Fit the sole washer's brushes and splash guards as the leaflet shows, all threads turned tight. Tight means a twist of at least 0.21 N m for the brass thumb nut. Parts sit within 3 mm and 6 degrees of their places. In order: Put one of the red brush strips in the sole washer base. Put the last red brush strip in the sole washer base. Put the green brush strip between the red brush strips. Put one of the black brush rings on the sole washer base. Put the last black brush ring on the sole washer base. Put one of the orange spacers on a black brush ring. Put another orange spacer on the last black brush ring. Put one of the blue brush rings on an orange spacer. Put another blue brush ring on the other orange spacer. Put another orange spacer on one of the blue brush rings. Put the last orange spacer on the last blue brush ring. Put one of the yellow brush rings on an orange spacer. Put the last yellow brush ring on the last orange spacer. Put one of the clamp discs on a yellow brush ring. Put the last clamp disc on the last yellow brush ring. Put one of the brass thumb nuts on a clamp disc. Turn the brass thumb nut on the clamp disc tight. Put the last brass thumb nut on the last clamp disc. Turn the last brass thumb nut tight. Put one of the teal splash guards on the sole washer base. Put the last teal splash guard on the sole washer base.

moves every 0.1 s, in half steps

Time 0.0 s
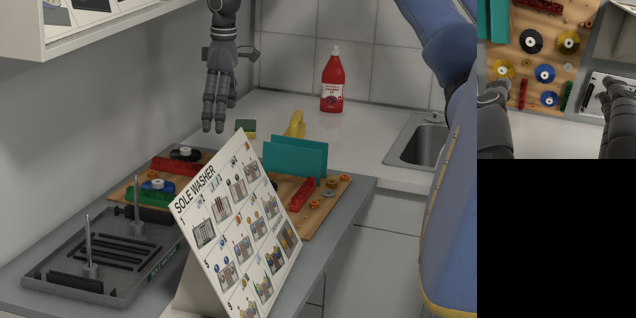C522 R492653694499600500478500402153t500408677i515590678m485590678e579546759

R501498497
R503496497
hold
Re503510501
R501496497e504514498
Re505516498
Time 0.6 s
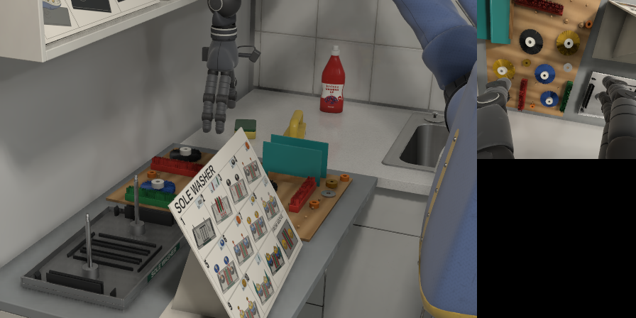C522 R492654694499600500478500402153t500408677i515590678m485590678e580548758

Re507516497
Re507520497
Re508522494
Re510524493
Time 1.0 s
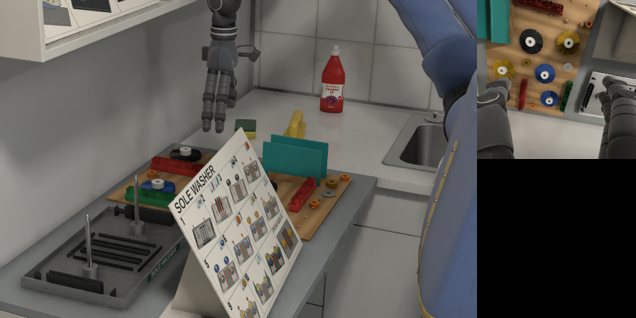C522 R492653694499600500478500402153t500408677i515590678m485590678e582551757

Re509526491
Re509526491
Re508526490
Re508526490
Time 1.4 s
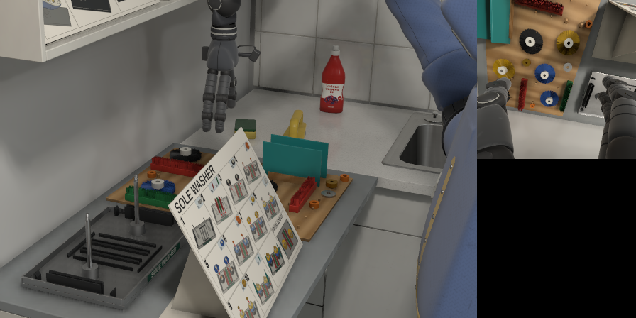C522 R492653694499600500478500402153t500408677i515590678m485590678e584556755

Re508526490
Re508526490
Re508526490
Re508526488
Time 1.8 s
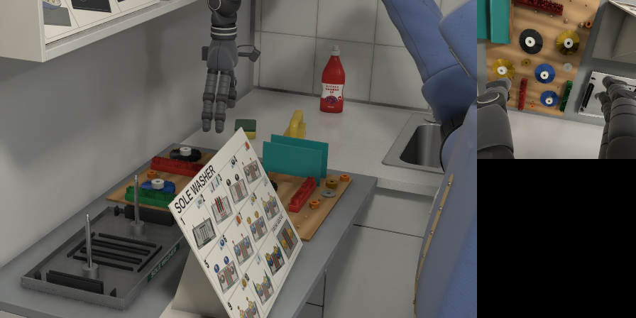C522 R492653694499600500478500402153t500408677i515590678m485590678e587561752

Re508526488
Re507526486
R501498497e507526486
Re507526486
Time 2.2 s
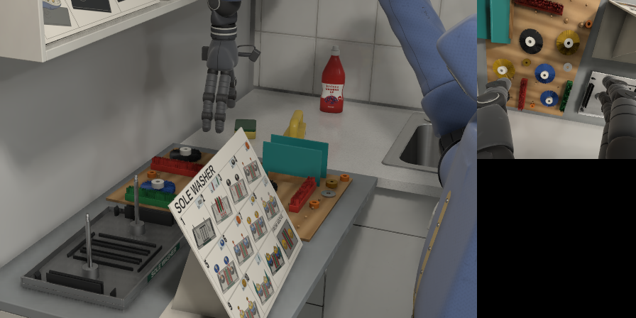C522 R492653694499600500478500402153t500408677i515590678m485590678e589566749

R501498497e505524487
Re504520489
Re501514493
Re500512496
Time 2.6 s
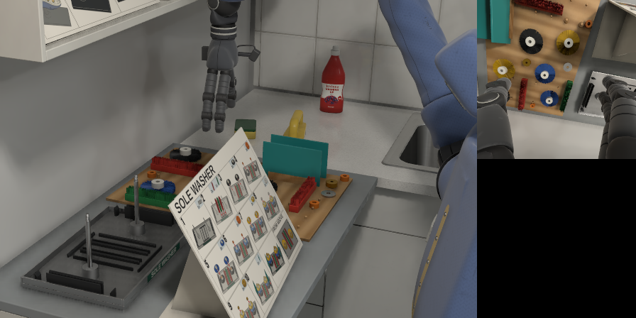C522 R492653694499600500478500402153t500408677i515590678m485590678e590569746

R501500497
R501500497
Re498506501
hold
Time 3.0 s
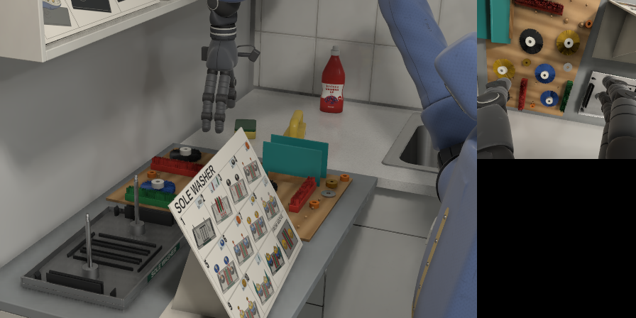C522 R492653694499600500478500402153t500408677i515590678m485590678e590570745

hold
hold
hold
E502496
E508480
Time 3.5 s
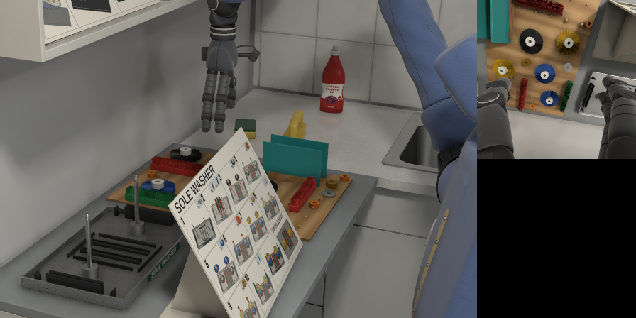C522 R492653694499600500478500402153t500408677i515590678m485590678e590570745

E514462
E516456
E512467
hold
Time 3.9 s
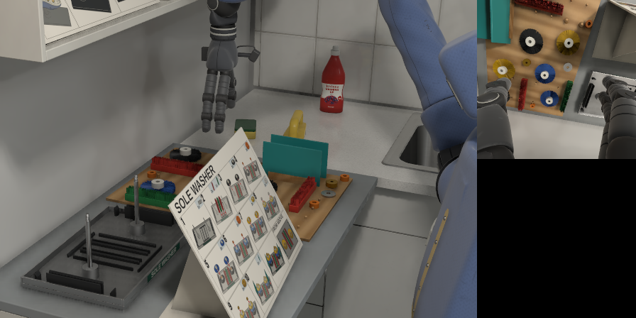C522 R492653694499600500478500402153t500408677i515590678m485590678e590570745

hold
hold
hold
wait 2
B500501499
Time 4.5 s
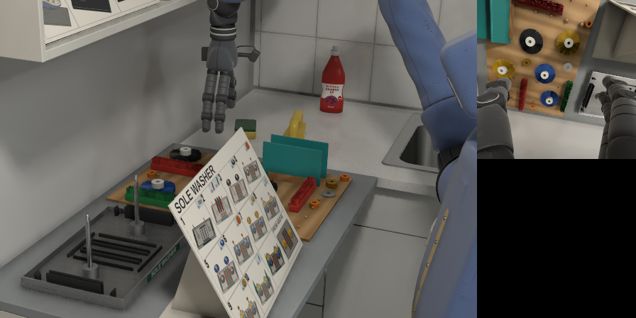C522 R492653694499600500478500402153t500408677i515590678m485590678e590570745

B499509490
B497521474
B495535457
B493546444
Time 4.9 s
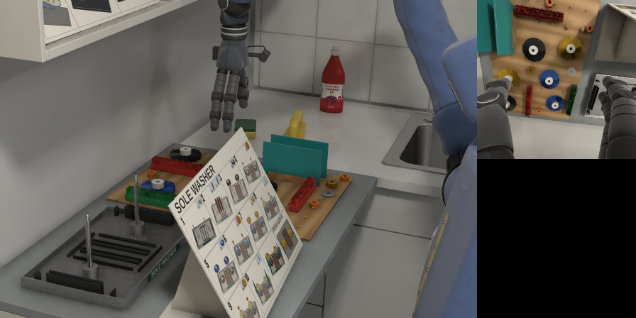C522 R500654696500600500469500405153t500408677i515590678m485590678e600570739

B493552437
B493555433
B494554435
B494548442
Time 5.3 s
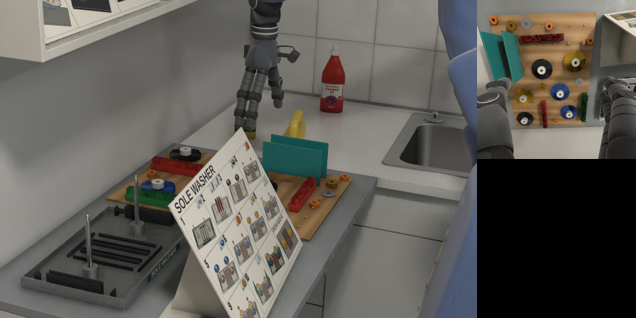C522 R518653698499600500452500412153t500408677i515590678m485590678e624570722

B495537454
B496525470
B498511488
hold
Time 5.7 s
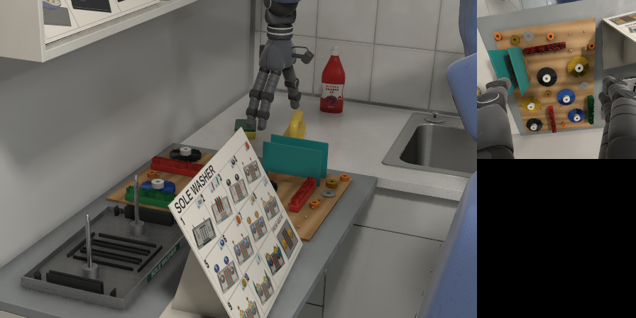C522 R524653698499600500446500416153t500408677i515590678m485590678e635571713

hold
hold
hold
hold
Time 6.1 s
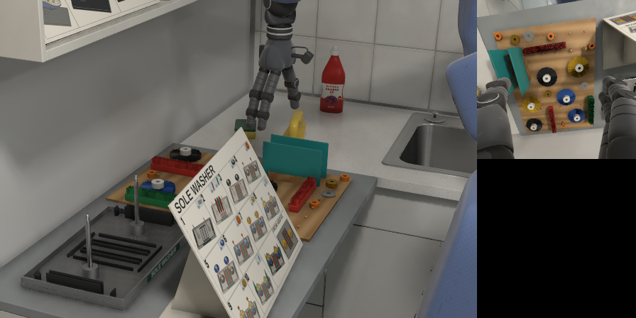C522 R524653698499600500446500416153t500408677i515590678m485590678e634570712

hold
hold
R511518504500480500500t500505500i500495500m500495500e516494494
R524540509500460500500t500512500i500488500m500488500e530494498
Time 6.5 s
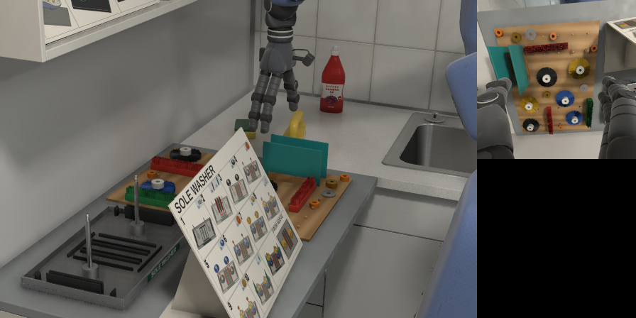C522 R525657699500600500454500411153t500411677i515587679m485587679e635569711

R530550511500448500500e533508514
R530550513500440500500t500510499i500490499m500490499e530520525
R527550513500436500500t500508499i500489499m500489499e527520524
R528546510500436500500t500507500i500489500m500489500e523528533
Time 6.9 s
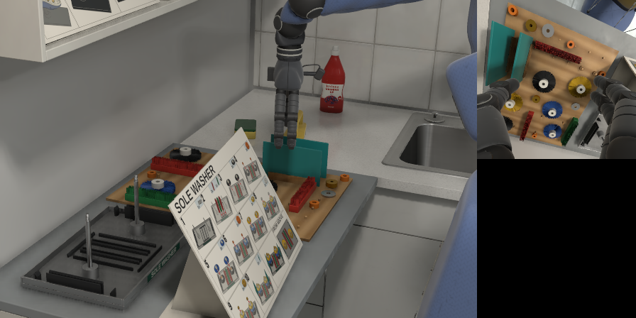C522 R531667702500600500491500400129t500423677i515574678m485574678e641572714

R526544509500436500500t500506500i500488500m500488500e520532535
R525542510500436500500t500506500i500487500m500487500e519528528
R524542509500436500500t500507500i500488500m500488500e520520520
R524542509500436500500t500508500i500488500m500488500e521518518
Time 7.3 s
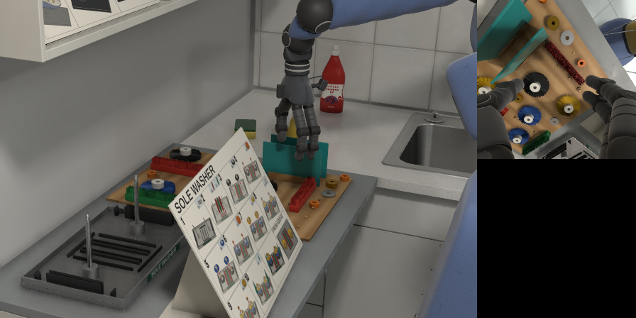C522 R536676705500600500539500408106t500431677i515559678m485559678e646576720

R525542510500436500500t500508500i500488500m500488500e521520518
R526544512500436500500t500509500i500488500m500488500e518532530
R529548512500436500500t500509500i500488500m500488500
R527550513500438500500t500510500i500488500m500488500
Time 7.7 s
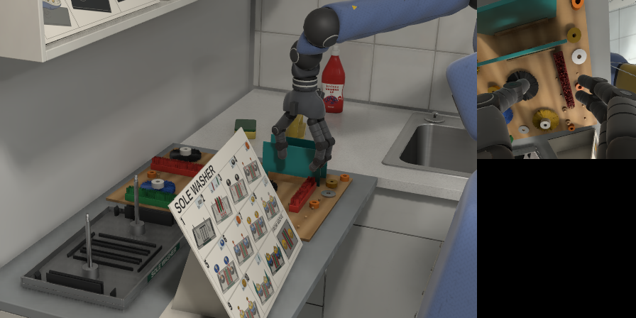C522 R542688708500600500581500441080t500442677i515544678m485544678e649582724

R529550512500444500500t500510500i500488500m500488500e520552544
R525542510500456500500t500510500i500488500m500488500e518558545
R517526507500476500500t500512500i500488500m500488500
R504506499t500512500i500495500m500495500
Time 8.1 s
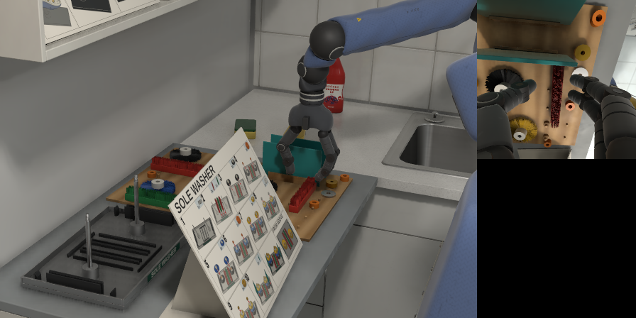C522 R547696711500600500593500464057t500453677i515532678m485532678e653590731

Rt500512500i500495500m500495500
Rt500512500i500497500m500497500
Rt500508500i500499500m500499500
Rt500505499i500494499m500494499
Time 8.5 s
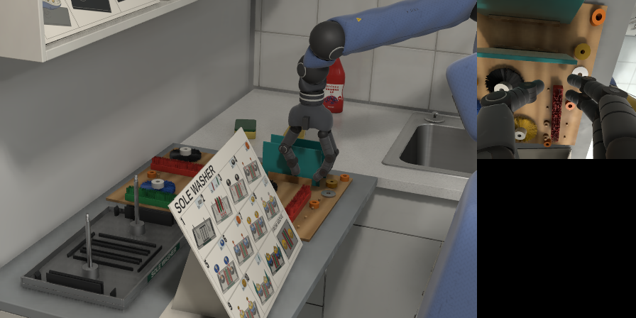C522 R546696710500600500593500464038t500467677i515527678m485528678e653590731

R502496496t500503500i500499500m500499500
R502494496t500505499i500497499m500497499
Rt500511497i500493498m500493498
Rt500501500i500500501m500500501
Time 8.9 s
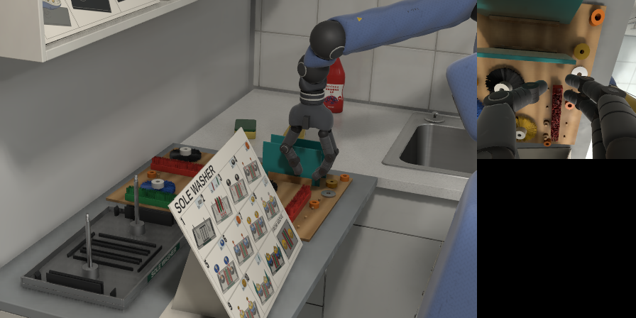C522 R547696710500600500593500464025t500475675i515522677m485522677e653590731

Rt500499501i500503501m500503501
hold
R487496501t500491501i500510500m500510500
R467492508t500484500i500517500m500517500
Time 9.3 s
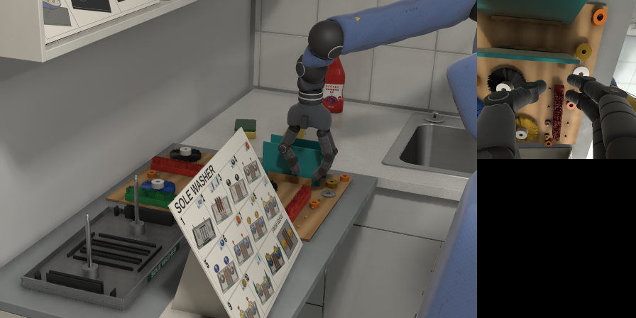C522 R546696711500600500593500464034t500471677i515527678m485527678e652590731

R441490514t500476500i500524500m500524500
R419492523t500473500i500527500m500527500e428488491
R406496529t500472500i500528500m500528500e417490487
R402496530t500471500i500527500m500527500e412494487
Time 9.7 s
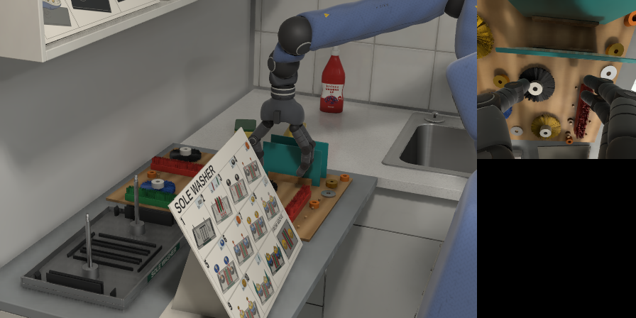C522 R527695717501600500593499464101t500437677i515560679m485560679e637587728

R402496530t500473500i500526500m500526500e412500487
R400496532t500475500i500520501m500520501e409502484
R399496533t500487500e409506481
R399496530t500493499i500510499m500510499e408508480
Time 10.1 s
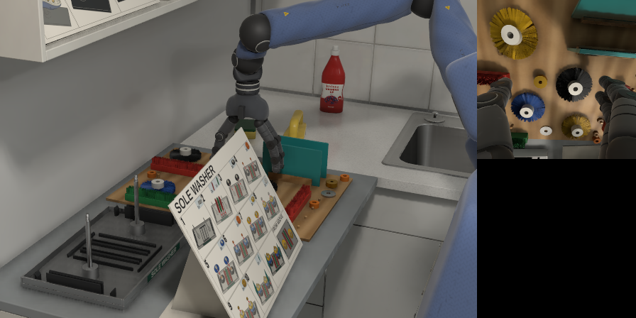C522 R508694723501600499593498464152t500410677i515584679m485584679e616586724

R399496530t500497499e407512475
R400496532t500498499e404514472
R400496532e401520469
R400496532i500501500e400522465
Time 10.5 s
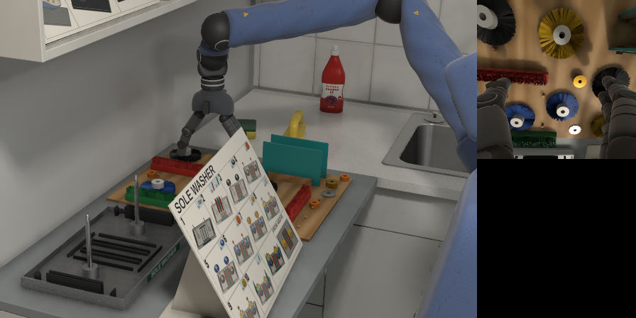C522 R483694731501600499593498464153t500409676i515590678m485590678e595588717

R402496530
R407496528
R422498523
R441502517
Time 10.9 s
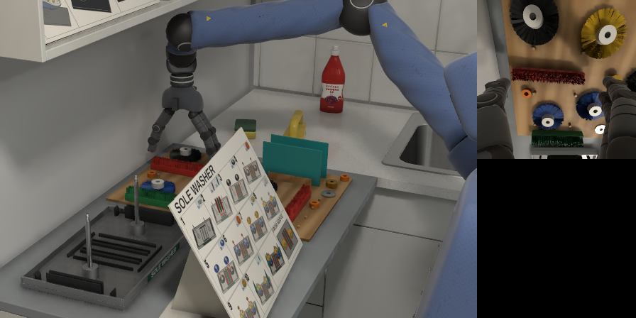C522 R466694736501600499593498464153t500408676i515591678m485590678e574594708

R465502512
R487498503
hold
R502496496
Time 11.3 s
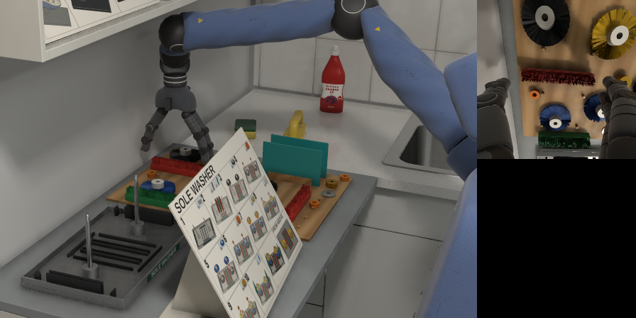C522 R462695738501600500593499464153t500408676i515591678m485590678e569596706

R500498497501500502500
hold
hold
R504514499
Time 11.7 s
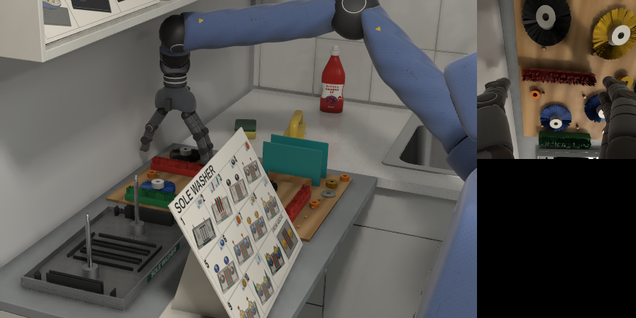C522 R461695738500600500593500464153t500408676i515591678m485590678e570596706

R506530500
R503534500
R502522499
R502510496
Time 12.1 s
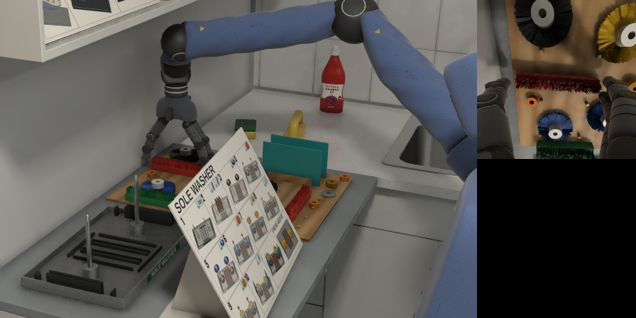C522 R462702738500600500593500464153t500408676i515591678m485590678e570599709

hold
hold
R500496497
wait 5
Rt500506500i500495500m500495500
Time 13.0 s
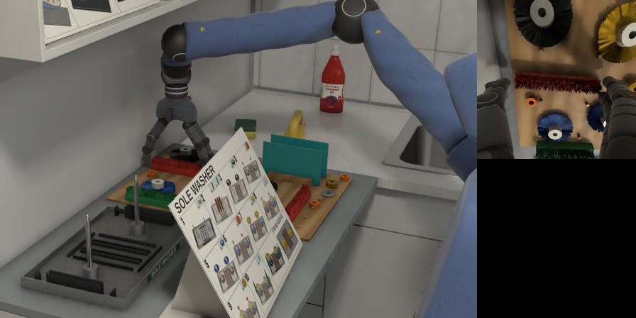C522 R462702738500600500593500464153t500408676i515591678m485590678e571599709

hold
Rt500505500m500495500
Rt500499500i500501500m500501500
Rt500508503i500494502m500494502
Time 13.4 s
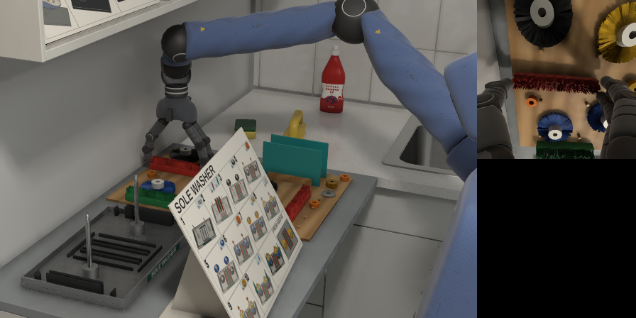C522 R462702738500600500593500464151t500413676i515587678m485586678e571599709

Rt500518505i500486504m500486504
Rt500525506i500481505m500481505
Rt500523505
R503488492502500506500i500483504
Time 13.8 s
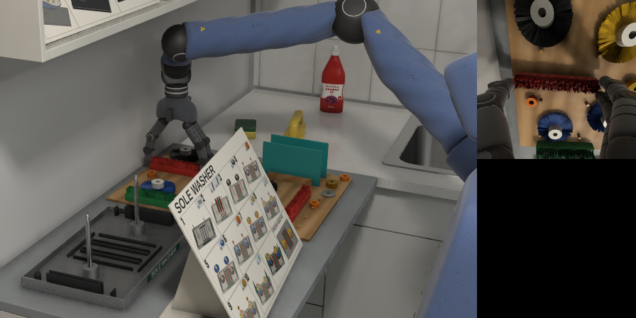C522 R462702738500600500593500464147t500415677i515584679m485584679e571599709

R511474485507500518500t500522504m500483504e563498548
R525460468510500523500t500521504i500484504e596494565
R542456442508500522500m500484504
R548460415503498513500t500520504
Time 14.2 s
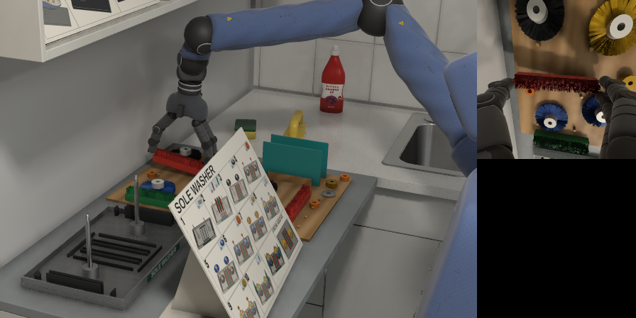C522 R467696732486599506592515464147t500415677i515585679m485584679e589596720

R548462403t500519504i500485503m500485503
R539464399498500494500t500518504i500486503
R533462397496500490500e496464469
R523458395494498487500t500517504i500487504m500486504e482454449
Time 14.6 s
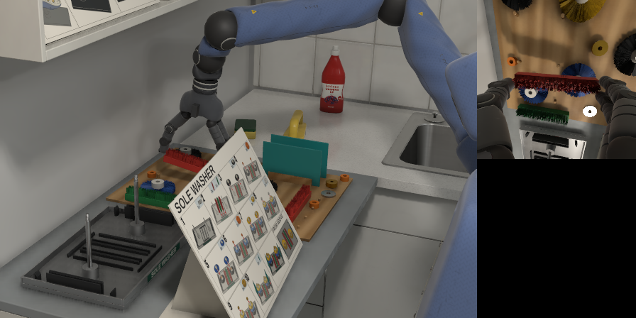C522 R475688711486599506592515465147t500415677i515585679m485584678e596589718

R517456392491498484500m500487504e468458443
R504456393493500482500t500516504i500488504
R492458393494498484500i500488503m500487503
R480458392494498487500i500487503e444470430
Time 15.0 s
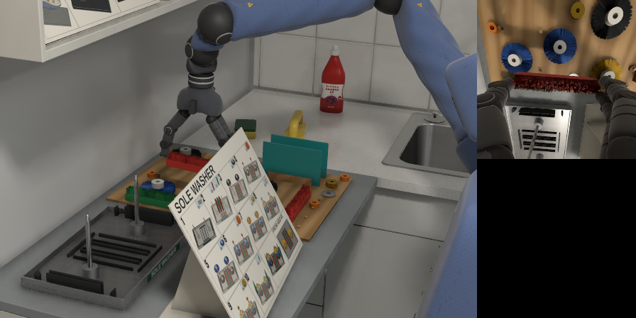C522 R477680689497600502594504465147t500415677i515585679m485584679e589581706

R473458396t500517504i500486503m500486503e451470429
R466458394499500498500e456476438
R460458400501500504500e461484446
R455460406502498509500
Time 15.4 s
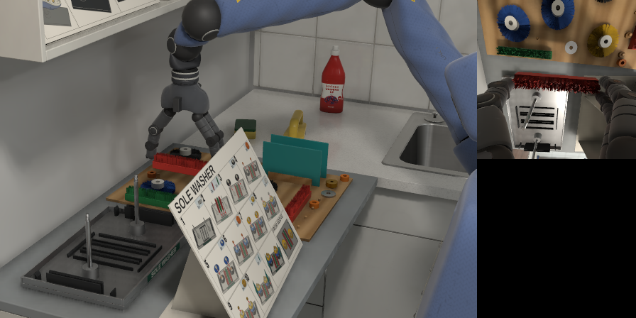C522 R470672667498600501594502466147t500415677i515584679m485584679e581574692

R452462409505498512500t500516503i500488503m500488503
R452464417505498512500
R454468426504500510500
R456478435502500509500t500515504i500489503
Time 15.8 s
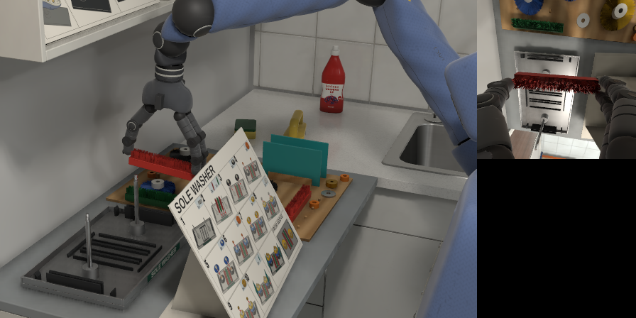C522 R461665652492600504594509467147t500415677i515584679m485584678e574572681

R457492439501498507500e467502462
R460510442t500514504i500490503m500489503
R464530447500500500500m500490503
R462548448499500498500
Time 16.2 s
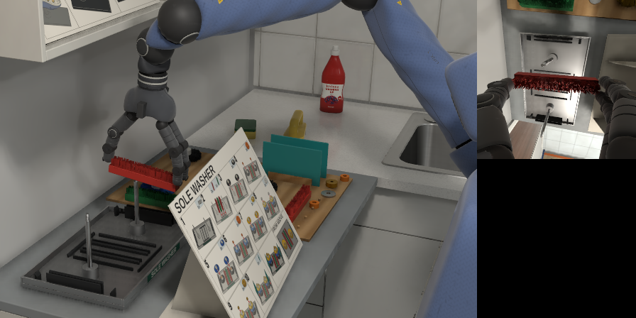C522 R451666638489599505594512467147t500415677i515585679m485584679e566573673

R458556446499500496500m500489503
R456562443499498496500
R452568436499498498500t500515503i500488503m500488503
R452568436499500498500
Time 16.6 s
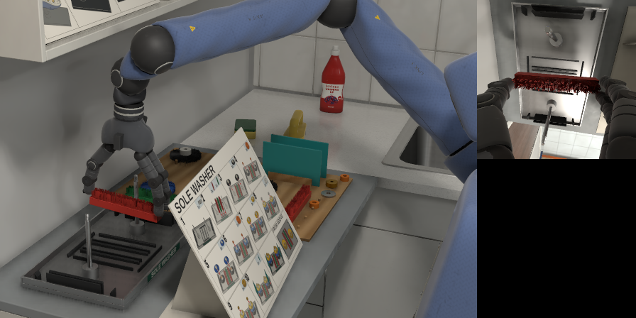C522 R441680626492600504594509468147t500415677i515585679m485584678e552582665

R453566437497500497500
R461560446496500493500
R474550464495500488500e451544456
R487532479495500491500e467530468
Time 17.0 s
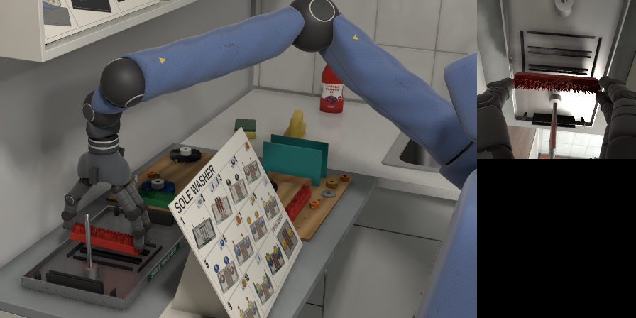C522 R433694615498600501595502468147t500415677i515585679m485584678e539592654

R498512491
R503500497t500514504i500489503m500489503
hold
hold
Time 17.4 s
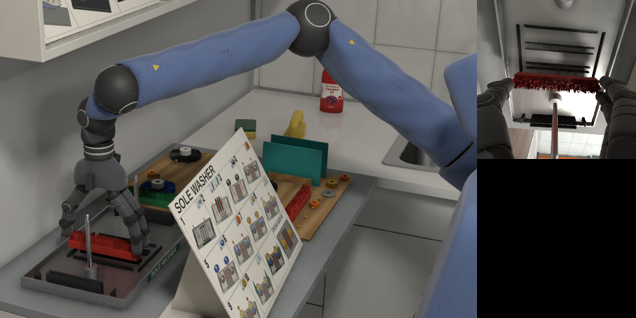C522 R433696614500600500595500468147t500415677i515585679m485584678e538593653

hold
hold
R500500500
hold
hold
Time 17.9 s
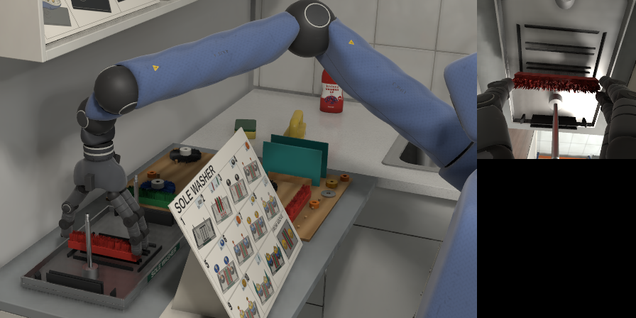C522 R432696615500600500595500468147t500415677i515585679m485584678e538594653

hold
R503508500
R503518500
R502522499
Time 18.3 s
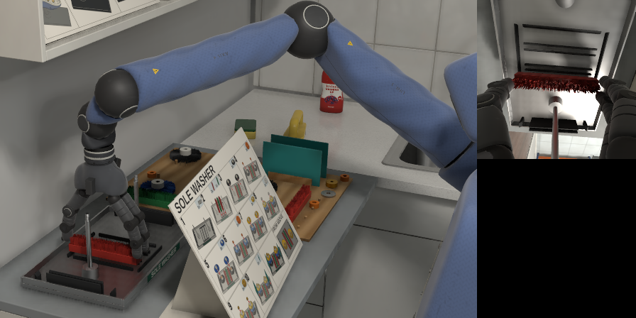C522 R432699615500600500595500468147t500415677i515585679m485584678e538595654

R500518497
R502514499
R502516499
R499512498500500497500
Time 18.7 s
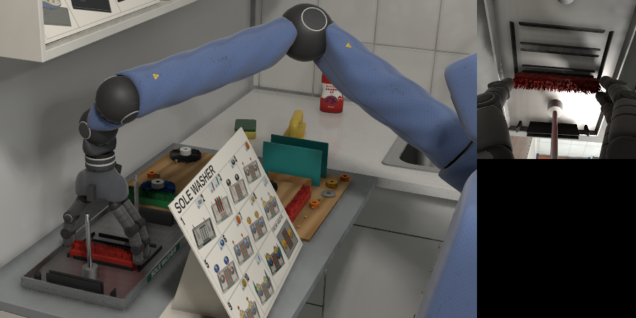C522 R433702615499600500595501468148t500415677i515585678m485585678e537596656

hold
R500506497500500500500
Ri500487504m500487504
hold
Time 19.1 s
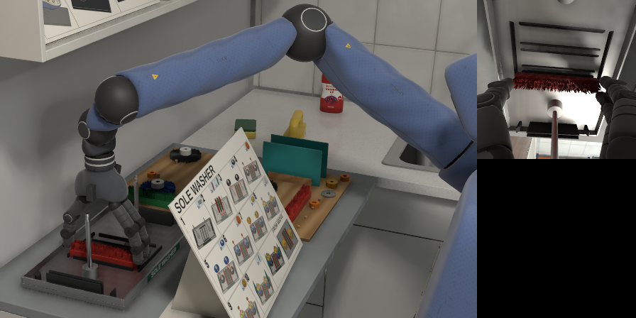C522 R433702615500600500595500468148t500415677i515585678m485585678e536597655

Rt500511503i500490503m500490503
Rt500503501i500497501m500497501
Rt500499500i500501500m500501500
Rt500498500i500502500m500502500
Rt500497500i500503500m500503500
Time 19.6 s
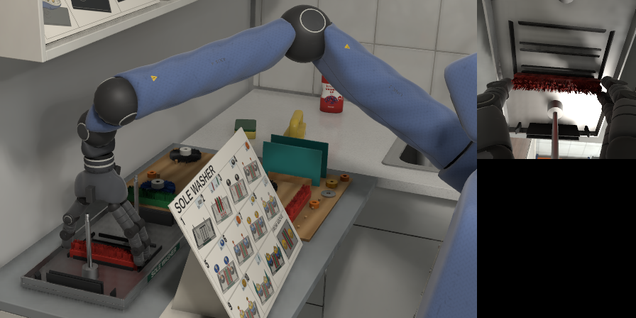C522 R433702615500600500595500468152t500413677i515588678m485587678e536597655

Rt500496500m500503500
Ri500501501
hold
R502496499
R502496499t500499500
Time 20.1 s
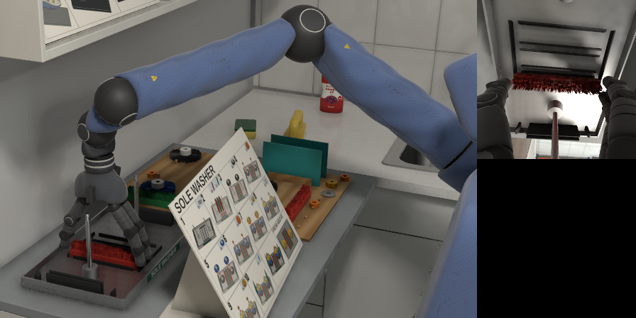C522 R433703615500600500595500468153t500409677i515590678m485590678e536597656

R502490499
R501470502
R504452510500498500500
R510450542500490500500i500500499
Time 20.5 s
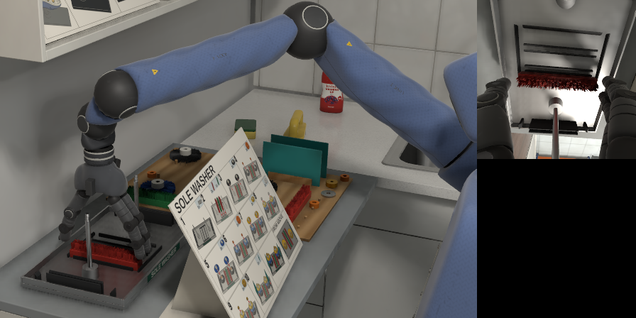C522 R433697616500600500595500468153t500408677i515590679m485590678e538594655

R517462578500482500500
R524480601500478500500
R530492607500474500500i500501500
R537500606500470500500
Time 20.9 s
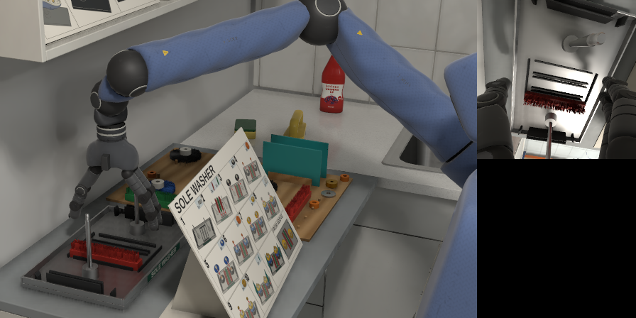C522 R437692635500600500599500484153t500408677i515590678m485590678e546589665

R541500605500468500500e545480554
R547500602502466499500
R554498599502464499500
R560500593500462500500
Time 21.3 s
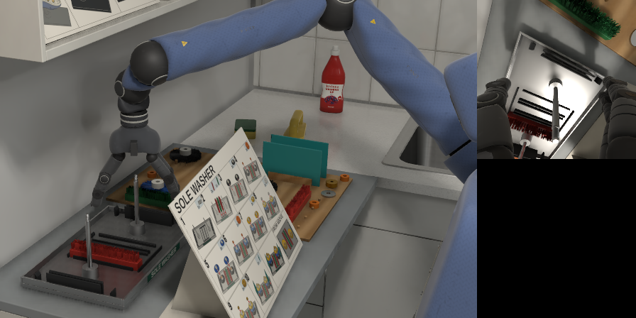C522 R447693658500600500600500510153t500408677i515591678m485590678e557584677

R566500588500462500500e559490568
R577500582500462500500e561500579
R584500575500462500500e564512588
R590498567502460499500e571504576
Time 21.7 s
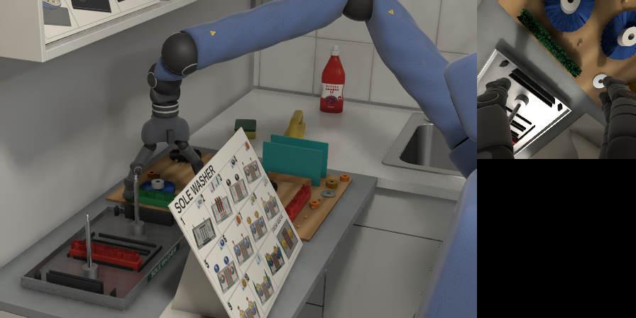C522 R460694674500600500594501534153t500408677i515590678m485590678e573582694

R597500556502460499500e578494562
R602498544502460499500e580504568
R607498534500462497500e585508567
R609500527500462497500e587498551
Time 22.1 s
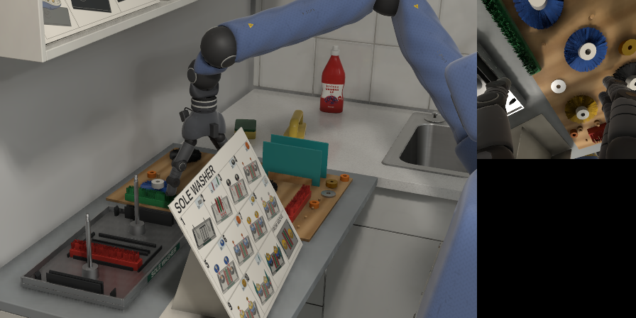C522 R484694688499600500577501564153t500408677i515590678m485590678e592582709

R609498516500462497500e591488537
R612498506500464497500e593488533
R612498500499466498500e593492530
R614500494499468498500e593512543
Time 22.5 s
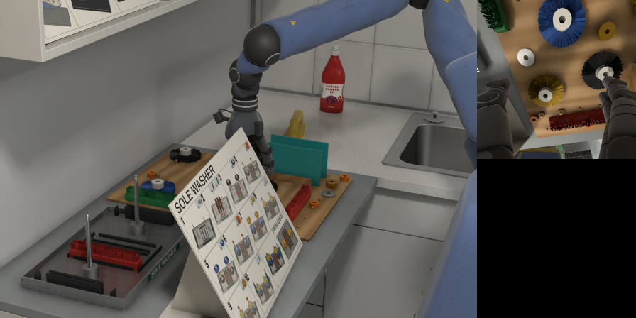C522 R508694690499600500557500582153t500408677i515590678m485590678e614579717

R613498489500470497500e589530553
R607500486500474497500e582526542
R598498481500478497500e578514525
R581498480500482497500e564508516
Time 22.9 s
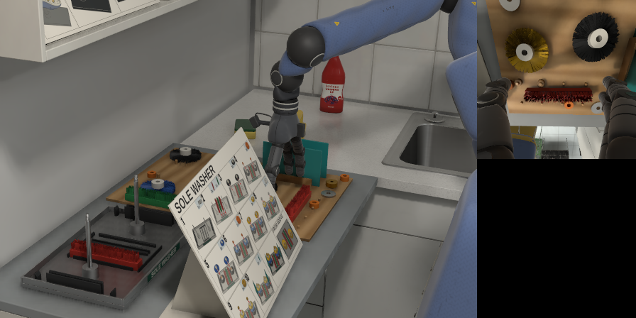C522 R531695688499600500539500592153t500408677i515590678m485590678e633584725

R561500481500488497500e546508510
R530500489e522506507
R509498495499498498500e507504505
hold
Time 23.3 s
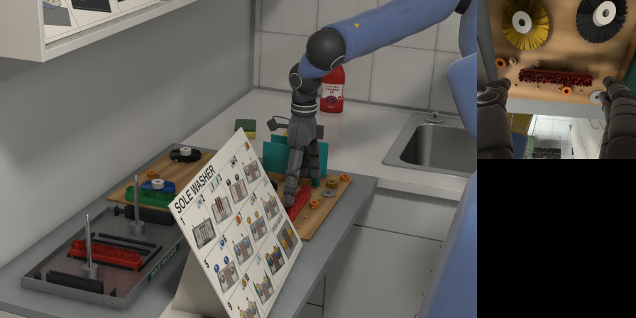C522 R539695686499600500533500594153t500408677i515590678m485590678e640584726

hold
hold
hold
R502496496
hold
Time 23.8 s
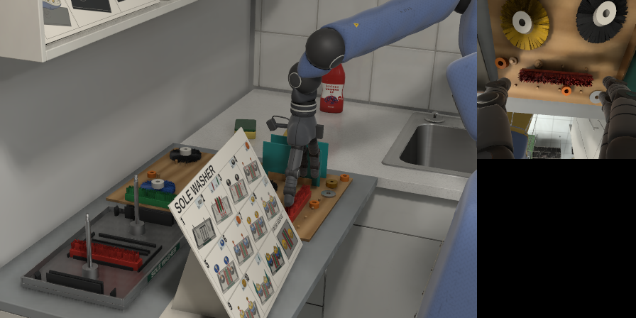C522 R539695686500600500533500594153t500408677i515590678m485590678e640584726

hold
R500496497
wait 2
R499510498
R496522498
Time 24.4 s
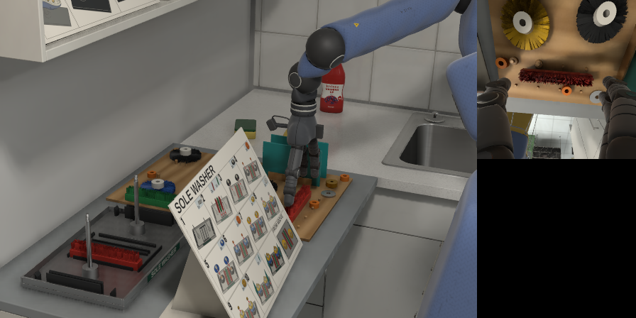C522 R539696686500600500533500594153t500408677i515590678m485590678e639584727

R496528498
R499524498
R502518496500500500500
R502510496
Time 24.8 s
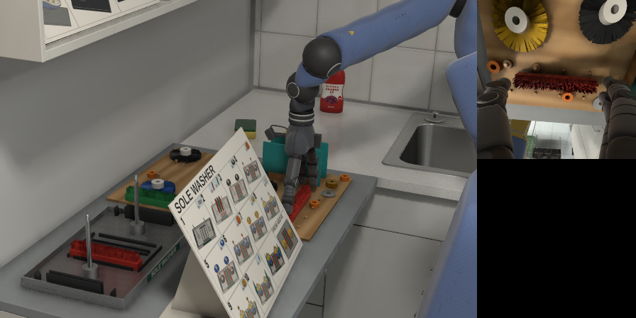C522 R539701687500600500534500594153t500408677i515590678m485590678e637587729

hold
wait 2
Rt500505500i500495500m500494500
hold
Rt500505500m500495500
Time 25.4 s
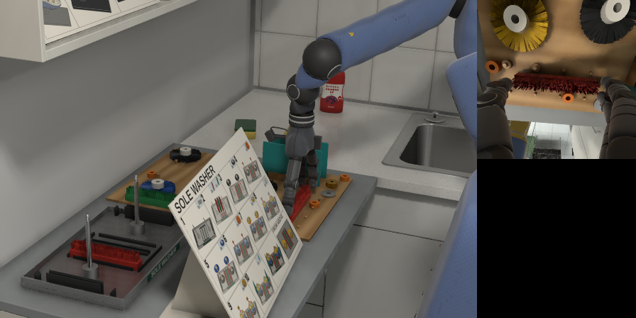C522 R539702686500600500534500594152t500412677i515586679m485586678e637587729

Rt500499500i500496500m500501500
Rt500504502i500498501m500495502
Rt500514504i500491503m500488504
Rt500523505i500485504m500481504
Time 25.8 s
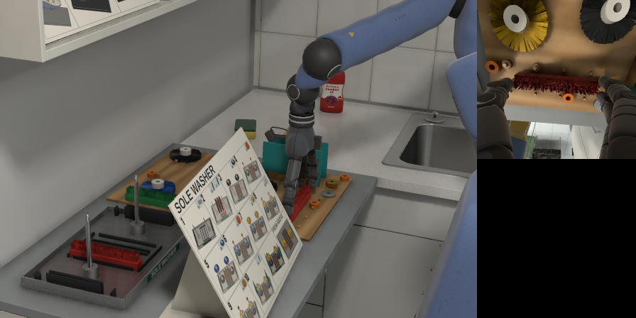C522 R539702686500600500534500594150t500412677i515584679m485586678e637587729

Rt500523505i500484504m500480504
R500486497t500522505m500478505
R500466497t500520504i500494501m500476505
R483448502t500518504i500499500m500477505e500476479
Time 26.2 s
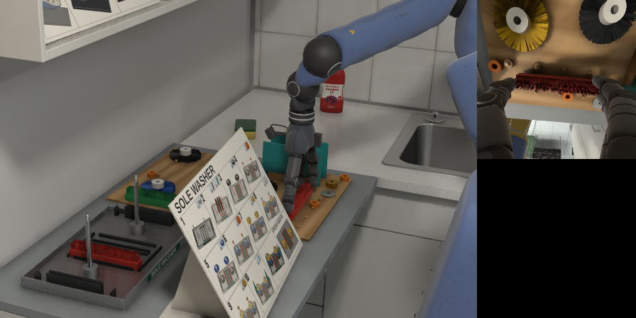C522 R539700686500600500533500594141t500417678i515573682m485587678e638586728

R451440508t500517503i500501499m500480504
R420444509t500515503i500501499m500481504
R402454506t500512502i500502499m500482504
R392460498t500509502i500503499m500483504e411476458
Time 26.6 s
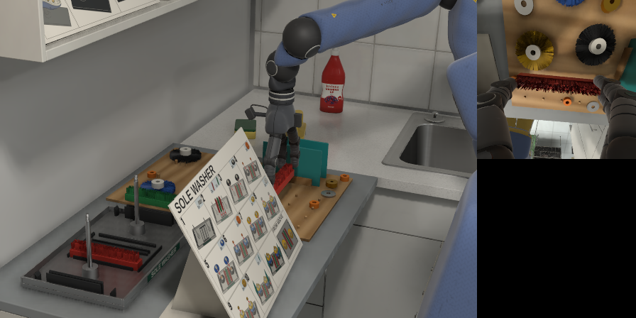C522 R527689688500600500533500594142t500418678i515575681m485588677e627580721

R393460487t500507501i500504499m500484504e410474451
R397458473501502502500t500505502i500506499m500486505
R400458462501504502500t500504501i500507498m500487504
R405460453501516502500t500503501i500508498
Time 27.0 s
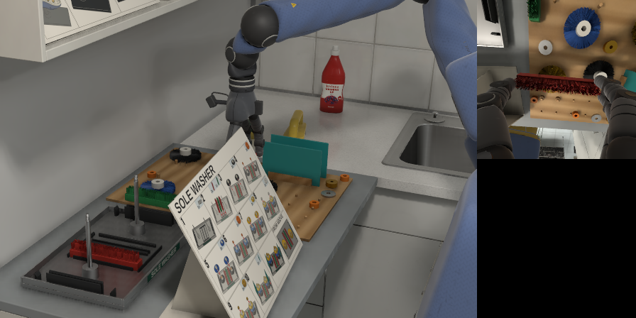C522 R501680684501600500535500594144t500416678i515577681m485588677e608575710

R407460443501534502500t500505501i500505498m500485504
R413460437501550502500t500506502i500502500m500483505
R417460432501558502500i500501500m500484504e424486431
R425464433503560503500m500487504e437480425
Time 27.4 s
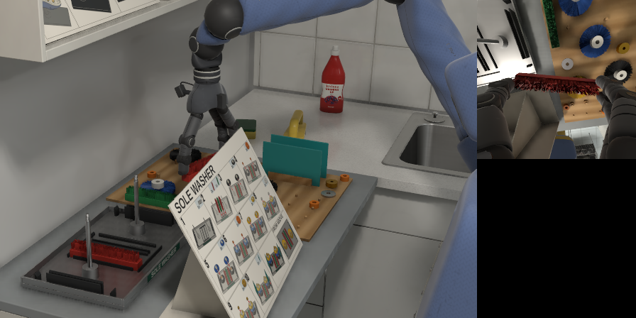C522 R482672671501600499564500577145t500414677i515579680m485586678e590573697

R438464435502556506500t500509503m500485504e451490447
R446470441502552509500t500511503i500501500m500484504e458504470
R450472448502550511500t500511503m500483504e468496467
R450478448503550513500t500512503i500499500m500482504e474492461
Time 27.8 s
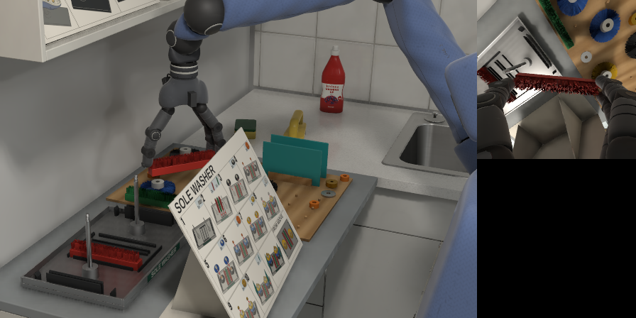C522 R469666659496600502589502546145t500415678i515579680m485586678e581571686

R451478444503548513500e471498467
R451488444501546513500e463512479
R448494447498548513500
R445510447496548511500i500501500m500485504
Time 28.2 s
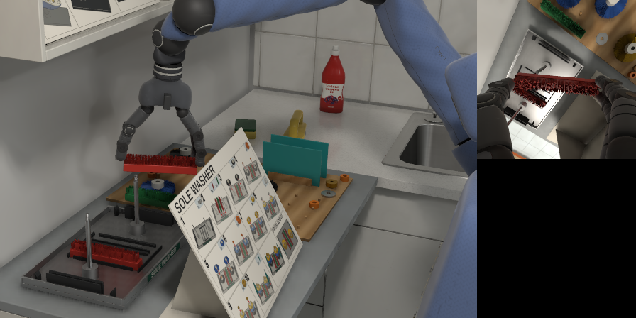C522 R458663648489599505599511511145t500415678i515578680m485586678e574571680

R440532446495548507500e442522461
R442560449496542501500t500510503e435528459
R452582457496532498500m500483504e428548478
R460596469496524498500e429564498
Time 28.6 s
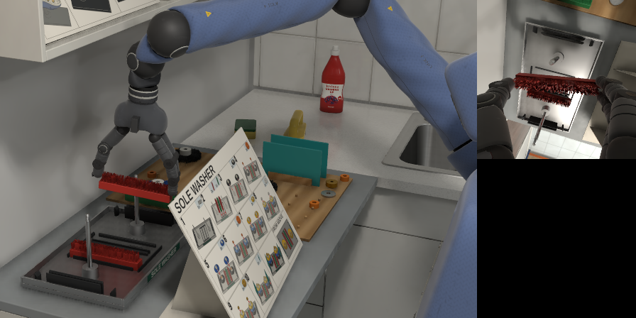C522 R447672639489599505598512482145t500415678i515579680m485586678e560578672

R463594476495520497500e435566498
R469580479495514491500t500511503m500482505
R478564484492508485500
R488542489494504487500
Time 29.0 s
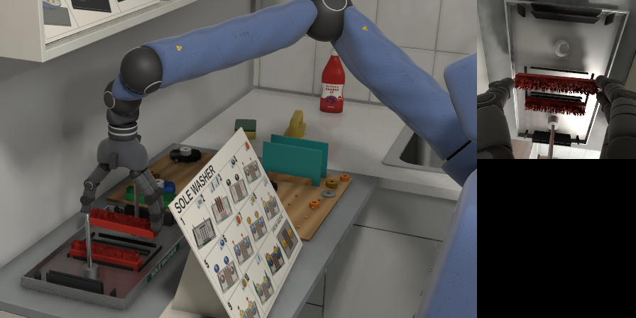C522 R440692634495600502595505469145t500415678i515578680m485586678e547590669

R496518495496502493500
hold
R502496499t500512503m500481505
hold
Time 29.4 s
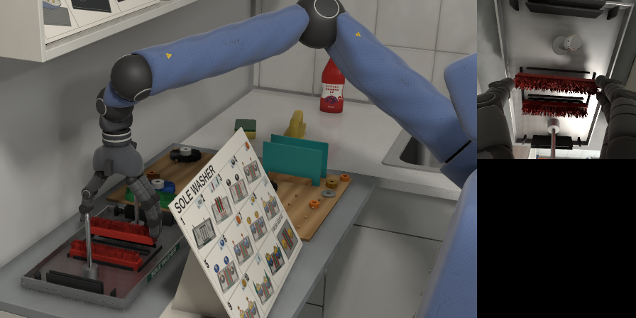C522 R439696633500600500595500468145t500415678i515578680m485586678e545592668

hold
hold
R499500498
hold
hold
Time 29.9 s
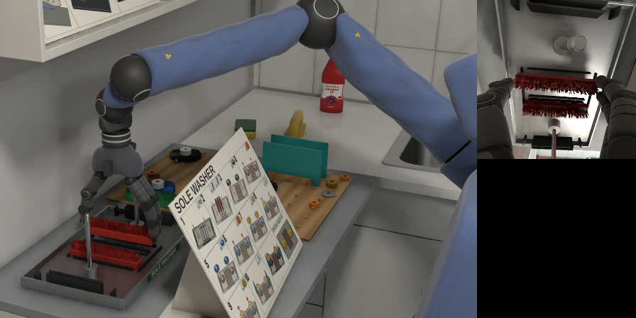C522 R439696634500600500595500468145t500415678i515578680m485586678e545593668

hold
R504506499501498502500
R506514500
R504518502
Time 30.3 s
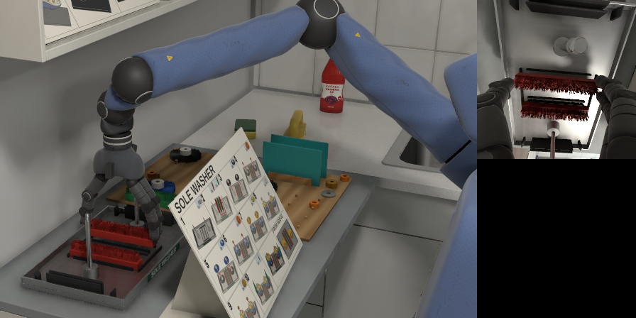C522 R439698634500600500595500469145t500415678i515578680m485586678e545593670

R503518500t500512503m500480505
R503516497
R502516496
R500510497
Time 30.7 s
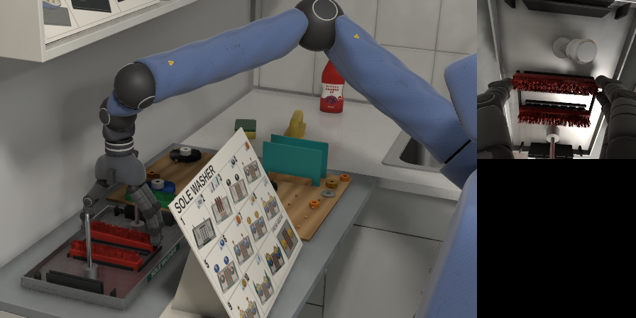C522 R439701634499600500595501469145t500414677i515579680m485586678e544595671

hold
hold
R500496497
R500484497
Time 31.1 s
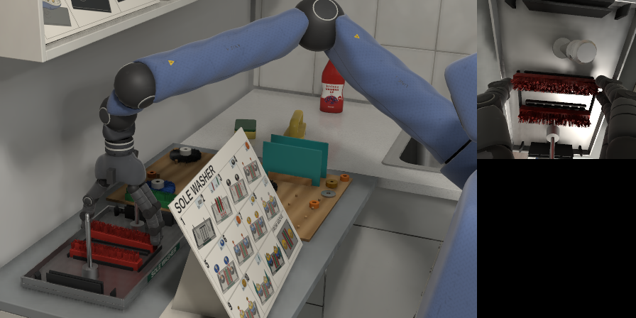C522 R439701635499600500595501469145t500414677i515579680m485586678e544595671

R500472497
R502466496
R503478495
R502492496
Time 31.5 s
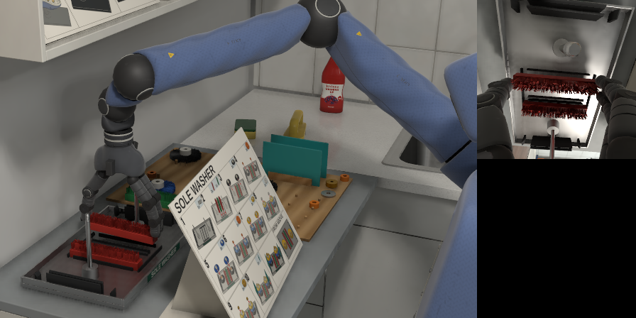C522 R439696634499600500595501469145t500414677i515579680m485586678e545592670

hold
hold
R502506496
R503514497
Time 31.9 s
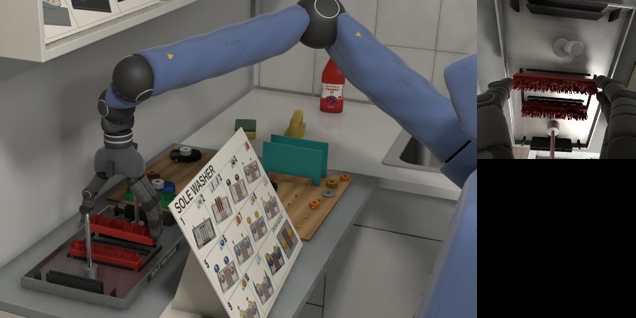C522 R439697634500600500595500469145t500414677i515579680m485586678e545593670

R503520497
R502518499
R500516497
R500512497
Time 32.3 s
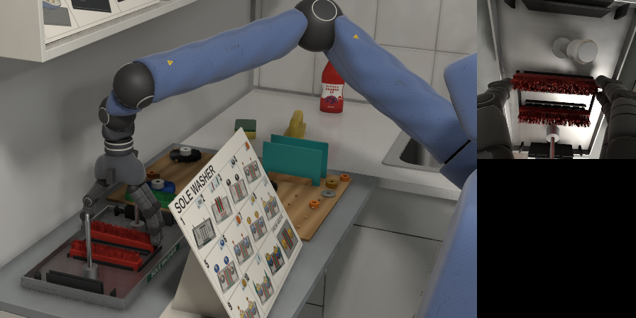C522 R439701634499600500595501469146t500414677i515579680m485586678e544595671

R502508496
R500508497
hold
hold
R500496497
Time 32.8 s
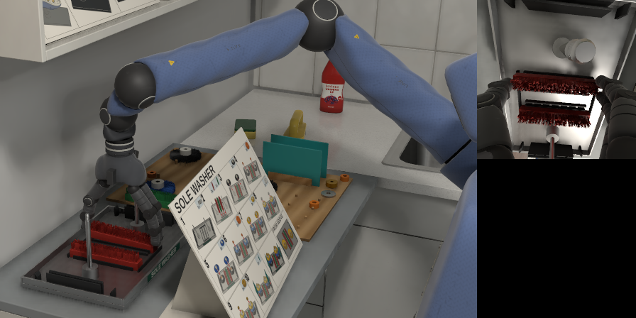C522 R439701634499600500595501469146t500414677i515579680m485586678e544595672

R500484497
R500472497
R503466497
R503476497
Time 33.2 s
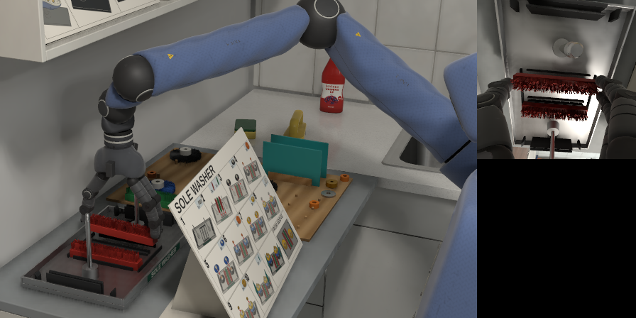C522 R439697634500600500595500469145t500414677i515579680m485586678e545593670

hold
hold
R502510496e493504495
R506518495500500497500
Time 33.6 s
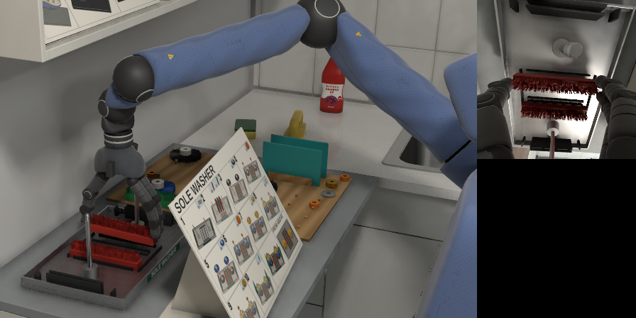C522 R440698634500600500595500469145t500414677i515579680m485586678e545593670

R506520495
R503518497500500500500
R502516499
R500512497
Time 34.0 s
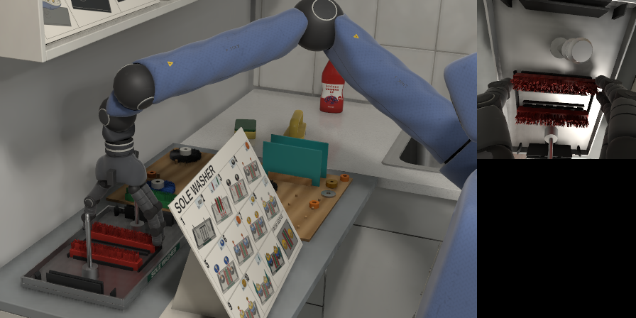C522 R440701634501600500595499469145t500414677i515579680m485586678e544594671

R500506497
hold
hold
Rt500507502m500490503
Rt500499500m500500501
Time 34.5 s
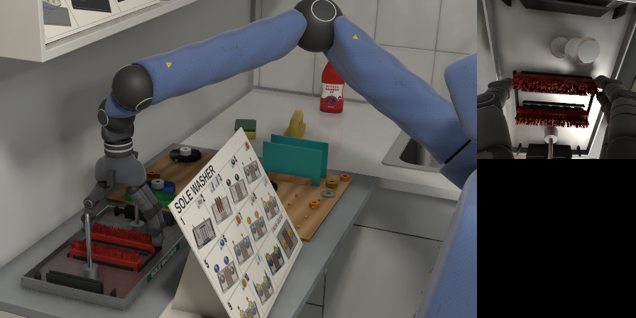C522 R440702634501600499595499469146t500414677i515579680m485586678e544595670

Rt500498500i500502500m500501500
Rt500497500i500503500m500502500
Rt500497500i500505500m500503500
Rt500497500
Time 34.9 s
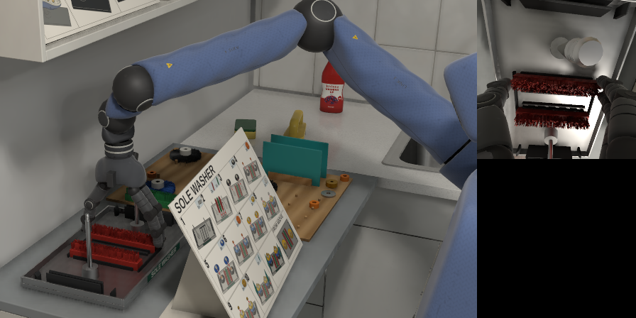C522 R440702634501600500595499469153t500411677i515582680m485589678e544595671

R500498497i500503500
hold
hold
R500496497
R500484497
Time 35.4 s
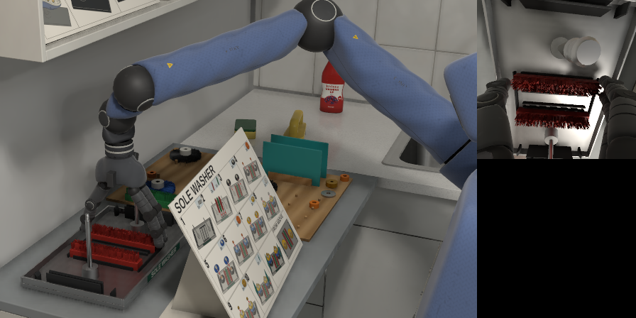C522 R440702634501600500595499469153t500408677i515585680m485591678e544595671

R502464499
R506452516
R513452545i500502500
R518468572500502500500i500503499
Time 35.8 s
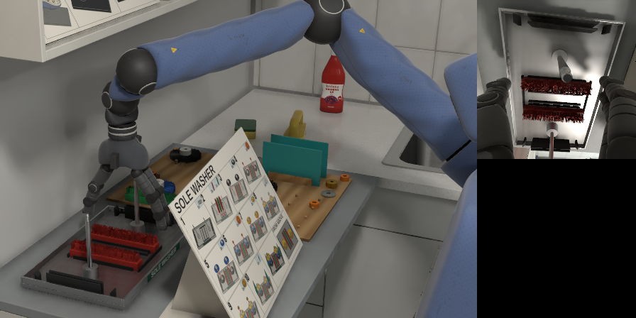C522 R442693641500600500595500469153t500408677i515586680m485591678e548591671

R522488589i500504498
R523502594500504500500
R523504597i500503499
R522504595e526502541
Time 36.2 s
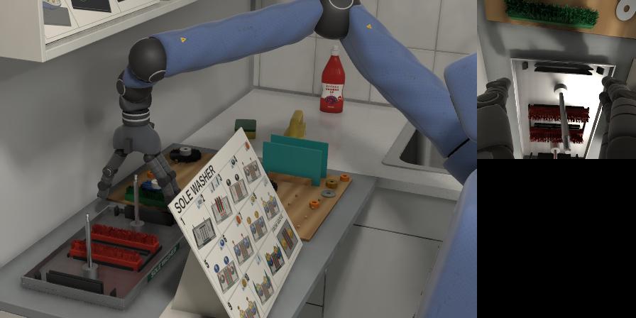C522 R446694662500600500594500467153t500408677i515590678m485591678e555591683

R523504594502502499500e524502537
R522504589503504500500e522506537
R521504585e520508535
R518502572500502500500e517508528
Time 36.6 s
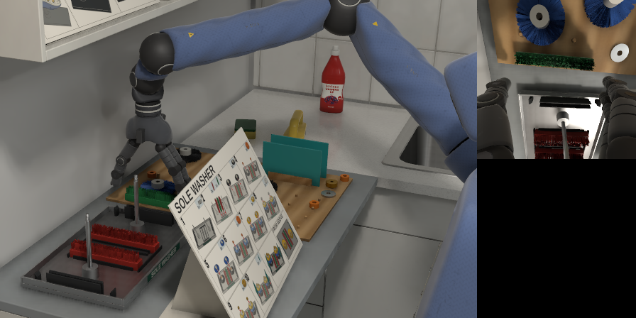C522 R451695681500600500594500465153t500408677i515590678m485591678e561591691

R515500556
R509498535
R505498514
hold
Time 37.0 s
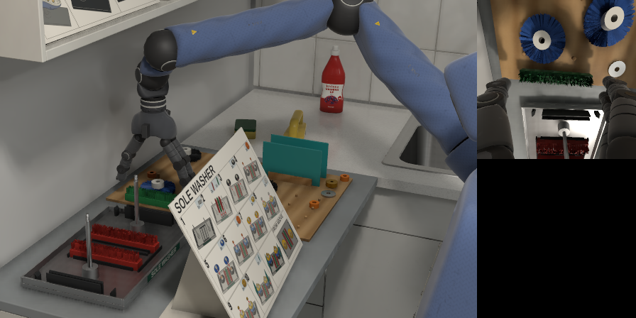C522 R452695688500600499593500464153t500408677i515590678m485591678e564591695

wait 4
R502496496
hold
hold
hold
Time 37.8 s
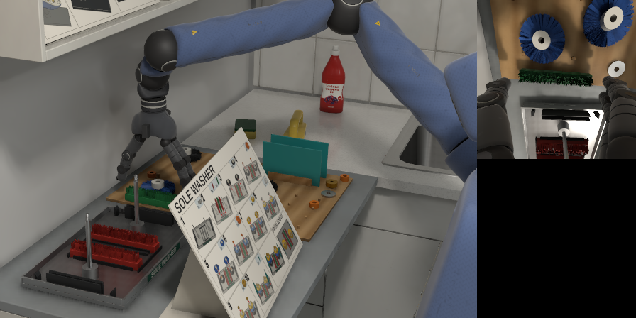C522 R452695688500600500593500464153t500408677i515590678m485591678e564591695

R500514497
R499530498
R499534498
R500524497
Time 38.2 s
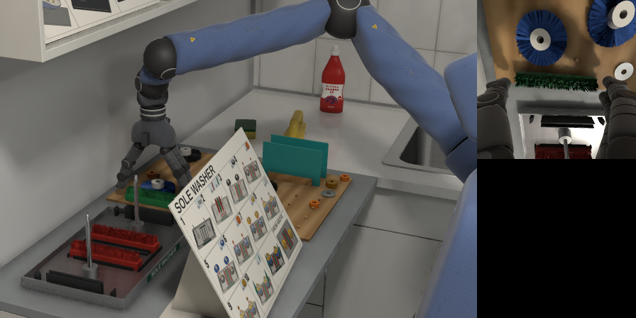C522 R452701688500600500593500464153t500408677i515590678m485591678e563594696

hold
R502500496
hold
R500498497
Rt500504500i500496500m500495501
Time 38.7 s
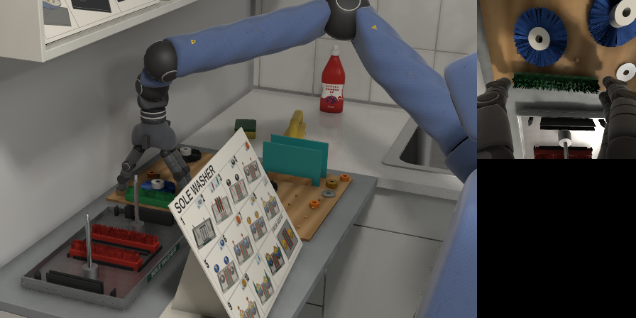C522 R452702688500600500593500464153t500408677i515590678m485591678e562594697

Rt500505500i500495500m500494501
Rm500495500
Rt500504499i500497499m500496499
Rt500503502i500498501m500499501
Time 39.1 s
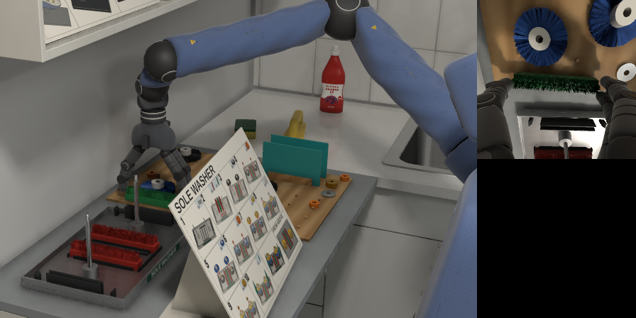C522 R452702688500600500593500464151t500412676i515586678m485585678e562594697

Rt500512504i500491503m500492503
R502494496501500502500t500521506i500484505m500484505
R505480490506500510500t500522505i500482505m500483505
R510462481509500519500t500522505i500482504m500483504
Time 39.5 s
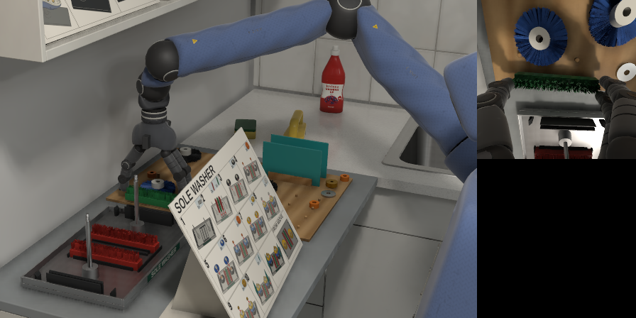C522 R452702688499600501593501464147t500415678i515585679m485584679e565593698

R518442460507500520500
R523434438506500516500i500483504
R521428423
R517428419501498502500e512458465
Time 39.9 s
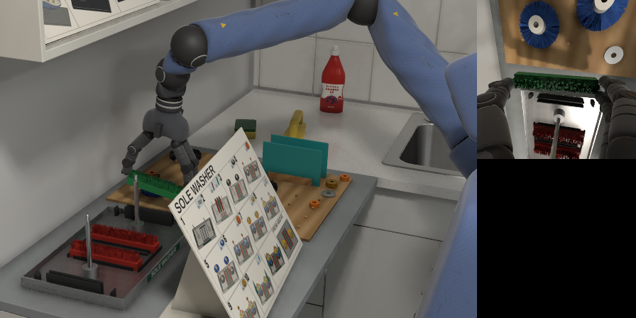C522 R456688677486599506592516465147t500414678i515584679m485583679e575585699

R511428419499498496500e498460452
R505428421496498493500e485466444
R499432426t500521505i500485504m500485504
R495440433
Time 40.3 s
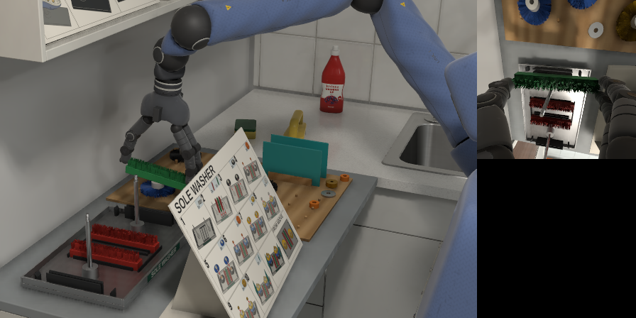C522 R458674660488599505593513466147t500414678i515584679m485583679e574577689

R491444441501500502500
R488452441501498504500
R481466439501498504500
R474484437
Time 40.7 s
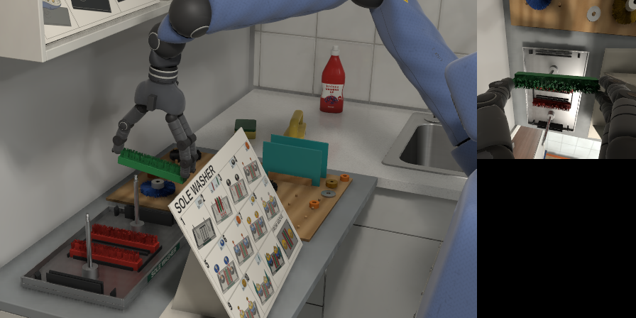C522 R455664648486599505593515467147t500415678i515584679m485584679e572573680

R470512441
R471534448500498497500
R472548456499498496500e450526470
R470556457498500494500i500483504
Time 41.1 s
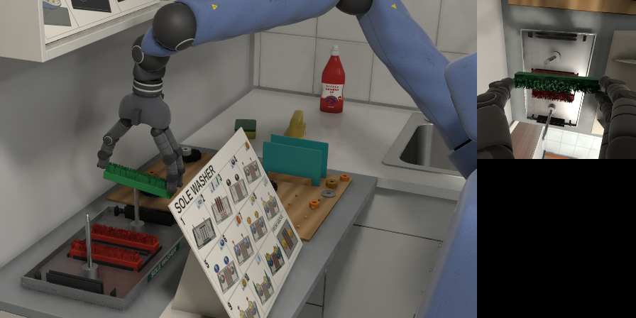C522 R448670637488599505594513468147t500415678i515585679m485584679e563576673

R465566457498500494500
R459570456
R458574457497498497500
R460570460498500494500
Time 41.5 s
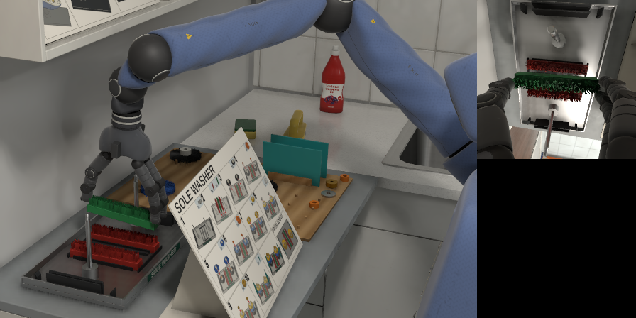C522 R440686628492600503594508468147t500415678i515584679m485584679e550585667

R469558474496500490500
R481544482495500488500
R492526491495500491500
hold
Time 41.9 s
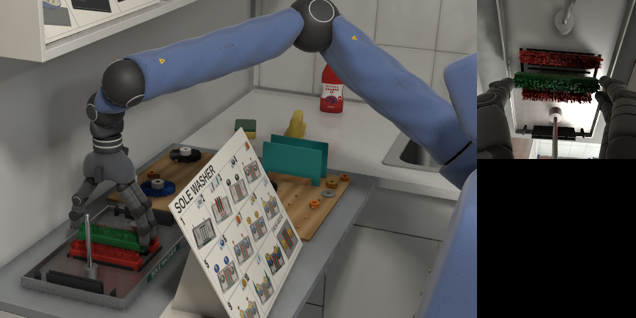C522 R435696624500600501594501467147t500415678i515584679m485584679e541593661

hold
hold
R506504498501500502500
R509510498
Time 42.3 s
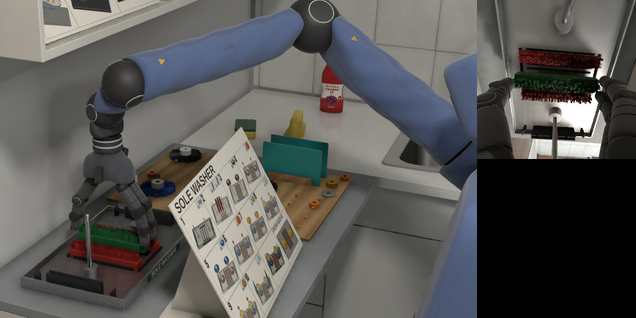C522 R436696624500600500595500467147t500415678i515584679m485584679e541593661

R507514499
R503514500
R502516499
R500514497
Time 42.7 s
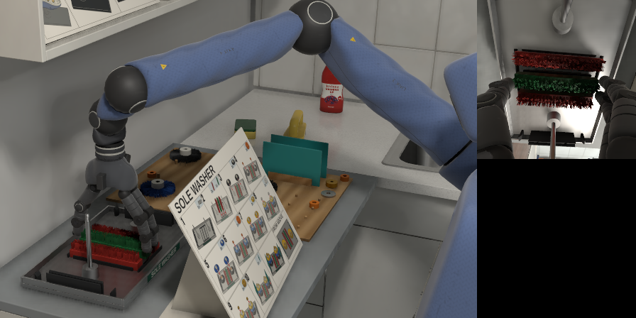C522 R436700624500600500595500467147t500415678i515584679m485584679e541595663

hold
R502500499
hold
hold
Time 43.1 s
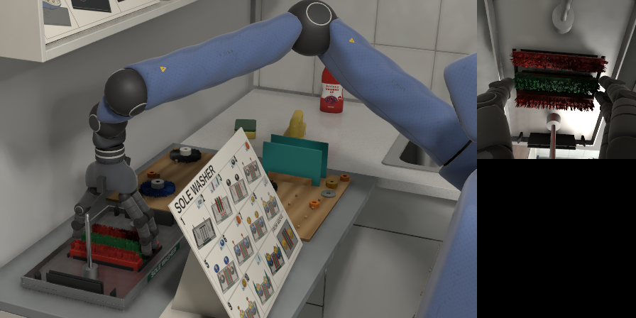C522 R436701624500600500595500468147t500415678i515584679m485584679e540595664

Rt500515503i500487503m500488503
Rt500505501i500496501m500496501
Rt500499500i500501500m500501500
Rt500498500i500502500m500502500
Rt500497501i500503501m500503501
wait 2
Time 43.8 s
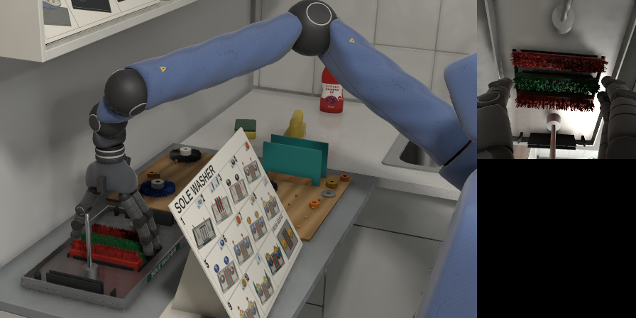C522 R436701624500600500595500467153t500410678i515589679m485588679e540595664

Rt500499500i500501500m500501500
Rt500498499i500501499m500501499
R502496496m500502499
R503492497i500501499m500502499
R503472500
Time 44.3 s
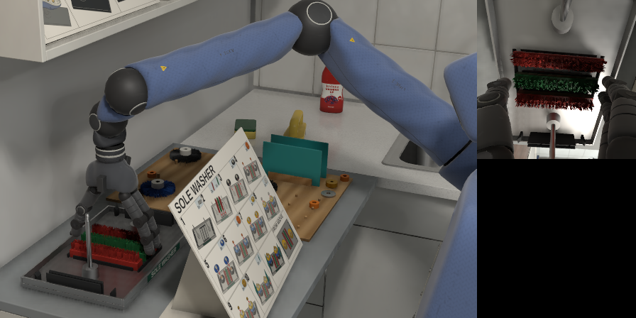C522 R436701624500600500595500467153t500409677i515589678m485590679e541595664

R505452509m500501499e514476488
R519450537i500501500
R534460566
R545480588497500500500
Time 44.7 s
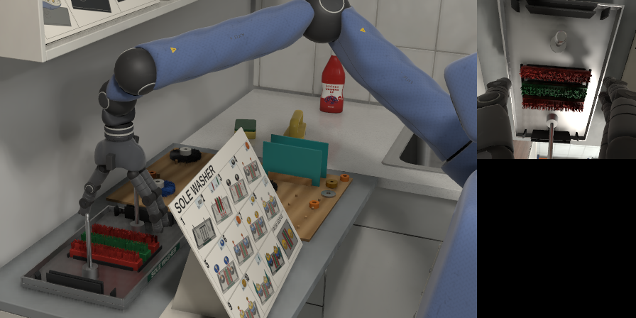C522 R441691634499600500595501467153t500408677i515591678m485590678e547589667

R552496596
R556504597497500500500
R559504592e557496578
R562504589498500501500e560494572
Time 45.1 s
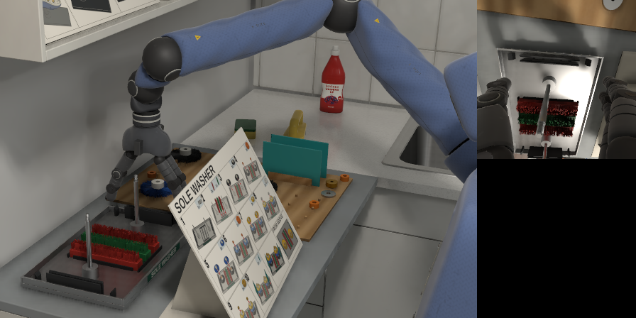C522 R453692655499600498595501468153t500408677i515591678m485590678e559588685

R563502588
R567502585497500500500
R570504583
R571504581499500498500
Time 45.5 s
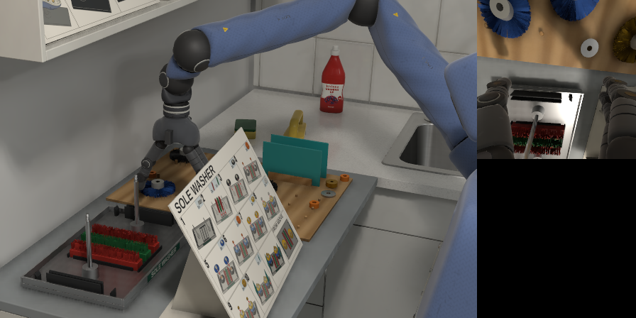C522 R467694675498600497595501468153t500408677i515591678m485590678e575587702

R573502577e570502559
R576502575497500500500e576502556
R580502573
R583502571
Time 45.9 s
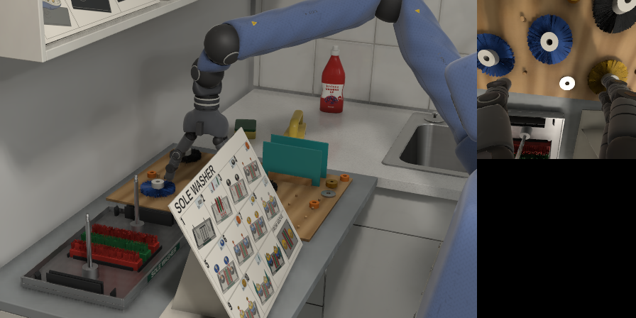C522 R484695691497600495595501468153t500408677i515591678m485590678e592587714

R585502570499500498500
R586502565e586510547
R588504561497500500500e587510541
R586502555
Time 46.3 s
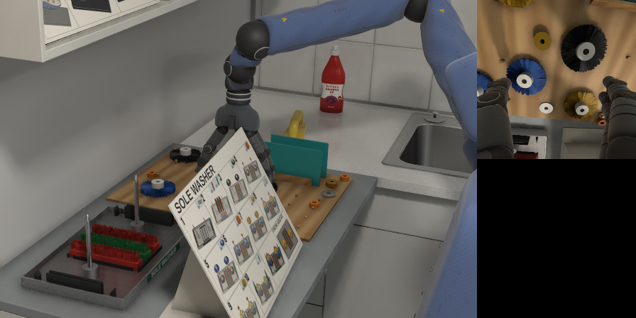C522 R500696704497600493595501468153t500408677i515591678m485590678e612589725

R582500551
R567502540
R551500528
R527500513
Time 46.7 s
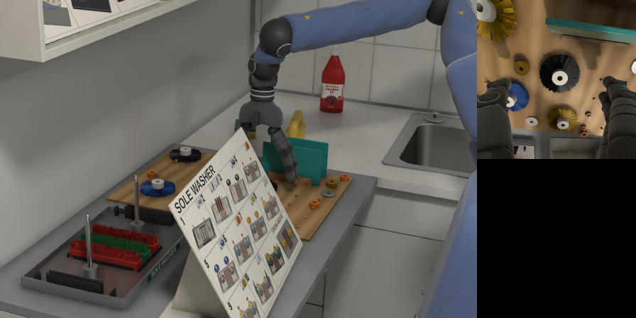C522 R515697714497600493595501468153t500408677i515591678m485590678e627592731

hold
hold
R499496496500500500500
Rt500504500i500495500m500496500
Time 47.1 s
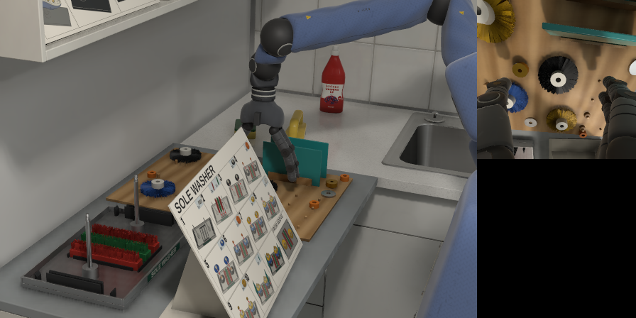C522 R516697714497600493595501468153t500408677i515591678m485590678e628592731

Rt500512500i500488500m500488500
Rm500488500
Rt500510499i500490499m500489500
Rt500507499i500490499m500489499
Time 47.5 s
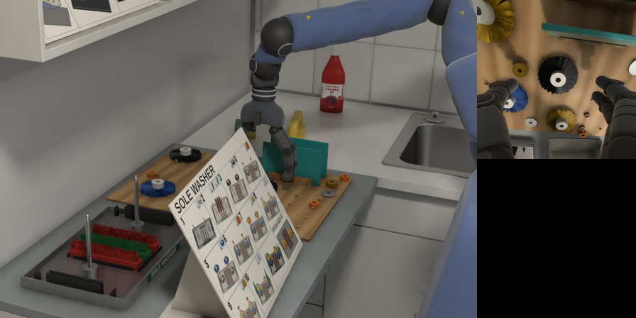C522 R516697714497600493595501468133t500422677i515577678m485576678e628592731

Rt500506500i500489500m500489500
Rt500506500i500488500m500489500
Rt500506500i500488500m500488500
Rt500507500i500488500m500488500
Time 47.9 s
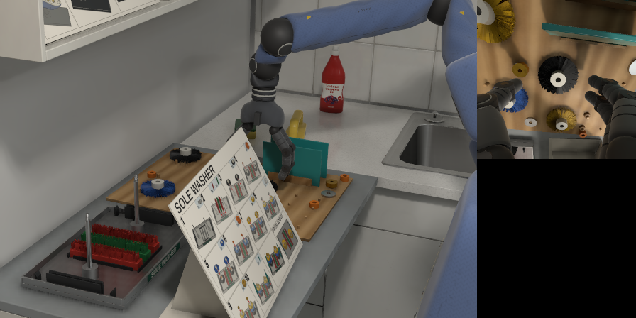C522 R516697714497600493595501468111t500429677i515563678m485562678e628592731

Rt500508500i500488500m500488500
Rt500508500i500488500m500488500
Rt500509500i500488500m500488500
Rt500509500i500488500m500488500
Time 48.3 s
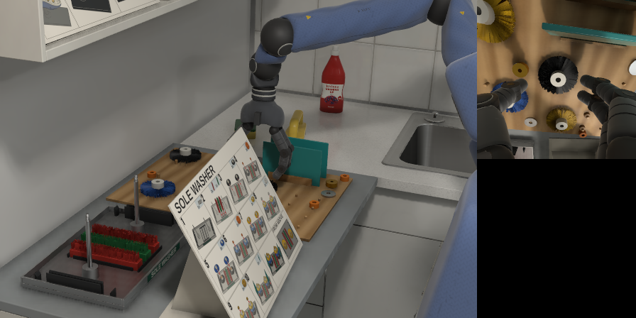C522 R516697714497600493595501468087t500439677i515549678m485548678e628592731

Rt500510500i500488500m500488500
Rt500510500i500488500m500488500
Rt500509500i500488500m500488500
Rt500511500i500495500m500495500
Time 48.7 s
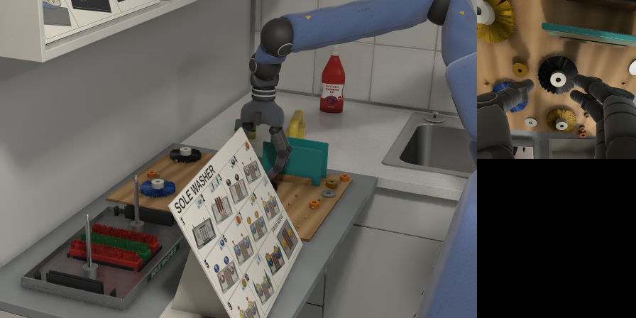C522 R516697714497600493595501468062t500450677i515535678m485535678e628592731

Rt500512500i500495500m500495500
Rt500512500i500496500m500497500
Rt500512500
Rt500505499i500495499m500495499
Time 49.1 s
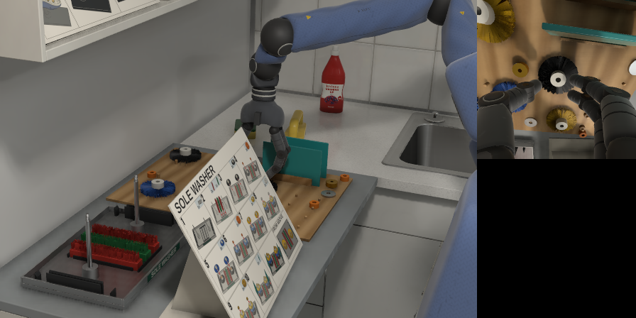C522 R516697714497600493595501468046t500463677i515531678m485531678e628592731

Rt500503499i500499500m500499500
R500500497t500505498i500497499m500496499
R502516499t500503500i500501500m500501500
R502530499e492514509
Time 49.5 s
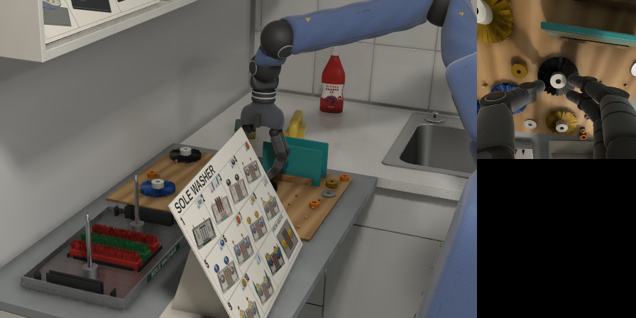C522 R516699715497600493595501468038t500468676i515529677m485529677e627593731

R503532497
R502524496
R502512496500500500500
Ri500501501
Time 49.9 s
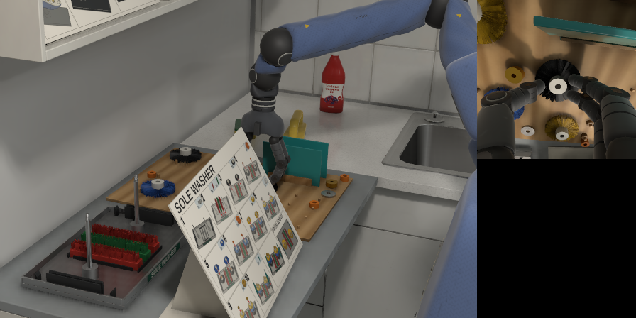C522 R516703714497600493595500468039t500468676i515530677m485530678e627595733

hold
hold
R500500497
R500498497i500502502
Rt500499501
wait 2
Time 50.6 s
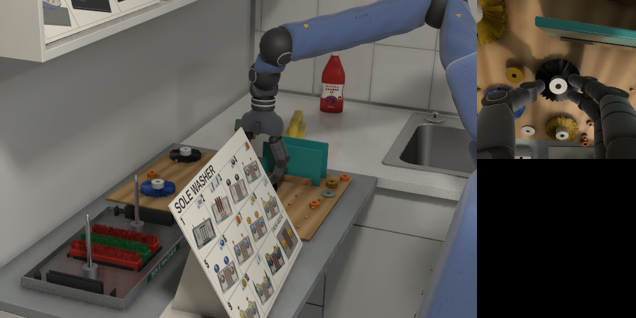C522 R516703714497600493595500468040t500468677i515530678m485530678e626594732

Rt500499500i500502501
Rt500505500i500496501m500497501
Rt500506500i500494500m500496501
hold
Rt500506500i500493500m500494500
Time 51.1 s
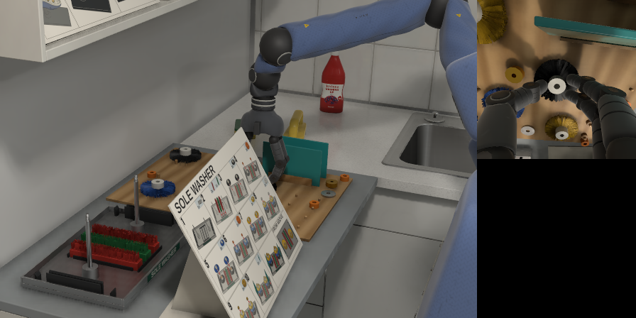C522 R516703714498600493595500468031t500473677i515526679m485527678e626594732

Rt500506500i500494500m500494500
Rt500506500i500494500m500494500
Rt500501500i500494500m500494500
Rt500500499i500499499m500494499
Rt500504498i500497499m500498499
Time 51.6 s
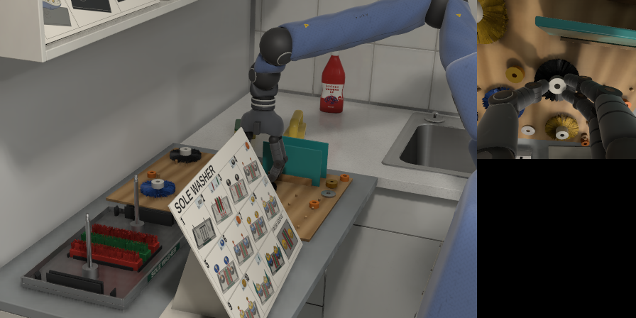C522 R516703714497600493595500468023t500475677i515522679m485520679e626594732

Rt500510497i500495498m500496498
Rt500515495i500492497m500494497
Rt500515495i500490497m500491497
R502496496
R496482493
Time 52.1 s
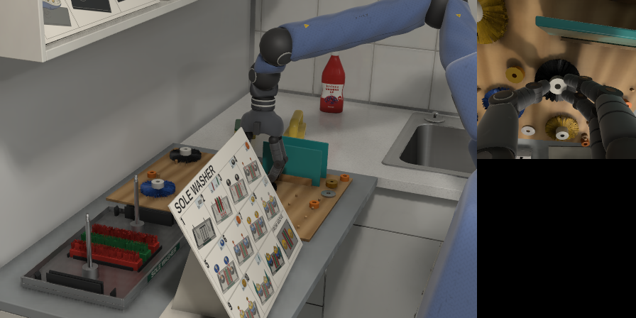C522 R516703714497600493595500468020t500478677i515521678m485520678e626594733

R487466485500504500500
R464456468500510500500
R444456451501516502500e449478472
R429458440503522500500e436476466
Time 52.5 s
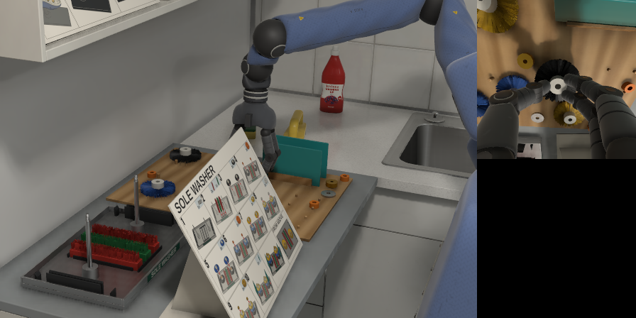C522 R509696709496600493592501461020t500478676i515522678m485520678e620591728

R428456436503526500500e433482466
R427456431501530502500e433486466
R428456430500530503500e436486463
R431456430501530504500
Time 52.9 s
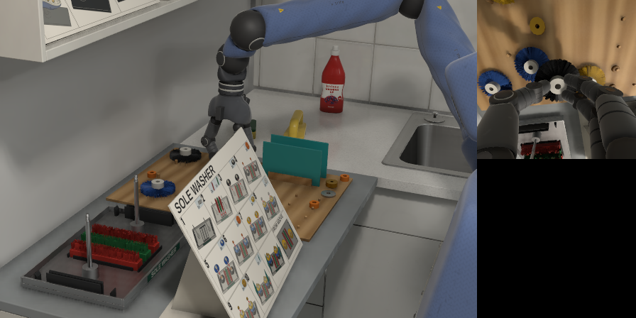C522 R495688696495600495584501445020t500478676i515522678m485520678e606586720

R431456427503534503500
R433458426503534503500
R433458426501534504500e438488456
R436456423500536506500e442484449
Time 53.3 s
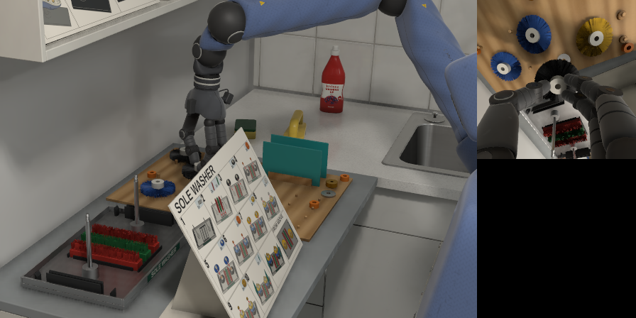C522 R478678679492600498565504424020t500478676i515522678m485520678e592582710

R437456422500538506500e448468431
R439456421501538504500e450470427
R440454419500538506500e446484435
R442460418500538506500e446492441
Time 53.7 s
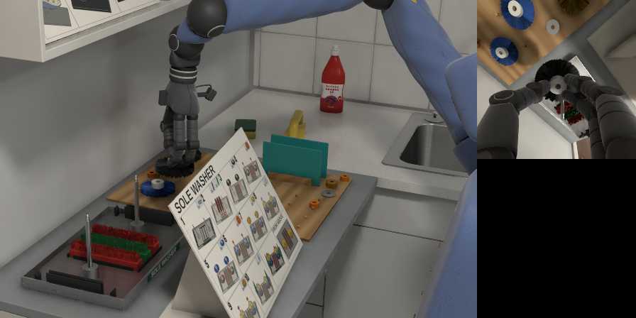C522 R464669663489599501541505409020t500478676i515522678m485520678e581576694

R443464417498538504500e451480426
R444474411500538506500e450486424
R443488407498538507500e443504435
R444496405498538507500e439516445
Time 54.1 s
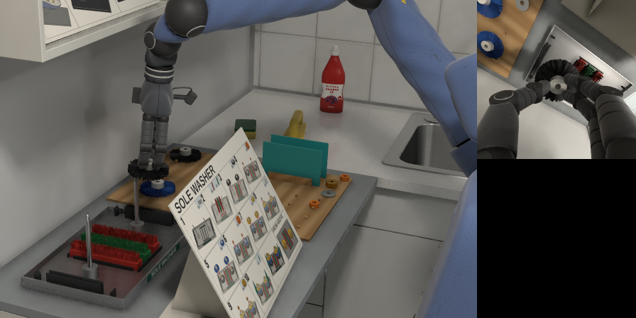C522 R452664644486599503513505401020t500478676i515522678m485520678e570574678

R445498407498536507500e440514441
R448498404498536507500e451500423
R451498402498534507500e455500418
R454494399498532507500e451512423
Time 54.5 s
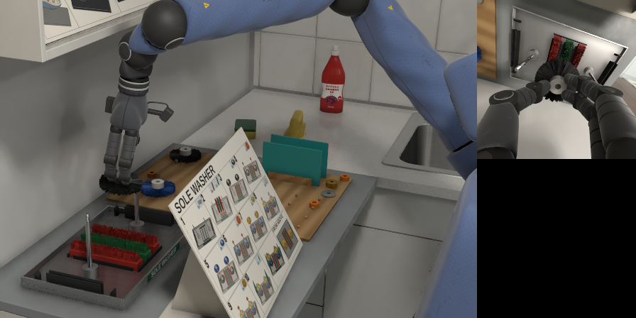C522 R442664627484598506489504401020t500478676i515522678m485520678e559574662

R454496402498530507500e448522428
R457496408498526507500e452522427
R465494417497520505500e467510425
R476502433498514504500e480502435
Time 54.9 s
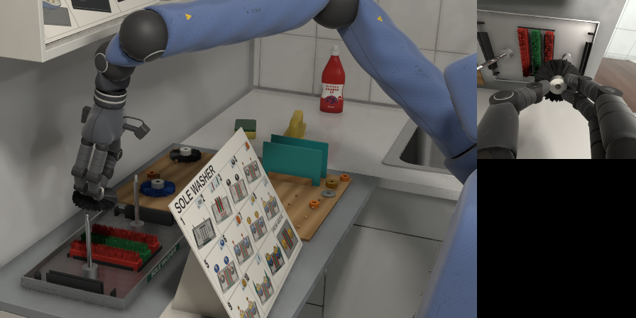C522 R431664605481598508467501406020t500478676i515522678m485520678e550577645

R486510457500510503500e486504459
R494508478
R499502496
hold
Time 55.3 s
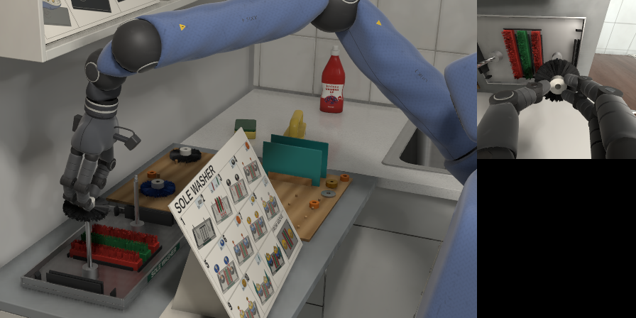C522 R429665599481598509462501407020t500478676i515522678m485520678e548577639

hold
hold
hold
R501500502496500498500
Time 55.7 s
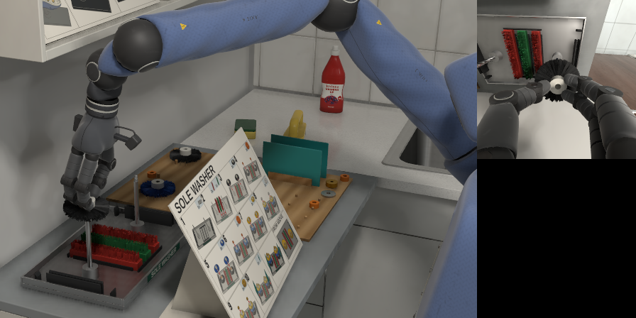C522 R429665599480598508463500407020t500478676i515522678m485520678e548577639

R501502504492500494500
R500504506492500494500
R498506501
R502510499500500497500
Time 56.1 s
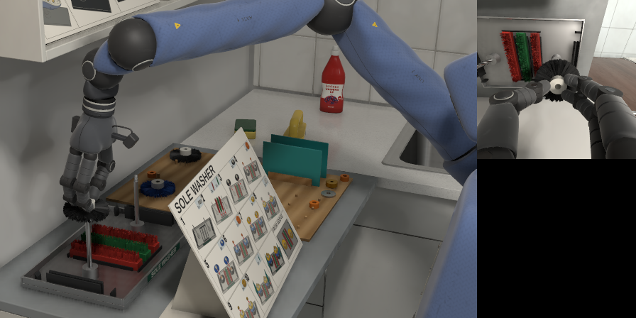C522 R429667600484599504463497407020t500478676i515522678m485520678e547579642

R502512496500500497500
R500518497499500496500t500512496i500489496m500490496
R498524501499500496500
R498542501499500496500
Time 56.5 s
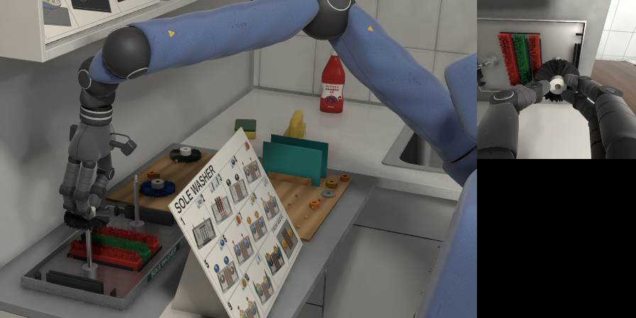C522 R429672600487599503463498407020t500478677i515521678m485519678e545581641

R500560500499500496500
R502570499
R502572499e479534524
R502570499e481532524
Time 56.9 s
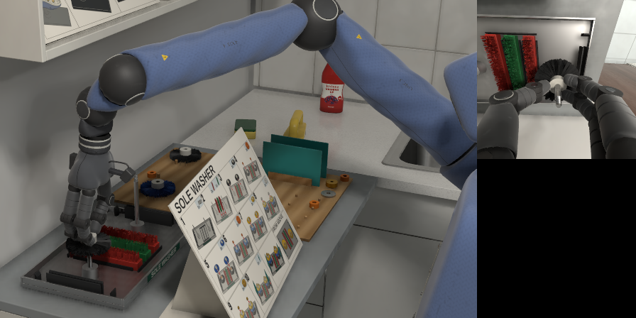C522 R428688600489599503462498407020t500478677i515521678m485519678e540588645

R502568499e480534523
R502548499
R502528499
R502508499
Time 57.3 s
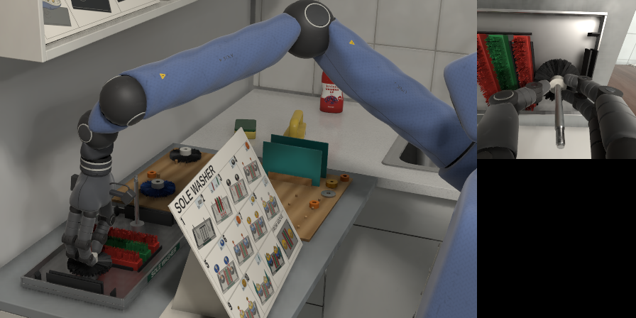C522 R428697600489599503462498407020t500478677i515521677m485519678e537593649

hold
hold
Rt500506498i500495499m500495499
Rt500499500i500499500m500499500
Rt500498500i500502500m500502500
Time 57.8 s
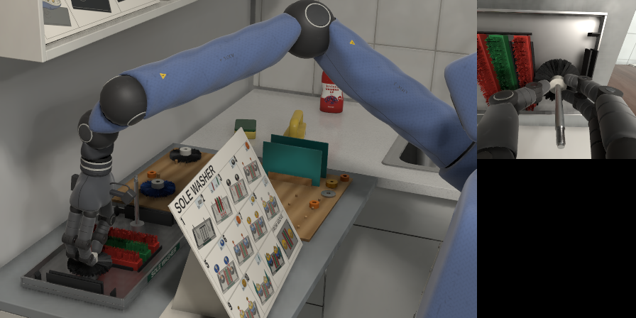C522 R428697600489599503462498407021t500477677i515521678m485520678e537593649

Rt500497500i500503500m500503500
Rt500497500i500504500m500504500
Rt500491500i500509500m500509500
Rt500490500i500511501
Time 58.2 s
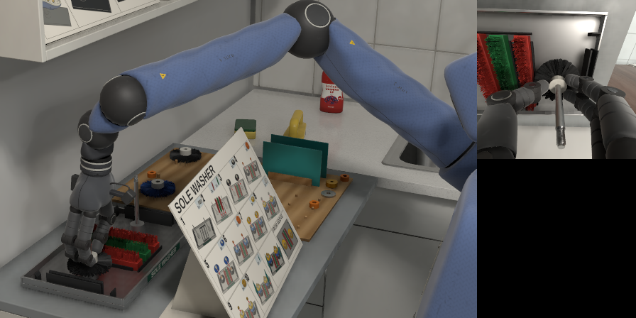C522 R428697600489599503462498407028t500474676i515524677m485524678e537593649

Rt500490500i500511501
Rt500493500i500509501
Ri500507501
Rt500499500i500502501
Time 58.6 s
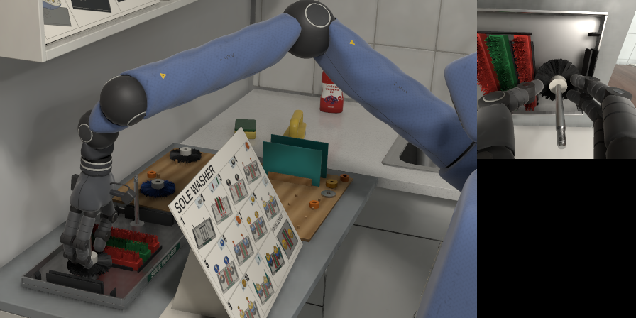C522 R428697601488599503462498407044t500465676i515533677m485530678e537593649

R502498496t500503499i500498500m500497499
R502482496t500509498i500493499m500494498
R502458499t500514497i500489498m500490498
R502426499t500513497i500490498m500491498
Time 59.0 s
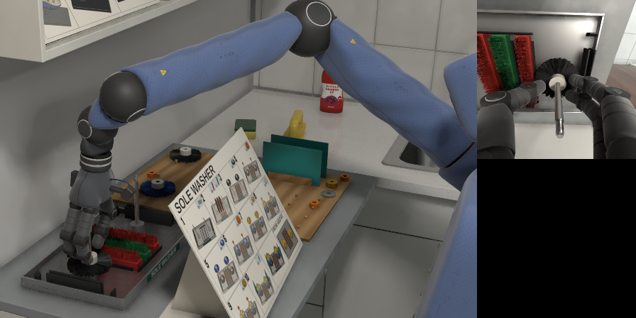C522 R428693600488599503463498407032t500472675i515529677m485525677e538591648

R503402497t500496502i500502501m500505501
R512400489e526460466
R528416481m500509502e530458474
R551442479e535462501
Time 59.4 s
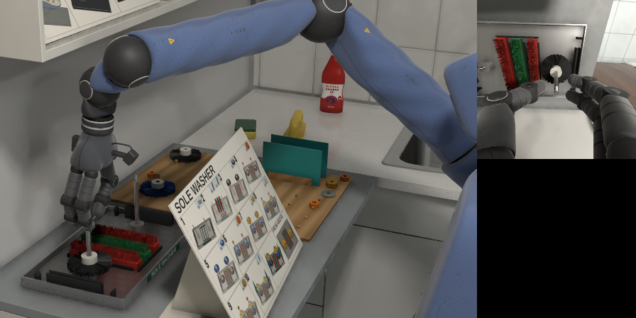C522 R431674598488599503463498407037t500469676i515529678m485529677e544582643

R579468490e543466540
R591492516499500498500e546476571
R590504551e549484593
R577514579e547494600
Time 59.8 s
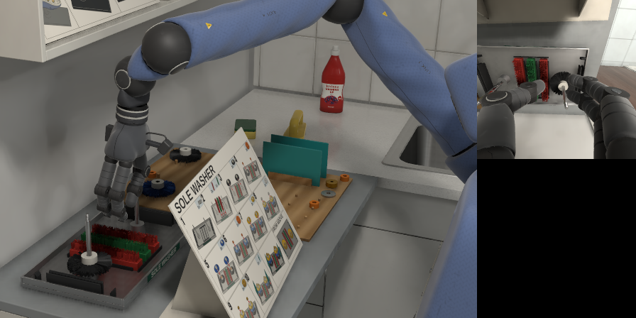C522 R448671602488599503463498407039t500469676i515530678m485530678e555575656

R563516594e545500597
R553518600e542506588
R544516602500500497500e541508578
R537516603e539510572
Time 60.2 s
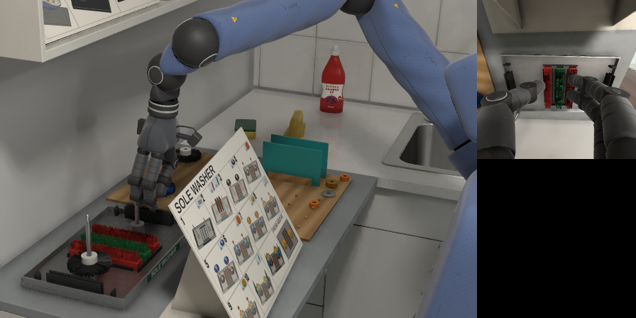C522 R459674620488599502463498407039t500468676i515530678m485530678e566576677

R531516606500500497500e537510566
R525518605e535512562
R524518607e534514558
R522520608e533516553
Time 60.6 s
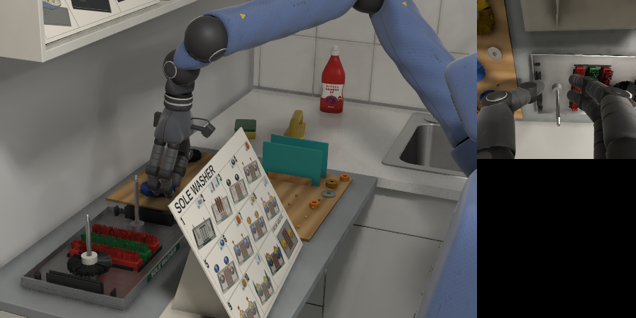C522 R466679647489599502463498407039t500468676i515530678m485530678e576578691

R518518606502500499500
R515518609
R512518609
R512520609502502499500e522516537
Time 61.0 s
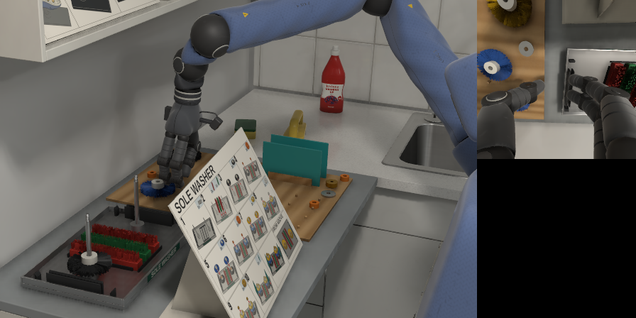C522 R469683668490599502463498407039t500468676i515530678m485530678e583582702

R511518610
R507516608502500499500
R507518608
R504518608e507520523
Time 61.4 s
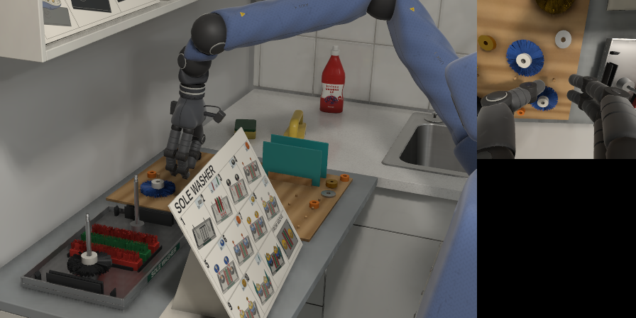C522 R470688695491600502463498407039t500468676i515530678m485530678e588586710

R501518608503500500500e503518519
R500514609e497522518
R498512610e492524518
R497510609e486524515
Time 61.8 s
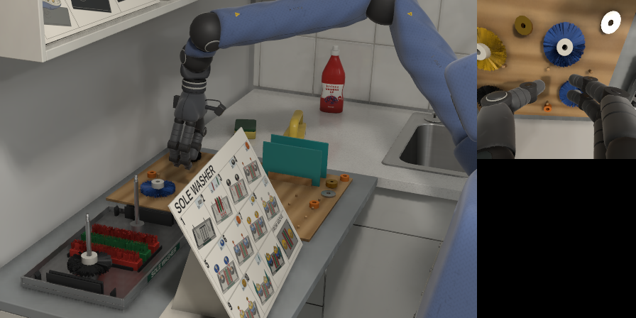C522 R470691716491600502463499407039t500468676i515530678m485530678e589589714

R494508612503500500500e480536520
R493508610e471548525
R491510611
R490508607
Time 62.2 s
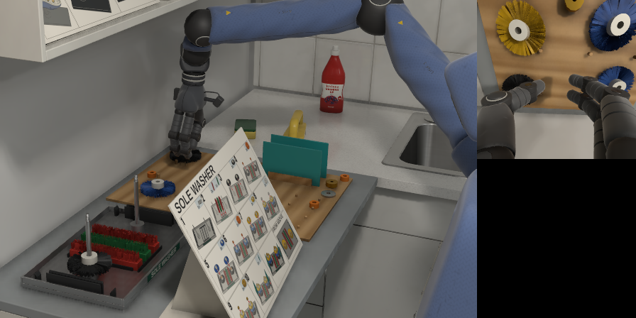C522 R469694744492600502463499407039t500468676i515530678m485530678e585597718

R488506598503500500500
R487504586
R488502569
R493500543
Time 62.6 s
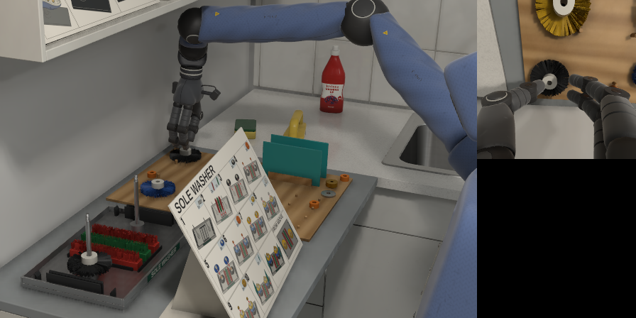C522 R466696764492600502463499407039t500468676i515530678m485530678e577603717

R497498518
hold
hold
hold
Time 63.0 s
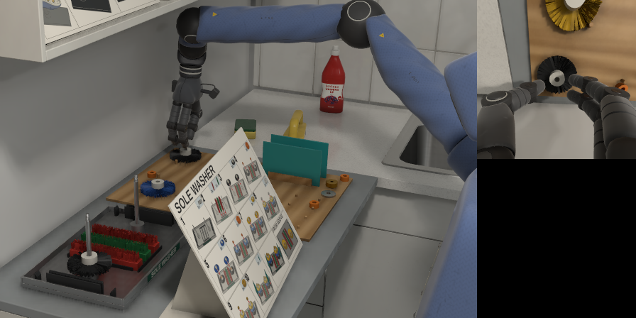C522 R466696766492600503463500407039t500468676i515530678m485530678e576604717

hold
R502516496502500499500
R503532495
R502534496
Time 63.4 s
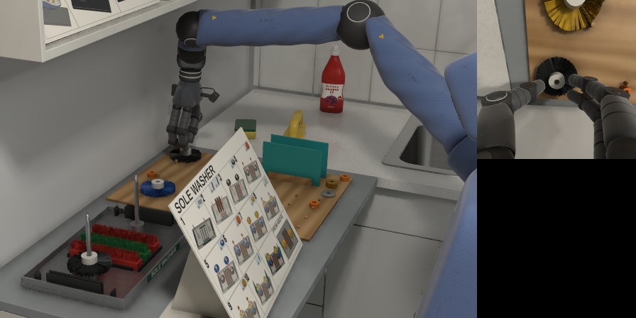C522 R466699766493600503463500407039t500468676i515530678m485530678e576605718

R502524499
R502512499
hold
hold
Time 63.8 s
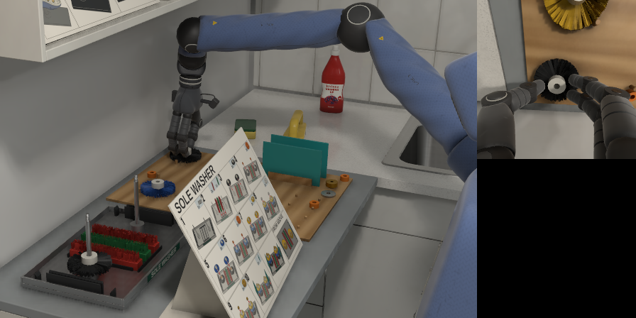C522 R466703766492600503463500407040t500468676i515530677m485530678e576607719

Rt500505500i500496501m500495500
hold
hold
Rt500505500i500495500m500495500
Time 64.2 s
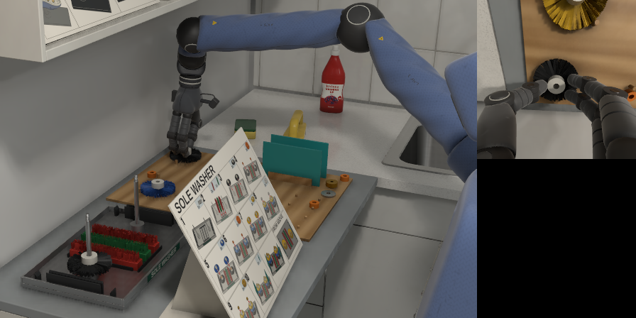C522 R466703766493600503463500407032t500473676i515528678m485526678e576607719

R502502499t500505500i500495500m500495500
Rt500499500i500495500
R500502497500500500500t500499500i500495500m500495500
Ri500501500m500495500
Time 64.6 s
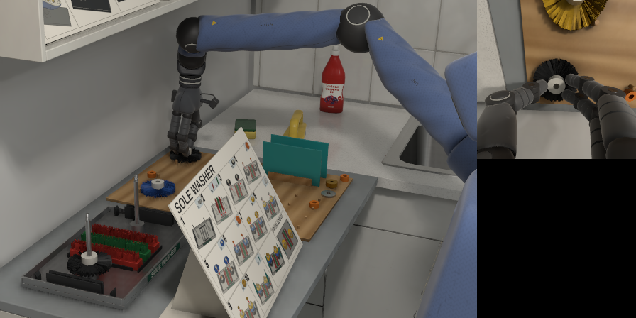C522 R466703766493600502463499407027t500473677i515524678m485520678e576607719

Ri500501500
Rm500495500
Rt500504499i500497500m500498499
R503500497t500508498i500493499m500495498
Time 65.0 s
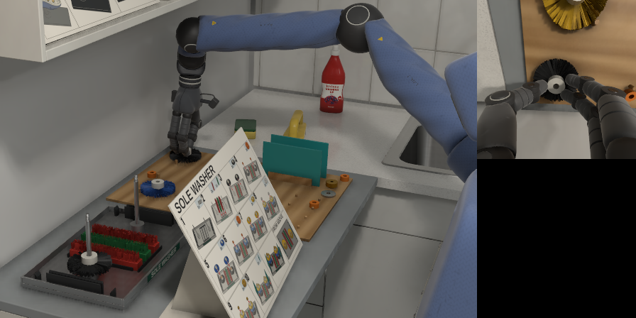C522 R466703766493600503463500407026t500473676i515524678m485518678e575607719

Rt500512496i500490498m500492497
Rm500492497
R502490499t500510497m500491497
R502470499i500493498e487492485
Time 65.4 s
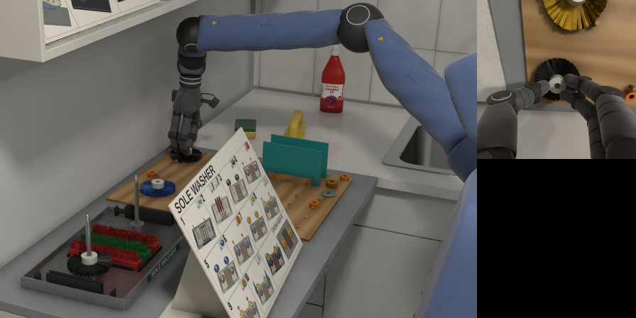C522 R466703766493600502463500407020t500477676i515521677m485517677e576607719

R503452479
R508446445t500506498i500496499m500495498
R513456417501500502500
R512476399501500502500
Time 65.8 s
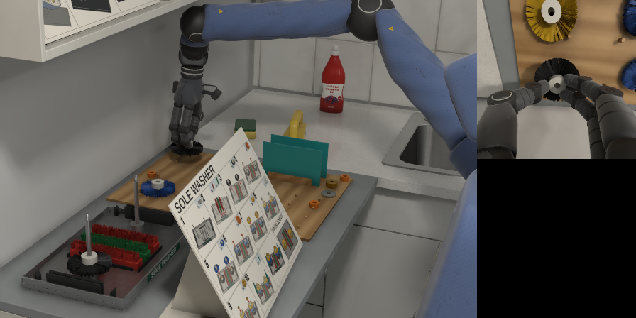C522 R468693754492600504463500407020t500477676i515521677m485517677e581599717

R510490393501500502500t500507498i500495499m500494498
R505494390500500503500t500509497i500494498m500493497e524484503
R502490390500500503500t500510497i500493498m500492497e517484498
R499490387500500503500e509488498
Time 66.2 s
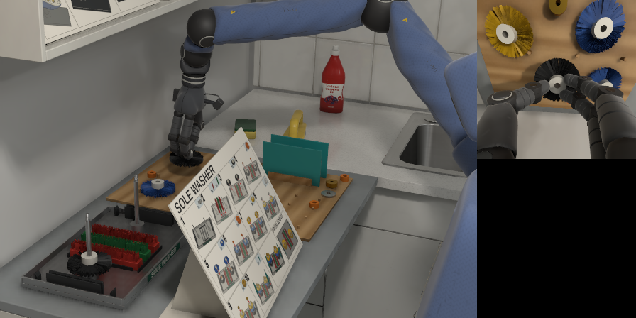C522 R468692731489599505462501407019t500477676i515521677m485517677e588594718

R496490389500500503500i500493498e502492496
R493488389500500503500e496492490
R490482392500500503500e488490484
R485474391500500503500t500508497i500494498m500493498e486486478
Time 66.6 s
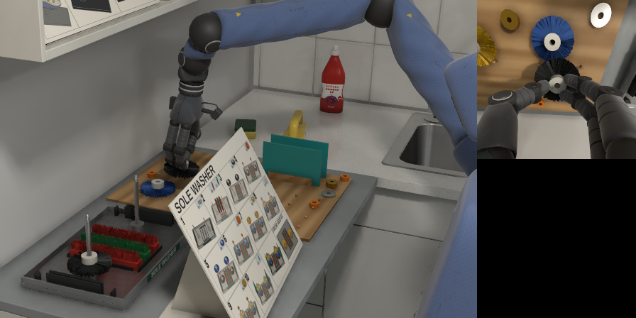C522 R467689708487599506462501407019t500477676i515521677m485517677e588591715

R481464397500500503500t500509497i500493498m500492498e482484473
R481456400500498503500t500508497i500494498m500493498e480480467
R480448404501498504500t500509497i500493498m500492497e477478462
R477446406t500506498i500495499m500494498e474478459
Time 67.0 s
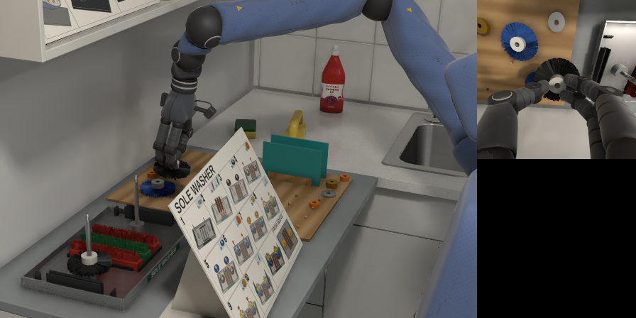C522 R463682690484598507463501407019t500477676i515521677m485517678e584585707

R474446406500500503500e469478453
R469444407500500503500e468476448
R468444409501500504500e467478444
R466444410e464480441
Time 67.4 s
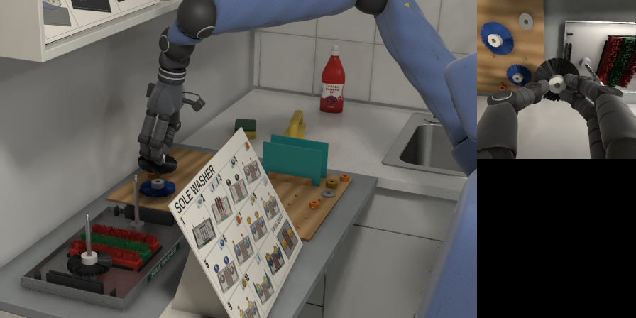C522 R455669668482598508463500407020t500477676i515521678m485517678e578579695

R466456413500500503500e463482439
R462470414e468472427
R467490428501500502500e472480437
R475504444t500508498i500494498e471498464
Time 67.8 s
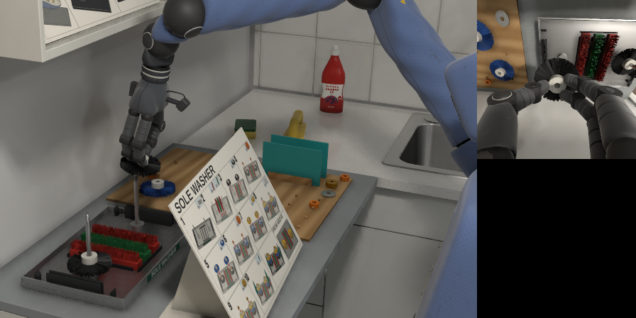C522 R448664651481598509462501407020t500477676i515521678m485517678e571573680

R486510469t500509497m500493497e481508490
Rt500507498i500495498m500494498
hold
hold
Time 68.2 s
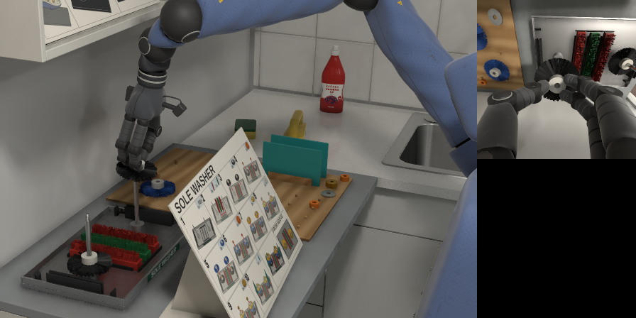C522 R447666649480598508463500407020t500477676i515521678m485517678e569574679

hold
hold
R496498495
R495500497497500500500
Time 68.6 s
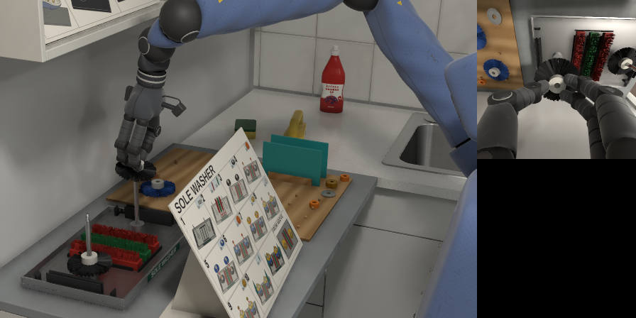C522 R446666649480598508463500407020t500477676i515521677m485517678e569574678

R497502497
R499504498
R500510497
R500514497500500497500
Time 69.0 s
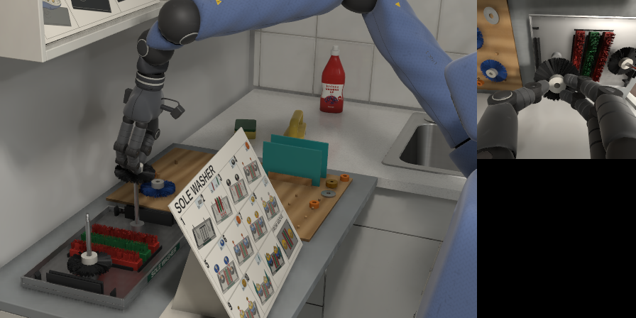C522 R446668649481598507463499407020t500477676i515521677m485516678e568575679

R499518498
R497524497500500497500
R499542498498500494500
R496560498496500493500
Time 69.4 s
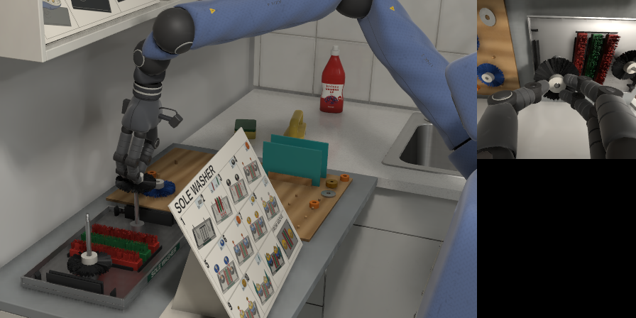C522 R446673649484598506462500407019t500476676i515521677m485516677e565578680

R496574498496500493500i500496499e465540509
R497572497496500493500m500496498e470536508
R500570497499500496500t500508497i500495498m500496498
R500566497i500495499m500497499
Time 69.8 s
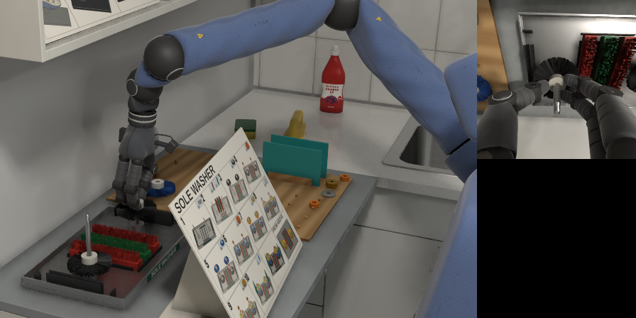C522 R445691649489599504462500407019t500476676i515521677m485515677e559586683

R500550497t500509497i500494499m500496499
R500526497t500507498i500495499m500497499
R502508496t500508497m500496499
Rt500510497i500494498m500495499
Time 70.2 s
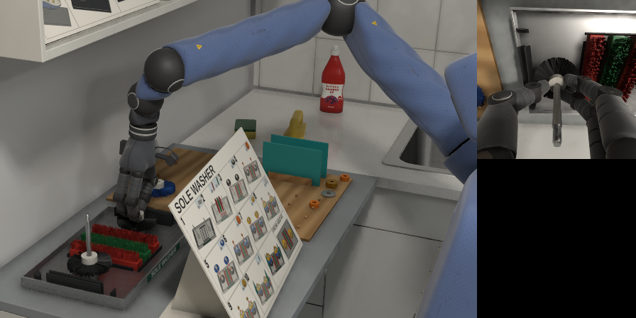C522 R445697650489599504462499407019t500476676i515520678m485515677e557589685

R500502497t500511496i500493498m500494498
hold
R500502497t500508497i500495498m500496498
Rt500503499i500498499m500499499
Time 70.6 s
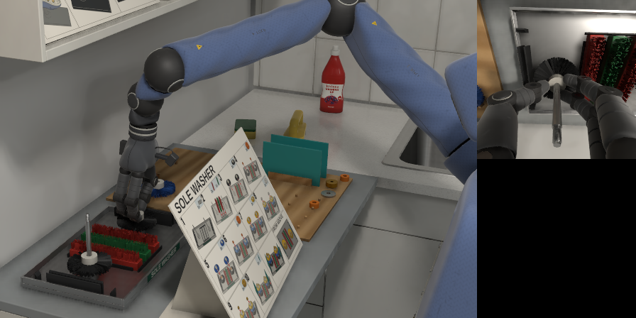C522 R445697649489599504462499407019t500476676i515520677m485515677e557590685

Rt500499500i500501500m500501500
Rt500498500i500503501m500503501
Rt500497500i500504501m500504501
Rt500496500i500506501m500505501
Rt500494500i500509501m500512500
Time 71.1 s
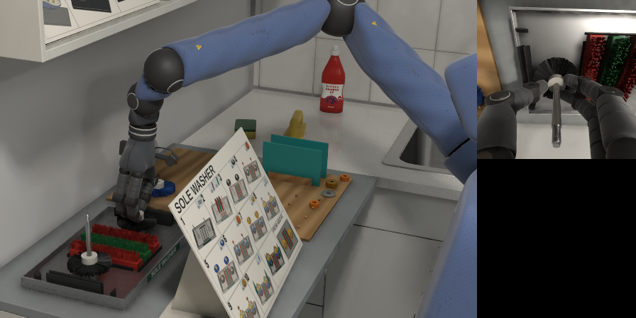C522 R445697649489599504463499407024t500474676i515521677m485518677e557590685

Rt500493501i500510502m500510501
Ri500511502
Rt500495501i500510502
Ri500510502m500501500
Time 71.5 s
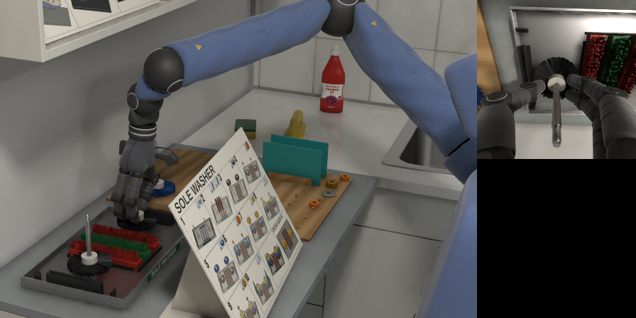C522 R445697649489599504463499407036t500469676i515526677m485527678e557590685

R500498497t500500501i500505502
R500494497t500503500i500500501m500498500
R502472496t500507499i500495500m500495499
R500450497t500511497i500491498m500493498
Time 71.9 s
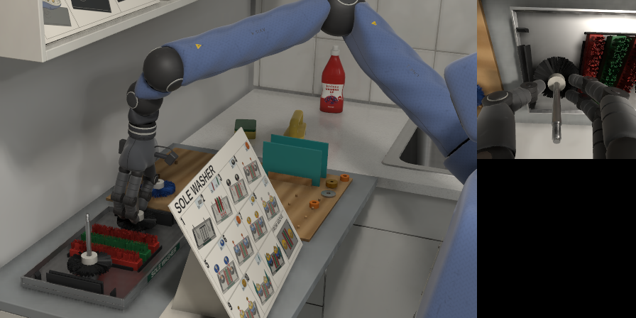C522 R445695649489599504463499407035t500470677i515529678m485526678e558589685

R493452498t500501500i500499500m500502500
R480474504t500497501e486496475
R450498525500502497500e464514468
R429512549499506498500e447534469
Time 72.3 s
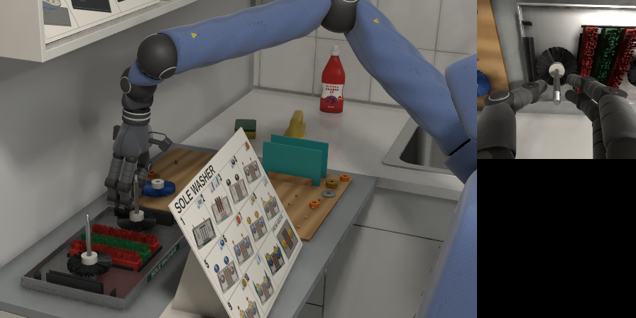C522 R442689651489599504462499407032t500472676i515527678m485527678e556587680

R437516576500508500500e456538486
R461510598500508500500e474534504
R484504609501508502500e489526521
R501506611500508500500e498522528
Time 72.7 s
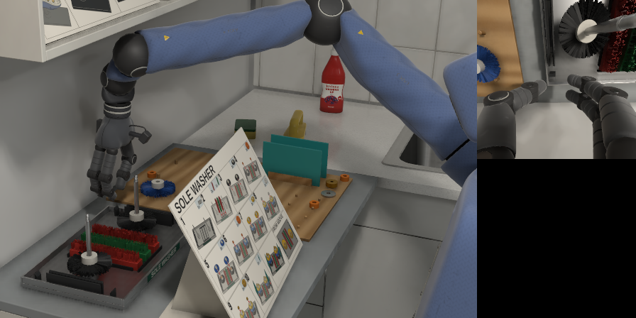C522 R430692672491600503457499410035t500471677i515528678m485528678e550594679

R514506610502508499500
R519504610502508499500
R524504607502510499500
R530506607502510499500
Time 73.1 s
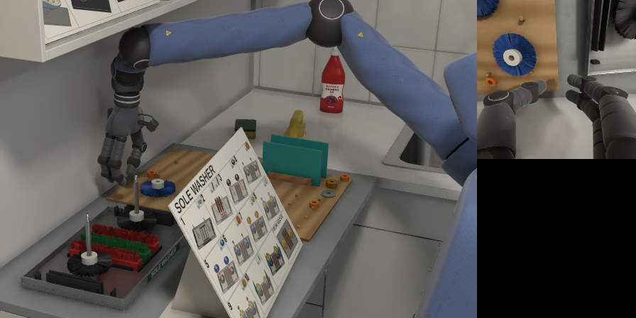C522 R433693693492600503452499412035t500471677i515528678m485528678e553596688

R535508604502508499500
R538506605502508499500e519514537
R537506597502506499500e516512531
R534504590502506499500e512514526
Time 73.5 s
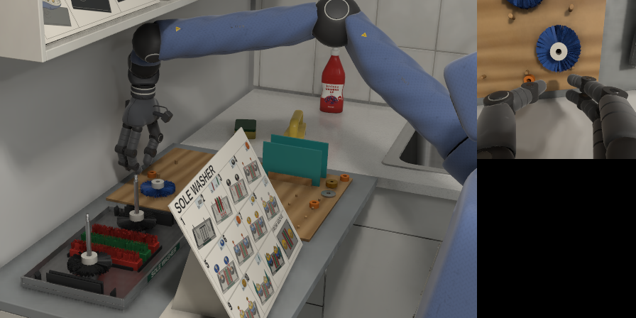C522 R441695719493600504446499416035t500471677i515528678m485528678e558598696

R528504574
R522502555502504499500
R512498529
R504496507
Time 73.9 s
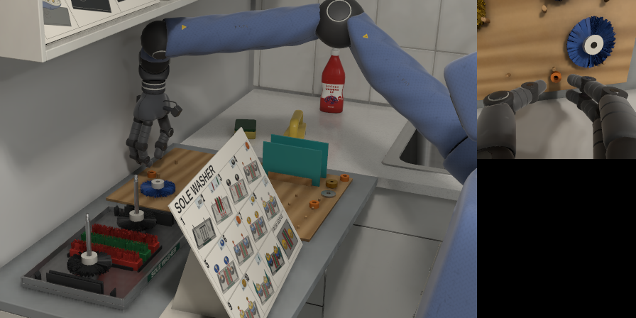C522 R446697731494600504444500417035t500471677i515528678m485528678e560600700

hold
hold
R502514496t500502500i500499500m500499500e493524514
R502534496t500505498i500497499m500497499e497538527
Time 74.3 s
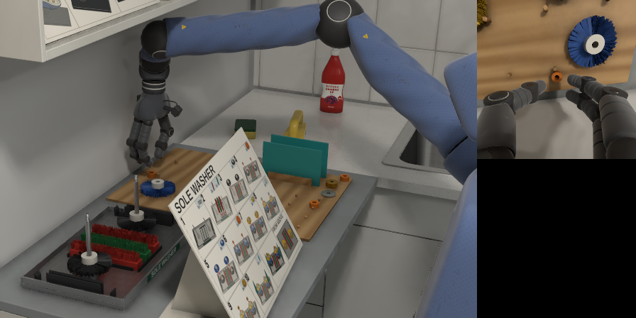C522 R446697731494600504444500417035t500471677i515528678m485528678e561601701

R502542496t500502500i500499500m500499500e494540527
R502536496t500504499i500497499m500497499e492532518
R500524494t500500501i500500501m500500501e495522510
R502516496t500499501
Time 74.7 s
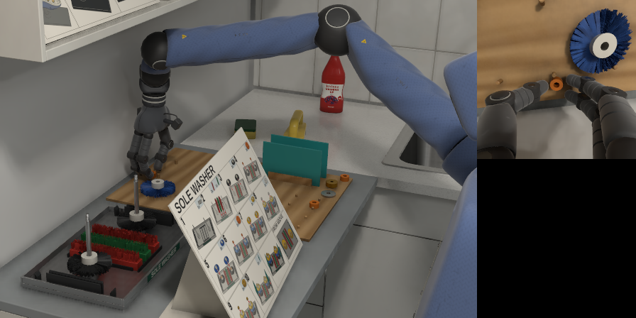C522 R446706731494600504444500417028t500475676i515525677m485526677e560606705

hold
R502500499t500498500
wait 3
R502498499i500501500
hold
hold
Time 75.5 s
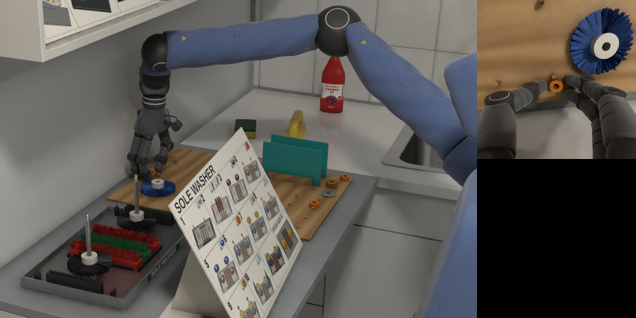C522 R446706731494600504444500417032t500472677i515526678m485526678e560606706

hold
Rt500505500i500496500m500494499
hold
Rt500505500m500494500
Rt500505500i500496500m500495500
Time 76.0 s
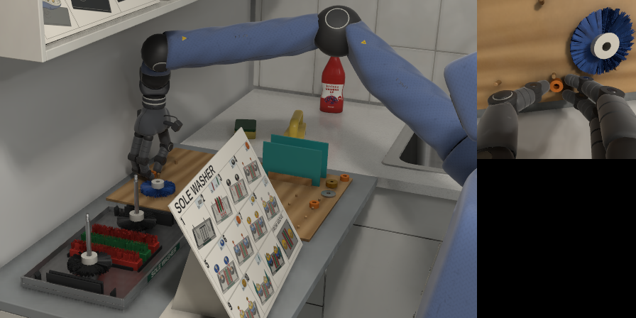C522 R446706731494600504444500417022t500477676i515523678m485521678e560606706

Rt500505500i500496500m500496500
Rt500505500i500496500m500495500
Rt500505500i500496500m500495500
Rt500505500i500496500m500495500
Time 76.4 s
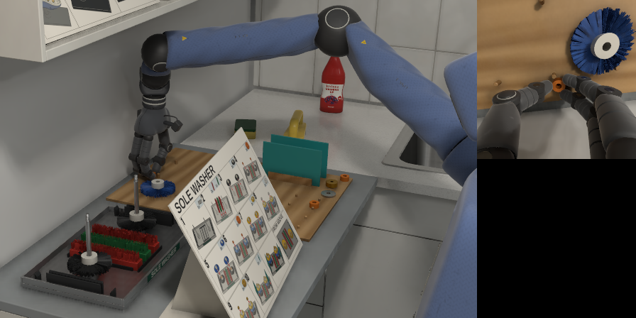C522 R446706731494600504444500417014t500482677i515520678m485517678e560606706

Rt500499500i500496500m500501500
Rt500501499i500501500m500499499
Rt500504498i500498499m500496498
Rt500507498m500494498
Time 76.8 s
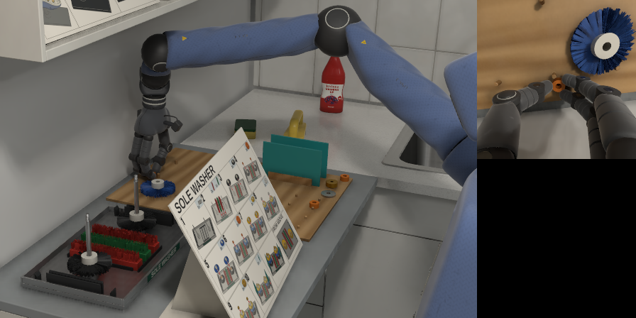C522 R446706731494600504444500417012t500483676i515518678m485516678e560606706

R500490497t500506498m500496499
R500476497
R499462480
R496458450501498502500t500504499i500497499m500496499
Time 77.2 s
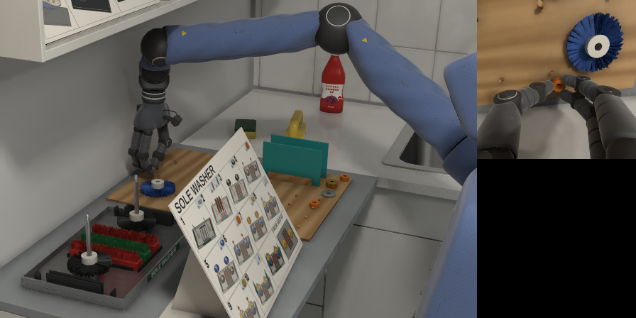C522 R445702729494600504444500417012t500484676i515519678m485516678e561604704

R493460422502496506500
R490466403504496510500e520476499
R490472394505496514500e523476502
R489474393506496516500e521480503
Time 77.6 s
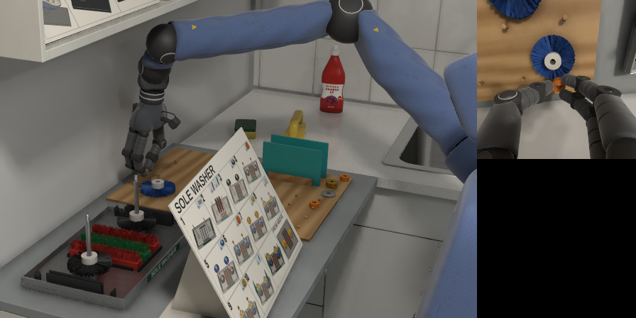C522 R443695709486599508447499415012t500483677i515519678m485516678e565598703

R487474394506496516500t500505498m500495498e516482500
R489474393506496516500i500496499e509484495
R489474390505494514500t500506498e502484487
R488474391504494510500e492484475
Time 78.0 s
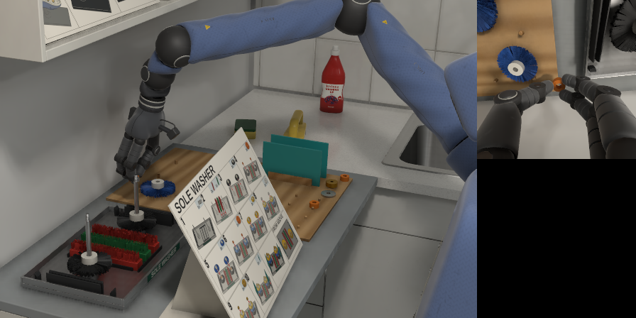C522 R440691689476596511449498414011t500483677i515518678m485516678e569592701

R488474391502494506500
R487474394503494503500
R487470394501494502500
R486466396500494500500e472482447
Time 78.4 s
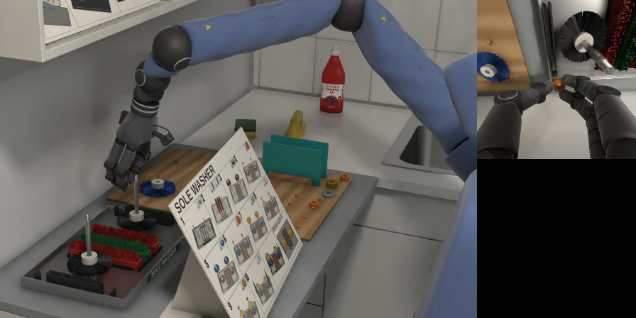C522 R437684664472595512453498412011t500484677i515518678m485516678e564588692

R487464397499494498500e471480440
R487460397499494496500
R486458398500494494500
R486462398499496493500
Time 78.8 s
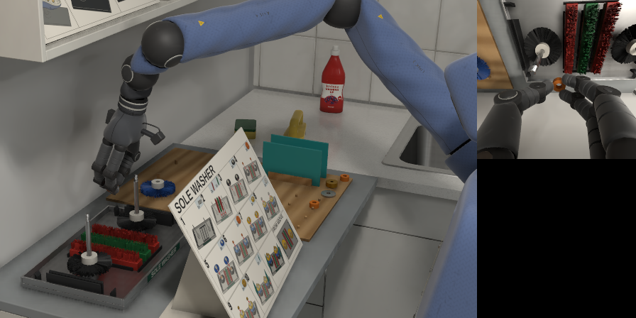C522 R434676642475596511457499410011t500484677i515518678m485516678e558583678

R486464396496496493500
R487466397498494494500e467490420
R487464397499494496500e472488416
R487464394500496497500e470492417
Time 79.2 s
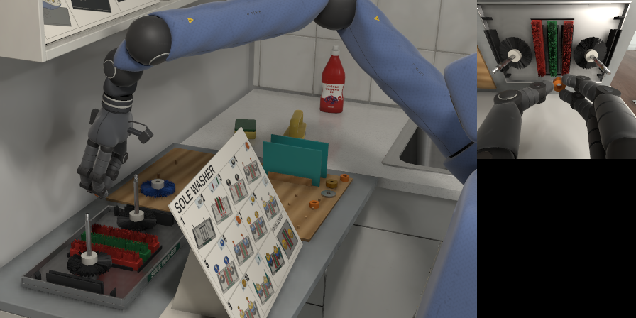C522 R431669620479597509460500408011t500484677i515518678m485516678e552581661

R487470397500496497500e473494417
R488478407e486486411
R490492421499498496500e487494421
R493508443495498491500e476512442
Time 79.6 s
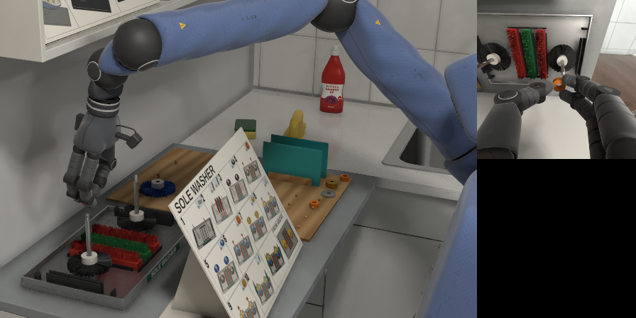C522 R429666602482598508462501407011t500484677i515518678m485516678e548578642

R495514470494498490500e472522468
R496510490
hold
hold
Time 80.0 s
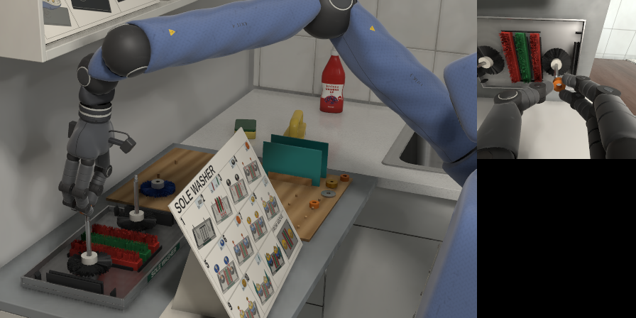C522 R428669599485599506463500407011t500484677i515518678m485516678e545580638

hold
hold
R502498499
R501498502
hold
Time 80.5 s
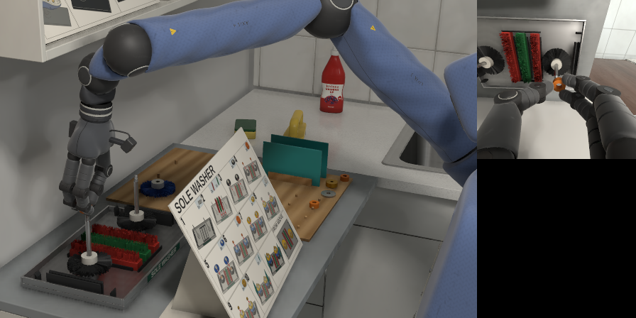C522 R428669600485599506463500407011t500484677i515518678m485516678e545580638

R503498500
hold
hold
R503500503
R502502506502502499500
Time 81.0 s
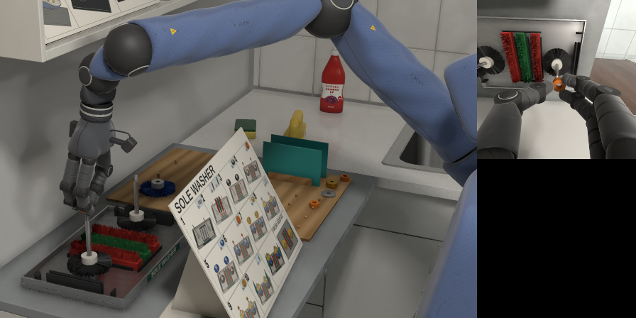C522 R428669600485599506463500407011t500484677i515518678m485516678e545580639

R504504505
R502504499
R502508499499500498500
R502514499499500496500
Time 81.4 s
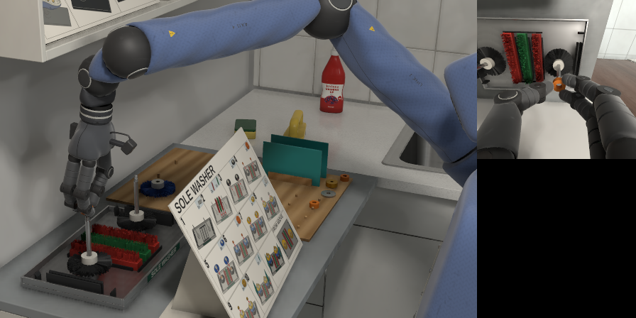C522 R429670601486599506462500407011t500484677i515518678m485516678e545581639

R500520500499500496500
R499524498499500496500
R500534500
R502544499
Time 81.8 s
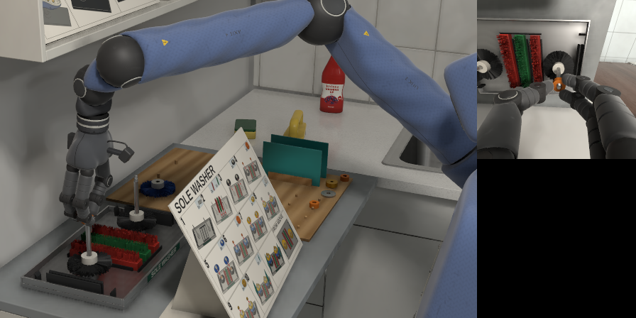C522 R428676601489599505462501407011t500484677i515518678m485516678e542584639

R503550500
R503552500
R503552497t500504499i500497499m500497500e485524516
R503550497
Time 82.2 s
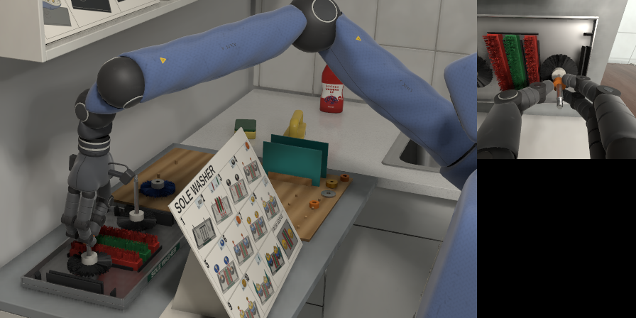C522 R428688601489599505462501407011t500484677i515518678m485516678e539589644

R502536499t500504498
R502522499m500497499
hold
hold
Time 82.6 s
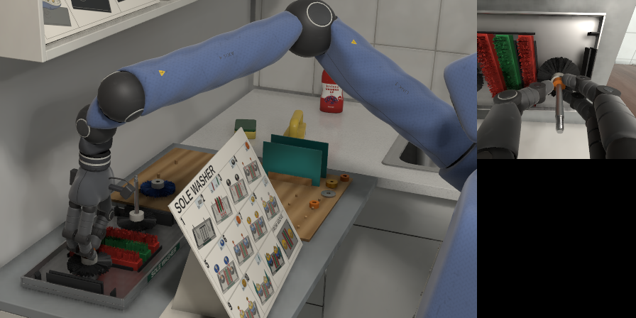C522 R428694601489599505462501407011t500483677i515518678m485516679e537591646

hold
R502500499
hold
hold
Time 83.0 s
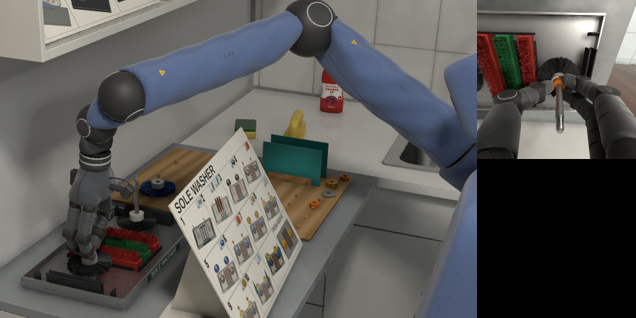C522 R428694601489599505462501407012t500483677i515518677m485516678e537592646

Rt500502499i500499499m500499499
R502498499t500500501i500499500m500499500
Rt500498500i500502500m500502500
Rt500497500i500503500m500503500
Rt500496499i500504500m500504500
Rt500492500i500509500m500510500
Rt500492500m500509500
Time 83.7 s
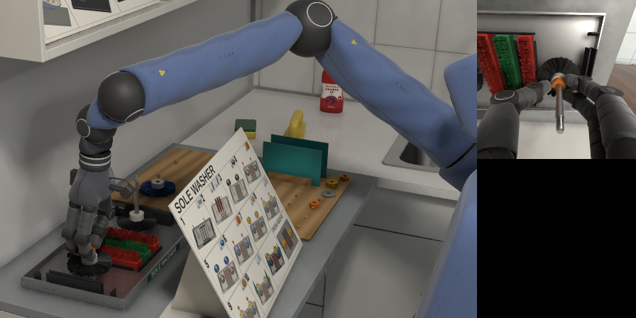C522 R428694601489599505462501407021t500478676i515523678m485520678e537592646

Ri500504500
hold
Rm500501500
hold
R502496499
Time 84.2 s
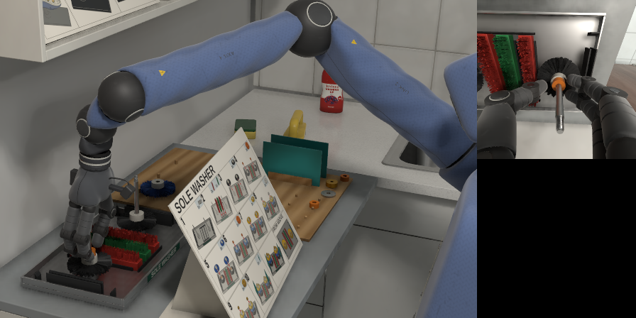C522 R428694601489599505462501407032t500472677i515527678m485527678e537592646

R502480499
R502456499
R503430497500500503500
R503406497504500507500e530458479
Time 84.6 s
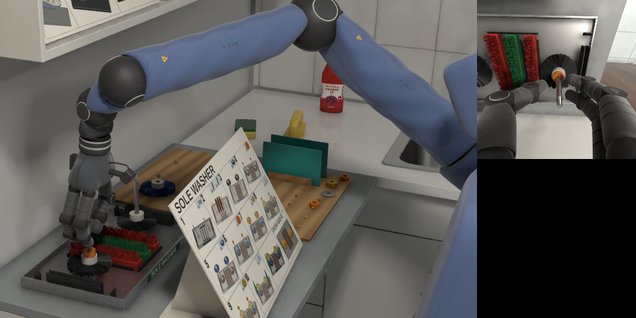C522 R428683601488599505462500407032t500472677i515527678m485527678e540588644

R507394505505498512500e540448481
R515394514505496512500e547446493
R530416537504492507500
R547446566503484500500
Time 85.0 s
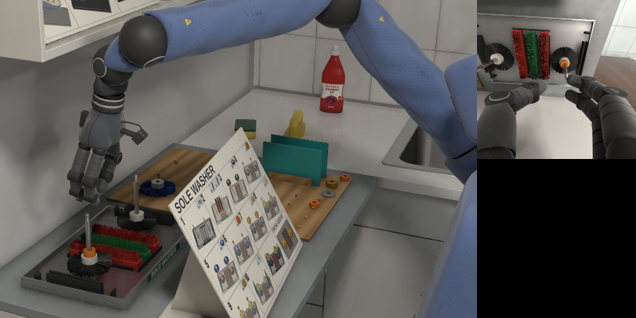C522 R433664606481598508467501406032t500472677i515527678m485527678e551576644

R558468588502480496500
R563476591502476493500
R566476588499474490500e557472559
R567474585499472487500
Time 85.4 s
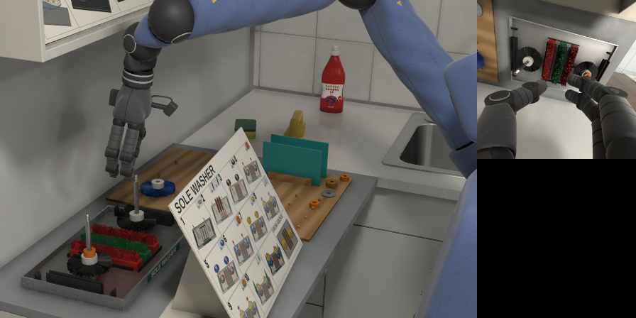C522 R446659626484599505485502401032t500472677i515527678m485527678e564569660

R565472584499472487500
R567474582498470489500
R570476583499468490500e560476538
R571476581501466492500e564474534
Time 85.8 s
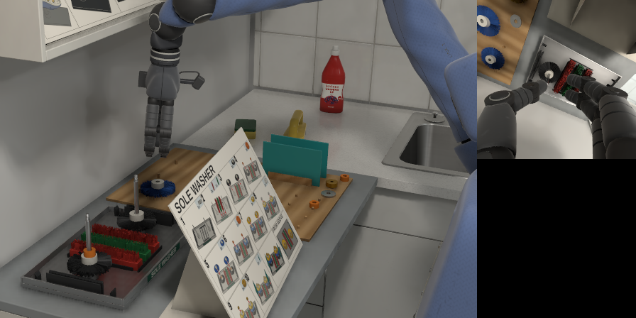C522 R461654645490600501508502400032t500472677i515527678m485527678e578564670

R573474577500466494500e570476535
R577474576500466497500e574478536
R580474573500466497500e577482536
R582474569500466497500e569494549
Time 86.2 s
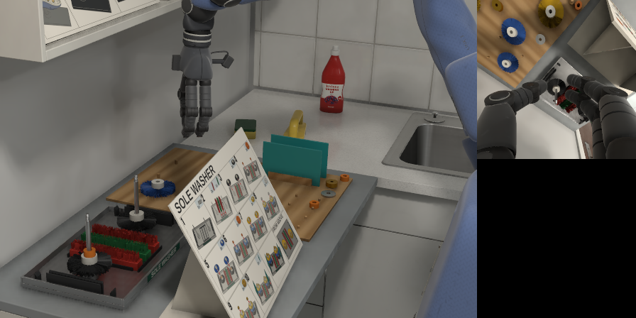C522 R477649661492600499533502406032t500472677i515527678m485527678e595559679

R585482567500466497500e569500551
R588492564500464497500
R586512555500466497500e567510556
R580540547500470497500e554530575
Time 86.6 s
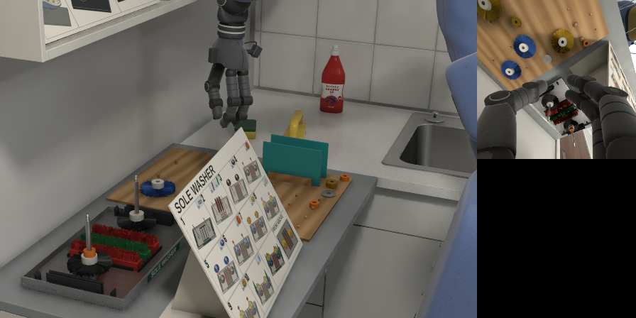C522 R496649675493600497556501417032t500472677i515527678m485527678e613559691

R577564539500474497500e550538576
R577572536500476497500
R579568529502476499500
R581566525502476499500e553554579
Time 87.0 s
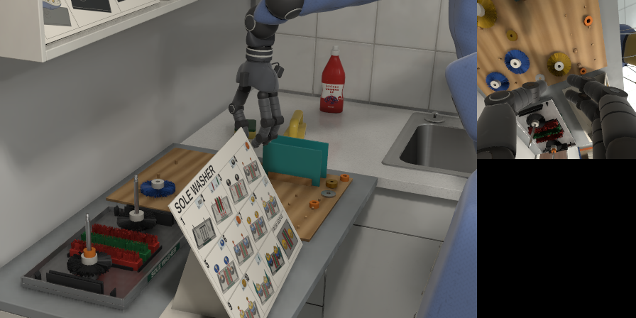C522 R512665683494600496571501429032t500472677i515527678m485527678e626567706

R581568522499476498500e553562582
R582572524499478498500
R582570518499480498500
R584568511499480498500
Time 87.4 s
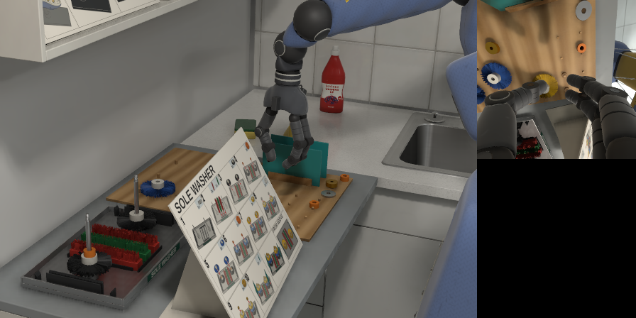C522 R530680688495600495581501441032t500472677i515527678m485527678e639578721

R583568510499480498500
R580564507500484500500e554568556
R569556503502486499500e545566551
R555544502500490497500e536548535
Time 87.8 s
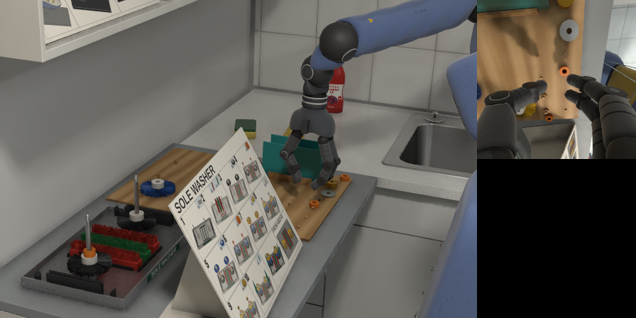C522 R546694690496600494587501451032t500472677i515527678m485527678e651591732

R536528498499494498500e523528517
hold
hold
hold
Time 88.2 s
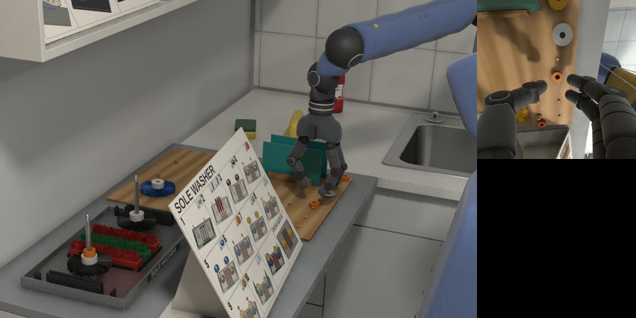C522 R549697690496600494588500453032t500472677i515527678m485527678e654594734

hold
hold
hold
R502496496
hold
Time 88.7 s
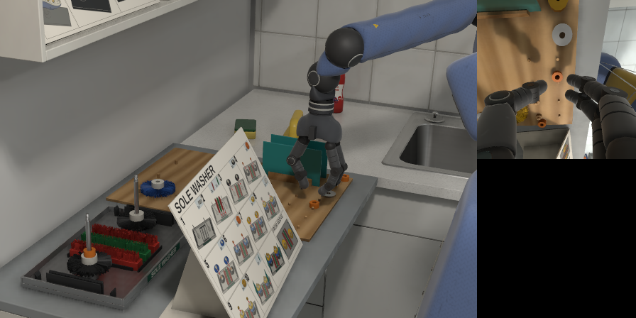C522 R549696690496600494588500453032t500472677i515527678m485527678e654594734

hold
hold
R500516497m500499500
R500532500
R500540500
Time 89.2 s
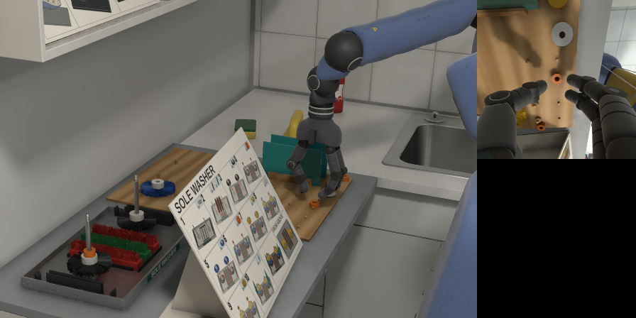C522 R549700690497600494588500453032t500472677i515527678m485526678e653596735

R500534497
R502524496
R500514497
R500506497
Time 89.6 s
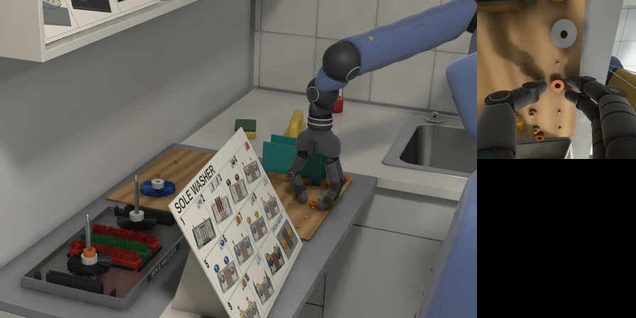C522 R549706690497600493588500453032t500472677i515527678m485526678e651599737

hold
Ri500499501
hold
Rt500504500i500497501m500495500
Rt500505500i500495500m500494500
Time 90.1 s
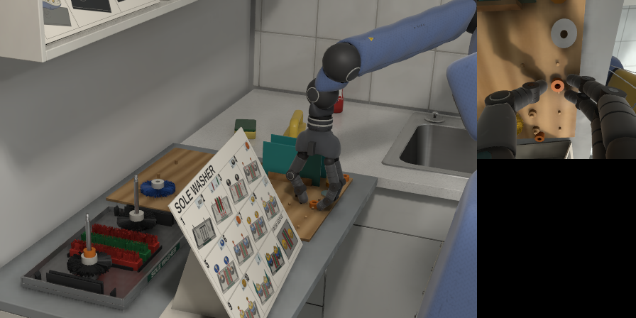C522 R549706690497600494588500453029t500474677i515526678m485524678e651599737

Rt500505500i500495500
Rt500505500i500494500m500494500
Rt500505500i500495500m500494500
Rt500505500i500495500m500494500
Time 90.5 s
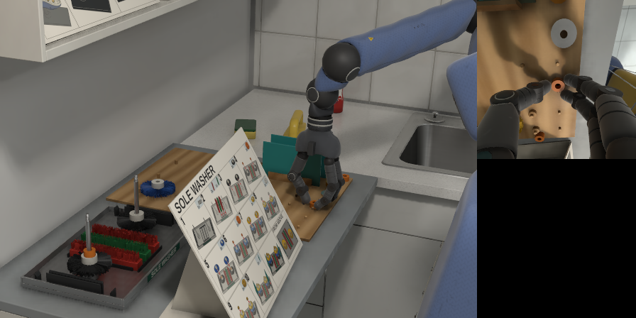C522 R549706690497600494588500453017t500480677i515521678m485517678e651599737

Rt500505500i500495500m500494500
Rt500505500i500495500m500494500
Rt500499500i500495500m500499499
Rt500502499i500498499m500497498
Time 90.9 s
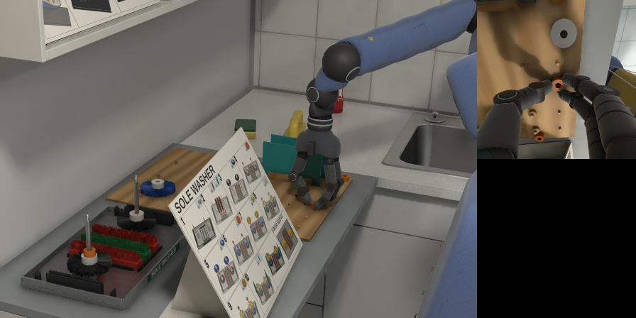C522 R549706690497600494588500453013t500481677i515518679m485515679e651598737

Rt500505498i500497499m500495498
Rt500508497i500497498m500494498
R500496497
R500484497i500496499e506494495
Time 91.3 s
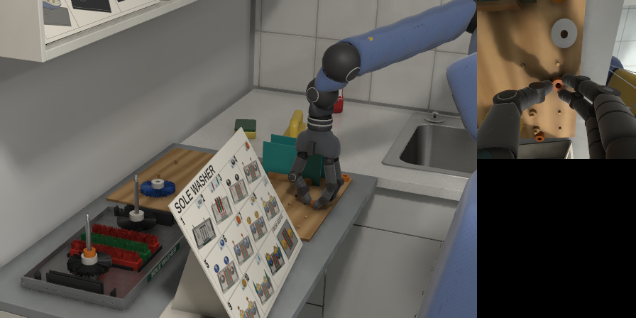C522 R549706690497600493588500453011t500483676i515518678m485514678e651599737

R497466497e506486489
R475450495503506500500e490476485
R448444492503514500500e466468479
R420450490501522502500e438466475
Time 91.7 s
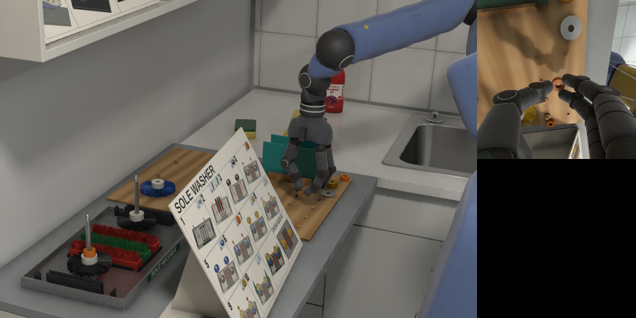C522 R541696690496600495585501447011t500483676i515518678m485514678e648593733

R402460488501530502500e422470475
R396464484503536503500e415474473
R395464480503540503500e414478471
R398464475501542504500e418482470
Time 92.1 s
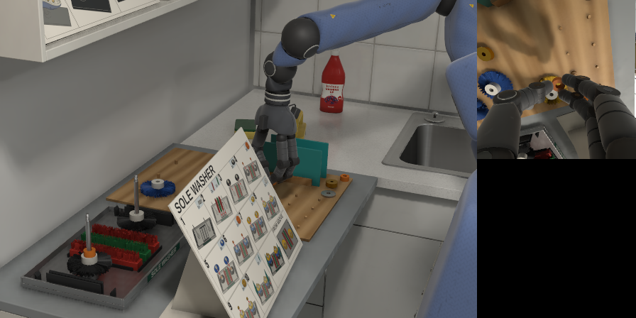C522 R519689687494600497567502426011t500483676i515518678m485514678e630586726

R398464472502544506500e419484468
R400464468502546506500e417486466
R399464463501546507500e419490465
R401464459501548507500e419492462
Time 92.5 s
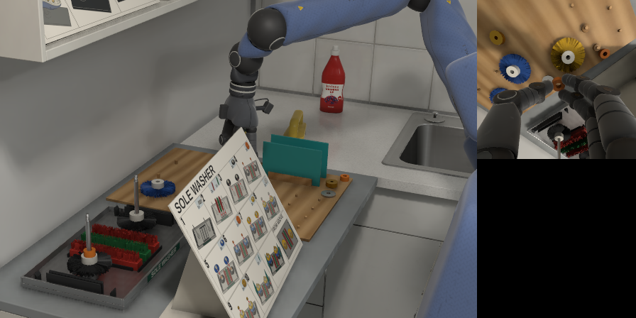C522 R497682680490600500539504408011t500483676i515518678m485514678e611581718

R404464457501548507500e421494458
R405464453499548508500e421494455
R406464450499546508500e421496452
R409464447499544508500e421496449
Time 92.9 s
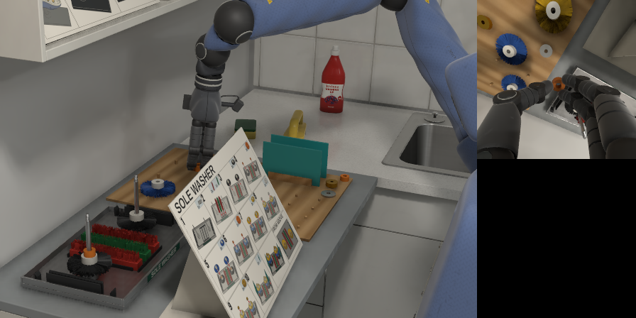C522 R476674670487599504504504400011t500483676i515518678m485514678e593579707

R409464441499542508500e428484433
R413464440498540507500e436476421
R415464436498538507500e434486422
R421472437499532508500e433502436
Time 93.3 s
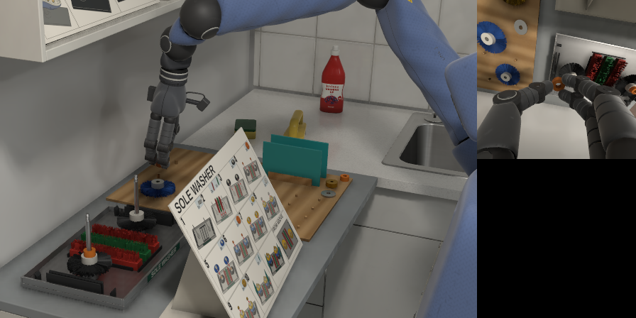C522 R457667657484598506475502403011t500483676i515518678m485514678e578575690

R430482441498526507500e437510446
R448500455500518506500
R468514469501512504500
R486512483500506503500
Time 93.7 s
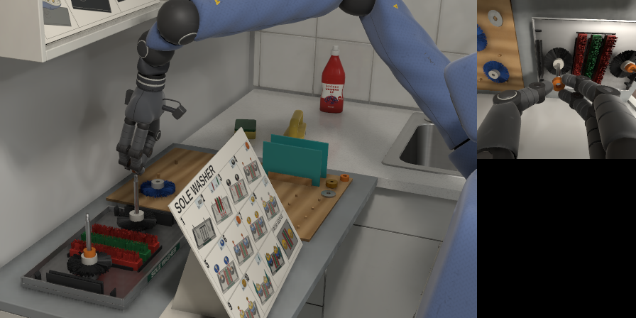C522 R447668649482598508463501407011t500483676i515518678m485514678e567577681

hold
hold
R502498496
hold
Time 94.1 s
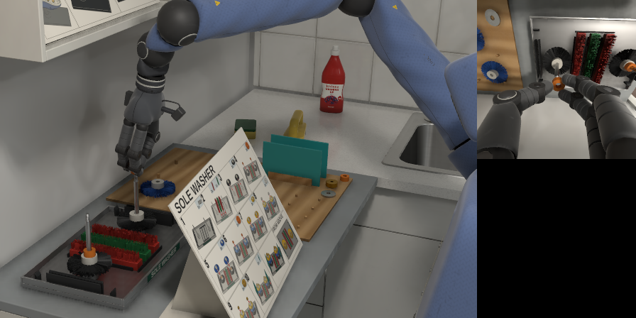C522 R447668649482598508463500407011t500483676i515518678m485514678e567578681

hold
hold
R500500497
hold
hold
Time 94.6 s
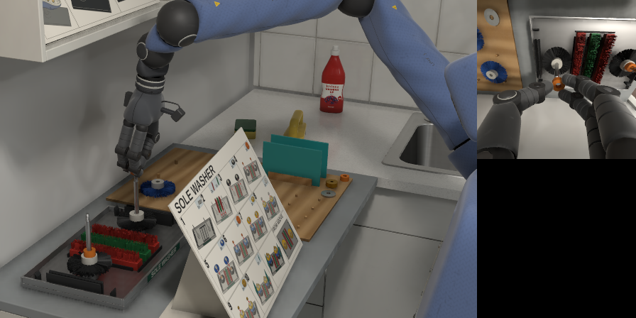C522 R447669649482598508463500407011t500483676i515518678m485514678e567578681

hold
R500498500498500501500
R498500504497500500500
R500502503
R499506498
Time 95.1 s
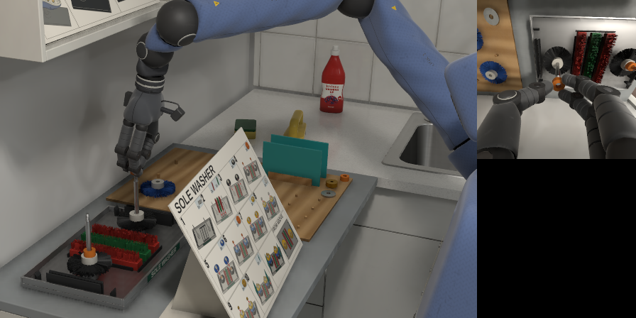C522 R446669650482598506463499407011t500483676i515518678m485514678e567579682

R499508496499500498500
R500514497497500497500
R499518498499500496500
R499522498499500496500
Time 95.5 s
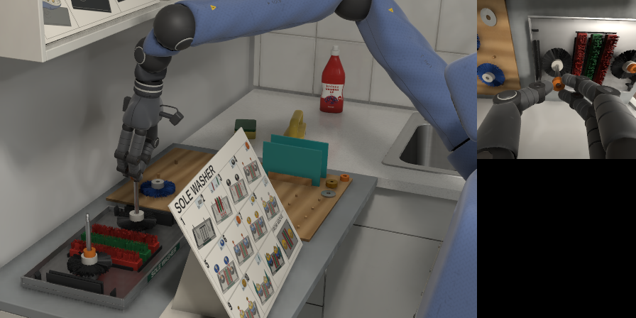C522 R446672650483598505463498407011t500483676i515518678m485514678e565581683

R500532497499500496500
R502544499e481524509
R500552497499500496500t500504499m500499500e479526510
R499552496i500498499m500499500e478528511
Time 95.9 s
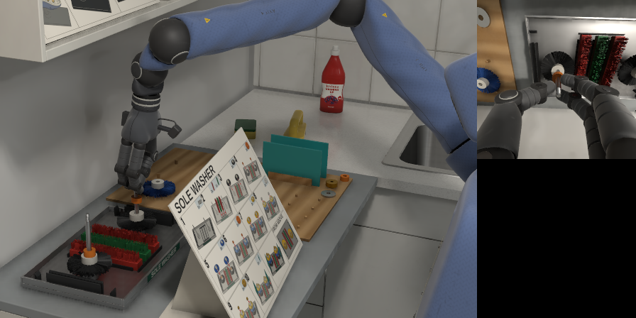C522 R446680650486599504463499407004t500487675i515516677m485510677e562584684

R500552497499500498500t500501500i500499500m500499500e481530514
R503550497t500502499i500499499m500498499
R500536497500500500500t500503499
R499522496t500503499i500498499m500498499
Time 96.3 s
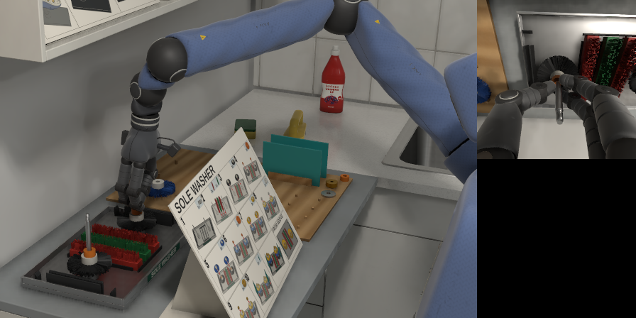C522 R446691650488599503462498407001t500487675i515513675m485509676e559589687

R500516497i500500501
Rm500499500
R502514499
hold
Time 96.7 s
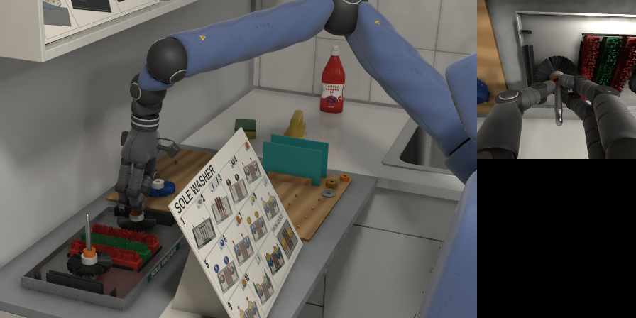C522 R446692650487599503462498407001t500487675i515513674m485508676e559590687

hold
R502508499t500498500i500505503m500505501
R502504499t500488501i500512504m500515502
R500502497t500482502i500517504m500522502
R500496497t500484501i500519504
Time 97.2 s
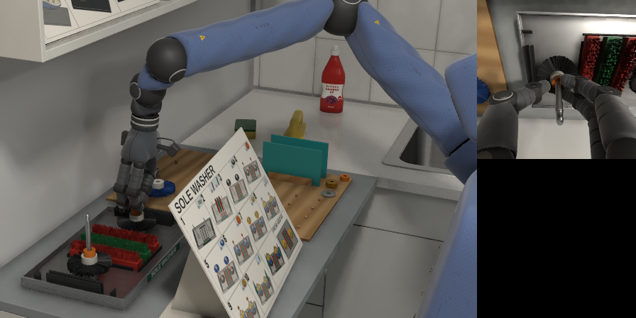C522 R446692650488599503463498407025t500474677i515520677m485523678e559590687

R502478496i500520504
R500458497i500507501m500505500
R493468498i500501500
R480498504
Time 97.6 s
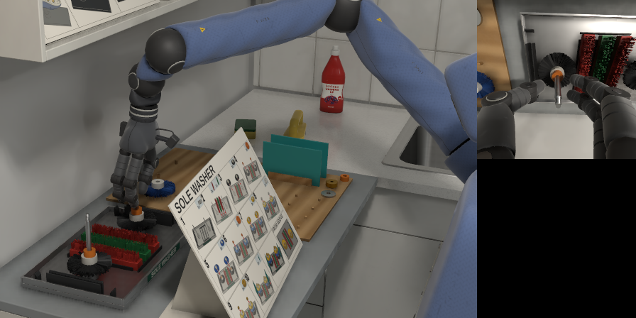C522 R445686650488599503463499407040t500469677i515532679m485530678e560587685

R455520521e463522479
R435524541e452528473
R443518563500500497500
R465508584
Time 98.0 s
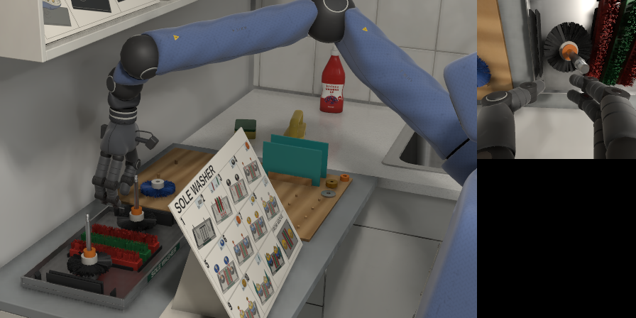C522 R434691659490599503463499407040t500468676i515531678m485531678e552592681

R494506596
R516504597500500500500
R530506596e523506541
R539506591502500499500
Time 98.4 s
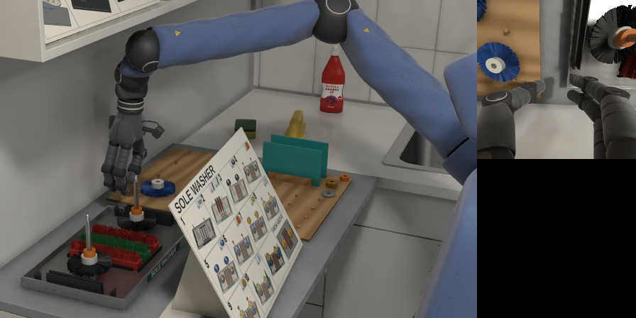C522 R437693682491600503463499407040t500468676i515531678m485531678e555594688

R547506587502500499500
R549506587500500497500
R550508581
R546506571e532502536
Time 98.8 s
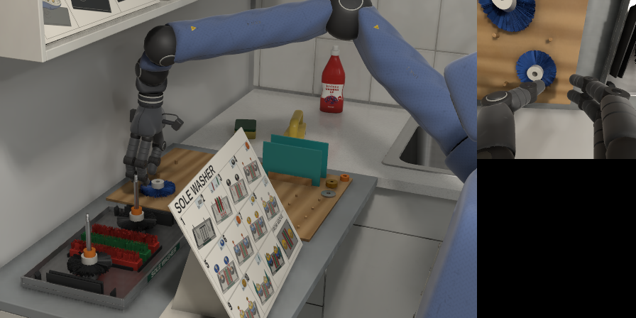C522 R446695699492600502463499407040t500468676i515531678m485531678e564595700

R537504555502500499500
R530502540
R516502521
R505498506
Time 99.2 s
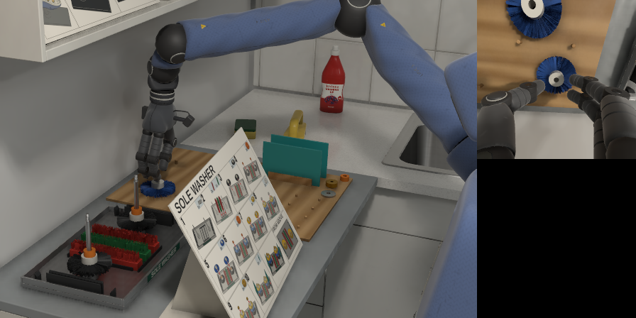C522 R452696708492600503463499407040t500468677i515531678m485531678e570594704

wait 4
R500496497
hold
hold
hold
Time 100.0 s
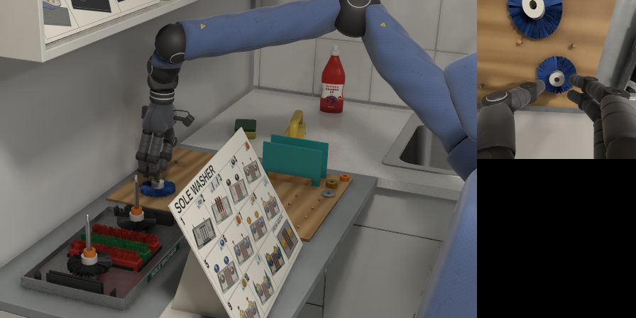C522 R452696709492600503463500407040t500468677i515531678m485531678e570594704

R502514499
R503532497
R503534497
R502522496
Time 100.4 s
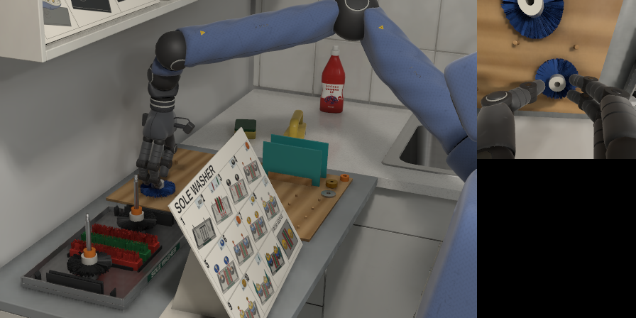C522 R452701709492600503463500407040t500468676i515531678m485531678e569597706

R502508496
hold
R500498497i500499500
hold
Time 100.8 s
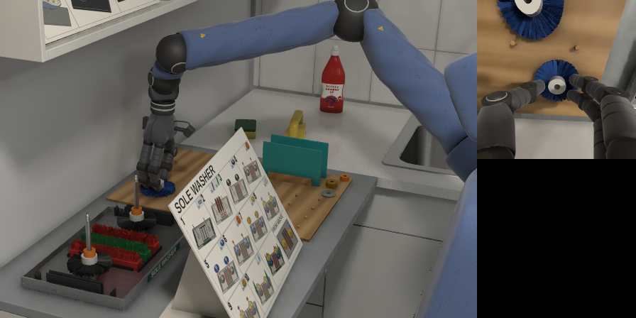C522 R452703709492600503463500407040t500468677i515531678m485531678e569598707

hold
hold
Rt500505500i500494500m500494500
hold
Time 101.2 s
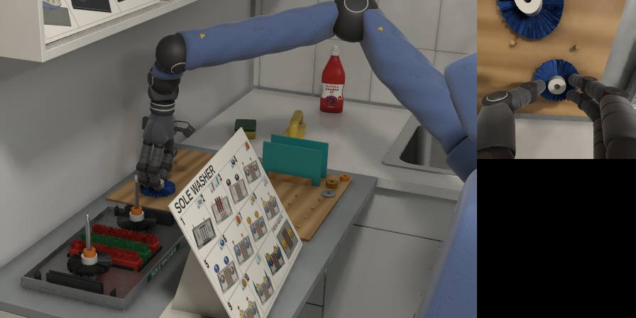C522 R452703709492600503463500407036t500470676i515529678m485528678e569598707

hold
Rt500505500i500494500m500494500
Rt500505500i500494500m500494500
Rm500494500
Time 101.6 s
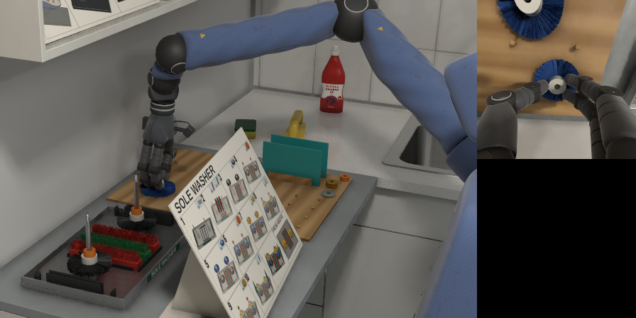C522 R452703709492600503463500407024t500475677i515522678m485522678e569598707

Rt500499500i500494500m500494500
Rt500503499i500498499m500498499
Rt500508498i500495498m500495498
Rt500514496i500494497m500493497
R502488493t500514495i500492497m500492497
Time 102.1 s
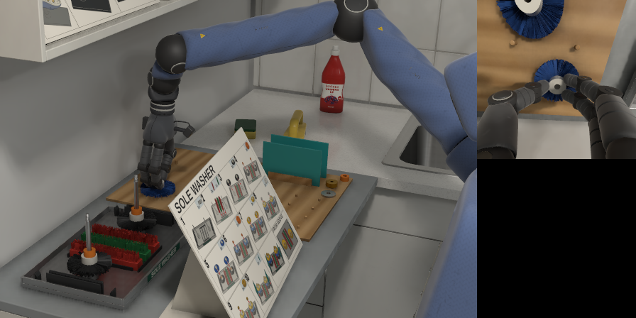C522 R452703709492600503463500407022t500477677i515521678m485520678e569598707

R505472488i500491497m500491496
R512460468m500490497e505478485
R524458439i500490497
R530458416501500502500m500490497
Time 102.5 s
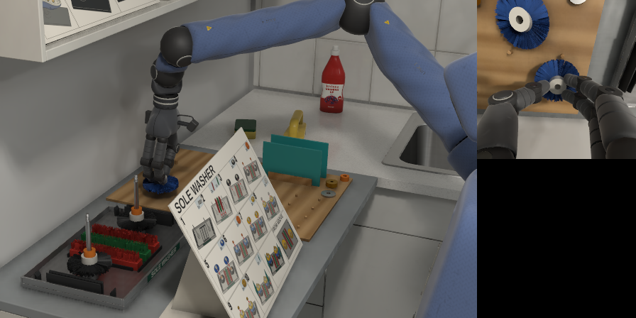C522 R456696700492600503463500407021t500477676i515521678m485520678e572593705

R530460407
R526458403501500502500
R521454402e506470476
R515446402501500502500e504466468
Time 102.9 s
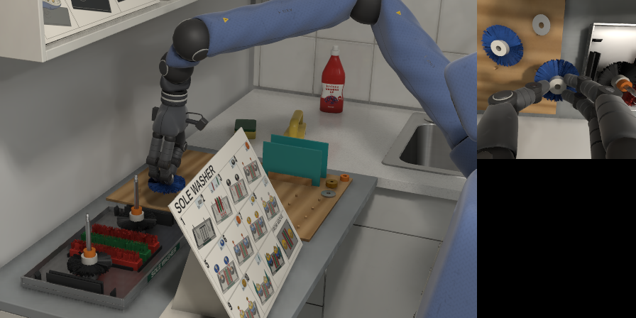C522 R461687680490599505463501407021t500477676i515521678m485520678e577586702

R511438406e501468465
R506432413498500501500e498470462
R500430415498500501500e494470457
R496432413500500503500e489470451
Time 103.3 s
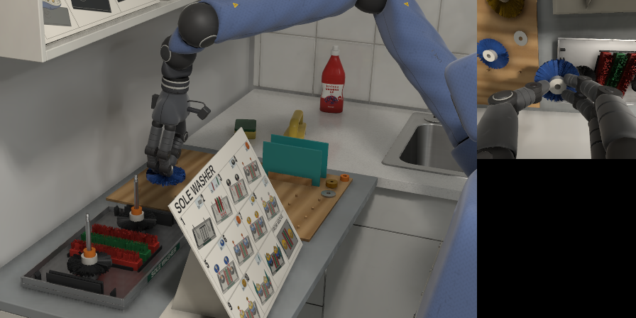C522 R462673661488599505463500407021t500477676i515521678m485520678e577578693

R490436410e492458436
R484450405501500502500e488456423
R477470398503500503500e475474429
R470488396e460496439
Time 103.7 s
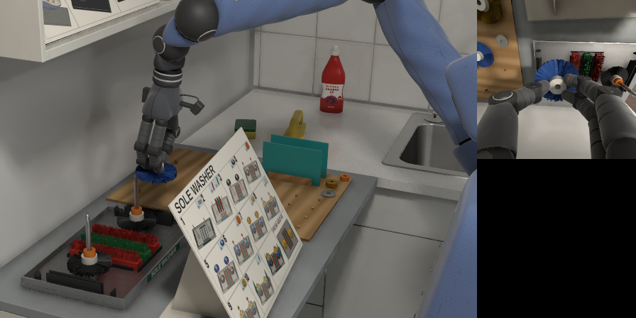C522 R458664641486599507462501407021t500477676i515521678m485520678e574570678

R460494399500500503500e454504442
R453494403501500504500e450506437
R448492404501500504500e448510431
R443490404501500504500e445514425
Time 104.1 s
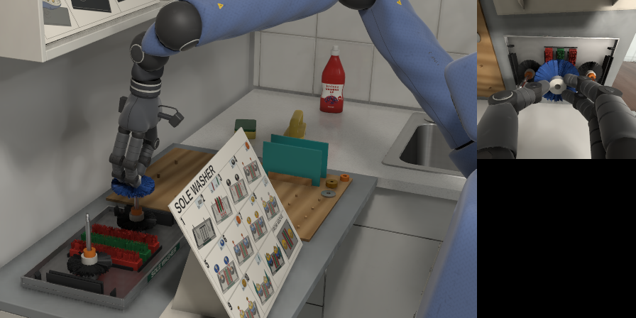C522 R447663620484599507462501407021t500477676i515521678m485520678e564570663

R437492409501500504500e445518418
R436496418e446522420
R438500426500500503500e449524423
R446504441501498504500
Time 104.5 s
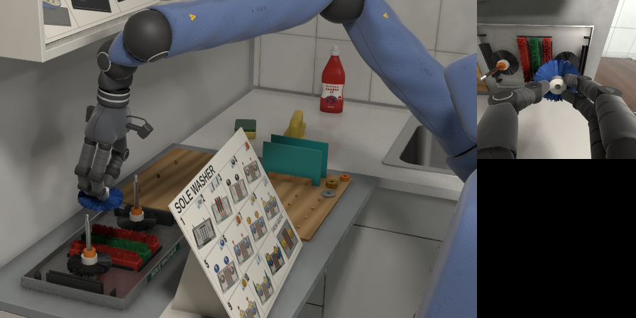C522 R433663604483598508462501407021t500477676i515521678m485520678e553574644

R460512458
R479512476500500503500
hold
R502496499
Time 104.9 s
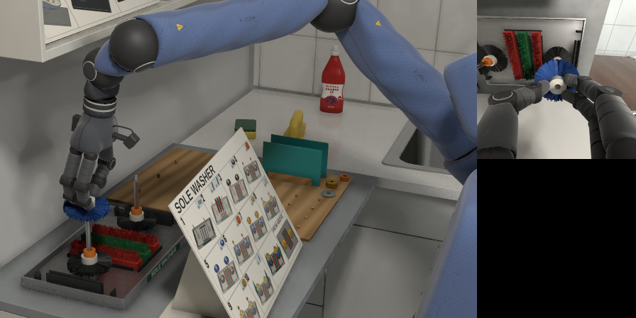C522 R429665599482598508462501407021t500477676i515521678m485520678e548577638

hold
hold
R500504500496500498500
R500510503495500497500
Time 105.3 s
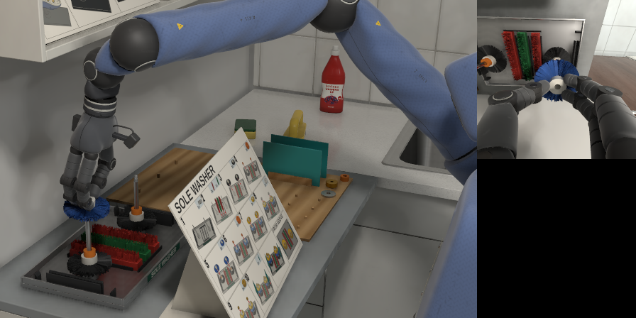C522 R429665599482598507462500407021t500477676i515521678m485520678e548577639

R498514504495500497500
R500516500496500495500
R502518499
R500522500499500496500
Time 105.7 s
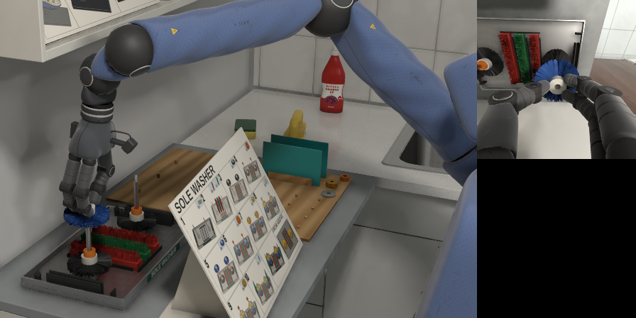C522 R429670600485599504462498407021t500477676i515521678m485520678e546580641

R500538500499500496500
R499556498499500496500
R500564500
R502560499e483528520
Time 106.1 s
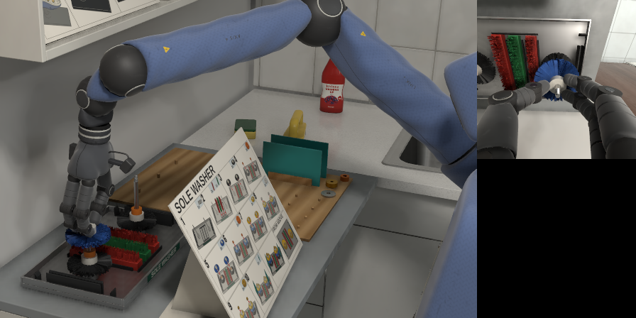C522 R428682600488599503462498407021t500477676i515521678m485520678e541585643

R502544499e489520515
R502526499
R502510499
hold
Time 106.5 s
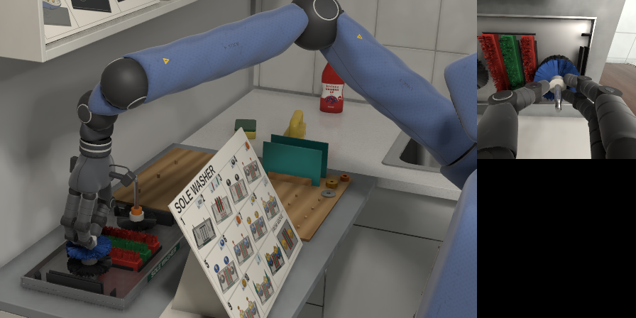C522 R428687600488599503462498407021t500477676i515521678m485520678e540588645

hold
Rt500509497i500493498m500492497
Rt500503499i500498499m500497499
Rt500499500i500501500m500501500
Rt500498500i500502500m500502500
Rt500497500i500504500m500504500
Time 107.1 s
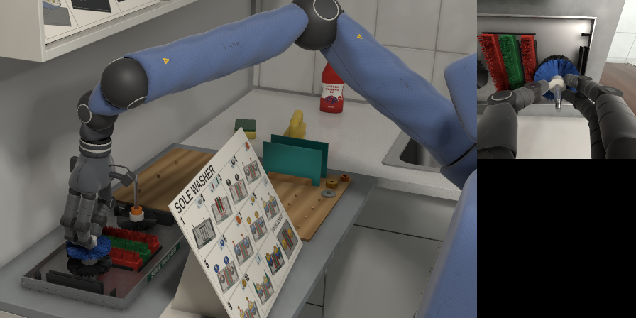C522 R428687600488599503462498407024t500475676i515522678m485521678e540588646

Rt500496500i500505500m500505500
Rt500491500i500510501m500510500
Rt500490500i500511501m500507500
Rt500491500i500510501
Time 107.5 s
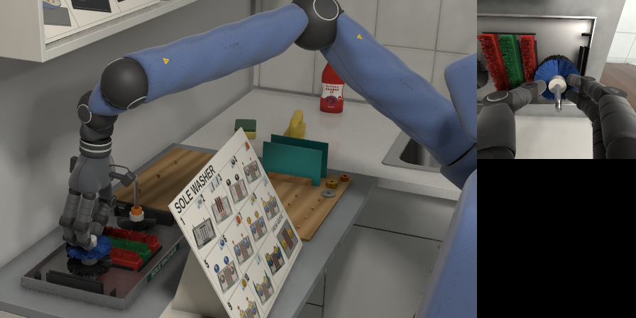C522 R428687600488599503462498407038t500468676i515528678m485529678e540588646

Rt500494500i500508500
Ri500505500
R502498499t500499500i500501500m500499499
R502492499t500506499i500494499m500495498
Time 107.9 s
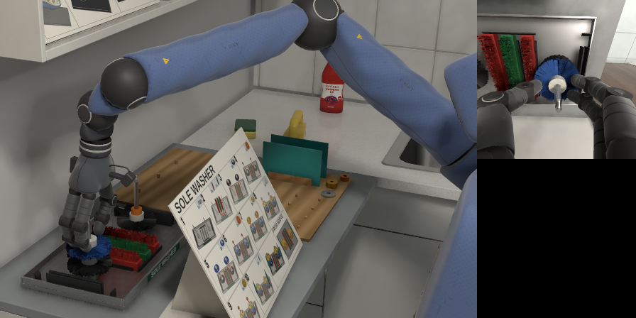C522 R428687600488599503462498407047t500463676i515534678m485530678e540588646

R502470499t500513497i500489498m500491497
R503446497t500519495i500485497m500487497
R509426489t500514497m500491498
R521422482t500493503i500505502m500508502
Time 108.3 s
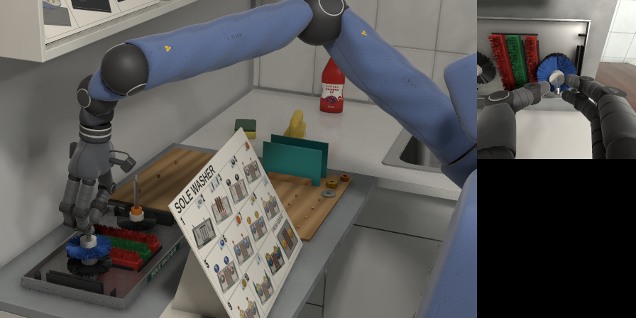C522 R429678600488599503462498407018t500480672i515521675m485519675e543584643

R546442473t500488504e531464496
R571472475i500510503e536468527
R581500514e540480564
R577514558e541490589
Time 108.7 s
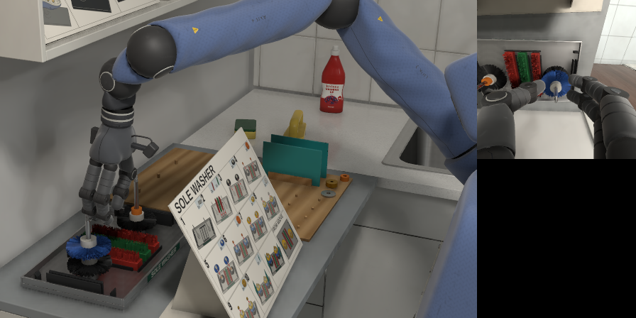C522 R442671597487599504462499407039t500469676i515530678m485530678e551576648

R564522588497500497500e539498599
R552524598e535504592
R543524601499500496500e533508583
R537522600e533510577
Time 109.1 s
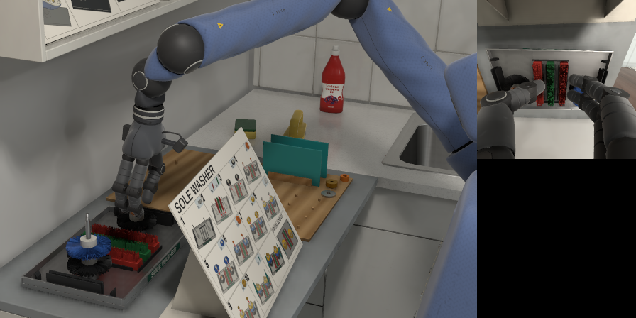C522 R453676618488599502462498407040t500468676i515530678m485530678e561576669

R533520601500500497500e532510570
R533522604e532512567
R531522603e534512563
R531522603502500499500
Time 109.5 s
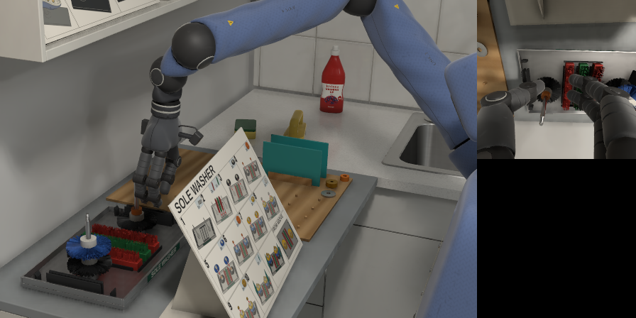C522 R460681640490599502462498407040t500468676i515530678m485530678e569578685

R531522603
R532522600502500496500
R533522601e535512549
R531520600e539510548
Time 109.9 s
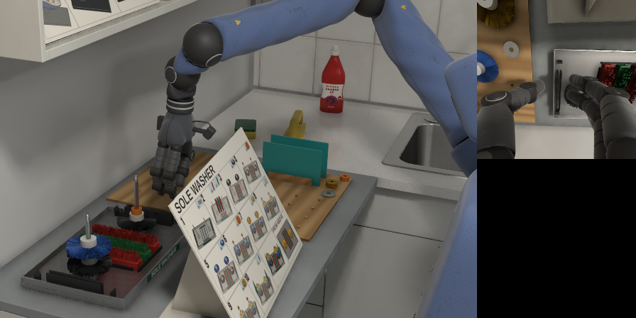C522 R466686660491600502463499407040t500468676i515530678m485530678e578581697

R534518600e541514550
R536520602502500499500e541518550
R537522600e539518548
R540522601e541518547
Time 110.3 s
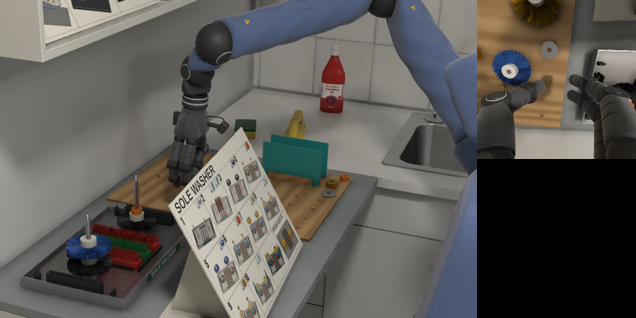C522 R473690683492600502463499407040t500468676i515530678m485530678e588584708

R541518592502500499500e540518542
R538516583e536518535
R534514569e529514528
R526510549
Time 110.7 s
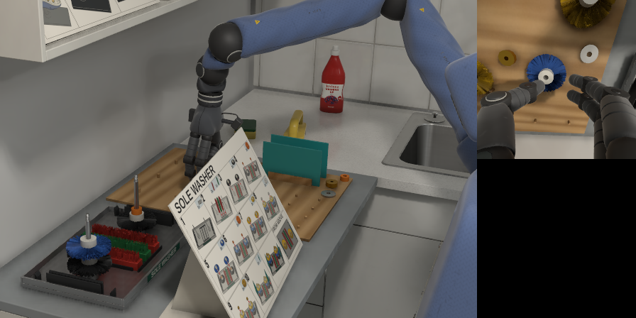C522 R482695704492600502463499407040t500468676i515530678m485530678e597587716

R515504524
R505500506
hold
R500496497
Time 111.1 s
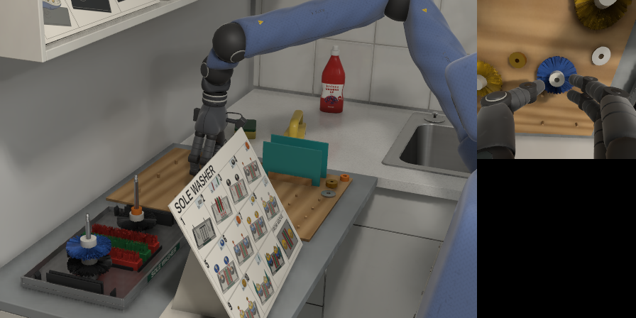C522 R484696708492600503463500407040t500468676i515530678m485530678e599587718

R502500499
R503514497
R502528496
R500530497
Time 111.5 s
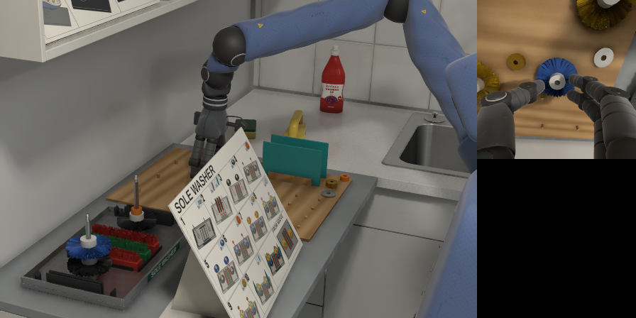C522 R484700708492600503463500407040t500468676i515530678m485530678e598589719

R500522497e489526518
R502508496e492522515
hold
R500498497
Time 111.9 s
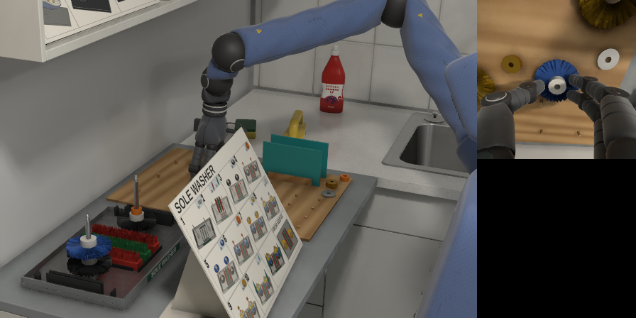C522 R484703708493600503463500407040t500468676i515530678m485530678e598592721

R500498497
Rt500503500i500496500m500497500
Rt500504500i500495500m500496500
Ri500495500
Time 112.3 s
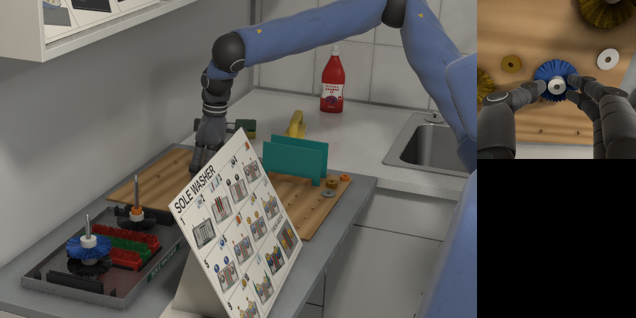C522 R484703708492600503463500407036t500470676i515528678m485528678e598592721

Rt500504500i500495500m500496500
Rt500504500i500495500m500496500
Rt500504500i500495500m500496500
Rt500504500i500495500m500496500
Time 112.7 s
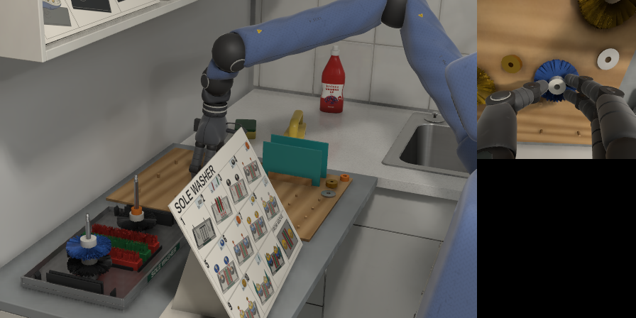C522 R484703708492600503463500407026t500475676i515522678m485523678e598592721

Rt500499500i500495500m500496500
Ri500495500m500496500
Rt500500501i500499500m500501500
Rt500506498i500499499m500499499
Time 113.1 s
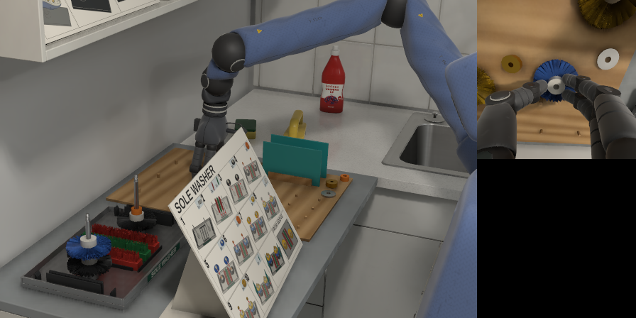C522 R484703708492600503463500407024t500473677i515519678m485521678e598592721

Rt500512497i500496498m500495498
R500496497t500512496i500494498m500493498
R498482491t500508498i500495499m500495499
R491464484i500494498m500494498
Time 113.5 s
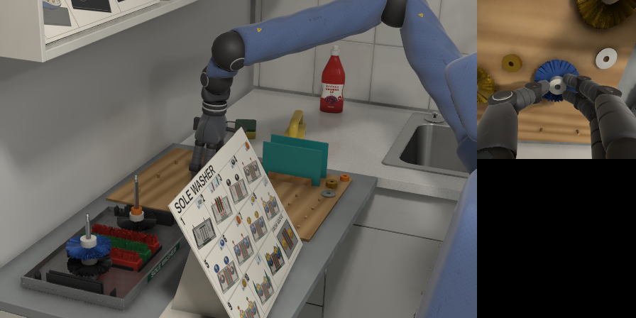C522 R483701707492600503463500407021t500477676i515520678m485522678e598592721

R478452463
R466450442501500502500i500493498m500493498
R459448429503500503500e466474458
R456444425504500505500e465472454
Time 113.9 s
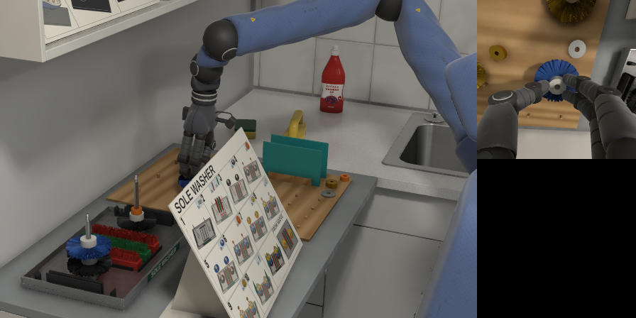C522 R476691695491599504463500407021t500477676i515519678m485521677e593587714

R454440423502500506500e465474454
R455444425502500506500e466478455
R454442423502500506500t500508497i500494498e465480454
R454442423502500506500e465480451
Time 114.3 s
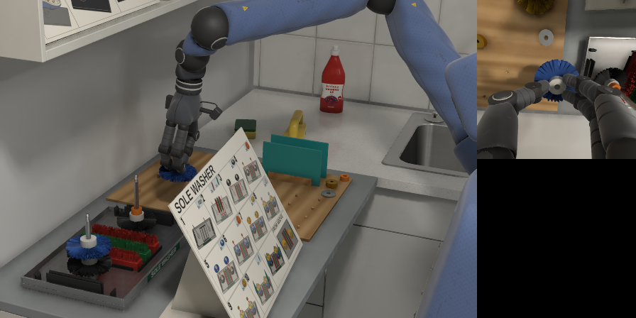C522 R466679679487599506462501407021t500477676i515519678m485521677e585580703

R453442422501500507500e467480450
R454442423501500507500
R456442422502500506500
R455446425502500506500
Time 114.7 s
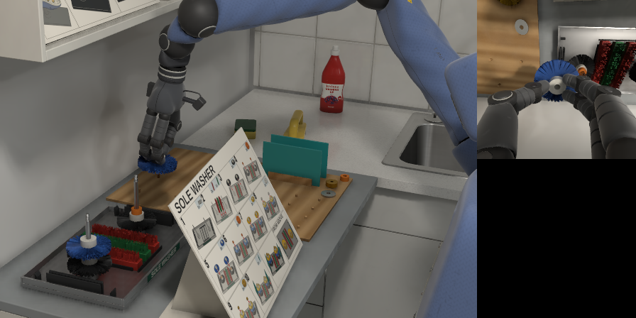C522 R456667663483598507462500407021t500477676i515519678m485521678e579575691

R455462425502500506500e463488445
R457478429e461496449
R467498444501500504500e465506466
R480514465
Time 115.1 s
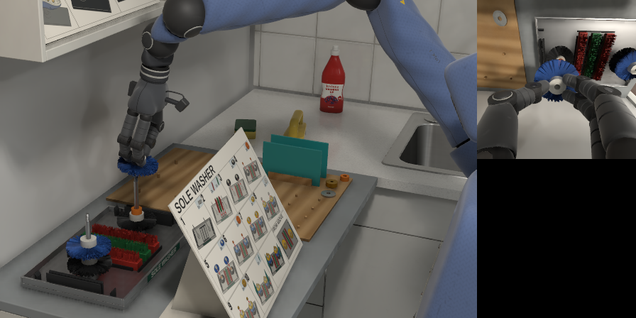C522 R448664650480598509462500407021t500477676i515519678m485521678e571574680

R493512482
hold
hold
hold
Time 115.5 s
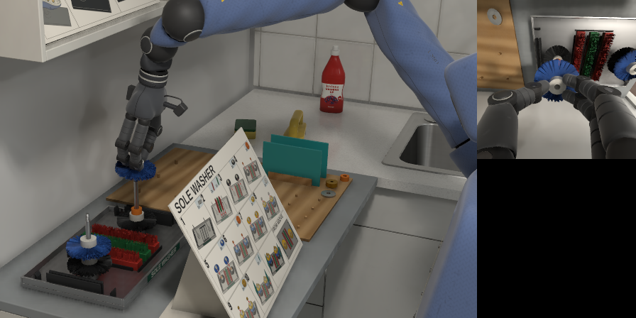C522 R447665649479597508462500407021t500477676i515519678m485521678e570575680

R500502497497500497500
R499506498496498495500
R499512498496498495500
R500516497
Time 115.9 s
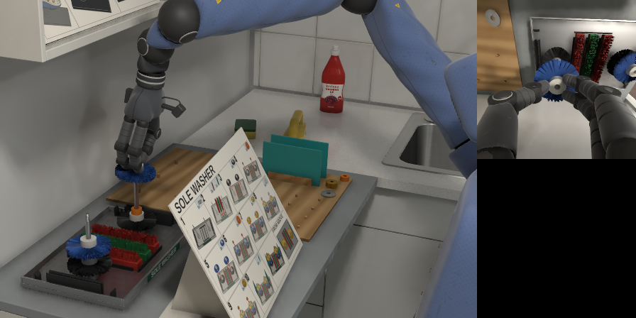C522 R447668649482598506463499407021t500477676i515519678m485521678e568576680

R500518497
R500522497500500497500
R499538498498500494500
R497556497496500493500
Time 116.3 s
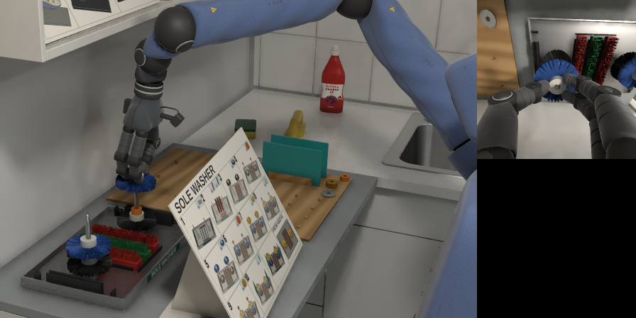C522 R447675649485599504463498407021t500477676i515519678m485521678e566579682

R497564500496500493500e467532508
R499560498498500494500
R502544496
R502526496
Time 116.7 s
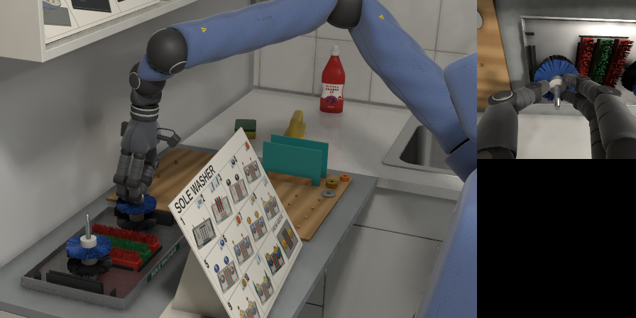C522 R446686649489599503463498407021t500477676i515519678m485521677e561585684

R502508499
hold
R500500497t500509497
Rt500510497i500493498m500494498
R500500497502500499500t500508497i500495498m500495498
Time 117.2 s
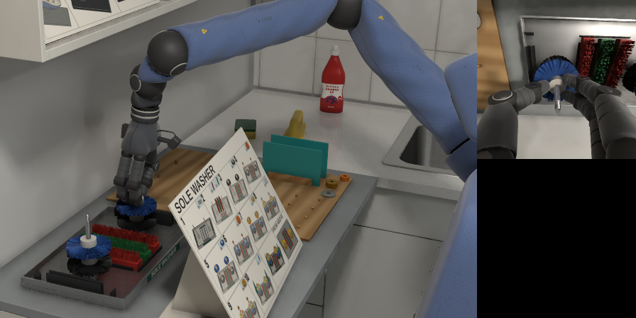C522 R446687649488599503463498407020t500477676i515519678m485521677e561586685

Rt500503499i500498499m500498499
Rt500499500i500501500m500501500
Rt500498500i500502500m500502500
Rt500497500i500504500m500504500
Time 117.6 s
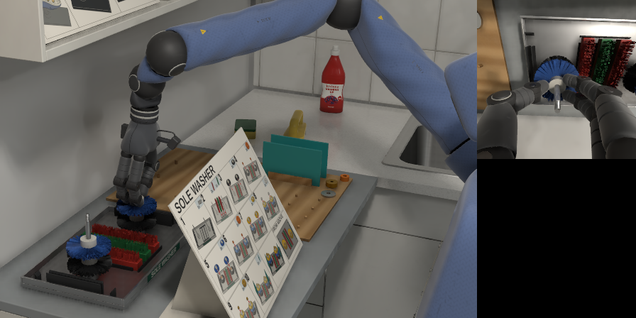C522 R446687649489599503463499407023t500475676i515520677m485522677e560586684

Rt500496500i500505500m500505500
R500498497t500494500i500509501m500506501
Rt500494500i500510501
Rt500495500i500509501
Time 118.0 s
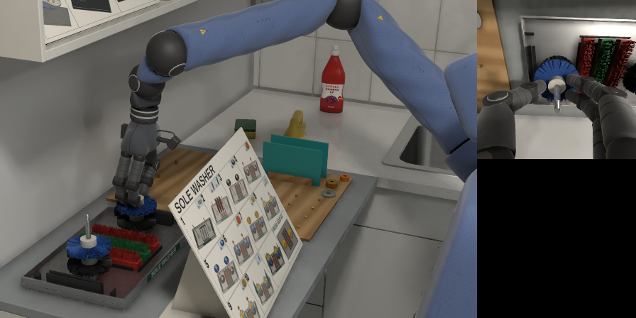C522 R446687649489599503463499407034t500470676i515526678m485527678e560586684

Rt500496501i500507501m500501500
Rt500500501i500503501
Rt500502500i500498500m500498500
R502494496t500507498i500494499m500495499
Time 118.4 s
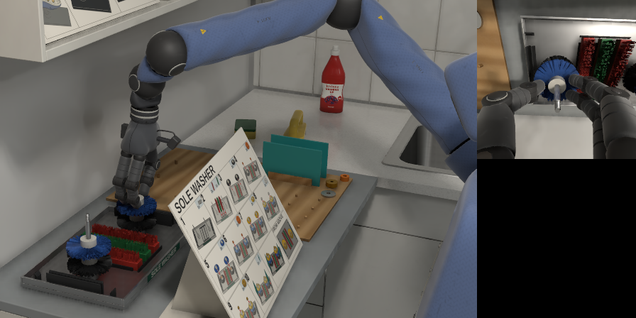C522 R446687649489599503463499407037t500469677i515530678m485527678e560585684

R506478492t500510497i500491498m500492498
R515460487t500501500i500499500m500501500
R537444481500498500500m500504501
R560436477500496500500t500495502e548462506
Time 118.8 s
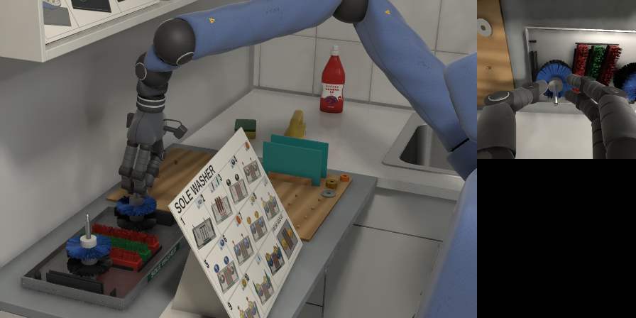C522 R452678647488599503464499407032t500472676i515527678m485526678e564582684

R576430487499494498500e563456511
R584426501500494497500
R583424515500494497500
R581422522500492497500e580458515
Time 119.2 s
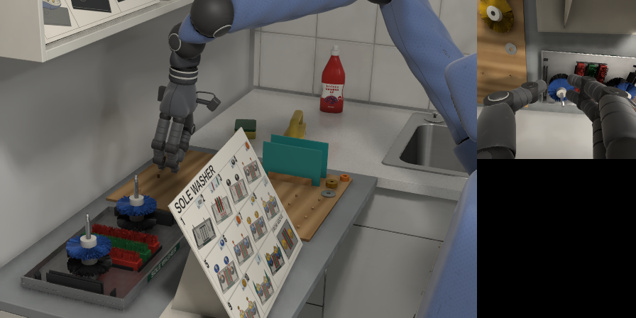C522 R469663648488599503468499405034t500471677i515527678m485528678e580572687

R577424528500492497500e590444496
R574424533500492497500e589446489
R569428533500492497500e578460495
R560436532500494497500e564474500
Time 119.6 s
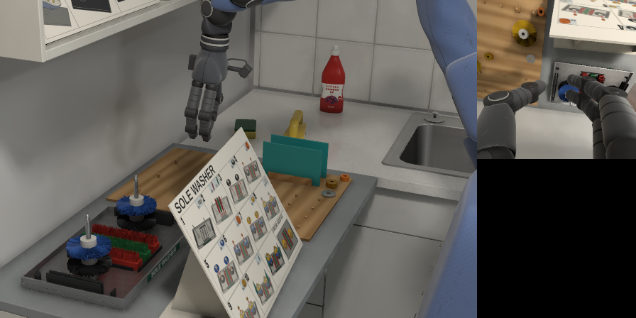C522 R485648656489599502474499403035t500471677i515527678m485528678e600561688

R552444532500494497500e554478498
R550448530500494497500
R552456532500494497500
R554470535500492497500
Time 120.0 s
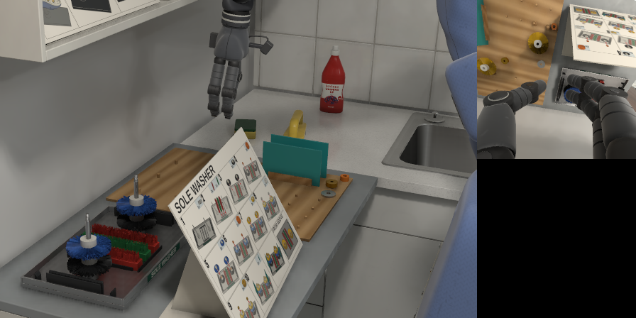C522 R496638663489599501478499402035t500471677i515527678m485528678e613557688

R557496538500492497500
R555518539502492499500e550510533
R558532542502492499500e551514537
R562534544500492497500e554518543
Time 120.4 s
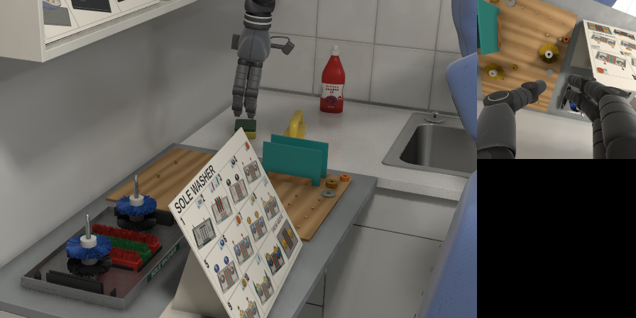C522 R508642673490600501484500401035t500471677i515527678m485528678e625559695

R569540551500490497500e562526552
R574544557502488499500e566530554
R578546562502488499500e570538559
R578544562500490497500e565546563
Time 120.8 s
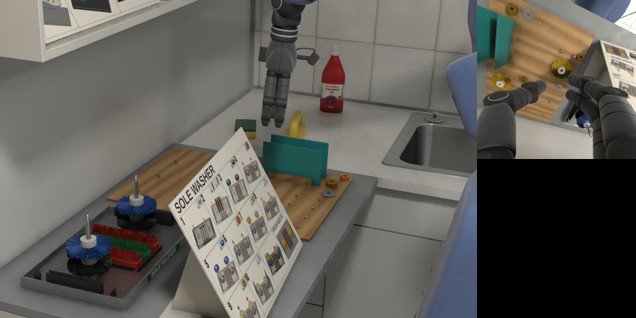C522 R524652686491600501493500400035t500471677i515527678m485528678e640565707

R577546563500490497500
R575546565500488497500
R575544565502488499500e569544543
R575544565502490499500e571544539
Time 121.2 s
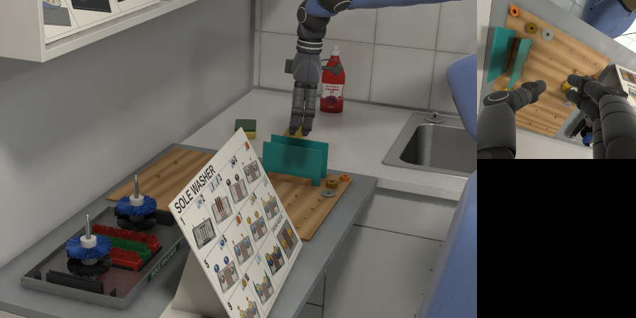C522 R540663701491600500501500400035t500471677i515527678m485528678e655576719

R575544565502490499500e568546536
R575546567500490497500e568552536
R573546569500492497500e566554533
R572546567503492497500e565556531
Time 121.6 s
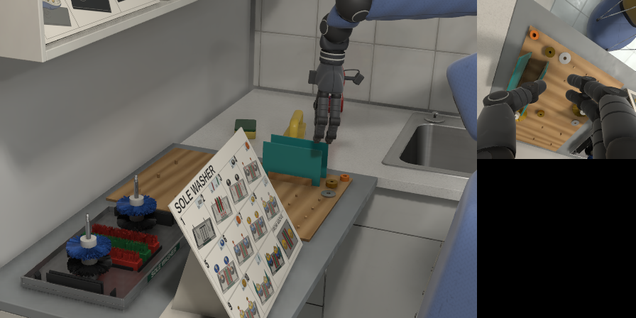C522 R556673716492600498508499400035t500471677i515527678m485528678e671586726

R572546567503492497500e566560530
R569550564502492499500e562562528
R556562552e550564530
R542574535502496499500
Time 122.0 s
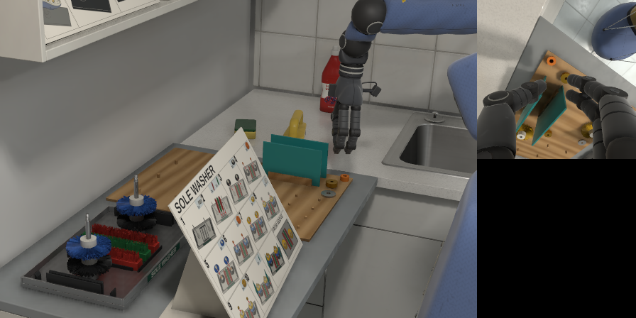C522 R569686729492600498513499401035t500471677i515527678m485528678e684600732

R528572523e522568534
R522556516
R512528508
hold
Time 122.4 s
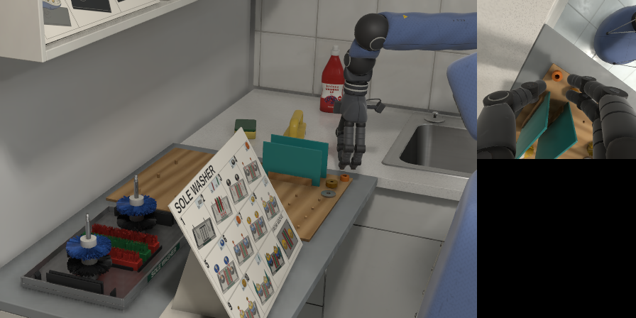C522 R573696733493600498514499401035t500471677i515527678m485528678e688610737

hold
hold
R502516499502500499500m500499500
R504534499t500503499i500498500m500497499
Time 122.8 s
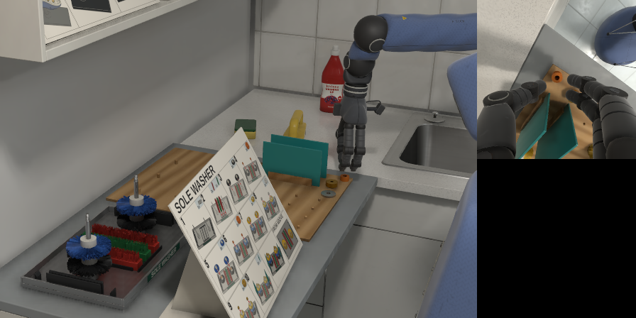C522 R573699733494600499514500401034t500471677i515527678m485528678e687610738

R503538497t500502500i500499500m500498500e501542520
R502532499t500503499i500498499m500498499e503550524
R500524497t500505499i500496499m500496499
R502516496t500499500i500500501m500500501
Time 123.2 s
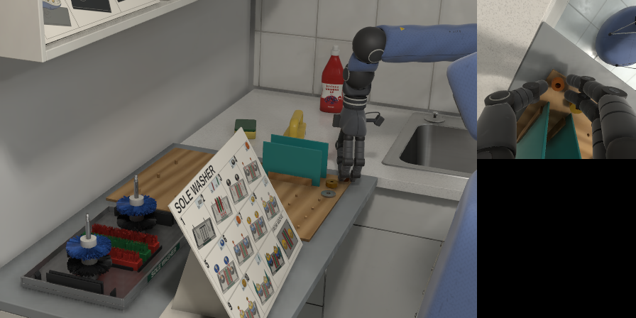C522 R573706733494600499514500401027t500475676i515525677m485524677e687617741

Rt500499501i500501501m500501501
R500498497
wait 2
R500498497t500504500i500496500m500495500
Rt500505500i500495500m500494500
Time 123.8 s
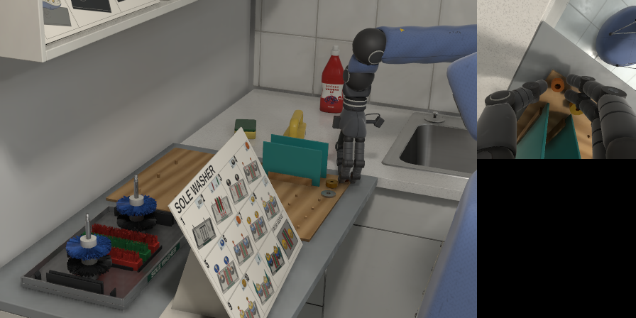C522 R573706733493600499514500401031t500473677i515526678m485526678e687618742

Rt500505500i500495500
Rt500505500i500499500m500494500
Rt500505500m500494500
Rt500505500m500494500
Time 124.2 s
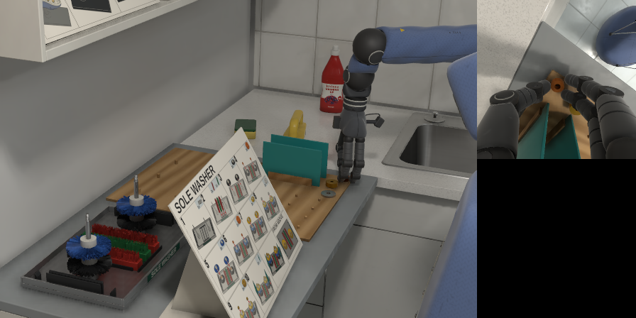C522 R574706733493600499514500401019t500479677i515524679m485518678e687618742

Rt500505500m500494500
Rt500501499i500498499m500498499
Rt500504498i500496499m500497498
Rt500506497i500494498m500495497
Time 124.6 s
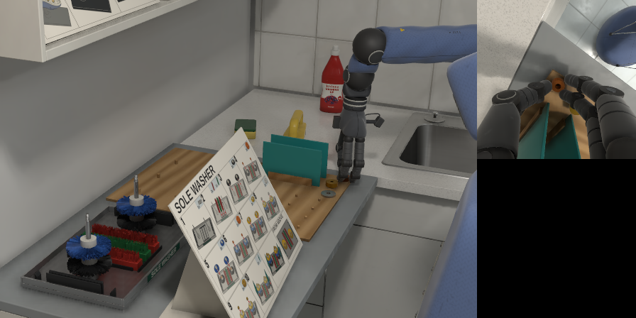C522 R573706733493600499514500401016t500481677i515523678m485516679e687618742

R500494497t500504498i500497499m500496498
R500480497t500502500i500499500m500497499
R499462496e503486492
R489438488e496462483
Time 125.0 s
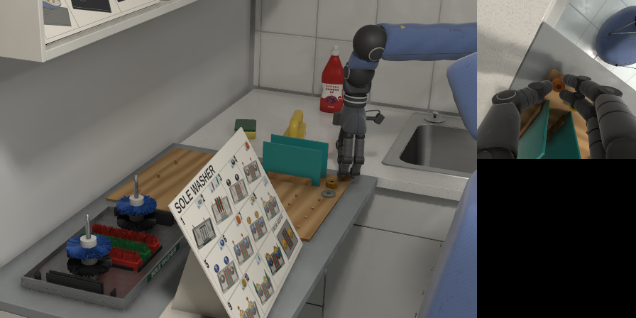C522 R573703733493600499514500401013t500482677i515519677m485516678e687616741

R482418479e486442475
R471404472500502500500e478430469
R464402468e471428467
R446422454500504500500e454434471
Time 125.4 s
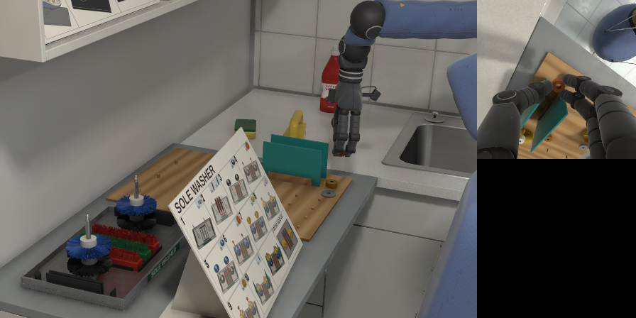C522 R568684728493600499513500401014t500482677i515520677m485516678e682601734

R428448438500506500500t500503499i500499500m500496499e435440477
R417466432500506500500t500504499m500495499e425448481
R414466435501506502500t500505498i500498499e422454481
R414468435500508503500m500494498e422460481
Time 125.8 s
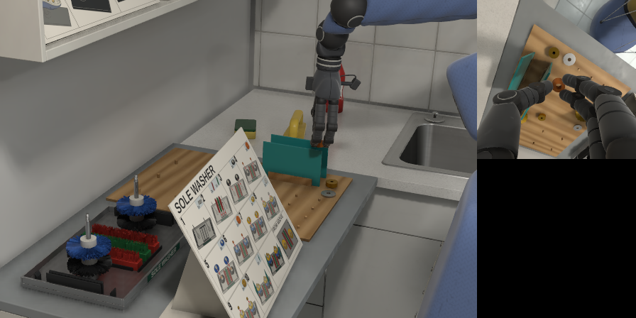C522 R551675715493600501508501400013t500483677i515519677m485516679e665587728

R412468436500508503500t500505498i500498499e422462478
R411468437500508503500m500493497e418466476
R409468439500508503500i500498500e418470476
R409468439498508504500e418472473
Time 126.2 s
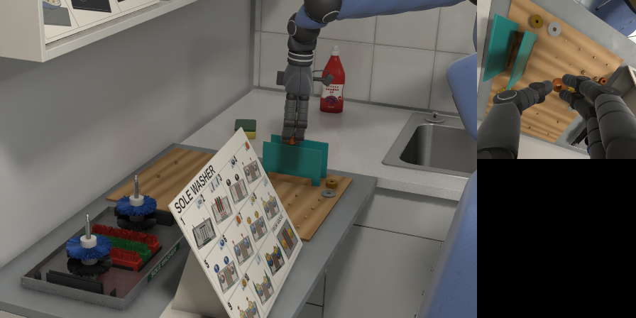C522 R532669702493600502502502400012t500483676i515518677m485516678e647578721

R409468439498508504500e418474470
R409466439500510503500e417478466
R409468439500510503500e416480465
R409468439501510504500e418482460
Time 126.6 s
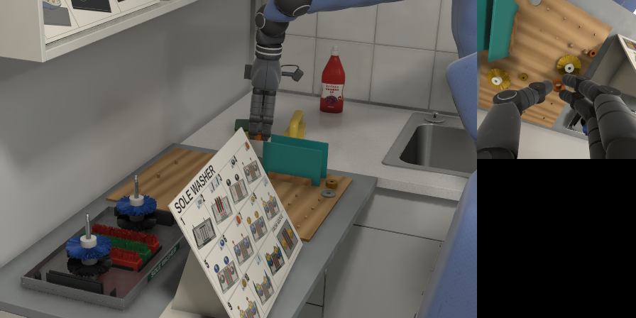C522 R512662689492600502496501400011t500483676i515518677m485516678e628571712

R409468439501510504500e416484459
R411472437500510503500e418488458
R412480436500510503500e417492456
R411492434501510504500e416500459
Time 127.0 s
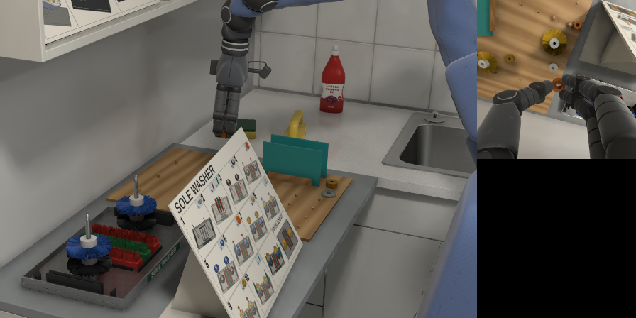C522 R492657676491600503488501401011t500483676i515518677m485516678e609567701

R411504432501510504500e413506462
R413510430500510503500e412510460
R414510426500508503500e414512456
R417510424501508504500e418514452
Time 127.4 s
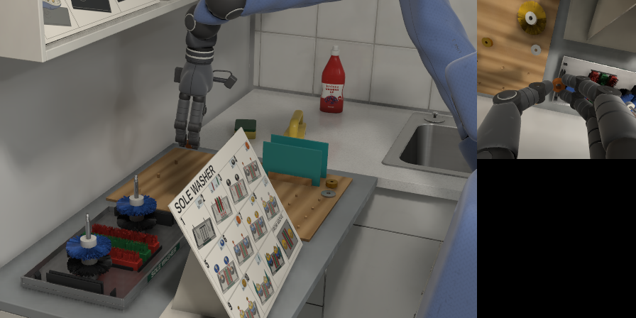C522 R475658663490599503481501402011t500483676i515518677m485516678e590568690

R419508422501510504500e420516448
R422508420501510504500e420518445
R425510420501508504500e424518444
R428512414501508507500e430518444
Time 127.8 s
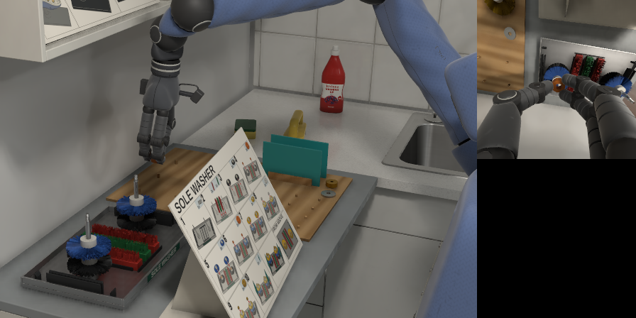C522 R456661645488599505474502403011t500483676i515518677m485516678e572571677

R430510410502508511500e439518445
R435508408504508510500
R438508405502508509500
R443508401501506507500
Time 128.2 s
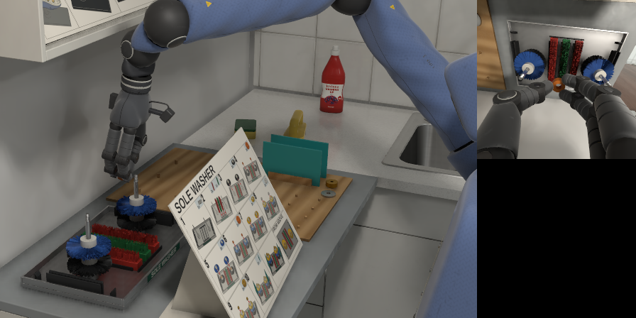C522 R441663625483598507468501405011t500483676i515518677m485516678e559574662

R447510400500506506500e444522424
R454510402500506503500
R462510408498506501500
R472514429497504497500m500495498
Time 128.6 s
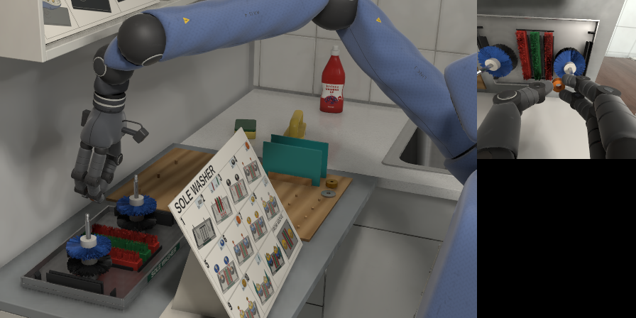C522 R431666605482598508464501407011t500483676i515518677m485516678e549578645

R483518456496502493500t500503499m500495499
R493514480i500499500
R499504493
hold
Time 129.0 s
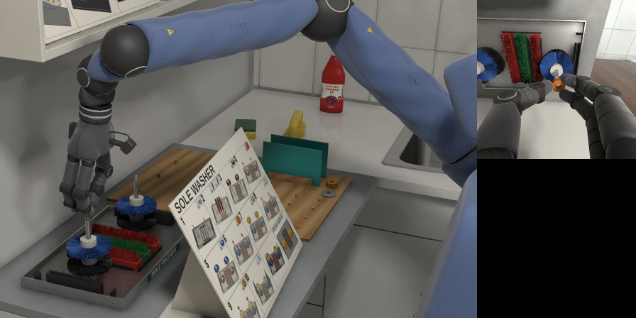C522 R428669599486599506463501407012t500483676i515518678m485516679e544582639

hold
hold
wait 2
R501500502
hold
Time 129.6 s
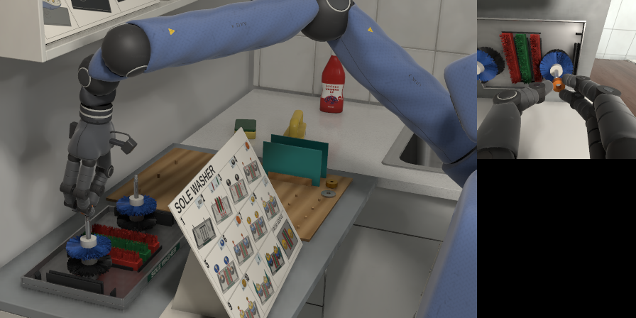C522 R429669599486599506463500407012t500483676i515518678m485516679e544582640

hold
hold
R503496500497500500500
R503498503496500501500
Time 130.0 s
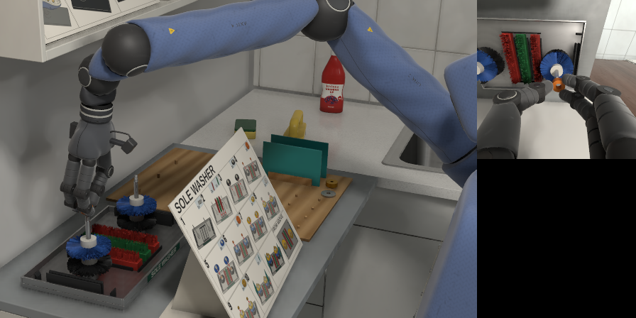C522 R429669600486599505463499407012t500483676i515518678m485516679e544582640

R502502506496500501500
R503504503
R500508500499500498500
R500514497499500496500
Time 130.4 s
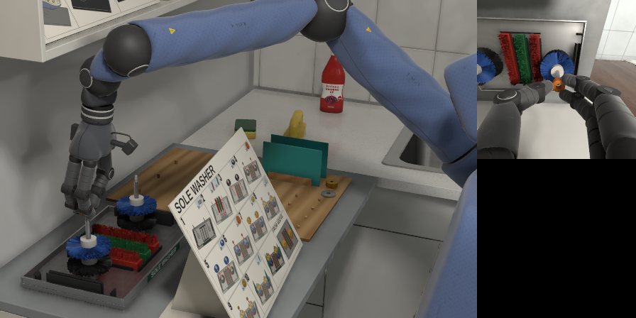C522 R429671600486599503463498407012t500483676i515518678m485516679e544583643

R499518498498500494500
R500524500498500494500
R502542499e482522507
R502556499e483526517
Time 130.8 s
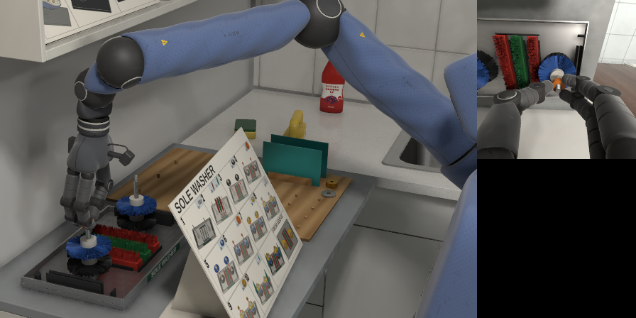C522 R428679600490599502463498407012t500483677i515518678m485516679e541586644

R502546499
R502526499
R503508497
hold
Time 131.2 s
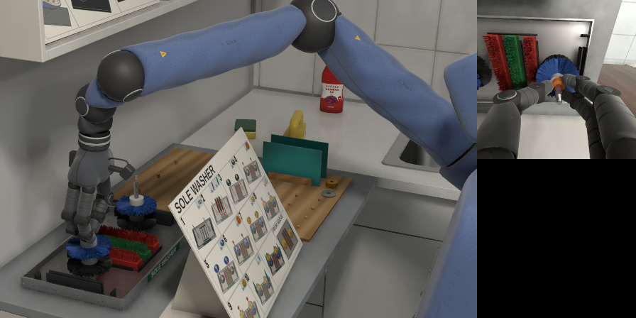C522 R428684600489599502463498407012t500483677i515518678m485516679e539589646

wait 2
Rt500502500m500497499
Rt500499500i500500501m500499500
Rt500498500i500502500m500502500
Rt500497500i500503500m500503500
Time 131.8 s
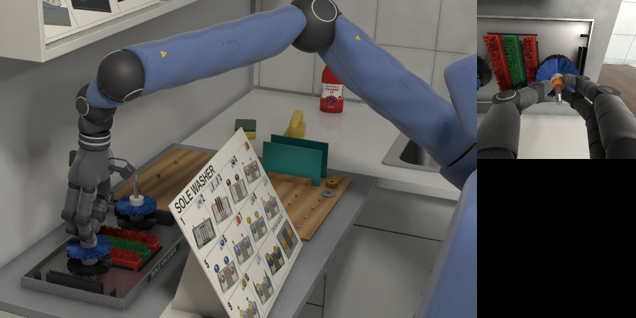C522 R428684600489599502463498407015t500481677i515519678m485517679e539589646

Rt500496500i500505500m500504500
Rt500492500i500509500m500511500
Rt500485499i500516500m500517499
Rt500479500i500522500m500522499
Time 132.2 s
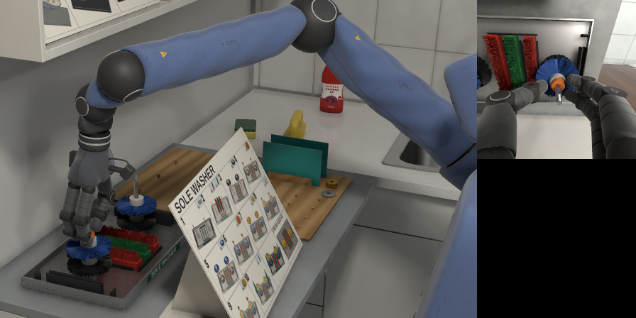C522 R428684600489599502463498407037t500470677i515530678m485529678e539589646

Rt500474500i500527500m500525499
Rt500473500i500528500m500527500
Rt500472500i500529500m500528500
Rt500478500i500522500m500523500
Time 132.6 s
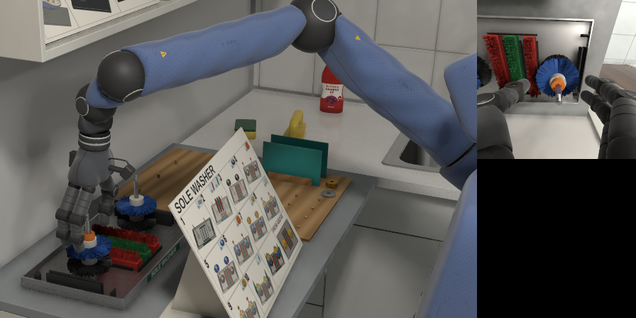C522 R428684600489599502463498407102t500438677i515563679m485560679e539589646

Ri500512500
hold
hold
hold
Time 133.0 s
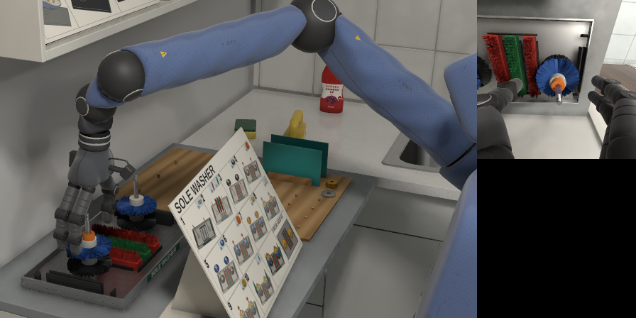C522 R428684600489599502463498407119t500429677i515571679m485570678e539589646

hold
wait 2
R502496499
R502482499501500502500
R503458497502500506500
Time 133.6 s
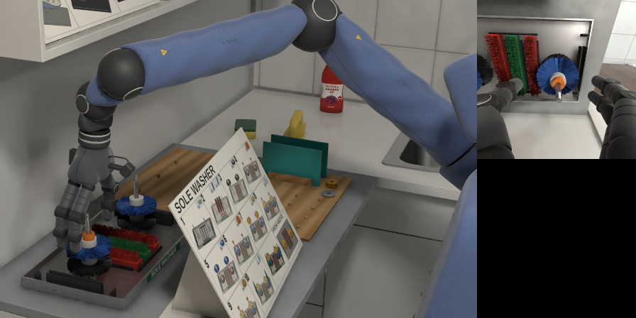C522 R428682601489599502463498407120t500428677i515571679m485570678e540589646

R507432502504500510500
R511412509505496512500
R523418530507488508500e546452510
R543444558507476502500e554454538
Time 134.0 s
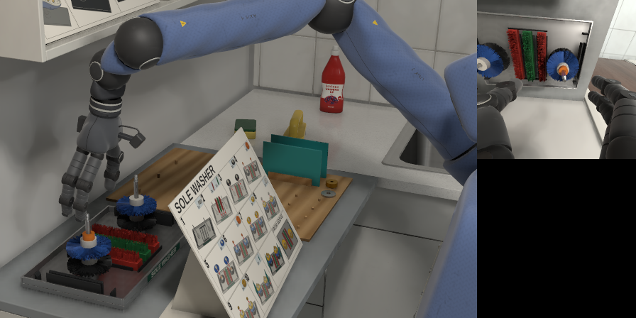C522 R432666605482598505469499405120t500428677i515571679m485570678e548580647

R557466583506464498500e561460561
R560476593506456495500
R562478592506452492500
R561478588508450491500
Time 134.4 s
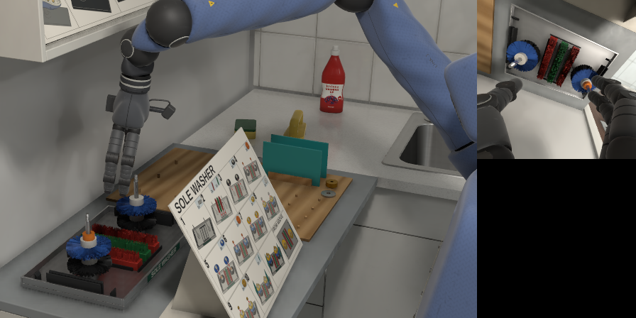C522 R444661625484599504502505400120t500428677i515571679m485570678e562571661

R560478583506446489500e557468532
R558478582506446489500e557468522
R558478579505446488500e553470518
R559480576502448487500e549474513
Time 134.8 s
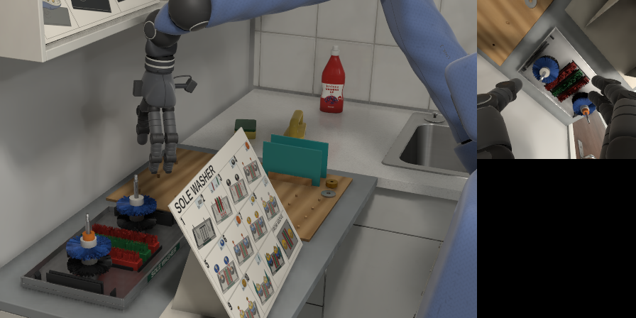C522 R457657643490599503542507409120t500428677i515571679m485570678e576564668

R557480575502448487500
R560480575501448489500e540484515
R563478572501450489500e539492530
R570480574501450492500e541498541
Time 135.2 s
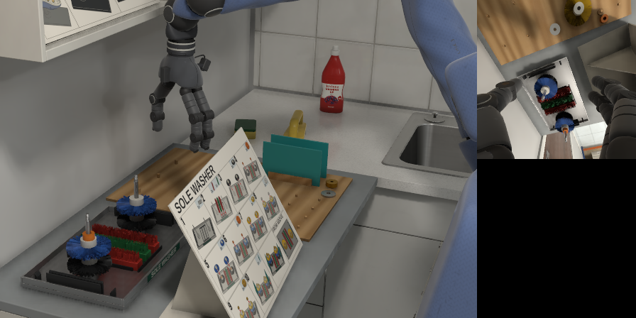C522 R470653660496600500573503432120t500428677i515571679m485570678e587560673

R576482572502452493500e552492535
R580486568500456494500e557492538
R581502557502462496500e556504552
R580536549502472496500
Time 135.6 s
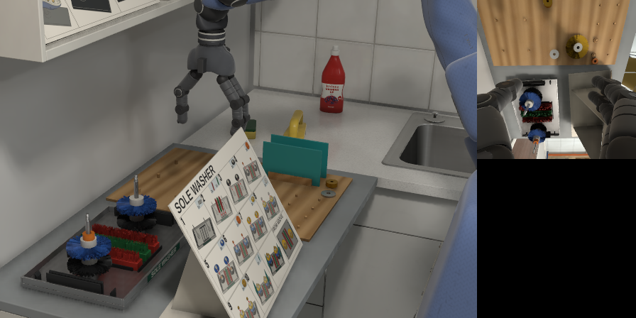C522 R488653674499600500591501458120t500428677i515571679m485570678e601559684

R580560537502484496500
R584566523
R587564506e557536583
R590564490e552548590
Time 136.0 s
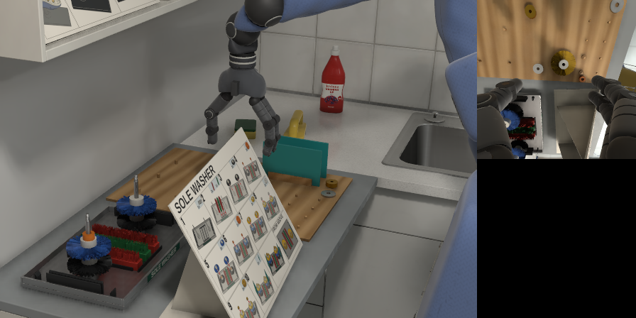C522 R506667679500600501593501462120t500428677i515571679m485570678e614564699

R585564476
R576562460
R572562445
R567564436e518526532
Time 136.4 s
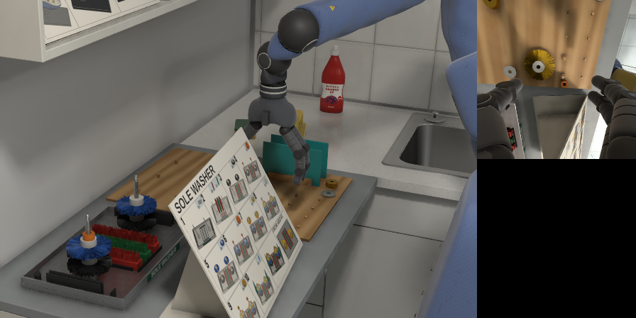C522 R522682670500600501592501462120t500428677i515571679m485570678e622572712

R560562435e508522525
R551558434e496520520
R539550445e489518518
R526544456e486518515
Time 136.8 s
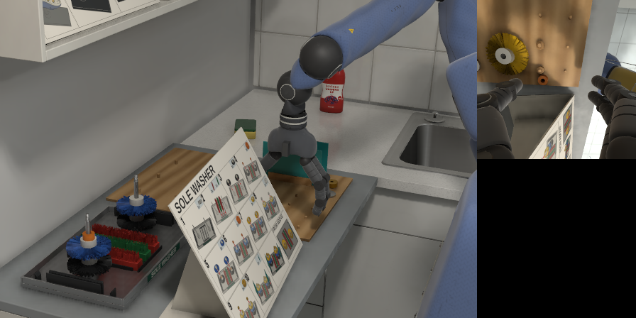C522 R532694658500600501592501462120t500428677i515571679m485570678e622575715

R516530473
hold
R502498496
hold
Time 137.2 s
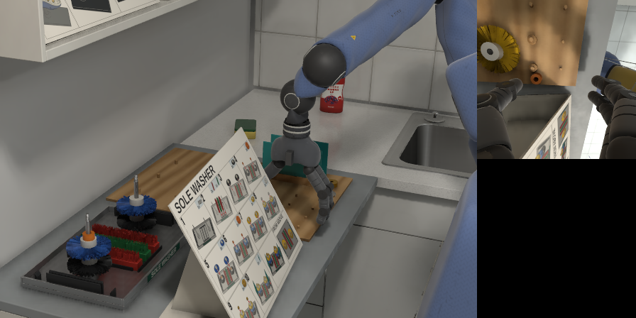C522 R533697656500600500592500462120t500428677i515571679m485570678e620576716

hold
hold
R500498497
R499498496
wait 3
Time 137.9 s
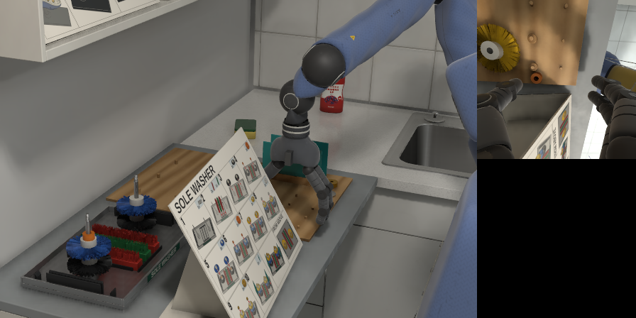C522 R533697656500600500592500462120t500428677i515571679m485570678e620576716

R499520498
R496540498
R497540497
R502526496
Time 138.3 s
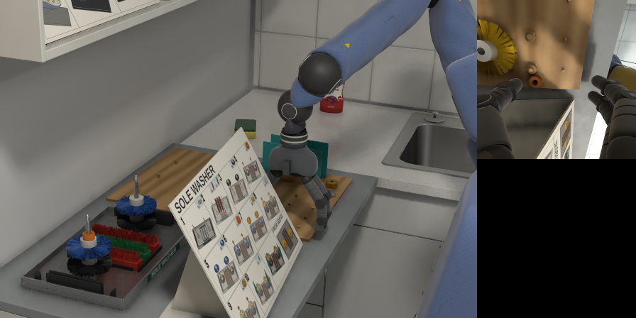C522 R532704656501600500592500462120t500428677i515571679m485570678e616580717

R503514495
R503504497
R509500495e508500503
R518498490e514498504
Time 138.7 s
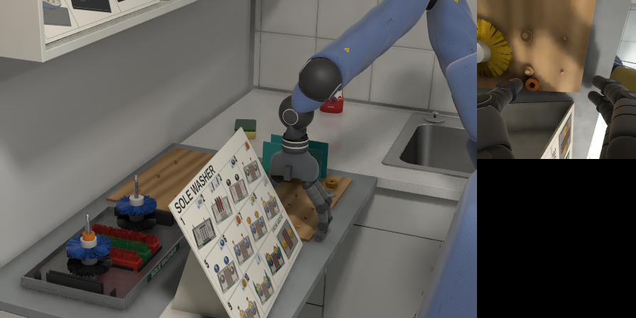C522 R533706655500600500592500462120t500428677i515571679m485570678e616580718

R521498487e514500507
R522498489e515502508
R522498489e515502508
R522498489e515502508
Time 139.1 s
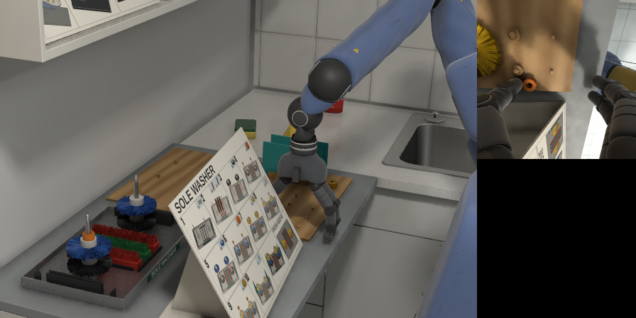C522 R537706654500600500592500462120t500428677i515571679m485570678e618580718

R522498489e514502507
R522498489e514502507
R521496487
R521496487
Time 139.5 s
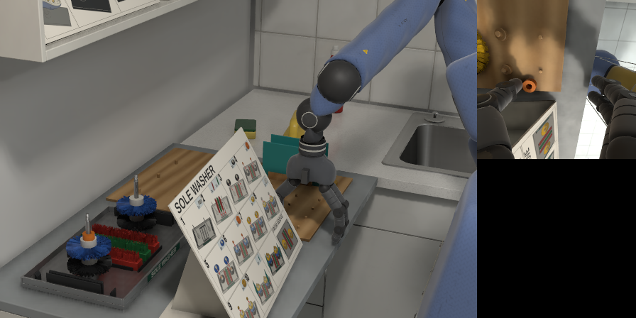C522 R543706652500600500592500462120t500428677i515571679m485570678e621579719

R513498491
hold
hold
hold
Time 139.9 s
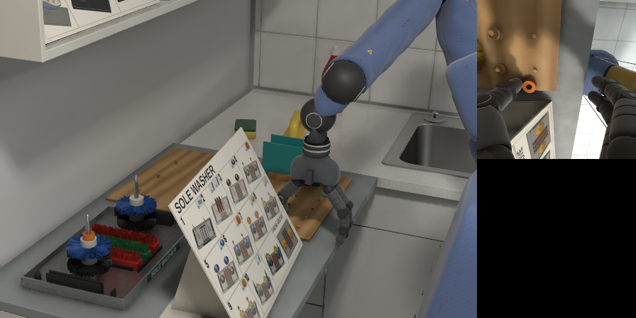C522 R544706651500600500592500462120t500428677i515571679m485570678e621579719

R489498502498500501500t500509500i500493500m500492500
R477496507496500501500t500513500i500489500m500489500
R471498509496500501500m500489500
R471498507496500501500i500489500m500488500
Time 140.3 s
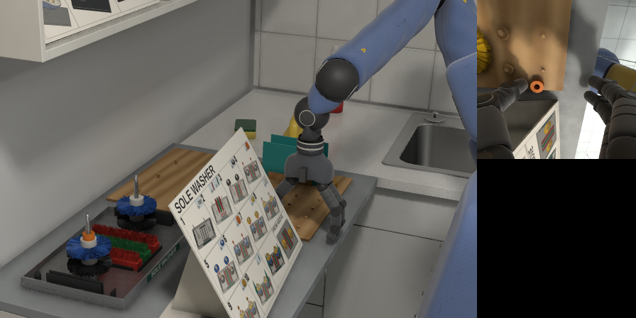C522 R541706652500600498592500462103t500437677i515563679m485562678e621581721

R473498505495500504500t500503500i500489500m500488500e499510508
R471498507495500504500t500503500i500489500m500488500
R473498508497500503500t500505500i500489500m500488500
R474498507497500503500t500508500i500488500m500488500
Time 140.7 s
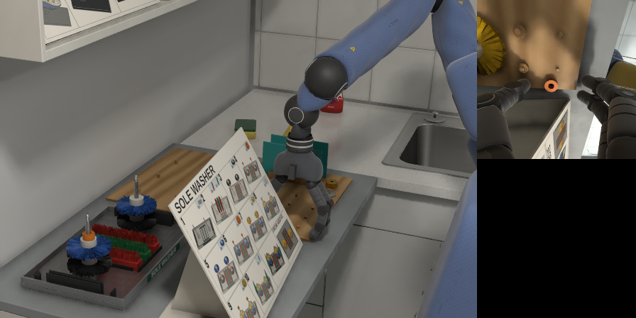C522 R534706654498600495593500462083t500443677i515550678m485548678e619583722

R484498503t500508500i500488500m500488500
R494500500t500510500i500488500m500488500
R500500497500500500500t500511500i500487500m500488500
R502498496t500512500i500487500m500489500
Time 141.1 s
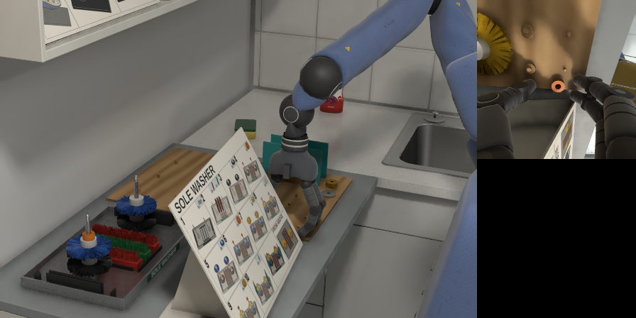C522 R532706655498600493593500462059t500454677i515536679m485534678e619584723

Rt500512500i500494500m500494500
Rt500513500i500494500m500496500
Rt500503499i500497499m500497499
R500500497t500508497i500490498m500492498
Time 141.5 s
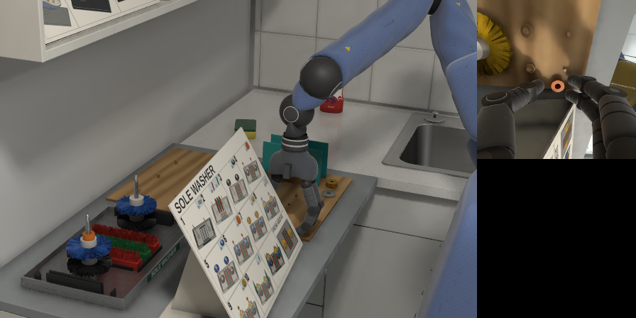C522 R532706655498600493592500462037t500468677i515527678m485527678e619584723

Rt500503499i500498499m500499499
Rt500510498i500495499m500495499
Rt500500501i500503501m500503501
Rt500500501i500501500m500500501
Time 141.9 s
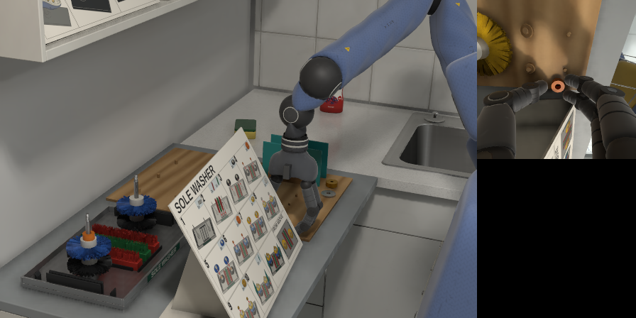C522 R532707655498600493592500462026t500474675i515523677m485523677e618584723

Rt500499501i500503501m500503501
Rt500500501
Rt500503500i500497500m500496500
Rt500504500i500495500
Rt500505500
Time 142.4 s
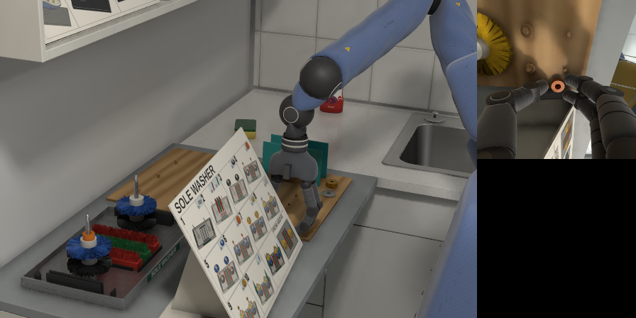C522 R532706655498600493592500462024t500475676i515522678m485521678e618584723

Rt500504500i500496500m500495500
Rt500504500i500495500m500496500
Rt500504500m500495500
Rt500504500i500495500m500495500
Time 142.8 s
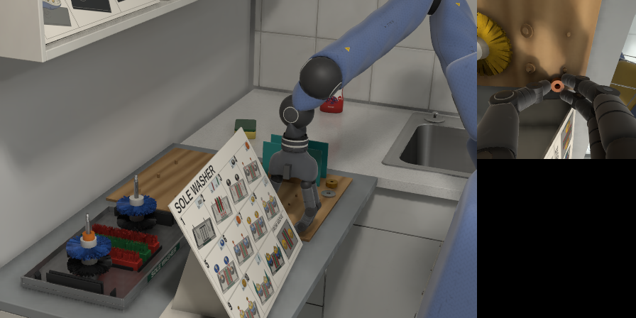C522 R532706655498600493592500462015t500479676i515517678m485517678e618584723

Rt500504500i500495500m500495500
Rt500499500i500501500m500495500
Rt500502499i500499499m500499499
Rt500506497i500497498m500498498
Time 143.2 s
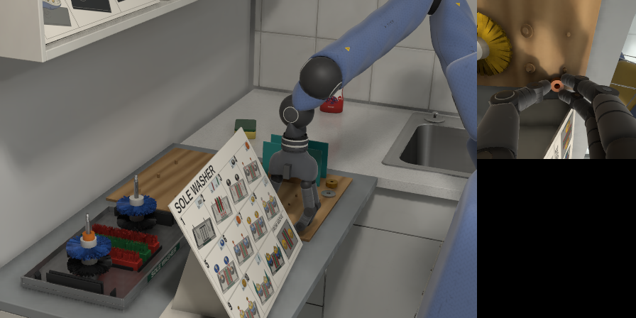C522 R532706655498600493592500462014t500479677i515517678m485514678e618584723

Rt500506498
R500494497i500497499m500499499
R500478497t500503499
R500458497m500498500
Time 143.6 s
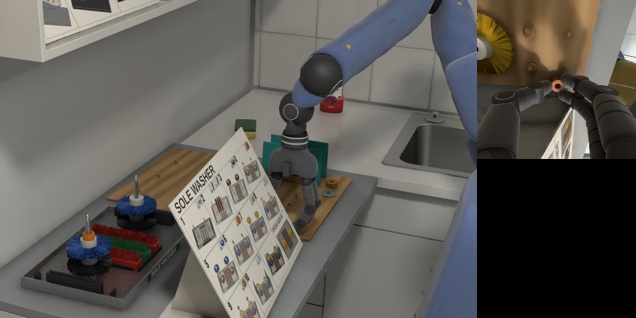C522 R532705655497600493592500462012t500481676i515516678m485515677e619584722

R500430497e535474485
R499410498e543466479
R491400508500504500500e541466477
R480406523500508500500t500504499i500496499m500498499e531472478
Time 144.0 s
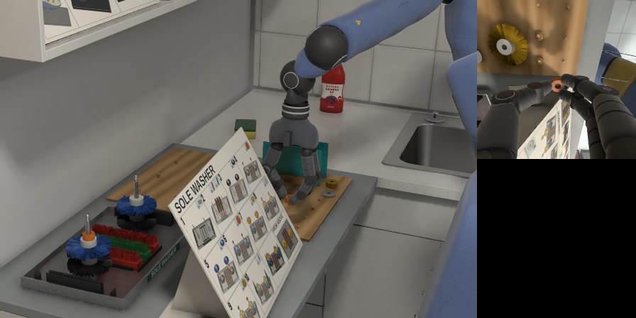C522 R531685657497600493592500460012t500481676i515516678m485515678e627577718

R458432550502518499500e509484486
R440464571503530500500t500505499m500497499e486498496
R427482580503538500500e470504499
R421486580504542502500i500495498e463506498
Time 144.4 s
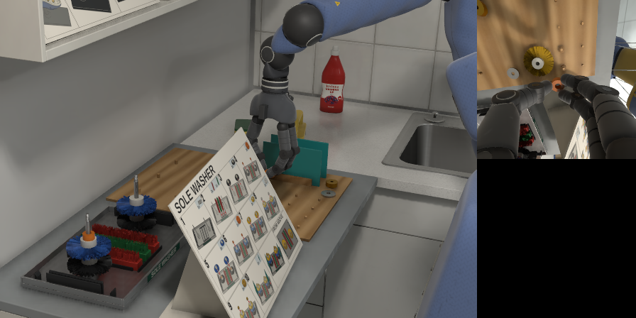C522 R517677672496600494581500441011t500482676i515516678m485514678e626575716

R416486571505546503500t500505498m500497499e455506494
R411484562504548505500e445506492
R403484550504550505500e436508487
R397486537504552505500e425510481
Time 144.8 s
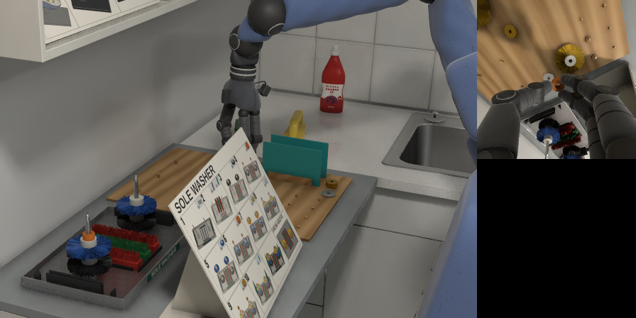C522 R498674685492600497555502416011t500482676i515516678m485514678e615576713

R393486514502552506500e415510476
R390484493504554507500e410510470
R393484469502554509500e410510464
R400486449501552507500e412512460
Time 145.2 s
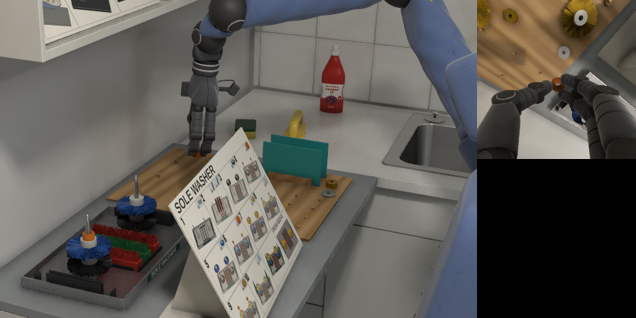C522 R475671682488599501519504402011t500482676i515516678m485514678e596577706

R410484433499550508500e416510456
R416486422499548508500e421510452
R425484414499546508500e429504446
R433484408499542508500e438490429
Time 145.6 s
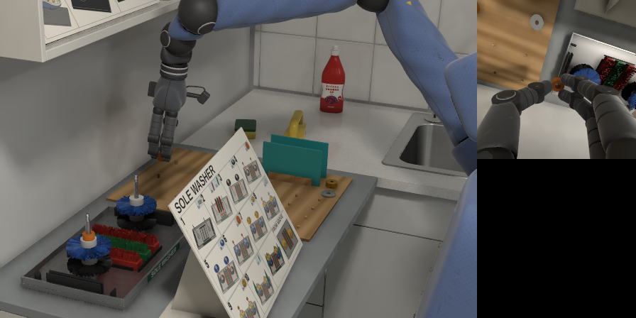C522 R457668666485599505484502401011t500482676i515516678m485514678e579578694

R441484408499536508500e445488428
R451488413498532507500e447500443
R463504434497522505500e455512467
R476518457498512504500
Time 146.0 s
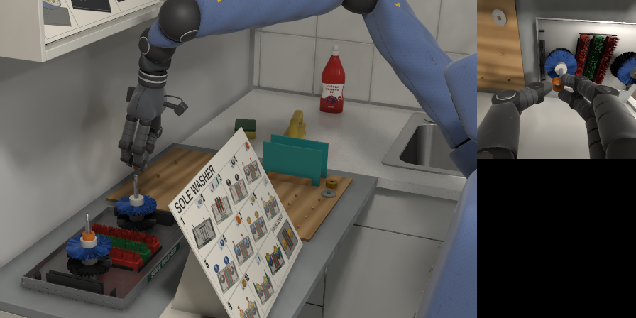C522 R447667650482598507464500407011t500482676i515516678m485514678e569576681

R490514479
R499502490t500503499i500496499m500499500
hold
hold
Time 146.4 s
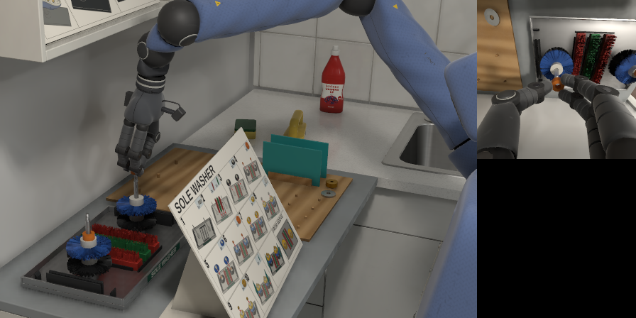C522 R447669649482598507463500407011t500482676i515516678m485514678e567577681

R498500501497500500500m500498499
R497502503496502501500
R497504503
R500506500
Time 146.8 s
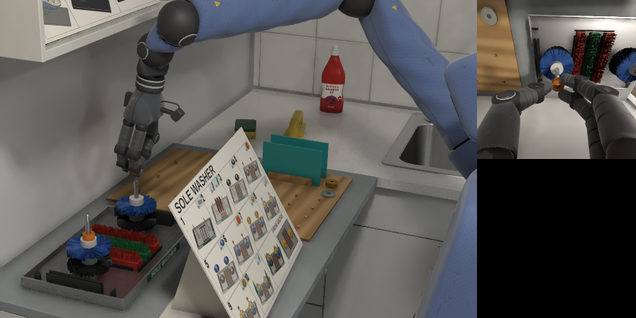C522 R446670650481598505462498407011t500482676i515516678m485514678e567578683

R500508497499498498500
R502512496499500496500
R500518497
R500524497
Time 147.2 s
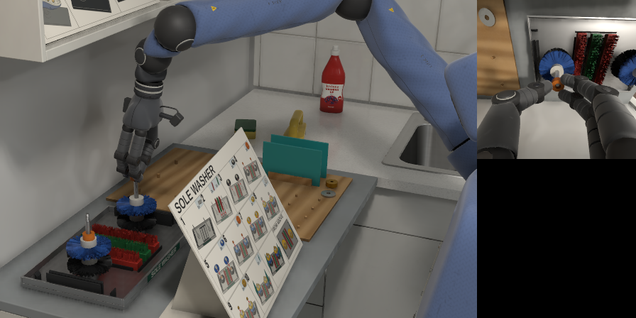C522 R446673650483598505462498407011t500482676i515516678m485514678e566580683

R500542497
R502556496
R500548497t500501500i500498500
R500528497e491514508
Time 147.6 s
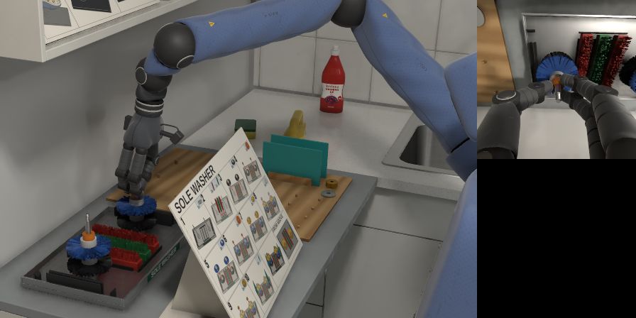C522 R446683650483598505462498407009t500482676i515515678m485513677e563585687

R500510497
Rt500502499
Rt500503499i500497499
R499502498m500499500
hold
Rt500501500i500499500
Rt500499500i500501500m500501500
Rt500497500i500503500m500503500
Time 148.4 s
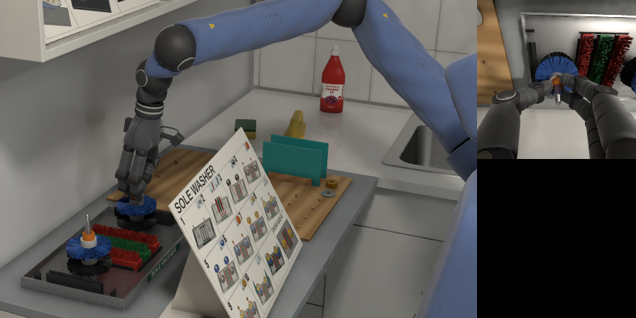C522 R446684650483598505462498407010t500482676i515515678m485512677e563585687

Rt500496500i500504500m500504500
Rt500495500i500505500m500506500
Rt500487500i500514500m500516501
Rt500490500m500515501
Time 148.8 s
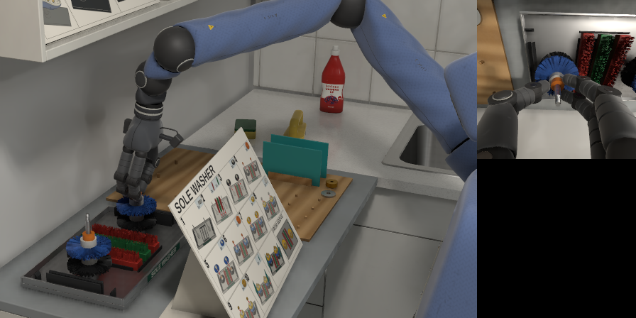C522 R446684650483598505462498407022t500475676i515521678m485519677e563585687

Ri500509500
hold
hold
R500496497
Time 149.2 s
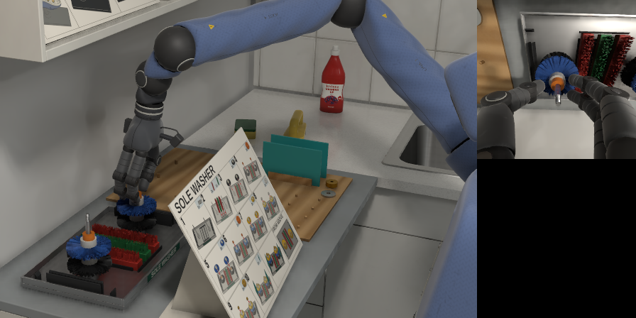C522 R446684650483598505462498407040t500468676i515530678m485531678e563585687

R500490497
R500472497
R502450499
R504428499501498504500
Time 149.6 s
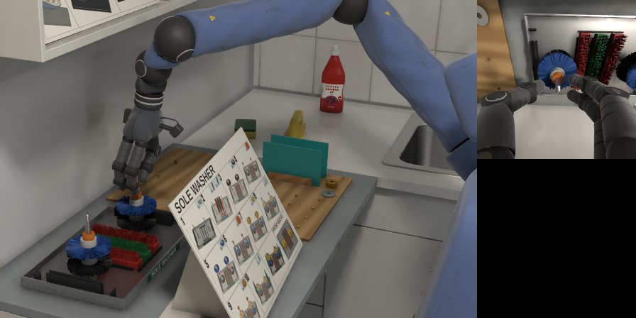C522 R446677650483598505462498407040t500468676i515530678m485531678e564583686

R510416505504498507500e533464489
R528434529e545468509
R548464551e550484533
R561504566498500494500e543504550
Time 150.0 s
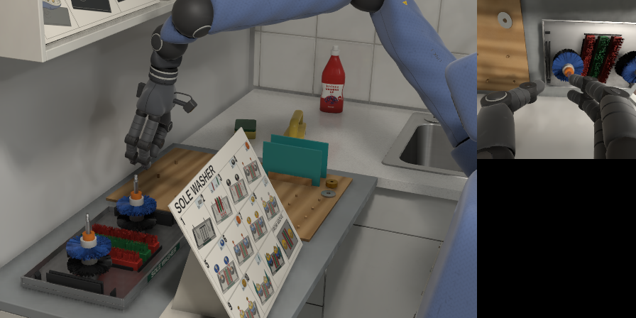C522 R453666658480598506463498407040t500468676i515530678m485531678e574576688

R564530567495502488500e533514550
R568544557497500487500
R573544547498500491500
R581542544500500494500
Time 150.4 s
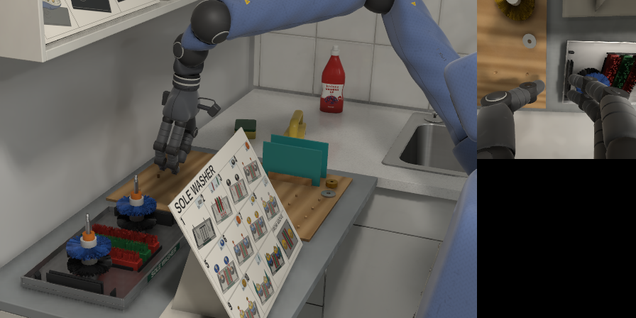C522 R468676671486599504463498407040t500468676i515530678m485531678e584579701

R587542541500500494500e556516558
R587542533500500494500e556516552
R589542526499500493500e556520552
R588542519e555522550
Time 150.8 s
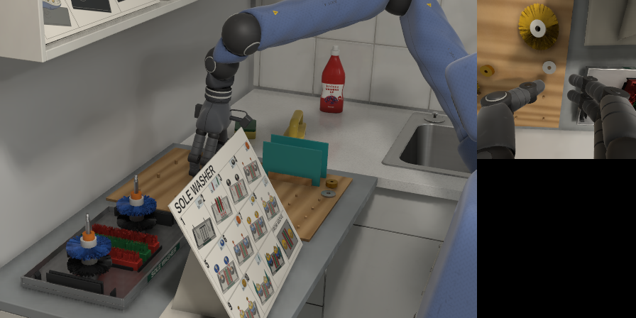C522 R485684678489599504463499407040t500468676i515530678m485531678e597583713

R591542513499500496500e558520548
R587538506499500496500
R581534501499500496500
R565528496499500496500
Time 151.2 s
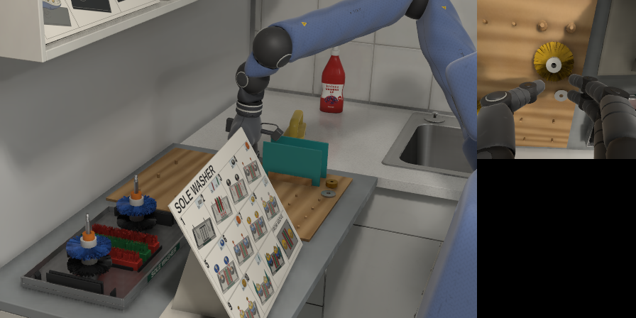C522 R505694680491600503463500407040t500468676i515530678m485531678e610587722

R549522495
R527510495
hold
hold
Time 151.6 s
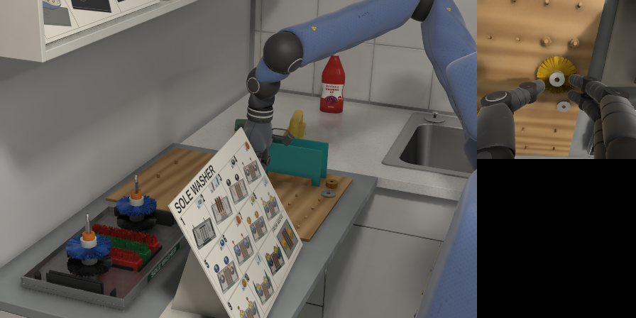C522 R510696680492600503463500407040t500468676i515530678m485531678e614589725

hold
R500516497e494506502
R503532497
R503534497502500499500
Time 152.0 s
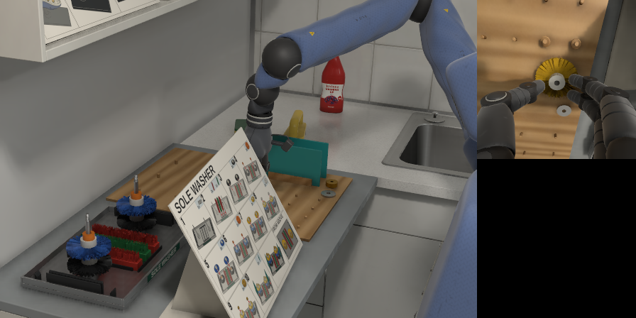C522 R510701680493600503463500407040t500468676i515530678m485531678e612589725

R503524497
R500510497
hold
hold
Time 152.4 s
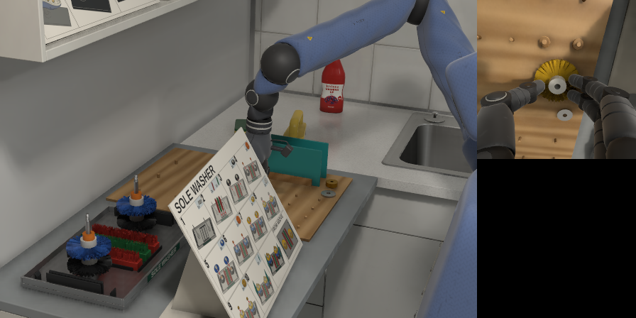C522 R510703680493600503463500407040t500468676i515530678m485531678e611591726

hold
Rt500503500i500496500m500496500
Rt500504500i500495500
Rm500496500
Rt500504500i500495500m500496500
Rt500504500i500495500m500496500
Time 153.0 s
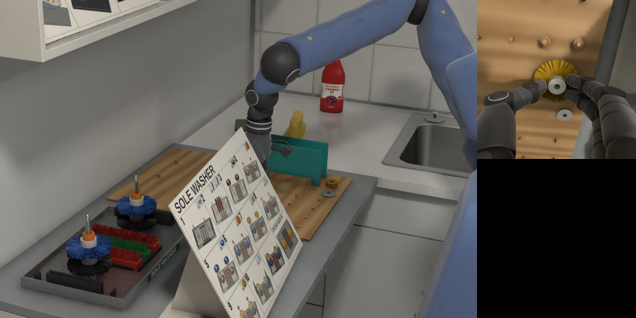C522 R510703680493600503463500407031t500472676i515526678m485527678e611591726

Ri500495500m500496500
Rt500504500i500499500m500496500
Rt500499500i500501500m500496500
Rm500496500
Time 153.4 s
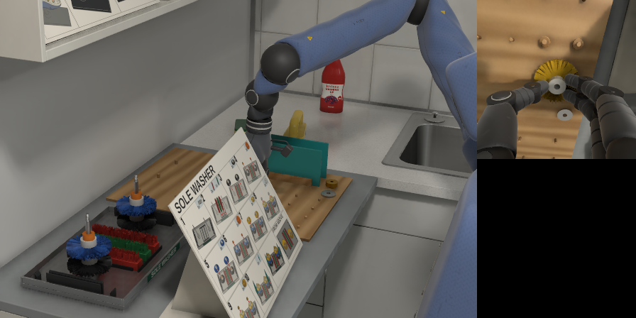C522 R510703680493600503463500407025t500475676i515523678m485522678e611591726

Rm500496500
Rt500501500i500499500m500501500
Rt500505499i500497499m500498499
Rt500506499i500496499m500498499
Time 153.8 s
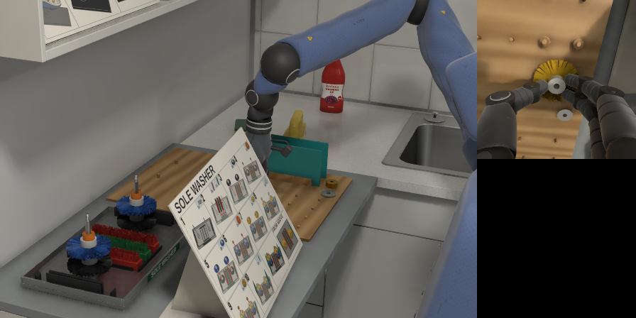C522 R510703680493600503463500407026t500474676i515523678m485520678e611591726

R502498496
R502494496t500504499i500496499m500497499
R499472496t500505499i500495499m500496499
R496444495t500506498m500495499
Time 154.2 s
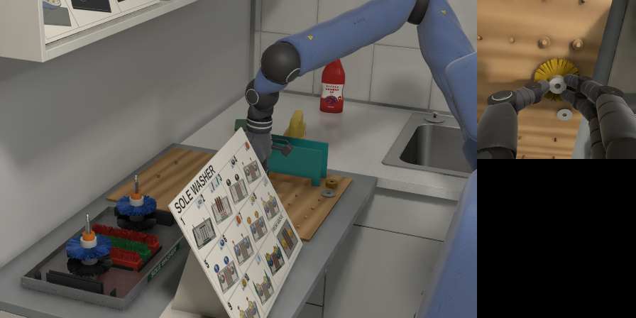C522 R510701680493600503463500407021t500477676i515521677m485519677e612590726

R493416495e519464476
R491396492t500507498i500494499m500495499e519454467
R489394491500500500500i500494498e517452461
R488400492t500507498i500493498m500494498e519436446
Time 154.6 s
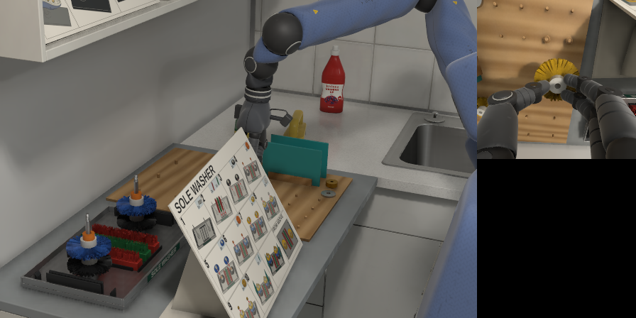C522 R509681679493600503463500407020t500478676i515521678m485519678e616581719

R489414494t500509497i500492498e518440445
R491420492e513456457
R495424494m500494498e508470469
R492426494i500492497e503472470
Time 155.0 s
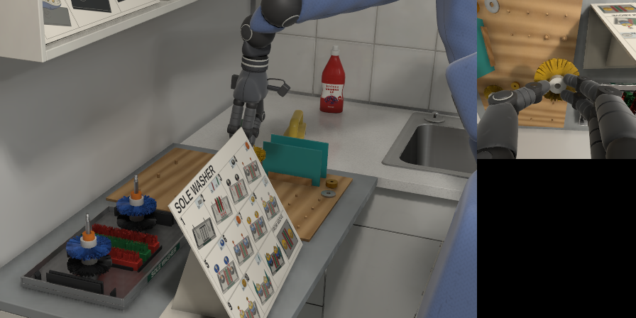C522 R507664678493600503463500407019t500478676i515521678m485518677e619570709

R486426491e497472466
R480430486e490470458
R469436479501500502500t500507498i500494498m500495499e489458438
R459446475e479458433
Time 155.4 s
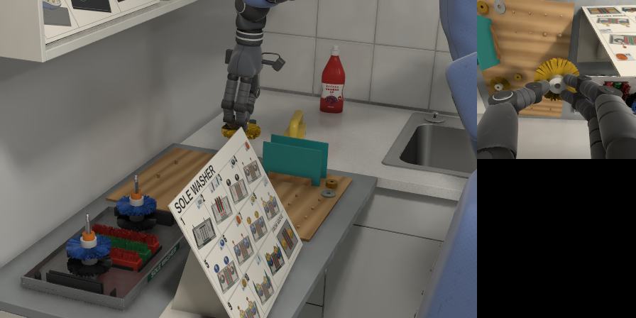C522 R502650676492600503463500407019t500478676i515520678m485518677e618562698

R447472467e458480452
R436500460501500502500e440500470
R424516452503500503500t500508497i500493498m500495498e428510475
R420518445t500509497e424510474
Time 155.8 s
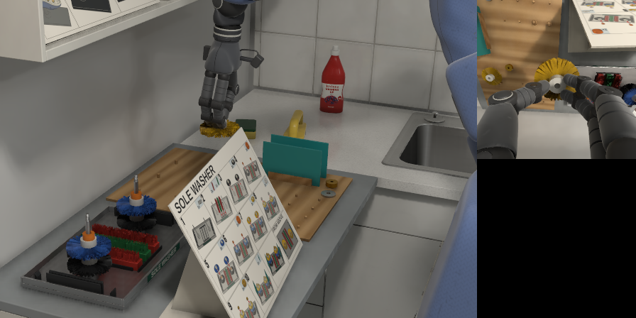C522 R489648668492600504463500407019t500477676i515520678m485518678e606560689

R418518436501500504500t500510496i500492497m500494497e423512469
R417518432502500506500t500511496i500491497m500493497e423516466
R418518428502500506500e423518464
R420518427502500506500e423520461
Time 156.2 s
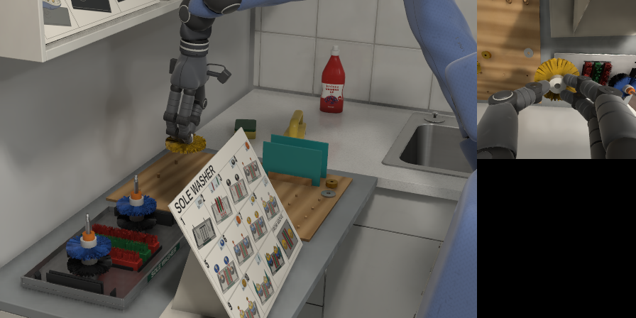C522 R473652656490599505463501407019t500478676i515520678m485517677e589562679

R422520422501500507500e425520457
R426518421
R429516419501500504500
R432518416502500506500
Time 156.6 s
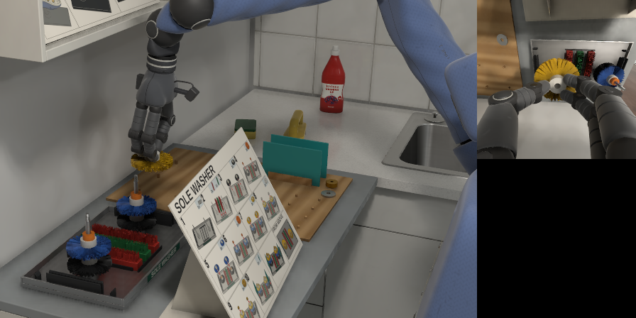C522 R454657638487599506462501407019t500478676i515520678m485517677e573566668

R434518412e436522442
R435518411501500507500e439522436
R438516408
R443516407501500504500
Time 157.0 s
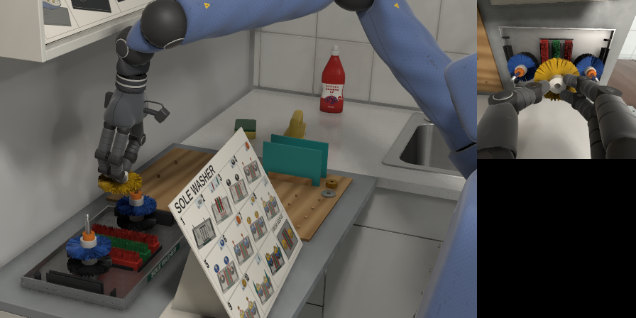C522 R440661619484599507462500407019t500478676i515520678m485517677e560570653

R448510410501500504500
R455506415
R469508434501498504500e468518448
R480514456
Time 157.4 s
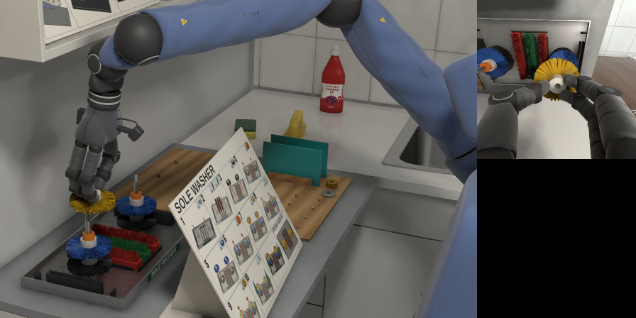C522 R431663603483598507462500407019t500478676i515520678m485517677e550575638

R493508480500500503500
hold
hold
hold
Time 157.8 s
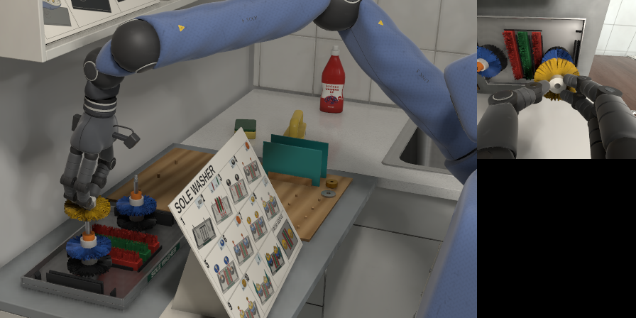C522 R429665599482598508462500407019t500478676i515520678m485517677e549576637

hold
hold
R503498500
hold
hold
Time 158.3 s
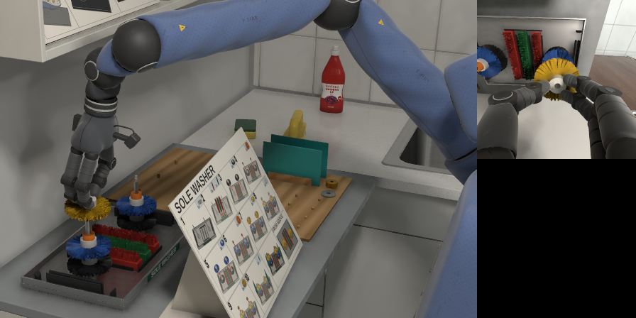C522 R429665600482598507463500407019t500478676i515520678m485517677e549576638

hold
R500500500497500500500
R498502501496500498500m500494498
R498504504496500498500
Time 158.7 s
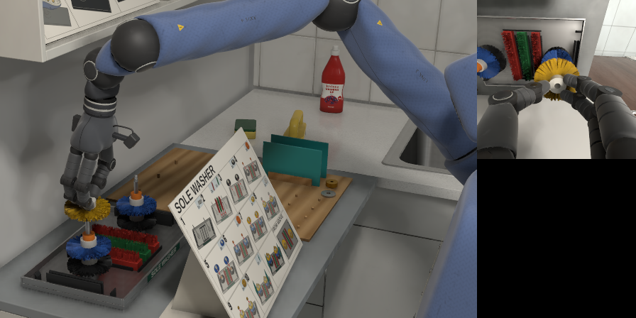C522 R429666600483598506463499407019t500478676i515520678m485517677e549577639

R500504500497500497500
R502508499
R500512497500500497500
R500518500499500496500
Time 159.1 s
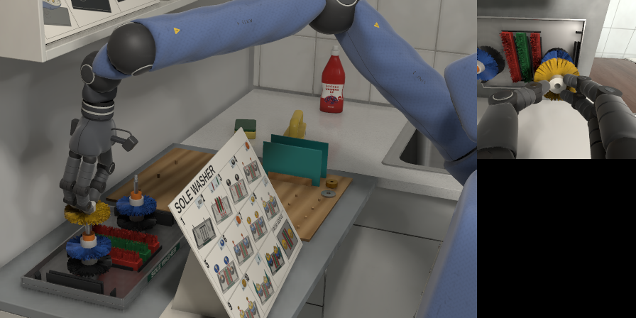C522 R428669600485599505463499407019t500478676i515520678m485517677e547578639

R500522500
R502530499497500497500
R500536497
R502532499
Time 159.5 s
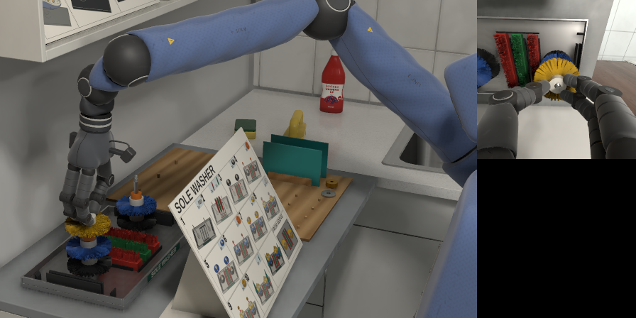C522 R428675600487599503462498407019t500478676i515520678m485517677e545582641

R502522499
R502508499
hold
hold
Rt500508497i500493498m500496499
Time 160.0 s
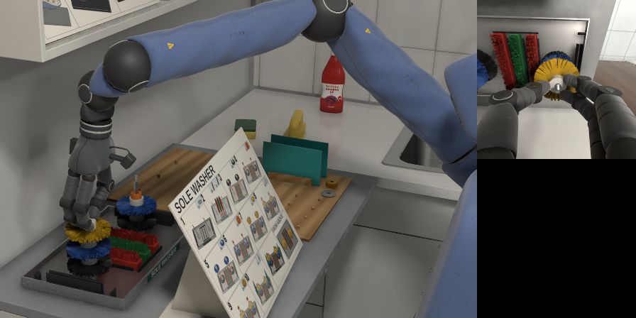C522 R428678600487599503462498407019t500478676i515520678m485517677e544583642

Rt500503499i500497499m500499499
Rt500499500i500501500m500501500
Rt500498500i500502500m500502500
Rt500497500i500504500m500503500
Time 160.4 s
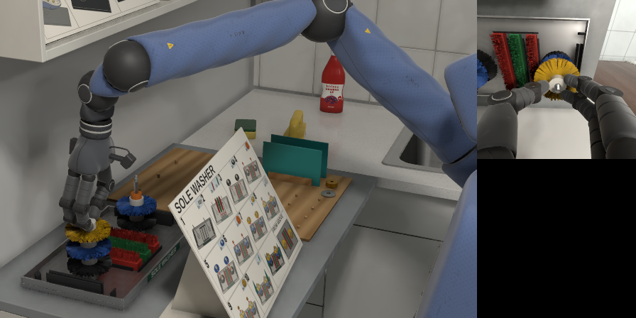C522 R428678600487599503462498407022t500476676i515521678m485519677e544583642

Rt500496500i500505500m500505500
Rt500491500i500510500m500512500
Rt500490501i500511501m500511501
Rt500490501i500510501m500507501
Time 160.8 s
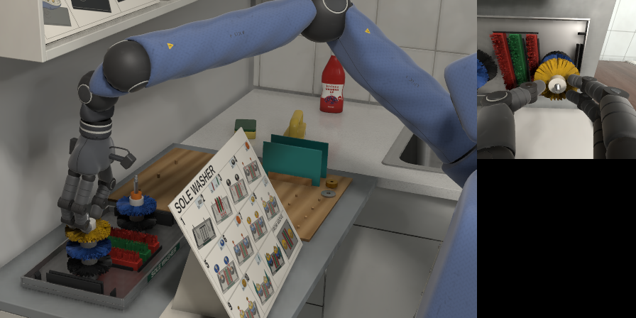C522 R428678600487599503462498407039t500468676i515530677m485529678e544583642

Rt500493500i500508501
Rt500495500
R502498499t500501500i500501501m500499500
R502492499t500508499i500495500m500495499
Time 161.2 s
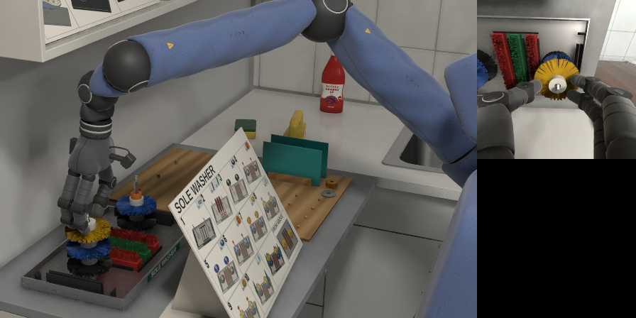C522 R428678600487599503462498407046t500464676i515534678m485530678e544583642

R502472499t500514497i500490498m500491497
R506452495t500517496i500487497m500488497e512480474
R530446477t500498501i500501500m500504501
R555460463
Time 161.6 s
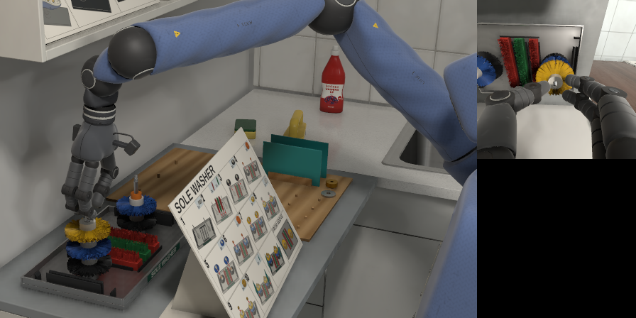C522 R430670598487599503462498407022t500478674i515524676m485521676e547578640

R574484491502500499500
R581506532500500497500i500503501
R575516570e542488596
R562520592e542494596
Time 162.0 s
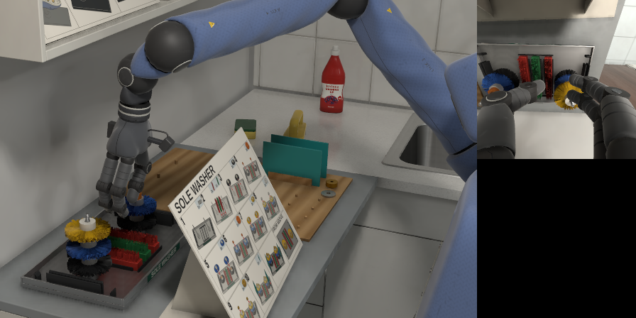C522 R447670606487599504462498407040t500468676i515531678m485530678e556573654

R549518598e539500588
R541518599499500496500e537504579
R537516600e535506573
R536516602e535508570
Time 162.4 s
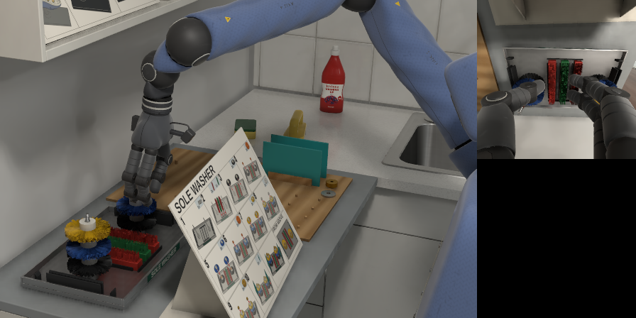C522 R456675628488599503463498407040t500468676i515531678m485530678e566573672

R534518603e537510566
R533516601e535510562
R531516600500500497500e534512558
R533516601e535512555
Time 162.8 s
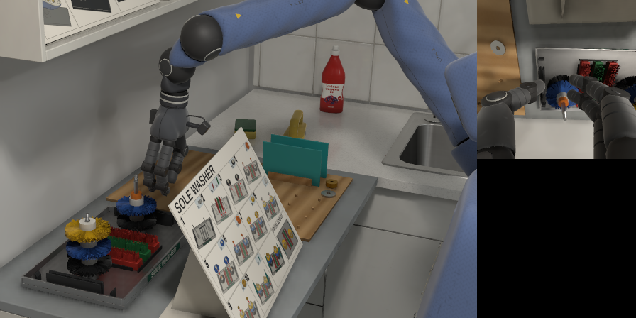C522 R463679651489599502463498407040t500468676i515531678m485530678e575575687

R530518601e535514552
R530516604502500499500e536514551
R531516603e534514548
R531516603502500499500e532514546
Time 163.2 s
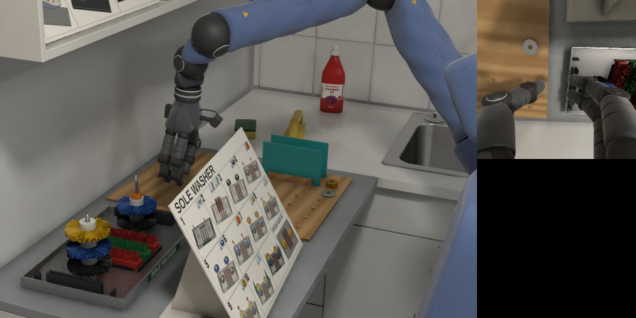C522 R468682671490599502463498407040t500468676i515531678m485530678e584577698

R531516603e534516545
R532514600502500499500e533516540
R533514599e531516539
R533516599502500499500e528530550
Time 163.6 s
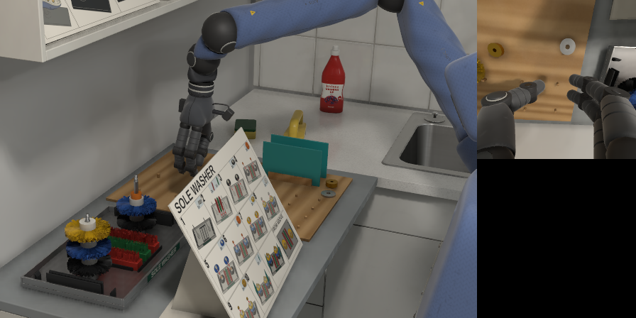C522 R476687696491600502463499407040t500468676i515531678m485530678e593580707

R534516603e527544559
R534518603502502499500
R536516602
R537514597502500499500
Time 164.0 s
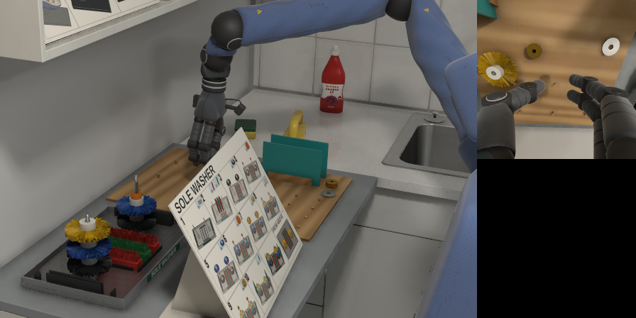C522 R484691719491600502462499407040t500468676i515531678m485530678e600587718

R539514599e525516526
R539514599502500499500
R538512592
R535512586502500499500e519530531
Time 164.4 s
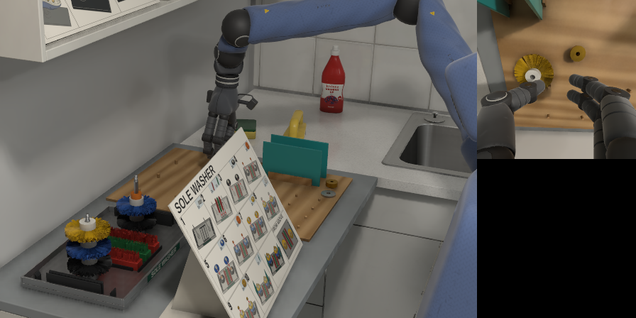C522 R492694740492600502463499407040t500468676i515531678m485530678e607591724

R529510570e513536534
R523508551e508530527
R514504525e502516514
Re495508504
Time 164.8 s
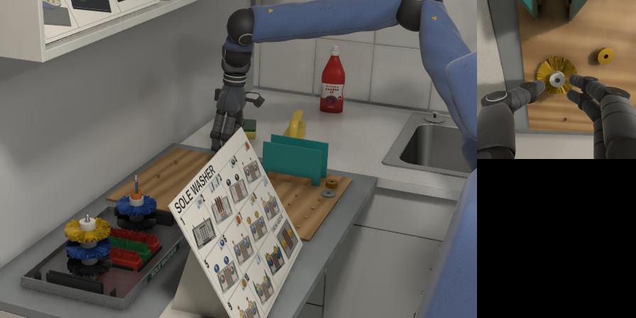C522 R496696750492600502463499407040t500468676i515531678m485530678e611596729

hold
hold
R502496499
hold
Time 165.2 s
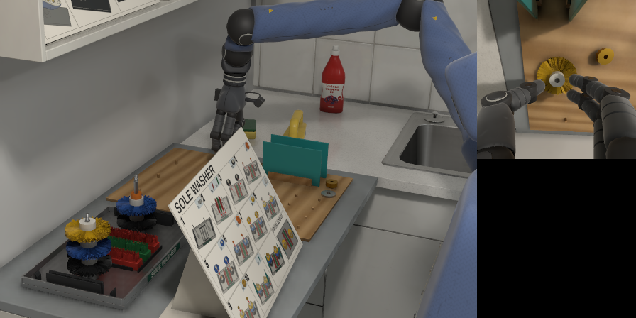C522 R496696750493600503463500407040t500468676i515531678m485530678e611596729

R500506497
R500522497
R500530497
R502528499
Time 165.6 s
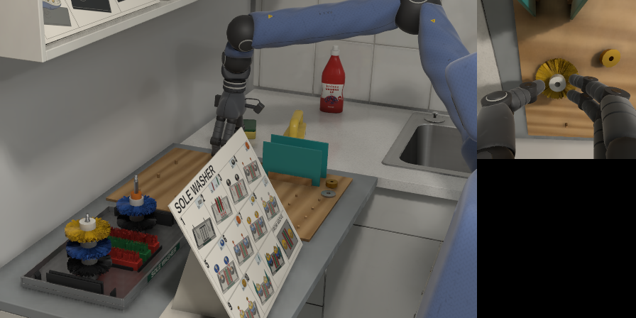C522 R496701750493600503463500407040t500468676i515531678m485530678e611598731

R500516497
R502504496
hold
hold
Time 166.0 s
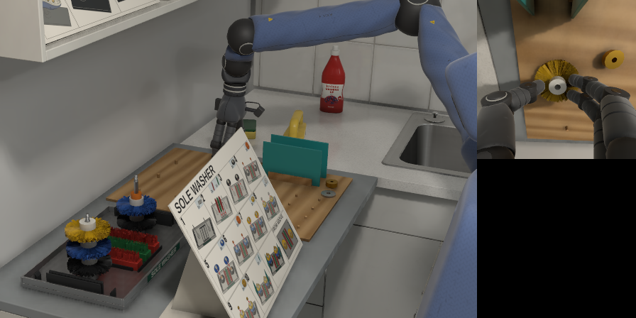C522 R496703750493600503463500407040t500468676i515530678m485530678e611599732

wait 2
Rt500504500i500496500m500495500
hold
Rt500505500i500495500m500495500
Rt500505500i500496500m500495500
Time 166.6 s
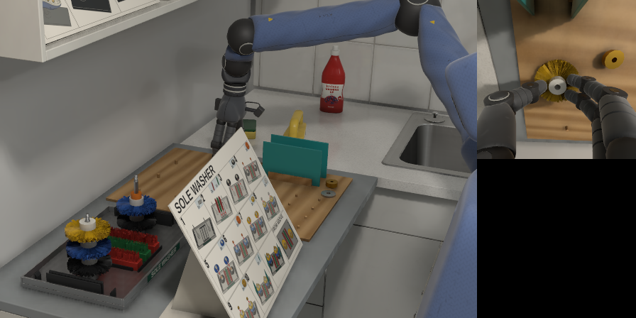C522 R496703750493600503463500407031t500473676i515527678m485526678e611599732

Ri500496500m500495500
Rt500504500i500496500m500495500
Rt500504500i500496500m500495500
Rt500504500i500496500m500494500
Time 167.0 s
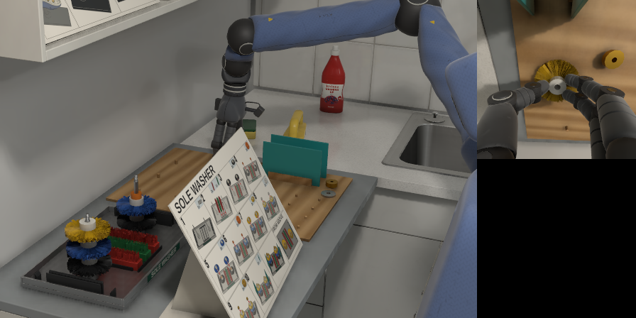C522 R496703750493600503463500407024t500476677i515523678m485522678e611599732

Rt500499500i500496500m500500499
Rt500499500i500496500m500500499
Ri500496500
Rt500504499i500500499m500497499
Rt500508498i500497499m500493499
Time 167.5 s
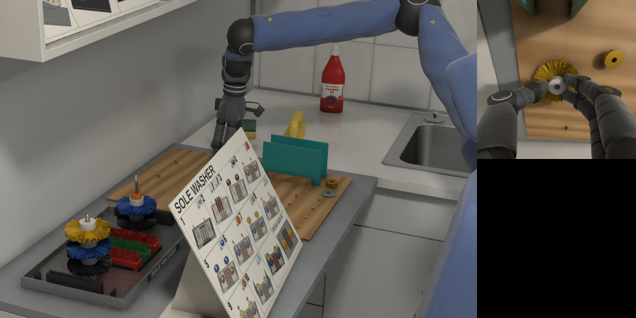C522 R496703750493600503463500407023t500475677i515520678m485521678e611599732

Rt500513496i500494498m500490498
R500494497t500511496
R500478494t500511496i500493498m500491497
R498460486m500490496
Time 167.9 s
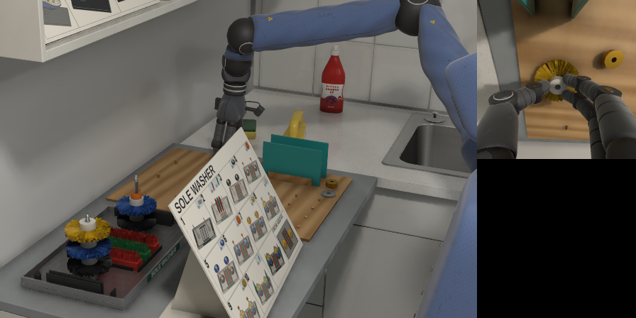C522 R496703750493600503463500407019t500478676i515519678m485520679e611599731

R494450457e494476481
R491452426503500500500e494472478
R485456404e491476481
R481462400501500502500e490482482
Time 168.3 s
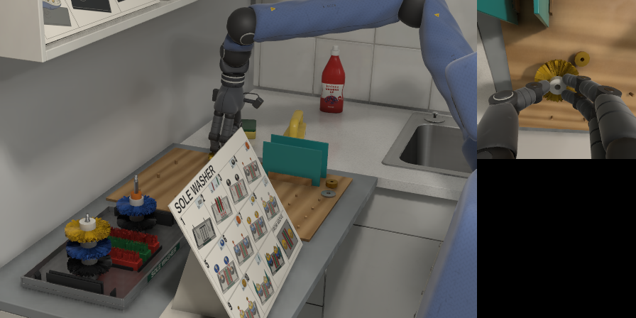C522 R494692736492600504463501407019t500478676i515519677m485520678e611592727

R477466398500500503500e484482479
R475466395500500503500e480482477
R470462396501500504500e475480474
R467464399501500504500e471482473
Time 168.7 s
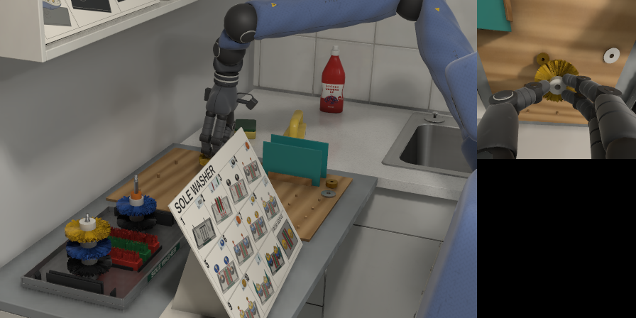C522 R488685715489599505463501407019t500478676i515519677m485520678e607587721

R464464398e465482469
R461464401500500503500e461484468
R457464402501500504500e457484463
R454464405501500504500e455484460
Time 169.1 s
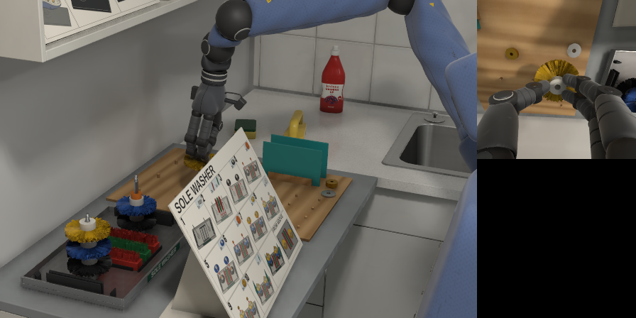C522 R481679696487599506462501407019t500478676i515519677m485520678e599582713

R448464404500500506500e451484456
R447464409501500504500e449486454
R445464410501500504500e445486450
R441464411501500504500e444488445
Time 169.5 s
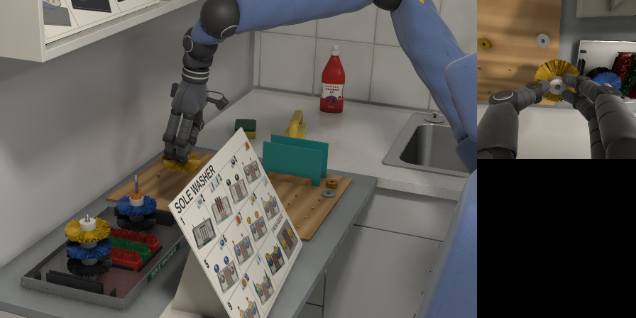C522 R468671674484598507462501407019t500478676i515519677m485520678e588578701

R438464414501500504500e443490441
R438466416501500504500e443492438
R439474424e443496441
R442484431500498503500e444504445
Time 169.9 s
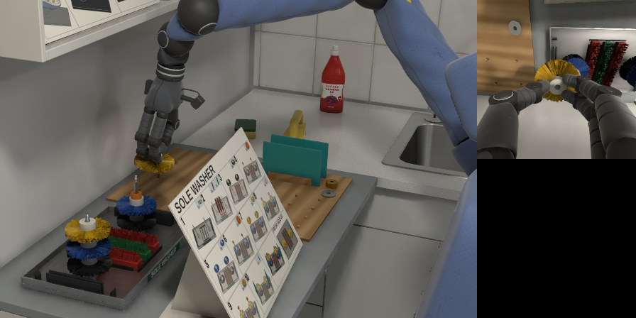C522 R455664657482598508462500407019t500478676i515519677m485520678e575575687

R454498447e456510462
R468508464501500504500
R486506483
R496500493
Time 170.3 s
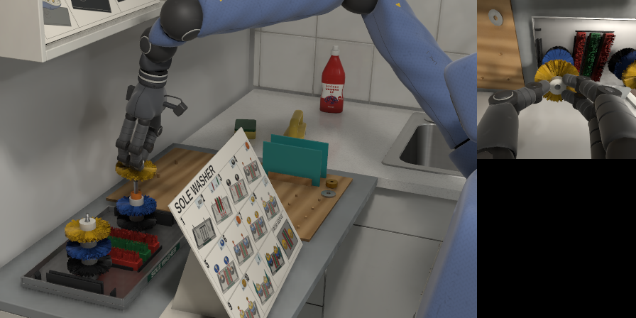C522 R447666649480598508462500407019t500478676i515519677m485520678e569576681

hold
hold
hold
hold
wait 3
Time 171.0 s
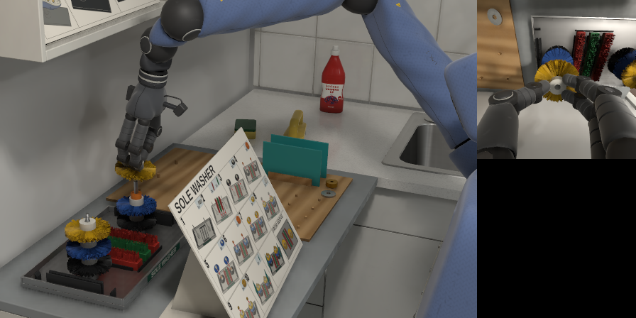C522 R447665649480598508463500407019t500478676i515519677m485520678e569576681

R499502496499500496500
R499506496498500494500
R499512496
R500516500499500498500
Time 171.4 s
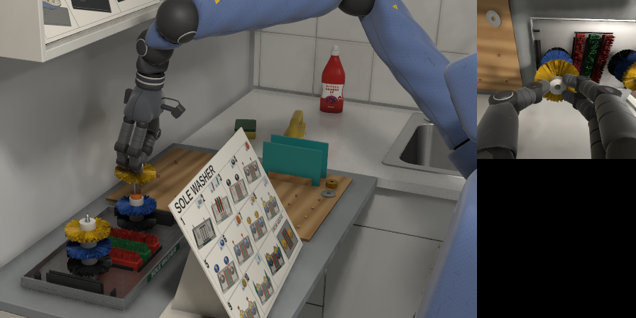C522 R447668649482598507463500407019t500478676i515519677m485520678e567577680

R500518500499500498500
R499520498499500496500
R497530497498500494500
R497536497498500494500
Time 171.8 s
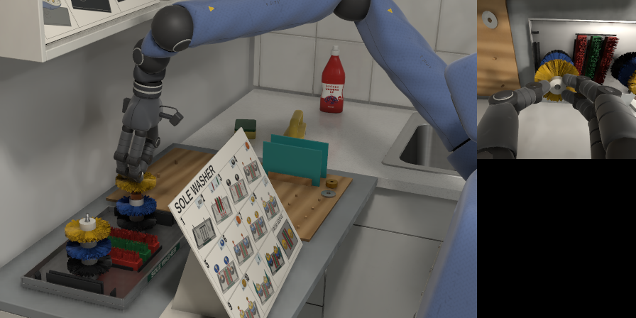C522 R447674649486599505463500407019t500478676i515519677m485520678e564580681

R499532498499500496500
R500522497
hold
R500500497500500500500
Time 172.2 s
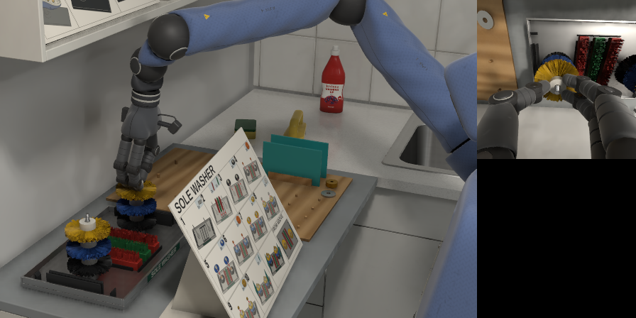C522 R446678649487599505463500407019t500478676i515519677m485520678e562583682

R500500497
hold
Rt500508497i500495498m500492497
Rt500503499i500498499m500497499
Rt500499500i500501500m500501500
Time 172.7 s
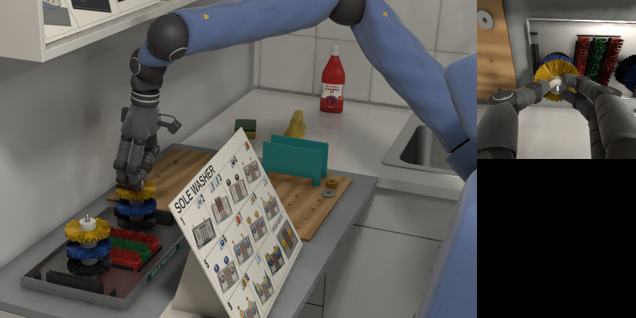C522 R446678649487599505463500407020t500477676i515519677m485520678e562583682

Rt500498500i500503500m500502500
Rt500497500i500504500m500504500
Rt500496500i500505500m500505500
Rt500494500i500508501m500507500
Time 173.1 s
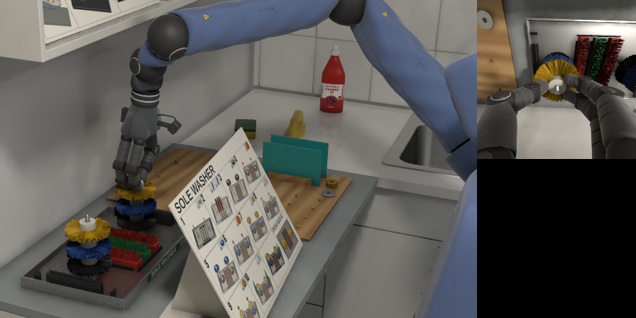C522 R446678649487599505463500407025t500475676i515521677m485523678e562583682

Rt500493500i500509502
Rt500494500i500509502m500503500
Rt500495501i500508502
hold
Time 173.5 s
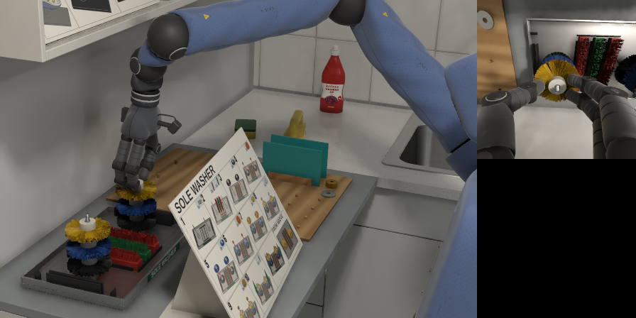C522 R446678649487599505463500407038t500468676i515528678m485528678e562583682

R500498497t500499500i500501501m500499500
R500494497t500504499i500497500m500497499
R502482496501500502500t500508498i500493499m500494499
R502468496501500504500t500509498i500493498m500494498e510484494
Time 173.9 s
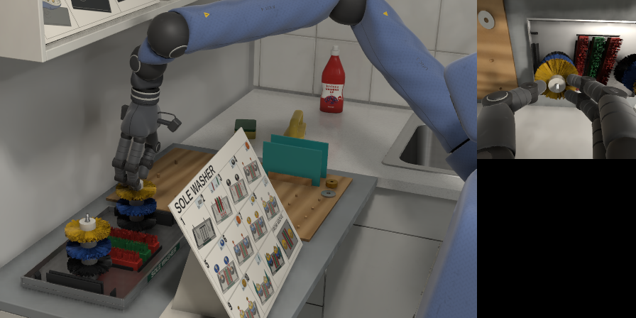C522 R446676649487599505463500407031t500472675i515525678m485525677e562582682

R503460497502500506500t500500501i500501500m500502501
R503462497504500507500
R500476497
R500490497
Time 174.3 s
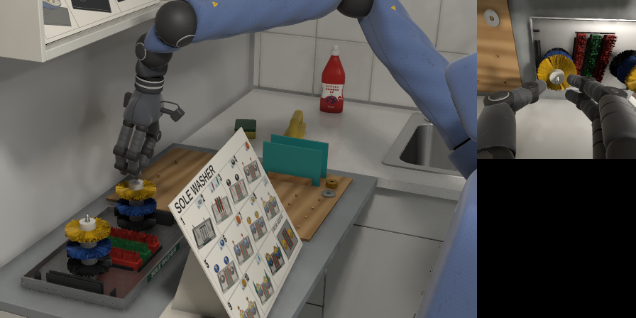C522 R447669649483598506463500407034t500471677i515527678m485527678e566578681

Rm500501500
hold
Rt500499500i500501500m500501500
Rt500491503i500510503m500509502
Rt500474506i500528505m500525504
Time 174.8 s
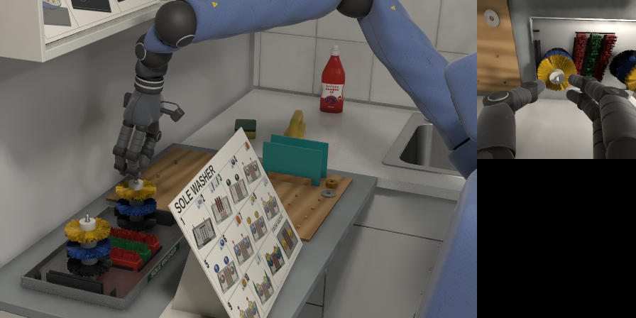C522 R447669649483598506463500407038t500469677i515529678m485529679e566578681

R500498497t500450503i500549503m500547503
Rt500450498i500551498m500549499
Rt500463495i500534496m500536497
Ri500520495m500522495
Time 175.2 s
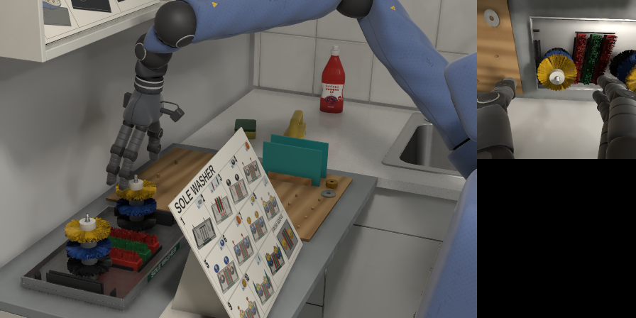C522 R447670649483598506463500407148t500413679i515584680m485583680e566578681

Rt500491497
Rt500495498
R504498499t500502499i500497499m500497499
R519500513t500511500i500488500m500489500
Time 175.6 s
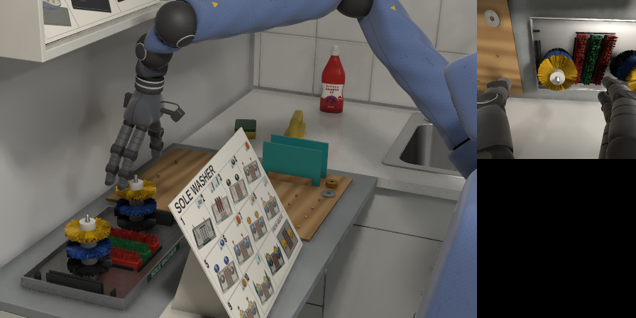C522 R447670650483598507463500407153t500410677i515588678m485587678e566578681

R538502528499500498500t500512500i500488500m500488500
R557502543498500494500t500511500i500488500m500489500
R567504553498500491500t500508500i500489500m500489500e547486533
R566510551496500490500t500506500i500489500m500489500e552476521
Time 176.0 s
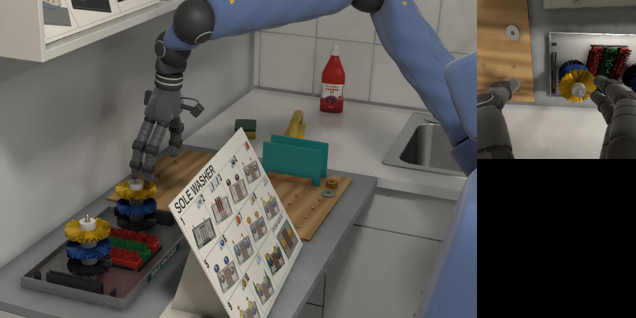C522 R457671659486599505463500407129t500423677i515574678m485574678e575577690

R564514545496500490500t500505500i500489500m500489500e544488523
R557520544496500490500t500506500i500489500m500489500e532504533
R551526540498500491500t500507500i500489500m500489500
R543536534499500493500t500508499i500488500m500489500
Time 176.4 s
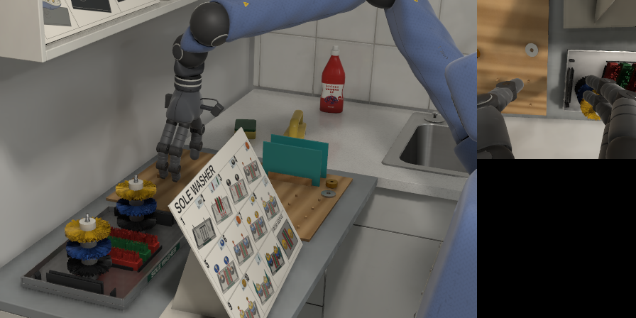C522 R471676669493600503463500407105t500431677i515559678m485559678e584576696

R541546528499500493500t500509499i500488500m500489500
R539554527498500494500t500509499i500488498m500489499
R542560530498502494500t500509500i500488493m500488494e513530542
R542564533498500494500t500509500i500488487m500488489e511534543
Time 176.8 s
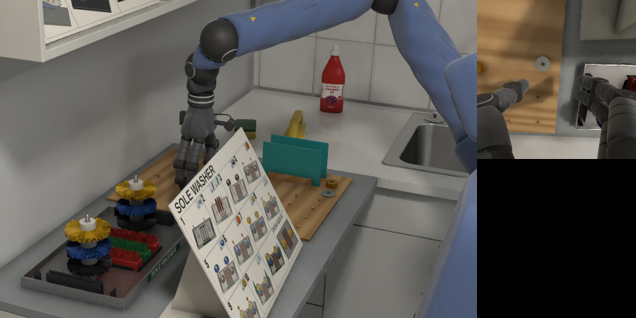C522 R480689677497600501462500407080t500442676i515543674m485545675e588581705

R540562531499500496500t500510500i500487484m500487483e511544552
R536554527499500496500t500510498i500490488m500489487
R530542519t500512491i500497494m500497493
R518520508t500512486i500498498m500497497
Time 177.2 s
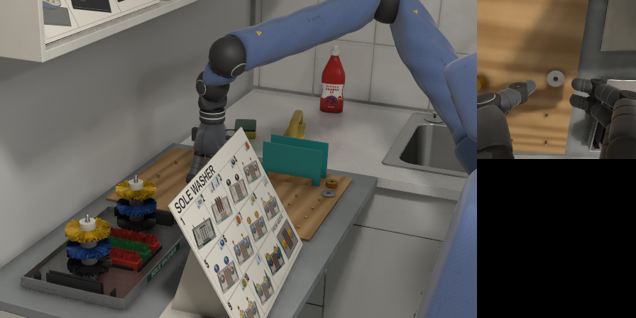C522 R487700682499600500463500407055t500456672i515533660m485533661e591588714

R506506500t500512484m500498499
R500498497t500510493
Rt500505503i500494499m500494499
Rt500497504i500499500m500499500
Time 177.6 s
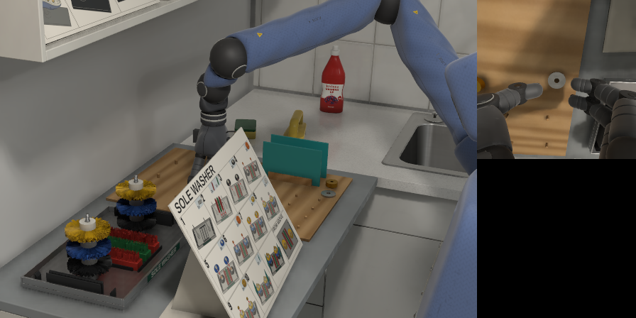C522 R487700682499600500463500407041t500466664i515530660m485529660e591589715

Rt500500497
Rt500501494
Rt500501497i500499500m500499500
Rt500504498i500495498m500495498
R500508497t500503499i500499500m500499500
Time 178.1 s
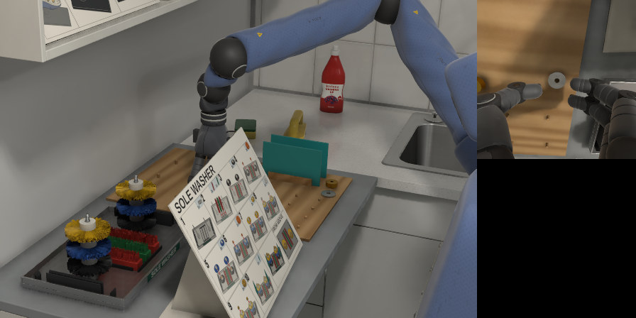C522 R487700682499600500463500407041t500466660i515530660m485530660e591589715

R500526497t500501499i500502501m500502501
R500540497
R500540497
R502532499i500501500
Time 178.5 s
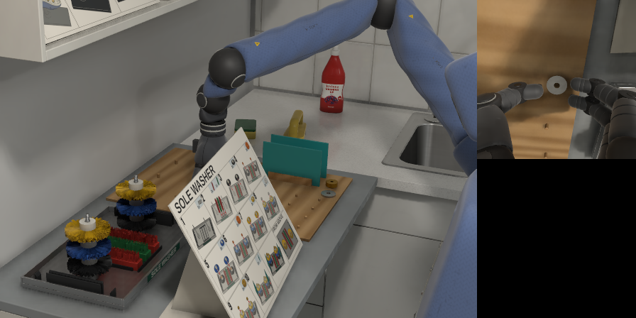C522 R487708682499600500463500407040t500468659i515531660m485530660e589593717

R502518499
R502508499
R502502496e495500497
Re496498495
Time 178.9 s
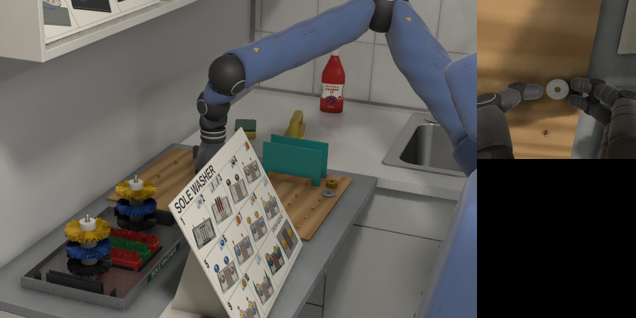C522 R487711683499600500463500407041t500467659i515531660m485531660e588594717

hold
R500498497500500500500t500502500i500499500m500499500
Rt500506500i500495500m500495500
hold
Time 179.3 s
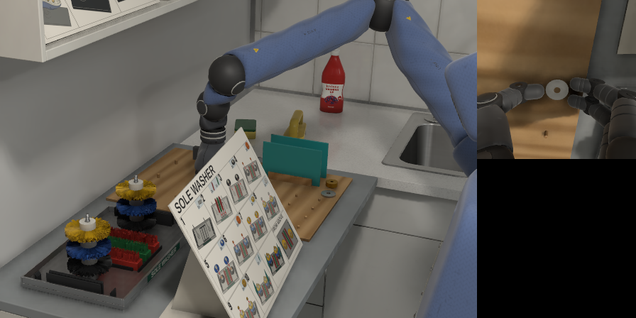C522 R487711682499600500463500407035t500471659i515529660m485528660e588594717

R500496497i500495500m500495500
Rt500502500i500495500m500495500
Rt500502500i500495500m500495500
Rt500502500i500495500m500495500
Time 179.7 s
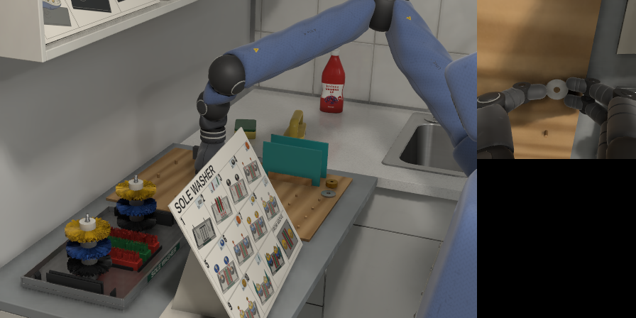C522 R487711682499600500463500407027t500474659i515523660m485523661e588593717

Rt500498500i500495500m500499500
Ri500495500
Rt500502499i500499499m500498499
Rt500505498i500498498m500496498
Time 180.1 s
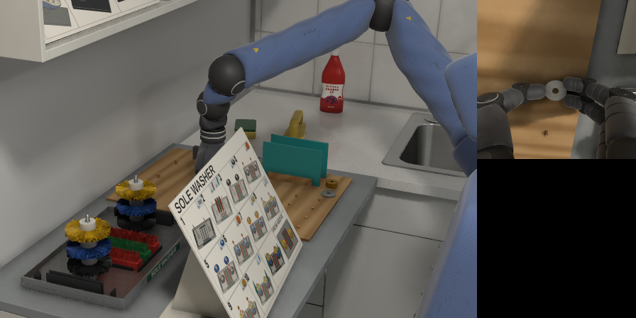C522 R487711682499600500463500407026t500473659i515519660m485522660e588593717

R499488496i500499499
R496474493
R486456478
R472444456
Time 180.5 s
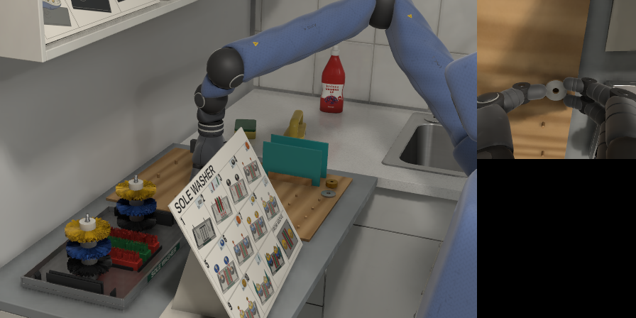C522 R485705680499600500463500407025t500473659i515519660m485523660e588591715

R459434438501500502500
R452428430e462466441
R451424429501500502500
R450422427501500502500
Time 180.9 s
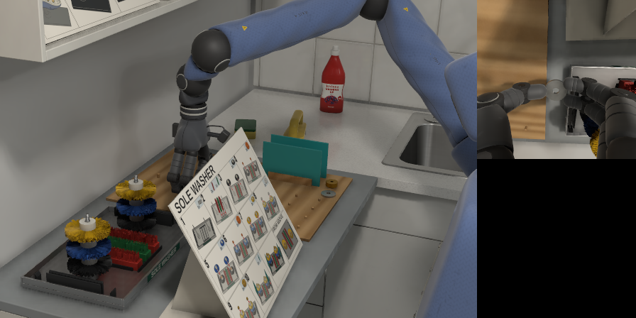C522 R476692667498600501463500407025t500473659i515519660m485523660e581584703

R447432424501500502500
R443444420501500504500e452480430
R439456412e448484426
R438468408501500504500e443494425
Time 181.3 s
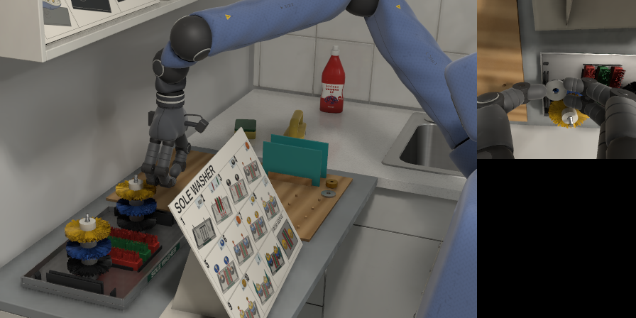C522 R462679648497600502463500407025t500473659i515519660m485523660e571579687

R436478405501500504500e438502426
R437480406501500504500e440504425
R438480408501500504500e443504420
R437480406502500506500e446504411
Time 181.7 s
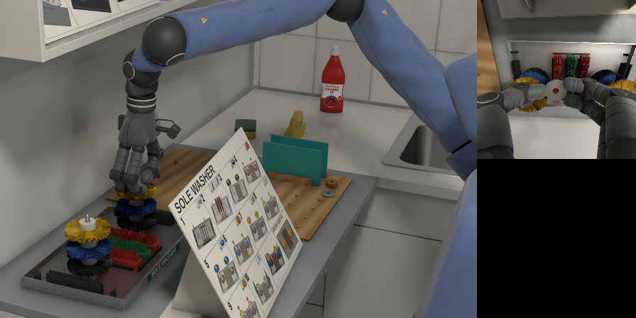C522 R448675628494600503462500407025t500473659i515519660m485523660e559578670

R436478405502500506500e456494395
R436478405502500506500e460496394
R438480411502500509500e459508408
R440486417502500509500e460518421
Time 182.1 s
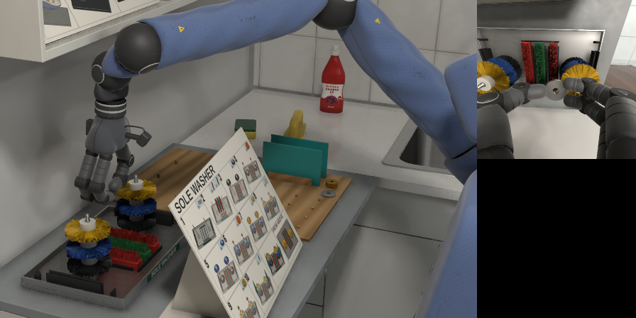C522 R434671609490599505462501407025t500473659i515519660m485523660e550578647

R452498430e462522432
R467512450500500500500
R482514473499500498500
hold
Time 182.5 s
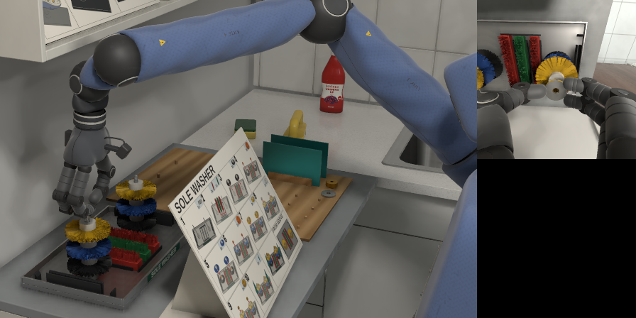C522 R428673600491599505462501407025t500473659i515519660m485523660e543582635

R502498499
hold
hold
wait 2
R503498500
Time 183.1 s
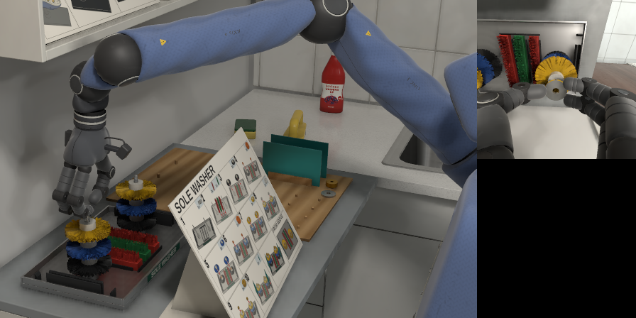C522 R428673600490599504462500407025t500473659i515519660m485523660e543582635

R504498502
hold
hold
hold
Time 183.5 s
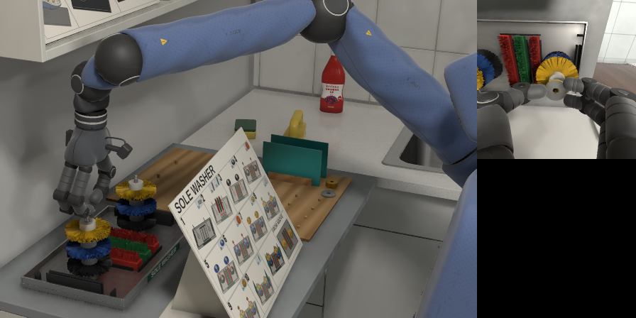C522 R428673600490599504462500407025t500473659i515519660m485523660e543582636

R502500496499500498500
R505504493497500497500
R505506496
R503506497500500497500
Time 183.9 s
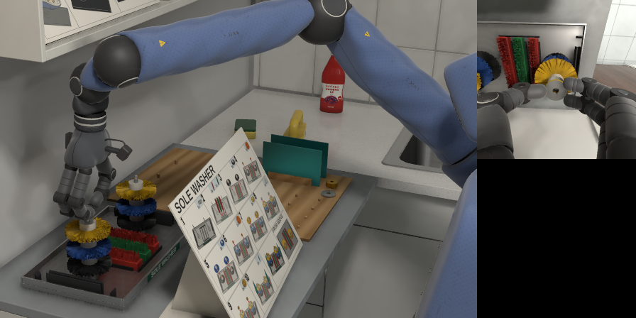C522 R428675600492600503462500407025t500473659i515519660m485523660e542583636

R502508499
R503514497499500498500
R503514500499500498500
R503512500
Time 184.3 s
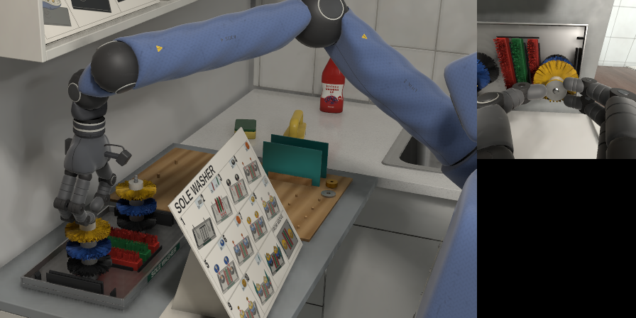C522 R428677600493600503462500407025t500473659i515519660m485523660e541584636

R502510499499500498500
R502510499
hold
hold
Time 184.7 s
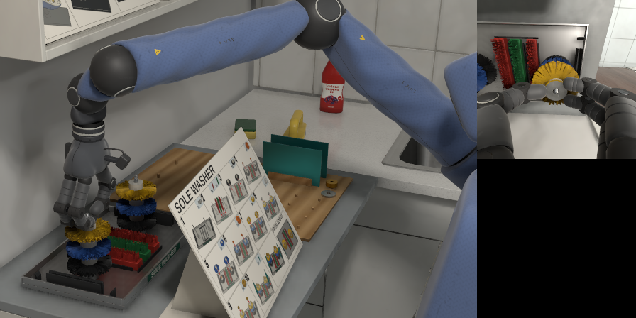C522 R428680599494600502462500407025t500473659i515519660m485523660e540586637

hold
Rt500502499i500499499m500497499
Rt500499500i500499500m500499500
Rt500498500i500502500m500502500
Rt500497500i500503500m500503500
Rt500496500i500505500m500505500
Rt500494500i500511500m500507500
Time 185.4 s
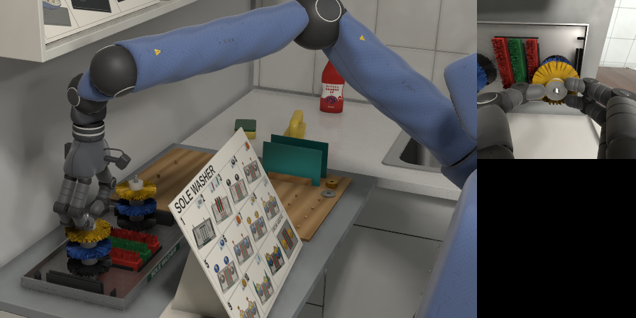C522 R428680600494600502462500407030t500471659i515522660m485525661e540586637

Rt500496500
Rt500498500
hold
hold
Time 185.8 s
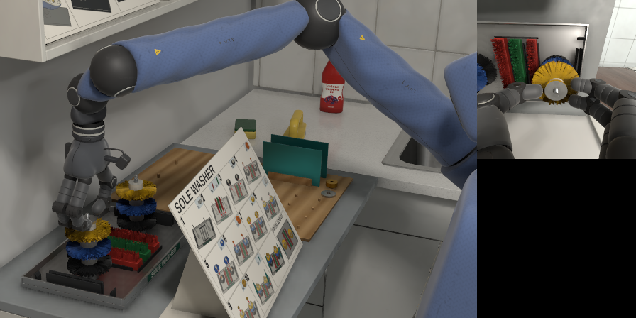C522 R428680600494600502462500407042t500467659i515531660m485531661e540586637

hold
R503496497
R503482497502500506500
R503458497508500515500
R514440509507500518500
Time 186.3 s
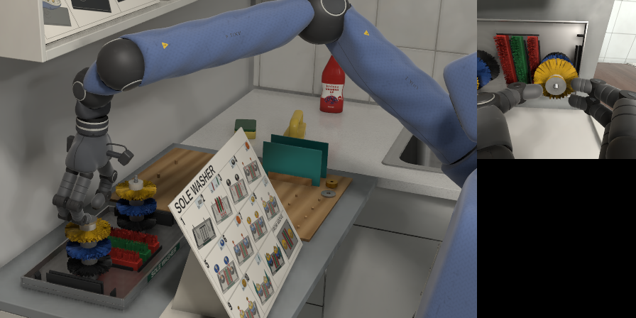C522 R428674599488599505462500407042t500467659i515531660m485531661e543583638

R529428527503504513500
R543444553500510503500e545466546
R558474572497514497500e543476561
R567500582495516491500e537490579
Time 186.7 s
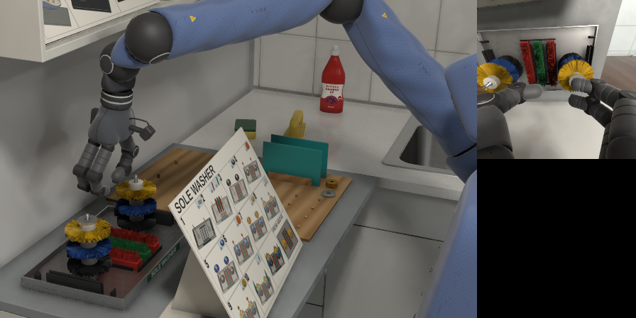C522 R438666612486599506455499411042t500467659i515531660m485531661e553575649

R572506586494520487500e533498580
R574506582494522487500e540488564
R577506579495522488500e551480556
R578504578498524491500e552486563
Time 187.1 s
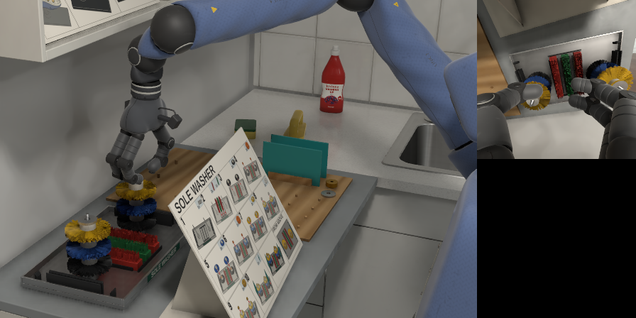C522 R454667630494600503442499419042t500467659i515531660m485531661e564572665

R577506576498526494500e553496576
R577508576499526496500e554502580
R579508575500526497500e557504578
R582506572500526497500e563506575
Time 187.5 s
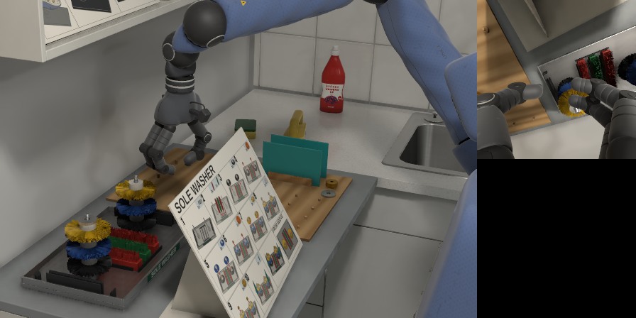C522 R471670647496600503427499432042t500467659i515531660m485531661e577571683

R582506569500526497500e566502567
R583506568500526497500e575486546
R585506567500528497500e581486544
R586506565500528497500e577500552
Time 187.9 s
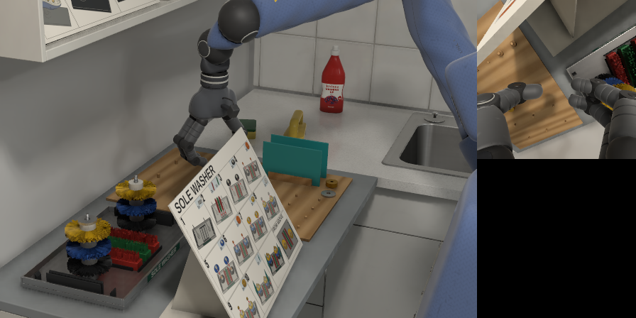C522 R487671660497600503416499445042t500467659i515531660m485531661e594569695

R585506567500528497500e574510557
R585512564502528499500e574516557
R585522558502526499500e573522559
R584532557500524497500e570526559
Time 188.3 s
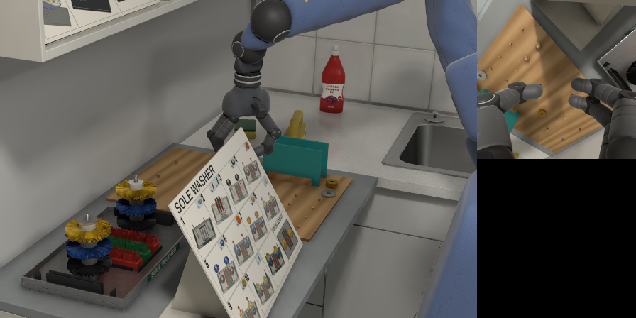C522 R505675675497600504407499464042t500467659i515531660m485531661e612572708

R586536555500524497500e568530557
R587540554500524497500e570534556
R586540553502524499500e573536553
R586538550502522499500e575536549
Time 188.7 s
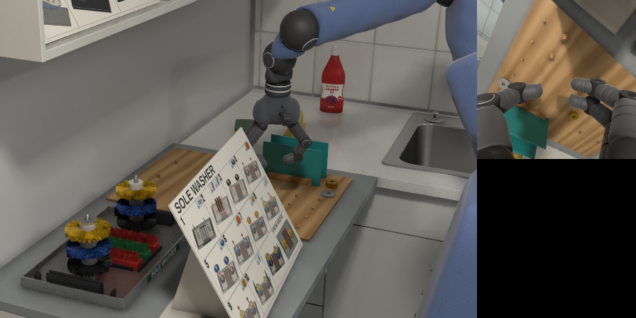C522 R526684689498600504401499483042t500467659i515531660m485531661e628579720

R587538548500520497500e576538545
R589538550500520497500e578542544
R590538549502520499500e582546542
R589538544502518499500e581548538
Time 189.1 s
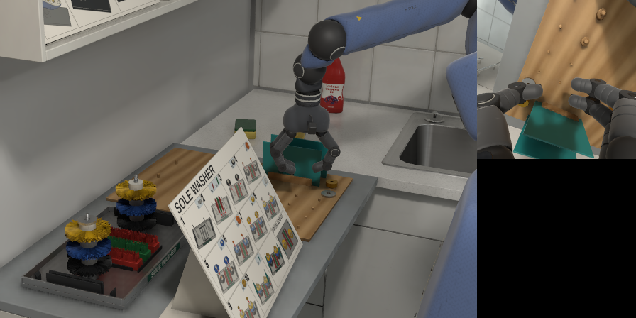C522 R545693700499600504400499498042t500467659i515531660m485531661e646588729

R585536540502516499500e579548532
R571530533502512499500
R556522525502508499500
R537514515502506499500
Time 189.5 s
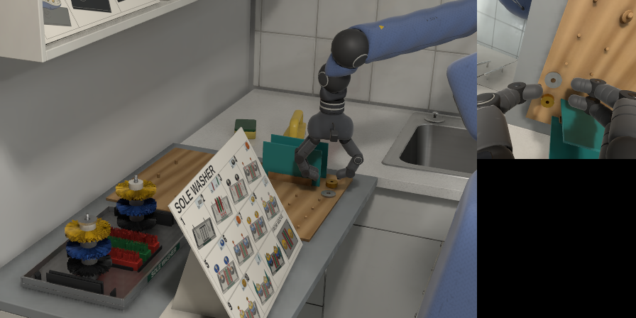C522 R558699707499600504400499506042t500467659i515531660m485531661e661597735

R515504505
hold
hold
hold
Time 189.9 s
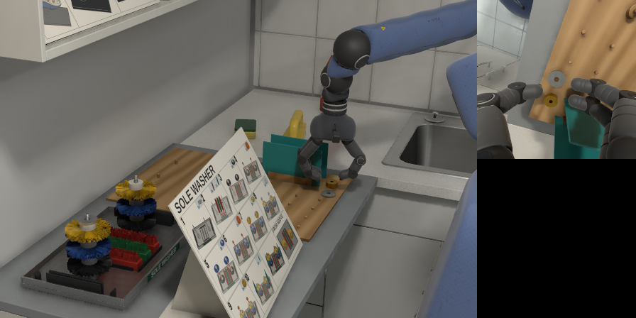C522 R560700708500600504400500507042t500467659i515531660m485531661e663598736

hold
hold
R502496496
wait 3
R499516496
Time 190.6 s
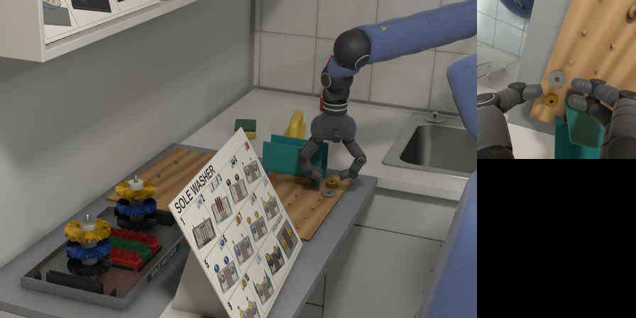C522 R560700708500600504400500507042t500467659i515531660m485531661e663598736

R498534494502500499500
R498542494e485514510
R499536496e492514509
R502526496
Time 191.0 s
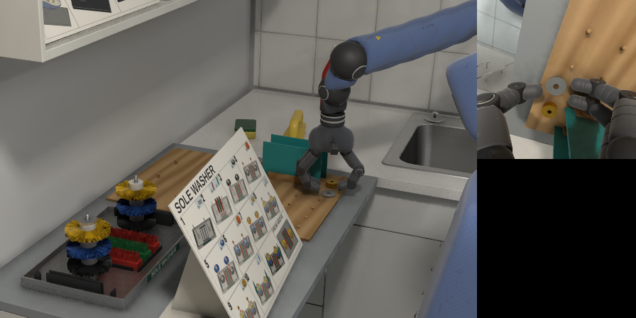C522 R560707707501600505400501507042t500467659i515531660m485531661e660600738

R503516497
hold
R500500497
hold
hold
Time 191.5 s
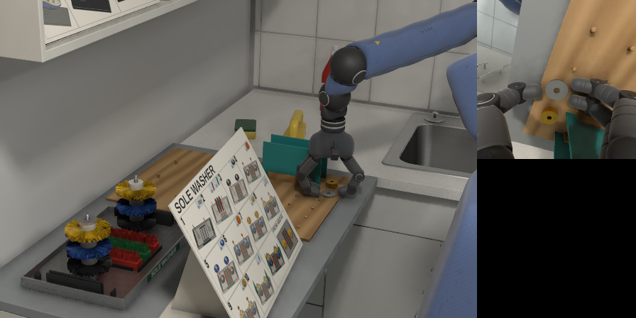C522 R560711707501600505400500507042t500467659i515531660m485531661e660602739

Ri500496500m500495499
Rt500501500i500495500m500494499
Rt500504500
Rt500506500i500495500m500495500
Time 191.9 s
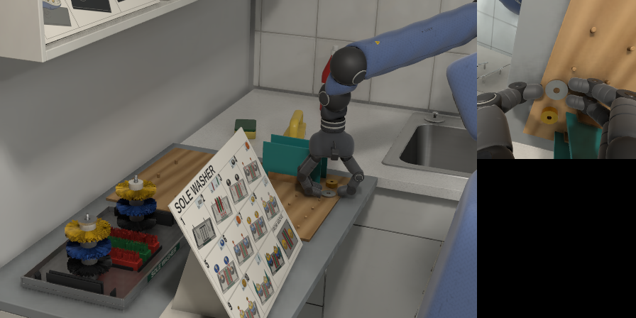C522 R560711707501600505400500507035t500469659i515527660m485526660e660602739

Ri500495500m500495500
Rt500504500i500495500m500495500
Rt500503500i500495500m500495500
Rt500499500i500495500m500500499
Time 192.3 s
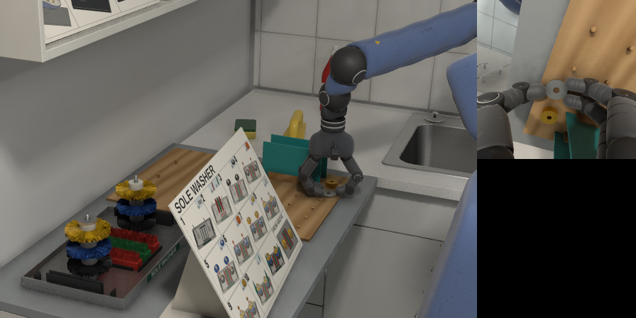C522 R560711707501600505400500507027t500473659i515521660m485522661e660602739

Ri500495500m500500499
Rt500502499i500500499m500498499
Rt500504498i500500499
Rt500504499m500497500
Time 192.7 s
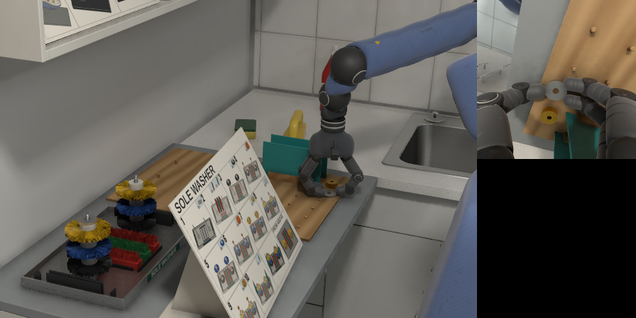C522 R560711707501600505400500507026t500473659i515520659m485522660e660602739

R500494497
R500480497i500499500m500496499
R495464494500498500500
R473452484500494500500m500495498
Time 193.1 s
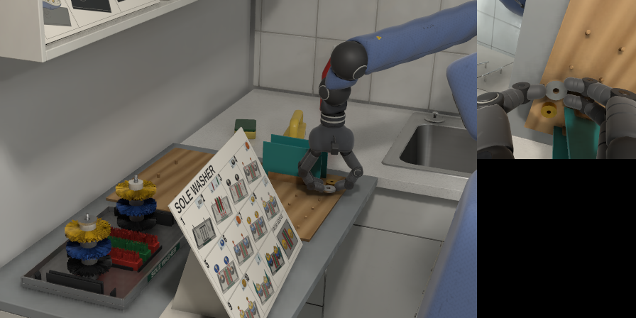C522 R559706707500600505400500506026t500473659i515520660m485522661e660600738

R448446471500488500500e456458474
R423448458500482500500e434450470
R410452451501478502500e421452468
R407456451500474503500e420460469
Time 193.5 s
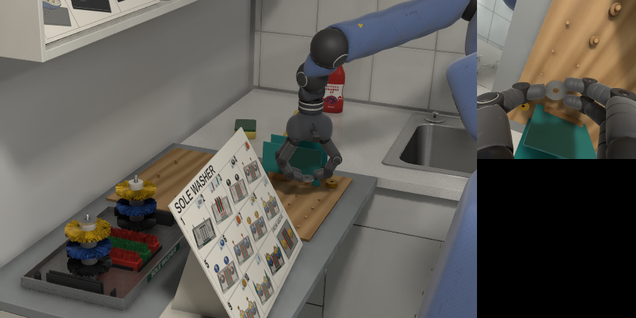C522 R542696698500600505400500492026t500473659i515520660m485522661e646590731

R407454451500472503500t500504498e423462466
R408452450500470503500i500498499e426466464
R407454451501468504500e427468463
R406454450501466504500m500495497e430470460
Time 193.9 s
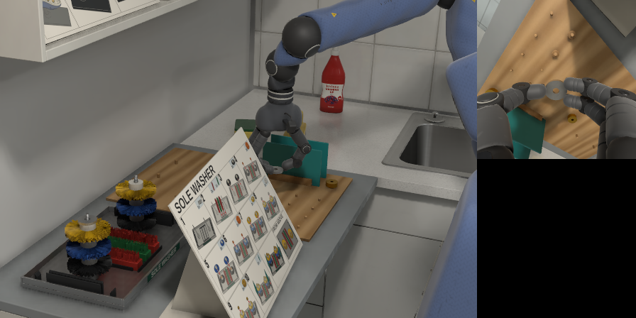C522 R522686688497600505405499469026t500473659i515520660m485522661e629581722

R406454450501466504500e429472456
R408456450501466504500e432476456
R406454450502464506500e432476453
R407454451502464506500e431476449
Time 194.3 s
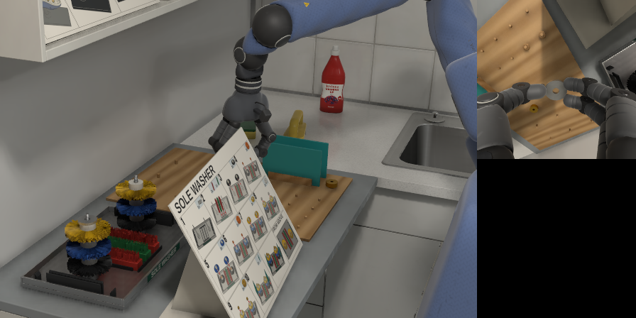C522 R502677678494600505416498446026t500473659i515520659m485522660e613574710

R407456448503464503500e431478446
R404466448504464505500e427484444
R403478447504464505500e424492444
R400486446504464505500e422498444
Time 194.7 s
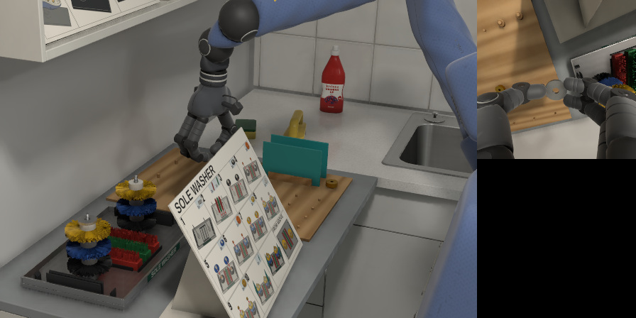C522 R481671667491599506434498425026t500473659i515520659m485522660e597569697

R400492446504466505500e420502442
R400494446504468505500e422506441
R400496446504470505500e423510440
R406496450505474506500e429512443
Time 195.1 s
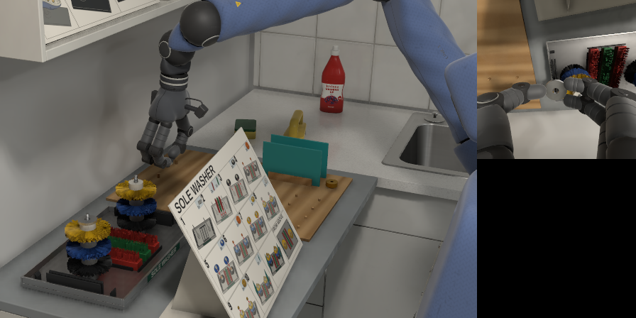C522 R459671656488599506453499412026t500473659i515520659m485522660e579569682

R414500453507478508500e437514449
R434510464504484505500e447518464
R458516476500490500500e459520477
R479512489e476514491
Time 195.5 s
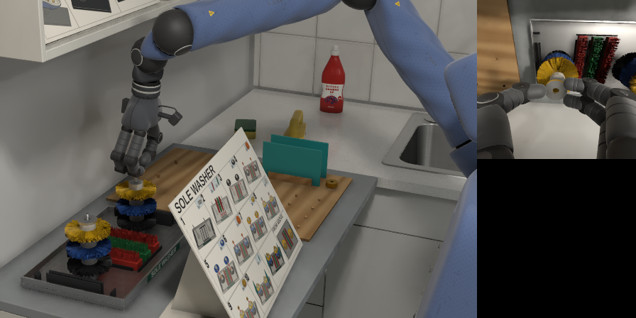C522 R446673649487599506463501407026t500473659i515520659m485522660e568572672

hold
hold
Ri500499500m500494497
hold
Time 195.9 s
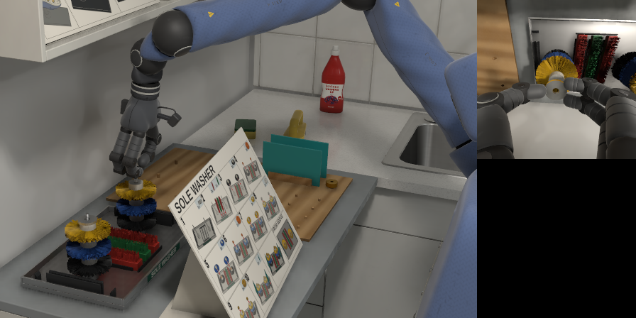C522 R446673649486599506463500407026t500473659i515520660m485522660e567572672

hold
hold
R500498497
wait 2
R502500493502500499500
R503502492502500496500
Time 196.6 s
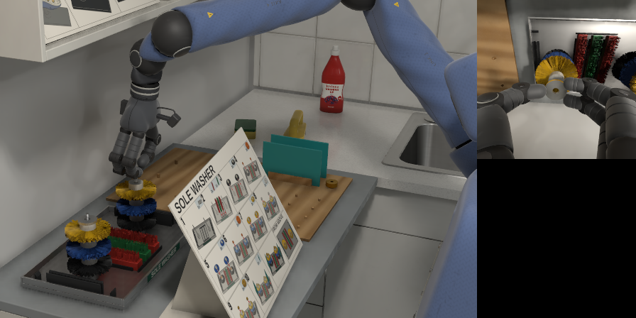C522 R446674649486599506463501407026t500473659i515520660m485522660e567572672

R502502493
R502504496
R502510499
R502514499
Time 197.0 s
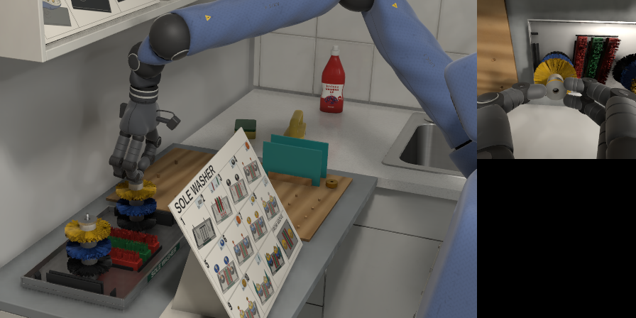C522 R446675648488599506463502407026t500473659i515520660m485522660e566573671

R500514497
R500512497502500499500
R500510497
R500508497
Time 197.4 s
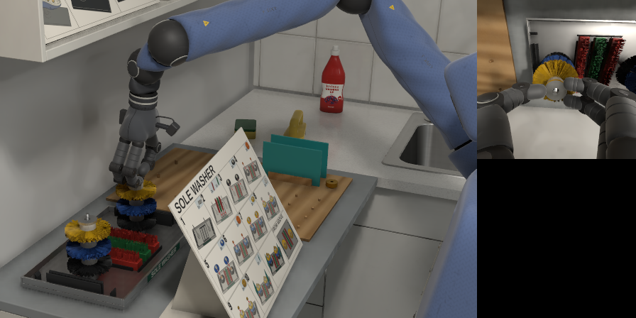C522 R446679648489599507463502407026t500473659i515520660m485522660e564574672

hold
hold
hold
R502498496t500503499m500496499
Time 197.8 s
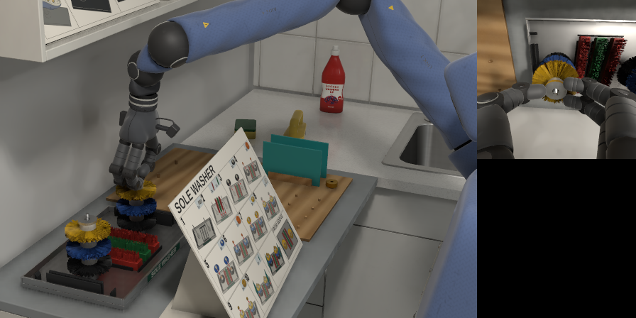C522 R446679649489599507463502407026t500472659i515519660m485522660e564575672

Rt500501500m500499500
Rt500499500i500501500m500501500
Rt500498500i500503500m500502500
Rt500496500i500504500m500504500
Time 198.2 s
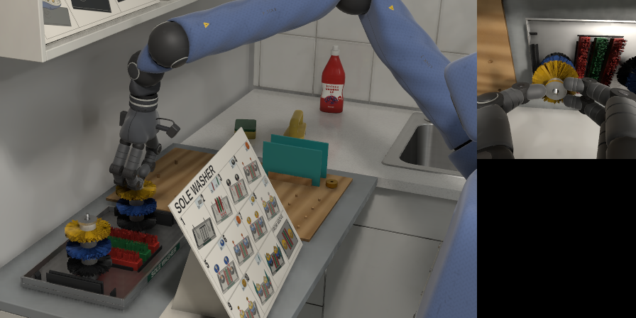C522 R446679648489599507463502407027t500472659i515520660m485522660e564575672

Rt500495500i500507500m500505500
Rt500499499i500507500
Rm500503500
R500498497
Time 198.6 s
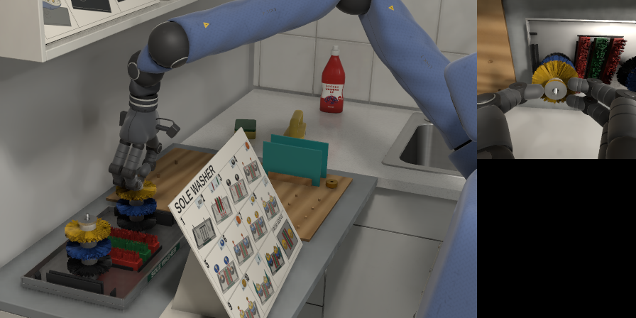C522 R446679648489599507463502407036t500468659i515526660m485527660e564575672

Rt500501500
Rt500501500
R500496497
R500492497
R502476496
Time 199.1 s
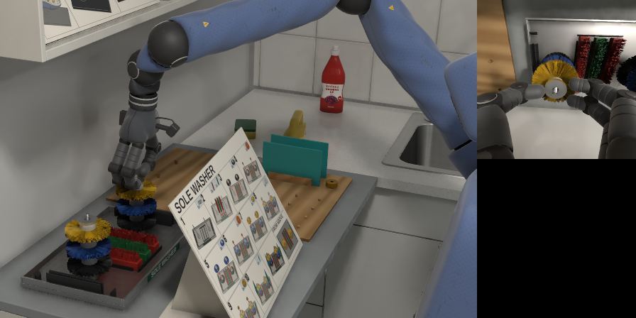C522 R446679648489599507463502407036t500470658i515528660m485528660e564575672

R502462496501500504500
R502454496502500506500
R503458497504500507500
R502474496e510490496
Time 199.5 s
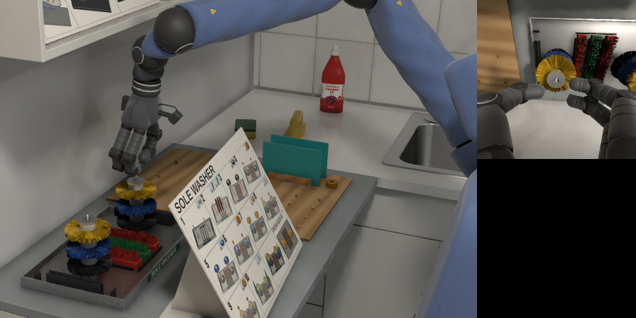C522 R446670648484598509463502407035t500470658i515528660m485528660e568571671

Re503496497
hold
hold
Ri500500501
Rt500493507i500507507m500507507
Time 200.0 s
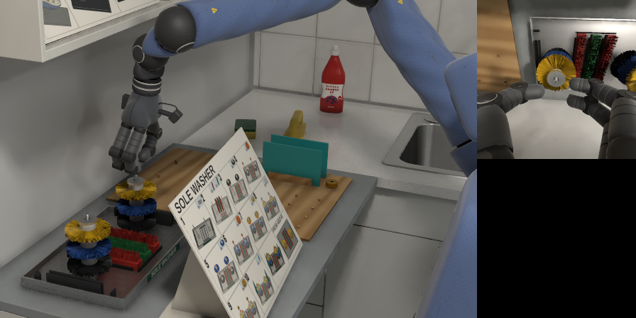C522 R446670648484598509463502407036t500470658i515528660m485528660e569570670

Rt500474518i500526517m500527517
Rt500457520i500548519m500548519
Rt500451512i500553511m500553511
hold
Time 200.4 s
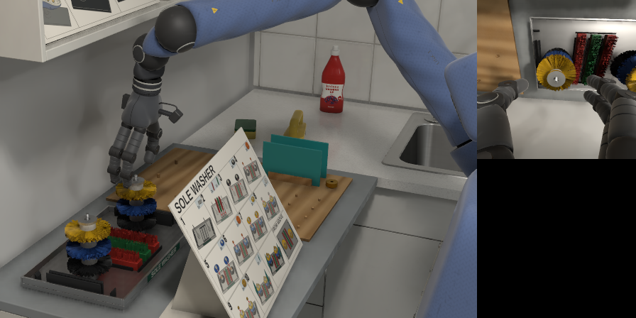C522 R446670648484598509463502407119t500430679i515572680m485572680e569570670

Rt500481498m500518498
Rt500490498i500506499m500506499
Rt500494498i500503499
R503498500t500502499i500497499m500496499
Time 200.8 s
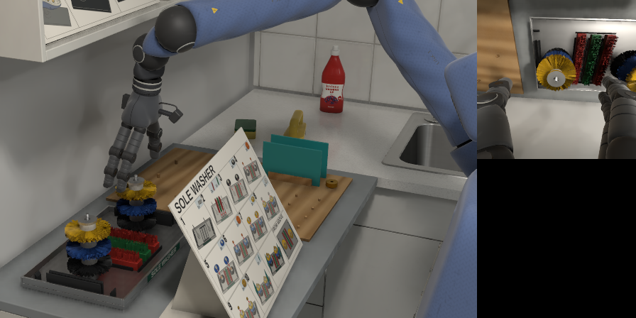C522 R446670648484598509463502407153t500410677i515590679m485590678e569570670

R519500510499500498500t500511500i500488500m500488500
R541502523t500512500
R561502540497500497500t500510500i500489500m500489500
R573504550496500493500t500507499i500489499m500489499e546494547
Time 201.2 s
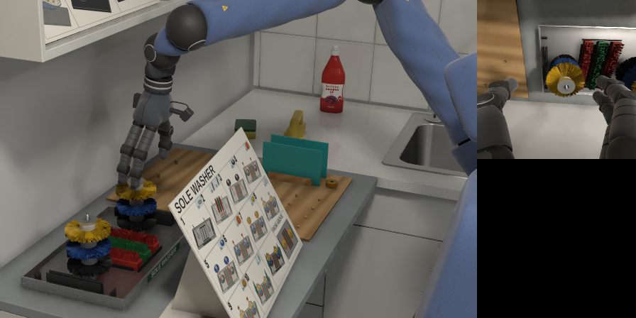C522 R454671654485599508463502407134t500421677i515578679m485578679e575569678

R575512559496500490500t500506499i500489499m500489499e548498549
R575518562496500490500t500505500i500489500m500489500e545504551
R571524566496502490500t500506500i500488500m500488500e540508552
R568528568495502488500t500507500i500487500m500487500e538512549
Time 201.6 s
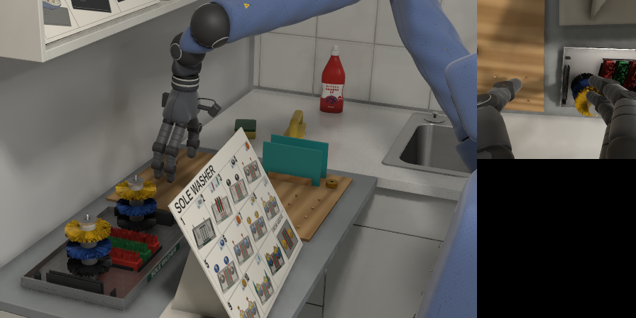C522 R470675667491599505463501407114t500428677i515564678m485564678e586569689

R563532572495500488500t500508500i500488500m500488500e531518550
R560532575495500488500t500509500i500488500m500488500e524536567
R556530576496500490500t500509500i500488500m500488500e520538565
R551534580496500490500t500509500i500488500m500488500e518530548
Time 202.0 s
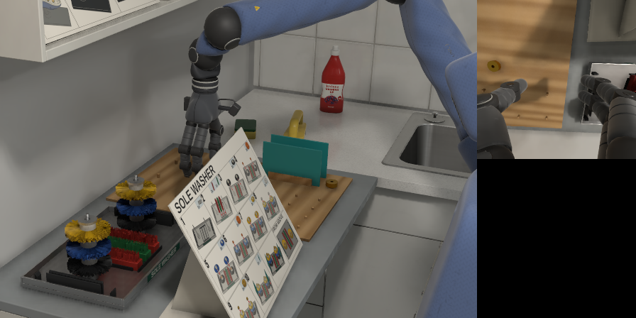C522 R483682684498600501463500407089t500438677i515549678m485550678e594575702

R547532581495500488500t500509500i500488500m500488500e515522532
R543530582496500490500t500510500i500488500m500488500e510520526
R538530586499500490500t500510500i500488500m500488500e505520524
R535530589499500490500t500511500i500495500m500495500e500520524
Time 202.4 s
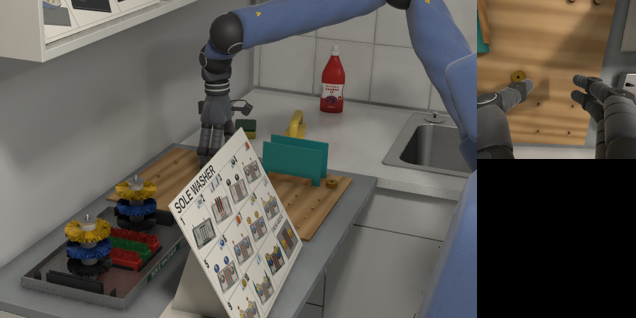C522 R491688700505600498463500407067t500448677i515537678m485538678e598579709

R530528586498500491500t500512500i500495500m500495500e496520520
R525526577498500494500t500512500i500497500m500497500e492520515
R517522562499500496500t500512500
R512514548502500496500t500505499i500495499m500495499
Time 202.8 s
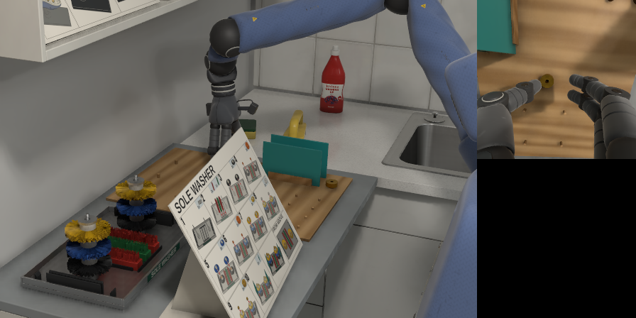C522 R497696720510599495463499407045t500463677i515531678m485531678e598583713

R507506523t500503500i500499500m500499500
R502500506t500504499i500497500m500497500
Rt500510498i500494499m500494499
R500496497t500501500i500499500m500499500
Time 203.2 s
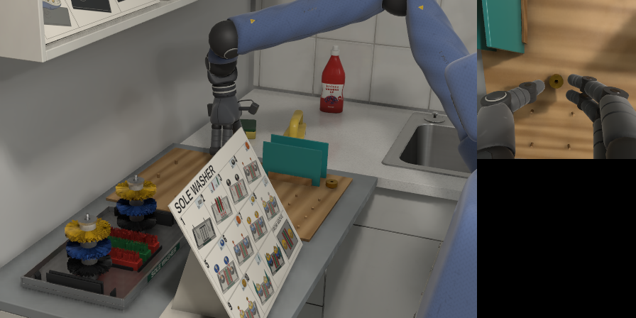C522 R498697723512599496463500407036t500469676i515527678m485528678e597583713

Rt500499500i500503500m500503500
Rt500496501
R500496497
hold
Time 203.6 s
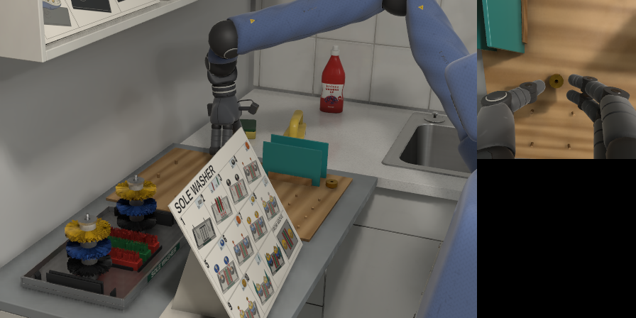C522 R498697723512599496463501407039t500468676i515530678m485530678e597583713

hold
R500496497
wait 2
R500514497
R502530499498502501500
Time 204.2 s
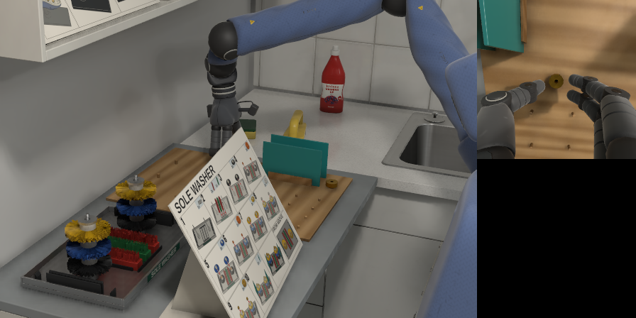C522 R498699723512599496463500407039t500468676i515530678m485530678e597584713

R502536499e495536531
R502532499500500500500e493542535
R502522496e494534527
R502514496e493520514
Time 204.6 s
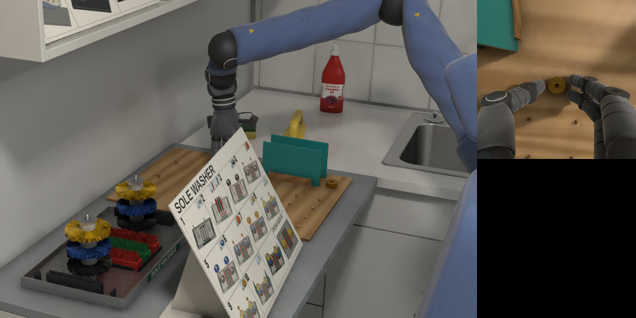C522 R498705724511599495462500407039t500468676i515530678m485530678e597590719

R502504496
hold
hold
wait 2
R502498499
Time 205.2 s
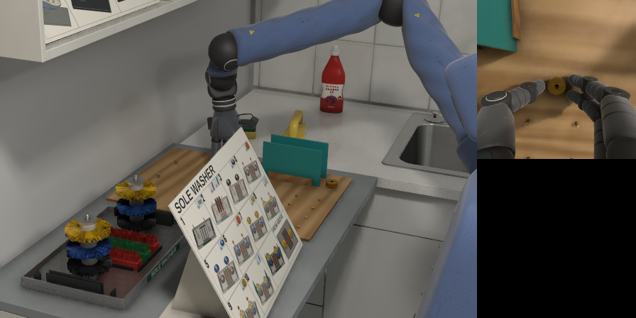C522 R498706724511599495462500407039t500468676i515530678m485530678e597591720

hold
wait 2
Rt500504500i500496500m500496500
hold
Rt500504500i500496500m500496500
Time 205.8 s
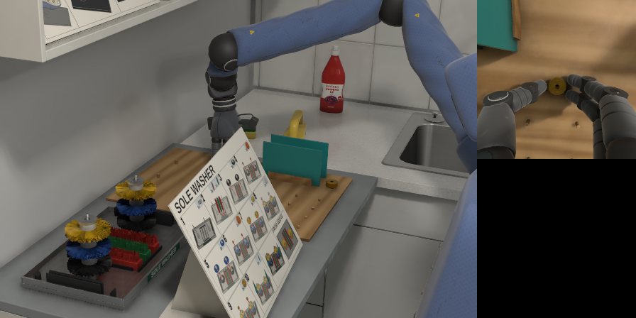C522 R498706724511599495462500407033t500472676i515527678m485527678e597591720

Rt500504500i500496500m500496500
Rt500504500i500496500m500496500
Rt500504500i500496500m500496500
Rt500504500i500496500m500496500
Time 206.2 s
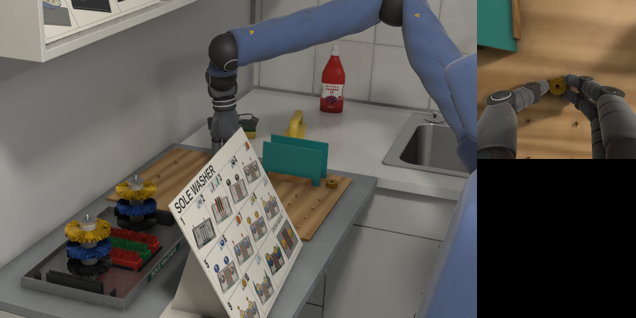C522 R498706724511599495462500407026t500475676i515523678m485524678e597591720

Rt500504500i500496500m500496500
Rt500499500i500496500m500496500
Rt500501500i500499500m500499500
Rt500506498i500497499m500497499
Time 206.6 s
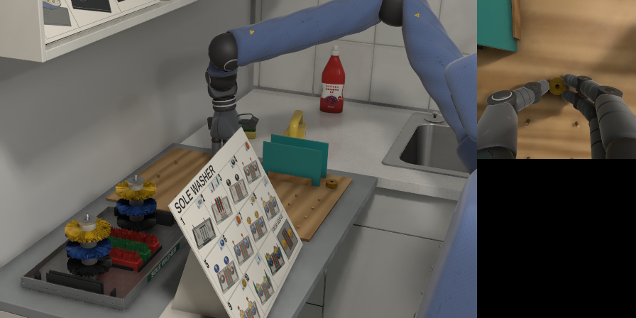C522 R498706724511599495462500407023t500476677i515521678m485521678e597591720

Rt500512496i500494498m500495498
R499488493500498500500t500512495i500493497m500493497
R498470486500496500500t500512496i500491497m500492497
R492460467500488503500t500510497
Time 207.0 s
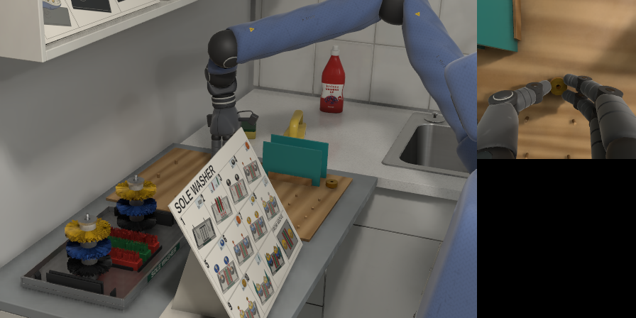C522 R498703722511599495465500406019t500479676i515521678m485521678e597590719

R486462441498476504500
R481468426498468504500e486476472
R478472423498464504500e484476469
R479474428498462504500e485480473
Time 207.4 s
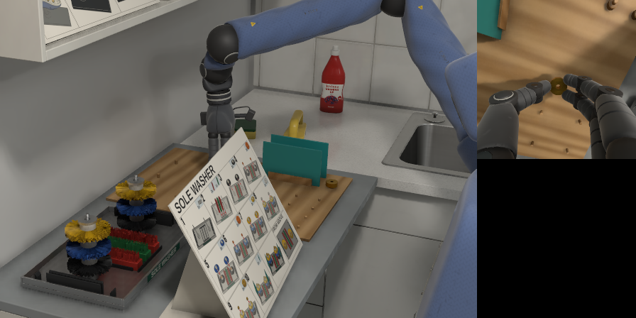C522 R494697707509600497488498401020t500479676i515521678m485521677e596584713

R480476435495462504500e487484476
R480476435495462504500
R480478438497464505500
R480478441498464504500
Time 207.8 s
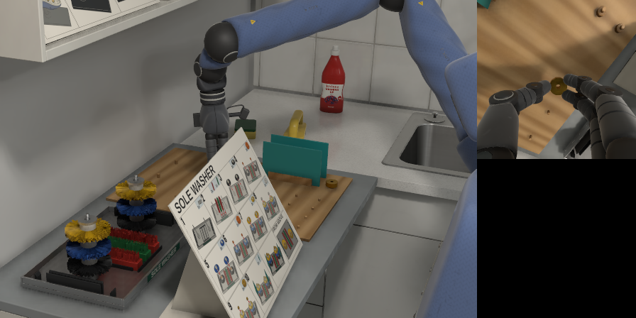C522 R489692694507600497516496401020t500479676i515521678m485521677e593579707

R481478442498464504500e484500490
R480478443498462504500e483508499
R481482448498462504500e484502490
R480480446498462504500e485490476
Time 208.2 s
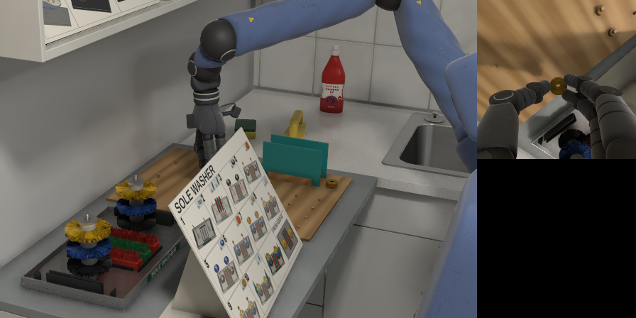C522 R485689683505600498543496410020t500479676i515521678m485521677e590578704

R480480446498464504500
R479480449500464506500
R479482452500464506500
R479480452500462503500
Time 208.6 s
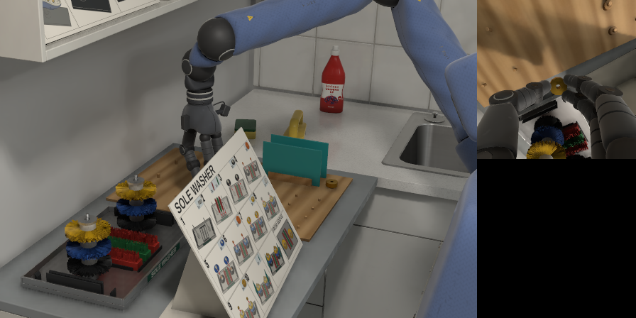C522 R481686674502600499563498423020t500479676i515521678m485521677e587575698

R478480450500462503500
R478482450501464504500e484484466
R480482453501464504500e487484466
R479482452501462504500e485486465
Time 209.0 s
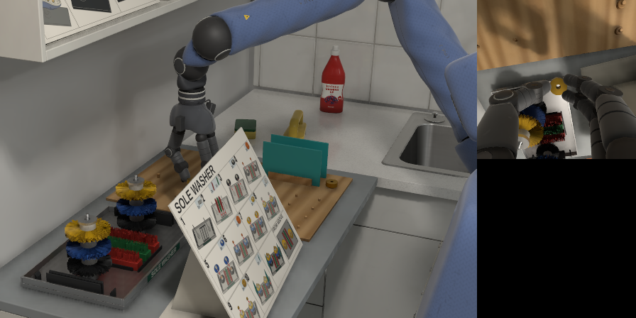C522 R476682664500600500582500443020t500479676i515521678m485521677e584571689

R476482454501464504500
R476482454501464504500
R477480456501464504500
R476480454501462504500
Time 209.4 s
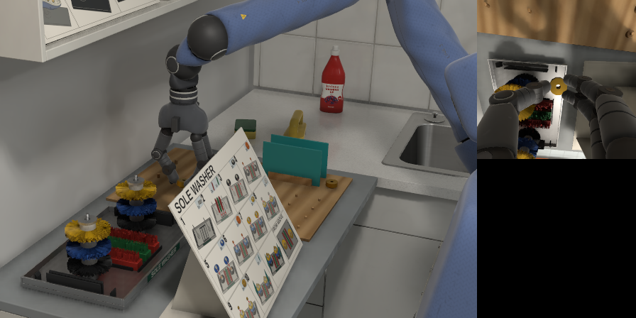C522 R470678653497600501596503471020t500479676i515521678m485521677e581568682

R475482453503462503500
R475484453503462503500
R473484454503462503500
R475484456503464503500e483488456
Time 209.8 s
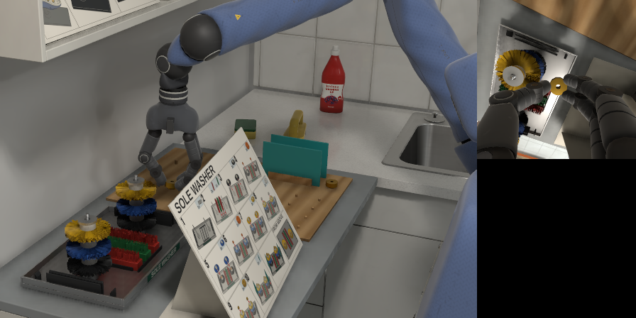C522 R464675644495600502600505499020t500479676i515521678m485521677e578565673

R473486454503464503500
R473488454503464503500
R472488456503462503500
R471486454503464503500
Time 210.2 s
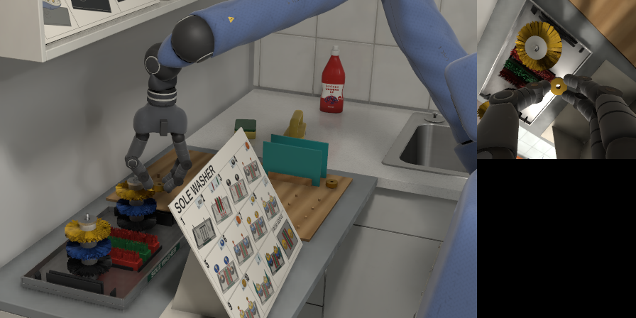C522 R458673635493600503596506527019t500479676i515521678m485521677e575563663

R471486454504464505500
R469486453505462503500
R468486454504462502500
R466488452504464502500
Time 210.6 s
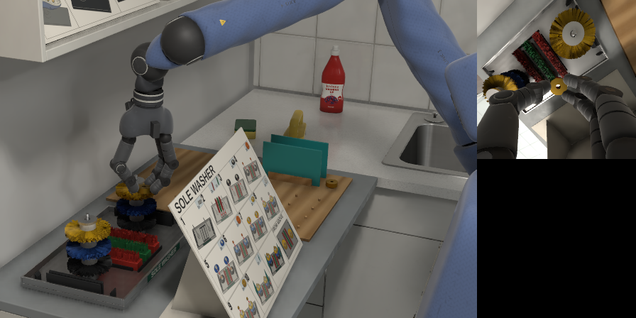C522 R451671625491600504585506552019t500479676i515521678m485521677e571562652

R464488452505464503500
R464486449505464503500
R461484449505464503500e473510457
R460484448505462503500e466516461
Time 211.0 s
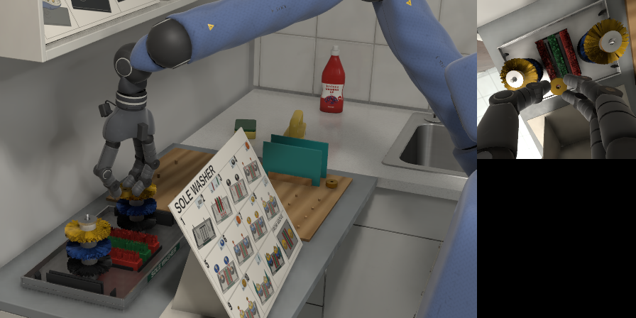C522 R443668615488599505567504574019t500479676i515521678m485521677e566562641

R455484446504464502500e461524465
R465486457504472502500e466522474
R483494478
hold
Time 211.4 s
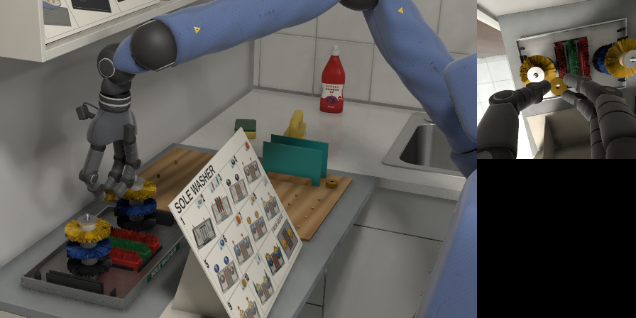C522 R437667608487599506555502584019t500479676i515521678m485521677e561565635

hold
Ri500490497
hold
Re491510511
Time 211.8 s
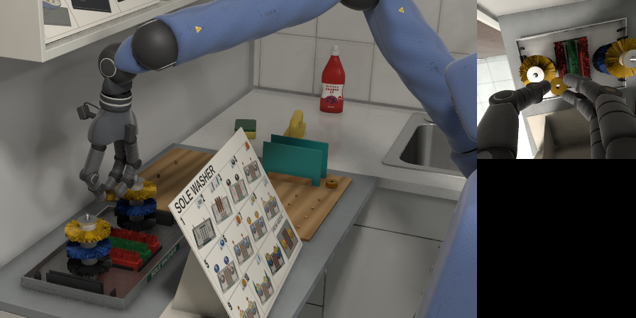C522 R437667608487599506555503584019t500479676i515521678m485521677e561565635

Re481518524
Re475526532
R502498499e474530534
Re472532532
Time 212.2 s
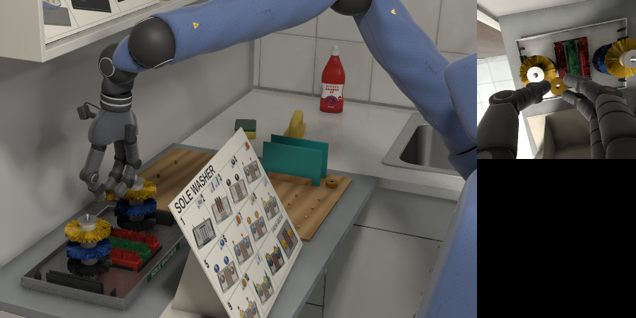C522 R437667608486599505555503584019t500479676i515521678m485521677e557569642

Re469534532
Re468536530
R488498484503490500500e467532502
R467494462506476500500
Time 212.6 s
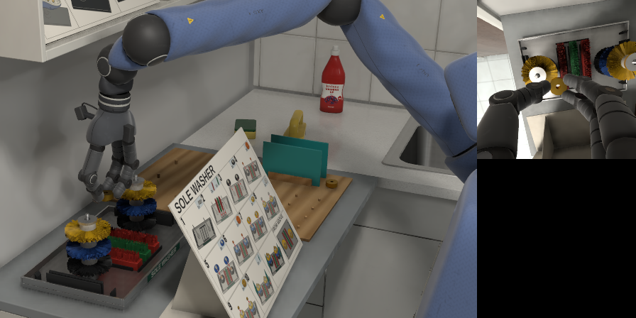C522 R436666608486599505553503585019t500479676i515521678m485521677e552575648

R465494454506476500500
R479496470503486500500
hold
hold
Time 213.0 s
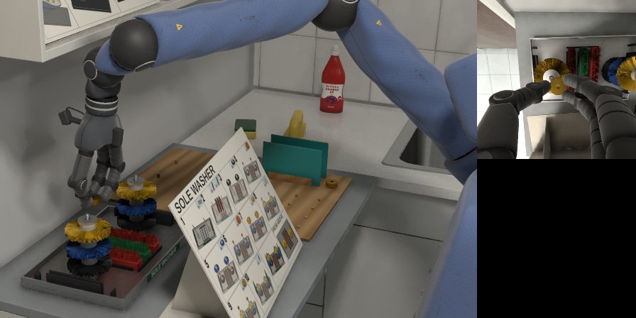C522 R431666602486599506542501591019t500479676i515521678m485520677e549577639

hold
hold
R490502485501494502500
R482508476503490500500
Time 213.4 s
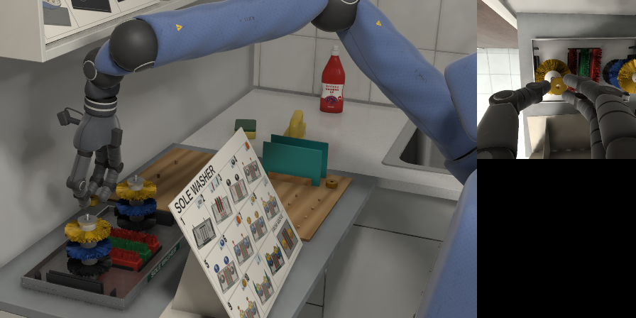C522 R429667600485599506540501592019t500479676i515521678m485520677e548577639

R486508481503492500500
hold
hold
R503496500
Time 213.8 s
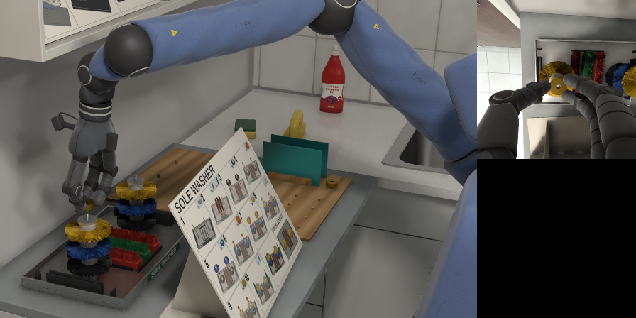C522 R428668599485599506538500593019t500479676i515521678m485520677e547578636

hold
hold
R500502497
R500508497
R503508497
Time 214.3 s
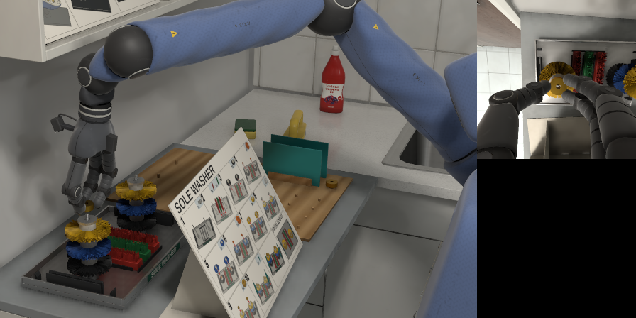C522 R428669599485599506538500593019t500479676i515521678m485520677e546578636

R503504497
R502504499
R502506499
R502510499
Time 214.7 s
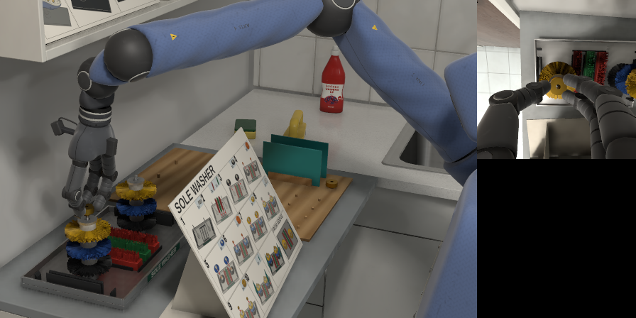C522 R428670599485599506538500593019t500479676i515521678m485520677e546579637

R503512497
hold
R500500497
hold
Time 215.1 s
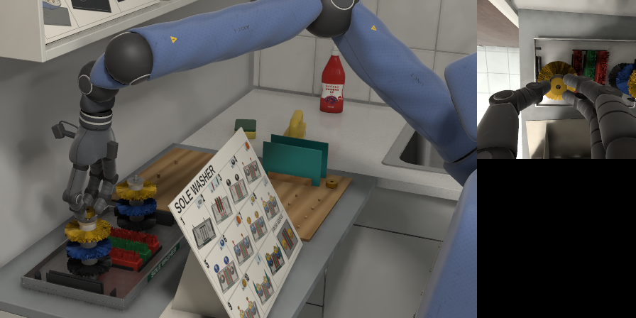C522 R428672599485599506538500593019t500479676i515521678m485520677e546579637

hold
R499500498493540501500
R497500497486584502500i500489496m500493498
R497500497484602500500
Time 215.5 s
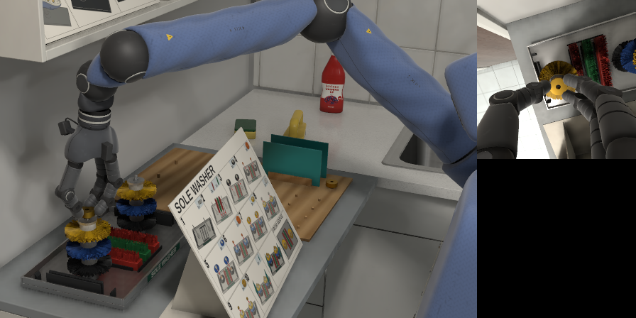C522 R428672599486599505570506571019t500479676i515520678m485521677e543583639

R497500497484602500500
R496500495486604499500
R497500497487604501500
R497502497489602502500
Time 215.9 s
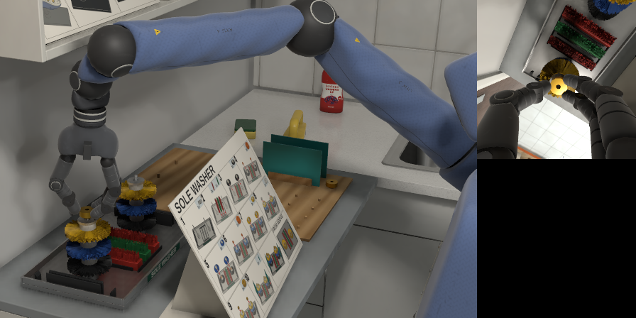C522 R427672600490599504599510503019t500479676i515520677m485521677e537590641

R497502497490600504500e483526505
R497502497490598504500e489514496
R499502496490598504500e493508498
R497502497491600505500e494508500
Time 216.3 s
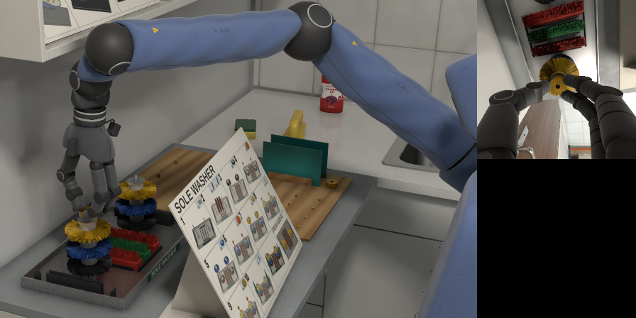C522 R428672600490599504576510436019t500478676i515520677m485519677e536593642

R497502497491600505500e494506500
R497502497490598504500e494506500
R497502497490598504500e496506501
R496502498491598505500i500492498m500495499e497506503
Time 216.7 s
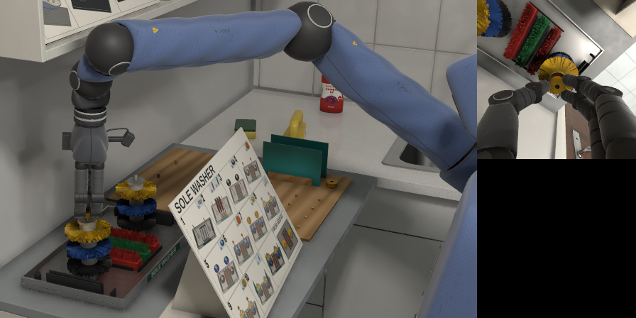C522 R428672600490599504514505401019t500478676i515519676m485519677e535593642

R497502500491598505500e498504504
R499502498491596505500e498504504
R499502498491594505500e498506504
R499502498491594505500e497506505
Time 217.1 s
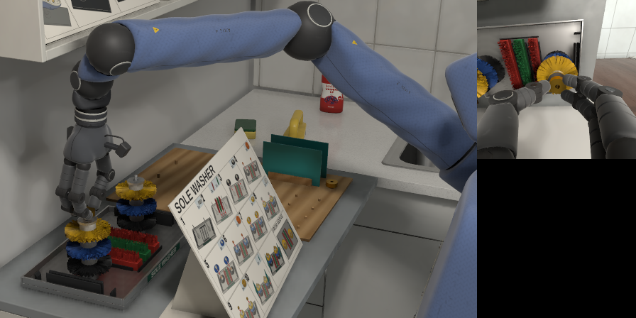C522 R428672600490599504447499415019t500478676i515519677m485519678e536593643

R499502498491596505500e497506505
R499502498491594505500e498506504
R499502498491594505500e498506504
R500502497491594505500e498506504
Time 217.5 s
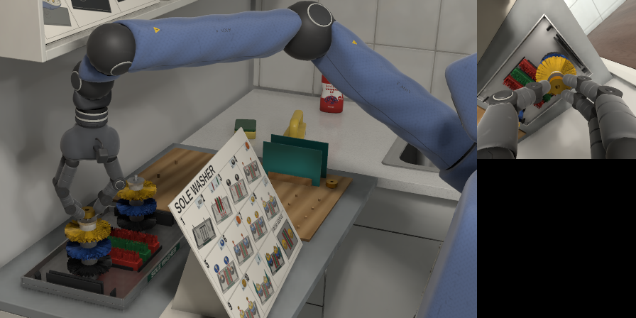C522 R429672600491599504408493461019t500478676i515520677m485519678e536593643

R499502496490596506500e497504505
R499502496490594506500e498504504
R500502497491594505500e497506503
R499502496491594505500e496506501
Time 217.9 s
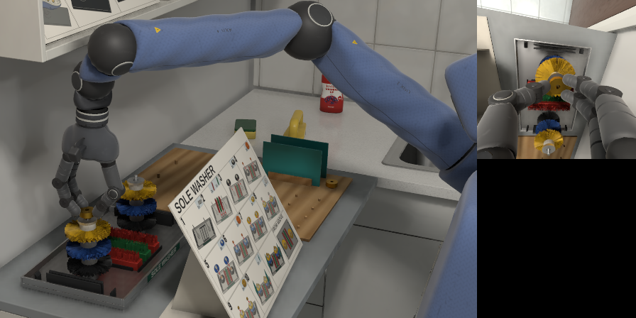C522 R429672600490599504405490530019t500478676i515520677m485519678e536593644

R499502496493576504500e496504501
R499500498497542503500
hold
hold
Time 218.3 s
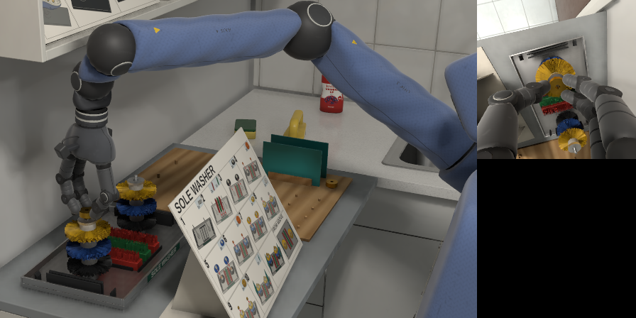C522 R429672600491599504421490561019t500478676i515520677m485519678e536593643

R497502497501494502500t500508497i500493497m500495498e502500499
R497502497501488502500t500503499i500497499m500498499e505492493
R497502497500486500500t500499500i500501500m500501500
R497502497500484500500t500498500i500502500m500502500e506488489
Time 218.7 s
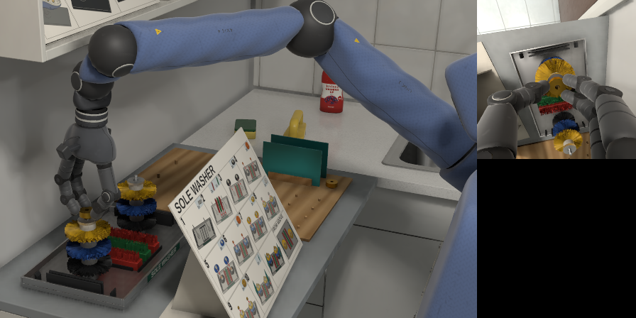C522 R428672600490599504418490556020t500477676i515520677m485519678e537591642

R497500497503480500500t500497500i500504500m500504500e514478483
R500498497504470502500t500497500i500505500m500504500e515474481
R502496499507440499500t500495500i500506500m500508500
R504496502507412496500t500494500i500505500e518472479
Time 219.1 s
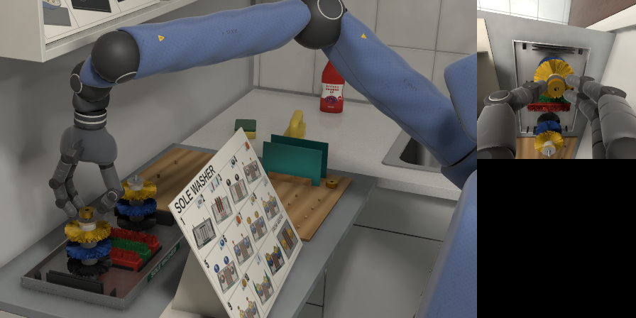C522 R428673599490599504403490522032t500472676i515525677m485526678e541585638

R504496502507406496500t500496500m500504500
R504498502509410498500t500499500
R501498502509410498500t500501500
R500496500509402498500
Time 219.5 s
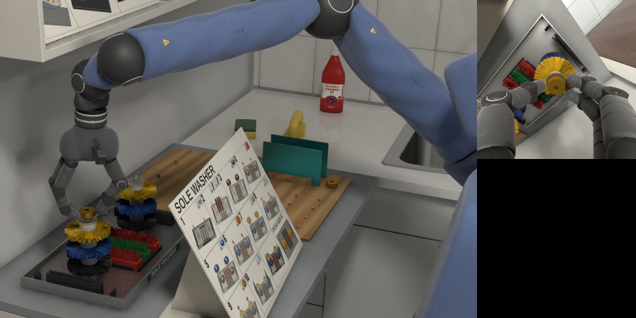C522 R428673600490599504411493455037t500469676i515528677m485529678e545579634

R502498499510402496500
R501496502509406498500e505494488
R502496499507412496500e497504500
R500498500507414496500e493508504
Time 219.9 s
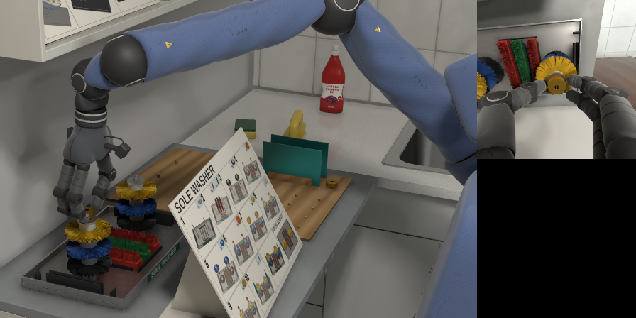C522 R428672600490599504461500408036t500470676i515528677m485529678e547577631

R500498500509416498500e491508502
R500498500509416498500e493510504
R502498499509416498500e493508501
R500498497507416496500e492508499
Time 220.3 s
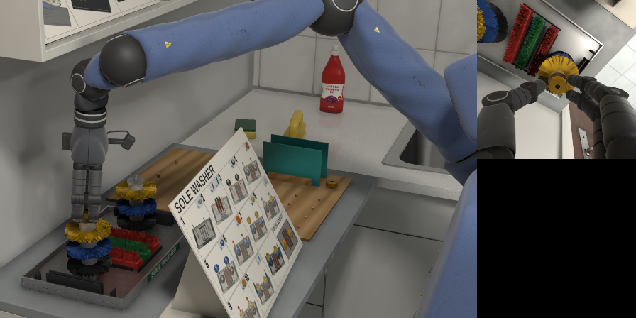C522 R427673600490599504522506403036t500470676i515528677m485529678e547577632

R500498497507414496500e492508497
R500498497509414498500e493506495
R502498499509416498500e495506497
R502496499509416498500e493506498
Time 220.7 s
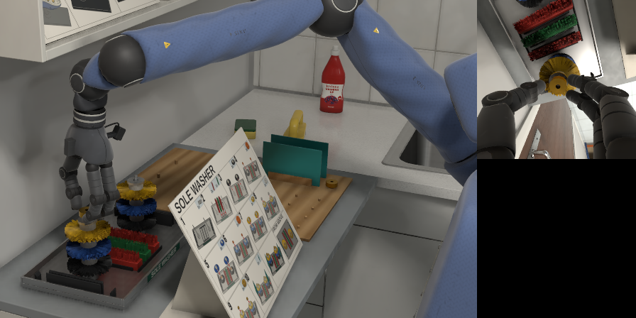C522 R427673600490599504570510429036t500470676i515528677m485529678e547578631

R502498499509414498500e492506499
R500498497509414498500e490508501
R500498497507416496500e490510501
R503498497507416496500e492508499
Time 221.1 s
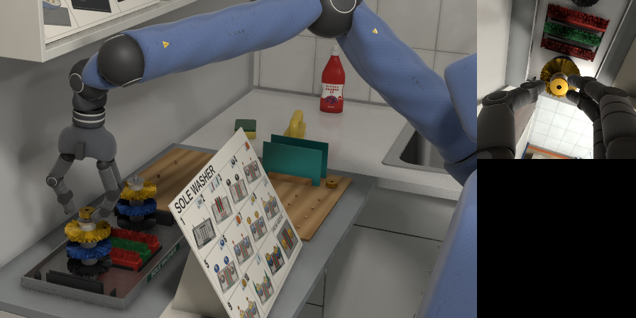C522 R427673600490599503599510493036t500470676i515528677m485529678e546578632

R503498497509414498500e493506498
R503498497509416498500e495504497
R503496497509416498500e495504497
R503498497509416498500e494506500
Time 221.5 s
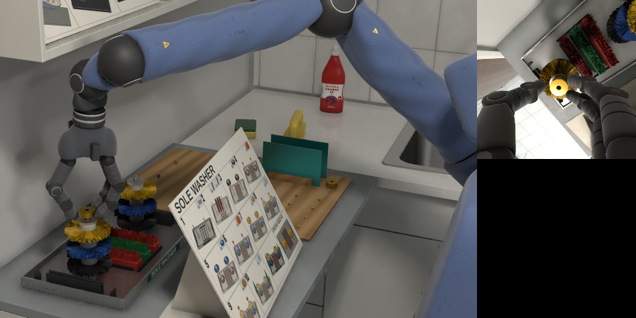C522 R427673599490599504584506554036t500470676i515528677m485529678e546578631

R503498497509416498500e493508501
R503498497507414496500e495504497
R503496497507414496500e496502498
R504498499509416498500e494504500
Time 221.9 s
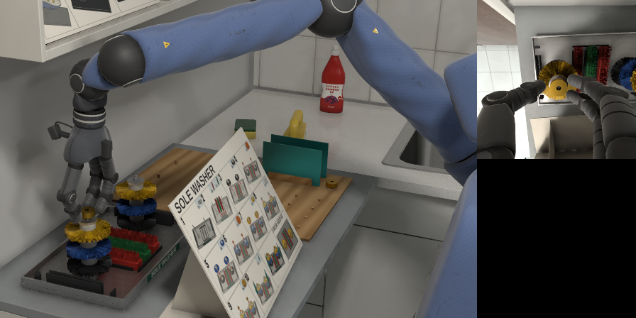C522 R427672599490599504536500593036t500470676i515528677m485529678e546578631

R504498499509414498500e496504501
R504498499509416498500e496502498
R503496500509416498500e496502498
R503498500507414496500e496502495
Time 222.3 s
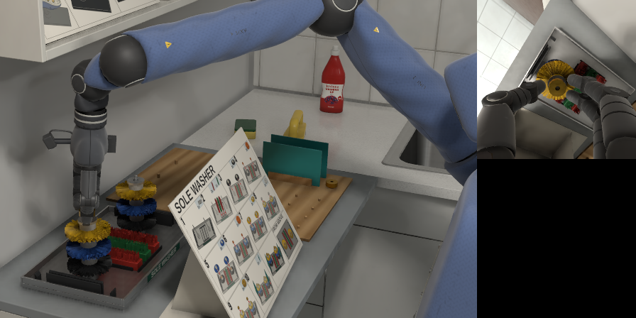C522 R428673599490599504473493596036t500470676i515528677m485529678e547577632

R503498500507416496500e498502494
R504498499509416498500e496502498
R503498497506434498500
R502496499503468497500e495504497
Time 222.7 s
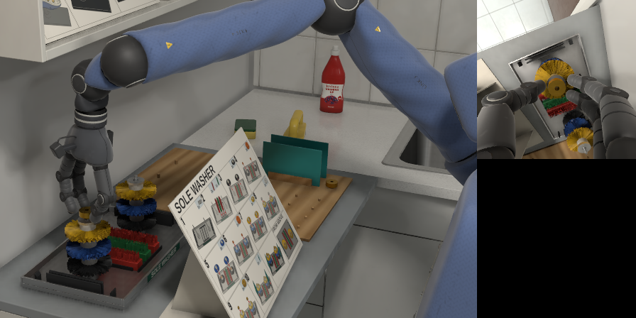C522 R428673599490599504428490569036t500470676i515528677m485529678e547577631

hold
R502498499
hold
hold
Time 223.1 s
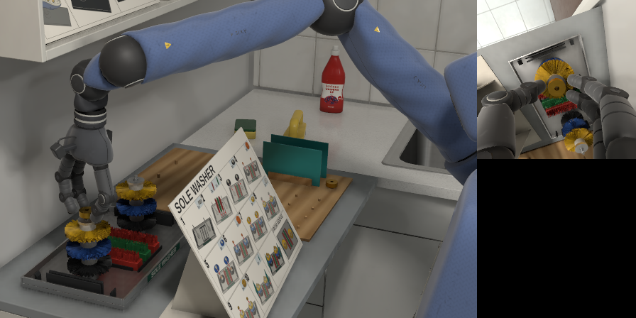C522 R428673599491599504428490568036t500470676i515528677m485529678e547577631

R503496497498506501500t500504500i500497500m500496500
R502498499498512501500
R503498500498514501500t500504500i500496500m500496500
R502498499500514500500t500504500i500496500m500496500
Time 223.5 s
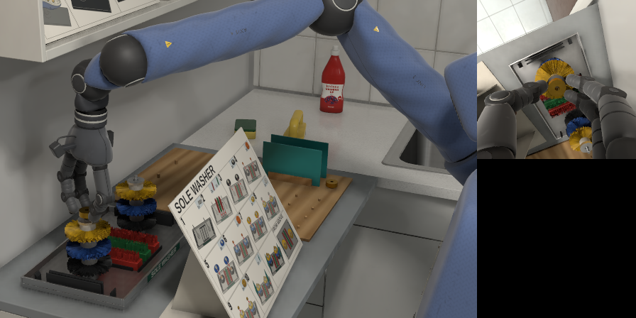C522 R428673599490599504434491574029t500474676i515525677m485525678e547577632

R502498499500514500500t500504500m500496500
R502498496498520501500t500499500i500497500m500496500
R502498499494552502500i500497500m500496500
R499498498493588504500t500498500i500497501m500501500
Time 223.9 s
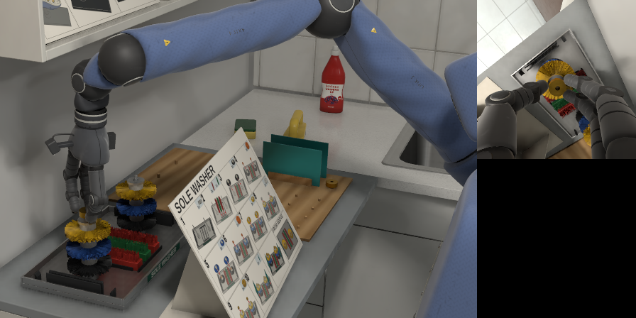C522 R428672599490599504458493591026t500473676i515521677m485522678e545579634

R499500498490606504500i500496501
R500500494490608504500i500496500
R500498497490608504500i500495500m500499500
R502498499491608505500t500501500i500499500
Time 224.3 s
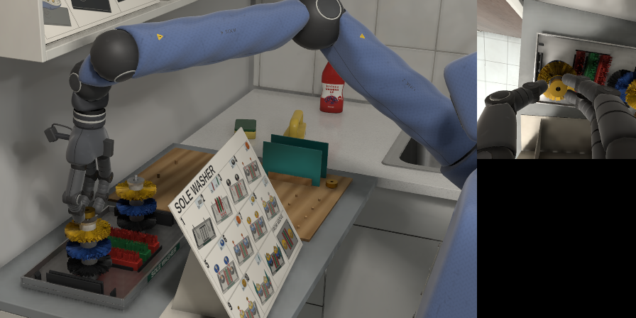C522 R427673599490599503527499596026t500473676i515519678m485524678e540586639

R502498499491606505500t500509498i500493498m500492498
R503500497491602502500t500517494i500487495m500486495
R502500496491600502500t500521491i500483492m500482493
R500500494490600504500t500519492e484524503
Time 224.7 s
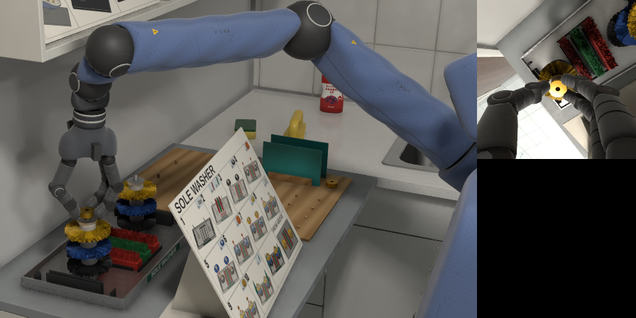C522 R427673600490599504590507543019t500478675i515517678m485522677e536592643

R500498494490600504500t500520492i500483493m500482494e492512499
R500498494490600504500e495506497
R499498496490598504500e497504497
R498498494490594504500e499504498
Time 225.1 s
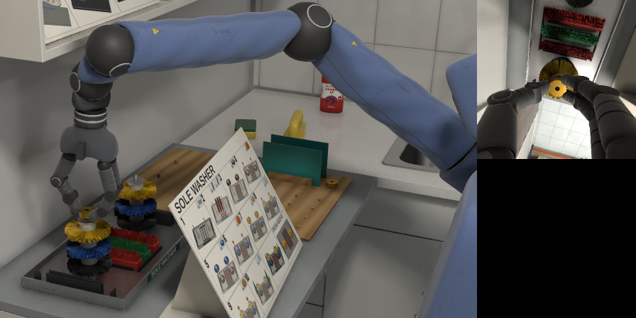C522 R428673600490599504595511471019t500477676i515516677m485521678e535593643

R498498494490594504500e497504500
R498498494491596505500e498504501
R498498494490596506500e497504503
R498498494490594506500e497504503
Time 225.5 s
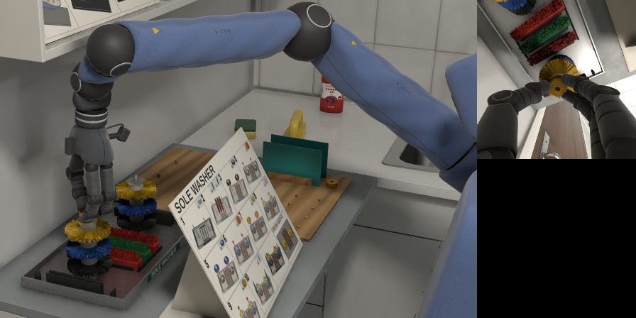C522 R428673601491599504554509416019t500478676i515516677m485521678e536593643

R498498494491594505500e499502498
R495498494491594505500e497502497
R495498494491594505500e497504500
R496498495491594505500e497506503
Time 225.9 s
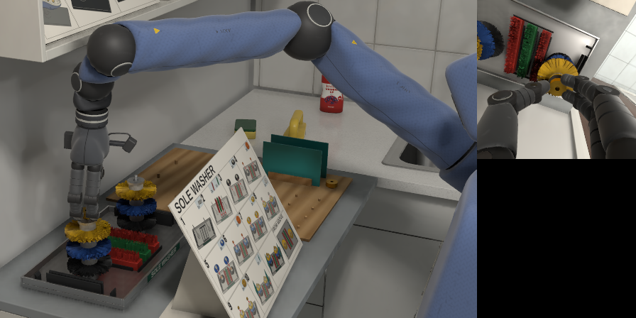C522 R429673600491600504487503401019t500477676i515516677m485521678e536593644

R495498497491594505500e497506500
R495498497491596505500e499504498
R495498497491596505500e500504500
R496498498492594507500e497504503
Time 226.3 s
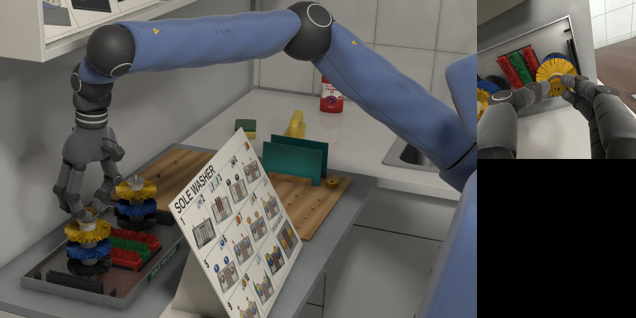C522 R429673600491600504427496432018t500477676i515516677m485520678e536593643

R496498498492594507500e498504504
R496498498490596506500e498504504
R496498498490596506500e498504504
R497498500491596505500e500504503
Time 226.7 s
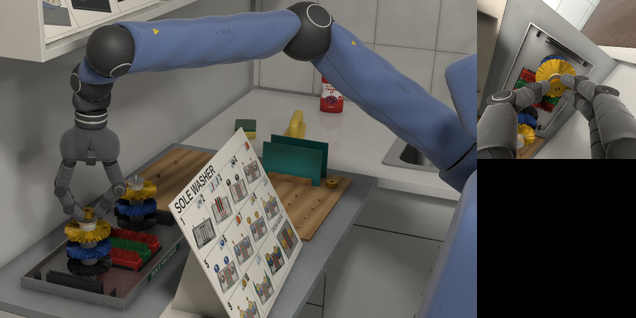C522 R429673599491600504401492487018t500478675i515516677m485521678e536593643

R497498500492596507500e498504504
R497498500492596507500e500506506
R497498500492594507500e500506506
R500498500494562505500
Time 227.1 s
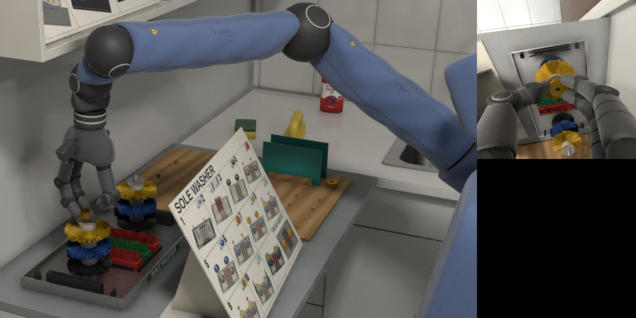C522 R428673599491600504420490559018t500478675i515516678m485521678e535593643

R500498500498526504500
hold
hold
R501498502501494502500t500515494i500486494m500486494e505492496
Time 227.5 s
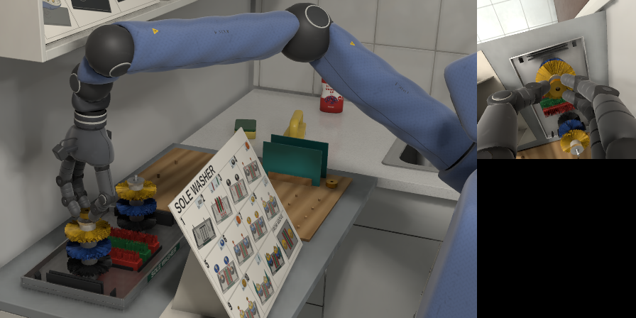C522 R428673599491599504423490563018t500478675i515516678m485521678e535594643

R501498502501488502500t500506498i500494498m500494498e509486492
R501498502501486502500t500499500i500501500m500501500
R501498502501484502500t500498500i500502500m500502500e506486492
R501498502503480500500t500497500i500503500m500503500e512476484
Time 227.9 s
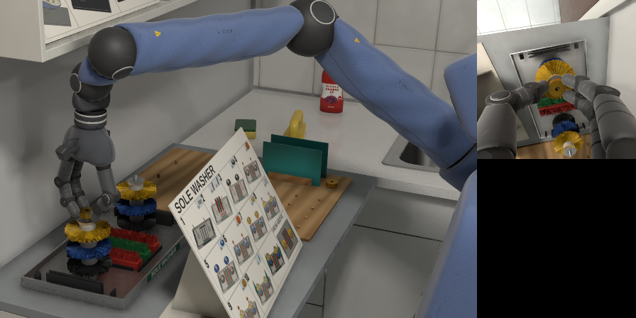C522 R428673599491600503416490554023t500475675i515518678m485523678e537590642

R501498502506470500500t500497500i500504500m500504500e517472480
R503496500507440499500t500494501i500511500m500506500e520472480
R503498500509412498500t500492501i500509500
R501496502507404496500t500496501
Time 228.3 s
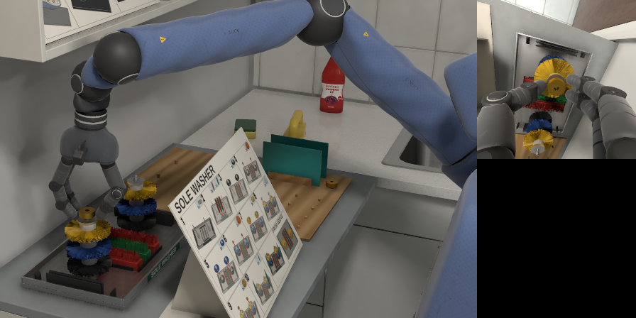C522 R428673599490599504401490507037t500469676i515527678m485528678e542584637

R503498500507412496500t500500501
R502496499509412498500t500502500
R502496499509404498500
R501496502510400496500
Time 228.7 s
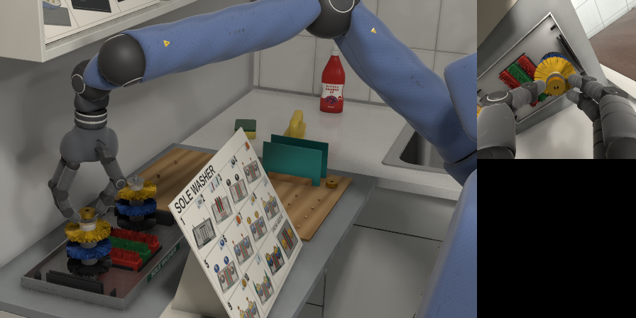C522 R428673600490599504419494441037t500470676i515529678m485529678e545579633

R501498502507406496500e508490485
R500498500507414496500e502500496
R500498500509416498500e496506501
R500498500509414498500e494508502
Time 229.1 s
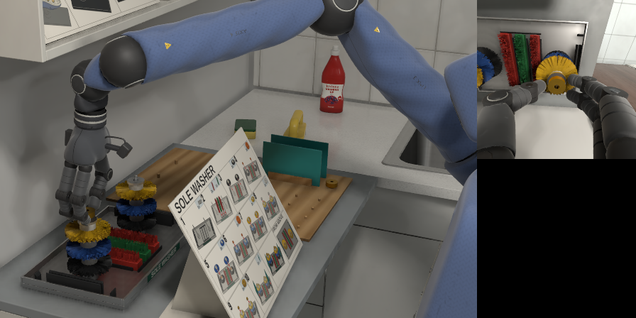C522 R428673600490599504472501404036t500470676i515529678m485529678e547577631

R502496499507414496500e493508504
R502496499507416496500e493508501
R500498497509414498500e493506498
R500500497509414498500e495506497
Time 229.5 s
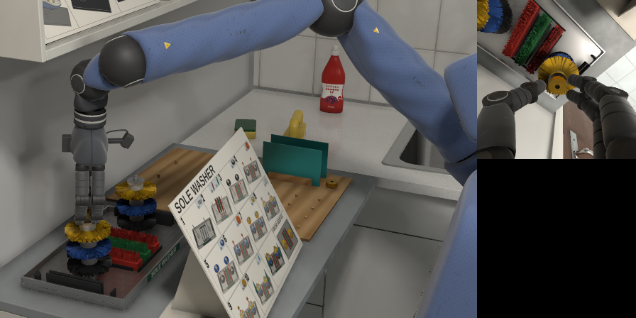C522 R427673600490599504534507406036t500470676i515529678m485529678e547578632

R500498497509416498500e495504497
R502496499509414498500e493506498
R502496499509414498500e492506499
R502498499507416496500e492508499
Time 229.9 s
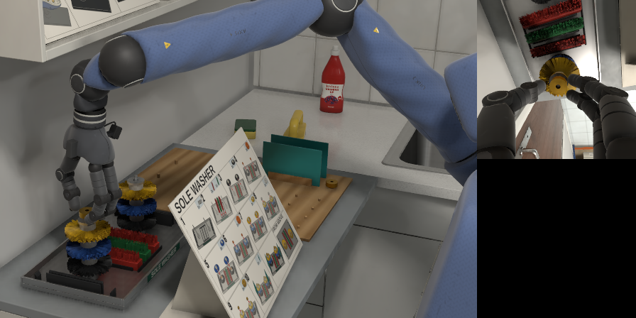C522 R427673600490599504583511446036t500470676i515529678m485529678e547578632

R500498497507416496500e489510499
R500498497509414498500e492510499
R502498496509414498500e495506497
R503498497510414496500e496504495
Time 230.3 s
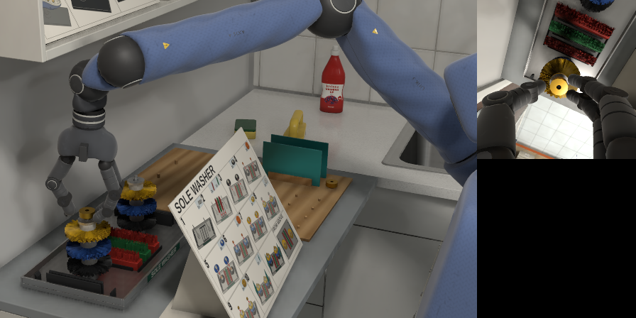C522 R427673599490599504599510499036t500470676i515529678m485529678e546578631

R503496497509416498500e493504498
R503498497507414496500e493506501
R503498497507414496500e493508501
R503498497509414498500e493508501
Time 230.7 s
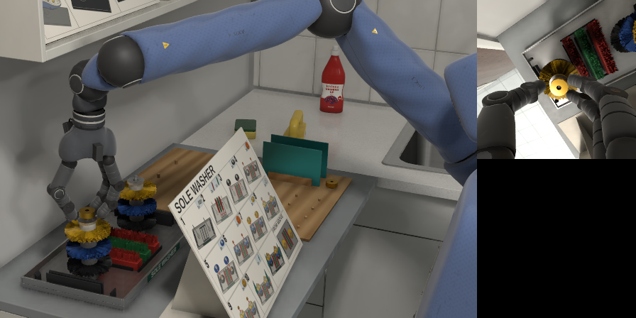C522 R427673599490599504576505565036t500470676i515529678m485529678e546578631

R503498497509416498500e496504498
R504498499509416498500e497500497
R504496499509414498500e496504501
R503498500507414496500e494504500
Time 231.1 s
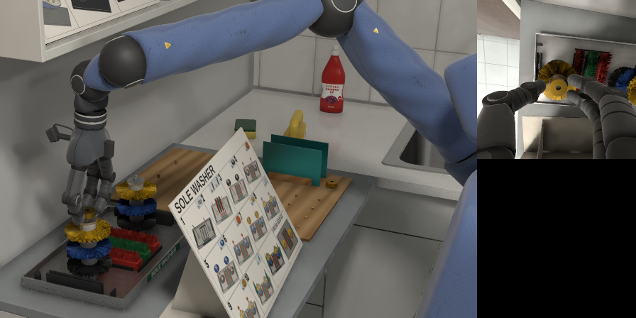C522 R428673599490599504522498598036t500470676i515529678m485529678e546578632

R502498499507414496500e496504498
R503496497509416498500e496504498
R504498499509414498500e497502497
R503498500507416496500e497502497
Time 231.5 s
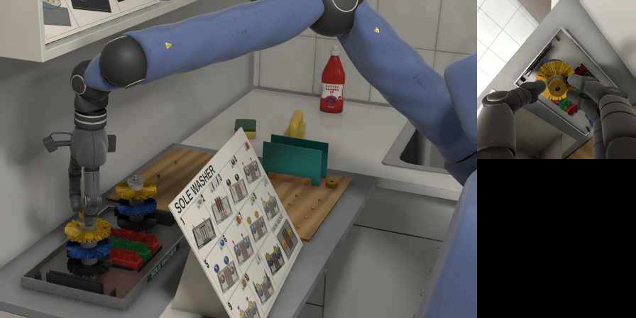C522 R428673599490599504460492591037t500470676i515529678m485529678e547577631

R504498499507416496500e496502498
R504498499507432496500e496504498
R503496500504464499500
hold
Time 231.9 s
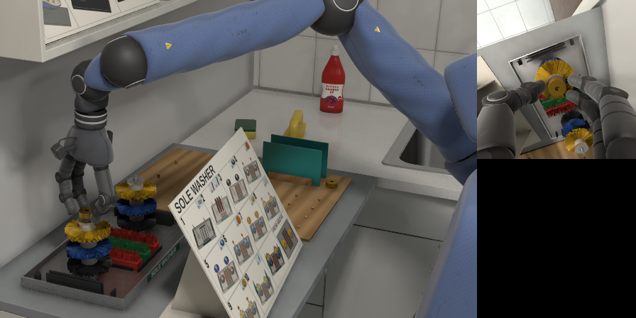C522 R428673599490599504427490568037t500470676i515529678m485529678e547577631

hold
hold
R502498499500506500500t500504500i500495500m500494500
R502498499498512501500
R503498497498514501500t500504500i500495500
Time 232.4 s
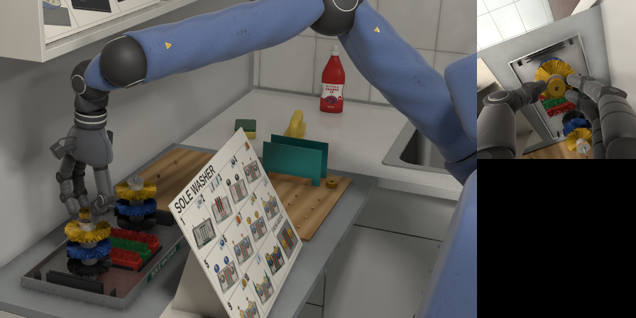C522 R428673599490599504431490571031t500473676i515526678m485525678e547577632

R502498499498514501500t500504501i500494500m500494500
R502498499498514501500t500504500i500495500m500494500
R502498499498520501500t500501500i500495500m500494500
R500498497496552501500t500499500i500494500m500499500
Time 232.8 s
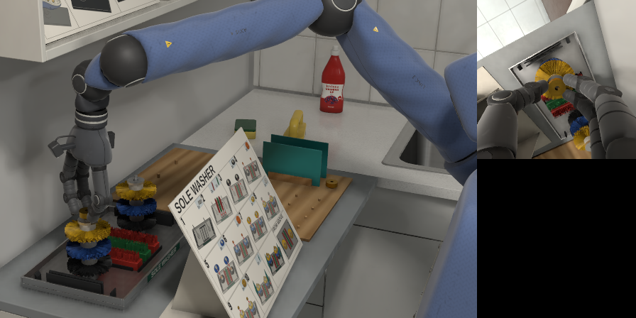C522 R428673599490599504440491579024t500475677i515520678m485522679e546578633

R499498496491588502500i500498500m500500499
R500500497490606504500t500509497i500494498m500491497
R500500497490608504500t500518493i500489495m500483494
R500498497490608504500t500524490i500485493m500479492
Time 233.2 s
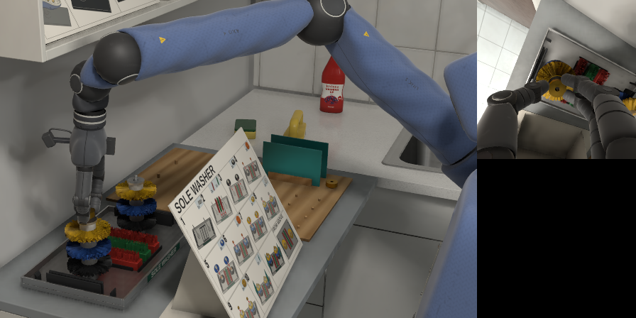C522 R427673599490599504496496600021t500476676i515517678m485522679e541584638

R502498496490608504500i500485493
R502498496490608504500t500521491m500479492
R502498496490604504500
R502496496491600505500m500480493
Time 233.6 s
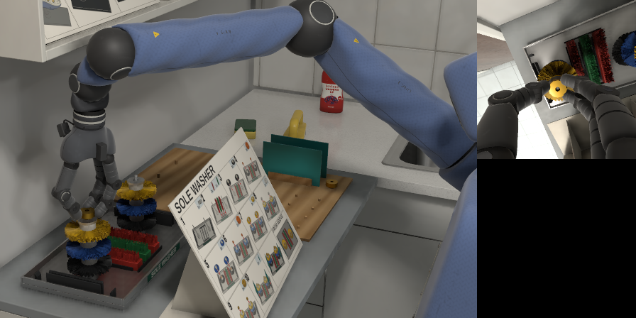C522 R427673600490599504576505565018t500478676i515516677m485521678e537591642

R500498494491598505500i500486495e485522508
R500496494490598504500e493512501
R498498494488600505500e494506500
R496498495490598506500e497504503
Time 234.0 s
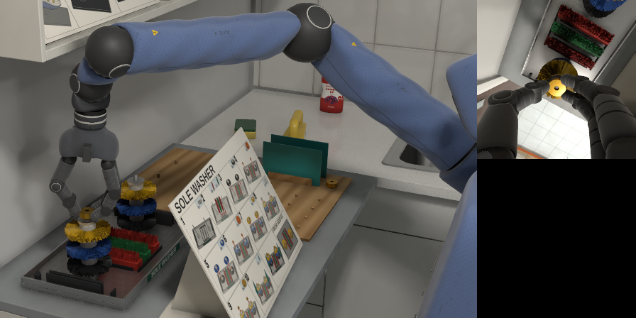C522 R428673600491599504600510498018t500477676i515516677m485519678e535594642

R497498497490596506500e498502504
R498498494491594505500e498504501
R496498495491594505500e497504500
R496498495491596505500e498504501
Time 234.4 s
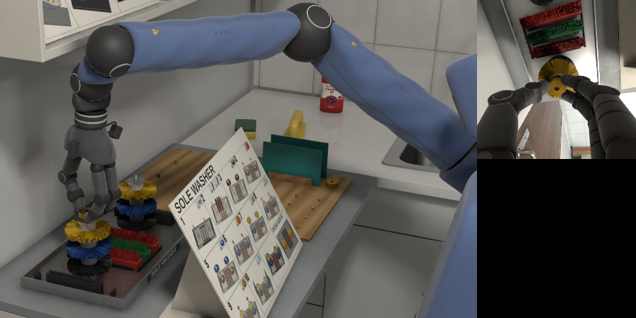C522 R428673600491599504575510434018t500477676i515516677m485519678e535594643

R497498497491596505500e501502504
R497498497491594505500e500502506
R497498497491594505500e500502506
R497498497491596505500e501502504
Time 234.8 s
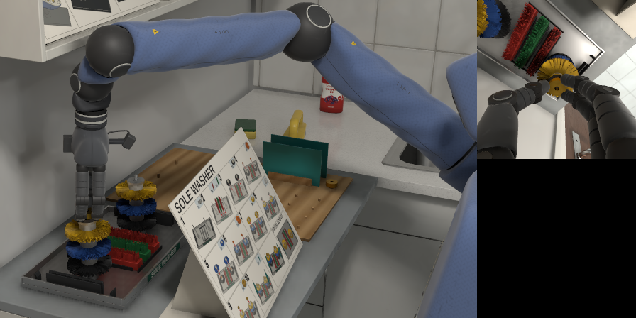C522 R428673600491600504523506403018t500477676i515516677m485519678e535594643

R497498497491596505500e501502502
R497498497491596505500e501502502
R497498497492596507500e500504503
R497498497492594507500e498504504
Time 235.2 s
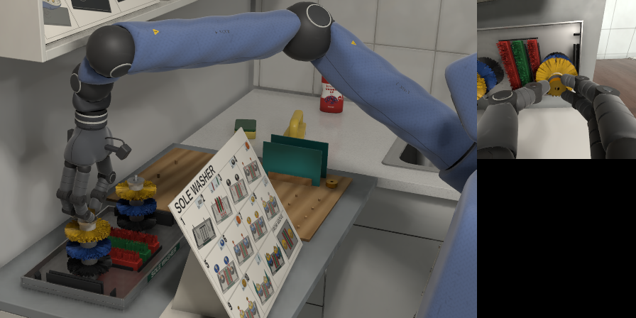C522 R429673600491599504447499415018t500477676i515516677m485519678e536593644

R497498497491594505500e497504503
R497498497491596505500e498504501
R497498497491596505500e498504501
R497498497491594505500e498504501
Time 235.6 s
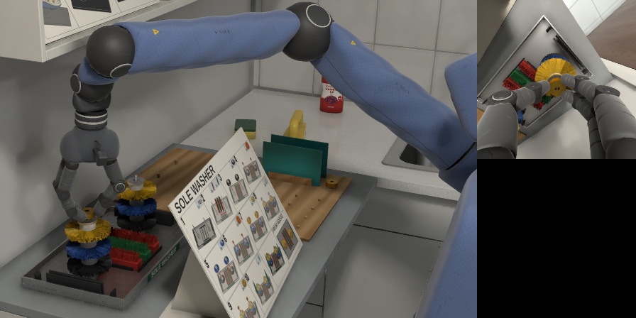C522 R429673600491600504405493470018t500478676i515516677m485519679e535593643

R497498497492594507500e500504503
R499498498492594507500e498504504
R499498498491596505500e498504501
R497498497491594505500e498504501
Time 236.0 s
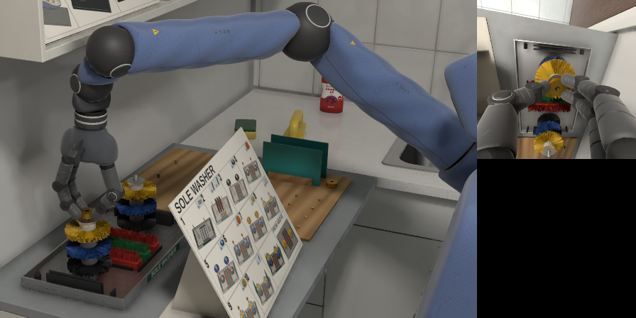C522 R428673599491600504408490539018t500478675i515517678m485519679e535593643

R500498497494562505500
R500498497498524504500
Rt500520492i500484493m500480491
hold
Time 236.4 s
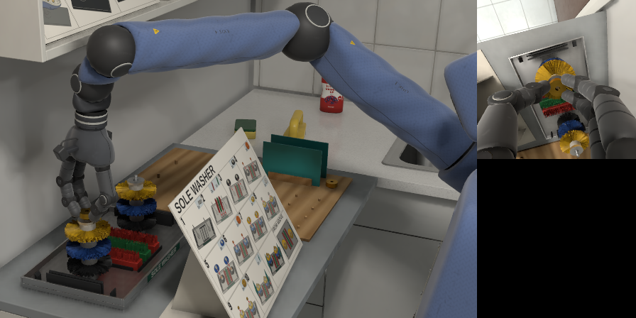C522 R428673599490599504423490563018t500478675i515517678m485520679e535594644

Rt500516494i500487495m500484494
R500498497501496502500t500506498i500495498m500494498e502496490
R500498497503490500500t500499500i500501500m500501500e507490486
R500498497503486500500t500498500i500502500m500502500e507488486
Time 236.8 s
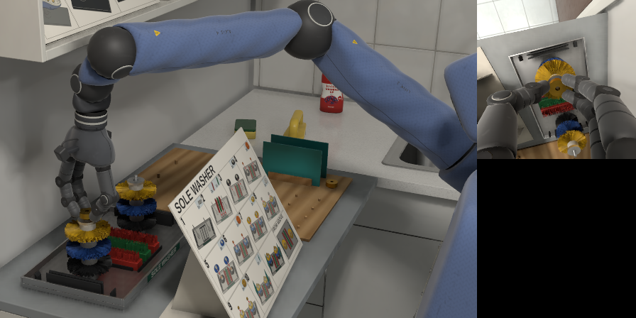C522 R428673599490599504420490559020t500477676i515518678m485521679e536592643

R500498500501484502500t500497500i500503500m500503500e506486492
R502498499503480500500t500496500i500504500m500504500e512482487
R503498500503472500500t500492500i500510500m500509499e514476483
R502496499504444499500t500492501m500507499
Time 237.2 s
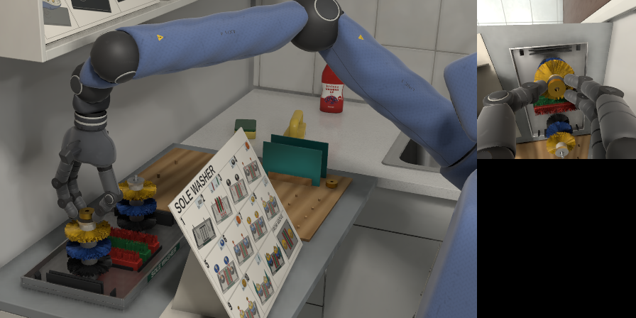C522 R428673599490599504410489542033t500471676i515524678m485527679e539587640

R503496500507414496500t500497501i500506500m500504499e518474479
R503496503510406496500t500501501
R503496500509412498500m500499500
R502498499507412496500
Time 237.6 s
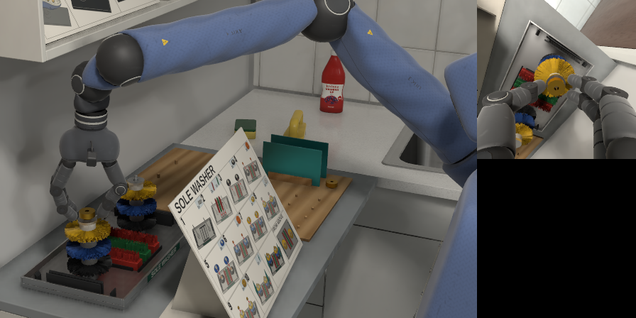C522 R428673599490599504402491485037t500470677i515528678m485529678e544581635

R501498502507404496500
R501498502509400498500
R501496502509406498500e508490488
R502496499509412498500e501498492
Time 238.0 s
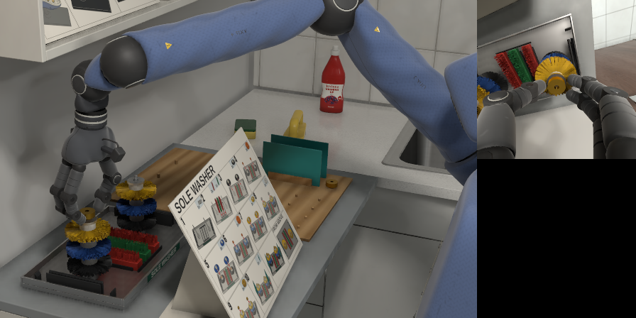C522 R428673600490599504442498418036t500470677i515528678m485529678e547577632

R500498500509414498500e494506500
R500498500509416498500e491510502
R500498500507416496500e495504497
R502498499507414496500e496502495
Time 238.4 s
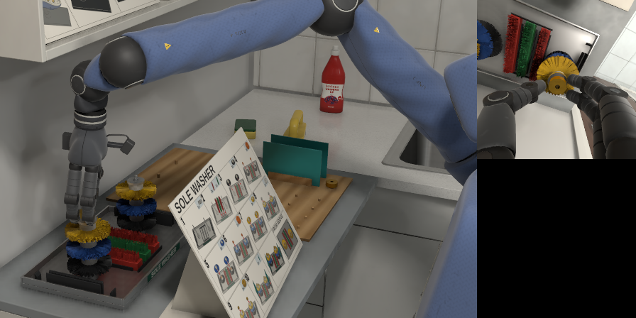C522 R427673600490599504502504400036t500470677i515528678m485529678e547577631

R500496497509414498500e493506498
R500498497509414498500e490510501
R500498497509414498500e492508499
R502498499509416498500e492508499
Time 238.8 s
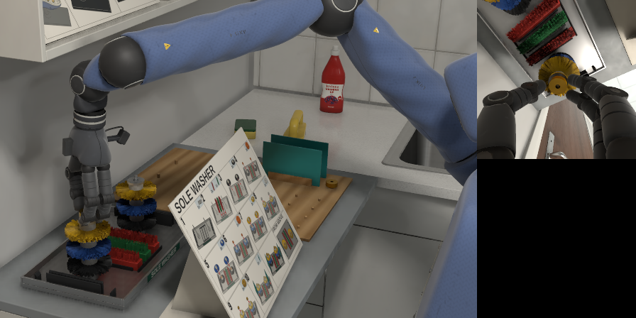C522 R427673600490599504561509422036t500470677i515528678m485529678e547577631

R502496499509416498500e492508499
R500496497507414496500e490510501
R500498497509414495500e489512499
R502500496510414496500
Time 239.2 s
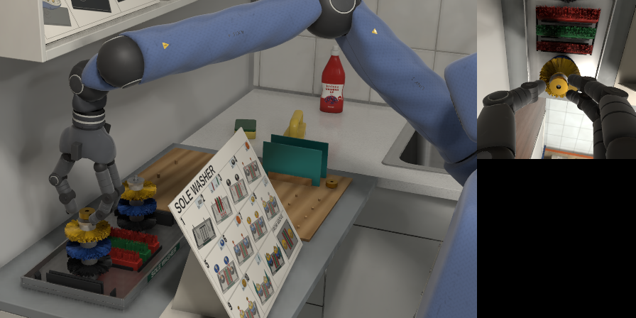C522 R427673599490599504596510475036t500470677i515528678m485529678e546578632

R503498497509416498500e499502496
R503496497509416498500e494508505
R502498499507416496500e491510505
R502498499507416496500e493506501
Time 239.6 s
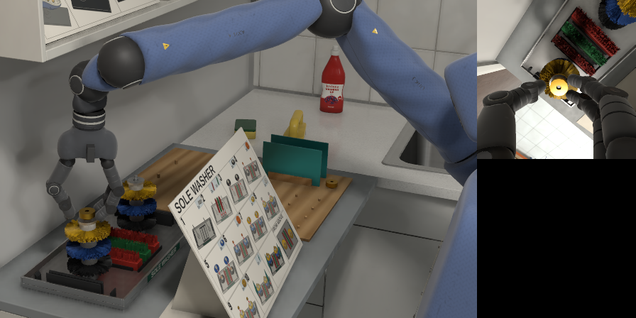C522 R427673599490599504593508536036t500470677i515528678m485529678e546578631

R503498497509414498500e496506501
R503496497509414498500e497504500
R503496497507414496500e496504498
R503498497507414496500e496504498
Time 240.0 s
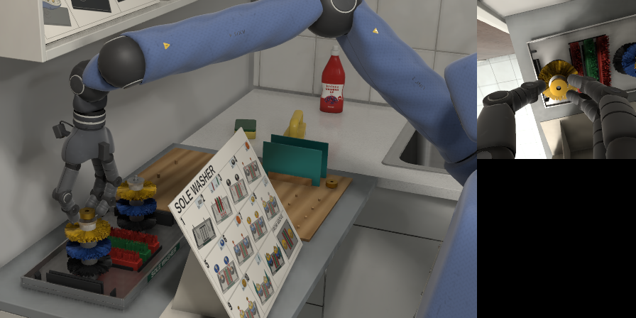C522 R427673599490599504552502585036t500470677i515528678m485529678e546578631

R503500497509416498500e496504498
R504498499509414498500e497502500
R504496499507414496500e497502500
R504496499507414496500e494504500
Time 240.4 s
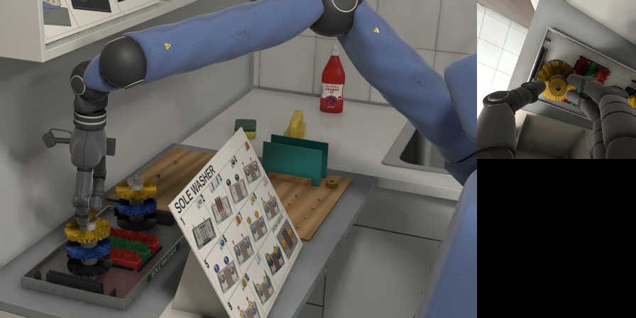C522 R428673599490599504491496600036t500470677i515528678m485529678e547577631

R504498499509414498500e496502498
R503498500509416498500e497502497
R503498500509416498500e496504498
R504498499507428496500e496504498
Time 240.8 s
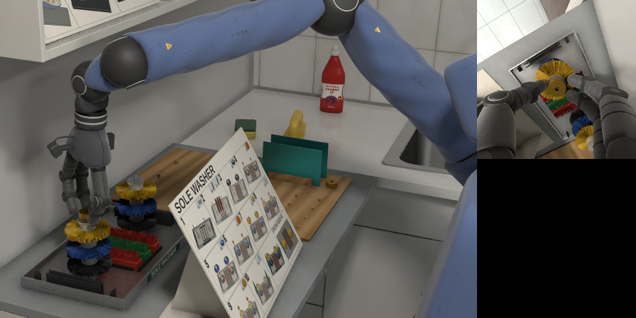C522 R428673599490599504440491580036t500470677i515528678m485529678e547577631

R504498499504460499500
hold
R502496499500500500500
hold
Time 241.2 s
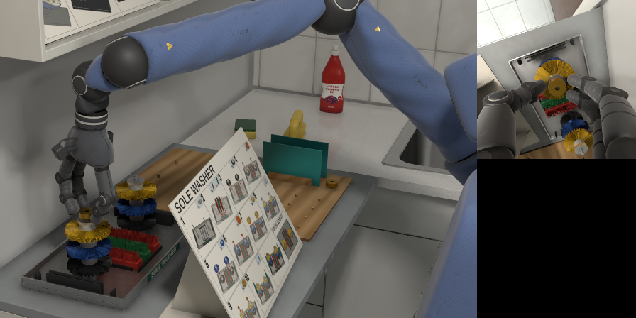C522 R428673599490599504427490568036t500470677i515528678m485529678e547577631

hold
R502498499500506500500t500505500i500495500m500495500
R502498499498512501500
R502498499498514501500t500505500m500495500
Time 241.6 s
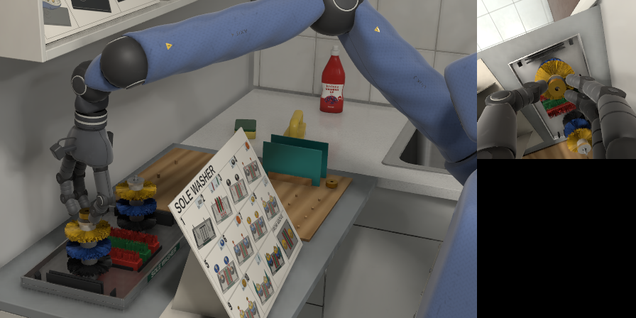C522 R428673599490599504431490572028t500474677i515524678m485525678e547577631

R503498500498514501500t500505500i500495500m500495500
R502498499500514500500t500501500i500495500m500495500
R502498499497520500500i500495500m500495500
R500500497494552502500i500495500m500499500
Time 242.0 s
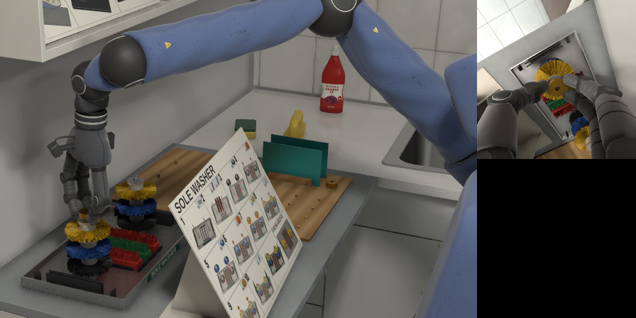C522 R428673599490599504443491582024t500475677i515520678m485522679e546578632

R500498497493588504500t500510497i500495498m500494498
R500498497490606504500t500519493i500490496m500488495
R502500496490608504500t500524490i500486494m500480492
R500498497490608504500t500521491
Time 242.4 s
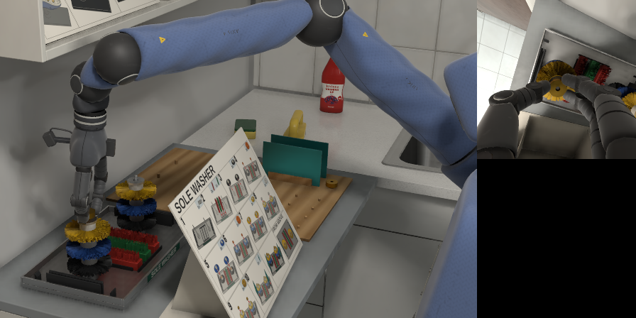C522 R427673599490599504506497600019t500479676i515518677m485523678e542584638

R500498497490608504500t500521491m500479492
R500498497490606504500
R502498496490604504500
R500498494490602504500
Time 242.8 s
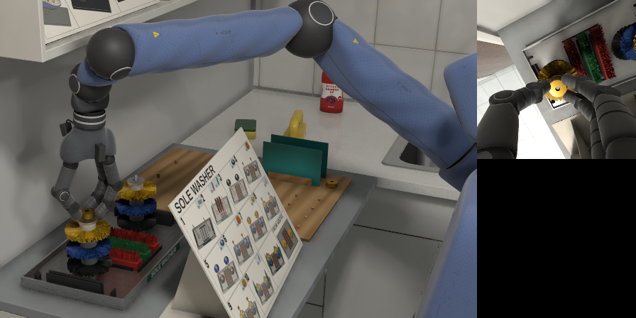C522 R427673600490599504575505566019t500479676i515517677m485522678e537591642

R500498494491600505500e484526509
R499498496491598505500e491514505
R499498496488598505500i500486495m500483494e495504504
R499498496488596505500e497504503
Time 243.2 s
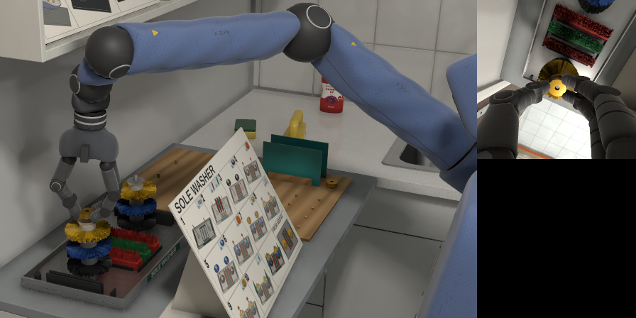C522 R428673600490599504599510490018t500478677i515517677m485520677e535594643

R499498496488596505500e497504503
R497498497490596506500e497502503
R497498497490596506500e498500504
R496498495491596505500e500502500
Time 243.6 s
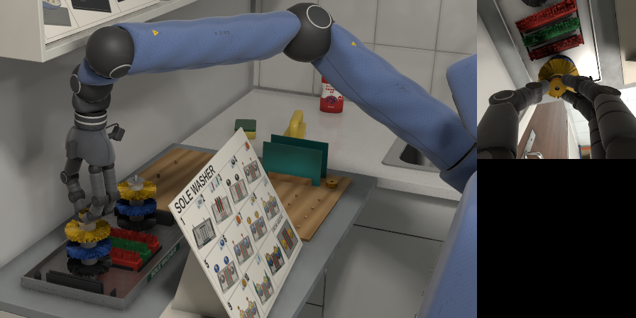C522 R428673600491599504569510428018t500478677i515517676m485519677e535594643

R497498497491594505500e498502501
R497498497491594505500e500502506
R497498497491596505500e502502506
R497498497491596505500e501504504
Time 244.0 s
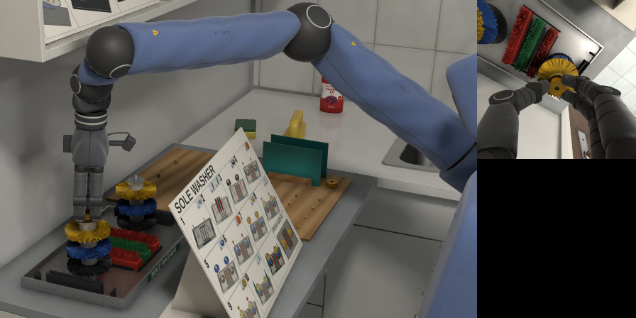C522 R428674600491600504506505400018t500478677i515517676m485519678e535594643

R497498497491594505500e501504504
R497498497491594505500e500502503
R497498497491596505500e500502503
R497498497492596507500e500502503
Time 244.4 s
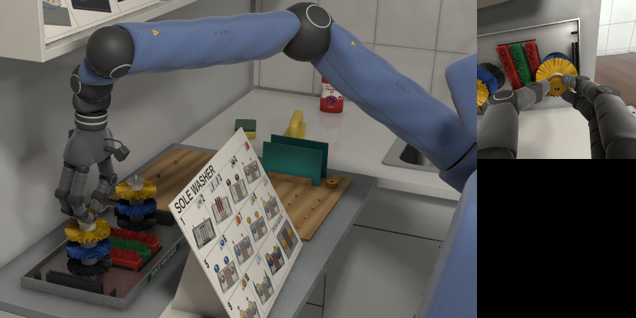C522 R428674600491600504448499415018t500478676i515517676m485520678e535593644

R499498496492594507500e498504504
R499498496491594505500e500504503
R497498497491594505500m500483493e498506501
R497498497491594505500e498504501
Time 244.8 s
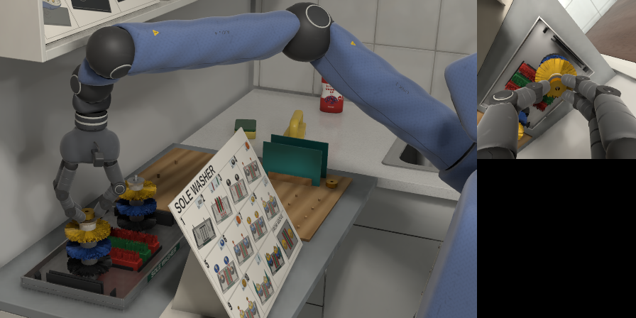C522 R429674600491600504405493469018t500478676i515517677m485520678e535593644

R497498497492594507500e498504504
R497498497492596507500e498504504
R497498497490596506500e498504504
R497498497491594505500e500504500
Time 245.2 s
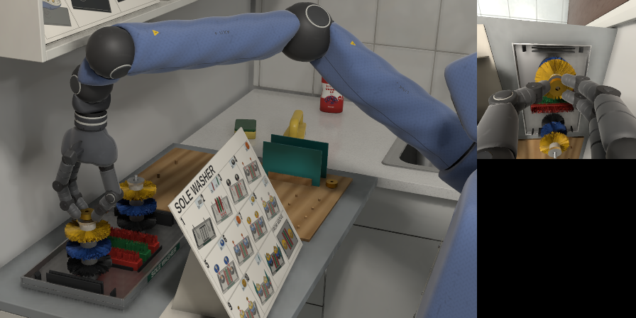C522 R428674599491600503411490545018t500479676i515517677m485520678e535593644

R497498497495562504500
R500498497498524504500
hold
R499498498t500520492i500484494m500481493
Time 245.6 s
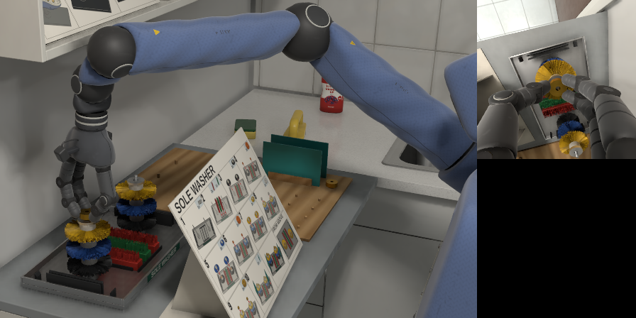C522 R428674599490599503422490562018t500479676i515518677m485521678e535594645

Rt500516494i500487495m500485494
R499498498501496502500t500506498i500495498m500494498e501496492
R499498498503490500500t500499500i500501500m500501500e505490488
R500498497503486500500t500498500i500502500m500502500e507488486
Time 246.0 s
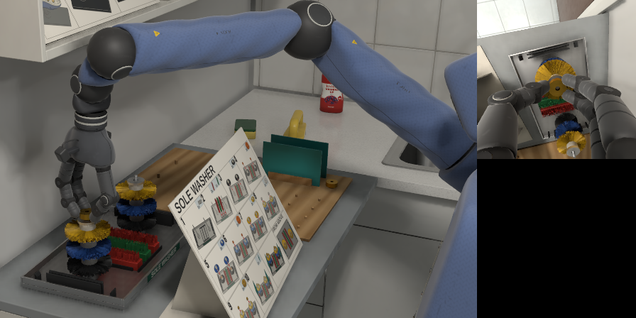C522 R428674599491600504419490558021t500477676i515519678m485521678e536592643

R500498497501484502500t500497500i500504500m500503500
R500496497503480500500t500497500i500504500m500504500e512482487
R502496499503472500500t500494500i500509500m500506500e517472477
R504496499507444499500t500493500
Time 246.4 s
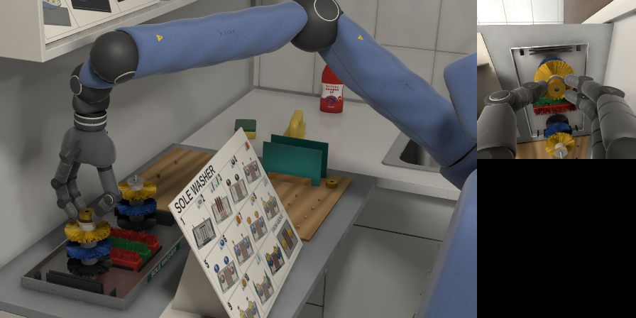C522 R428674599490599504412490546029t500473676i515523678m485525678e539587640

R504498502509414498500t500496500e520474480
R501496502507406496500t500499500
R501498502507412496500
R501498502509414498500
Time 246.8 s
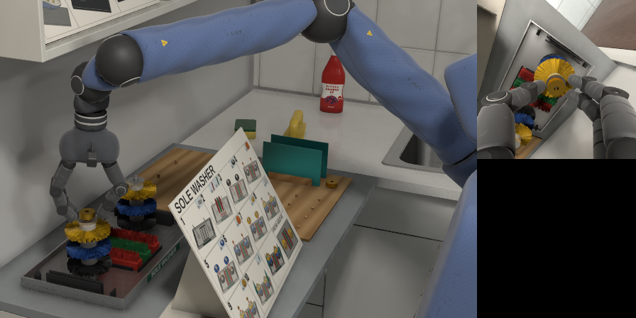C522 R428674600490599504403492475037t500470676i515529678m485529678e543582635

R501498502509404498500
R503496500510400496500
R502496499509406498500e508486482
R500496500507412496500e500498494
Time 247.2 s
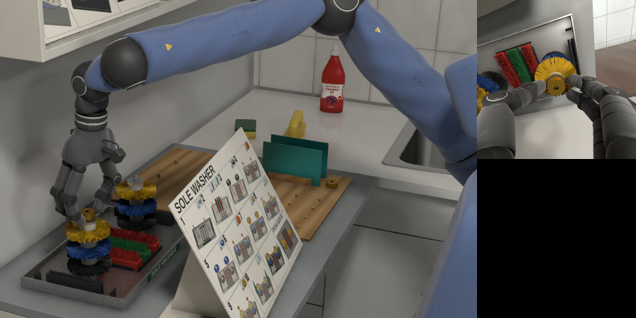C522 R428674600490599504437497423037t500470676i515529678m485529678e547577631

R500498500507414496500e491508505
R500498500509414498500e494506502
R500498500509416498500e496504498
R502496499507416496500e495506497
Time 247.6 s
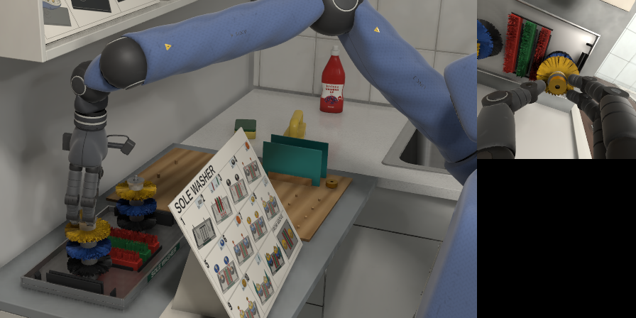C522 R428674600490599504503504400037t500470676i515529678m485529678e547577631

R500496497507414496500e492510499
R500498497509414498500e491510502
R500500497509414498500e492508499
R502498499509416498500e492506499
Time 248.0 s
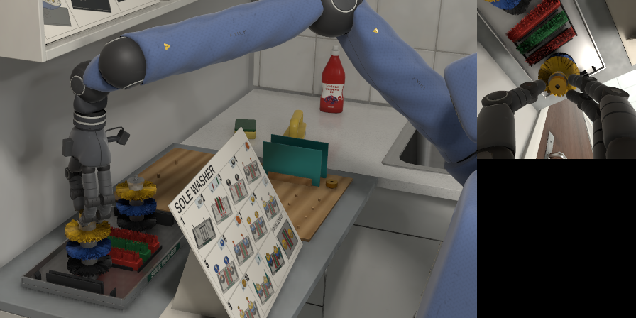C522 R427674600490599504562509422037t500470676i515529678m485529678e547578632

R502498499509416498500e492508499
R502496499509414498500e490508501
R500498497507414496500e493506495
R500498497507416496500e495504494
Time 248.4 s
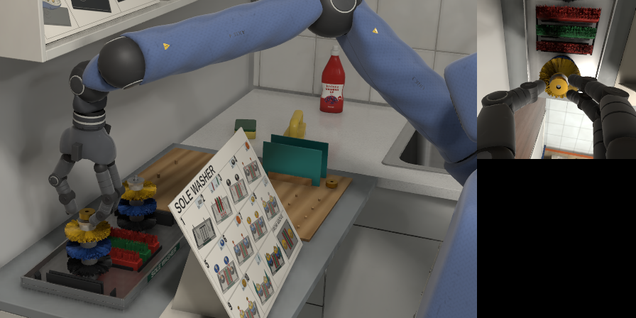C522 R427674600490599503594511467037t500470676i515529678m485529678e546578632

R502498496509416498500e493506498
R503496497509414498500e491508502
R503498497509414498500e493508501
R503498497509416498500e495504497
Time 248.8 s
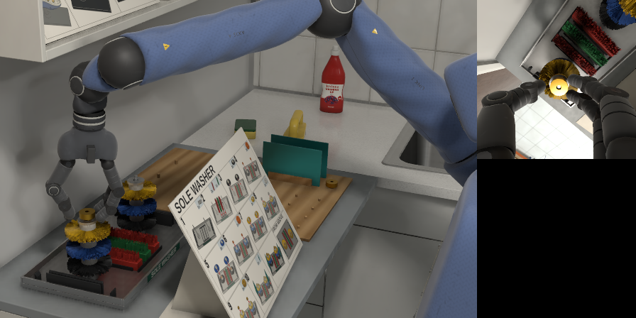C522 R427674599490599504592508538037t500470676i515529678m485529678e546578632

R503496497509414498500e495504497
R503496497507416496500e494506500
R503498497507416496500e495504497
R502498499509416498500e496502498
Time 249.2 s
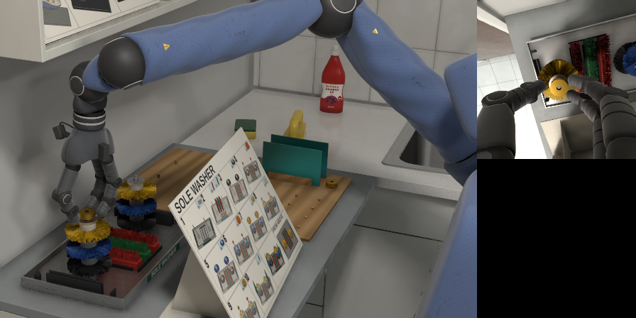C522 R427674599490599504553502585037t500470676i515529678m485529678e546578631

R504498499509414498500e496504501
R504498499509414498500e497502500
R504498499507414496500e496504498
R504498499507414496500e494504500
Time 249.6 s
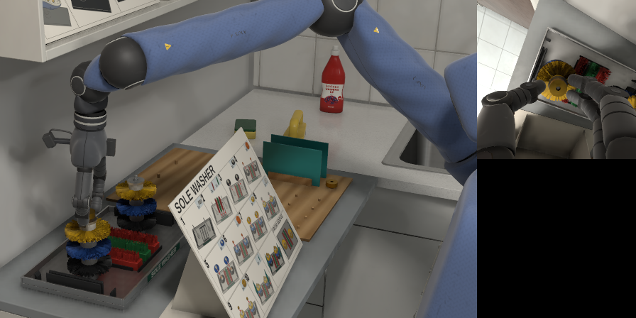C522 R428673599490599504500496600037t500470676i515529678m485529678e547577631

R504498499509414498500e496502498
R503498500509414498500e496502498
R503498500509416498500e496504498
R503498500507428496500e494506500
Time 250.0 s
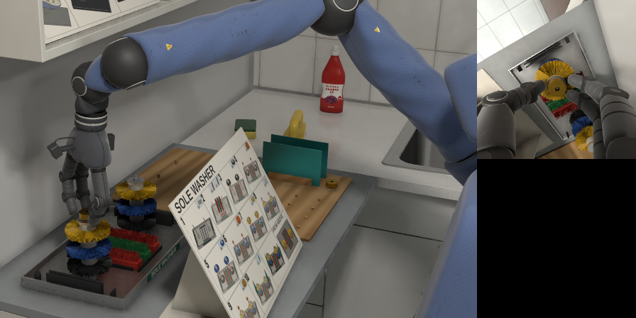C522 R428674599490599504435490575037t500470676i515529678m485529678e547577631

R503496497503460497500
hold
R502498499
hold
hold
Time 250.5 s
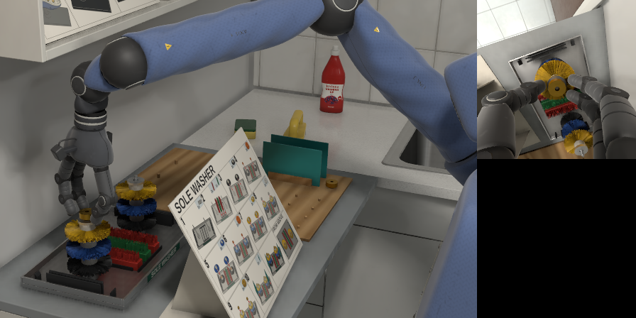C522 R428674599490599504427490568037t500470676i515529678m485529678e547577631

R502498499501506502500t500502500i500498500m500497499
R502498499500512500500t500504500i500496500m500494499
R503498497498514501500m500494500
R502498499498514501500t500504500i500496500
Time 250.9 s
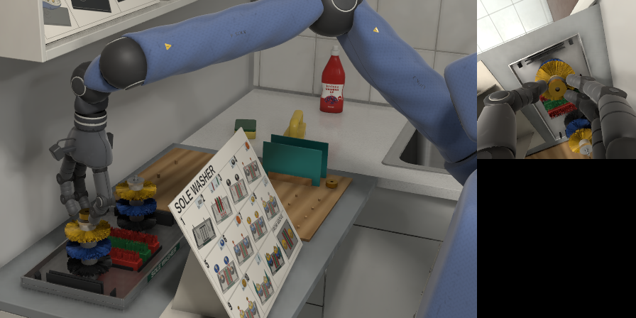C522 R428674599490599504433490573029t500473676i515525678m485524678e547578632

R503498500498514501500t500504500i500496500m500496500
R502498499498520501500t500504500i500496500m500495500
R502496499496552501500t500501501i500496501m500495500
R500498497491586502500t500499500i500496500m500499500
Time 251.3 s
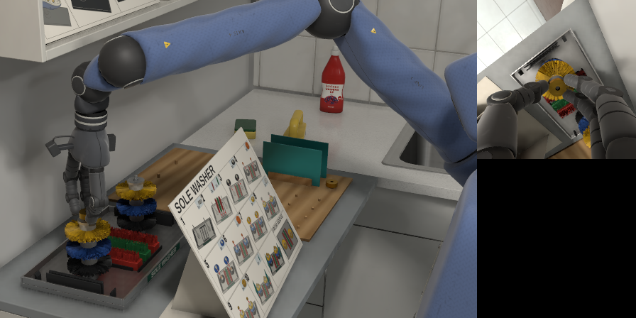C522 R428673599490599504457492590024t500475677i515522678m485522679e545579634

R499498498490602504500t500501500i500501500m500498499
R500500497490606504500t500509497i500495498m500492497
R502498496491606505500t500517494i500490496m500485495
R502498496491606505500t500522491i500484494m500480493
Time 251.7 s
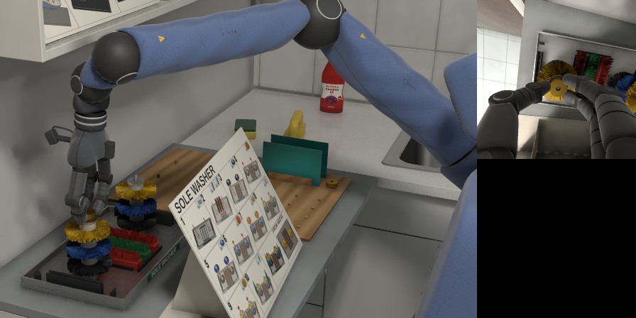C522 R428674599490599504523499597020t500478676i515519677m485522678e540586639

R500498497490606504500m500480493
R500498497490604504500i500485495m500480493
R500498497490602504500
R500498497490598504500e481526503
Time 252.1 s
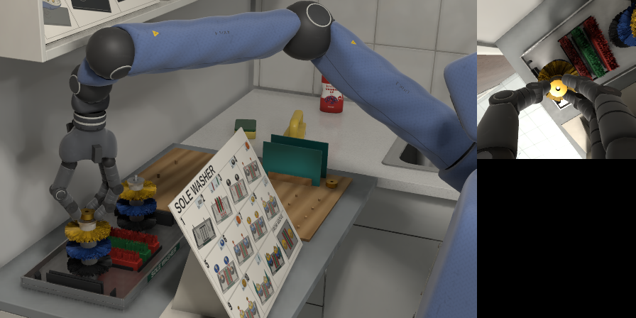C522 R427674600490599504589507545018t500479676i515518677m485521678e536593643

R499498496490596504500e490514498
R499498496491596505500e494506500
R499498496491598505500e497504503
R499498496491598505500t500522490i500488495m500482493e498502504
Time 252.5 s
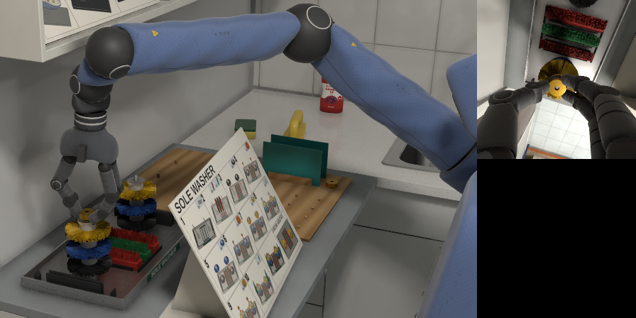C522 R428674600491599504596510476018t500477677i515517677m485520678e535594643

R497498497490598506500e498502507
R497498497490598506500e499502508
R497498497490596506500e500502506
R497498497490598506500e500500503
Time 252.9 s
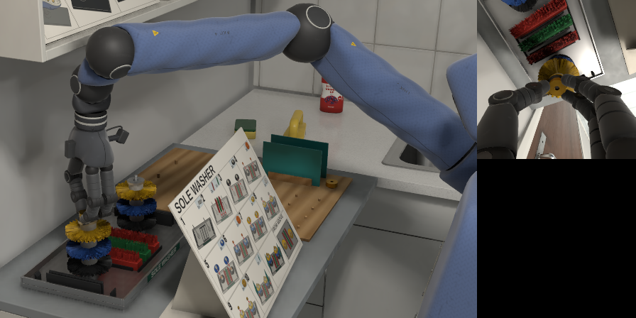C522 R428674600490599504564509424018t500478676i515517676m485519678e535594644

R497498497491598505500e500500500
R499496496491598505500e497502500
R498496494491596505500e498502501
R499496496491596505500e500502503
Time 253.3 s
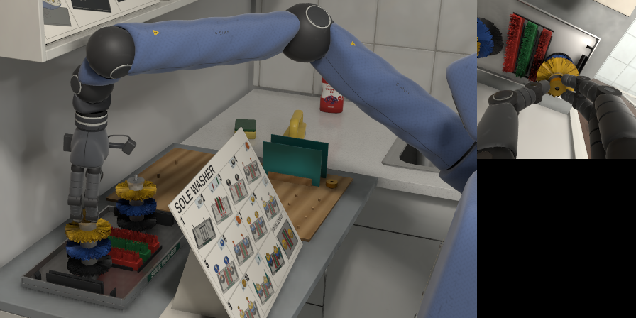C522 R428674600491599504489503401018t500478676i515517676m485519678e535594644

R499498496491598505500i500489497e500502503
R499498496491598505500e501502502
R499496496491598505500e500502500
R499496496494580505500e498504501
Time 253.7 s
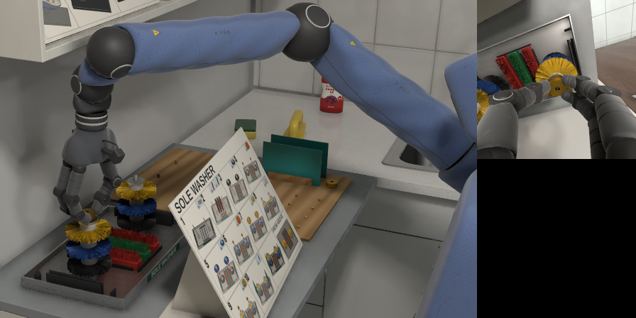C522 R429674600491600504433497426018t500478676i515518676m485519678e535594644

R497498497495542504500
R497498497
hold
hold
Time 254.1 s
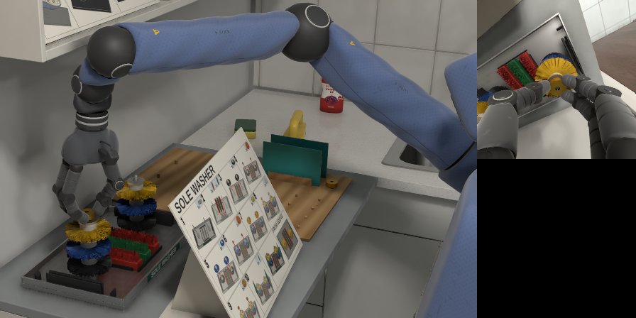C522 R429674600491600504421495440018t500479676i515518677m485519678e535594645

R496496495497540503500e500502494
R498496494494578505500e500500494
R499498496494566505500
R497498497497530503500
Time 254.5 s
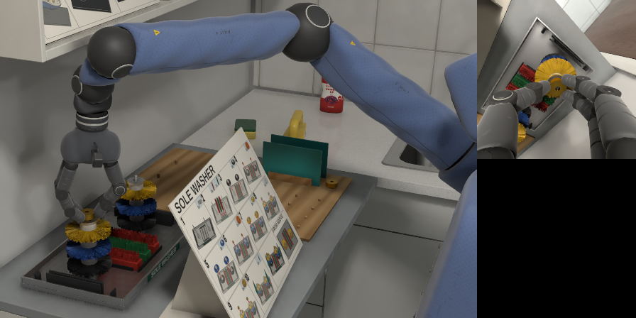C522 R429674600491599504404492473018t500479676i515518677m485520678e535594645

hold
hold
R499496496497540503500e502498496
R499496496494578505500e500498497
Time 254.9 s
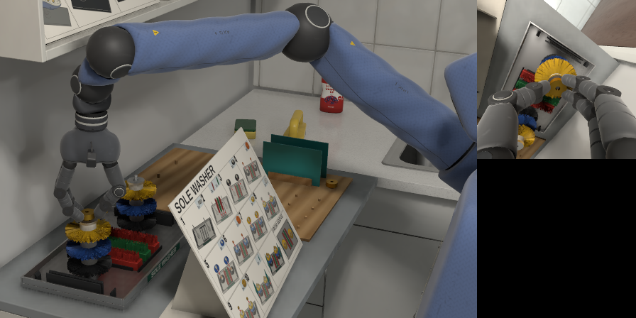C522 R429674600491600504401491495018t500479676i515518677m485520678e535594644

R499498496494566505500
R497496497498532504500
hold
hold
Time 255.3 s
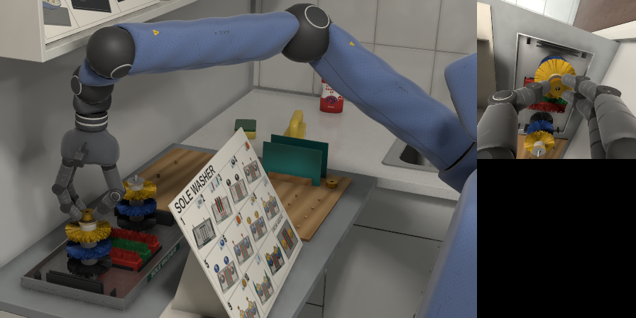C522 R429674599491599504402490517018t500479675i515518677m485520678e535594644

R497496497497528503500e509486489
R497496497495556504500e517474480
R499496496494566505500e517472480
R497496497494564505500e508486491
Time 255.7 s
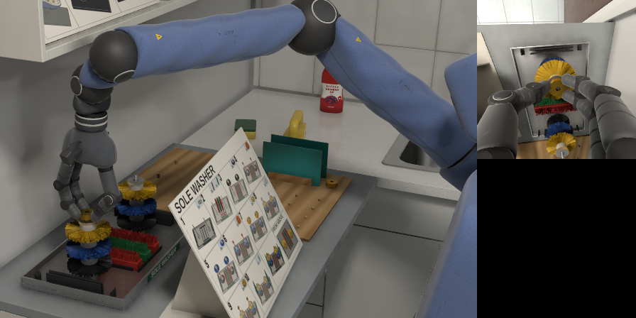C522 R428674599491599504412490546018t500479675i515517677m485520679e538589641

R499496498495542504500t500520492i500488495m500480492
hold
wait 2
Rt500510497i500494498m500490497
Rt500499500i500499500m500499500
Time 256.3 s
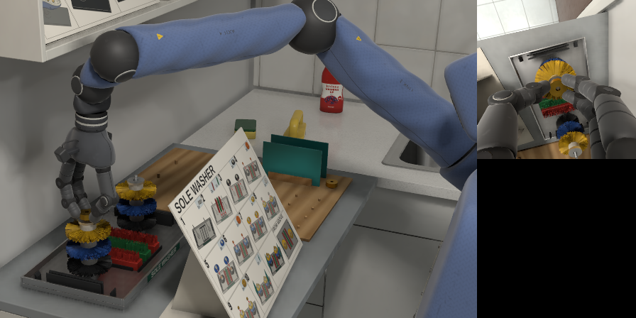C522 R428674599490599503421490561018t500479675i515517677m485521679e538589642

Rt500499500i500502500m500501500
Rt500498500i500503500m500503500
Rt500497500i500504500m500504500
Rt500494500i500509500m500508499
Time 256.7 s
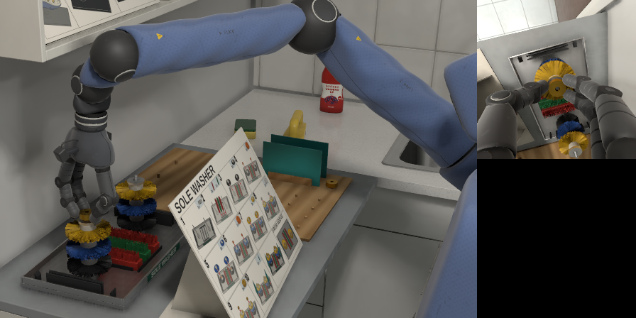C522 R428674599490599504422490561025t500475676i515520677m485524679e538589642

Rt500493500i500510500m500506499
Rt500496500i500507500m500504499
Ri500503501m500501500
Rt500501500
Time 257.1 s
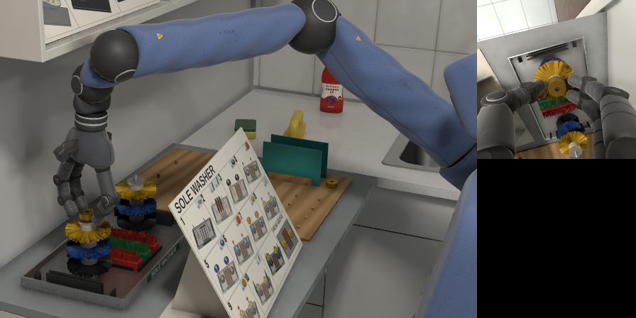C522 R428674599490599504422490562037t500469676i515529678m485529678e538589642

R502498499503478500500e505490485
R502498499506440498500
R504496499510412496500e516474476
R504496502510402496500
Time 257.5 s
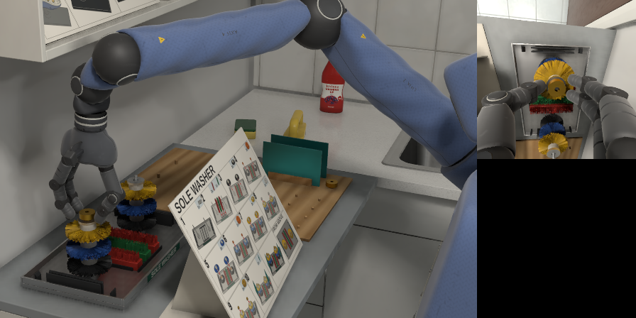C522 R428674599490599504404489527037t500470676i515529678m485529678e541585638

R504498502510400496500e519472476
R501498502509400495500
R501496502507404496500
R500496500509410498500
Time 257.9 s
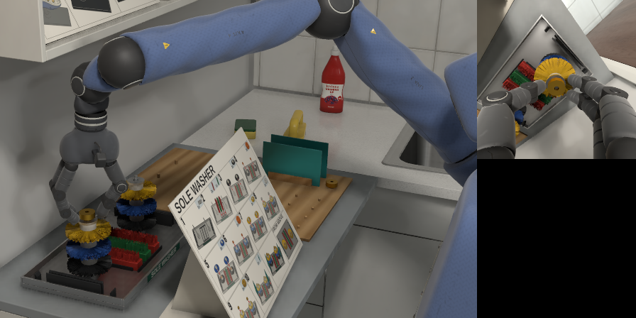C522 R428674599491599504411493455037t500470676i515529678m485529678e546579633

R501496502509416498500e505494490
R502498499507416496500
R500498500506418498500e498502501
R500498500509418498500e492508507
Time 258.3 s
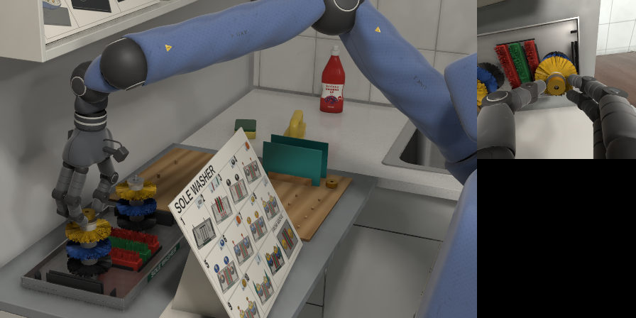C522 R428674600490599504454499411037t500470676i515529678m485529678e547577631

R501498502509416498500e493508504
R502498499506428498500e493508501
R503498497504462499500
hold
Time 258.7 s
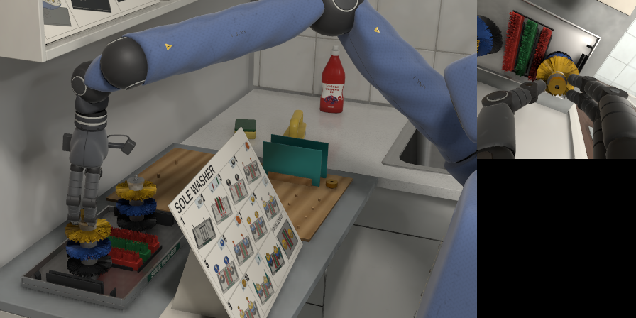C522 R428674600490599504499504400037t500470676i515529678m485529678e547577632

R500496497500500500500
R502496499
R502498499t500504501i500494500m500495500
hold
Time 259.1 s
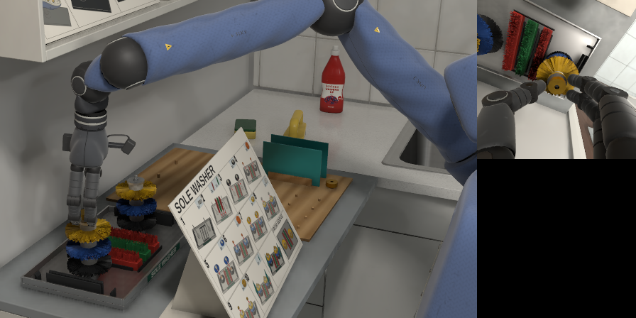C522 R428674600490599504500504400035t500471676i515528678m485529678e547577631

Rt500504500m500495500
Rt500506500i500494500m500495500
Rt500506500i500494500m500495500
Rt500501500m500495500
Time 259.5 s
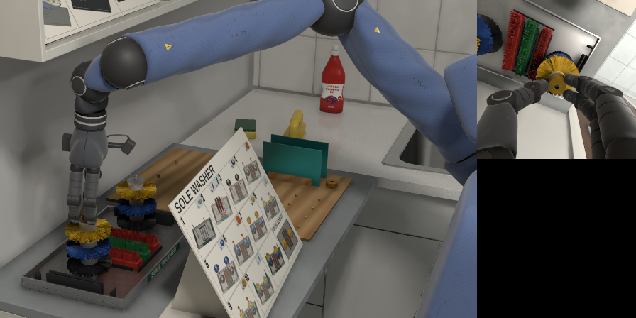C522 R428674600490599504500504400026t500475677i515522679m485523678e547577631

Rt500499499i500499499m500495500
Rm500495500
Ri500500499m500494500
Rt500508498i500493498m500496498
Rt500515495i500488496m500491496
Rt500516495i500488496
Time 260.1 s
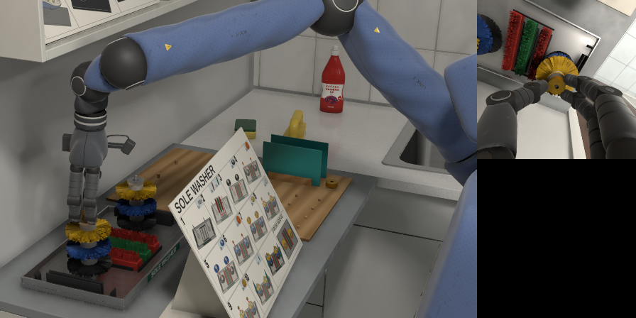C522 R428674600490599504500504400022t500475676i515520678m485518678e547577631

R503498500498516501500t500516494i500487495m500489495
R504496499494558502500i500487496
R504496499493578504500t500517494i500486496m500488496
R503496497496552501500t500519493i500485495m500487495
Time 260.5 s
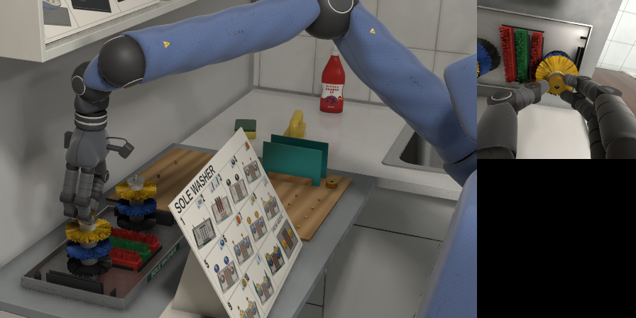C522 R428674600490599504474501403021t500476676i515520678m485517678e545580635

R505498496t500521491i500482493m500486494
Rt500521491i500481493
hold
R505498496500518500500m500487495
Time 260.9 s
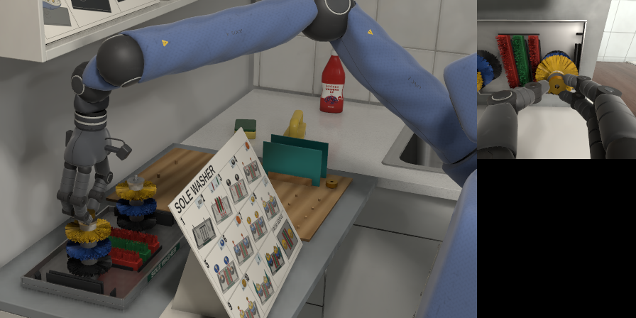C522 R428674600490599504461499408019t500477676i515520678m485515677e544581636

R506498495494560502500
R505498493493578504500e479526516
R503498497496550501500i500485494m500486494e486516505
hold
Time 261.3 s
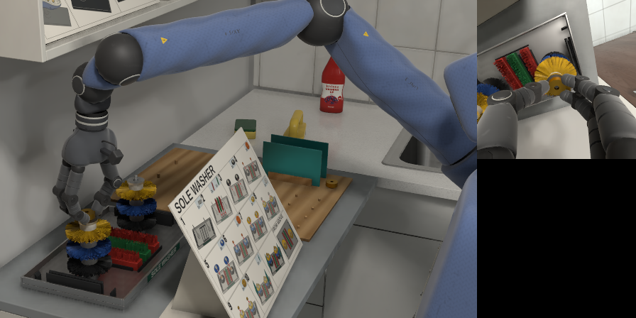C522 R428674600490599504428495430018t500477676i515517678m485517677e542584638

R500496497500504500500
hold
hold
R502498496497546503500
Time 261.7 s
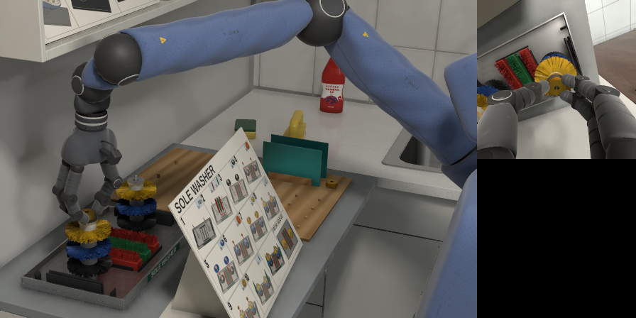C522 R428674600490599504427495432018t500477676i515517678m485517677e542584638

R502498496493584504500
R500496497493564504500i500487495m500483494
R499496498496526501500
Ri500491496m500480492
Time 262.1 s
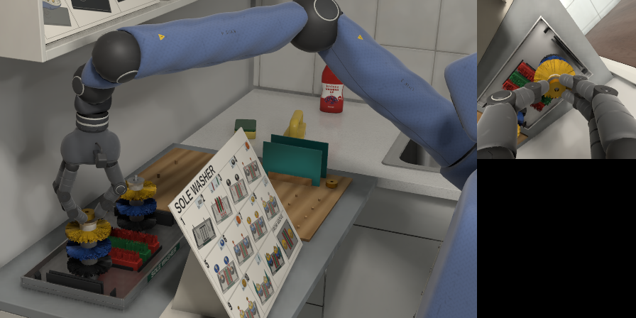C522 R429674599490599504407492465018t500476676i515513677m485520678e539588642

hold
Rt500516494i500495497m500484494
Rt500506498i500498499m500495498e502496490
Rt500499500i500501500m500501500
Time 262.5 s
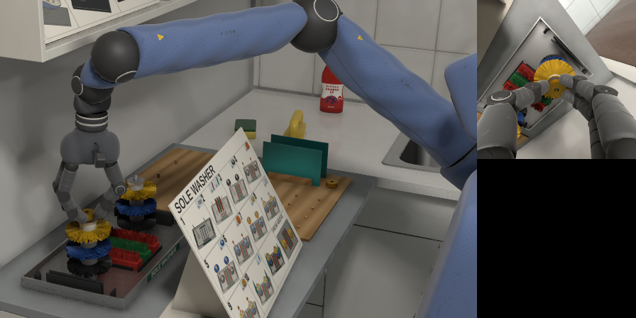C522 R428674599490599503406492466019t500476676i515513677m485520678e539588641

R500496503t500498500i500502500m500502500
Rt500497500i500504500m500503500
Rt500497500i500505500m500504500
Rt500492500i500516501m500509500
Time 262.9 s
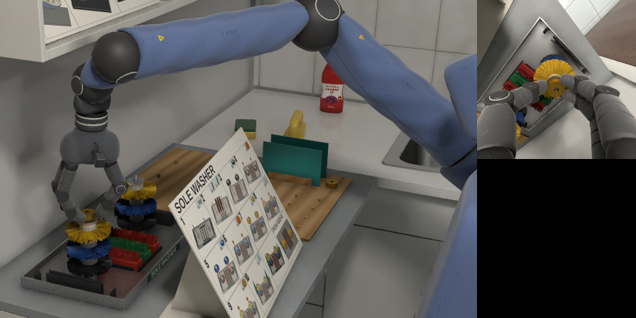C522 R428674599490599503406492466025t500472676i515517677m485523678e540587640

Rt500492500i500518501m500507500
Rt500496500
Rt500501500i500505500
Ri500499500
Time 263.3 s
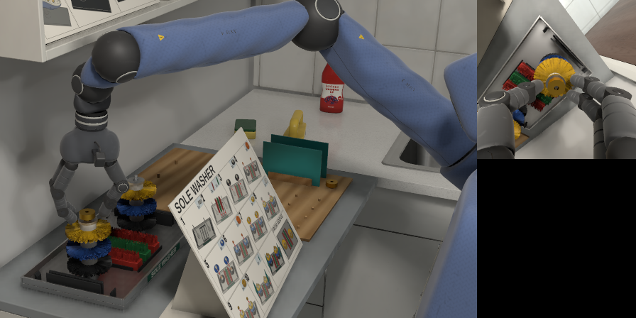C522 R428674600490599503406492466043t500466676i515533678m485530678e540587641

R502496499i500497500e501494489
R502490499501500502500e508486485
R504470499506500510500e525468492
R510452502507498518500e544452504
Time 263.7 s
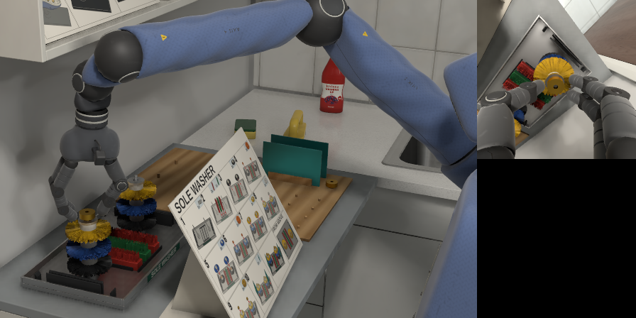C522 R428673599489599504406491466040t500468676i515531678m485530678e543583639

R531444523505494512500e554448525
R554452546503486500500
R565474568501480492500
R573498577498478486500
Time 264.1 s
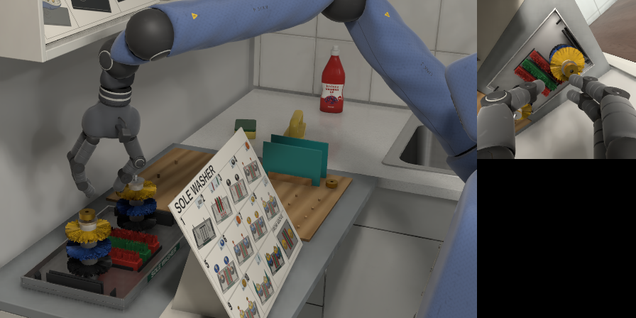C522 R437662608484598507410488457040t500468676i515530678m485530678e555573647

R574508582498474483500e542484564
R574508582500472484500e546480556
R573506580501470489500e550480554
R570508583503468492500e551486562
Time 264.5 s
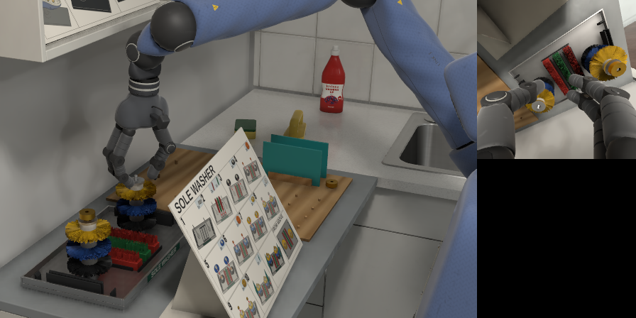C522 R451664624492600504418496442040t500468676i515530678m485530678e566568662

R569508585503466492500e548494567
R569508585502466493500e551494562
R567508585502466493500e556490552
R567506582503464495500e555488542
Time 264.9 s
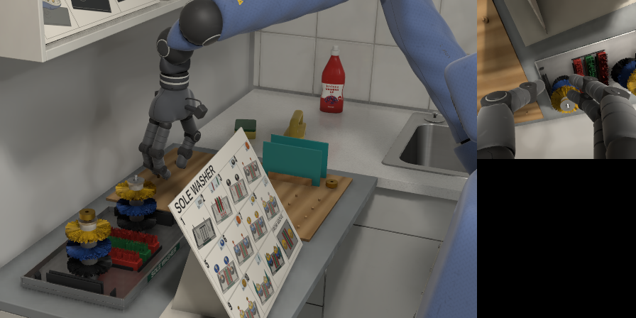C522 R467667645495600504438500422040t500468676i515530678m485530678e579566676

R567506582505464493500e555486539
R567506582503464492500e554488535
R567506582502462493500
R570506583502462493500e552508553
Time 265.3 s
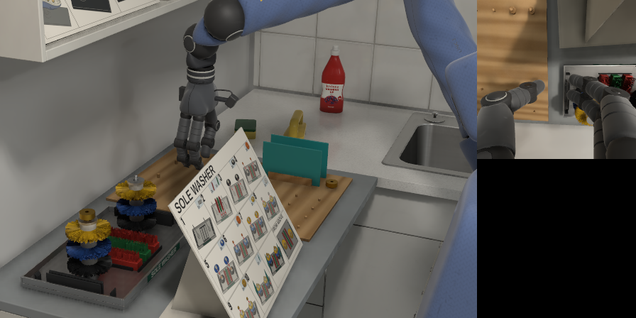C522 R480668662498600505459504409040t500468676i515530678m485530678e593563685

R570506580502462493500e549512553
R571508579501462492500e554502541
R574506576501462492500e555502539
R577504573502462493500e558504539
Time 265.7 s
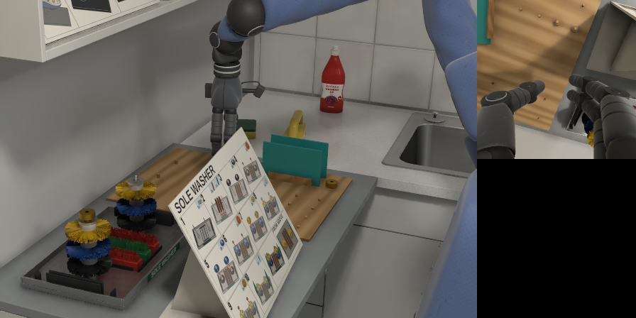C522 R497670682501600505490505401040t500468676i515530678m485530678e606564696

R580508573502464493500e562502531
R580506571501464492500e561512540
R582504566501464492500e559522549
R585506564501466492500e565518541
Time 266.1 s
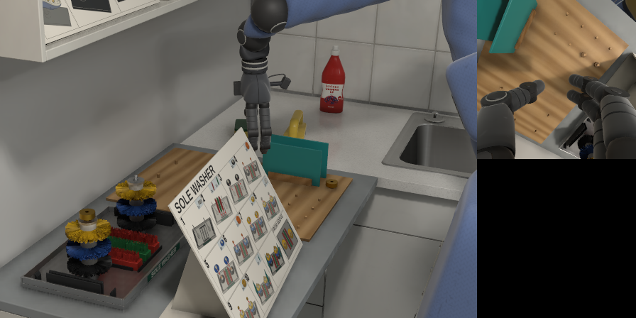C522 R514672698504600506518505402040t500468676i515530678m485530678e621567705

R591506559499468493500e572508528
R593504552500468494500e575504519
R596504549500470494500e577504518
R598506545499472493500e578508517
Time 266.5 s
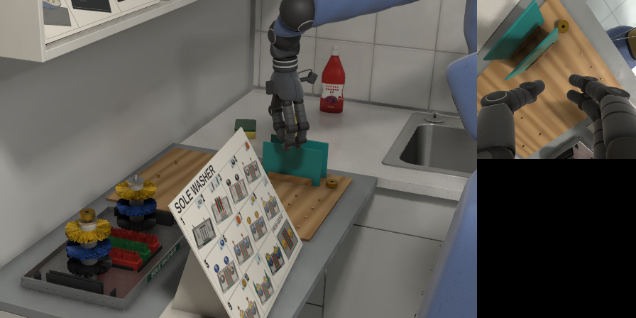C522 R534674710506600506541503409040t500468676i515530678m485530678e639568710

R599506541499472493500e580512515
R600508535500474494500e583514516
R597520526500478494500e580520518
R587538520500482494500e566534530
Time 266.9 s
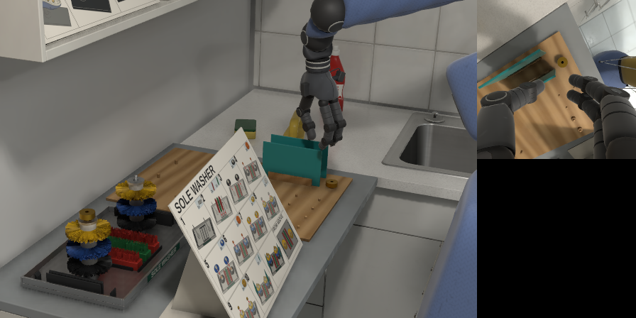C522 R556677719508599507558501419040t500468676i515530678m485530678e658571714

R552564511e532548546
R517580501e500568567
R500576497e484564561
R499556496e490542538
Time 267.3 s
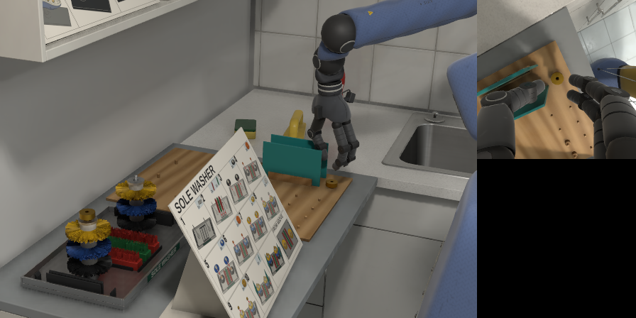C522 R562693721510599507561500421040t500468676i515530678m485530678e660583725

R500526494e496520517
Re501510507
R500496497
hold
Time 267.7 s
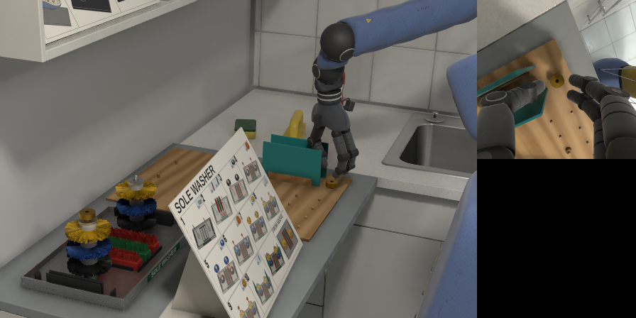C522 R562697720510599507561500421040t500468676i515530678m485530678e660585726

hold
hold
R500512497
R500528497
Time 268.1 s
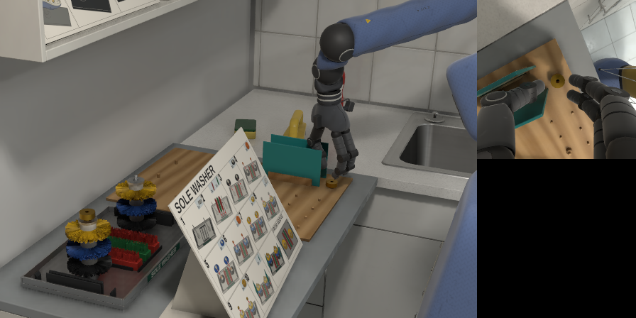C522 R562698720510599507561500421040t500468676i515530678m485530678e659585727

R500536497
R502532496
R502522496e498512510
R500512497e498508507
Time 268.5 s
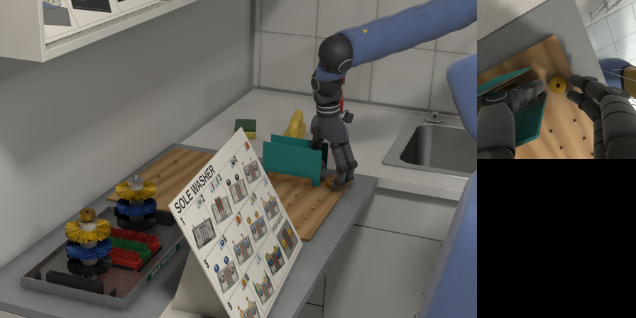C522 R562705720510599507561500421040t500468676i515530678m485530678e658589730

R500504497e502506506
hold
hold
Rt500503500i500496500m500496500
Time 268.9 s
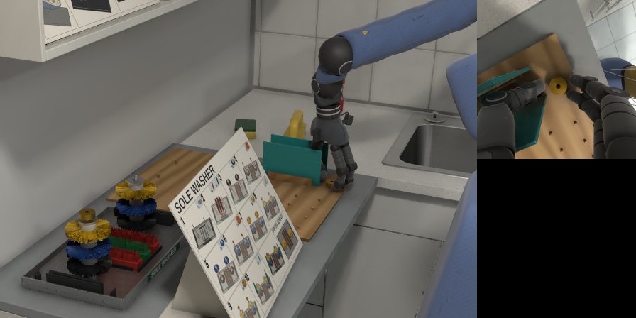C522 R562706720510599507561500421040t500468676i515530678m485530678e658589730

Rt500504500i500495500m500495500
Rt500504500m500495500
Rt500504500i500495500m500495500
Rt500504500i500495500m500495500
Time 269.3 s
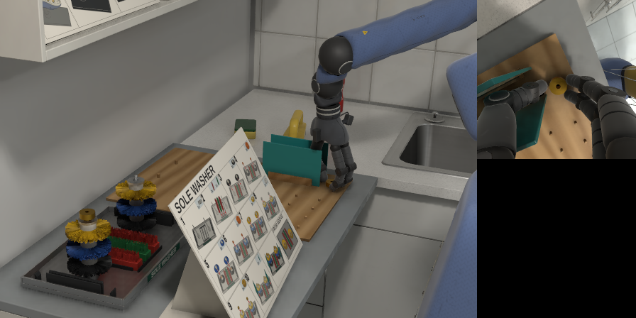C522 R562706720510599507561500421029t500473676i515525678m485524678e658589730

Rt500504500i500495500m500495500
Rt500504500i500495500m500495500
Rt500499500i500500499m500495500
Rt500502499i500498499m500498499
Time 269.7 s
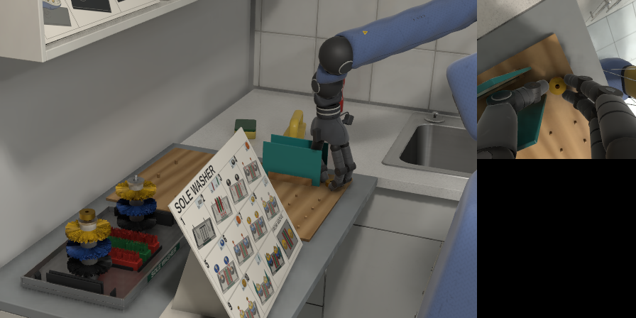C522 R562706720510599507561500421025t500474677i515522678m485521679e658589730

Rt500507498i500495498m500495498
Rt500512496i500492498m500493497
Rt500508497i500494498m500495498
R500494497
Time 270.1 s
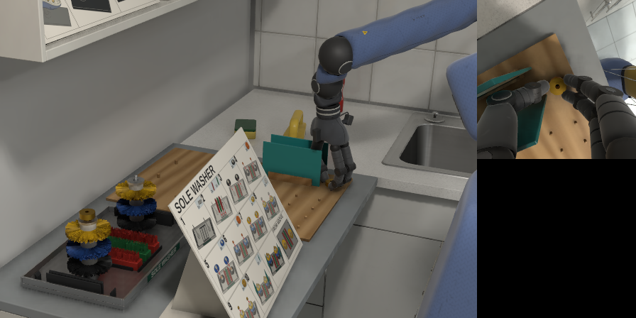C522 R562706721510599507561500421022t500476676i515521678m485520678e658589730

R500474497t500507498
R500448497
R500418497e519472476
R499398496t500508498i500494498m500494498e519460464
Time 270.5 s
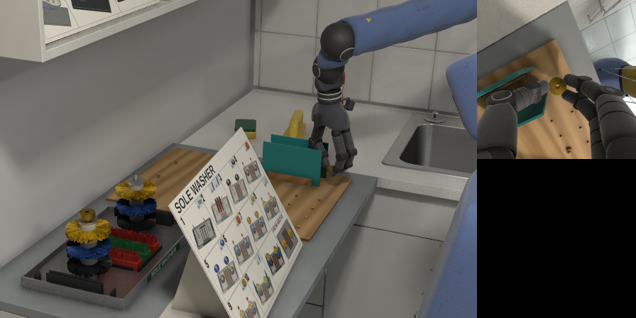C522 R562696721510599507561500421022t500476676i515521678m485521678e660585727

R493390495500498500500t500509497i500493498m500493498e513456460
R482394492500494500500t500510497i500492498m500492498e496454459
R449422484499484498500i500491497m500492497e461458465
R415454473497472500500t500511496e428466472
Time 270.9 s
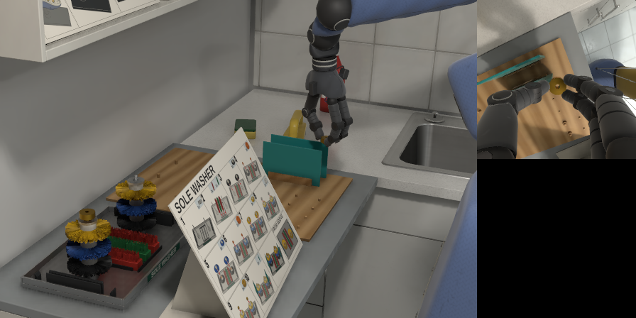C522 R555675718508599507568500426022t500477676i515521678m485520678e659575718

R395478464498464501500e415474479
R394486460498458504500e416480480
R398490456498452504500e422486481
R398490453497448505500e421488479
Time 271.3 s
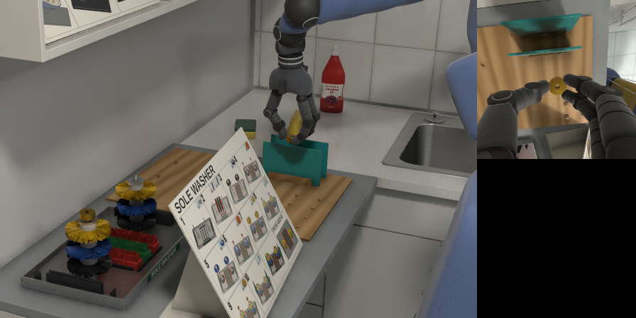C522 R535672711506600508585499448021t500477676i515521678m485520678e640569711

R396490450497448505500e425490478
R396490448498446507500e425490475
R400490446500442506500e428496478
R402488445501440507500e427514495
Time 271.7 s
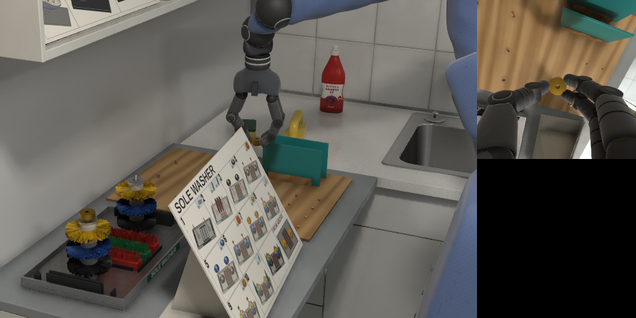C522 R513670700500600508599501486021t500477676i515521678m485520678e622566704

R402490442501440507500e428516497
R402490440501440507500e431506478
R405488434502440506500e433496463
R407490430505440506500e429508474
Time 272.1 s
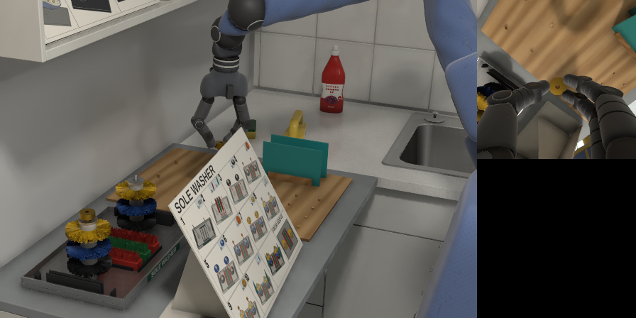C522 R489668686494599508594503535021t500477676i515521678m485520678e607566698

R410490430505442506500e429516482
R410490430505444506500
R410488427505446506500
R413488422505448506500
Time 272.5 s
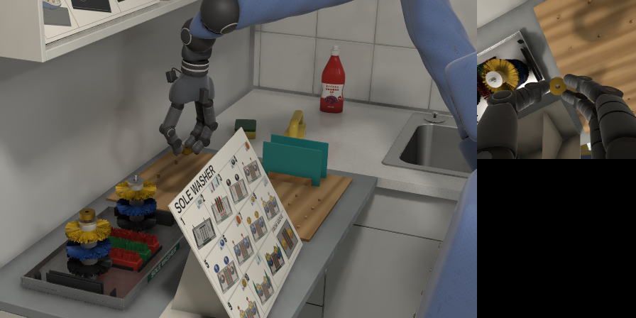C522 R470667671488599508572503569021t500477676i515521678m485520678e591567690

R415488421507450505500
R417488421508454506500
R423492421505460506500
R434496428504466505500e450504446
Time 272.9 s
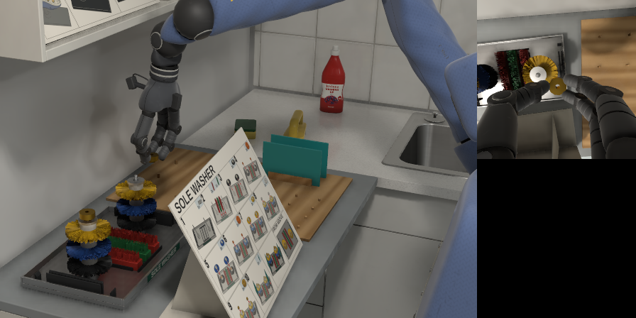C522 R454665657483598508549501587021t500477676i515521678m485520678e578567676

R448508444504476505500
R467516462503486503500
R487514482501494502500
R496504493
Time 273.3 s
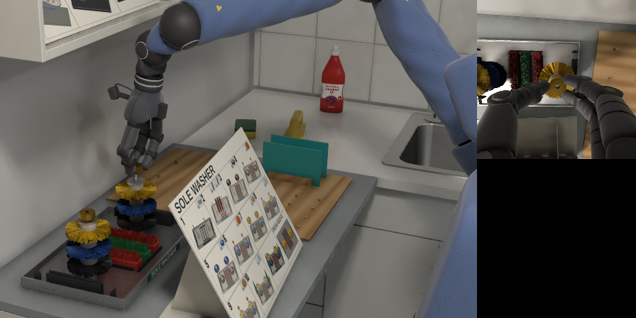C522 R446668648482598508537500593021t500477676i515521678m485520678e572568669

hold
R502496496500500503500
hold
hold
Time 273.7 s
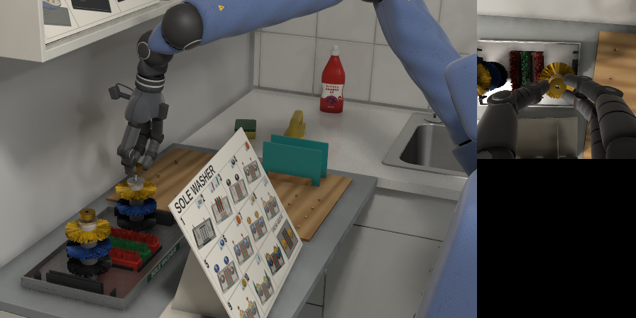C522 R446668648480598508537500593021t500477676i515521678m485520678e572568670

R500500497500500497500
R502504499500500494500
R502506496
R502504496
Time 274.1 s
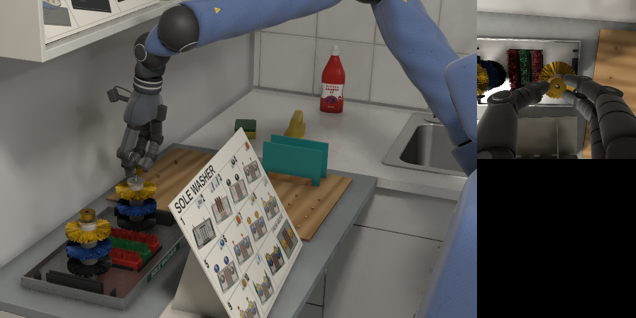C522 R446669648483598508537499593021t500477676i515521678m485520678e571568669

R502504499
R502506499
R500510497
R499510496
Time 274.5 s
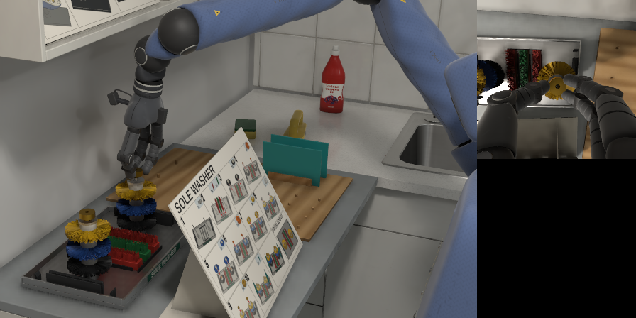C522 R446671648483598508537499593021t500477676i515521678m485520678e570569670

R502506496
R502500496
hold
hold
R499500496493542501500
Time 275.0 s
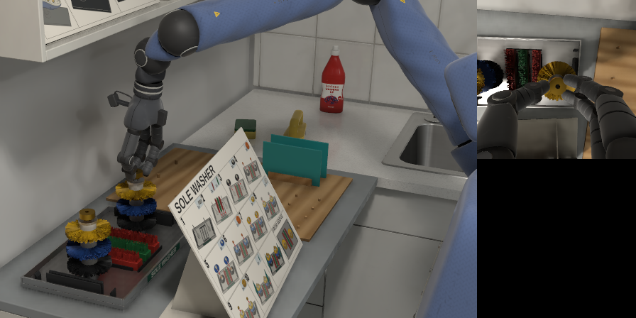C522 R446672648483598508537499593021t500477676i515521678m485520677e570569670

R499500496484584503500
R497500497481602503500
R497498497482604500500
R498498494484606500500
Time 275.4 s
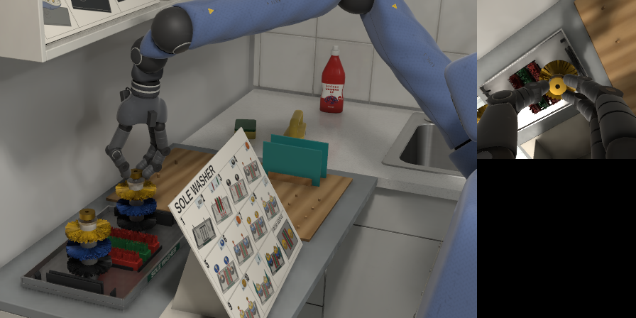C522 R446672649486599506587509548021t500477676i515521677m485520677e565576676

R498500494486604502500e472536519
R498500494486604505500
R497500497486604505500
R497500497487604503500e479534521
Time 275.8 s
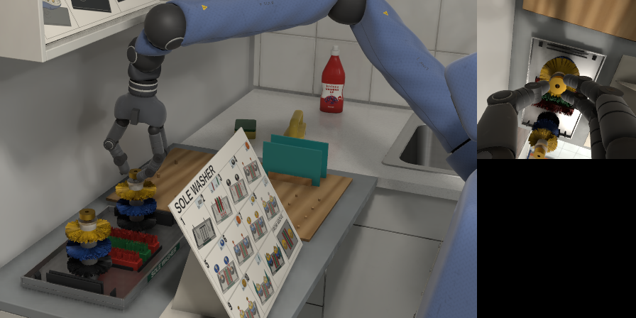C522 R445672649488599505596513474021t500477676i515520677m485519677e561583681

R496500495488606505500
R495502497488604505500m500496499
R496502498488602505500
R493504501487600503500i500495499m500499500e489526518
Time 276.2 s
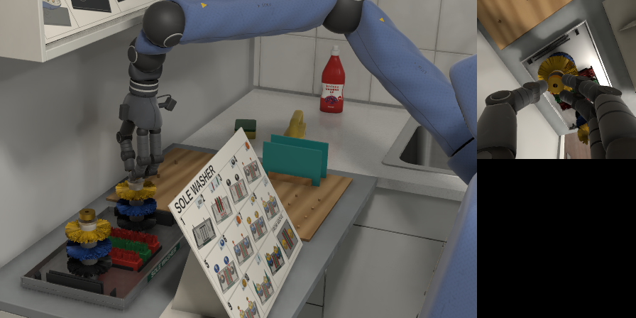C522 R446671648487599506551511415021t500473677i515517676m485516676e557589684

R494504502487602503500i500497499
R494502500500502500500
Ri500497499
Rt500516495
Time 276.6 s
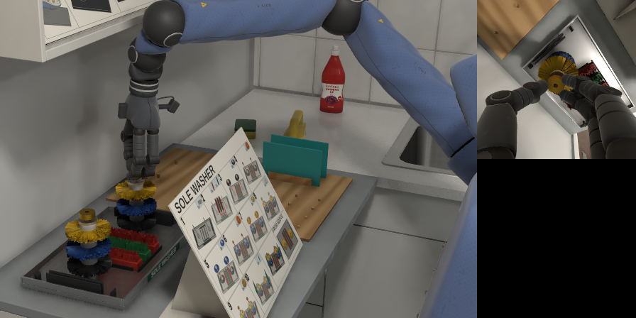C522 R446671649487599506544511411021t500474677i515518677m485517677e557589684

Rm500499500
Rt500515495
R496502498500500500500t500510497i500497499
R496502498500500503500t500503499i500499500m500499500e514492509
R497502497501500504500t500499500i500501500m500501500e522486510
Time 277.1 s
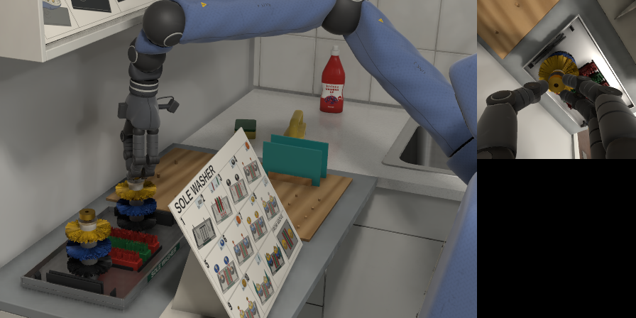C522 R445671649486599506544512411021t500475676i515520677m485517677e558588684

R500502497502500506500t500496500i500501500m500502500e522486510
R503496500502500509500t500495500i500501499m500504500e522486510
R507494502502502509500t500494500i500502499m500506500e521486509
R504496502t500498500i500504500m500508501e515488502
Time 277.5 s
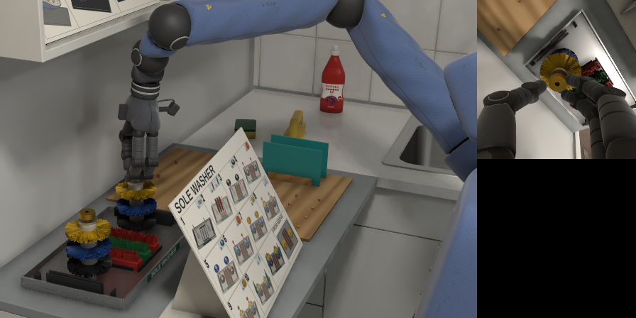C522 R445672649482598508543515411029t500471676i515525677m485520677e562585685

R501496502501500504500i500504500m500508501e510488496
Ri500504501e509490495
hold
Ri500501501
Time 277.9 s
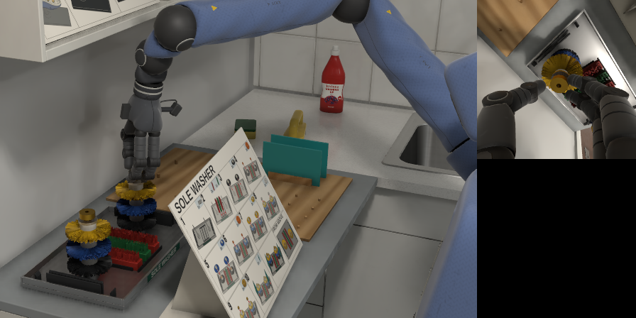C522 R445672649480598508543516411036t500470676i515528678m485527678e564582684

Rm500501500
hold
R500498497502490499500
R502498496509456495500
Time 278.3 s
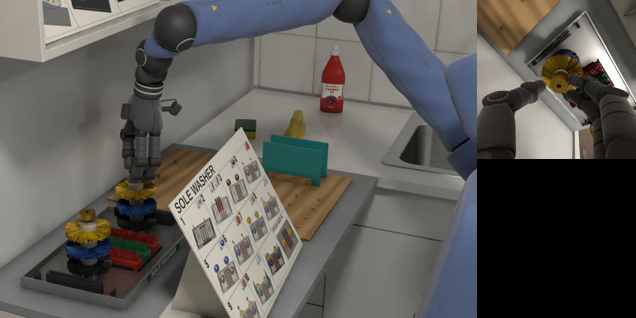C522 R445672650480598508549517414036t500470676i515529678m485528678e564582684

R502498496515422492500
R500496494518404493500e509474474
R500498497519402491500
R500496497520402493500
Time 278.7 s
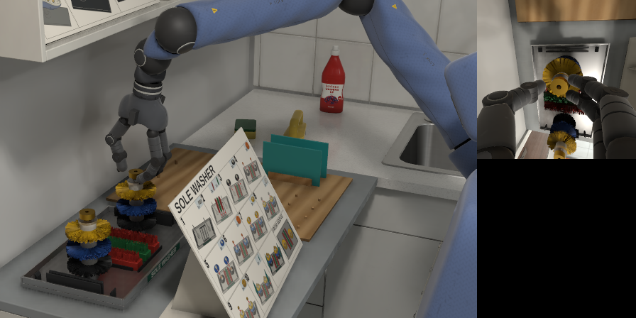C522 R445672649481598508593520469036t500470676i515529678m485528678e566576679

R500498497519400494500e512474471
R502496496518400493500
R502496496519400491500
R502498496519400491500
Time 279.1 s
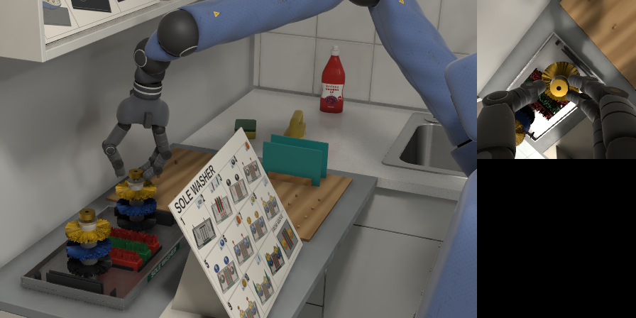C522 R445672649481598508589513543036t500470676i515529678m485528678e569570671

R502498496519400494500
R503498497518402493500e514474464
R503494497518402493500
R503496495518400493500
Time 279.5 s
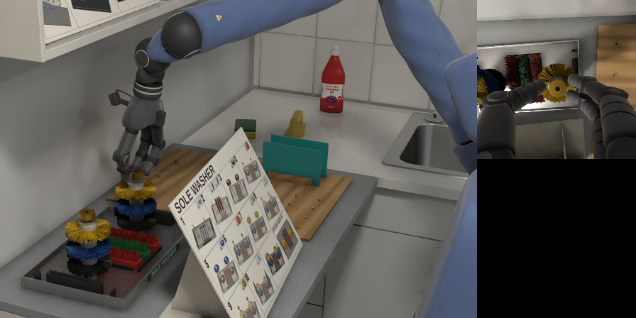C522 R445672649481598508537500593036t500470676i515529678m485528678e573564663

R503498497519400494500
R502498499519400494500
R503496497519400491500
R503496497519402491500
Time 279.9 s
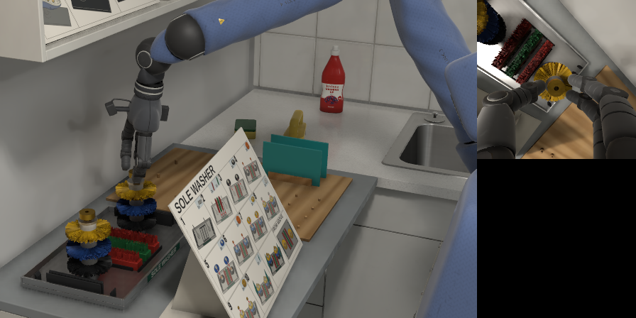C522 R446672649481598508464486592036t500470676i515529678m485528678e575559653

R503498497518410493500
R502496499510444496500
hold
hold
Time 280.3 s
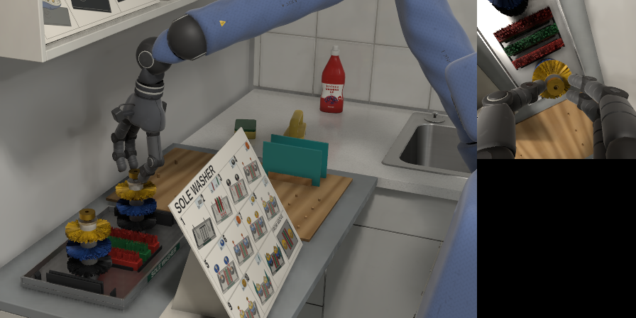C522 R446672649481598508435481574036t500470676i515529678m485528678e576557647

hold
hold
hold
Re498508494
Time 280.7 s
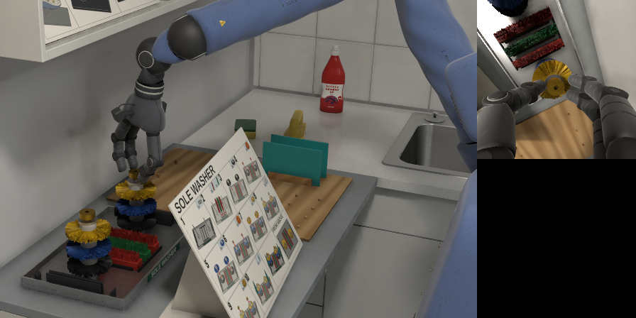C522 R446672649481598508436482574036t500470676i515529678m485528678e576557647

Re500514494
Re502518496
Re502520496
R500496497e503524495
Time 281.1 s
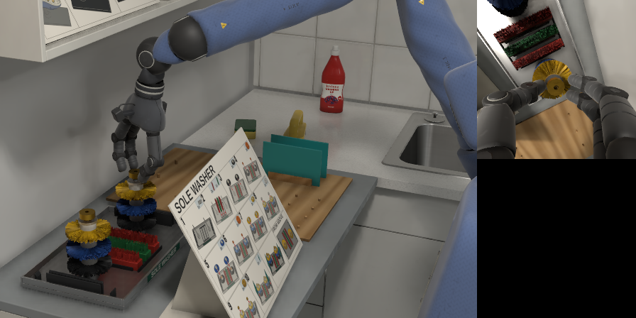C522 R446672649481598508436482574036t500470676i515529678m485528678e578559646

Re503530495
Re505532493
Re506534492
Re505536490
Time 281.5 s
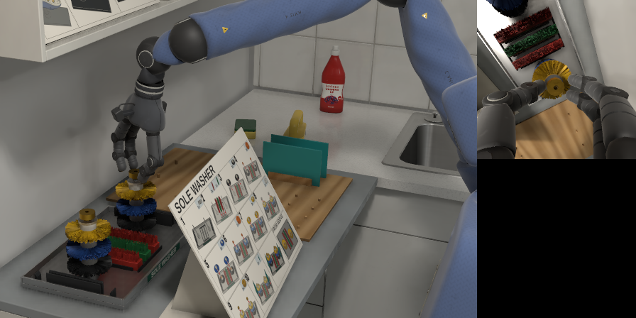C522 R446672649481598508436482574036t500470676i515529678m485528678e580565644

Re505538490
Re504538489
Re504538489
Re504538489
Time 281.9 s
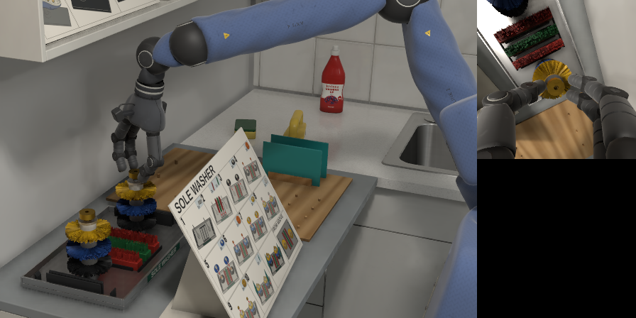C522 R446672649481598508436482574036t500470676i515529678m485528678e582572641

Re502538490
Re502538490
Re501538489
Re501540489
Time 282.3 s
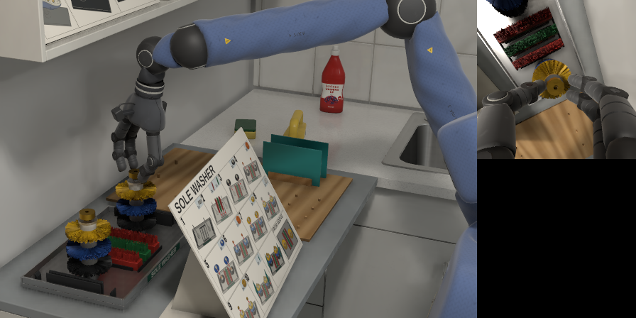C522 R446672649481598508436482574036t500470676i515529678m485528678e584580639

Re501540489
Re499536490
Re498530491
R500500497e498524494
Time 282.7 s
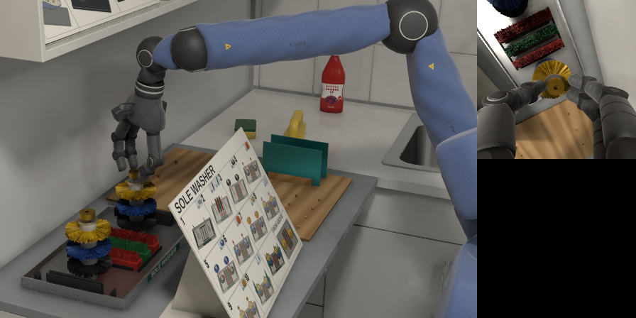C522 R446672649481598508436482574036t500470676i515529678m485528678e585587636

Re496520495
R500500497
hold
Re496508501
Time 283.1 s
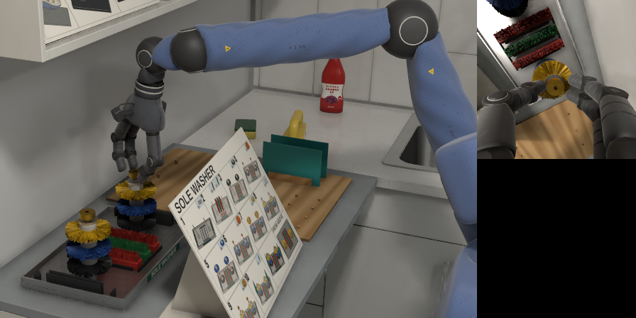C522 R446672649481598508436482574036t500470676i515529678m485528678e585589635

hold
hold
hold
hold
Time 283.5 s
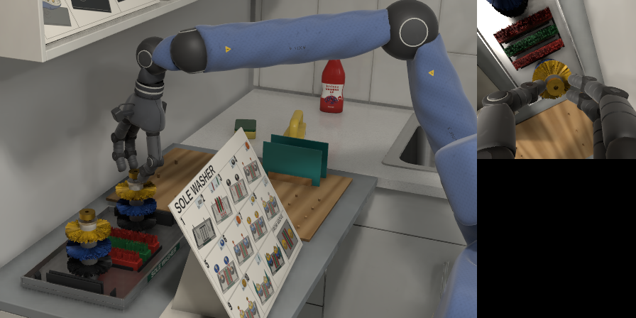C522 R446672649481598508436482574036t500470676i515529678m485528678e585590635

R502498496499506498500t500505500i500495500m500496500
R503496495496512498500
R502496493495514497500i500495500m500496500
R500496494496514495500t500505500i500495500m500496500
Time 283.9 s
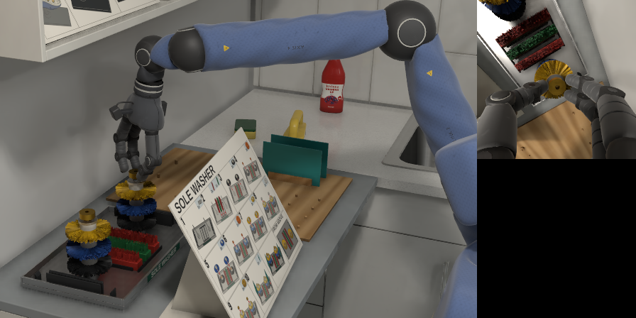C522 R446672648483598506442485580027t500475676i515524678m485524678e584590636

R499498496497514497500t500505500i500495500m500496500
R500498497497520500500t500499500i500495500m500496500
R500498497493552504500t500499500i500494500m500501500
R497498497487584506500t500505498i500497499m500497499
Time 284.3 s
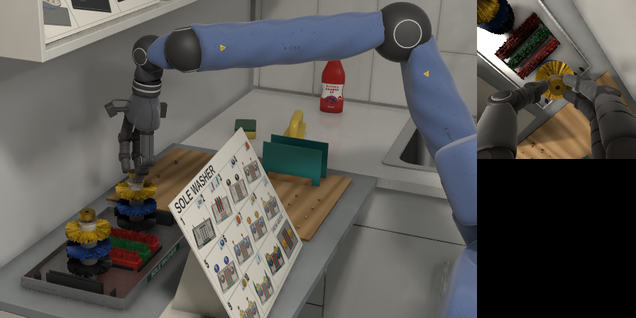C522 R446672648484599506467489594024t500475677i515520679m485523678e582591637

R497500497484600506500t500514495i500491496m500491497
R500500497486604505500t500522492i500486494m500484495
R499498496486604505500t500522491i500485494m500482493
R499498496484604506500m500482494
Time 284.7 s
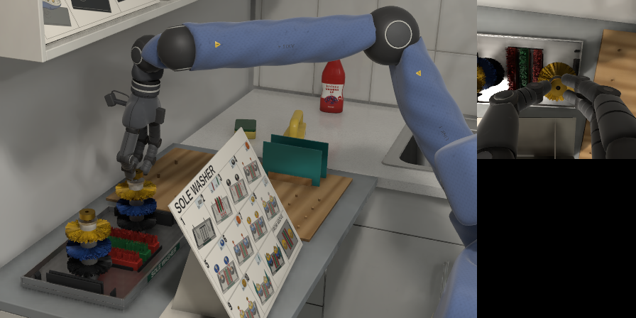C522 R445672648484599506542501591018t500480676i515517677m485523678e578595644

R500500497484602506500m500481493
R502500496486602505500t500519492
R500502494486604505500
R499502493486602505500
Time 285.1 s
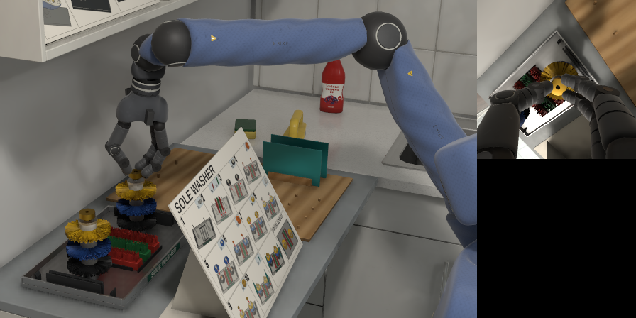C522 R446671649484598506593513535009t500487673i515516677m485521677e574599651

R499504493484602506500t500514494i500487495m500483494
R496506493483604505500t500509496i500490496m500486495
R496506493483604505500
R495506494483602505500t500511495i500489495m500485494
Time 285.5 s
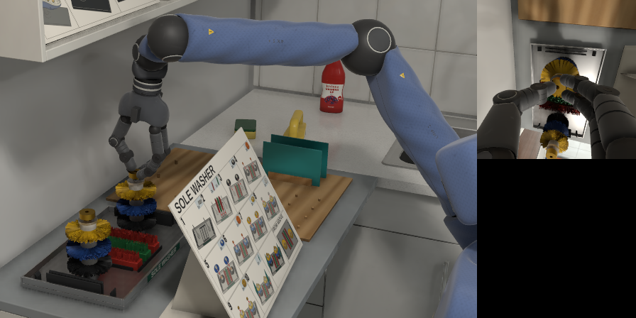C522 R446671650484599507593517468007t500488673i515515676m485520677e569604658

R495506494484598506500e477524520
R495506494484594506500e485514510
R493506492484594506500e491508508
R493506492484594506500e494508511
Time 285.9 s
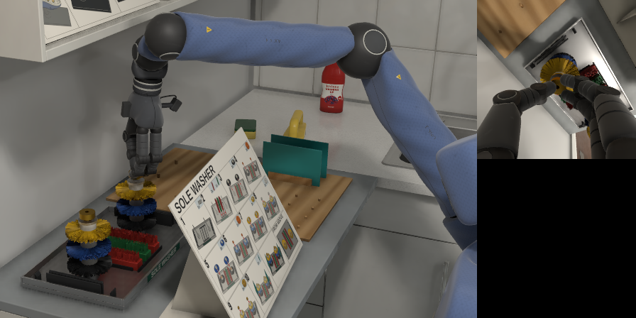C522 R447671650485599507540513409007t500488673i515515676m485519677e567607660

R493506495485592508500e496508511
R493508495485594508500e498508513
R493508495482594507500e498508513
R493508495482592507500e498506513
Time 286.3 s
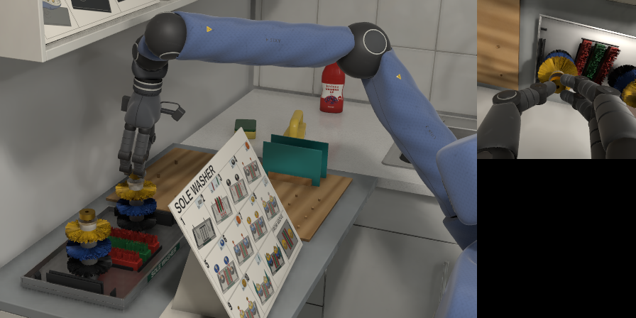C522 R447671649485599507471502404006t500488672i515515676m485518676e567606660

R493508495485592508500e498508513
R493510495485594508500e498508515
R495510497484594509500e499508517
R495510497484592509500e503506519
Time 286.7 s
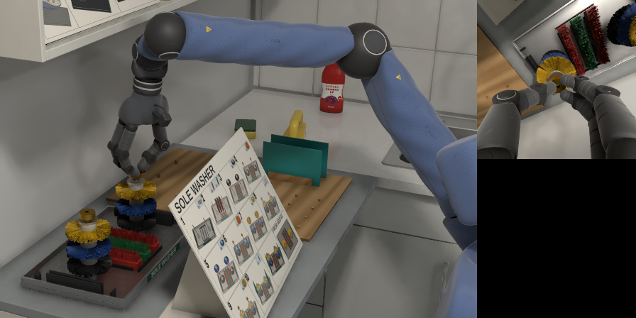C522 R447671649486599507421493439006t500488672i515515676m485517677e567607659

R495510497485592508500e499508517
R493510495485594508500e500508518
R493510495487594509500e501506520
R495512497487594509500e503506521
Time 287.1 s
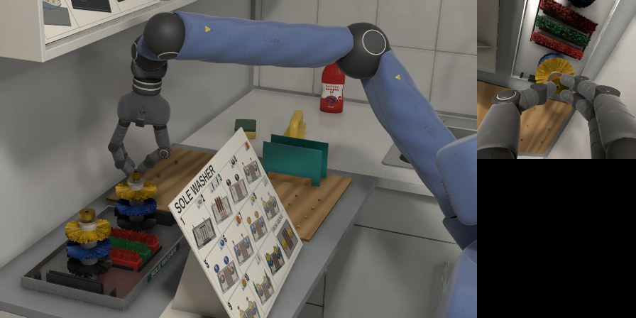C522 R447671648486599507402485514006t500488672i515516676m485518677e567606659

R495512497487594509500e501508520
R495512497488574508500e503508519
R496512498494538505500
hold
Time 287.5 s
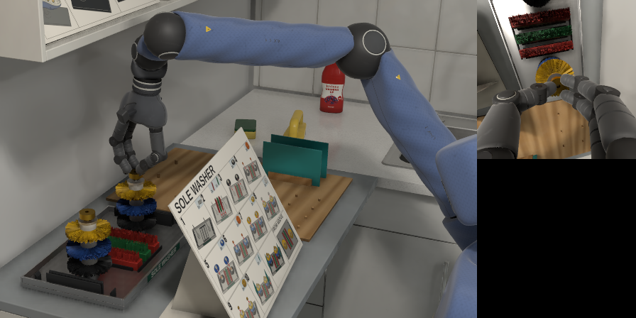C522 R447671648486599506418485555006t500488672i515516677m485518677e567607659

R496510498500500503500
hold
hold
R496512498501492502500t500508497i500489496m500489496e502500506
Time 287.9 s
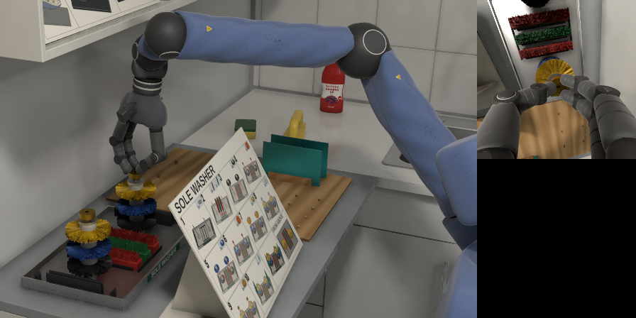C522 R447671648485599506418484555006t500488672i515516677m485518677e567607660

R496512498503486500500t500499500i500498498m500496498e506494500
R496512498503484500500t500487504i500508501m500506501e507494499
R496510498503484500500t500482505i500513501m500510501e507496502
R497510500504478502500t500480506i500514502m500512502e502502509
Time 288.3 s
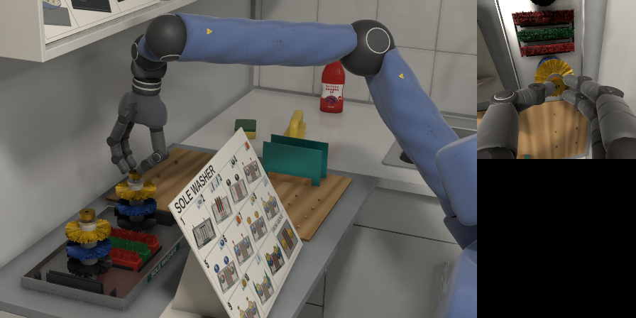C522 R446671648485599506413484546016t500486671i515523677m485524677e569605657

R499510498506468500500t500477507i500508501m500507501e502502511
R502512499510436496500t500475507e507494499
R502512499516406494500t500474507e515484487
R502502499517392496500t500494501e520480477
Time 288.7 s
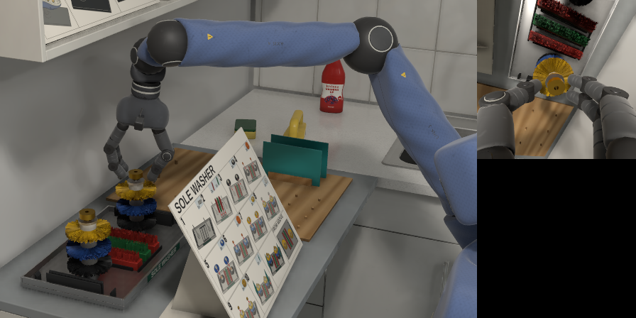C522 R446673649485599506401486494046t500460678i515528678m485529678e571603656

R503494497517390496500t500506499
R502494499516392494500t500510498
R499496498516392494500e518476466
R499498498516390494500
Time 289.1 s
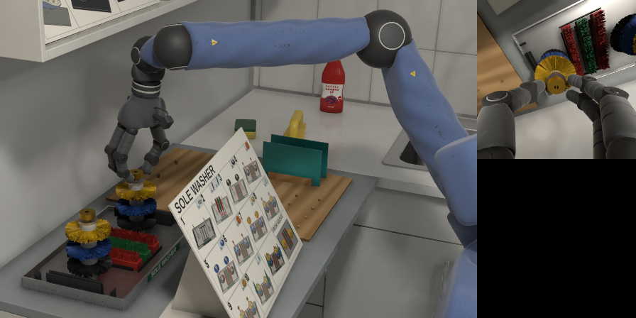C522 R446672649485599506436495423037t500469677i515528678m485529678e576597649

R500496497516392494500
R500498497516392494500
R499498498517390496500
R499496498514392495500e516486470
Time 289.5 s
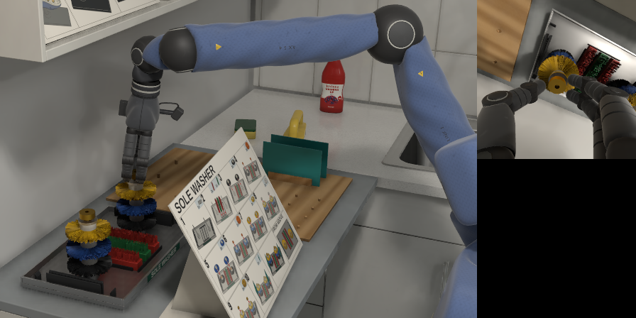C522 R446672649485599506512508401037t500470676i515528678m485529678e580593641

R500496497516392494500
R500498494516396494500
R499498496514402495500
R499498498513406497500
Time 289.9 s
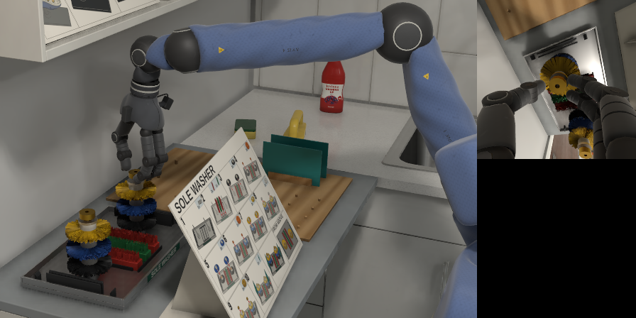C522 R445672649485599507571515431037t500470676i515528678m485529678e582591634

R500498497513406497500
R502498496514406495500
R500496494514406495500
R500498494513406494500
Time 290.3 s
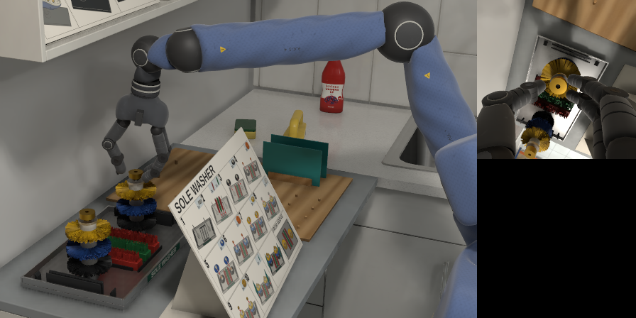C522 R445672649484599506599515504037t500470676i515528678m485529678e583590634

R502498496513406494500
R502498496514406495500
R502498496514406495500
R502498496516406494500
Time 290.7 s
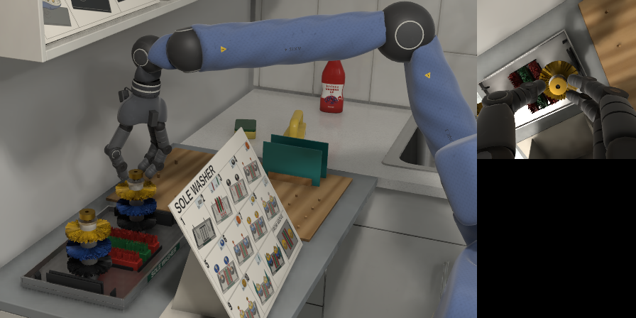C522 R446672648485599506573507568037t500470676i515528678m485529678e583590634

R502498496516406494500
R502498496514406495500
R502498496513404494500
R503498497515404492500
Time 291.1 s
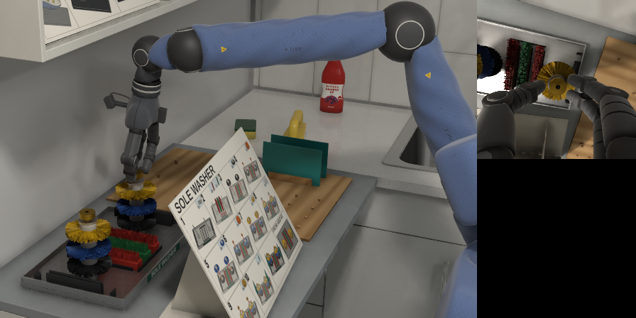C522 R446672648485599506511496599037t500470676i515528678m485529678e583590634

R502498496516406494500
R502498496514406495500
R503498497513406494500
R503498500510430496500
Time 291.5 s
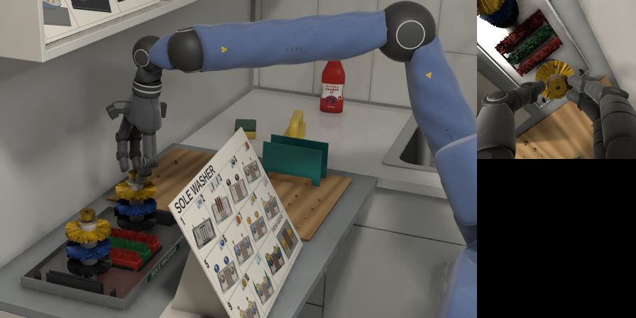C522 R446672648485599506446486583037t500470676i515528678m485529678e584590634

R502498499506468498500
hold
R499498496500500500500
Rm500499500
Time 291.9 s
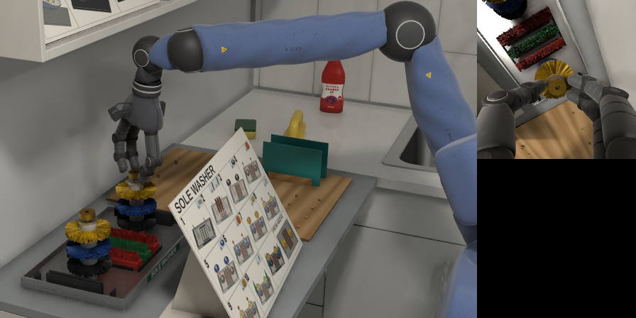C522 R446672648485599506440486578037t500470676i515528678m485529678e584590634

R500498497500504500500t500505500i500496500m500495500
R502498496498510501500
R502498496498514501500i500496500m500495500
R500498497498516501500t500505500i500496500m500495500
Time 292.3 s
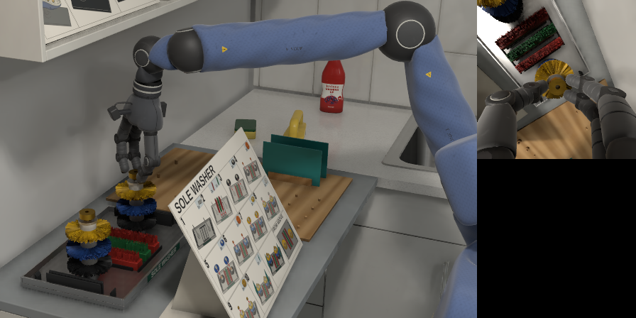C522 R446672648484599506446486583028t500474676i515525678m485524678e584590635

R499498496497514500500t500504500i500496500m500495500
R500498497497514500500t500504500i500496500m500499500
R500498497494538502500t500499500i500496500m500500499
R499496496490576506500t500499500i500496500e482514531
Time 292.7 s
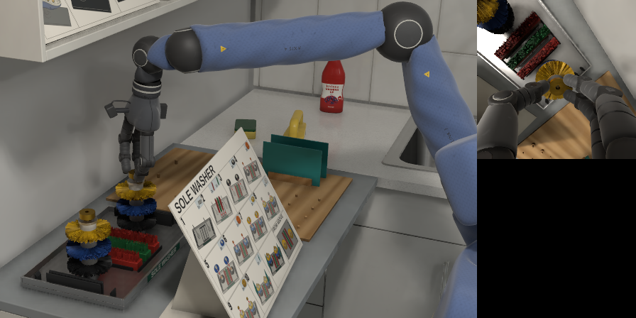C522 R446672648484599506467489594023t500476677i515520678m485523678e583591636

R497498497485602508500t500501499i500501500m500498499
R500498497484608506500t500510497i500495498m500492498
R500498497483610504500t500518493i500489496m500486496
R499500496483610504500t500523491i500484494m500482494
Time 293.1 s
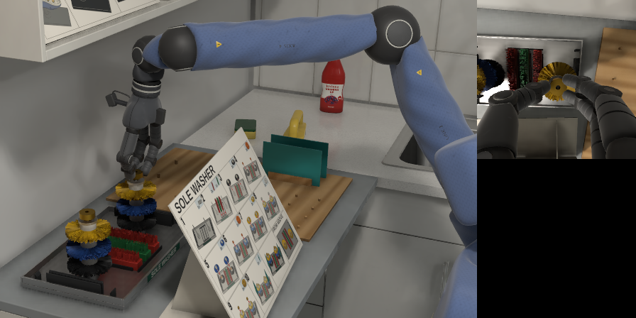C522 R446672649484599505546502589019t500478676i515519677m485521677e579595645

R499500496486610505500
R499500496486608505500
R499500496484608506500
R500502497484608506500
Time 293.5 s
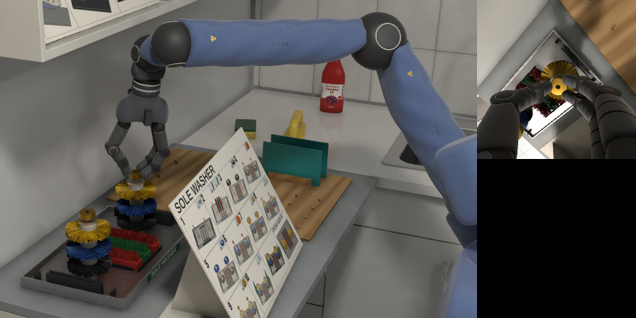C522 R446671649484599506595514527012t500484674i515518677m485520677e574599652

R499504496484608506500t500517492i500484494m500483494
R498506494483608505500t500511495i500487495
R498506494483604505500
R496506495484600503500
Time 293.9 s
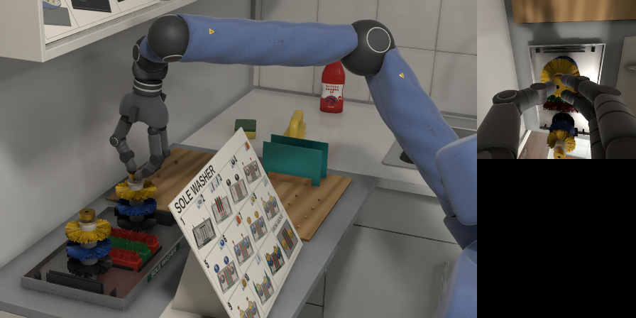C522 R446671649484598507585517450008t500488673i515516676m485519677e569605659

R495506494486596505500e476522513
R495506494484594506500e488512508
R495506494484594506500e492508507
R496506495484594506500e492508507
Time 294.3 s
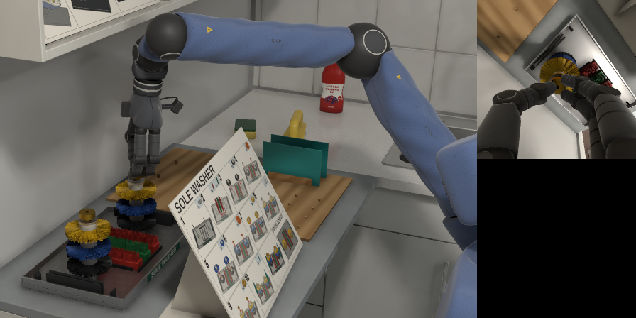C522 R447671649485599507531512406007t500488673i515516676m485518677e567607660

R495508494484594506500e495506510
R496508495484594506500e497506508
R496508495484594506500e497506508
R495508494484594506500e498510510
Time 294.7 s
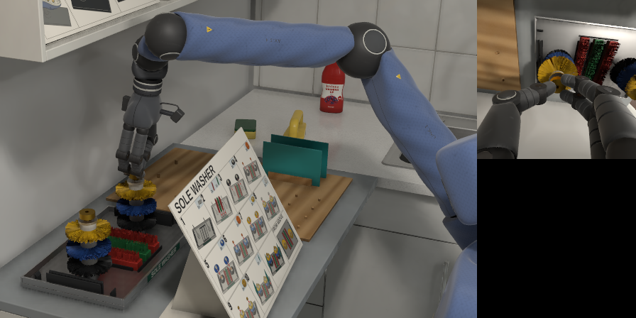C522 R447671649485599507470502405007t500488672i515516677m485517677e567607660

R495510494484596509500e498508513
R495510494484594509500e498506515
R495510497484594509500e496506517
R493510495484594509500e499506517
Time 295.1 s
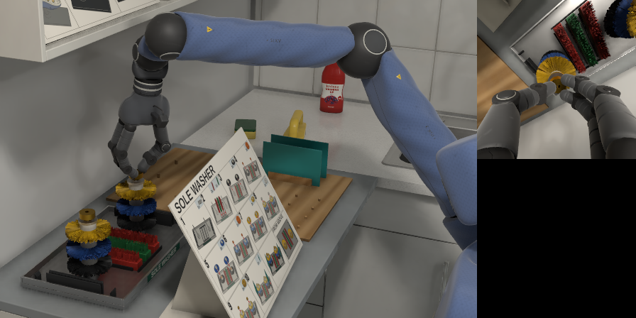C522 R447671649486599507411490455007t500488672i515516677m485517677e567607660

R493510495484594509500e499508517
R493512495484594509500e499508517
R493512495485594508500e499508517
R493512495487596509500e499506517
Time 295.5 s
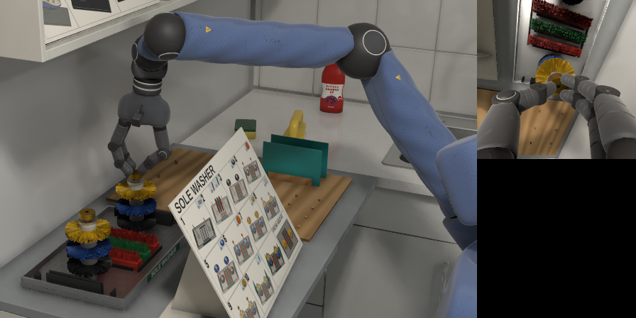C522 R447671648486599506405485526006t500488672i515516677m485518677e567607659

R495512497488584508500e501506520
R495512497492546507500e501508520
Re500508518
hold
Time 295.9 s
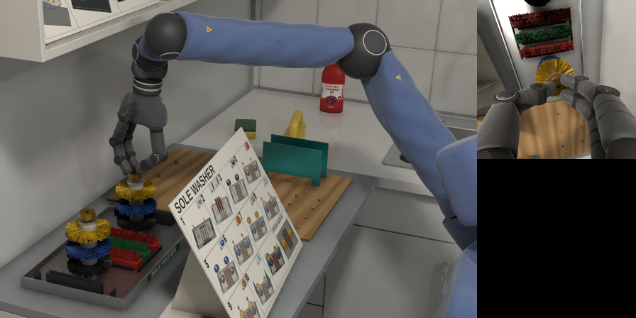C522 R447671648485599506417484554007t500488672i515516677m485518677e567607660

hold
R496512498501492502500m500486495
R496512498501488502500t500502500i500495497m500494497e505494503
R496512498503484500500t500489504i500506500m500504500e510490496
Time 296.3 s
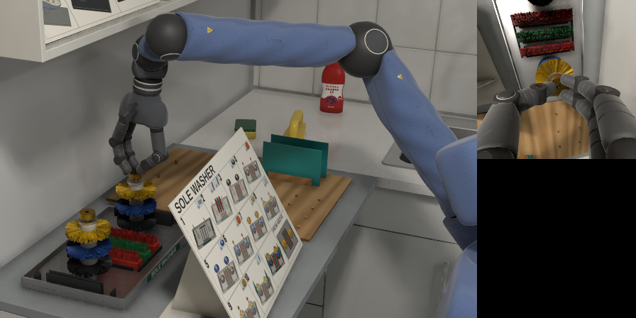C522 R447671648485599506415484551007t500488672i515516677m485518677e568606659

R496512498503482500500t500482505i500512501m500510501e507494499
R496510498504478502500t500480505i500513501m500512501e501502510
R497512500506468500500t500477506i500509501m500509501e502502511
R499512498510436496500t500476507
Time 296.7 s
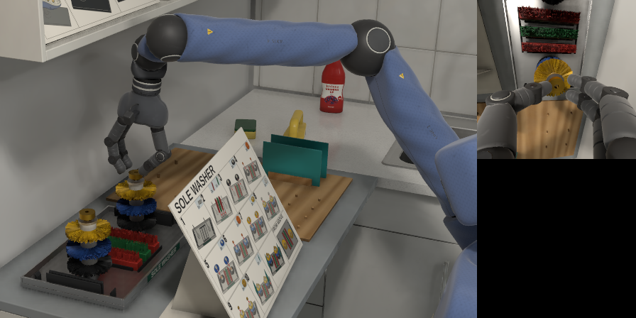C522 R446672649485599506406484531033t500473675i515528678m485529678e569604658

R502512499514406495500t500477506m500501500
R502498499517394496500t500497501e521476479
R503492497517392496500t500506499
R500494497516390494500t500509498
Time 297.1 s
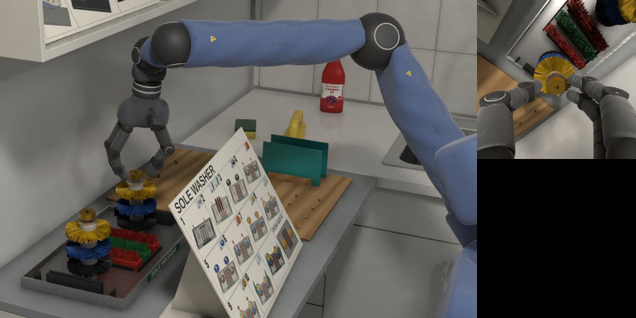C522 R446672649485599506412489454041t500465677i515529678m485529678e573600653

R499498498516392494500t500506499e519480467
R497498500516390494500
R502496499516392494500
R500498497516392494500
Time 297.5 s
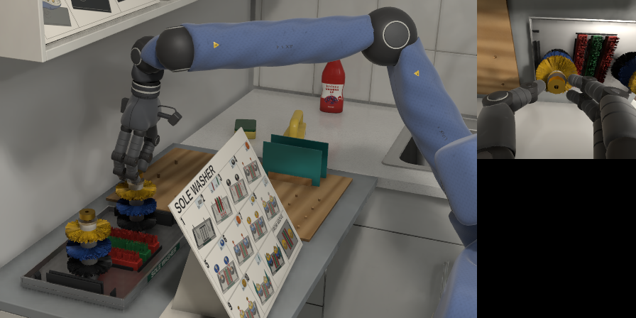C522 R446673649486599506473502404037t500469677i515529678m485529678e577595645

R499496498517392496500
R500498497514392495500e518484469
R500496497514394495500
R500498497514398495500
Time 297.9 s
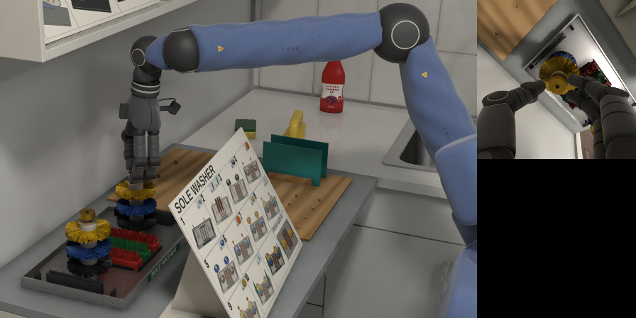C522 R446672649485599506542512410037t500470677i515529678m485529678e581592637

R499498496514404495500
R499498496514406495500
R500496494514406495500
R500498497514406495500
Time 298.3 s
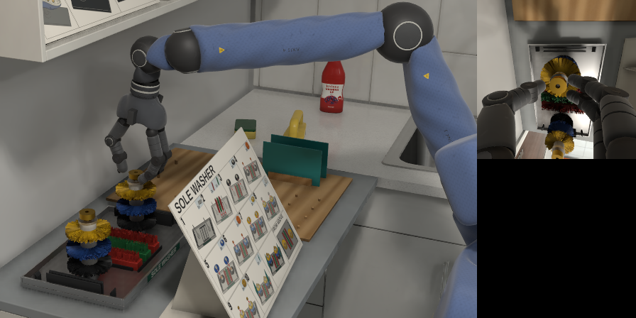C522 R445672649485599506594516470037t500470677i515529678m485529678e582591634

R500498497514406495500
R502498496513406494500
R500498494513406494500
R500498494514406495500
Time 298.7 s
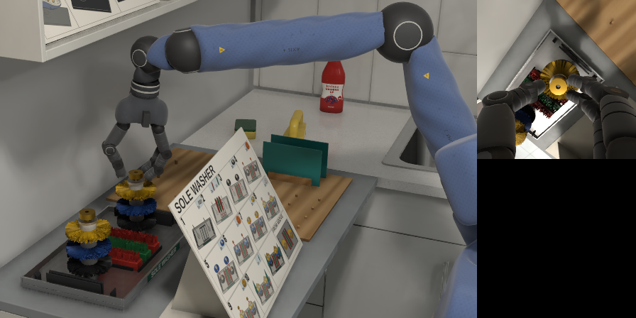C522 R445673648485599506591512539037t500470677i515529678m485529678e582591634

R502498496514406495500
R503498495514406495500
R502498496513406494500
R502498496515406492500
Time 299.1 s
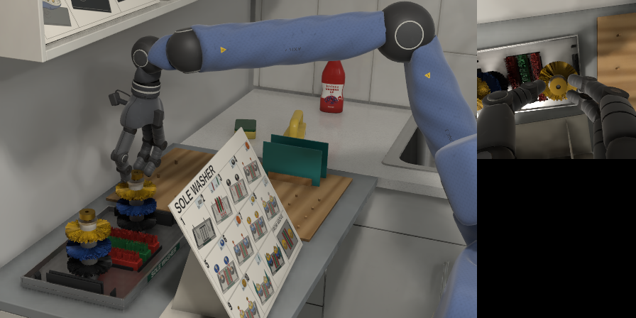C522 R446672648485599506545502589037t500470677i515529678m485529678e583590634

R503498497514406495500
R503498497514404495500
R503498497514406495500
R502498496515406492500
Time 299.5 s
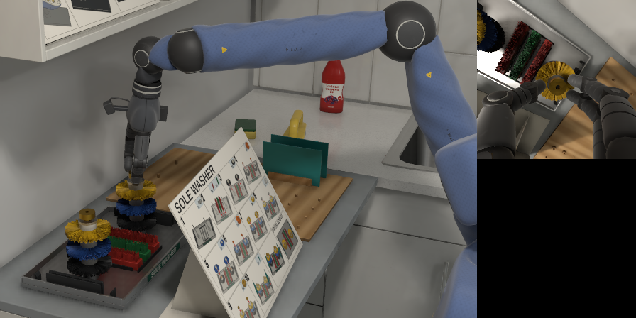C522 R446673648484599506476490597037t500470677i515529678m485529678e584590634

R503498497515406492500
R502498499510430496500
R502498499504468499500
hold
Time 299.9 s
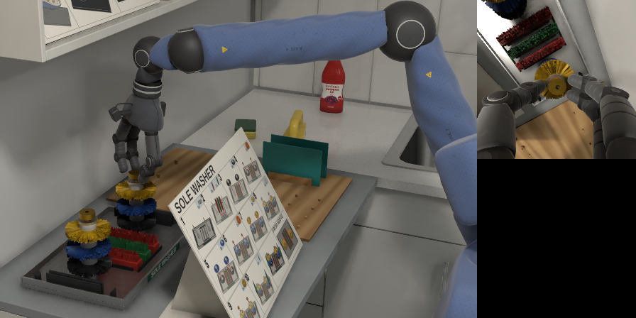C522 R446672648485599506440486579037t500470677i515529678m485529678e584590634

hold
R499498496500506500500t500505500i500496500m500495500e489506509
R500498497498512501500
R500498497498516501500t500505500i500496500
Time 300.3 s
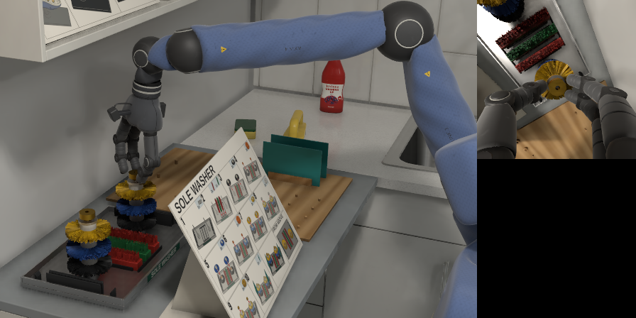C522 R446673648485599506443486581031t500473677i515526678m485526678e583590636

R502496496498516501500t500505500i500496500m500495500
R502496496498514501500t500505500i500496500m500495500
R500498497497520500500t500505500i500496500m500499500
R500498497491552502500t500501500i500496501m500501500
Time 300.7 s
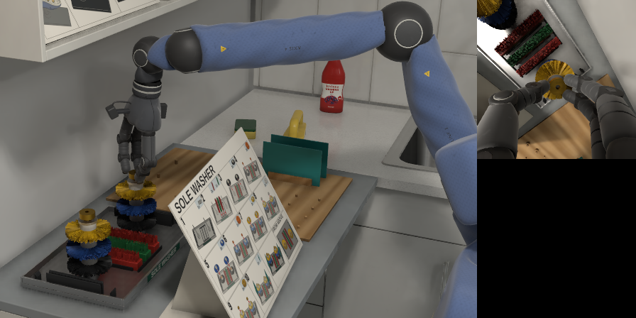C522 R446672648485599506458488590022t500478677i515522678m485523678e583591636

R499498496487588506500i500496501
R499498498485606508500t500505499i500498500m500495499
R497500497484610506500t500514495i500493497m500489497
R499500496484610506500t500522491i500487494m500483494
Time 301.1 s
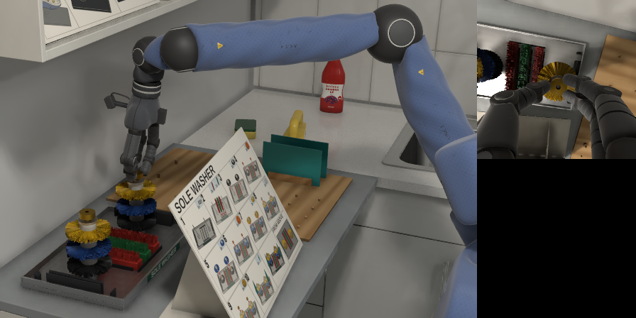C522 R446672648484599506524498597021t500478677i515520678m485522678e580594644

R499500498484610506500t500523490i500485494m500483494
R500500497484608506500t500523489i500485494m500483494
R499500496483610504500t500523490
R499500496483608505500m500484495
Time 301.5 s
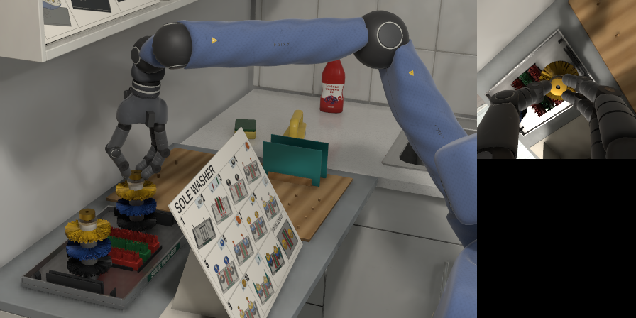C522 R445672649484599506587511548017t500480676i515519677m485520677e575598651

R499502496484608506500
R499502496484608506500
R499504496484606506500
R497506497483604505500t500511495i500486495
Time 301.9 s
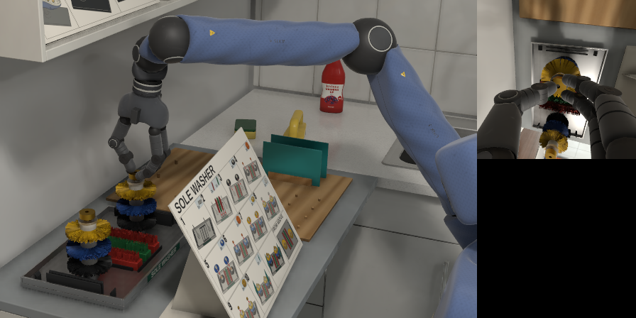C522 R446672649483598507593518469008t500489673i515519677m485519678e570604659

R499506496484600503500
R498506494484600503500e478522508
R498508494484596503500e489512502
R498508494484594506500e491506502
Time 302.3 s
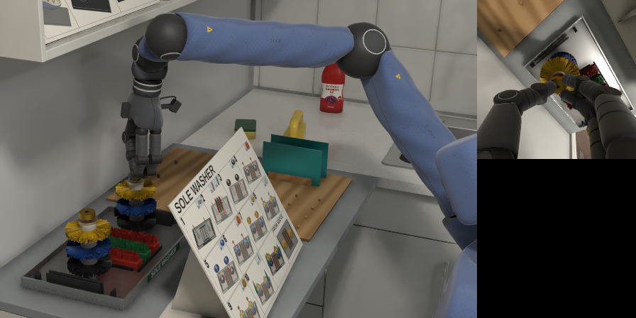C522 R446671649484599507540513409007t500488673i515518677m485518677e567607661

R498508494484594506500e494508505
R496508495484594506500e494508505
R496510495483594505500e494508505
R498510494484594506500e494506508
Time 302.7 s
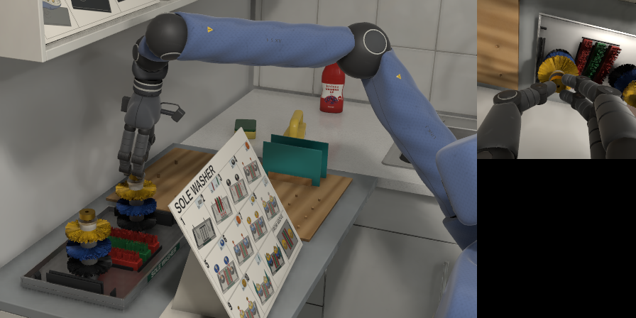C522 R447671650485599507471502404007t500488673i515518677m485516677e567607661

R498510494484594506500e495508510
R496510493484594506500e495508512
R496512493482594507500e496508514
R495512494484594509500e499508517
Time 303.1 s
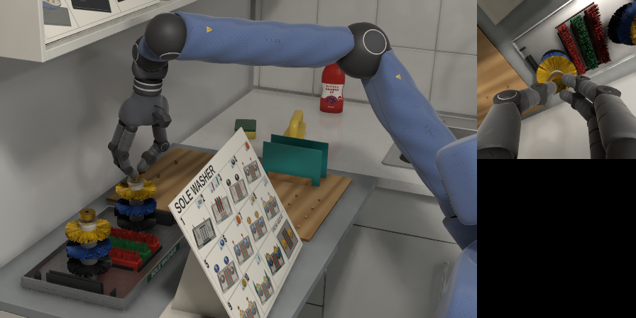C522 R447671649485599507421493440006t500488672i515518677m485517677e567607660

R495512494484594509500e499508517
R493512492484594509500e497508518
R493512492485594508500e497508518
R492512494485594508500e499506517
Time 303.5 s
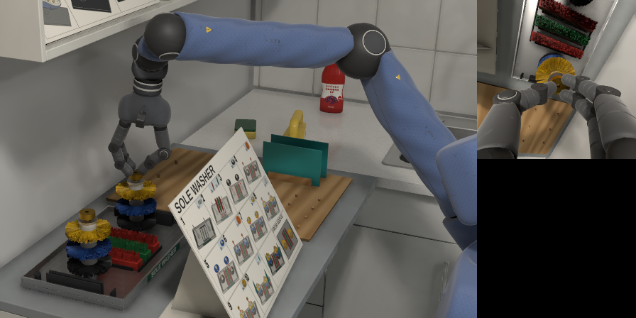C522 R447671649486599507401485507006t500489672i515518677m485517678e567607659

R492512494487592509500e501506520
R493512495488566508500e501508520
R493512495494528505500
hold
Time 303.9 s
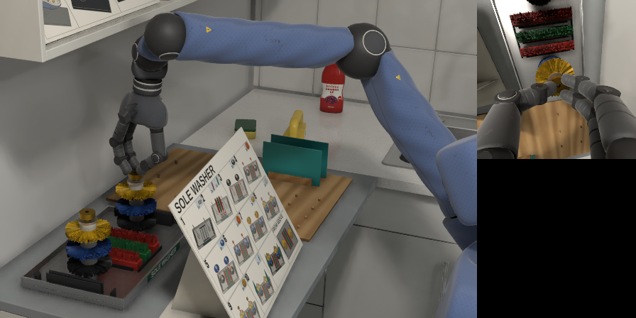C522 R447671648486599506416485553006t500489672i515517677m485517677e567607659

hold
R495512497501492502500t500512495m500487494
R495512497501486502500t500508497i500490496m500490496e508496506
R495512497501484502500t500496501i500500498m500500498e513492502
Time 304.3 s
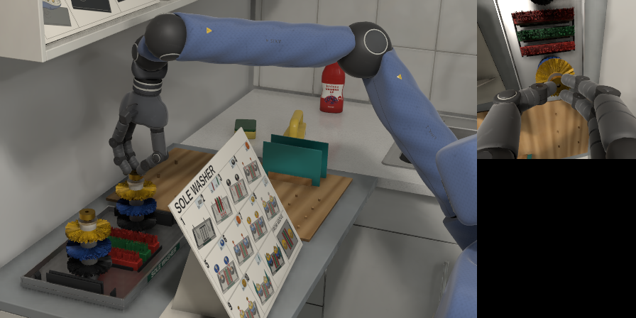C522 R447671648486599506414485548006t500489672i515517677m485517677e567606659

R495512497504482502500t500484504i500509500m500509500e510494505
R495512497504478502500t500481505i500511501m500511501e502502511
R496512498506468500500t500478506i500512502m500512502e503502513
R499512498509436498500t500476507i500506501m500506501e510494502
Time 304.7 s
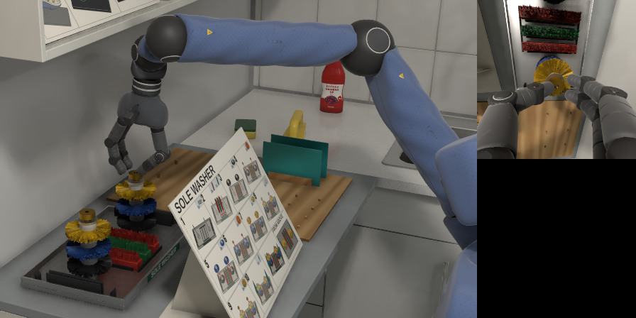C522 R446671649485599506408484535020t500485671i515527678m485527678e569605658

R500512497514406495500t500474507
R500512500517392496500t500475506
R502498499517390496500t500499500e521476476
R502492499517390496500t500508499
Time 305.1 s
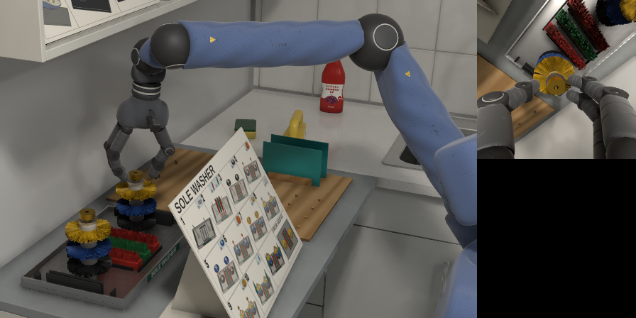C522 R446673649485599506408488462048t500459678i515529678m485529678e573600653

R502494496516390494500t500511498
R499498498516392494500e518480466
R499498498516392494500
R500496497516394494500t500501500
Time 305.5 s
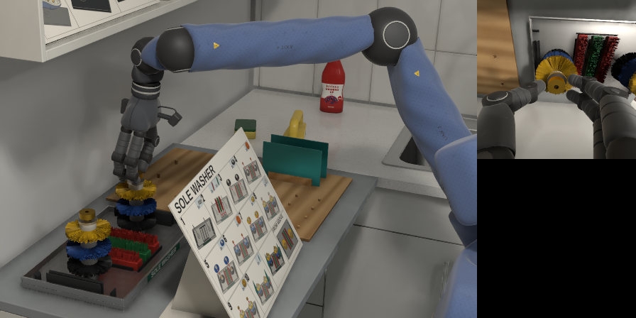C522 R446673649485599506474502403037t500470676i515529678m485529678e578595645

R499496498517392496500
R499498498516392494500
R500498497516392494500
R499498496514398495500
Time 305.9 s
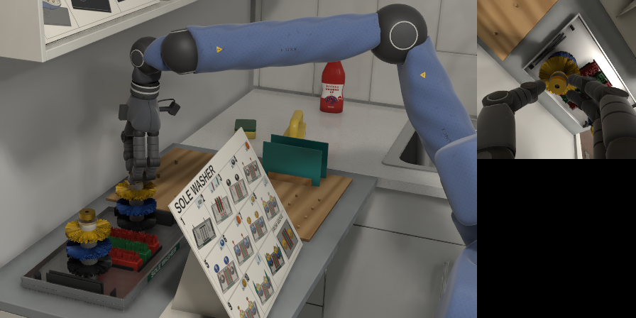C522 R446673649486599506543512410037t500470677i515529678m485529678e581592638

R500496497513404497500
R500498497513406497500
R500498497514406495500
R500498494514406495500
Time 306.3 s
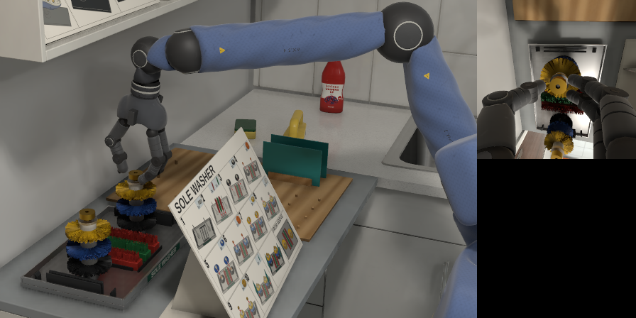C522 R445673649485599506594516470037t500470677i515529678m485529678e583591634

R500498494514406495500
R502498496514406495500
R502498496513406494500
R502498496513408494500
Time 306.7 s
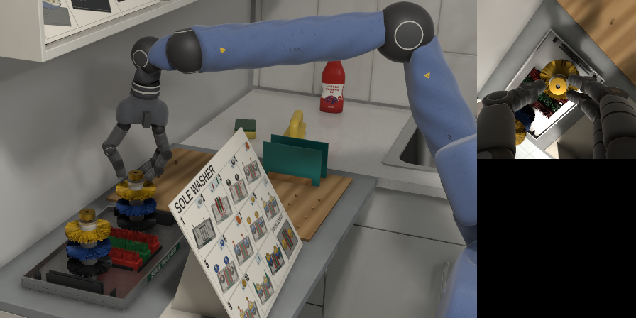C522 R445673648485599506594513531037t500470677i515529678m485529678e583591634

R500498494514408495500
R502498496514406495500
R502498496516404494500
R502498496516406494500
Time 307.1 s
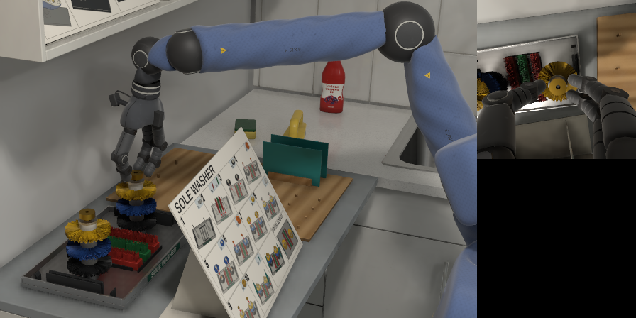C522 R446673648485599506544501590037t500470677i515529678m485529678e583590634

R502498496513406494500
R503498497513406494500
R503498497514406495500
R503498497514406495500
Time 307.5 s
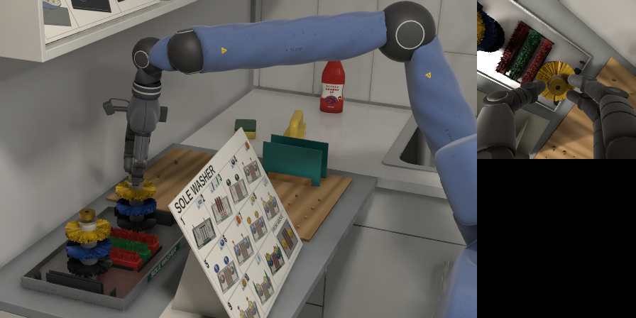C522 R446673648484599506477490597037t500470677i515529678m485529678e584590634

R503498497516406494500
R502498499512430495500
R500498497506468498500
hold
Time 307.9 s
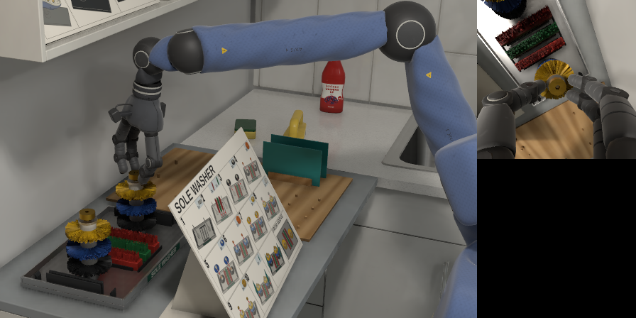C522 R446673648485599507440485578037t500470677i515529678m485529678e584590634

hold
R500498497500502500500t500501500i500499500m500499500
R500498497498508501500t500505500i500495500m500495500
R500498497497512500500
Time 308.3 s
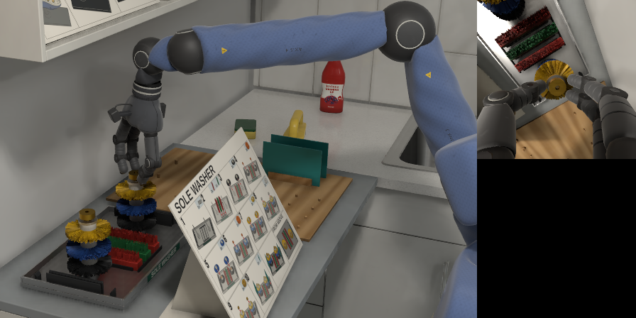C522 R446673648484599506443486581032t500472677i515527678m485527678e584590634

R502496496497514500500t500505500i500495500m500495500
R500498494498514501500t500505500i500495500m500495500
R502498496498514501500t500505500i500495500m500495500
R500498497498520501500t500505500i500495500m500499500
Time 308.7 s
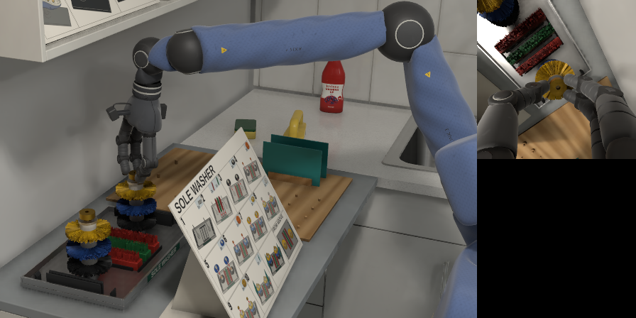C522 R446673648485599506452487587022t500477677i515521678m485523679e583591635

R499498498493554504500t500499500i500495500e483512526
R499498496487588506500t500508497i500495498m500493498
R499498498484606506500t500516493i500490496m500486495
R499498496484610506500t500523490i500485494m500481493
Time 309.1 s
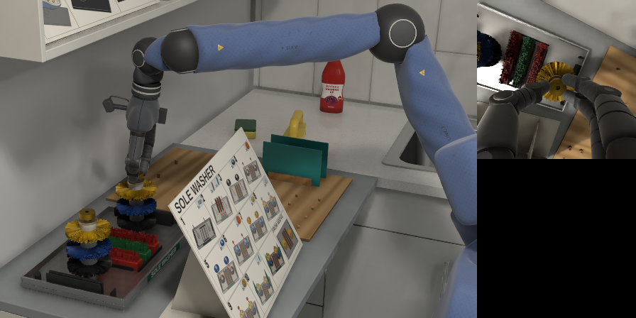C522 R446673648484599506515496599019t500478676i515518677m485521678e580593642

R499498496484608506500m500484494
R499498496484608506500m500483494
R499498496484610506500
R499498496484610506500m500484495
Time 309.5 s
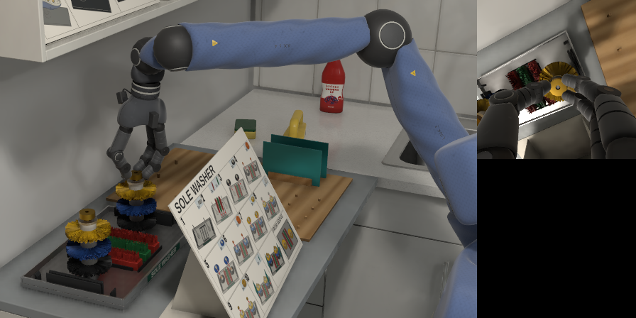C522 R445673649485599507582509557018t500479676i515518677m485520677e576597648

R499500496482610507500
R499500496482608507500
R499502496482608507500
R499504496483608505500
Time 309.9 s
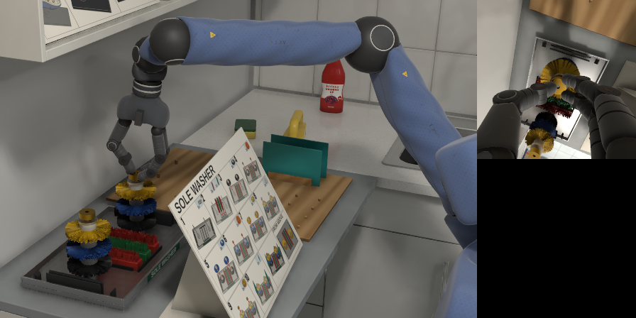C522 R446672649483598506596518479008t500489672i515518677m485519678e571603657

R498506494483606505500t500510496i500486494
R498506494484602503500m500485494
R498506494486598505500e479520510
R498506494486594505500e489510499
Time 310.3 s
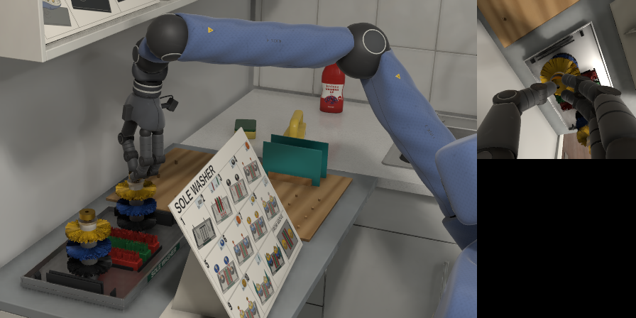C522 R446672649484598507554515417008t500488672i515518677m485519678e567607662

R498506494483594505500e492506499
R496506495483594505500e491506502
R498508494483594505500e491506505
R496508495484594506500e492508507
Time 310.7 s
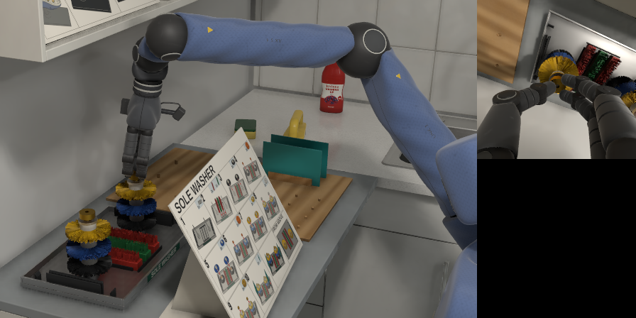C522 R447672649485599507487505401007t500488673i515517677m485516677e567607661

R496510495484594506500e495508507
R496510495484594506500e495508510
R498510494484594506500e496508511
R496512493482594507500e498508515
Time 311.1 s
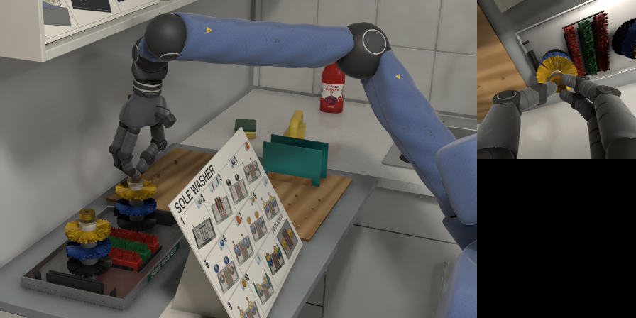C522 R447671649485599507432495427006t500488672i515517677m485516677e567607660

R495512494484592509500e498508515
R495512494485592508500e499508517
R495512494485594508500e499508517
R493512492484594509500e500508518
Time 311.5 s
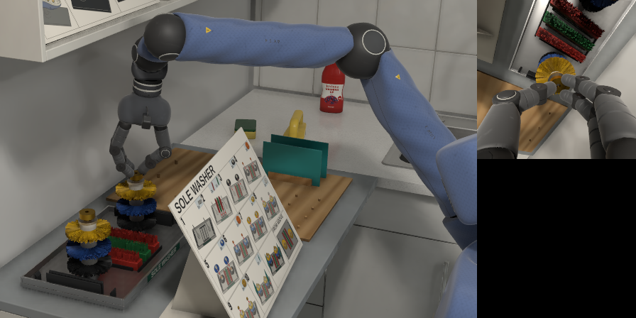C522 R447671649486599507401486498006t500489672i515517677m485517677e567607660

R493512492484594509500e501508520
R493512495487592509500e500508518
R493512495491566508500e500508518
R493512495495528504500e501508520
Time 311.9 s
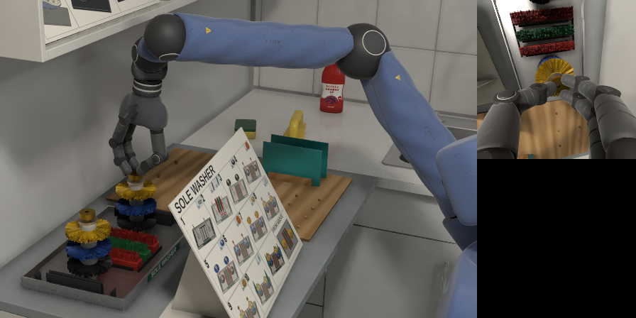C522 R447671648486599507415484551006t500489672i515517677m485517677e567607660

Re499508520
R495512497500498503500
hold
Rt500511496
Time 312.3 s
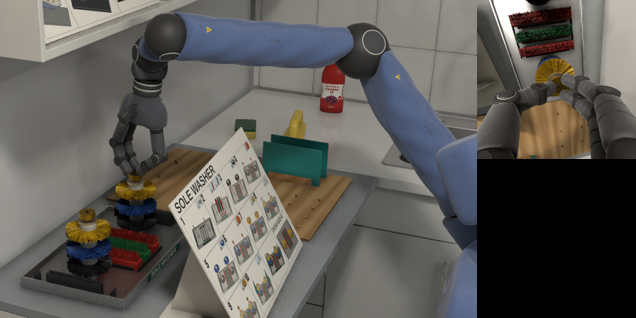C522 R447671648486599506417484553006t500489672i515517677m485517677e567607660

R495512497500494503500t500507498i500490496m500490496e504502510
R495512497501488502500t500495502i500500499m500500499e507498505
R495512497501484502500t500484505i500509501m500509501e508494503
R495512497503484500500t500481505i500512501m500511501e510494502
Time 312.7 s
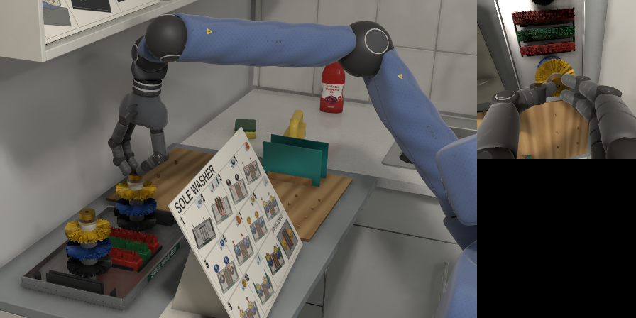C522 R447671648486599506414485548008t500488671i515518677m485518677e568606659

R496512498504480502500t500478506m500512501e504500510
R499512496506474500500t500476507m500506501e502504514
R500512497509450498500t500474507i500502500m500502500e505498506
R500510500513418497500t500484504e513488494
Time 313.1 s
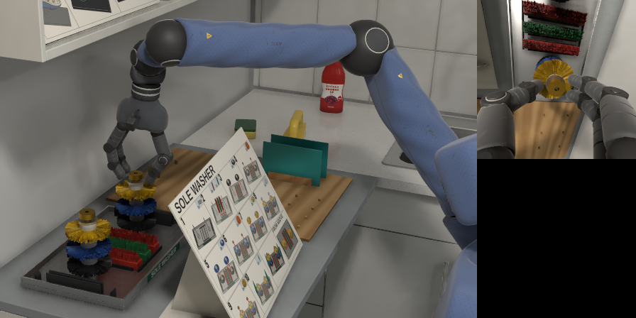C522 R446673648485599506405484528041t500465678i515529678m485529678e569605658

R502494499514402495500t500502500e520480480
R505494496514398495500t500508499
R500496497514398495500t500509498e518480471
R500500500516398494500
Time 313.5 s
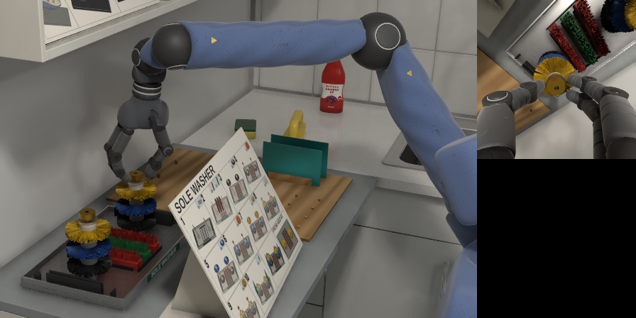C522 R446673649485599506416491446037t500469677i515528678m485529678e574600653

R499496498516400494500
R499496498514400495500
R500498500514400495500
R500498500514398495500e518482469
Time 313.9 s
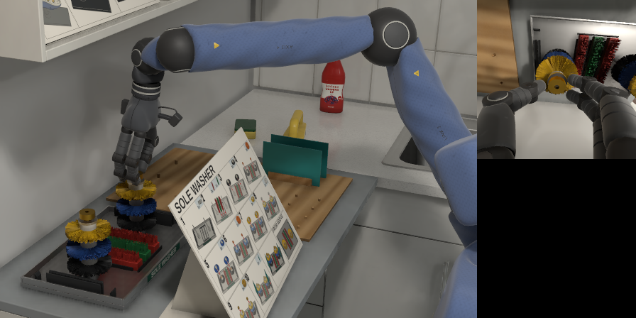C522 R446673649485599506476502403036t500470676i515528678m485529678e577596646

R500496497516398494500
R502498496516400494500
R499498496514400495500
R500498497514398495500
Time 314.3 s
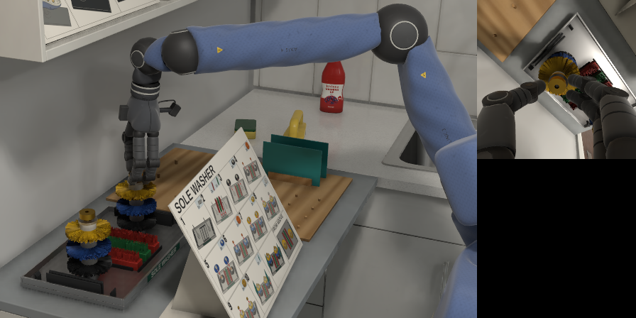C522 R446673649486599506549513414036t500470676i515528678m485529678e581592638

R500496497514400495500
R499496496514404495500
R499498496514404495500
R500500497514404495500
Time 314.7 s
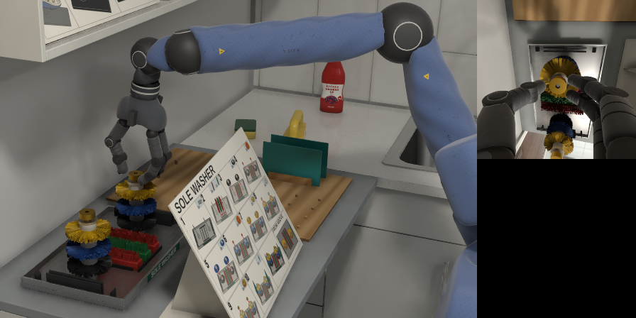C522 R445673649485599507594516470036t500470676i515528678m485529678e582591634

R502498496513404494500
R500498494513404494500
R500498494514406495500
R502498496514404495500
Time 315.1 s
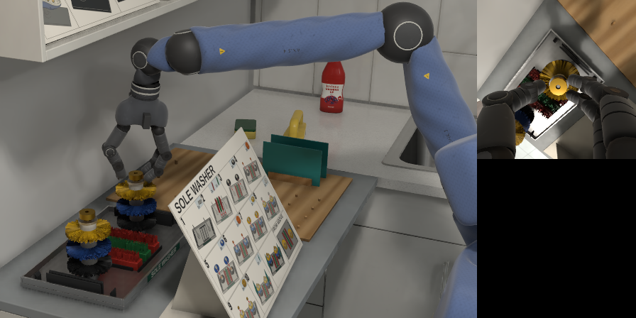C522 R445673648485599506594512533036t500470676i515528678m485529678e583591634

R502496496512418495500
R500498497506456498500
R500500497503486500500
hold
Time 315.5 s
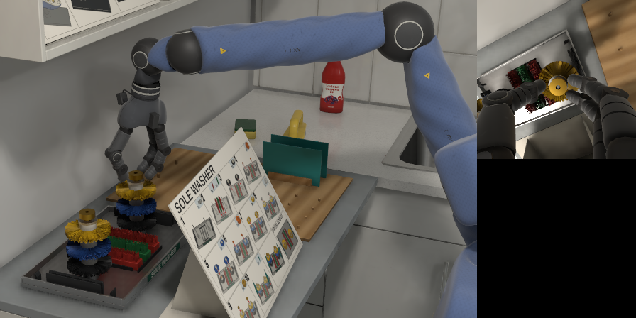C522 R445673648484599506575508566036t500470676i515528678m485529678e583591634

R502496496
hold
Rt500502500i500498500m500498500
R500498497500506500500t500505500i500496500m500495500e488508513
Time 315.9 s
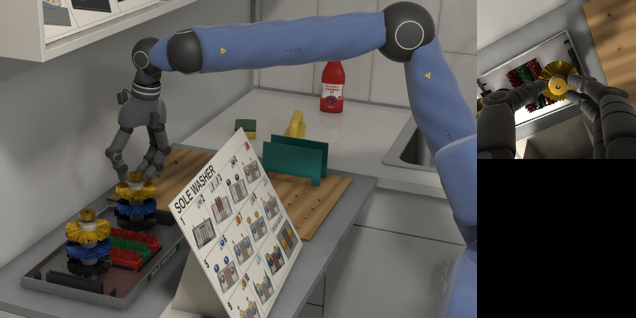C522 R446673648484599506575508565035t500471676i515528678m485528678e583590634

R500498497499510498500
R500500497497512500500t500505500i500496500m500495500
R500498497498514501500t500505500i500496500m500495500
R500496497498514501500t500505500i500496500m500495500
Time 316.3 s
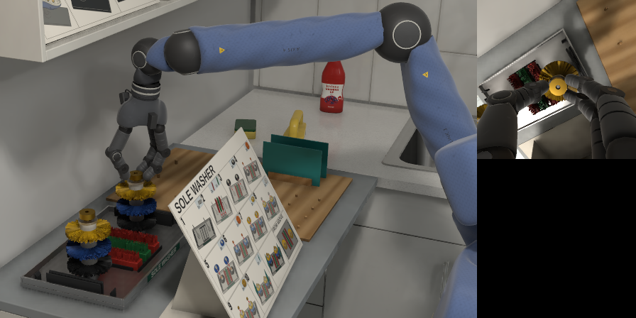C522 R445673648485599506581509558025t500476677i515523678m485523678e582591637

R500496497498516501500t500499500i500496500m500501500
R500498497494542502500t500502499i500499500m500497499
R500498497488574505500t500511496i500493498m500490497
R499498498487590506500t500519492i500487495m500484494
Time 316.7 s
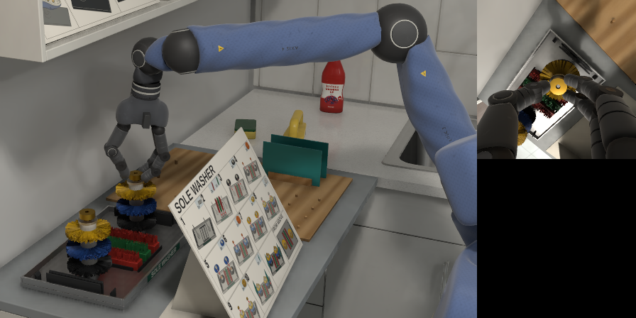C522 R445673649484599506597514522021t500479676i515521678m485522678e581592640

R500498497486596505500t500521491i500484494m500483494
R500500497486598505500
R500500497486596505500t500519492i500484494m500484494
R502500496486596505500
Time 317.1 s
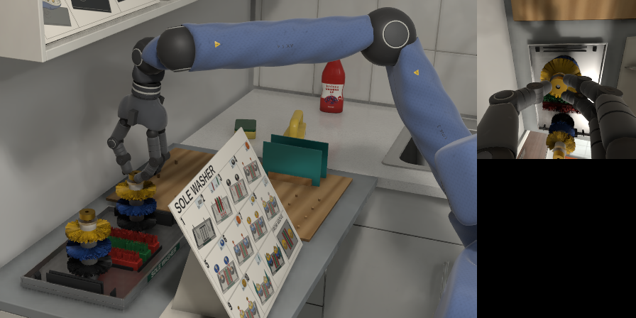C522 R445673649484599506586517452017t500480675i515520677m485519677e577596648

R502500496486596505500
R500500494486598505500
R500500494486598505500
R500500494486596505500
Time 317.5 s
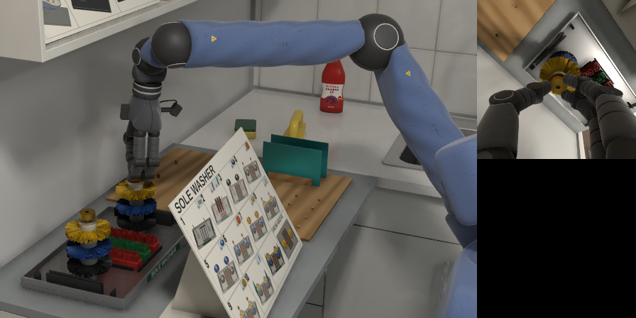C522 R446673650484598507540513409017t500480675i515520677m485519677e573601655

R500500494484596503500e474524522
R500500494483596505500
R501500492486594505500
R499502493490566504500
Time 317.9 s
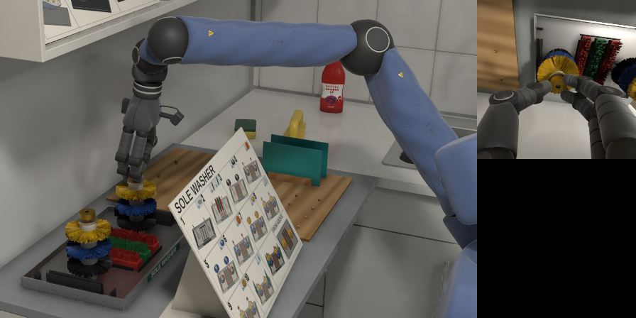C522 R446673650485599507465501406017t500480675i515520677m485518677e569605660

hold
hold
Rm500487495
R499502493497504500500
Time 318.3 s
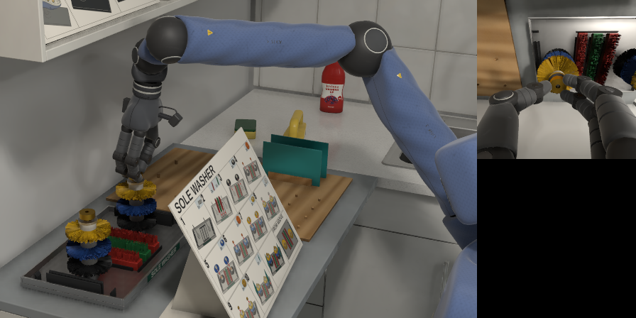C522 R446673650485599507460500408016t500480675i515520677m485518677e568606660

R499502493494532502500
R498502491488568505500e489516515
R498502491488568505500e492512509
R498502491493538504500e494508505
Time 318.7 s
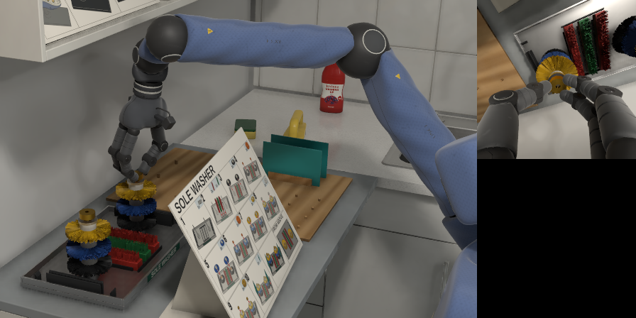C522 R447673650485599507428494431016t500480675i515520677m485517676e567607662

Re495506507
Rm500490497
hold
R496504493496520501500
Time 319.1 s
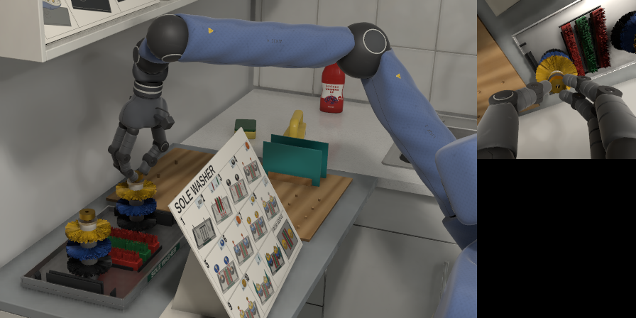C522 R447672650484599507427493432015t500480675i515520677m485516676e568607662

R498504491490558504500e493508504
R498506491488574505500e496504501
R496506493493548504500e494504502
Rt500515495i500491497m500494498
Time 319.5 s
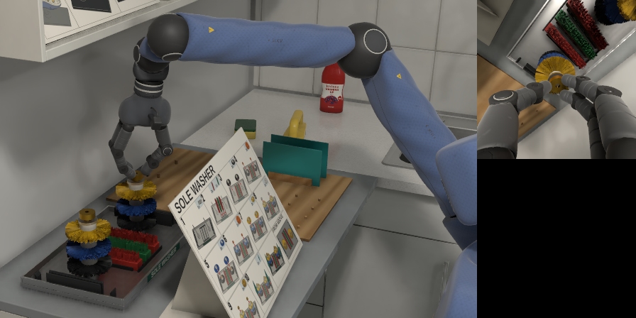C522 R447672649484599506407488465015t500480675i515517676m485516677e568607662

Rt500511496i500495498
R495510494500502500500t500508498i500498500m500497499
Rt500504499i500501501m500500499
R495508494t500502500m500501500
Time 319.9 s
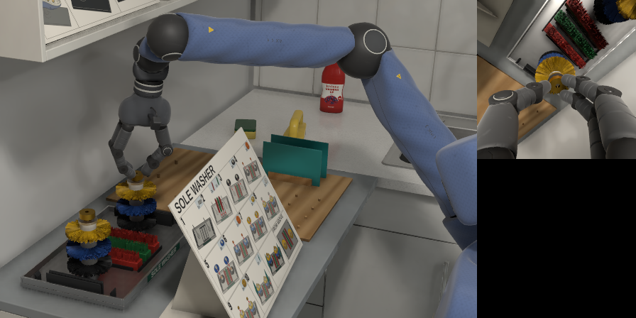C522 R447672649485599506407488466016t500479676i515517676m485517677e568607662

R495504494499500498500t500501500i500501500m500500501e495500491
R495502494t500500499m500501500e494498484
Rt500499499i500503500m500502500e494500490
R498502494502488499500t500498499i500505500m500504500
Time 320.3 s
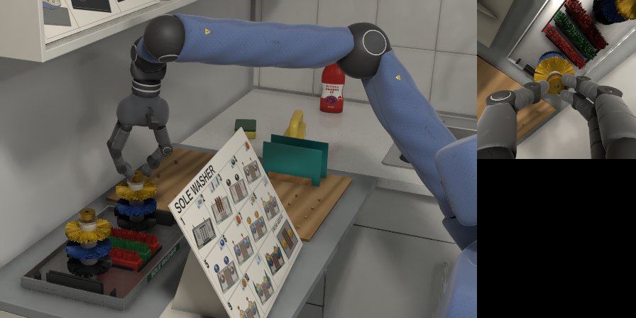C522 R446672649486599506407489466020t500476676i515518676m485518677e567606659

R499502496506452498500t500496500i500507501m500508501
R497502497510420496500t500494501i500507501m500509501
R500500500513408497500t500494501i500506502e514480480
R502500499514408495500t500496501i500504501m500505500
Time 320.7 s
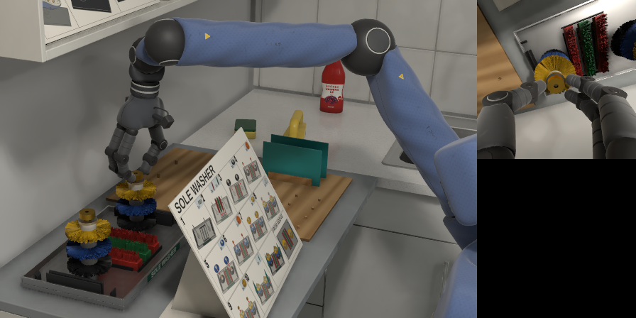C522 R446673649486599505433495426033t500470676i515525677m485526678e569604656

R502498496514408495500t500499500i500503501
R499500496513406497500t500501500
R499500498512408495500
R500498500512408495500e516482473
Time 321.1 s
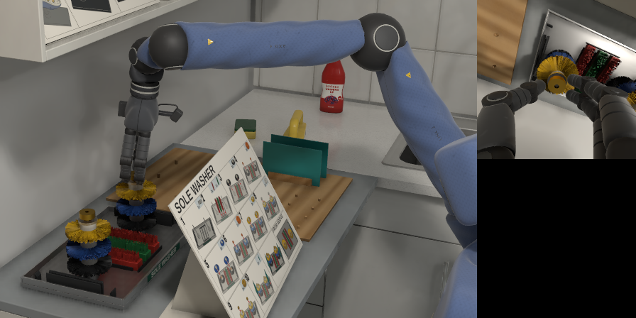C522 R446673649486599506496505400036t500470676i515528678m485528678e573600650

R500500497513408497500
R502500496511420498500
R500498497507452499500
hold
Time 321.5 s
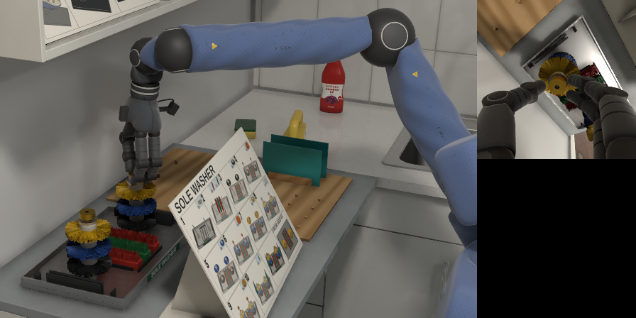C522 R446673649486599506549512414036t500470676i515528678m485528678e577596645

hold
hold
R502498496t500504500i500495500m500496500
hold
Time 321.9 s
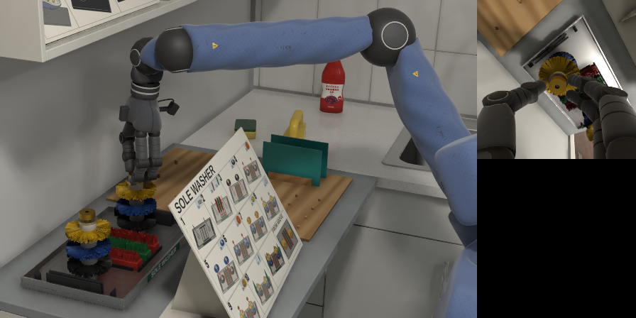C522 R446673649486599506549512414033t500472676i515526678m485527677e577596646

Rt500504500
Rt500504500i500495500m500496500
Rt500504500i500495500
Rt500504500i500499500m500496500
Rt500499500i500501500m500496501
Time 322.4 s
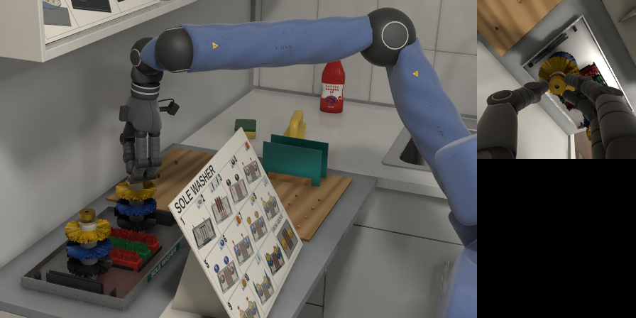C522 R446673649486599506549512414024t500476677i515523679m485522678e577596646

hold
Rm500496501
Rm500494500
Rt500501500i500498500m500498500
Rt500509497i500493497m500493497
Rt500513496i500490497m500491496
Rt500510496i500492497m500492496
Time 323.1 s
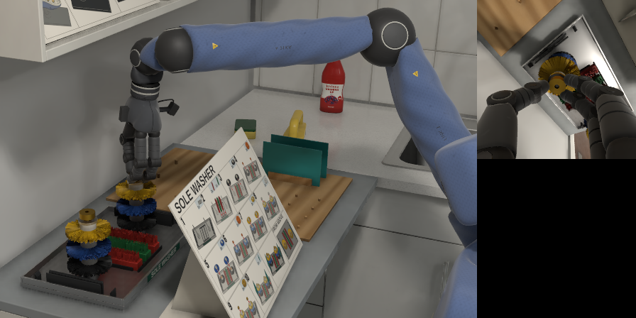C522 R446673649486599506549512414021t500476676i515522678m485518678e577596646

R500496497498514501500t500511496i500491497m500490496
R500496497493554504500t500513495i500489496m500489495
R502496499490578504500t500514495i500488496m500488495
R504498499493554501500t500517494i500487496m500487495
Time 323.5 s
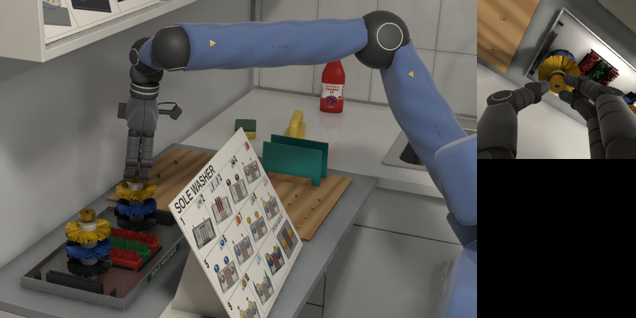C522 R445673649486599506514508401019t500477676i515520677m485516677e575598649

R505498496497520500500t500519493i500486495m500488496
Rt500520492i500486495m500486495
hold
R502498496497514500500i500486495
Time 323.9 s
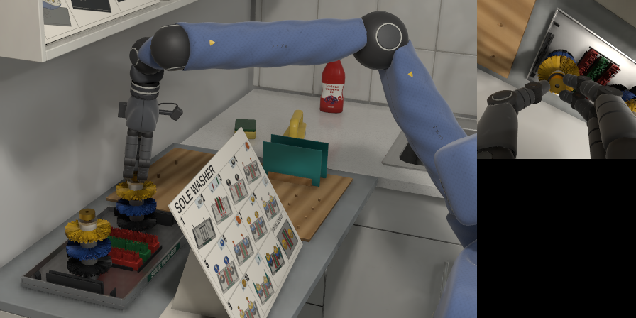C522 R446673649486599506509507401018t500477676i515520677m485516677e574598650

R502498496491554502500
R502498496488578505500e480518523
R502500496491556502500
hold
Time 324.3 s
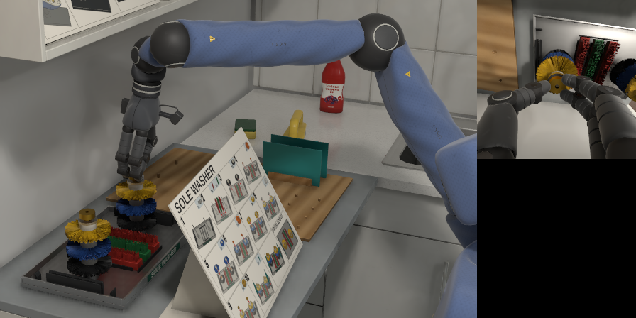C522 R446673649486599505470501404017t500478675i515518677m485518678e573600653

Rm500483493
R499502496500502500500
hold
hold
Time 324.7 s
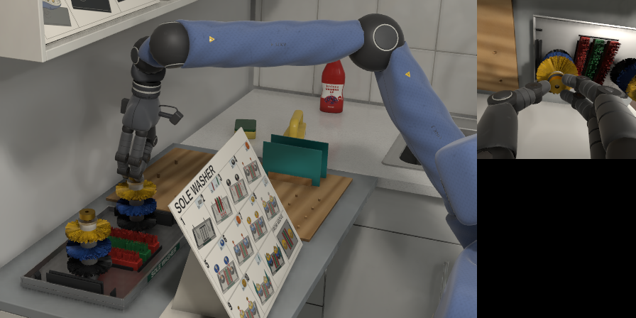C522 R446673649486599506471501404017t500478675i515518677m485517678e573600653

R499502496493548501500
R499502496487586503500
R499504496490566504500
hold
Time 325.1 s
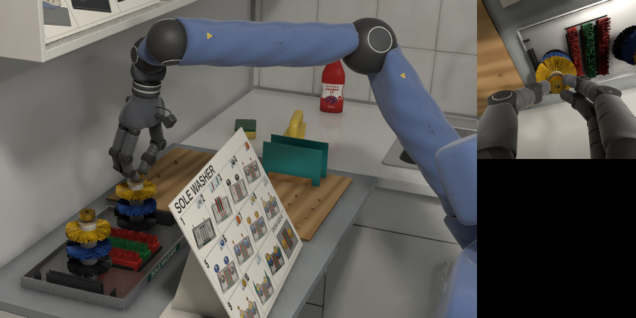C522 R447672649486599506436496423018t500478675i515519677m485518678e570603656

R498504494498508501500
hold
hold
R498506494491546502500t500515495i500491497m500488496
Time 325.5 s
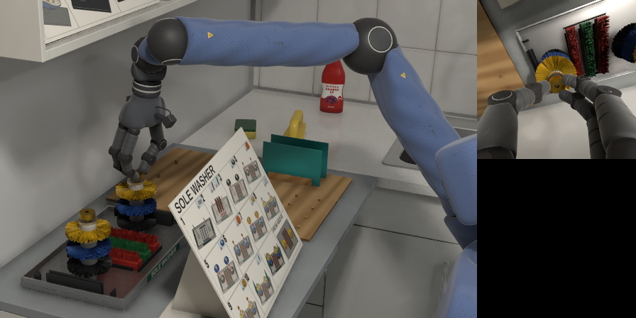C522 R446672649485599506433495426016t500478675i515518677m485515677e570603657

R499506493487584503500t500511496i500494497m500493497e480524523
R499508496490566504500t500507498i500499500m500496499
R498510494496526501500t500501500i500503501m500498499
Rt500499501i500504502m500499500
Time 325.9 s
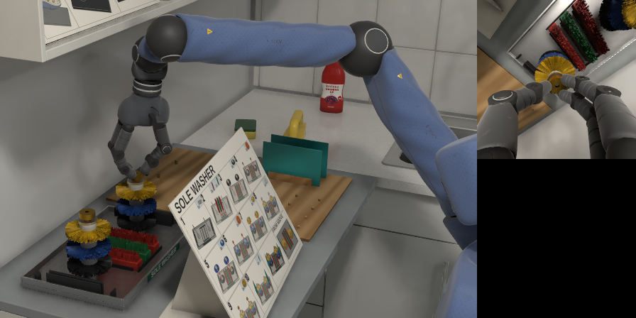C522 R447672649485599506411489456014t500480675i515517676m485515677e568606660

hold
R498508494i500502501m500500501
R498504494t500501500i500499499m500501500
R498502494t500501500e499498490
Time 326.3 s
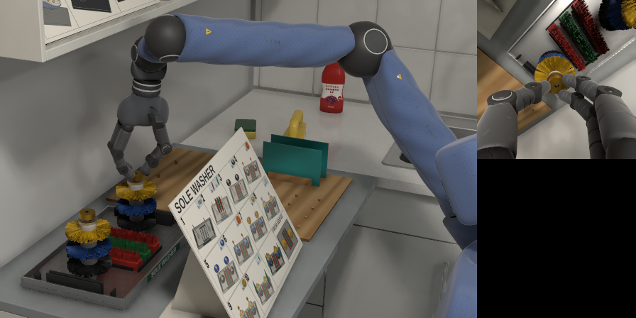C522 R446672649486599506410489457016t500478675i515518677m485514677e568606659

R500502494t500499500i500500499m500503500e499496490
R500500494500498500500t500498500i500503500m500504500e500498497
R499502496500486500500t500496500i500504500m500505500e508490493
R500502497503470500500t500494501i500507501m500509501e518480484
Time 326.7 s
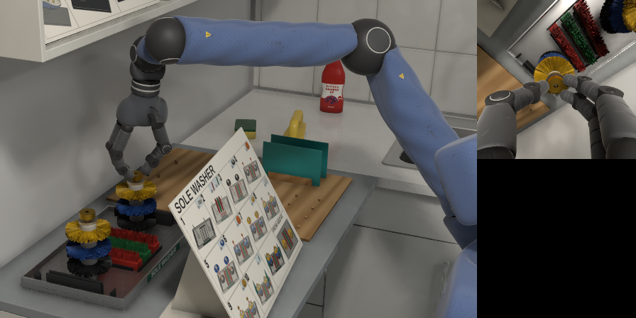C522 R446672649486599505414490451023t500475675i515521677m485519677e569604656

R502502496504462499500t500493501i500506501m500509501
R500498497503460500500t500493501i500505501
R500500500503460500500t500498501i500503501m500504501
R501500502503462500500t500501501
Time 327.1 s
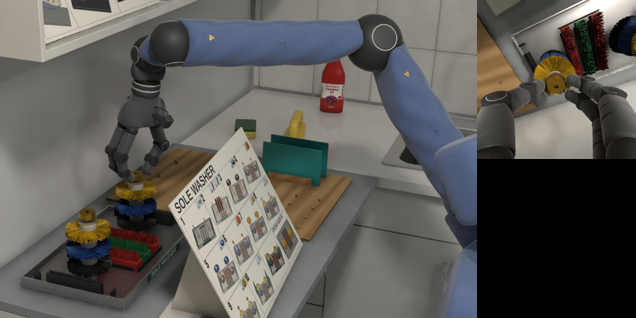C522 R446673649485599504432493427036t500468677i515526678m485526678e573601655

R502498496504462502500t500503500
R502498496504462502500i500501500m500501500
R502498499503462500500
R500498500503462500500
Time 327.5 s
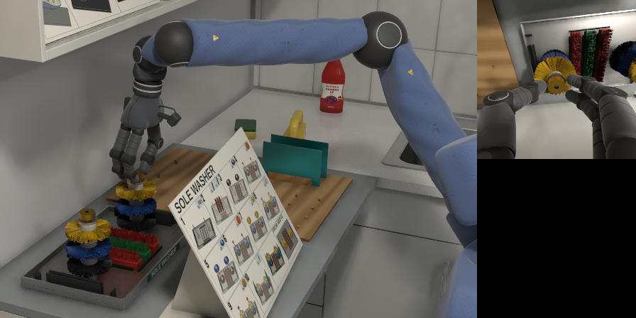C522 R446673649484599502452494413034t500471676i515527678m485527678e575600655

R499498498504462502500
R500498497504462502500
R503500497506462500500
R500500497506462500500
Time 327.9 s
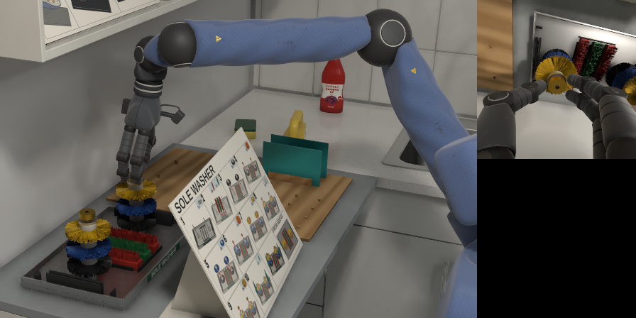C522 R446673649484599501479497402034t500471676i515527678m485528678e577598655

R499500496504462502500e499504508
R500498497504464502500
R502498499501476502500
hold
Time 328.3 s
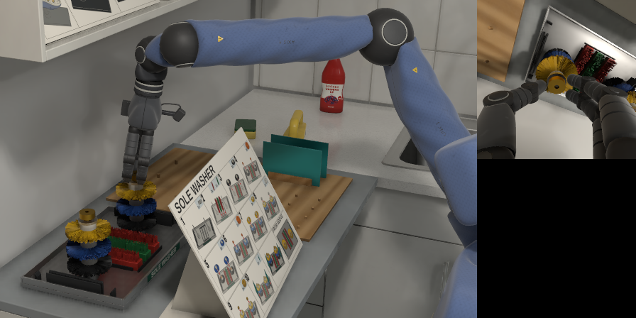C522 R446673649483599499504500400034t500471676i515527678m485528678e578598655

hold
hold
R500498497t500505500i500495500m500495500
hold
Rm500495500
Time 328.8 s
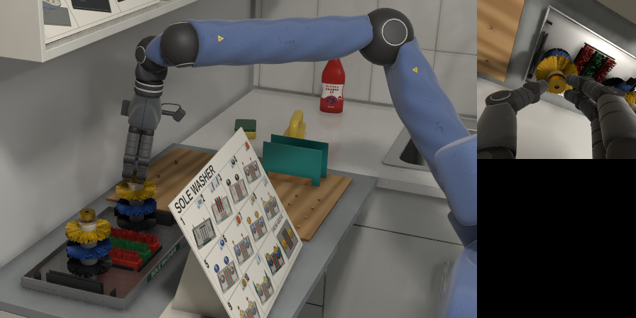C522 R446673649483599499503499400027t500474677i515524678m485524678e578598656

Rt500499500i500495500m500495500
Rt500499500i500495500m500495500
Rm500495500
Ri500501500m500495500
Rt500501500i500499500m500499500
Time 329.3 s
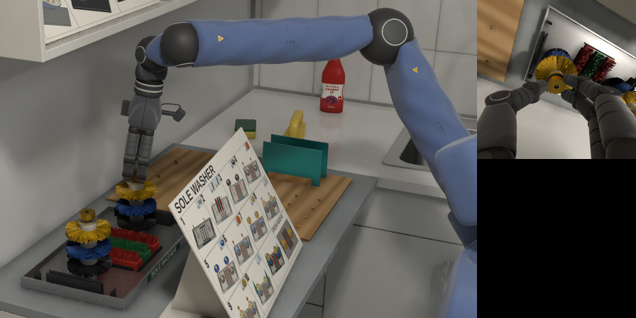C522 R446673649483599499503499400025t500473677i515521678m485519679e578598656

Rt500509497i500493498m500495498
Rt500516495i500488496m500489496
Rt500516494i500487495m500488495
Rm500488495
R502498496502506499500t500515495i500487496
R502498496502522499500
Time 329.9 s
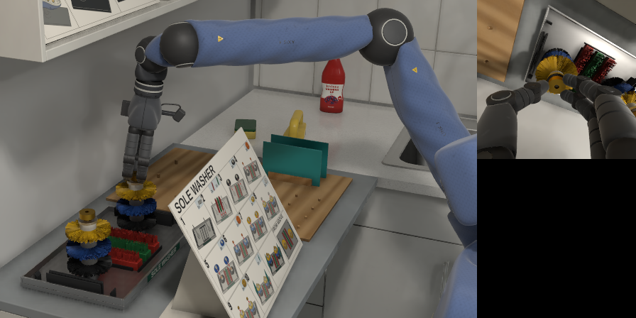C522 R446673649483599499502500400021t500475676i515519678m485518678e578598655

R502498496500534500500m500488496
R502498496501538502500t500518493i500487495m500486495
R502498496501538502500t500520492i500486495m500485495
R502498496502538499500t500521491i500485494m500483493
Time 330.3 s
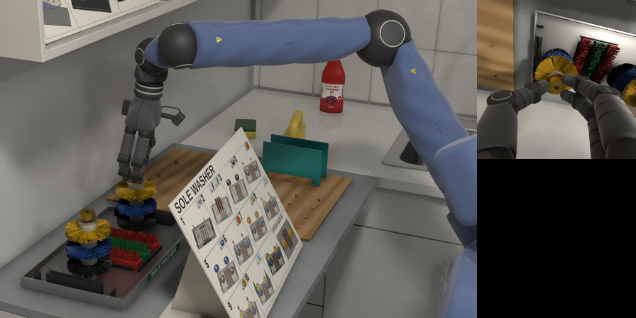C522 R446673649483598504476500403019t500476676i515517677m485518678e576599655

R500498497502530499500
R499498496500516500500i500487495m500482493
R499496498500506500500
R499496498
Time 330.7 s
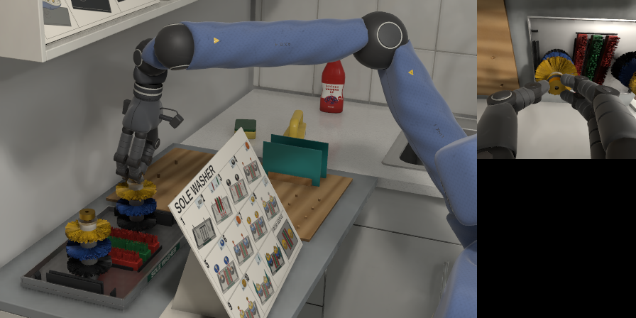C522 R446674649484599506463499407018t500477676i515516677m485518678e575600654

hold
R499496498500508500500
R499496496500522500500
R499496496501534502500
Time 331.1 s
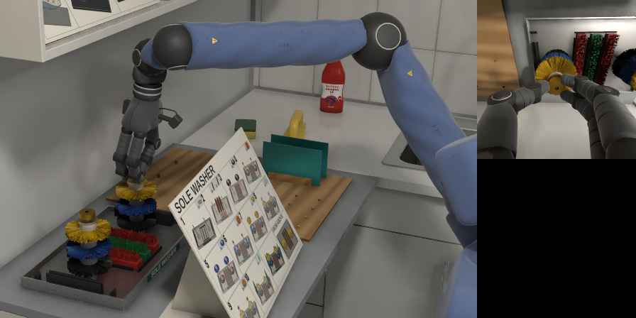C522 R446674649485599507457499410018t500476676i515515677m485518678e574600653

R499496496501538502500
R497496497502540499500
R497496497502542499500i500491496e478504463
R496496498500534500500e487498466
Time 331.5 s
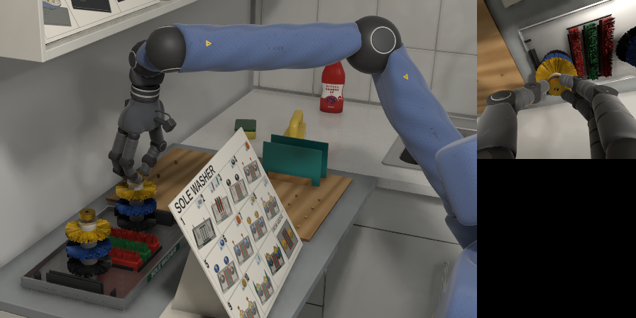C522 R447674648487599511434500425018t500476676i515512676m485519678e571601649

R497496500501520502500i500494498m500480492
R496496501
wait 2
Rt500512496i500498499m500488496
Rt500501500i500500499m500499500
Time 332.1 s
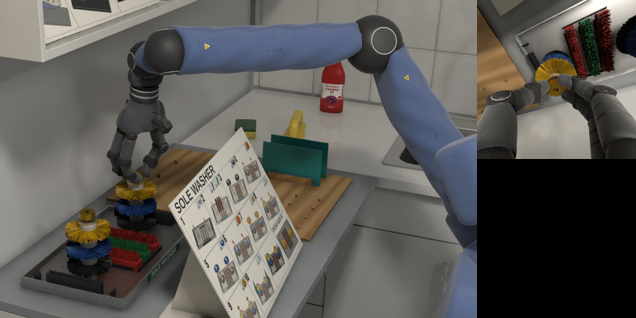C522 R447674648488599512428500430017t500476676i515511676m485520678e571600647

Rt500499500i500502500m500501500
Rt500498500i500503500m500502500
Rt500497499i500504500m500504499
Rt500493500i500513501m500509500
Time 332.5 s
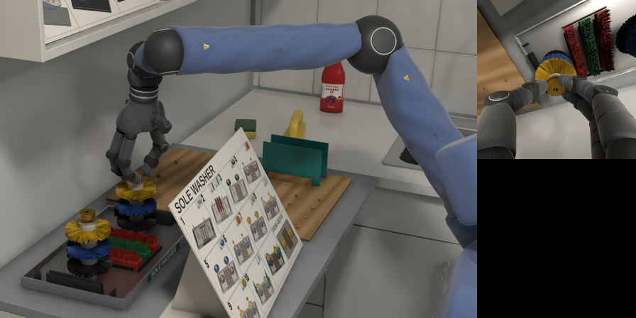C522 R447674648488599512428500430022t500473676i515512675m485522678e570600647

R497496503500500500500t500492500i500519502
Rt500495500i500522502
Rt500500501i500512502m500502500
Rt500503501i500503501
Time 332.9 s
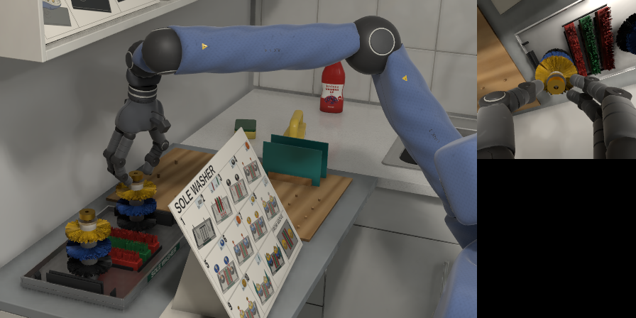C522 R446674649488599512428500430042t500466676i515532677m485530678e570600646

Ri500498501
Ri500497500
hold
hold
R503474497504500510500
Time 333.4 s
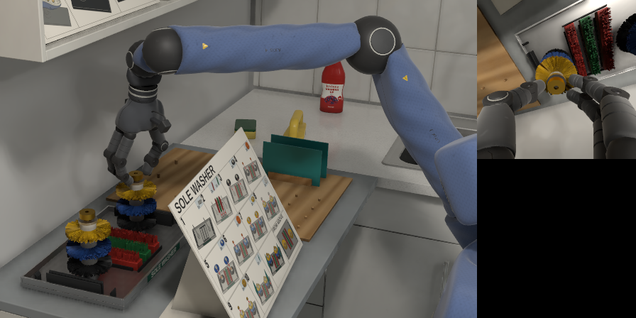C522 R446673649488599512428500430038t500469677i515530678m485529678e570600646

R508450501507500518500
R533438519506496516500
R553450539504494507500
R570476559497490497500e562480544
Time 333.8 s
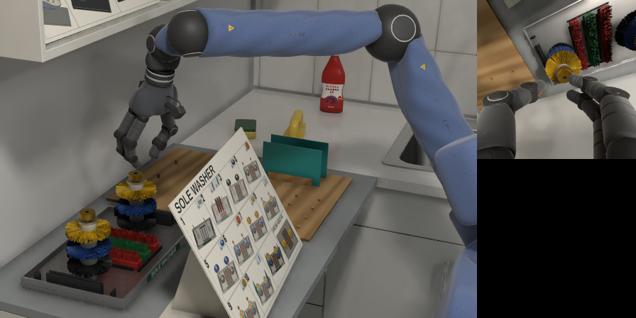C522 R450664652479596516429496429038t500469677i515530678m485529678e582595654

R579502566495488488500
R582514569493486482500
R582516569491484481500
R583516568493484482500
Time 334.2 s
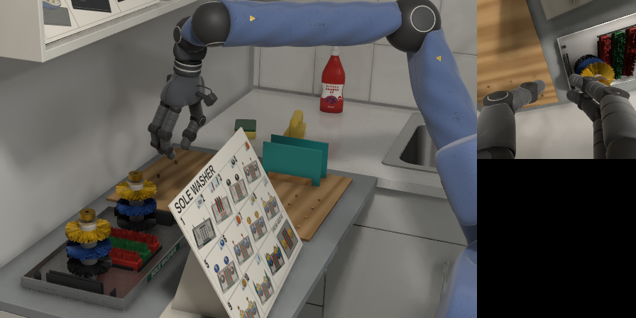C522 R469665668487599509437499422038t500469677i515530678m485529678e594592664

R586516568494484484500e546490529
R586514568494484487500e548490525
R585514570494484487500e546494526
R580516568494486490500e541498525
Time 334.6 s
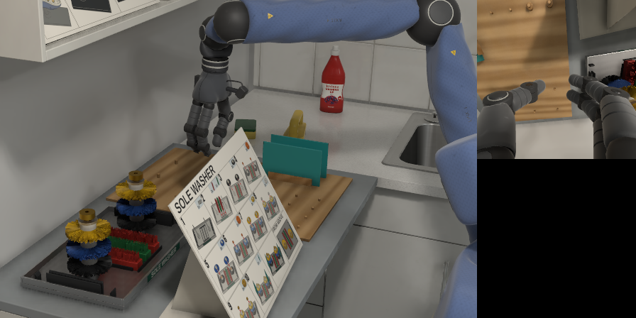C522 R488669684495600503447500415038t500469677i515530678m485529678e606591671

R574514560495488491500
R561510548498492494500
R546506534499494496500
R524502516
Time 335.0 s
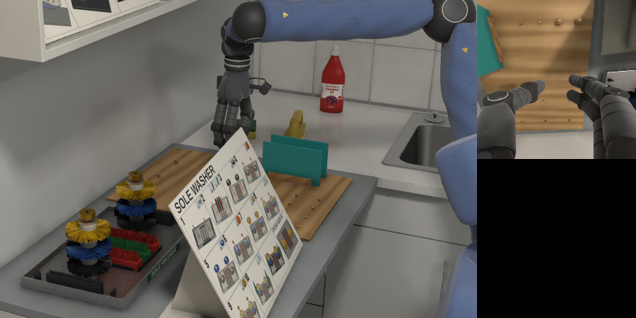C522 R501672695499600500454499411038t500469677i515530678m485529678e616590676

hold
R500498497
hold
hold
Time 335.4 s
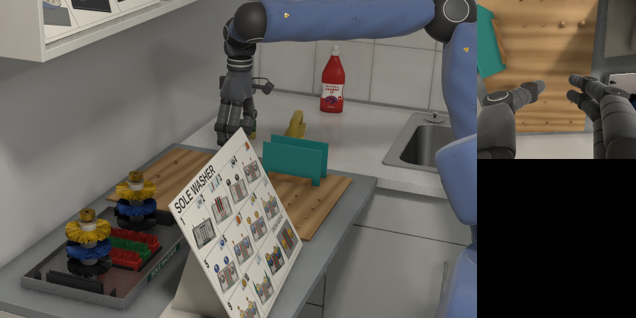C522 R502672696500600500454500411038t500469677i515530678m485529678e616590676

hold
Re494496502
R500498497e495492507
Re496492514
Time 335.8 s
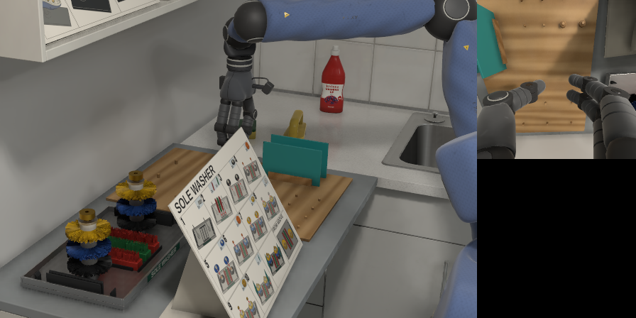C522 R502672696500600500454500411038t500469677i515530678m485529678e616589676

Re497492521
Re498490523
Re498486525
Re497484527
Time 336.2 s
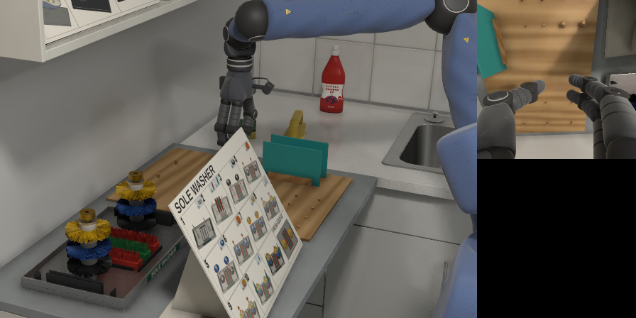C522 R502672696500600500454500411038t500469677i515530678m485529678e616586680

R500498497500500500500e497482530
Re498482531
Re498480531
R502498496e498478531
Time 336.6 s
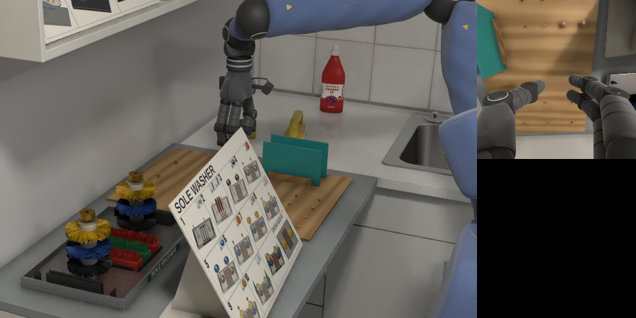C522 R502672696500600500454500411038t500469677i515530678m485529678e616582685

Re496478532
Re496478532
Re495478531
Re494478529
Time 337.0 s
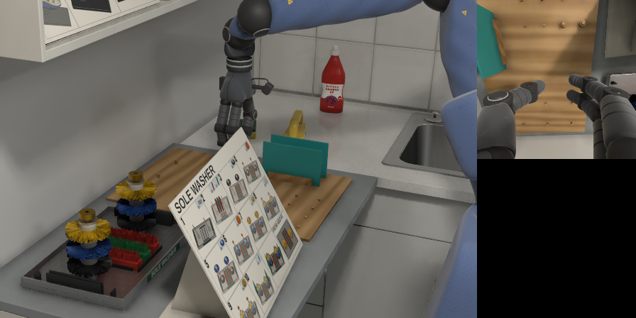C522 R502672696500600500454500411038t500469677i515530678m485529678e616576691

Re494478529
Re494478529
Re492478528
Re491480526
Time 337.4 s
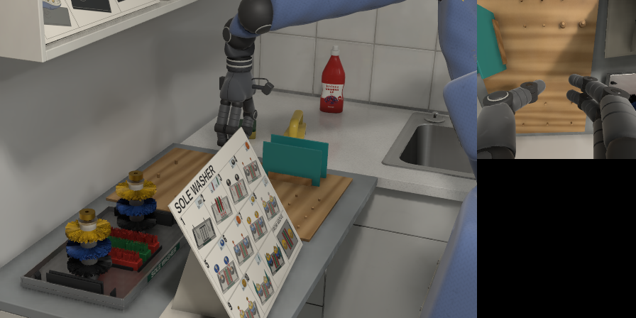C522 R502672696500600500454500411038t500469677i515530678m485529678e615570696

Re493480525
Re493480525
Re491478524
Re491478524
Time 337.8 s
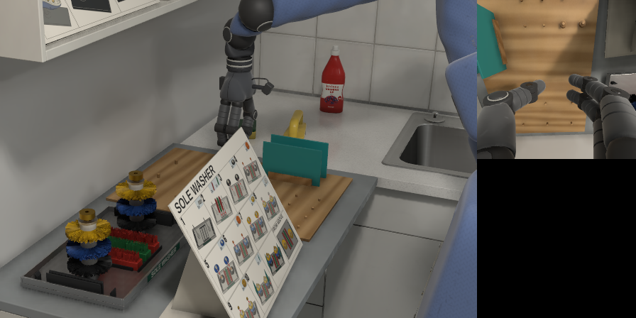C522 R502672696500600500454500411038t500469677i515530678m485529678e614565701

R502496496e490478522
Re490478522
Re490480522
Re490484519
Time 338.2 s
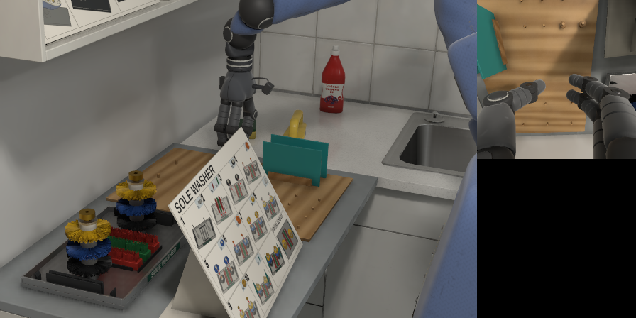C522 R502672696500600500454500411038t500469677i515530678m485529678e612560704

Re492488515
Re494492511
Re492494509
hold
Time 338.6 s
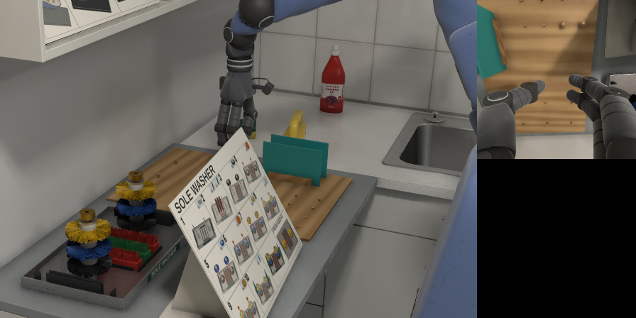C522 R502672696500600500454500411038t500469677i515530678m485529678e611557706

Re495498507
hold
hold
hold
hold
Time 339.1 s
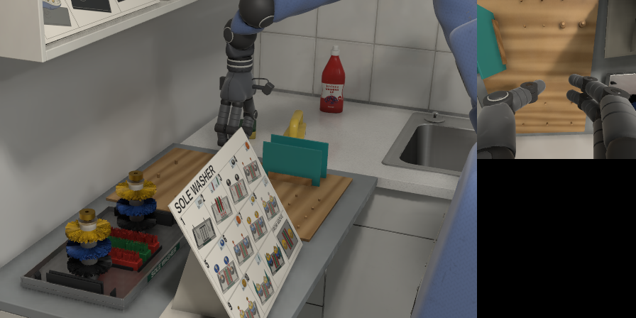C522 R502672696500600500454500411038t500469677i515530678m485529678e611556707

R524498509501500502500t500505500i500497500m500496500e522524537
R548502519501498504500t500506500i500495500m500495500e550550573
R569506533502496509500t500506500i500495500m500495500e579558585
R578506538504496510500t500505500i500495500m500495500
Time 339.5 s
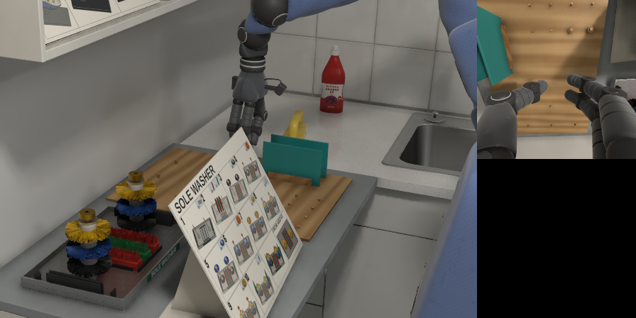C522 R510673701496600501455499411029t500474677i515526678m485525678e622564718

R588506540504496510500i500495500m500495500
R594508540503494513500t500502499i500499500m500499500
R599510544505494514500t500506498i500497499m500497499e637548547
R600510548505494514500t500501500i500498500m500499500e641554539
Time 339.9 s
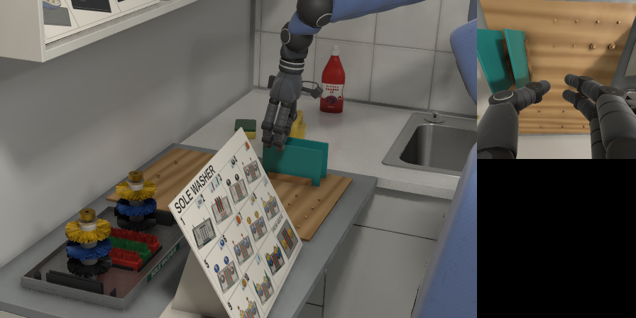C522 R527675709487599503458497409023t500478677i515523678m485522678e649572729

R595510545503494513500e635562533
R588510540504496510500e621568529
R570510532504498507500e594572529
R551510522504498505500t500499500e563574533
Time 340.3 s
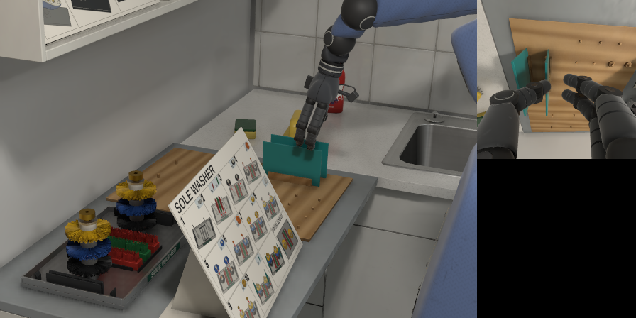C522 R548678720476597505462495408020t500479677i515521678m485521678e675587736

R529508512e532554525
hold
hold
hold
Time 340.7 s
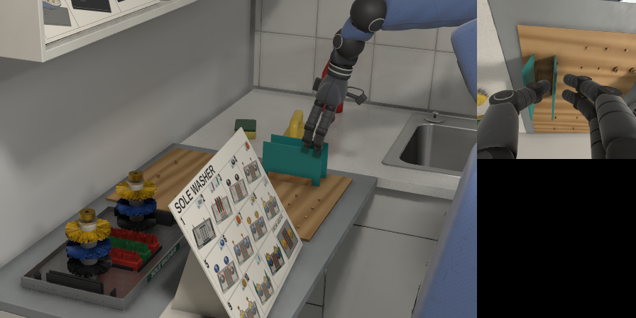C522 R552680722476597505463496407021t500478677i515521678m485521678e679593739

hold
hold
R502498499
R502496499
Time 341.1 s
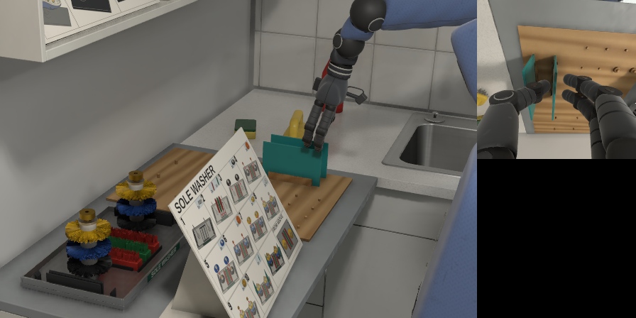C522 R552680722476597506462496407021t500478677i515521678m485521678e679593739

hold
hold
hold
R499516498e500530516
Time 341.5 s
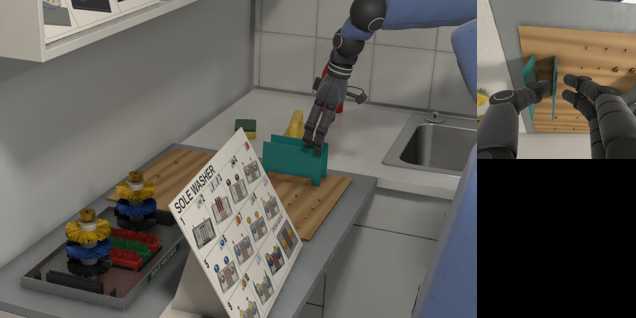C522 R552680722476597506462496407021t500478677i515521678m485521678e679593739

R497532497e495550528
R499536498498500501500e498544523
R500524497
R502510496
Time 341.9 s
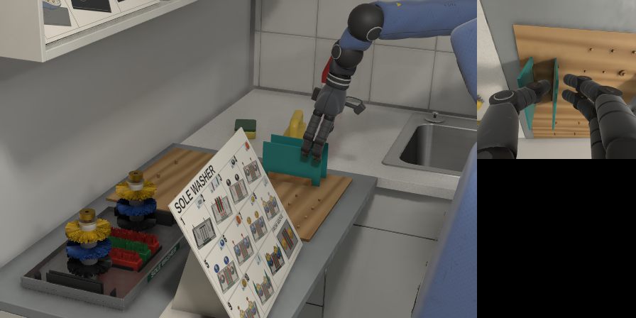C522 R552687723476597505462495407021t500478677i515521678m485521678e678599742

hold
hold
hold
R500498497t500505500i500496500m500496500
Ri500495500m500495500
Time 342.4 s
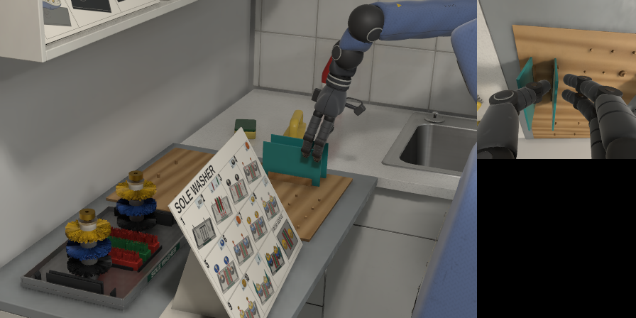C522 R552687722476597505463495407020t500479677i515520678m485520678e678600743

Rt500505500i500495500m500495500
Rt500505500i500495500m500495500
Rt500505500i500495500m500495500
Rt500505500i500495500m500495500
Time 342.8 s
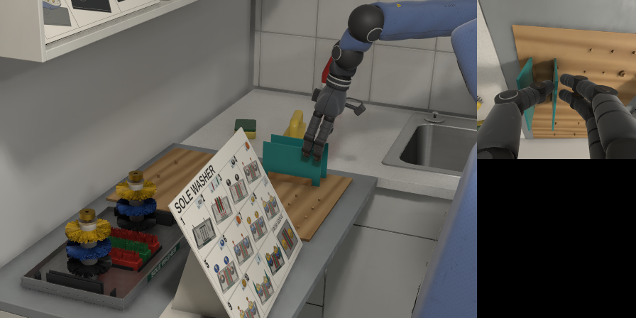C522 R552687722476597505463495407007t500485677i515514678m485514678e678600743

Rt500505500i500495500m500495500
Rt500501500i500495500m500494500
Rt500505498i500497499m500496499
Rt500513494i500491496m500491496
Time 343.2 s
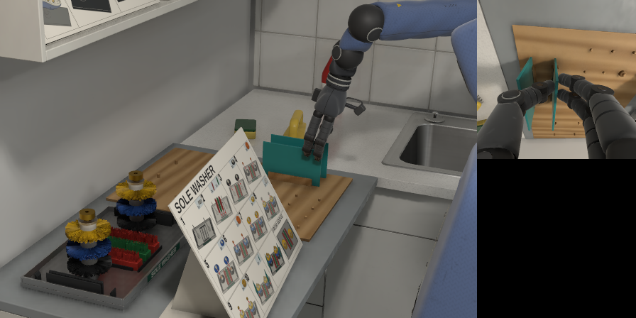C522 R552687722476597505463495407002t500487677i515511679m485511679e678600743

Rt500521489i500486493m500486493
Rt500523488i500484492m500484492
R502494496i500483492m500483492
R502484496
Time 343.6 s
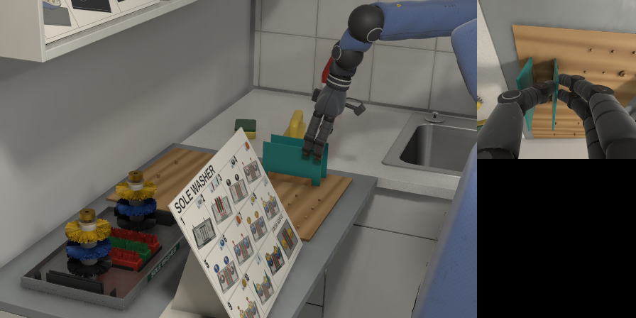C522 R552687722476597505463495407000t500489676i515510678m485510678e678600743

R500472497i500484493
R500458497
R497446497
R489438494e495470486
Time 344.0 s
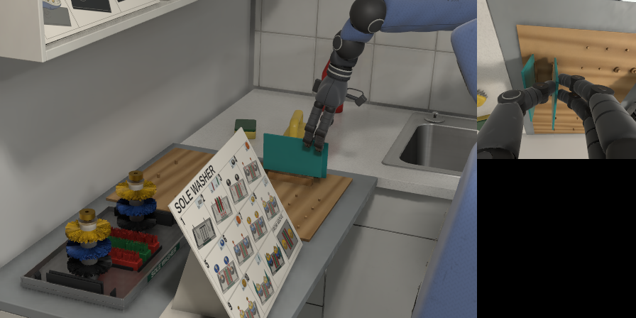C522 R552679722476597505463495407000t500489676i515510678m485510678e678597741

R475438487
R452448475
R429464467
R416478459502498499500e417452484
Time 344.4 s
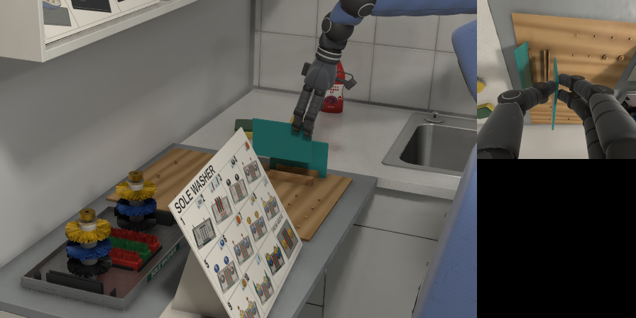C522 R542669718476597505463495407000t500489676i515510678m485510678e668587738

R415486457e417458484
R414492456e419468486
R415496455500498503500e419476486
R415500452e419480486
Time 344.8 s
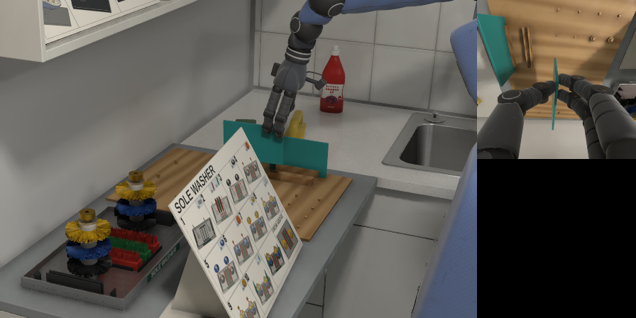C522 R523668709477597505464496407000t500489676i515510678m485510678e648577733

R417500450e417482485
R417500450e416486483
R417500448e416488480
R421500447500498503500e419490478
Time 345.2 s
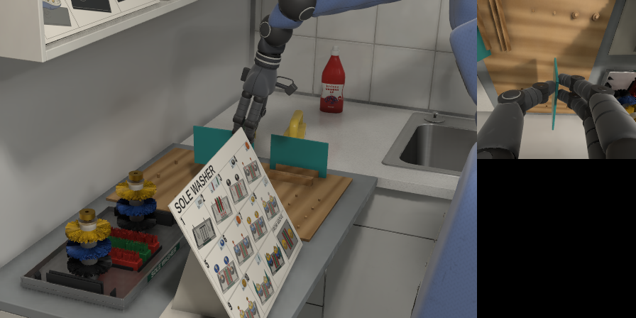C522 R505668699477597505464496407000t500489676i515510678m485510678e629572727

R422500444e418492476
R422500441e418494473
R425500438e418496470
R428500436501498502500e423498469
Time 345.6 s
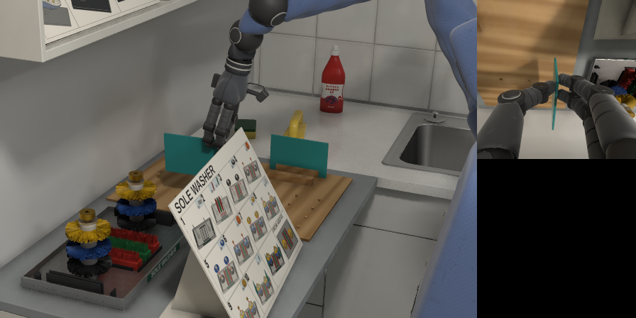C522 R488669686477597505465496406000t500489676i515510678m485510678e610569720

R430500431e423500466
R433500429e426500464
R440502428e430500463
R447504424500498503500e437500465
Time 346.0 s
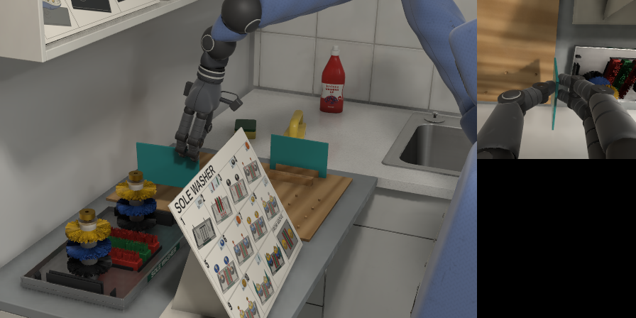C522 R473670672477597505466496406000t500489676i515510678m485510678e593568711

R458506428e445504468
R473510441e457508479
R483512459e471510488
R490512474
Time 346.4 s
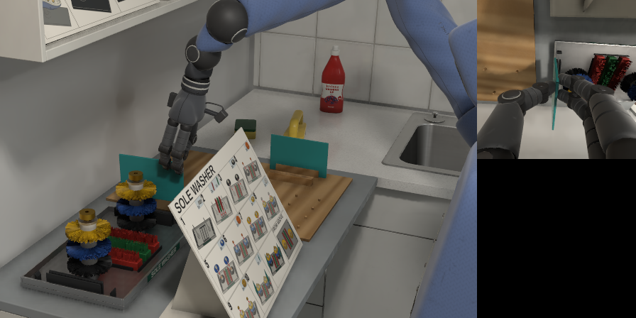C522 R467673660476597504466496406000t500489676i515510678m485510678e584568705

R497512484
hold
hold
R500498497
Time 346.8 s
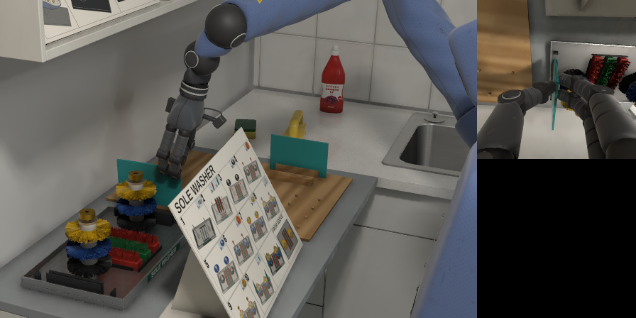C522 R466675658476597504467496406000t500489676i515510678m485510678e583569704

hold
hold
hold
R503502497498500504500
R506506498497498508500
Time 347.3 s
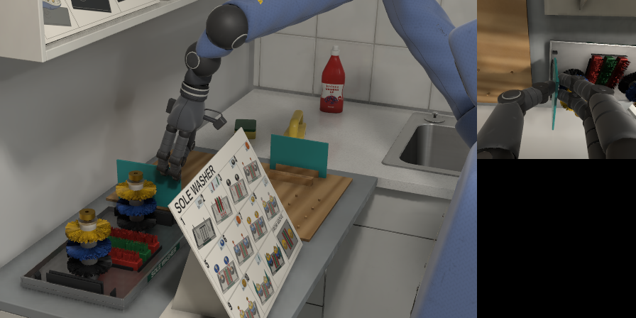C522 R466675658474597503467494406000t500489676i515510678m485510678e583569705

R504506499
R503506497
R499510496
R499516496
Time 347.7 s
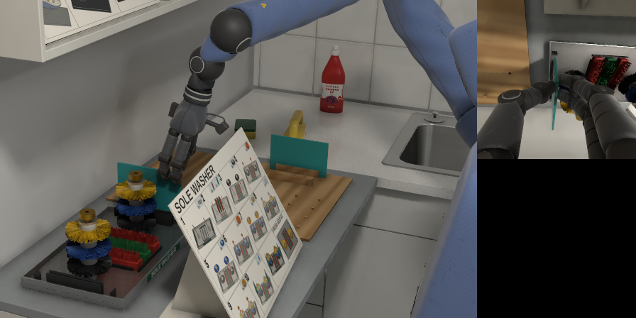C522 R466678658472596502468493406000t500489676i515510678m485510678e584571708

R500522497
R503526497
R500526497e491514508
R499522498e492512507
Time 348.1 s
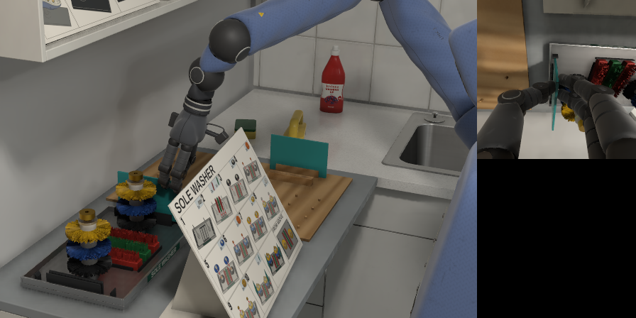C522 R466683658472596502468493406000t500489676i515510678m485510678e582574709

R497516497e492512507
R499512496e494512508
R500506497e497508505
hold
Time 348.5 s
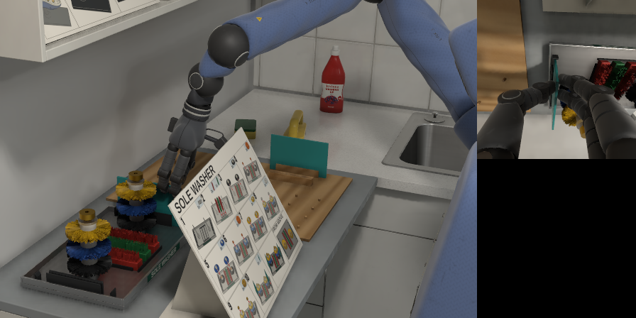C522 R466686658472596502468493406000t500489676i515510678m485510678e581575710

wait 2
Rt500516493i500488495m500487494
Rt500506498i500496498m500495498
Rt500499500i500501500m500501500
Rt500498500i500502500m500502500
Rt500497500i500503500m500503500
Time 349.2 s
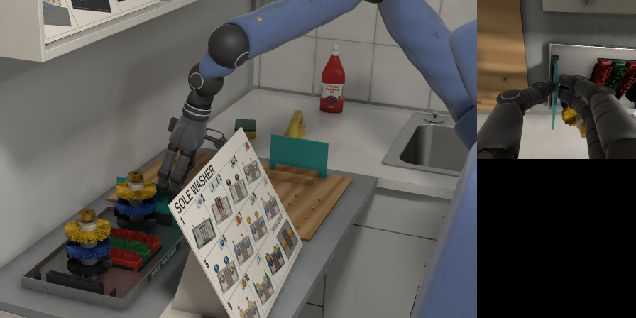C522 R466686658472596502468493406003t500487677i515512678m485512678e581575710

Rt500496500i500504500m500504500
Rt500491500i500508500m500508500
hold
Rt500495500
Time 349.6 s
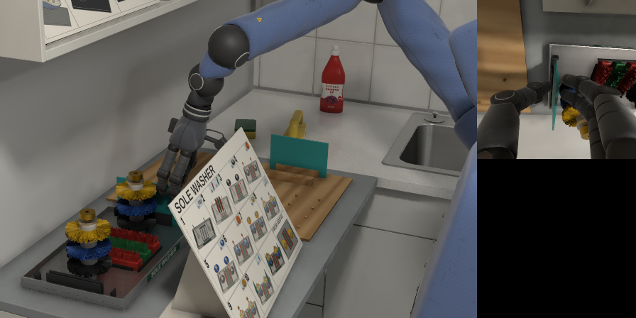C522 R466687658472596502468493406019t500479677i515519678m485519678e581575710

hold
hold
R500496497
R500490497
R502470496
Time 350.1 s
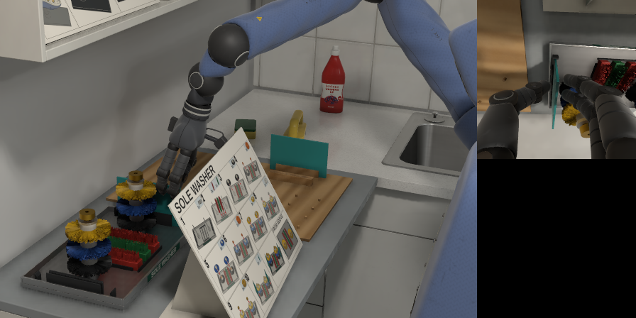C522 R466685658472596502468493406020t500478677i515520678m485521678e581575710

R502446496
R503420497e524470487
R510410505e534464487
R534426526e552472508
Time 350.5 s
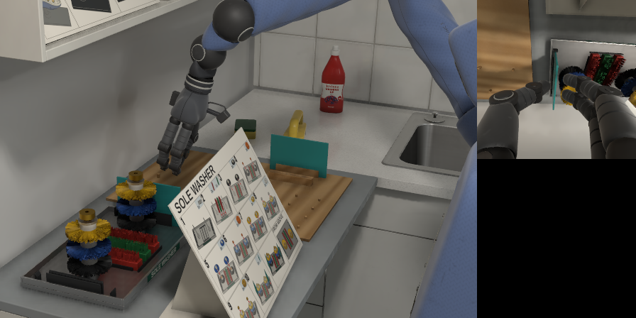C522 R467671659472596502468493406020t500478677i515521678m485521678e587569707

R561456548499502498500e570488532
R578484565e580502549
R583504568500500497500e579512551
R583512568500500494500e576518550
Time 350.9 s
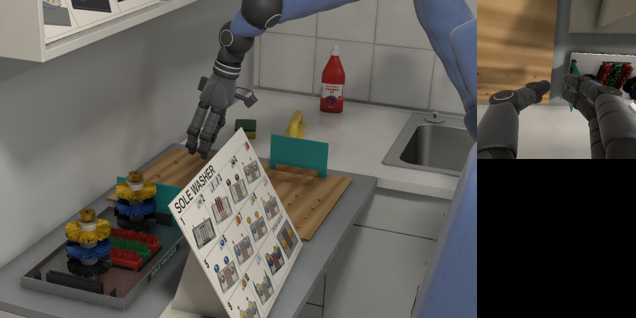C522 R484667674473596502467493406020t500478677i515521678m485521678e604568716

R583512565500502494500e579520548
R582510567e582520545
R583510565502502496500e582522542
R585510567500502494500e582526540
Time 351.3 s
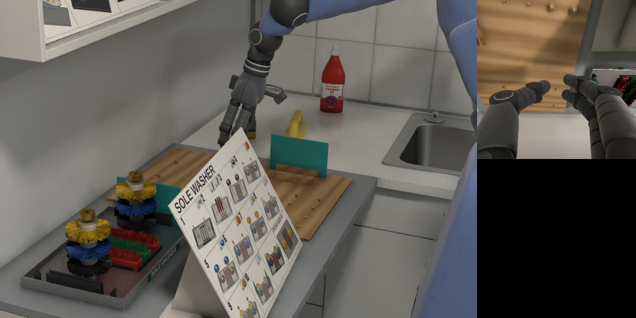C522 R500670687475597502466493406020t500478677i515521678m485521678e622572726

R583510568e583528537
R582510566500502494500e583528534
R582510566500502494500e582530530
R582510566e583534528
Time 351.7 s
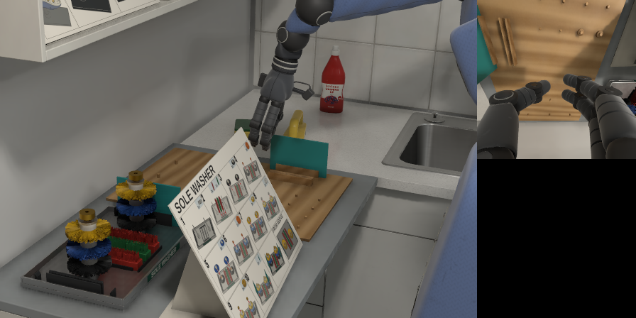C522 R520673704477597502464494407020t500478677i515521678m485521678e641578733

R583510568500502494500e583536525
R583510565e581538522
R582510566502502496500e581542520
R583510568502502496500e580544518
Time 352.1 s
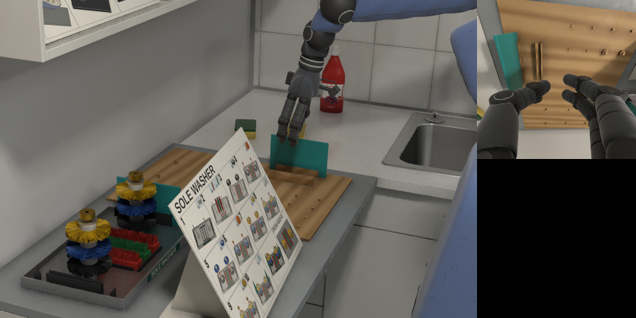C522 R536675717479598502464494407020t500478677i515521678m485521678e660586738

R582510566e577546515
R579508563502500496500e573546513
R571508557502500496500e562544510
R555512545502502496500
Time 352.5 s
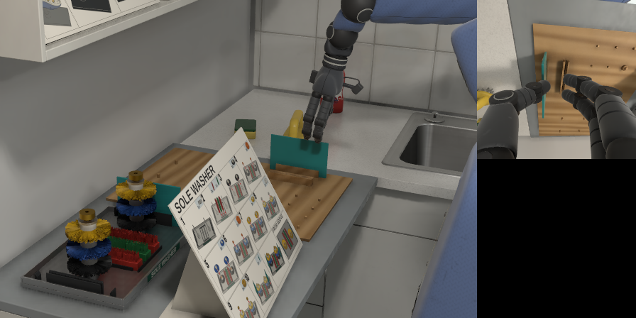C522 R552678731481598502463494407020t500478677i515521678m485521678e677596741

R536514529
R516508512
hold
hold
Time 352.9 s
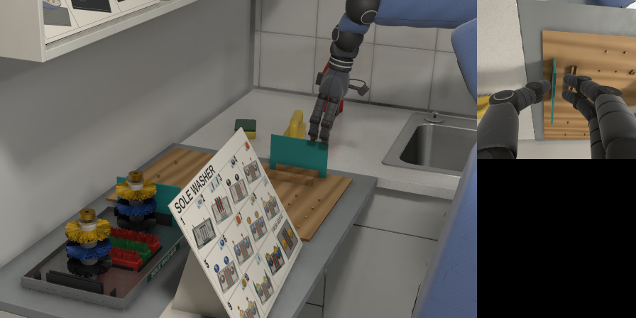C522 R557680736482598502462495407020t500478677i515521678m485521678e681600742

hold
R504508499
R506520500
R506524500
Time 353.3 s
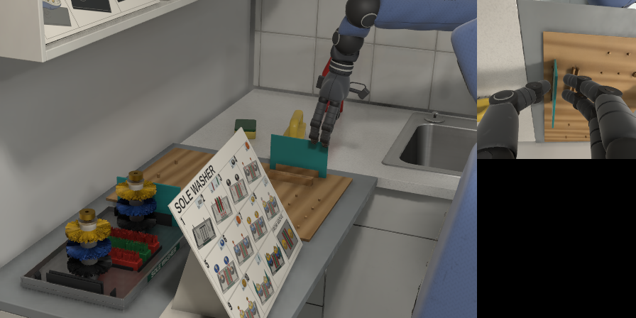C522 R558683736482598503462496407020t500478677i515521678m485521678e681601743

R503522497
R500514497
R500508497
R500502497
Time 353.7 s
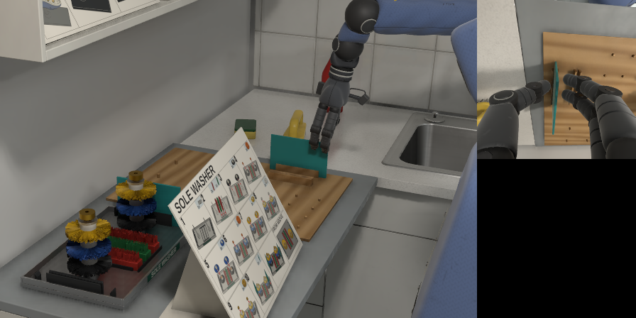C522 R558687736482598503462496407020t500478677i515521678m485521678e681603744

hold
hold
Rt500504500i500496500m500495500
Rt500505500i500495500m500494500
Rt500505500
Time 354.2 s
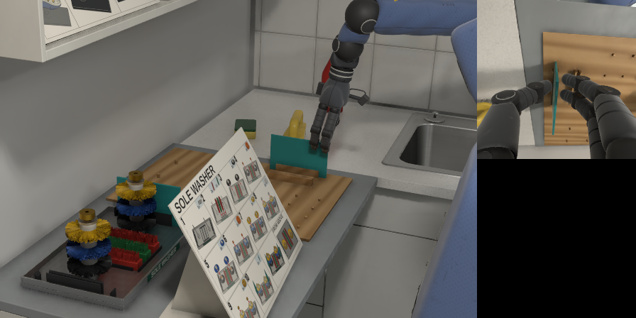C522 R558687736482598503462496407015t500481677i515518678m485518679e681604744

Rt500505500i500495500m500494500
Rt500505500i500495500m500494500
Rt500505500i500495500m500494500
Rt500505500i500495500m500494500
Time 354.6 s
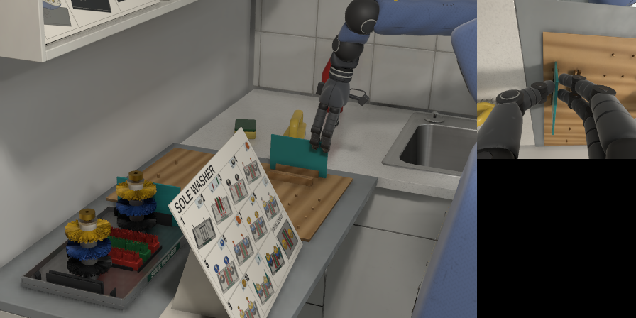C522 R558687736482598503462496407003t500486677i515512678m485511679e681604744

Rt500501500i500495500m500499499
Rt500502500i500499500m500497499
Rt500510496i500494497m500491496
Rt500518491i500488494m500485494
Rt500523488i500483492m500481491
R500494497e503496497
R500476497m500481491
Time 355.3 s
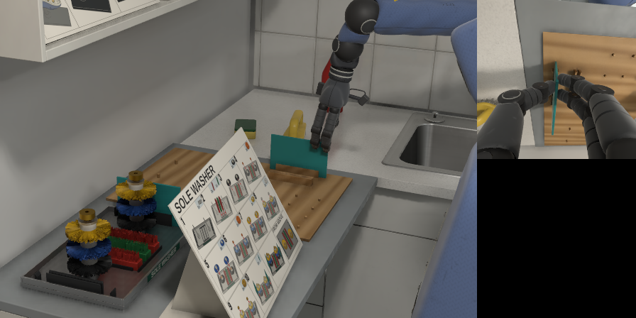C522 R558687736482598503462496407000t500488676i515510678m485510678e681603743

R498452494
R486432483
R471424470e471452482
R448436450e448440479
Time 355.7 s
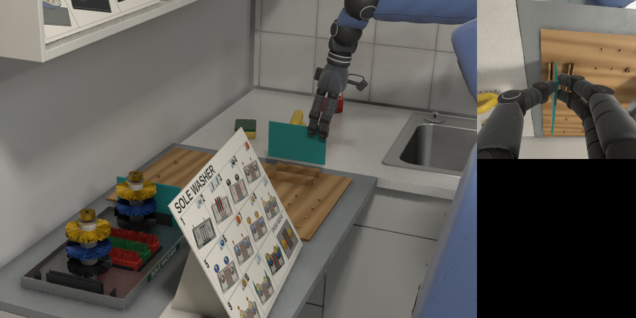C522 R555675734482598503462495407000t500488676i515510678m485510678e678595740

R429454434e430440481
R421464425e423446482
R423466424500498500500e423452482
R424462423e423456479
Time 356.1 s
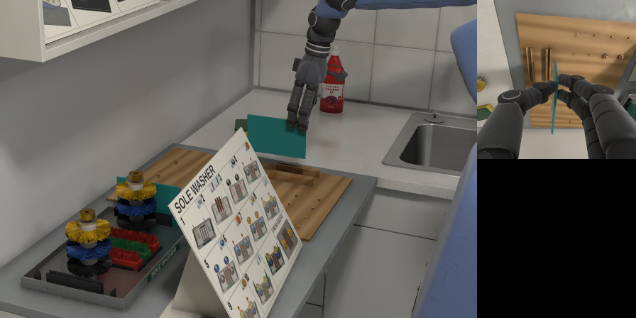C522 R539666719483599503463496407000t500489676i515510678m485510678e661581735

R424460423e425458475
R424460423e425460472
R426460421e426462469
R427462420e427464468
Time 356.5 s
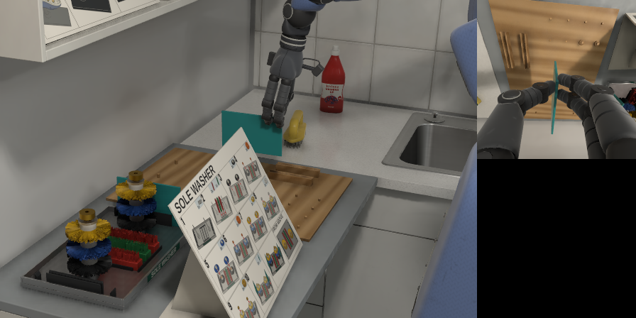C522 R523659703483599503463497407000t500489676i515510678m485510678e643571728

R429462419e429466467
R429460416e427468463
R430460417e428470460
R430462417498498501500e429474458
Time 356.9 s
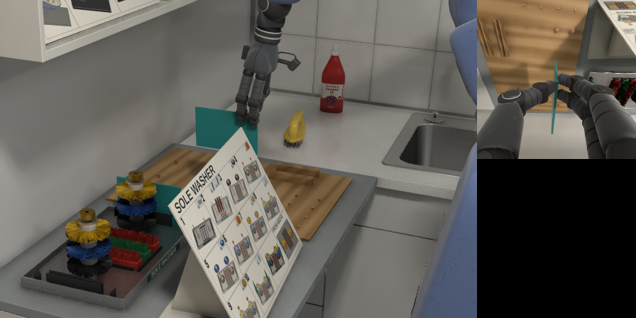C522 R507651685483599503463496407000t500489676i515510678m485510678e627562718

R432466416e428476457
R431472415e426480455
R432480413e425484454
R432488410501498502500e422488454
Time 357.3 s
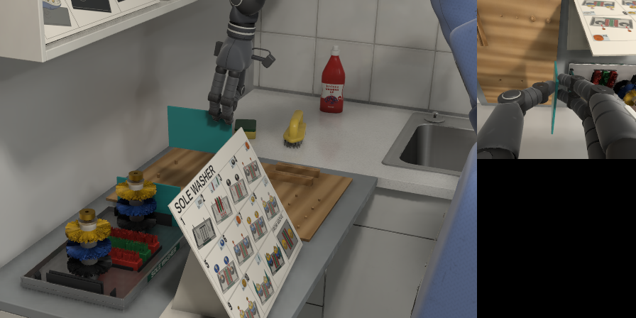C522 R492645667483599502464496407000t500489676i515510678m485510678e610556707

R434494409e422492454
R435494408e425494451
R437496406e427498447
R437496406e427500444
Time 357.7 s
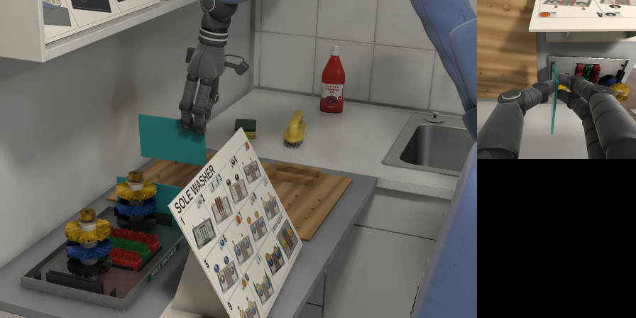C522 R478645648483599503465496407000t500489676i515510678m485510678e593554694

R437496406500498503500e429500443
R437496404e430502439
R441496402e431504436
R441498402e432506432
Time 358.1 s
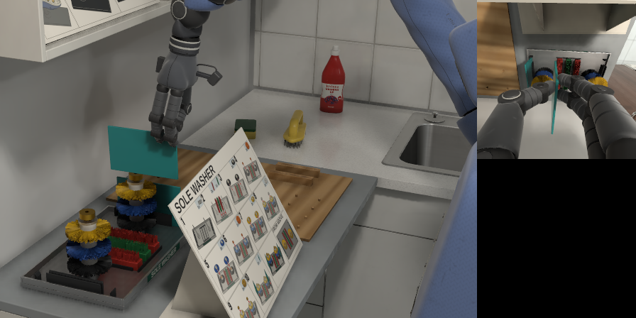C522 R465645628483599502465496406000t500489676i515510678m485510678e577553679

R443498404e435508429
R444498403e437510425
R444496400e439512421
R446496399500498503500e440514417
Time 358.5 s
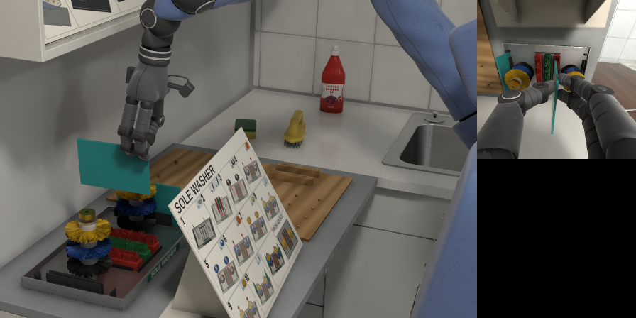C522 R452645607483599502465496406000t500489676i515510678m485510678e564555662

R447498400e445516413
R448502404e448518413
R450508406e448524416
R461526422e452528439
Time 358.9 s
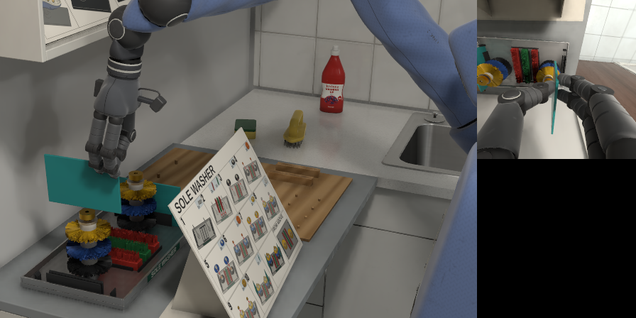C522 R441646587483599502466496406000t500489676i515510678m485510678e553558642

R477548443e460532469
R491570471
R501582492
R504586502
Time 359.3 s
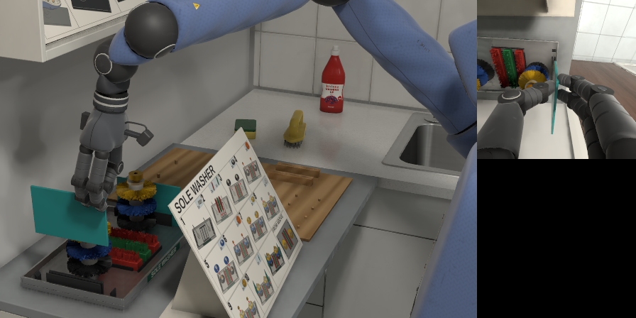C522 R437657579483598502466496406000t500489676i515510678m485510678e545565640

R505578503
R504564502e480530523
R504546502
R503522500
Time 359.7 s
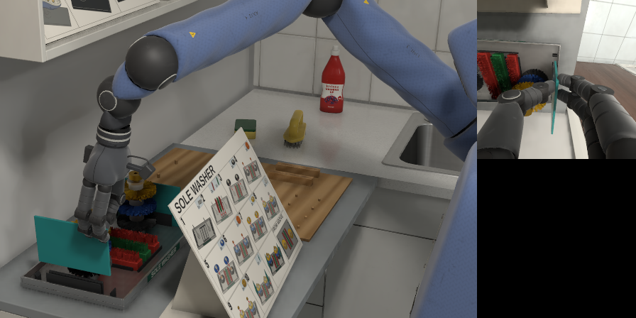C522 R438674580482598502466496406000t500489676i515510678m485510678e541571644

R503506500
hold
hold
R504500499500498503500
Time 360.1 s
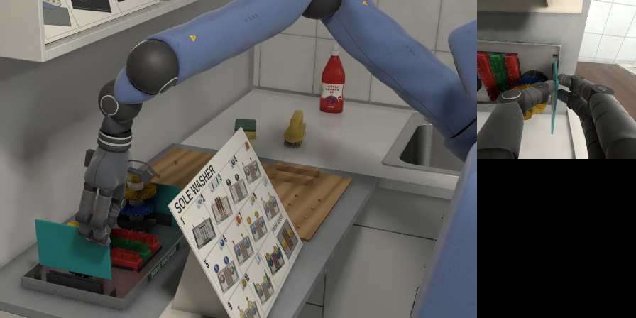C522 R438676580482598502466496406000t500489676i515510678m485510678e541572645

R506504498500496506500
R504506499
R503506500
R502510499
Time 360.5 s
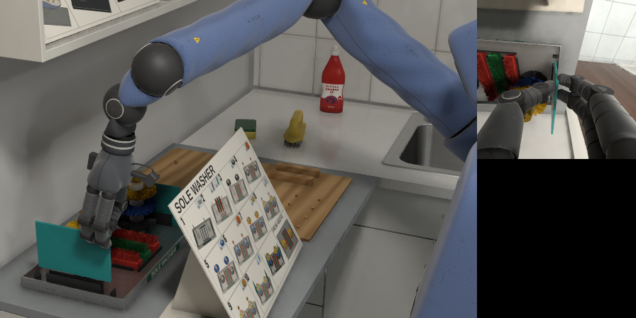C522 R438677580480598501468495405000t500489676i515510678m485510678e541572648

R502516499
R502522499
R502526499
R502526499
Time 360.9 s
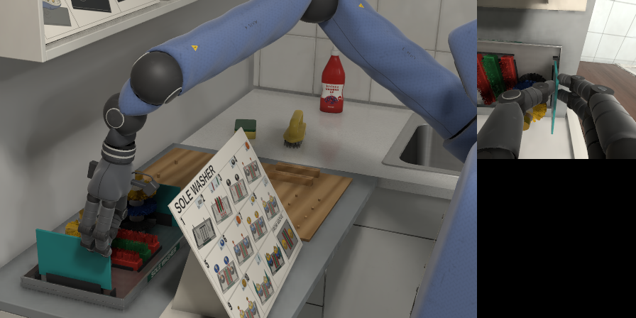C522 R438682580480598501468495405000t500489676i515510678m485510678e539575649

R500522500
R499516498
R500514497
R502508499e496504498
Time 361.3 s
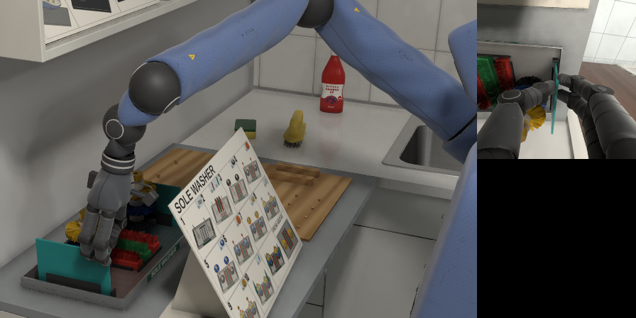C522 R438686580480598501468494405000t500489676i515510678m485510678e538577649

hold
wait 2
Rt500511495i500491496m500491496
Rt500499500i500499500m500499500
Rt500498500i500501500m500501500
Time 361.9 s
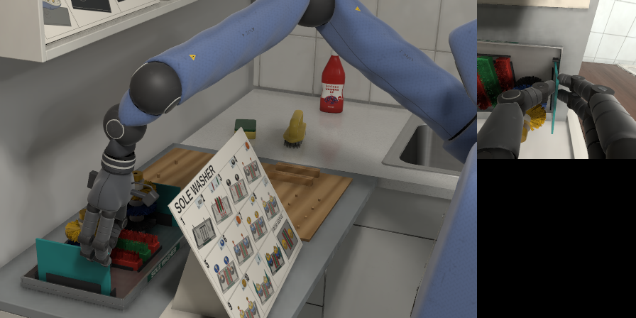C522 R438686580480598501468494405000t500488676i515510678m485510678e538577649

Rt500498500i500503500m500503500
R502502499t500497500i500504500m500504500
Rt500493500i500508500m500510500
Rt500489500i500510500m500511500
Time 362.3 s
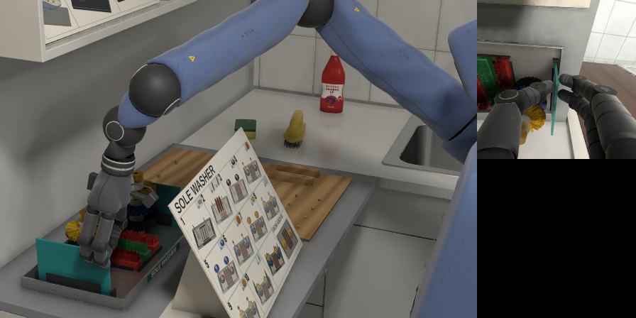C522 R438687580480598501468494405006t500485677i515513678m485513679e538577649

Rt500492500m500508500
Rt500496500
hold
hold
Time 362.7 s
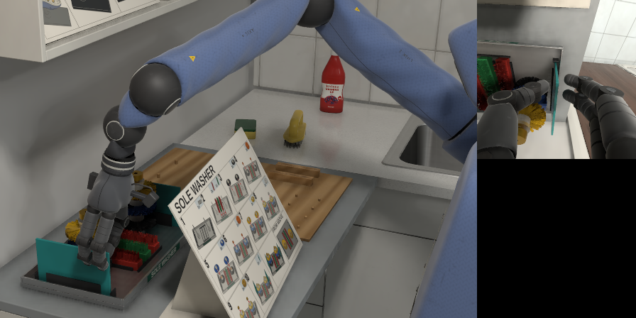C522 R438687580480598501468494405024t500476677i515522678m485522679e538577649

R502496499
R502480499
R502452499
R502430499
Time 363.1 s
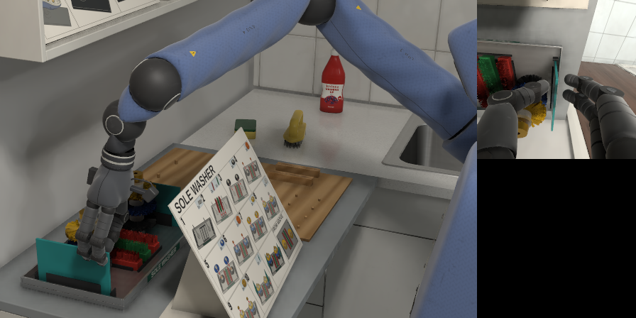C522 R438683580480598501468494405024t500476677i515523678m485522679e539575649

R503424497e521468484
R503426497e521468482
R500426497e520470480
R500428497e518474479
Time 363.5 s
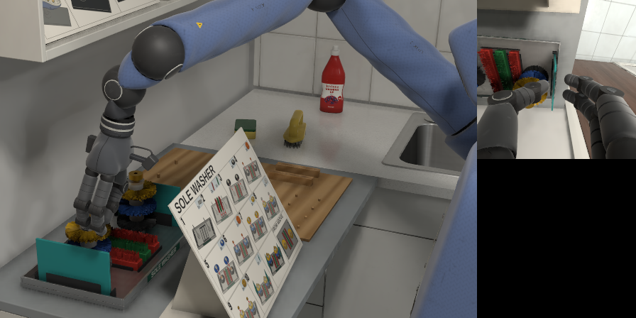C522 R438667580480598501468494405024t500476677i515523678m485522679e544568645

R502428499e518474479
R502442499e514482483
R502470499e505494490
Re496502495
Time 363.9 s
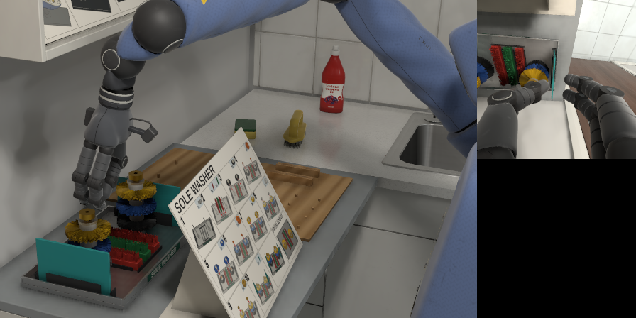C522 R438656580480598501468494405024t500476677i515523678m485522679e548563642

hold
hold
hold
hold
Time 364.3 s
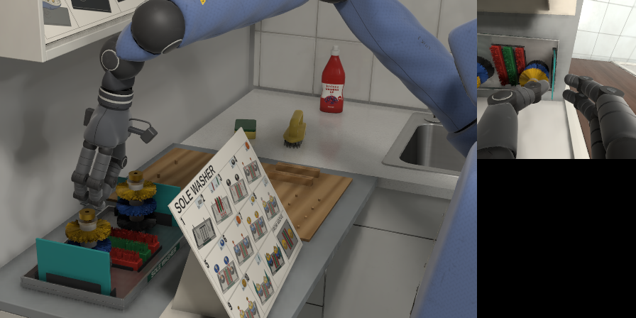C522 R438656580480598501468495405024t500476677i515523678m485522679e548563642

hold
R503500497
hold
hold
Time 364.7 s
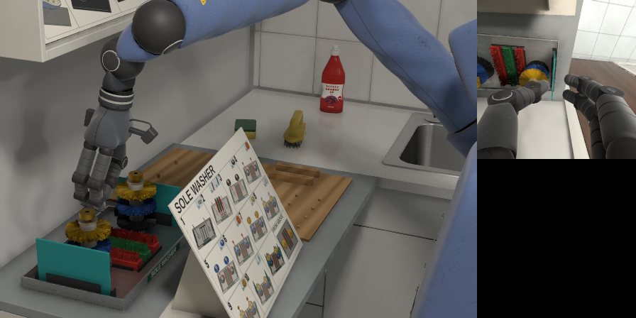C522 R438656580480598501468495405024t500476677i515523678m485522679e548563642

hold
hold
hold
hold
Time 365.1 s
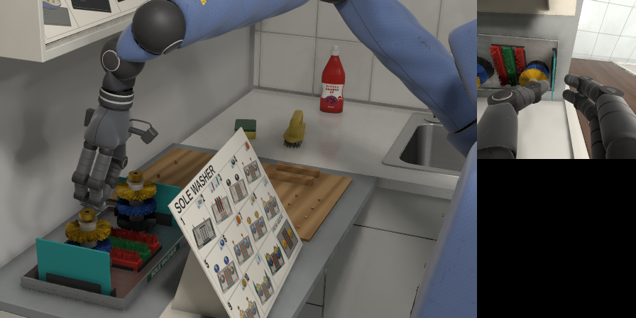C522 R438656580480598501468495405024t500476677i515523678m485522679e548563642

hold
hold
hold
hold
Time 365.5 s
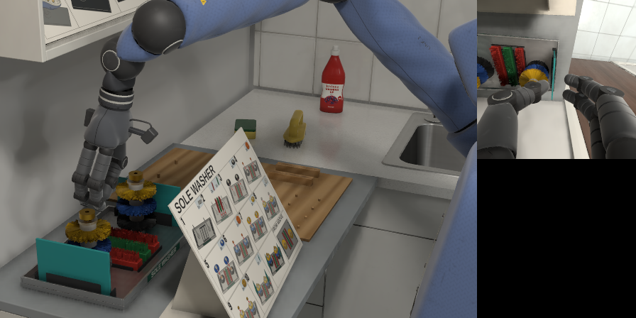C522 R438656580480598501468495405024t500476677i515523678m485522679e548563642

done
